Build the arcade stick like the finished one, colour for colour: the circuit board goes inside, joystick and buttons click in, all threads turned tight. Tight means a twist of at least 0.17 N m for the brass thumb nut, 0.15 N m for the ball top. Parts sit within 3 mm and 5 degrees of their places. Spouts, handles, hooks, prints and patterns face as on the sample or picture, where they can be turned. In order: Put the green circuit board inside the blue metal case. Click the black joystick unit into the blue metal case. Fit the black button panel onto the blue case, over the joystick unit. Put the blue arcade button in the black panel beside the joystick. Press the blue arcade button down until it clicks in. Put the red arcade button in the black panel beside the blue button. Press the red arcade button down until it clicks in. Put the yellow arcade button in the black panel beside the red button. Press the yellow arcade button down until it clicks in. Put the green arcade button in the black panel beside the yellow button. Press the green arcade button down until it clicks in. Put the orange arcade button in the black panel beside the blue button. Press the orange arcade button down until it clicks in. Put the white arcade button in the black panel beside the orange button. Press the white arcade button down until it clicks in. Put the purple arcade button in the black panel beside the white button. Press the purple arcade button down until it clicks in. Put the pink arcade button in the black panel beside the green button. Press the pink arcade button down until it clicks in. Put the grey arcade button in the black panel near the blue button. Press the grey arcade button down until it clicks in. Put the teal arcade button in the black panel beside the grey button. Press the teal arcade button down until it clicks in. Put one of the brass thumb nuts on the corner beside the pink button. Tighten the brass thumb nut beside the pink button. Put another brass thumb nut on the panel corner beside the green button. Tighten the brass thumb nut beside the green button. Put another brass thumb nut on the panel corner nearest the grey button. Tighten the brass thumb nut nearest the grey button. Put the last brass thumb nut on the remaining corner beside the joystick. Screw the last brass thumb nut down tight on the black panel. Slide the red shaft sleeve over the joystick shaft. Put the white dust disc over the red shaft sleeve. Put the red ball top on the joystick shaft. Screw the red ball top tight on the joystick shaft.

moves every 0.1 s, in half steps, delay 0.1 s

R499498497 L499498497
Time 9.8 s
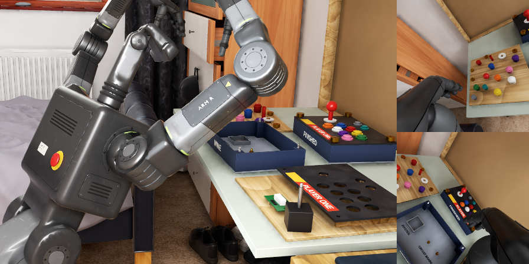C516 R531539580500600500581500558096t515488623i521606624m504606625r487607622l472604602e536539509 L478539676500600500419500442096t515512623i521394624m504394625r487393622l472396602e413552671

R499500497
R501500498 L501500498
R501500498e504494495 Le492496504
R501500498e504488489 L501500498e486490504
Re503482484 Le480486503
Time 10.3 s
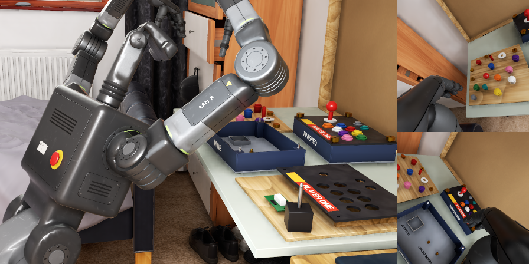C516 R531539581500600500581500558096t515488623i521606624m504606625r487607622l472604602e536539509 L479539676500600500419500442096t515512623i521394624m504394625r487393622l472396602e412552671

Re505486485 Le482488504
R503502499e503480484 Le478482503
Re502478482 Le476480502
Re501474479 Le472476501
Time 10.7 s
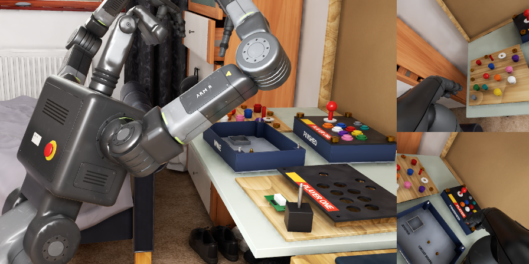C516 R531539580500600500581500558096t515488623i521606624m504606625r487607622l472604602e536534505 L479539676500600500419500442096t515512623i521394624m504394625r487393622l472396602e408549671

Re501472479 Le471474498
Re498470480 Le469472497
Re498472480 Le473472497
Re498472482 Le473472497
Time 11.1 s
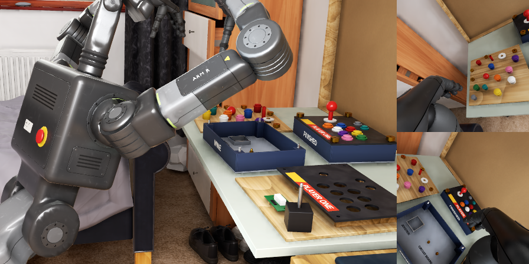C516 R531539580500600500581500558096t515488623i521606624m504606625r487607622l472604602e536528501 L478539676500600500419500442096t515512623i521394624m504394625r487393622l472396602e401543671

Re496468482 Le472468494
R499500497e494466481 Le470466494
R497498497e493468483 Le473466492
Re495470485 L499498497e477468494
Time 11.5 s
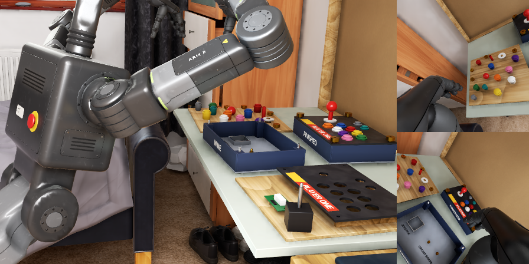C516 R531539580500600500581500558096t515488623i521606624m504606625r487607622l472604602e535521497 L479539676500600500418500442096t515512623i521394624m504394625r487393622l472396602e395536670

Re494474487 Le481472493
Re495476490 L499496497e485474495
R499498497e496480492 L499496497e487478495
Re496480492 Le489480496
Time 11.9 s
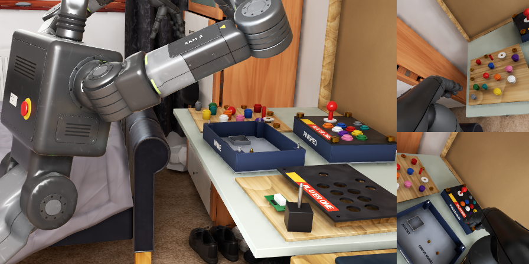C516 R531540580500600500581500558096t515488623i521606624m504606625r487607622l472604602e534516494 L479539676500600500419500442096t515512623i521394624m504394625r487393622l472396602e391530668

hold
R499496497e498490495 L499494497e494488498
Le494492498
hold
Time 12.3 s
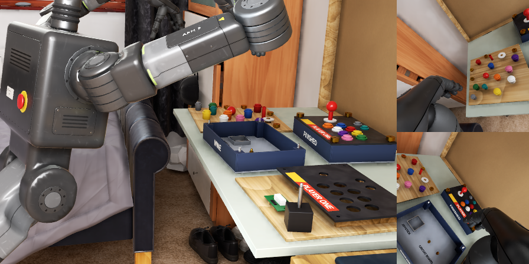C516 R531539581500600500581500558096t515488623i521606624m504606625r487607622l472604602e533513493 L479539676500600500419500442096t515512623i521394624m504394625r487393622l472396602e389527668

hold
hold
R519496483
R539496467
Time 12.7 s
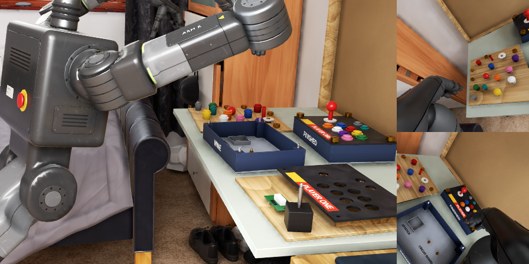C516 R531539580500600500581500558096t515488623i521606624m504606625r487607622l472604602e533512492 L479539676500600500419500442096t515512623i521394624m504394625r487393622l472396602e389527668

R556496450
R565496436 L499496496
R572496417
R570498404
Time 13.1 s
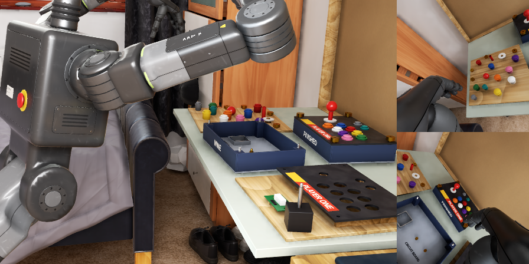C516 R543539570500600500581500558096t515488623i521606624m504606625r487607622l472604602e534516483 L479539676500600500419500442096t515512623i521394624m504394625r487393622l472396602e389526668

R559498389
R542498381e472534401
R520496378
R497496376
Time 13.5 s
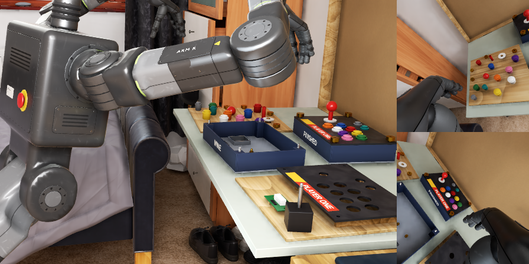C516 R554539547500600500581500558096t515488623i521606624m504606625r487607622l472604602e530524464 L479539676500600500419500442096t515512623i521394624m504394625r487393622l472396602e389526668

R475498379
R461498384
R451498400
R449498416
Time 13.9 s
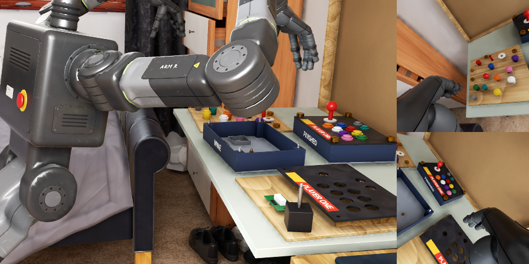C516 R549539523500600500581500558096t515488623i521606624m504606625r487607622l472604602e520533445 L479539675500600500419500442096t515512623i521394624m504394625r487393622l472396602e389526668

R454498437
R463498455
R476496477
hold
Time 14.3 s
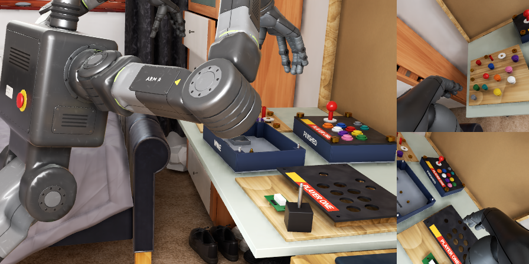C516 R541539510500600500581500558096t515488623i521606624m504606625r487607622l472604602e512539435 L479539676500600500419500442096t515512623i521394624m504394625r487393622l472396602e389526668

R498498499500502500500
R500498500
hold
B500499497
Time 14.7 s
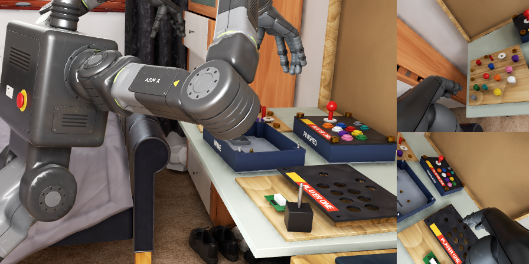C516 R541539510500600500582500558096t515488623i521606624m504606625r487607622l472604602e511539435 L479539676500600500419500442096t515512623i521394624m504394625r487393622l472396602e389526668

B499497489
B498494477
B497491464
B496489452
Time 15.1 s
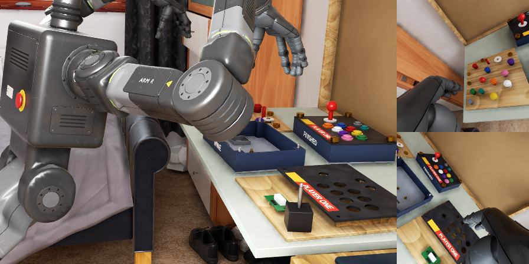C516 R540539503500600500584500554096t515488623i521606624m504606625r487607622l472604602e509539431 L485539671500600500416500446096t515512623i521394624m504394625r487393622l472396602e393526667

B495486443
B494484435
B494482428
B493482424
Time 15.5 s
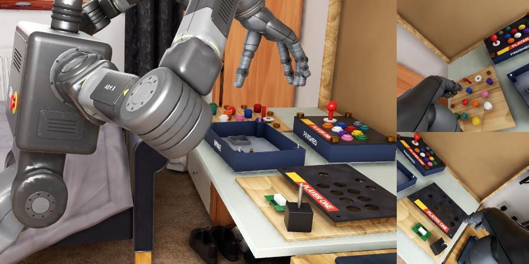C516 R534539475500600500592500538096t515488623i521606624m504606625r487607622l472604602e492539411 L510539650500600500408500461096t515512623i521394624m504394625r487393622l472396602e417526663

B493481421
B493481421
B493482424
B493483427
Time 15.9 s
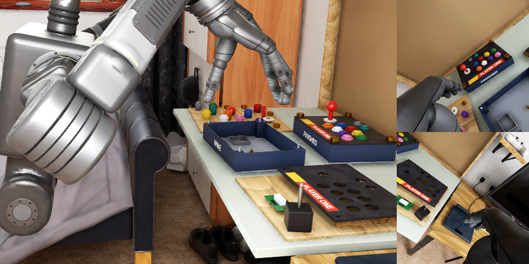C516 R519539440500600500599500516096t515488623i521606624m504606625r487607622l472604602e464539388 L536539616500600500401500484096t515512623i521394624m504394625r487393622l472396602e448526650

B494484433
B495485440
B496488450
B497491461
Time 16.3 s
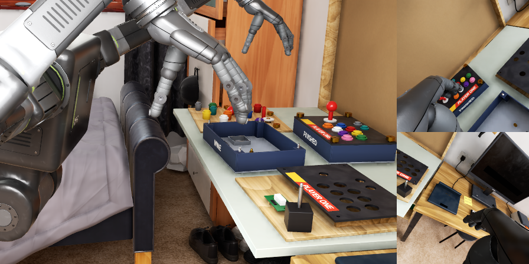C516 R501539415500600500600500497096t515488623i521606624m504606625r487607622l472604602e435539373 L551539584500600500400500503096t515512623i521394624m504394625r487393622l472396602e473526634

B498493473
B499496486
hold
hold
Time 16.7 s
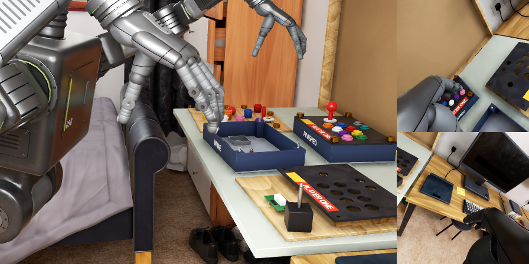C516 R493539406500600500599500490096t515488623i521606624m504606625r487607622l472604602e422539369 L555539572500600500400500510096t515512623i521394624m504394625r487393622l472396602e482526625

hold
hold
hold
hold
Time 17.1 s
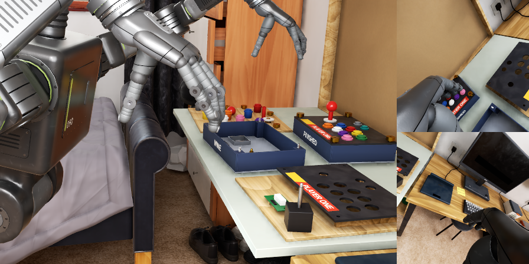C516 R494539407500600500599500490096t515488623i521606624m504606625r487607622l472604602e422539369 L555539573500600500400500510096t515512623i521394624m504394625r487393622l472396602e482526625

Lr500502500
Li501500500m501500500r500520501l501508504
Li502500500r501551487l503537506
Li502500500m502500500r502562457l507561486
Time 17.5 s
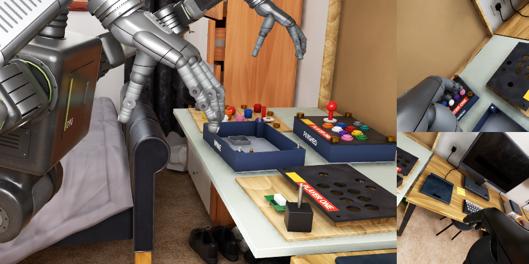C516 R494539407500600500599500490096t515488623i521606624m504606625r487607622l472604602e422539369 L555539572500600500400500510096t515512623i522395624m505394625r487407623l472401605e482526625

Lr502541448l506553460
Lr502514463l504526456
Lr501501487l500503474
Ll500500492
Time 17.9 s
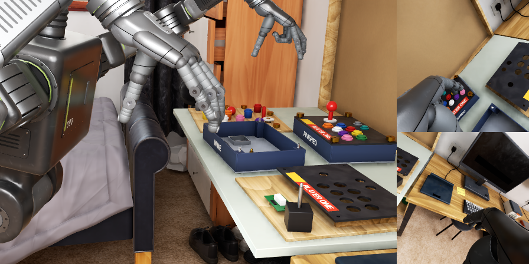C516 R494539407500600500599500490096t515488623i521606624m504606625r487607622l472604602e422539369 L555539572500600500400500510096t515512623i523394624m506394625r490460570l479462567e482526625

L498500499t500498501i500506501m500503500r500500496l500499495
L496508486500498500500t500492501i500511501m500508500
L496520469500496500500t500489501i501514501m500512500
L497540448500494500500t500488501i501512500m500512500
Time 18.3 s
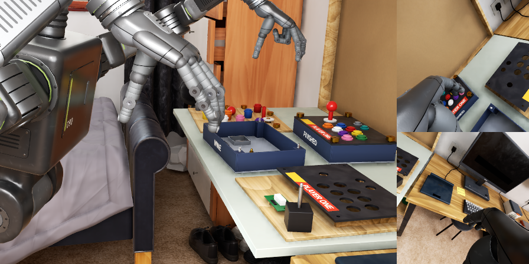C516 R494539407500600500599500490096t515488623i521606624m504606625r487607622l472604602e422539369 L555540571500600500400500509090t515507624i523404626m506399625r490460566l478461560e482527625

L496558433500492500500t500488500i500511500m500512500
L495572420500490500500t500488500i500511500m500512500
L494582411500488500500t500488500i500512500m500512500
L493584406500488500500t500488500i500512500m500512500e545506457
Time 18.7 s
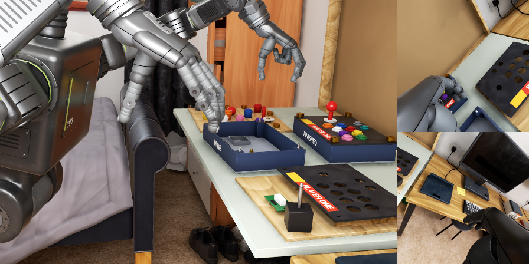C516 R494539407500600500599500490096t515488623i521606624m504606625r487607622l472604602e422539369 L554553556500600500400500502060t515492624i524419626m506415625r490460566l478461560e488528621

L493584406500486500500t500489500i500505500m500511500
L492580408498486499500t500491500i500504500m500505500
L492584408498486499500t500498500m500504500
L492584408500484500500t500501500i500501500m500501500
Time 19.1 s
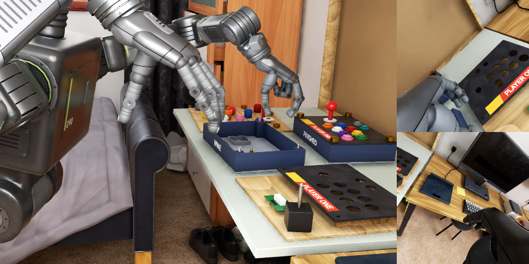C516 R494539407500600500599500490096t515488623i521606624m504606625r487607622l472604602e422539369 L553571536500600500400500493037t515479625i524427626m506427625r490460566l478461560e498531610

L494582409500484500500t500494499i499505499m500505499r500499499l501500499
L493582406501486498500t500498500i500501500m500501500r500499500l501500500e547528409
L494582411499488497500t500493499i500503499m500503499l500500499e540532406
L493574417498490499500t500501500i500498500m500499500r500500501l500501500e532534411
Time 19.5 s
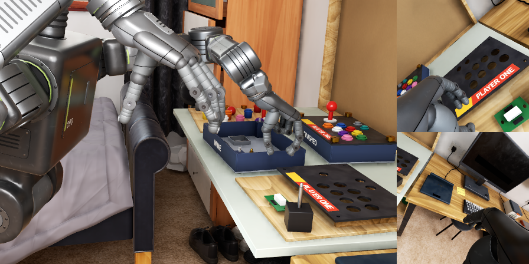C516 R494539407500600500599500490096t515488623i521606624m504606625r487607622l472604602e422539369 L552588517500600501402500482031t515477624i523430625m506430625r490459566l479461559e509537592

L493566430498492499500i500498500
L495552449500494500500l500500501
L496542469500496500500
L499522485
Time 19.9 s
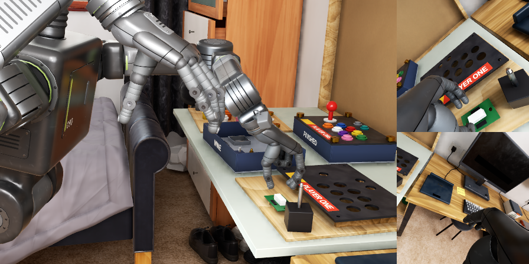C516 R494539407500600500599500490096t515488623i521606624m504606625r487607622l472604602e422539369 L551602503500600501403500477033t515477624i524429625m506429625r490460566l479461560e514544577

hold
hold
L497498503
hold
L499504504t500495500i500504500m500504500
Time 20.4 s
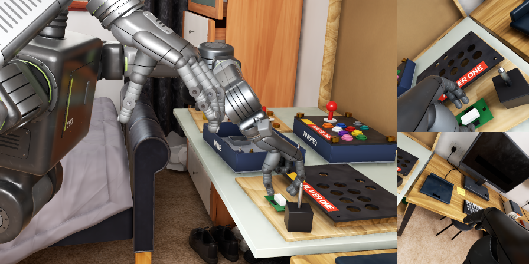C516 R494539407500600500599500490096t515488623i521606624m504606625r487607622l472604602e422539369 L551604502500600500403500476033t515477624i524429625m506429625r490460566l478461560e515546574

L500514506
L502520507i500504500m500504500
L501516504t500496500i500504500m500504500
L499508502i500504500m500504500
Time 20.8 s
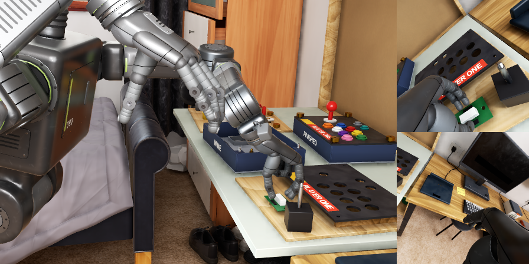C516 R494539407500600500599500490096t515488623i521606624m504606625r487607622l472604602e422539369 L552606503500600500403500476025t515473624i524433625m506433625r490460566l478461560e514548575

L497502501t500497500i500504500m500504500
Lt500497500i500504500m500504500
Lt500497500i500504500m500504500
Lt500496500i500504500m500504500
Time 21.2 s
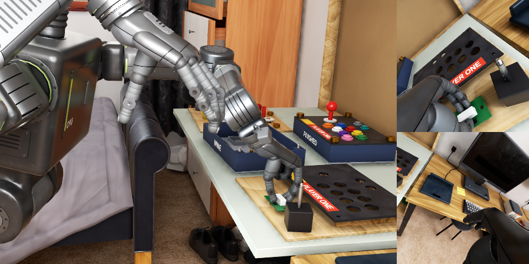C516 R494539407500600500599500490096t515488623i521606624m504606625r487607622l472604602e422539369 L552608503500600500403500476016t515469624i524437625m506438625r490460566l478461560e514548575

Lt500496500i500505500m500504500
Lt499501500i500505500m500502500
Lt500496499i500501499m500501499r500500499l500500499
Lt501489496i499503498m500503498r500500497l500500497
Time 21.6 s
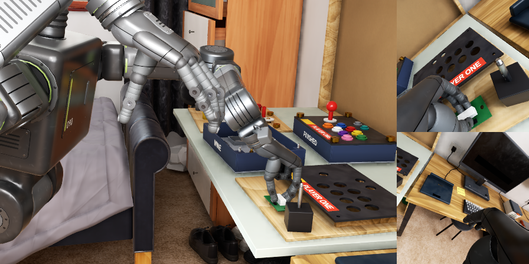C516 R494539407500600500599500490096t515488623i521606624m504606625r487607622l472604602e422539369 L552608503500600500403500476012t515468625i524442626m506441625r490460566l478461560e514548575

Lt502482494i499505498m500506497l501500497
L499494502i499507498m500507497r500500497
L499486502i498508497m500508497r500500497l501499497
L499480502
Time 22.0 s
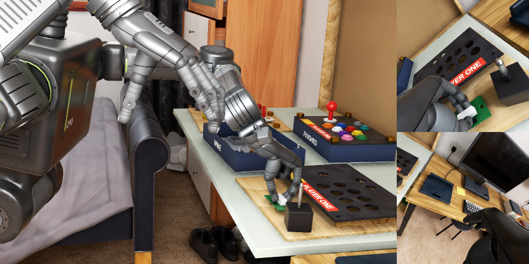C516 R494539407500600500599500490096t515488623i521606624m504606625r487607622l472604602e422539369 L552608503500600500403500476009t516465624i524441625m506441625r490460563l479461557e514548575

L497476501r500500497l500500498
L497472508r500500497l500500498e500480506
L498462518e497474516
L497458539r500499497l500499498e492474535
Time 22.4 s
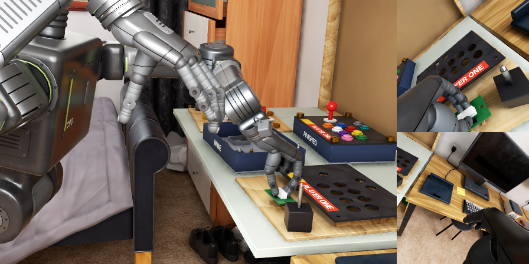C516 R494539407500600500599500490096t515488623i521606624m504606625r487607622l472604602e422539369 L552603503500600500403500476009t516466624i523441625m507442625r491460560l479460554e514546575

L495462568e484480564
L493468597500498500500e475484589
L495468615r499499499l500499499e463484604
L494468623500498500500e453486608
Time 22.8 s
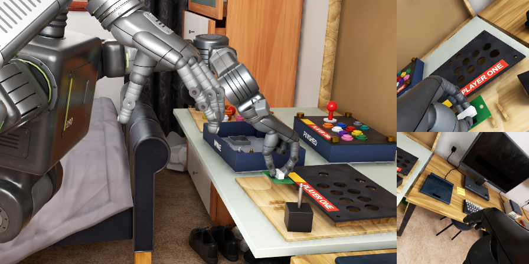C516 R494539407500600500599500490096t515488623i521606624m504606625r487607622l472604602e422539369 L551596515500600500403500476009t516466624i523441625m507442625r491459557l479459552e511541588

L492468624e442490609
L491476626500498500500r500499499e433494604
L493482627e425498598
L493490627e418504592
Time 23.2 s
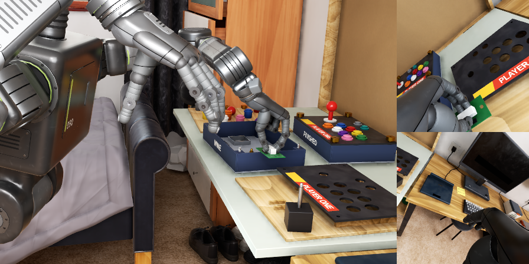C516 R494539407500600500599500490096t515488623i521606624m504606625r487607622l472604602e422539369 L550590541500600500403500475009t516466624i523441625m507442625r490458556l478458551e499539610

L492496629500498500500e412508586
L493500627e409510576
L493502627502498501500
L492516612502498501500
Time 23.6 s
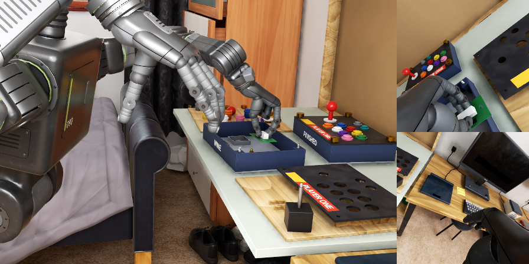C516 R494539407500600500599500490096t515488623i521606624m504606625r487607622l472604602e422539369 L549589567501600500403500474009t516466624i523441625m507442625r490457556l478458551e482540628

L494538583
L496554552500498500500
L498556523
L501542504
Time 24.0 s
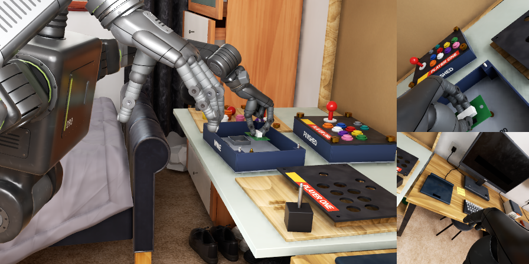C516 R493539407500600500599500490096t515488623i521606624m504606625r487607622l472604602e422539369 L548596585500600500404500473009t516466624i523441625m507442625r490457556l478458551e469544636

L501520498
hold
hold
hold
L498498499
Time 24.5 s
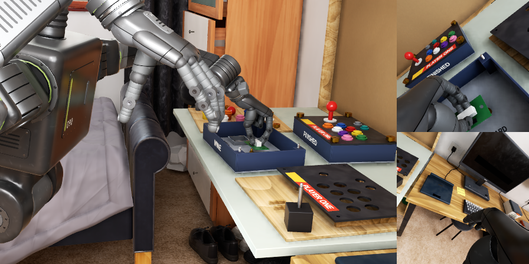C516 R494539407500600500599500490096t515488623i521606624m504606625r487607622l472604602e422539369 L548602586500600500404500472009t516466624i523441625m507442625r490457556l478458551e469546636

L498496499
Li500507498m499508496
hold
hold
L496512499503504497500
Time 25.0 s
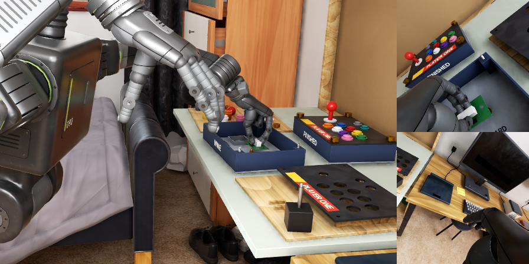C516 R494539407500600500599500490096t515488623i521606624m504606625r487607622l472604602e422539369 L548602586500600500404500473009t516466624i524441625m506442625r490457556l478458551e469546636

L497526497506506496500
L496526499505504498500
L500514500
L500512500
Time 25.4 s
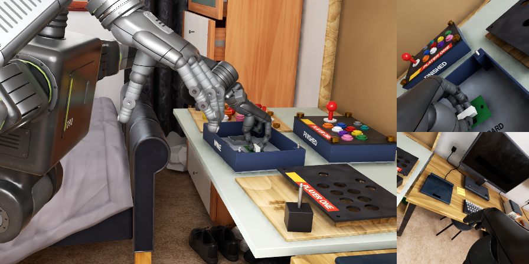C516 R494539407500600500599500490096t515488623i521606624m504606625r487607622l472604602e422539369 L547606585502600503403503475009t516466624i524441625m506442625r490457556l478458551e469547636

L500512500
L497508501
hold
L498500499
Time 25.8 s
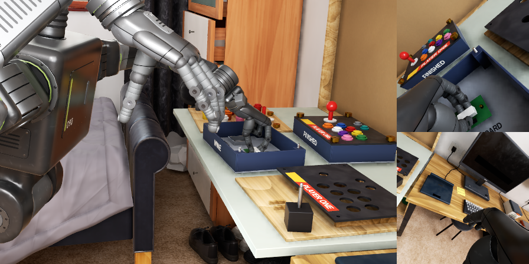C516 R494539407500600500599500490096t515488623i521606624m504606625r487607622l472604602e422539369 L547608585502600503403503475009t516466624i524441625m506442625r490457556l478458551e469548636

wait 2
Lt501492498i499504499m500504498
Lt499500500i500501500m500501500
Lt500501500i500499500m500499500
Lt500501500i500498500m500498500
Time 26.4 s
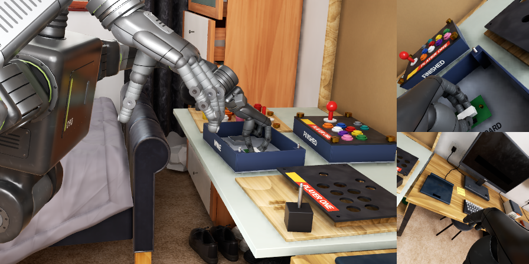C516 R494539407500600500599500490096t515488623i521606624m504606625r487607622l472604602e422539369 L547608585502600503403503475010t516466624i524441626m507441625r490457556l478458551e469548636

Lt500502500i500498500m500498500
Lt500503500i500497500m500497500
Lt500508500i500491500m500491500r500500503l500501501
L499496502t500508500i500491500m500491500r500501504l501503503
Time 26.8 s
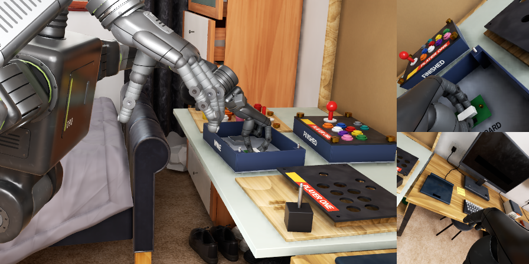C516 R494539407500600500599500490096t515488623i521606624m504606625r487607622l472604602e422539369 L547608585502600503403503475016t516469624i524438626m507438625r490457556l478458551e469548636

Lm500493500r500503504l501502505
Lt500503500i499497500r500502505l500501503
Lr500500504l500500502
Lr500500504l500500502
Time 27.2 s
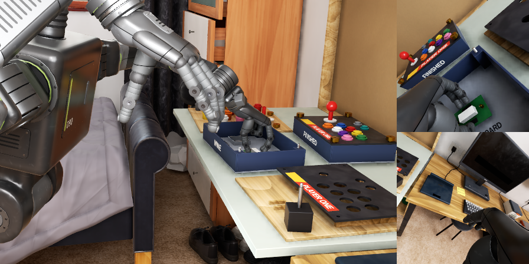C516 R494539407500600500599500490096t515488623i521606624m504606625r487607622l472604602e422539369 L547608585502600503403503475032t515476624i524429626m507429625r490460561l479461556e469548636

Lr500500502
L500496500r500500502l501500502
L500486500
L500468500l500500502
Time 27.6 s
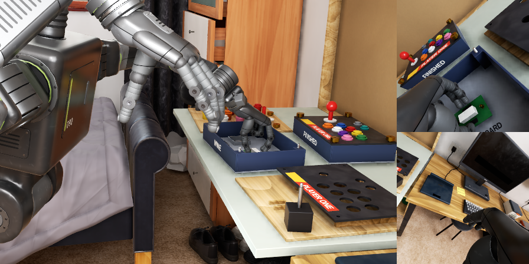C516 R494539407500600500599500490096t515488623i521606624m504606625r487607622l472604602e422539369 L547608585502600503403503475033t515477624i523429626m507429625r490460565l479461558e469548636

L497464501e497482501
L497478501l500500501e497488501
hold
hold
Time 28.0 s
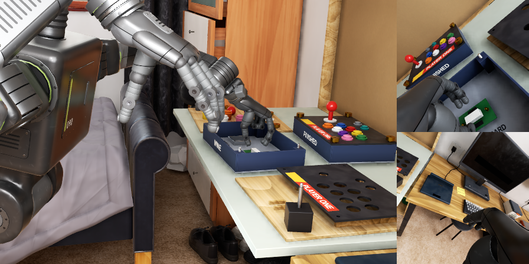C516 R493539407500600500599500490096t515488623i521606624m504606625r487607622l472604602e422540369 L547603585502600503403503475033t515477624i523429626m507429625r490460566l478461559e469545636

hold
L500498500
hold
hold
L500498500
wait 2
L499498502
hold
L499494502t500503500i500497500m500497500
L500476500500502500500t500509500i500492500m500491500
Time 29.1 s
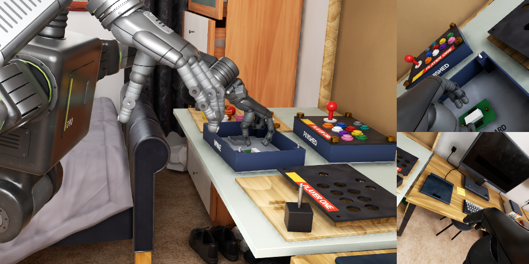C516 R494539407500600500599500490096t515488623i521606624m504606625r487607622l472604602e422539369 L547603585502600503403503475033t515477624i523429626m507429625r490460566l479461560e469545636

L499454496500508500500t500514500i500487500m500486500
L501442473500520500500t500517500i500484500m500484500
L503446444500534500500t500514500i500486500m500487500
L506462411499546502500
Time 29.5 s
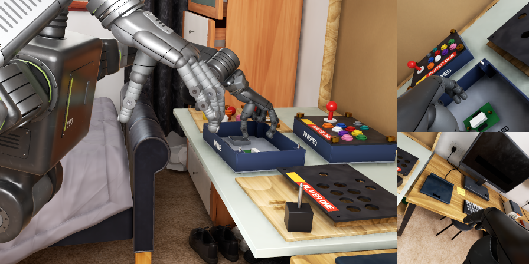C516 R494539407500600500599500490096t515488623i521606624m504606625r487607622l472604602e422539369 L548595584502600503402503481060t515490624i523415626m507415625r490460566l479461560e468544636

L510474389499554502500e550482473
L509484378498558499500
L509486378498560499500
L509490380497562501500
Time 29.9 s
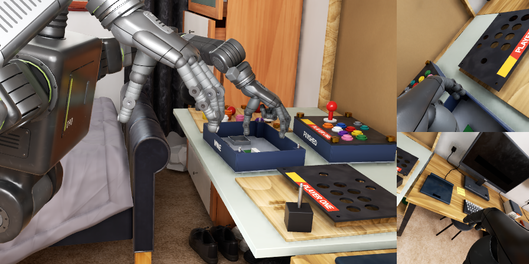C516 R494539407500600500599500490096t515488623i521606624m504606625r487607622l472604602e422539369 L550589562502600502402502518077t515499624i523407626m507408625r490460566l479461560e478541631

L509488386499560502500
L510488389500560500500e560492445
L508488388498562499500e561492437
L508488388497562501500e561498430
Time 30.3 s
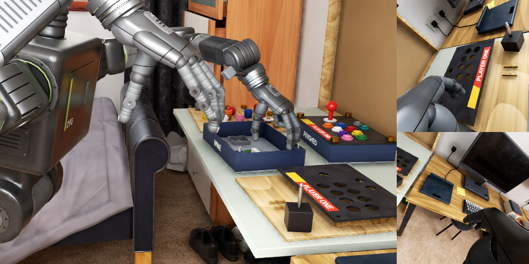C516 R494539407500600500599500490096t515488623i521606624m504606625r487607622l472604602e422539369 L552587538502600501419501558077t515499624i523407626m507408625r490460566l479461560e491540620

L509488386499562502500e562504420
L509488384500562500500e563510408
L509488384500560500500e558510397
L508488382498558499500e553512387
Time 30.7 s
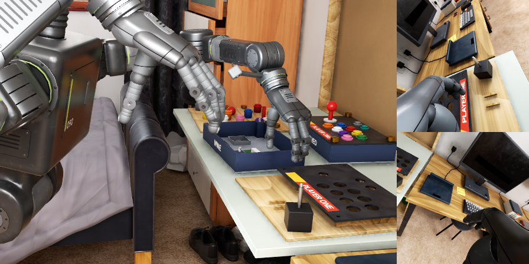C516 R494539407500600500599500490096t515488623i521606624m504606625r487607622l472604602e422539369 L554585514501600500451500587077t515499624i523407626m507408625r490460566l479461560e504540603

L508488382498554499500e546514376
L507494390500546500500e535514377
L508496407500538500500e523510387
L505504432499526497500e514508414
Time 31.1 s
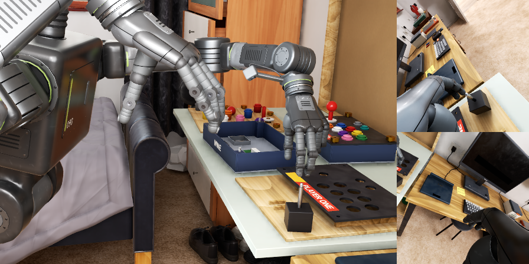C516 R494539407500600500599500490096t515488623i521606624m504606625r487607622l472604602e422539369 L556584489500600500488500599077t515499624i523407626m507408625r490460566l479461560e514543578

L503510456499516497500
L500508481498508499500
L499502496
hold
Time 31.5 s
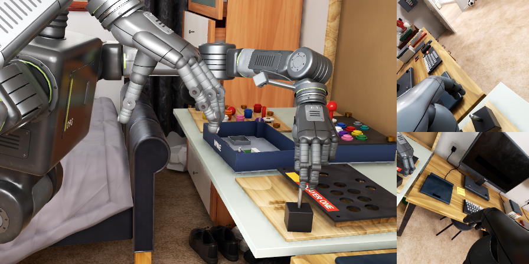C516 R494539407500600500599500490096t515488623i521606624m504606625r487607622l472604602e422539369 L557585478500600500502500600077t515499624i523407626m507408625r490460566l479461560e515544565

hold
hold
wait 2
L498496506
hold
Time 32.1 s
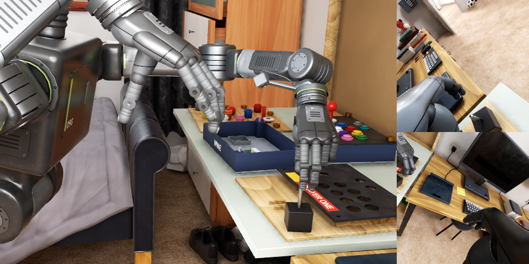C516 R494539407500600500599500490096t515488623i521606624m504606625r487607622l472604602e422539369 L557585478500600499502501600077t515499624i523407626m507408625r490460566l479461560e515544565

hold
hold
L497520501
L497544501503500499500
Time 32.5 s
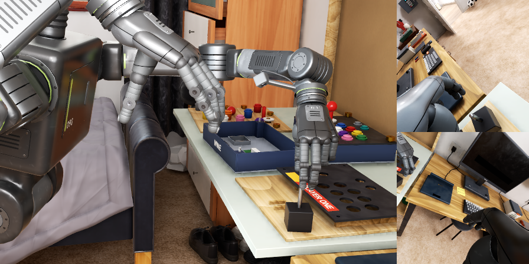C516 R494539407500600500599500490096t515488623i521606624m504606625r487607622l472604602e422539369 L557585479500600499502501600077t515499624i523407626m507408625r490460566l479461560e515544566

L499554504
L499548502500500500500
L497542503
L497540501
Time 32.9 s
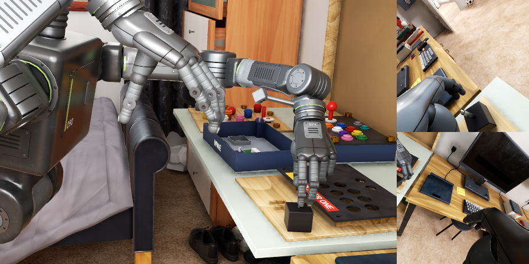C516 R494539407500600500599500490096t515488623i521606624m504606625r487607622l472604602e422539369 L557595479500600501502499600077t515499624i523407626m507408625r490460566l479461560e515550566

L497534501
L497530501
L499520502e498504499
L499514504
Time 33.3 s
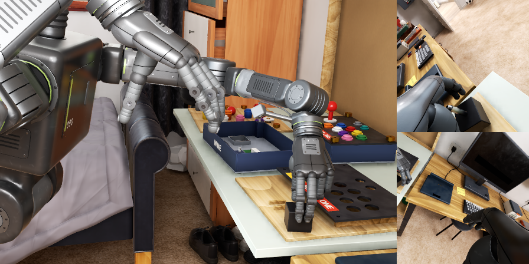C516 R494539407500600500599500490096t515488623i521606624m504606625r487607622l472604602e422539369 L557603479500600500502500600077t515499624i523407626m507408625r490460566l479461560e515554566

L499504504
hold
hold
Lt500496500i500501500m500503500
Lt500494500i500503500m500505500
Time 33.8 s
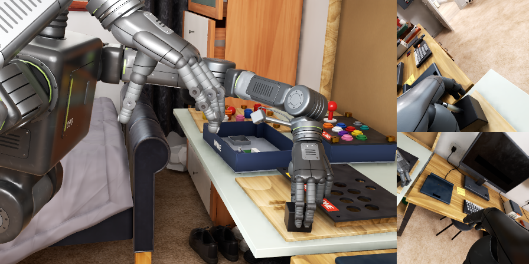C516 R494539407500600500599500490096t515488623i521606624m504606625r487607622l472604602e422539369 L557605479500600500502500600077t515499624i523407626m507408625r490460566l479461560e515554566

Lt500494500m500505500
Lt500494500i500503500m500505500
Lt500495500i500503500m500505500
Lt500495500i500503500m500505500
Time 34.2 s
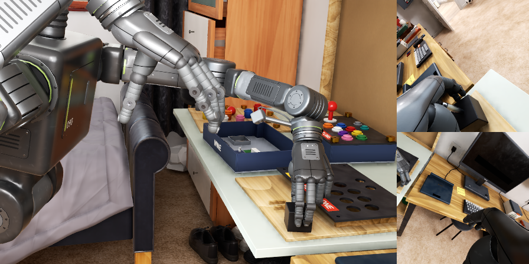C516 R494539407500600500599500490096t515488623i521606624m504606625r487607622l472604602e422539369 L557605479500600500502500600064t515492624i523411626m507414625r490460566l479461560e515554566

Lt500495500i500503500m500505500
Li500504500m500505500
Lt499496500m500505500
Lt499496500i500504500m500505500
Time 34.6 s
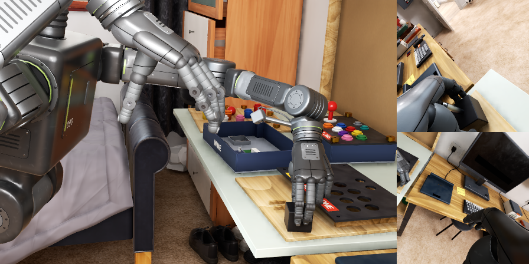C516 R494539407500600500599500490096t515488623i521606624m504606625r487607622l472604602e422539369 L557605479500600500502500600054t516486624i523415626m507420625r490460566l479461560e515554566

Li500504500m500505500
Lt500497500i500504500m500499500
Lt500501500i500504500m500499500
Li500505500
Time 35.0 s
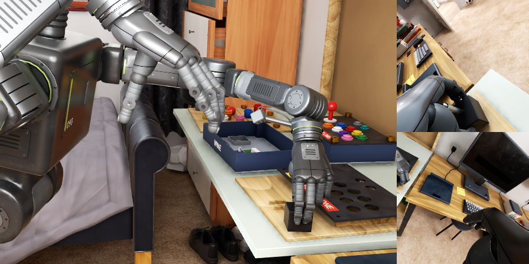C516 R494539407500600500599500490096t515488623i521606624m504606625r487607622l472604602e422539369 L557605479500600500502500600048t515484624i523420626m507422626r490460566l479461560e515554566

Li500505500
Li500506500
Lt501493499i500504499m500504499
Lt502476496i499511498m499512497r500500498l500500498
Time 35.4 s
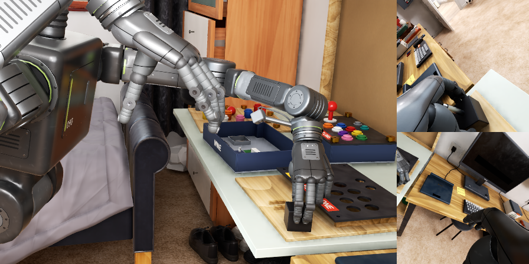C516 R494539407500600500599500490096t515488623i521606624m504606625r487607622l472604602e422539369 L557605479500600500502500600047t515485624i524424626m507422625r490460566l479461560e515554566

Lt504462488i498517495m499518494r500500497l501500497
Lt504459486i498521495m499519494
Lt504458485i498523494m499520493r500500497l501499497
Lr500500497
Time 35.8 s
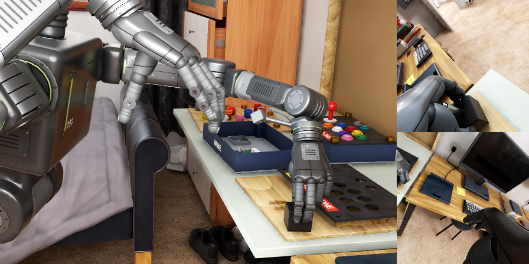C516 R494539407500600500599500490096t515488623i521606624m504606625r487607622l472604602e422539369 L557605479500600500502500600042t515481624i523425625m506425625r490460563l479461557e515554566

Lm500521493l500500498
Lr500500497l500500498
hold
Lr500499497l500499498
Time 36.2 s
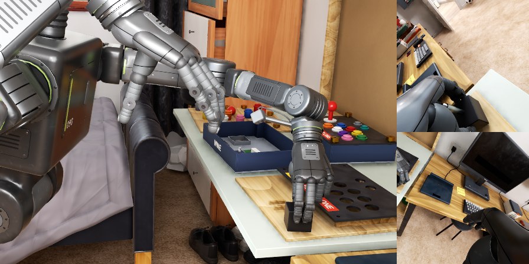C516 R494539407500600500599500490096t515488623i521606624m504606625r487607622l472604602e422539369 L557605479500600500502500600042t515481624i523425625m507425625r490460559l479460554e515554566

hold
hold
Lr499499499l500499499
hold
hold
L499498502r500499499
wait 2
L497494501
L497476501
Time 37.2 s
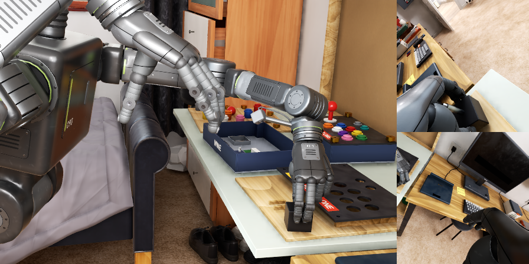C516 R494539407500600500599500490096t515488623i521606624m504606625r487607622l472604602e422539369 L557605479500600500502500600042t515481624i523425625m507425625r490458556l478459551e515554566

L498456506
L494442530498498499500
L489438560500496500500
L487450597500494500500e488474593
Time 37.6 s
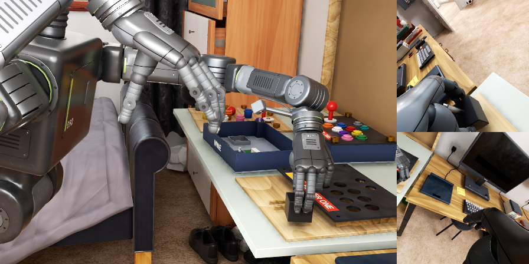C516 R494539407500600500599500490096t515488623i521606624m504606625r487607622l472604602e422539369 L556598481500600500501500600042t515482624i523425625m507425625r490458556l478459551e515551568

L485466620500494500500e475482612
L482476634500494500500e465492617
L481476636500494500500e455494614
L480478633499492502500e450496605
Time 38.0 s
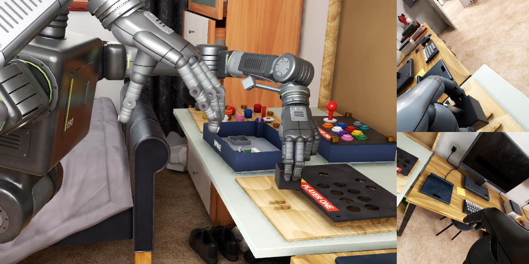C516 R494539407500600500599500490096t515488623i521606624m504606625r487607622l472604602e422539369 L554590503501600500497500600042t515482624i523425625m507425625r490458556l478459551e510547590

L480478635499492502500e443496601
L480478635502492501500e437496594
L481480636502492501500e434496585
L481484636500492500500e430496577
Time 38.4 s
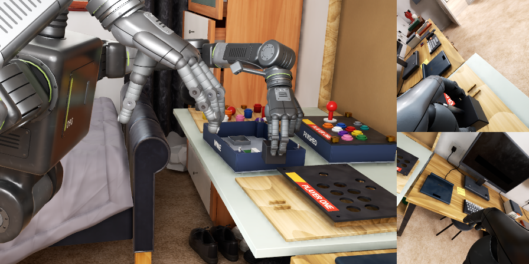C516 R494539407500600500599500490096t515488623i521606624m504606625r487607622l472604602e422539369 L550586531501600500491500600042t515482624i523425625m507425625r490458556l478459551e498547612

L481488636499492502500e428498570
L481494636501492503500e427500563
L482496634502492501500e427500555
L482496634500492500500e428500547
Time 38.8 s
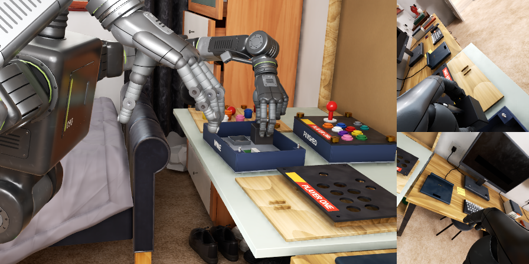C516 R494539407500600500599500490096t515488623i521606624m504606625r487607622l472604602e422540369 L546584559500600500485500599041t515482624i523425625m507425625r490458556l478459551e483546627

L479496637500490500500e430500541
L480496635500492500500e437498533
L480500633502492501500e444498527
L483500632502494501500
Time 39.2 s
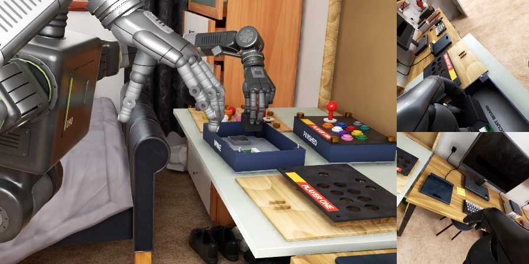C516 R493539407500600500599500490096t515488623i521606624m504606625r487607622l472604602e422539369 L542584587500600499479501598041t515482624i523425625m507425625r490458556l478459551e469546636

L482506629502494501500
L484526605500494500500
L489546579500494500500
L494556540
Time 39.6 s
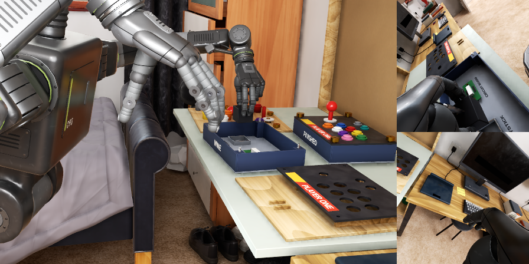C516 R494539407500600500599500490096t515488623i521606624m504606625r487607622l472604602e422539369 L539587613501600500474501597041t515482624i523425625m507425625r490458556l478459551e460546639

L497552514502498501500
L498532499
L499510497
hold
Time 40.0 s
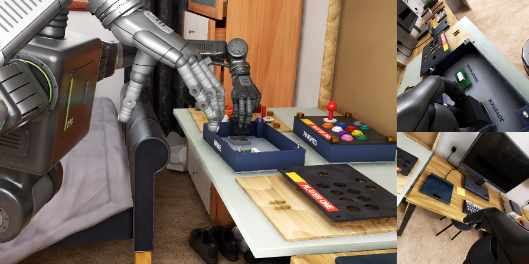C516 R494539407500600500599500490096t515488623i521606624m504606625r487607622l472604602e422539369 L538597618500600500473500596041t515482624i523425625m507425625r490458556l478459551e459548640

hold
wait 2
L499496496
L500496494
hold
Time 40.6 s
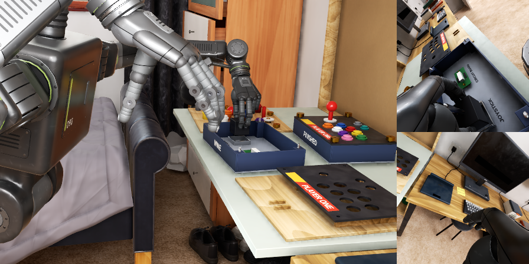C516 R494539407500600500599500490096t515488623i521606624m504606625r487607622l472604602e422539369 L538597618500600500473500596041t515482624i523425625m507425625r490458556l478459551e459548640

hold
hold
L497506501501500498500
L497516501
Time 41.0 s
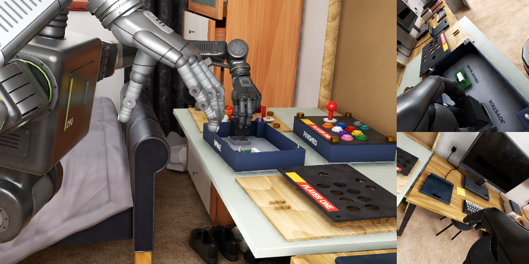C516 R494539407500600500599500490096t515488623i521606624m504606625r487607622l472604602e422539369 L538597617500600500473500596041t515482624i523425625m507425625r490458556l478459551e459548640

L498516499
L498510499
L498510499
L498512499
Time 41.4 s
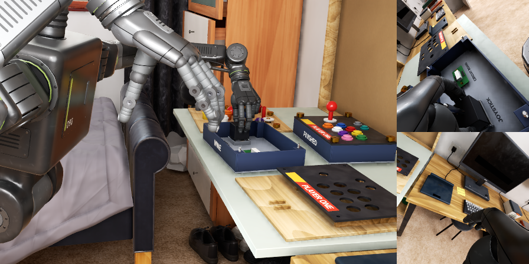C516 R494539407500600500599500490096t515488623i521606624m504606625r487607622l472604602e422539369 L538601617501600500473500596041t515482624i523425625m507425625r490458556l478459551e459549640

L498508499
hold
hold
hold
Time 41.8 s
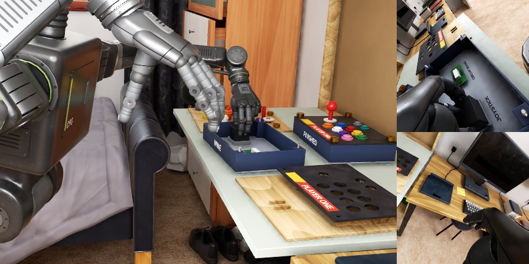C516 R494539407500600500599500490096t515488623i521606624m504606625r487607622l472604602e422539369 L538603617501600500473500596041t515482624i523425625m507425625r490458556l478459551e459549640

hold
hold
L498498499
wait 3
L497500501
L497506503501500503500
L495512502
L496518501
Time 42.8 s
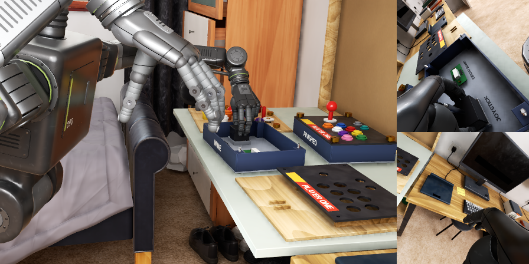C516 R494539407500600500599500490096t515488623i521606624m504606625r487607622l472604602e422539369 L538603618501600500473500596041t515481624i523425625m507425625r490458556l478459551e459549640

L496520501499500502500
L495522502
L495526502
L495530502
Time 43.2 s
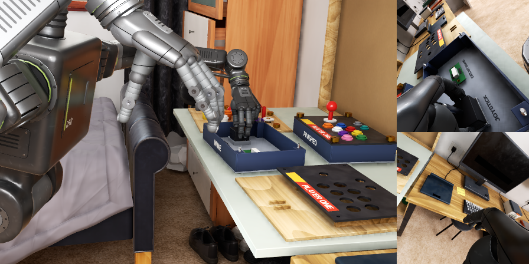C516 R493539407500600500599500490096t515488623i521606624m504606625r487607622l472604602e422539369 L538605617500600500472500596041t514481624i523425625m507425625r490458556l478459551e459550640

hold
hold
L494528504
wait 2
L495518502
L497510501
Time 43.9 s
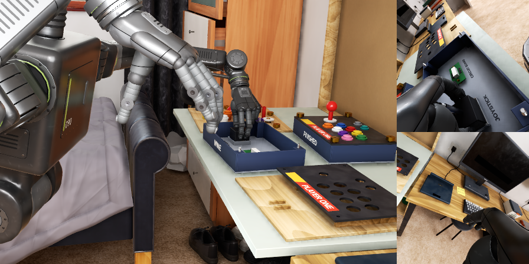C516 R493539407500600500599500490096t515488623i521606624m504606625r487607622l472604602e422539369 L538605617501600500472500596041t514482624i523425625m507425624r490458556l478459551e459550640

L497500501
L497492501
L496488501
L496486501
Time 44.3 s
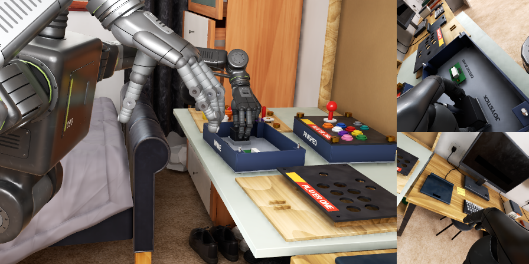C516 R494539407500600500599500490096t515488623i521606624m504606625r487607622l472604602e422540369 L538605617499600500472499596041t514481624i523425625m507425625r490458556l478459551e460550640

hold
hold
L496492499t502478495i499511498m499511497
L496494499t500501500i500501500m500501500
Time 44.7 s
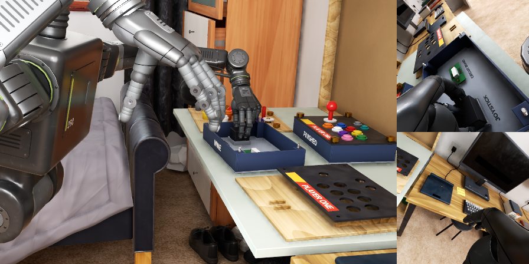C516 R494539407500600500599500490096t515488623i521606624m504606625r487607622l472604602e422539369 L538605617499600500472499596042t514481624i523425625m507424625r490458556l478459551e459550640

Li500499500m500499500
L498492499t500501500i500499500m501499500
L497478501t500501500i500498500m500498500
L498460499t500502500i500498500m500498500
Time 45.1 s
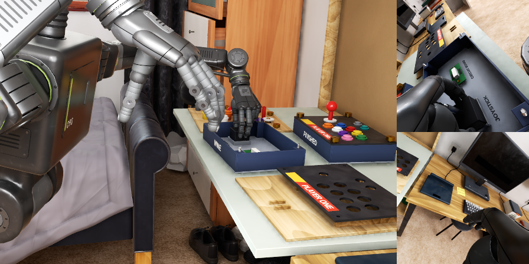C516 R494539407500600500599500490096t515488623i521606624m504606625r487607622l472604602e422539369 L538604617499600500472500596047t514484624i523422626m507422626r490458556l478459551e459550640

L498438499t501508500i500492500m500492500r500500503l500501502
L498426499t501509500i500490500m500490500r500501504l501503503
L500424500t501506500i500494500m500494500r500503504l501502505e504482499
L500432500i500500499m499500500r500501505
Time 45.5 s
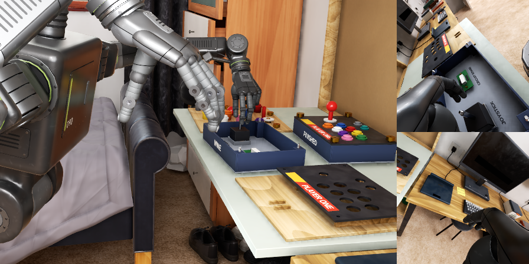C516 R494539407500600500599500490096t515488623i521606624m504606625r487607622l472604602e422539369 L538592618499600500473500596063t515491624i523413626m507413626r490458559l479461554e459548640

L500456500i500502500r500501505l500500503
L498484499r500500504
Lt500499500l500500502
hold
Lr500500501l500500502
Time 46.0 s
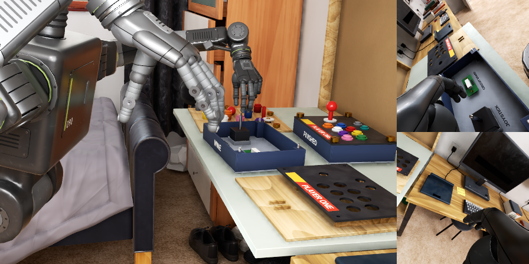C516 R494539407500600500599500490096t515488623i521606624m504606625r487607622l472604602e422539369 L538584617499600500473500596062t515492624i523415626m506415626r490460565l478461558e460546640

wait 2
Lt500502500i499497500m500505498
Lt500508501i497490501m499519489l501500500
Lt500515500i494484499m499537470
Lt500517498i493484497m500534456
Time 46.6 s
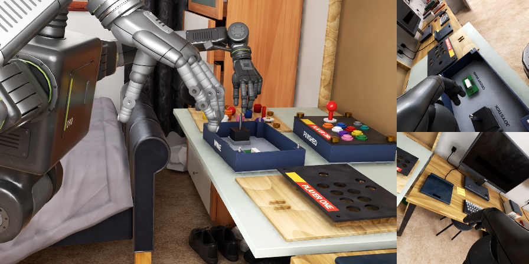C516 R494539407500600500599500490096t515488623i521606624m504606625r487607622l472604602e422539369 L538584617499600500473500596064t515497625i521407627m505429618r490460566l479461560e460546640

Lt500512498m501519463
Lm501505484
Lm501501494
Lm500500497
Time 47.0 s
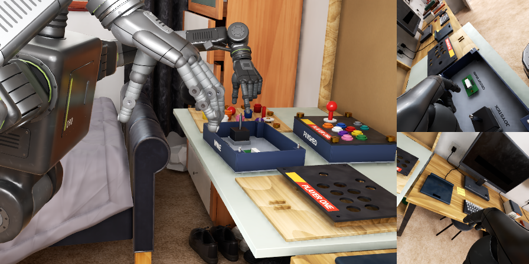C516 R494539407500600500599500490096t515488623i521606624m504606625r487607622l472604602e422539369 L538584617499600500473500596071t515512623i515395623m506456578r490460566l479461560e460546640

hold
hold
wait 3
L509494480500496500500t500496501i500504502
L524492457500490500500
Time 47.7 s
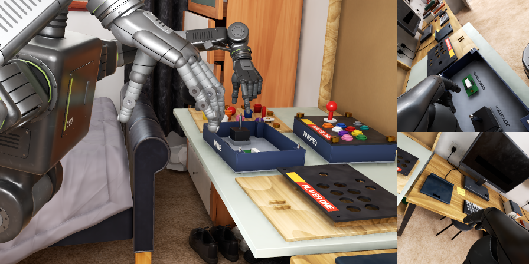C516 R494539407500600500599500490096t515488623i521606624m504606625r487607622l472604602e422539369 L538584617499600500473500596072t515512623i515395623m506456575r490460566l479461560e460546640

L537496431500482500500
L547504415501474498500
L555510399501466498500
L561512388500460500500
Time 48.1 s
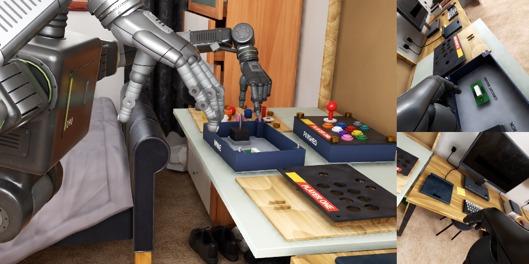C516 R494539407500600500599500490096t515488623i521606624m504606625r487607622l472604602e422539369 L545584605499600500461499592066t515508624i515398625m506456575r490460566l479461560e464546638

L564514385500456500500e556498473
L565514383501452498500e560494468
L564514385499450497500e562494463
L563514382499450497500
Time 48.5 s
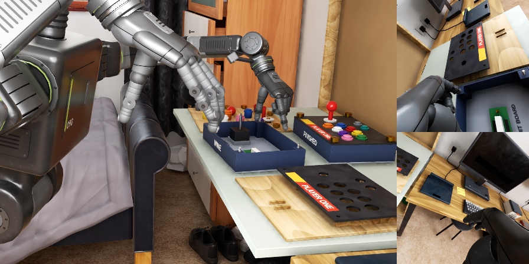C516 R494539407500600500599500490096t515488623i521606624m504606625r487607622l472604602e422540369 L558588582499600501435498576066t515508624i515399625m506456575r490460566l479461560e475546633

L562516384501450498500
L565518383501448498500
L566520386501448498500
L564524387501450498500
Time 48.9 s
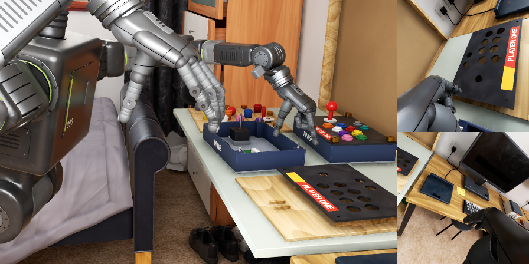C516 R494539407500600500599500490096t515488623i521606624m504606625r487607622l472604602e422539369 L571591558499600500413499549066t515508624i515399625m506456575r490460566l479461560e491546620

L564526387501454496500e579500386
L562528391501458496500e572502375
L559526400501464498500e559506375
L550528412501468498500e545512380
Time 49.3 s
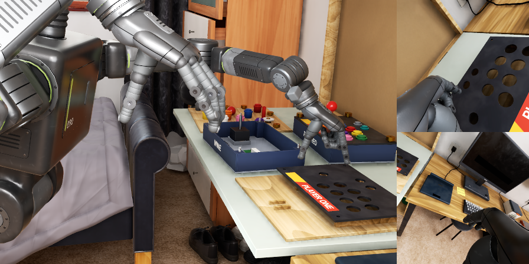C516 R494539407500600500599500490096t515488623i521606624m504606625r487607622l472604602e422539369 L585597534500600500402500519066t515508624i515399625m506456575r490460566l479461560e507546598

L538526435501478498500
L524522457501486498500
L512516485500492500500
L503504497
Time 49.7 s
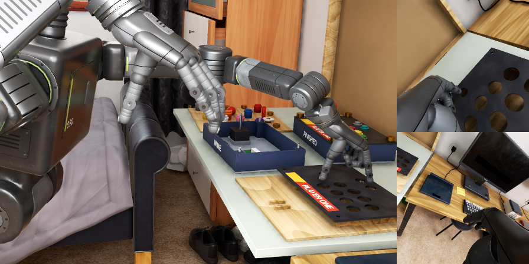C516 R494539407500600500599500490096t515488623i521606624m504606625r487607622l472604602e422539369 L593602519500600500400500502066t515508624i515399625m506456575r490460566l479461560e514548578

hold
hold
hold
hold
hold
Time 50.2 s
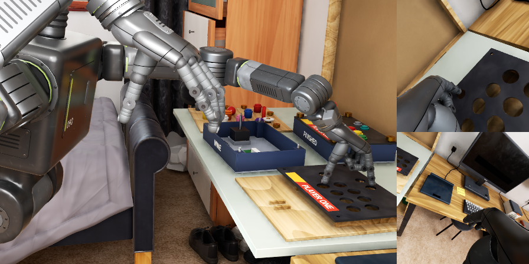C516 R494539407500600500599500490096t515488623i521606624m504606625r487607622l472604602e422539369 L594603519500600500400500501066t515508624i515399625m506456575r490460566l479461560e514549577

L500498506
hold
hold
hold
L497508501
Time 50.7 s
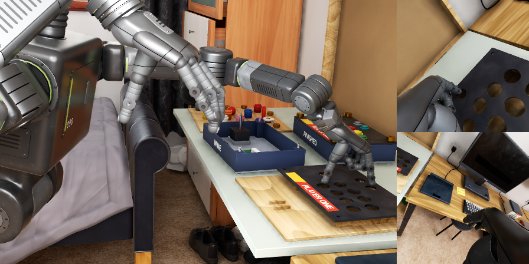C516 R494539407500600500599500490096t515488623i521606624m504606625r487607622l472604602e422539369 L594603519500600500400500501066t515508624i515399625m506456575r490460566l479461560e514549577

L497518501
L497522501
L497516501
L497510501
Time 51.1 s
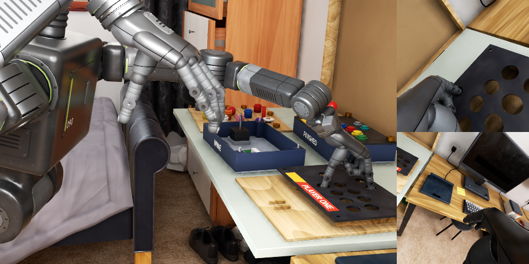C516 R494539407500600500599500490096t515488623i521606624m504606625r487607622l472604602e422539369 L594607519500600500400500501066t515508624i515399625m506456575r490460566l479461560e514551577

L497506503
hold
L499500502
hold
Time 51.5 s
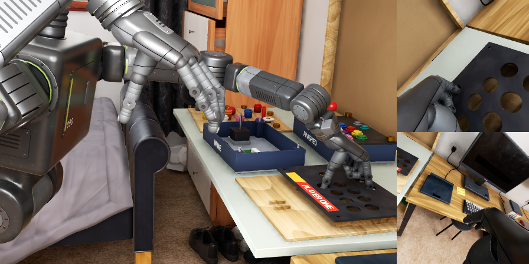C516 R494539407500600500599500490096t515488623i521606624m504606625r487607622l472604602e422539369 L594608519500600500400500501066t515508624i515399625m506456575r490460566l479461560e514552577

hold
hold
Lt500494500i500504500
hold
Lt500494500i500505500
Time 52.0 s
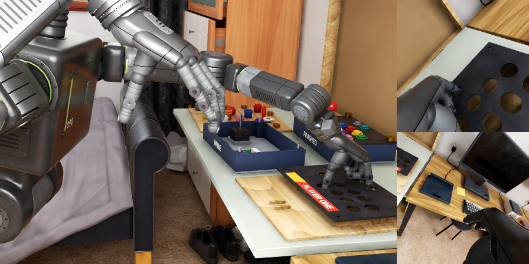C516 R494539407500600500599500490096t515488623i521606624m504606625r487607622l472604602e422539369 L594609519500600500400500501061t515505624i515402626m506456575r490460566l479461560e514552576

Lt500495500i500505500
Lt500494500i500505500
Lt500497500i500501500
Lt500487501i500511501m500500498r500500499l500500499
Lt501476500i501523501m500500497r500500497l500500497
Lt501469498i501531499m500500497l501500497
Lt501470498m500500497r500500497
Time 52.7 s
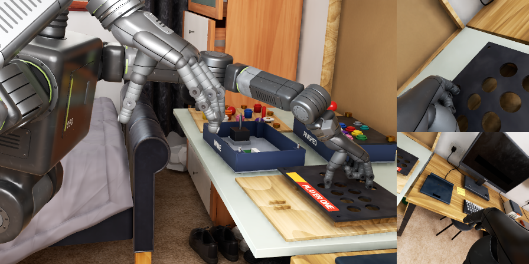C516 R494539407500600500599500490096t515488623i521606624m504606625r487607622l472604602e422539369 L594609519500600500400500501052t515498624i515407625m506456573r490460565l479461558e514552576

Lt501468497i502531498m500500497r500500497l501499497
Lm500500497
Lm500500497r500500497l500500498
Lm500500497r500500497l500500498
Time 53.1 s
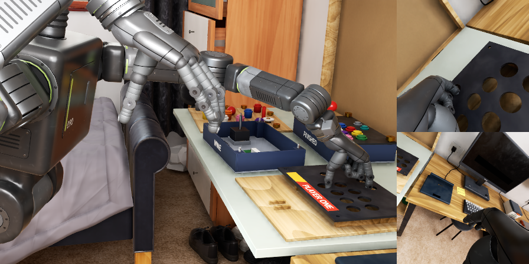C516 R494539407500600500599500490096t515488623i521606624m504606625r487607622l472604602e422539369 L594609519500600500400500501051t515498624i515407625m506456569r490460561l479460555e514552576

hold
Lm500500497r500499498l500499498
L497492501
L497486501m500500497r500499498
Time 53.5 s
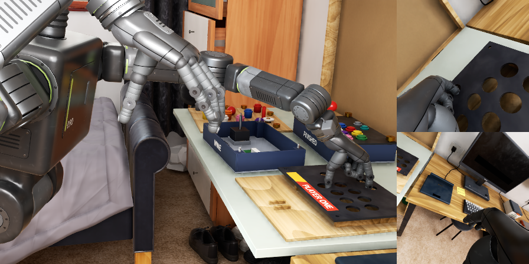C516 R494539407500600500599500490096t515488623i521606624m504606625r487607622l472604602e422539369 L594609519500600500400500501051t515498624i515407625m506456565r490460558l479460552e514552576

L499482504
L499480504m500499499r499499499l500499499
L499476502
L497466501
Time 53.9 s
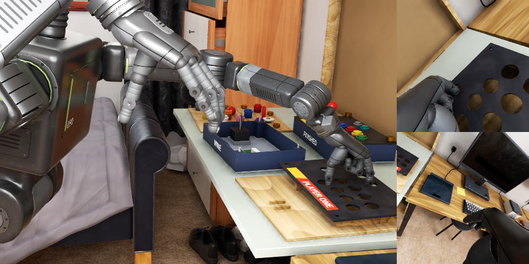C516 R494539407500600500599500490096t515488623i521606624m504606625r487607622l472604602e422539369 L594606519500600500400500501051t515498624i515408625m506455563r490459556l478459551e514551577

L497458501r500498499
L497454501
L497462501
Le501486498
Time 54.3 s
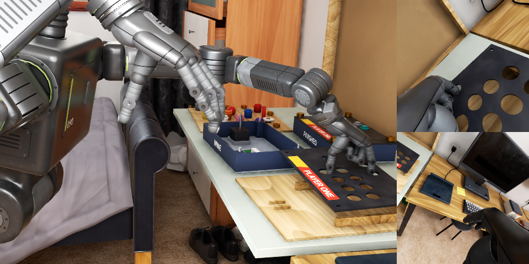C516 R494539407500600500599500490096t515488623i521606624m504606625r487607622l472604602e422539369 L594598519500600500400500501051t515498624i515408625m506455563r490457556l478458551e514548577

hold
hold
hold
L495474507
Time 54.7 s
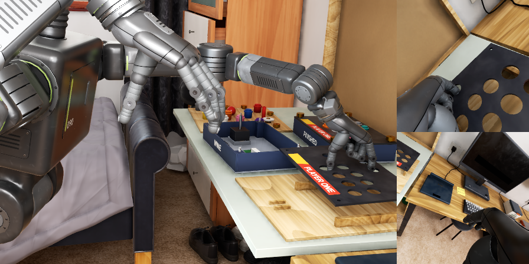C516 R494539407500600500599500490096t515488623i521606624m504606625r487607622l472604602e422539369 L594597519500600500400500501051t515498624i515408625m506455563r490457556l478458551e514546577

L490454516
L476452543
L458468570
L448478592497498501500e467486599
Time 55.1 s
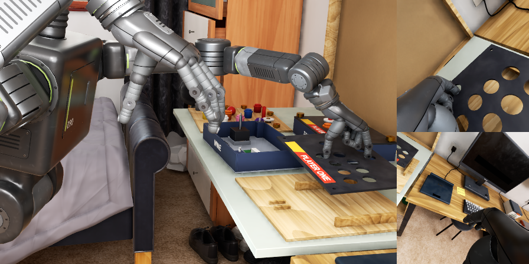C516 R494539406500600500599500490096t515488623i521606624m504606625r487607622l472604602e422539369 L591591524500600500400500501051t515498624i515408625m506455563r490457556l478458551e513543582

L445480595497498501500
L445482595
L445482595499498502500
L444482597497498501500
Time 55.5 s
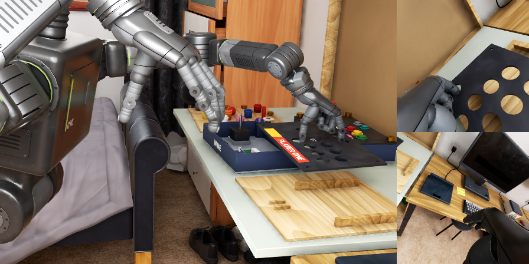C516 R494539407500600500599500490096t515488623i521606624m504606625r487607622l472604602e422540369 L580587543500600499400500500051t515498624i515408625m506455563r490457556l478458551e505542602

L445484595497498501500e435496581
L445484595e431494575
L445484595497498501500e429496568
L445490595
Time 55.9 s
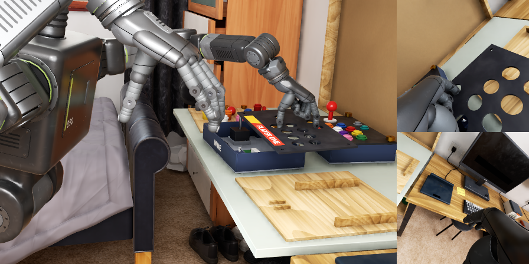C516 R494539407500600500599500490096t515488623i521606624m504606625r487607622l472604602e422539369 L568585563500600498400500498051t515498624i515408625m506455563r490457556l478458551e491541620

L445492595499498504500
L445492595499498502500
L444494592497498501500
L447496589497498501500
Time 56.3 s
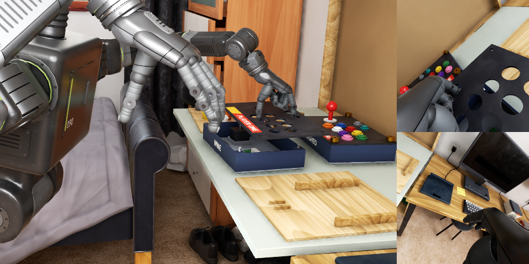C516 R494539407500600500599500490096t515488623i521606624m504606625r487607622l472604602e422539369 L557584583500600496400500497051t515498624i515408625m506455563r490457556l478458551e474542633

L452498581
L464508559
L478516537
L490514518
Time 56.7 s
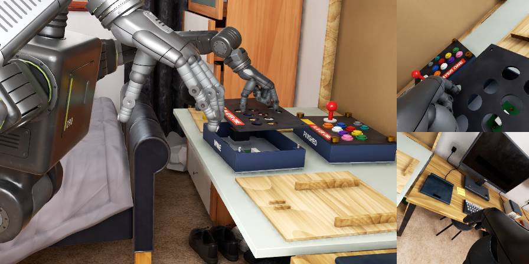C516 R493539407500600500599500490096t515488623i521606624m504606625r487607622l472604602e422539369 L549585597499600495400499496051t514498624i515408625m506455563r490457556l478458551e459544640

hold
hold
L499496497500498500500
hold
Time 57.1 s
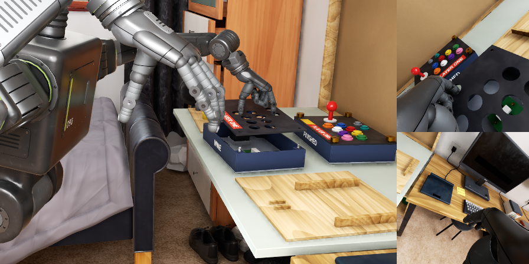C516 R494539407500600500599500490096t515488623i521606624m504606625r487607622l472604602e422539369 L548587599499600495400499496051t514498624i515408625m506455563r490457556l478458551e456545641

hold
hold
hold
hold
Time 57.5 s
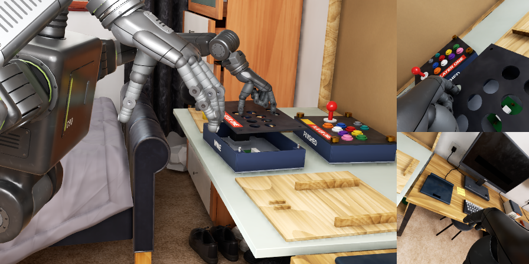C516 R494539407500600500599500490096t515488623i521606624m504606625r487607622l472604602e422539369 L548587599499600495400499495051t514498624i515408625m506455563r490457556l478458551e456545641

L499496497
hold
L499496497
hold
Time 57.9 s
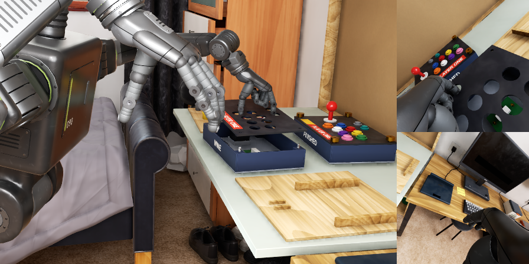C516 R494539407500600500599500490096t515488623i521606624m504606625r487607622l472604602e422539369 L548587598499600495400499495051t514498624i515408625m506455563r490457556l478458551e456545641

hold
hold
L500514500494500500500
L499534502489500500500
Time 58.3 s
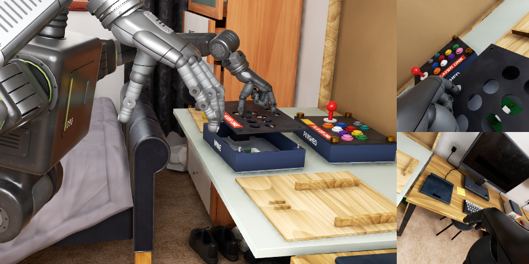C516 R494539407500600500599500490096t515488623i521606624m504606625r487607622l472604602e422539369 L548587598499600495400499495051t514498624i515408625m506455563r490457556l478458551e457545641

L499544502491500501500
L498540499
L498524499
hold
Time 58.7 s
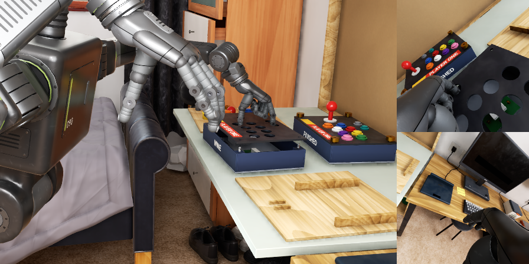C516 R494539407500600500599500490096t515488623i521606624m504606625r487607622l472604602e422539369 L548596598499599490400498496051t514498624i515408625m506455563r490457556l478458551e455546641

hold
hold
L500498500504500499500
L500500500509498499500
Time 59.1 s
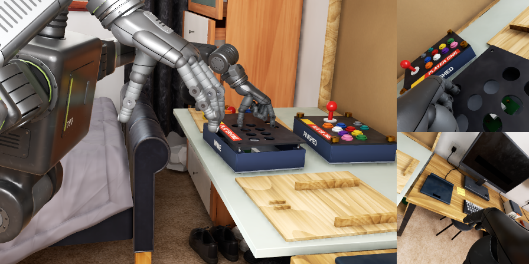C516 R494539407500600500599500490096t515488623i521606624m504606625r487607622l472604602e422539369 L548596598499600490400499496051t514498624i515408625m506455563r490457556l478458551e455546641

L499502497
L499502497502500501500
L498502499
L500502500
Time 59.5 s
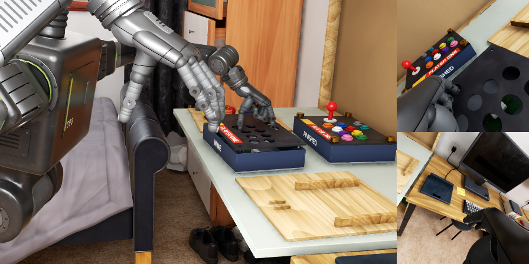C516 R494539407500600500599500490096t515488623i521606624m504606625r487607622l472604602e422539369 L548598598499600494400499495051t514498624i515408625m506455563r490457556l478458551e456546641

L500502500
L498502499
L498504499
L498502499
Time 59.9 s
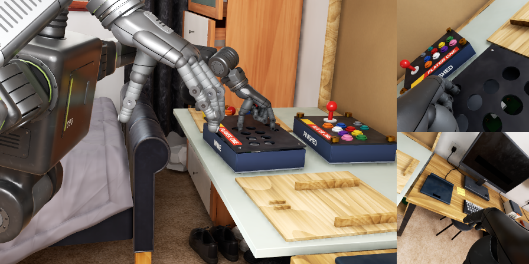C516 R494539407500600500599500490096t515488623i521606624m504606625r487607622l472604602e422539369 L548599598499600494400499495051t514498624i515408625m506455563r490457556l478458551e456547641

L498500499
hold
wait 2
L500498500
L500500500
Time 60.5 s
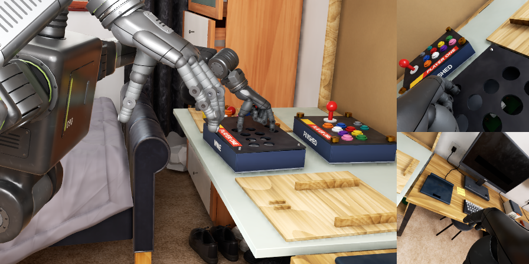C516 R494539407500600500599500490096t515488623i521606624m504606625r487607622l472604602e422539369 L548600598499600494400499495051t514498624i515408625m506455563r490457556l478458551e456547641

L500502500
L498502499
L498500499
hold
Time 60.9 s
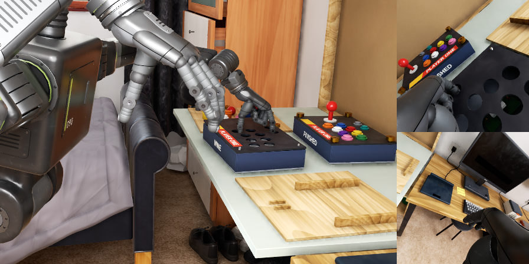C516 R494539407500600500599500490096t515488623i521606624m504606625r487607622l472604602e422539369 L548601598499600494400499495051t514498624i515408625m506455563r490457556l478458551e456547641

hold
L498500499t501484500i501516501
L498502499t499500500i500501500
Lt500501500i500499500
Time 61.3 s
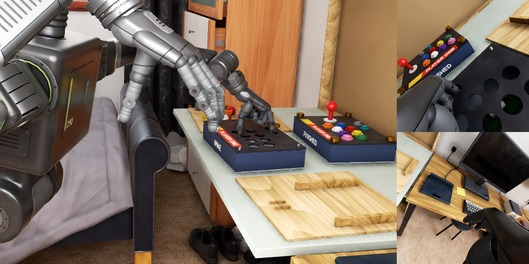C516 R494539407500600500599500490096t515488623i521606624m504606625r487607622l472604602e422539369 L548601598499600494400499495052t514499624i515407625m506455563r490457556l478458551e456547641

Lt500501500i500499500
L500500500t501501500i500499500
Lt500502500i500498500
Lt501508500i500492500m500501504r500502504l500500502
L498496499t501509500m500500506l500501503
L498486499t501505500i500497500m500500506r500502507l501502506
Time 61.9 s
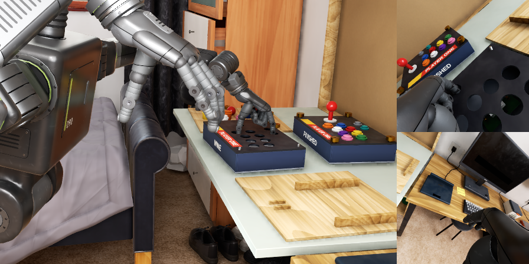C516 R493539407500600500599500490096t515488623i521606624m504606625r487607622l472604602e422539369 L548601598499600494400499495061t514504624i515402625m506455564r490457556l478458551e456547641

L499474502t500499500m500500506
L499466502m500501505r500500504l500500503
L499464502t500499500m500501504r500500502l500500502
L500476500r500500502l500500502
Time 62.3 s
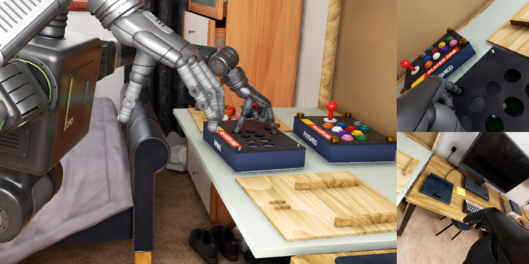C516 R493539407500600500599500490096t515488623i521606624m504606625r487607622l472604602e422539369 L548597598499600494400499495066t515509624i515398625m506456572r490459563l479460557e456546641

L500490500
L500498500r500500501
Ll500501501
hold
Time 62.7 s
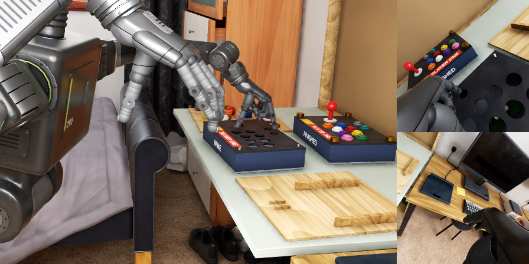C516 R493539407500600500599500490096t515488623i521606624m504606625r487607622l472604602e422539369 L548595598499600494400499495066t515508624i515399625m506457574r490459565l478460559e456546641

L500490500
L498476499
L498460499
L498450499
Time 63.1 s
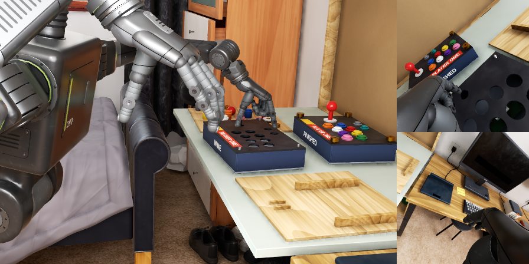C516 R494539407500600500599500490096t515488623i521606624m504606625r487607622l472604602e422539369 L548593598499600494400499495066t515508624i515399625m506457574r490459566l478461560e456546641

L500448500
L500456500
L500470500
L499486502
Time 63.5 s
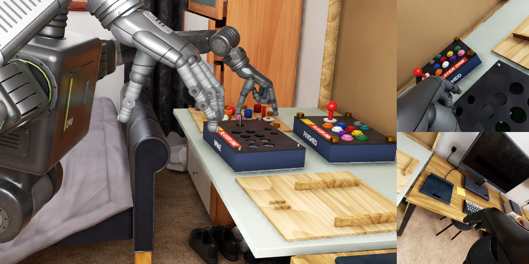C516 R493539407500600500599500490096t515488623i521606624m504606625r487607622l472604602e422539369 L548583598499600494400499495066t515508624i515399625m506457574r490459566l478461560e457545641

hold
hold
hold
B499503499
B497513497
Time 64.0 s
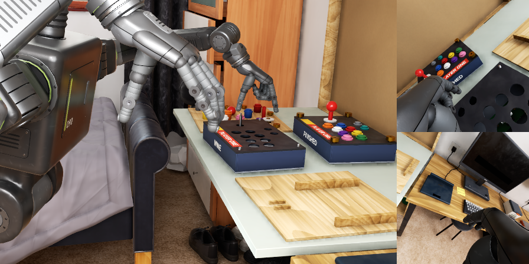C516 R493539407500600500599500490096t515488623i521606624m504606625r487607622l472604602e422539369 L548581599499600494400499495066t515508624i515399625m506457574r490459566l478461560e457545640

B494527494
L497500508 B490541491
B488551488
B486558486
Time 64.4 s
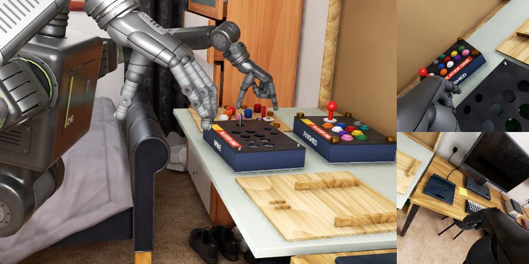C516 R491540415500600501599500488096t515488623i521606624m504606625r487607622l472604602e419539379 L549581605499600494400499497066t515508624i515399625m506457574r490459566l478461560e457545650

B486561485
B486559486
B487554487
B489544490
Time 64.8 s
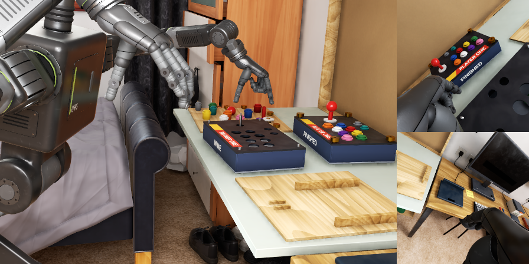C516 R483539439500600500599500484096t515488623i521606624m504606625r487607622l472604602e410539405 L549581627499600494400499501066t515508624i515399625m506457574r490459566l478461560e460545674

B492533492
B496520495
hold
hold
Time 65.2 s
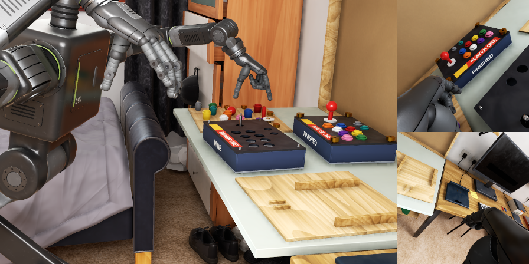C516 R479539453500600499598499482096t515488623i521606624m504606625r487607622l472604602e405540420 L550582639499600493400499503066t515508624i515399625m506457574r490459566l478461560e463544688

hold
hold
hold
hold
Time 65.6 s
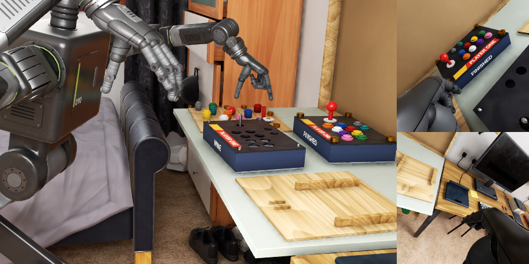C516 R479540451500600500598500482096t515488623i521606624m504606625r487607622l472604602e405539420 L550581637499600494400499504066t515508624i515399625m506457574r490459566l478461560e463545687

hold
hold
hold
Li501499500m500500502
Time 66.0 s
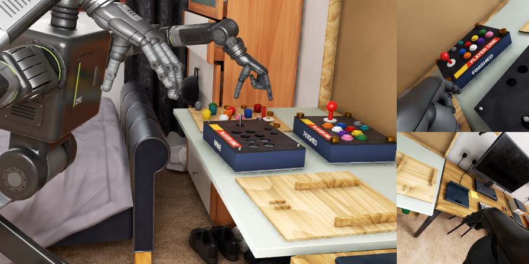C516 R479539452500600500598500482096t515488623i521606624m504606625r487607622l472604602e405539420 L550581638499600494400499503066t515508624i515399625m506457574r490459566l478461560e462545688

Lt500501500i503498500m499497518
Lt500503499i506497499m499483538
Lt500503499i507497499m500452545
Lm501442531
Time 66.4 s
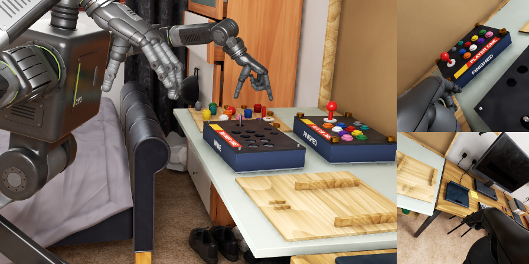C516 R479539452500600500598500482096t515488623i521606624m504606625r487607622l472604602e405539420 L550581638499600494400499503069t515510624i518397625m505454595r490459566l478461560e462545688

Lm501461512
Lt500501500m501479501
hold
hold
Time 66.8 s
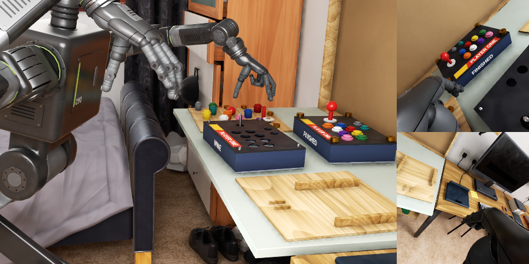C516 R479539452500600500598500482096t515488623i521606624m504606625r487607622l472604602e405539420 L550581638499600494400499503096t515512623i523399626m506398626r490459566l478461560e462545688

hold
L510500514500502500500t500498501i501499500m500501500
L521502531500504500500t500493502i501504500m500507500
L532510552503508499500t500488502i501509500m500512500
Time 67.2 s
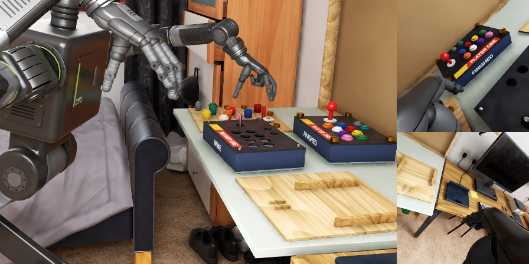C516 R479539452500600500598500482096t515488623i521606624m504606625r487607622l472604602e405539420 L551581639499600494400499504096t515512623i523399626m506394626r490459566l478461560e463545688

L537518568503512499500t500487501i500510500m500511500
L536526589503516499500t500490500i500509499m500511500
L531528602503518499500i500509500m500511500
L520530611505520498500i500509499m500511499
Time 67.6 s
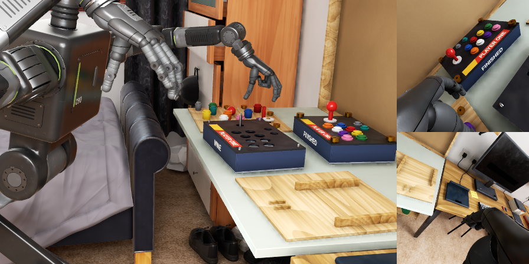C516 R479539452500600500598500482096t515488623i521606624m504606625r487607622l472604602e405539420 L558585652498600495401499512075t515498626i524410626m506407626r490459566l478461560e463545688

L507530613505522498500t500498498i500504500m500505500
L488530612505522498500t500492499i500503500m500504500
L475530606503520497500t500498500i500503500
L468528595503518497500t501489500i499508500m500508499r500500498l501499498
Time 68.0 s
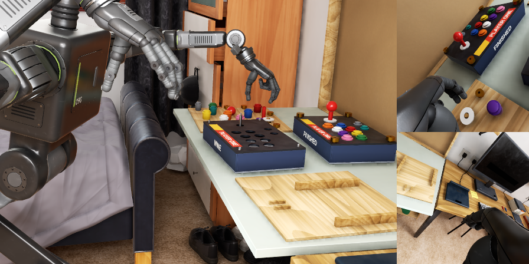C516 R480539452500600500598500482096t515488623i521606624m504606625r487607622l472604602e405539420 L560592675499600498404499526060t515493624i524418625m506417625r490459566l478461560e460546688

L467526575503514499500t500497500i500499500m500501500r500500501l501500500
L474530550503510499500t500491499i500502499m500503499r500501500l500500499
L484532528t500501500i500496500m500496500r500500501l500500501
L492522510502502501500t500502500i500498500m500497500
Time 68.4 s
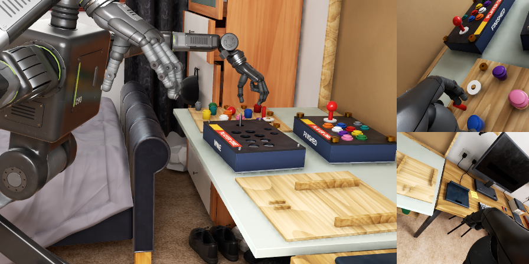C516 R479539452500600500598500482096t515488623i521606624m504606625r487607622l472604602e405539420 L554598692500600499407500536049t515485624i523421625m506421625r490460566l479461559e457547690

hold
hold
hold
hold
hold
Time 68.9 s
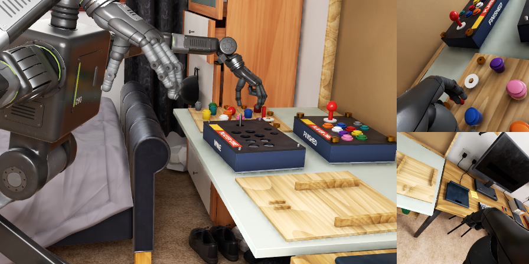C516 R479539452500600500598500482096t515488623i521606624m504606625r487607622l472604602e405539420 L553601693500600500407500537053t515487624i523419625m506419625r490460566l479461560e456547690

L501498498
L501498496
hold
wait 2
L500514500t500495500i500505500m500505500
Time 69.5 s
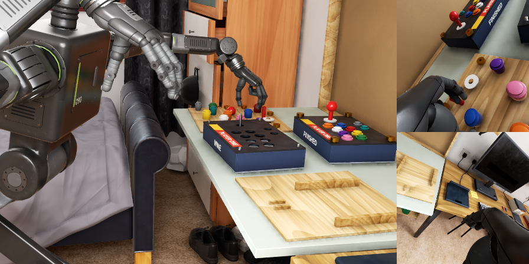C516 R479539452500600500598500482096t515488623i521606624m504606625r487607622l472604602e405539420 L553601693500600500407500537053t515487624i523419625m506419625r490460566l479461560e457547690

L500530500
L500532500t500495500i500505500m500505500
L500518500501500498500t500496500i500505500m500504500
L498506499t500496500i500505500m500504500
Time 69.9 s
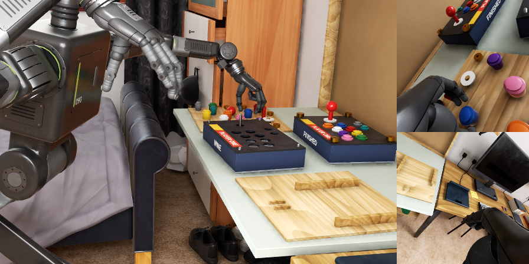C516 R479539452500600500598500482096t515488623i521606624m504606625r487607622l472604602e405539420 L553606693500600500407500537043t515482624i523424625m506424625r490460566l479461560e457548689

L498500499t500496500i500505500m500504500
Lt500496500i500505500m500504500
Lt500496500i500505500m500504500
Lt500496500i500505500m500504500
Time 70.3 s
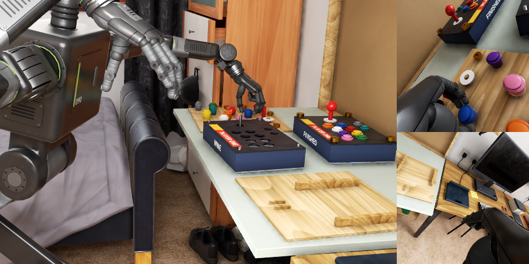C516 R479539452500600500598500482096t515488623i521606624m504606625r487607622l472604602e405539420 L553607693500600500407500537033t515478624i523431625m506429625r490460566l479461560e457548689

Lt500496500i500505500m500504500
Lt500501500i500499500m500504500
Li500499500m500505500
Lt500492498i500504499m500501499l500500499
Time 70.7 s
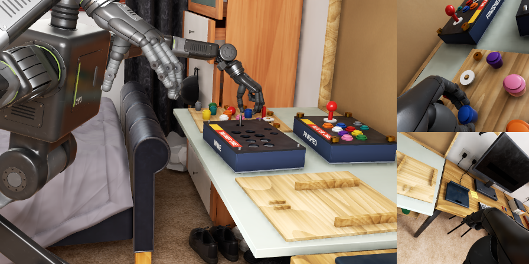C516 R479539452500600500598500482096t515488623i521606624m504606625r487607622l472604602e405539420 L553607693500600500407500537029t515477625i524433626m506433625r490460566l479461560e457548689

L499496497t501484496i499508498m500503498r500500497l500500497
L499480497t501487498i499506499m500502499l501500497
L501458498t501488498i499506499m500505499r500500497
L505438491i499507498m500506498r500500497l501499498
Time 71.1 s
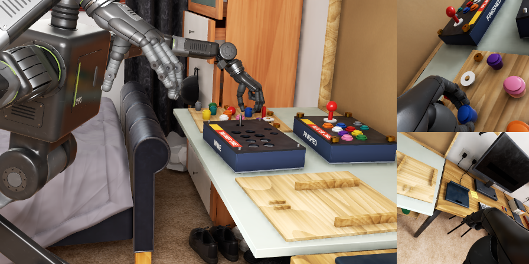C516 R479539452500600500598500482096t515488623i521606624m504606625r487607622l472604602e405539420 L553605693500600500407500537027t515474624i524433626m506432625r490460563l479461557e457548690

L515428476t501488497i499508498l501500498
L532438446r500500497l500500498
L547454415t502487497r500500497l500500498e538494488
L553472394t502486497l500500498e547494483
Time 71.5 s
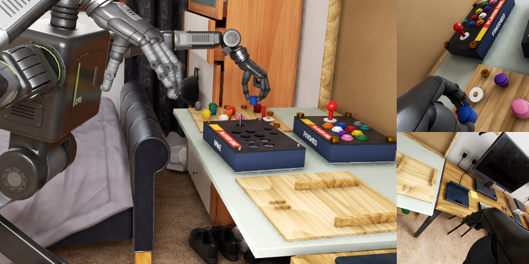C516 R479539452500600500598500482096t515488623i521606624m504606625r487607622l472604602e405539420 L558592686500600500407500537026t515475624i524434625m506433625r490460560l479461554e459547689

L548478388r500499497l500499498
L537486384l500499498
L527486382t502485496i499508498m499506498
L514486378r499499499l500499499
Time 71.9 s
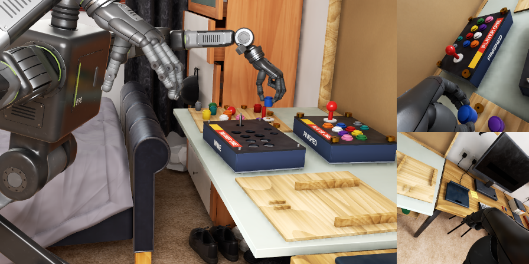C516 R480539452500600500598500482096t515488623i521606624m504606625r487607622l472604602e405539420 L567589662500600500407500537026t515475624i524434626m506433625r490459557l479459552e468546685

L501488377
L487490376t502485496m500507498r499498499e524490485
L475494379t502483495i499509497m500508497
L461494384
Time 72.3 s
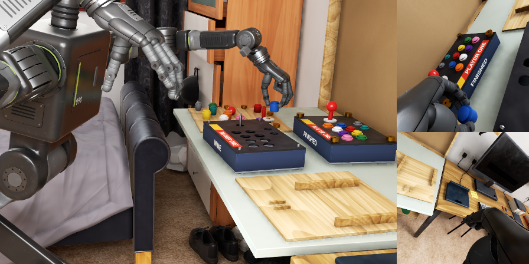C516 R480539452500600500598500482096t515488623i521606624m504606625r487607622l472604602e405539420 L567587637500600501407500537026t515474624i524434626m506433625r490457556l478459551e475545682

L448500388
L440498394
L434500400
L433500415
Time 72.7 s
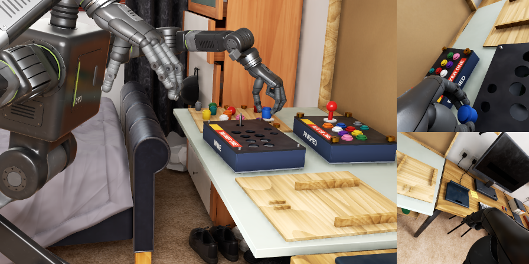C516 R480539452500600500598500482096t515488623i521606624m504606625r487607622l472604602e405539420 L556587614501600501407500537025t515474624i524434625m506433625r490457556l478459551e478545679

L438502429e514492490
L455514452
L475524474
L488520492
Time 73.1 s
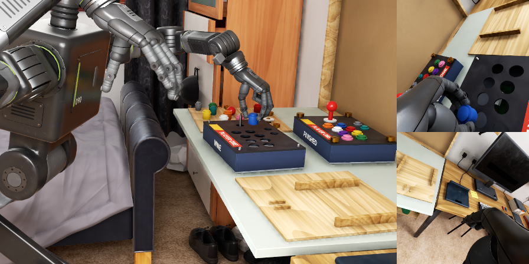C516 R479539452500600500598500482096t515488623i521606624m504606625r487607622l472604602e405539420 L545589601501600501407500537025t515474624i524434625m506433625r490457556l478459551e481544677

L496506499497502501500
hold
L499498502500500500500
hold
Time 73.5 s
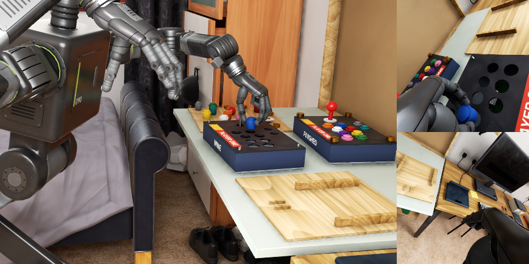C516 R480539452500600500598500482096t515488623i521606624m504606625r487607622l472604602e405539420 L545591600500600500407500537025t515474624i524434625m506433625r490457556l478459551e481545677

hold
L499504502504500501500
L497510503506500500500
L497512501
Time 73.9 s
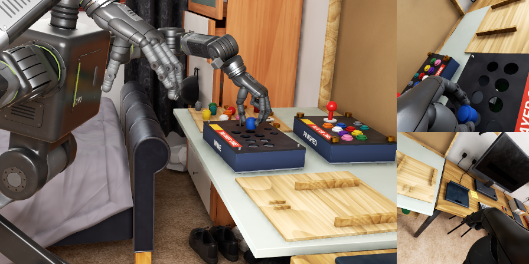C516 R479539452500600500598500482096t515488623i521606624m504606625r487607622l472604602e405539420 L545592601500600502407499537025t515474624i524434625m506433625r490457556l478459551e481545677

L497510501
L500510500
L499514502
L497516501
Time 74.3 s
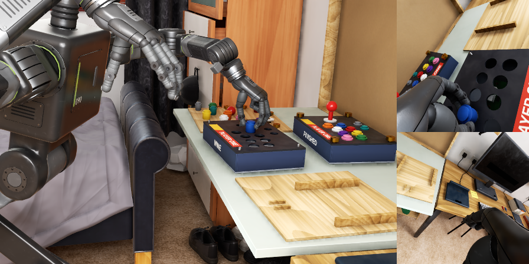C516 R479539452500600500598500482096t515488623i521606624m504606625r487607622l472604602e405539420 L545594601500600503407499537025t515474624i524434625m506433625r490457556l478459551e482546677

L497514501
hold
hold
hold
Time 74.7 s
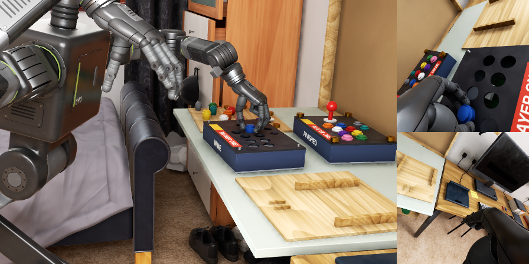C516 R480539452500600500598500482096t515488623i521606624m504606625r487607622l472604602e405539420 L544597601500600503407499537025t515474624i524434625m506433625r490457556l478459551e482547677

hold
hold
L499500502
L499500504
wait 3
Lt500492498i499505499m500504499
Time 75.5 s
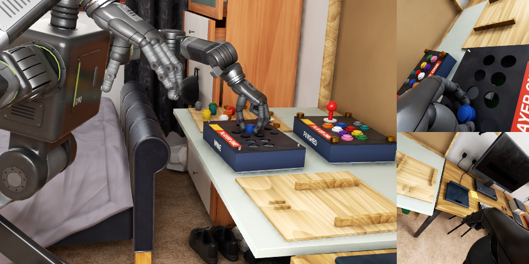C516 R479539452500600500598500482096t515488623i521606624m504606625r487607622l472604602e405539420 L544597601500600503407499537025t515474624i524434625m506433625r490457556l478459551e481547677

Lt500499500i500500501m500501500
Lt500501500i500499500m500499500
L497498501t500501500i500498500m500498500
Lt500502500i500498500m500498500
Lt500502500i500497500m500497500
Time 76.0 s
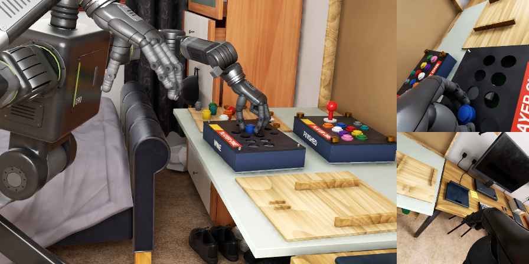C516 R479539452500600500598500482096t515488623i521606624m504606625r487607622l472604602e405539420 L544597601500600503407499537029t515476624i524433625m506431625r490457556l478459551e481547677

Lt500503500i500496500m500497500
hold
L500498500
hold
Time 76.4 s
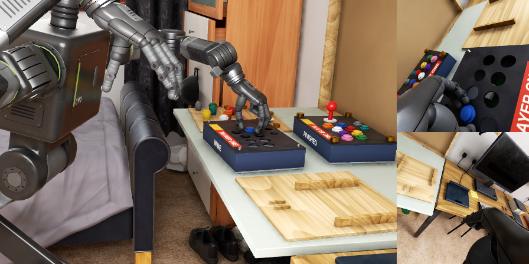C516 R479539452500600500598500482096t515488623i521606624m504606625r487607622l472604602e405539420 L544597601500600503407499537036t515479624i524428625m506428625r490457556l478459551e481547677

hold
L499496502
L499488502
L499474502i500499500r500501504l500500502
L510470497494500492500m500499500l500501503
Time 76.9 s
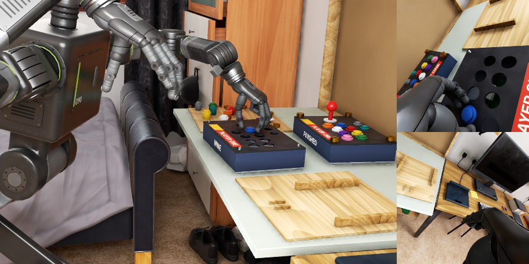C516 R480539452500600500598500482096t515488623i521606624m504606625r487607622l472604602e405539420 L544595601500600503407499537036t515479624i524428625m506428625r490457556l478459551e481547677

L529478489487500476500r500502507l501502506
L534494487484500473500i499499500r500500504
L519508494r500499503l500500503
L504516499r500500502l500500502
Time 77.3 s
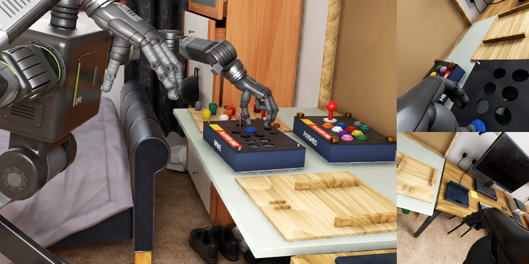C516 R479539452500600500598500482096t515488623i521606624m504606625r487607622l472604602e405539420 L550592599513599495408514537038t515480624i524427625m506427625r490459563l479461557e480548678

L497522501
L497532501500500500500
L499540502r500501501l501500501
L501544503
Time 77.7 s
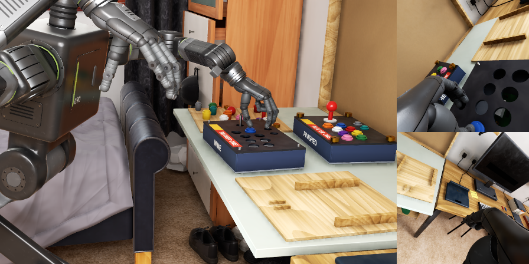C516 R479539452501600500598499482096t515488623i521606624m504606625r487607622l472604602e405539420 L550593599514599494408516537037t514478623i523427625m506427625r490459565l478461559e480548678

Lr500501501
L505532504t502503502
L505514504t503504502
L505496504t503504503
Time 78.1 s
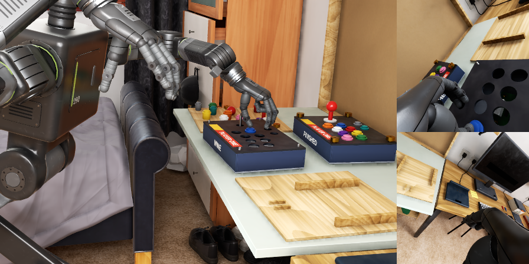C516 R479539452500600500598500482096t515488623i521606624m504606625r487607622l472604602e405539420 L550593599513599495408514537036t514478623i523427625m506427625r490460566l479461559e480549678

L501480503t503504502
L497474501
L497480501t500500499
Lt499498499
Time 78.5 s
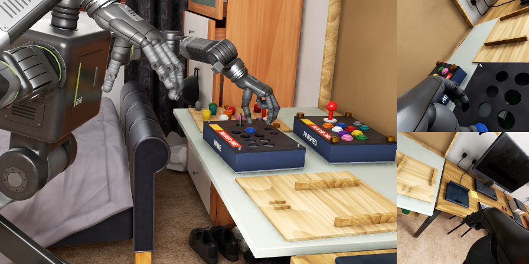C516 R480539452500600500598500482096t515488623i521606624m504606625r487607622l472604602e405539420 L550590599513599495408514537040t517482625i523427625m506427625r490460566l479461559e480548678

hold
Lt499499500
hold
hold
L507494517500498500500t500505500i500495500m500494500e494490504
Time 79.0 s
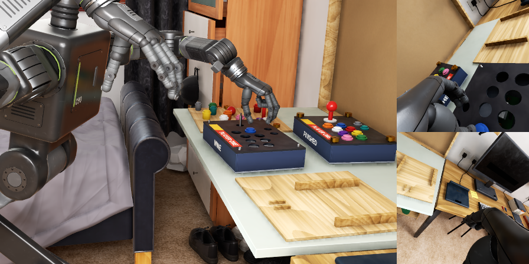C516 R480539452500600500598500482096t515488623i521606624m504606625r487607622l472604602e405539420 L550590599514599495408515537038t515480625i523427625m506427625r490460566l479461559e480548678

L516492540500496500500t500508500i500492500m500492500
L528494565500494500500
L533500586501492503500
L538504603501488504500
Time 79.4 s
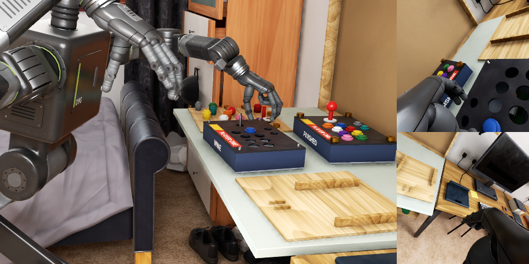C516 R479539452500600500598500482096t515488623i521606624m504606625r487607622l472604602e405540420 L553589606514599495407515534052t515486625i523420625m506420625r490460566l479461559e477547680

L538506613501486504500
L538506620501484503500
L533506622503482503500
L529504623502482505500
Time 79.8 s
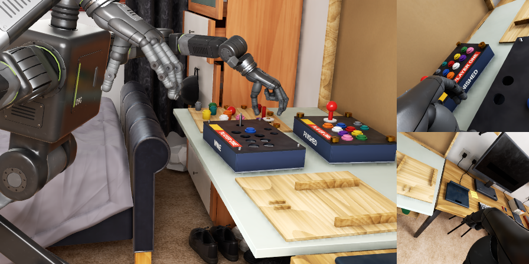C516 R479539452500600500598500482096t515488623i521606624m504606625r487607622l472604602e405539420 L561591628511599497404511526054t515488625i523419625m506419625r490460566l479461559e470547684

L524506623501482504500
L520508624501482504500e482494508
L515508624502482505500e490492505
L509506624502482505500
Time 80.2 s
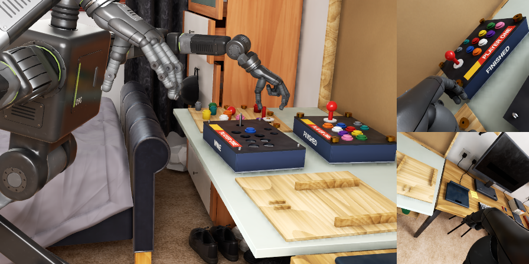C516 R479539452500600500598500482096t515488623i521606624m504606625r487607622l472604602e405539420 L567592654508600499401508513054t515488625i523419625m506419625r490460566l479461559e466547686

L504508627501480504500
L500510625501480504500
L498510625501482504500
L492508623501484504500
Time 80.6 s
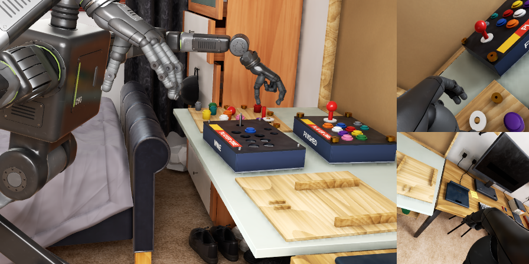C516 R479539452500600500598500482096t515488623i521606624m504606625r487607622l472604602e405539420 L568594680504600500400504500054t515488625i523419625m506419625r490460566l479461559e464546687

L489508621501486503500
L485512609501488503500
L486516593501490503500
L488520570501492503500
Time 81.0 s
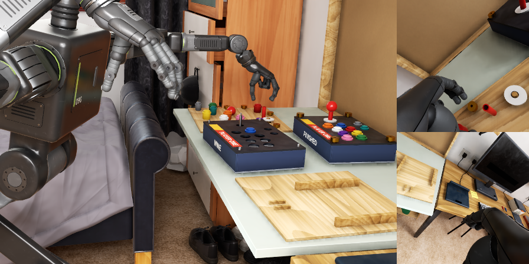C516 R479539452500600500598500482096t515488623i521606624m504606625r487607622l472604602e405539420 L566597705501600500401501490054t515488625i523419625m506419625r490460566l479461559e466547686

L490522545
L495514521
hold
hold
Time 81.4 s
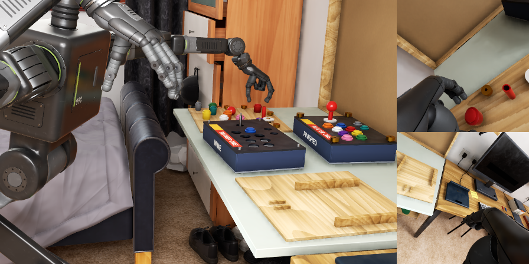C516 R480539452500600500598500482096t515488623i521606624m504606625r487607622l472604602e405539420 L564601716500600500401500486054t515488625i523419625m506419625r490460566l479461559e468549685

hold
hold
hold
L499496497
L499496496
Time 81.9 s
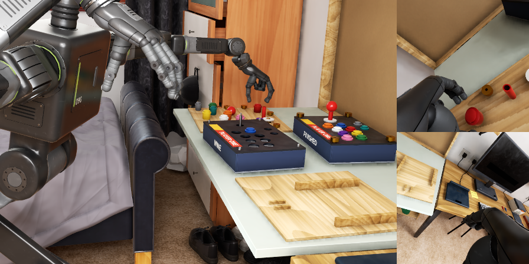C516 R480539452500600500598500482096t515488623i521606624m504606625r487607622l472604602e405539420 L564601716500600500401500486054t515488625i523419625m506419625r490460566l479461559e469549685

hold
hold
hold
L500516500500498500500t500493500i500505500m500505500
L500532500
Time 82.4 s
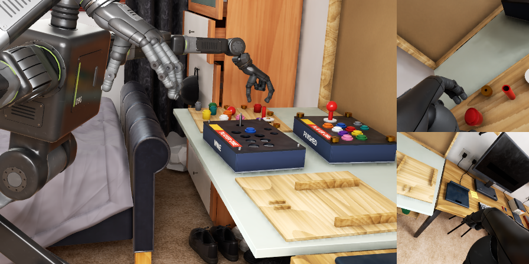C516 R480539452500600500598500482096t515488623i521606624m504606625r487607622l472604602e405539420 L564601715500600500401500486054t515488625i523419625m506419625r490460566l479461559e468549685

L501532498t500494500i500505500m500505500
L501518498t500495500i500505500m500505500
L500506500t500496500i500505500m500505500
Lt500496500i500505500m500505500
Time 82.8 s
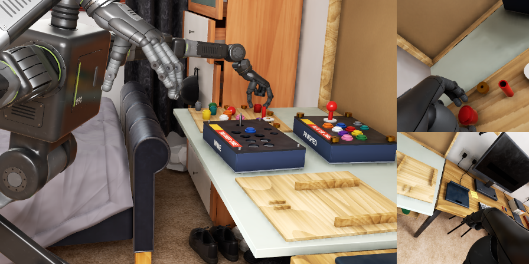C516 R480539452500600500598500482096t515488623i521606624m504606625r487607622l472604602e405539420 L565607715500600500401500485040t515480625i523425625m506425625r490460566l479461559e469550684

Lt500495500i500505500m500505500
Lt500495500i500505500m500505500
Lt500495500i500505500m500505500
Lt499499500i500503500m500505500
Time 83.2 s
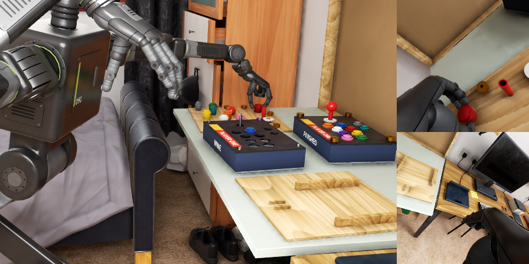C516 R479539452500600500598500482096t515488623i521606624m504606625r487607622l472604602e405539420 L565607715500600500401500485029t516475625i523431626m506431625r490460566l479461559e469551684

Lt500493498i500503499m500502499
L498494499t501485496i499505498m500504498r500500497l500500498
L498476499t502480494i499507498m500506497
L498456495i499508498m500508497r500500497l501500497e496482505
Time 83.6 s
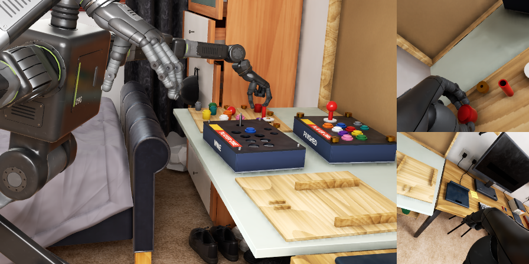C516 R480539452500600500598500482096t515488623i521606624m504606625r487607622l472604602e405539420 L565607715500600500401500485026t515474625i524433625m506433625r490460565l479461559e469551684

L497438478i499509498m500509497r500500497
L493432453t501485496l501499498
L490440420r500500497l500500498
L488454392
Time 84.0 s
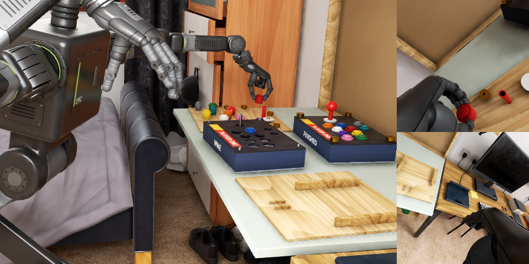C516 R480539452500600500598500482096t515488623i521606624m504606625r487607622l472604602e405539420 L564597711500600500401500485023t516471624i524433625m506433625r490460561l479460556e466547686

L487472376r500499497l500500498
L486480372
L485486369r500499498l500499498
L486486368
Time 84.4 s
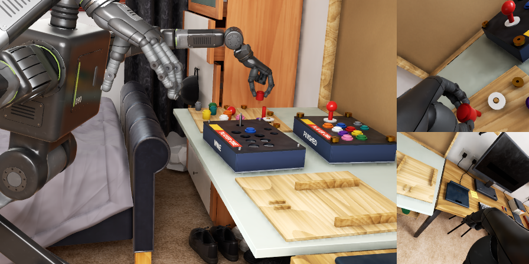C516 R479539452500600500598500482096t515488623i521606624m504606625r487607622l472604602e405539420 L561590688500600501401501485023t516472624i524433625m506434625r490459558l479460553e459546689

L485488369
L485488369r500499499l500499499
L484490371e534492489
L485490369
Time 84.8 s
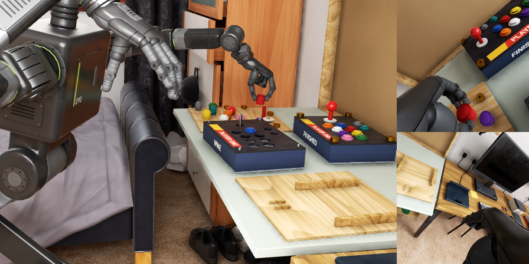C516 R479539452500600500598500482096t515488623i521606624m504606625r487607622l472604602e405539420 L558588661501600501401501485023t516472624i524434625m506434625r490459557l478459552e462546688

L487490370r499499499
L484496371
L484498371
L484498371
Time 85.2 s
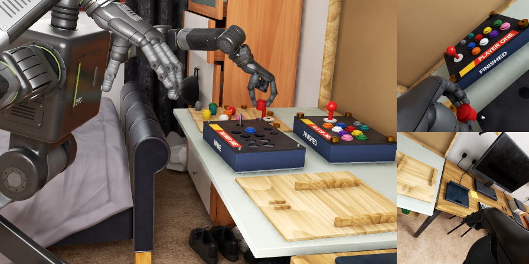C516 R479539452500600500598500482096t515488623i521606624m504606625r487607622l472604602e405539420 L555586634500600500401500485023t516472624i524434625m506434625r490458556l478458551e472544683

L486498372e577492445
L485498374e578492435
L486498385e570490436
L487502400
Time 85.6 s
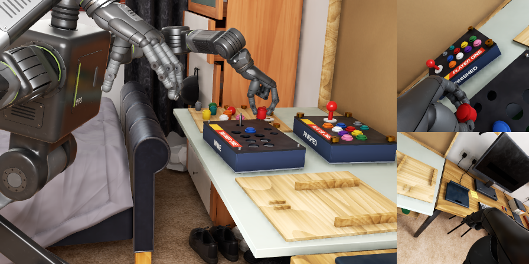C516 R480539452500600500598500482096t515488623i521606624m504606625r487607622l472604602e405539420 L553586607500600501401500485023t516472624i524434625m506434625r489458556l478458551e488543672

L492516433
L495528466
L497522490
hold
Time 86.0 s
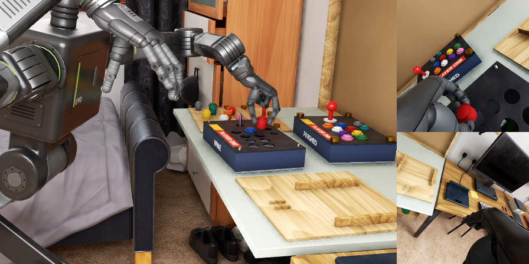C516 R480539451500600500598500482096t515488623i521606624m504606625r487607622l472604602e405539420 L551589592500600501401500485023t516472624i524434625m506434625r489458556l478458551e497544662

L497500501
L497498501
hold
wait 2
L498498506
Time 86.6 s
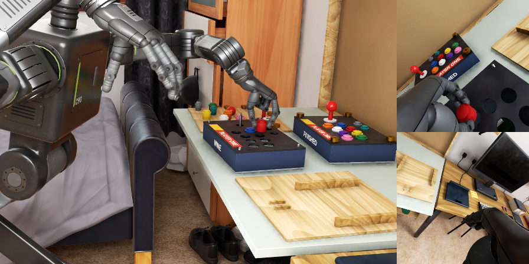C516 R480539452500600500598500482096t515488623i521606624m504606625r487607622l472604602e405539420 L551591591500600500401500485023t516472624i524434625m506434625r489458556l478458551e497545662

hold
L499498504
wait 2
L496504501499500496500
L492508499499500491500
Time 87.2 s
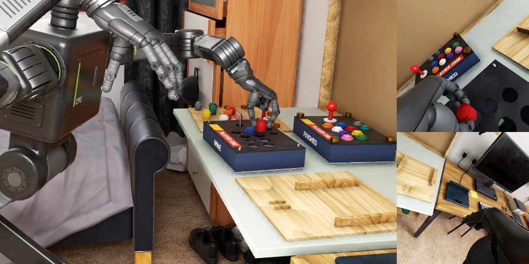C516 R480539452500600500598500482096t515488623i521606624m504606625r487607622l472604602e405539420 L551591592500600500401500485023t516472624i524434625m506434625r489458556l478458551e497545662

L491510501
L495506502
L499506502
L499508502
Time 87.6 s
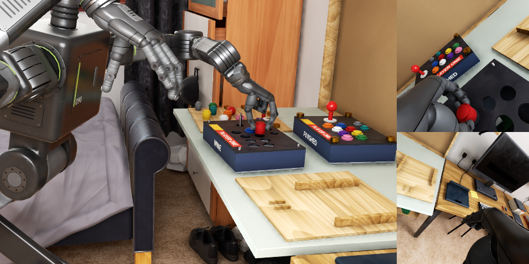C516 R480539452500600500598500482096t515488623i521606624m504606625r487607622l472604602e405539420 L550593592504600500401504485023t516472624i524434625m506434625r489458556l478458551e496546663

L497510501
L497510501
L497510501
L499510502
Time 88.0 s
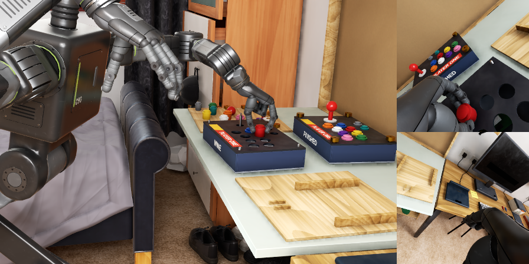C516 R480539452500600500598500482096t515488623i521606624m504606625r487607622l472604602e405539420 L550595592504600500401504485023t516472624i524434625m506434625r489458556l478458551e496547663

L499506502
hold
hold
Lt500489497i499507498m500506497
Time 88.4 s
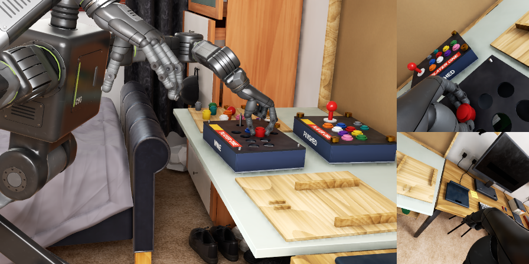C516 R480539452500600500598500482096t515488623i521606624m504606625r487607622l472604602e405539420 L550597592504600500401504485023t516472624i524434625m506434625r489458556l478458551e496548663

Lt500496499i500502499m500502499
Lt500501500i500499500m500499500
Lt500501500i500498500
Lt500501500i500498500m500498500
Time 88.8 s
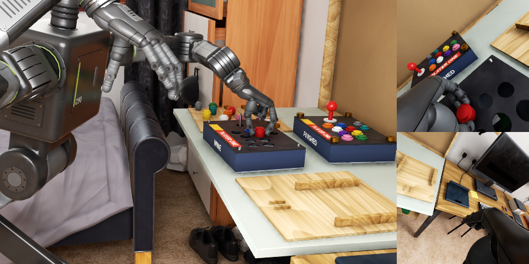C516 R480539452500600500598500482096t515488623i521606624m504606625r487607622l472604602e405539420 L550597592504600500401504485026t516474624i524432625m506433625r489458556l478458551e496548663

Lt500502500i500498500m500497500
Lt500505500i500495500m500495500r500501501l500501501
Li500496500r501503503l500500503
Lr500501506l501502505
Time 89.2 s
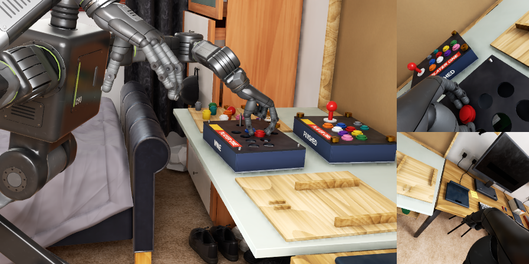C516 R480539452500600500598500482096t515488623i521606624m504606625r487607622l472604602e405539420 L550597592504600500401504485033t515477624i524428625m506428625r490458557l478459552e496548663

Lr500501505l501501503
Lt500501500l501502503
L497496501r500500502l501501503
L497492501r500500502
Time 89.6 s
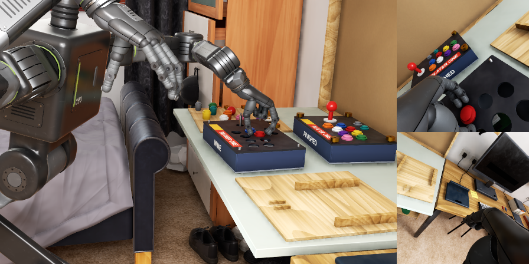C516 R480539452500600500598500482096t515488623i521606624m504606625r487607622l472604602e405539420 L550597592504600500401504485037t515479624i524427625m506427625r490460562l478461557e496548663

L499482502r500500502
L504472501501500498500r500500502l500500502
L524474504503500486500r500500502l500500501
L542484507504500478500
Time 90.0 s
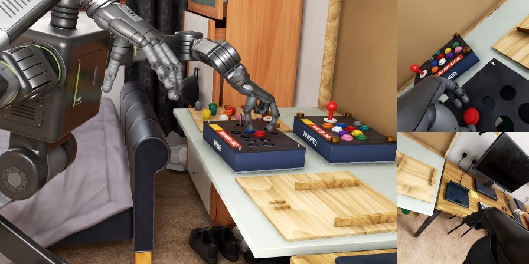C516 R480539452500600500598500482096t515488623i521606624m504606625r487607622l472604602e405539420 L551593592505600500401505485037t515479624i524427625m506427625r490460565l479461559e496547663

L533502508504500482500e503500497
L514512503
L500520500
L497528501
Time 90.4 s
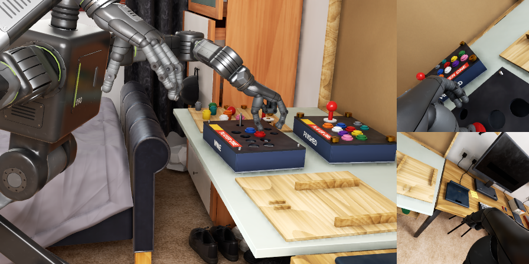C516 R480539452500600500598500482096t515488623i521606624m504606625r487607622l472604602e405540420 L557593593515599502402515486037t515479624i524427625m506427625r490460566l479461559e497547662

L497538503
L501544504t501502501
L502544505t502503502
L504540506t503505502
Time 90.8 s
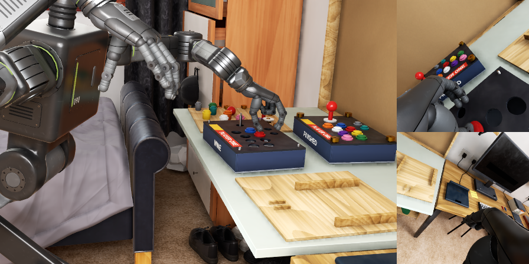C516 R478539452501600500598499482096t515488623i521606624m504606625r487607622l472604602e405539420 L556593592516599501402516486034t513476623i524427625m506427625r490460566l479461559e497548662

L504524506t503506503
L504504506
L502488505t503507503
L499476504501500498500
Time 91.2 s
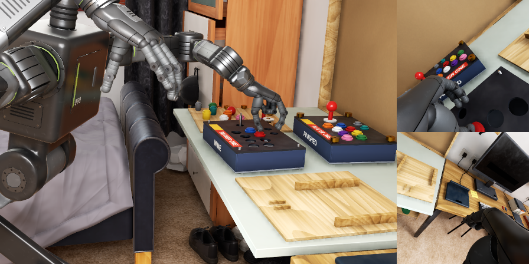C516 R480540452500600500598500482096t515488623i521606624m504606625r487607622l472604602e406539420 L557593593514599502402514486037t515479625i524427625m506427625r490460566l479461559e497547662

L497476501
L496484501t499498499
Lt499497498
hold
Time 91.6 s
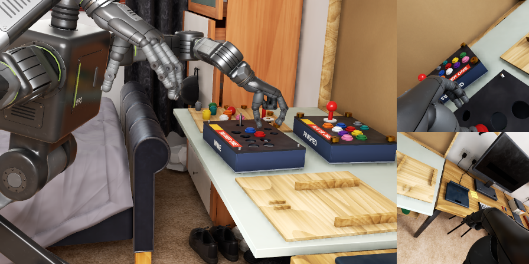C516 R479539452500600500598500482096t515488623i521606624m504606625r487607622l472604602e405540420 L557590593515599502402515486040t516482625i524427625m506427625r490460566l479461559e497546662

Lt499499499
L499500502
hold
L499500502
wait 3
L497496520500502500500t500506500i500493500m500493500
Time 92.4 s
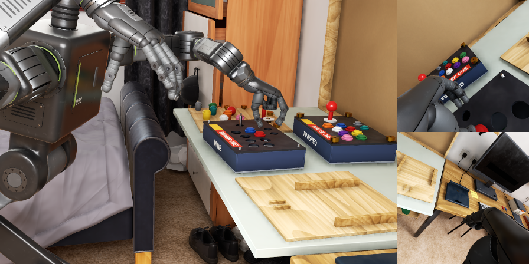C516 R480539452500600500598500482096t515488623i521606624m504606625r487607622l472604602e405539420 L557590593515599502402515486038t515480624i524427625m506427625r490460566l479461559e497546662

L495494543500506500500t500508500i500492500m500492500e468492535
L490496571499510502500e446492557
L486500588499512504500e429496568
L481504606499516504500
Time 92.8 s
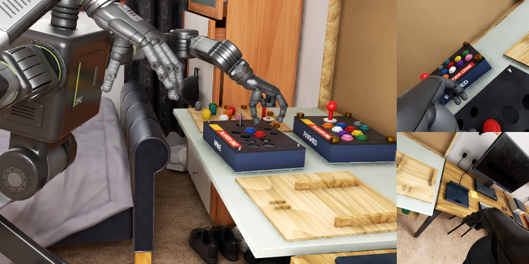C516 R480539452500600500598500482096t515488623i521606624m504606625r487607622l472604602e405539420 L556589600514599502402514490052t515487624i524420625m506420625r490460566l479461559e491545669

L476504615501520504500
L470504621501522504500
L466504620500524506500
L460504617500526506500
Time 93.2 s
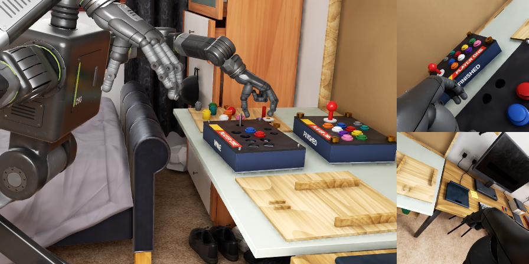C516 R480539452500600500598500482096t515488623i521606624m504606625r487607622l472604602e405539420 L551591623511599500401511503054t515488624i524419625m506419625r490460566l479461559e470546684

L455506614500526506500
L448508609502526505500
L445512608502526505500
L440516604502526505500e411504511
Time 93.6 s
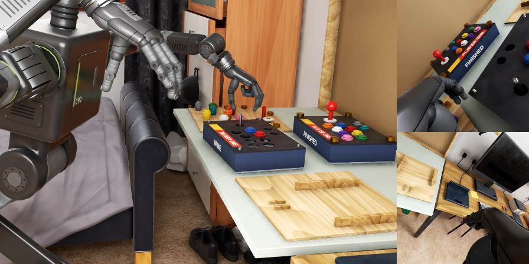C516 R479539452500600500598500482096t515488623i521606624m504606625r487607622l472604602e405539420 L542592646507600498402507521054t515488624i524419625m506419625r490460566l479461559e448545692

L435518600502526505500e418508505
L430518596502524505500
L429518592502522505500
L431518581502520505500
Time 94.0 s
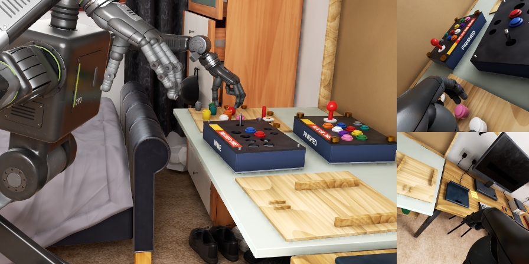C516 R479539452500600500598500482096t515488623i521606624m504606625r487607622l472604602e405540420 L529596667503600499407504537054t515488624i524419625m506419625r490460566l479461559e430546693

L438516567502516505500
L454516547501512503500
L470520532
L486514514501504503500
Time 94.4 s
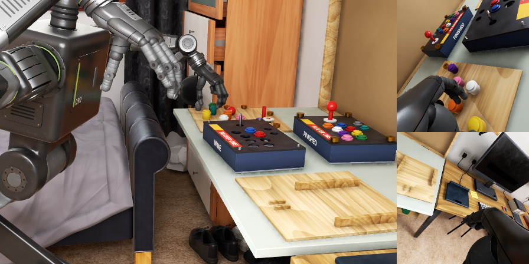C516 R479539452500600500598500482096t515488623i521606624m504606625r487607622l472604602e405539420 L516599682501600499412501548054t515488624i524419625m506419625r490460566l479461559e419547692

L496504505
hold
hold
hold
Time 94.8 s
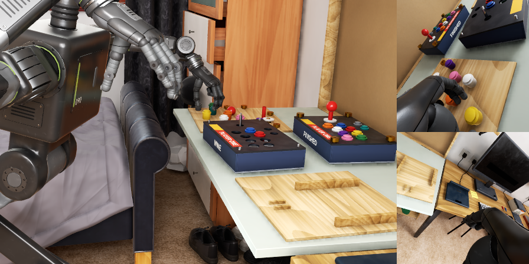C516 R479539452500600500598500482096t515488623i521606624m504606625r487607622l472604602e405540420 L514601684500600500413500549054t515488624i524419625m506419625r490460566l479461559e418547692

hold
L503498497
L504498495
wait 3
L501516498t500494500i500505500m500505500e500508500
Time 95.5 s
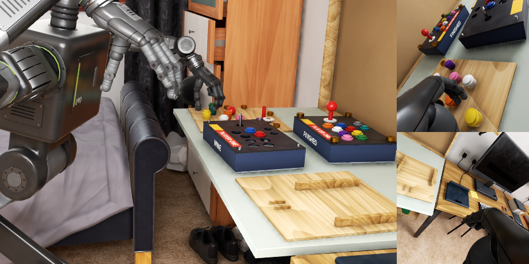C516 R479539452500600500598500482096t515488623i521606624m504606625r487607622l472604602e405540420 L514601683500600500413500549054t515488624i524419625m506419625r490460566l479461559e418547692

L501530498
L502532501i500505500m500505500
L502520501t500496500i500505500m500505500
Lt500497500i500505500m500505500
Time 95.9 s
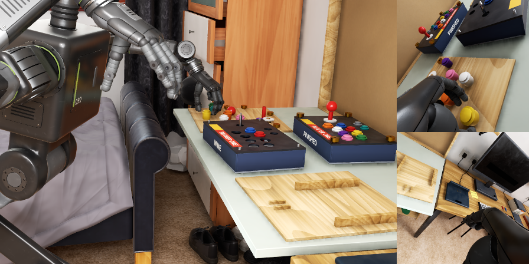C516 R479539452500600500598500482096t515488623i521606624m504606625r487607622l472604602e405539420 L514606683500600500413500549044t515483624i524424625m506424625r490460566l479461559e419548692

Lt500497500i500504500m500505500
L501498498t500497500i500504500m500505500
Lt500496500i500504500m500505500
Li500504500m500505500
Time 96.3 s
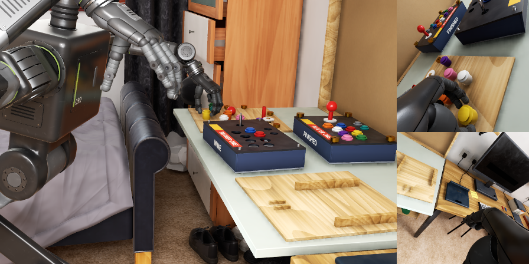C516 R479539452500600500598500482096t515488623i521606624m504606625r487607622l472604602e405539420 L514607683500600500413500549034t515479624i524429625m506430625r490460566l479461559e419548692

Lt500496500i500504500m500505500
Lt500501500i500504500m501500500
L500496500i500504500m500499500
L500478500i500505500
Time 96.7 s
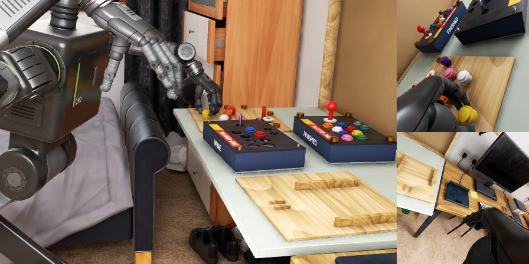C516 R479539452500600500598500482096t515488623i521606624m504606625r487607622l472604602e405539420 L514607683500600500413500549028t515477624i524434625m506434626r490460566l479461559e419548692

L505456498t501492499i499501500m500504499
L525442490t501486498i499502499m500507498r500500497l501500498
L550438479t501490499i499501499m500505499
L583450464t500491498i499504498r500500497l501500497
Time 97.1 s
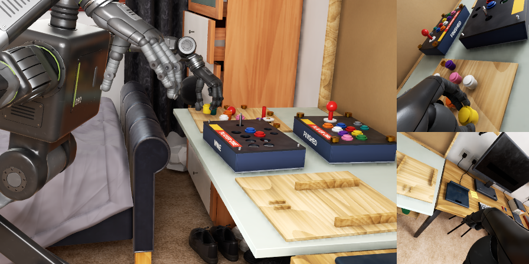C516 R479539452500600500598500482096t515488623i521606624m504606625r487607622l472604602e405539420 L516600683500600500413500549027t515476624i524435626m506434625r490460565l479461559e420547692

L607464449t500490498i499505499m500506498r500500497l501500497
L618476438t501488497i499506498m500507497
L614478430t501488497r500500497l500500498
L607480419t501486496i499506498r500500497l500500498
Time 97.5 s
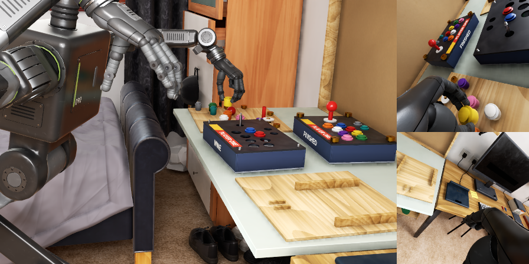C516 R479539452500600500598500482096t515488623i521606624m504606625r487607622l472604602e405539420 L536592674499600500413500549026t515476624i524435625m506434625r490460561l479461555e440546693

L599480412501498498500t501484496i499507498m499508497l500500498
L588480402t501483496r500499498l500499498e598494469
L577484391t501484496e594488463
L559486383m500508497r500499499l500499499
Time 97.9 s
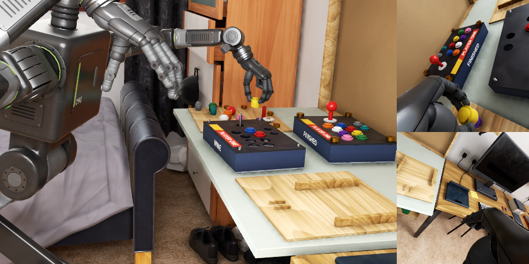C516 R480539452500600500598500482096t515488623i521606624m504606625r487607622l472604602e405539420 L557588656499600500413500549025t515475624i524436625m506435625r490460558l479461553e462545688

L542492377t501487497i499506499m500507498r500499499l500499499
L524494368t500489498i499505499m500506498
L507496367r499499499l500499499
L489496369r499499499l500499499
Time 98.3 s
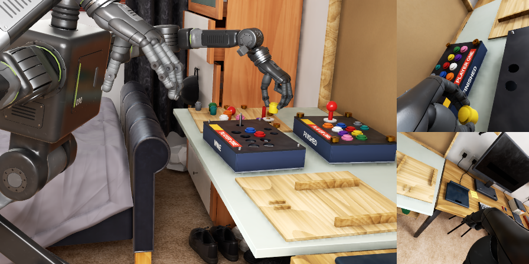C516 R480539452500600500598500482096t515488623i521606624m504606625r487607622l472604602e405540420 L567587630500600500413500549026t515475624i524435625m506434625r490459557l478459552e478543679

L477496369r500499499e545488463
L465498371e543488462
L458496375r500498500e542484460
L453500388
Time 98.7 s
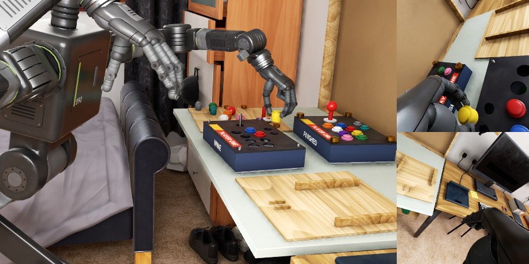C516 R480539452500600500598500482096t515488623i521606624m504606625r487607622l472604602e405539420 L563586603500600500413500549026t515476624i523435625m506434625r490458556l478458551e488541672

L456500404t501487497
L466518435t501488497
L479528465t501489498
L491522488
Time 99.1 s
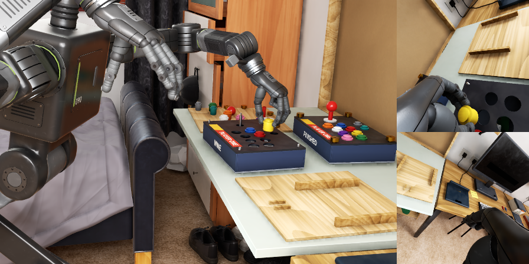C516 R480539452500600500598500482096t515488623i521606624m504606625r487607622l472604602e405539420 L555588583500600501413500549026t515476624i523435625m506434625r490456556l478458551e495541664

hold
hold
hold
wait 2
L497496503
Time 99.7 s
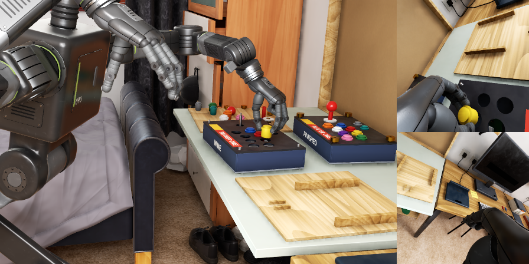C516 R480539452500600500598500482096t515488623i521606624m504606625r487607622l472604602e405539420 L554591581500600500413500549026t515476624i523435625m506434625r490456556l478458551e496542663

L496496505
hold
L497498503
hold
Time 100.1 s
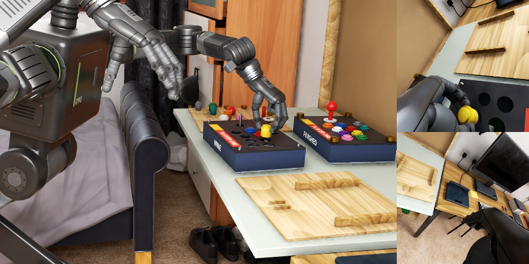C516 R480539452500600500598500482096t515488623i521606624m504606625r487607622l472604602e405539420 L553591582500600500413500549026t515476624i523435625m506434625r490456556l478458551e495542664

hold
L498502499506500494500t500489497
L496504499510500489500
L495504496
L496502499503500497500
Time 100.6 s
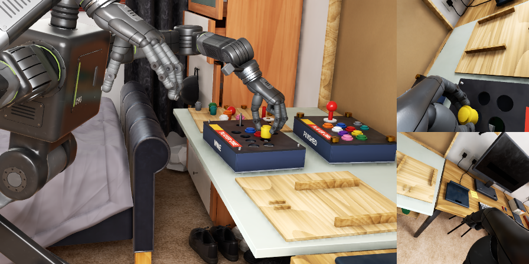C516 R480539452500600500598500482096t515488623i521606624m504606625r487607622l472604602e405539420 L553591581504600504413501549026t515476624i523435625m506434625r490456556l478458551e496542663

L497504501
L499508502
L499512502
L499514502
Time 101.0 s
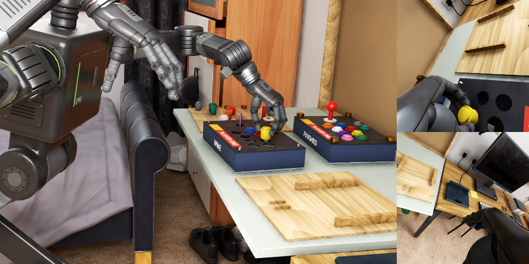C516 R480539452500600500598500482096t515488623i521606624m504606625r487607622l472604602e405539420 L553593581505600505413502549026t515476624i523435625m506434625r490456556l478458551e496542663

L497516501
L497514501
L497508501
hold
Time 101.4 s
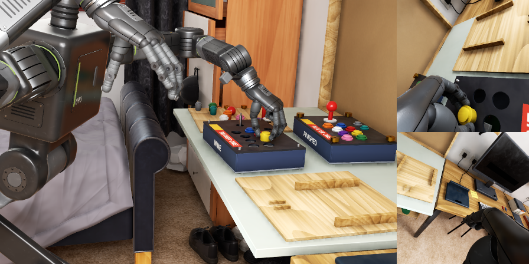C516 R480539452500600500598500482096t515488623i521606624m504606625r487607622l472604602e405539420 L553596581505600505413502549026t515476624i523435625m506434625r490456556l478458551e496544663

hold
hold
Lt500495499i500502499m500503499
Lt500501500i500501500m500501500
Li500499500m500499500
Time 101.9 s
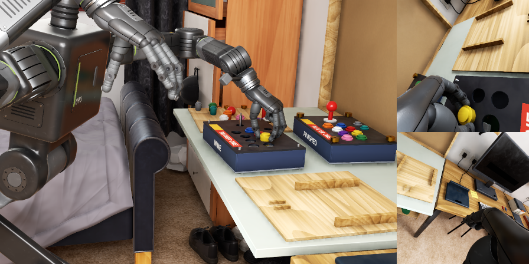C516 R480539452500600500598500482096t515488623i521606624m504606625r487607622l472604602e405539420 L553597581505600505413502549026t514476624i524435625m506434625r490456556l478458551e496544663

Lt500501500i500498500m500498500
Lt500501500i500497500m500497500
Lt500502500i500497500m500497500
Lt500504500i500496500m500496500
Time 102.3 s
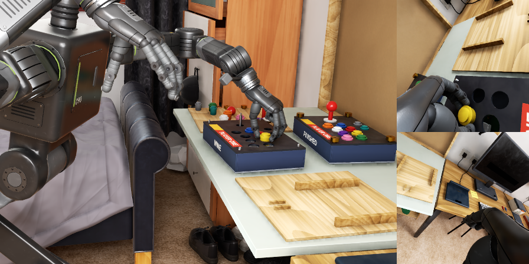C516 R480539452500600500598500482096t515488623i521606624m504606625r487607622l472604602e405539420 L553597581505600505413502549030t514478624i524433625m506432625r490456556l478458551e496544663

Lt500502500i500495500m500496500r500500503l500501501
Lt501500500r500502506l501502505
Lr500504505l500501504
L499496502m501499500r500502505l501502504
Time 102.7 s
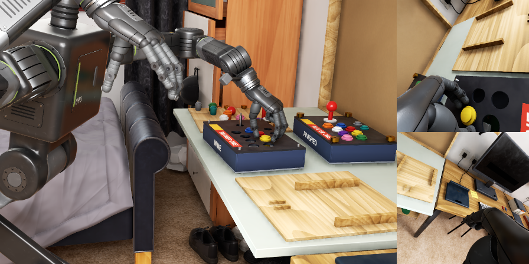C516 R480539452500600500598500482096t515488623i521606624m504606625r487607622l472604602e405539420 L553597581505600505413502549038t514480624i524428625m506427626r490457559l478460553e496544663

Lr500500502l501502503
L499488502r500500502l501501503
L497476501r500500502
L508470496493502495500e496488505
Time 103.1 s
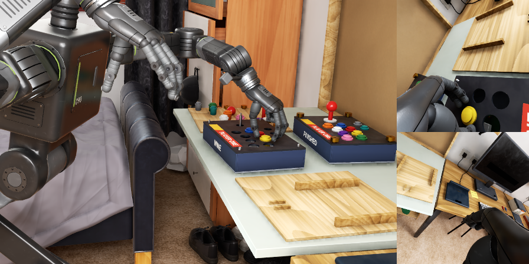C516 R480539452500600500598500482096t515488623i521606624m504606625r487607622l472604602e405539420 L553596581505600505413502549038t515480624i524427625m507427626r490459564l479462557e496544663

L527478489479502486500r500500502l500500501e492502510
L532494488476500485500
L518508496484500490500l500500501
L504518501
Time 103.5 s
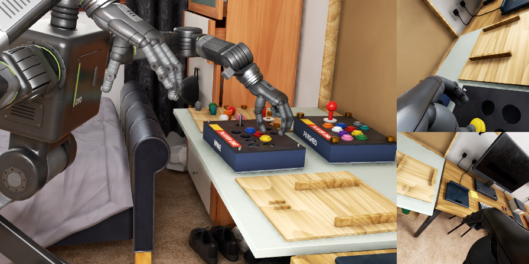C516 R480539452500600500598500482096t515488623i521606624m504606625r487607622l472604602e405539420 L558592579512599495414513549038t515480624i524427625m507427626r490460566l479462559e495544664

L497526501
L497536501
L499546502
L501550503t501501501
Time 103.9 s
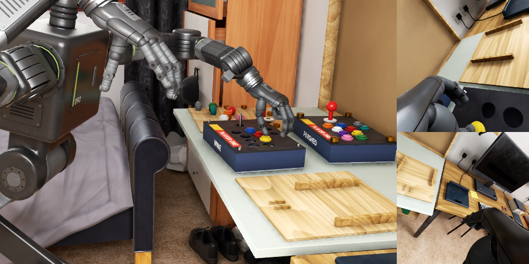C516 R479539452501600500598499482096t515488623i521606624m504606625r487607622l472604602e405539420 L558593579514599492414516548037t514479623i524427625m507427626r490459566l479461559e495546665

L503550503t502502502
L505538504
L505516504t503503503
L505498504t504503503
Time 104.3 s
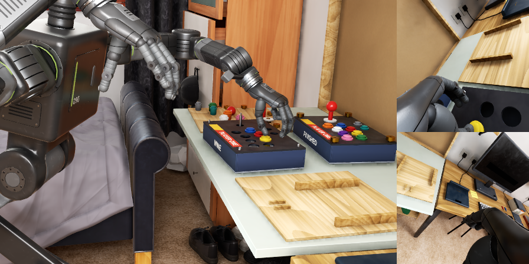C516 R478539452501600500598499482096t515488623i521606624m504606625r487607622l472604602e405539420 L558593578513599493414515549036t513478623i524427625m507427626r490459566l479461559e495546664

L501480503t503504502
L497474501
Lt500500499
Lt499499499
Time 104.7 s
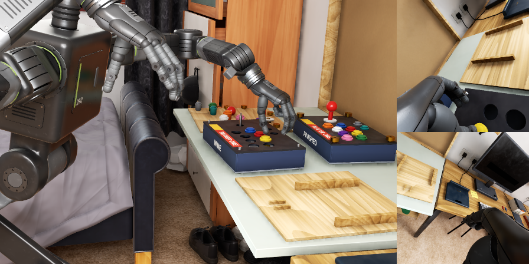C516 R480539452500600500598500482096t515488623i521606624m504606625r487607622l472604602e405540420 L559591578513599493414515548039t516481626i524427625m507427626r490459566l479461559e495545664

hold
L499498502
L501498504t499502500i500497500m500498500
L509496522t499507500i500492500m500492500e494490506
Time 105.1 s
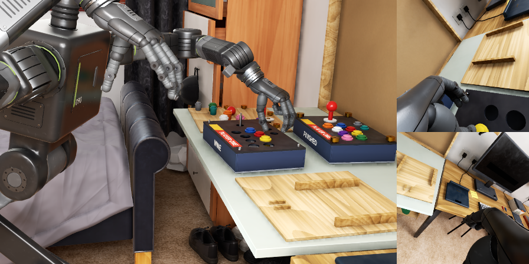C516 R480539452500600500598500482096t515488623i521606624m504606625r487607622l472604602e405539420 L559590579513599493414515548038t516480625i524427625m507427626r490459566l479461559e495545665

L519494543
L530496572501500503500i500495500
L537500594
L541504612501500503500
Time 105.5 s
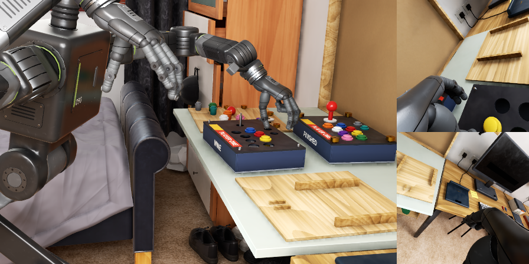C516 R480539452500600500598500482096t515488623i521606624m504606625r487607622l472604602e405539420 L562589586513599493414514548052t515487625i524420625m507419626r490459566l479461559e492543668

L541504625501500503500
L536504632501500503500
L529504633501500503500e461500531
L519506632503500503500e463498527
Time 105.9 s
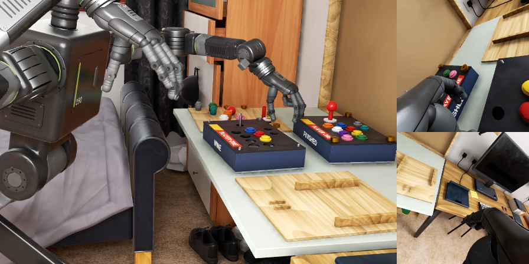C516 R480539452500600500598500482096t515488623i521606624m504606625r487607622l472604602e405539420 L571590611510599494413512549053t515487625i524419625m507419626r490459566l479461559e484545675

L509504635
L497506635503500503500
L487510633503500503500
L476508632503500503500
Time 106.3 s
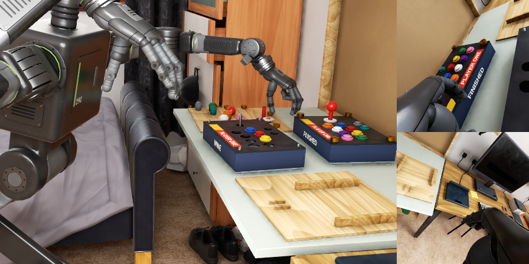C516 R480539452500600500598500482096t515488623i521606624m504606625r487607622l472604602e405539420 L573592638508600495413510549053t515487625i524419625m507419626r490459566l479461559e476546681

L465508628503500503500
L453508626503500503500
L443508620502500505500
L432508614502500505500
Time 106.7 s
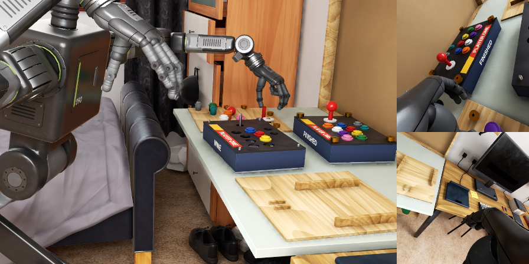C516 R480539452500600500598500482096t515488623i521606624m504606625r487607622l472604602e405539420 L567594665506600497413507549053t515487625i524419625m507419626r490459566l479461559e467547686

L423508609503500503500
L415510601503500503500
L411508596
L403508593502500505500
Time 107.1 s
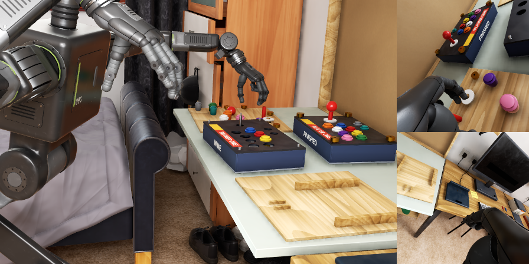C516 R479539452500600500598500482096t515488623i521606624m504606625r487607622l472604602e405539420 L551596688503600498413504549053t515487625i524419625m507419626r490459566l479461559e454546690

L400508585e430496513
L404508574e433502510
L413508560501500503500
L434510542
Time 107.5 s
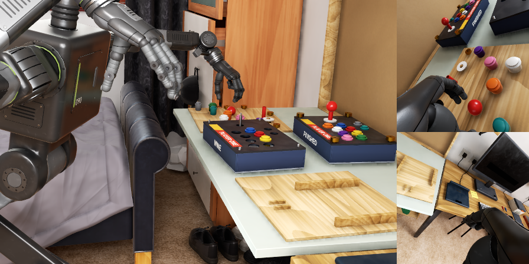C516 R479539452500600500598500482096t515488623i521606624m504606625r487607622l472604602e405540420 L531598706501600499413502549053t515487625i524419625m507419626r490459566l479461559e440545693

L454518528
L478512513
hold
L501498498
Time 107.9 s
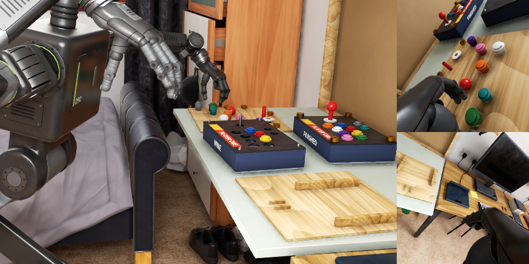C516 R479539452500600500598500482096t515488623i521606624m504606625r487607622l472604602e405539420 L521601713501600500413501549053t515487625i524419625m507419626r490459566l479461559e433545693

hold
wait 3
L502498494
hold
hold
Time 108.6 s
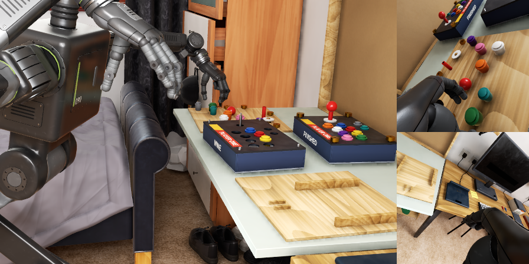C516 R479539452500600500598500482096t515488623i521606624m504606625r487607622l472604602e405539420 L521601713500600500413500549053t515487625i524419625m507419626r490459566l479461559e433545693

hold
L500516500t500493500i500505500m500505500
L500530500
L503530499i500505500m500506500
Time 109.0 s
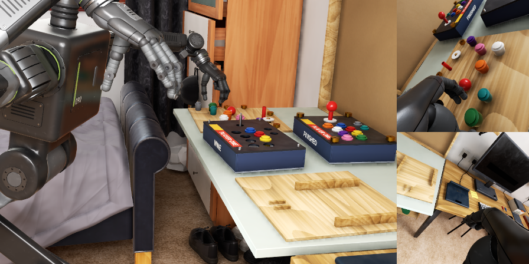C516 R479539452500600500598500482096t515488623i521606624m504606625r487607622l472604602e405539420 L521602713500600500413500549051t515486625i524420625m507420626r490459566l479461559e433545693

L503520499t500495500i500505500m500506500
Lt500496500i500505500m500506500
Lt500495500i500505500m500506500
Lt500495500i500505500m500506500
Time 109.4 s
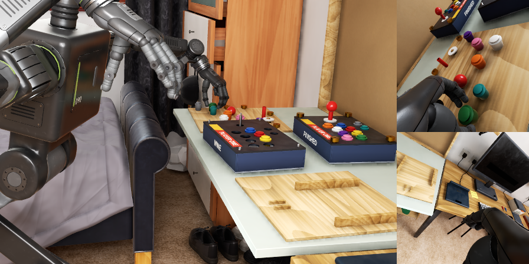C516 R479539452500600500598500482096t515488623i521606624m504606625r487607622l472604602e405539420 L521607713500600500413500549036t515478625i524427625m507428626r490459566l479461559e434545693

Lt500495500i500505500m500506500
Lt500499499i500505500m500501499
Li500505500m500500499
Lt501493499i500501500m500504499
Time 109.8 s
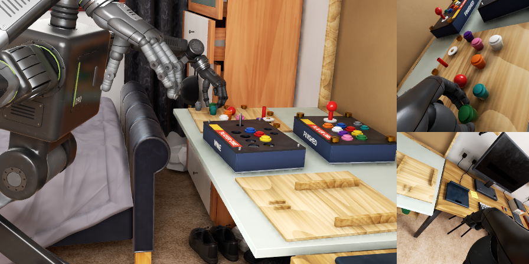C516 R479539452500600500598500482096t515488623i521606624m504606625r487607622l472604602e405539420 L521607713500600500413501549028t515476625i524432626m507432626r490459566l479461559e434545693

L499496497t501485497i499503499m499507498r500500497l500499498
L499478497t502484496i499504498m499508498l501500497
L503458497t501486497i499506498r500500497l501499497
L519440490i499507498r500500497l501499497
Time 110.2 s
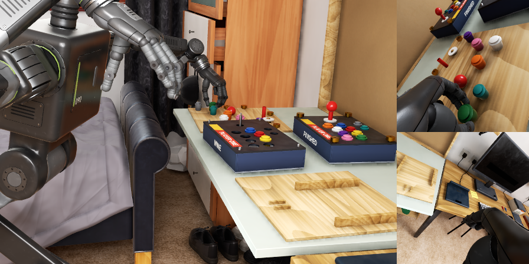C516 R479539452500600500598500482096t515488623i521606624m504606625r487607622l472604602e405539420 L521606713500600500413500549026t515473624i524432625m506433626r490459564l479461558e434545693

L537434479m500508497r500500497
L571446462r500500497l500500498
L599466448t501486496r500500497l500500498
L614480436t501485496i499507498m500508497l500500498
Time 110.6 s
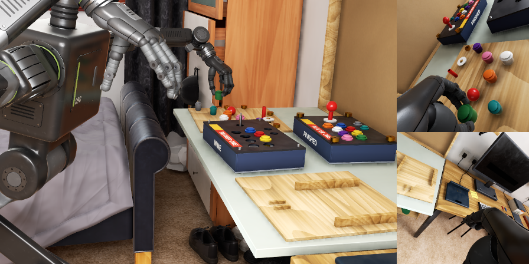C516 R479539452500600500598500482096t515488623i521606624m504606625r487607622l472604602e405539420 L528594709501600500413501549025t515473624i524433625m506433625r490459561l479460554e439545693

L614484430r500499497l500499498
L606484427502500501500t501484496i499508498m500509497
L604482422l500499499
L598482416t501483495r499499499l500499499
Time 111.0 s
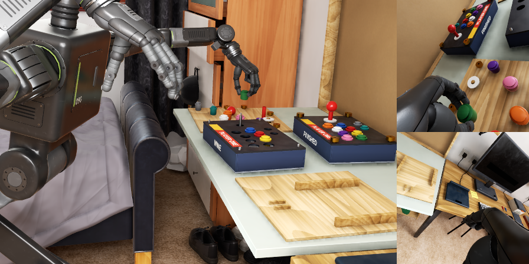C516 R480539452500600500598500482096t515488623i521606624m504606625r487607622l472604602e405539420 L552591695500600500413500549024t515473624i524433625m506434625r490459557l479459552e458546689

L592484409m500509497e582494461
L585484403r500499499e574492458
L577482396e570490457
L566486387e557492459
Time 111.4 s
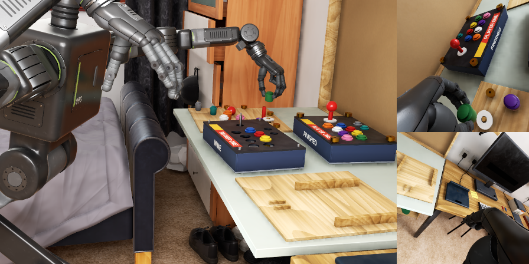C516 R480539452500600500598500482096t515488623i521606624m504606625r487607622l472604602e405539420 L571588677499600500413500549024t515472624i524433625m506434625r490458556l478458551e476545681

L554486383
L540490376
L526494373
L510494370
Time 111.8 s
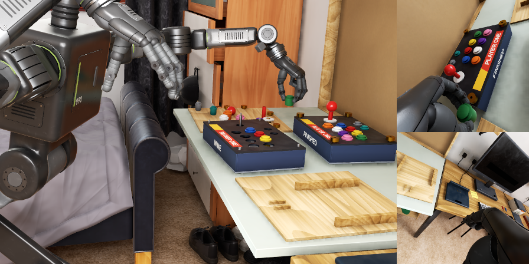C516 R480539452500600500598500482096t515488623i521606624m504606625r487607622l472604602e405539420 L583586653499600500413499549024t515472624i524433625m506434625r490458556l478458551e487544672

L498496368e520490480
L482498371e517486483
L471498373e514488484
L459498375498500499500e517492483
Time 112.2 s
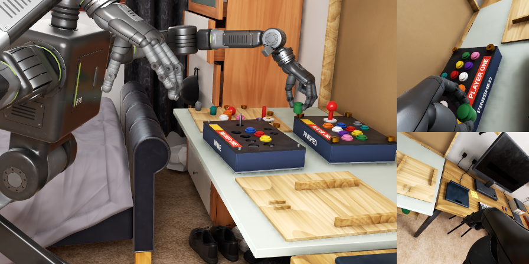C516 R480539452500600500598500482096t515488623i521606624m504606625r487607622l472604602e405539420 L584586626500600501413499549023t515472624i524433625m506434625r490458556l478458551e492542668

L452500379e514492484
L444500382i498509498r499499499e515492482
L437498384e519490477
L431500390e519490475
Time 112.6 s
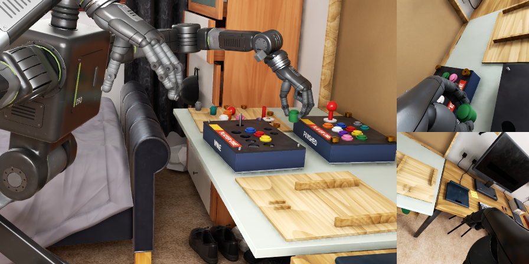C516 R480539452500600500598500482096t515488623i521606624m504606625r487607622l472604602e405539420 L574586600500600500413500549023t515472624i524433625m506434625r490457556l478458551e495540664

L429502394e524492468
L430500403e525494466
L440504419e522494468
L457518447
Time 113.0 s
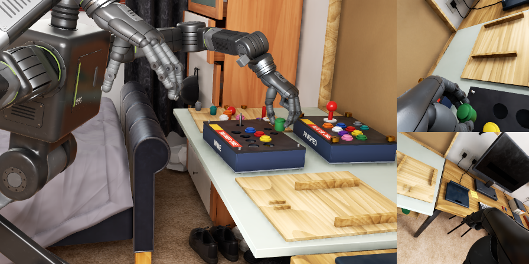C516 R480539452500600500598500482096t515488623i521606624m504606625r487607622l472604602e405539420 L560586578500600500413500549023t515472624i523433625m506434625r490457556l478458551e499538659

L475528470
L488522492
L496508501
hold
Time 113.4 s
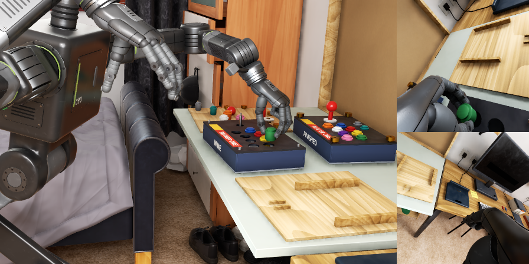C516 R480539452500600500598500482096t515488623i521606624m504606625r487607622l472604602e405539420 L554591570500600500413500549023t515472624i523433625m506434625r490457556l478458551e501540655

hold
Lt501485496m500510496
hold
hold
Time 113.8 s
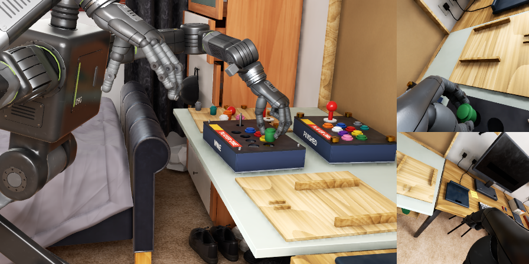C516 R480539452500600500598500482096t515488623i521606624m504606625r487607622l472604602e405539420 L554591570500600500413500549023t515472624i523433625m506434625r490457556l478458551e501540655

L498498506
hold
hold
hold
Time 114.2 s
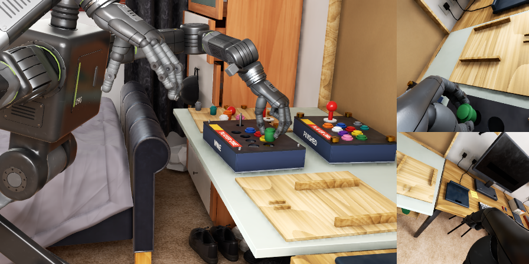C516 R480539452500600500598500482096t515488623i521606624m504606625r487607622l472604602e405539420 L554591571500600500413500549023t515472624i523433625m506434625r490457556l478458551e501540656

L498502506489500502500
L497506508478500503500
L497508508482500502500
L496508505
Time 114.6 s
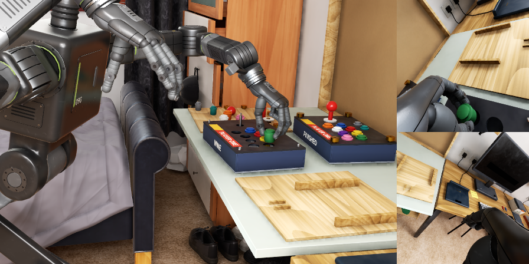C516 R480539452500600500598500482096t515488623i521606624m504606625r487607622l472604602e405539420 L554592571499600491413503549023t515472624i523433625m506434625r490457556l478458551e499542659

L497506501
L497508501
L499508502
L499510502
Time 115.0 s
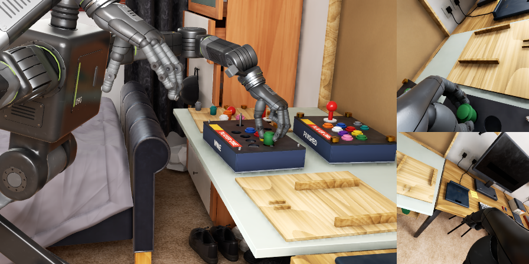C516 R480539452500600500598500482096t515488623i521606624m504606625r487607622l472604602e405539420 L554594571498599490413503549023t515472624i523433625m506434625r490457556l478458551e499543660

L499512502
L497512501
hold
hold
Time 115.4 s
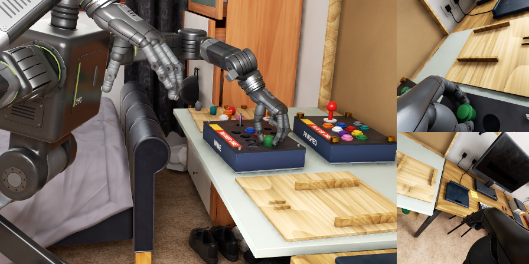C516 R480539452500600500598500482096t515488623i521606624m504606625r487607622l472604602e405539420 L554597571498599490413503549023t515472624i523433625m506434625r490457556l478458551e499545660

hold
Lt500492498i499504499m500505498
Lt499500500i500501500m500501500
Lt500501500i500499500m500499500
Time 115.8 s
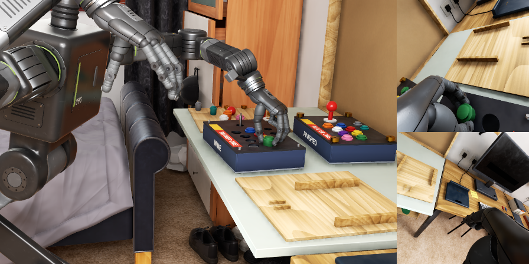C516 R480539452500600500598500482096t515488623i521606624m504606625r487607622l472604602e405539420 L554597571498599490413503549024t514473624i523433625m506434625r490457556l478458551e499545660

Lt500501500i500498500m500498500
Lt500501500i500498500m500498500
Lt500502500i500497500m500497500
Lt501505500i500495500m500495500r500502504l500501503
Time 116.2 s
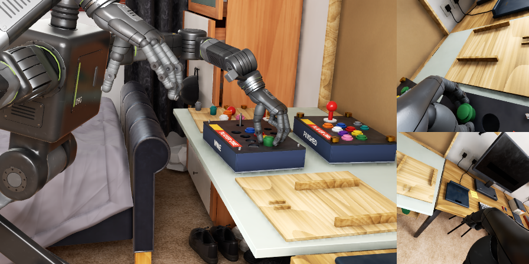C516 R480539452500600500598500482096t515488623i521606624m504606625r487607622l472604602e405539420 L554597572498599490413503549029t514475624i524431625m506432625r490457556l478458551e499545660

Lt501506500i500496500r500501504
Lt501506500i500498500r500502507l501502506
Lr500500504
Lr500500503l500500503
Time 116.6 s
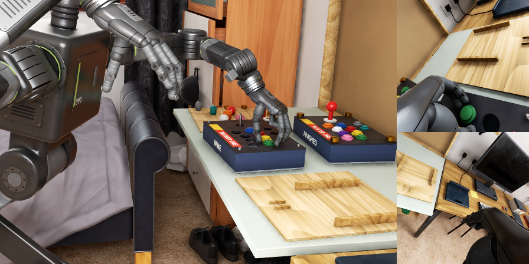C516 R480539452500600500598500482096t515488623i521606624m504606625r487607622l472604602e405539420 L554597572498599490413503549039t515481624i524427625m506427625r490459562l478460556e499545660

L499496502r500500502l500500502
L499488502r500500502
L497474501t500499500
L509470493501500490500t500498500r500500501l501500501
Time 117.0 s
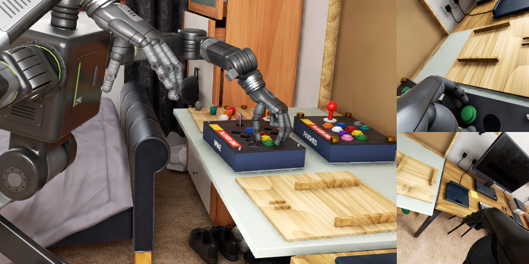C516 R480539452500600500598500482096t515488623i521606624m504606625r487607622l472604602e405539420 L554595572498599490413503549040t515482624i524427625m506427625r490459564l478461558e499544660

L528478480505500474500r500501501
L532492475506498472500e517496476
L518508485r500501501
L505518498
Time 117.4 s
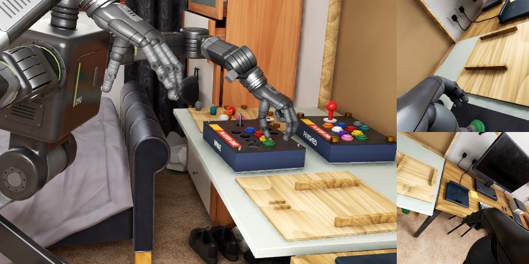C516 R480539452500600500598500482096t515488623i521606624m504606625r487607622l472604602e405539420 L559592568512599493414514548038t515480624i524427625m506427625r490460566l479461559e501543657

L499528504
L498540506500500500500t500499500
L499550504
L501554504t500500501
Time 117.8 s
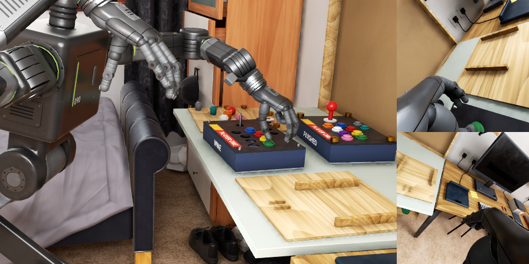C516 R479539452501600500598499482096t515488623i521606624m504606625r487607622l472604602e405539420 L559593568513599492414516548037t515479623i524427625m506427625r490460566l479461559e501544656

hold
L506540506t502502502
L506518506t502503503
L505496504t502504503
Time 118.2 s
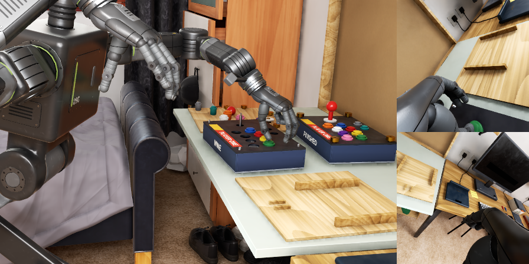C516 R479539452500600500598500482096t515488623i521606624m504606625r487607622l472604602e405539420 L559593568512599493414514549036t514478623i524427625m506427625r490460566l479461559e501544656

L503480503t502504502
L499474504
Lt500500499e497486503
Lt499499499
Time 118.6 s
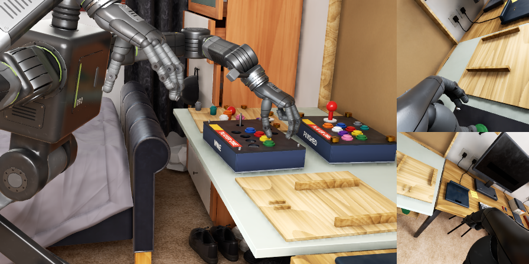C516 R480539452500600500598500482096t515488623i521606624m504606625r487607622l472604602e405540420 L560590568512599493414514548040t516481625i524427625m506427625r490460566l479461559e501543656

hold
Lt499499500
hold
hold
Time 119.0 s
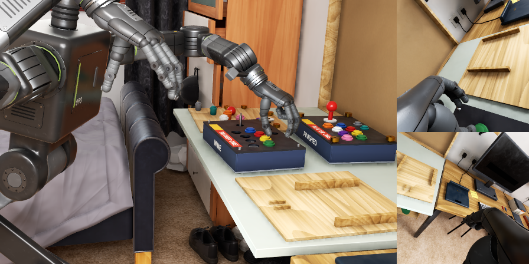C516 R480539452500600500598500482096t515488623i521606624m504606625r487607622l472604602e405540420 L560590568513599493414515548038t515480625i524427625m506427625r490460566l479461559e501542656

L513494517t500505500i500495500m500494500
L532492537500502500500t500508500i500492500m500492500
L553492559m500493500
L566498577501502503500
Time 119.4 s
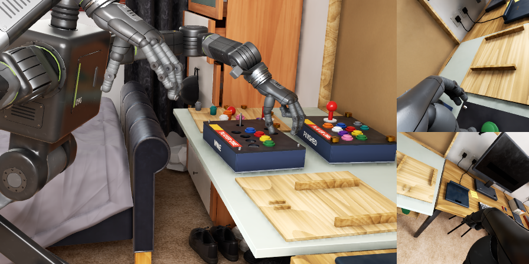C516 R479539452500600500598500482096t515488623i521606624m504606625r487607622l472604602e405539420 L564589572513599493414514549049t515485625i524421625m506421625r490460566l479461559e500542658

L577500593501502503500
L581500605501502503500e488502515
L576498614501502503500e489502513
L568498618502504501500e492506510
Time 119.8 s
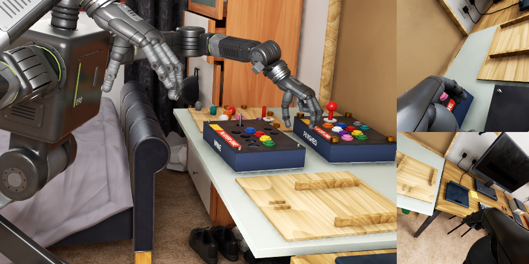C516 R480539452500600500598500482096t515488623i521606624m504606625r487607622l472604602e405539420 L580589592510599494414512550054t515487625i524419625m506419625r490460566l479461559e498543661

L560500623504504501500
L548502623503504503500
L532500630503504503500
L514500632503504503500
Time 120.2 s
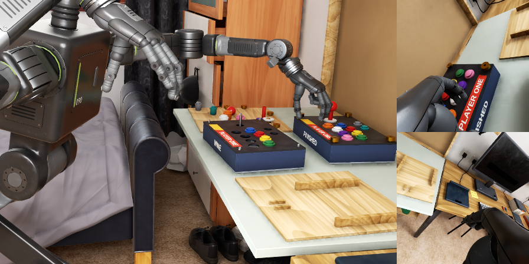C516 R480539452500600500598500482096t515488623i521606624m504606625r487607622l472604602e405539420 L592590617508600495415509552054t515488625i524419625m506419625r490460566l479461559e496545663

L493498633504504501500e481504525
L473500629504504501500e468500535
L450500622503504503500e454500547
L430502613502504505500e440502555
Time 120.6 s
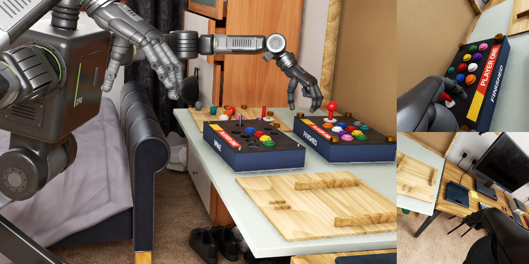C516 R480539452500600500598500482096t515488623i521606624m504606625r487607622l472604602e405540420 L589590644506600496417507555054t515488625i524419625m506419625r490460566l479461559e492546668

L415506601503504503500e423502562
L403512593503504503500
L394516583
L388520575501504504500
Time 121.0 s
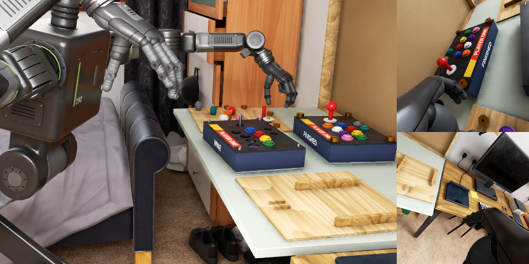C516 R480539452500600500598500482096t515488623i521606624m504606625r487607622l472604602e405539420 L571592665503600498418504557054t515488625i524419625m506419625r490460566l479461559e477547680

L385520565502504505500
L384520558
L389518550501502503500
L403516540501502503500
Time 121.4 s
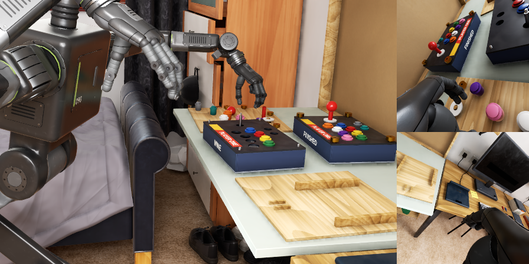C516 R480539452500600500598500482096t515488623i521606624m504606625r487607622l472604602e405539420 L548597679501600499419501559054t515488625i524419625m506419625r490460566l479461559e455546690

L426520529
L451520519e459500507
L476514508
hold
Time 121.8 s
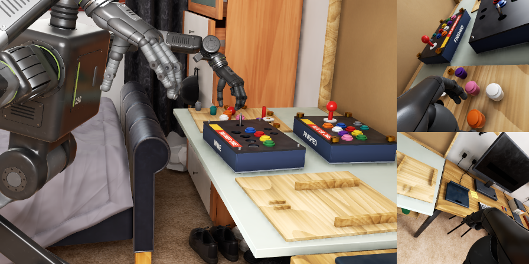C516 R479539452500600500598500482096t515488623i521606624m504606625r487607622l472604602e405539420 L534601684501600500420501559054t515488625i524419625m506419625r490460566l479461559e441544693

hold
L501498498
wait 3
L501500496
hold
hold
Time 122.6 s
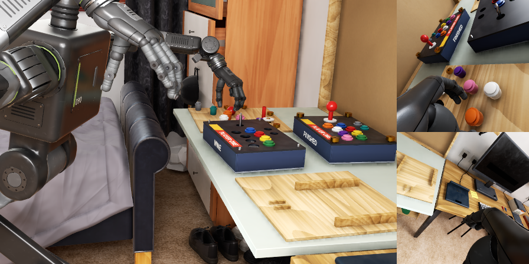C516 R479539452500600500598500482096t515488623i521606624m504606625r487607622l472604602e405539420 L533601684500600500420500559054t515488625i524419625m506419625r490460566l479461559e440544693

hold
L499514497t500493500i500505500m500505500
L499530497
L499530497t500494500i500505500m500505500
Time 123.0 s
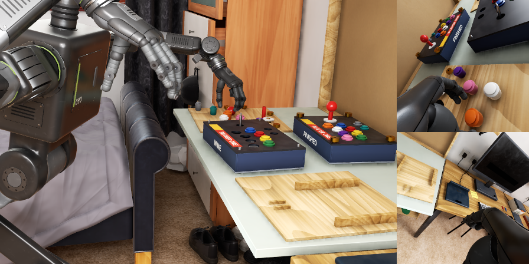C516 R479539452500600500598500482096t515488623i521606624m504606625r487607622l472604602e405539420 L533602684500600500420500559052t515486625i524420625m506420625r490460566l479461559e440544693

L500520500t500495500i500505500m500505500
L500508500500502500500t500496500i500505500m500505500
Lt500496500i500505500m500505500
Lt500495500i500505500m500505500
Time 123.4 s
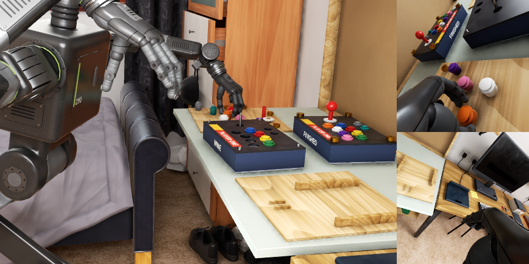C516 R479539452500600500598500482096t515488623i521606624m504606625r487607622l472604602e405539420 L533607684500600500420500560037t515479625i524427625m506427625r490460566l479461559e441545693

Lt500495500i500505500m500505500
Lt500495500i500505500m500505500
Lt500500499i500505500m500500499
Lt500495498i500502499m500502499
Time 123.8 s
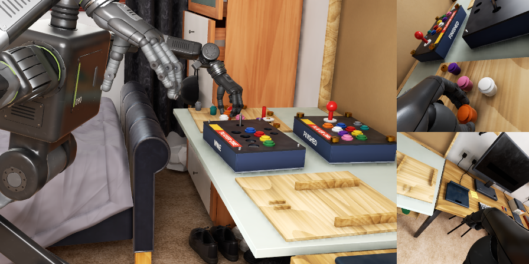C516 R479539452500600500598500482096t515488623i521606624m504606625r487607622l472604602e405539420 L533607684500600500420500560028t515475625i524432626m506432626r490460566l479461559e441545693

L500496500t501487497i499504499m500505498r500499498l500500499
L500480500t502481495i499506498m500508498r500500497l500500497
L503460497t502481495i499508498m500509497r500500497
L519442490t501483495r500500497l501499497
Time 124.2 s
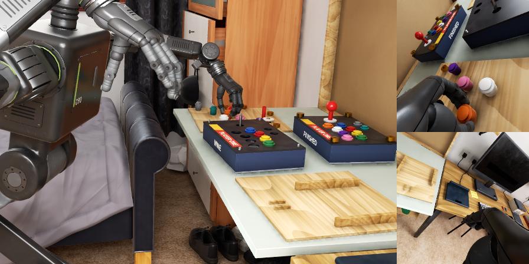C516 R479539452500600500598500482096t515488623i521606624m504606625r487607622l472604602e405539420 L533606684500600500420500560026t515473624i524433625m506432625r490460564l479461558e441545693

L539436480t501484496r500500497
L568446465m499509497r500500497l501499498
L594460451r500500497l500500498
L606470440
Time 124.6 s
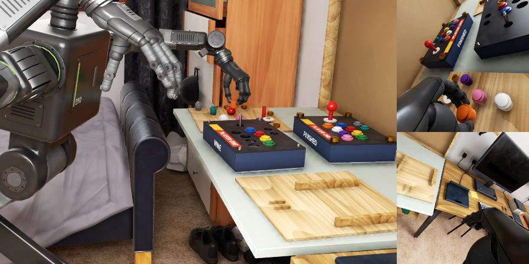C516 R479539452500600500598500482096t515488623i521606624m504606625r487607622l472604602e405539420 L541594680500600500420500560025t515472624i524433625m507432625r490460561l479460555e447545692

L606474436r500499497l500500498
L599474429e602500458
L595474423e596494451
L586476414r500499499l500499499e588490449
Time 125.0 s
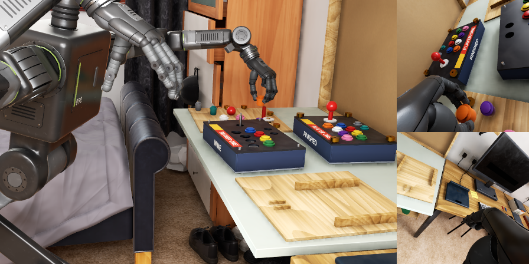C516 R480539452500600500598500482096t515488623i521606624m504606625r487607622l472604602e405539420 L562589667499600499420500560024t515472624i524433625m506432625r490459558l479459552e469547685

L575482403e576492448
L553488392
L529492383i499508498r500499499
L494494381
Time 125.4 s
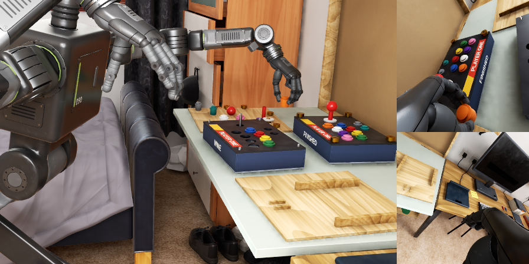C516 R480539452500600500598500482096t515488623i521606624m504606625r487607622l472604602e405539420 L578586648500600500420500560024t515472624i524433625m506432625r490458557l478458552e485545674

L462496385
L435498396e481492517
L419500405
L406500418
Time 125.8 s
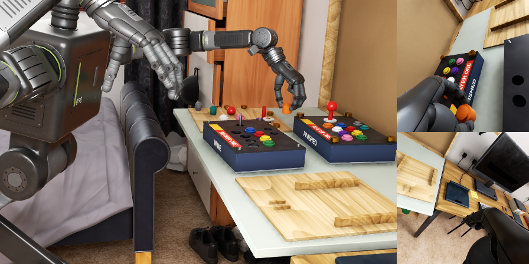C516 R480539452500600500598500482096t515488623i521606624m504606625r487607622l472604602e405540420 L573585624500600500420500560024t515472624i524433625m506432625r490458556l478458551e486545674

L400500424
L394500433
L393500436
L401502446
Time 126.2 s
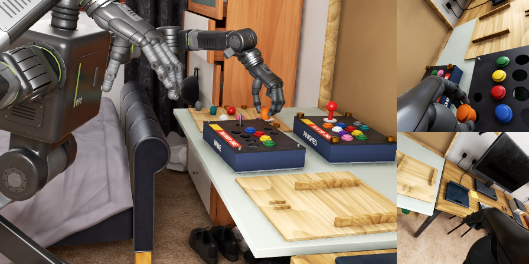C516 R480539452500600500598500482096t515488623i521606624m504606625r487607622l472604602e405540420 L553586608501600500420500560024t515472624i524433625m506432625r490458556l478458551e479544678

L414506457
L440518472e489498507
L467528486
L489522496
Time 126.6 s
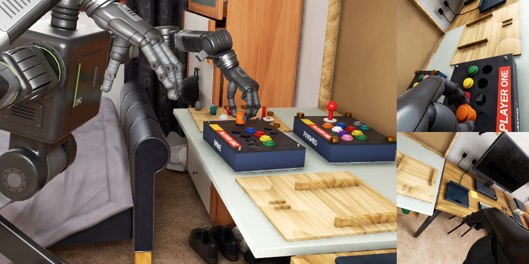C516 R479539452500600500598500482096t515488623i521606624m504606625r487607622l472604602e405540420 L535588598501600500420500560024t515472624i524434625m506432625r490458556l478458551e476544681

L496510499
hold
hold
hold
hold
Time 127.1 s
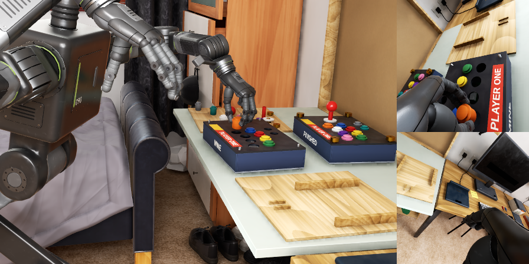C516 R479539452500600500598500482096t515488623i521606624m504606625r487607622l472604602e405539420 L534591598500600500420500560024t515472624i524434625m506432625r490458556l478458551e476545681

hold
L499498502
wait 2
L497504503494500498500
L494508504488498498500
L494510504
L497508503496500499500i498509497r499499500
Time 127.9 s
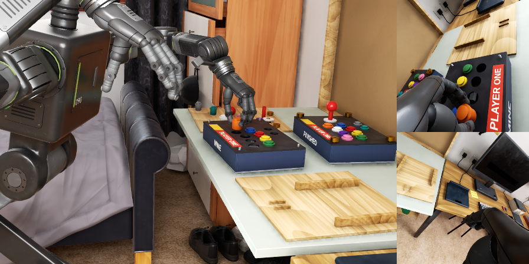C516 R480539452500600500598500482096t515488623i521606624m504606625r487607622l472604602e405539420 L534592598501600496420503560024t515472624i524434625m506432625r490458556l478458551e474545682

L499506502
L500506500
L500510500
L498512499
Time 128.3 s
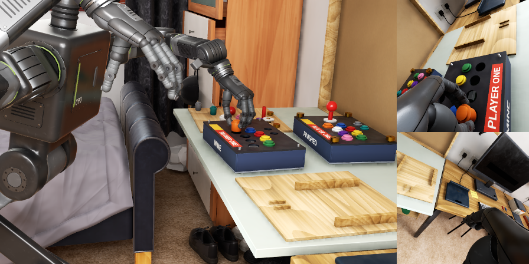C516 R479539452500600500598500482096t515488623i521606624m504606625r487607622l472604602e405539420 L533593598501600495420504560024t515473624i523434625m506433625r490457556l478458551e473546683

L497512501
L499512502
hold
L500502500
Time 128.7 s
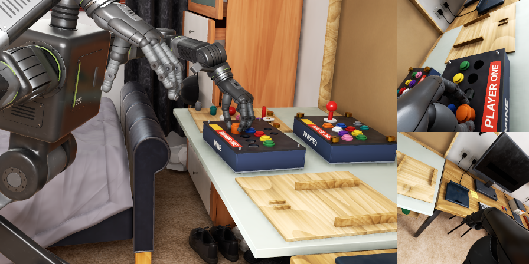C516 R479539452500600500598500482096t515488623i521606624m504606625r487607622l472604602e405539420 L533596598501600495420504560024t515473624i523434625m506433625r490457556l478458551e473547683

hold
hold
hold
Lt500492498i500504499m500504499
Lt500501500i500501500m500501500
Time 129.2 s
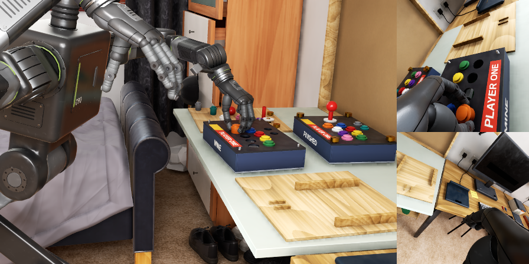C516 R479539452500600500598500482096t515488623i521606624m504606625r487607622l472604602e405539420 L533597598501600495420504560024t515473624i523434625m506433625r490457556l478458551e473547683

Li500499500m500499500
Lt500501500i500498500m500498500
L499498502t500501500i500498500m500498500
Lt500502500i500497500m500497500
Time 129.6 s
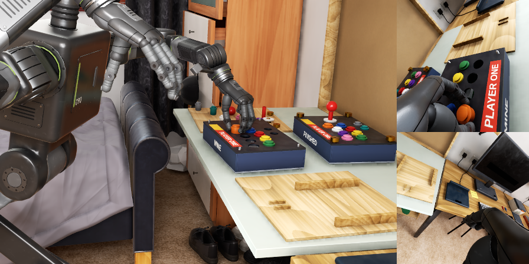C516 R479539452500600500598500482096t515488623i521606624m504606625r487607622l472604602e405539420 L533597598501600495420504560029t515475624i523432625m506431625r490457556l478458551e473547683

Lt500505500i500495500m500496500r500502503l500501501
Li500496500m500497500r500501503l501503503
Lr500502507l501502505
Lt500501500l501501503
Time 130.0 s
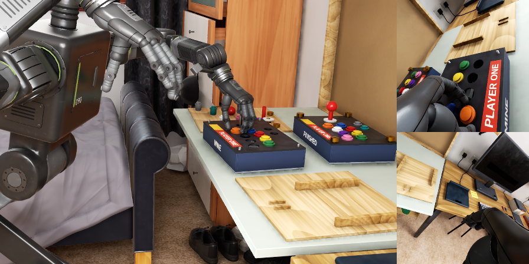C516 R479539452500600500598500482096t515488623i521606624m504606625r487607622l472604602e405539420 L533597598501600495420504560037t515480624i523428625m506427625r490458559l478461554e473547683

Lr500500504l500500502
L498496499r500500502l500500502
L498488499r500500502
L500476500l501500502
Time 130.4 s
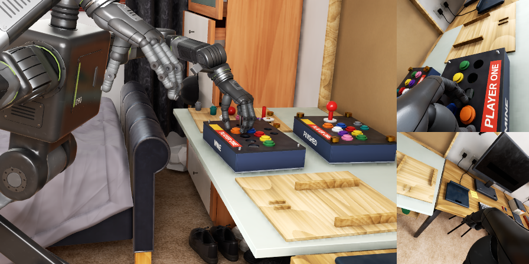C516 R479539452500600500598500482096t515488623i521606624m504606625r487607622l472604602e405539420 L533596598501600495420504560038t515480624i523427625m506427625r490459564l478461557e473547683

L511472493498500493500r500500501l501500502
L528478480493500483500
L532492475494500481500l500500501
L518508485
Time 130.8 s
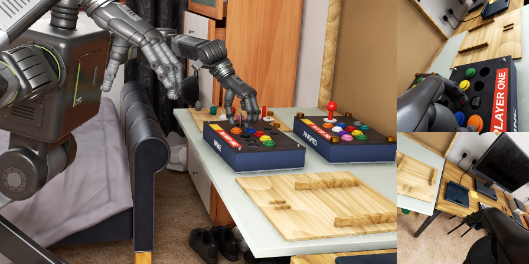C516 R479539452500600500598500482096t515488623i521606624m504606625r487607622l472604602e405539420 L537592595509599492421512560038t515480624i523427625m506427625r490459566l479461559e474546682

L505518498
L499522502
L497528501t500499500
L499536502500500500500
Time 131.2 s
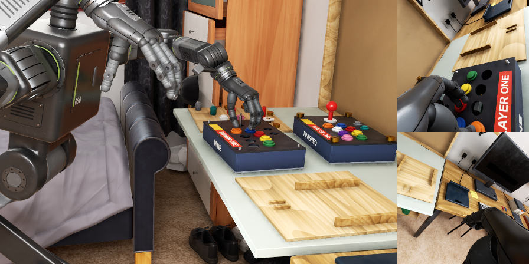C516 R479539452501600500598499482096t515488623i521606624m504606625r487607622l472604602e405539420 L539593594512599492421514559037t514480624i523427625m506427625r490459566l478461559e475547681

L501538503
hold
L503528503t502501502
L503514503t503502502
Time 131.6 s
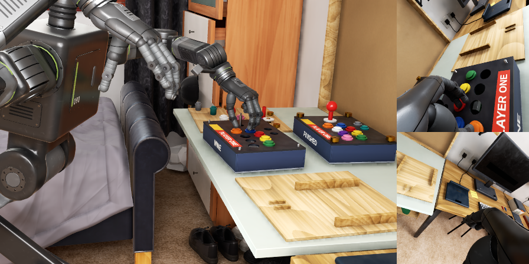C516 R479539452501600500598499482096t515488623i521606624m504606625r487607622l472604602e405539420 L538593594512599492421514560036t513478623i523427625m506427625r490459566l478461559e475548681

L504496501
L502480501t503502502
L499474502t503502501
L499480502t500500499
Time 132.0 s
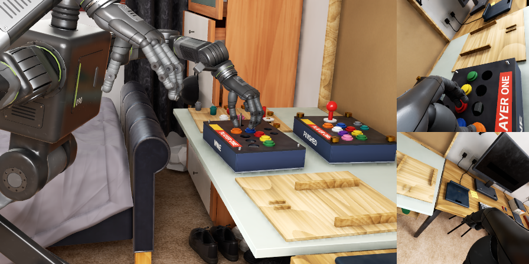C516 R480539452500600500598500482096t515488623i521606624m504606625r487607622l472604602e405540420 L539591594511599492421514560038t516480625i523427625m506427625r490459566l478461559e476547681

L497492501t499499499
hold
Lt499500500
L501498504t499503500i500496500m500497500
L513490517500502500500t499508500i500491500m500492500e495490502
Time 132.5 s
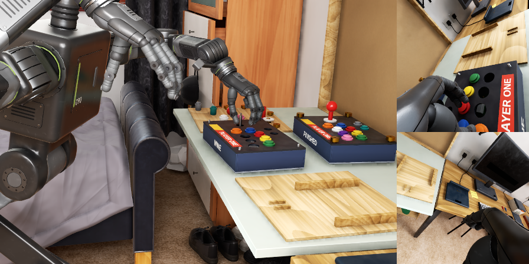C516 R479539452500600500598500482096t515488623i521606624m504606625r487607622l472604602e405539420 L539590594512599492421514560038t516480624i523427625m506427625r490459566l478461559e475547681

L525480537500504500500
L541476563501506503500t500505500
L550478586503510503500
L552488605502514505500
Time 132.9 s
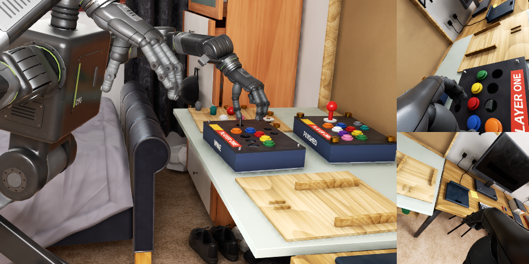C516 R479539452500600500598500482096t515488623i521606624m504606625r487607622l472604602e405540420 L544587601511599492422514562053t515487624i523419625m506419625r490459566l478461559e473545683

L546498620504518506500
L528512629505520504500
L507520630505520504500
L482526627507520505500
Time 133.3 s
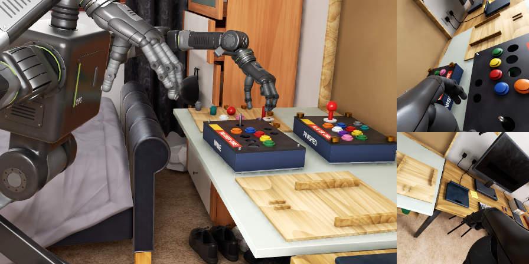C516 R480539452500600500598500482096t515488623i521606624m504606625r487607622l472604602e405540420 L553586625506600493430509570054t515487624i523418625m506419625r490459566l478461559e468546685

L463526623507522505500
L443530613507520505500
L429532604507518505500
L422532587506516502500
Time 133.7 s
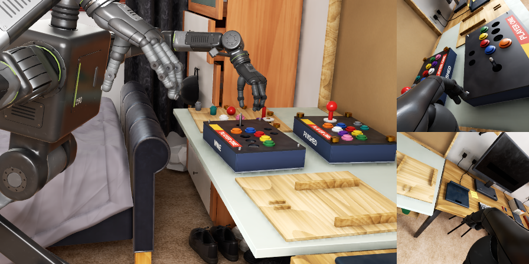C516 R480539452500600500598500482096t515488623i521606624m504606625r487607622l472604602e405540420 L546592650502600496440504580054t515487624i523418625m506419625r490459566l478461559e458546689

L426530571504514501500
L441530551503510503500
L461528531
L480516514502502501500
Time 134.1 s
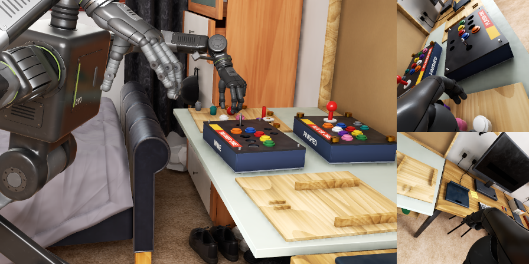C516 R479539452500600500598500482096t515488623i521606624m504606625r487607622l472604602e405539420 L531599666501600499448501585054t515487624i523418625m506419625r490459566l478461559e445545692

hold
hold
L501500498
hold
L501508498t500494500i500505500m500505500
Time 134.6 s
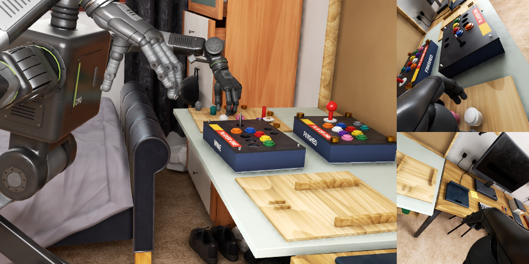C516 R479539452500600500598500482096t515488623i521606624m504606625r487607622l472604602e405539420 L529601668500600500449500586054t515487624i523418625m506419625r490459566l478461559e443545693

L501524498
L501532498t500494500i500505500m500505500
L503526499t500496500i500504500m500505500
L500514500t500496500i500504500m500505500
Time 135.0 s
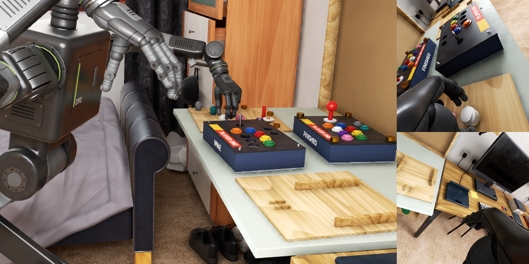C516 R479539452500600500598500482096t515488623i521606624m504606625r487607622l472604602e405540420 L529605668500600500449500586044t515482625i523423625m506424625r490459566l478461559e444545692

L500504500t500496500i500504500m500505500
Lt500496500i500504500m500505500
Lt500496500i500504500m500505500
Lt500495500i500504500m500505500
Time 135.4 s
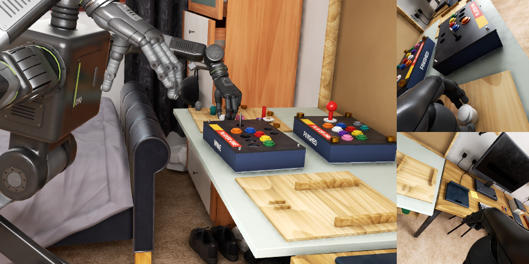C516 R479539452500600500598500482096t515488623i521606624m504606625r487607622l472604602e405539420 L529607668500600500449500586033t515477625i523428625m506430625r490459566l478461559e444545692

Lt500495500i500504500m500505500
Lt500500499i500504501m501500500
Lt500496499i500499500m500502499
L498488499t500489497i500502499m500505498r500500499l501500499
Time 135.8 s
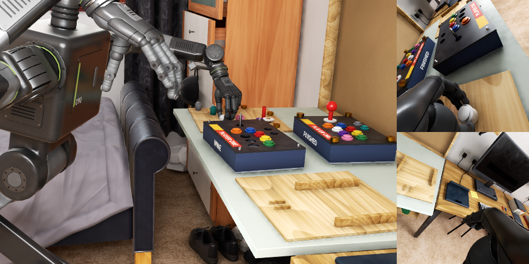C516 R479539452500600500598500482096t515488623i521606624m504606625r487607622l472604602e405539420 L529607668500600500449500586028t515476625i524432626m506433626r490459566l478461559e444545692

L500468500t501482496i499505498m500508497r500500497l501500497
L505444491500502500500t501482495i499508498m500509496
L515428476500508500500t501484496m500510497r500500497l501500497
L529426449500514500500i499508498r500500497l501499497
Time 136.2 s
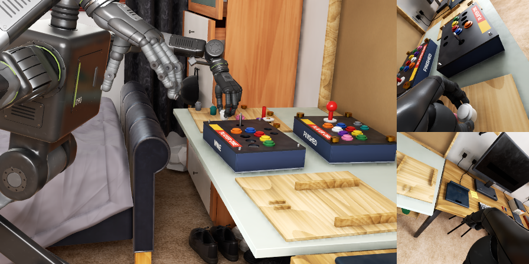C516 R479539452500600500598500482096t515488623i521606624m504606625r487607622l472604602e405540420 L529602667500600500449500586024t516472624i524432625m506434625r490459563l479461557e444545692

L543436420502518501500
L550446397501520503500r500500497l500500498
L548450383499522502500l500500498e590496475
L541452379500524500500r500499497
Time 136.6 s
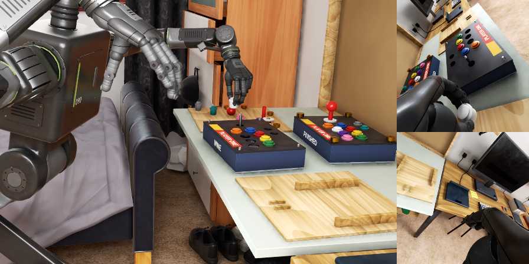C516 R479539452500600500598500482096t515488623i521606624m504606625r487607622l472604602e405539420 L537588653500600500460500592024t516472624i524432625m507434625r490459560l479460554e456546690

L532456375499524497500t501487497i499506499m499507497l500499498
L518470371498526499500t500490498i499505499m499506498r500499498
L510482370500526500500r500499498l500499499e575492457
L500498368500524500500l500499499e566492458
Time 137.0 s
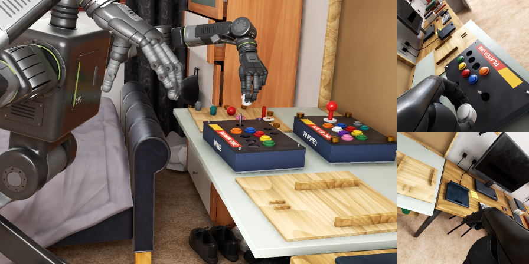C516 R479539452500600500598500482096t515488623i521606624m504606625r487607622l472604602e405539420 L544580627500600500476500597024t516472624i524432625m506435625r490459557l479460552e473545683

L489512369498522499500r500499499
L481524381498520499500t501488497l500499500
L476530394500516500500r499499500
L478538420500512500500i499506499
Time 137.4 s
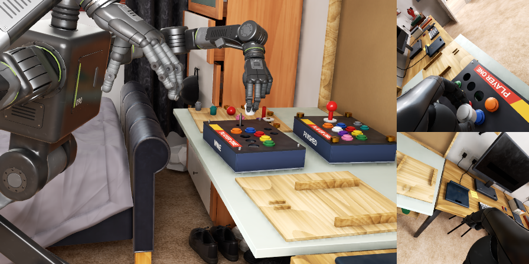C516 R480539452500600500598500482096t515488623i521606624m504606625r487607622l472604602e405540420 L543582600500600500493500600024t516473624i523432625m506435625r490458556l478459551e486544673

L484542454t500487496i499506498m500507497
L492534480498502499500t500489497m500506498
L495518496i500505499
hold
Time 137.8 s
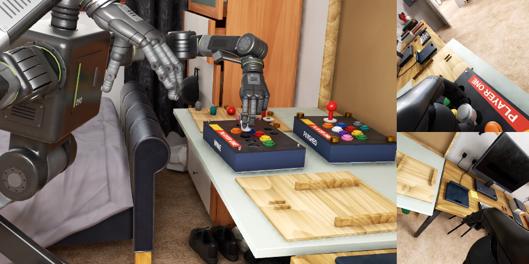C516 R480539452500600500598500482096t515488623i521606624m504606625r487607622l472604602e405540420 L540590588499600501498499600024t516472624i523433625m506435625r489457556l478458551e491547669

hold
hold
L501502504492500510500
L504506508485502518500e504508495
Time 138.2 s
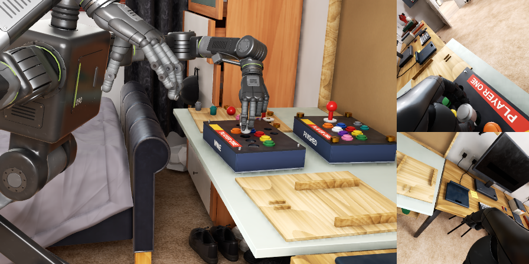C516 R480539452500600500598500482096t515488623i521606624m504606625r487607622l472604602e405540420 L540591588500600500498500600024t516472624i524432625m506435625r489457556l478458551e491548669

L504510508488502515500
L501508504
L497506501
L498504499
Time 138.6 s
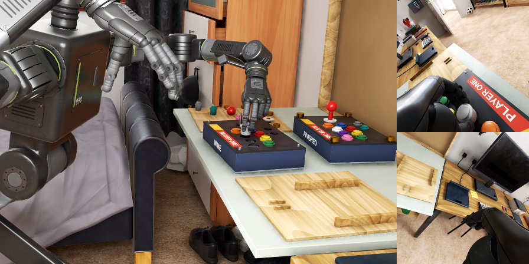C516 R480539452500600500598500482096t515488623i521606624m504606625r487607622l472604602e405539420 L540593589491599493499507600024t516472624i524432625m506435625r489457556l478458551e491549669

L497508501
L497512501t499490498
L499512502
L499510502
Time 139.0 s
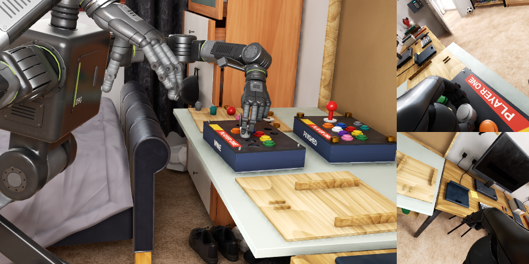C516 R480539452500600500598500482096t515488623i521606624m504606625r487607622l472604602e405539420 L540595589491599493499506600024t516472624i524432625m506435625r489457556l478458551e491550669

L497506501
hold
hold
hold
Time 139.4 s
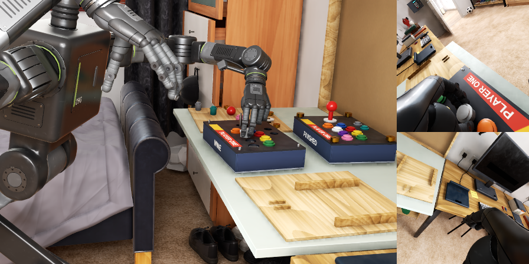C516 R480539452500600500598500482096t515488623i521606624m504606625r487607622l472604602e405539420 L540596589491599493499506600024t515473624i524433625m506435625r489457556l478458551e491551669

hold
Lt501492498i499504499m500504499
Lt500497500i500501500m500501500
Lt500501500i500499500m500499500
Lt500501500i500499500
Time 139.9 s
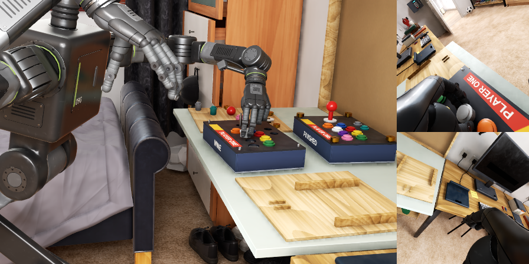C516 R480539452500600500598500482096t515488623i521606624m504606625r487607622l472604602e405539420 L540596589491599494499506600025t515473624i524432625m506434626r489457556l478458551e491551669

L499498502t500502500i500498500m500499500
Lt500503500i500498500m500498500
Lt500506500i500495500m500494500r500501501l500501501
Lt500506500i500496500r500502504l500500503
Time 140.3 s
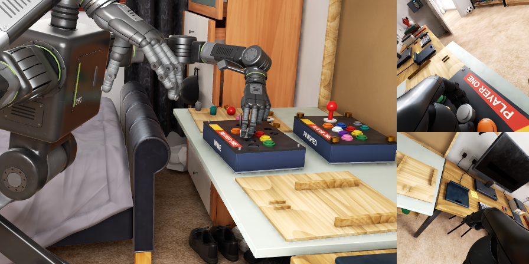C516 R480539452500600500598500482096t515488623i521606624m504606625r487607622l472604602e405539420 L540596589491599494499506600029t515475624i524430625m506432626r489457556l478458551e491551669

Lt500505500i500498500r500501503l500501504
Lt501504500r500501506l501503504
Lm501500500l501502505
Lr500501505
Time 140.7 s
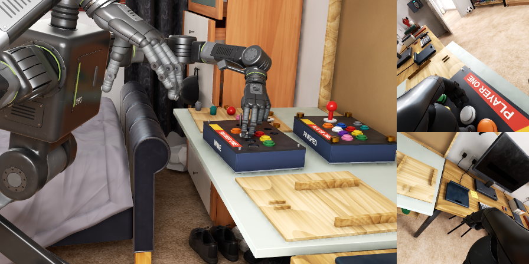C516 R480539452500600500598500482096t515488623i521606624m504606625r487607622l472604602e405539420 L540596589491599494499506600039t515481624i524426625m506427626r490459561l478460555e491551669

L498494499t500501500r500500502
L498482499r500500502l501500501
L499470497499500497500t500499500
L497472478491498490500t500498500
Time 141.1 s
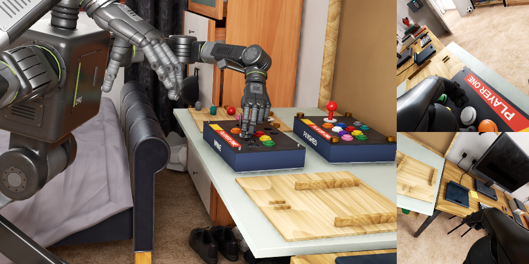C516 R480539452500600500598500482096t515488623i521606624m504606625r487607622l472604602e405539420 L540595589491599494499506600040t515482624i524427625m507427626r490460565l478461559e491550669

L494484457483498483500l500500501
L494500464486498485500
L496512486
L500520500
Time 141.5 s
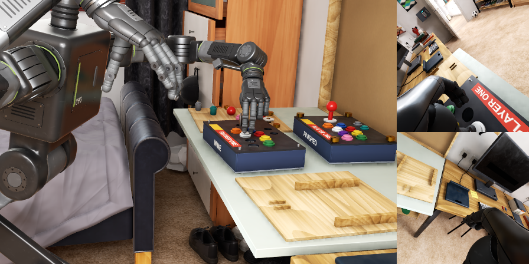C516 R480539452500600500598500482096t515488623i521606624m504606625r487607622l472604602e405539420 L540592582500599486499514599039t515480624i524427625m507427626r490460566l479461560e490551669

L499526502
L499534502t499500500e500506500
L497540501499502502500
L499540502t499501501
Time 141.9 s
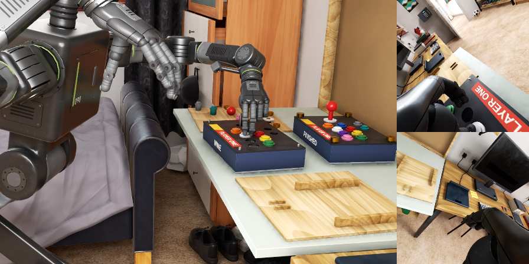C516 R479539452501600500598499482096t515488623i521606624m504606625r487607622l472604602e405539420 L540593582501599486498514599037t516479623i524427625m507427626r490460566l479461560e490551669

L500536500
L500522500t499502502
L499504497
L498488499t498503502
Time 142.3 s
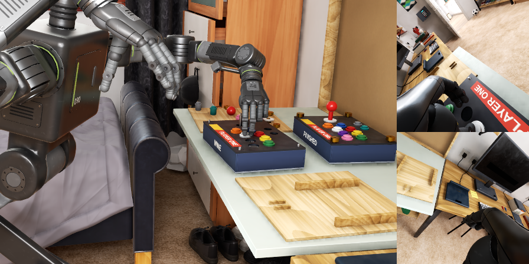C516 R479539452500600500598500482096t515488623i521606624m504606625r487607622l472604602e405539420 L540593583501599487499513599036t516478623i524427625m507427626r490460566l479461560e490551669

L498474499t498503502
L499474502t499501501
Lt501499499
hold
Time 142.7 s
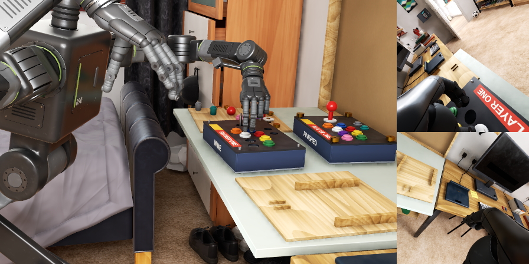C516 R480539452500600500598500482096t515488623i521606624m504606625r487607622l472604602e405539420 L540590582500599485499515599040t514481626i524427625m507427626r490460566l479461560e490550669

hold
hold
L503490520t500505500i500495500m500495499
L510482544502498501500t500508500i500492500m500492499
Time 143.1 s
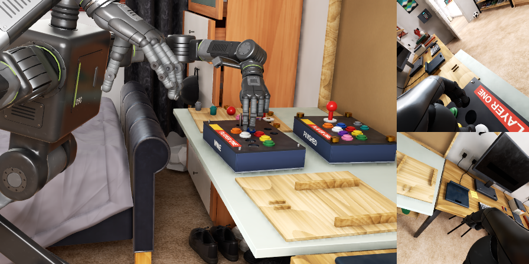C516 R480539452500600500598500482096t515488623i521606624m504606625r487607622l472604602e405539420 L540590582500599485499515599038t515480624i524427625m507427626r490460566l479461560e490550669

L514478573504496499500m500493500
L520480594504496499500e472486526
L526480613504496499500e469484527
L529482621506494500500
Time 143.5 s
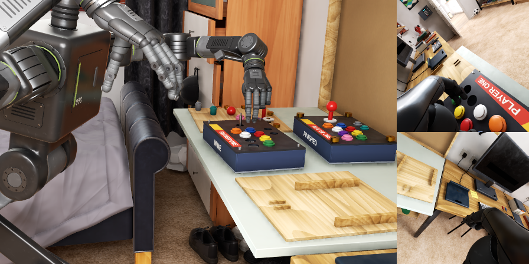C516 R480539452500600500598500482096t515488623i521606624m504606625r487607622l472604602e405539420 L543586596501599487497513599053t515487624i524419625m507419625r490460566l479461560e486548674

L530490625508494501500
L529500627508494501500
L529514623508494501500
L530524623508494501500e492498504
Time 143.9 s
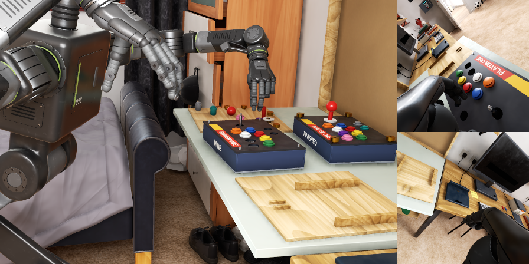C516 R480539452500600500598500482096t515488623i521606624m504606625r487607622l472604602e405540420 L549584621501600491493509599054t515487624i524419625m507419625r490460566l479461560e480547678

L530532623508494501500e503498497
L528536618508494501500
L524544604508494501500
L520546588506496500500
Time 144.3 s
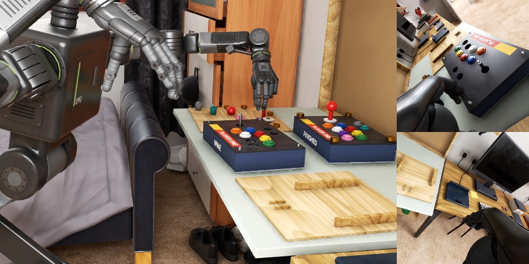C516 R480539452500600500598500482096t515488623i521606624m504606625r487607622l472604602e405539420 L556591647500600496488504599054t515487624i524419625m507419626r490460566l479461560e480548678

L514546562506498500500
L509540539
L505522517
L500506506
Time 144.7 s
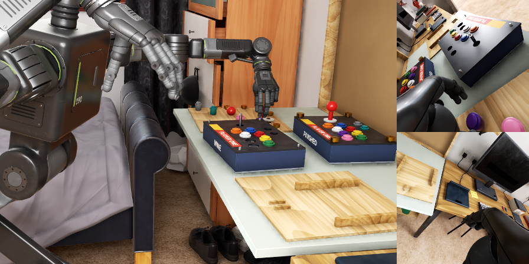C516 R480539452500600500598500482096t515488623i521606624m504606625r487607622l472604602e405539420 L559600661500600500486500599054t515487624i524419625m507419626r490460566l479461560e484550674

L498498499
hold
L498498499500498500500
hold
hold
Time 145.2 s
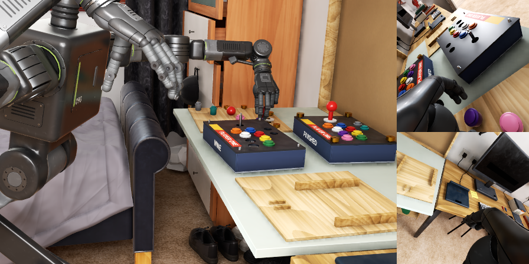C516 R480539452500600500598500482096t515488623i521606624m504606625r487607622l472604602e405539420 L559601662500600500486500599054t515487624i524419625m507419626r490460566l479461560e485551674

L500514500t500494500i500505500m500505500
L500528500
L500530500i500505500m500505500
L500518500t500496500i500505500m500505500
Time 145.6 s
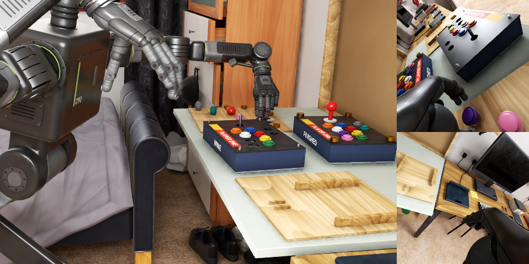C516 R480539452500600500598500482096t515488623i521606624m504606625r487607622l472604602e405539420 L559605662500600500486500599046t515483624i524422625m507423625r490460566l479461560e485552674

L498508499t500496500i500505500m500505500
Li500505500m500505500
Lt500496500i500505500m500505500
Lt500496500i500505500m500505500
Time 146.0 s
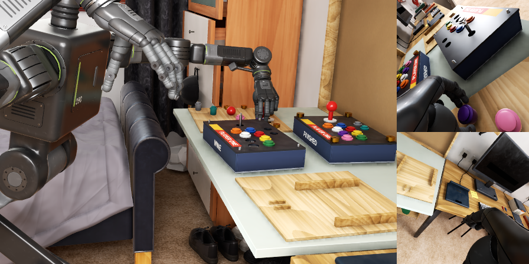C516 R480539452500600500598500482096t515488623i521606624m504606625r487607622l472604602e405539420 L559607662500600500486500599036t515479624i524428625m507428625r490460566l479461560e485553674

Lt500496500i500505500m500506500
Lt500496500i500505500m500506500
Lt500499500i500501500m500501500
L498494499t501492498i499503499m500503498r500500499l500500499
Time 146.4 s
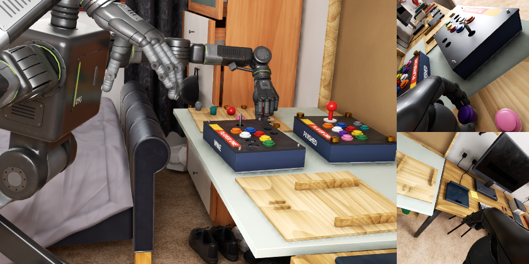C516 R480539452500600500598500482096t515488623i521606624m504606625r487607622l472604602e405539420 L559607662500600500486500599028t515477625i524433626m507434626r490460566l479461560e485553674

L498476499t501485496i499505498m499505497r500500497l501500497
L499454497t501482495i499508498m499508497
L494430481500504500500i499508498r500500497l501499497e497470508
L489418460500508500500t501484496i499509498m500508497r500500497l501499497
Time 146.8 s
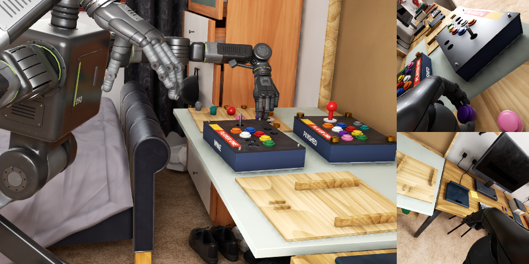C516 R480539452500600500598500482096t515488623i521606624m504606625r487607622l472604602e405539420 L560603662500600500485500599025t515474624i524434625m506434625r490460564l479461557e485552674

L483418428500512500500
L478424401500514500500r500500497l500500498
L475442381500516500500l500500498
L473456374500518500500r500499497l500500498e509486493
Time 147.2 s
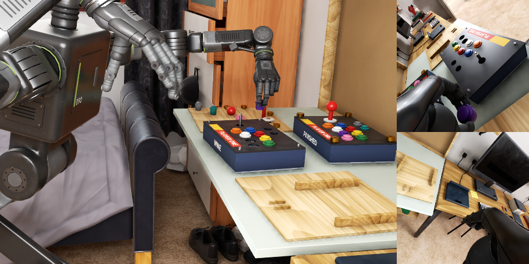C516 R480539452500600500598500482096t515488623i521606624m504606625r487607622l472604602e405539420 L557587648500600500493500600024t515474624i524435625m506435625r490460560l479460554e483546676

L472466371500518500500e518486485
L472474371498518499500m500507498r500499498l500499498e524490479
L472488371497518501500e531498473
L471500367497520501500e538502465
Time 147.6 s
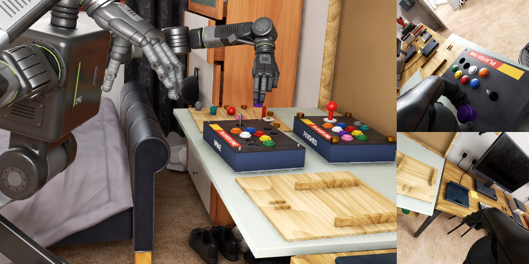C516 R480539452500600500598500482096t515488623i521606624m504606625r487607622l472604602e405539420 L551580622500600501506499600024t515474624i524435625m506435625r490459558l479460552e486544673

L473514367500518500500r500499499l500499499e543506458
L473522374500516500500e541508455
L473526384498514499500e539510455
L476526400498510499500e534510457
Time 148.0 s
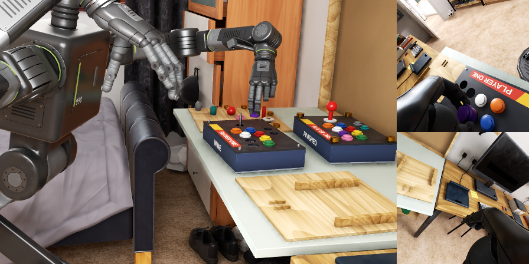C516 R480539452500600500598500482096t515488623i521606624m504606625r487607622l472604602e405539420 L546582594500600501519499598024t515474624i524435625m506435625r490458556l478458551e495545665

L484530433498506499500e524512468
L490538462498504499500e513516481
L496526488
hold
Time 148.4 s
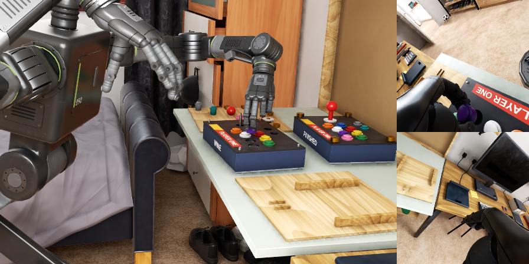C516 R480539451500600500598500482096t515488623i521606624m504606625r487607622l472604602e405539420 L542589579500600501524500597024t515474624i524435625m506435625r490458556l478458551e500547658

L499498504500500500500
L499498504
hold
L499502502502500501500
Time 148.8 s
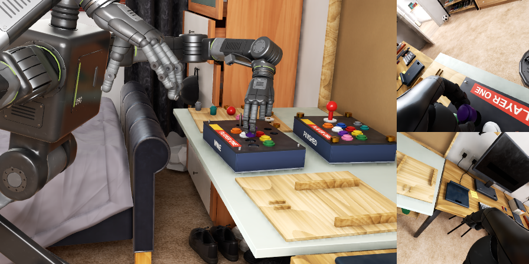C516 R480539452500600500598500482096t515488623i521606624m504606625r487607622l472604602e405539420 L542591579500600500525500597024t515474624i524435625m506435625r490458556l478458551e500548658

L499510504508500501500
L499514504511500500500
L499510502
L499508502
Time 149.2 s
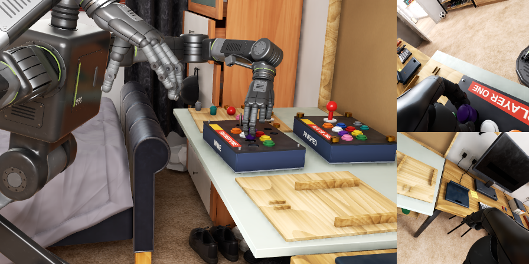C516 R480539452500600500598500482096t515488623i521606624m504606625r487607622l472604602e405539420 L542593579500600505525495597024t515474624i524435625m506435625r490458556l478458551e501548657

L499510502
L499512502
L497514501
L497512501
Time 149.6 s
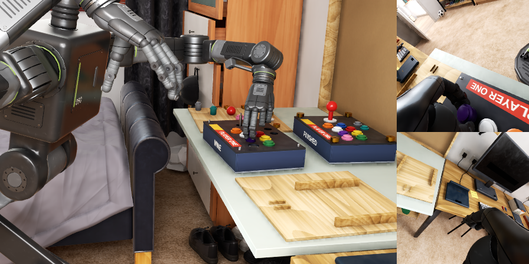C516 R480539452500600500598500482096t515488623i521606624m504606625r487607622l472604602e405539420 L542595579500600505525495597024t515474624i524435625m506435625r490458556l478458551e501548656

hold
Lt500484496r500499500
hold
hold
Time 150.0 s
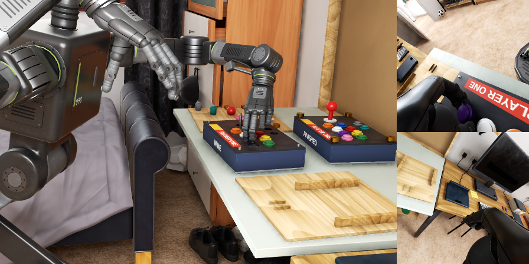C516 R480539452500600500598500482096t515488623i521606624m504606625r487607622l472604602e405539420 L542597579500600505525495597024t515474624i524435625m506435625r490458556l478458551e501549656

hold
hold
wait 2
L497498503t500492498i499504499m500504499
Lt501500500i500501500m500501500
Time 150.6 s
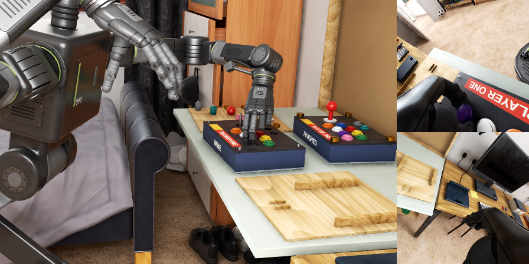C516 R480539452500600500598500482096t515488623i521606624m504606625r487607622l472604602e405539420 L542597579500600505525495597024t515474624i524435625m506435625r490457556l478458551e501549656

Lt500501500i500499500m500499500
L499498502t500501500i500498500m500498500
Lt500501500i500498500m500498500
Lt500502500i500497500m500497500
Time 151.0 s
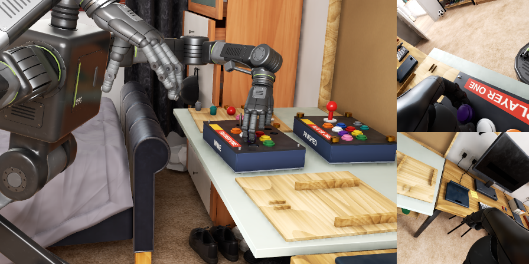C516 R480539452500600500598500482096t515488623i521606624m504606625r487607622l472604602e405539420 L542597579500600506525495597028t515476624i524433625m506433625r490457556l478458551e501549657

Lt500505500i500493500m500493500r500501502l500501503
Lt500504500i499493500r500502506
Lt500501500r500501505l501502506
Li499497500m500498500l501501503
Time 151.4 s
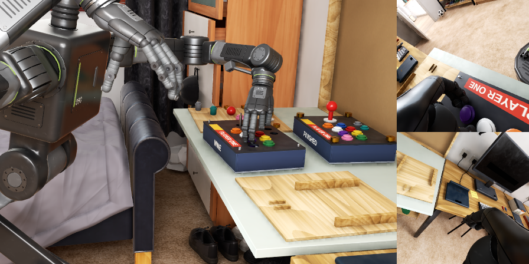C516 R480539452500600500598500482096t515488623i521606624m504606625r487607622l472604602e405539420 L542596579500600505525495597039t514480624i524426625m506427625r490459560l478459553e501549656

Li500501500r500500502
L497496501i500501500r500500502l500500502
L497488501
L499474502i500501500m500501500r500500502
L497470490489500502500l500500502
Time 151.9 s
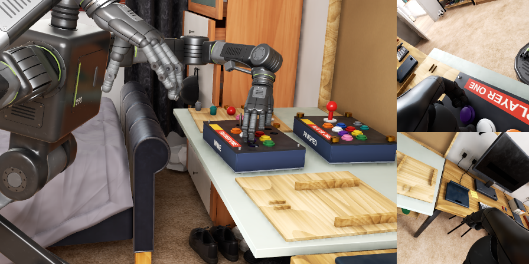C516 R480539452500600500598500482096t515488623i521606624m504606625r487607622l472604602e405539420 L542596579500600506525495597038t515479624i523426625m506426625r490459563l478460557e501549656

L490478469466500505500
L489494466462500506500r500501501
L494508481477500505500
L498516495r500501501l501501500e497506501
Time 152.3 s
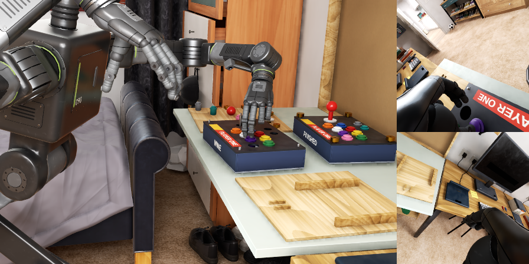C516 R480539452500600500598500482096t515488623i521606624m504606625r487607622l472604602e405539420 L541592574497599489525512596038t515479624i523427625m506427625r490459565l478460559e500552658

L497522501
L497530503
L497538501t501501501
L499540502
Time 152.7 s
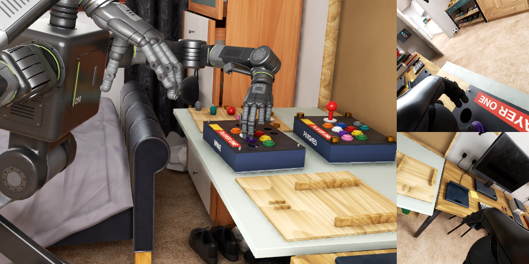C516 R479539452500600500598500482096t515488623i521606624m504606625r487607622l472604602e405539420 L541593573497599486524515596037t514479624i523427625m506427625r490460566l479461559e499553658

L498540499
L498530499
L498514499t501503502
L497496501
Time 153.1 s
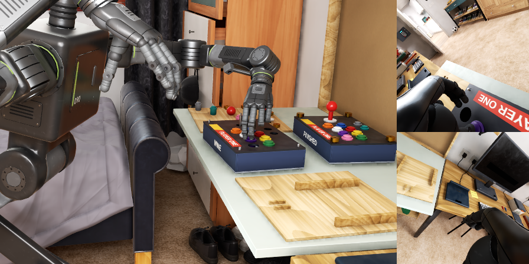C516 R479539452500600500598500482096t515488623i521606624m504606625r487607622l472604602e405539420 L541593573498599487524513596037t514478624i523427625m506427625r490460566l479461559e500553658

L497480501
L497474501
L497478503t500500499
L497492503t500499499
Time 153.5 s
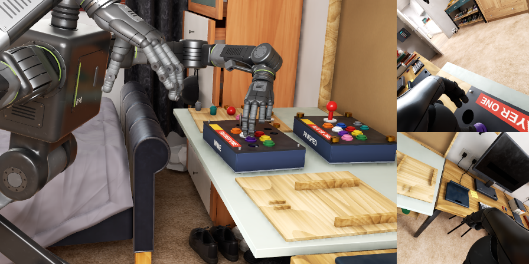C516 R480539452500600500598500482096t515488623i521606624m504606625r487607622l472604602e405539420 L541591572496599486525514596039t515481625i523427625m506427625r490460566l479461559e500552658

hold
hold
L499492521t500503500i500497500m500497500
L498484546501498498500t500508500i500492500m500492500
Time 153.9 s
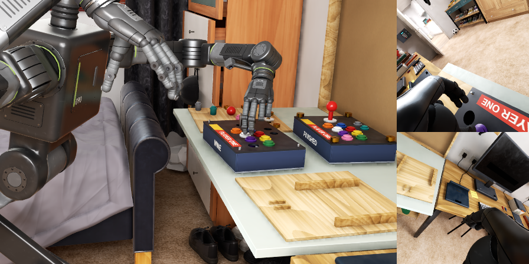C516 R480539452500600500598500482096t515488623i521606624m504606625r487607622l472604602e405539420 L541590573496599486525515596038t515480624i523427625m506427625r490460566l479461559e500552658

L500480577503494499500e467484544
L501482600503494499500e458480553
L501482617504492499500
L502484626506490500500
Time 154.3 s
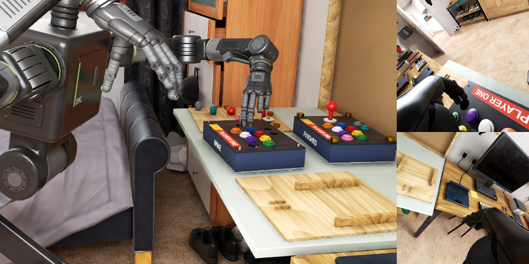C516 R479539452500600500598500482096t515488623i521606624m504606625r487607622l472604602e405539420 L541586587497599487522513597053t515487624i523419625m506419625r490460566l479461559e494549666

L502484632506490500500
L502492632506490500500
L502500632507488498500
L502508630507488498500e454492533
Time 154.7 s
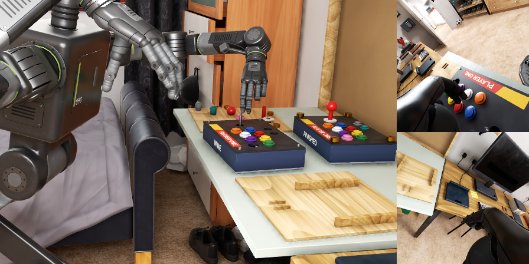C516 R480539452500600500598500482096t515488623i521606624m504606625r487607622l472604602e405539420 L542584613499600491515510598054t515488624i523419625m506419625r490460566l479461559e482548676

L501522628508490501500e459494526
L502532626508490501500e470500519
L501542623508490501500e476504515
L502544620507490498500
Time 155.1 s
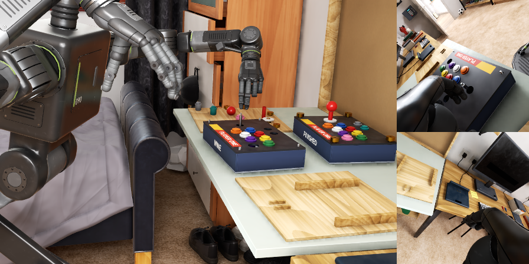C516 R479539452500600500598500482096t515488623i521606624m504606625r487607622l472604602e405539420 L542588640500600495507505600054t515488624i523419625m506419625r490460566l479461559e474548682

L503542611507490498500
L501536598504492499500
L500532570
L500530547502498501500
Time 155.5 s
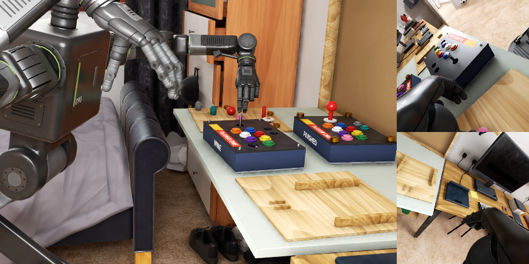C516 R479539452500600500598500482096t515488623i521606624m504606625r487607622l472604602e405539420 L543597664500600499500501600054t515488624i523419625m506419625r490460566l479461559e471549684

L501518522
hold
L498498499
hold
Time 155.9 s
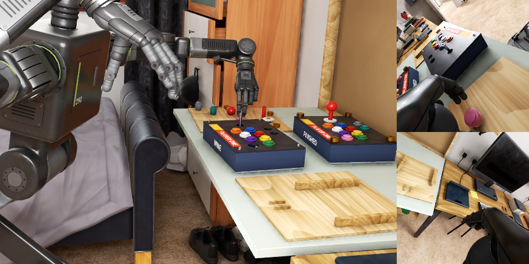C516 R480539452500600500598500482096t515488623i521606624m504606625r487607622l472604602e405539420 L543601670500600499499501600054t515488624i523419625m506419625r490460566l479461559e472550683

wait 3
L501496496
hold
hold
L498498499
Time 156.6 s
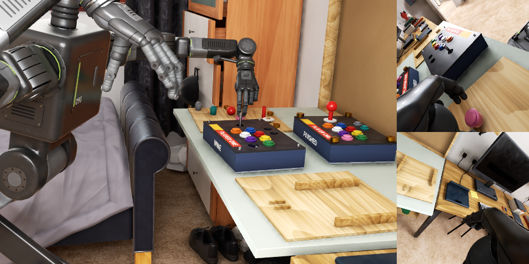C516 R480539452500600500598500482096t515488623i521606624m504606625r487607622l472604602e405539420 L543601670500600500499500600054t515488624i523419625m506419625r490460566l479461559e472550683

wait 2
L500516500t500493500i500505500m500505500
L499532502
L499532502i500505500m500505500
L500518500t500496500i500505500m500505500
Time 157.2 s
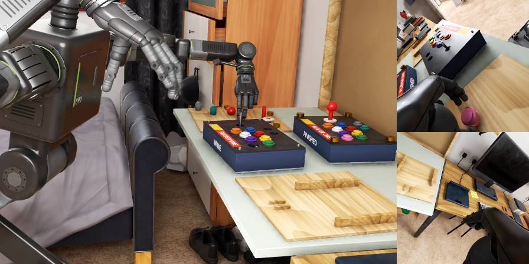C516 R480539452500600500598500482096t515488623i521606624m504606625r487607622l472604602e405539420 L543606670500600500499500600044t515482624i523423625m506423625r490460566l479461559e472551683

L500506500503500499500t500496500i500505500m500505500
L498500499i500505500m500505500
Lt500496500i500505500m500505500
Lt500496500i500505500m500505500
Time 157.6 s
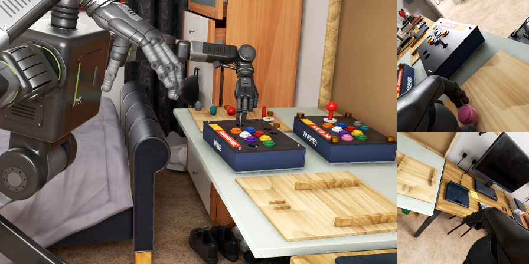C516 R480539452500600500598500482096t515488623i521606624m504606625r487607622l472604602e405539420 L543607670500600501499499600034t515478624i523429625m506429625r490460566l479461559e472552683

Lt499496500i500505500m500505500
Lt499495500i500505500m500505500
Lt500497499i500501499m500501499
L498496499t501490498i500503499m500503499r500500499l500499499
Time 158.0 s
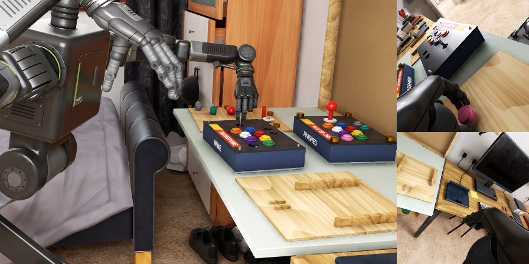C516 R480539452500600500598500482096t515488623i521606624m504606625r487607622l472604602e405539420 L543607670500600501499499600027t515476625i524434626m506434626r490460566l479461559e472552683

L498480499t502484495i499506498m500506497r500500497l500500497
L499460496t502482495i499508498m500508497
L500442481500502500500i499509498m500509497r500500497l501500497
L500434460500506500500i499510498r500500497
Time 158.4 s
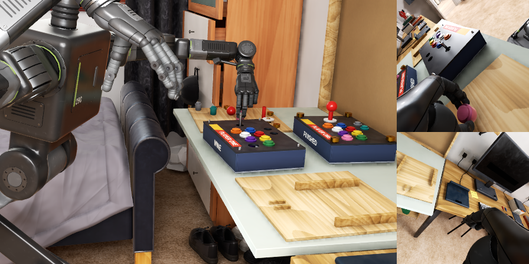C516 R480539452500600500598500482096t515488623i521606624m504606625r487607622l472604602e405539420 L543602669500600500499500600024t516473624i524434625m506433625r491460563l479461557e472551683

L498436427500512500500l501499498e503480499
L498442404500514500500i498509498r500500497l500500498
L499444389500516500500
L500446387500516500500r499499497l500500498
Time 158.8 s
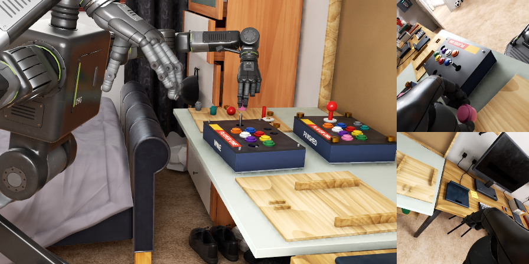C516 R479539452500600500598500482096t515488623i521606624m504606625r487607622l472604602e405539420 L543590654500600501507499600024t516473624i524435625m507434625r491460560l479461554e473547683

L499452385497518501500
L499458383497518501500
L498468380500520500500r500499499l500499499e549492464
L499480379500520500500e550490461
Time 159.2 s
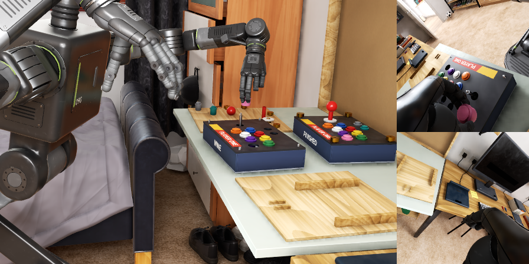C516 R480539452500600500598500482096t515488623i521606624m504606625r487607622l472604602e405539420 L543581630500600500520500598024t516473624i524434625m507434625r490459558l479460552e480546678

L497492376498520499500e555494454
L499502377498520499500r500499499l500499499e557500446
L499508377498520499500e558502440
L499518379500518500500e555506435
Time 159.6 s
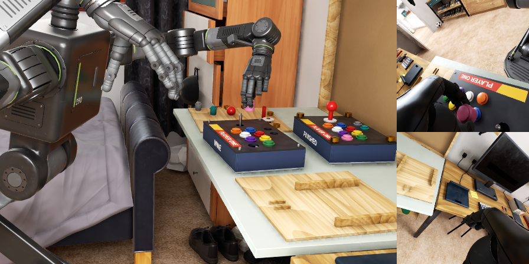C516 R480539452500600500598500482096t515488623i521606624m504606625r487607622l472604602e405539420 L543580604500600501534499594024t516473624i524434625m507434625r490458557l478459551e491545669

L498520380500516500500e552508431
L497520382498514499500e550508426
L498522393498512499500e545510427
L498520410498510499500e535508436
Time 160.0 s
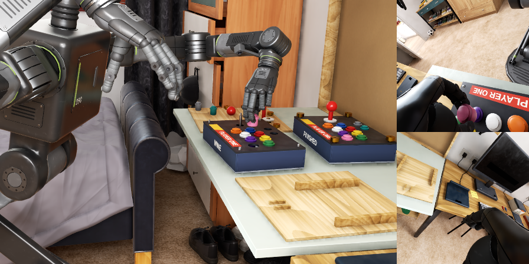C516 R480539452500600500598500482096t515488623i521606624m504606625r487607622l472604602e405539420 L543584579500600501545500589024t516473624i524434625m507434625r490458556l478459551e502546654

L499528442498506499500
L498532470498504499500
L498524493
hold
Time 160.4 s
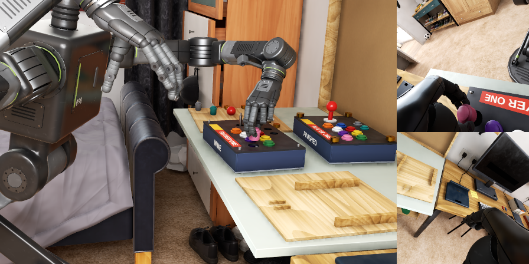C516 R480539451500600500598500482096t515488623i521606624m504606625r487607622l472604602e405540420 L543590568500600500549500587024t516473624i524434625m507434625r490458556l478459551e508549644

hold
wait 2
L499498502
hold
L499498504
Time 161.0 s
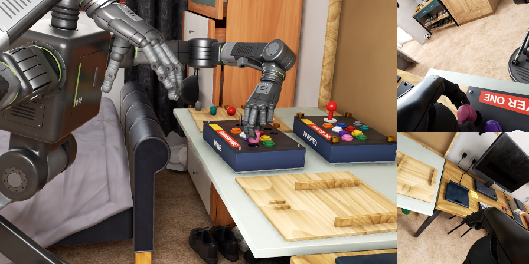C516 R480539452500600500598500482096t515488623i521606624m504606625r487607622l472604602e405540420 L543591568500600500549500587024t516473624i524434625m507434625r490458556l478459551e508550644

hold
hold
hold
L499502504507500498500
L499506504513500498500
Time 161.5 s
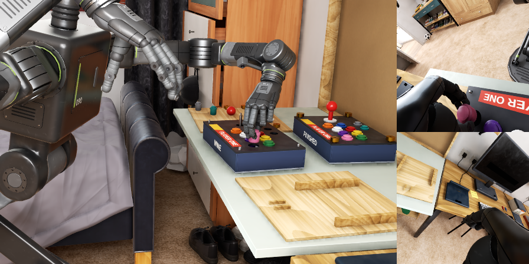C516 R480539452500600500598500482096t515488623i521606624m504606625r487607622l472604602e405540420 L543591568500600500549500587024t516473624i524434625m507434625r490458556l478459551e508550644

L499506502511502500500
L499504502
L499506502
L497506501
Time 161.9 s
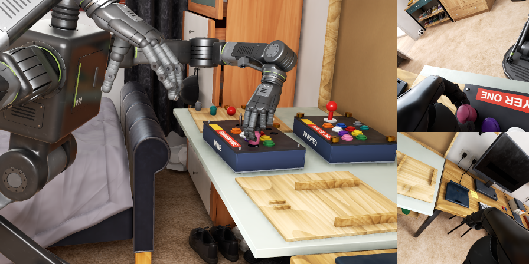C516 R480539451500600500598500482096t515488623i521606624m504606625r487607622l472604602e405540420 L543593568500600506549494587024t516473624i524434625m507434625r490458556l478459551e508549642

L497508501
L497512501
L499514502
L499512502
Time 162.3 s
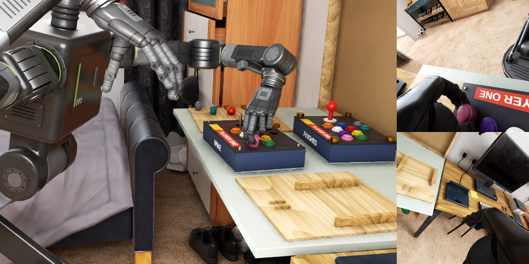C516 R480539452500600500598500482096t515488623i521606624m504606625r487607622l472604602e405540420 L543595568500600506549494587024t516473624i524434625m507434625r490458556l478459551e508550642

L499506502
hold
hold
Lt502488497i499507498m499506498r500499500
Lt501496499i500502499m500502499
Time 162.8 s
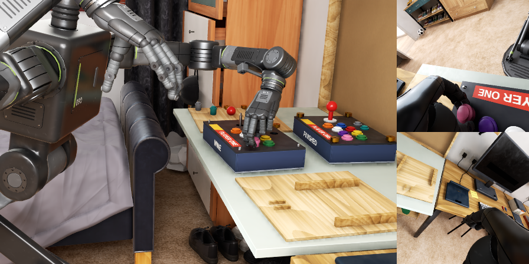C516 R480539452500600500598500482096t515488623i521606624m504606625r487607622l472604602e405540420 L544597568501600506549494587024t516473624i524434625m507434625r490458556l478459551e508551642

Lt500501500i500499500m500499500r500501500
Li500499500r500501500
Lt500501500i500498500m500498500
Lt500502500i500497500m500497500
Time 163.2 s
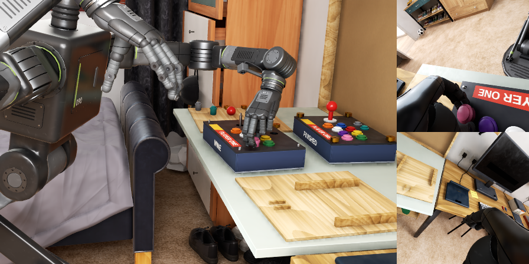C516 R480539452500600500598500482096t515488623i521606624m504606625r487607622l472604602e405540420 L543597568500600506549494587027t516476624i524433625m506433625r490458556l478459551e508551642

Lt500505500i500493500m500495500r500500501l500501501
Lt499504500i500493500r500502503l501502503
Li500494500m500497500r500501506l501502505
Ll500501503
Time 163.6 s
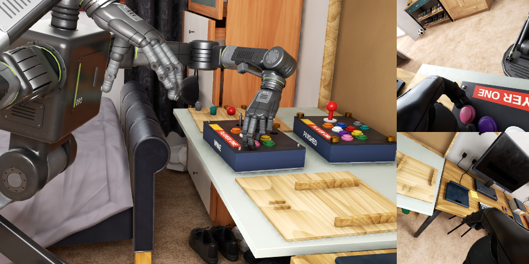C516 R480539452500600500598500482096t515488623i521606624m504606625r487607622l472604602e405540420 L543596568500600506549494587036t516479624i524427625m506428625r490459558l478460552e508551642

Lr500500503l500500502
Lr500500502l500500502
L497494503i499500500r500500502
L497482503i500501500r500500502
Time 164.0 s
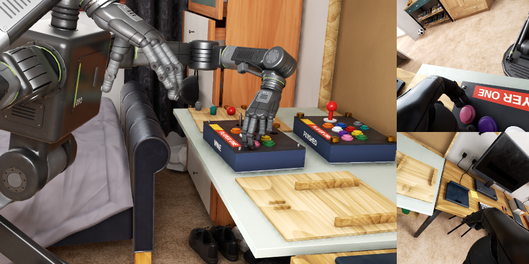C516 R480539452500600500598500482096t515488623i521606624m504606625r487607622l472604602e405540420 L543596568500600506549494587039t515480624i524425625m506427625r490460563l478461556e508551642

L496470499497500501500i500502500r500500502l500500502
L490474481478500507500r500500502
L480486467463498514500e492526512
L483502477470498513500l501500501
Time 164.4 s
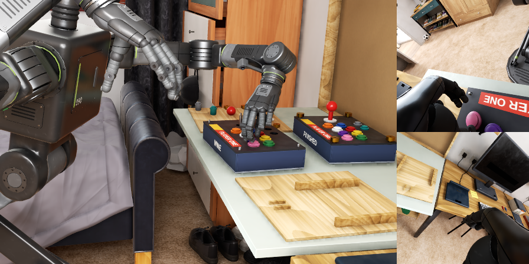C516 R479539451500600500598500482096t515488623i521606624m504606625r487607622l472604602e405540420 L542592565497600497549504587038t515480624i523426625m506427625r490460566l478461559e508551643

L494510492
L498520499
L497526501
L497534501
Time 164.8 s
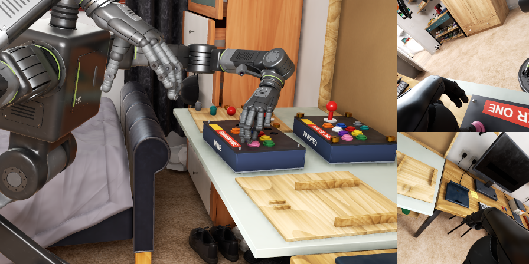C516 R479539452500600500598500482096t515488623i521606624m504606625r487607622l472604602e405539420 L540593563494599488548514587038t516480624i523426625m506427625r490460566l479461559e507554644

L499542502
Lt499500501
L497536501t499500502
L497522501
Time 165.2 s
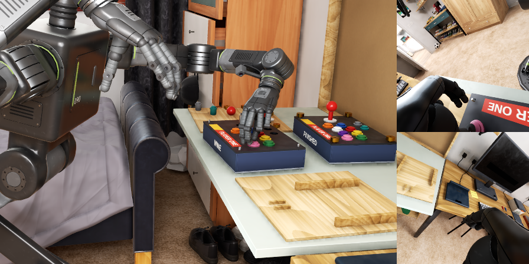C516 R479539452500600500598500482096t515488623i521606624m504606625r487607622l472604602e405539420 L541593563495599489548512587037t516479623i523426625m506427625r490460566l479461559e507555644

L497504501496502505500t499501502
L498488499
L498476499t499502501
L497476501
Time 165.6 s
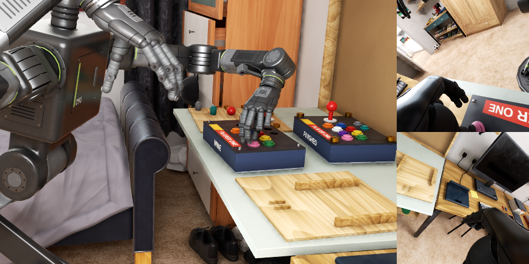C516 R480540451500600500598500482096t515488623i521606624m504606625r487607622l472604602e405539420 L540592563493599488549514586038t515480625i523426625m506427625r490460566l479461559e507555644

Lt500500499
hold
L499498504
hold
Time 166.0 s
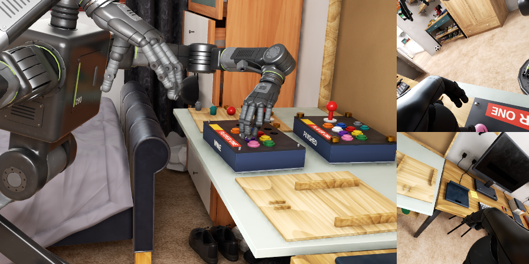C516 R479539452500600500598500482096t515488623i521606624m504606625r487607622l472604602e405539420 L540590563493599487549515586038t515480624i523426625m506427625r490460566l479461559e507554644

hold
L510494519500498500500t500503500i500497500m500497500e498490506
L525492537500494500500t500505500i500495500m500495500
L541494559501490498500
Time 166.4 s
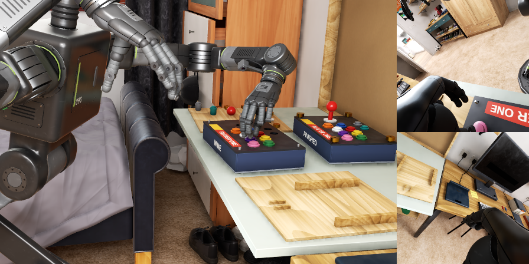C516 R480539451500600500598500482096t515488623i521606624m504606625r487607622l472604602e405539420 L542589565493599487548515587041t515481624i524425625m506425625r490460566l479461559e507553644

L552500576501488498500
L560502594503484499500
L562502605503482499500e490490522
L560502611503480499500e490488522
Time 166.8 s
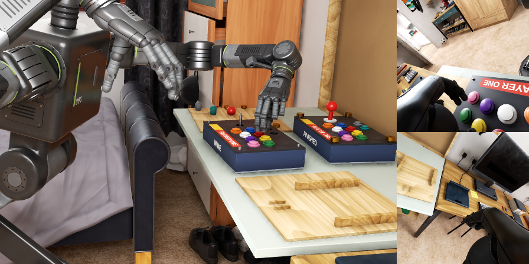C516 R480539452500600500598500482096t515488623i521606624m504606625r487607622l472604602e405539420 L553589581495599488539514591048t514484624i524422625m506422625r490460566l479461559e505553648

L557502614503478499500e491490518
L551504618504478499500e490494516
L546502620505476498500e492492516
L536502621505476498500e490494518
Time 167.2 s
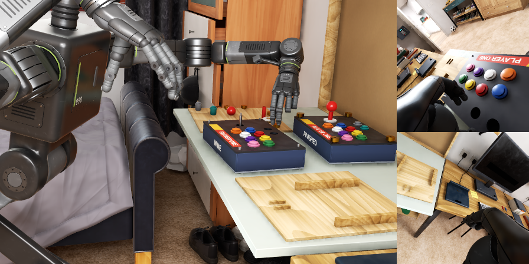C516 R480539452500600500598500482096t515488623i521606624m504606625r487607622l472604602e405539420 L565590605497599489524512596048t514485624i524422625m506422625r490460566l479461559e503550653

L529502623504474499500e490492516
L518502623503474499500e489494519
L510502627504474499500e484492520
L497504628504472499500e478494532
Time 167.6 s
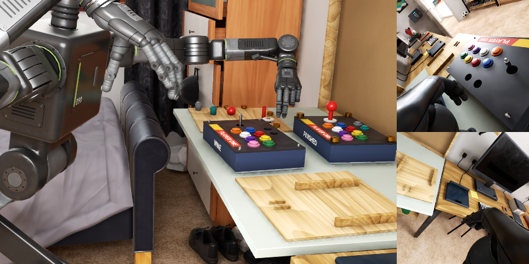C516 R480539452500600500598500482096t515488623i521606624m504606625r487607622l472604602e405539420 L571591630500600490506510599048t514485624i524422625m506422625r490460566l479461559e501549656

L485504624504472499500
L471506623504472499500
L461506622504474499500
L448508615504474501500
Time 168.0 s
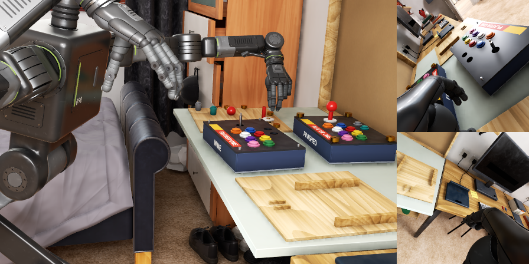C516 R480539452500600500598500482096t515488623i521606624m504606625r487607622l472604602e405539420 L567593656501600493486507599048t514485624i524422625m506422625r490460566l479461559e495549665

L440508610504474501500
L430508602504474501500
L421506597504474499500e406496566
L413506590504476501500e403488559
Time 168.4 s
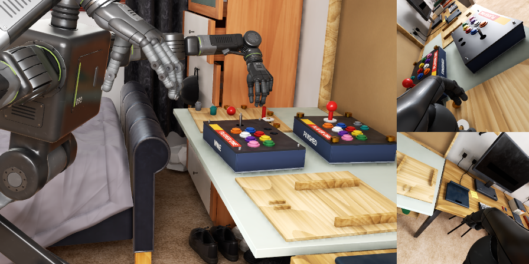C516 R480539452500600500598500482096t515488623i521606624m504606625r487607622l472604602e405539420 L554595679501600496468504595048t514485624i524422625m506422625r490460566l479461559e481550678

L407506588502476501500
L403508582502476501500
L400508577502478501500
L396508571502480501500
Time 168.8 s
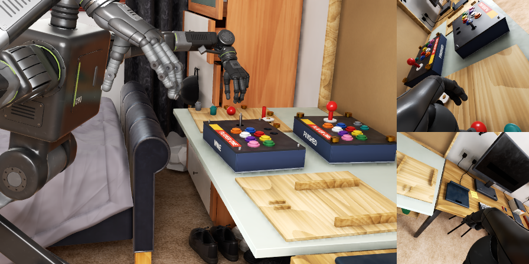C516 R479539452500600500598500482096t515488623i521606624m504606625r487607622l472604602e405539420 L535597697501600498452502588048t514485624i524422625m506422625r490460566l479461559e460547689

L396506567502482501500
L403506559501484503500
L415506548501486503500e430486505
L437512533502490501500
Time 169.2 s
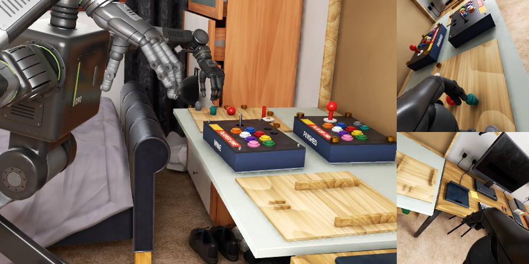C516 R479539452500600500598500482096t515488623i521606624m504606625r487607622l472604602e405539420 L514598711501600499441501581048t514485624i524422625m506422625r490460566l479461559e440542693

L458514521502494501500
L480510510
hold
hold
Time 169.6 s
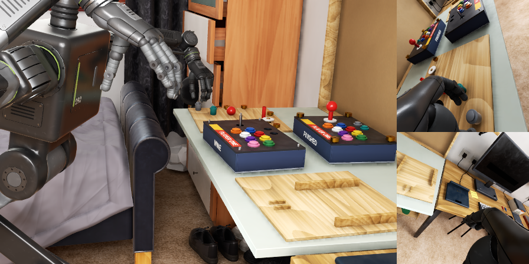C516 R479539452500600500598500482096t515488623i521606624m504606625r487607622l472604602e405539420 L507601715501600500438500579048t514485624i524422625m506422625r490460566l479461559e433541693

L501498498
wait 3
L501498496
hold
hold
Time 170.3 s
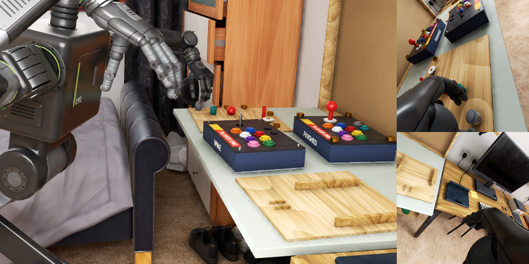C516 R479539452500600500598500482096t515488623i521606624m504606625r487607622l472604602e405539420 L507601715500600500438500579048t514485624i524422625m506422625r490460566l479461559e433541693

hold
L501516498t501494500i500505500m500504500
L501532498
L501532496t500494500i500505500m500504500
L503518499t500496500i500505500m500504500
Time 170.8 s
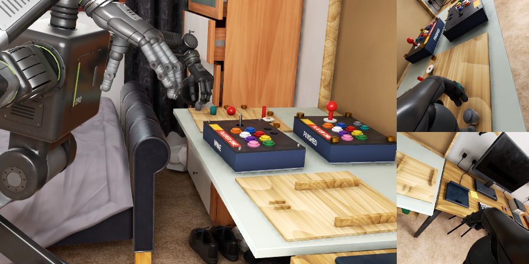C516 R479539452500600500598500482096t515488623i521606624m504606625r487607622l472604602e405539420 L507604714500600500438500579040t515480624i524425625m506425625r490460566l479461559e433542693

L501508498t500497500i500505500m500504500
Lt500497500i500505500m500504500
Lt500496500i500505500m500504500
Lt500496500i500505500m500504500
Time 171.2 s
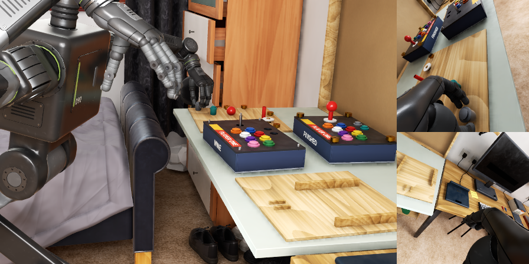C516 R479539452500600500598500482096t515488623i521606624m504606625r487607622l472604602e405539420 L507607714500600500438500579031t515476624i523431625m506430625r490460566l479461559e434542693

Lt500496500i500505500m500504500
Lt500496500i500505500m500504500
Lt500501500i500501500m500504500
L501494498t500499500i500501500m500499500
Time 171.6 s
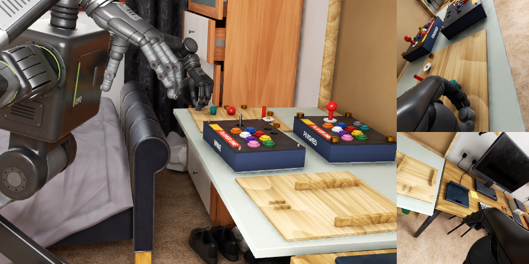C516 R479539452500600500598500482096t515488623i521606624m504606625r487607622l472604602e405539420 L507607714500600500438500579022t515473625i524436626m506434625r490460566l479461559e434542693

L501478498t500492498i499504499m500502499r500500499
L505458498t501485496i499507498m500504498r500500497l500500498
L522444491t502482495i499509497m500508497
L547442483r500500497l501500497
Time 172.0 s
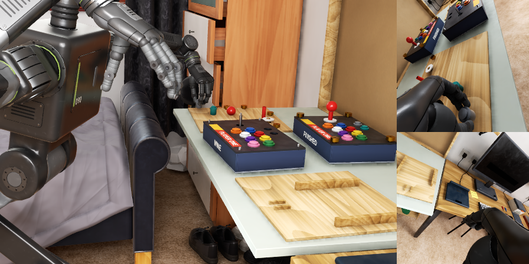C516 R479539452500600500598500482096t515488623i521606624m504606625r487607622l472604602e405539420 L507603714501600500438500579020t515471624i524437626m506435625r490460565l479461559e433541693

L581454469i499509497m499508497r500500497
L604470458l501499498
L618482449r499500497l500500498
L616486443
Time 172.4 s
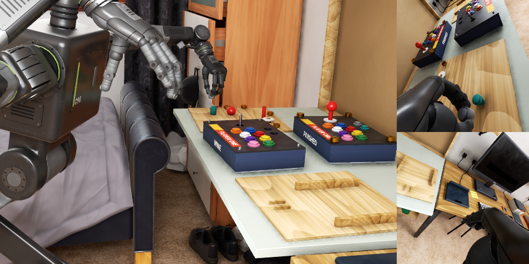C516 R479539452500600500598500482096t515488623i521606624m504606625r487607622l472604602e405539420 L522594709500600500438500579018t515471624i524439625m506436624r491460561l480461556e444544692

L611486433500498500500r500500497l500500498
L605486427
L598486416
L590486409m500507498r500499498l500499498e568502469
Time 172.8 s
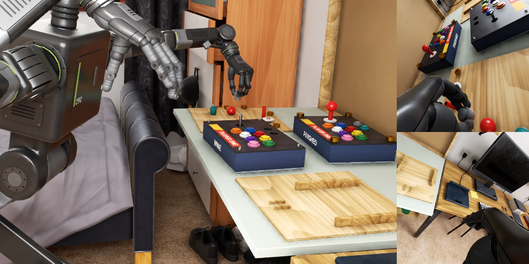C516 R479539452500600500598500482096t515488623i521606624m504606625r487607622l472604602e405539420 L545592696500600500438500578018t515471624i524439625m506436624r490460558l479460553e463548687

L579486398e554496473
L565486394
L550486384t502483495r499498499l500499499
L537486379
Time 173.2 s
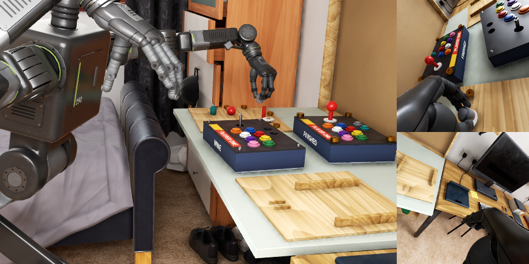C516 R480539452500600500598500482096t515488623i521606624m504606625r487607622l472604602e405539420 L562589676500600500438500578018t515471624i524439625m506436625r491459557l479459551e475548681

L523488375
L511490374
L497490372e511496493
L488492373e511494493
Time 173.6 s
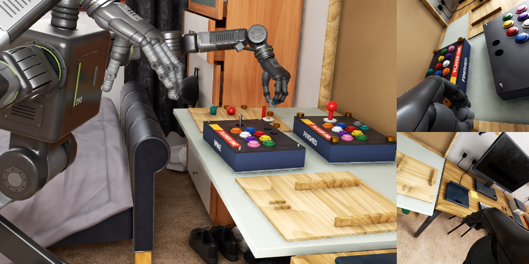C516 R480539452500600500598500482096t515488623i521606624m504606625r487607622l472604602e405539420 L568587650500600501438499578018t515470624i524439625m506436625r490457556l478459551e479549678

L478496376e509498493
L471498377e512500491
L467498389e512498491
L468502406
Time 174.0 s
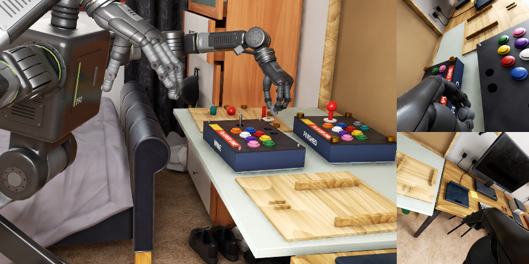C516 R480539452500600500598500482096t515488623i521606624m504606625r487607622l472604602e405539420 L564587624500600501438500578018t515470624i524439625m506436625r490457556l478459551e482548677

L478514437
L485528465
L494522487
L496508499
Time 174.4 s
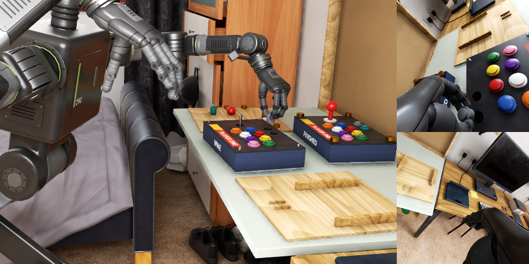C516 R480539452500600500598500482096t515488623i521606624m504606625r487607622l472604602e405540420 L559590610500600501438500578018t515470624i524439625m506436625r490457556l478459551e484549675

hold
hold
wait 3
L499498504
hold
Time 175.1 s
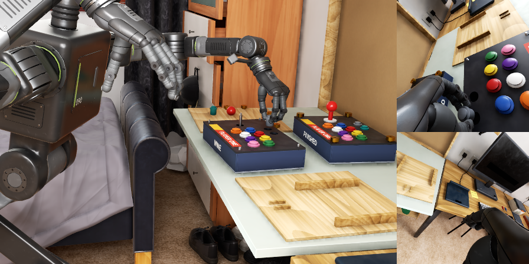C516 R480539452500600500598500482096t515488623i521606624m504606625r487607622l472604602e405540420 L559591609500600500438500578018t515470624i524439625m506436625r490457556l478459551e484549675

hold
hold
L496502499509502505500
L495506496517502512500
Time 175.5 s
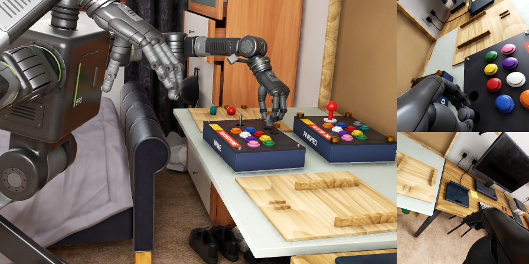C516 R480539452500600500598500482096t515488623i521606624m504606625r487607622l472604602e405540420 L559591610500600500438500578018t515470624i524439625m506436625r490457556l478459551e484549675

L497506497514500509500
L498504499
L497506501502500501500
L497506501
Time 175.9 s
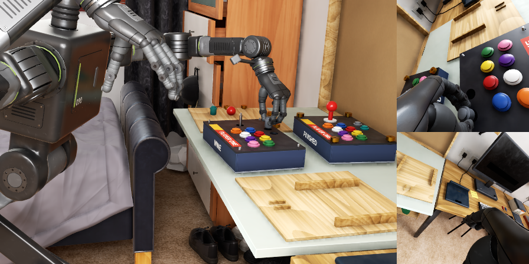C516 R480539452500600500598500482096t515488623i521606624m504606625r487607622l472604602e405540420 L559593609495600508438490578018t515470624i524439625m506436625r490457556l478459551e487548673

L499508502
L499510502
L497512501
L497510501
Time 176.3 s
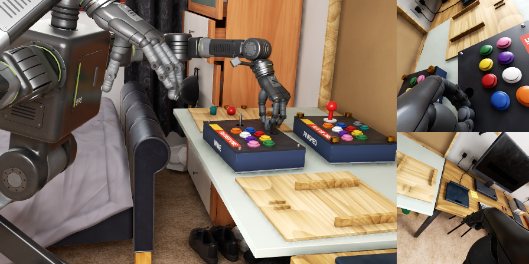C516 R480539452500600500598500482096t515488623i521606624m504606625r487607622l472604602e405540420 L559595609494599509439490578018t515470624i524439625m506436625r490457556l478459551e487549672

L497506501
hold
hold
hold
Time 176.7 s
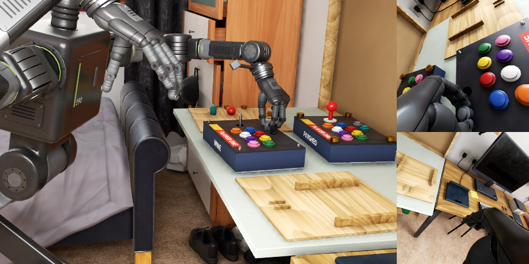C516 R480539452500600500598500482096t515488623i521606624m504606625r487607622l472604602e405540420 L558597610494599509439490578018t515470624i524439625m506436625r490457556l478459551e487550673

Lt502492498i499504499m500503499
Lt501500500i500501500m500501500
Lt500501500i500499500m500499500
Lt500501500i500498500m500498500
L499498502t500501500i500497500m500497500
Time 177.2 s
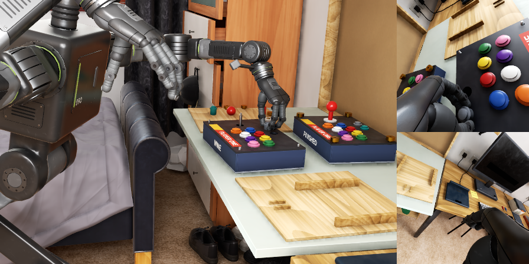C516 R480539452500600500598500482096t515488623i521606624m504606625r487607622l472604602e405540420 L558596610494599509439490578021t515473624i525438625m506435625r490457556l478459551e487550673

Lt500502500i500497500m500497500
Lt500504500i500493500m500496500r500500503l500500502
Li499492500r500501504l500501503
Lt500502500i499492500r500502507l501502506
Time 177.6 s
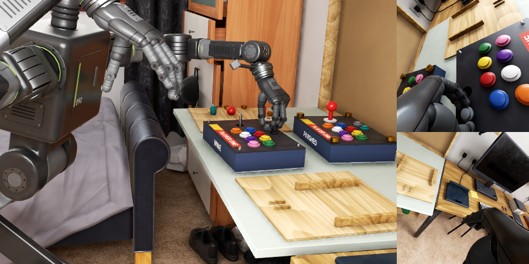C516 R480539452500600500598500482096t515488623i521606624m504606625r487607622l472604602e405540420 L558596610494599509439490578028t515475624i524433625m506431625r490458557l478459552e487550673

Ll500501503
L498498499i500496501r500500503
L498496499r500500502l500500502
L498488499i500499501r500500502
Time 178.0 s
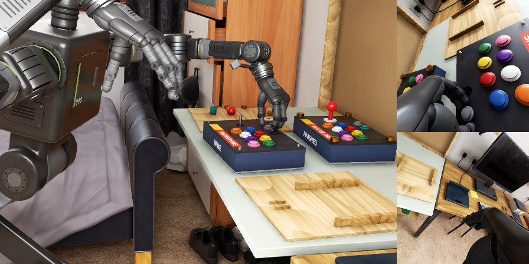C516 R480539452500600500598500482096t515488623i521606624m504606625r487607622l472604602e405540420 L558596610494599509438490578033t515477624i523427625m506430625r490459563l478460556e487550673

L499476502r500500502
L505472493488500492500i500503500r500500502l501500502
L516478480466500475500
L516494478461500471500
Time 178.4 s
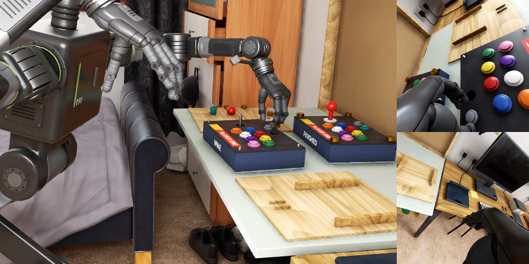C516 R480539452500600500598500482096t515488623i521606624m504606625r487607622l472604602e405540420 L560592608498600503438497579033t515477624i523428626m506430625r490459566l479460559e486549673

L510506489476500483500i500501500
L501518496
L500524500
L497536501e497502501
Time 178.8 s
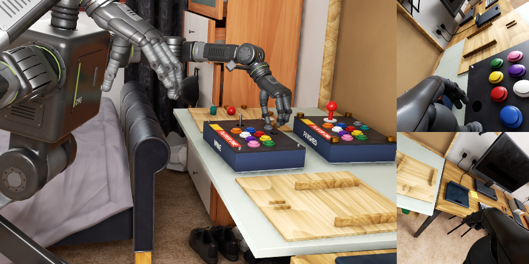C516 R479539452500600500598500482096t515488623i521606624m504606625r487607622l472604602e405539420 L562593605509599488439515578032t515477624i523429626m506430625r490459566l479460559e482552676

L499544502
L500548500
L500548500
L503536499t500502502
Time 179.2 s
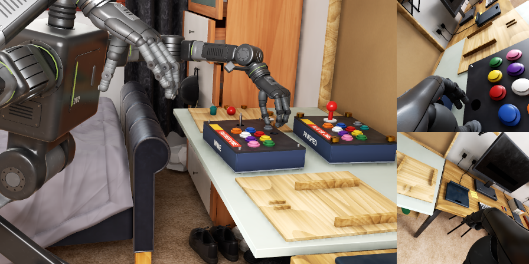C516 R478539452501600500598499482096t515488623i521606624m504606625r487607622l472604602e405539420 L562593605510599488439515578030t515475623i523429626m506430625r490459566l479460559e482552676

L503516499
L503496499t500503502
L500480500
L497474501t500502501
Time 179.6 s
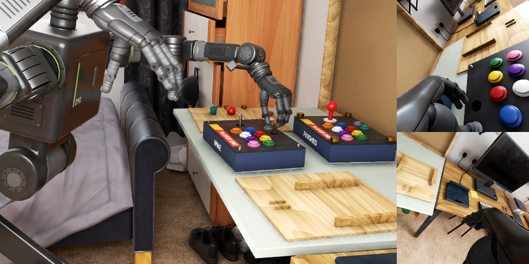C516 R480540452500600500598500482096t515488623i521606624m504606625r487607622l472604602e405540420 L562593605508599489439513578032t515477625i523429626m506430625r490459566l479460559e483552676

L497480501t500500499
Lt500499499
hold
hold
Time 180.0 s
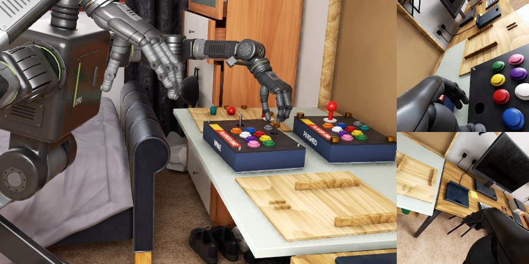C516 R479539452500600500598500482096t515488623i521606624m504606625r487607622l472604602e405539420 L562590605509599488439515578032t515477624i523429626m506430625r490459566l479460559e482551676

L503496520t500503500i500497500m500496500
L507494545t500508500i500492499m500491500
L511496576502500501500
L512502598504500501500i500496500
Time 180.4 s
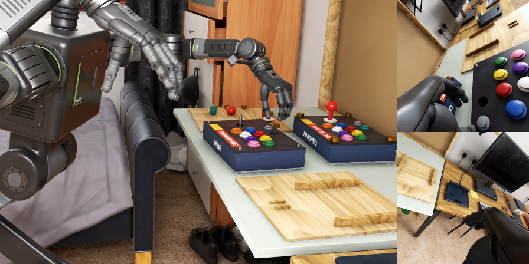C516 R480539452500600500598500482096t515488623i521606624m504606625r487607622l472604602e405539420 L563589611509599488439515578043t515482624i523424625m506424625r490459566l479460559e481551677

L510506616504500501500
L504506625503500503500
L494506631505500504500e470492519
L483506630505500504500e470486519
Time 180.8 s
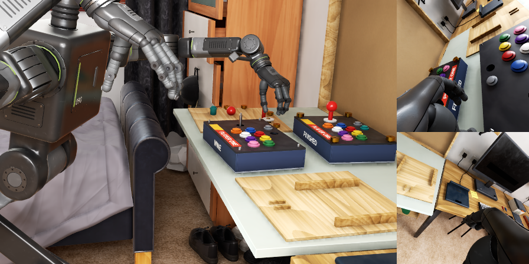C516 R480539452500600500598500482096t515488623i521606624m504606625r487607622l472604602e405539420 L565591635507599491439512578048t515485624i523422625m506421625r490459566l479460559e476551681

L472510626505500504500
L462512624505500504500
L450512618505500504500
L437512611505500504500
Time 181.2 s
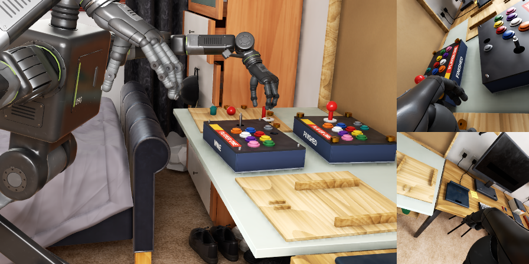C516 R480539452500600500598500482096t515488623i521606624m504606625r487607622l472604602e405539420 L559593661505600494439508579048t515485624i523422625m506421625r490459566l479460559e469549685

L426514605505500504500
L418512600505500504500
L410512591505500504500
L405512583505500504500
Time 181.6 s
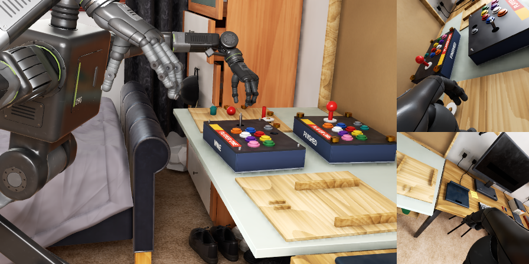C516 R479539452500600500598500482096t515488623i521606624m504606625r487607622l472604602e405539420 L543596683502600497438504579048t515485624i523422625m506421625r490459566l479460559e457547689

L406512573
L416510557504500501500
L435514540
L455516524501500503500
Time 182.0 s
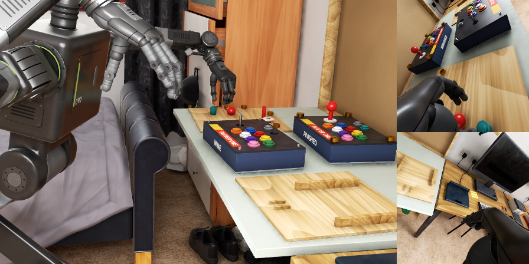C516 R479539452500600500598500482096t515488623i521606624m504606625r487607622l472604602e405539420 L525599698501600500438501579048t515485624i523422625m506421625r490459566l479460559e443543693

L479514512
hold
L500500500
hold
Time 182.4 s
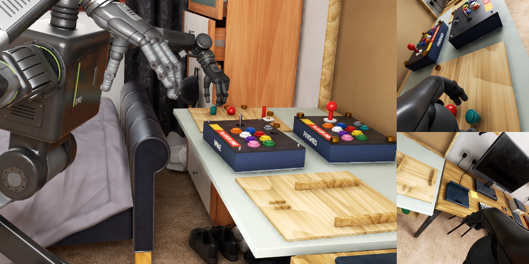C516 R479539452500600500598500482096t515488623i521606624m504606625r487607622l472604602e405539420 L521601700500600500438500579048t515485624i523422625m506421625r490459566l479460559e439541693

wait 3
L501498496
hold
hold
L501498498
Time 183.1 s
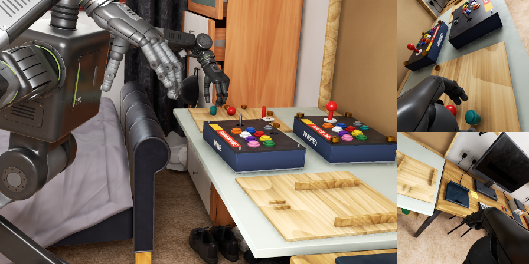C516 R479539452500600500598500482096t515488623i521606624m504606625r487607622l472604602e405539420 L521601700500600500438500579048t515485624i523422625m506421625r490459566l479460559e439541693

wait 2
L503514499t500494500i500505500m500504500
L502530501
L502532501t500494500i500505500m500504500
L500520500t500496500i500505500m500504500
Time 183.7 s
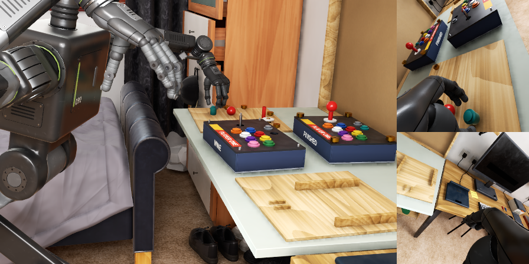C516 R479539452500600500598500482096t515488623i521606624m504606625r487607622l472604602e405539420 L521604700500600500438500579041t515481624i523426625m506424625r490459566l479460559e440541693

L501508498t500496500i500505500m500504500
Li500505500m500504500
Lt500496500i500505500m500504500
Lt500496500i500505500m500504500
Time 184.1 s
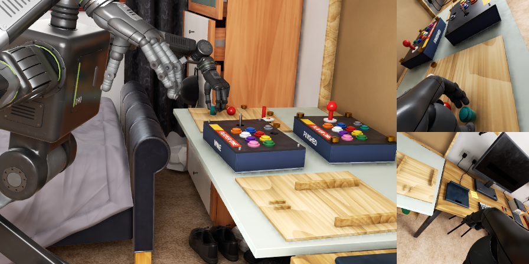C516 R479539452500600500598500482096t515488623i521606624m504606625r487607622l472604602e405539420 L521607700500600500438500579031t515476624i523432625m506429625r490459566l479460559e441542693

Lt500496500i500505500m500504500
Lt500496500i500505500m500504500
Lt500501500i500501500m500504500
Lm501504501
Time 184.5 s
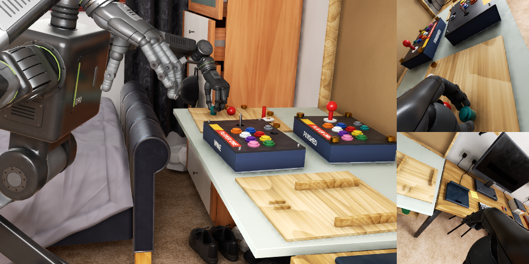C516 R479539452500600500598500482096t515488623i521606624m504606625r487607622l472604602e405539420 L521607700500600500438500579023t515473625i524436626m506434625r490459566l479460559e441542693

Lm501504500
L500496500m500505500
L498480499t500494499i500504499m500502499r500500499
L501460496t501487497i499506498m499503498r500500497l500500498
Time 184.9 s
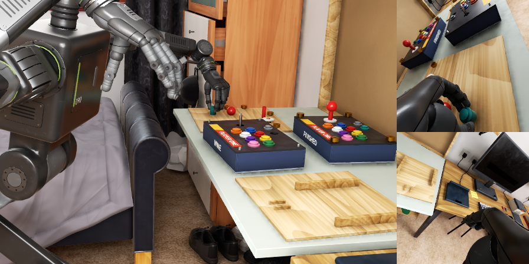C516 R479539452500600500598500482096t515488623i521606624m504606625r487607622l472604602e405539420 L521607700500600500438500579023t515475625i524437626m507438626r490459566l479460559e440542693

L515442488t501485496i499507498m500504497
L534438476r500500497l501500497
L561450454m500505498r500500497
L582464436i499507498l501499498
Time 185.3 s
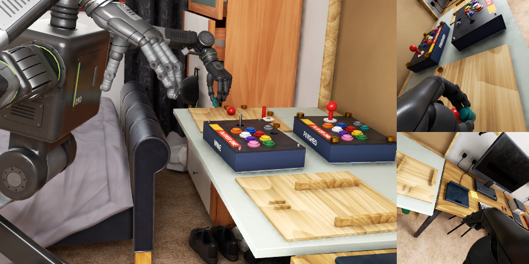C516 R479539452500600500598500482096t515488623i521606624m504606625r487607622l472604602e405539420 L524597698500600500438500579019t515472624i524438625m506438625r490459563l479460557e441542693

L592476420t500488497r500500497l500500498
L592482416
L586482407r500499497l500500498
L578482405e566510477
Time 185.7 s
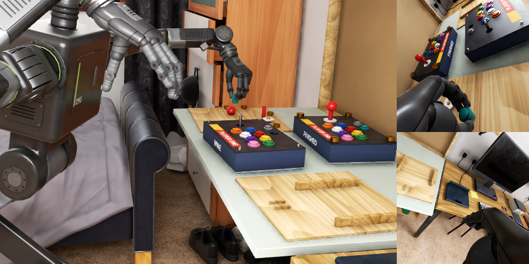C516 R479539452500600500598500482096t515488623i521606624m504606625r487607622l472604602e405539420 L542592683500600500438500579019t515472624i524438625m506438625r490460560l479460554e455547690

L568482399t502488497r500499497l500499498
L562482392
L553486387
L546486383r500499499l500499499
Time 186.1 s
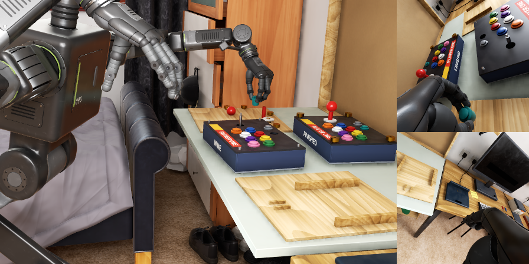C516 R480539452500600500598500482096t515488623i521606624m504606625r487607622l472604602e405539420 L557589663500600500438500579019t515472624i524438625m506438625r490458557l478459552e468549685

L534488380
L522492378
L512494377e539498474
L505494379
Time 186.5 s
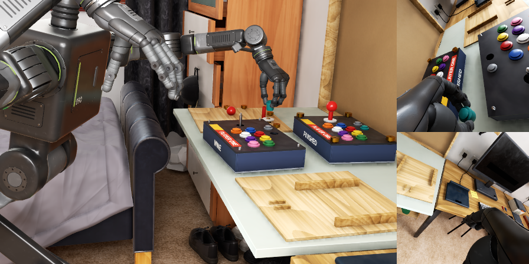C516 R480539452500600500598500482096t515488623i521606624m504606625r487607622l472604602e405539420 L565587638500600500438500579019t515472624i524438625m506438625r490458556l478458551e479550679

L496496375
L488498379
L483500392
L483504409
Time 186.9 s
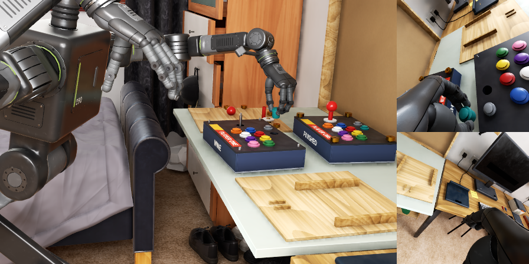C516 R480539452500600500598500482096t515488623i521606624m504606625r487607622l472604602e405539420 L565586612500600500438500579019t515472624i524438625m506438625r490458556l478458551e487550673

L486518438e517502483
L490530469
L496522492t501487497i499508498r499499499
Lt501488497i499507498
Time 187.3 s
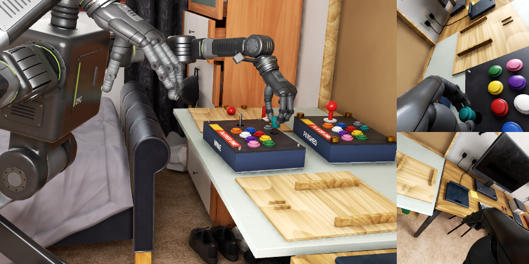C516 R480539452500600500598500482096t515488623i521606624m504606625r487607622l472604602e405539420 L562590598500600500438500579019t515472624i524438625m506438625r490458556l478458551e491551669

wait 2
L497498501
hold
L499500502499500504500
L501502503494500511500
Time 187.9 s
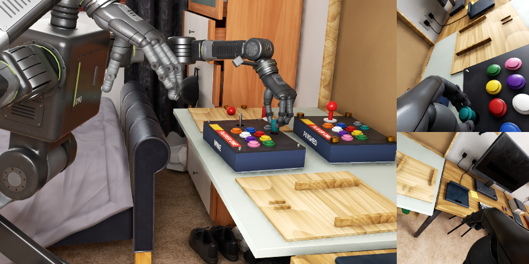C516 R480539452500600500598500482096t515488623i521606624m504606625r487607622l472604602e405539420 L562591598500600500438500579019t515472624i524438625m506438625r489457556l478458551e491552669

L501506503493500513500
L499508502
L497510501
L497512501
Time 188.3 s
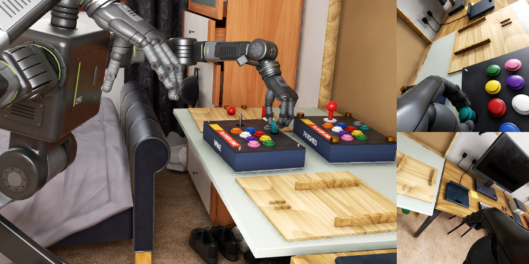C516 R480539452500600500598500482096t515488623i521606624m504606625r487607622l472604602e405539420 L562593598493600497438498579019t515472624i524438625m506438625r489457556l478458551e492552667

L497514501
L499514502
L499510502
hold
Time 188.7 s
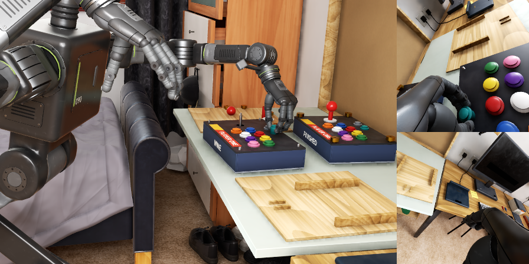C516 R480539452500600500598500482096t515488623i521606624m504606625r487607622l472604602e405539420 L562596598493600497438498579019t515472624i524438625m506438625r489457556l478458551e491554668

hold
hold
hold
hold
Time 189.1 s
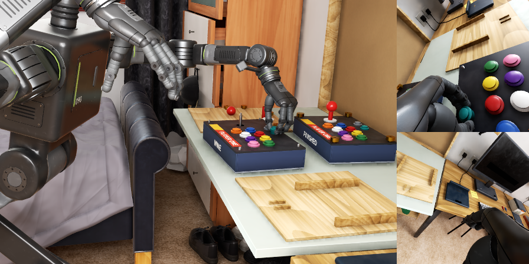C516 R480539452500600500598500482096t515488623i521606624m504606625r487607622l472604602e405539420 L562597598493600497438498579019t515472624i524438625m506438625r489457556l478458551e491554668

L497498503
hold
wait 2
Lt500494499i499504499m500502500
L497496501t500499500i500501500m500501500
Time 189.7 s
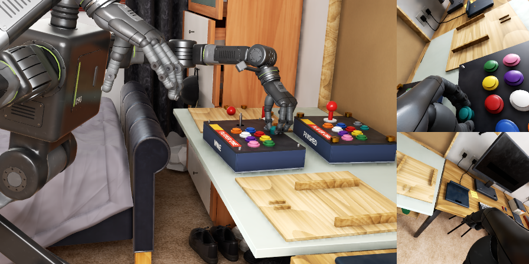C516 R480539452500600500598500482096t515488623i521606624m504606625r487607622l472604602e405539420 L562597599494600497438498579019t515472624i524438625m506438625r489457556l478458551e491554668

Lt500501500i500499500m500499500
Lt500501500i500498500m500498500
Lt500502500i500498500m500498500
Lt500502500i500497500m500497500
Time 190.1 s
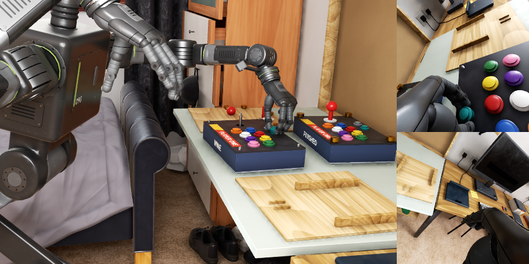C516 R480539452500600500598500482096t515488623i521606624m504606625r487607622l472604602e405539420 L562596599493600497438498579023t515474624i524437626m506436625r489457556l478458551e491554668

Lt500504500i500494500m500495500r500502504l501502502
Lt500502500m500495500r500501504l501502503
Lr500502507l501502506
hold
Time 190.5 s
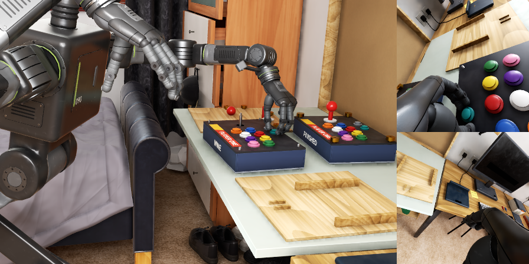C516 R480539452500600500598500482096t515488623i521606624m504606625r487607622l472604602e405539420 L562596599494600497438498579031t515477624i524431626m506431625r490459559l479460553e491554668

Lr500500503
L498496499i499500500r500500502l500500502
L498488499t500499500r500500502l500500502
L497474501
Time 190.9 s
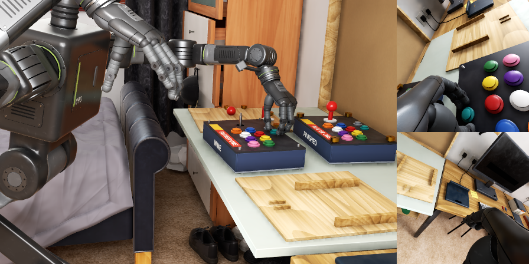C516 R480539452500600500598500482096t515488623i521606624m504606625r487607622l472604602e405539420 L562596599493600497438498579032t515477624i524430626m506430625r490459564l479461558e491554668

L505470493495500490500r500500502
L514478479486500474500
L513494475483500471500
L507506487490500481500
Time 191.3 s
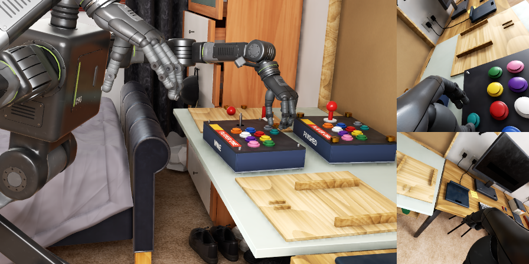C516 R480539452500600500598500482096t515488623i521606624m504606625r487607622l472604602e405539420 L564592596501600493439506579032t515477624i523430626m506430625r490459566l478461559e490554669

L501518498
L498528499
L497538501
L500548500e500510500
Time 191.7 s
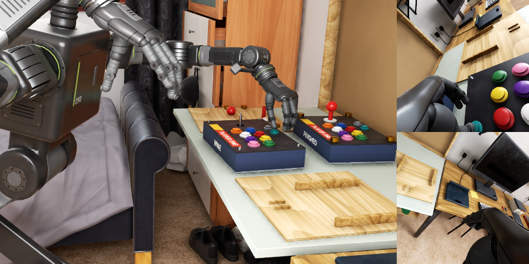C516 R479539452500600500598500482096t515488623i521606624m504606625r487607622l472604602e405539420 L565593594510599488439516578031t515476624i523430626m506430625r490459566l478461559e488556670

L500552500
L502552501t501501501
L503540499t502502502
L503516499t502503502
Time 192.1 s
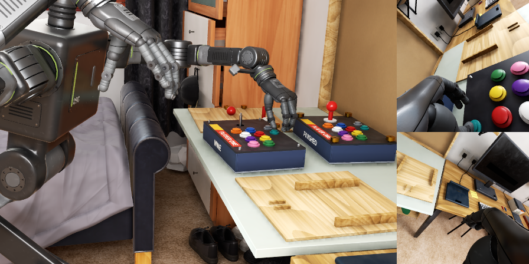C516 R478539452501600500598499482096t515488623i521606624m504606625r487607622l472604602e405539420 L565593595511599489439515578030t514475623i523430626m506430625r490459566l478461559e489555670

L501496498
L500480500
L497472501t501502501
Lt500499500
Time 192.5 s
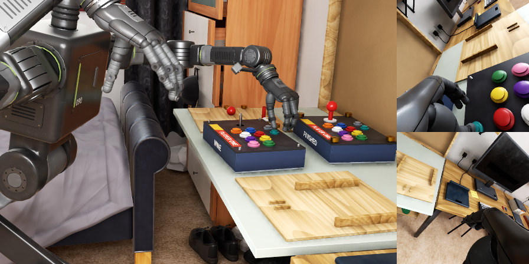C516 R480540452500600500598500482096t515488623i521606624m504606625r487607622l472604602e405540420 L565592594509599489439514578033t516478625i523430626m506430625r490459566l478461559e489555670

hold
Lt499499499
hold
hold
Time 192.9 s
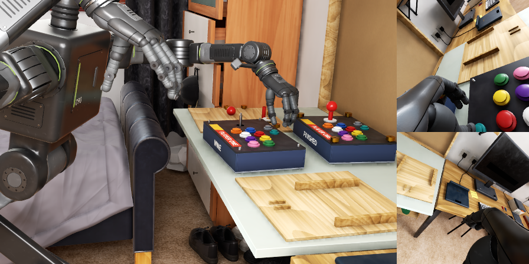C516 R479539452500600500598500482096t515488623i521606624m504606625r487607622l472604602e405539420 L565590594509599489439515578032t516477625i523430626m506430625r490459566l478461559e489554670

hold
L501494522500498500500t500505500i500495500m500494500
L505492546502496501500i500494500
L509496575503492503500t500505500
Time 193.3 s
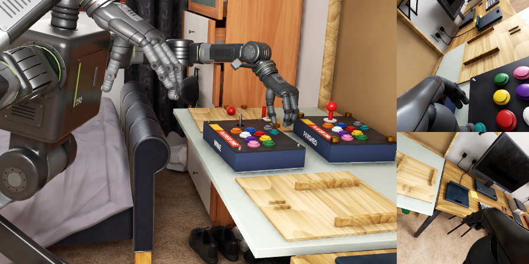C516 R480539452500600500598500482096t515488623i521606624m504606625r487607622l472604602e405539420 L565590596509599489439515578034t515478624i523429626m506428625r490459566l478461559e488554671

L510502597503490503500t500502500e472490526
L513506617505488504500e467490528
L517506625506486506500e470490523
L518508629506484506500
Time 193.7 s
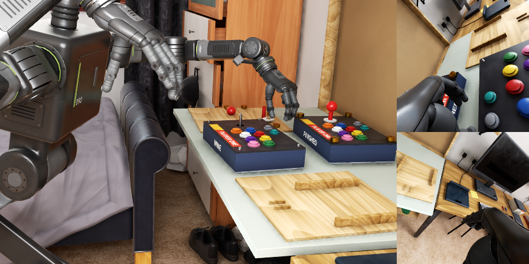C516 R480539452500600500598500482096t515488623i521606624m504606625r487607622l472604602e405539420 L568590615508599492434512574043t515482624i523424626m506424625r490459566l478461559e483552676

L517510631506484506500
L516522627506484506500
L515534620506486506500
L512542608506488506500
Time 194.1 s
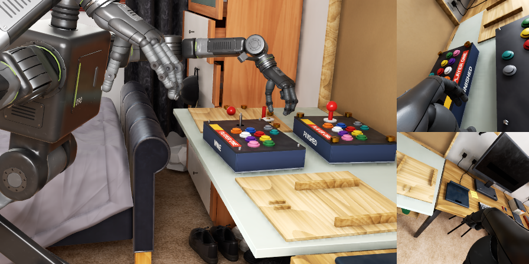C516 R480539452500600500598500482096t515488623i521606624m504606625r487607622l472604602e405540420 L571593642504600496425505566044t515483624i523424626m506424625r490459566l478461559e479552679

L511546593505490504500
L508546562504492501500
L504542536
L502524513502498501500
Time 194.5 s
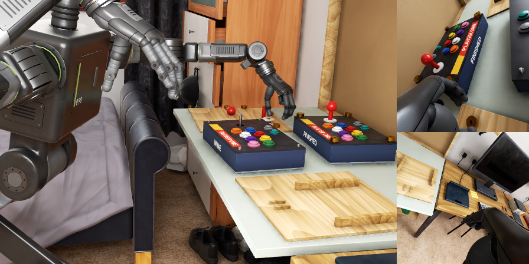C516 R480539452500600500598500482096t515488623i521606624m504606625r487607622l472604602e405540420 L574602661500600499420501561044t515483624i523424626m506424625r490459566l478461559e479555678

L499508504
hold
hold
hold
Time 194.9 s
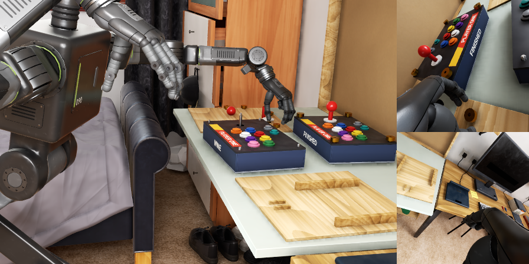C516 R480539452500600500598500482096t515488623i521606624m504606625r487607622l472604602e405540420 L574606662500600500420500560044t515483624i523424626m506424625r490459566l478461559e480556678

hold
hold
L499498497
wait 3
L501510498t500495500i500506500m500505500
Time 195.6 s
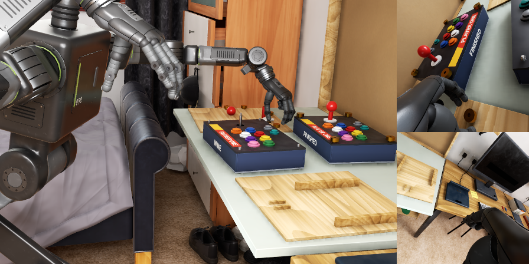C516 R480539452500600500598500482096t515488623i521606624m504606625r487607622l472604602e405540420 L574606662500600500420500560044t515483624i523424626m506424625r490459566l478461559e480556678

L501520498e503502497
L500522500t500495500i500506500m500505500e503500497
L500512500t500496500i500506500m500505500
Lt500496500i500506500m500505500
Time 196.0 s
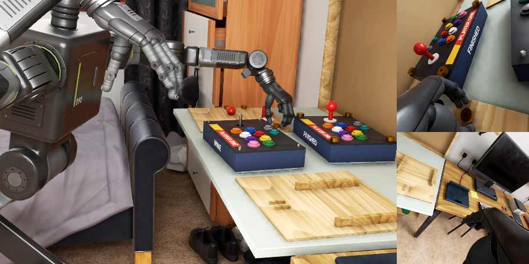C516 R480539452500600500598500482096t515488623i521606624m504606625r487607622l472604602e405539420 L575609662500600500420500560034t515478624i523430626m506429625r490459566l478461559e480556677

Lt500496500i500506500m500505500
Lt500496500i500507500m500505500
Lt500496500i500507500m500505500
Lt500496500i500507499m500505500
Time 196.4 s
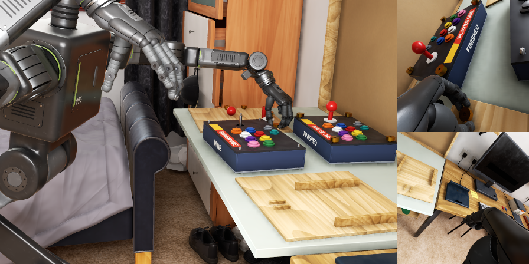C516 R480539452500600500598500482096t515488623i521606624m504606625r487607622l472604602e405539420 L575610662500600500420500560022t515473624i523437626m506435625r490459566l478461559e480556677

Lt500501500i500502499m500505500
Lt500496499i500504499m500502499
L498494499t501488497i499506498m500504498r500500498l501500499
L498478499t502481495i498509498m499506497r500500497l501500497
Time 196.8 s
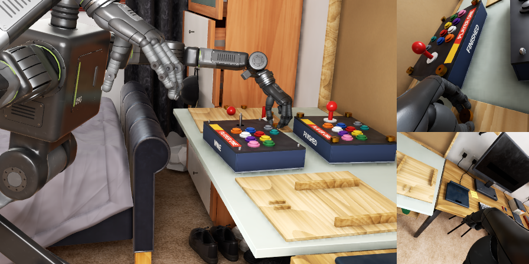C516 R480539452500600500598500482096t515488623i521606624m504606625r487607622l472604602e405539420 L575610662500600500420500560019t515474625i524441626m506439626r490459566l478461559e480556677

L497458497t502485496i499507498m499505498
L492440482500496500500i499508497m500506497r500500497l501500497
L482430460500490500500r500500497
L470430430500484500500l500500498
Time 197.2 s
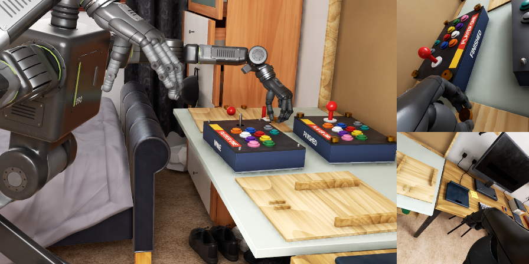C516 R480539452500600500598500482096t515488623i521606624m504606625r487607622l472604602e405539420 L574603661500600500419500559016t515471624i524442626m506439625r490459563l479461556e479554678

L460438405500480500500t501485496m499507497r500500497l500500498
L455454388500476500500t502483495i498509497l500500498
L452468383500474500500t502481495m499508497r500499497l500499498
L451482381500472500500t502480494i497510497m500509497r500499497l500499498
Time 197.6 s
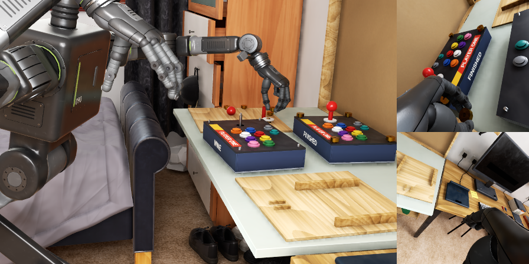C516 R479539452500600500598500482096t515488623i521606624m504606625r487607622l472604602e405539420 L567591643500600501412500548016t515471624i525442625m506439625r490460560l479461554e474550682

L450488378497472501500m500509496e519494490
L451494376497472501500t502481494i497511496r500499498l500499499e535494479
L452494379497470501500
L451494381500470500500
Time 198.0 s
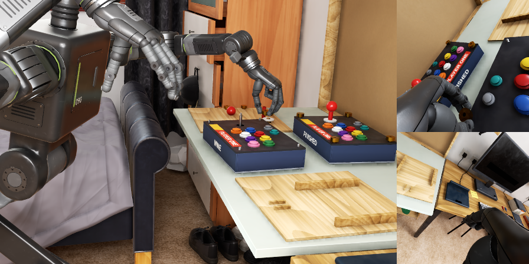C516 R479539452500600500598500482096t515488623i521606624m504606625r487607622l472604602e405539420 L557589618500600500405500530015t515471624i524442626m506439625r490459557l478459552e477549680

L450492378500470500500
L450492378500472500500
L451494381497472501500e582500412
L451494381497474501500e581494397
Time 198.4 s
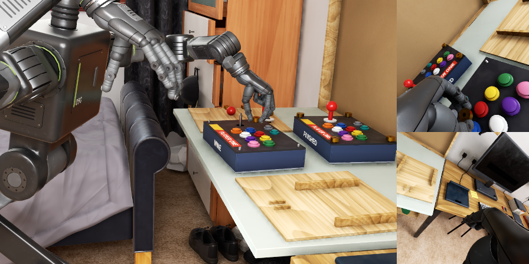C516 R480539452500600500598500482096t515488623i521606624m504606625r487607622l472604602e405539420 L547588593501600501400500509015t515471624i524442626m506439625r490458556l478459551e491550668

L452494383499476502500e575494384
L455494393500480500500e564496387
L459496407500484500500e548496394
L468502429500488500500e533488418
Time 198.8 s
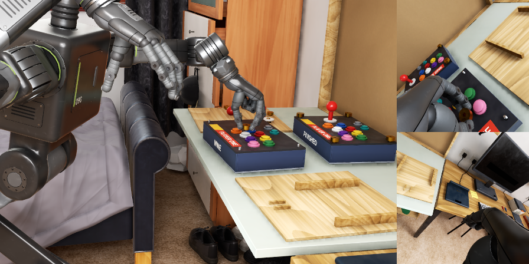C516 R480539452500600500598500482096t515488623i521606624m504606625r487607622l472604602e405539420 L537587569500600500400500492015t515471624i524442626m506439625r490458556l478459551e507549646

L479504452500492500500e519480445
L488506479e509486474
Le503494492
hold
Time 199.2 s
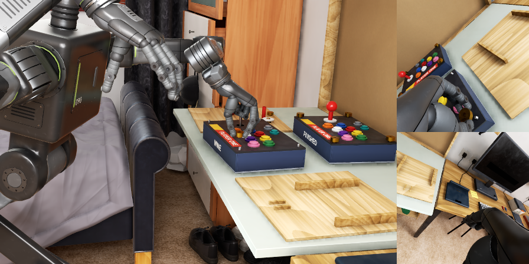C516 R480539451500600500598500482096t515488623i521606624m504606625r487607622l472604602e405539420 L533588558500600501401501486015t515471624i524442626m506439625r490458556l478459551e511546633

hold
hold
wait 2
L499500504
hold
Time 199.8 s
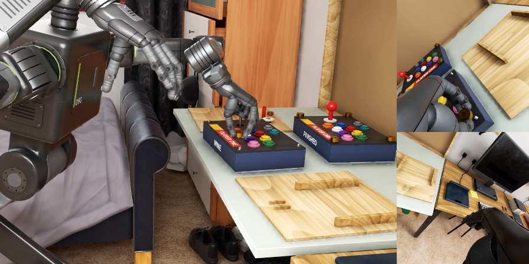C516 R480539452500600500598500482096t515488623i521606624m504606625r487607622l472604602e405539420 L533588558500600500401500486015t515471624i524442626m506439625r490458556l478459551e512546633

hold
hold
L501514503496500501500
L503530503493500502500
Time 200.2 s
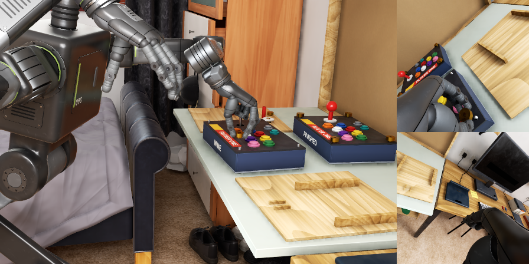C516 R480539452500600500598500482096t515488623i521606624m504606625r487607622l472604602e405539420 L533588558500600500401500486015t515471624i524442626m506439625r490458556l478459551e511546634

L501532503
L499520502496500499500
L498514499
L497514501
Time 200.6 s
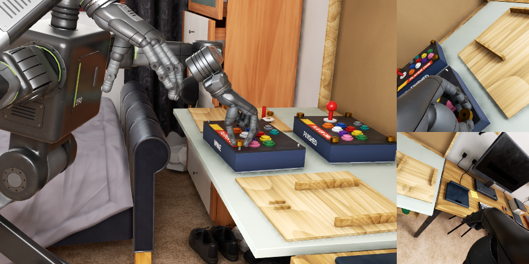C516 R480539452500600500598500482096t515488623i521606624m504606625r487607622l472604602e405539420 L533594558500600497401499486015t515471624i524442626m506439625r490458556l478459551e511550635

L499510502
hold
L497500503
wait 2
L497500501502534501500
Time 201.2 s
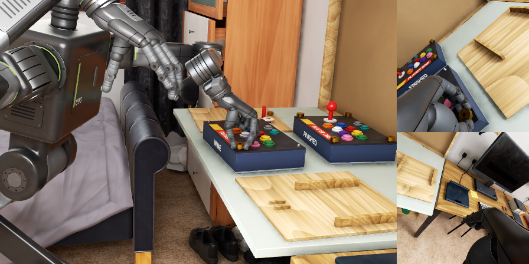C516 R480539452500600500598500482096t515488623i521606624m504606625r487607622l472604602e405539420 L534596558500600496401500486015t515471624i524442626m506439625r490458556l478459551e511552636

L499500502502568501500e479492558
L499500502499588502500
L497500501499590502500
L497500501498588499500e471498558
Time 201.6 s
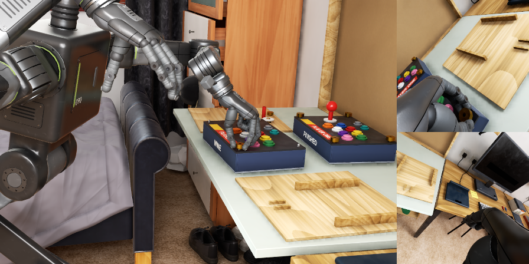C516 R479539452500600500598500482096t515488623i521606624m504606625r487607622l472604602e405539420 L533596558498600498403499524015t515471624i524442626m506439625r490458556l478459551e507551645

L497500501498588499500
L497500503498590499500
L497500503498588499500
L497500503498588499500
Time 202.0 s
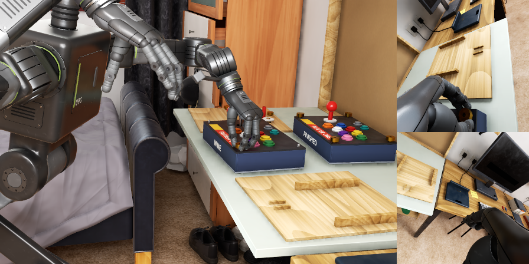C516 R480539452500600500598500482096t515488623i521606624m504606625r487607622l472604602e405540420 L533596558497600499435499576015t515471624i524442626m506439625r490458556l478459551e502550654

L499500504500588500500
L499500504500590500500
L497500503500590500500
L497500503497590501500
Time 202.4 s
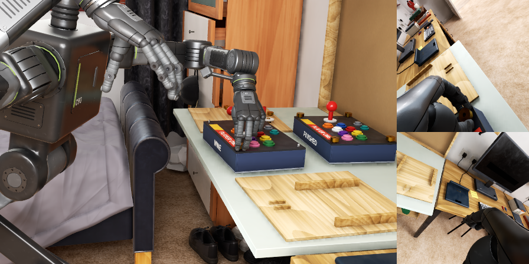C516 R479539452500600500598500482096t515488623i521606624m504606625r487607622l472604602e405540420 L533596558497600501491498600015t516471624i524442626m506439625r490458556l478459551e503553652

L499500504499588502500e528506438
L499500504500590500500m499508497r500499499l500499500
L499500504500590500500
L499500504500590500500
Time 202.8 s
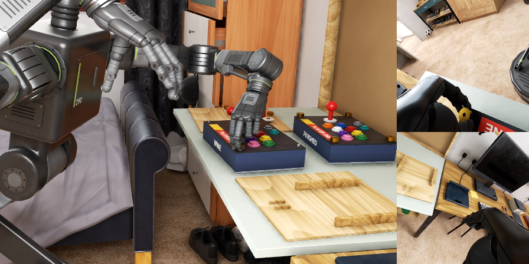C516 R480539452500600500598500482096t515488623i521606624m504606625r487607622l472604602e405539420 L533596558498600503552499586015t516471624i524442626m506439625r490458556l478459551e509555640

L499500504500588500500e519492422
L499500504500588500500
L499500504500584500500e513480426
L499500502500556500500
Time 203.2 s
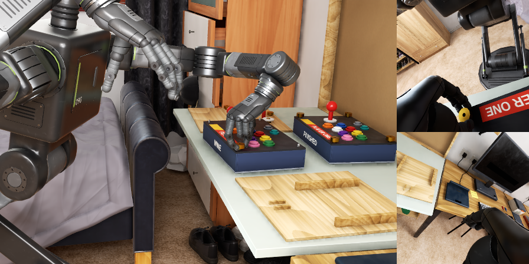C516 R480539452500600500598500482096t515488623i521606624m504606625r487607622l472604602e405539420 L533596558500600503592499540015t516471624i524442626m506439625r490457556l478458551e513554625

hold
hold
hold
Lt500481493
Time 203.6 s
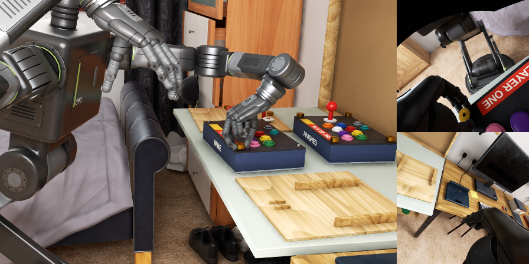C516 R480539452500600500598500482096t515488623i521606624m504606625r487607622l472604602e405539420 L533596558500600503599500516015t516471624i524442626m506439625r490457556l478458551e514552619

L499500502500496500500t500490497i499505498m500504499
L501498503496490499500t500500501i500501500m500501500
L504496501494470498500t500501500i500499500m500499500
L504496501496438499500t500501500i500499500m500498500e491504556
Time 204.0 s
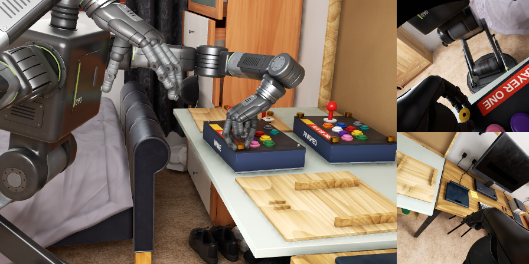C516 R479539452500600500598500482096t515488623i521606624m504606625r487607622l472604602e405539420 L533596558500600501598500521018t516472625i524441626m506438625r490457556l478458551e514552620

L504498501498416499500t500502499i499498499
L501496503498408499500t500503500i499498499m500498499
L499496502498406499500i499497499m500497499e475502587
L500496500498406499500t500501500
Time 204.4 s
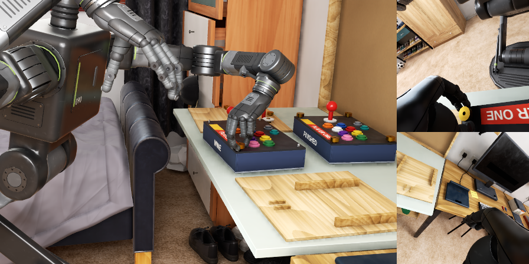C516 R480539452500600500598500482096t515488623i521606624m504606625r487607622l472604602e405539420 L533596558500600501571499570024t515474624i524437626m506435625r490457556l478458551e511554633

L499498502498408499500m500499500
L499496502498408499500e470484568
L499496504498410499500r500500501l500500501
L499496502498412499500
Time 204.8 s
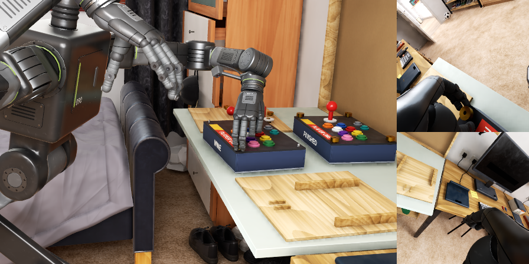C516 R480539452500600500598500482096t515488623i521606624m504606625r487607622l472604602e405539420 L533596558500600501513499599026t515475624i523435625m506433625r490457556l478458551e505552649

L499498502498414499500
L497498501497414501500e490490516
L497498501499412502500i500499500r500501501l500501501e499502502
L499498502500410500500i500497500r500501502l501501502
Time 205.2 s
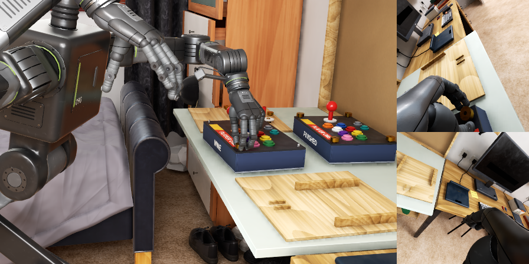C516 R480539452500600500598500482096t515488623i521606624m504606625r487607622l472604602e405539420 L533596558500600500454500589025t515475624i523435625m506434625r490457557l478458552e502548655

L500498500500408500500t500499500l501502502
L500496500500406500500r500500502l501501502
L500498500500408500500m500499500r500500503l501502503
L499498502501408498500r500500504e534492429
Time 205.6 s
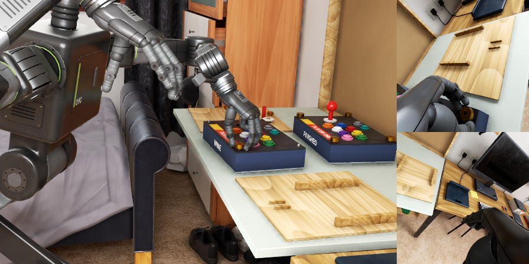C516 R480539452500600500598500482096t515488623i521606624m504606625r487607622l472604602e405539420 L533596558499600500410499543026t516474624i523432625m506434625r490458559l478460554e505549650

L499498502501408498500l501501503e533486418
L499496502500408500500i500501500l500500502
L497498501502420501500r500500502l500500502e523488423
L497498501502454501500m501500500
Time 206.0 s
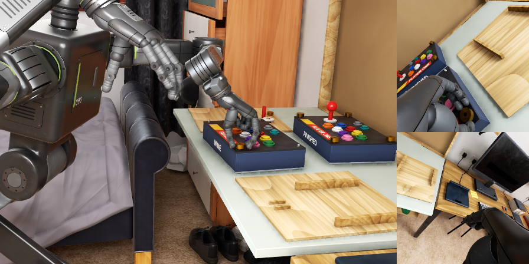C516 R480539451500600500598500482096t515488623i521606624m504606625r487607622l472604602e405539420 L533596558500600499402500481026t516474624i523433625m506433625r490458563l479461558e511548635

L499498502502484501500l500500501
Lr500501501
hold
Lt499499500i501501500m500501500r500501502l500500501
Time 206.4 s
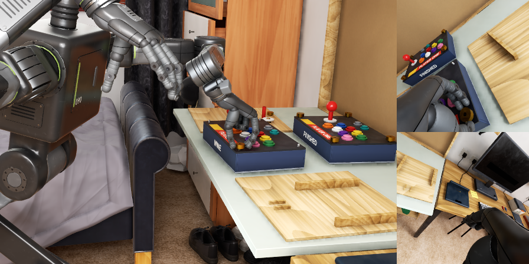C516 R480539452500600500598500482096t515488623i521606624m504606625r487607622l472604602e405539420 L533596558500600500405500468026t516474624i523433625m507433625r490459565l479461559e512547629

Lt499496500i501504500m500504500e500492500
L497498503500502500500i500504500
L497498503500506500500t500501500i500504500m500504500e499482508
L499500504500510500500t500496499i499501500m499500500r500500499e499478510
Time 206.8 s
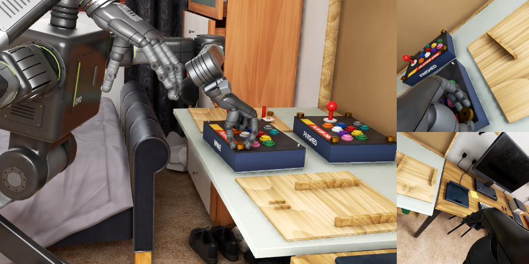C516 R479539451500600500598500482096t515488623i521606624m504606625r487607622l472604602e405539420 L533596558500600500405500469021t515472624i524437625m507436625r490460566l478461560e512546629

L499498504500536500500t501488497i499504499m499503499r500500497l501499498e491480531
L499498502500566500500t502479494i499507497m499507497
L499498504498586499500t502479493i499509497m500508497r500500497l501499497
L501498504498592499500t501478493i499511497m500509497r500500497
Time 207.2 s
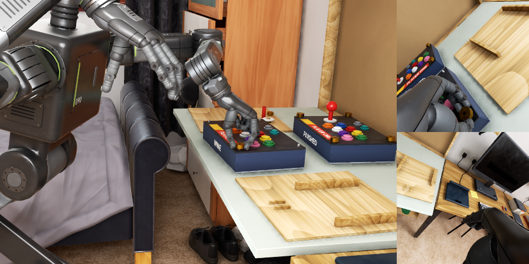C516 R479539452500600500598500482096t515488623i521606624m504606625r487607622l472604602e405539420 L533596558500600501400500501017t516470624i524437625m506438624r491460564l479460558e511542636

L501496503498592499500t501479493i498512497m500508497l500500498
L500498500500592500500i498512496r499500497l500500498
L499498502498592499500l500500498
L499498502498590499500r500500497l500499498
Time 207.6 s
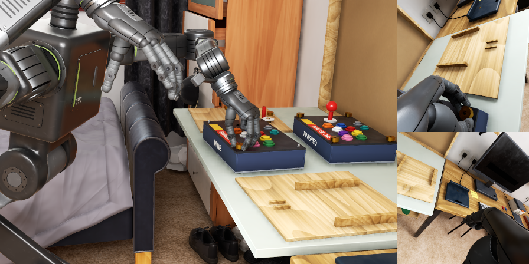C516 R480539452500600500598500482096t515488623i521606624m504606625r487607622l472604602e405539420 L533596558500600501421499562016t516469624i524437625m506438624r490460560l479460555e504544651

L499498502498586499500
L499498502498584499500r500499498l500499498
L499498502498584499500
L499498502500586500500
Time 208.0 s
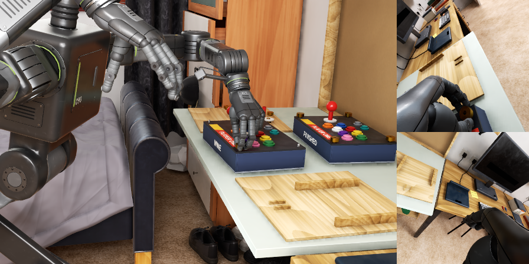C516 R480539452500600500598500482096t515488623i521606624m504606625r487607622l472604602e405539420 L533596558500600500470500596016t516469624i524437625m506438624r490459558l478459553e502545655

L497498501500588500500t500480493r500499499l500499498
L497498501500592500500
L497498501498592499500t500482494i499511497m500507497r500499499e530514439
L497498501498592499500t500487496i499508498m500505498r500499499
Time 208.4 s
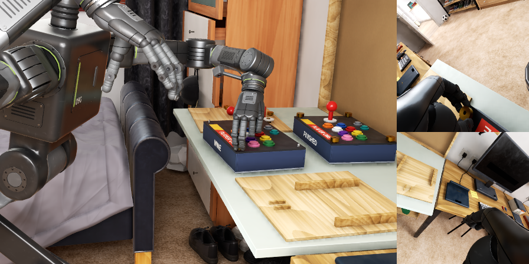C516 R480539452500600500598500482096t515488623i521606624m504606625r487607622l472604602e405539420 L533596558500600500532500595016t515469624i524437625m506438625r490458557l478458551e505551648

L497498501500594500500t500485495i499509497
L497498501500592500500t500486496i498508497e528492416
L497498503500592500500t501484495i498509497m500506497
L497498503501592498500t501481494i498510497m500507497e518484415
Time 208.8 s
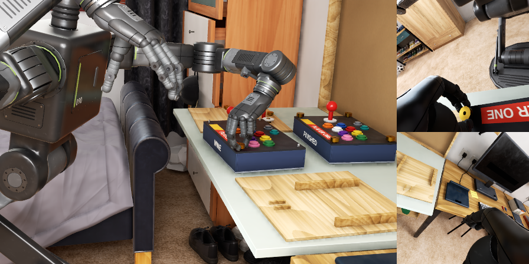C516 R480539452500600500598500482096t515488623i521606624m504606625r487607622l472604602e405539420 L533596558499600500583501556017t515469624i524437625m506438625r490457556l478458551e511551633

L497498503501576498500t501483495i499509497m500506497
L497498503501542498500t502481494i499510497m500507497
Lt502479493m500508497
hold
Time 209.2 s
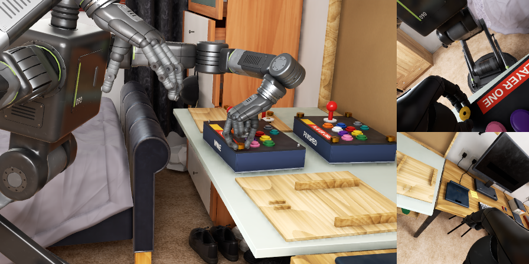C516 R480539451500600500598500482096t515488623i521606624m504606625r487607622l472604602e405539420 L533596558500600499599500516016t515470624i524438625m506439624r490457556l478458551e514549620

hold
L499498504500494500500t502482494i499508497m500506497
L499496504500482500500t500493498i499503499m500502499
L499498504501452498500t500501500i500499500m500499500
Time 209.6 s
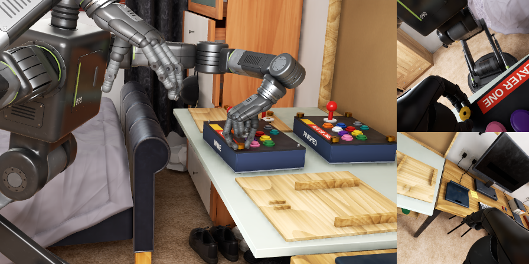C516 R480539452500600500598500482096t515488623i521606624m504606625r487607622l472604602e405539420 L533596558499600499598501518016t514470624i524438625m506438624r490457556l478458551e514549620

L499498504501424498500t500501500i500499500m500499500e489500568
L499498504500410500500t500501500i500498500m500499500
L499498502500406500500t501502500i500497500m500499500
L501498503500406500500m500499499e472496584
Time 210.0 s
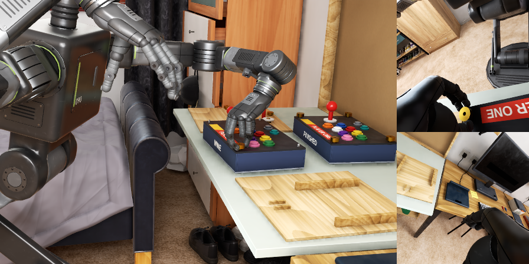C516 R479539452500600500598500482096t515488623i521606624m504606625r487607622l472604602e405539420 L533596558500600500577500564021t514472624i524436625m507435625r490457556l478458551e512550632

L501498503500406500500
L499498502498408499500i500499500m500498500r500501502l500501502
L497498501498408499500r500500503l500502503e469476563
L497496503498412499500i500499500r500501503l500501503
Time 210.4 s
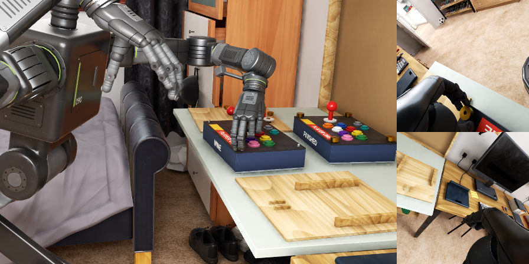C516 R480539452500600500598500482096t515488623i521606624m504606625r487607622l472604602e405539420 L533596558500600501521499598024t515474624i524434625m507434624r490458557l478459552e506548647

L499496502498416499500r500503504l501502503
L497498501500418500500m500499501r500502506l501502503
L497498501500418500500l501502503e495484509
L497498501500416500500l500500502e503502497
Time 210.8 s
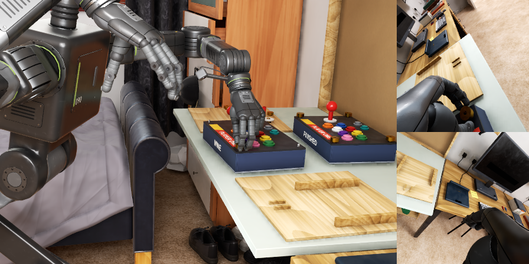C516 R480539452500600500598500482096t515488623i521606624m504606625r487607622l472604602e405539420 L533596558500600501462499592026t515474624i524433625m507433625r490460563l479461556e502542655

L499498502500412500500r500500502l500500502
L500496500498410499500
L500496500498408499500l501500502
L500498500500408500500
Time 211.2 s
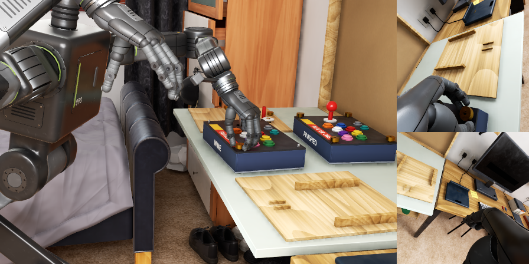C516 R480539452500600500598500482096t515488623i521606624m504606625r487607622l472604602e405539420 L533596558500600500415500553026t515474624i524433625m507433626r490460566l478462558e504542652

L499498502500406500500e534494421
L499498502502406501500e533482414
L499498502502406501500
L499498502502426501500e520494426
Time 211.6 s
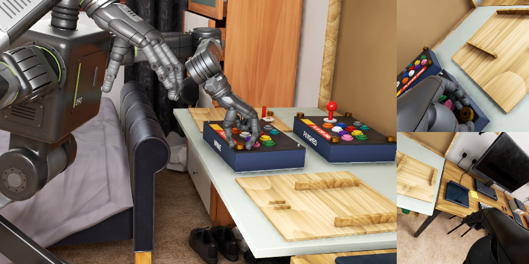C516 R480539452500600500598500482096t515488623i521606624m504606625r487607622l472604602e405540420 L533596558500600499400500491026t515474624i524433625m507433626r490460566l479461559e510541638

L497500503502462501500
L499498504
hold
L499500502500500500500
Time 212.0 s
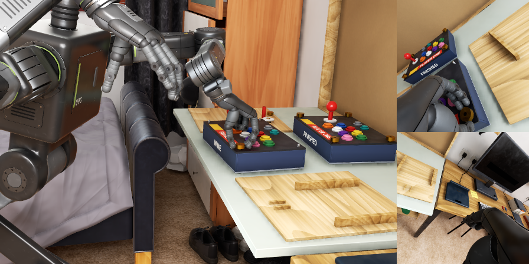C516 R480539452500600500598500482096t515488623i521606624m504606625r487607622l472604602e405539420 L533596558500600500406500466026t515474624i524433625m507433626r490460566l479461559e512541629

hold
Lt500497500i500502500m500503500
L497498501t500495500i500504500m500506500
L497498501500502500500i500504500
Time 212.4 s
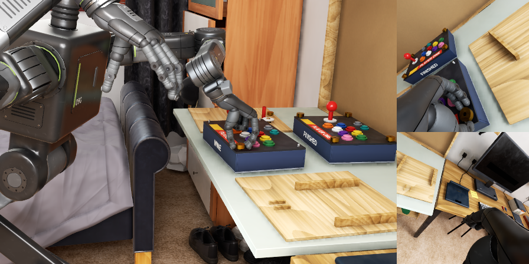C516 R480539452500600500598500482096t515488623i521606624m504606625r487607622l472604602e405539420 L533596558500600500406500466024t515473624i524434625m507434626r490460566l479461559e513541629

L497498501500506500500t501498499i499500500m500501499
L499498502500514500500t501491498i499502499m499503498r500499499l500499499
L499498502500542500500t502483495i499506498m499507496r500500497l500500498
L499498502500572500500t502478493i499509497m499510496l500500497
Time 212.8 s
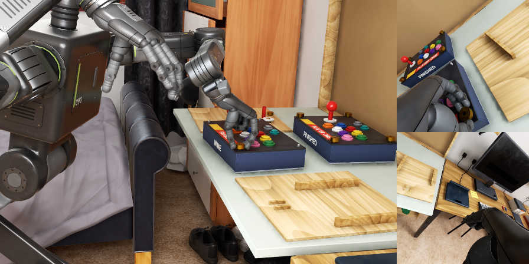C516 R480539452500600500598500482096t515488623i521606624m504606625r487607622l472604602e405539420 L533596558500600500403500474019t515470624i523437625m506437625r490460565l479461559e512541629

L501496504498588499500r500500497l501500497e472496579
L501496503498592499500i499510497m500510496r500500497
L499496502498592499500t501479493m500509497r500500497l501499498
L499498502498592499500r500500497l500500498
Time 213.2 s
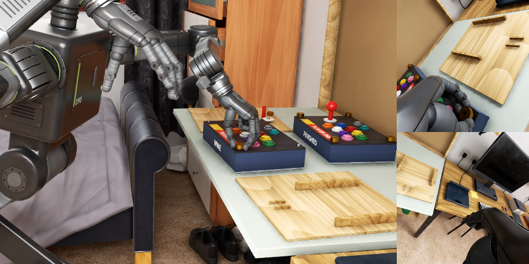C516 R479539452500600500598500482096t515488623i521606624m504606625r487607622l472604602e405539420 L533596558500600501406499534016t516469624i524437625m506439624r491460561l479461555e507540644

L499498502498592499500t500479493l500500498e472498549
L499498502498588499500i498510497r499499497l500500498
L500496500498586499500
L500498500498584499500
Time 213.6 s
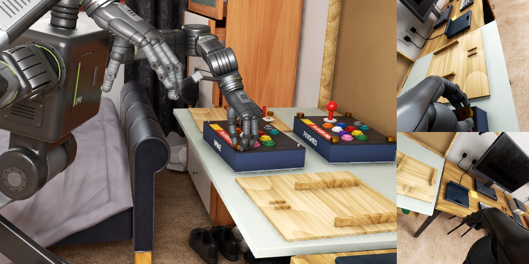C516 R480539452500600500598500482096t515488623i521606624m504606625r487607622l472604602e405539420 L533596558500600500445499583016t516469624i524437625m505439625r490460558l479460553e502541654

L499498502498582499500r500499499l500499499
L499498502500584500500
L498498499501586498500
L498498499500590500500t499480493r500499499l500499499
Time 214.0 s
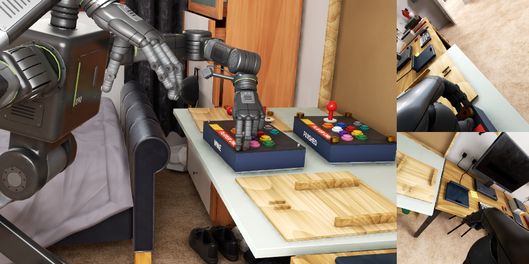C516 R480539452500600500598500482096t515488623i521606624m504606625r487607622l472604602e405539420 L533596558500600500500500600016t516469624i524437625m505439625r490459557l479459552e503545653

L497498501500592500500e530520439
L497498501500594500500
L497498501500594500500t498480493m500507497r499499499
L497498501500594500500e529500413
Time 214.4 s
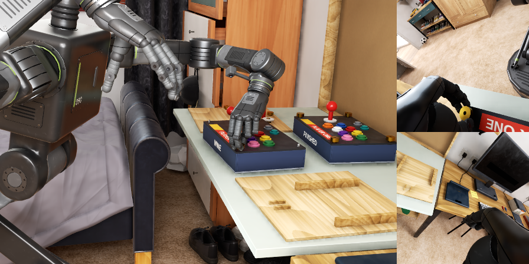C516 R480539452500600500598500482096t515488623i521606624m504606625r487607622l472604602e405539420 L533596558500600499560501580016t516469624i524437625m505439625r490458556l478459551e508549642

L497498501503594499500
L497498501503594499500
L496498501503578499500
L496498501502544501500
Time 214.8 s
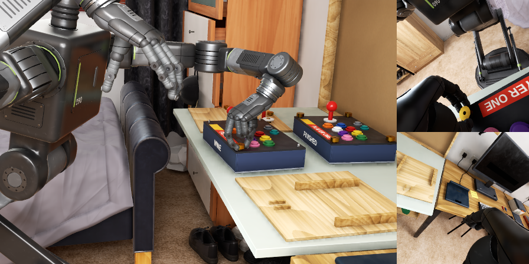C516 R480539452500600500598500482096t515488623i521606624m504606625r487607622l472604602e405539420 L533596558500600499596500528016t515469624i524437625m506438625r489457556l478458551e513550625

hold
hold
hold
L497498501503494499500t499484495i499508498m500506498
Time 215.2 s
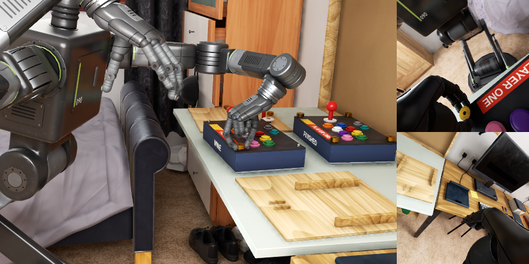C516 R480539452500600500598500482096t515488623i521606624m504606625r487607622l472604602e405539420 L533596558499600499599501517016t514469624i524437625m506439625r489457556l478458551e514550620

L497498501503484499500t500494498i499503499m500502499e498494512
L497498503501456498500t500501500i500499500m500499500
L497498503501426498500t500501500
L499498504502410501500t500501500i500498500m500498500e481504582
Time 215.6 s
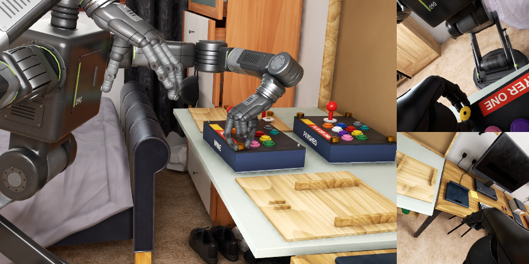C516 R479539451500600500598500482096t515488623i521606624m504606625r487607622l472604602e405539420 L533596558500600499593500537019t514471624i524436625m506437625r489457556l478458551e513549623

L499498504502408501500t501501500i500497500m500498500
L499498504500408500500t501502500i500497500m500498500
L497498503498410499500e470490578
L499496504498410499500i499500500m500498500r500502503l500501501
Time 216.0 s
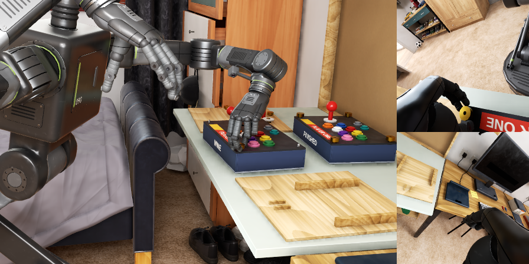C516 R480539452500600500598500482096t515488623i521606624m504606625r487607622l472604602e405539420 L533596558500600500551500586024t515473624i524433625m506435625r489457556l478458551e509550640

L499496502500410500500i500500501r500502506l501502506
L497498501500412500500i500500501r500501504l500501504
L498498499498414499500r500499505l500501503e480464533
L497498501498418499500i500500499r500500505l500500502
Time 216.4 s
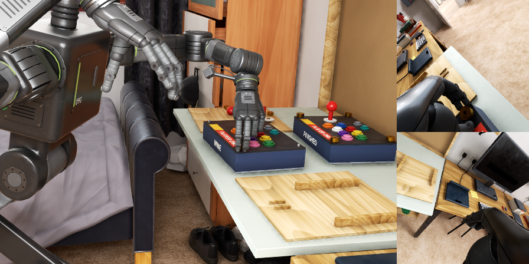C516 R480539452500600500598500482096t515488623i521606624m504606625r487607622l472604602e405539420 L533596558500600501490499600025t515473624i524433626m506433625r490459561l478460555e503545652

L497498501500420500500e495482509
L497498501500420500500l501500502e503504497
L500498500498414499500l501500502
L502496501498412499500m501500500
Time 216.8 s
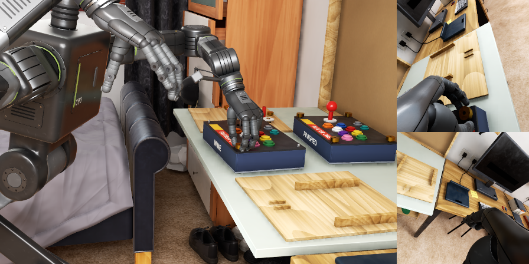C516 R480539452500600500598500482096t515488623i521606624m504606625r487607622l472604602e405540420 L533596558500600501438499578025t515473624i524433625m506433625r490459565l478461557e502541655

L500496500500410500500l500500502
L499496502500408500500
L499498502500406500500e533494425
L499500502500408500500e531482418
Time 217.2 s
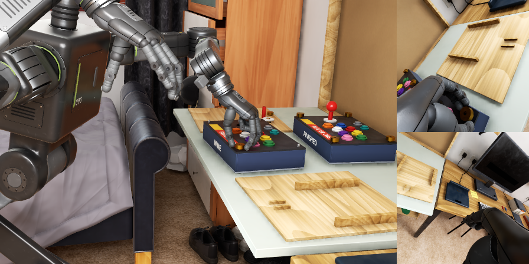C516 R480539452500600500598500482096t515488623i521606624m504606625r487607622l472604602e405539420 L533596558500600499403500525025t515473624i524433625m507433625r490459566l478461560e507542646

L499498502502408501500
L497498501502426501500e520494425
L497498501502458501500
hold
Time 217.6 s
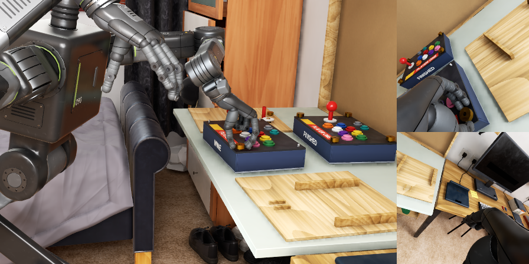C516 R480539451500600500598500482096t515488623i521606624m504606625r487607622l472604602e405539420 L533596558500600500405500469025t515473624i524433625m507433625r490459566l478461560e512540630

hold
hold
L499498502500502500500t500498500i500501500m500502500
L497498501500504500500t500495500i500504500m500505500
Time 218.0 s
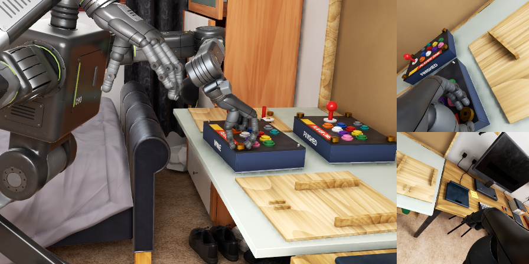C516 R480539452500600500598500482096t515488623i521606624m504606625r487607622l472604602e405539420 L533596558500600500406500467025t515473624i524433625m507433625r490459566l478461560e512540629

L497498501500506500500
L499498502500512500500t500501500i500504500
L499500502500542500500t501496499i499500500m499502499
L499500502500572500500t502487496i499504499m499506497r500500498l501500498
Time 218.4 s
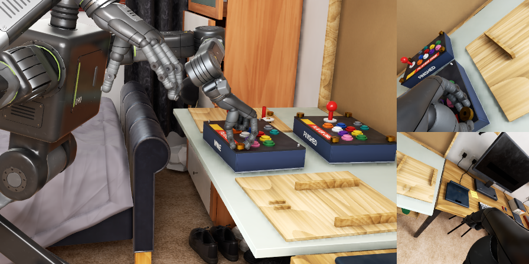C516 R480539452500600500598500482096t515488623i521606624m504606625r487607622l472604602e405539420 L533596558500600500403500474020t515472625i524437625m507437626r490459566l478461560e512540630

L499498504498588499500t502478493i499507498m499509496r500500497e472498584
L499498504498590499500t501478492i499509497m500509496l501499497
L499496502498592499500i499510497r500500497
L500496500500592500500m500509497r500500497l501500498e469502563
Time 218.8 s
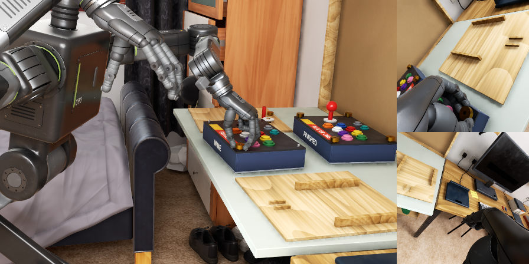C516 R479539452500600500598500482096t515488623i521606624m504606625r487607622l472604602e405539420 L533596558500600501406500535016t516468624i523436625m506439624r490459563l479460557e507540644

L500496500500590500500t500480493l500500498
L499496502498586499500r500500497l500500498
L499498502497582501500
L499498502498582499500t499479493m500509496r500499497l500499498
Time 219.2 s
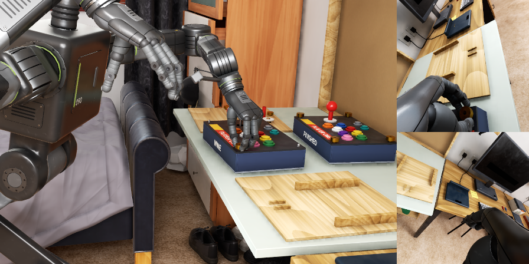C516 R480539452500600500598500482096t515488623i521606624m504606625r487607622l472604602e405540420 L533596558500600500444500583016t516469624i524437625m506439625r490460560l478460554e502541654

L497498501498582499500
L497498501500582500500
L497498501500586500500t499480493r500499498l500499498e521524465
L497498501500590500500
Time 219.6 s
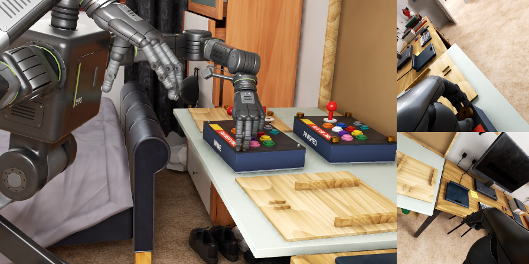C516 R480539452500600500598500482096t515488623i521606624m504606625r487607622l472604602e405540420 L533596558500600500498500600016t515468624i524437625m506439625r490459557l478459553e503545653

L497498501500592500500
L497498501498594499500t499481494r500499499e532514429
L497498501498592499500
L497498501500592500500
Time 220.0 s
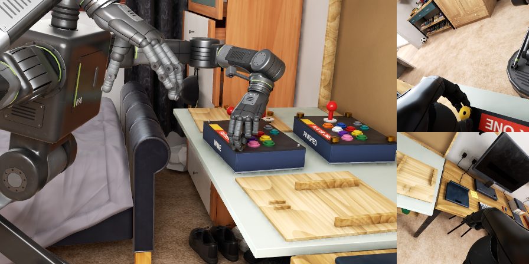C516 R480539452500600500598500482096t515488623i521606624m504606625r487607622l472604602e405540420 L533596558500600500559501581016t515469624i524437625m506439625r490458556l478458551e509549642

L497498501501592498500t500482494i499509497m500508497
L497498501501592498500i499508497e519492411
L497498501501578498500t500483494m500507497
L497498501500546500500i498507498
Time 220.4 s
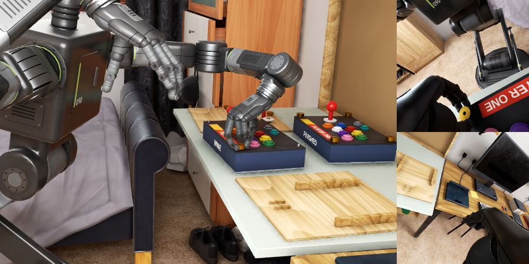C516 R480539452500600500598500482096t515488623i521606624m504606625r487607622l472604602e405539420 L533596558500600499596501529016t514469624i524438625m506439625r490457555l478458551e513549625

hold
Lt501480493i498508497m500508496
Lt501479493i499509497
Lt501482494i499508497m500507497
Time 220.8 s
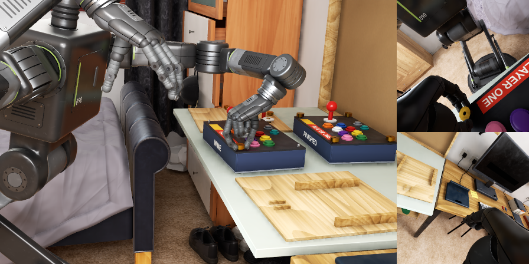C516 R480539452500600500598500482096t515488623i521606624m504606625r487607622l472604602e405539420 L533596558499600499599501516016t514469624i523438625m506439625r490457555l478458551e514549620

L497498503501494498500t500492498i500503499m500503499
L499496504501486498500t500501500i500499500m499500500
L499498502501460498500t500501500i500498500m500499500
L499498502503430499500t500501500i499498500m500498500e489500562
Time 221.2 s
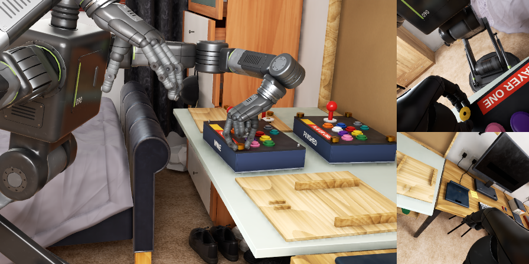C516 R480539451500600500598500482096t515488623i521606624m504606625r487607622l472604602e405539420 L533596558499600499597501522019t514471624i524437625m506438625r490457555l478458551e514549621

L501498504500412500500t500501500i499497500m500497500
L501498504500408500500t501502500i500498500
L499498504500408500500e474496584
L499498502501408498500t500501500
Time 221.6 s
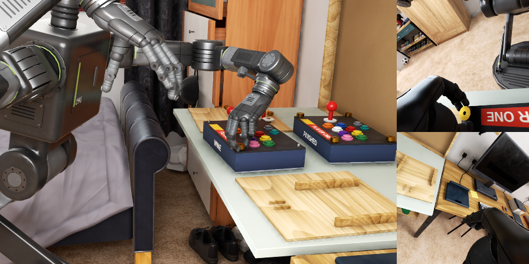C516 R480539452500600500598500482096t515488623i521606624m504606625r487607622l472604602e405539420 L533596558500600501567500574024t514473624i523434625m506435625r490457555l478458551e511550635

L499498502499408497500m500498500r500501502l500500502
L497498501498410499500t501500500r500502506l501502505e469476563
L497496503498412499500i500499501r500501504l501503505
L499496502498414499500r500501507l501502505
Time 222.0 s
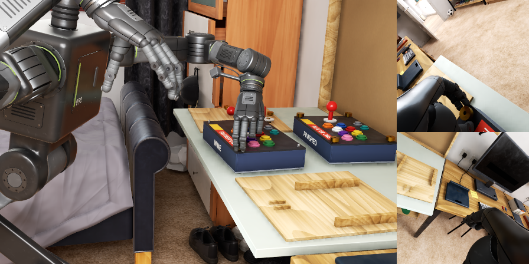C516 R480539452500600500598500482096t515488623i521606624m504606625r487607622l472604602e405539420 L533596558500600501509499600025t514474624i523434625m506433625r490459559l478459554e505546650

L499498502498418499500l500500503
L497498501499420502500r500501504l500500502
L497498501499420502500r500500502l500500502e500496500
L499498502500416500500
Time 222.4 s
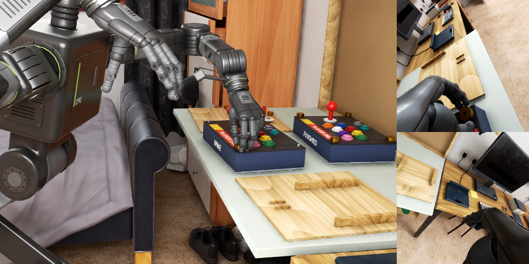C516 R480539452500600500598500482096t515488623i521606624m504606625r487607622l472604602e405539420 L533596558500600500453499588026t515474624i523433626m506433625r490460565l478461558e502540655

L499498502500412500500
L500494500499410497500
L500496500501410498500
L500498500500408500500e534496429
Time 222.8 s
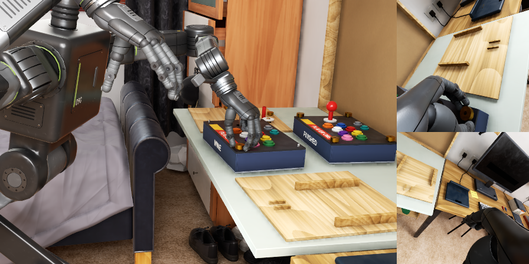C516 R480539452500600500598500482096t515488623i521606624m504606625r487607622l472604602e405539420 L533596558500600500411500545026t515474624i523433626m506433625r490460566l478461559e504541650

L500500500500406500500
L499498502500408500500e529484413
L497498501502420501500
L499496504502452501500
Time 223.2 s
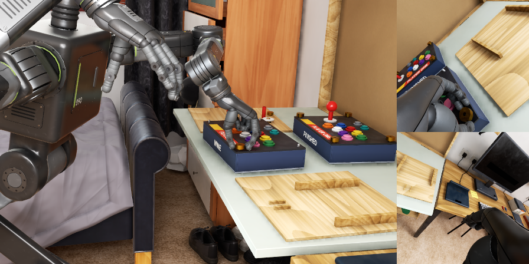C516 R480539451500600500598500482096t515488623i521606624m504606625r487607622l472604602e405540420 L533596558500600499401500483026t515474624i523433626m506433625r490460566l478461559e511540635

L497500503
hold
L499498502500500500500
L499498502t500499500i500502500m500501500
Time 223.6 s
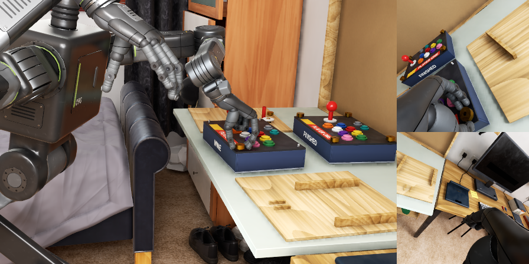C516 R480539452500600500598500482096t515488623i521606624m504606625r487607622l472604602e405539420 L533596558500600500405500469026t515474624i523433626m506433625r490460566l478461559e512539629

Lt500495500i500506500m500505500
L497498501500502500500
L497498501500504500500t500499500i500502500m500500499
L499498502500508500500t501493498i500503499m500501499r500500499l501500499
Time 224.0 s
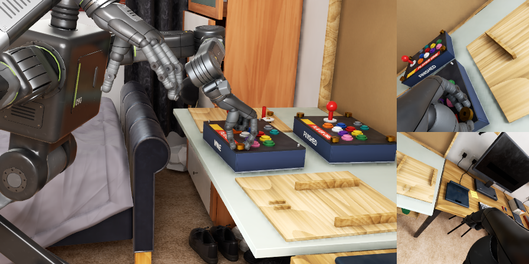C516 R480539452500600500598500482096t515488623i521606624m504606625r487607622l472604602e405539420 L533596558500600500405500470020t515472625i524437626m506437625r490460566l478461559e512539629

L499498502500532500500t502484495i499507497m500506497r500500497l501500497
L499498502500564500500t502478492i498511496m500509497e483492560
L499498504500584500500r500500497l501500497
L499498504498590499500t502478493i499512496m499508497r500500497l500500498
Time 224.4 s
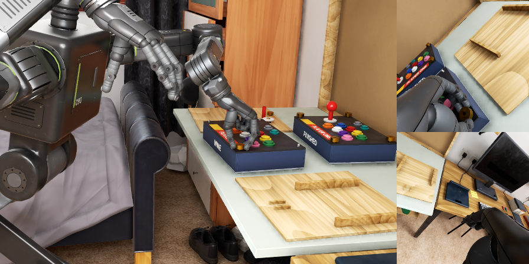C516 R480539452500600500598500482096t515488623i521606624m504606625r487607622l472604602e405539420 L533596558500600501400500500017t515469624i523438625m506438624r490460563l479461557e511539635

L499498502498592499500i499512496l500500498e466504577
L499498502498592499500t501479493r500500497l500500498
L499498502500590500500l500499498
L499498502497586501500r500499497l500499498
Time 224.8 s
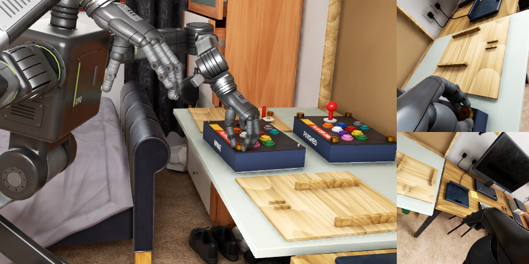C516 R479539452500600500598500482096t515488623i521606624m504606625r487607622l472604602e405539420 L533596558500600501420500560016t516469624i524438625m505438624r490460560l479460554e504539650

L499498502497584501500
L499498502498580499500l500499498
L499498502498580499500r499499499
L500498500500582500500e512540483
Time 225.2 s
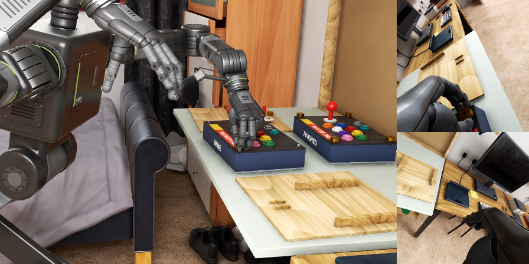C516 R480539452500600500598500482096t515488623i521606624m504606625r487607622l472604602e405539420 L533596558500600500467500594016t516469624i524438625m505438624r490459557l478459552e502541655

L499498502500586500500
L499498502500590500500r500499499
L499498502500594500500
L499498502500592500500
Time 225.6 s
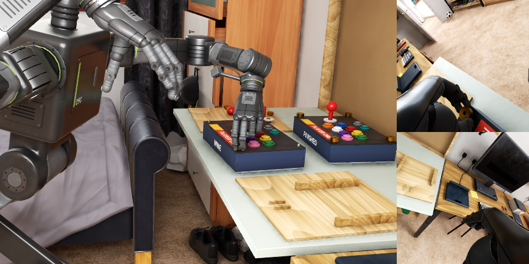C516 R480539452500600500598500482096t515488623i521606624m504606625r487607622l472604602e405539420 L533596558500600500528500596016t516469624i524438625m505439624r490458556l478459551e505548649

L497498501500592500500e529506423
L497498501500592500500
L497498501500594500500e525488411
L497498501500594500500
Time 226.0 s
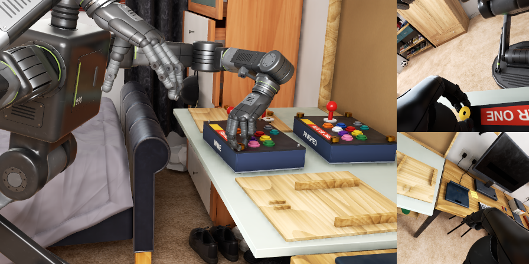C516 R480539452500600500598500482096t515488623i521606624m504606625r487607622l472604602e405539420 L533596558500600499580501560016t516469624i524438625m505439624r490458556l478459551e511551635

L497498501501584498500e516486421
L497498501503552499500
hold
Lt499480493r500499499
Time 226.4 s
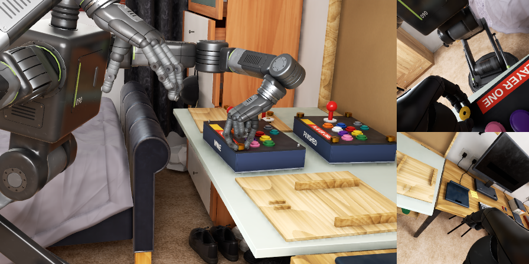C516 R480539451500600500598500482096t515488623i521606624m504606625r487607622l472604602e405539420 L533596558499600499599501517016t516469624i524438625m505439624r490458556l478459551e514549620

hold
hold
L497498501500498500500t500490498i499506499m500503499
L497498501500490500500t501500500i500499500m500500501r500501500
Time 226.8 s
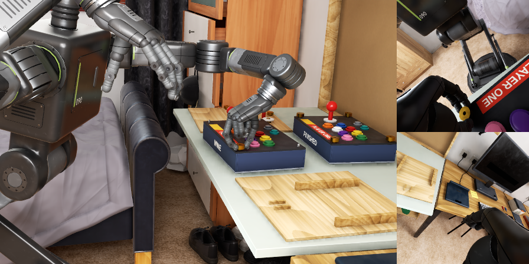C516 R480539452500600500598500482096t515488623i521606624m504606625r487607622l472604602e405539420 L533596558500600500599500517016t515469624i524438625m505439624r490457556l478459551e514548620

L499498502500468500500t501501500m500499500
L499498502501438498500t500501500i500498500m500498500
L499498504500416500500t500501500i500498500m500498500e485502578
L498498506500410500500t500501500i500498500m500498500
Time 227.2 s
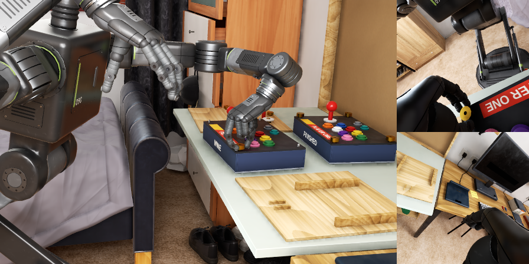C516 R480539451500600500598500482096t515488623i521606624m504606625r487607622l472604602e405539420 L533596558500600500589500545021t515472625i524436626m505437625r490458556l478459551e513549625

L499498504500410500500i500498500
L499498502498410499500e472492579
L499498502498410499500t500501500i500499500m500499500r500500503l501502502
L499496504498410499500m501498501r500501504l501502505
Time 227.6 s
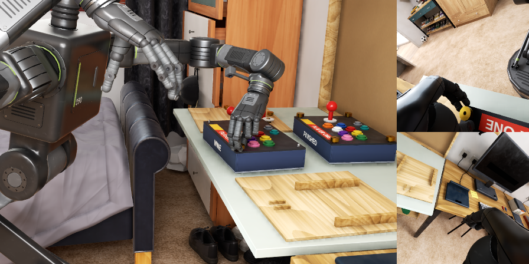C516 R480539452500600500598500482096t515488623i521606624m504606625r487607622l472604602e405539420 L533596558500600500544500590023t515473624i524434626m505435625r490458556l478459551e508549642

L499498504500412500500r500502507l500501504
L499496502500414500500l500501503e478462539
L498498499500416500500i499499500m500499500r500501504l500500502
L497496501498418499500
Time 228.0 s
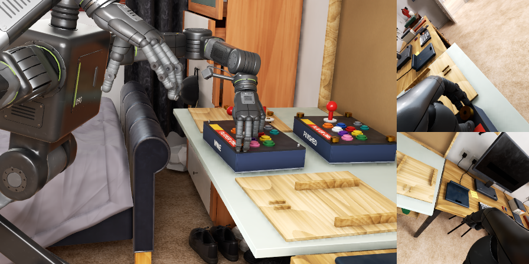C516 R480539452500600500598500482096t515488623i521606624m504606625r487607622l472604602e405539420 L533596558500600501484499599025t515473624i524433626m506433625r490460563l478461556e503543653

L497498501498420499500r500500502l500500502e497488503
L499498502500418500500r500500502
L500498500500414500500l500500502
L500496500498412499500l501500502
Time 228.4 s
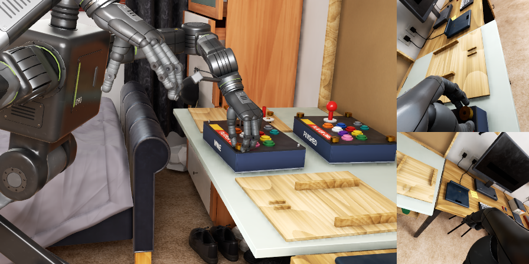C516 R480539452500600500598500482096t515488623i521606624m504606625r487607622l472604602e405539420 L533597558500600501433499574026t515473624i523432626m506433625r490460566l478461558e502539654

L500498500498412499500
L499498502500410500500e532494435
L499498502502410501500
L499496502502408501500e530492415
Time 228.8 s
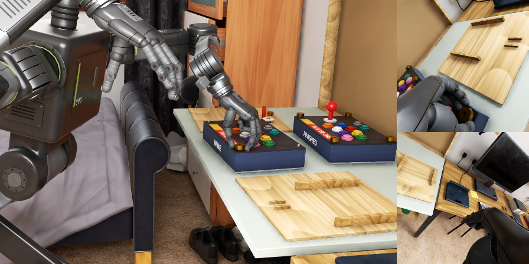C516 R480539452500600500598500482096t515488623i521606624m504606625r487607622l472604602e405539420 L533596558500600500402500520026t515473624i523432626m506433625r490460566l479461560e507539645

L499498502500416500500
L497498501500448500500
L497500503502480501500
L499498504
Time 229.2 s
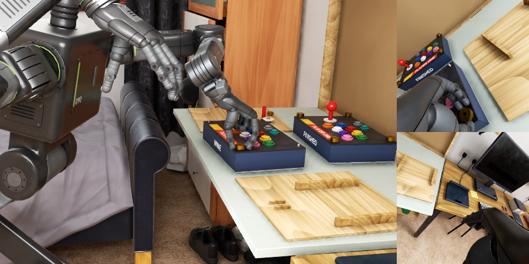C516 R480539451500600500598500482096t515488623i521606624m504606625r487607622l472604602e405539420 L533596558500600499403500474026t515473624i523432626m506433625r490460566l479461560e512539631

hold
Lt500499500i500501500m500501500
Lt500495500i500505500m500505500
L499498502500502500500
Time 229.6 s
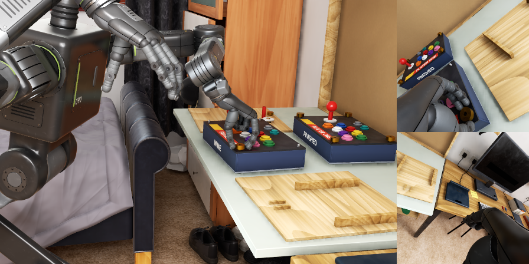C516 R480539452500600500598500482096t515488623i521606624m504606625r487607622l472604602e405539420 L533596558500600500404500474025t515473625i523433626m506433625r490460566l479461560e512539630

L499498502500506500500t500499500i500501500m500501500
L499498502500508500500t500493498i500501499m500501499r500500499l500500499
L499500502498530499500t501485495i499505498m500505497r500500497l500500497
L499500502498562499500t502477492i499509497m500509496e483496560
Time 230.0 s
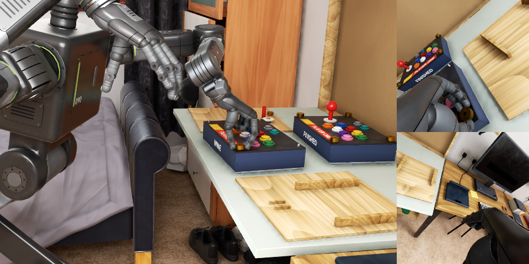C516 R479539452500600500598500482096t515488623i521606624m504606625r487607622l472604602e405539420 L533596558500600500402500479019t515471624i523436625m506437625r490460566l479461559e512539631

L501498504500584500500i499509497r500500497l501500497
L501496503500592500500t502479493i499510497m500508497r500500497l501499497
L501498503498594499500r500500497e466502573
L499498502498596499500r500500497l500500498
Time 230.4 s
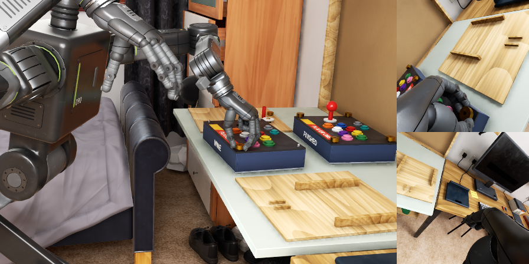C516 R479539452500600500598500482096t515488623i521606624m504606625r487607622l472604602e405539420 L533597558499600501407499536016t516469624i524437625m506438624r491460561l479460555e507539644

L499498502498592499500r500500497l500500498
L499498502498586499500
L499498502498582499500
L500498500498580499500t500479493m499508497r499499498l500499498
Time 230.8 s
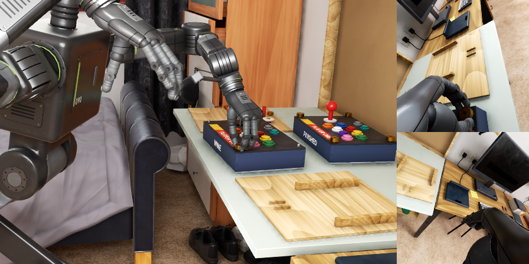C516 R480539452500600500598500482096t515488623i521606624m504606625r487607622l472604602e405539420 L533597558500600501446499584016t516469624i524437625m507438624r491460558l479460553e502539654

L500498500498578499500
L500498500498584499500e514544479
L500498500500590500500i498510497r500498499l500499499
L499498502500594500500
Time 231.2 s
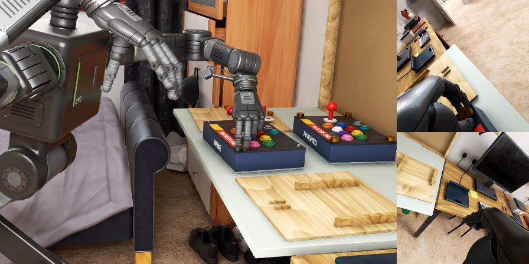C516 R479539452500600500598500482096t515488623i521606624m504606625r487607622l472604602e405539420 L533597558500600500500500600016t516469624i524437625m506439624r490460557l478459551e503544653

L500498500500596500500
L498498499500594500500
L497498501500594500500e531504418
L497498501500594500500
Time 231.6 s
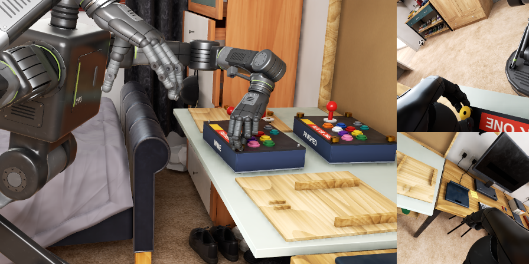C516 R480539452500600500598500482096t515488623i521606624m504606625r487607622l472604602e405539420 L533597558500600500562500579016t517468624i523437625m506438624r490458556l478458551e509551641

L497498501501596498500e527484408
L497498501503594499500t498480493i499511496r500499500
L497498501503590499500
L497498501502560501500
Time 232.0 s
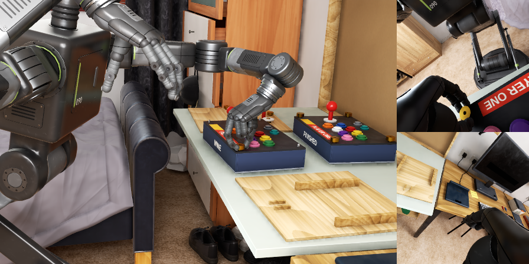C516 R480539452500600500598500482096t515488623i521606624m504606625r487607622l472604602e405539420 L534597558500600499597500524016t516468624i524437625m506438624r490458556l478458551e514549624

L497498501502528501500
hold
hold
hold
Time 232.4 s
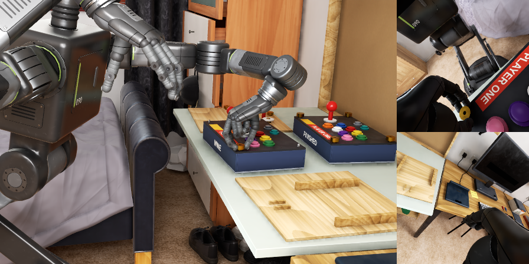C516 R480539452500600500598500482096t515488623i521606624m504606625r487607622l472604602e405539420 L534597558499600499600501505015t516468624i524437625m506438624r490457556l478458551e514549617

L497498503501494498500t499489496i499506498m500504498
L497498503501484498500t500499500i500501500m500501500e499494515
L497498501501454498500t500501500i500499500m500499500
L499498502500426500500t500501500i500498500m500498500
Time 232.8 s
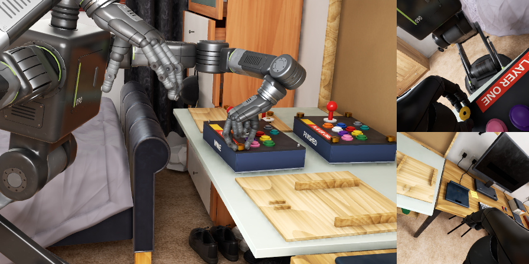C516 R480539452500600500598500482096t515488623i521606624m504606625r487607622l472604602e405539420 L533596558500600500599500513018t515470624i525437625m506438625r490457556l478458551e514548618

L499498504500410500500t500501500i500498500m500497500e486506582
L498498506500408500500t501501500i500497500
L499498504500408500500i500499500
L499498504500408500500t500502500m500499500r500501502l500501501e471492581
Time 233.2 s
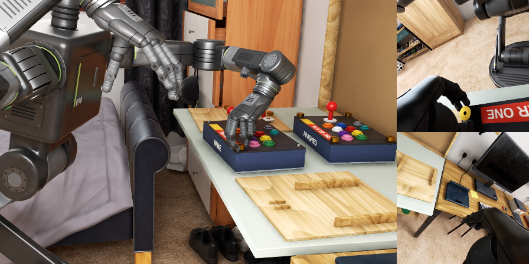C516 R480539452500600500598500482096t515488623i521606624m504606625r487607622l472604602e405539420 L533596558500600500572500569022t516472624i525434625m506435625r490457556l478458551e512549633

L499498502500408500500i499500500m500499500r500502504l501502505
L499496502498408499500m500498500r500501503l500501504
L497498501498410499500i499499501r500501506l501502504e472472556
L497496501498412499500l500501504
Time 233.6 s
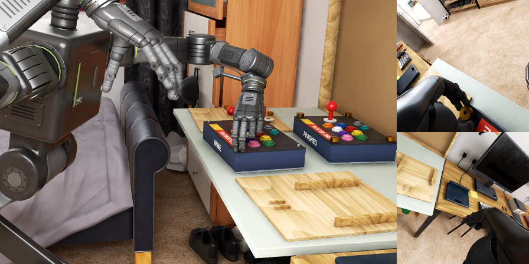C516 R479539452500600500598500482096t515488623i521606624m504606625r487607622l472604602e405539420 L534597558500600501515499599025t516473624i524434625m506433625r490459560l478460555e506547648

L497498501498416499500r500501505l501501504
L497498501498422499500r500500502
L497498501499422502500r500500502e497500503
L499498502499416502500m501500501e505526493
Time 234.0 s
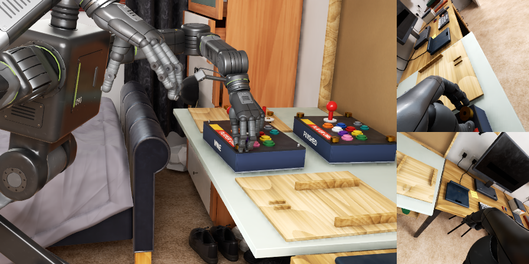C516 R480539452500600500598500482096t515488623i521606624m504606625r487607622l472604602e405539420 L533597558500600500459500591026t515474624i523433626m506433625r490460565l479461559e502540655

L499498502500410500500l500500501
L502498501501408498500
L502496501501408498500
L500498500500406500500
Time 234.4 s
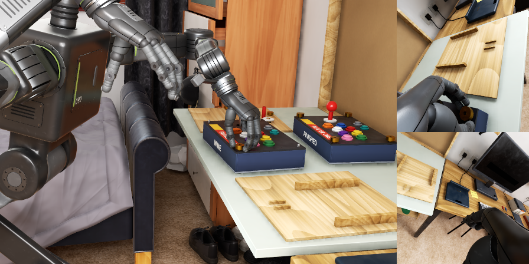C516 R480539452500600500598500482096t515488623i521606624m504606625r487607622l472604602e405539420 L533597558500600500413500549026t515474624i523433626m507433626r490460566l479461560e504544651

L497498501500424500500
L499498502501458498500
hold
hold
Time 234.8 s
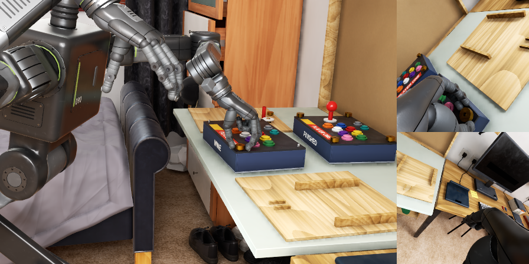C516 R480539451500600500598500482096t515488623i521606624m504606625r487607622l472604602e405539420 L533596558501600500400501509026t515474624i523433626m507433626r490460566l479461560e509545640

hold
L497498501t500498500i500504500m500503500
L497498501501504503500t500495500i500506500m500506500
L497498501499506502500i500507500m500506500e499492504
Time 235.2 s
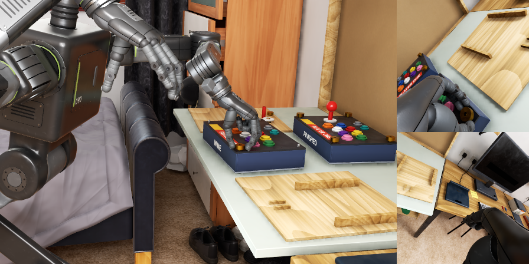C516 R480539452500600500598500482096t515488623i521606624m504606625r487607622l472604602e405539420 L533596558500600500400500509023t516473624i523435626m507434626r490460566l479461560e509545640

L497498501500512500500t499498500i500506500m500506500
L497500503500538500500t500490497i499506498m499505497r500500499l500499499
L497500503500566500500t502478493i498510496m499510495r500500497l501500498
L497498503500580500500t503470488i498514494m499514493l501500497
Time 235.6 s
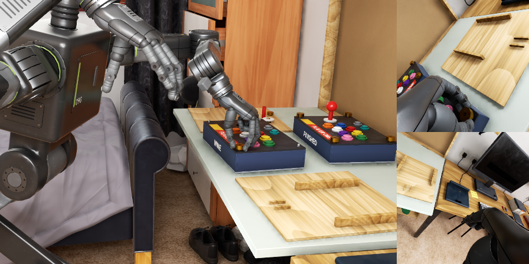C516 R480539451500600500598500482096t515488623i521606624m504606625r487607622l472604602e405539420 L533597558500600500404499527017t516470624i524439626m506438626r490460566l479461559e508544643

L499498504498584499500r500500497l501500497e472498556
L499498502497586501500t502473489r500500497
L499498502497584501500l500500497
L499498502498584499500t501474489r500500497
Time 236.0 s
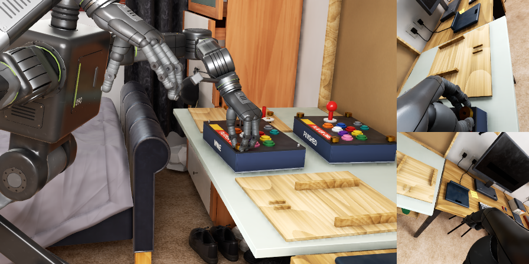C516 R480539452500600500598500482096t515488623i521606624m504606625r487607622l472604602e405540420 L533597558499600501436499577015t517468624i525439626m506438625r491460562l479461556e503544654

L499498502498584499500
L499498502500584500500t497481493i497511496m500509496r499500497l500499498
L497498501500584500500t495481493
L497498501498586499500t494478492i497514495m500509496r500499498l500499498
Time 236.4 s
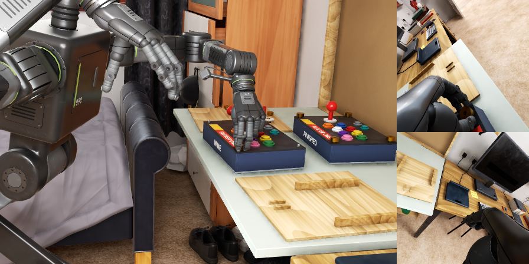C516 R480539452500600500598500482096t515488623i521606624m504606625r487607622l472604602e405540420 L533597558499600501489499599014t521468624i524438626m506440625r490460559l479460553e503546654

L497498503498586499500t494475490i498515494m500510495l500499499e523518453
L497498503498586499500t494478491i499514495m500510495r500499499l500499499
L497498501500586500500t494480493i499512496m500509496r499499499l500499499
L497498501500584500500t494478491i498513495m500510495l500499499
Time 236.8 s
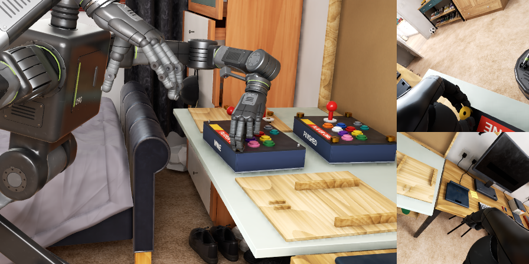C516 R480539452500600500598500482096t515488623i521606624m504606625r487607622l472604602e405539420 L533597558499600500547500588015t519468624i524439625m506439625r490459557l478459551e507551645

L497496501500580500500t494475490i497514495m500511495r500499499e524498428
L497496501500552500500t494474489i497515494r500498499
Lm500511495
Lt492474489
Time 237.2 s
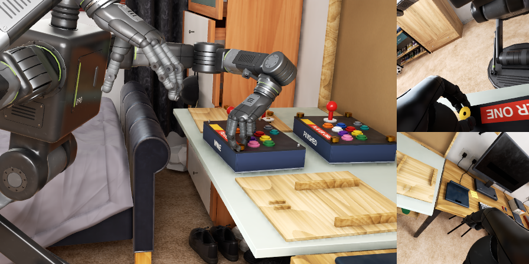C516 R480539451500600500598500482096t515488623i521606624m504606625r487607622l472604602e405539420 L533597558499600500581501559014t520468624i523439625m506440624r490457556l478458551e512551632

hold
hold
Lt490474489
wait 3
L499496502498522499500t489474488
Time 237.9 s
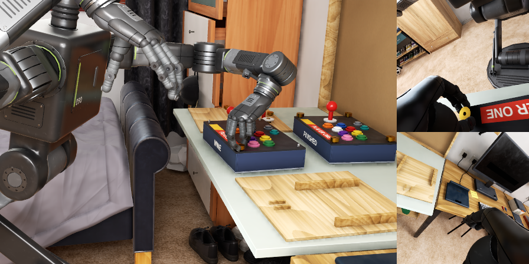C516 R480539452500600500598500482096t515488623i521606624m504606625r487607622l472604602e405539420 L533597558499600500581500559014t520468624i523439625m506440624r490457556l478458551e512551632

L499496502498538499500
L497496501500530500500t488474488
L497496501501514498500
hold
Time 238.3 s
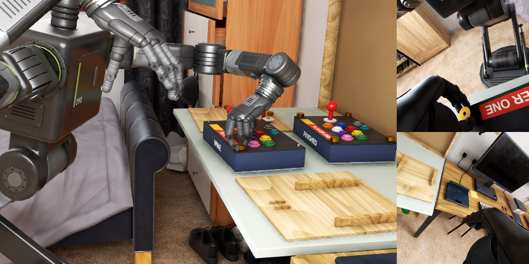C516 R480539451500600500598500482096t515488623i521606624m504606625r487607622l472604602e405539420 L533597558499600500589501545014t520468624i523438625m506440625r490457556l478458551e513551627

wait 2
Lt494487496i500508498m500505498
Lt500499500i500500501m500501500
L499494502t500501500i500499500m500499500
Lt499501500i499498500m500498500
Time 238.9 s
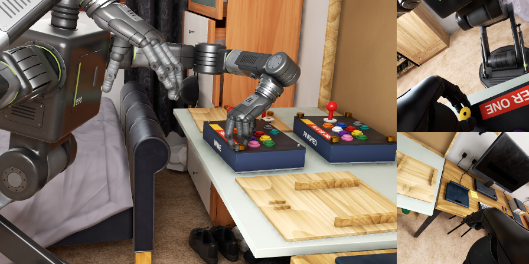C516 R480539452500600500598500482096t515488623i521606624m504606625r487607622l472604602e405539420 L533596558500600500590500544017t522470624i523437626m506439625r490457556l478458551e513551627

Lt498502499i500498499m500498499
Lt498502500i500498500m500497500
Lt496506500i500494500m500492500r500502504l500501503
Lt496506501i500495500r500501503
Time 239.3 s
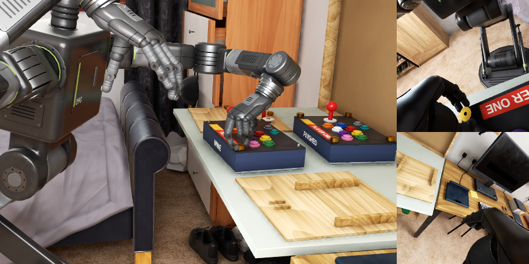C516 R480539452500600500598500482096t515488623i521606624m504606625r487607622l472604602e405539420 L533596558500600500590500543022t520472624i523435626m506436625r490457556l478458551e513551627

Lt496504500r500502507l501502506
Lt498501500i501499499m501499500r500501504l501501503
Li501499500r500500504
Lt499500500r500500502l500500502
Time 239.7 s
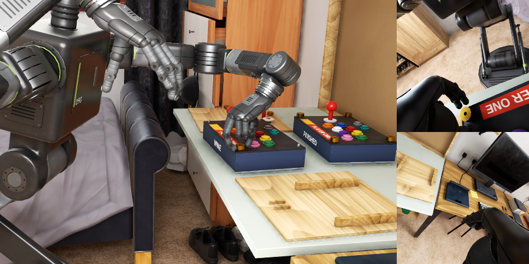C516 R480539452500600500598500482096t515488623i521606624m504606625r487607622l472604602e405539420 L533596558500600500590500543032t516477624i524430625m506430625r490459563l478460556e513551627

L497488503r500500502
L497474503r500500502
L499470502r500500502l500500502
L499482502r500501501
Lr500501501l501500501
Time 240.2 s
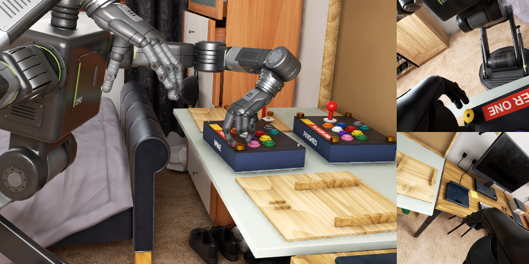C516 R480539452500600500598500482096t515488623i521606624m504606625r487607622l472604602e405539420 L533593558500600500590500543033t515477624i524429626m507430625r490459565l478461558e513550627

hold
hold
L504490518500492500500t500506500i500494499m500494500
L509482539500484500500i500494499e493488538
L516478567500474500500i500496500e484486562
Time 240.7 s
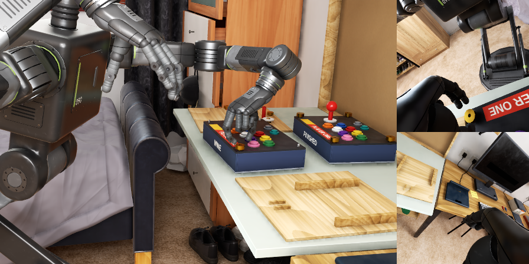C516 R480539451500600500598500482096t515488623i521606624m504606625r487607622l472604602e405539420 L534592559500600500589500545035t515478624i524428625m507429625r490460566l479460559e513549628

L524482589500466500500e473492582
L529484608500456500500e465494594
L531484617500448500500e454496600
L533482622500440500500e446494599
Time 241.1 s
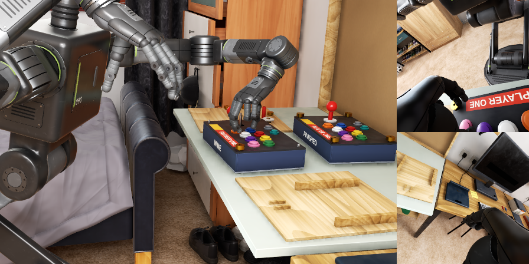C516 R480539452500600500598500482096t515488623i521606624m504606625r487607622l472604602e405539420 L538588576500600500576500565044t515483624i524424625m507424625r490460566l479460559e508547644

L532482620500438500500e442494592
L531484615500438500500e439494582
L531488611500438500500e441496570
L529492608500438500500e442496562
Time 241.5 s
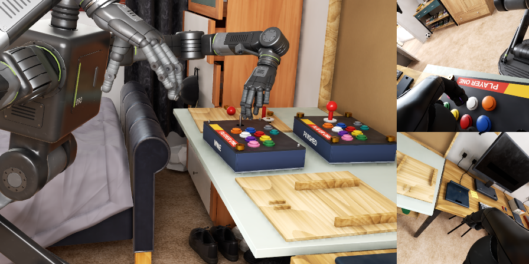C516 R479539452500600500598500482096t515488623i521606624m504606625r487607622l472604602e405540420 L545585600500600500542500591044t515483624i524424625m507424625r490460566l479460559e496546663

L526498605500438500500
L527502603500436500500
L526506600500436500500
L526510599503438499500
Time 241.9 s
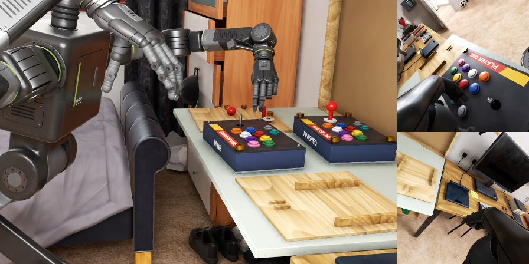C516 R480539452500600500598500482096t515488623i521606624m504606625r487607622l472604602e405539420 L551584622499600499498501600044t515483624i524424625m507424625r490460566l479460559e484546675

L526512599503438499500
L526512599501438498500
L526514600500438500500e462498523
L526512599500438500500e468494518
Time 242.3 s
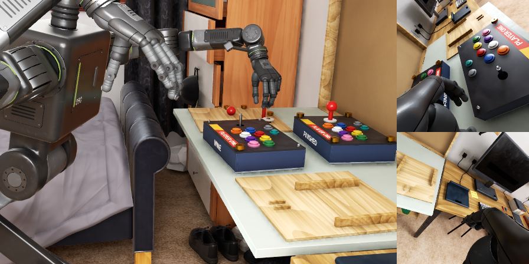C516 R480539452500600500598500482096t515488623i521606624m504606625r487607622l472604602e405539420 L557587643500600500454500589044t515483624i524424625m507424625r490460566l479460559e475547682

L528512601501438498500e476494515
L527514603503438499500
L528514606503438499500
L531516611500436500500
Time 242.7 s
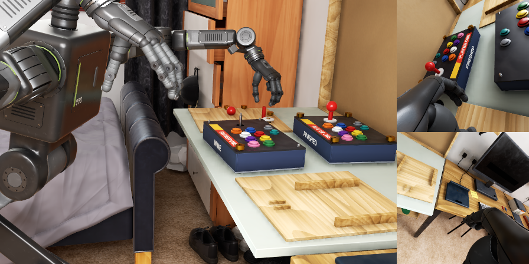C516 R480539452500600500598500482096t515488623i521606624m504606625r487607622l472604602e405539420 L563590664500600500420500560044t515483624i524424625m507424625r490460566l479460559e469546685

L532516613500438500500
L535518616503440499500
L534520614503444499500
L528528601503448499500
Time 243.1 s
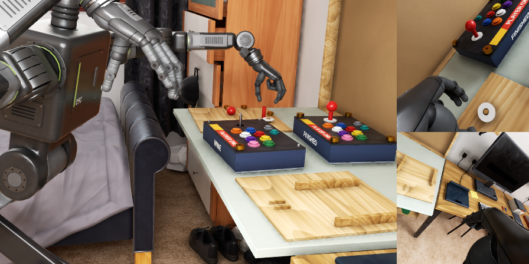C516 R479539452500600500598500482096t515488623i521606624m504606625r487607622l472604602e405539420 L570594687500600499402500520044t515483624i524424625m507424625r490460566l479460559e470547684

L521538578502458501500
L512546543502470501500
L505546515503484499500e508508494
L501530498503494499500
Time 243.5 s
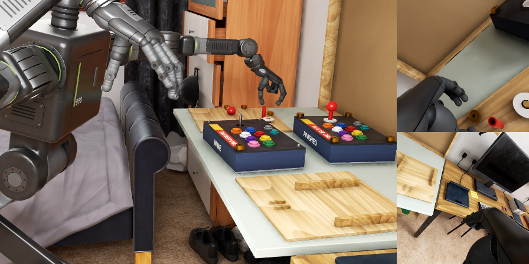C516 R480539452500600500598500482096t515488623i521606624m504606625r487607622l472604602e405540420 L575602704499600499401499489044t515483624i524424625m507424625r490460566l479460559e477549680

hold
L497500497500500500500
hold
hold
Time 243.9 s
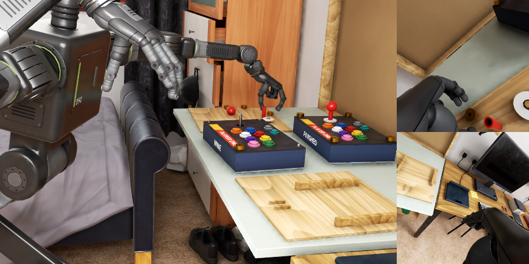C516 R480539452500600500598500482096t515488623i521606624m504606625r487607622l472604602e405539420 L575606704500600500401500486044t515483624i524424625m507424625r490460566l479460559e477549680

hold
hold
L499496497
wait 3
L501510498t500495500i500505500m500504500
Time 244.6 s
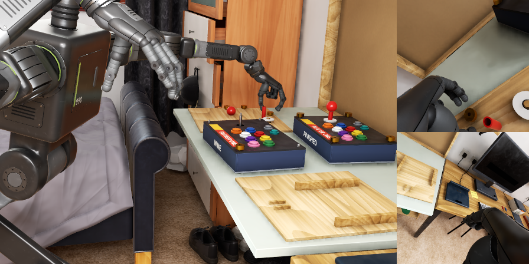C516 R480539452500600500598500482096t515488623i521606624m504606625r487607622l472604602e405539420 L575606704500600500401500486044t515483624i524424625m507424625r490460566l479460559e477549680

L503520499
L503522499t500495500i500505500m500504500
L501514498t500496500i500505500m500504500
Lt500496500i500505500m500504500
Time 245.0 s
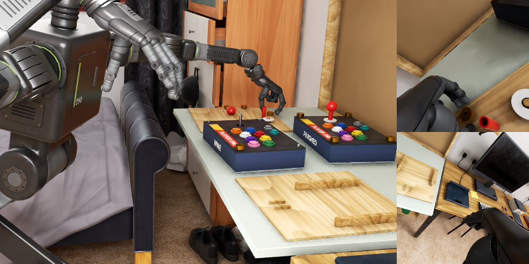C516 R480539452500600500598500482096t515488623i521606624m504606625r487607622l472604602e405539420 L575610704500600500401500486034t515478624i524429625m507428625r490460566l479460559e478551679

Li500505500m500504500
Lt500496500i500501500m500504500
Lt500496500i500499500m500504500
Lt500496500m500504500
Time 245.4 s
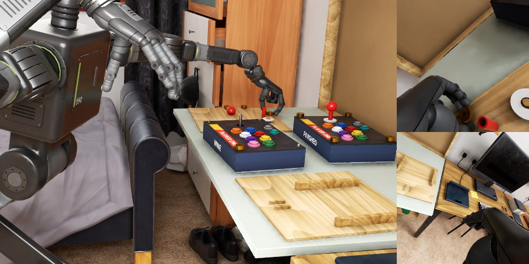C516 R480539452500600500598500482096t515488623i521606624m504606625r487607622l472604602e405539420 L575610704500600500401500486025t515474624i524433626m507433625r490460566l479460559e478551679

Lt500496500m500504500
Lt500496500m500504500
Lt500498500i500502500m500501500
Lt500491497i499506498m499504498r500500498l500500499
L498494499t501484495i499509498m499507497r500500497l500500497
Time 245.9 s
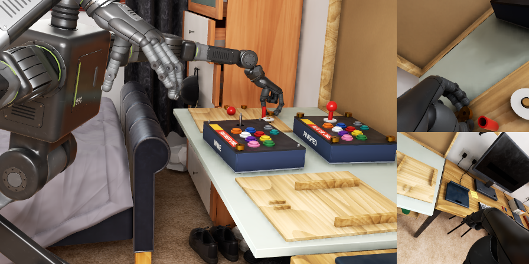C516 R480539452500600500598500482096t515488623i521606624m504606625r487607622l472604602e405539420 L575610704500600500401500486022t516471625i524432626m507436626r490460566l479460559e478551679

L498478499t501483494i499508498m499508496r500500497
L499456497i499507498m500510496r500500497l501500497
L500434489500496500500t500487496i499506498m500509496r500500497
L499422474500492500500t500491498i499505499m500507498r500500497l501499498
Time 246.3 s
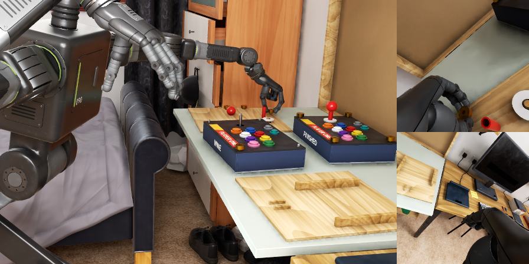C516 R480539452500600500598500482096t515488623i521606624m504606625r487607622l472604602e405539420 L575607704500600500401500486017t516468624i523436625m506436625r490460563l479460556e477550680

L499432438500486500500t500490497r500500497l500500498
L497452401500482500500t500489497m500507497l500500498
L497468376500482500500t500486496m500508497r500499497l500500498e489484507
L498476374500480500500t500484495i499506498m500509496l500499498e501484498
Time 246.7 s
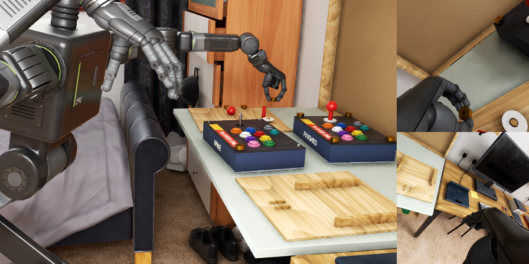C516 R479539452500600500598500482096t515488623i521606624m504606625r487607622l472604602e405539420 L575594692500600500403500477017t516469624i523437625m506437625r490460559l479460554e473546682

L499482370500478500500
L499482372500478500500r500499499l500499499
L499484372498478499500t501484495l500499499
L499484372497476501500
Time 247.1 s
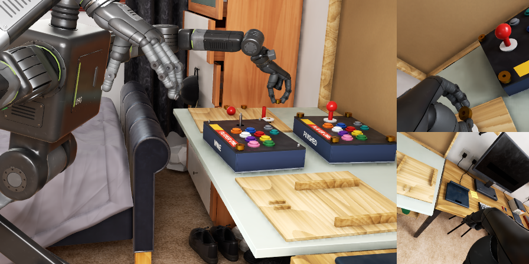C516 R480539452500600500598500482096t515488623i521606624m504606625r487607622l472604602e405539420 L575590666500600501407500463017t515469624i523437625m506437625r490459557l478459552e476543681

L497490372499476502500r499499499e558486455
L497492372500476500500e561484447
L497494372500476500500e565488438
L499494372498476499500e569490427
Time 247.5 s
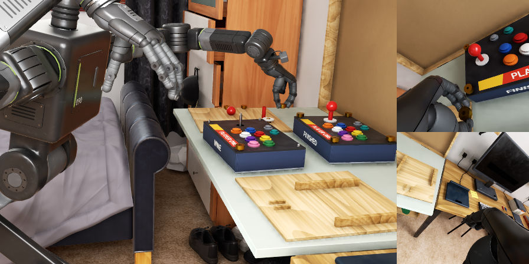C516 R480539452500600500598500482096t515488623i521606624m504606625r487607622l472604602e405540420 L575588640500600501414500448017t515469624i523437625m506437625r490458556l478458551e487541672

L498496374499478502500e567492418
L499496372499478502500e564492410
L498496374500478500500e561494401
L496496373500480500500t500487496i500504499r500499500e555496394
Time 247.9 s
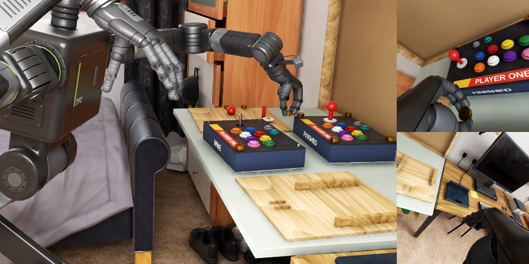C516 R480539452500600500598500482096t515488623i521606624m504606625r487607622l472604602e405539420 L575588613500600500424500435017t515469624i523437625m506437625r490458556l478458551e501539655

L496494373500482500500t500485495i500505498e546496389
L497494376500482500500t501484495m499510496e540500381
L498496387498484499500e529500389
L496498403498488499500
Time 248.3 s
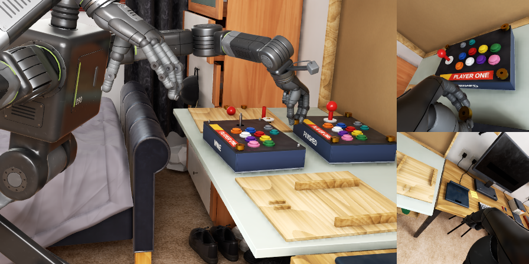C516 R480539452500600500598500482096t515488623i521606624m504606625r487607622l472604602e405539420 L574587587500600501434500425017t515469624i524437624m506437625r490457556l478458551e511538632

L498502427500492500500
L498506451500494500500t500487496i499504499m500508496
L500506477t500490497i499503500m500507497
hold
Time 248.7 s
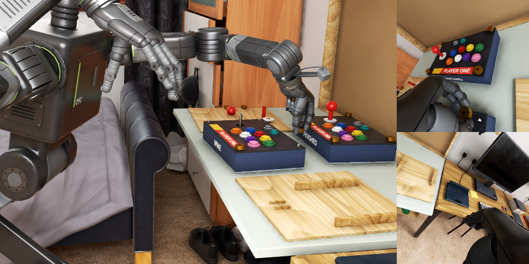C516 R480539451500600500598500482096t515488623i521606624m504606625r487607622l472604602e405539420 L574588570499600500440500420017t515469624i524437624m506437625r490457556l478458551e514539615

hold
hold
hold
hold
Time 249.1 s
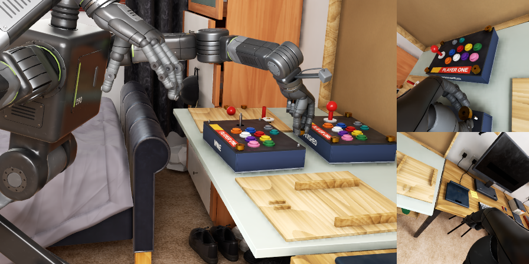C516 R480539452500600500598500482096t515488623i521606624m504606625r487607622l472604602e405539420 L574588569500600500440500420017t515469624i523437625m506437625r490457556l478458551e514540614

hold
L498498506
hold
hold
hold
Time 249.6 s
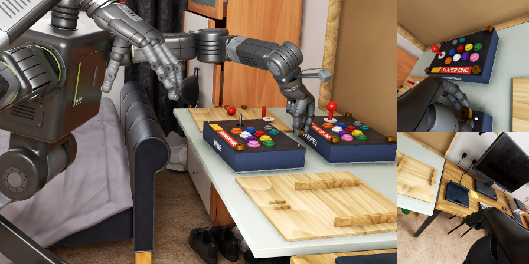C516 R480539452500600500598500482096t515488623i521606624m504606625r487607622l472604602e405539420 L574588570500600500440500420017t515469624i523437625m506437625r490457556l478458551e514540615

L498516499499500496500
L496532499500500494500
L496532501499500496500
L499518502
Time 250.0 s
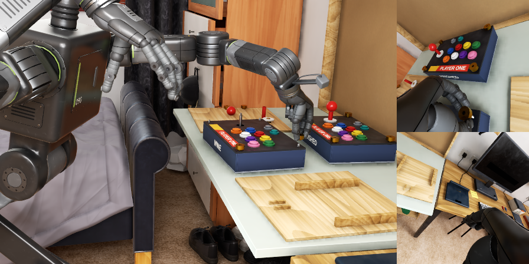C516 R480539452500600500598500482096t515488623i521606624m504606625r487607622l472604602e405539420 L574593569502600500440502420017t515469624i523437625m506437625r490457556l478458551e514542615

L499514502
L497514501
L497510501
hold
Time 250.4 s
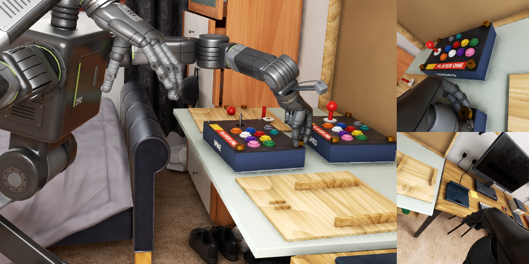C516 R480539452500600500598500482096t515488623i521606624m504606625r487607622l472604602e405539420 L574596569503600500440502420017t515469624i523437625m506437625r490457556l478458551e514544616

Lt500488496i499505498m500508497
Lt500486496i499506498m500509497
Lt500484495i499507498m500510496
L499500502500520500500
L499500502500552500500e494490553
L499500504500580500500
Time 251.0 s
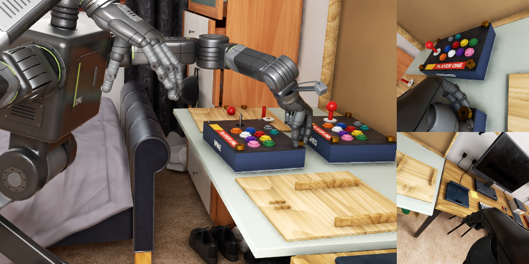C516 R480539451500600500598500482096t515488623i521606624m504606625r487607622l472604602e405539420 L574596569503600500437502423017t515469624i523437625m506437625r490457556l478458551e514544617

L497500503500590500500
L497500503500592500500e481498584
L499500504497590501500
L499500504497590501500
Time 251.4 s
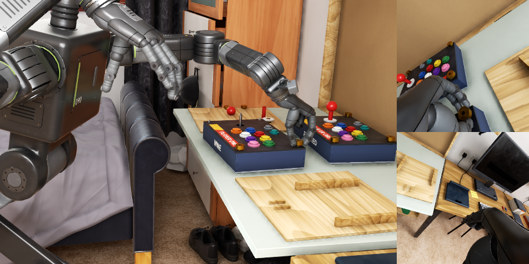C516 R479539452500600500598500482096t515488623i521606624m504606625r487607622l472604602e405539420 L574596569502600499404502471017t515469624i523438625m506437625r490457556l478458551e511543633

L499500504498592499500e476508562
L499500504498588499500
L499500504498586499500
L501500504498584499500
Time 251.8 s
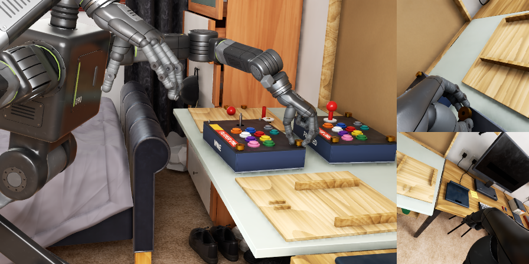C516 R480539452500600500598500482096t515488623i521606624m504606625r487607622l472604602e405539420 L574596569500600498406501534017t515469624i523438625m506437625r490457556l478458551e507544645

L501500504498584499500
L501500504498582499500
L501500503500584500500
L501500503500586500500
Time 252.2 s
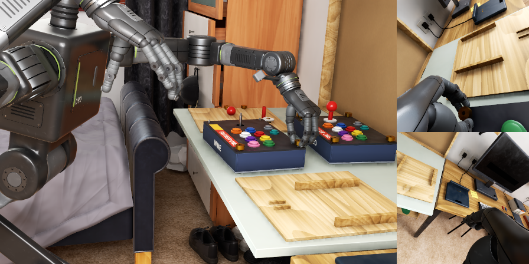C516 R479539452500600500598500482096t515488623i521606624m504606625r487607622l472604602e405539420 L574596570499600497440501580017t515469624i523438625m506437625r490457556l478458551e507549646

L501500503498590499500
L501500503498588499500
L499502502500572500500
L499500502500552500500
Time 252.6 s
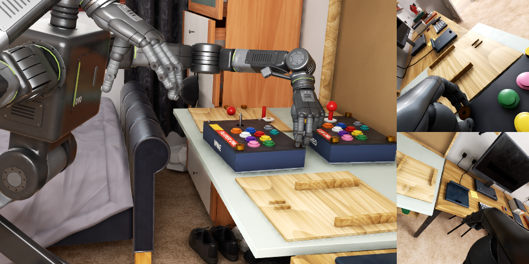C516 R480539452500600500598500482096t515488623i521606624m504606625r487607622l472604602e405539420 L574596570498600498497502600017t516469624i523437625m506438624r490457556l478458551e511553632

L499500502500542500500
L499502502500540500500
L499500502500532500500t498484495m500507497
L497500501500518500500
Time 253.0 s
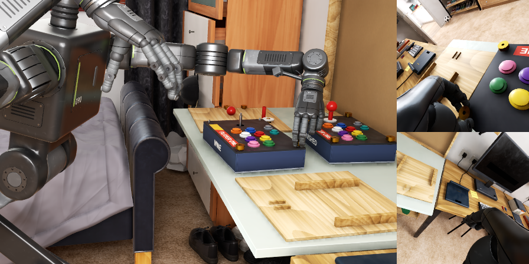C516 R479539452500600500598500482096t515488623i521606624m504606625r487607622l472604602e405539420 L574596570497600499530502595017t516469624i523437625m506438624r490457556l478458551e514550616

hold
hold
hold
L499498502503494499500t499488497i499505499m500506498
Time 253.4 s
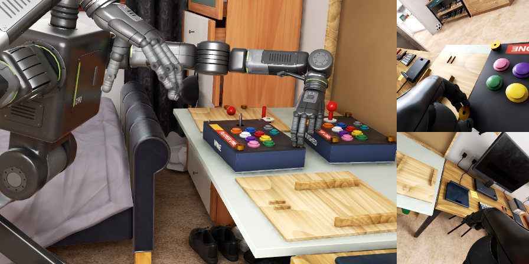C516 R480539452500600500598500482096t515488623i521606624m504606625r487607622l472604602e405539420 L574596570497600499538502593017t516469624i523437625m506438624r490457556l478458551e514549608

L498498499501484496500t500496499i500502499m500502499
L497496501501464496500t500501500i500499500m500499500e493512604
L497496501501446496500i500498500
L497496501501434498500t500501500i500498500m500498500
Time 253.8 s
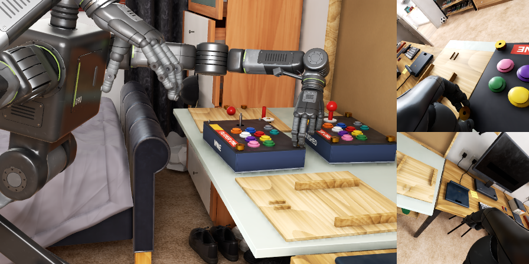C516 R480539452500600500598500482096t515488623i521606624m504606625r487607622l472604602e405539420 L574596570499600500526500597019t516471624i523436625m506437625r490457556l478458551e514550620

L497496501498424499500t500501500i500498500
L497496501498416499500e474490584
L497496501498414499500i499500500
L497496501498414499500t500501500i500501500m500499500r500501502l500501501
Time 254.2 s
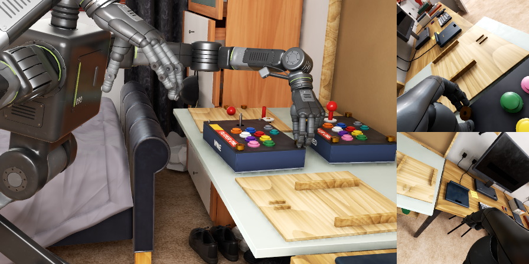C516 R480539452500600500598500482096t515488623i521606624m504606625r487607622l472604602e405539420 L574596570500600501474499597022t515472624i523434625m506435625r490457556l478458551e509551639

L497496501498416499500i500501500
L497498501498418499500l500500501
L498498499498416499500i500499500m500499500r500501504l500500501e501488496
L500498500500412500500r500501504l500500501
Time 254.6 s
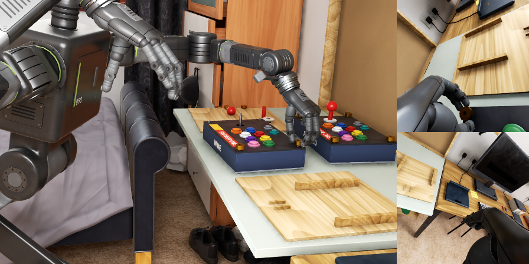C516 R479539452500600500598500482096t515488623i521606624m504606625r487607622l472604602e405539420 L574596570500600500425500566023t515473624i523435625m506434625r490458558l478459552e507545647

L500498500500410500500r500501504l500500501
L499498502500408500500t500501500r500501503l501502503
L499498502500408500500r500500502l501502504
L499496502500410500500i501499500r500500502l501501502e523492430
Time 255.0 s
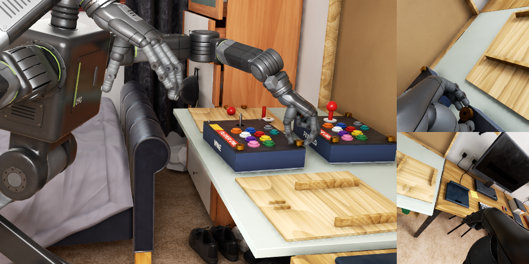C516 R480539452500600500598500482096t515488623i521606624m504606625r487607622l472604602e405539420 L574596570500600500400500509024t515473624i523434625m506434625r490460563l478460554e509544641

L499498502500410500500m500499500r500500502l500500502
L499498502500412500500e519490416
L497500501501412503500l500500502
L497496501501414503500r500500501
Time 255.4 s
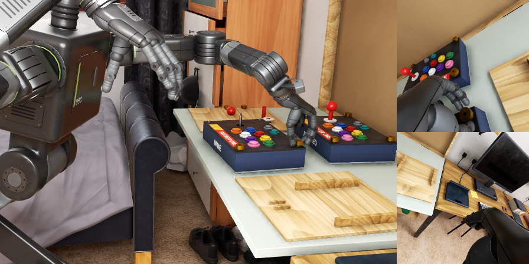C516 R480539452500600500598500482096t515488623i521606624m504606625r487607622l472604602e405539420 L574596570500600499414500448026t515474624i524433625m506433625r490460565l478461557e513543626

L496498501500440500500l501500502e506502436
hold
L499498504500496500500
hold
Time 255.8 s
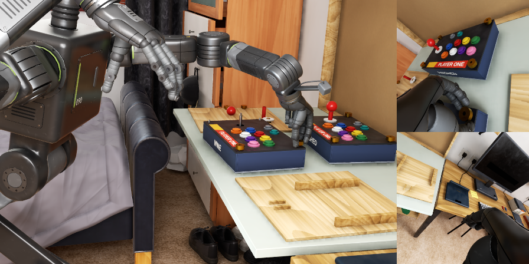C516 R480539451500600500598500482096t515488623i521606624m504606625r487607622l472604602e405539420 L574596569501600500443500418026t515474624i524433625m506433625r490460566l479461559e514542614

hold
L499498502500502500500t500496500i500504500m500504500
L499498504500504500500
L499496504500506500500t500496500
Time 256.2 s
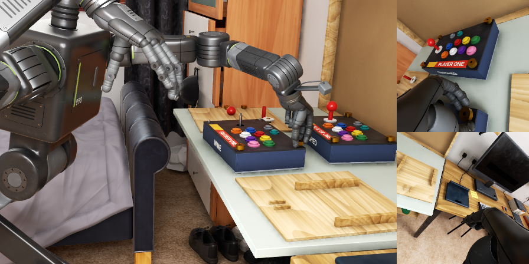C516 R480539452500600500598500482096t515488623i521606624m504606625r487607622l472604602e405539420 L574596569500600500442500418024t515473624i524433625m506433625r490460566l479461559e514542614

L499496504500514500500t500499500i499499500m500499500
L499498504500540500500t500491497i499503499m500503499r500500498l500500499
L499498504500570500500t501482494i499507498m500507497r500500497l500500497
L499498504500586500500t502478492i499509497m500509496
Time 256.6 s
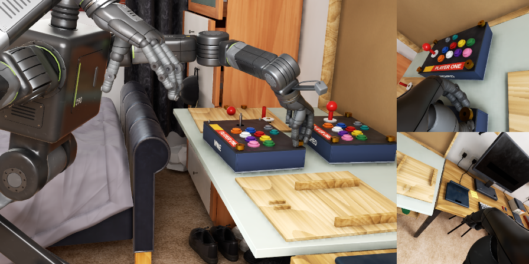C516 R480539451500600500598500482096t515488623i521606624m504606625r487607622l472604602e405539420 L574596570500600500432500427020t516471624i523436625m506436625r490460566l479461559e514542618

L499496504498590499500t501480493r500500497l501499497e483494583
L499496504498590499500t500480493i499508498m500509497r500500497
L501496504498592499500l501499498
L501496504498592499500t499480493r500500497l500500498e477506566
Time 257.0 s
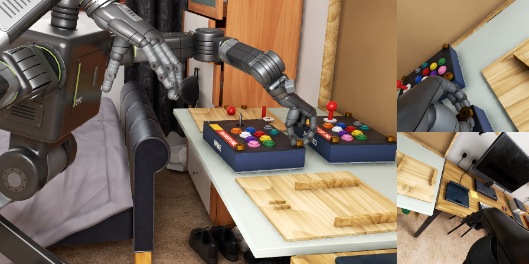C516 R479539452500600500598500482096t515488623i521606624m504606625r487607622l472604602e405539420 L574596570499600500402500480016t518468624i524438624m506437624r490460562l479460555e511542634

L499496504498590499500l500500498
L499498502498588499500
L501498503498588499500m499509496r500499497l500499498
L501496503498584499500
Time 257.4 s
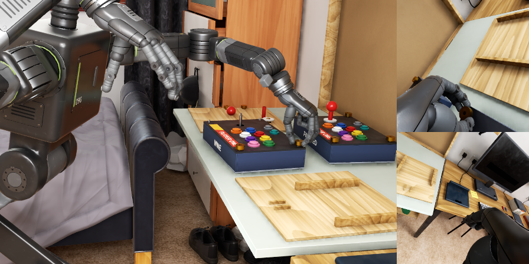C516 R480539452500600500598500482096t515488623i521606624m504606625r487607622l472604602e405539420 L574596570499600500409499542016t517468624i524438625m507437625r490460559l479460553e507544645

L501498503498582499500
L501498503498584499500
L499498502500588500500t498480493r499499499l500499499
L499498502500588500500
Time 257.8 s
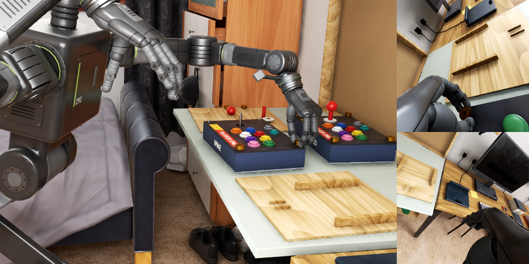C516 R479539452500600500598500482096t515488623i521606624m504606625r487607622l472604602e405539420 L574596570500600500448499586016t518468624i524438625m506437624r490459557l478459551e507549645

L499498502498590499500e528506421
L499498502497582501500t498481493r500498499
L499498502500570500500
L499498502500560500500
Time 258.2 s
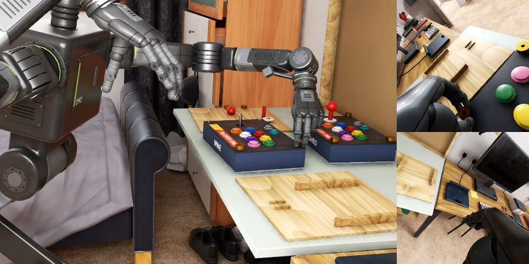C516 R480539452500600500598500482096t515488623i521606624m504606625r487607622l472604602e405539420 L574596570500600500507500600015t517468624i524438625m506437624r490458556l478458551e512551630

L497498501500544500500
L497498501500522500500
hold
hold
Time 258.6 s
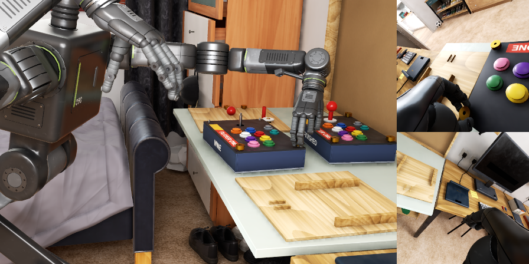C516 R480539451500600500598500482096t515488623i521606624m504606625r487607622l472604602e405539420 L574596570500600500537500593015t517468624i524438625m506437624r490457555l478458550e514549615

hold
L497498501500494500500t498487496i499506498m500507498
L497498501500484500500t499496499i500502499m500502499
L499498502500464500500t500501500i500499500m500499500
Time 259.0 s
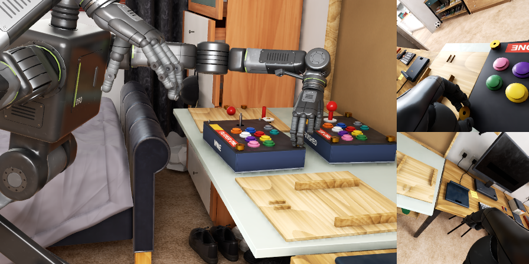C516 R480539452500600500598500482096t515488623i521606624m504606625r487607622l472604602e405539420 L574596570500600500536500593016t517468624i524438625m506437625r490457555l478458550e514549615

L499498502500444500500i500498500m500499500
L499498502500428500500t501501500i500498500m500498500e480504599
L497496501498418499500t501501500i500498500m500498500
L497496501498414499500m500499500
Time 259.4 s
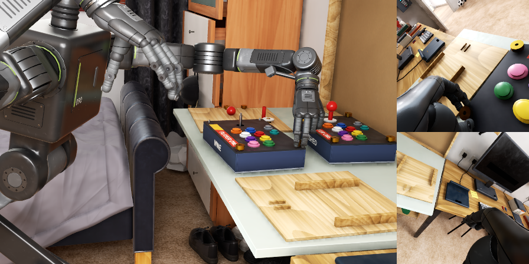C516 R480539452500600500598500482096t515488623i521606624m504606625r487607622l472604602e405540420 L574596570500600501501499600020t516470624i524435625m506435625r490457555l478458550e512551632

L497496501498414499500
L498498499498418499500e484468539
L498498499498418499500
L496498499497418501500e498480506
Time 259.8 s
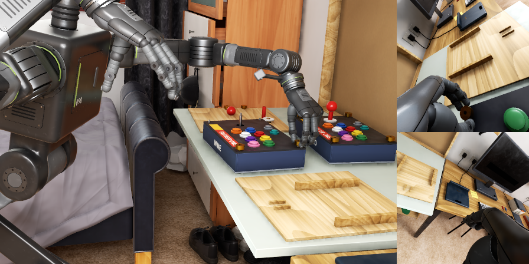C516 R480539452500600500598500482096t515488623i521606624m504606625r487607622l472604602e405540420 L574596570500600501445500583022t517471624i524434625m506434625r490457555l478458550e507547645

L498498499499414502500
L500498500500412500500
L500496500501410498500
L499496502500410500500
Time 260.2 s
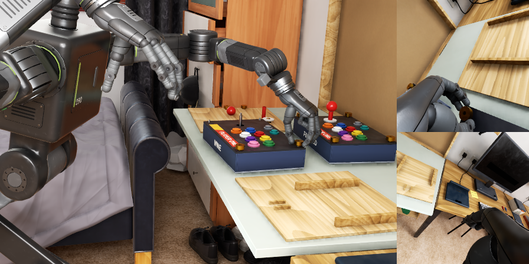C516 R480539452500600500598500482096t515488623i521606624m504606625r487607622l472604602e405539420 L574596570499600500407499538022t517472624i524434625m506434625r490457555l478458550e507543645

L499496502500410500500
L499498502500410500500
L497498501500410500500
L499498502501410503500t500499499e518492413
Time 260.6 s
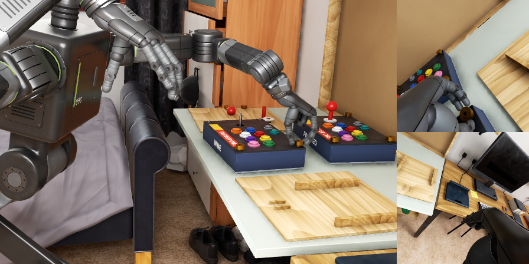C516 R480539452500600500598500482096t515488623i521606624m504606625r487607622l472604602e405539420 L574596570500600499403500476023t517472624i524434625m506434625r490457555l478458550e511543634

L499498502501410503500
L497496501502418501500
L495500502502448501500e504502446
hold
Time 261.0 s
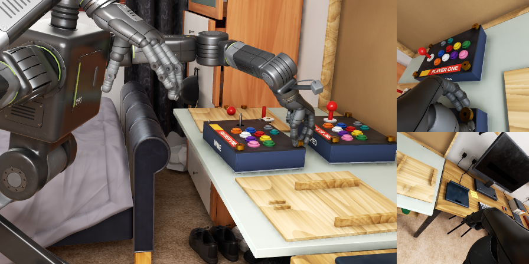C516 R480539451500600500598500482096t515488623i521606624m504606625r487607622l472604602e405539420 L574596570500600500435500424023t516472623i524434625m506434625r490457555l478458550e514543617

hold
hold
Lt499501501i499499501m500499501r500501502l500501502
L499498502500502500500t498503501i499504501m500504501r500503511l501503509
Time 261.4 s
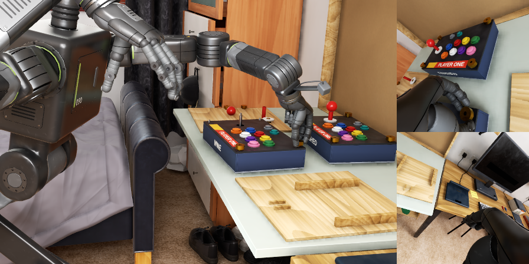C516 R480539452500600500598500482096t515488623i521606624m504606625r487607622l472604602e405539420 L574596570500600500442500419023t517472623i524434625m506434625r490457555l478458550e514542614

hold
L499498502498506499500t499498500i500502499m500501499r500501507
L499498502498514499500t501489498i500504498m500503498r500500501l500500501
L499498502500542500500t502481495i499508497m500507497r500500497l500500497
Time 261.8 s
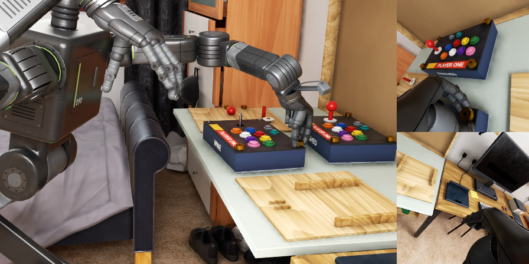C516 R480539452500600500598500482096t515488623i521606624m504606625r487607622l472604602e405539420 L574596570500600500440500420022t515474624i524437626m506437625r490460566l479461559e514542615

L499498502500570500500t502477493i498511497m500510497l501500497
L499496502498586499500m500508497r500500497e486490582
L499496502498588499500i498512496m500508496r500500497l501499498
L499498502500588500500l500500498
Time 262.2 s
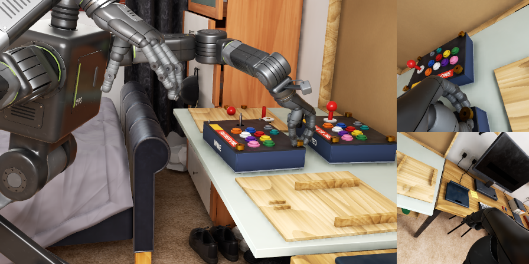C516 R479539452500600500598500482096t515488623i521606624m504606625r487607622l472604602e405539420 L574596570500600500412500452016t515470624i523438625m506439624r490460563l479461556e513541627

L499498502500588500500r500500497l500500498
L497496501498588499500m499508497r500499497l500500498e477506564
L497498501498588499500
L497498501498588499500r500499497l500499498
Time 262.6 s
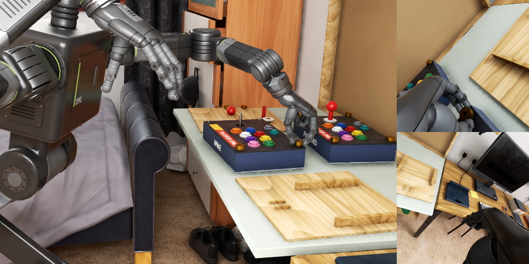C516 R480539452500600500598500482096t515488623i521606624m504606625r487607622l472604602e405539420 L574596570500600500401499513016t515470624i523438625m506439624r490460559l479460554e509542641

L499498502500586500500
L499498502500584500500
L499498504498582499500r500499499l500499499
L499498504498584499500
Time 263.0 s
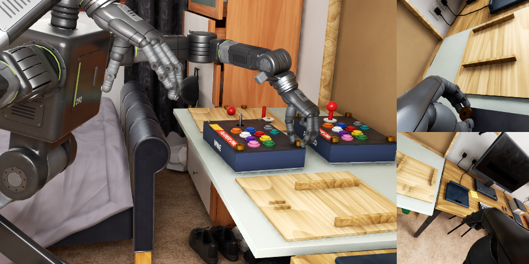C516 R480539452500600500598500482096t515488623i521606624m504606625r487607622l472604602e405539420 L574596570499600500426499567016t516470624i523438625m506439624r490459557l478460552e507546646

L499498502501588498500
L499498502501590498500
L497498501500590500500t500480493m500507497r499499499e526506420
L497498501500582500500
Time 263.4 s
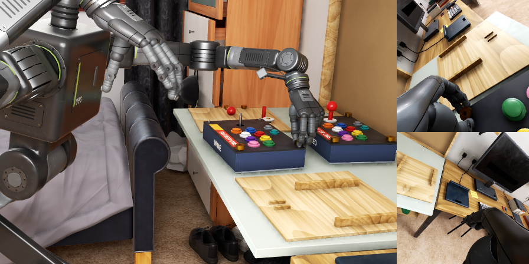C516 R479539452500600500598500482096t515488623i521606624m504606625r487607622l472604602e405539420 L574596570500600500477500597016t516469624i523438625m506440624r490458556l478459551e509551639

L499498502500570500500
L499498504500562500500
L497498503501544498500
L497498503503522499500t498480493
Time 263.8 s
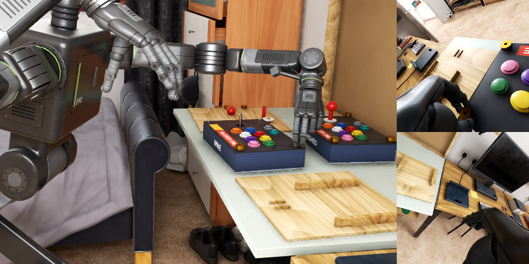C516 R480539452500600500598500482096t515488623i521606624m504606625r487607622l472604602e405539420 L574596570500600499528501596016t516469624i524437625m506440624r490457556l478459551e514550620

hold
hold
hold
L499498502500494500500t500486496i499509498m500506498
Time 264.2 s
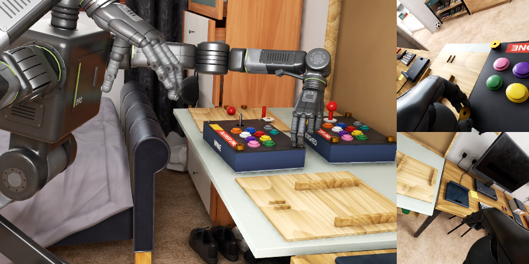C516 R480539452500600500598500482096t515488623i521606624m504606625r487607622l472604602e405539420 L574596570500600500537500593016t515469624i523438625m506439625r490457556l478459551e514549614

L499498502500484500500t500496499i500502499m500502499
L499498502500462500500t500501500i500499500m500499500
L499498502500442500500t500501500i500498500m500499500e484510598
L497498503500428500500t500501500i499498500m500498500
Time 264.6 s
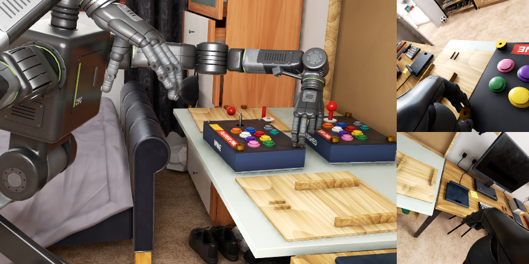C516 R480539452500600500598500482096t515488623i521606624m504606625r487607622l472604602e405539420 L574596570500600500525500597018t514471624i524437625m506438625r490457556l478459551e514551621

L497498503500418500500t501502500i500498500m500498500
L497498501498414499500i500498500m500498500
L497496501498414499500e476474562
L497496501498416499500
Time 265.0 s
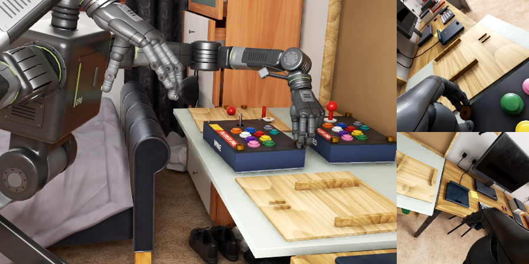C516 R480539452500600500598500482096t515488623i521606624m504606625r487607622l472604602e405540420 L574596570500600501470499595023t515473624i524434625m506435625r490457556l478459551e509551641

L498496499498418499500m500499500r500502504l500500503
L496500499500420500500m500498500r500501504l500501503e497486508
L498498499500416500500r500502507l501502506
L500498500500412500500i500499500l501501503
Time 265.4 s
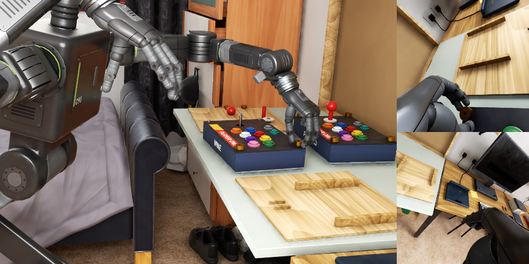C516 R479539452500600500598500482096t515488623i521606624m504606625r487607622l472604602e405539420 L574596570500600500422500563024t515473624i524433625m506434625r490459559l478459553e506545647

L501494503498412499500r500500504l500500503
L499496502500410500500m501500500r500500502l500500502
L499498502500410500500r500500502
L500498500500412500500
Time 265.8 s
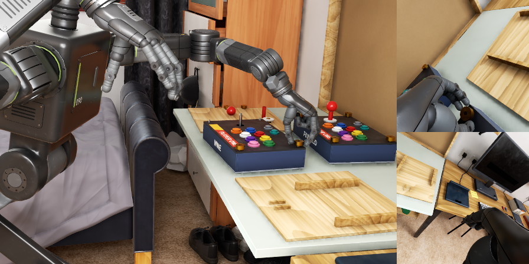C516 R480539452500600500598500482096t515488623i521606624m504606625r487607622l472604602e405539420 L574596570500600500400500506025t515473624i524433625m506433625r490459564l478460558e509543640

L499498502500412500500r500500501l501500501e521496423
L497498501500410500500r500500501e518486413
L497498501500410500500
L497498501501422503500
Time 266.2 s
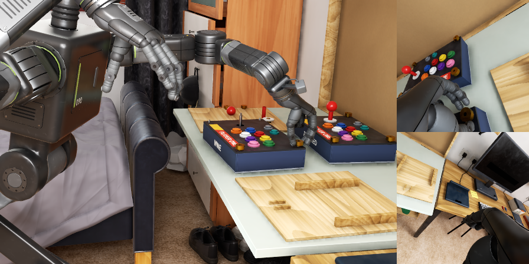C516 R480539452500600500598500482096t515488623i521606624m504606625r487607622l472604602e405539420 L574596570500600499416500446026t515473624i524432626m507433625r490460566l479460559e513542626

L497500501501452503500
hold
hold
L497498503500502500500i500502500m500501500
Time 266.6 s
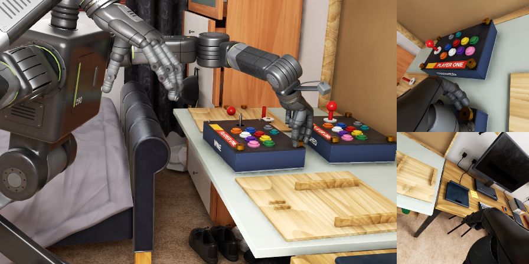C516 R480540451500600500598500482096t515488623i521606624m504606625r487607622l472604602e405539420 L574596570500600500441500419026t515473624i524432626m507433625r490460566l479460559e514543615

L499498504500504500500t500496500i500505500m500505500
L499498502500506500500i500505500
L499498502498514499500t500496500i500504500m500504500
L499498502498540499500t500496499i500502499m500501499e496490541
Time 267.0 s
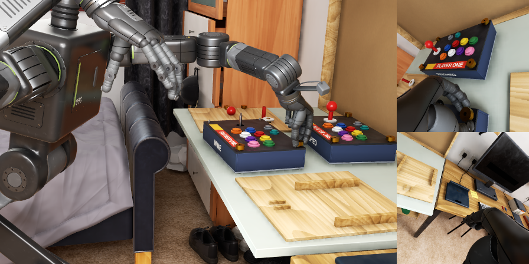C516 R480539452500600500598500482096t515488623i521606624m504606625r487607622l472604602e405539420 L574596570500600500439500421020t515472624i524436626m507436625r490460566l479460559e514543615

L499498502500570500500t501488496i499505498m499505497r500500497l500500498
L499498504500586500500t502480493i498509497m499509496
L499498504498590499500t501479493r500500497l501500497e484498581
L499496504498588499500t500479493i499510497m500509496r500500497
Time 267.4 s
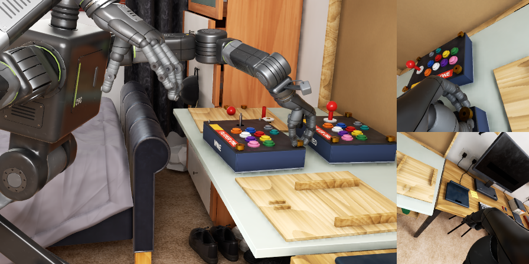C516 R480539452500600500598500482096t515488623i521606624m504606625r487607622l472604602e405539420 L574596569499600500412500453016t516469624i523438625m506438624r490460564l479460558e513542627

L499496504499590497500l501499498
L501498504500590500500r500500497l500500498e479506560
L501498504500588500500l500500498
L501496504498586499500t499480493r500499497l500500498
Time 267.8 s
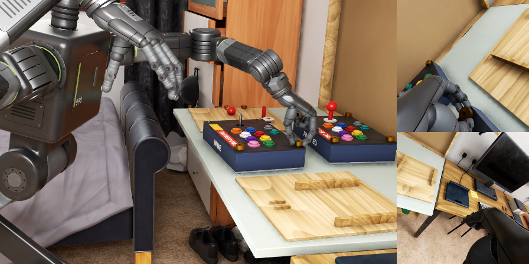C516 R480539452500600500598500482096t515488623i521606624m504606625r487607622l472604602e405539420 L574596570500600500401499514016t517469624i524439625m506438624r490460561l479460555e509542641

L501498504498586499500
L501498504498584499500r500499498l500499498
L501498504498582499500
L501498503498582499500i498509497r500499498
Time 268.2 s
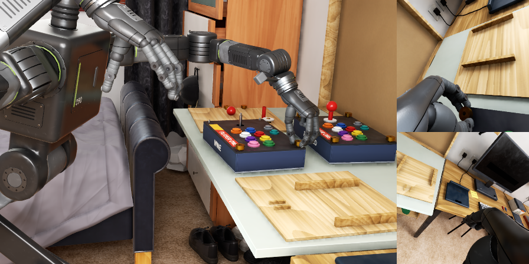C516 R480539452500600500598500482096t515488623i521606624m504606625r487607622l472604602e405539420 L574596570500600501427499568016t516469624i524439625m506437624r490459558l478460553e507546646

L501498503498586499500
L501498503498590499500e524518438
L501498503498590499500
L501498503500582500500
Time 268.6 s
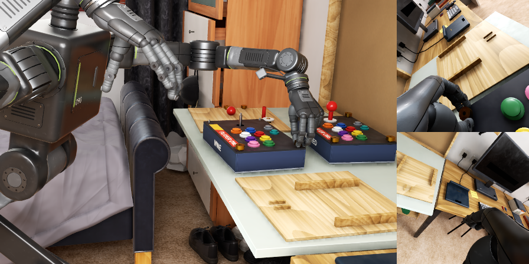C516 R479539452500600500598500482096t515488623i521606624m504606625r487607622l472604602e405539420 L574596570500600500478500597016t516469624i524439625m506437624r490458556l478459552e509551639

L501498503500568500500
L501498503500560500500
L499498502500544500500
L499498502500522500500
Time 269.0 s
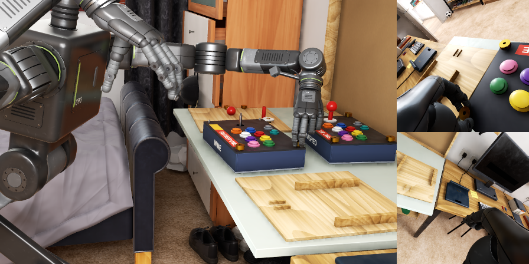C516 R479539452500600500598500482096t515488623i521606624m504606625r487607622l472604602e405539420 L574596570500600500529500596016t516468624i524438625m507437624r490458556l478459552e514550620

hold
hold
hold
L499498502500494500500t498486496i498507498m500507498r500499499
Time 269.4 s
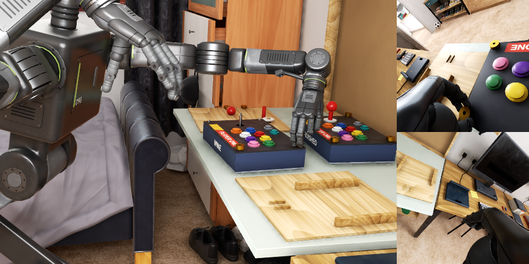C516 R479539452500600500598500482096t515488623i521606624m504606625r487607622l472604602e405539420 L574596570500600500538500593016t516468624i524438625m507437624r490458556l478459552e514549614

L499498502500484500500t499496499i500502499m500502499r500499500
L499498502500462500500t500501500i500499500m500499500r500501500
L499498502500442500500i500498500m500499500r500501500e485508596
L499498502497426501500t500501500i500498500m500498500
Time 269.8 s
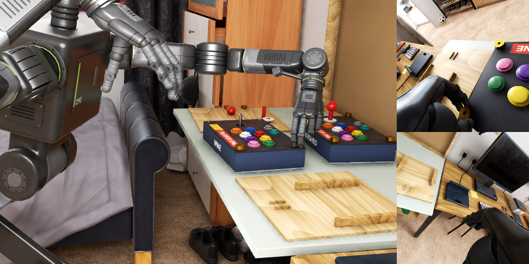C516 R480539452500600500598500482096t515488623i521606624m504606625r487607622l472604602e405539420 L574596570500600501526499596018t516470624i525438625m507436625r490458556l478459552e514551621

L497496501497418501500t500502500i500498500
L497496501498414499500
L497496501498412499500e478474562
L497498501498412499500
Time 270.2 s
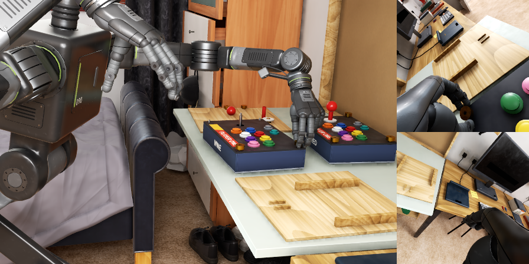C516 R480539452500600500598500482096t515488623i521606624m504606625r487607622l472604602e405540420 L574596570500600501472499596023t516472624i525435625m507434625r490458556l478459552e509551640

L496498501498414499500i500499500r500500502l500500502
L496498499498416499500t500501500
L500496500499418502500i499499500m500499500r500501506l501502503
L500496500499416502500r500501504l501502503
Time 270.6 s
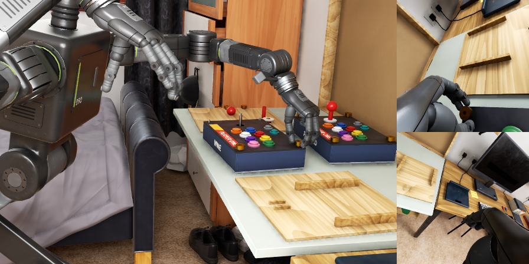C516 R479539452500600500598500482096t515488623i521606624m504606625r487607622l472604602e405539420 L574596570500600500422500562023t516472624i524434625m507434625r490458558l478459553e506544647

L499498502500414500500l501501503e515480463
L499498502500412500500i500499500r500500502l500501503
L499496502500412500500t499501500l500500502
L499498502500412500500r500500502l500500502e520492431
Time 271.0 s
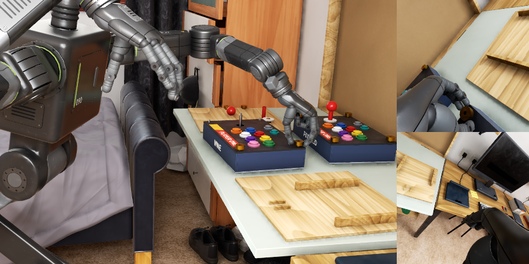C516 R480539452500600500598500482096t515488623i521606624m504606625r487607622l472604602e405540420 L574596570500600500400500507025t516473624i524433625m507433625r490460562l479461557e509540640

L499498502500412500500r500500502
L499498502500412500500l500500502
L497500501500412500500r500500502
L497500501500424500500e510504423
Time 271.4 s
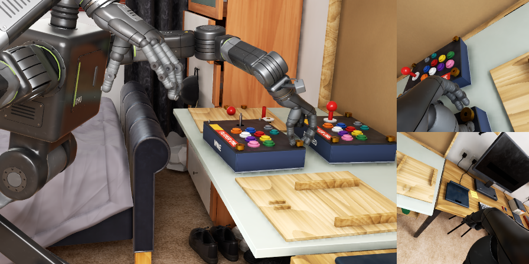C516 R479539452500600500598500482096t515488623i521606624m504606625r487607622l472604602e405539420 L574596570500600499415500448026t515474624i524432625m507433625r490460565l479461559e513540626

L496498501500456500500
hold
L499498504
hold
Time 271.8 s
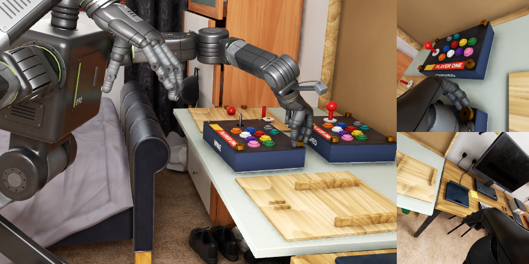C516 R480539451500600500598500482096t515488623i521606624m504606625r487607622l472604602e405539420 L574596570501600500438500422026t515474624i524432625m507433625r490460566l478461560e514540616

Lt500499500i500501500m499501500
Lt500496500i500505500m499504500
L499498502499502502500
L499498504499506502500t500496500i500505500m500504500
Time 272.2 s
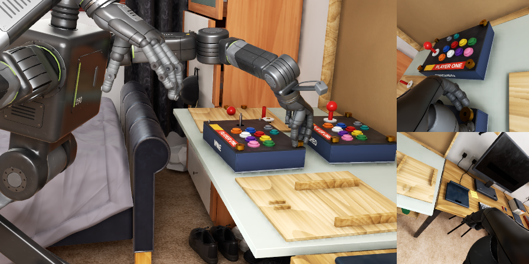C516 R480539452500600500598500482096t515488623i521606624m504606625r487607622l472604602e405539420 L574596570501600500438500422024t515473624i524434625m506434625r490460566l478461560e514540616

L499498504500510500500i500501500m501500500
L499498504500534500500t501489497i499504498m500503498r500500498l501499498
L499498502500564500500t502481494i498508497m500507497r500500497
L499498504500582500500t502479493i498510497m499508497l501500497
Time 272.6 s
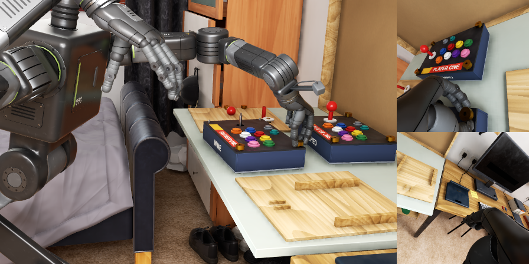C516 R480539451500600500598500482096t515488623i521606624m504606625r487607622l472604602e405539420 L574596570500600500429500429018t515471624i524437625m506437625r490460566l479461559e514540619

L499496504498588499500t501479493i499511497m499509497r500500497l500500497e485496578
L499496504498588499500r500500497
L499498502498590499500m500508497l500500498
L499498502498590499500r499500497l501499498e478506562
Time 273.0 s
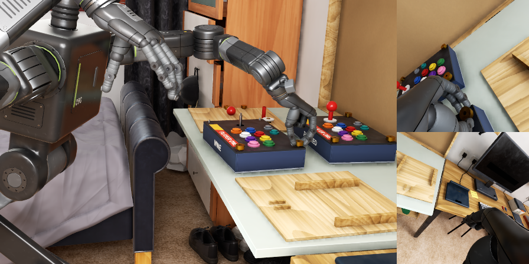C516 R480539452500600500598500482096t515488623i521606624m504606625r487607622l472604602e405539420 L574596570499600500402499481015t516469624i524438625m505439624r491460562l479460556e511540634

L499498504498588499500
L499498502498586499500t499480493r500499497l500499498
L499498502498584499500
L501498503498584499500r500499498l500500498
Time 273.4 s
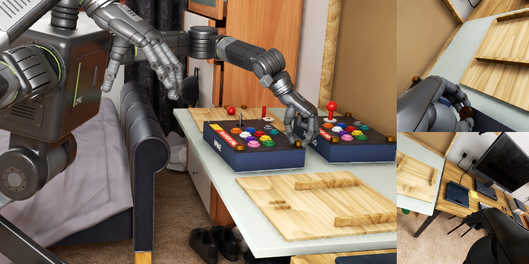C516 R480539452500600500598500482096t515488623i521606624m504606625r487607622l472604602e405539420 L574596570499600500409499542015t516468624i524438625m505439624r490459559l479459553e507542645

L501498503498582499500
L499498502498582499500
L499498502498584499500r499499499l500499499
L499498502498588499500e522520444
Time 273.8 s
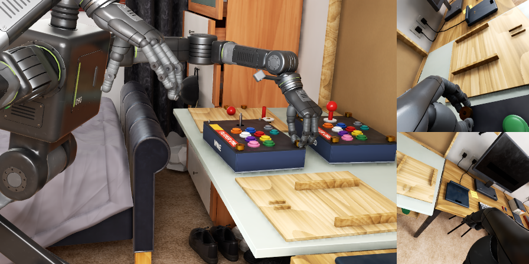C516 R479539452500600500598500482096t515488623i521606624m504606625r487607622l472604602e405539420 L574596570499600500447499585015t516468624i524438625m505438624r490459557l479459552e507548645

L499498502500588500500t499482494r500499499
L499498502500582500500
L499498502500572500500
L499498502500562500500
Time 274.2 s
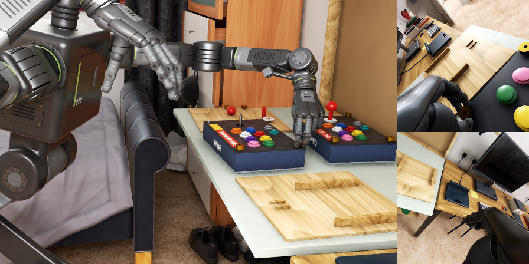C516 R480539452500600500598500482096t515488623i521606624m504606625r487607622l472604602e405539420 L574596570500600500505500600015t516468624i524438625m506438624r490458556l478458551e512551631

L497498501501548498500
L497498501500526500500
hold
hold
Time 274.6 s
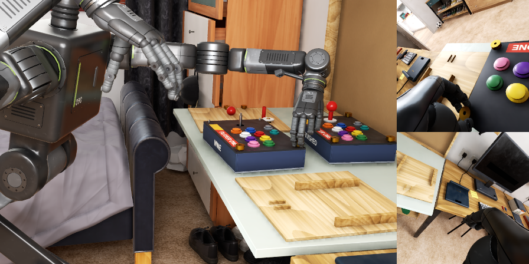C516 R480539451500600500598500482096t515488623i521606624m504606625r487607622l472604602e405539420 L574596570500600499537501593015t515468624i524438625m506438624r490458556l478458551e514549614

hold
L497498501503494499500t499486496i498507498m500506498
L499498502503484499500t500495498i499503499m500502499
L499498504500462500500t500501500i500499500m500499500
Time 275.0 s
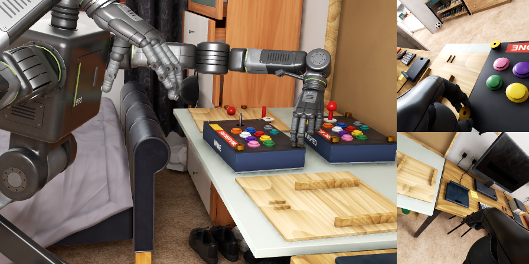C516 R480539452500600500598500482096t515488623i521606624m504606625r487607622l472604602e405539420 L574596570500600500536500593015t515469624i524438625m506438624r490458556l478458551e514549615

L499498502500442500500i500499500m500499500e484506598
L499498504498428499500t500501500i500498500m500498500
L499498502498420499500t500502500i500498500m500498500
L497498501498416499500i500498500m500497500
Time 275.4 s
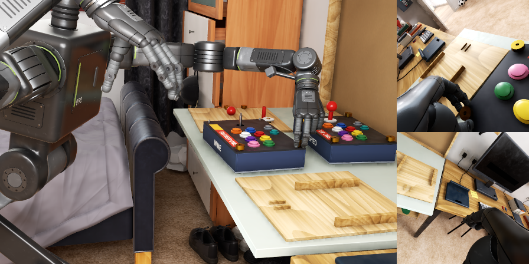C516 R480539452500600500598500482096t515488623i521606624m504606625r487607622l472604602e405539420 L574596570500600501501499600020t515471624i525436626m506437625r490458556l478458551e512550632

L497496501500414500500m500499500e479472558
L497496501500414500500
L497496501498416499500t500501500i500499500m500499500r500500503l500501503
L497498501498418499500r500501504
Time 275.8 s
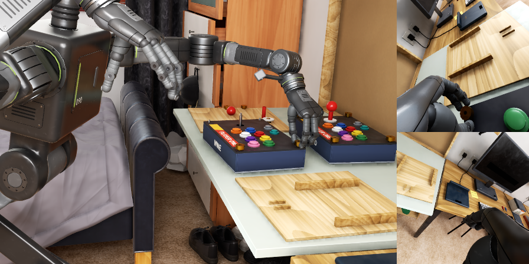C516 R479539452500600500598500482096t515488623i521606624m504606625r487607622l472604602e405539420 L574596570500600501444499583023t515472624i525434626m506435625r490458556l478458551e507546645

L497498501497416501500i499499500r500503504l501502506
L500498500500416500500m501499501r500501505e509472476
L500498500500414500500l500500503
L500496500500414500500r500500504l500500502
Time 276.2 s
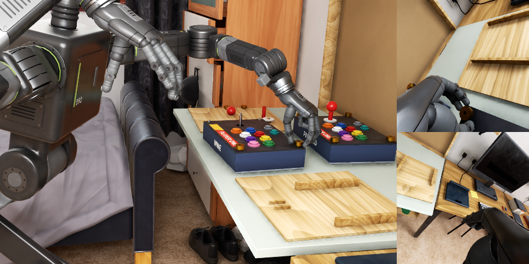C516 R480539452500600500598500482096t515488623i521606624m504606625r487607622l472604602e405539420 L574597570499600500408500538025t515473624i524433626m506433625r490460561l479461556e507540645

L499498502500414500500r500500502l500500502
L499498502500412500500r500500502e520488433
L497498501500412500500
L497498501500412500500
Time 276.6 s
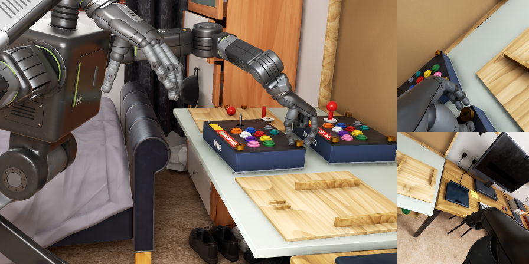C516 R480539452500600500598500482096t515488623i521606624m504606625r487607622l472604602e405539420 L574596570500600500402500478026t515473624i524433626m507433626r490459565l478460559e511538634

L497500501501414503500
L497500501501426503500
L497498501500458500500
Le502496484
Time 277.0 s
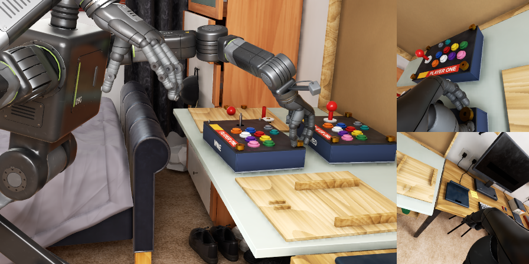C516 R480539451500600500598500482096t515488623i521606624m504606625r487607622l472604602e405539420 L574596570500600500431500428026t515473624i524433626m507433626r490459565l478460559e514539618

hold
hold
Li500502500m500503500
L499498502500504500500t500496501i500506500m500506500
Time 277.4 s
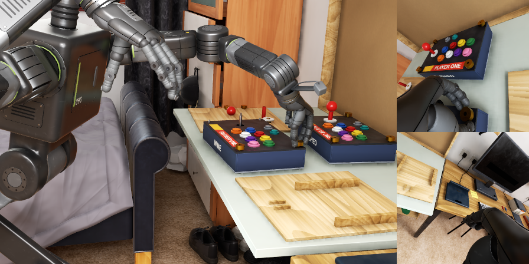C516 R479539452500600500598500482096t515488623i521606624m504606625r487607622l472604602e405539420 L574596570500600500436500423026t515473624i524433626m507433626r490459565l478460559e514538616

L499498502500506500500
L499496502500512500500t500495500
L499498502500540500500t501494498i500502499m500503498
L499498502500568500500t501487496i499505498m499506497r500500498l501500498
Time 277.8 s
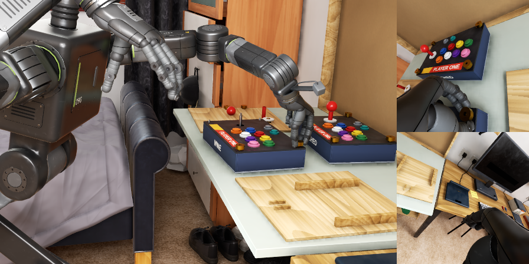C516 R480539452500600500598500482096t515488623i521606624m504606625r487607622l472604602e405539420 L574596570500600500432500426020t515472625i524437626m507437626r490459565l478460559e514538617

L499498504498584499500t501485495i499507498m499506497r500500497e487492578
L499496504498586499500t501484494i499508497m500507497l501500497
L499496504498588499500t501480493i499510497m500508497r500500497
L499496502500586500500t500479493i498511496m500509496r500500497l500500498e479506565
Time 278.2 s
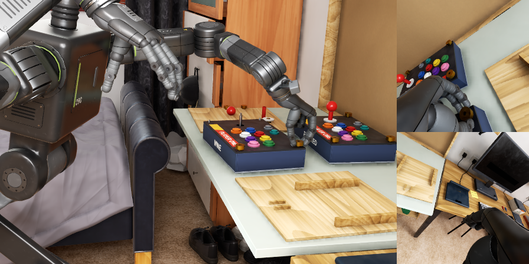C516 R479539452500600500598500482096t515488623i521606624m504606625r487607622l472604602e405539420 L574596570500600500404500472017t516470624i524438625m506439625r490459563l479460557e511537632

L499496502498586499500t500478493i498512496m500510496l500500498
L499496502498586499500r500500497l500500498
L499496502498586499500l500499498
L499496502498584499500t500481494i498511497m499509497r500499497l500499498
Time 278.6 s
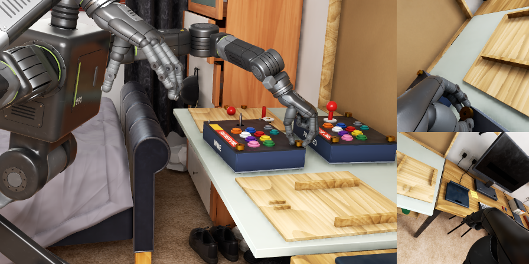C516 R480539452500600500598500482096t515488623i521606624m504606625r487607622l472604602e405539420 L574597570500600500405499532016t516469624i524438625m507439625r490460560l479460554e508540644

L499496502498582499500t499482494i498510497m499508497l500499498
L499496502500580500500t499485495i498509497m499507497l500499498
L499498502500582500500t499487496i498508497m500506497r499499499e511528476
L499498502500586500500l500499499
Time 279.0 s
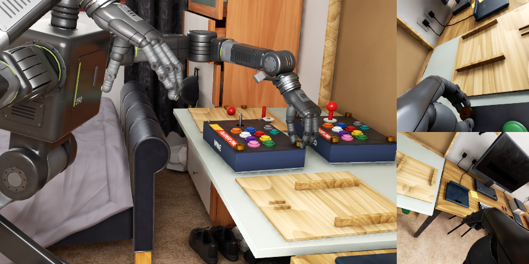C516 R480539452500600500598500482096t515488623i521606624m504606625r487607622l472604602e405539420 L574596570500600500438500579016t516470624i524438625m506439625r491459557l478459552e507545646

L499498502498588499500r499499499
L499498504500588500500t499485495r500499499
L497498503500580500500t499483495i498510497m500507497
L497498501500566500500i498511497m499508497
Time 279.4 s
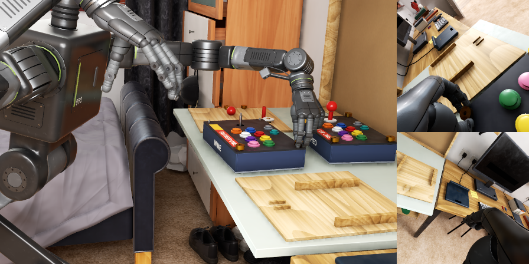C516 R480539452500600500598500482096t515488623i521606624m504606625r487607622l472604602e405539420 L574596570500600500495500600016t516469624i524437625m506439625r490458556l478458551e511550635

L499498502502558501500t499481493i498512496m499509496
L497498503502542501500
L497498503502522501500t498483494i498511496
Lm500508497
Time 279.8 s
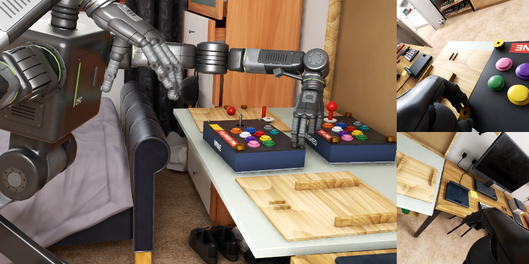C516 R479539451500600500598500482096t515488623i521606624m504606625r487607622l472604602e405539420 L574597570500600499535500594016t516469624i524437625m506439625r490457556l478458551e514549616

Lt499482494
Lt499480493i498512496m500509496
L497496503500498500500t499486496i499509498m500507498
L499496502500492500500t500496499i500502499m500502499
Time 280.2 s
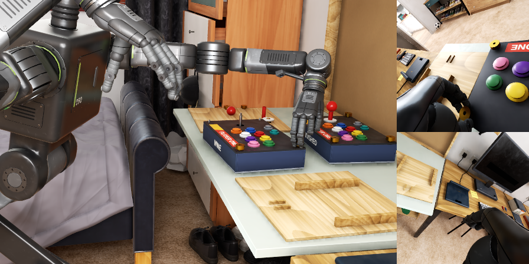C516 R480539452500600500598500482096t515488623i521606624m504606625r487607622l472604602e405539420 L574597570500600500538500593016t515469624i523437625m506439625r490457556l478458551e514549613

L499498502500482500500t500501500i500499500m500499500
L499498502500460500500t500501500i500498500e492502576
L497498503500442500500t500501500i500498500m500498500
L497498503500428500500t500502500i500498500m500498500
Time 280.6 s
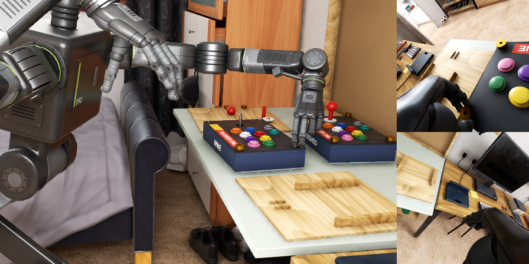C516 R480539451500600500598500482096t515488623i521606624m504606625r487607622l472604602e405539420 L575596570500600500524500597020t515471624i524436625m506438625r490457556l478458551e514550622

L497498501500420500500i500498500m500498500
L497496501500414500500
L497496501498416499500e480468557
L497496501498418499500m500498500r500500503l500502504
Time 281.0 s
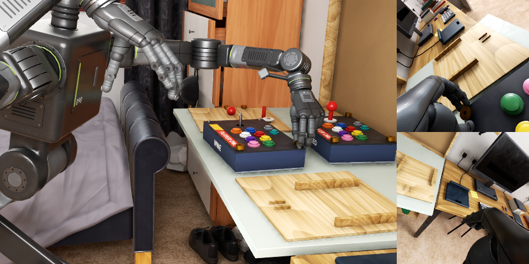C516 R480539452500600500598500482096t515488623i521606624m504606625r487607622l472604602e405539420 L574596570500600501470499595024t515473624i524433625m506435626r490457556l478458551e509549641

L497498501498418499500r500501504l500501503
L498498499498420499500r500502507l501502506e495472507
L498498499500418500500r500501504l500500503e503490492
L500496500500412500500r500500504l500500503
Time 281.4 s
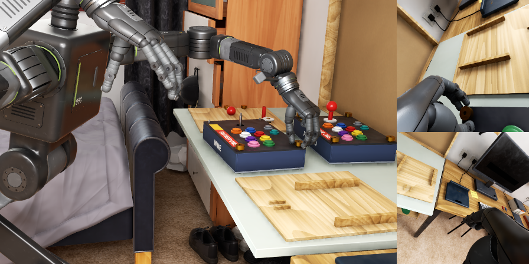C516 R479539452500600500598500482096t515488623i521606624m504606625r487607622l472604602e405539420 L574597570500600500423500564025t515473624i524433625m506433626r490459560l478460555e506541646

L499498502500412500500r500500502l500500502
L499496502500410500500r500500502
L499498502500412500500r500500502e521488440
L500498500500412500500l501500501
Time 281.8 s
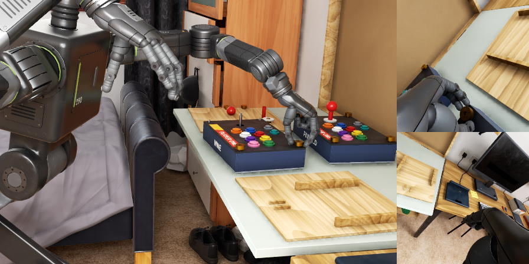C516 R480539452500600500598500482096t515488623i521606624m504606625r487607622l472604602e405539420 L574597570500600500400500507025t515473624i524433625m506433626r490459564l478460558e509540640

L499498502500412500500r500501501
L497498501500412500500l501501501e517498417
L497498501500412500500e513492411
L497496501502426501500
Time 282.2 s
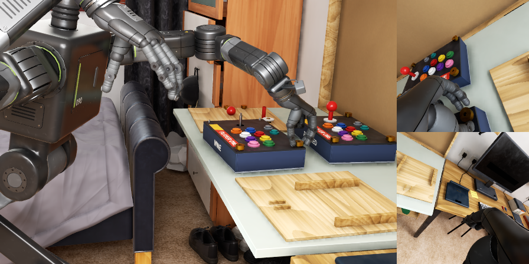C516 R480539452500600500598500482096t515488623i521606624m504606625r487607622l472604602e405539420 L574597570500600500415500448025t515474624i524433625m506433626r490460566l479460559e513539626

L497498501501458503500
hold
L499498504500498500500
hold
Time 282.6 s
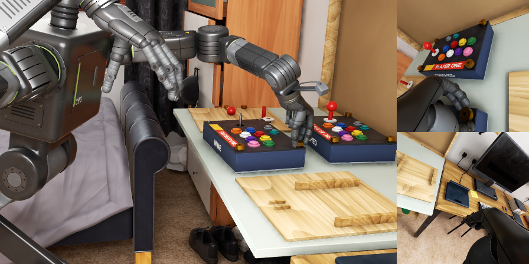C516 R480540451500600500598500482096t515488623i521606624m504606625r487607622l472604602e405539420 L574596570500600500438500422025t515474624i524433625m506433626r490460566l479461559e514539615

Lt500499500i500502500m500502500
Lt500495500i500505500m500506500
L499498502498502499500i500505500
L499498502498506499500t500495500
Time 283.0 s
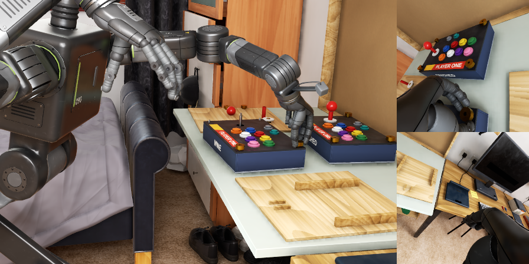C516 R480539452500600500598500482096t515488623i521606624m504606625r487607622l472604602e405539420 L574596570500600500438500422022t515472624i524435626m506435626r490460566l479461559e514539615

L499498504500510500500t501494498i499503499m500503498
L499498502500534500500t501485495i499506497m500507496r500500497l500500498
L499498502500564500500t502481493i498508497m500509495
L499496504498584499500t501485495i499506498m500507497r500500497l501500497e489490579
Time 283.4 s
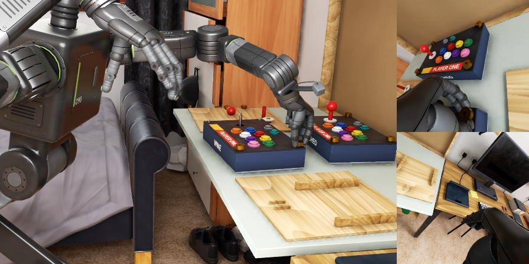C516 R480539451500600500598500482096t515488623i521606624m504606625r487607622l472604602e405539420 L574597570500600500430500429017t516470624i524438625m506438625r490460565l479461559e514538618

L499496504498586499500r500500497
L499496504498586499500t500483495i499507498m500508497r500500497l501499497
L499496502500588500500t499481493i499508497m500509496r500500497e477502570
L499496502501588498500t499480493i499509497r500500497l500500498
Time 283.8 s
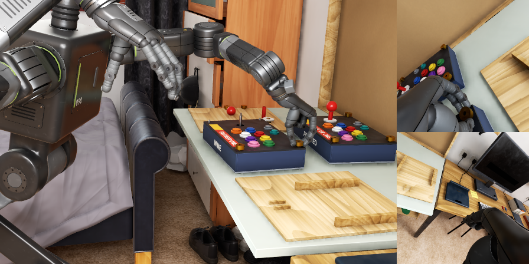C516 R480539452500600500598500482096t515488623i521606624m504606625r487607622l472604602e405540420 L574597570499600500402499481016t517470624i524438625m506438625r490460561l479461556e511538634

L499496502498588499500r500499497l500500498
L499498502498584499500l500500498
L499496502498582499500m499510496l500499498
L499496502498580499500r499499499
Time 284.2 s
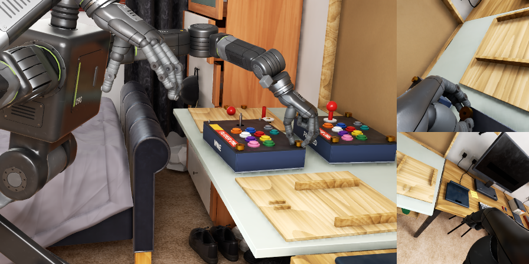C516 R480539452500600500598500482096t515488623i521606624m504606625r487607622l472604602e405539420 L574597570500600501409499542016t516469624i524439625m506438625r491459558l479460553e507540645

L499496502498580499500
L501496503498582499500t499486496i498506498m500507497r500499499l500499499e508528484
L499498502500584500500t499484495i498507498m500508497r500499499
L499498502500588500500t500482494i498508498m500509496l500499499
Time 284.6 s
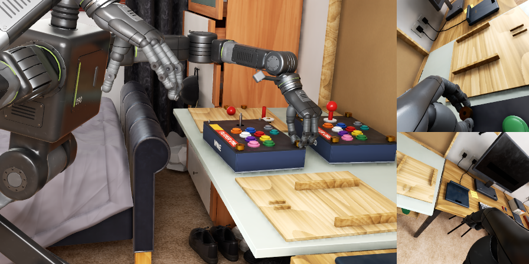C516 R480539452500600500598500482096t515488623i521606624m504606625r487607622l472604602e405539420 L574597570500600500446500584016t516469624i524439625m506438625r490459557l479459551e507546645

L499498502500590500500t500480493i499509497r500499499
L499498502500584500500m500510496
L499498502500572500500t499481493
L499498502500564500500
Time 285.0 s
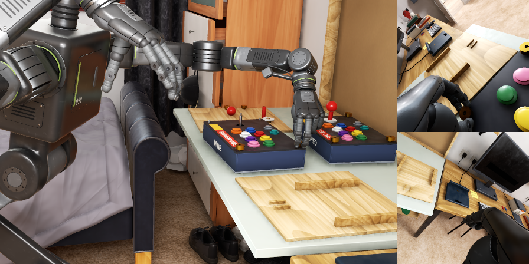C516 R480539452500600500598500482096t515488623i521606624m504606625r487607622l472604602e405539420 L574597570500600500504500600016t516469624i524438625m506438625r490457556l478458551e512550631

L497498501501550498500
L497498501503528499500
hold
hold
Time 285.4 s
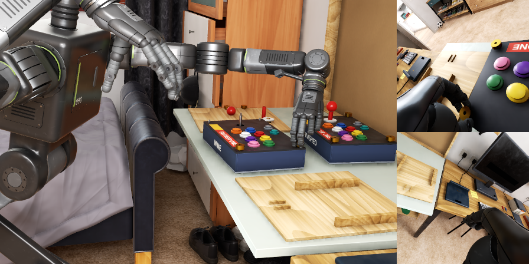C516 R480539452500600500598500482096t515488623i521606624m504606625r487607622l472604602e405539420 L574597570500600499537501593016t516469624i524438625m506438625r490457556l478458551e514549615

hold
L497498503502494501500t499489497i499505499m500505498
L497498501502484501500t500499500i500501500m500501500
L499498502502462501500t500501500i500499500m500499500e490502575
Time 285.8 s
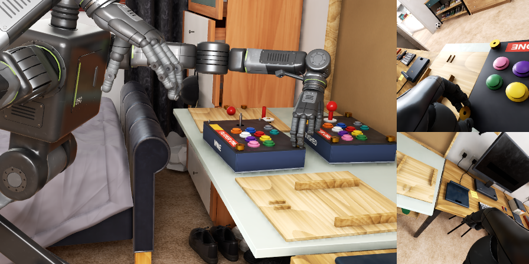C516 R480539452500600500598500482096t515488623i521606624m504606625r487607622l472604602e405539420 L574597570500600499537501593016t516469624i524438625m506438625r490457556l478458551e514549615

L499498504500442500500t500501500i500498500m500499500
L497498503500430500500t500501500i500498500m500497500
L497498503500420500500i500498500
L497496501500414500500t500501500e474480578
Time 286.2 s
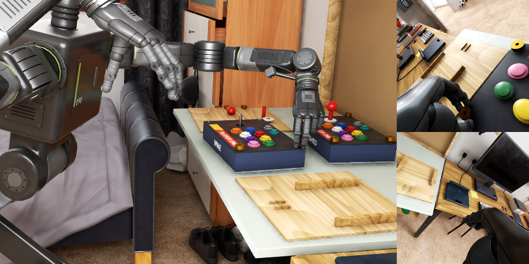C516 R480539452500600500598500482096t515488623i521606624m504606625r487607622l472604602e405539420 L574597570500600500501500600020t516471624i525436625m506436625r490457556l478458551e512550632

L497496501498414499500
L498496499498416499500m500499500r500501502l500501501
L498498499498420499500t500501500i499499500r500503503
L498496499498420499500m500499500r500502506l501502505
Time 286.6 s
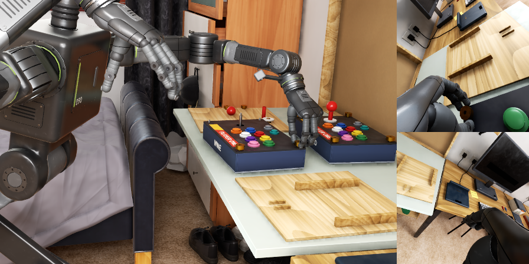C516 R479539452500600500598500482096t515488623i521606624m504606625r487607622l472604602e405539420 L574597570500600501445499583023t516472624i525434625m506434625r490458556l478458551e507545645

L497498501500416500500i499499500m500499500r500501504l501501504e502482494
L500498500500412500500t500501500r500500503
L500498500500410500500i500499500r500500502l500500502
L500496500500410500500r500500502
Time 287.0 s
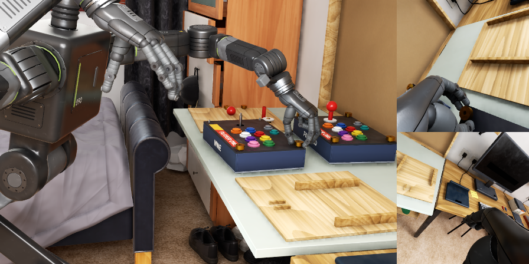C516 R480539452500600500598500482096t515488623i521606624m504606625r487607622l472604602e405540420 L574597570500600500408500538025t515473624i524433625m506433625r490460561l479460555e507540645

L499496502500410500500r500500502l500500502
L499498502500410500500r500500502l500500502e521490429
L497498501500410500500r500500502
L497498501500416500500r500500502l500500502
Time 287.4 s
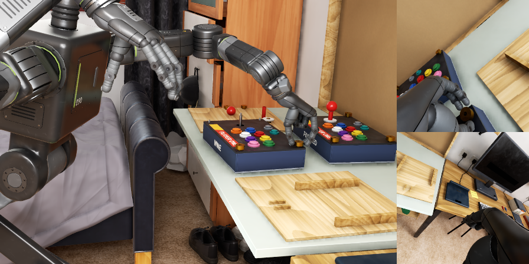C516 R480539452500600500598500482096t515488623i521606624m504606625r487607622l472604602e405540420 L574597570500600500403500477026t515473624i524433625m506433625r490460564l478460557e511539634

L497500501500444500500
hold
Ll501501501
hold
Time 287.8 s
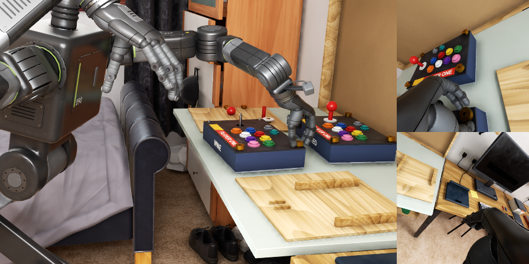C516 R480540451500600500598500482096t515488623i521606624m504606625r487607622l472604602e405539420 L574597570501600500420500440026t515473624i524433625m506433625r490460566l478460559e513539623

hold
Lt500496500i500505500m500505500
L497498501499502502500
L497498501499506502500i500505500m500505500
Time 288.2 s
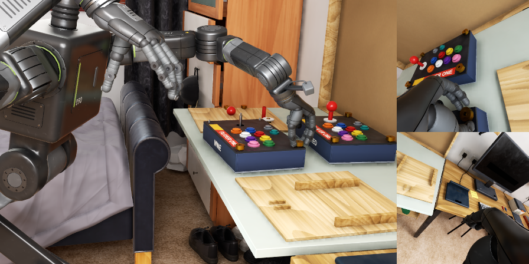C516 R480539452500600500598500482096t515488623i521606624m504606625r487607622l472604602e405539420 L574596570501600500420500440024t515473624i524434625m506434625r490460566l479461560e513539623

L499498504500514500500t500502500i500505500m500501500
L499498504500538500500t500491498i499505499m500505498r500500499l500499499e492490533
L497498501500564500500t501480494i498509497m500510496r500500497l500500497
L497498501500578500500t502475491i498510496m500511495
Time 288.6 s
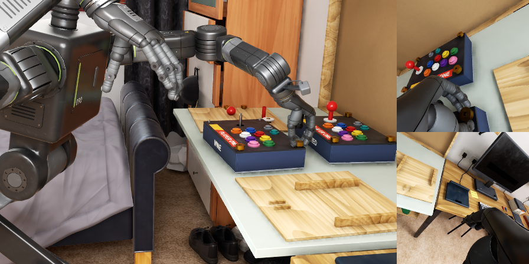C516 R480539452500600500598500482096t515488623i521606624m504606625r487607622l472604602e405539420 L574597570500600500413500451018t516471624i524438626m506438625r490460566l479461560e513539626

L497498501498580499500t502474490i498512495m499512494r500500497l501500497
L499496502498582499500r500500497l501499497
L499496502498580499500t501474489i498513495m500513494e482506551
L499496502500582500500m500512495r500500497l500500498
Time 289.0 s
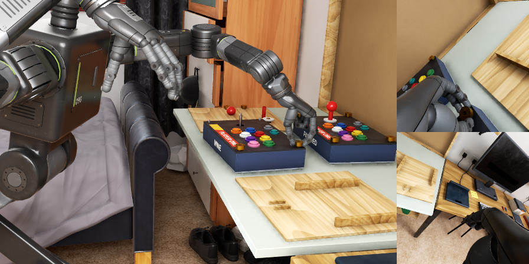C516 R480539452500600500598500482096t515488623i521606624m504606625r487607622l472604602e405539420 L574597570499600500400499505015t516468624i524439625m505439625r491460562l479461556e509540640

L499496502500582500500r500500497l500500498
L499496502498582499500
L499496502498580499500t501475490r499499498l500499498
L499496502498582499500
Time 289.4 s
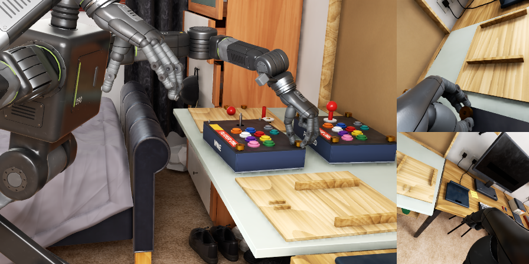C516 R480539452500600500598500482096t515488623i521606624m504606625r487607622l472604602e405539420 L574597570499600500419499559014t517468623i525439625m505439625r491460559l479460553e507542646

L497496501501582498500
L497496501501584498500t497475490r500499499l500499499
L496496501498578499500
L496496501498552499500t494475490i497514495r500499499e513508462
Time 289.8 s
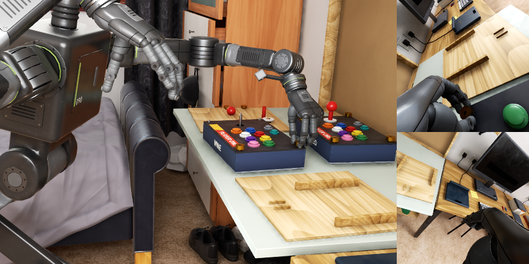C516 R480539452500600500598500482096t515488623i521606624m504606625r487607622l472604602e405539420 L574597570500600501464499593014t521468624i524438625m505440624r490459557l479459552e508549642

hold
Lt491475490m501509496r500499499
hold
hold
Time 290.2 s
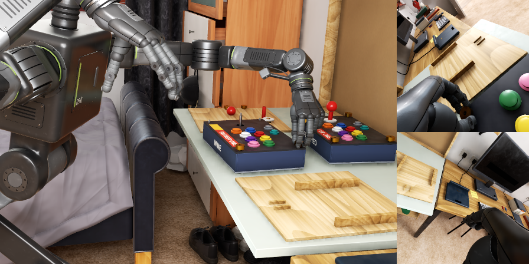C516 R480539452500600500598500482096t515488623i521606624m504606625r487607622l472604602e405539420 L574597570500600500485500599014t522468624i523438625m505440625r490458556l478459551e510550638

L496498501500520500500t490475490r499499500
L496498501500536500500
L496498501500532500500t489475489
hold
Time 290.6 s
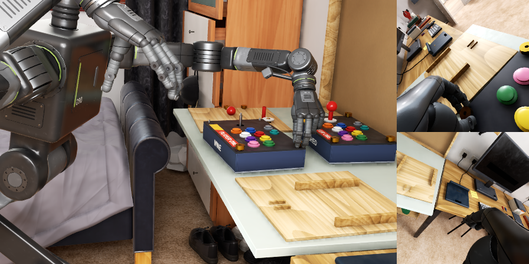C516 R480539452500600500598500482096t515488623i521606624m504606625r487607622l472604602e405539420 L574597570500600499500501600014t521468624i523438625m506440625r490457556l478459551e511551634

Lt488475489
hold
Lt487475489i498513495
L499498502500512500500
L499498502500530500500
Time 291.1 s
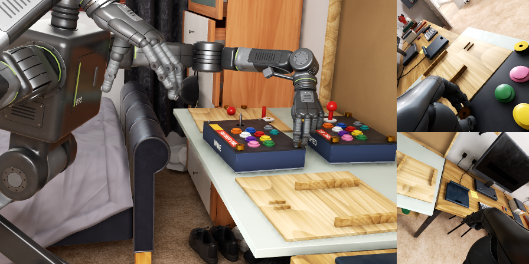C516 R479539452500600500598500482096t515488623i521606624m504606625r487607622l472604602e405539420 L574597570500600499503501600014t520468624i524439625m506439625r489457556l478459551e512551632

L499496502500534500500
L499496502500522500500
Lt486475489i499511496
hold
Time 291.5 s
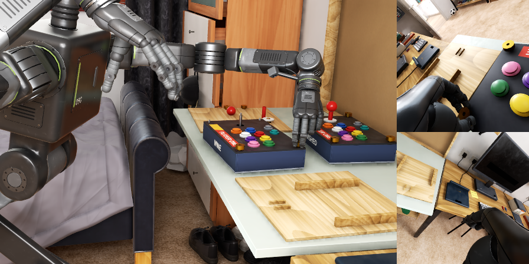C516 R480539452500600500598500482096t515488623i521606624m504606625r487607622l472604602e405539420 L574597570499600499519501598014t520468624i523440624m505439625r489457556l478459551e513551625

hold
L499498502501520498500i498509497m501512494
L500498500501538498500
L498498499502532501500t491476489
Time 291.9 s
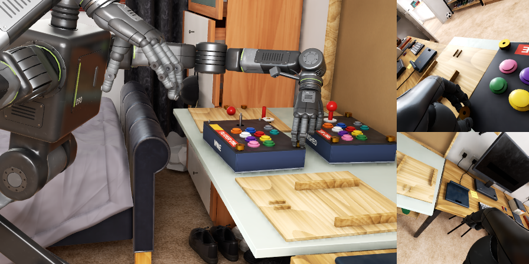C516 R480539452500600500598500482096t515488623i521606624m504606625r487607622l472604602e405539420 L574596570500600499528500596014t512467623i525438625m506438625r489457556l478459551e513550623

Lt495477490i497512496m500511495
Lt506483494i497512496m499508497
Lt516487497i497513496m499510496
L496496511500500500500
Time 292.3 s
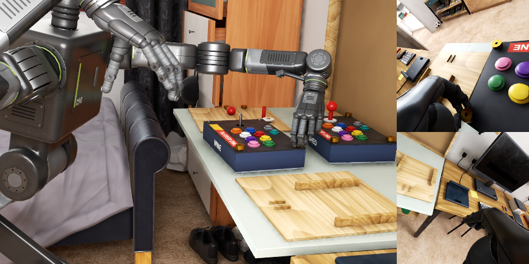C516 R480539451500600500598500481096t515488623i521606624m504606625r487607622l472604602e405539420 L574597569500600500537500593000t501453617i525442624m506444623r489457556l478459551e514549614

Lt514491498i497511496m499508496
Lt510505503i498502499m499499499r500500503l500500502
Lt509521506i500491500m500490500r501503505l501502507
Lt508526508i501488501m500487501r500502505l500501505
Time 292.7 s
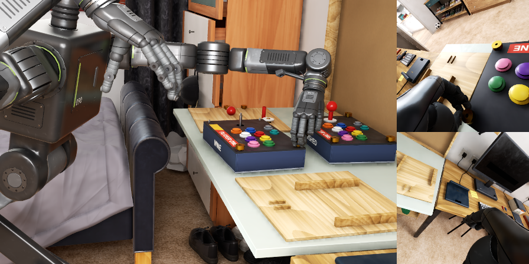C516 R479539451500600500598500482096t515488623i521606624m504606625r487607622l472604602e405539420 L574596568500600499538501593000t503450617i524442625m506441624r490458558l478459553e514549614

Lt511530508i500488501l500501503
L497506514t513529507i499494501m500495501r500500502l500500502
Lt516527504i499498500r500500502
Lt509511501r500500502
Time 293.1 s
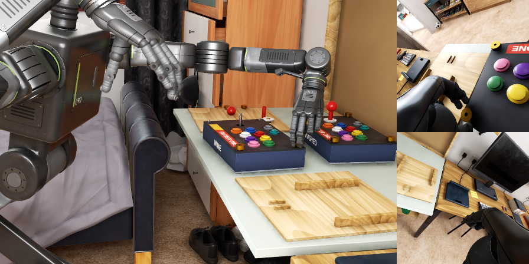C516 R479539452500600500598500482096t515488623i521606624m504606625r487607622l472604602e405539420 L574596570500600500537500593035t514480625i524429626m506430625r490460562l478460558e514549614

Lt500496500r500500502l501500501
Lt496491500r500500502
Lt496492500r500500502
Ll500501501
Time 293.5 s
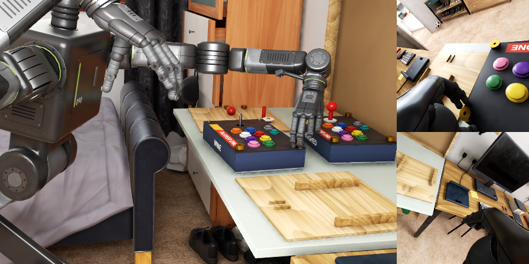C516 R480539452500600500598500482096t515488623i521606624m504606625r487607622l472604602e405539420 L574596570500600500537500593035t517480625i524429625m506430625r490460565l479460559e514549614

hold
L497496503
L497486501
L497472501
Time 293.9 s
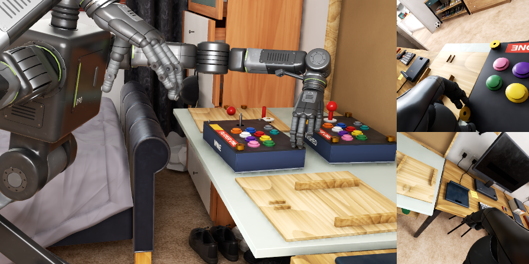C516 R480539452500600500598500482096t515488623i521606624m504606625r487607622l472604602e405539420 L574596570500600500537500593033t516477625i524429625m506430625r490460566l478461560e514549614

L497472501
L497484503
hold
hold
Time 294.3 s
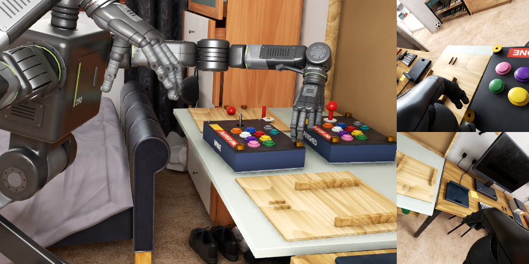C516 R479539452500600500598500482096t515488623i521606624m504606625r487607622l472604602e405539420 L574592570500600500537500593033t516477625i524429625m506430625r490460566l478461560e514547614

hold
L502490520500494500500t499505500i500495500m500495500
L502484543500486500500m500494500
L504486573500474500500e487496591
L504494597500464500500i500498500
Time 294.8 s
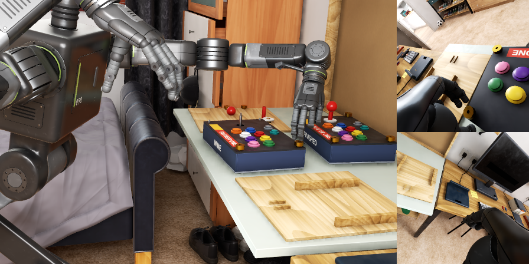C516 R480539451500600500598500482096t515488623i521606624m504606625r487607622l472604602e405539420 L575591573500600500533500594040t515480625i524426625m506426625r490460566l478461560e514547619

L505498617498452499500
L504498625498446499500
L501498630500440500500e444502620
L499498627500436500500e440496610
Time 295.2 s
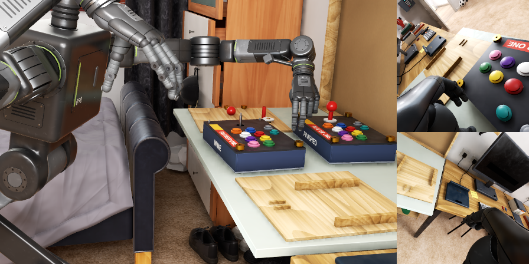C516 R480539452500600500598500482096t515488623i521606624m504606625r487607622l472604602e405539420 L576590596500600500502500600043t515482625i524424625m506424625r490460566l478461560e508548644

L496498624500436500500e435496598
L494498619500436500500e434500585
L493498614500436500500e431496575
L490498611500436500500e434494566
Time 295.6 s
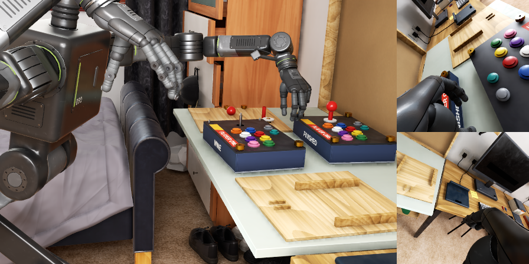C516 R480539452500600500598500482096t515488623i521606624m504606625r487607622l472604602e405539420 L576590621500600500458500591043t515482625i524424625m506424625r490460566l478461560e495547665

L489498609500436500500e439492557
L488500606500436500500
L486502605500434500500
L484504605500436500500
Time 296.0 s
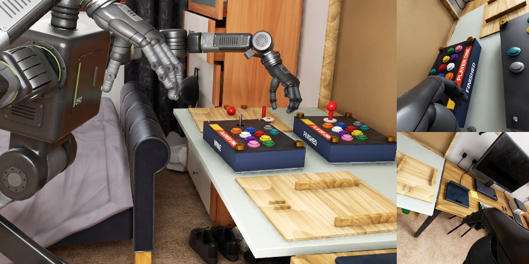C516 R480539452500600500598500482096t515488623i521606624m504606625r487607622l472604602e405540420 L574591644500600500422500562043t515482625i524424625m506424625r490460566l478461560e481546677

L482506604500436500500
L480510603500436500500
L477510606502434501500
L475510606502436501500
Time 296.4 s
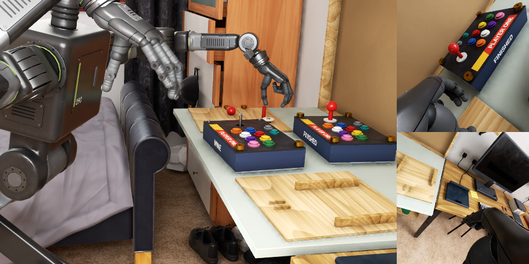C516 R480539452500600500598500482096t515488623i521606624m504606625r487607622l472604602e405539420 L571592665500600499402500521043t515482625i524424625m506424625r490460566l478461560e471546684

L474510608500436500500
L471510613500434500500
L468512614500436500500
L465514617502436501500
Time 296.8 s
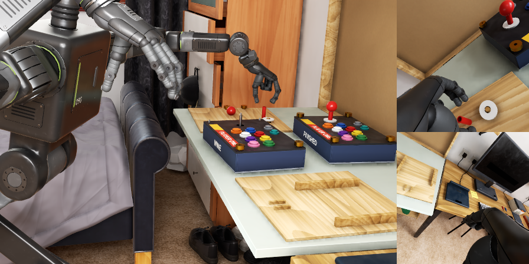C516 R479539452500600500598500482096t515488623i521606624m504606625r487607622l472604602e405539420 L565595688500600499403500475043t515482625i524424625m506424625r490460566l478461560e463546687

L462518620502438501500
L461520616500442500500
L460522607500450500500
L465522592502460501500
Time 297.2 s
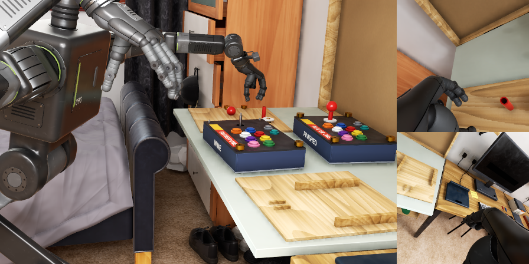C516 R479539452500600500598500482096t515488623i521606624m504606625r487607622l472604602e405539420 L558599713500600499423499436043t515482625i524424625m506424625r490460566l478461560e460547688

L475528565502472501500
L485532535502484501500e507498498
L493522513502492501500
hold
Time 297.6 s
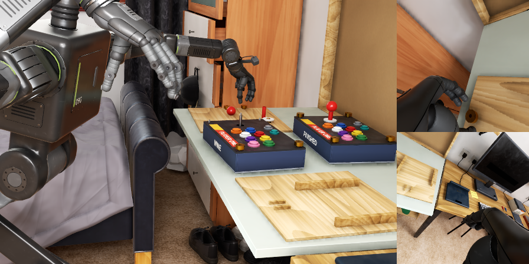C516 R479539452500600500598500482096t515488623i521606624m504606625r487607622l472604602e405539420 L552605727499600499439499421043t515482625i524424625m506424625r490460566l478461560e461547688

hold
hold
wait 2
L499498496
L500496494
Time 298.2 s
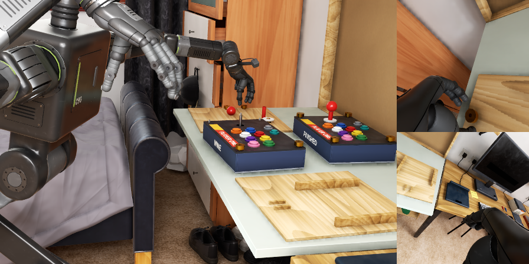C516 R479539452500600500598500482096t515488623i521606624m504606625r487607622l472604602e405539420 L552606728499600500440500420043t515482625i524424625m506424625r490460566l478461560e462547688

hold
L501496498
hold
hold
L500510500t500495500i500503500m500503500
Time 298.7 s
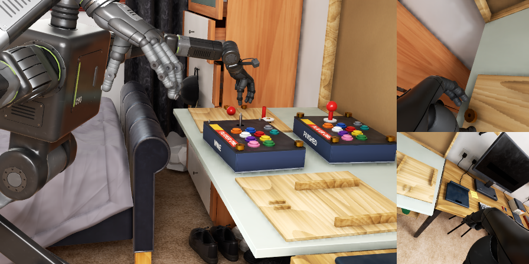C516 R479539452500600500598500482096t515488623i521606624m504606625r487607622l472604602e405539420 L552606727499600500440500420043t515482625i524424625m506424625r490460566l478461560e462547688

L500522500t500493500i500505500m500505500
L500522500i500505500m500505500
L500512500501500498500t500494500i500505500m500505500
L498504499t500495500i500505500m500505500
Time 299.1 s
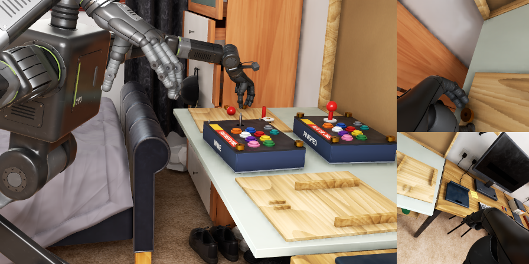C516 R479539452500600500598500482096t515488623i521606624m504606625r487607622l472604602e405539420 L553610727499600500440500420033t515476625i524428625m506428625r490460566l478461560e462548688

L498500499t500495500i500505500m500505500
Lt500494500i500506500m500505500
Lt500494500i500506500m500505500
Lt500493499i500506500m500505500
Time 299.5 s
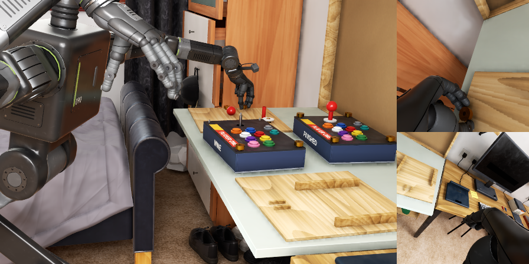C516 R479539452500600500598500482096t515488623i521606624m504606625r487607622l472604602e405539420 L552610727500600500440500420022t515472625i524434626m506434625r490460566l478461560e462548688

Lt500498499i500506500m500501500
Lt500492498i499502499m500503499
L498496499t501485496i499505498m500506497r500500498l501499498
L499480497t502480494i498507497m500508496r500500497
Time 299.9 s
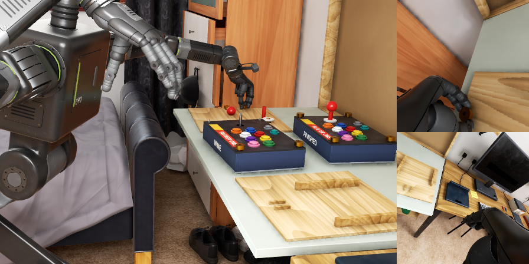C516 R479539452500600500598500482096t515488623i521606624m504606625r487607622l472604602e405539420 L553610727500600500440500420018t515471625i524439626m506436626r490460566l478461560e462548688

L501460496t502484495i499506498m500507497l501500497
L509446480r500500497l501500497
L517442457i499507498r500500497
L529450425m499508497r500500497l500500498
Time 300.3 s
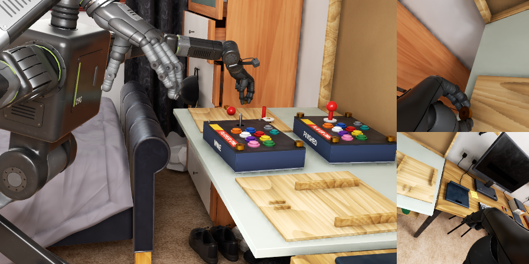C516 R479539452500600500598500482096t515488623i521606624m504606625r487607622l472604602e405539420 L553604726500600500440500420016t515468625i524438626m507436625r490460563l479461557e461547688

L536460398r500500497l500500498
L537470384t501484495l500500498
L531476382t501483494i498509497m500509496r500499497l500499498
L524478379t502481494m500510496l500499498e531494485
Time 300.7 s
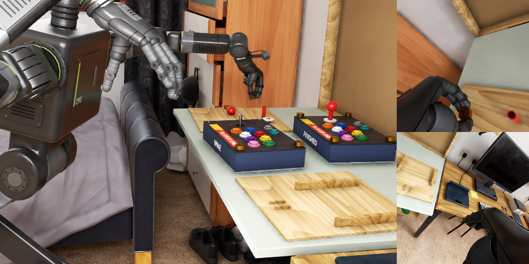C516 R479539452500600500598500482096t515488623i521606624m504606625r487607622l472604602e405539420 L560596707500600500440501420016t515468625i524438626m506436625r490460559l479460554e465546686

L518480377e536490483
L510482376r500499499l500499499e534490482
L504484376l500499499e535494480
L496484375e535496479
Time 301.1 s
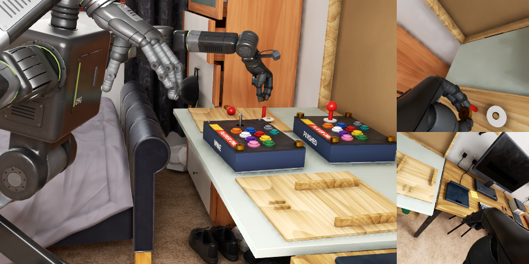C516 R480539452500600500598500482096t515488623i521606624m504606625r487607622l472604602e405540420 L564592682500600501440501420016t515468625i523438625m506436625r490459557l478459552e472545683

L489484377r499499499e533494480
L482484379e536494477
L476484381e540494472
L474484393497500501500e532492475
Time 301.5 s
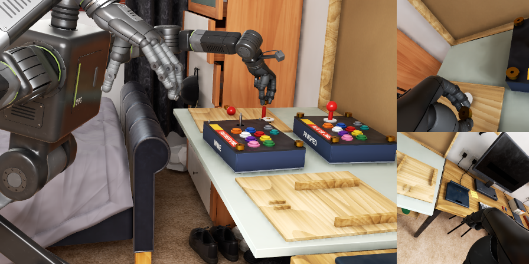C516 R480539452500600500598500482096t515488623i521606624m504606625r487607622l472604602e405540420 L562589657501600501440501420016t515468625i523438625m506436625r490458556l478458551e479544679

L473488408
L477496432
L483504453
L490504480
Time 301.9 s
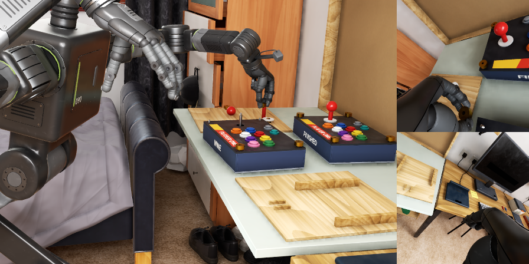C516 R480539452500600500598500482096t515488623i521606624m504606625r487607622l472604602e405539420 L557587637500600500440500420016t515468625i523438625m506436625r490458556l478458551e486543673

L496500494
L497498501
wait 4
L499498504
hold
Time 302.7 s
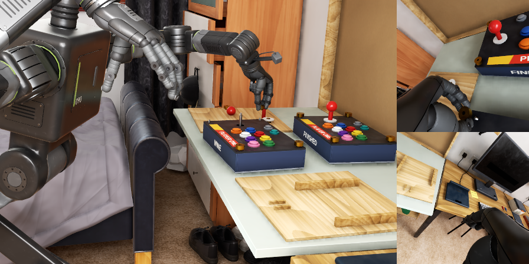C516 R480539452500600500598500482096t515488623i521606624m504606625r487607622l472604602e405539420 L556588635500600500440500420016t515468625i523438625m506436625r490458556l478458551e487543673

Lt501481494r500499500
hold
hold
L497516497501500496500
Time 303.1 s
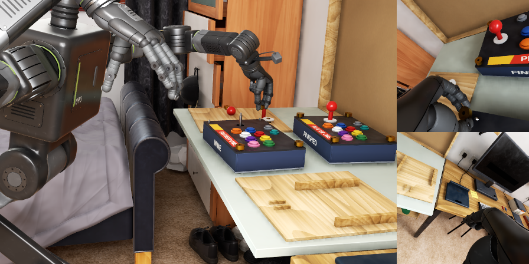C516 R480539452500600500598500482096t515488623i521606624m504606625r487607622l472604602e405539420 L556588635500600500440500420016t515468625i523438625m506436625r490457556l478458551e487543673

L496532494504500495500
L495534496
L498520499
L497516501
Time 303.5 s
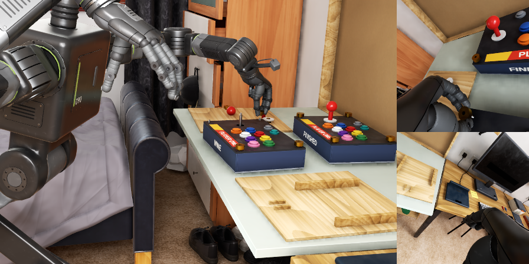C516 R480539452500600500598500482096t515488623i521606624m504606625r487607622l472604602e405539420 L556593634502600501440502420016t515468625i523438625m506436625r490457556l478458551e487545673

L497514501
L498510499
hold
hold
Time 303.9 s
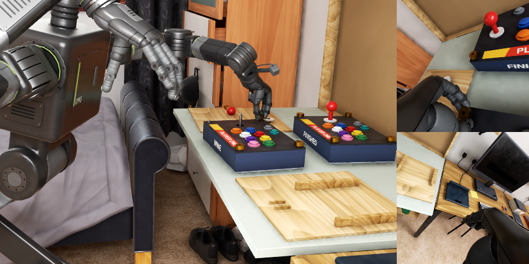C516 R480539452500600500598500482096t515488623i521606624m504606625r487607622l472604602e405539420 L556596634502600501440502420016t515468625i523438625m506436625r490457556l478458551e487546673

L497502501500536500500
L497502501500570500500
L497500503500588500500e431494552
L497500503500588500500
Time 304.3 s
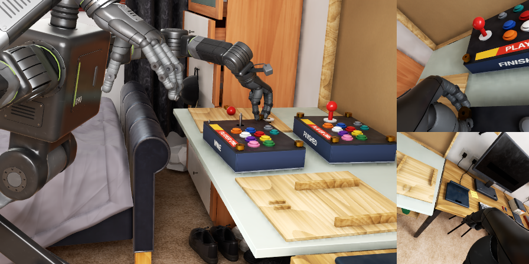C516 R480539452500600500598500482096t515488623i521606624m504606625r487607622l472604602e405539420 L556596634503600501423503436016t515468625i523438625m506436625r490457556l478458551e482546677

L497502503500590500500
L497502503500590500500
L499500504498588499500
L499502504498584499500
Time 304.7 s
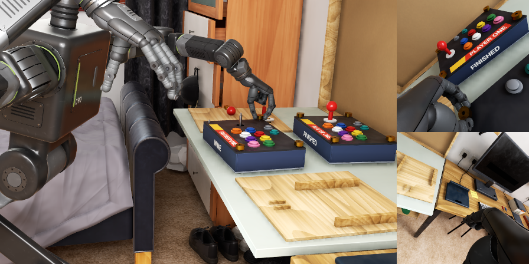C516 R479539452500600500598500482096t515488623i521606624m504606625r487607622l472604602e405539420 L555596634502600500400502493016t515468625i523438625m506436625r490457556l478458551e470546684

L499502504498582499500
L499502502500582500500
L501502503500584500500
L501502503500584500500
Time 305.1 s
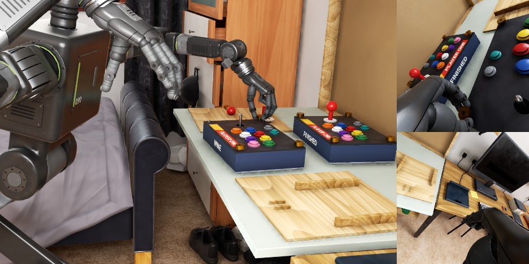C516 R479539452500600500598500482096t515488623i521606624m504606625r487607622l472604602e405539420 L555596634501600498413502549016t515468625i523438625m506436625r490457556l478458551e466546686

L501502503498586499500e542500479
L501502503498586499500
L501500503500588500500
L502502501500588500500t499482494i499510497
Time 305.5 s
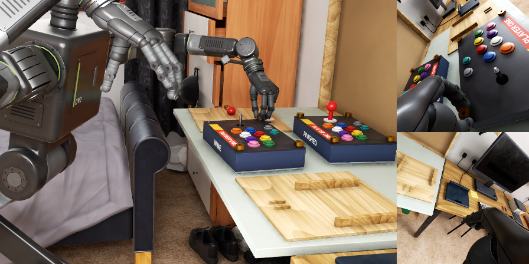C516 R479539452500600500598500482096t515488623i521606624m504606625r487607622l472604602e405539420 L555596635500600498455502590016t516468625i523438625m506436625r490457556l478458551e474547682

L502502501500590500500
L500502500500590500500
L500502500500590500500e577498426
L502502501500590500500
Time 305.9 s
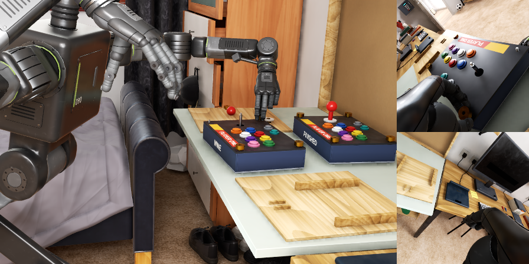C516 R479539452500600500598500482096t515488623i521606624m504606625r487607622l472604602e405539420 L555596635499600498516502599015t515468625i524438625m506436625r490457556l478458551e489549671

L501500498500568500500
L501500498500534500500
hold
hold
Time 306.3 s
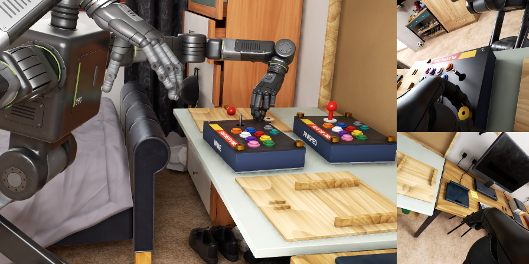C516 R480539452500600500598500482096t515488623i521606624m504606625r487607622l472604602e405539420 L556596635498600498557502582015t515468625i524439625m506436625r490457556l478458551e499548659

hold
L498500499501496498500t500487496i499506498m500507497
L499498497503484499500t500496499i500502499m500502499
L499496497503454497500t500501500i500499500m500499500
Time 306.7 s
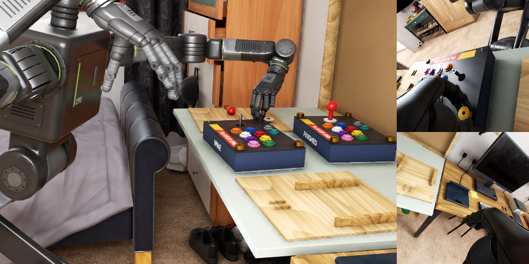C516 R480539452500600500598500482096t515488623i521606624m504606625r487607622l472604602e405539420 L556596635499600499557502582016t515468625i524439625m506436625r490457556l478458551e499548660

L498496499501426496500t500501500i500498500m500499500e442496568
L497496501499412497500t500501500i500498500m500498500
L497496501498410499500t500502500i500498500m500498500
L498498499500410500500t500504500i499496500m500496500
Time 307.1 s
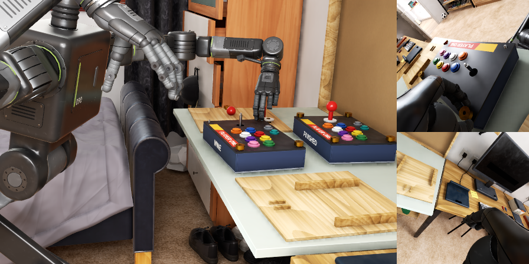C516 R480539452500600500598500482096t515488623i521606624m504606625r487607622l472604602e405539420 L556596635500600500516500599020t514470625i525436625m506435625r490457556l478458551e488547671

L498498499500410500500m500498500
L498496499498408499500i500498500m499500500r500501502l500501501
L500496500498410499500t501501500m500501500r500500504l500500503e439486535
L500496500499412497500t501500500r500501504l500501503
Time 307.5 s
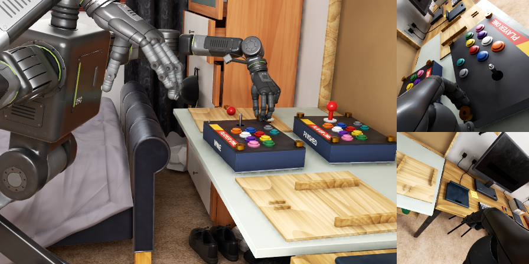C516 R480539452500600500598500482096t515488623i521606624m504606625r487607622l472604602e405539420 L556596635500600501454499589027t514474625i524432625m506432625r490457557l478459551e475547682

L498496499498416499500l501502506
L498498499498416499500i499500500r500503504
L500498500500416500500r500502504l500500503
L500498500500414500500r500501504l501500502
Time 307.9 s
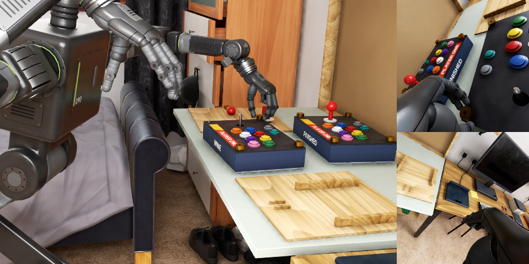C516 R479539452500600500598500482096t515488623i521606624m504606625r487607622l472604602e405539420 L555596635500600500411500546027t515474625i524432625m506433625r490459561l478461557e467545686

L501498498500412500500
L500498500500410500500r500500502
L502498501500408500500e550492473
L502500501500408500500
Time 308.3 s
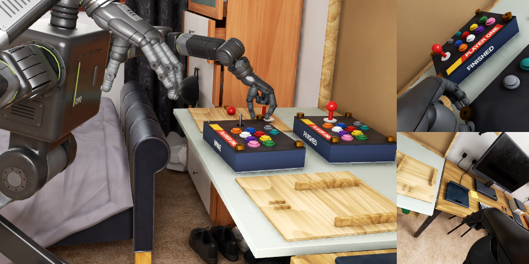C516 R479539452500600500598500482096t515488623i521606624m504606625r487607622l472604602e405539420 L555596635500600500401500487027t515474625i523432625m506433625r490460565l479461559e471545684

L502498501502408501500
L500500500501408503500
L498498499499408502500e566496447
L498498499500430500500
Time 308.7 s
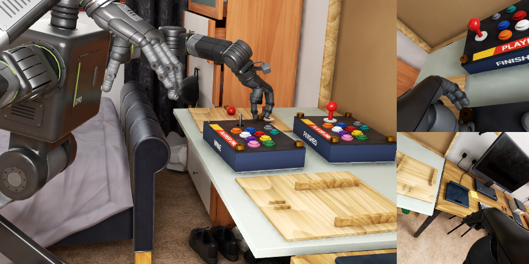C516 R480539452500600500598500482096t515488623i521606624m504606625r487607622l472604602e405539420 L556596635501600500429500429027t515474625i523432625m506433625r490460566l479461559e484545675

L497498501502464501500
hold
hold
hold
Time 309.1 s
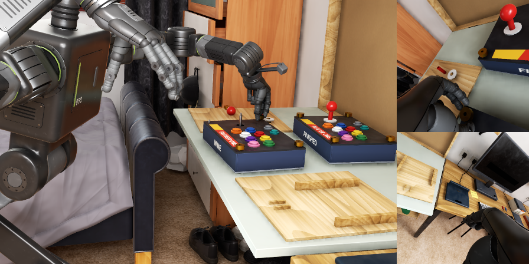C516 R480539452500600500598500482096t515488623i521606624m504606625r487607622l472604602e405539420 L556596635501600500455500411027t515474625i523432625m506433625r490460566l479461559e490544670

L500498500500502500500t500495500i500503500m500503500
L499498497500504500500t500494500i500505500m500505500
L498498499500506500500i500505500m500505500
L499498502500514500500t500496499i500501500m500501500
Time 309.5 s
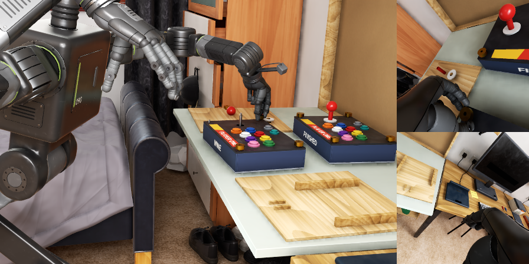C516 R480539452500600500598500482096t515488623i521606624m504606625r487607622l472604602e405539420 L556596634500600500454500411021t515471625i523435625m506435625r490460566l479461559e490544670

L499498502500542500500t501489496i500503498m500504497r500499498l500500499
L497498501500572500500t502481493i499507497m500507496r500500497l500500497
L497498503500588500500r500500497
L499496504498590499500t501479493i499508498m499509497r500500497l501499497
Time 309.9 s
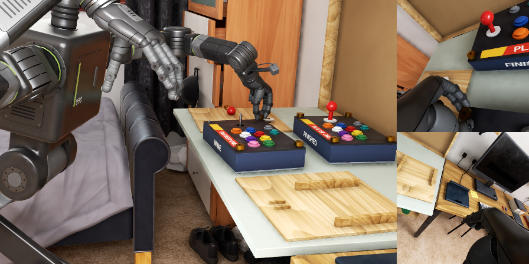C516 R480539452500600500598500482096t515488623i521606624m504606625r487607622l472604602e405539420 L556596634500600500431500428017t516469624i524437624m506437624r490460564l479461558e485545675

L499496504498592499500r500500497e434498542
L499496502498592499500r500500497l501499498
L501496503501592498500m500509496r500500497l500500498
L501496503499592497500
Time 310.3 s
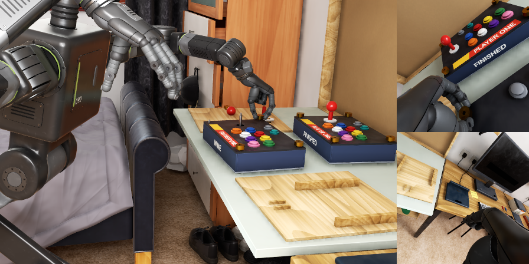C516 R479539452500600500598500482096t515488623i521606624m504606625r487607622l472604602e405539420 L555596634499600500401499483016t516468624i524437625m505437625r490460561l479460555e472545683

L501496503498590499500t499480493r500499497l500500498
L501496503498586499500
L501496503498584499500
L502496501499582497500r500499499l500499499
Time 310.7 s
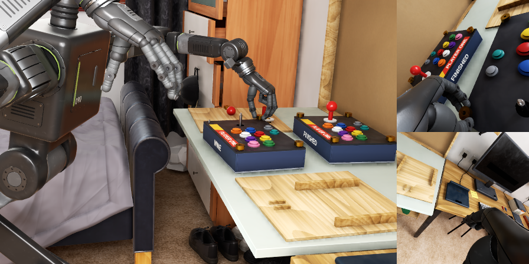C516 R479539452500600500598500482096t515488623i521606624m504606625r487607622l472604602e405539420 L555596635499600500411499545016t516468624i524437625m506437625r490459558l479460553e467545685

L502498501498584499500e534500482
L502496501498588499500
L503496499500592500500t499480493r499499499l500499499
L501496498500594500500
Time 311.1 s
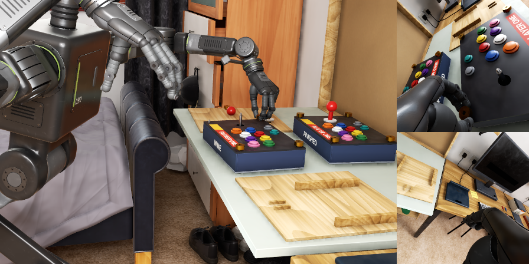C516 R479539452500600500598500482096t515488623i521606624m504606625r487607622l472604602e405539420 L555596635500600500451500587016t516468624i524437625m506437625r490459557l478459552e474546682

L501496498498592499500
L501498498498592499500e578500436
L499496497500592500500
L499496497502592501500
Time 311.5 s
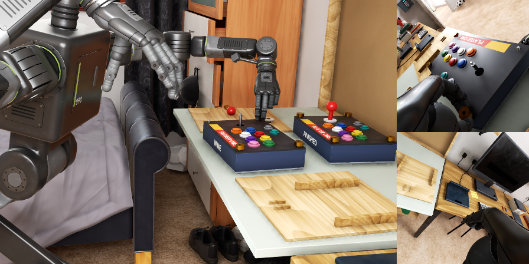C516 R480539452500600500598500482096t515488623i521606624m504606625r487607622l472604602e405539420 L556596635500600500514500599016t516468624i524438625m506437625r490458556l478458551e488547672

L499496497499570502500
L499496497499536502500
L497496497
hold
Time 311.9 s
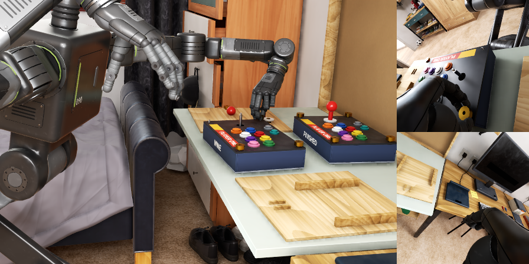C516 R480539452500600500598500482096t515488623i521606624m504606625r487607622l472604602e405539420 L556596635500600500558500582016t516468624i524438625m506437625r490458556l478458551e498547660

hold
L499496497500494500500t499486495i499506498m500506497r500499500
L499496497500482500500t500496499i500502500m500502500r500499500
L499496497500454500500t500501500i500499500m500499500r500501500e470496538
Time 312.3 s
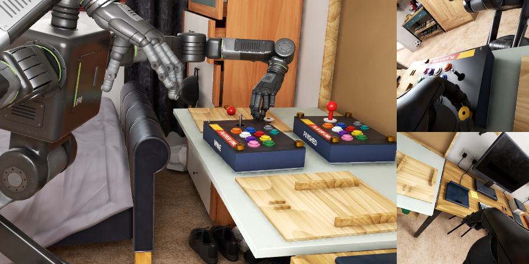C516 R480539452500600500598500482096t515488623i521606624m504606625r487607622l472604602e405539420 L556596635500600500557500582016t515468624i524438625m506436625r490458556l478458551e498547661

L498498499500428500500t500501500i500498500m500499500r500501500
L498498499500414500500t501501500i500498500m500498500
L497498501498410499500t501501500i500497500m500497500
L497496501498410499500t501501500m500498500
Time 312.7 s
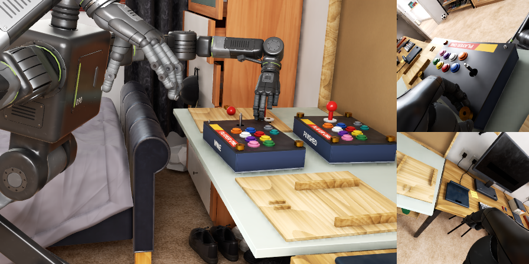C516 R480539452500600500598500482096t515488623i521606624m504606625r487607622l472604602e405540420 L556596635500600501517500599021t515471624i524436625m506435625r490458556l478458551e489547671

L497498501500408500500i500499500m500501500e426490552
L498498499500410500500m500501500
L498496499501410498500t500501500r500501502l500501502
L498498499501412498500t500502500i500499500m500499500r500501503l500501503
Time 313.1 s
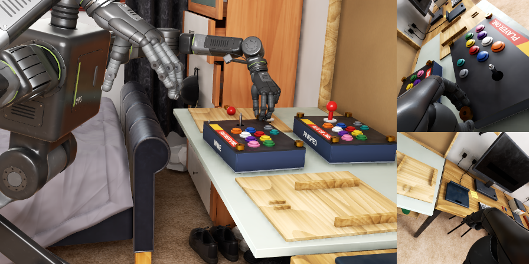C516 R480539452500600500598500482096t515488623i521606624m504606625r487607622l472604602e405539420 L556596635499600500454499589023t515472624i524434625m506434625r490458556l478458551e475546681

L500498500498416499500r500501507l501502506
L500498500498418499500l501501504
L500498500500418500500r500500504l500500503
L500498500500414500500r500500502l500500502
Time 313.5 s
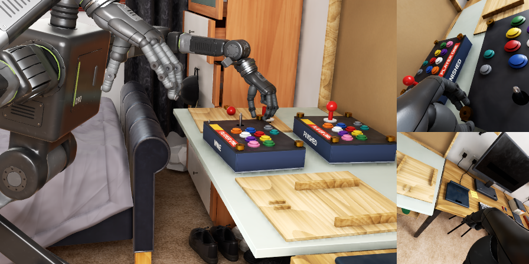C516 R479539452500600500598500482096t515488623i521606624m504606625r487607622l472604602e405539420 L556596635500600500412500547025t515474624i524433625m506433625r490460562l478460556e467545685

L500498500500412500500r500500502
L500498500500410500500r500500502e539492480
L500498500500408500500r500500502l501500501
L502496501501408498500
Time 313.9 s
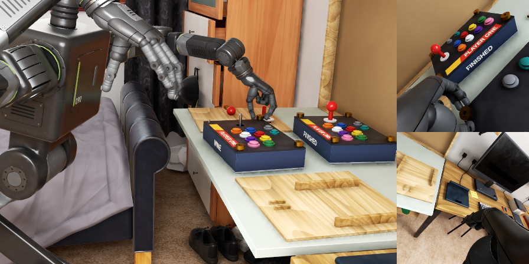C516 R479539452500600500598500482096t515488623i521606624m504606625r487607622l472604602e405539420 L555596635499600500401499488025t515474624i524433625m506433625r490460565l478460558e471545684

L500496500500408500500
L500498500500408500500l500501501e569492448
L500500500501410503500
L500498500501432503500
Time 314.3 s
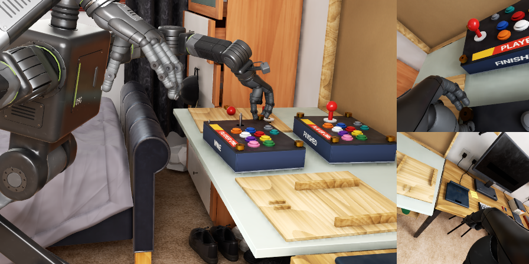C516 R480539452500600500598500482096t515488623i521606624m504606625r487607622l472604602e405539420 L556596635501600499428500430025t515474624i524433625m506433625r490460566l479460559e483544676

L497500501501466503500
hold
hold
hold
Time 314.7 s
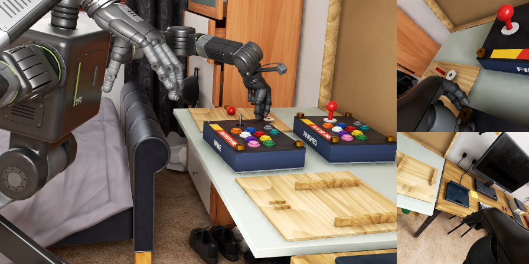C516 R480539452500600500598500482096t515488623i521606624m504606625r487607622l472604602e405539420 L556596635500600500453500412026t515474624i524433625m506433625r490460566l478461560e490544670

L498498499500502500500t500497500i500502500m500502500
Lt500495500i500504500m500504500
L498498499500506500500
L500498500500514500500t499500500i500502500m500501500
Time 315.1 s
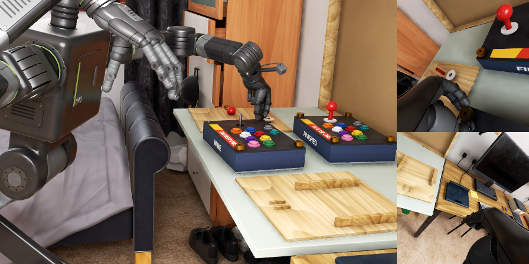C516 R480539452500600500598500482096t515488623i521606624m504606625r487607622l472604602e405539420 L556596635500600500452500412022t515472624i524435625m506435625r490460566l478461560e489544670

L499498502500542500500t500494498i499501499m500501499r500500499l500500499
L499498502498570499500t501485495i499505498m500505497r500500497l501500497
L497498503498586499500t502477492i498508497m500509496
L497498503498590499500t501479493i499508498r500500497l501499497e435498547
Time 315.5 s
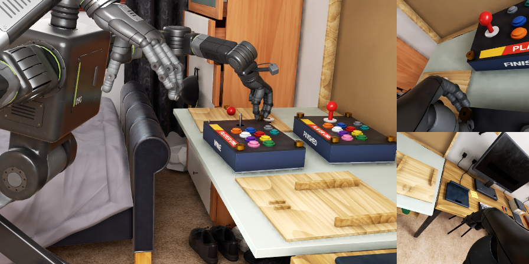C516 R480539452500600500598500482096t515488623i521606624m504606625r487607622l472604602e405539420 L556596634499600500430500429018t516470624i524437624m506437624r490460565l478461558e484544675

L499498504501592498500i499509498m500509497r500500497l501499497
L499496504501592498500
L499498502498592499500r500500497l500500498
L501498503498590499500l500500498
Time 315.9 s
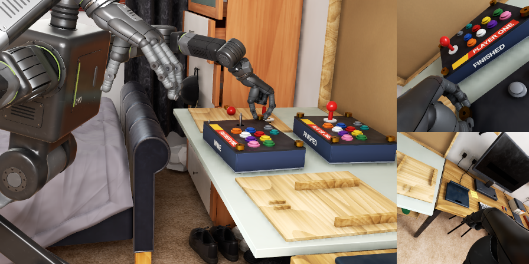C516 R479539452500600500598500482096t515488623i521606624m504606625r487607622l472604602e405539420 L555596634499600501401500486016t517468624i524438625m507437624r490460561l479460555e472544683

L501498503498588499500r500499497l500500498
L501498503499584497500
L501498503498582499500t500480493r500499498l500499498
L501498503498584499500
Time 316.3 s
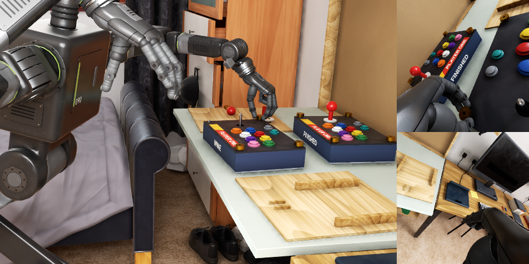C516 R479539452500600500598500482096t515488623i521606624m504606625r487607622l472604602e405539420 L555596634500600500411500545016t516468624i524438625m507437624r490459558l479460553e467545685

L502498501500584500500e536498481
L500498500500588500500r500499499l500499499
L500498500500592500500
L500498500498594499500
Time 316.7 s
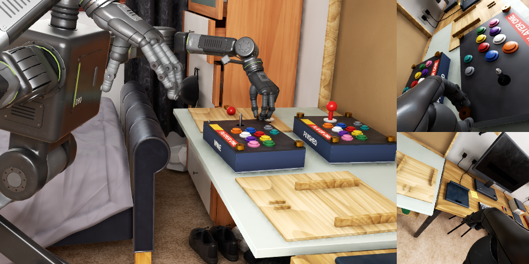C516 R479539452500600500598500482096t515488623i521606624m504606625r487607622l472604602e405540420 L555596635500600501452499588016t516468624i524438625m507437625r490459557l478459551e474546682

L501498498498592499500r499499499
L501498498499592502500e577500434
L501498498501592503500
L499498497502592501500
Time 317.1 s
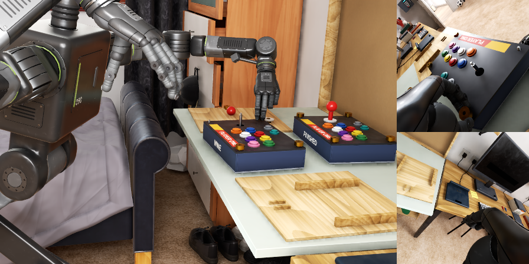C516 R480539452500600500598500482096t515488623i521606624m504606625r487607622l472604602e405539420 L556596635501600500514500599016t516468624i524438625m507437625r490458556l478458550e488547672

L499498497500570500500
hold
L497498497499510502500
hold
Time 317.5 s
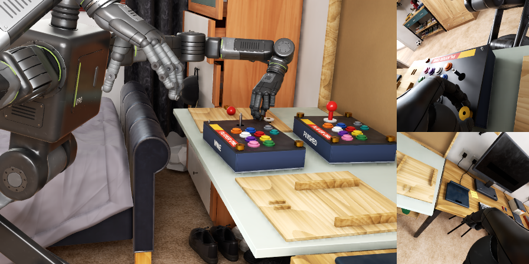C516 R480539452500600500598500482096t515488623i521606624m504606625r487607622l472604602e405539420 L556596635500600499558500582016t516468624i524438625m507437625r490458556l478458550e498547661

hold
L499498497502494501500t499486496i499505498m499506498
L499498497502484501500t500496499i500502499m500502499
L499498497500456500500t500501500i500499500m500499500e468496537
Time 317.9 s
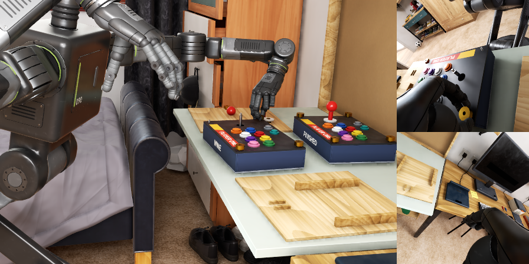C516 R480539452500600500598500482096t515488623i521606624m504606625r487607622l472604602e405539420 L556596635500600500557500582016t516469624i524438625m507437625r490458556l478458550e498547661

L498498499500426500500t501501500m500499500
L497498501500412500500t500501500i500498500m500498500
L497498501498410499500t501501500i500497500m500498500
L498496499498410499500
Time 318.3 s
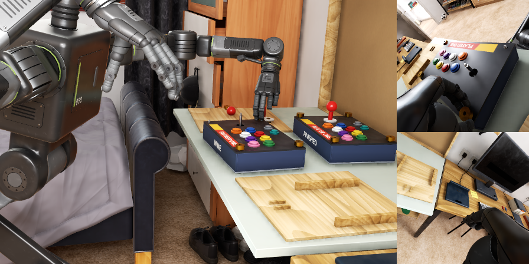C516 R480539452500600500598500482096t515488623i521606624m504606625r487607622l472604602e405539420 L556596635500600501517500599020t516471624i524437625m506435625r490458556l478458550e489547671

L498496499500410500500t501501499e429490551
L498498499500410500500
L500498500499412497500t500501500r500501502l500501501
L500498500499414497500t499501500i500499500r501503503l501502505
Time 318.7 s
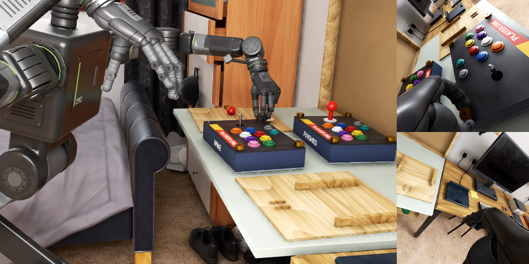C516 R480539452500600500598500482096t515488623i521606624m504606625r487607622l472604602e405539420 L556596635499600500455499589023t517472624i524434625m507434625r490458556l478458550e475546681

L498496499500416500500t499501501r500502506l500501504
L498496499500416500500m500499500r500501504l501502504
L500498500498418499500r500500503l501501504
L500498500498416499500t499500500r500500502l501501504
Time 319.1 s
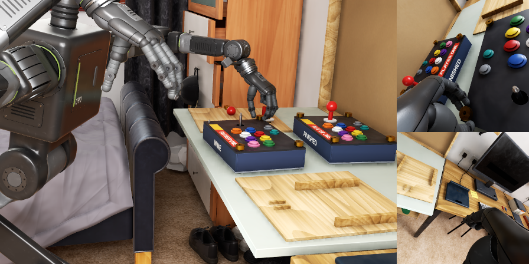C516 R479539452500600500598500482096t515488623i521606624m504606625r487607622l472604602e405539420 L555596635500600500412500548025t516474624i524433625m507433625r490460561l478460555e467545685

L500498500500412500500r500500502e523492489
L502498501500410500500i499499501r500500502
L502498501500410500500r500500502l500500501
L500498500500410500500r500500502
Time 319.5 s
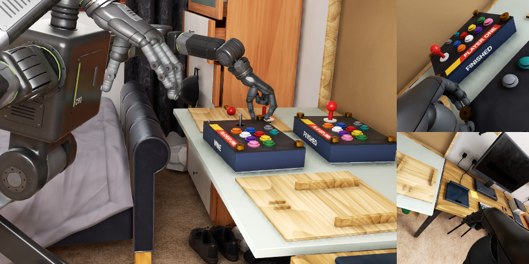C516 R479539452500600500598500482096t515488623i521606624m504606625r487607622l472604602e405540420 L555596635500600500401500489026t515474624i524433625m507433625r490460564l479461559e471544684

L500498500502410501500
L500498500501410503500e569490450
L500500500499410502500
L500498500500432500500
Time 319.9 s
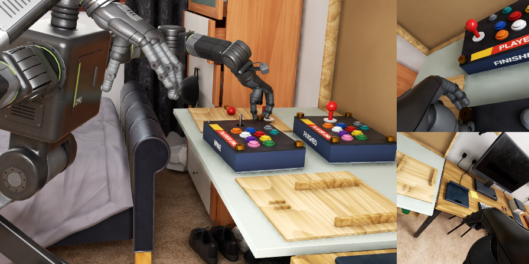C516 R480539452500600500598500482096t515488623i521606624m504606625r487607622l472604602e405539420 L556596635500600499427500432026t515474624i523432626m507433625r490460566l479461559e483543676

L497500501502466501500
L497498501501490503500
hold
hold
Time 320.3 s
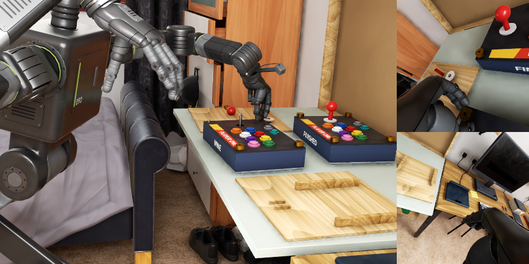C516 R480539452500600500598500482096t515488623i521606624m504606625r487607622l472604602e405539420 L556596635500600500451500413026t515474624i523432626m507433625r490460566l479461559e489543670

L498498499500502500500t500496500i500505500m500502501
L498498499500504500500t500495500i500506500m500504501
L497498501500506500500t500495500m500505500
L499498502500514500500t500498499i500502499m500501499
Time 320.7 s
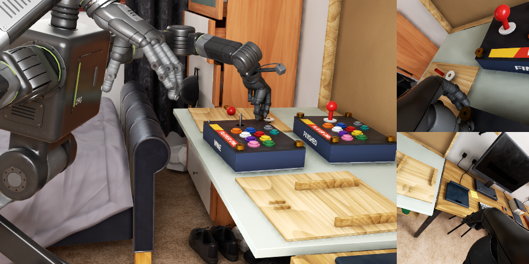C516 R480539452500600500598500482096t515488623i521606624m504606625r487607622l472604602e405539420 L556596634500600500450500413021t515471625i523436626m507434626r490460566l479461559e489543670

L499498502498540499500t501491497i499505498m499503498r500499499l500499499
L497498501498570499500t501484495i499508497m499506497r500500497l501500497
L497498503501586498500t502480493i499509497m500507497l501499497e435500551
L497498503501592498500t501479493i499510497m500508497r500500497
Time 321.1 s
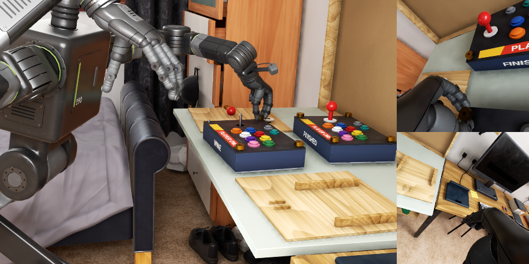C516 R480539452500600500598500482096t515488623i521606624m504606625r487607622l472604602e405539420 L556596634499600499429499430018t516470624i523438625m506437625r490460564l479461558e484544675

L499498504500592500500r500500497l501500498
L499496504498590499500l500500498
L499498504498590499500r500500497l500500498
L499498502498590499500l500500498
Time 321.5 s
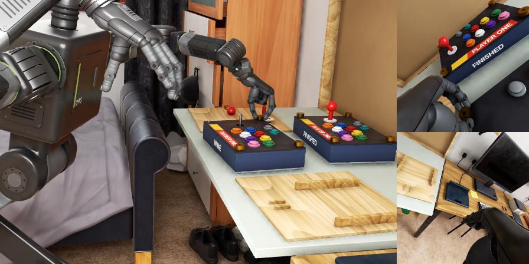C516 R479539452500600500598500482096t515488623i521606624m504606625r487607622l472604602e405540420 L555596634499600500401499487016t516469624i524438625m506437624r490460561l479460555e472544683

L499498502499586497500r500499497l500499498
L501498503499584497500e497496501
L501498503500584500500
L501498503500586500500t500480493r499499499l500499498
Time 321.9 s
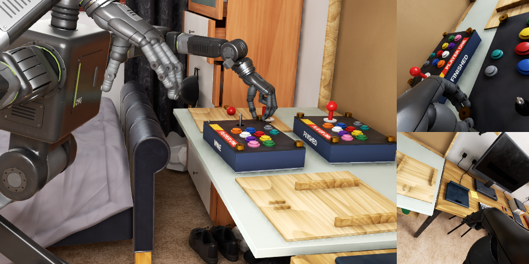C516 R479539452500600500598500482096t515488623i521606624m504606625r487607622l472604602e405540420 L555596634500600500412500547016t516469624i524438625m506437625r490459558l479459553e467545686

L502498501498588499500
L502498501498590499500
L500498500500590500500i498510496r500498499
L500498500500592500500e570502453
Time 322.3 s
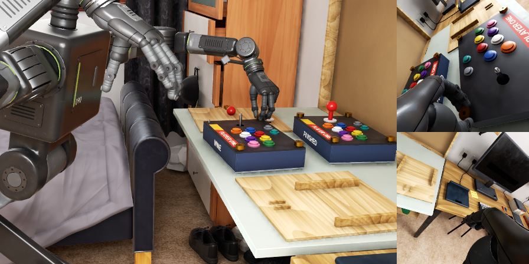C516 R479539452500600500598500482096t515488623i521606624m504606625r487607622l472604602e405539420 L555596635500600500454500589016t516468624i524438625m506437625r490459557l478458551e474546682

L501498498499592502500
L501498498499592502500
L501498498500592500500
L499498497500590500500e571496426
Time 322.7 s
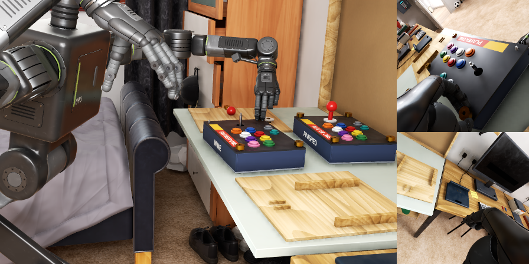C516 R480539452500600500598500482096t515488623i521606624m504606625r487607622l472604602e405539420 L556596635500600500516500599016t516468624i524438625m506437625r490457556l478458551e488547671

L499496497499566502500
hold
L499496497500508500500
hold
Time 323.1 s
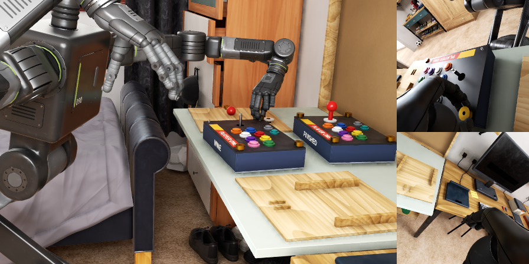C516 R480539452500600500598500482096t515488623i521606624m504606625r487607622l472604602e405539420 L556596635500600499558500582016t516468624i524438625m506437625r490457556l478458551e498546661

hold
L499498497500494500500t500487496i499506498m500505498
L499498497500484500500t500497499i500502499m500501499
L499496497500456500500t500501500i500499500m500499500
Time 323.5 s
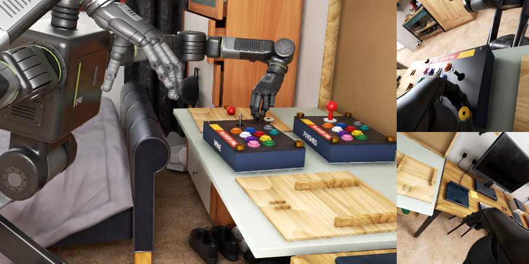C516 R480539452500600500598500482096t515488623i521606624m504606625r487607622l472604602e405539420 L556596635500600500557500582016t515469624i524438625m506437625r490457556l478458551e498546661

L498498499500428500500t500501500i500498500m500499500
L497498501500414500500t500501500i500498500m500498500e435498568
L497498501500412500500i500498500m500498500
L498496499498412499500
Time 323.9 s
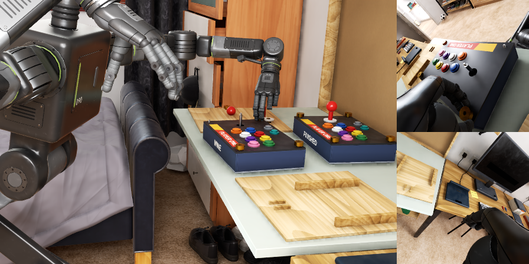C516 R480539452500600500598500482096t515488623i521606624m504606625r487607622l472604602e405540420 L556596635500600501518499598021t515471624i524436625m506435625r490457556l478458551e489547671

L498496499498410499500t501501500
L497498501498412499500
L497498501500412500500e446490534
L498498499500414500500t500501500r500501502l500501501
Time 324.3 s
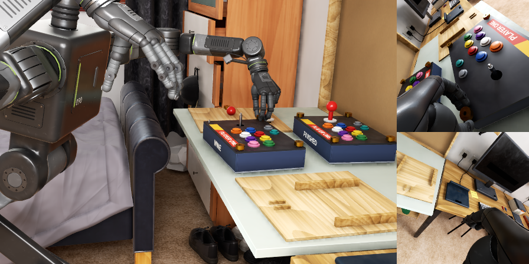C516 R480539452500600500598500482096t515488623i521606624m504606625r487607622l472604602e405540420 L556596635500600500457500590023t516472624i524435625m506434625r490457556l478458551e475546681

L501496498498414499500r500500503
L500498500498416499500i500499500r500500503l500501501
L500498500500416500500r500500503l501501505
L500498500500414500500m500499500r500500503l501501504
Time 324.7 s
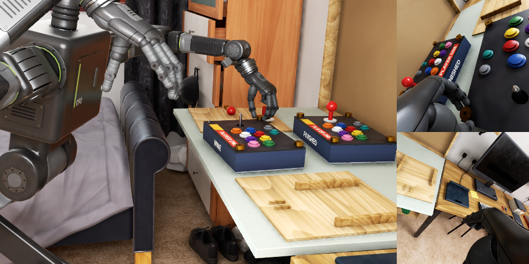C516 R479539452500600500598500482096t515488623i521606624m504606625r487607622l472604602e406540420 L556596635500600500413500549024t516473624i524434625m506434625r490457559l478459552e468545685

L500496500500412500500r500503504
L500498500500410500500r500502504l500500502e534490482
L500498500500412500500r500502503
L500498500501412498500r500500502l500500502
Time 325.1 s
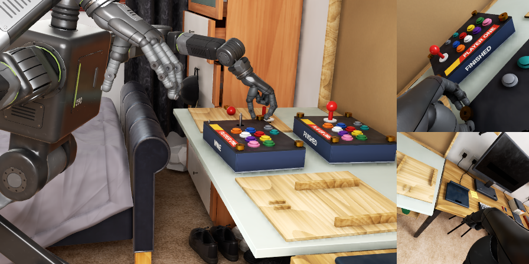C516 R479539452500600500598500482096t515488623i521606624m504606625r487607622l472604602e405540420 L555596635499600500400499490025t516473624i524433625m506433625r490460563l479461556e471544684

L500500500500410500500r500500502
L500498500500410500500l500500502e569494450
L500498500501414503500
L500498500501440503500l501500501
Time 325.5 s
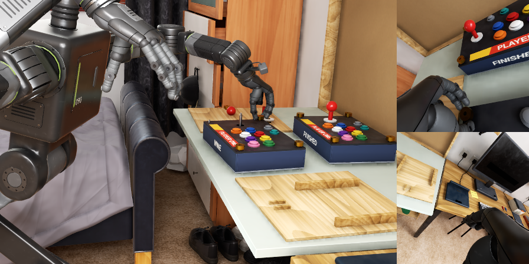C516 R480539452500600500598500482096t515488623i521606624m504606625r487607622l472604602e405539420 L556596635501600499425500434025t516473624i524433625m506433625r490460566l478461558e482543676

L498498499500474500500
L497498503500494500500
hold
L499500502
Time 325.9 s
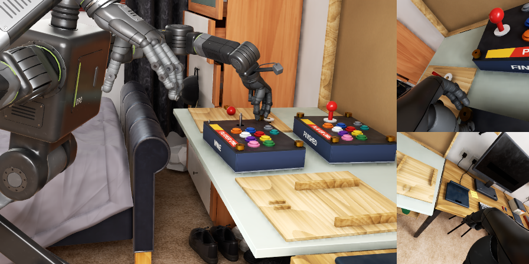C516 R480539452500600500598500482096t515488623i521606624m504606625r487607622l472604602e405539420 L556596635501600500445500416025t516473624i524433625m506433625r490460566l479461559e488543672

Lt499496500i500503500m500503500
Lm500504500
L497500501500504500500t500501500i500503500
L497498503500506500500t500499500i500499501m500499501
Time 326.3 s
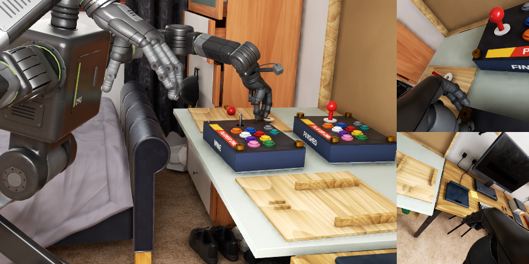C516 R480539452500600500598500482096t515488623i521606624m504606625r487607622l472604602e405539420 L556596635500600500445500416022t515472624i524436625m506435625r490460566l479461559e488543672

L497498503500520500500t501493498i499501499m500501499r500500499
L499498502500550500500t501484496i499505498m500505498r500500497l500500497e464496530
L499498502500576500500t502478493i498509497m499509496
L499496504500586500500t502478493r500500497
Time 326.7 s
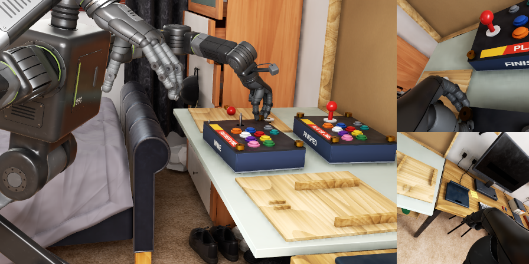C516 R480539452500600500598500482096t515488623i521606624m504606625r487607622l472604602e405539420 L556596634500600500431500427018t516470624i523437624m506437624r490460565l479461558e485543675

L499498504498588499500t501479493i499510498r500500497l501499498
L499498502498590499500i499511497r500500497l501499498
L501498503499588497500r500500497l500499498
L499498502499588497500t500480493r500500497l500500498
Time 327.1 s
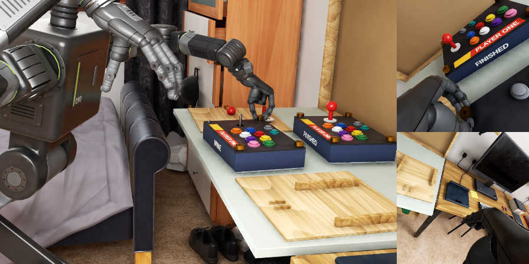C516 R479539452500600500598500482096t515488623i521606624m504606625r487607622l472604602e405539420 L555596635499600500402499480016t517468624i524436625m505438624r490460561l479460555e472544683

L499498502498590499500
L500498500500588500500r500499497l500499498
L500498500498584499500
L500498500498584499500e518496492
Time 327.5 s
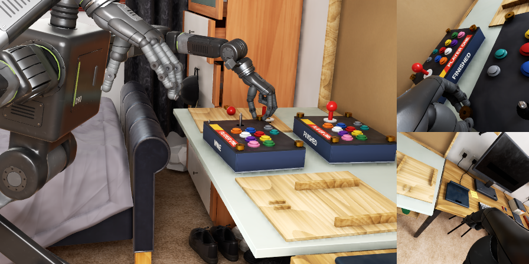C516 R479539452500600500598500482096t515488623i521606624m504606625r487607622l472604602e405539420 L555596635499600500409499541016t516468624i524436625m505438624r490460558l479459553e467545685

L500498500498584499500
L500498500501588498500r499499499l500500499
L500498500501588498500
L498498499500590500500t500484494i499509497m501506498r500498499
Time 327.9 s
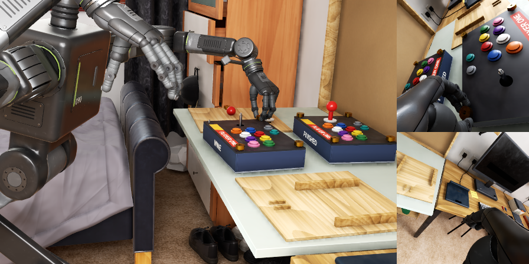C516 R480539452500600500598500482096t515488623i521606624m504606625r487607622l472604602e405539420 L556596635499600500448500585016t516468624i524436625m505438624r490459557l478458552e473545682

L498498499500588500500t499487496i499508498m501504499
L498498499500588500500e571498443
L498498499500590500500t500487496
L498498499501590498500t501484495i499508497m500506498
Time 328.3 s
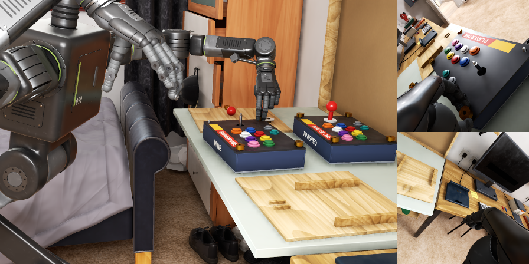C516 R480539452500600500598500482096t515488623i521606624m504606625r487607622l472604602e405539420 L556596635500600500508500600017t514469624i524437625m506437624r490457556l478458551e487546673

L496498499500580500500t502482494i498509497m500507497
L496498499502550501500t502480493i498510497m499508497
hold
Lt502479493
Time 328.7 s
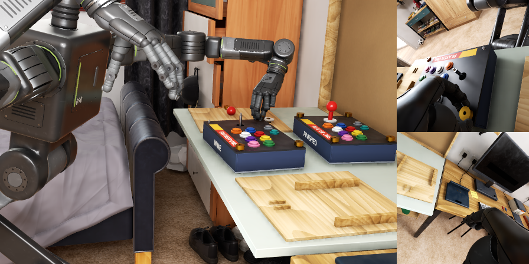C516 R480539452500600500598500482096t515488623i521606624m504606625r487607622l472604602e405539420 L556596635500600499557501582016t515469624i523437625m506438624r490457556l478458551e498546660

hold
Lt502480493m500506498
L497498501500496500500t501490497i500504499m500503499
L497498501500490500500t500501500i500499500m500499500
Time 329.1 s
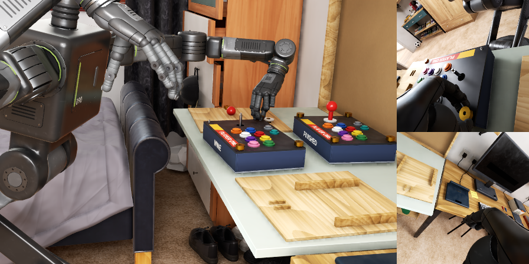C516 R480539452500600500598500482096t515488623i521606624m504606625r487607622l472604602e405539420 L556596635500600500558501581016t515469624i523437625m506438624r490457556l478458551e498546660

L497498501501466498500
L497498501503438499500t500501500i500498500m500498500e455496554
L497498501500418500500t500501500i500498500m500498500
L497498501500412500500i500498500
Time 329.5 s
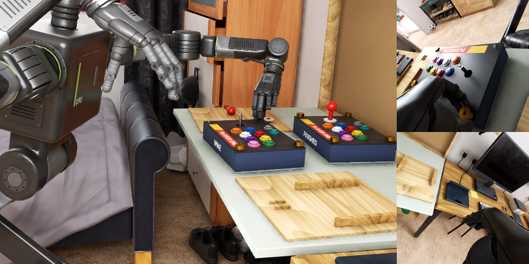C516 R480539452500600500598500482096t515488623i521606624m504606625r487607622l472604602e405539420 L556596635500600500532500595021t514472624i523435625m506436625r490457556l478458551e494546666

L499498502500412500500m500499500
L499498502499412497500e432492554
L498498499499412497500t500501500r500501501l500501501
L498496499499412497500m500499500r500501502
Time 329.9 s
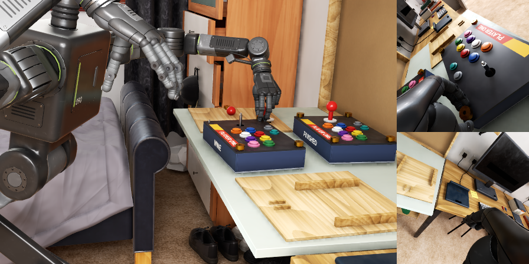C516 R480539452500600500598500482096t515488623i521606624m504606625r487607622l472604602e405539420 L556597635499600500470500595023t515472624i523434625m506435625r490457556l478458551e480546678

L498496499500414500500i500499500r500502506l501502505
L498496499500416500500m501499500r500501504l501501504
L498496499498418499500
L498498499498416499500r500500502l500500502
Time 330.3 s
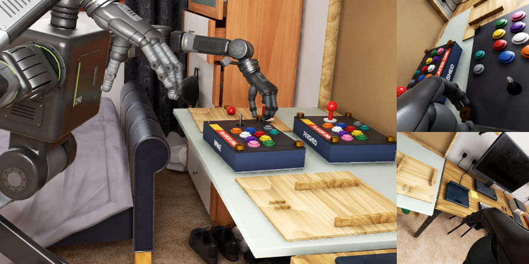C516 R479539452500600500598500482096t515488623i521606624m504606625r487607622l472604602e405539420 L556596635500600500421499562025t514473624i523433625m506434625r490459561l479460555e469545684

L500498500500416500500
L500498500500414500500r500500502l500500502e513492494
L502498501500412500500r500500502l500500502
L502496501500412500500
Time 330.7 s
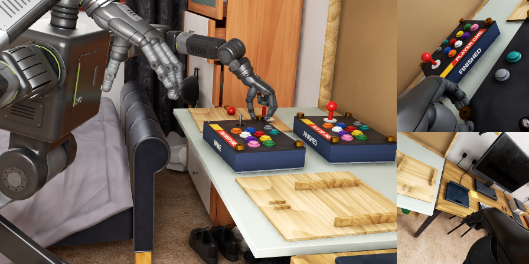C516 R479539452500600500598500482096t515488623i521606624m504606625r487607622l472604602e405539420 L555597635500600499400500507025t514473624i523433625m507433625r490459563l478461557e468544685

L500498500500412500500r499500502l500500502
L500500500502412501500e560490464
L500500500502412501500l501500501
L500498500502412501500r500501501
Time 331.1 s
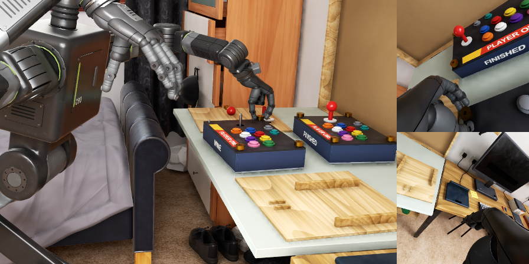C516 R479539452500600500598500482096t515488623i521606624m504606625r487607622l472604602e405539420 L556597635500600500415500447025t514473624i523433625m507433625r490459565l478461559e477543680

L498498499500428500500
L498498499500460500500
hold
hold
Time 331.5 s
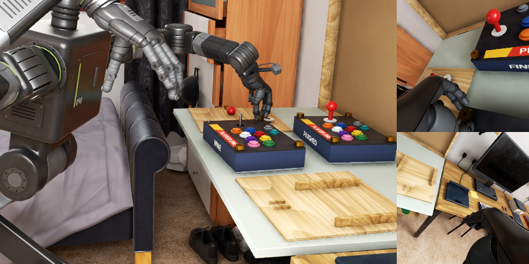C516 R480539452500600500598500482096t515488623i521606624m504606625r487607622l472604602e405540420 L556596634501600500443500418025t514473624i523433625m507433625r490460566l479461560e487542672

hold
L499500502499502502500t501498500i500501500m500501500
L499500502499504502500t501495500i500504500m500504500
L497500501500506500500
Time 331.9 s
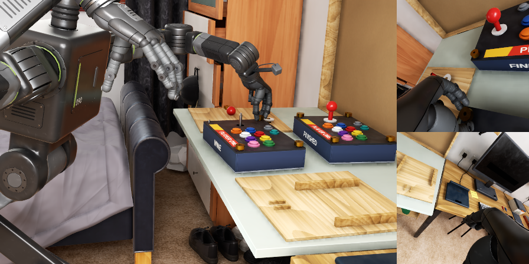C516 R480539452500600500598500482096t515488623i521606624m504606625r487607622l472604602e405540420 L556596635500600500442500418024t515472624i523434625m507434625r490460566l479461560e487542672

L497498501500512500500t500501500i500504500m500504501
L499498502500540500500t500496499i500501500m499500500e473498522
L499498502500568500500t501488496i500504498m499503498r500499498l500500498
L497498501500584500500t502480494i499507498m500506497r500500497
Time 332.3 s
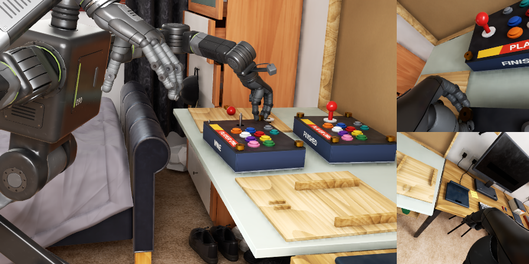C516 R480539452500600500598500482096t515488623i521606624m504606625r487607622l472604602e405540420 L556597635499600500427499431019t515471624i523436625m506437625r490460566l479461560e485542674

L497498501498588499500t501479493i499508497m500507497r500500497l501500497
L499496502499588497500i498509497m500507497r500500497
L499498502499588497500t500480493i498511496m500509496r500500497l501499498e447500530
L501498503498588499500r500500497l500500498
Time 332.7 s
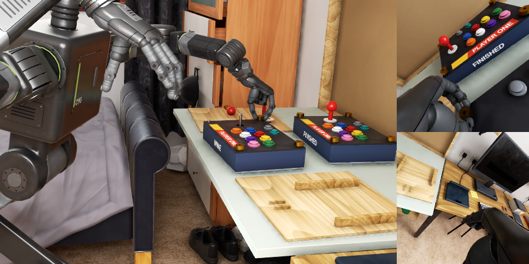C516 R479539452500600500598500482096t515488623i521606624m504606625r487607622l472604602e405540420 L555597635499600500401499486016t516468624i523436625m506438624r490460562l479460556e473544683

L500496500498588499500i499511497r500500497l500500498
L500496500498586499500
L500496500498584499500r500499497l500499498
L500498500498584499500
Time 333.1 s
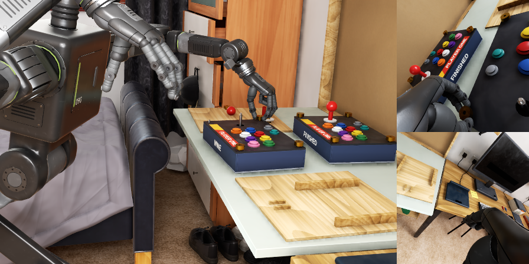C516 R480539452500600500598500482096t515488623i521606624m504606625r487607622l472604602e405539420 L555597635499600500411499545016t516468624i524437625m506438624r490460559l479460554e467544685

L500498500501584498500
L500498500501586498500t500480493r500499499l500499498
L498498499500588500500
L498498499498588499500t500482494i498509497m500508497r500499499e560500462
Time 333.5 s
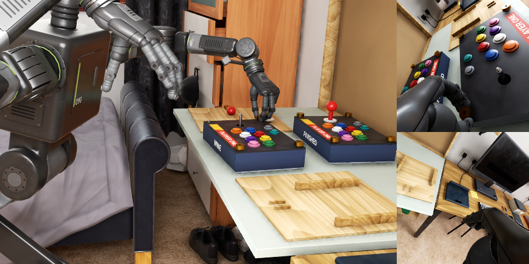C516 R479539452500600500598500482096t515488623i521606624m504606625r487607622l472604602e405539420 L556597635499600500452500588015t516468624i524437625m506438624r490459557l478459552e473545683

L498498499498588499500t500484495m500507498r500499499
L498496499501588498500t500486496i498507498m500506498
L498498499501588498500t500487496r499499499
L498498499500588500500t500484495i498508497m500507497e570498429
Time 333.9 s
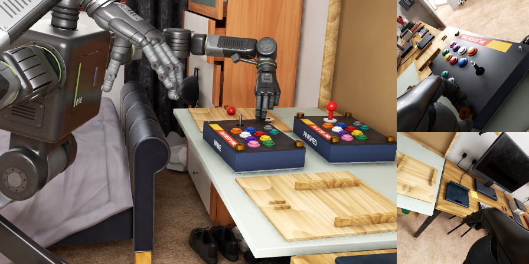C516 R480539452500600500598500482096t515488623i521606624m504606625r487607622l472604602e405540420 L556597635500600500512500599016t515468624i524437625m506437625r490458556l478458551e486546673

L498498499500584500500t500482494i499510497m499508497
L498498499502560501500t501479493m499509496
Li498510497
hold
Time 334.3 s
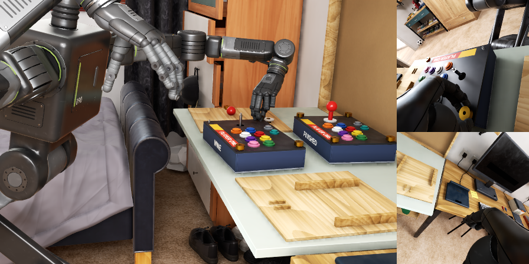C516 R480539452500600500598500482096t515488623i521606624m504606625r487607622l472604602e405539420 L556597635500600499558501582015t515468624i524438625m506438624r489457556l478458551e498546661

hold
L496496499500500500500
hold
L498498499
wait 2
L498498499501494498500t500487496i499506498m500505498
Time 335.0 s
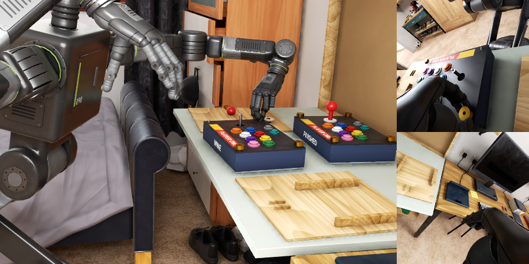C516 R480539452500600500598500482096t515488623i521606624m504606625r487607622l472604602e405539420 L556597635499600499558501581016t515469624i523438625m505438624r489457556l478458551e499546660

L498496499501482498500t500498500i500501500m500501500
L497496501500456500500t500501500i500499500m500499500
L499498502500430500500t500501500i500499500m500499500e448498558
L499498502500416500500t501501500i500498500m500498500
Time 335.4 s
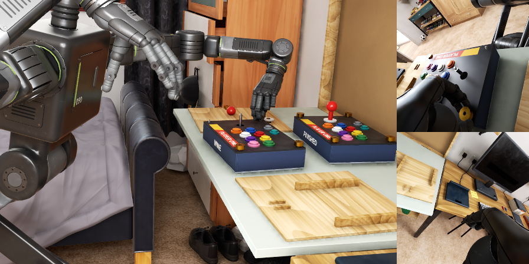C516 R480539452500600500598500482096t515488623i521606624m504606625r487607622l472604602e405539420 L556597635500600500547500589019t514470625i523436625m505437625r489457556l478458551e496546663

L497498501500412500500t501502500i500498500m500497500
L497498501500414500500i500498500
L497498501501414498500i500499500m500499500
L500498500501414498500t500501500r500501502l500501501e433490544
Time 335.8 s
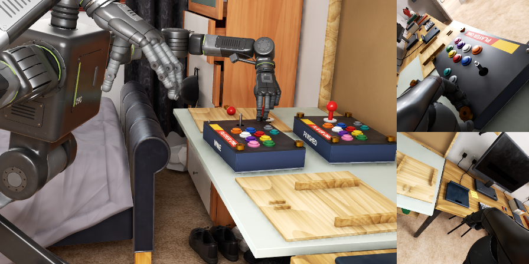C516 R479539452500600500598500482096t515488623i521606624m504606625r487607622l472604602e405539420 L556597635499600500488500599023t515473624i523434625m505434625r489457556l478458551e483546676

L498496499498414499500m501499500r500502506l501502505
L498496499498414499500i500499500l501502505
L497498501500414500500r501502504l501501503
L500498500500416500500m500499501r500500504l500500502
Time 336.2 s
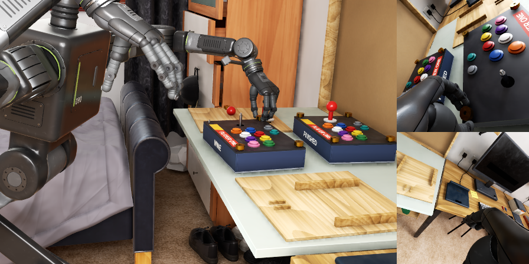C516 R480539452500600500598500482096t515488623i521606624m504606625r487607622l472604602e405539420 L556597635499600500433499574025t515473624i523434625m506434625r490459561l478460555e471544684

L498498499500416500500r500500504
L500498500500416500500l500500502
L500498500500414500500r500500502
L500498500501414498500l501500502e531490484
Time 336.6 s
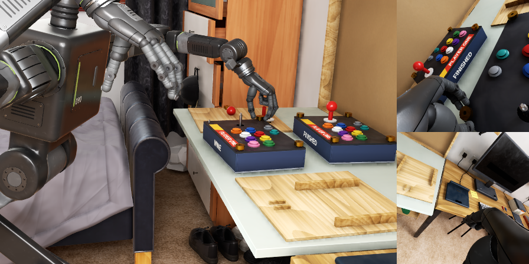C516 R479539452500600500598500482096t515488623i521606624m504606625r487607622l472604602e405539420 L555597635499600500403499525026t515473624i523433625m506432626r490460565l478460557e468544685

L502496501501412498500
L502496501500412500500
L500500500500412500500
L500500500502414501500e565490455
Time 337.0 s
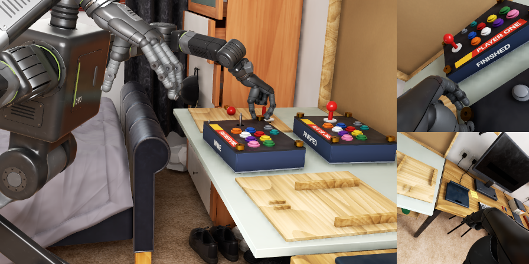C516 R479539452500600500598500482096t515488623i521606624m504606625r487607622l472604602e405539420 L556596635500600499406500465026t515473624i523433625m506432626r490460566l479461559e475542681

L500500500502418501500
L498498499499444502500
L498498499499476502500
hold
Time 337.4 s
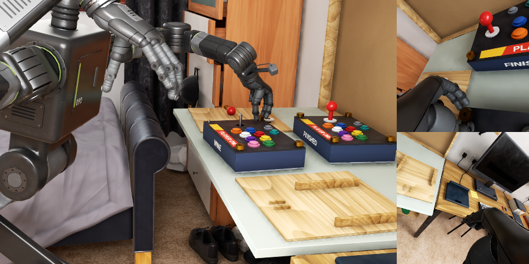C516 R480539452500600500598500482096t515488623i521606624m504606625r487607622l472604602e405540420 L556596635500600500438500422026t515474625i523433625m506432626r490460566l479461559e486541673

hold
hold
L497500501t500494500i500505500m500506500
L497500501500502500500
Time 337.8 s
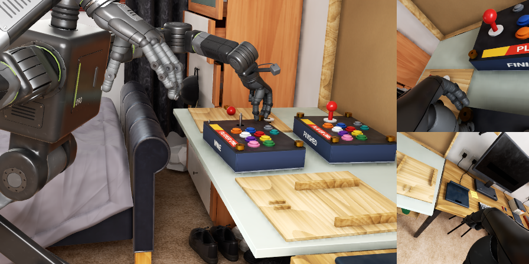C516 R480539452500600500598500482096t515488623i521606624m504606625r487607622l472604602e405540420 L556596635500600500439500421026t515473625i523433625m506433626r490460566l479461559e487541673

L497498501500506500500i500505500m500506500
L497498501500514500500t500500499m500501499
L499498502500540500500t501488496i499505498m500506497r500500499
L499498502500568500500t502477492i498510497m500511495r500500497l500500498
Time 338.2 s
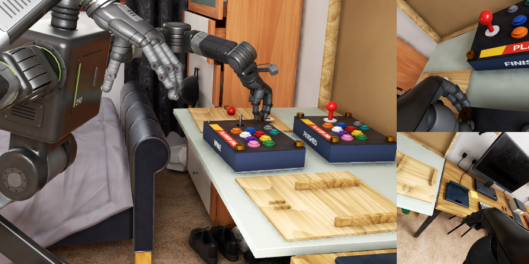C516 R480539452500600500598500482096t515488623i521606624m504606625r487607622l472604602e405540420 L556597635500600500433500426019t515471625i524437626m506437626r490460566l479461559e486541674

L497498501498584499500t503469488i498513495m499515493e440502542
L497498501498588499500m499514494r500500497l501500497
L499498502498590499500t502471488r500500497
L499498502499590497500i498513495l501499498
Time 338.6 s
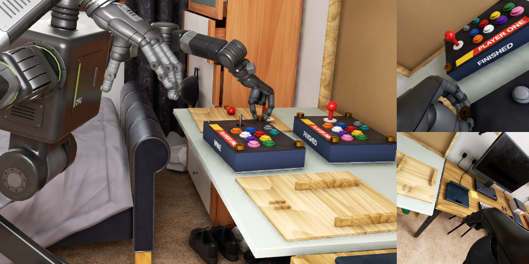C516 R479539452500600500598500482096t515488623i521606624m504606625r487607622l472604602e405540420 L555597635499600500403499475015t516468624i524438625m505438625r490460563l479460556e475542681

L499498502499588497500r500500497l500500498
L500498500498584499500
L500498500500582500500t501473489i497514495r500499497l500500498
L500498500500582500500
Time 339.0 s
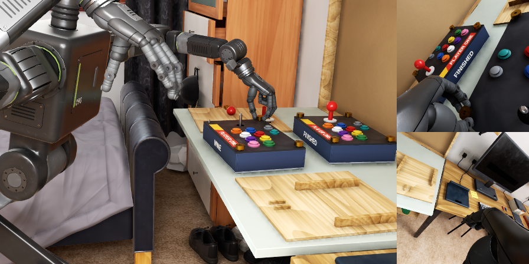C516 R479539452500600500598500482096t515488623i521606624m504606625r487607622l472604602e405540420 L555597635499600500406499535015t516468624i524438625m505438625r490460560l479460554e467544685

L500498500500584500500e520496490
L500498500498586499500t500473489r500499498l500499498
L498498499498588499500
L498498499498590499500
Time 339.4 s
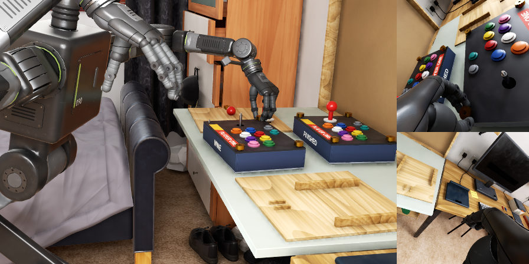C516 R480539452500600500598500482096t515488623i521606624m504606625r487607622l472604602e406540420 L556597635499600500442500581015t518468624i523437625m505439625r490459557l478459552e471544684

L498498499500592500500t497473489r499499499l500499499
L496498499501590498500
L496498499501566498500e553498459
L496498501500530500500t493473489m500511495r500499500
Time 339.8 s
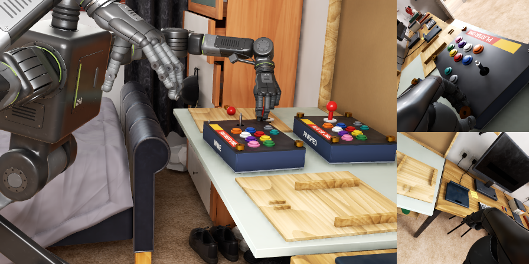C516 R480539452500600500598500482096t515488623i521606624m504606625r487607622l472604602e406540420 L556597635500600500500500600014t521468624i523437625m505440625r490458556l478458551e484545676

L496496501500508500500t491472488
Lt490473488
hold
L496498501500506500500t488473488
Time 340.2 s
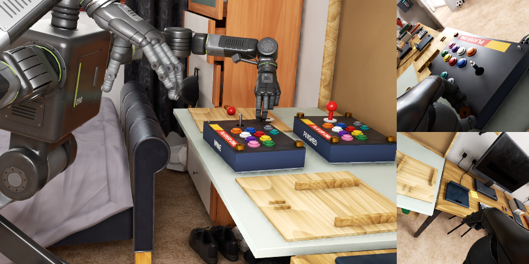C516 R480539452500600500598500482096t515488623i521606624m504606625r487607622l472604602e405539420 L556597635500600500507500600014t522467624i523437625m505440625r490457556l478458551e486545673

L496498501500524500500
L497498501500536500500
L498498499500526500500t488474488m501512494
hold
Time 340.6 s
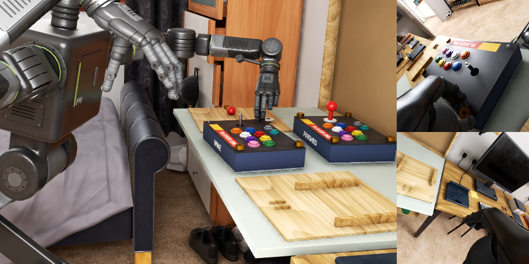C516 R480539452500600500598500482096t515488623i521606624m504606625r487607622l472604602e405539420 L556597635500600499522501597014t521467624i523437625m505440625r490457556l478458551e490545670

Lt486473488
hold
Lt492476490i499513495m500510495
Lt494489496i500506498m501505498
Lt500501500i500499500m500501500
Lm500499500
L497496501t499501500i499498500m500498500
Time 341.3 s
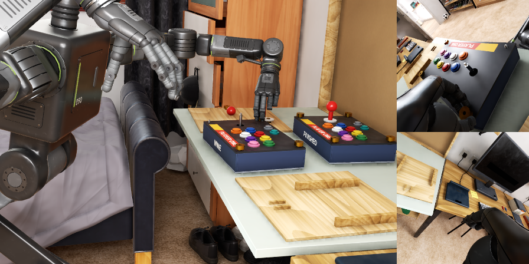C516 R480539452500600500598500482096t515488623i521606624m504606625r487607622l472604602e405539420 L556597635500600499523501597016t521469624i523436625m505439625r490457556l478458551e490545669

Lt498502500i500498500m500497500
Lt498504500i500496500m500496500
Lt496508500i500494500m501492500r500502503l500502504
Lt496506500i501496500r500503504l500501503
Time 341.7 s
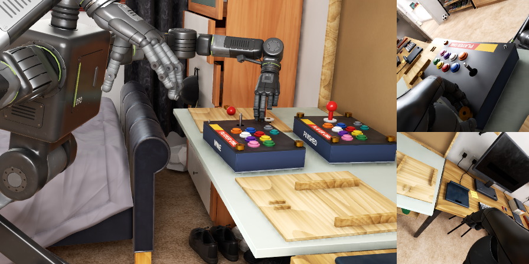C516 R480539452500600500598500482096t515488623i521606624m504606625r487607622l472604602e405539420 L556597635500600499524501597024t520472624i523433625m505435625r490457556l478458551e491545669

Lt496503500m501496500r500502506l501502506
Ll501500503
Ll500500503
L498496499t499500500r500500502l500500502
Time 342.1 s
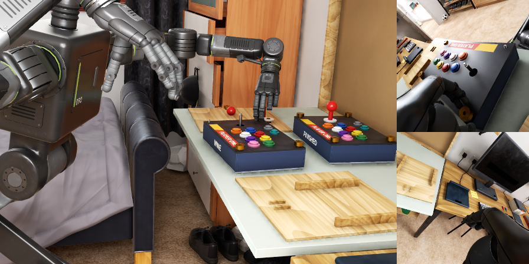C516 R480539452500600500598500482096t515488623i521606624m504606625r487607622l472604602e405539420 L556597635500600499524501597033t516477624i524430625m506429625r490460562l478460556e491545669

L498484499r500500502
L497470501r500500502
L497472501r500500502l501500501
hold
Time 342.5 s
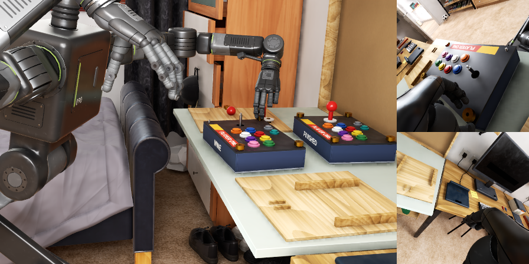C516 R480539452500600500598500482096t515488623i521606624m504606625r487607622l472604602e405539420 L556593635500600499524501597033t515477624i524430625m506429625r490460565l478460558e491544669

hold
Ll500501501
hold
L498492499
L498476499
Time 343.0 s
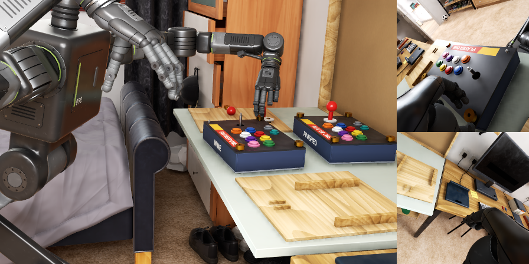C516 R480539452500600500598500482096t515488623i521606624m504606625r487607622l472604602e405539420 L556592635500600499524501597033t515477624i524430625m506429625r490460566l479461560e490544669

L498466499
L497476501
hold
hold
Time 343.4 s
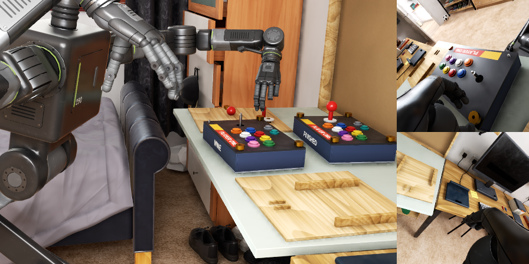C516 R480539452500600500598500482096t515488623i521606624m504606625r487607622l472604602e405539420 L556588635500600499524501597033t515477624i524430625m506429625r490460566l478461560e490543669

hold
B500500506
B500499521
B499499540
B499499555
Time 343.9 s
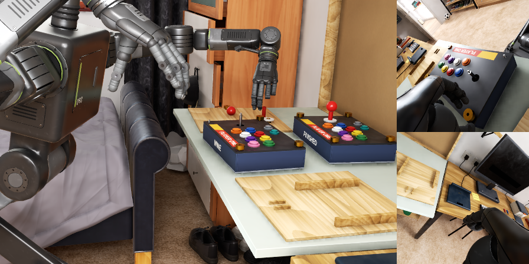C516 R484539454500600500599500485096t515488623i521606624m504606625r487607622l472604602e408539420 L553588640500600499520501598033t515477624i524430625m506429625r490460566l478461560e488543671

B499499562
B499499563
B499499558
B499499547
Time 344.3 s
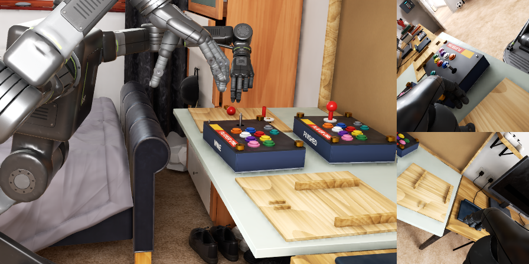C516 R501539470500600500600500503096t515488623i521606624m504606625r487607622l472604602e432539422 L535588665500600499502501600033t515477624i524430625m506429625r490460566l478461560e467543683

B500499530
B500500513
L499498497502500501500
hold
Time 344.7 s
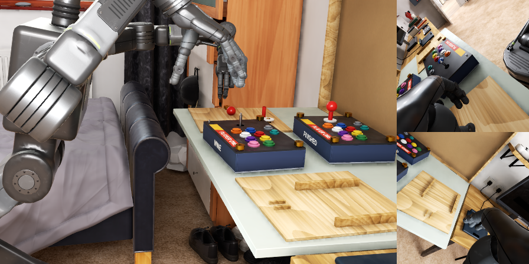C516 R507539477500600500599500511096t515488623i521606624m504606625r487607622l472604602e445539425 L526588674500600499495501600033t515477624i524430625m506429625r490460566l478461560e454543688

hold
L499498504500498500500t500501500i500499500m500499500
L500498517500490500500t500506500i500494500m500494500
L504502536500478500500
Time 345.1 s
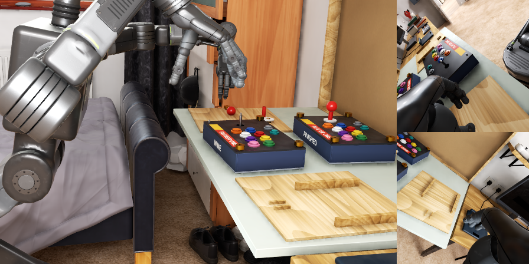C516 R507539477500600500599500511096t515488623i521606624m504606625r487607622l472604602e445539425 L527588674500600500494500600034t515478624i524429625m506429625r490460566l478461560e454543688

L507508558500462500500t500504500m500496500
L509516569501450498500
L509518571501444498500
L509518569500442500500
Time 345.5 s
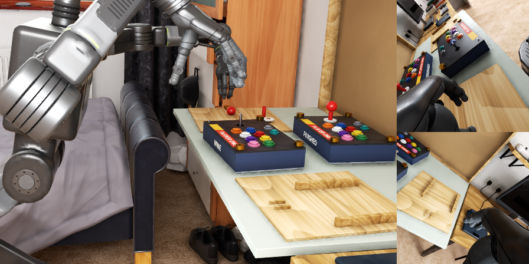C516 R507539477500600500599500511096t515488623i521606624m504606625r487607622l472604602e445539425 L529591686500600500466500594044t515482624i524424625m506423625r490460566l478461560e452544689

L511516565500440500500
L509516563501440498500e470498513
L508516562503442499500
L508514562503442499500
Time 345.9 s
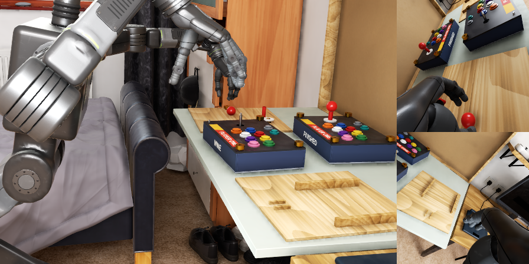C516 R507539477500600500599500511096t515488623i521606624m504606625r487607622l472604602e445539425 L531595700500600499430500571044t515482624i524424625m506423625r490460566l478461560e446545692

L509516565501442498500
L510518567501442498500
L511522570500442500500
L510524567502448501500
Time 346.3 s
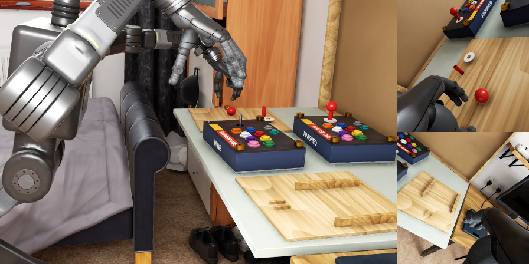C516 R507539477500600500599500511096t515488623i521606624m504606625r487607622l472604602e445539424 L533599714500600499407500536044t515482624i524424625m506423625r490460566l478461560e443546693

L508530549503462499500
L505532527503476499500
L500520511
L499506502
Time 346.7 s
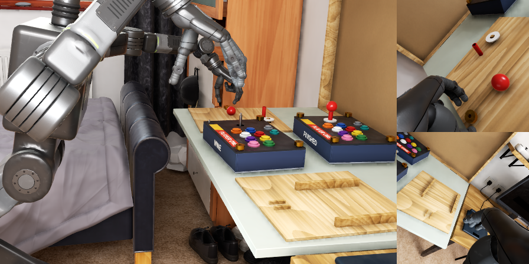C516 R507539477500600500599500511096t515488623i521606624m504606625r487607622l472604602e445539424 L535605723500600500401500512044t515482624i524424625m506423625r490460566l478461560e444548692

hold
hold
L498496499500500500500
L498500499t500496500i500503500m500503500
L500510500t500494500i500505500m500505500
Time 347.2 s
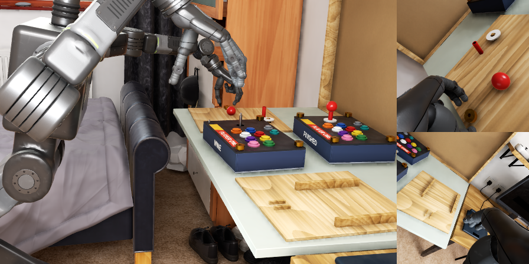C516 R507539477500600500599500511096t515488623i521606624m504606625r487607622l472604602e445539424 L535606723500600500401500512044t515482624i524424625m506423625r490460566l478461560e444548692

L501520498m500505500
L501520498t500496500i500505500m500505500
L498512499t500496500i500505500m500505500
L498504499i500505500m500505500
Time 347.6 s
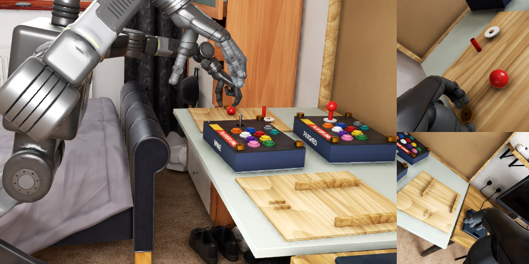C516 R507539477500600500599500511096t515488623i521606624m504606625r487607622l472604602e445539424 L535609723500600500401500512032t515477624i524429625m506429625r490460566l478461560e445550692

Lt500496500i500505500m500505500
Lt500496500i500505500m500505500
Lt500496500i500505500m500505500
Lt500496500i500505500m500505500
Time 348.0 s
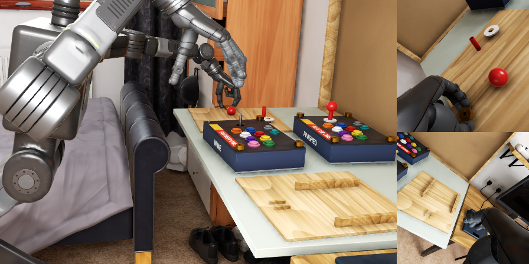C516 R507539477500600500599500511096t515488623i521606624m504606625r487607622l472604602e445539425 L535610723500600500401500512022t515472624i524435625m506436625r490460566l478461560e445550692

Lt500499500i500501500m500501500
Lt500492498i499503499m500503498r500500499l500499499
L498496499t501484495i499506498m500506497r500500497l501500497
L498478499t502481494i499508497m500508496l501499497
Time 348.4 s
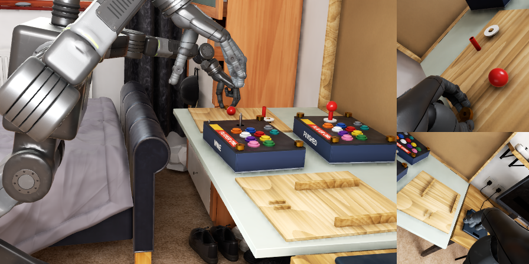C516 R507539477500600500599500511096t515488623i521606624m504606625r487607622l472604602e445539424 L535610723500600500401500512018t515471624i524438626m506438625r490460565l478461559e445550692

L498456495500498500500r500500497e492476506
L494440475500492500500t502482494i498510496m499510496r500500497l501500498
L488438449500484500500i498510497m499509497l500500498
L482450419500476500500r500500497l500500498
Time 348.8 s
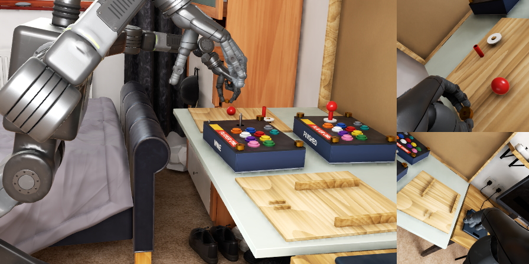C516 R507539477500600500599500511096t515488623i521606624m504606625r487607622l472604602e445540425 L535602720500600500400500508016t515469624i524438625m506439625r490460562l479460556e442546693

L477466396500472500500
L476476381498466499500r500499497l500499498
L475480372498462499500
L474482370498458499500
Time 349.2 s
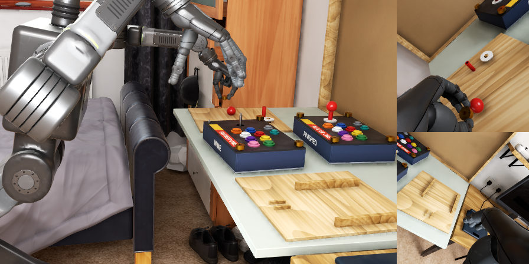C516 R507539477500600500599500511096t515488623i521606624m504606625r487607622l472604602e445539425 L530595699500600500401500487016t516469624i524437625m506439625r490459559l478460553e429543696

L474482370500458500500t501483495r500499498l500499498e509486499
L473482372500456500500
L475482372498456499500
L475484368497456501500r500498499
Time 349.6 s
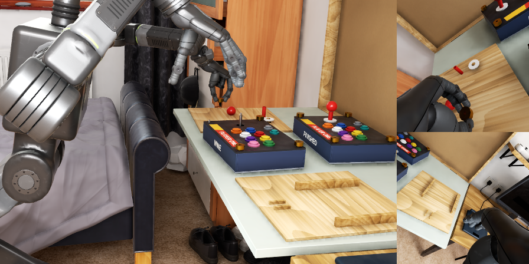C516 R507539477500600500599500511096t515488623i521606624m504606625r487607622l472604602e445539425 L525592672501600501409501458016t516470624i524438625m506439625r490458556l478458551e429541696

L474486370497458501500
L474484370499460502500e605470461
L475484374499462502500e616464443
L476484381499468502500e613466434
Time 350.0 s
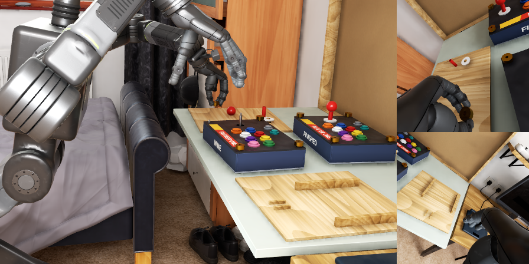C516 R507539477500600500599500511096t515488623i521606624m504606625r487607622l472604602e445539425 L519589646501600500425501434016t516470624i524438625m506439625r490457556l478458551e446537691

L477488392499472502500e600474434
L481496417499480504500e576480442
L485502440497486501500e553480453
L492506468
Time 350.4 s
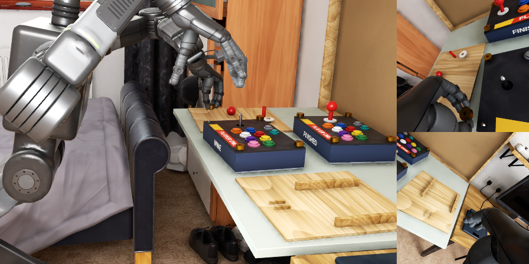C516 R507539476500600500599500511096t515488623i521606624m504606625r487607622l472604602e445539425 L516587626500600501438501421016t516470624i524438625m506439625r490457556l478458551e466531678

L495502490499498502500t500486496i499508498m500506498
Lt500488497i499507498m500505498
hold
hold
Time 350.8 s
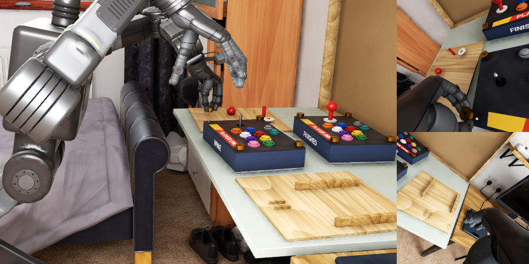C516 R507539476500600500599500511096t515488623i521606624m504606625r487607622l472604602e445539425 L515588623500600500440500420017t515470624i524438625m506439626r490457556l478458551e470529675

L498516499501500498500
L496532499501500496500
L496532499501500496500
L497520501
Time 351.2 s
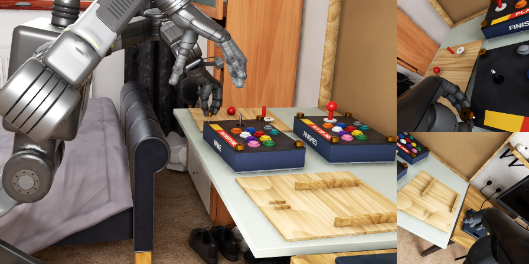C516 R507539476500600500599500511096t515488623i521606624m504606625r487607622l472604602e445539425 L515592623501600501440501420017t515470624i524438625m506439625r490457556l478458551e470531675

L497516501
L497516501
L497510501
Lt501486496i499508498m500506497
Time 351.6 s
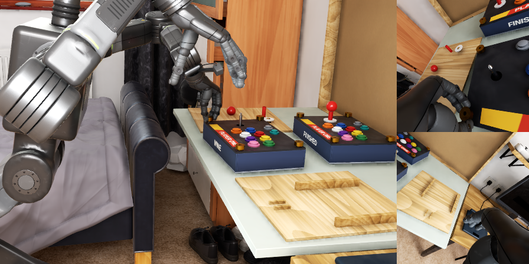C516 R507539476500600500599500511096t515488623i521606624m504606625r487607622l472604602e445539425 L515596623502600501440502420017t514470624i524438625m506438625r490457556l478458551e471533674

Lt502484495i499509497m500507497
Lt502483495i499510497m500508497
Lt502482494
L499500502500520500500
L499500502500554500500e458494536
L499500502500578500500
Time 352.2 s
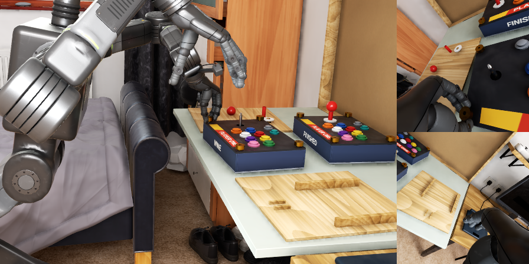C516 R507539476500600500599500511096t515488623i521606624m504606625r487607622l472604602e445539425 L515596623502600501436502423016t515469624i524438625m506439625r490457556l478458551e470534675

L499500502500588500500
L499500502498590499500
L499500502498590499500e412514549
L499500502499590497500
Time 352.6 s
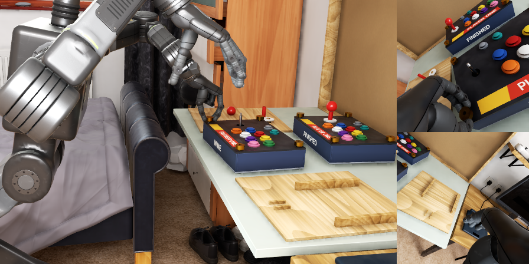C516 R507539476500600500599500511096t515488623i521606624m504606625r487607622l472604602e445539425 L515596623501600500404501471016t515469624i525438625m506439625r490457556l478458551e455535686

L499500502501588498500
L497500501500584500500
L500500500500580500500t503483494i497511496
L500500500498578499500
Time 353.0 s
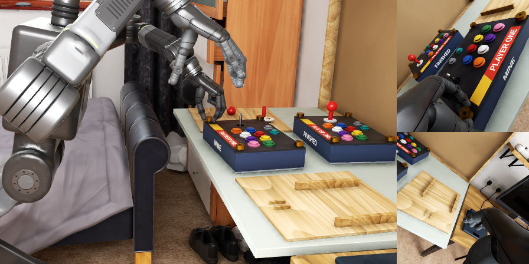C516 R507539476500600500599500511096t515488623i521606624m504606625r487607622l472604602e445539424 L515596623501600499405501532016t515469624i525438626m506439625r490457556l478458551e442537693

L499500502498576499500e500498500
L499500502500576500500e514508496
L500500500500580500500
L498500499500584500500
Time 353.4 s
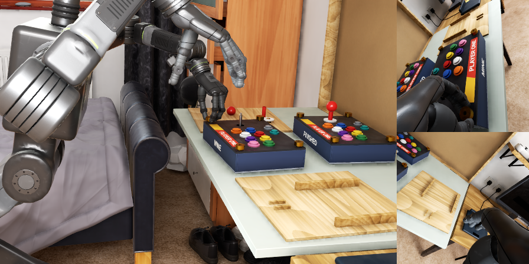C516 R507539476500600500599500511096t515488623i521606624m504606625r487607622l472604602e445539425 L515596623501600498435502576016t516470624i523438625m506439625r490457556l478458551e442538693

L498500499500588500500
L498500499500592500500
L498500499500592500500
L498500499500592500500t500482495e572506460
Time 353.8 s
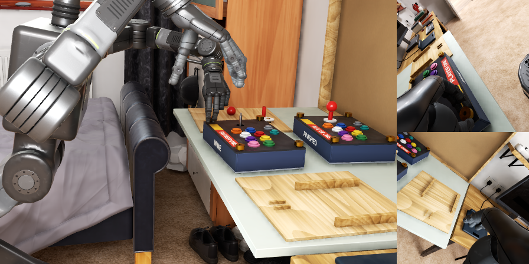C516 R507539476500600500599500511096t515488623i521606624m504606625r487607622l472604602e445539425 L515596623499600498491502600016t517470624i523438625m506440625r490457556l478458551e452542689

L498500499500592500500
L498500499500590500500
L498500499501592498500e566498447
L498500499501590498500e562484444
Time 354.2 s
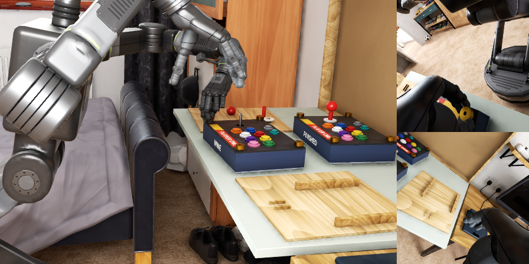C516 R507539476500600500599500511096t515488623i521606624m504606625r487607622l472604602e445540425 L515596623498600498552503585016t516470624i523438625m506440625r490457556l478458551e466543680

L498500499503590499500
L498500499503590499500e549492447
L497500501502570501500
L499500502502534501500t499482494
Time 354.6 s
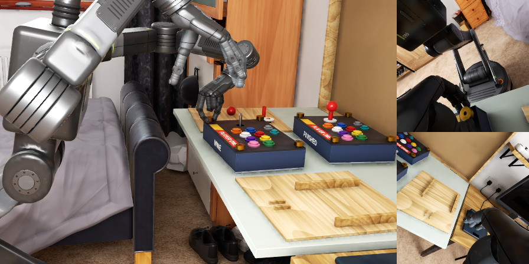C516 R507539476500600500599500511096t515488623i521606624m504606625r487607622l472604602e445540425 L515596623498600499593502537016t516470624i523438625m506440625r490457556l478458551e477541669

hold
hold
L499498502499494496500t499487496i499508498m500504498
L499498502499484496500t500496499i500502499m500501499
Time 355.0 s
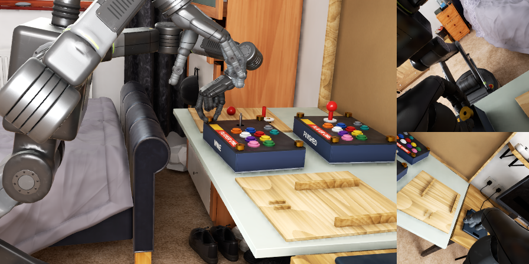C516 R507539476500600500599500511096t515488623i521606624m504606625r487607622l472604602e445539425 L515596623497600500597503523016t516470624i523438625m506440625r490457556l478458551e479541667

L499496502499456496500t501501500i500499500m500500499e478496526
L497496501501430498500t501502500i500499500m500499500
L497496503501414498500t501502500i499498500m500499500
L497498503498412499500t501502500i500498500m500498500e446500551
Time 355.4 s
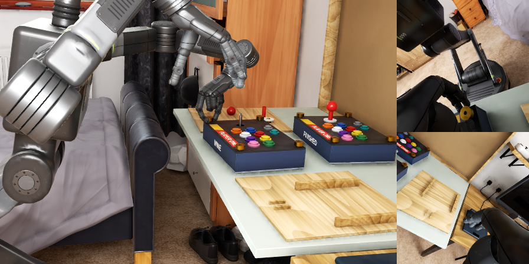C516 R507539476500600500599500511096t515488623i521606624m504606625r487607622l472604602e445540425 L515596623500600500587500549020t516472624i524436626m506438625r490457556l478458551e475541672

L499498504498412499500t500502500i500497500m500498500
L499496502500414500500t500501500i500498500
L497498501500414500500m500497500r500502502l500501502e435498545
L497498501498414499500t499500500r500501504l500501503
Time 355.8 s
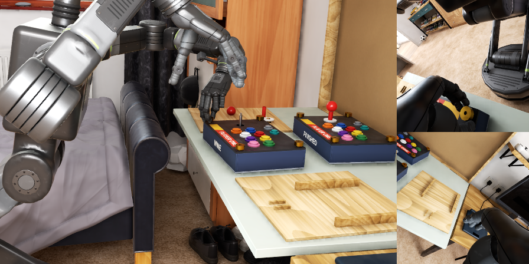C516 R507539476500600500599500511096t515488623i521606624m504606625r487607622l472604602e445540425 L515596623500600500542500591024t516474624i523433626m506435625r490457556l478458551e463541682

L497498501498414499500r500503504l501503504
L497498501500414500500r500501506l501501505e438490531
L497498501500414500500i501500500
L498498499501414498500r500500504l500500503
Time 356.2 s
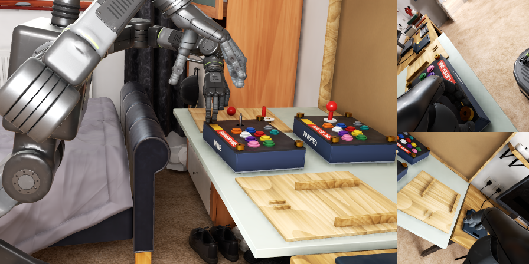C516 R507539477500600500599500511096t515488623i521606624m504606625r487607622l472604602e445539425 L515596623500600500482500598026t516474624i523433626m506433625r490460561l479461556e450540690

L498498499499418497500
L498496499498420499500r500500502l500500502e471484509
L500498500497422501500
L500498500500424500500e500502500
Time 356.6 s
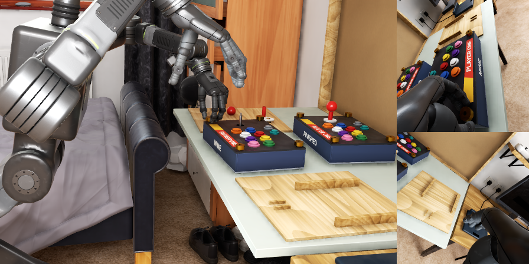C516 R507539476500600500599500511096t515488623i521606624m504606625r487607622l472604602e445539425 L515596623500600500430500572026t516474624i524433626m506433625r490460565l478461559e442537693

L500500500500422500500
L501498503500416500500
L502496501500414500500
L500498500500412500500
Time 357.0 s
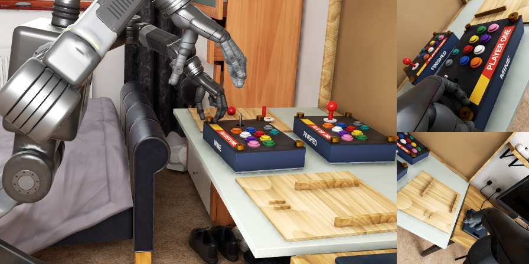C516 R507539476500600500599500511096t515488623i521606624m504606625r487607622l472604602e445540425 L515596623500600500403500524026t516474624i524433626m506433625r490459566l478461560e444537692

L500500500500412500500e576484459
L500498500500412500500
L500498500500412500500e584482443
L498500499502412501500e580478442
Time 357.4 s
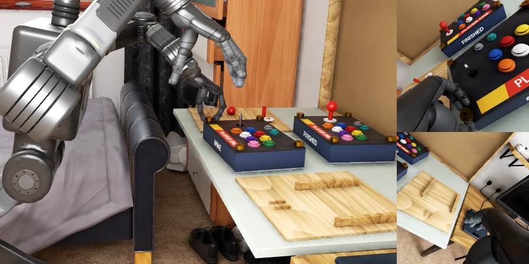C516 R507539476500600500599500511096t515488623i521606624m504606625r487607622l472604602e445539425 L515596623500600499407500464026t516474624i524433626m506433625r490459566l478461560e457535685

L499500502502428501500
L497496501502460501500
hold
L497498501
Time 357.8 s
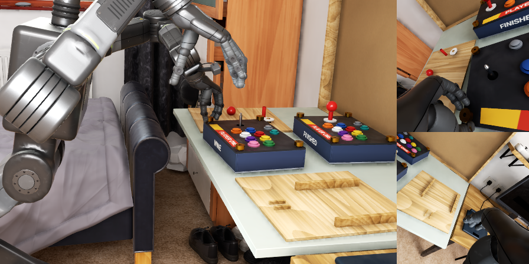C516 R507539476500600500599500511096t515488623i521606624m504606625r487607622l472604602e445539425 L515596623501600500435501424026t516474624i524433626m506433625r490459566l478461560e469532676

hold
Lt499498500i500503500m500502500
L497500501499502502500t499495500i500506500m500505500
L497500501497504501500t500495500
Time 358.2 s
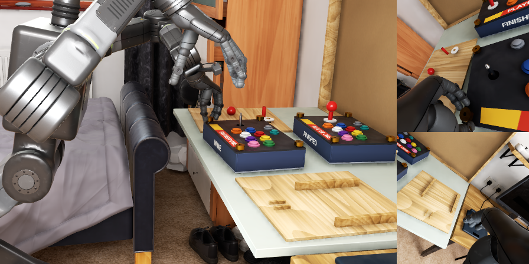C516 R507539476500600500599500511096t515488623i521606624m504606625r487607622l472604602e445539425 L515596623500600500435501424024t515473624i524434626m506434625r490459566l478461560e470532675

L497500503498506499500t500499500i500501500m500501500
L497500503500512500500t501493498i499503499m500503499r500500499l501500499
L499500502500536500500t501484495i498507497m500507497r500500497l501500497
L499498502500566500500t502478492i498511496m500510495e447504541
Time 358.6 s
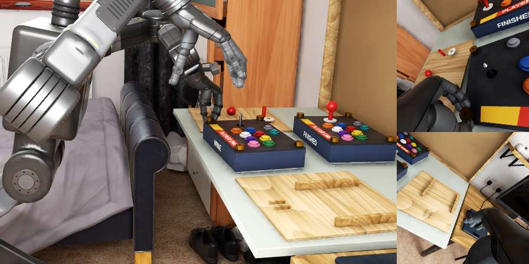C516 R507539476500600500599500511096t515488623i521606624m504606625r487607622l472604602e445539425 L515596623500600500429500429018t516470624i524438625m506436625r490459565l479461559e469533677

L499498504500582500500r500500497l501500497
L499498504499586497500t501479493i499510497m499510496r499500497l500500498e417510553
L499496504499588497500t500479493l500500498
L499496502499588497500r500500497l500500498
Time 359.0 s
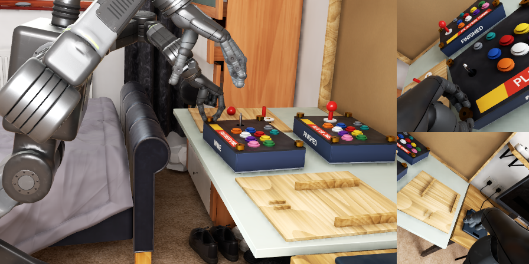C516 R507539476500600500599500511096t515488623i521606624m504606625r487607622l472604602e445540425 L515596623499600500402499478016t517469624i524439625m506438624r490460561l479461556e456534686

L499498502500588500500l500499498
L499498502498588499500t499480493r500499497l500499498
L501498503498584499500
L501498503498578499500t499481493l500499498
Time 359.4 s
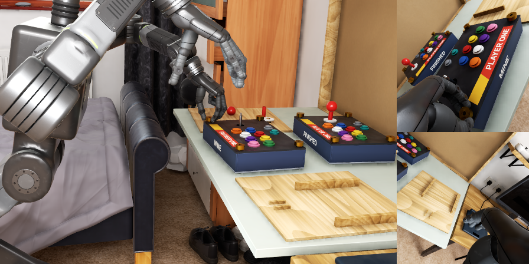C516 R507539476500600500599500511096t515488623i521606624m504606625r487607622l472604602e445539424 L515596623499600500408499539015t516468624i524439625m505437625r490459558l478460553e443537692

L501498503498578499500m501509496r500499498e503498499
L501498503498578499500
L501498503498580499500
L500498500500584500500t498481493r499499499
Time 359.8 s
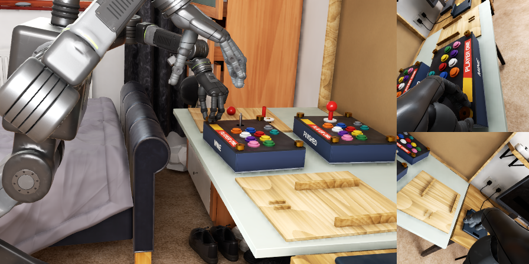C516 R507539476500600500599500511096t515488623i521606624m504606625r487607622l472604602e445539424 L515596623500600500442500582015t516468624i524439625m507437625r490458556l478459551e442537692

L500498500500588500500
L500498500498588499500e561508473
L500498500497588501500
L500498500500590500500
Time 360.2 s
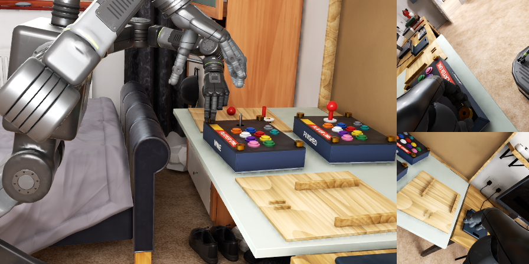C516 R507539477500600500599500511096t515488623i521606624m504606625r487607622l472604602e445539425 L515596623500600500500500600015t515468624i524439625m507437625r489458556l478459551e452540689

L500498500500590500500e571502455
L500498500500588500500
L500498500500588500500
L501498498502588501500e562498446
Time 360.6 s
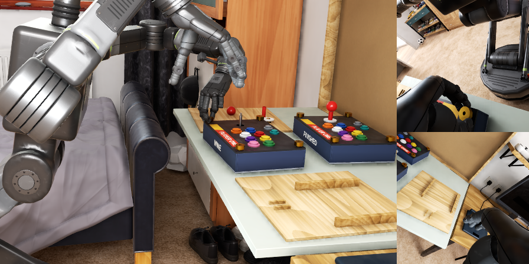C516 R507539476500600500599500511096t515488623i521606624m504606625r487607622l472604602e445540425 L515596623501600499558500581015t515468624i524439625m507437625r489458556l478459551e465541681

L499498497502588501500
L499498497502588501500
L498498499499574502500e538494458
L498498499499540502500
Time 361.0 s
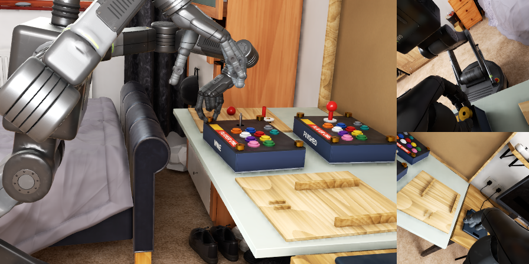C516 R507539476500600500599500511096t515488623i521606624m504606625r487607622l472604602e445539425 L515596623500600500595500533016t515469624i524439625m507437625r489458556l478459551e476541671

hold
Lt500480493i498509497m499511496r500499500
hold
Lt500483495i498507498m499509497
L498498499500496500500t500494498i500503499m500503499
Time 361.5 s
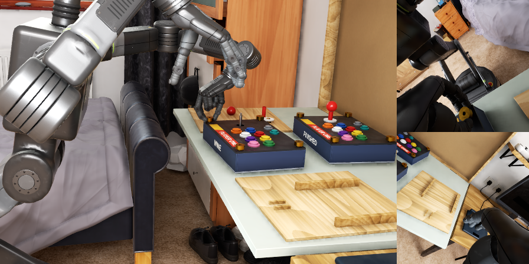C516 R507539476500600500599500511096t515488623i521606624m504606625r487607622l472604602e445539425 L515596623500600499597500523015t515469624i524439625m506437625r490457556l478459551e478540668

L498498499500486500500t500501500i501500500m501500500r500501500
L498498499500456500500t500501500i500499500m501499500
L498498499500426500500t500501500i500498500m500498500
L497498501500410500500t500502500i499498500m500498500e450502550
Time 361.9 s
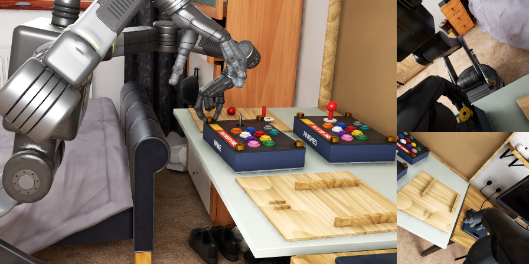C516 R507539476500600500599500511096t515488623i521606624m504606625r487607622l472604602e445539425 L515596623500600500593500536019t515471624i525438625m507436625r490458556l478459551e477540670

L497498501500406500500i500498500m500498500
L497498501500406500500
L499498502500406500500e431496552
L499498504500406500500
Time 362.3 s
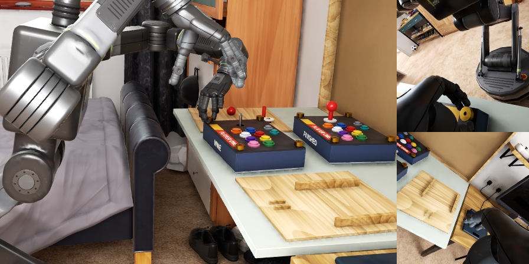C516 R507539476500600500599500511096t515488623i521606624m504606625r487607622l472604602e445539425 L515596623500600500552500585024t514473624i525435625m507433625r490458556l478459551e466541680

L497496503500408500500i499498500r500501502l500501501
L497498501498408499500e430490537
L498498499499408497500t500501500m499500500r500501505l501502505
L498496499501410498500l501500504
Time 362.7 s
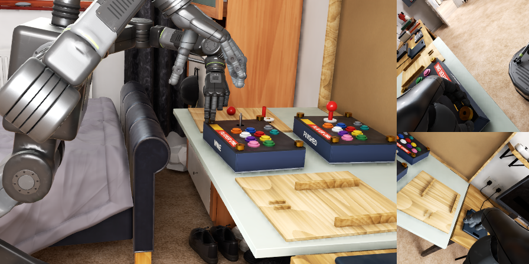C516 R507539476500600500599500511096t515488623i521606624m504606625r487607622l472604602e445539425 L515596623499600500488500599024t515473624i524434625m507433625r490459557l478460552e451540689

L498498499500414500500l501500503
L500498500498420499500m500499500r500500502l500500502
L497498501498422499500r500500502
L497498501500424500500r500500502l500500502
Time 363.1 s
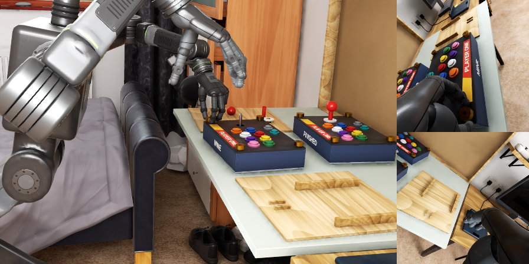C516 R507539476500600500599500511096t515488623i521606624m504606625r487607622l472604602e445539424 L515596623500600500434500575025t514474624i524433625m506433625r490459562l478460556e442537693

L500498500500422500500r500500502
L500498500500418500500r500500502l501500502
L502498501500414500500r500500502
L502498501500410500500e564484470
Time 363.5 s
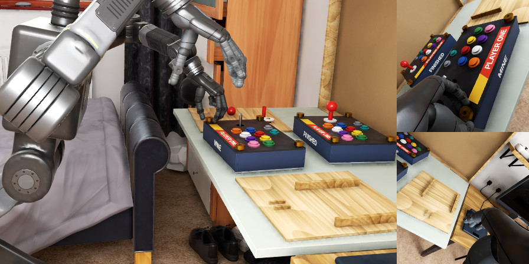C516 R507539476500600500599500511096t515488623i521606624m504606625r487607622l472604602e445539424 L514596623500600500404500528026t514474624i524433625m506432625r490459564l478460558e443536692

L500498500500406500500
L500498500500404500500
L500498500500406500500e586484444
L500498500502408501500
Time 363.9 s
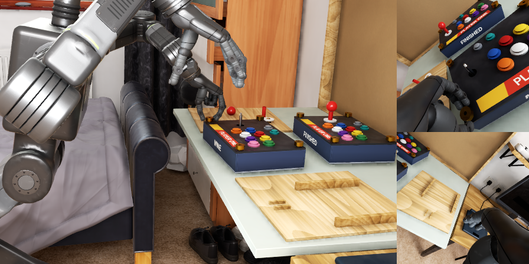C516 R507539476500600500599500511096t515488623i521606624m504606625r487607622l472604602e445540425 L515596623500600499407500464026t514474624i524433625m506432625r490459566l479461559e457534685

L498498499502436501500
L498500499501470503500
L499500504
hold
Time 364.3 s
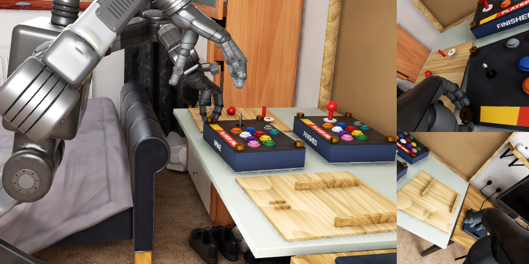C516 R507540476500600500599500511096t515488623i521606624m504606625r487607622l472604602e445539424 L515596623500600500432500427026t514474624i524433625m506432625r490459566l479461559e469532677

hold
hold
L498498499500502500500t501499500i500502500m500502500
L498498499500504500500t501496500i500505500m500505500
L497498501498506499500i500505500m500505500
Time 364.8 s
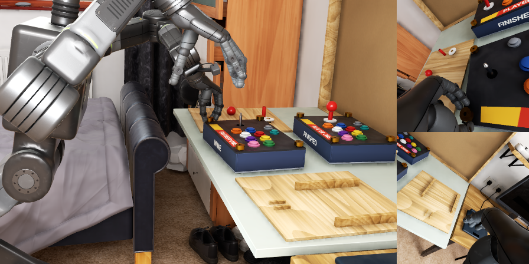C516 R507539476500600500599500511096t515488623i521606624m504606625r487607622l472604602e445539424 L515596623500600500432500427025t515474624i524433625m506433625r490459566l479461559e469532676

L497500501498512499500t500496500m500504500
L497500501500540500500t500496499i500502499m500501499e470500525
L497500501500568500500t501488497i499506498m500505498r500500498l500500498
L497498503501582498500t502480493i498510496m499509496r500500497e423506555
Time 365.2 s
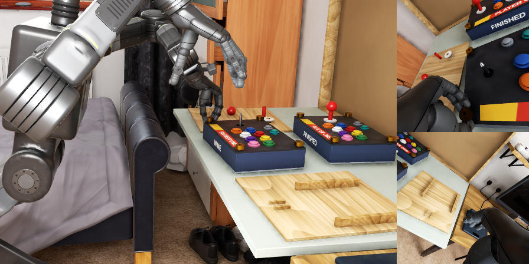C516 R507539476500600500599500511096t515488623i521606624m504606625r487607622l472604602e445539424 L515596623500600500423499437019t515471624i524437626m506437625r490459566l479461559e466533679

L499498504499586497500t501480493i498511496l501500497
L499498502498586499500t501479493i498512496m500510496r500500497
L499498502500586500500m500509496r500500497l501499498
L499498502500586500500l500500498
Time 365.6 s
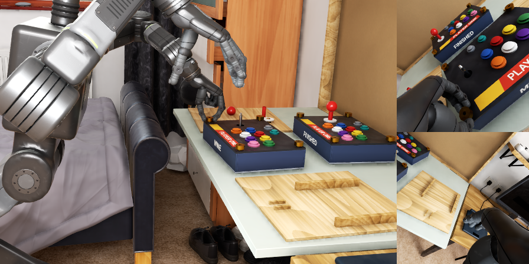C516 R507539476500600500599500511096t515488623i521606624m504606625r487607622l472604602e445539424 L515596623499600500400499491016t516469624i523437625m506439625r490459562l479461556e450535689

L499498502498586499500r500500497l500500498e455504518
L499498502498582499500
L499498502499578497500t500480493r500499497l500499498
L499498502498578499500
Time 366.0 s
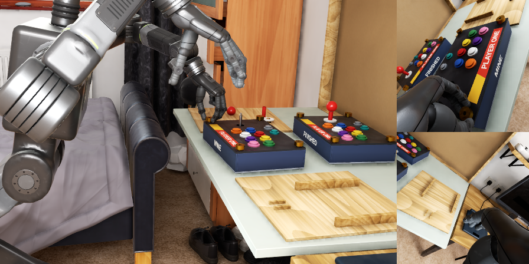C516 R507539476500600500599500511096t515488623i521606624m504606625r487607622l472604602e445539425 L515596623499600500413500549016t516469624i524437625m506439625r490459559l479460554e441536693

L500498500500578500500
L500498500500580500500t499480493m500508497r500499498l500499498e531524492
L500498500500584500500
L500498500500586500500
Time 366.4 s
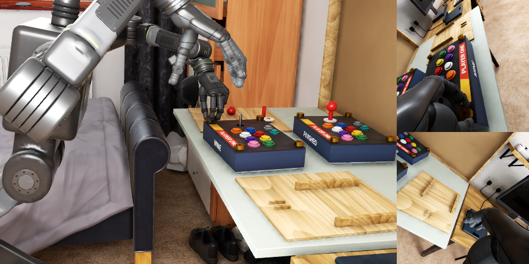C516 R507539476500600500599500511096t515488623i521606624m504606625r487607622l472604602e445539425 L515596623500600500452500588016t516469624i524437625m506439625r490458557l478459552e444539692

L498498499501588498500e559506472
L498498499500588500500
L498498499500588500500
L498498499500588500500e569502456
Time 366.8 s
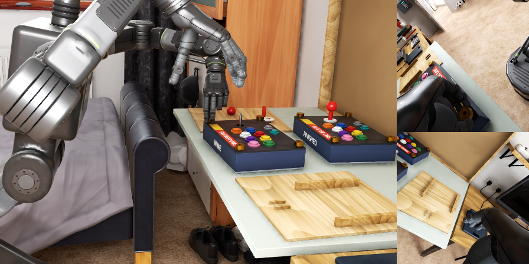C516 R507539477500600500599500511096t515488623i521606624m504606625r487607622l472604602e445539425 L515596623500600500511500599016t516469624i524437625m506438625r490458556l478458551e456542687

L498498499502588501500
L498498499502588501500
L498498499502588501500e559488447
L498498499503588499500
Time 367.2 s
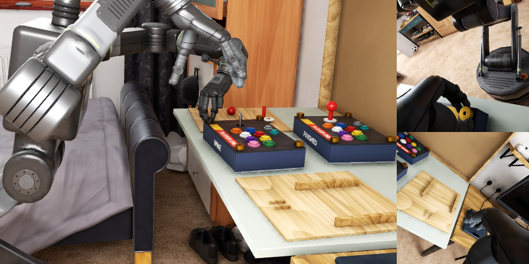C516 R507539476500600500599500511096t515488623i521606624m504606625r487607622l472604602e445539425 L515596623500600499566501575016t516469624i524437625m506438625r490458556l478458551e469543678

L498498499503588499500e548486449
L498498499502570501500
L498498499504538501500
hold
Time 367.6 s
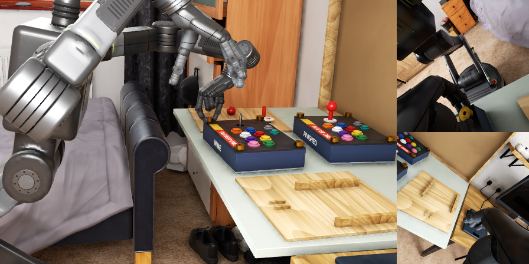C516 R507539476500600500599500511096t515488623i521606624m504606625r487607622l472604602e445539425 L515596623500600498596500527016t516469624i524437625m506439625r490458556l478458551e478540669

Lt498480493r499499500
hold
Lt499485495i499509497m500506497r500499500
L498498499500494500500t500495499i500503499m500502499r501500500
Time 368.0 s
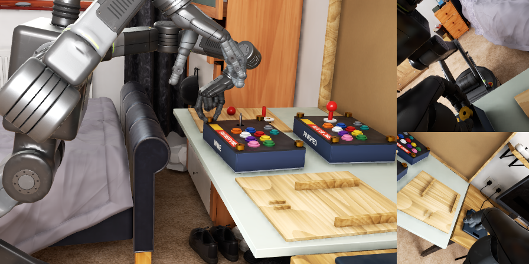C516 R507539476500600500599500511096t515488623i521606624m504606625r487607622l472604602e445539425 L515596623500600499597500523016t515469624i524438625m506438625r490457556l478458551e478540668

L497498501500484500500t501501500i500499500m500499500
L497498501502454501500t500501500i499499500m500499500r500501500
L497498501502424501500t500501500i499498500m500498500e465500539
L497498501502408501500t500502500i500498500m500498500
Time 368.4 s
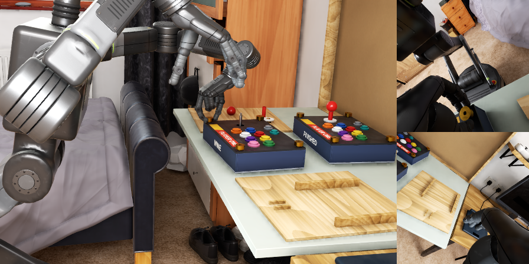C516 R507539476500600500599500511096t515488623i521606624m504606625r487607622l472604602e445539424 L515596623500600499593500537020t515471624i524436625m506437625r491458556l478458551e477541670

L497498503500406500500i500498500
L497498503500408500500e437500552
L497498503500408500500i500499500m500498500r500501502l500501501
L497498501500406500500r500501506l501502505
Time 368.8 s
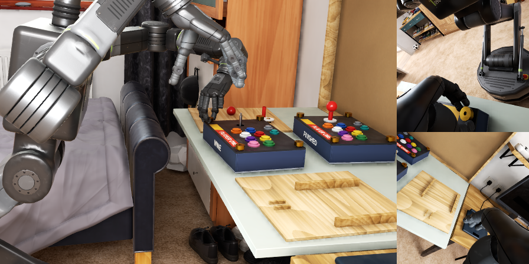C516 R507539476500600500599500511096t515488623i521606624m504606625r487607622l472604602e445539425 L515596623500600500551500586024t515473624i523434625m506435625r490458556l478458551e465541680

L497498501500406500500r500501505l500501504e424494545
L499498502501408498500l500501503
L499498502501410498500r500500502l500500502
L498496499498412499500e446486521
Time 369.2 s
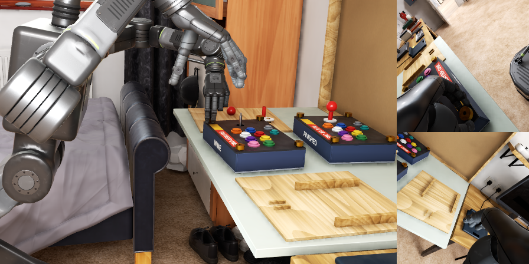C516 R507539476500600500599500511096t515488623i521606624m504606625r487607622l472604602e445540425 L515596623500600501487499599025t515473624i524433625m506433625r490459561l478460555e451540689

L498498499498416499500r500500502l500500502
L498498499498420499500r500500502
L497500501500422500500l500500502
L498498499500424500500r500500502
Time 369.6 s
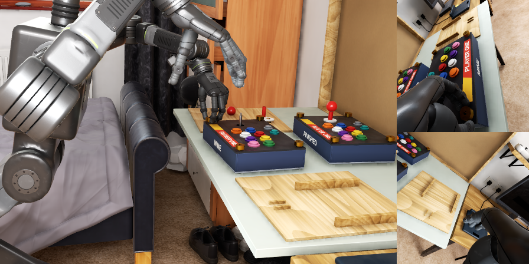C516 R507539476500600500599500511096t515488623i521606624m504606625r487607622l472604602e445539425 L515596623500600500433500574025t515473624i524433625m506433625r490459563l478460557e442537693

L500498500500420500500
L500498500500418500500r500500502l501501501
L502498501500414500500
L502498501500408500500
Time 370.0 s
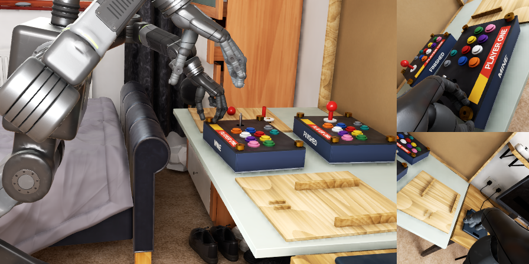C516 R507539476500600500599500511096t515488623i521606624m504606625r487607622l472604602e445539424 L514596623500600500404500528025t515473624i524433625m506433625r490459566l478461559e443536692

L500498500500406500500e578482460
L500498500500404500500
L500498500500406500500
L500498500500410500500e580488442
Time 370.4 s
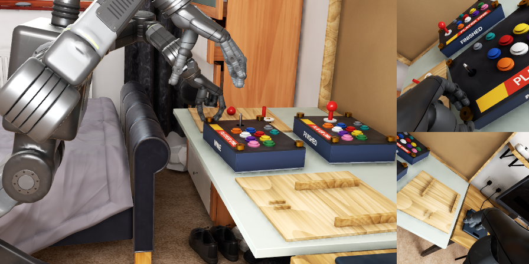C516 R507539476500600500599500511096t515488623i521606624m504606625r487607622l472604602e445539425 L515596623500600499407500464025t515473624i524433625m506433625r491459566l479461559e457534685

L499498502502440501500
L497498501502474501500
hold
hold
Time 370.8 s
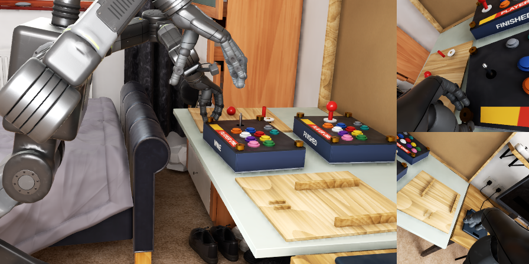C516 R507539476500600500599500511096t515488623i521606624m504606625r487607622l472604602e445539425 L515596623501600500431500428025t515473624i524433625m506433625r490459566l479461559e468532677

hold
Lt500496500i500505500m501505500
L498500499499502502500
L497500501499506502500t500496500
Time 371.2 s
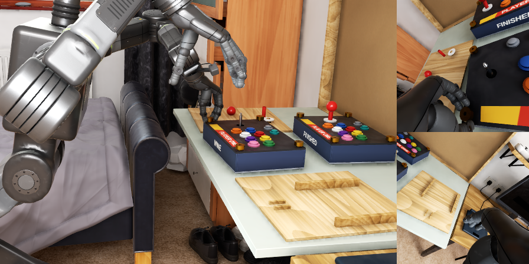C516 R507539476500600500599500511096t515488623i521606624m504606625r487607622l472604602e445539425 L515596623500600500431500428021t515472624i524436625m506436625r491459566l479461559e468532677

L497498501500514500500
L497498501500542500500t501489497i499506498m499505498r500500498l500499498
L497500501500574500500t501481494i499510497m499509496r500500497l501500497
L497498501498590499500t501479492i498510496m499511495l501500497e415508559
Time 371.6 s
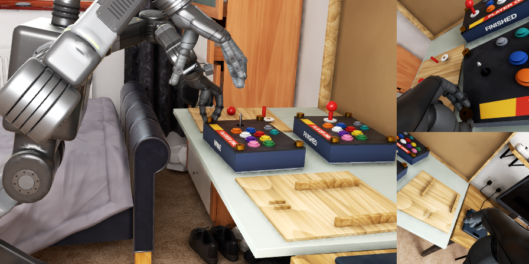C516 R507539476500600500599500511096t515488623i521606624m504606625r487607622l472604602e445539425 L515596623499600500417499444017t516469624i524438625m506437625r491459565l479461558e465533679

L499498504499594497500t501482494i499509497m500510496r499500497l501500497
L499498502499594497500t500485495m500508497r499500497
L499498502500592500500t500483494m500509496l500500498
L497498501500588500500t501480493i498510497m500510496r500500497l500500498e448502522
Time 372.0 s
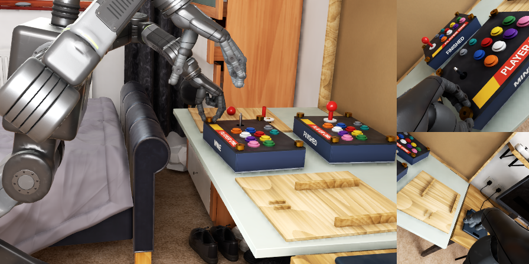C516 R507539476500600500599500511096t515488623i521606624m504606625r487607622l472604602e445539425 L515596623500600500400500507016t516469624i524438625m506438625r490460561l479461555e449536690

L497498501498582499500t501479493i498511497l500500498
L499498502498578499500t501480493r500499497l500499498
L500498500498578499500m500511496
L500498500501576498500e512498496
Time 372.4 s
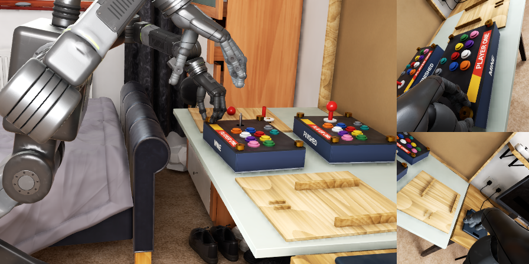C516 R507539476500600500599500511096t515488623i521606624m504606625r487607622l472604602e445540425 L515596623499600500420500561015t516468624i525439625m506438625r490459558l479460553e441537693

L498498499501576498500t500482494i497509497m500510496r500499498l500499499
L498498499500578500500t500484495m500508497e537500486
L497500501500584500500t499491497i498505498m500505498l500499499
L498498499500590500500r500499499l500499499
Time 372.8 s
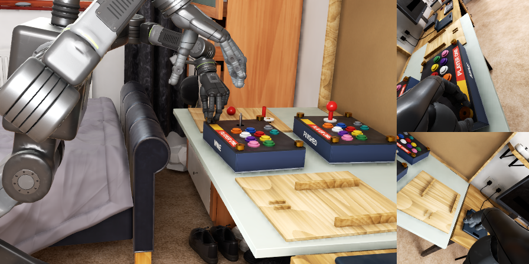C516 R507539476500600500599500511096t515488623i521606624m504606625r487607622l472604602e445539425 L515596623500600500463500593016t516469624i524438625m506438625r490458556l478459551e445537691

L497498501500594500500e564510470
L497498501498596499500t500488497i499506498m500507497
L497498501498596499500t500486496i499507498m500508497e574502454
L498498499500594500500t500485496
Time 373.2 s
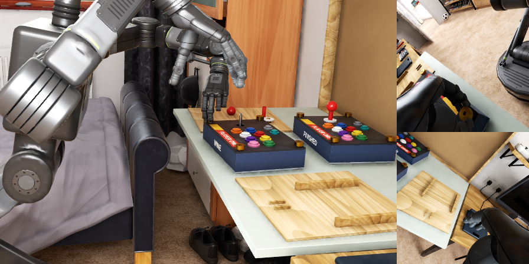C516 R507539476500600500599500511096t515488623i521606624m504606625r487607622l472604602e445540425 L515596623500600499529501596017t515469624i523438625m506437625r490457556l478458550e458539685

L498498499501594498500
L497498501501594498500i499507498e561500447
L497498501500594500500t501482494i499508497m499509496
L497498501502594501500e551490446
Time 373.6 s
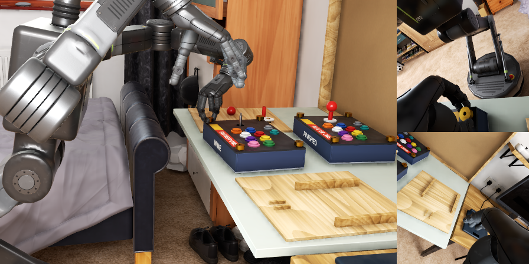C516 R507539476500600500599500511096t515488623i521606624m504606625r487607622l472604602e445539425 L515596623500600499582500558016t515469624i524439625m506438625r490457556l478458550e471540675

L498498499502568501500t501480493i498509497
Lm500509496
L497498501501506498500t500480493i498510497
hold
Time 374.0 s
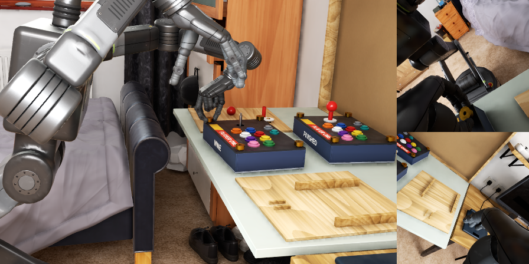C516 R507539476500600500599500511096t515488623i521606624m504606625r487607622l472604602e445540425 L515596623499600500597501523015t516469624i524438625m506438625r490457556l478458550e479538667

Lt500484495i498508498m500507497
L497498501500498500500t500491498i499504499m500504499
L497498501500494500500t500498500i500501500m500501500
L497498501500478500500t500501500i500499500m500499500
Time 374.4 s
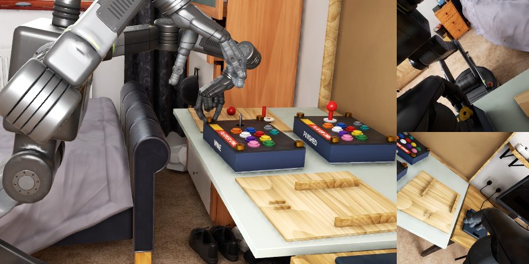C516 R507539476500600500599500511096t515488623i521606624m504606625r487607622l472604602e445540425 L515596623500600500597500523017t516470624i524438625m506438625r490457556l478458550e479538668

L497498501500448500500i500499500
L499500502500422500500t500501499i500498499m500498499e463502540
L499498502500410500500t501501500i500498500m500497500
L497498503498408499500t501502500i500497500
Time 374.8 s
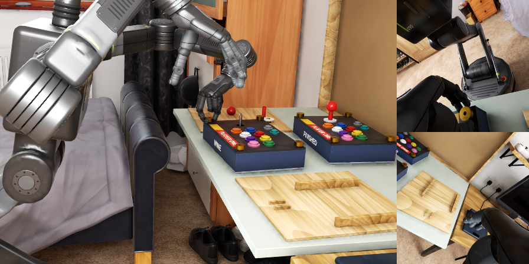C516 R507539476500600500599500511096t515488623i521606624m504606625r487607622l472604602e445540425 L515596623500600500580500560021t515472624i524436625m506436625r490457556l478458550e474539672

L497498503498410499500i500498500e436500554
L499498502500410500500m500499500r500501502l500501501
L499498502500410500500t499500500i500499500m500499500r500501504l500501503
L497498501500410500500l501502506e428492542
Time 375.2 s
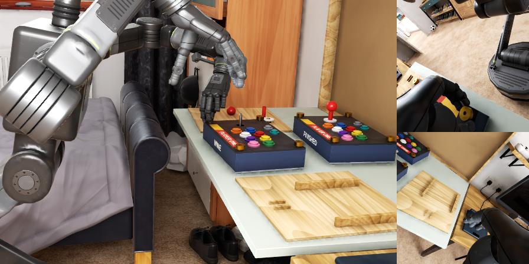C516 R507539476500600500599500511096t515488623i521606624m504606625r487607622l472604602e445540425 L515597623499600500528500596025t516473624i524434625m506434625r490458557l478459551e462539683

L497496501501410498500t499500500r500501506l500501504
L497496501501410498500m501499500l500500502
L497500501498414499500r500500503l500500502
L500498500498414499500r500500502e456486516
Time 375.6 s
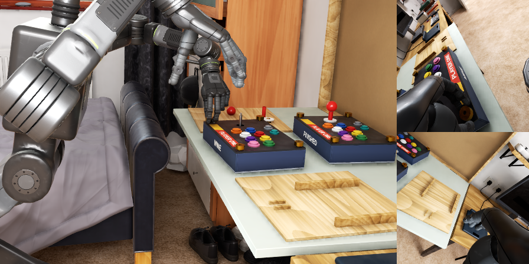C516 R507539476500600500599500511096t515488623i521606624m504606625r487607622l472604602e445539425 L515596623500600501465499594025t515473624i524433625m506433625r490459563l478460556e448537690

L500498500498422499500r500500502
L498498499500424500500l501500502
L498498499500424500500r500500501e493502502
L498498499500424500500e504516499
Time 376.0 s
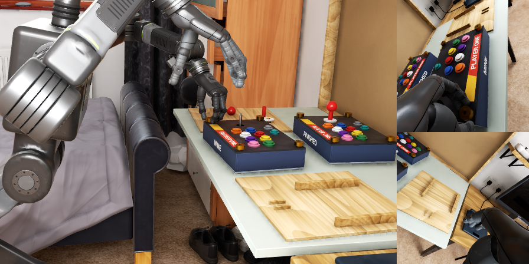C516 R507539476500600500599500511096t515488623i521606624m504606625r487607622l472604602e445540425 L515597623500600500421500561026t515473624i524433625m507433625r490459565l478460558e441535693

L500498500500420500500l500501501
L502496501500414500500
L502498501500410500500
L502498501500408500500
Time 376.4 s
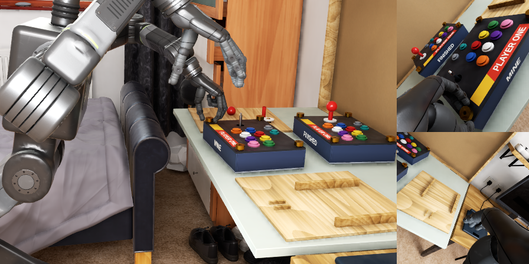C516 R507539477500600500599500511096t515488623i521606624m504606625r487607622l472604602e445539425 L515596623500600500400500509026t515473624i524433625m507433625r490459566l478461560e445537691

L500498500500406500500e581482457
L500500500500408500500
L500498500502418501500e576476446
L497500501502452501500
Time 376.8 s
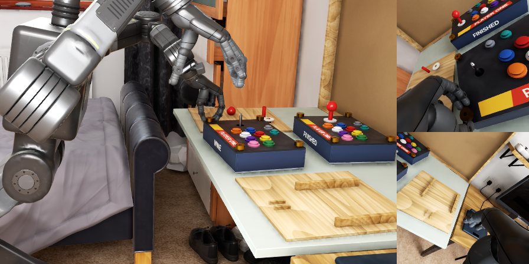C516 R507539476500600500599500511096t515488623i521606624m504606625r487607622l472604602e445539425 L515596623500600499415500447026t515473624i524433625m507433625r490459566l478461560e460534683

L497498501502482501500
hold
hold
Lt500499500i500501500m500501500
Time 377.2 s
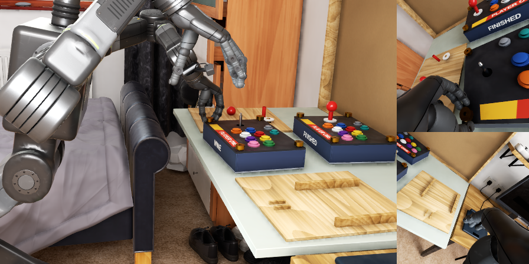C516 R507539476500600500599500511096t515488623i521606624m504606625r487607622l472604602e445539425 L515596623500600500424500435026t515473624i524433625m507433625r490459566l478461560e466532679

L499498502500502500500t500495500i500505500m500505500
L499498502500506500500
L497498501500514500500t500499500i500502500m500502500
L499500502500542500500t500494498i499501499m500501499
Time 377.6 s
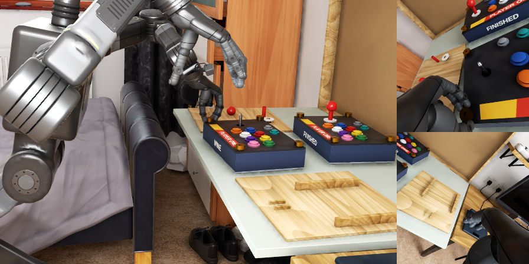C516 R507539476500600500599500511096t515488623i521606624m504606625r487607622l472604602e445539425 L515596623500600500422500438020t515472625i524437625m507437625r490459566l478461560e466532679

L499500504500572500500t501486496i499505498m499504498r500500497l501499498e436506543
L497498503498588499500t502478493i498509497m499508496
L497498503498592499500t501479493r500500497l501500497
L499498504498592499500t500479493i498511497m500509497r500500497l500500498
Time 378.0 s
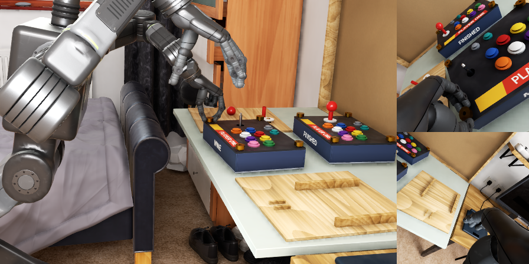C516 R507539476500600500599500511096t515488623i521606624m504606625r487607622l472604602e445539425 L515597623499600500402499483016t517469624i524437625m506438624r490459563l479460558e455534686

L501498503498590499500l500500498e439510527
L499498502498586499500t499481493r500500497l500500498
L499498502499580497500r500500497l501499498
L499498502499578497500
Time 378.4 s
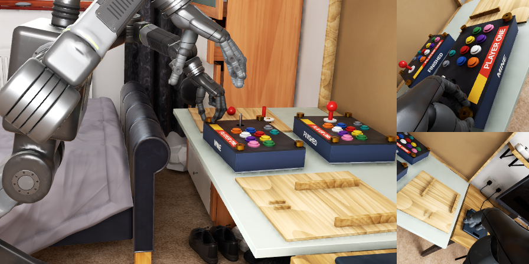C516 R507539476500600500599500511096t515488623i521606624m504606625r487607622l472604602e445540425 L514597623499600500410499543016t517468624i524437625m506438625r490460560l479460555e443536692

L501498503498578499500t498481493r500499497l500499498
L501498503500578500500
L499498502500584500500
L500498500500588500500t497481493r499499499l500499498
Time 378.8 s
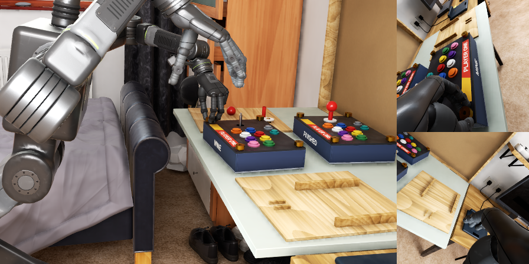C516 R507539476500600500599500511096t515488623i521606624m504606625r487607622l472604602e445540425 L515597623500600500445500584016t517468624i524437625m506438625r491459557l479459553e443538692

L500498500497592501500
L500498500497592501500
L500498500500592500500
L500498500500592500500e573504456
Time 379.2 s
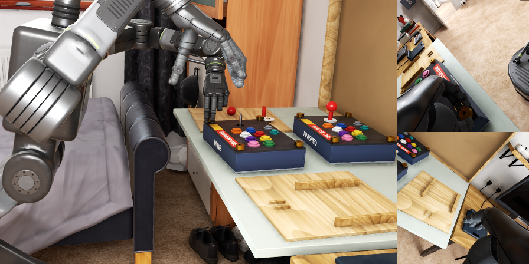C516 R507539477500600500599500511096t515488623i521606624m504606625r487607622l472604602e445540425 L515597623500600499507501600016t516468624i524437625m506438625r490458556l478458551e453541688

L498498499500594500500
L498498499500592500500
L498498499502592501500e566492445
L498498499502592501500
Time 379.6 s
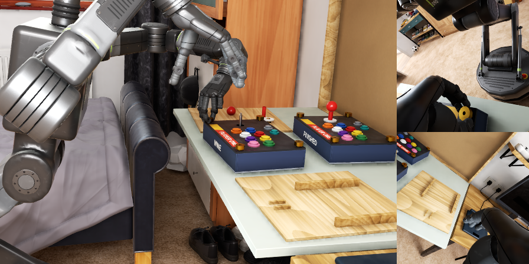C516 R507539477500600500599500511096t515488623i521606624m504606625r487607622l472604602e445539425 L515597623500600499566501575016t515468624i524438625m506438625r490458556l478458551e467543679

L498498499502592501500e554486445
L498498499502582501500
L498498499502550501500
hold
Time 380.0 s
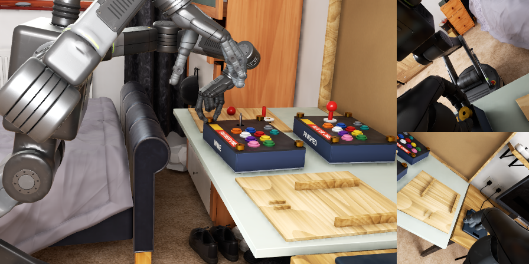C516 R507539476500600500599500511096t515488623i521606624m504606625r487607622l472604602e445539425 L515597623500600499597500526016t515469624i524438625m506438625r490458556l478458551e477540669

hold
hold
L496498499500494500500t498483494m500508496r500499499
L498498499500484500500t499492498i499504499m500504499r500499500
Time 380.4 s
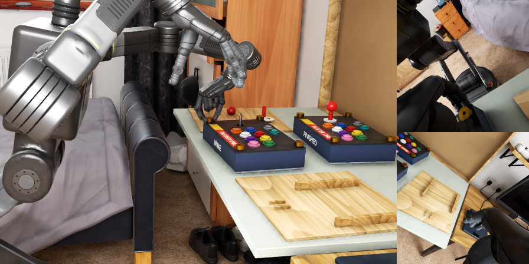C516 R507539476500600500599500511096t515488623i521606624m504606625r487607622l472604602e445539425 L515597623500600500597501523016t515469624i524438625m506438625r490458556l478458551e478540668

L497498501500456500500t501500500i500499500m500499500r500501500
L497498501501426498500t500501500r500501500e465498539
L497498501500410500500t500501500i500498500m500498500
L497498501500408500500t500501500i500498500m500498500
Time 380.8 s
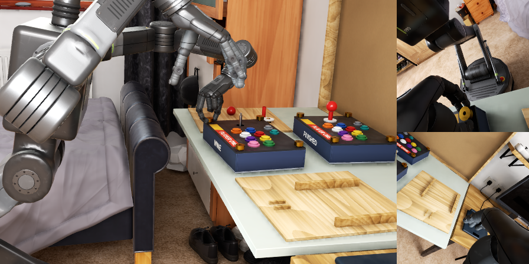C516 R507539476500600500599500511096t515488623i521606624m504606625r487607622l472604602e445539424 L515597623500600500582500557020t514471624i524436625m506436625r490458556l478458551e475541672

L497498501500410500500t501501500i500498500m500498500e440498551
L497498501500410500500
L499496502498410499500i500499500m500499500r500500501l500500501
L499498504498410499500t500501500i500499500m500499500r500501504l500501501
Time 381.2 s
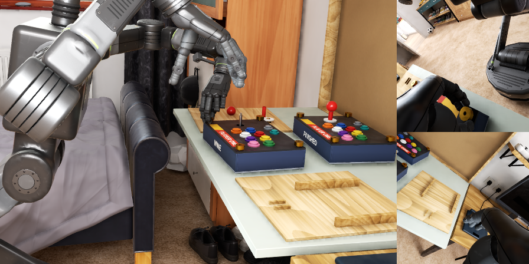C516 R507539476500600500599500511096t515488623i521606624m504606625r487607622l472604602e445539424 L515597623499600500531500595023t515472624i524434625m506434625r490458556l478458551e463540682

L497498503500410500500l500501501e432490537
L497498501500410500500r500501504l501503503
L498496499501412498500r500500504l501502505
L498496499501412498500r500500504
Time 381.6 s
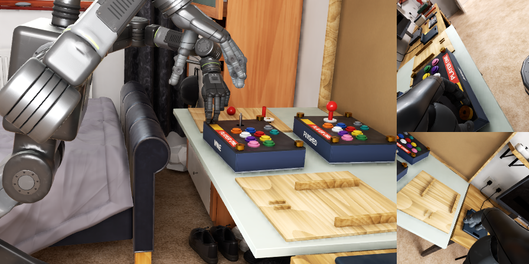C516 R507539476500600500599500511096t515488623i521606624m504606625r487607622l472604602e445540425 L515597623499600500468500595025t515473624i524433625m506433625r490460561l478461553e449539690

L498498499498418499500r500499503l500500503e467480509
L498498499498420499500r500500502
L498498499499422502500r500500502l500500502
L498500499499420502500e508502496
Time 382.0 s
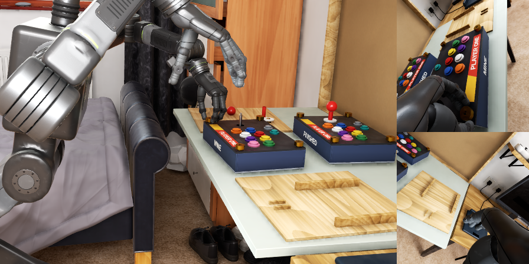C516 R507539477500600500599500511096t515488623i521606624m504606625r487607622l472604602e445539425 L515596623500600500422500562025t515473624i524433625m506433625r490459565l478461557e441536693

L502498501500416500500l501500502
L502498501501412498500
L502498501501410498500l500500501
L502498501500408500500e572482466
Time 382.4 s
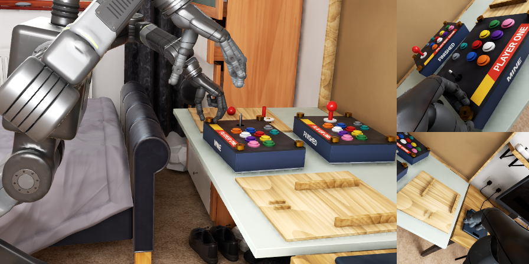C516 R507539477500600500599500511096t515488623i521606624m504606625r487607622l472604602e445539424 L515597623500600500400500507025t515473624i524433625m506433625r490459566l479461559e445536691

L502498501500408500500
L500498500502408501500
L497500501502422501500
L499498502502454501500e544490467
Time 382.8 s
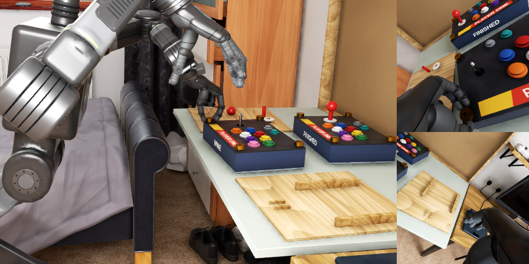C516 R507539476500600500599500511096t515488623i521606624m504606625r487607622l472604602e445539424 L515596623500600499416500446025t515473624i524433625m506433625r490459566l478461560e460533683

hold
hold
hold
L497500501t500499500i500502500m500501500
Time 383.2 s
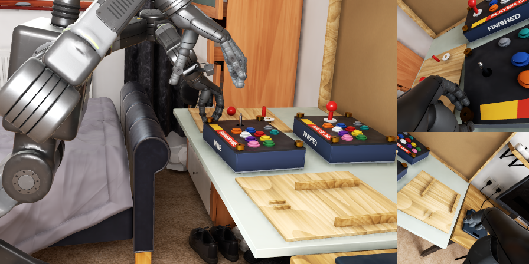C516 R507539476500600500599500511096t515488623i521606624m504606625r487607622l472604602e445539425 L515596623500600500423500436025t515474624i524433625m506433625r490459566l478461560e466532679

L497500501499502502500t500500501i500505500m500505500
L497500501500506500500t500500501i500505500
L497498501498514499500t500501500i500505500m500505500
L497498501498540499500t500500499i500504500m500505500
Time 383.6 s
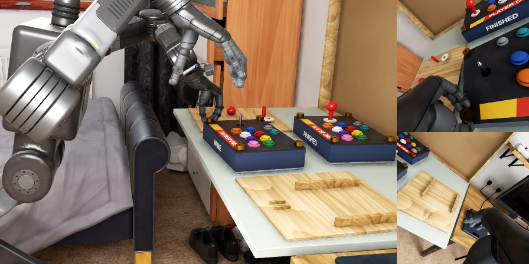C516 R507539476500600500599500511096t515488623i521606624m504606625r487607622l472604602e445539425 L515597623500600500421500438021t515474625i524438626m506437625r490459566l478461560e466532679

L497498501500568500500t501487496i499505498m500504498r500500499l501499499
L496498501500582500500t502476493i498510496m500508496r500500497l501500497
L496498501498586499500t503469489i497514494m500511494l501500497e421510544
L497498501498586499500t502472490i497516494r500500497l501500497
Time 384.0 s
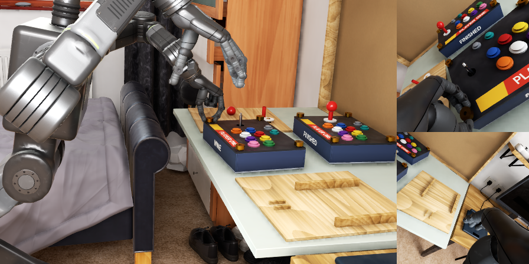C516 R507539477500600500599500511096t515488623i521606624m504606625r487607622l472604602e445539425 L515597623499600500402499481016t515470624i524438625m506440625r490459564l479461558e455535686

L498498499499586497500t502476491i498515494r500500497l501500497
L498498499499584497500t502474490i498517494m499512494
L498498499500582500500r500500497l500500498
L498498499500578500500l500500498
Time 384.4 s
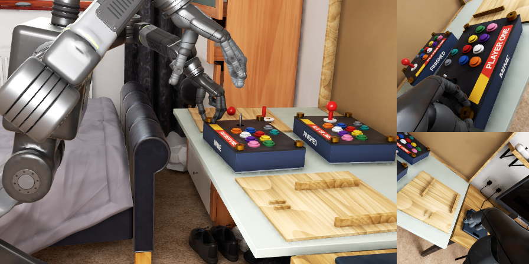C516 R507539477500600500599500511096t515488623i521606624m504606625r487607622l472604602e445539425 L515597623500600500408500540015t515469624i524438625m506440625r490460561l480461555e442537692

L498498499500578500500r500499497
L497498501498578499500l500499498
L497498501498582499500
L496498501500586500500r499499498
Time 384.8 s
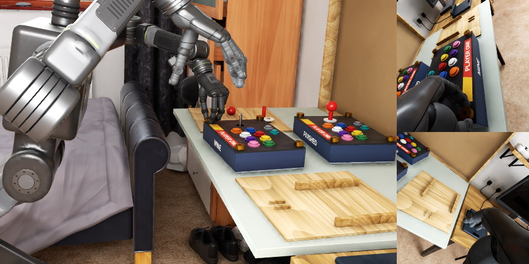C516 R507539476500600500599500511096t515488623i521606624m504606625r487607622l472604602e445539424 L515597623499600500443500582015t515469624i524438626m506440625r491459558l479460552e443538693

L496498501500588500500
L496498501500588500500t503476491i497515494m499511495r499499499l500499499
L496498501500588500500t503479493i497514495m499510496r500499499
L496498501500588500500t503480493i498513495m500509496
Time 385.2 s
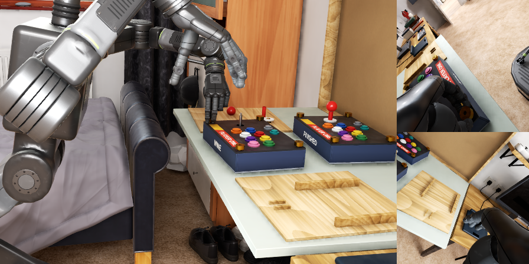C516 R507539476500600500599500511096t515488623i521606624m504606625r487607622l472604602e445539424 L515597623499600500501500600015t515469624i524438626m506440625r490458556l478459551e452541689

L496498501500588500500t502482494l500499500e566500458
L495498502500586500500t502479493i498514495r500499500
L495498502501586498500t502476491i498516494m500510495
L495498502500570500500t501473489i497517494m500511495
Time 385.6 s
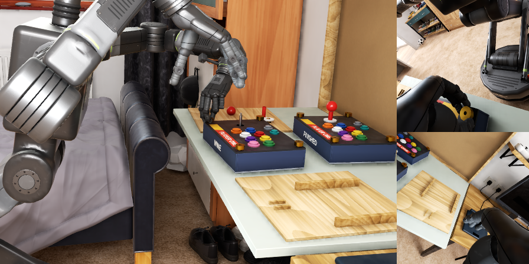C516 R507539476500600500599500511096t515488623i521606624m504606625r487607622l472604602e445539424 L515597623500600499558501581015t517469624i524437625m506441624r490457556l478458551e466542680

L494498504500538500500t499473489
Lt496473489m500509496
Lm500508496
hold
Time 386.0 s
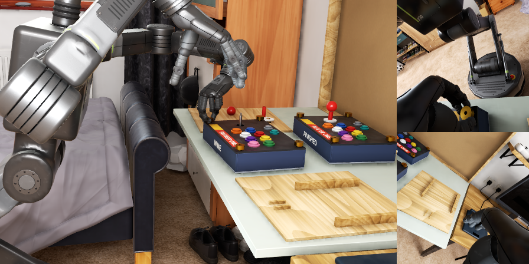C516 R507539476500600500599500511096t515488623i521606624m504606625r487607622l472604602e445539424 L515597623500600499576501565014t520469624i523438625m506442624r490457556l478458551e471543675

L496498505502502501500t494473489
L496498505502520501500e513490488
L494498504503534499500
L494498504503528499500
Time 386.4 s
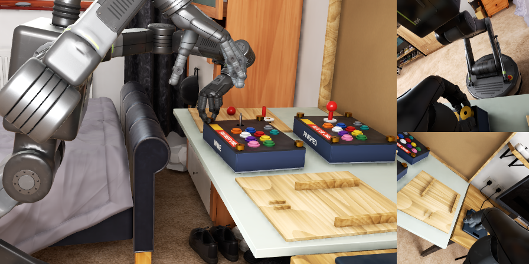C516 R507539476500600500599500511096t515488623i521606624m504606625r487607622l472604602e445539424 L515597623500600499581501558014t520469624i523438626m506442624r490457556l478458551e473543674

Lt493473489
hold
Lt492473489
hold
L495498507500512500500t491473489m500508496
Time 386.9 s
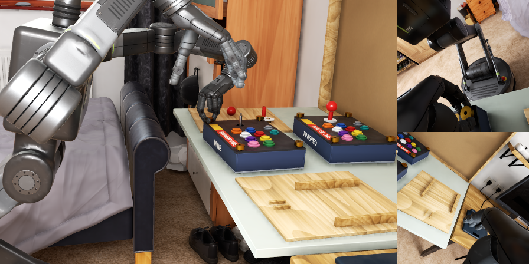C516 R507539476500600500599500511096t515488623i521606624m504606625r487607622l472604602e445540425 L515597623500600499586501552014t520469624i523438626m506442624r490457556l478458551e474542673

L495498507500530500500
L496496505503534499500
L496496505503520499500t490474489i498517494
hold
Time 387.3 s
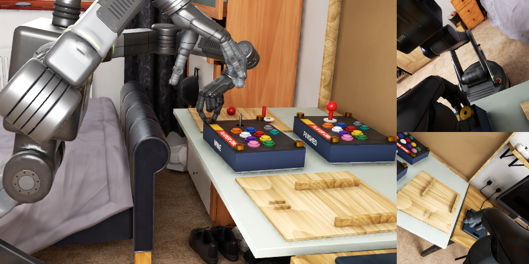C516 R507539476500600500599500511096t515488623i521606624m504606625r487607622l472604602e445540425 L515597623499600499592501538014t519468624i523437626m505442624r490457556l478458551e477542670

hold
Lt495481493i498513495m500506497
Lt497493498i499504499m500502499
Lt500501500i500499500m500499500
Lt500501500i500498500
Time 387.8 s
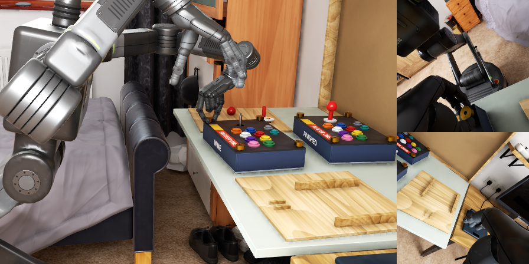C516 R507539476500600500599500511096t515488623i521606624m504606625r487607622l472604602e445540425 L515597623499600499593501536015t519469624i524437626m504442624r490457556l478458551e477542670

Lt500501500i500498500m500498500
Lt499501500i500498500m500497500
Lt499505500i500495500m501492500r500501501l500501501
Lt497507500i500494500m501489500r500500503l500500503
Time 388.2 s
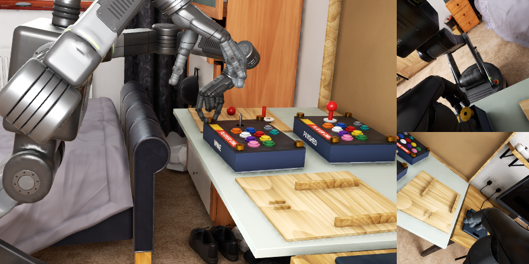C516 R507539476500600500599500511096t515488623i521606624m504606625r487607622l472604602e445540425 L515596623499600499593501535021t519472624i524434626m504438625r490457556l478458551e477542670

Lt497505500i500496500m502491500r500501504l500501504
Lt497501500m501496501r500503505l501503504
Lr500502506l501502505
Lm500501500
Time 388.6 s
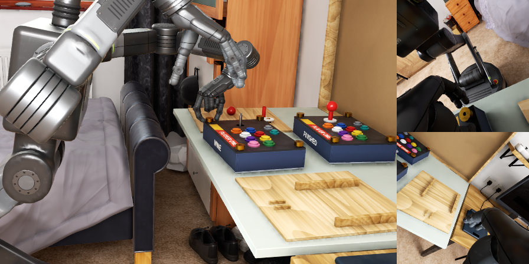C516 R507539476500600500599500511096t515488623i521606624m504606625r487607622l472604602e445540425 L515596623500600500593500536033t516477624i524430626m506429625r490459561l478461556e477542670

L497494501m500501500
L497480501r500500502l500500502
L497470501
L497476501
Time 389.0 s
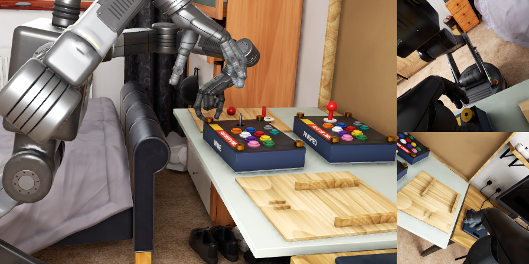C516 R507539476500600500599500511096t515488623i521606624m504606625r487607622l472604602e445540425 L515594623500600500593500536032t515477624i524430626m506430625r490460565l478461559e477542670

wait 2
L499498502
hold
L503494510500494500500t500501500
L513488522500482500500e491490507
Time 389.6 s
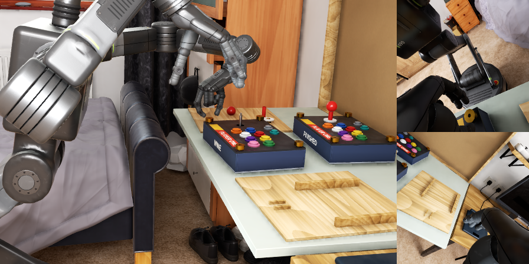C516 R507539476500600500599500511096t515488623i521606624m504606625r487607622l472604602e445540425 L515592623500600500593500536032t515477624i524430626m506430625r490460566l478461560e477541670

L528486540500466500500
L539492556500450500500
L542500562500440500500
L540504561500438500500
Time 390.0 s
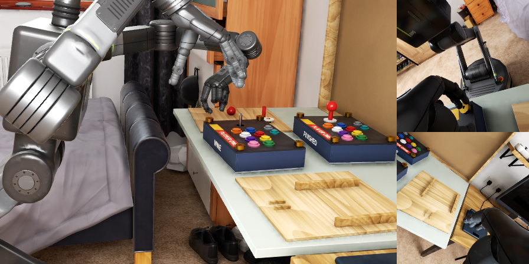C516 R507539476500600500599500511096t515488623i521606624m504606625r487607622l472604602e445540425 L520590630500600500583501555033t515477624i524430626m506430625r490460566l478461560e475540672

L539502556501438498500e481500519
L536502553501438498500e481498519
L535502551501438498500e476500519
L533504550500436500500e481504519
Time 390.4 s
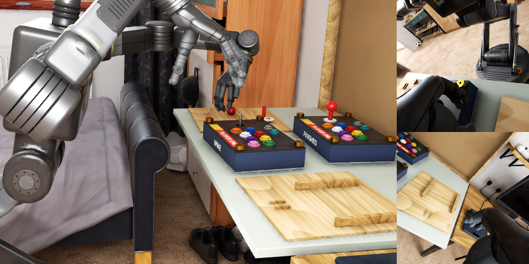C516 R507539476500600500599500511096t515488623i521606624m504606625r487607622l472604602e445540425 L529591642500600500551501586033t515477624i524430626m506430625r490460566l478461560e471541676

L534504546500438500500
L533504546501438498500
L533502546501438498500
L530502547500436500500
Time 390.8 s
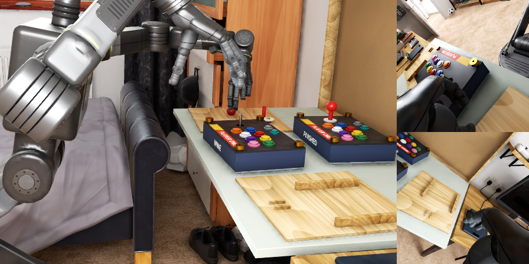C516 R507539477500600500599500511096t515488623i521606624m504606625r487607622l472604602e445540425 L536592652500600500508500600033t515477624i524430626m506430625r490460566l478461560e466542680

L531502545500438500500e475498517
L531502545501438498500e477494517
L533502546501438498500e476494515
L533502546501438498500e481496512
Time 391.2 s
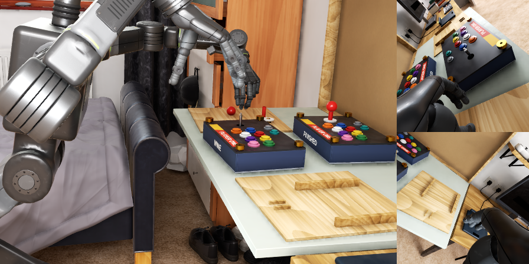C516 R507539477500600500599500511096t515488623i521606624m504606625r487607622l472604602e445540425 L543593661499600499464500593033t515477624i524430626m506430625r490460566l478461560e462542683

L533502546501436498500e483494511
L533504546500438500500
L534504546500438500500
L536502549502438501500
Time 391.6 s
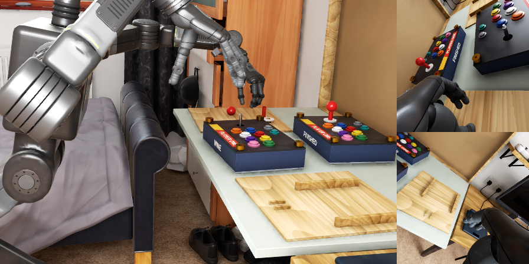C516 R507539477500600500599500511096t515488623i521606624m504606625r487607622l472604602e445539425 L550594671500600499427500568033t515477624i524430626m506430625r490460566l478461560e458541685

L535502551503436499500
L537502551501436498500e513484492
L539504556501438498500e522484485
L544502560500438500500e537488475
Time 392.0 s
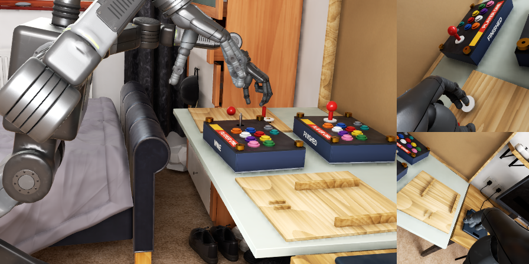C516 R507539477500600500599500511096t515488623i521606624m504606625r487607622l472604602e445539425 L558596681500600499404500529033t515477624i524430626m506430625r490460566l478461560e459539685

L540508555502446501500e540496472
L534514542502458501500
L520514526501474498500
L506508513501488498500
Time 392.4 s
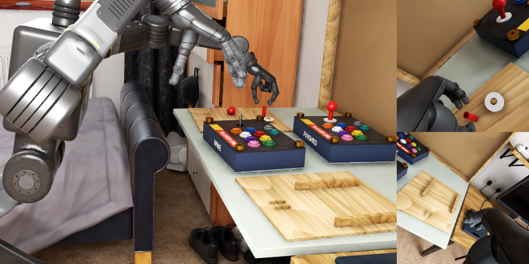C516 R507539477500600500599500511096t515488623i521606624m504606625r487607622l472604602e445539425 L567598692500600500400500492033t515477624i524430626m506430625r490460566l478461560e467538679

hold
hold
hold
L498516499t500497500i500504500m500503500
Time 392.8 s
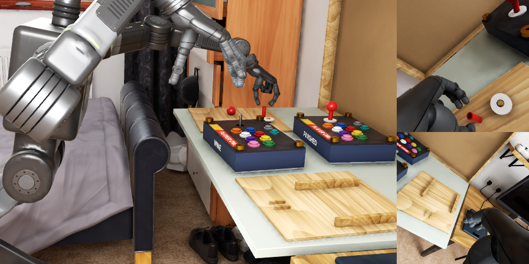C516 R507539477500600500599500511096t515488623i521606624m504606625r487607622l472604602e445540425 L568599694500600500401500486033t515477624i524430626m506430625r490460566l478461560e468538679

L498532499t500495500i500506500m500505500
L498532499t500495500i500507500m500505500
L500518500500500500500t500495500i500507500m500505500
L500506500t500496500i500507500m500505500
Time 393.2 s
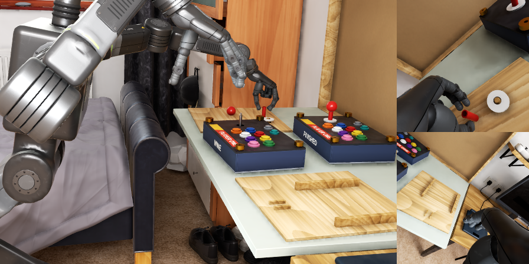C516 R507539477500600500599500511096t515488623i521606624m504606625r487607622l472604602e445540425 L568604694500600500401500486024t515473624i524435626m506434625r490460566l478461560e468541678

Lt500496500i500507500m500505500
Lt499496500i500507500m500505500
Lt499496500i500507499m500505500
Lt500495500i500506499m500505500
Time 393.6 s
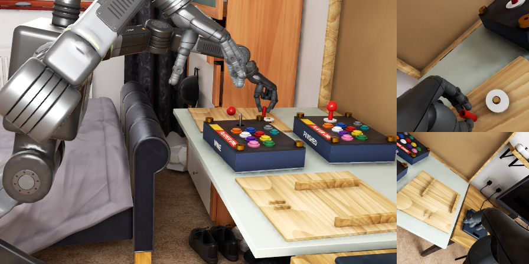C516 R507539477500600500599500511096t515488623i521606624m504606625r487607622l472604602e445540425 L568605694500600500401500486012t515468624i524444626m506440626r490460566l478461560e468542678

Lt501500500i499502500m500505500
Li499501500m500506500
L497494501t501493498i499504498m500502498l501500499
L497478501t500487497i499506498m500502498r500500497l501500497
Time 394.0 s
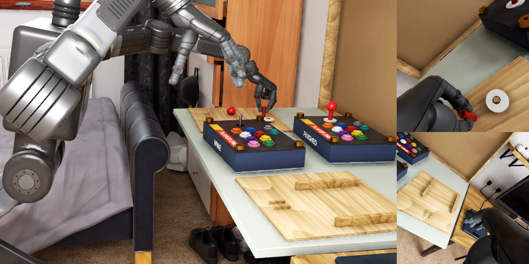C516 R507539477500600500599500511096t515488623i521606624m504606625r487607622l472604602e445540425 L568605694500600500401500486008t515469625i524447626m506445626r490460566l478461560e468542678

L497460497t500486496
L490446480t500489497m500504498r500500497l501500497
L482440455t501491497r500500497l501500497e476450513
L471446426m499506497
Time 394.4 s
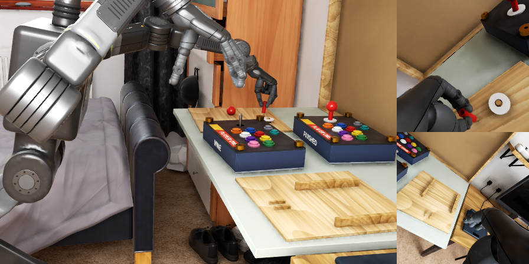C516 R507539477500600500599500511096t515488623i521606624m504606625r487607622l472604602e445540425 L567599693500600500401500486005t514465624i524447626m506443626r490460563l479461557e467538679

L462456404t502490497i498506497r500500497l500500498e462456518
L457464389t502488497i498507497m499507497r500500497l500500498e467468516
L455466387t502487496m500507497l500500498
L455466387r500499498l500499498
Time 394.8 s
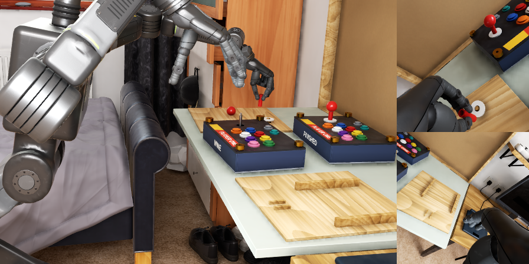C516 R507539477500600500599500511096t515488623i521606624m504606625r487607622l472604602e445539425 L560589675501600500401501486004t514466624i524448625m506444625r490460559l479461554e459528683

L455466387
L456466385r499499498e503464486
L455466387
L455466388r500499499l500499499
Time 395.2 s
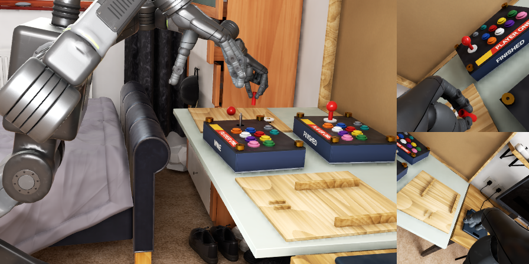C516 R507539477500600500599500511096t515488623i521606624m504606625r487607622l472604602e445539425 L551583651501600500401501486004t514465624i524448625m506444625r490459557l479460552e457522682

L457468389
L461474401e521466469
L466480411r499499499l500499500e523466466
L471490432
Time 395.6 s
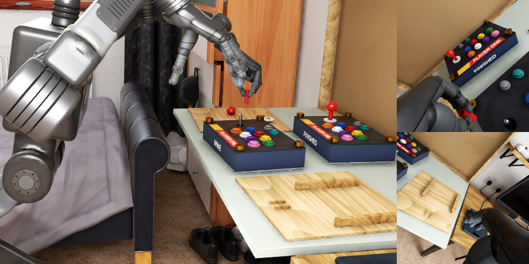C516 R507539476500600500599500511096t515488623i521606624m504606625r487607622l472604602e445539425 L543577628500600500401501486004t514465624i524448625m506444625r490458556l478459551e460515677

L480502455t502488497i498506498m500506497
L490502480t502487496m500507497r500499500
L496502494t501491497i498505498m500505497
Lm499505498
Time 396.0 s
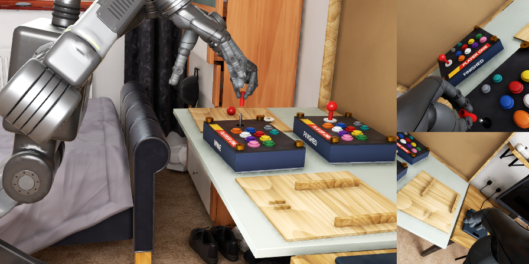C516 R507539476500600500599500511096t515488623i521606624m504606625r487607622l472604602e445540425 L539576618500600500401500486004t515465625i524448626m507444625r490457556l478458551e463512673

L497498501
hold
L496502501499500497500
L494508498500500494500
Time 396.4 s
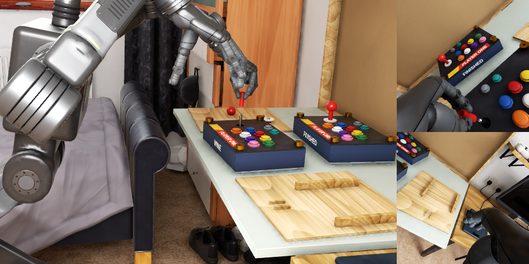C516 R507539476500600500599500511096t515488623i521606624m504606625r487607622l472604602e445540425 L539576618500600500401500486005t514466624i524448626m506444626r490457556l478458551e463512673

L492514497500500494500
L496514499499500496500
L497512501
L497510501
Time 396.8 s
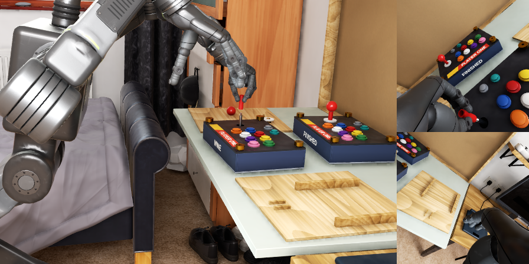C516 R507539476500600500599500511096t515488623i521606624m504606625r487607622l472604602e445540425 L538579617503600500401503486005t514466624i524448626m506444626r490457556l478458551e463513674

L497512501
L497514501
L497514501
L497514501
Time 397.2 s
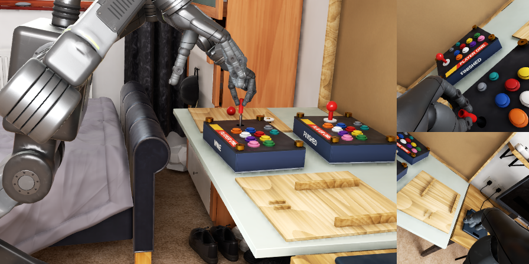C516 R507539476500600500599500511096t515488623i521606624m504606625r487607622l472604602e445540425 L538582617504600500401504486005t514466624i524448626m506444626r490457556l478458551e464515674

L499512502
hold
Lt501489497
Lt501488496i499506498m500505497
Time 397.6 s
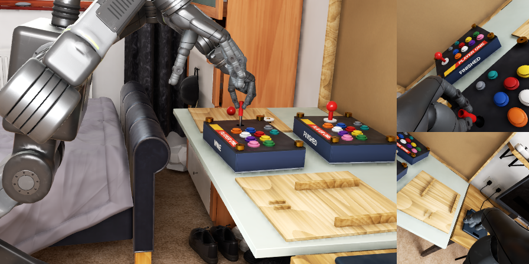C516 R507539476500600500599500511096t515488623i521606624m504606625r487607622l472604602e445540425 L538584617504600500401504486005t514466624i524448625m506445625r490457556l478458551e464516674

Lt502486496m500506497
L497502501
L497494501e497488497
L497484501e494486498
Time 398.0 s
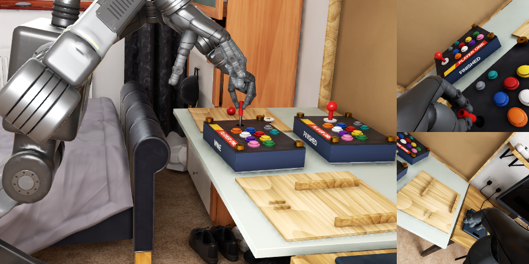C516 R507539476500600500599500511096t515488623i521606624m504606625r487607622l472604602e445540425 L538584617504600500401504486004t514466624i524448625m506445625r490457556l478458551e464516674

L499480502t501489497i498505498m500505498
L499482502501500498500t501491498i498504498
L499488502
hold
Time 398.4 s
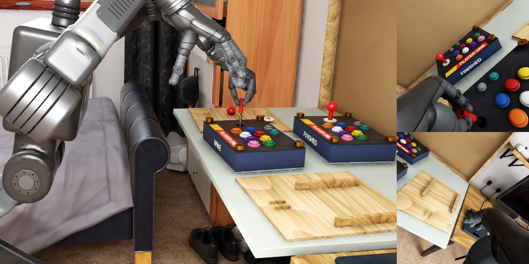C516 R507539476500600500599500511096t515488623i521606624m504606625r487607622l472604602e445540425 L538581617504600500401504486005t514466624i524448626m506444625r490457556l478458551e464514674

Lm500505498
hold
hold
L497498501501500504500
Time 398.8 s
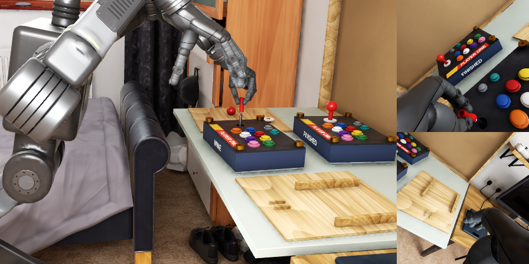C516 R507539476500600500599500511096t515488623i521606624m504606625r487607622l472604602e445540425 L539580617504600500401504486005t514466625i524448625m506444626r490457556l478458551e463514674

L499500502502500507500
L499500502502500505500
L497502501
L497506501
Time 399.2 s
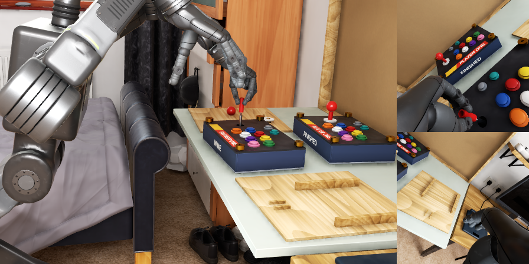C516 R507539476500600500599500511096t515488623i521606624m504606625r487607622l472604602e445540425 L539581617501600501401501486005t514466625i524448625m506444626r490457556l478458551e464513673

L497512501
L497516501
L497514501
L497508501
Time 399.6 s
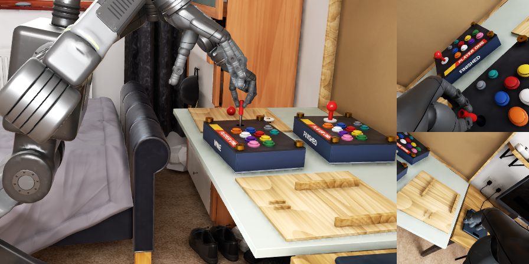C516 R507539476500600500599500511096t515488623i521606624m504606625r487607622l472604602e445540425 L539583617501600501401501486005t514466625i524448625m506444626r490457556l478458551e465514673

hold
Lt501488496i499505498m499506497
L499504504t501487496i499506498
hold
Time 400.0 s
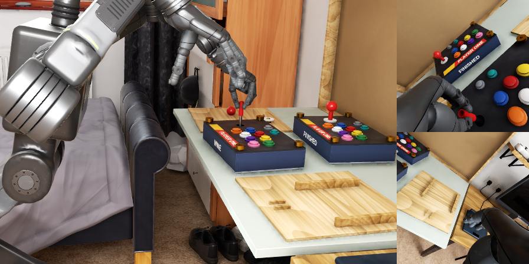C516 R507539476500600500599500511096t515488623i521606624m504606625r487607622l472604602e445540425 L539584617501600501401501486005t514466625i524448625m506444625r490457556l478458551e465515673

L499494504m500506497
L499476502t501489496i498505498
L497460501498500499500t501491497i498503499m500505498
L496460501496500501500e486484504
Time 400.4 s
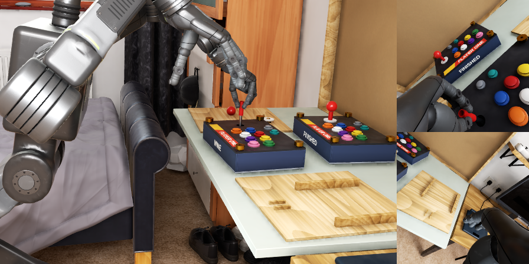C516 R507539476500600500599500511096t515488623i521606624m504606625r487607622l472604602e445540425 L539582617501600501401501486004t514465624i524448625m506444625r490457556l478458551e465514673

L497472503496500501500i499504499e488488504
L499486504i499505498
L499496502
hold
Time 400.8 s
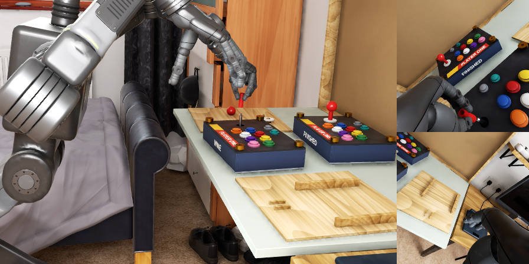C516 R507539476500600500599500511096t515488623i521606624m504606625r487607622l472604602e445539425 L538577617500600499401500486005t514466624i524448626m506444625r490457556l478458551e463512673

hold
L497510501499500496500
L497522503499500491500
L497522503499500491500
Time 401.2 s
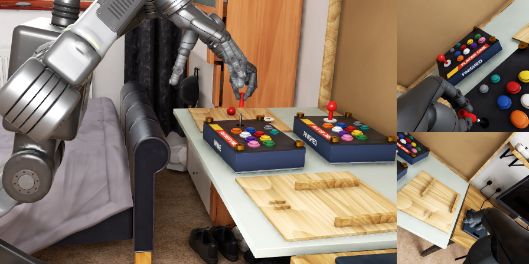C516 R507539476500600500599500511096t515488623i521606624m504606625r487607622l472604602e445539425 L539577617502600499401501486005t514466624i524448625m506444625r490457556l478458551e463512674

L497514501499500496500
L500510500
L497514501
L497516501
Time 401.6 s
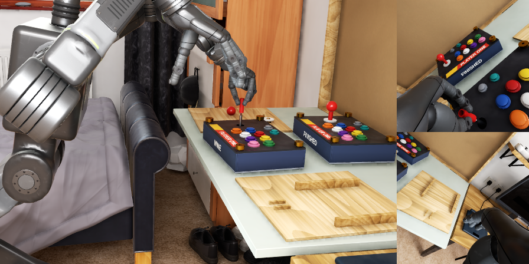C516 R507539476500600500599500511096t515488623i521606624m504606625r487607622l472604602e445539425 L539582617505600499401505486005t514466624i524448625m506444625r490457556l478458551e463515675

L497514501
L497508501
hold
Lt501489497i498505498m500506497
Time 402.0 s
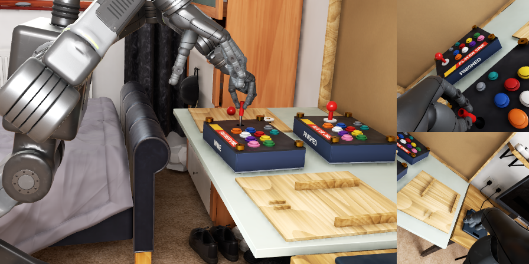C516 R507539476500600500599500511096t515488623i521606624m504606625r487607622l472604602e445539425 L539584617505600499401505486004t514465624i524448625m506444625r490457556l478458551e464516675

Lt501488497i498506498m500507497
Lt501488496
L497496503
L497484503
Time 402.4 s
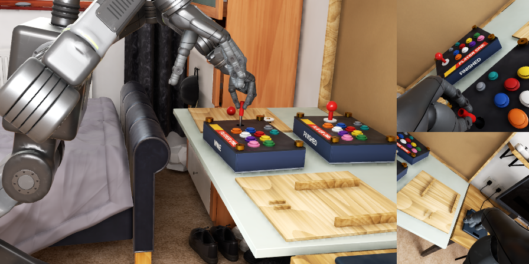C516 R507539476500600500599500511096t515488623i521606624m504606625r487607622l472604602e445539425 L539584617505600499401505486004t514465624i524448626m506444625r490457556l478458551e464516675

L497474501e492484499
L496468501498500495500t501492498i499505498m500505497e487484502
L496476501
L495488502
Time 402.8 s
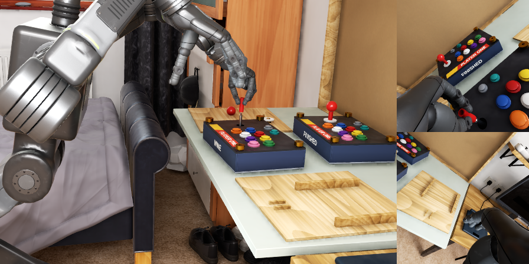C516 R507539476500600500599500511096t515488623i521606624m504606625r487607622l472604602e445539425 L539580617506600498401506486004t514465624i524448626m506444625r490457556l478458551e462514675

L497496503499500497500i499504499m500505498
hold
L499498502
L499498502499500502500
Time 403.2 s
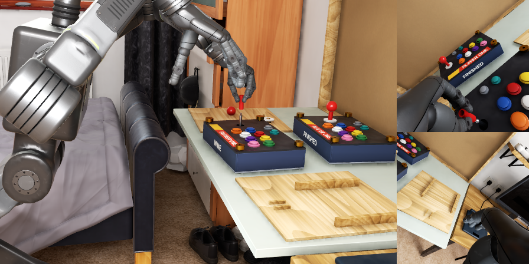C516 R507539476500600500599500511096t515488623i521606624m504606625r487607622l472604602e445540425 L538579617508600497401508486005t514466624i524448626m506444625r490457556l478458551e461514676

L500504500500500506500
L502510501499500510500
L501510503
L499508502499500504500
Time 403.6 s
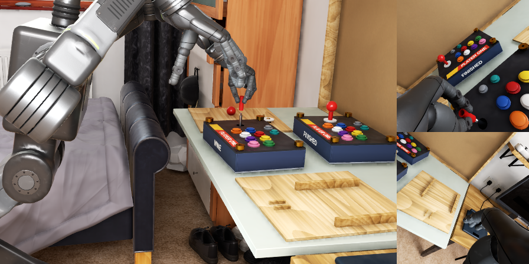C516 R507539476500600500599500511096t515488623i521606624m504606625r487607622l472604602e445540425 L539580617504600497401504486005t514466624i524448626m506444625r490457556l478458551e462514675

L497510501
L497514501
L497516501
L497514501
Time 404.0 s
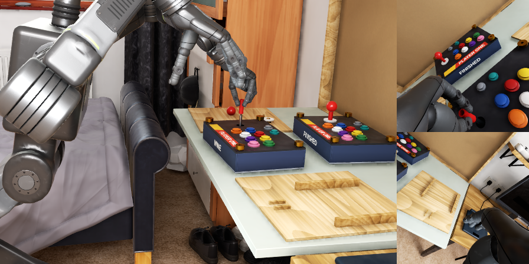C516 R507539476500600500599500511096t515488623i521606624m504606625r487607622l472604602e445540425 L539582617502600496401502486005t514466624i524448626m506444625r490457556l478458551e463515675

L497508501
hold
hold
L497498501
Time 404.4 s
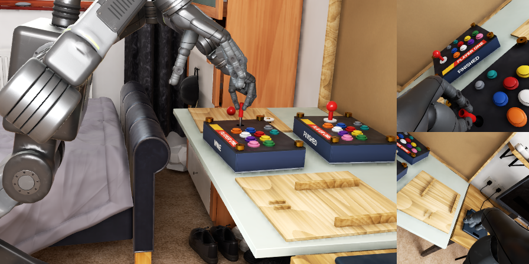C516 R507539476500600500599500511096t515488623i521606624m504606625r487607622l472604602e445540425 L539585617502600496401502486005t514466624i524448626m506444625r490457556l478458551e464516675

hold
L497506501
L497518501
L497528501499500497500
L497532501e506512502
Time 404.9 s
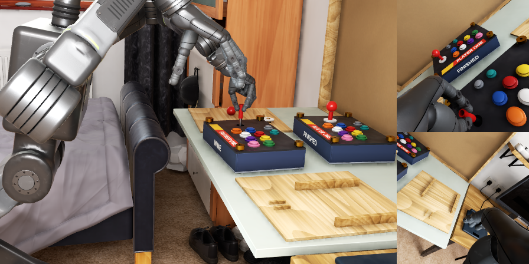C516 R507539476500600500599500511096t515488623i521606624m504606625r487607622l472604602e445540425 L539586617502600496401502486005t514466624i524448626m506444625r490457556l478458551e464517675

L497530503499500497500e503510503
L497526501499500497500
L497520501
L497508501
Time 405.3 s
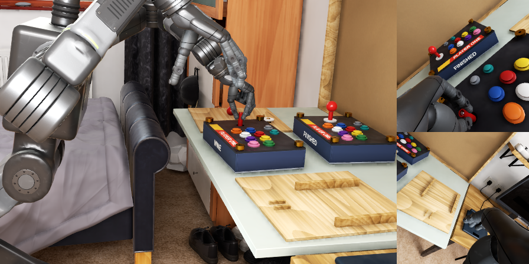C516 R507539476500600500599500511096t515488623i521606624m504606625r487607622l472604602e445539424 L538593617504600496401503486005t514466624i524448626m506444625r490457556l478458551e465520675

hold
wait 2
Lt501495499i499502499m500503499
Lt500501500i500501500m500501500
Li500499500m500499500
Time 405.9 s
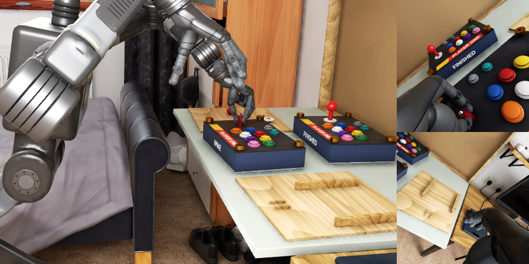C516 R507539476500600500599500511096t515488623i521606624m504606625r487607622l472604602e445539425 L538594617504600495401504486005t514466625i524448626m506444625r490457556l478458551e466521675

Lt500502500i500498500m500498500
Lt500502500i500497500m500498500
Lt500503500i500497500m500497500
Lt501507500i500488500m500492500r500502503l501502502
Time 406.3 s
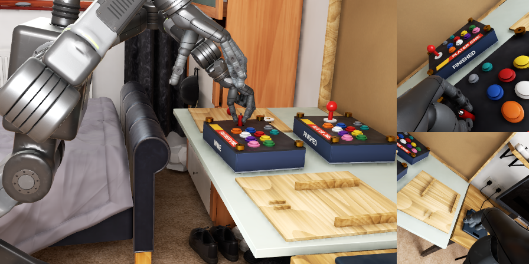C516 R507539476500600500599500511096t515488623i521606624m504606625r487607622l472604602e445539425 L538594617504600495401504486010t514468625i524446626m507442626r490457556l478458551e466521675

Lt501509500i499485500m500490500r500503504l500501503
Lt501505500r500502507l501502505
Li500495500l500501504
Lr500500504
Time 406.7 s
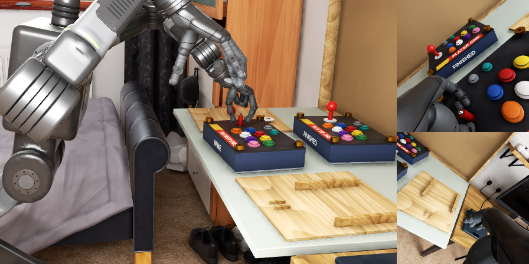C516 R507539476500600500599500511096t515488623i521606624m504606625r487607622l472604602e445539425 L538594617504600495401504486029t515476625i524432626m507432626r490460561l478460554e466521675

Lr500500502l500500502
Lr500500502
Lr500500502l501500502
L499496502
hold
L497488501
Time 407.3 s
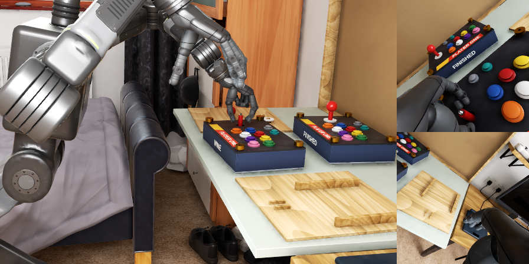C516 R507539476500600500599500511096t515488623i521606624m504606625r487607622l472604602e445539425 L538594617504600495401504486030t515476625i524431626m507431626r490460566l479461559e466521675

L497478501
L497464501
L497456501
L497462501
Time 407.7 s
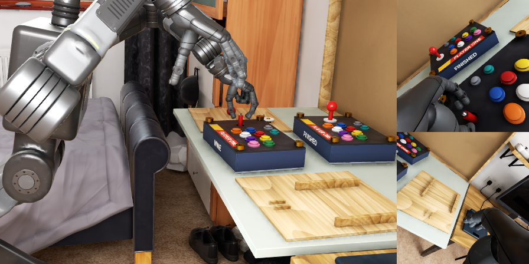C516 R507539476500600500599500511096t515488623i521606624m504606625r487607622l472604602e445539425 L538591617504600495401503486030t515476625i524431626m507431626r490460566l479460559e465519676

L497480501
hold
hold
L508490518t500501500i499499500m500498500e492494504
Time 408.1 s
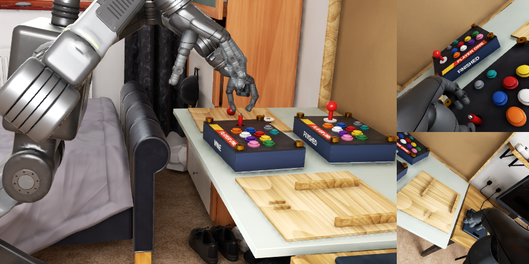C516 R507539476500600500599500511096t515488623i521606624m504606625r487607622l472604602e445539425 L538586617504600495401504486030t515476625i524431626m507431626r490460566l479460559e463517676

L518484538t500507500i499493500m500493500e487496508
L532492566t500512500i500488500m500487500e482504515
L539508586502500501500t500513500i500487500m500487500
L550520605i500491499
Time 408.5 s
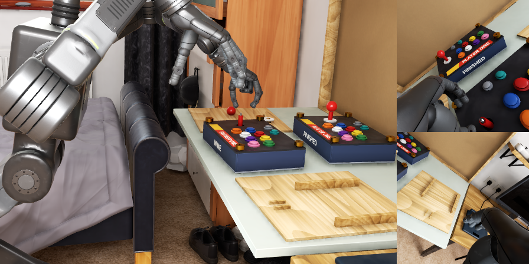C516 R507539476500600500599500511096t515488623i521606624m504606625r487607622l472604602e445539425 L542584624504600496401503486043t515482625i523424626m507424626r490460566l479460559e461517677

L555530613501500503500e494550523
L556536618503500503500
L555538615503500503500
L557538614504500501500
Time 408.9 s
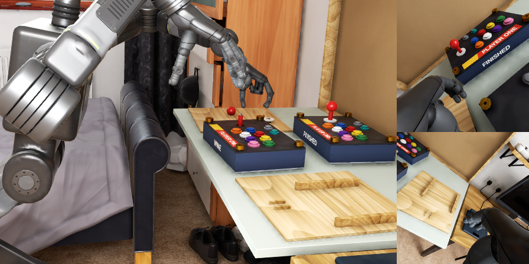C516 R507539476500600500599500511096t515488623i521606624m504606625r487607622l472604602e445540425 L553590646502600497401501486060t515491625i524415625m507416626r490460566l479460559e460526682

L554540611
L549538602504500501500
L542534589e535536480
L533534563e531530479
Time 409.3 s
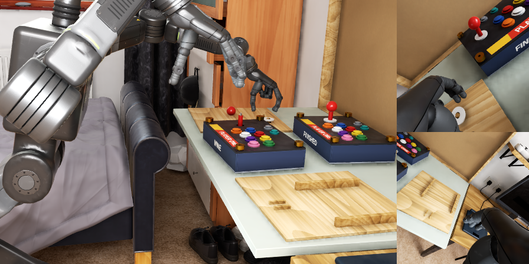C516 R507539477500600500599500511096t515488623i521606624m504606625r487607622l472604602e445540425 L565599669500600498401500486060t515491625i524415625m507416626r490460566l479460559e465534680

L520534539
L507522517503500499500
hold
hold
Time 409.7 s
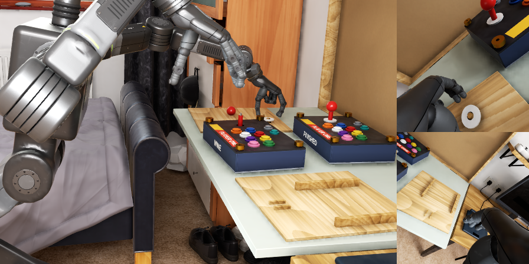C516 R507539477500600500599500511096t515488623i521606624m504606625r487607622l472604602e445539424 L570606679499600499401499486060t515491625i524415625m507416626r490460566l479460559e469540677

hold
hold
L500510500t500495499i500505500m500505499
L501520498
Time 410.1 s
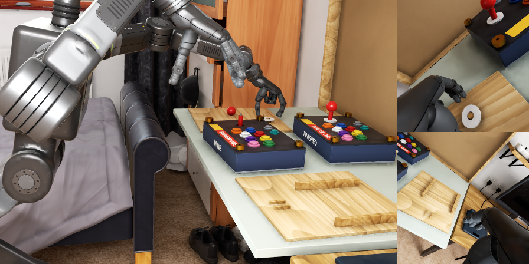C516 R507539476500600500599500511096t515488623i521606624m504606625r487607622l472604602e445539424 L570605679500600500401500486060t515491625i524415625m507416626r490460566l479460559e469539677

L501520498t500495500i500505500m500505500
L500510500t500495500i500505500m500505500
L497504501i500505500m500505500
Lt500496500i500505500m500505500
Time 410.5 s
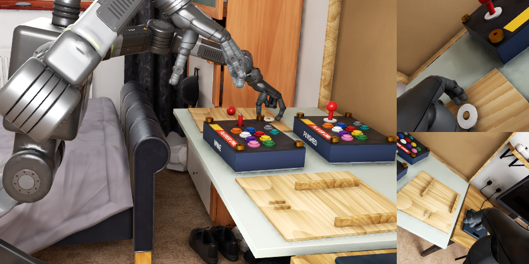C516 R507539477500600500599500511096t515488623i521606624m504606625r487607622l472604602e445539425 L570609679500600500401500486046t515484624i523422625m507423625r490460566l479460559e470541677

Lt500497500i500505500m500505500
Lt500497500i500505500m500505500
Lt500496500i500505500m500505500
Lt500501500i500504500m499500500
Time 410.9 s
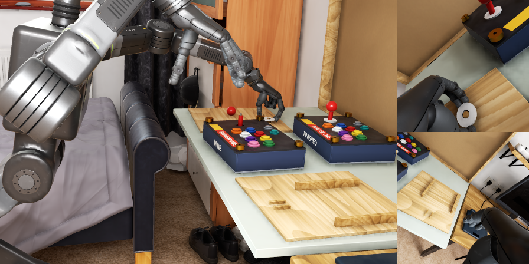C516 R507539477500600500599500511096t515488623i521606624m504606625r487607622l472604602e445539425 L570609679500600500401500486037t515481624i523428625m507429625r490460566l479460559e470542677

Lt500499500i501500500m500501500
Lt500495499i500501499m500502499r500500499
L498490499t501490499i499503500m500504499r500500497l500500497
L498482499t501492499i499503500
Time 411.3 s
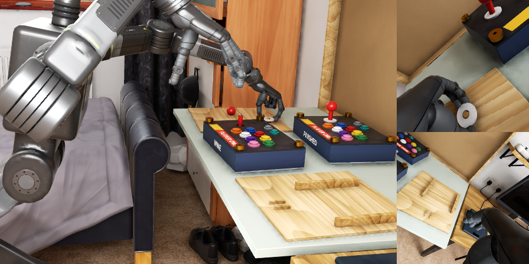C516 R507539477500600500599500511096t515488623i521606624m504606625r487607622l472604602e445539425 L570609679500600500401500486036t515481624i524429625m506429625r490460566l479460559e470542677

L498476499m500504499r500500497
L496474499t500493499i500504499m500505499r500500497l501499498
L490468486l501499498
L482460468r500500497l500499498
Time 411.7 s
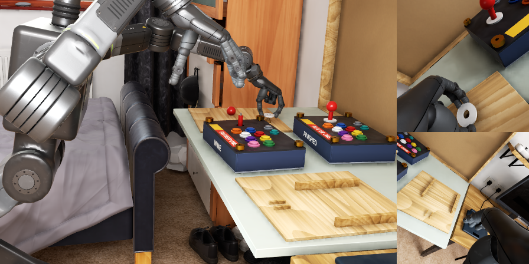C516 R507539477500600500599500511096t515488623i521606624m504606625r487607622l472604602e445539425 L570605679500600500401500486035t515480624i524430626m506430625r490460562l479460555e469540677

L468458440t500492499l500500498e476458513
L457458419i499504499r500499497l500500498e474452512
L448458401t500490498l500499498e473452510
L445456393t501490498r500499498l500499498
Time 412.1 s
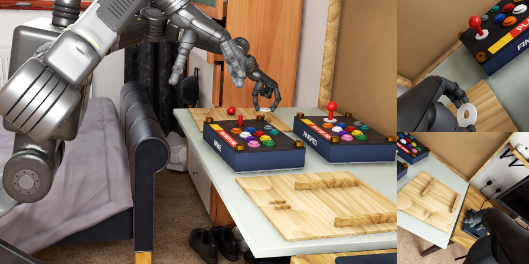C516 R507539476500600500599500511096t515488623i521606624m504606625r487607622l472604602e445540425 L563597665500600500401500486035t515480624i524430625m506430625r490459559l479459553e465532680

L443456386r500499498
L440460387i499505499m500505498
L441460386e500464487
L444462389r499499499e507458479
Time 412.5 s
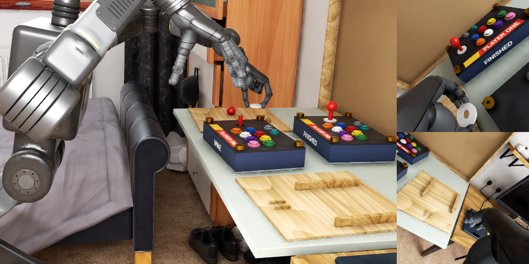C516 R507539476500600500599500511096t515488623i521606624m504606625r487607622l472604602e445539424 L551588642501600500401501486035t515479624i523430625m506430625r490458557l478458551e461524680

L448472396
L450484408
L463502432
L476512455
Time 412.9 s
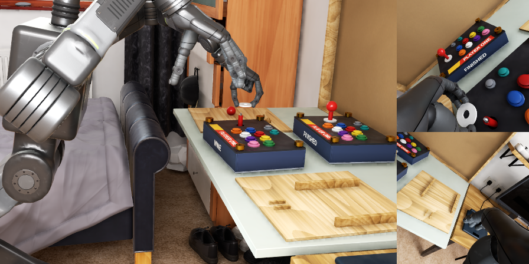C516 R507539476500600500599500511096t515488623i521606624m504606625r487607622l472604602e445539425 L541584622500600500401500486035t515480624i523430625m506430625r489458556l478458551e463518676

L487510478
L494502494
L497498501
hold
hold
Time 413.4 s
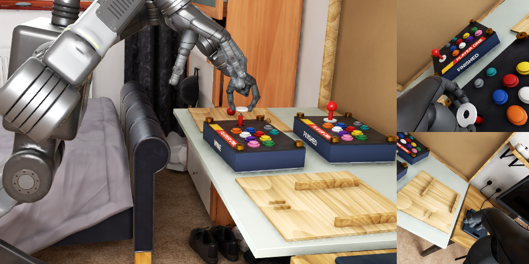C516 R507539476500600500599500511096t515488623i521606624m504606625r487607622l472604602e445539425 L539586617500600500401500486035t515480624i523430625m506430625r489458556l478458551e466518674

L497510503498500499500
L497522503496500499500
L497522503
L497512503498500499500e499502502
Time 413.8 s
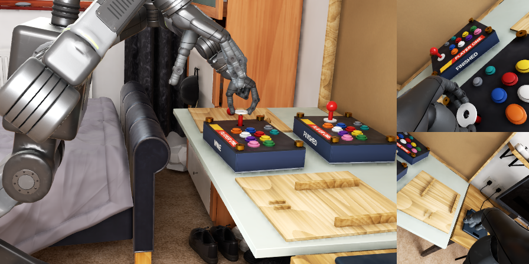C516 R507539476500600500599500511096t515488623i521606624m504606625r487607622l472604602e445539425 L539589617500600499401500486035t515480624i523430625m506430625r489458556l478458551e466519675

L497508501e501498498
L497506501
L497504501
hold
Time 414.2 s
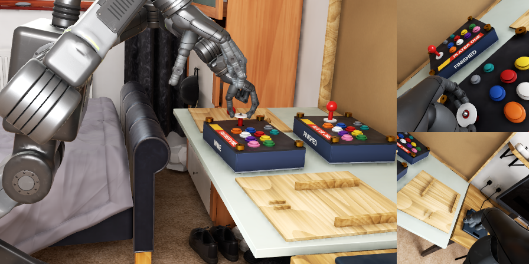C516 R507539476500600500599500511096t515488623i521606624m504606625r487607622l472604602e445540425 L538591618500600498401500486035t515480624i523430625m506430625r489458556l478458551e466520675

hold
Lt499490498i500505499m500505499r500499500
hold
L498506499
L498518499
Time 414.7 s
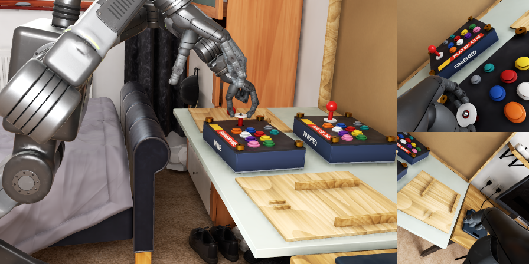C516 R507539476500600500599500511096t515488623i521606624m504606625r487607622l472604602e445540425 L538591618500600498401500486035t514479624i524430625m506430625r490457556l478458551e466520675

L497526501
L497526501t502491499
L497520501
L497510501
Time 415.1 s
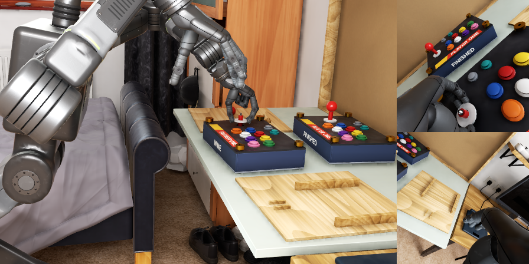C516 R507539476500600500599500511096t515488623i521606624m504606625r487607622l472604602e445540425 L538596617500600498401500486034t514479624i524430625m506429625r490457556l478458551e467522675

hold
hold
Lt500495499i500502499m500502499
Lt500501500i500501500m500501500
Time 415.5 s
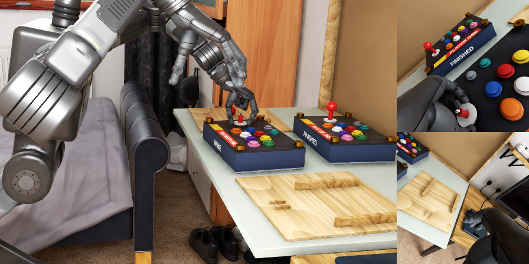C516 R507539476500600500599500511096t515488623i521606624m504606625r487607622l472604602e445540425 L538597617501600498401500486035t515480624i524430625m506430625r490457556l478458551e468523675

Li500499500m500499500
Lt500502500i500498500m500498500
Lt500502500i500497500m500497500
Lt500503500i500497500m500497500
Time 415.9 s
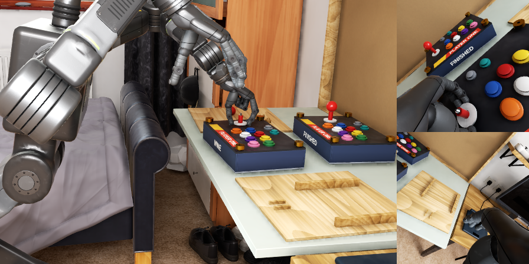C516 R507539476500600500599500511096t515488623i521606624m504606625r487607622l472604602e445540425 L538597617500600498401500486038t515481624i524428625m506429625r490457556l478458551e468523675

Lt500507500i500493500m500491500r500502503l500501501
Lt500507500m500490500r500503504l501502505
Lt500507500m500491500r500502507l500501504
Lm500494501l500501503
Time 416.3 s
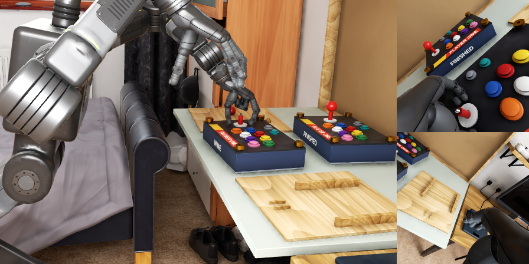C516 R507539476500600500599500511096t515488623i521606624m504606625r487607622l472604602e445540425 L538597617500600498401500486051t515487624i524422625m506420625r490459560l478460554e468523675

L499498502r500500504l500500502
L499496502t500498500m500499501r500500503l501501504
L499488502t500494500i499501500m500501500
L497472501t500490500i499504500m500504500r500500499l501500500
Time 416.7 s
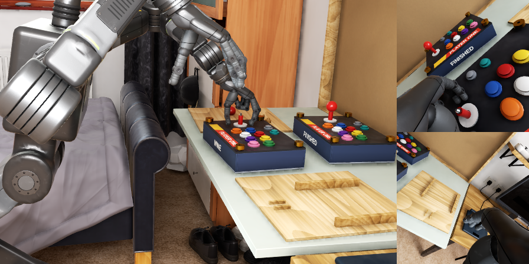C516 R507539476500600500599500511096t515488623i521606624m504606625r487607622l472604602e445540425 L538597617500600498401500486055t515489624i524421625m506417625r490460565l478461558e468523675

L497454501t500489499i499505500m500505499r500500497l501500497e490476499
L497442501t500501500i500498500m500502500r500500501l500500501e485468499
L499448502l500500502
L497474501r500500502l500500502
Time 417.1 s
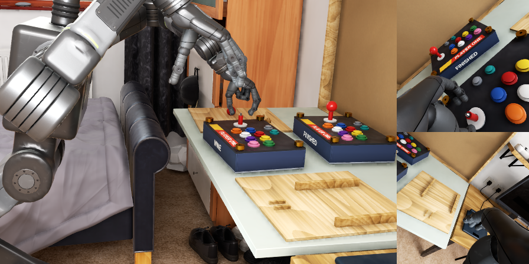C516 R507539476500600500599500511096t515488623i521606624m504606625r487607622l472604602e445539424 L538588617501600498401500486044t515482624i523423625m506421625r490460565l479461558e465519675

Li500499500l500500501
hold
hold
L498490518500496500500t500503500i500498500m500497500
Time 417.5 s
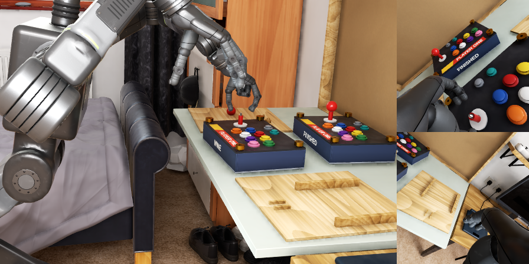C516 R507539476500600500599500511096t515488623i521606624m504606625r487607622l472604602e445539424 L538586617500600498401500486049t515485624i523421625m506421625r490460566l478461560e465517675

L499482540500490500500t500506500i500494500m500493500
L498488571500482500500t500506500m500494500
L497502597500474500500
L496514618500466500500e458520536
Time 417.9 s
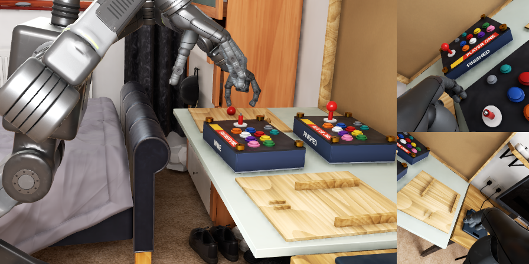C516 R507539476500600500599500511096t515488623i521606624m504606625r487607622l472604602e445539425 L538584627500600498403500477060t515491624i524415625m506415625r490460566l478461560e461518678

L497522626500460500500e460528535
L497524628502456501500e465536532
L497526628502454501500
L497526628502454501500
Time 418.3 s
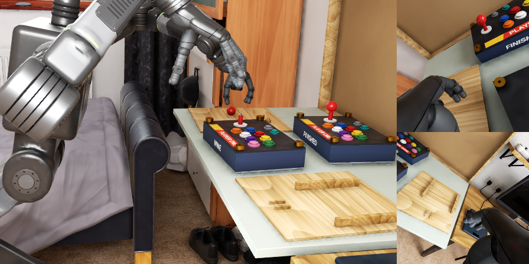C516 R507539477500600500599500511096t515488623i521606624m504606625r487607622l472604602e445539425 L538589653500600498413500450062t515492624i524415625m506415625r490460566l478461560e453524685

L497528628502454501500
L497526626502454501500
L498526625502456501500
L497524616502464501500
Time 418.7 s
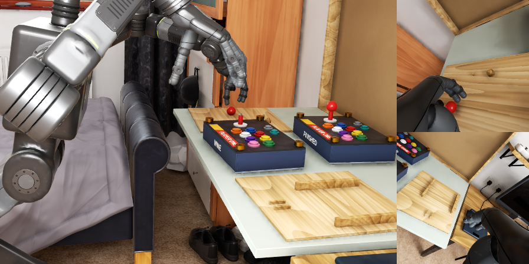C516 R507539477500600500599500511096t515488623i521606624m504606625r487607622l472604602e445539424 L538595679500600499434499425062t515492624i523415625m506415625r490460566l478461560e449530689

L497522603503472499500
L497522573501480498500
L497522550500486500500
L500512523
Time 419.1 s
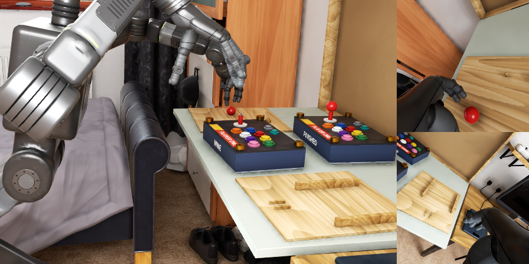C516 R507539477500600500599500511096t515488623i521606624m504606625r487607622l472604602e445539424 L537600699500600499450499414062t515492624i523415625m506415625r490460566l478461560e448534690

L500502506
hold
hold
hold
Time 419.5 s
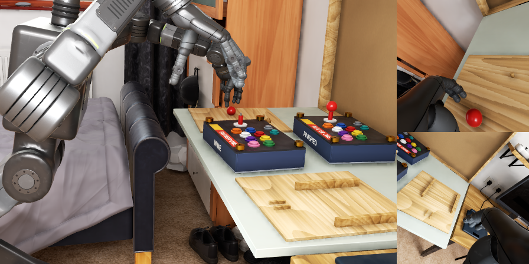C516 R507539477500600500599500511096t515488623i521606624m504606625r487607622l472604602e445539424 L538601701500600499451499413062t515492624i523415625m506415625r490460566l478461560e449535690

hold
L500508500t500496500i500503500m500503500
L500516500t500494500i500506500m500505500
L498522499t500494500m500505500
L498522499t500495500i500505500m500505500
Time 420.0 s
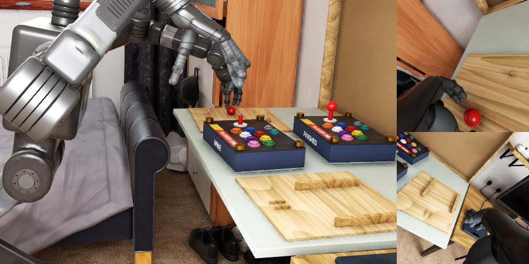C516 R507539477500600500599500511096t515488623i521606624m504606625r487607622l472604602e445539424 L538604701500600499451499413054t515487624i523419625m506418625r490460566l478461560e449535690

L498520499t500496500i500505500m500505500
L498516499501500498500t500496500i500505500m500505500
L498510499t500496500i500505500m500505500
L497504501t500496500i500505500m500505500
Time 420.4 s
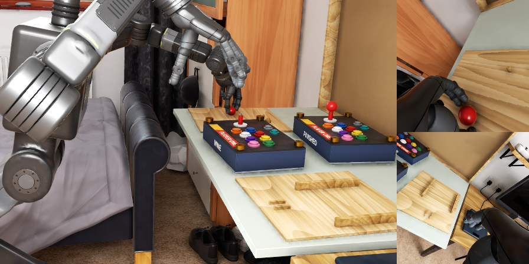C516 R507539477500600500599500511096t515488623i521606624m504606625r487607622l472604602e445539425 L538608701500600500451500413043t515482624i523425625m506424625r490460566l478461560e450537690

Lt500496500i500504500m500505500
L500498500t500496500i500504500m500505500
Lt500496500i500504500m500505500
Lt500496500i500504500m500505500
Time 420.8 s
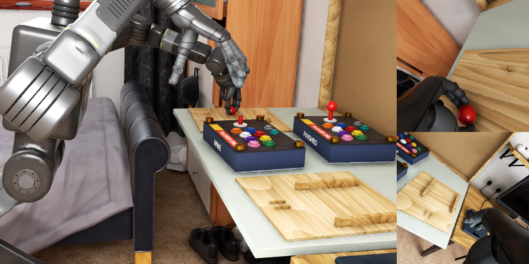C516 R507539477500600500599500511096t515488623i521606624m504606625r487607622l472604602e445539424 L538609701500600500451500413032t515478624i523430625m506431625r490460566l478461560e450537690

Lt500501500i500504500m500505500
Lt500499500i501500500m500501500
Lt500492498i500502499m500502498r500500499l501500499
L498494499t501484497i499504499m500504498r500500497l501500497
L498478499t501483496i499507498m500507497
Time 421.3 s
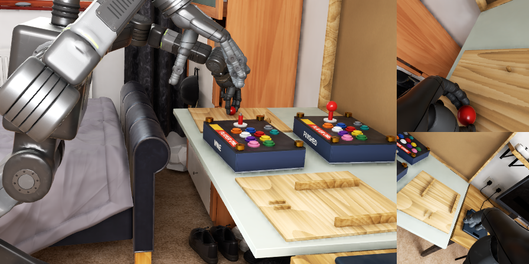C516 R507539477500600500599500511096t515488623i521606624m504606625r487607622l472604602e445539424 L538609701500600500451500413030t515478624i524433625m506433625r490460566l479461559e450537690

L497460497r500500497l501500497
L497446478i499508498m500508497r500500497l501499497
L498442453500498500500e506470494
L501446420500496500500r500500497l500500498
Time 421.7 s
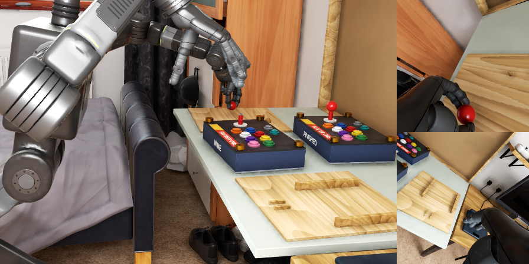C516 R507539477500600500599500511096t515488623i521606624m504606625r487607622l472604602e445539424 L538602699500600500451500413027t515475624i524433625m506433625r490460562l479461556e449536690

L500456392500494500500t501485496r500499497l500500498
L501464379499494502500
L501466377499494502500e547472468
L499466377500494500500r500499498l500499499e552468461
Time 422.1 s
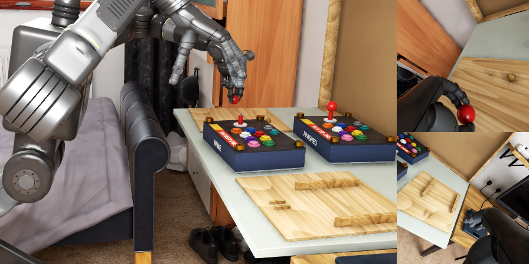C516 R507539477500600500599500511096t515488623i521606624m504606625r487607622l472604602e445539425 L538593679501600500454500411027t515475624i524433625m506433625r490459559l479460553e454530686

L499464377500494500500e555468454
L499466377500494500500e557470448
L499466379499494502500r500499499l500499499e559470440
L499468379499494502500e559476436
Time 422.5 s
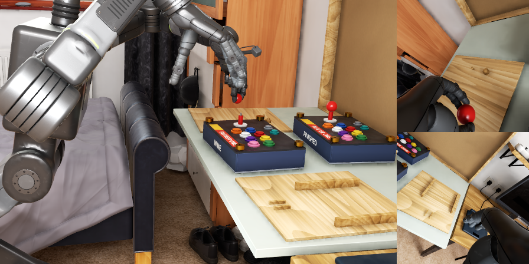C516 R507539476500600500599500511096t515488623i521606624m504606625r487607622l472604602e445539425 L538586654501600500458501409027t515475624i524433625m506433625r490459557l478459552e465523677

L501466379e557474429
L498474391500496500500
L499476406498496499500
L498492429
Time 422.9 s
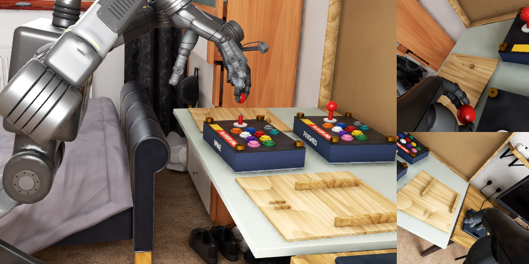C516 R507539476500600500599500511096t515488623i521606624m504606625r487607622l472604602e445540425 L539580629500600501461501408027t515475624i524433625m506433625r490458556l478458551e476518663

L498500453
L498504476
hold
L499498502
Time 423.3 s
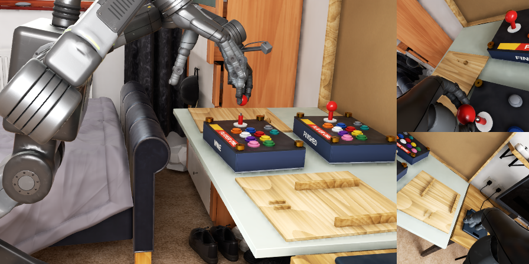C516 R507539476500600500599500511096t515488623i521606624m504606625r487607622l472604602e445540425 L539580618500600500462500407027t515475624i524433625m506433625r490458556l478458551e481518656

hold
hold
L497512501
L498524499
L497526501500498500500
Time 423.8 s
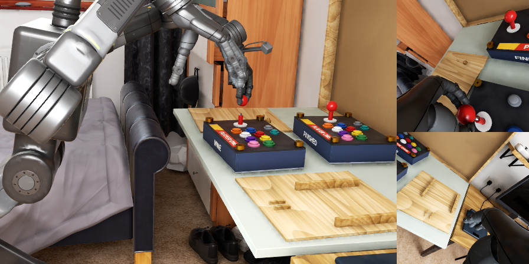C516 R507539476500600500599500511096t515488623i521606624m504606625r487607622l472604602e445540425 L539580618500600500462500407027t515475624i524433625m506433625r490458556l478458551e482519656

L497516501
L497514501e501498496
L497516501e503504497
Le503504499
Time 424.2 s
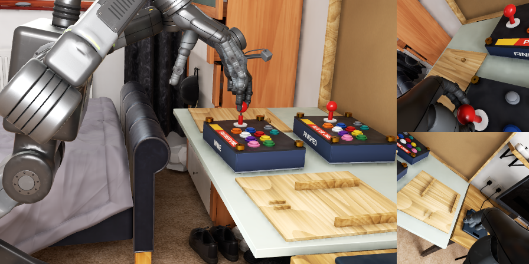C516 R507539476500600500599500511096t515488623i521606624m504606625r487607622l472604602e445540425 L539585617500600500463500407027t515475624i524433625m506433625r490458556l478458551e483520655

hold
hold
hold
hold
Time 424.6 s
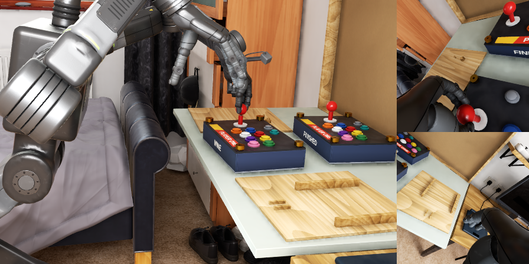C516 R507539476500600500599500511096t515488623i521606624m504606625r487607622l472604602e445540425 L538586617500600500463500407027t515475624i524433625m506433625r490458556l478458551e483521655

L499500502500538500500
L499500502500574500500
L497500501501590498500t503485497r499499499e452498564
L497500501501592498500
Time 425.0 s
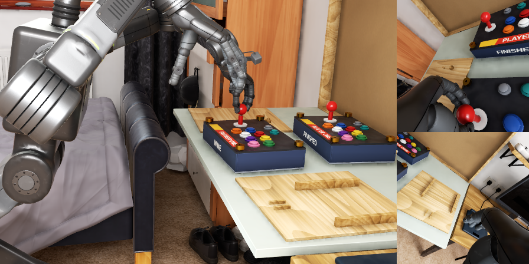C516 R507539476500600500599500511096t515488623i521606624m504606625r487607622l472604602e445540425 L539586617500600500435500424027t514475624i524433625m506433625r490458556l478458551e479521661

L497500501500592500500
L497500501500592500500e445520565
L497500501500592500500
L497500501500592500500
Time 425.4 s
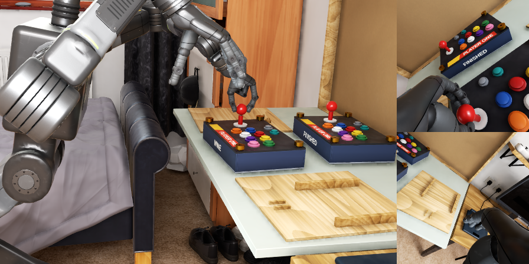C516 R507539476500600500599500511096t515488623i521606624m504606625r487607622l472604602e445539425 L538586618500600500402500479027t515475624i524433625m506433625r490457556l478458551e469523674

L497500501498588499500e459518538
L497500501499584497500
L497500501499584497500
L499500502500582500500
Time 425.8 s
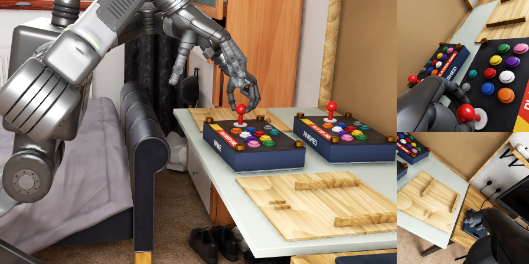C516 R507539476500600500599500511096t515488623i521606624m504606625r487607622l472604602e445539425 L538586618500600500408500540027t516475624i524433625m506433625r490457556l478458551e461527681

L499500502500582500500e512548502
L497500501500584500500
L497500501500588500500
L497500501500592500500
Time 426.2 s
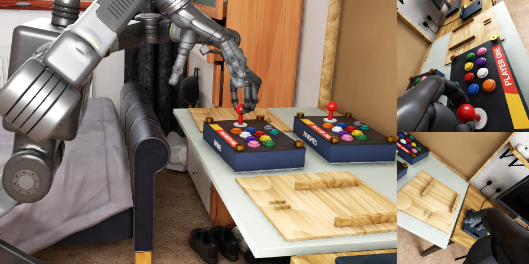C516 R507539476500600500599500511096t515488623i521606624m504606625r487607622l472604602e445539425 L539586618500600500446500584027t516475624i524433625m506433625r490457556l478458551e462535682

L497500501498594499500
L497500501498594499500e559518449
L497500501501592498500
L497500501501594498500t500486496i499509498m499508498
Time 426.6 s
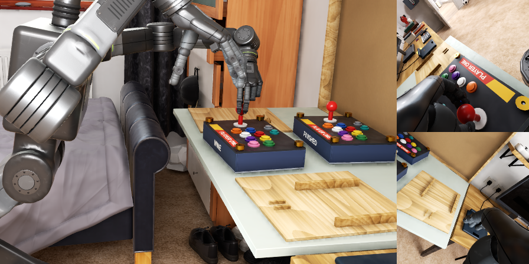C516 R507539476500600500599500511096t515488623i521606624m504606625r487607622l472604602e445540425 L539586618500600499508501600027t516475624i524433625m506433625r490457556l478458551e473541674

L497500501500594500500e562494420
L497500501502594501500
L497500501502576501500
L497500503502542501500
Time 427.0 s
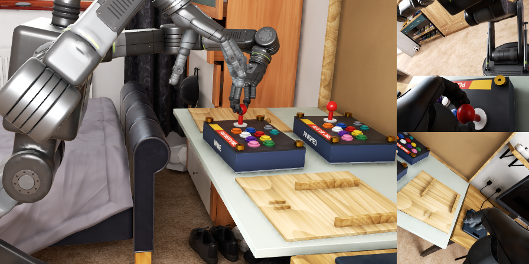C516 R507539476500600500599500511096t515488623i521606624m504606625r487607622l472604602e445539425 L539586617500600499567500575027t516475624i524433625m505433625r490457556l478458551e485541659

L499500504
hold
hold
L497498501502494501500t499488497i499506498m501506498
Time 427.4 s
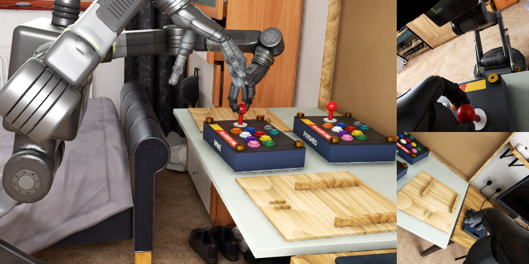C516 R507539476500600500599500511096t515488623i521606624m504606625r487607622l472604602e445539425 L538586617500600499574500567027t516475624i524433625m505434625r490457556l478458551e488541654

L497496501500482500500t500495499i500502499m500502499
L497496501501454498500t501500500i500499500m500499500e477494541
L498496499501426498500t501501500i500499500m499499500
L497494501500412500500t501502500i500498500m500499500
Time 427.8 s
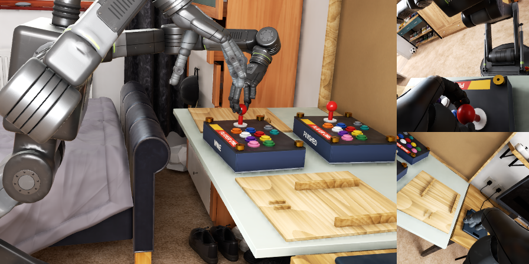C516 R507539476500600500599500511096t515488623i521606624m504606625r487607622l472604602e445539425 L539586617500600501558499582029t516476624i525432625m506432625r490457556l478458551e485541658

L497496501498410499500t500502500i500498500m500498500e442494573
L499498502498408499500t500504500i500494500m500494500r500500501l500500501
L499498502498408499500t500504500i499495500r500502504l500501504
L499496502498408499500t500502500m501496500r500501503l500501503e442480549
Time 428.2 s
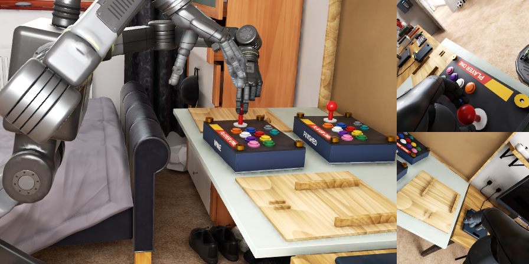C516 R507539476500600500599500511096t515488623i521606624m504606625r487607622l472604602e445540425 L539586617500600501497499600037t515480624i525428625m505428626r490457556l478458552e474539673

L497496501498410499500r500502506l501502505
L497496501498412499500l500500503
L498500499500414500500r500500504l500500503e466462518
L500498500500418500500r500500502l501500502
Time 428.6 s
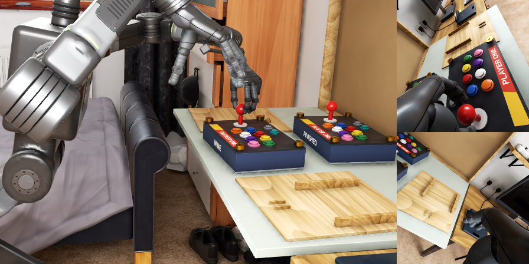C516 R507539476500600500599500511096t515488623i521606624m504606625r487607622l472604602e445539425 L539586618500600500438500579041t515481624i524426625m506426626r490460563l478460557e463535682

L500496500500420500500r500500502l501500501
L499498502498418499500r500500502l501500501
L497498501498414499500r500500502l500501501e514490486
L499498502500412500500
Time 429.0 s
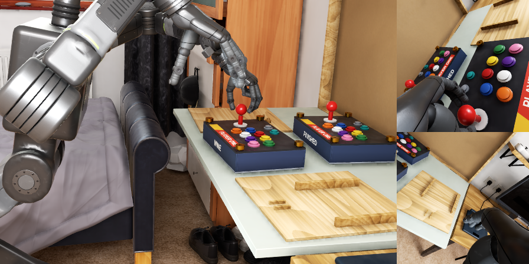C516 R507539476500600500599500511096t515488623i521606624m504606625r487607622l472604602e445539425 L539586618500600500405500533040t516481624i524426625m506426626r490459565l479460558e460527682

L500496500500410500500
L500496500501408498500e549474452
L499498502500406500500
L499498502500408500500
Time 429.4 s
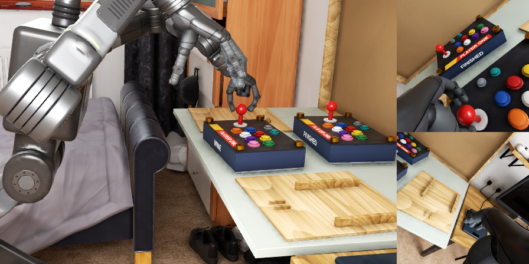C516 R507539476500600500599500511096t515488623i521606624m504606625r487607622l472604602e445540425 L539586617501600500405500470041t516481624i524426625m506426626r490460566l478461559e467525675

L497498501499408502500e556482431
L497498501502408501500e552476425
L497498501502406501500
L496498501499406502500e546502431
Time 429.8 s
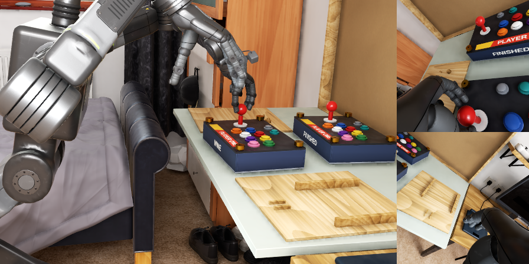C516 R507539476500600500599500511096t515488623i521606624m504606625r487607622l472604602e445539425 L539586618501600500442500418041t516481624i524426625m506426626r490460566l478461559e478520662

L497500501499408502500e539500433
L497498501500426500500e526490444
L497498501500460500500
L497498503500488500500
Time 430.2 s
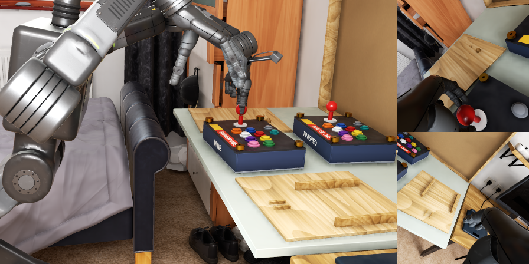C516 R507540476500600500599500511096t515488623i521606624m504606625r487607622l472604602e445539425 L539586617500600500496500400040t516481624i524426625m506426626r490460566l478461559e486520649

hold
hold
L497498501500502500500t499498500i500502500m500503499
L497498501500504500500t499496500i500504500m500506499
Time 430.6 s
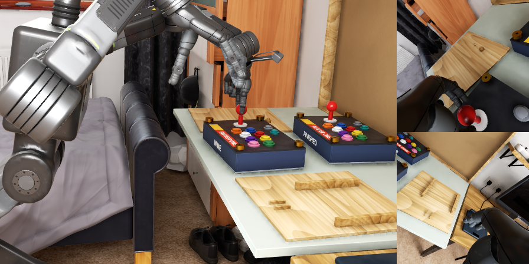C516 R507539476500600500599500511096t515488623i521606624m504606625r487607622l472604602e445539425 L538586618500600500498500400040t515481624i524426625m506426626r490460566l478461559e486520648

L497498503500506500500t500496500i500504500m500505500
L499498504500514500500t500496500i500504500m500504500
L499498502500542500500t500497500i500504500m500503500e484488522
L499498502500572500500t500499500i500499500m500501500l501500500
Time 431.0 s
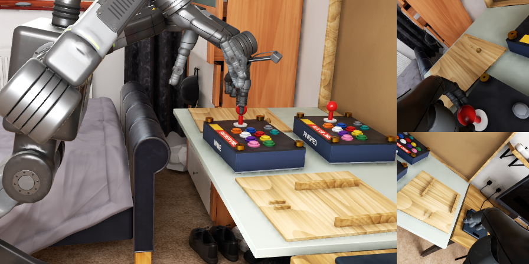C516 R507539476500600500599500511096t515488623i521606624m504606625r487607622l472604602e445539425 L539586618500600500490500401031t515478624i524431625m506432625r490460566l478461559e486519649

L497496503500588500500t500491498i500502499m500503499r500500498l501500499
L497498503500590500500t500483496i499506498m500507497r500500497l501500497e457492561
L499498502498590499500t501480495i499509498m500509497
L499498502498592499500t500481495i499507499r500500497l501500497
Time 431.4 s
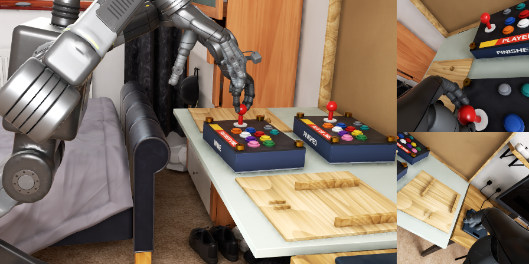C516 R507539476500600500599500511096t515488623i521606624m504606625r487607622l472604602e445539425 L539586618500600500434500425027t516475624i523433624m506433624r490460564l479461557e479517659

L499498504500592500500t500480494i499508498m499510497r500500497e445516570
L499498504501592498500l501499498
L499498504499590497500t500480494i499509498r500500497l500500498
L499500504498590499500l500500498e451522548
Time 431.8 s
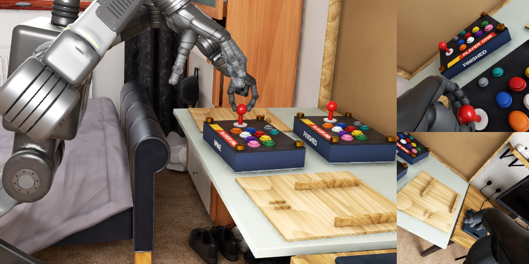C516 R507539476500600500599500511096t515488623i521606624m504606625r487607622l472604602e445539425 L539586617500600500402500480026t517475624i523433625m506433625r490460561l479460555e468520673

L499500504500588500500
L499498502500584500500r500499497l500499498
L499498502498580499500
L499500504498576499500
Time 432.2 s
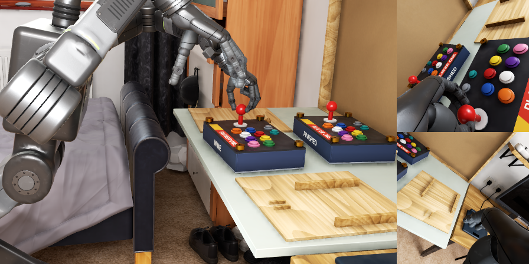C516 R507539476500600500599500511096t515488623i521606624m504606625r487607622l472604602e445540425 L538586617500600501408500540026t517475624i523433625m506433625r490460558l479460552e461524681

L499500504498576499500
L499500502499580502500t499480495r500499499l500499499
L499500502499584502500
L499500502499588502500
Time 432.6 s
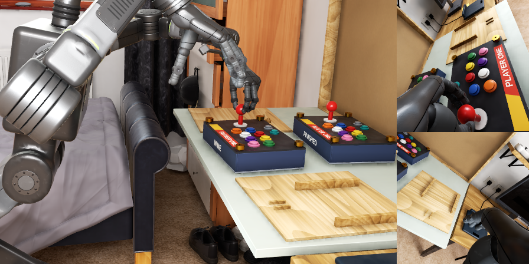C516 R507539476500600500599500511096t515488623i521606624m504606625r487607622l472604602e445540425 L538586617500600500443500582026t517475624i523433625m506433625r490459557l478459551e462532682

L499500502500590500500r499498499l500499500
L499500502500592500500t499481495e558520451
L497500501499592502500t498482495i499508498
L497500501499592502500t498483495m500509497
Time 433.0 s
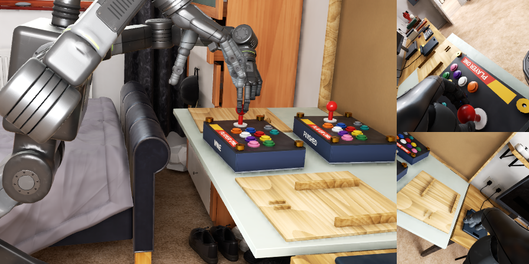C516 R507539476500600500599500511096t515488623i521606624m504606625r487607622l472604602e445540425 L538586618501600500503500600026t517474624i524433625m506433625r490457556l478458551e471539675

L497500501499592502500t498484495e563504425
L497500501500592500500t499485496i499507498
L497500501502584501500m500509497
L497500501502552501500t500483495i499508498m500510497
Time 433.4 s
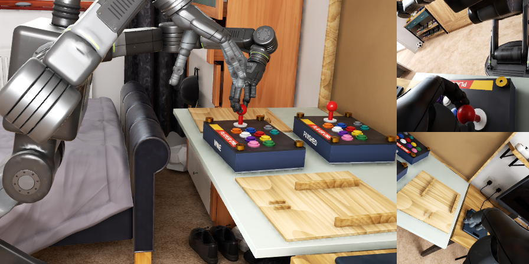C516 R507539476500600500599500511096t515488623i521606624m504606625r487607622l472604602e445540425 L538586618501600499563500578027t515475624i523433625m506433625r489457556l478458551e484540661

L498500499501522503500t500482495
Lt500481495
L497500501i499508498m500510496
Lt500482495
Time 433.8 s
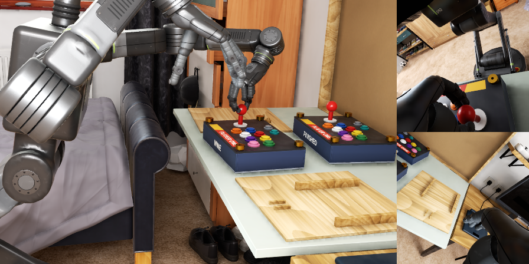C516 R507539476500600500599500511096t515488623i521606624m504606625r487607622l472604602e445539425 L538586618500600500575500567026t516475624i523433625m506433625r489457556l478458551e487540655

L497500501500496500500t500492498i500504499m500505498
L498500499500490500500t500501500i500499500m499500500
L498500499500466500500m500499500e484496528
L498500499500436500500t500501500i500498500m500498500
L499500502500414500500t500501500i500497500m500497500
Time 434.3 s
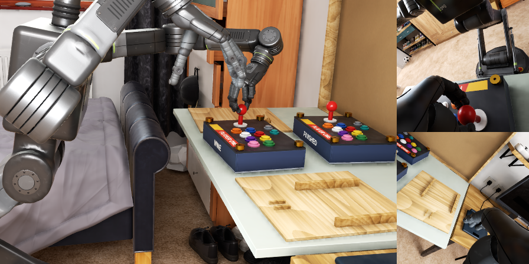C516 R507539476500600500599500511096t515488623i521606624m504606625r487607622l472604602e445540425 L538586617500600500567500574030t516477624i524432625m506432625r489457556l478458551e486540657

L499498504500408500500t501502500i500496500m500496500e442494575
L497496503498410499500t501504500i500495500m500495500r500501502l500501501
L497494501499408497500t500503500r500502506l501503503
L499498502501408498500r500501504l501502506
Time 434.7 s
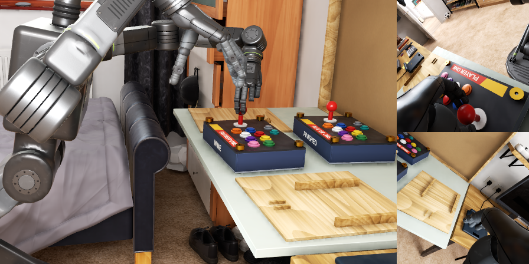C516 R507539476500600500599500511096t515488623i521606624m504606625r487607622l472604602e445539425 L539586617500600500512500599037t516479624i524428625m506428625r490457556l478458551e475539671

L499498502500410500500r501503504l501501504e444474544
L500496500498412499500r501502504l500500502
L498496499498414499500l500500502
L498496499498418499500t500499500r500500502
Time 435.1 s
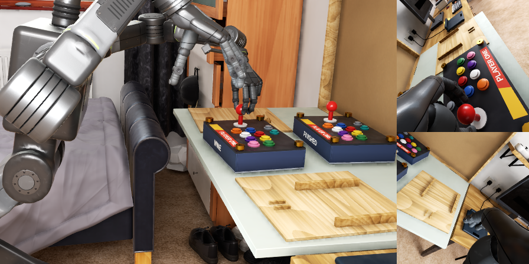C516 R507539476500600500599500511096t515488623i521606624m504606625r487607622l472604602e445540425 L539586618500600501450499586040t515481624i524426625m506426625r490461562l478460556e464534681

L497498501498420499500r500500502e482456502
L499498502500420500500l500500502
L499496502500420500500r500499501e510480491
L500498500500414500500r499499501l501501502
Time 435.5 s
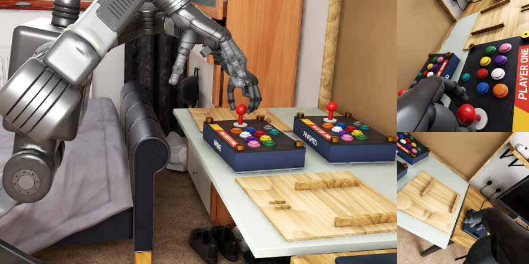C516 R507539476500600500599500511096t515488623i521606624m504606625r487607622l472604602e445539425 L539586618500600500411500546040t516481624i524426625m506426625r491461565l478460558e460526682

L500498500501410498500
L499496502501408498500
L499496502500408500500
L499498502500408500500e556478437
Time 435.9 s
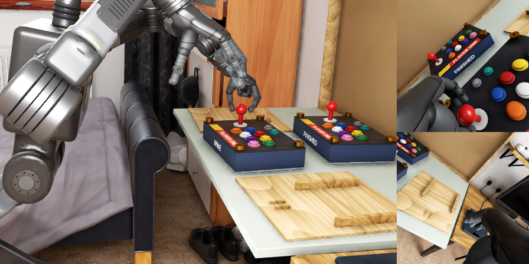C516 R507539476500600500599500511096t515488623i521606624m504606625r487607622l472604602e445540425 L539586618500600500401500486040t516480624i524426625m506426625r490460566l479461560e466524676

L499498502500408500500
L497498501500408500500
L496500501499408502500e551486429
L497498501499408502500
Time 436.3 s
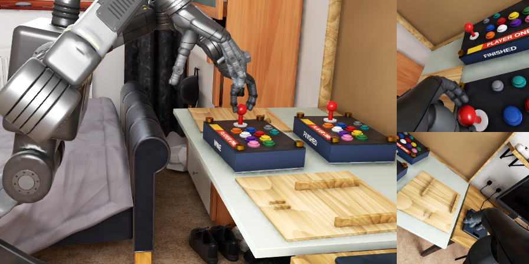C516 R507539476500600500599500511096t515488623i521606624m504606625r487607622l472604602e445539425 L539586618501600500430500429040t516480624i524426625m506426625r490460566l479461560e477521664

L497496501500408500500e542496430
L496502501500414500500e535500436
L497498501502442501500
L499496502500476500500
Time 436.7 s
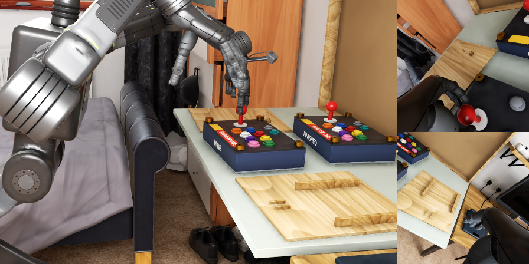C516 R507540476500600500599500511096t515488623i521606624m504606625r487607622l472604602e445539425 L538587618500600500487500401040t516480624i524426625m506426625r490460566l479461560e485519650

L497498503
hold
L497498501500500500500
hold
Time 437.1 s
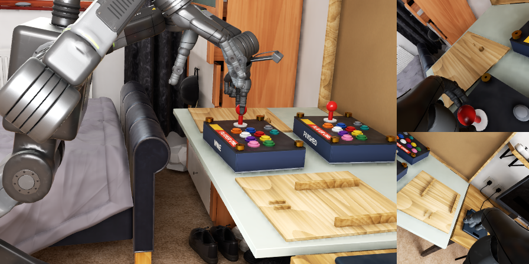C516 R507539476500600500599500511096t515488623i521606624m504606625r487607622l472604602e445539425 L538586618500600500497500400040t516480624i524426625m506426625r490460566l479461560e486519648

hold
L499498502500502500500t499495500i500504500m500505500
L499498502500504500500
L499498502500506500500t500495500i500504500m500505500
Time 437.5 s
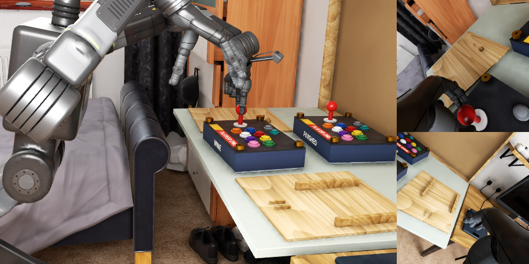C516 R507539476500600500599500511096t515488623i521606624m504606625r487607622l472604602e445539425 L539586618500600500497500400038t515479624i524427625m506427625r490460566l479461560e486519648

L497498503500514500500t500501500i500504500m500504500
L497498503500542500500t500501500
L499498504500572500500t500495499i499500500m500501499l500500499e470482542
L499498502498588499500t500488498i499501500m500502499r500500497l500500498
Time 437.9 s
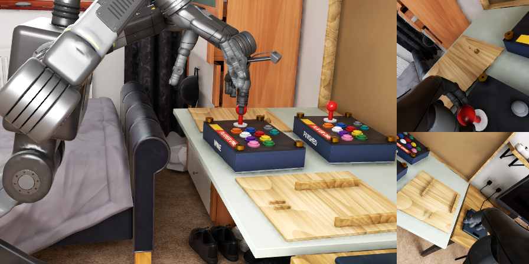C516 R507539476500600500599500511096t515488623i521606624m504606625r487607622l472604602e445539425 L539586618500600500483500401031t515478625i524432625m506432625r490460566l479461560e485519651

L497498501500592500500t500487498m500503499l501500497
L499498502500590500500t500487497i500503499m500504499r500500497
L499498502500590500500t500486497i500505499m500506498r500500497l501499497e451510567
L499498504498592499500t500485496m500507498r500500497e444512569
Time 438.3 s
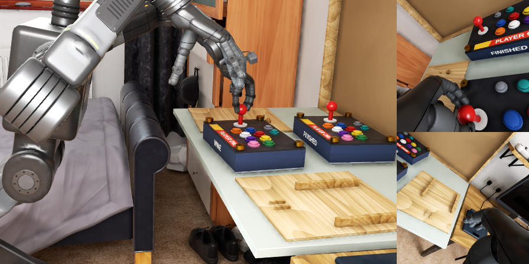C516 R507539476500600500599500511096t515488623i521606624m504606625r487607622l472604602e445539425 L539586617499600500428500430028t516475625i523432625m506432625r490460563l479461557e476518663

L501498504499592497500t500483495i499506498m500508497r500500497l500500498
L499498502499592497500t500480494i499507498m500509497r500499497l500500498
L499498502498590499500t500479494i499507498l500500498e453526549
L501498503498586499500r500499497l500499498
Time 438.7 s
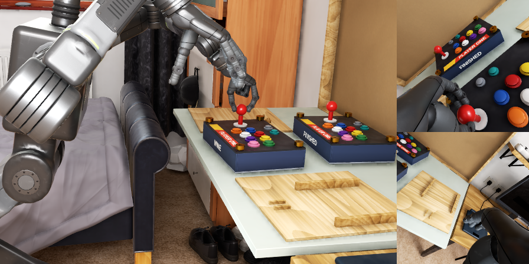C516 R507539476500600500599500511096t515488623i521606624m504606625r487607622l472604602e445539425 L538586617500600500401500489027t516474624i523433625m507432625r490460560l479461554e466521676

L501498503498582499500t500480494m499509497l500499498
L501498503498578499500r500499498e488524517
L501498503500576500500
L501498503500578500500t499480494r500499499l500499499
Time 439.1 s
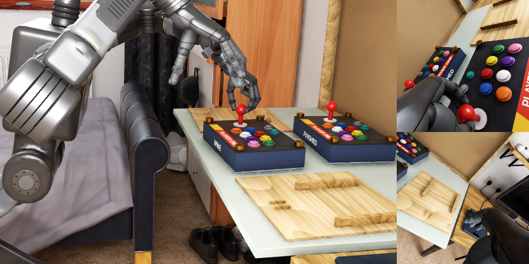C516 R507539476500600500599500511096t515488623i521606624m504606625r487607622l472604602e445540425 L538586617500600500411500546027t516474624i523433625m506432625r490459557l478459552e460526681

L501498503498580499500
L499498502498584499500
L500500500498588499500
L500500500499590502500
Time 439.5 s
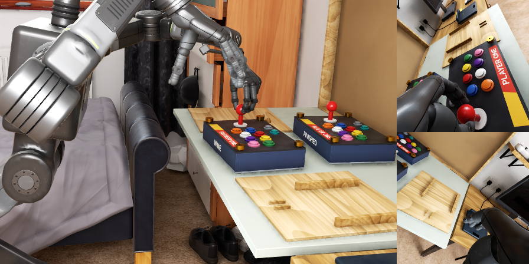C516 R507539476500600500599500511096t515488623i521606624m504606625r487607622l472604602e445539425 L538586617500600501450500587027t516474624i523432625m506432625r490458556l478458551e463534681

L500498500499592502500e560520449
L500500500499592502500
L498500499500592500500
L498498499500592500500e563504425
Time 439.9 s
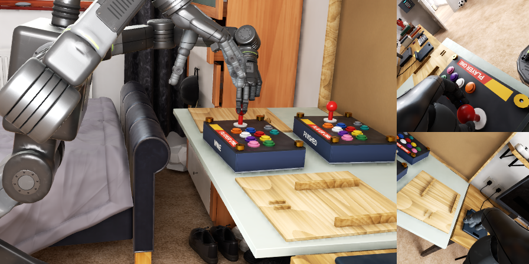C516 R507539476500600500599500511096t515488623i521606624m504606625r487607622l472604602e445540425 L538586618501600500512500599027t516474624i523432625m506432625r490458556l478458551e475539672

L498500499499594502500
L498498499501584503500t498481494r499499500
L496498499501552503500
hold
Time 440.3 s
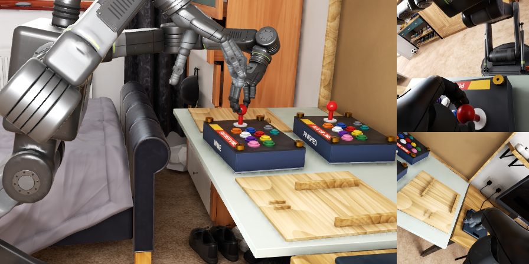C516 R507539476500600500599500511096t515488623i521606624m504606625r487607622l472604602e445540425 L539586618501600499568500573027t516474624i523432625m506432625r490458556l478458551e486540657

L496498499500504500500
hold
Lt498485496i500506499m500507498
L498498499501496503500t499493498i500503499m500504499
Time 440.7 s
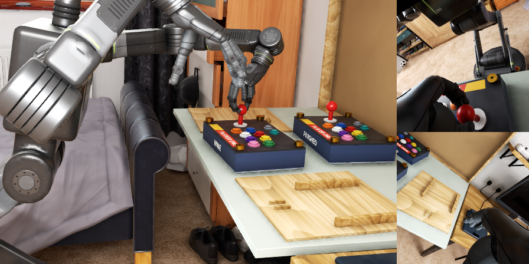C516 R507539476500600500599500511096t515488623i521606624m504606625r487607622l472604602e445540425 L538586618501600499575500567027t515474624i523432625m506432625r489457556l478458551e487540655

L498498499501490503500t500499500i499500500m499500500
L496500499500466500500t500501500i500499500m500499500e486496527
L498500499501436498500t500501500i500498500m500498500
L497498501500416500500t500501500i500497500m500497500
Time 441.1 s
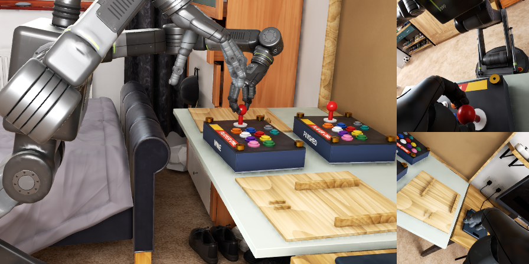C516 R507539476500600500599500511096t515488623i521606624m504606625r487607622l472604602e445540425 L538586617500600500568500574030t516477624i523432625m505431625r489457556l478458551e486540657

L497498501498410499500t501502500i500496500m500496500e444498574
L497498501498408499500t501503500i500497500
L497498501498408499500i500499500
L499498504498410499500m500499500r500501502l500501501e440482555
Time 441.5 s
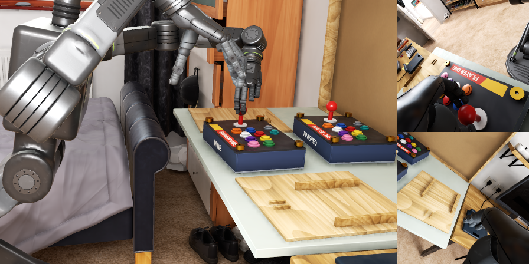C516 R507539476500600500599500511096t515488623i521606624m504606625r487607622l472604602e445539424 L539586617500600501513499599037t515479624i523428625m506427625r489457556l478458551e475539671

L499498502500412500500t500501500i500499500r500501504l501503503
L499498502500412500500l501502505
L498496499498414499500m501499500r500501506l501501503
L497496501498416499500l500500502e470460513
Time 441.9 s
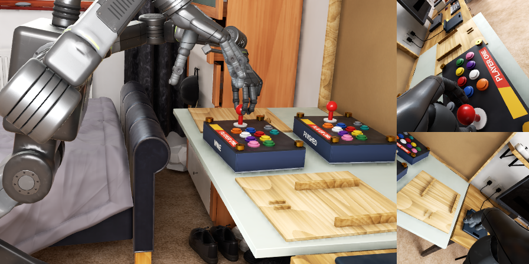C516 R507539476500600500599500511096t515488623i521606624m504606625r487607622l472604602e445540425 L539587617500600501452499588039t516480624i523427625m506426625r490458560l478461554e464535681

L497496501498420499500r500501505l500500502
L499498502500422500500r500500502
Re502500501 L500500500500418500500i500499501r500500502l501500502e508482488
L500498500500414500500l501500502
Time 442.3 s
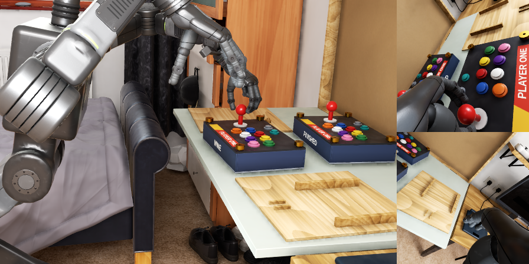C516 R507539476500600500599500511096t515488623i521606624m504606625r487607622l472604602e445539425 L538587618500600500412500547040t516481624i523426625m507426625r490460565l478461557e460527682

L499498502500412500500
L499496502500410500500l500500502
L500496500500408500500l500500501e550476448
L500498500500410500500
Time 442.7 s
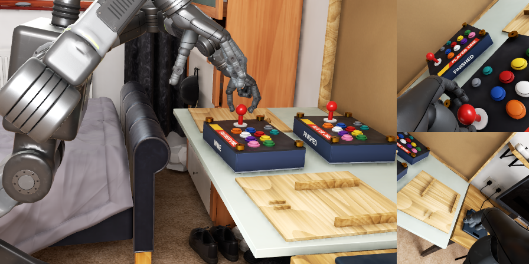C516 R507539476500600500599500511096t515488623i521606624m504606625r487607622l472604602e445539425 L539587618499600500401499487040t516481624i523425626m507426625r490459566l479461559e466524677

L499498502501410498500
L497498501500408500500e555486435
L497498501499408502500e551482427
L496498501499410502500e547486428
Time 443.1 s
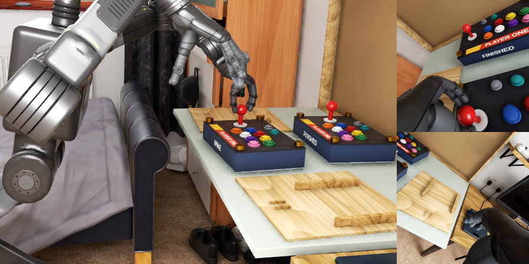C516 R507539476500600500599500511096t515488623i521606624m504606625r487607622l472604602e445539425 L539586618501600500428500431040t516481624i523425626m507426625r490459566l478461560e476521664

L496500501500410500500
L497500503502416501500
L497498501502446501500
L497498501500478500500
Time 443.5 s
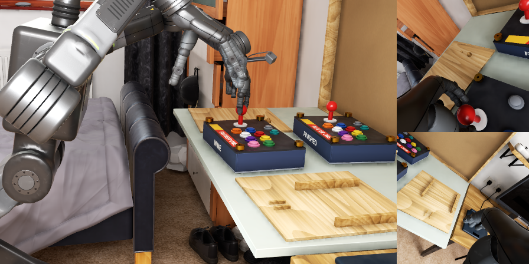C516 R507539476500600500599500511096t515488623i521606624m504606625r487607622l472604602e445539425 L539586618500600500483500401040t516481624i523425626m507426625r490459566l478461560e485520651

Le499494497
hold
hold
hold
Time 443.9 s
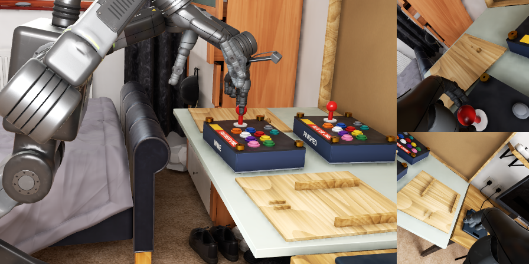C516 R507539476500600500599500511096t515488623i521606624m504606625r487607622l472604602e445540425 L538586618501600500493500400040t516481624i523425626m507426625r490459566l478461560e486520649

L499498502500502500500t499495500i500506500m500505500
L497498501500504500500
L497498503500506500500t500495500i500507500m500505500
L497498503500514500500t500496500m500504500
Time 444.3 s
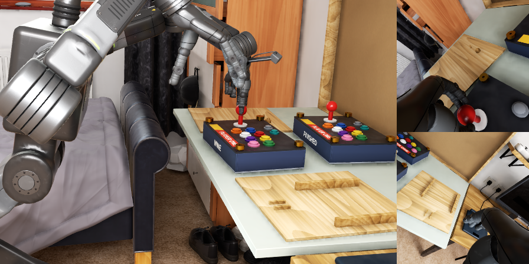C516 R507539476500600500599500511096t515488623i521606624m504606625r487607622l472604602e445540425 L538586618500600500491500400032t515477624i523431626m507430625r490459566l478461560e486520649

L499498502500542500500t500496499i500503499m500502499
L499498502500570500500t500487497i499506498m499505498r500500497l501499498
L499498502498586499500t501480494i499510497m499508497e461488556
L499498502498590499500t501479494i499510497r500500497l501499497
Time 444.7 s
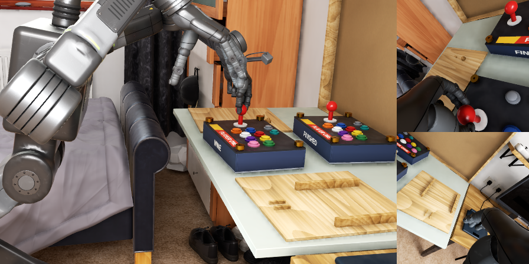C516 R507539476500600500599500511096t515488623i521606624m504606625r487607622l472604602e445540425 L539586618500600500457500410028t515475624i523433625m506432625r490459565l479461558e483519655

L499498502500590500500t501479494i499511497m500509497r500500497
L499498502500590500500l500500498e448510569
L499496502500590500500r500500497l500500498
L499496502499590497500l500500498
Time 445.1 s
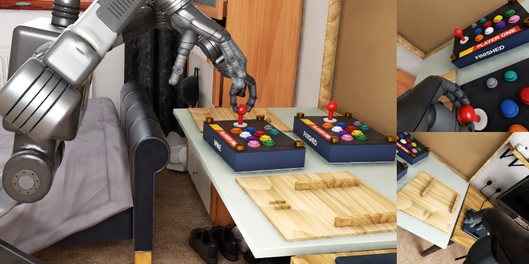C516 R507539476500600500599500511096t515488623i521606624m504606625r487607622l472604602e445539425 L539586617499600500412499453026t515475624i524434625m506433625r490459562l479460556e473520668

L499498502499590497500r500499497l500499498e446520555
L499498502498590499500
L499498502498586499500t501479494r500499497l500499498
L499498502498582499500
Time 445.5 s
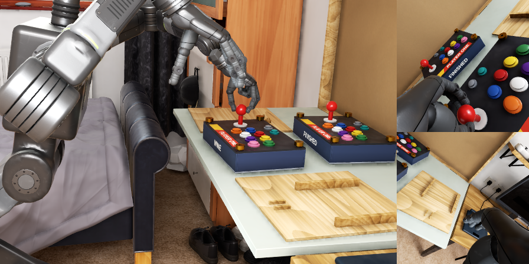C516 R507539476500600500599500511096t515488623i521606624m504606625r487607622l472604602e445539425 L539587617499600501401499515026t515475624i524434625m506433625r490459558l478459553e463523678

L499498502498578499500
L499498502498578499500r500499499l500499499
L499498502498580499500e509550505
L499498502500584500500
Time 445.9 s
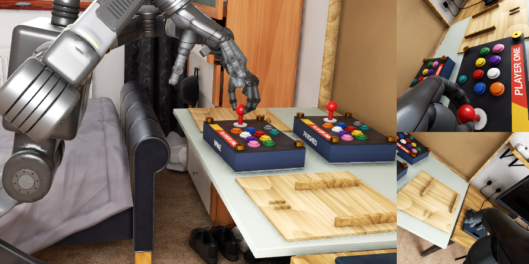C516 R507539476500600500599500511096t515488623i521606624m504606625r487607622l472604602e445539424 L538586617499600500424500565026t515475624i524434625m506433625r490458557l478458551e460529682

L499498502500586500500
L497498501498590499500
L497498501498592499500
L498498499500592500500e562512446
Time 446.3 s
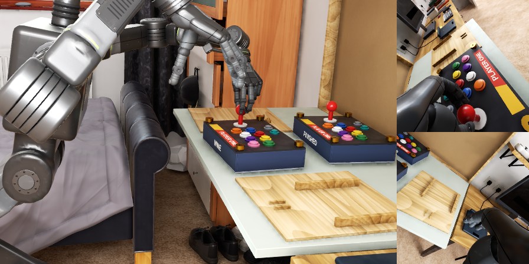C516 R507539476500600500599500511096t515488623i521606624m504606625r487607622l472604602e445539425 L538586617500600500476500597026t515474624i524433625m506433625r490458556l478458551e467539679

L498498499500592500500
L498498499500592500500
L497498501500592500500e561498424
L497498501502592501500
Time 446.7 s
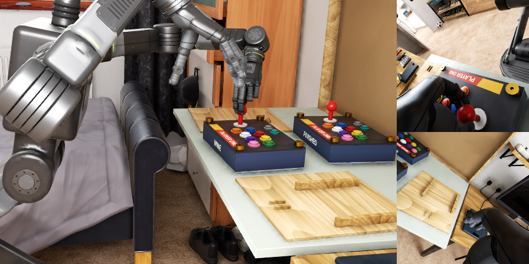C516 R507539476500600500599500511096t515488623i521606624m504606625r487607622l472604602e445539425 L538586618500600499539501592026t516474624i524433625m506433625r490458556l478458551e479541668

L496498499502578501500e545490427
L496498499502544501500t500481494m500508497r500499499
L496498501502516501500
hold
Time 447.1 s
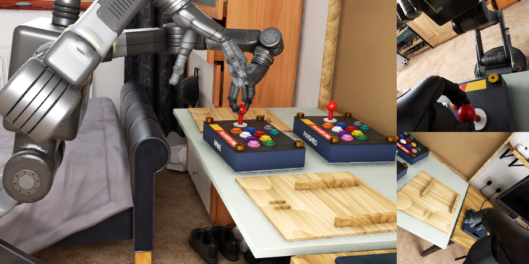C516 R507539476500600500599500511096t515488623i521606624m504606625r487607622l472604602e445539425 L538586617500600499574500567026t516475624i524433625m506433625r490457556l478458551e487540655

hold
L498498499502494501500t500483496i498508498m500506498
L498498499500484500500t500493498i499503499m500503499
L497498501500456500500t500501500i500499500m500499500
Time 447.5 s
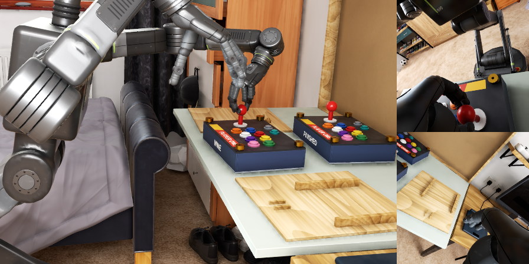C516 R507539476500600500599500511096t515488623i521606624m504606625r487607622l472604602e445539425 L538586617500600500573500569027t515475624i524434625m506433625r490457556l478458551e487540655

L497500501500428500500e461500562
L499498502500414500500t500501500i500498500m500498500
L499498502498410499500t500501500i500498500m500498500
L499498502498412499500t501504500i500495500m500496500r500500501e440490566
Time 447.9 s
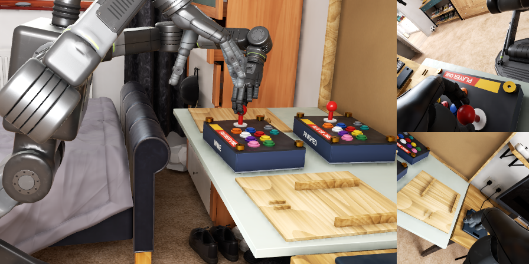C516 R507539476500600500599500511096t515488623i521606624m504606625r487607622l472604602e445540425 L538587617500600501531500595031t514478624i524431625m506431625r490457556l478458551e480540665

L497498501498410499500t501504500i500494500m500496500r500501502l500500503
L497496501500412500500i500496500m500496500r500502506l500501504
L497498501500412500500t500501500r500501504l501503506
L499498502500414500500r500502506l501502503e456466529
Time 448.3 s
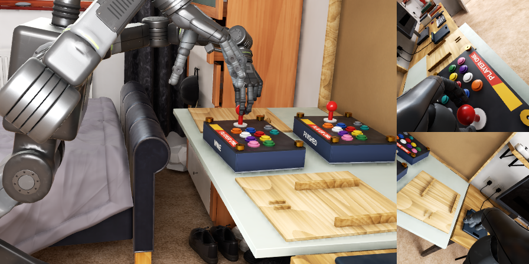C516 R507539476500600500599500511096t515488623i521606624m504606625r487607622l472604602e445540425 L538587617499600501469499595040t515481624i524426625m506426625r490459560l478459554e468537678

L499496502499414497500r500501505l500500502
L500496500499418497500t500499500r500501503l500500502
L498498499498422499500r500500502
L499498502499422502500
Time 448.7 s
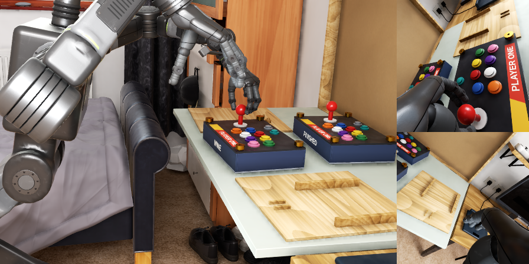C516 R507539476500600500599500511096t515488623i521606624m504606625r487607622l472604602e445540425 L539587617500600500421500561040t515481624i524426625m506426625r490460565l478460558e461530682

Re501500498 L499496502500422500500e510486489
L500496500500418500500l501501501
L500498500500414500500
L499498502501412498500
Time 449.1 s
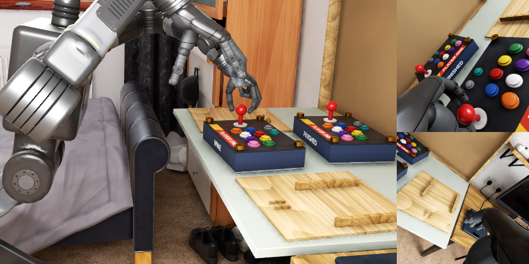C516 R507539476500600500599500511096t515488623i521606624m504606625r487607622l472604602e445540425 L539587618499600500400499509040t515481624i524426625m506426625r490460566l479461559e462526680

L499498502501412498500e548478449
L497498501500410500500
L497496501500410500500e557482435
L497498501499410502500
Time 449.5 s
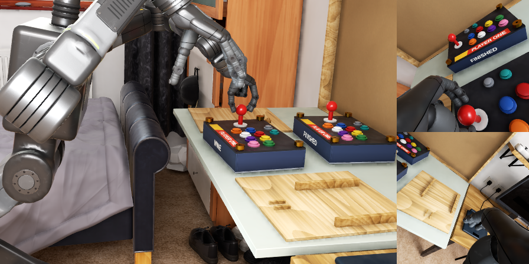C516 R507539476500600500599500511096t515488623i521606624m504606625r487607622l472604602e445539425 L539587618500600500414500449040t515481624i524426625m506426625r490460566l479461560e471522671

L497500501499410502500e549480428
L497500501500412500500
L497496501500412500500
L496500501499428502500e533508448
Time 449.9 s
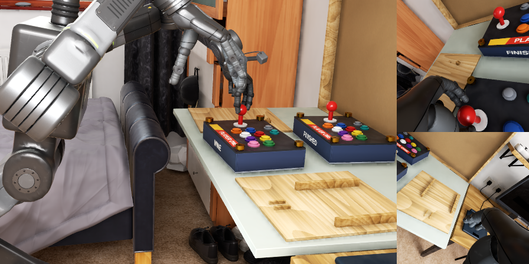C516 R507539476500600500599500511096t515488623i521606624m504606625r487607622l472604602e444539424 L539586618501600500461500408040t515481624i524426625m506426625r490460566l479461560e481519657

L497498501500460500500
hold
L497498503500500500500
hold
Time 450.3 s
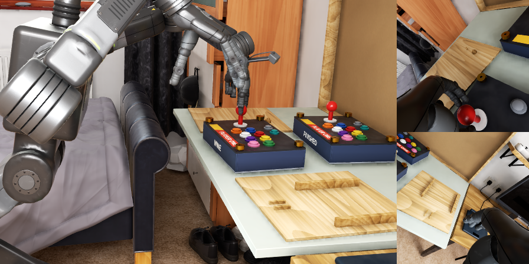C516 R507539476500600500599500511096t515488623i521606624m504606625r487607622l472604602e445539425 L538586618500600500485500401040t515481624i524426625m506426625r490460566l479461560e485520651

L499500502t500498500i500502500m500502500
L499498502500502500500t500496500i500505500m500504500
Lt500496500i500505500m500504500
L499496504500506500500t500496500i500505500m500504500
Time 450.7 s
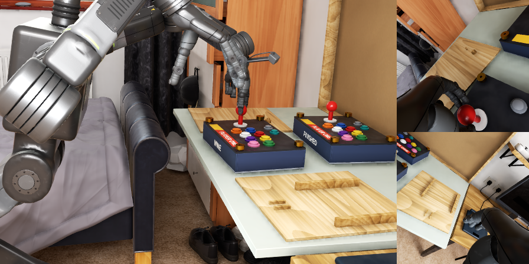C516 R507539476500600500599500511096t515488623i521606624m504606625r487607622l472604602e445539425 L538587618500600500484500401034t515478624i524429625m506428625r490460566l479461560e485520651

L499498504500512500500t500501500i500504500m500504500
L499498504500538500500t500498500i499501500m500500501
L497498503500566500500t500491498i499503499m500502499r500500498l500500499
L497498501498584499500t501484497i499506498m500504498r500500497l500500497e461492556
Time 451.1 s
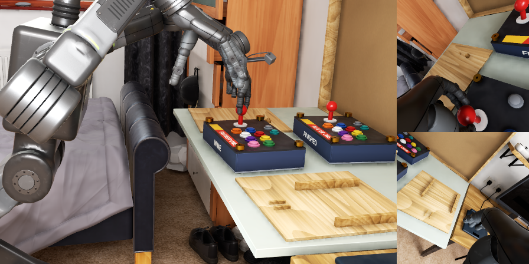C516 R507539476500600500599500511096t515488623i521606624m504606625r487607622l472604602e445539425 L539587618500600500466500406031t516478624i524432626m506431625r490460566l479461560e484520653

L497498501498588499500t500483496i499507498m500506498l501500497
L499498502500588500500t500483496i499509498m500506498r500500497
L499496502501588498500t500481495i499510497m500506498r500500497l501499497e449512565
L499498502499590497500
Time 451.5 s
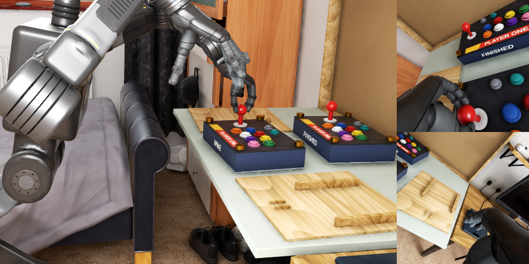C516 R507539476500600500599500511096t515488623i521606624m504606625r487607622l472604602e445539425 L539587618499600500418499443027t516475624i524433625m506433624r490460562l479461556e475520665

L499498502498590499500t500479494i499512497m500508497r500500497l500500498e445518559
L499498502500590500500r500500497l500500498
L499498502500588500500
L499498502498586499500
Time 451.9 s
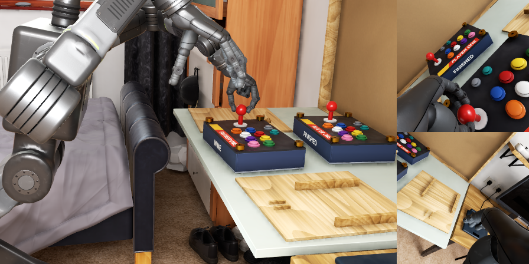C516 R507539476500600500599500511096t515488623i521606624m504606625r487607622l472604602e445540425 L539587617499600501400499503027t515475624i525433625m507433624r491460559l479460553e465523677

L499498504498582499500r499499499l500499499e477522524
L499498504498580499500
L499498502498578499500e504542508
L499498502498578499500r500499499l500499499
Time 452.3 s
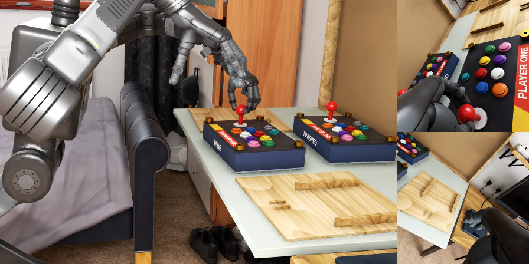C516 R507539476500600500599500511096t515488623i521606624m504606625r487607622l472604602e445539425 L538587618499600501418499558026t515475624i525433625m507433624r490459557l479459552e460528682

L497498501498584499500
L497498501498588499500
L497498501497590501500r500499499
L497498501499590502500
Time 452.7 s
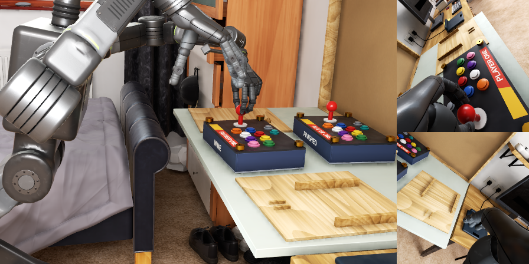C516 R507539476500600500599500511096t515488623i521606624m504606625r487607622l472604602e445540425 L538587618500600500465500594026t515474624i525433625m507433624r490459557l478459551e465537681

L497498501499588502500e559514447
L497498501500588500500
L497498501500590500500
L497498501500590500500e559494423
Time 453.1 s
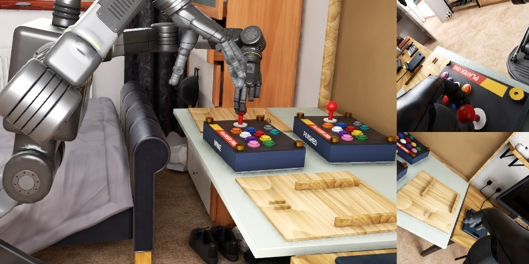C516 R507539476500600500599500511096t515488623i521606624m504606625r487607622l472604602e445540425 L538587618500600500527500596026t515474624i525433625m507433624r490458556l478459551e476541670

L496498501500590500500
L496498501500572500500
L496498501500540500500
Lt503480495r500499500
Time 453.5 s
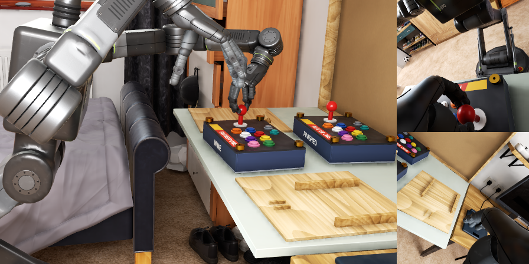C516 R507539476500600500599500511096t515488623i521606624m504606625r487607622l472604602e445540425 L538587618500600500573500568026t515475624i525434625m507433624r490458556l478459551e487541656

hold
hold
L497498501500494500500t502484496i498508498m499506498e497494501
L497500501500482500500t501494498i499503499m500502499e492494512
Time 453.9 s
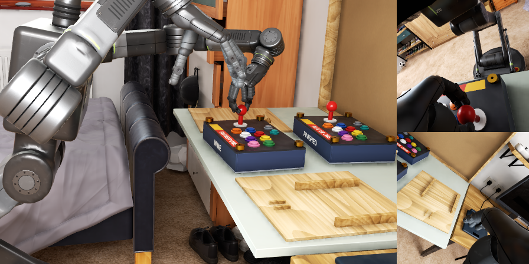C516 R507539476500600500599500511096t515488623i521606624m504606625r487607622l472604602e445540425 L538587617500600500575500566027t515475624i525434625m507433624r490457556l478459551e488541655

L497500501500452500500t500501500i500499500m500499500
L499500502500424500500t500501500
L499498502498410499500t500501500i500498500m500498500e445502578
L499498502498406499500t500502500i500498500m500498500
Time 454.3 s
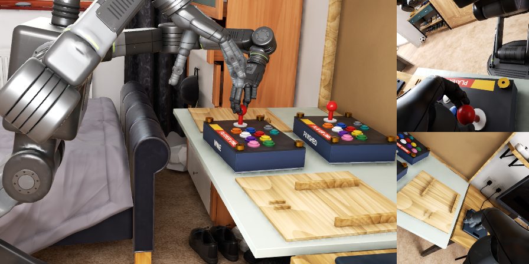C516 R507539476500600500599500511096t515488623i521606624m504606625r487607622l472604602e445539424 L538587617500600501545500590030t514477624i525432625m506432624r490457556l478459551e483540662

L499498502500406500500t501504500i500494500m500495500r500501501l500500501e437490569
L499496502500406500500m500494500r500502503
L497496501499406497500i499496500m500496501r500502506l501502505e439478553
L498496499499408497500m500499501r500501506l500501503
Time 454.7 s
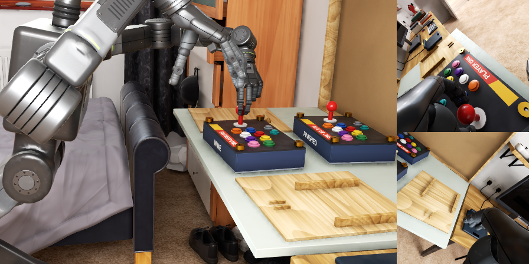C516 R507539476500600500599500511096t515488623i521606624m504606625r487607622l472604602e445540425 L539587618499600501480499598040t515481624i525426626m506426624r490459558l478459552e471539676

L498498499498414499500r500500503l501503504e454462528
L500498500498418499500t500499500r500500502l501502503e471450511
L499498502500420500500r500500502
L497496501500422500500
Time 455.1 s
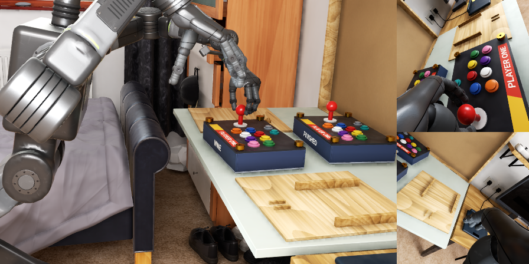C516 R507539477500600500599500511096t515488623i521606624m504606625r487607622l472604602e445540425 L539587618500600500427500569040t515481624i524426626m506426625r490459563l479462557e461531682

L497498501500420500500r500500502l500499501e502478494
Re500502500 L500496500500416500500e515494488
L500498500500412500500l500499501
L499496502499410497500
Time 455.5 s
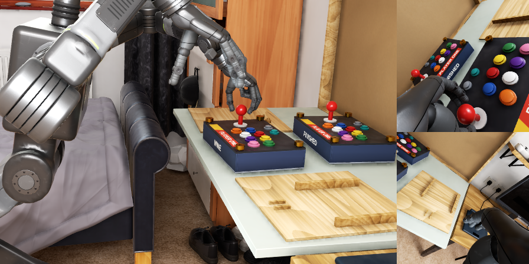C516 R507539476500600500599500511096t515488623i521606624m504606625r487607622l472604602e445540425 L538587617499600500402499518040t515480624i524426626m506426625r490460565l479461559e461526680

L499498502501408498500l500500501
L499498502500406500500e555478441
L500498500500406500500
L497498501500406500500e553478428
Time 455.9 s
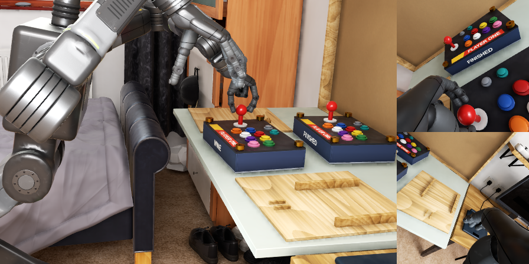C516 R507539476500600500599500511096t515488623i521606624m504606625r487607622l472604602e445539425 L539587618500600500411500455040t515480624i524426626m506426625r490460566l479461560e470522672

L497500501499408502500
L497498501499408502500e550488426
L496498501501418503500
L497496501502450501500
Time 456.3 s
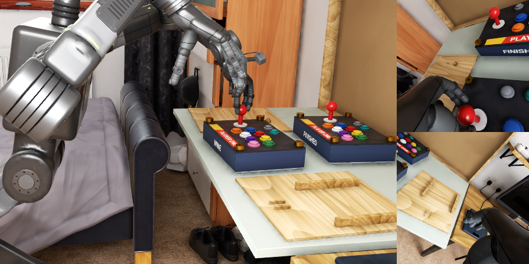C516 R507539476500600500599500511096t515488623i521606624m504606625r487607622l472604602e445539425 L539587618500600499457499410040t515480624i524426626m506426625r490460566l479461560e481519658

L497498503500482500500
hold
hold
L499498502500502500500t500499500i500502500m500501500
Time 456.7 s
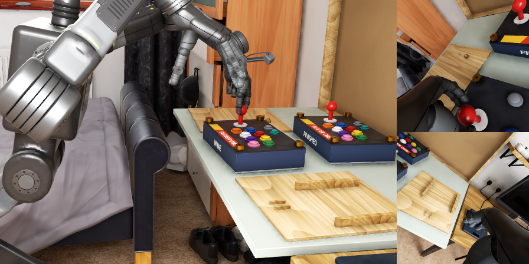C516 R507539476500600500599500511096t515488623i521606624m504606625r487607622l472604602e445539425 L538587618500600500470500404040t515480624i524426626m506426625r490460566l479461560e483519654

L499498502500504500500t500494500i500507500m500507500
L497498501500506500500t500492500i500508500m500508500
L497498503500512500500t500493499i500503499m500503499l500500499
L499498504500540500500t501485496i499504498m500504497r500500497l500500498e481492525
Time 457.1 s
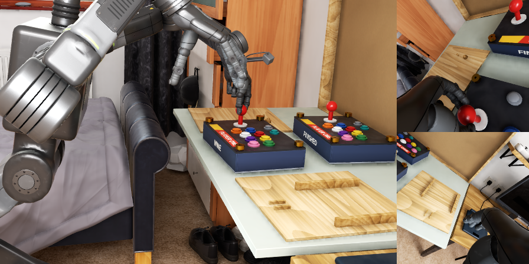C516 R507539476500600500599500511096t515488623i521606624m504606625r487607622l472604602e445539425 L538587618500600500467500406030t515477625i524432626m506432626r490460566l479461560e483519654

L499500504500568500500t502476493i499509497m499508496l501500497
L499498504499582497500t502476492i499510497m499509496r500500497
L499498504499584497500t501475492i499512497m500510497r500500497l501499497e452502564
L501498504501586498500t501475492m500510497
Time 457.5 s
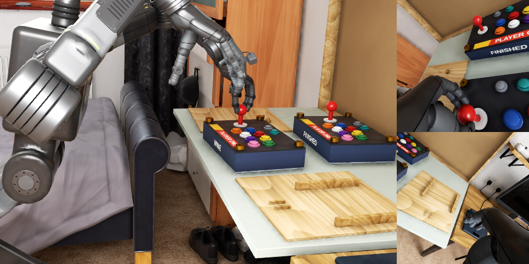C516 R507539476500600500599500511096t515488623i521606624m504606625r487607622l472604602e445540425 L538587618500600500429500430027t516474624i524432625m506433624r491460562l479461557e477519662

L501498504500588500500r499500497l500500498
L499498502500588500500r499500497l500500498
L499498502498588499500l500500498e450520550
L499498502498588499500t500475492r500499498l500499498
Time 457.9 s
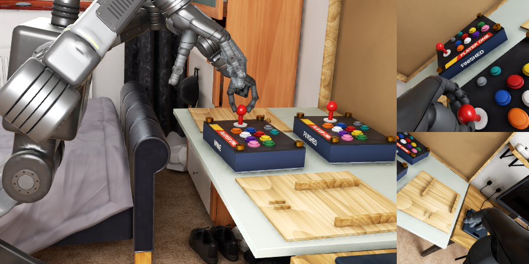C516 R507539476500600500599500511096t515488623i521606624m504606625r487607622l472604602e445539425 L538587618499600500401499484027t516474624i524432625m506433624r490460559l479460554e468522674

L499498502499586497500
L499500502499582497500
L499498502498582499500r500499499l500499499
L499498502500580500500
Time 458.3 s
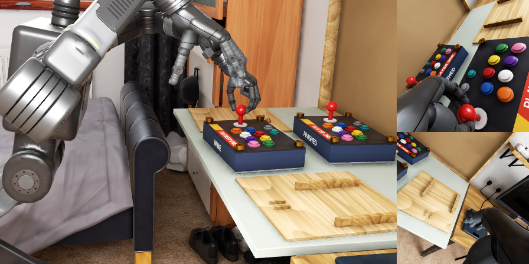C516 R507539476500600500599500511096t515488623i521606624m504606625r487607622l472604602e445539425 L538587618500600500409500542026t516474624i524432625m506433624r490459557l479460552e460526681

L499500502498578499500e512546502
L497500501498580499500i498512497r500499499l500499499
L497500501498586499500
L497500501500588500500
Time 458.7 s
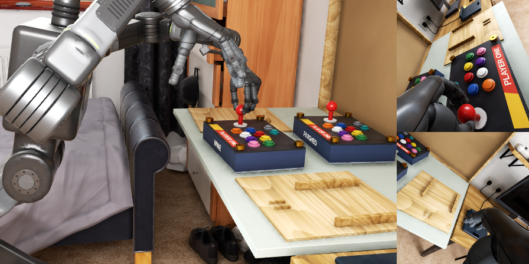C516 R507539476500600500599500511096t515488623i521606624m504606625r487607622l472604602e445539425 L538587618500600500446500584026t517474624i523432625m506433624r490458556l478458551e462534682

L497500501500586500500
L496500499498566499500t497476492i499514496
L496498501498534499500
Lt494476492m501508497
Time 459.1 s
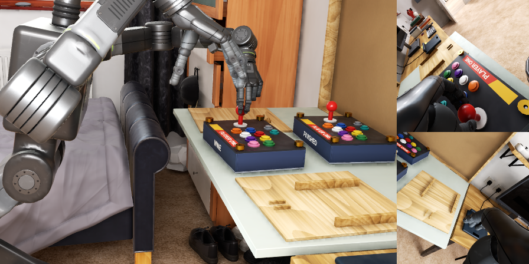C516 R507539476500600500599500511096t515488623i521606624m504606625r487607622l472604602e445539425 L539587618500600499494501600025t520473624i523432625m505434624r490457556l478458551e471541676

hold
hold
L496500499502540501500t493477492e527496471
L494500498502572501500
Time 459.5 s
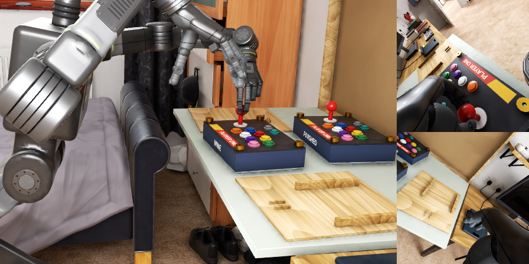C516 R507539476500600500599500511096t515488623i521606624m504606625r487607622l472604602e445540425 L539587618500600499498501600025t519473624i523432625m506434624r490457556l478458551e472541675

L497500497500560500500
Lt492477491
hold
Lt489476491
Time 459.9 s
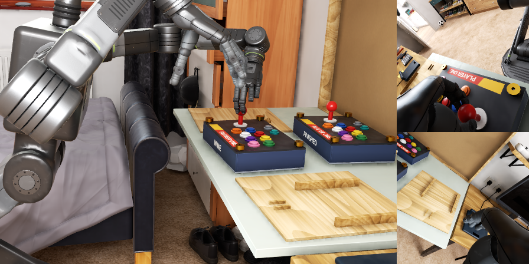C516 R507539476500600500599500511096t515488623i521606624m504606625r487607622l472604602e445540425 L539587618500600499529501596025t520473624i523432625m506435624r490457556l478458551e478541668

hold
Lt494488497i500506499m500504499
Lt501500500i500499500m500501500
Lt500501500m500499500
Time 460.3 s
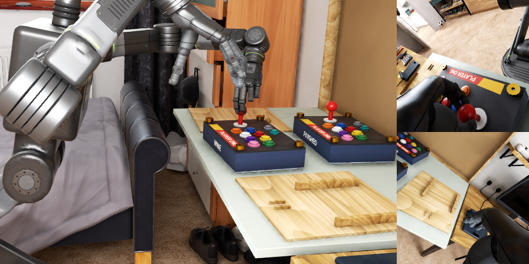C516 R507539476500600500599500511096t515488623i521606624m504606625r487607622l472604602e445540425 L539587617500600499529501596026t520474624i524432625m505434624r490457556l478458551e479541668

Lt500501500i500498500m500498500
Lt499501500i500498500m500497500
L497498501t499501500i500497500m500497500
L497498501t497505500i500495500m501493500r500500503l500502503
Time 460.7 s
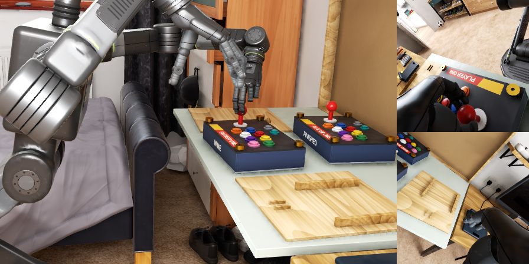C516 R507539476500600500599500511096t515488623i521606624m504606625r487607622l472604602e445540425 L538587617500600499530501595031t521477624i524430625m505432624r490457556l478458551e479541668

Lt495506500m501494501r500501504l500501503
Lt495504500m501495501r500503504l501502506
Lr500502505l501500504
Lr500501505l500500503
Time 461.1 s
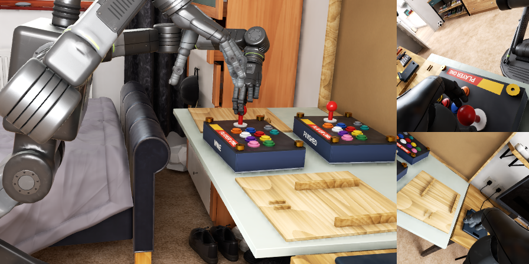C516 R507539476500600500599500511096t515488623i521606624m504606625r487607622l472604602e445540425 L538587617500600499530501595042t516482624i524425625m506425625r490460560l478460555e479541668

L497496501l500500502
L497490501r500500502
L497480501r500500502
L499470502l500500501
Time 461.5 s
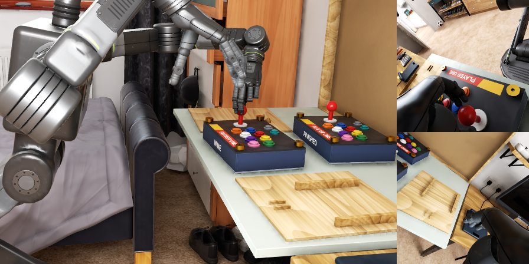C516 R507539476500600500599500511096t515488623i521606624m504606625r487607622l472604602e445540425 L538586617500600499530501595042t515482624i524425625m506425625r490460565l478460558e479541668

L499464502
L497468501
L497482501l501501501
hold
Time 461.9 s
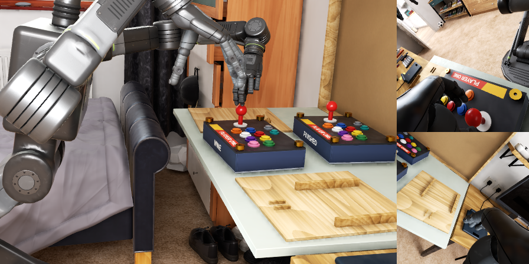C516 R507539476500600500599500511096t515488623i521606624m504606625r487607622l472604602e445540425 L538580617500600499530501595042t515482624i524425625m506425625r490460566l478460559e479539667

hold
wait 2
L497478501t500506500i500493500m500494500
L494456504t500511500i500488500m500488500e499474497
L481440517t500515500i500484500m500485500
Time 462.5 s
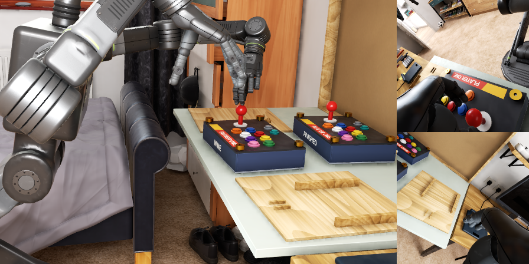C516 R507539476500600500599500511096t515488623i521606624m504606625r487607622l472604602e445540425 L538578617500600499530501595045t515483624i524424625m506424625r490460566l479461560e479538667

L466438530m500489500
L448446545i500495500
L438458556
L434466559
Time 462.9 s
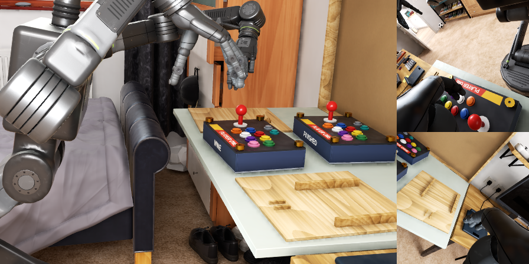C516 R507539476500600500599500511096t515488623i521606624m504606625r487607622l472604602e445540425 L532567622500600499530500595074t515498624i524408625m506409625r490460566l479461560e474533672

L440470555e447492543
L450474544e454490533
L463480533
L479490518
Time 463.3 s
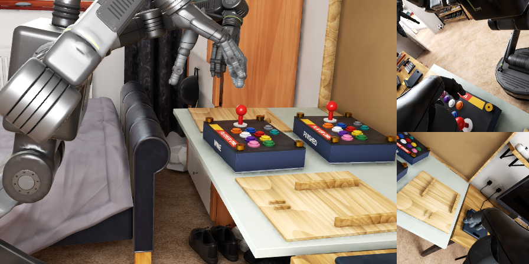C516 R507539477500600500599500511096t515488623i521606624m504606625r487607622l472604602e445540425 L520561633500600499530501595075t515498624i524408625m506408625r490460566l479461560e462531681

hold
L498498499
hold
hold
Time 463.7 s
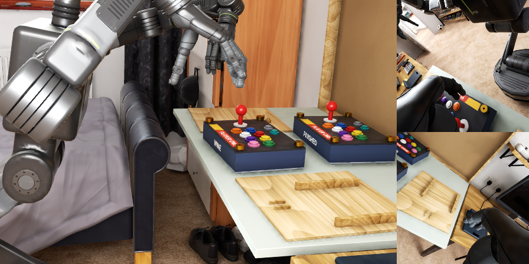C516 R507539476500600500599500511096t515488623i521606624m504606625r487607622l472604602e445540425 L518560636500600499530501595075t515498624i524408625m506408625r490460566l479461560e460531683

hold
hold
hold
hold
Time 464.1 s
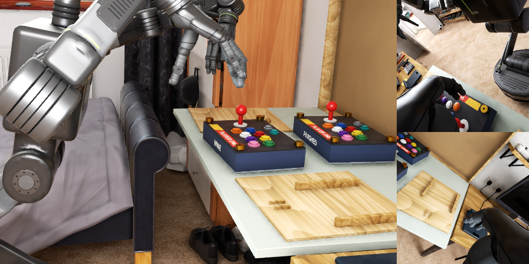C516 R507539476500600500599500511096t515488623i521606624m504606625r487607622l472604602e445540425 L518560636500600499530501595075t515498624i524408625m506408625r490460566l479461560e460531683

hold
hold
hold
hold
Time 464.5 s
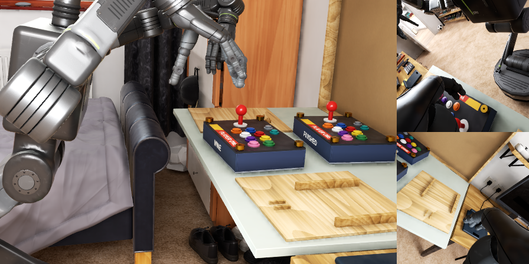C516 R507539476500600500599500511096t515488623i521606624m504606625r487607622l472604602e445540425 L518560636500600499530501595075t515498624i524408625m506408625r490460566l479461560e460531683

done
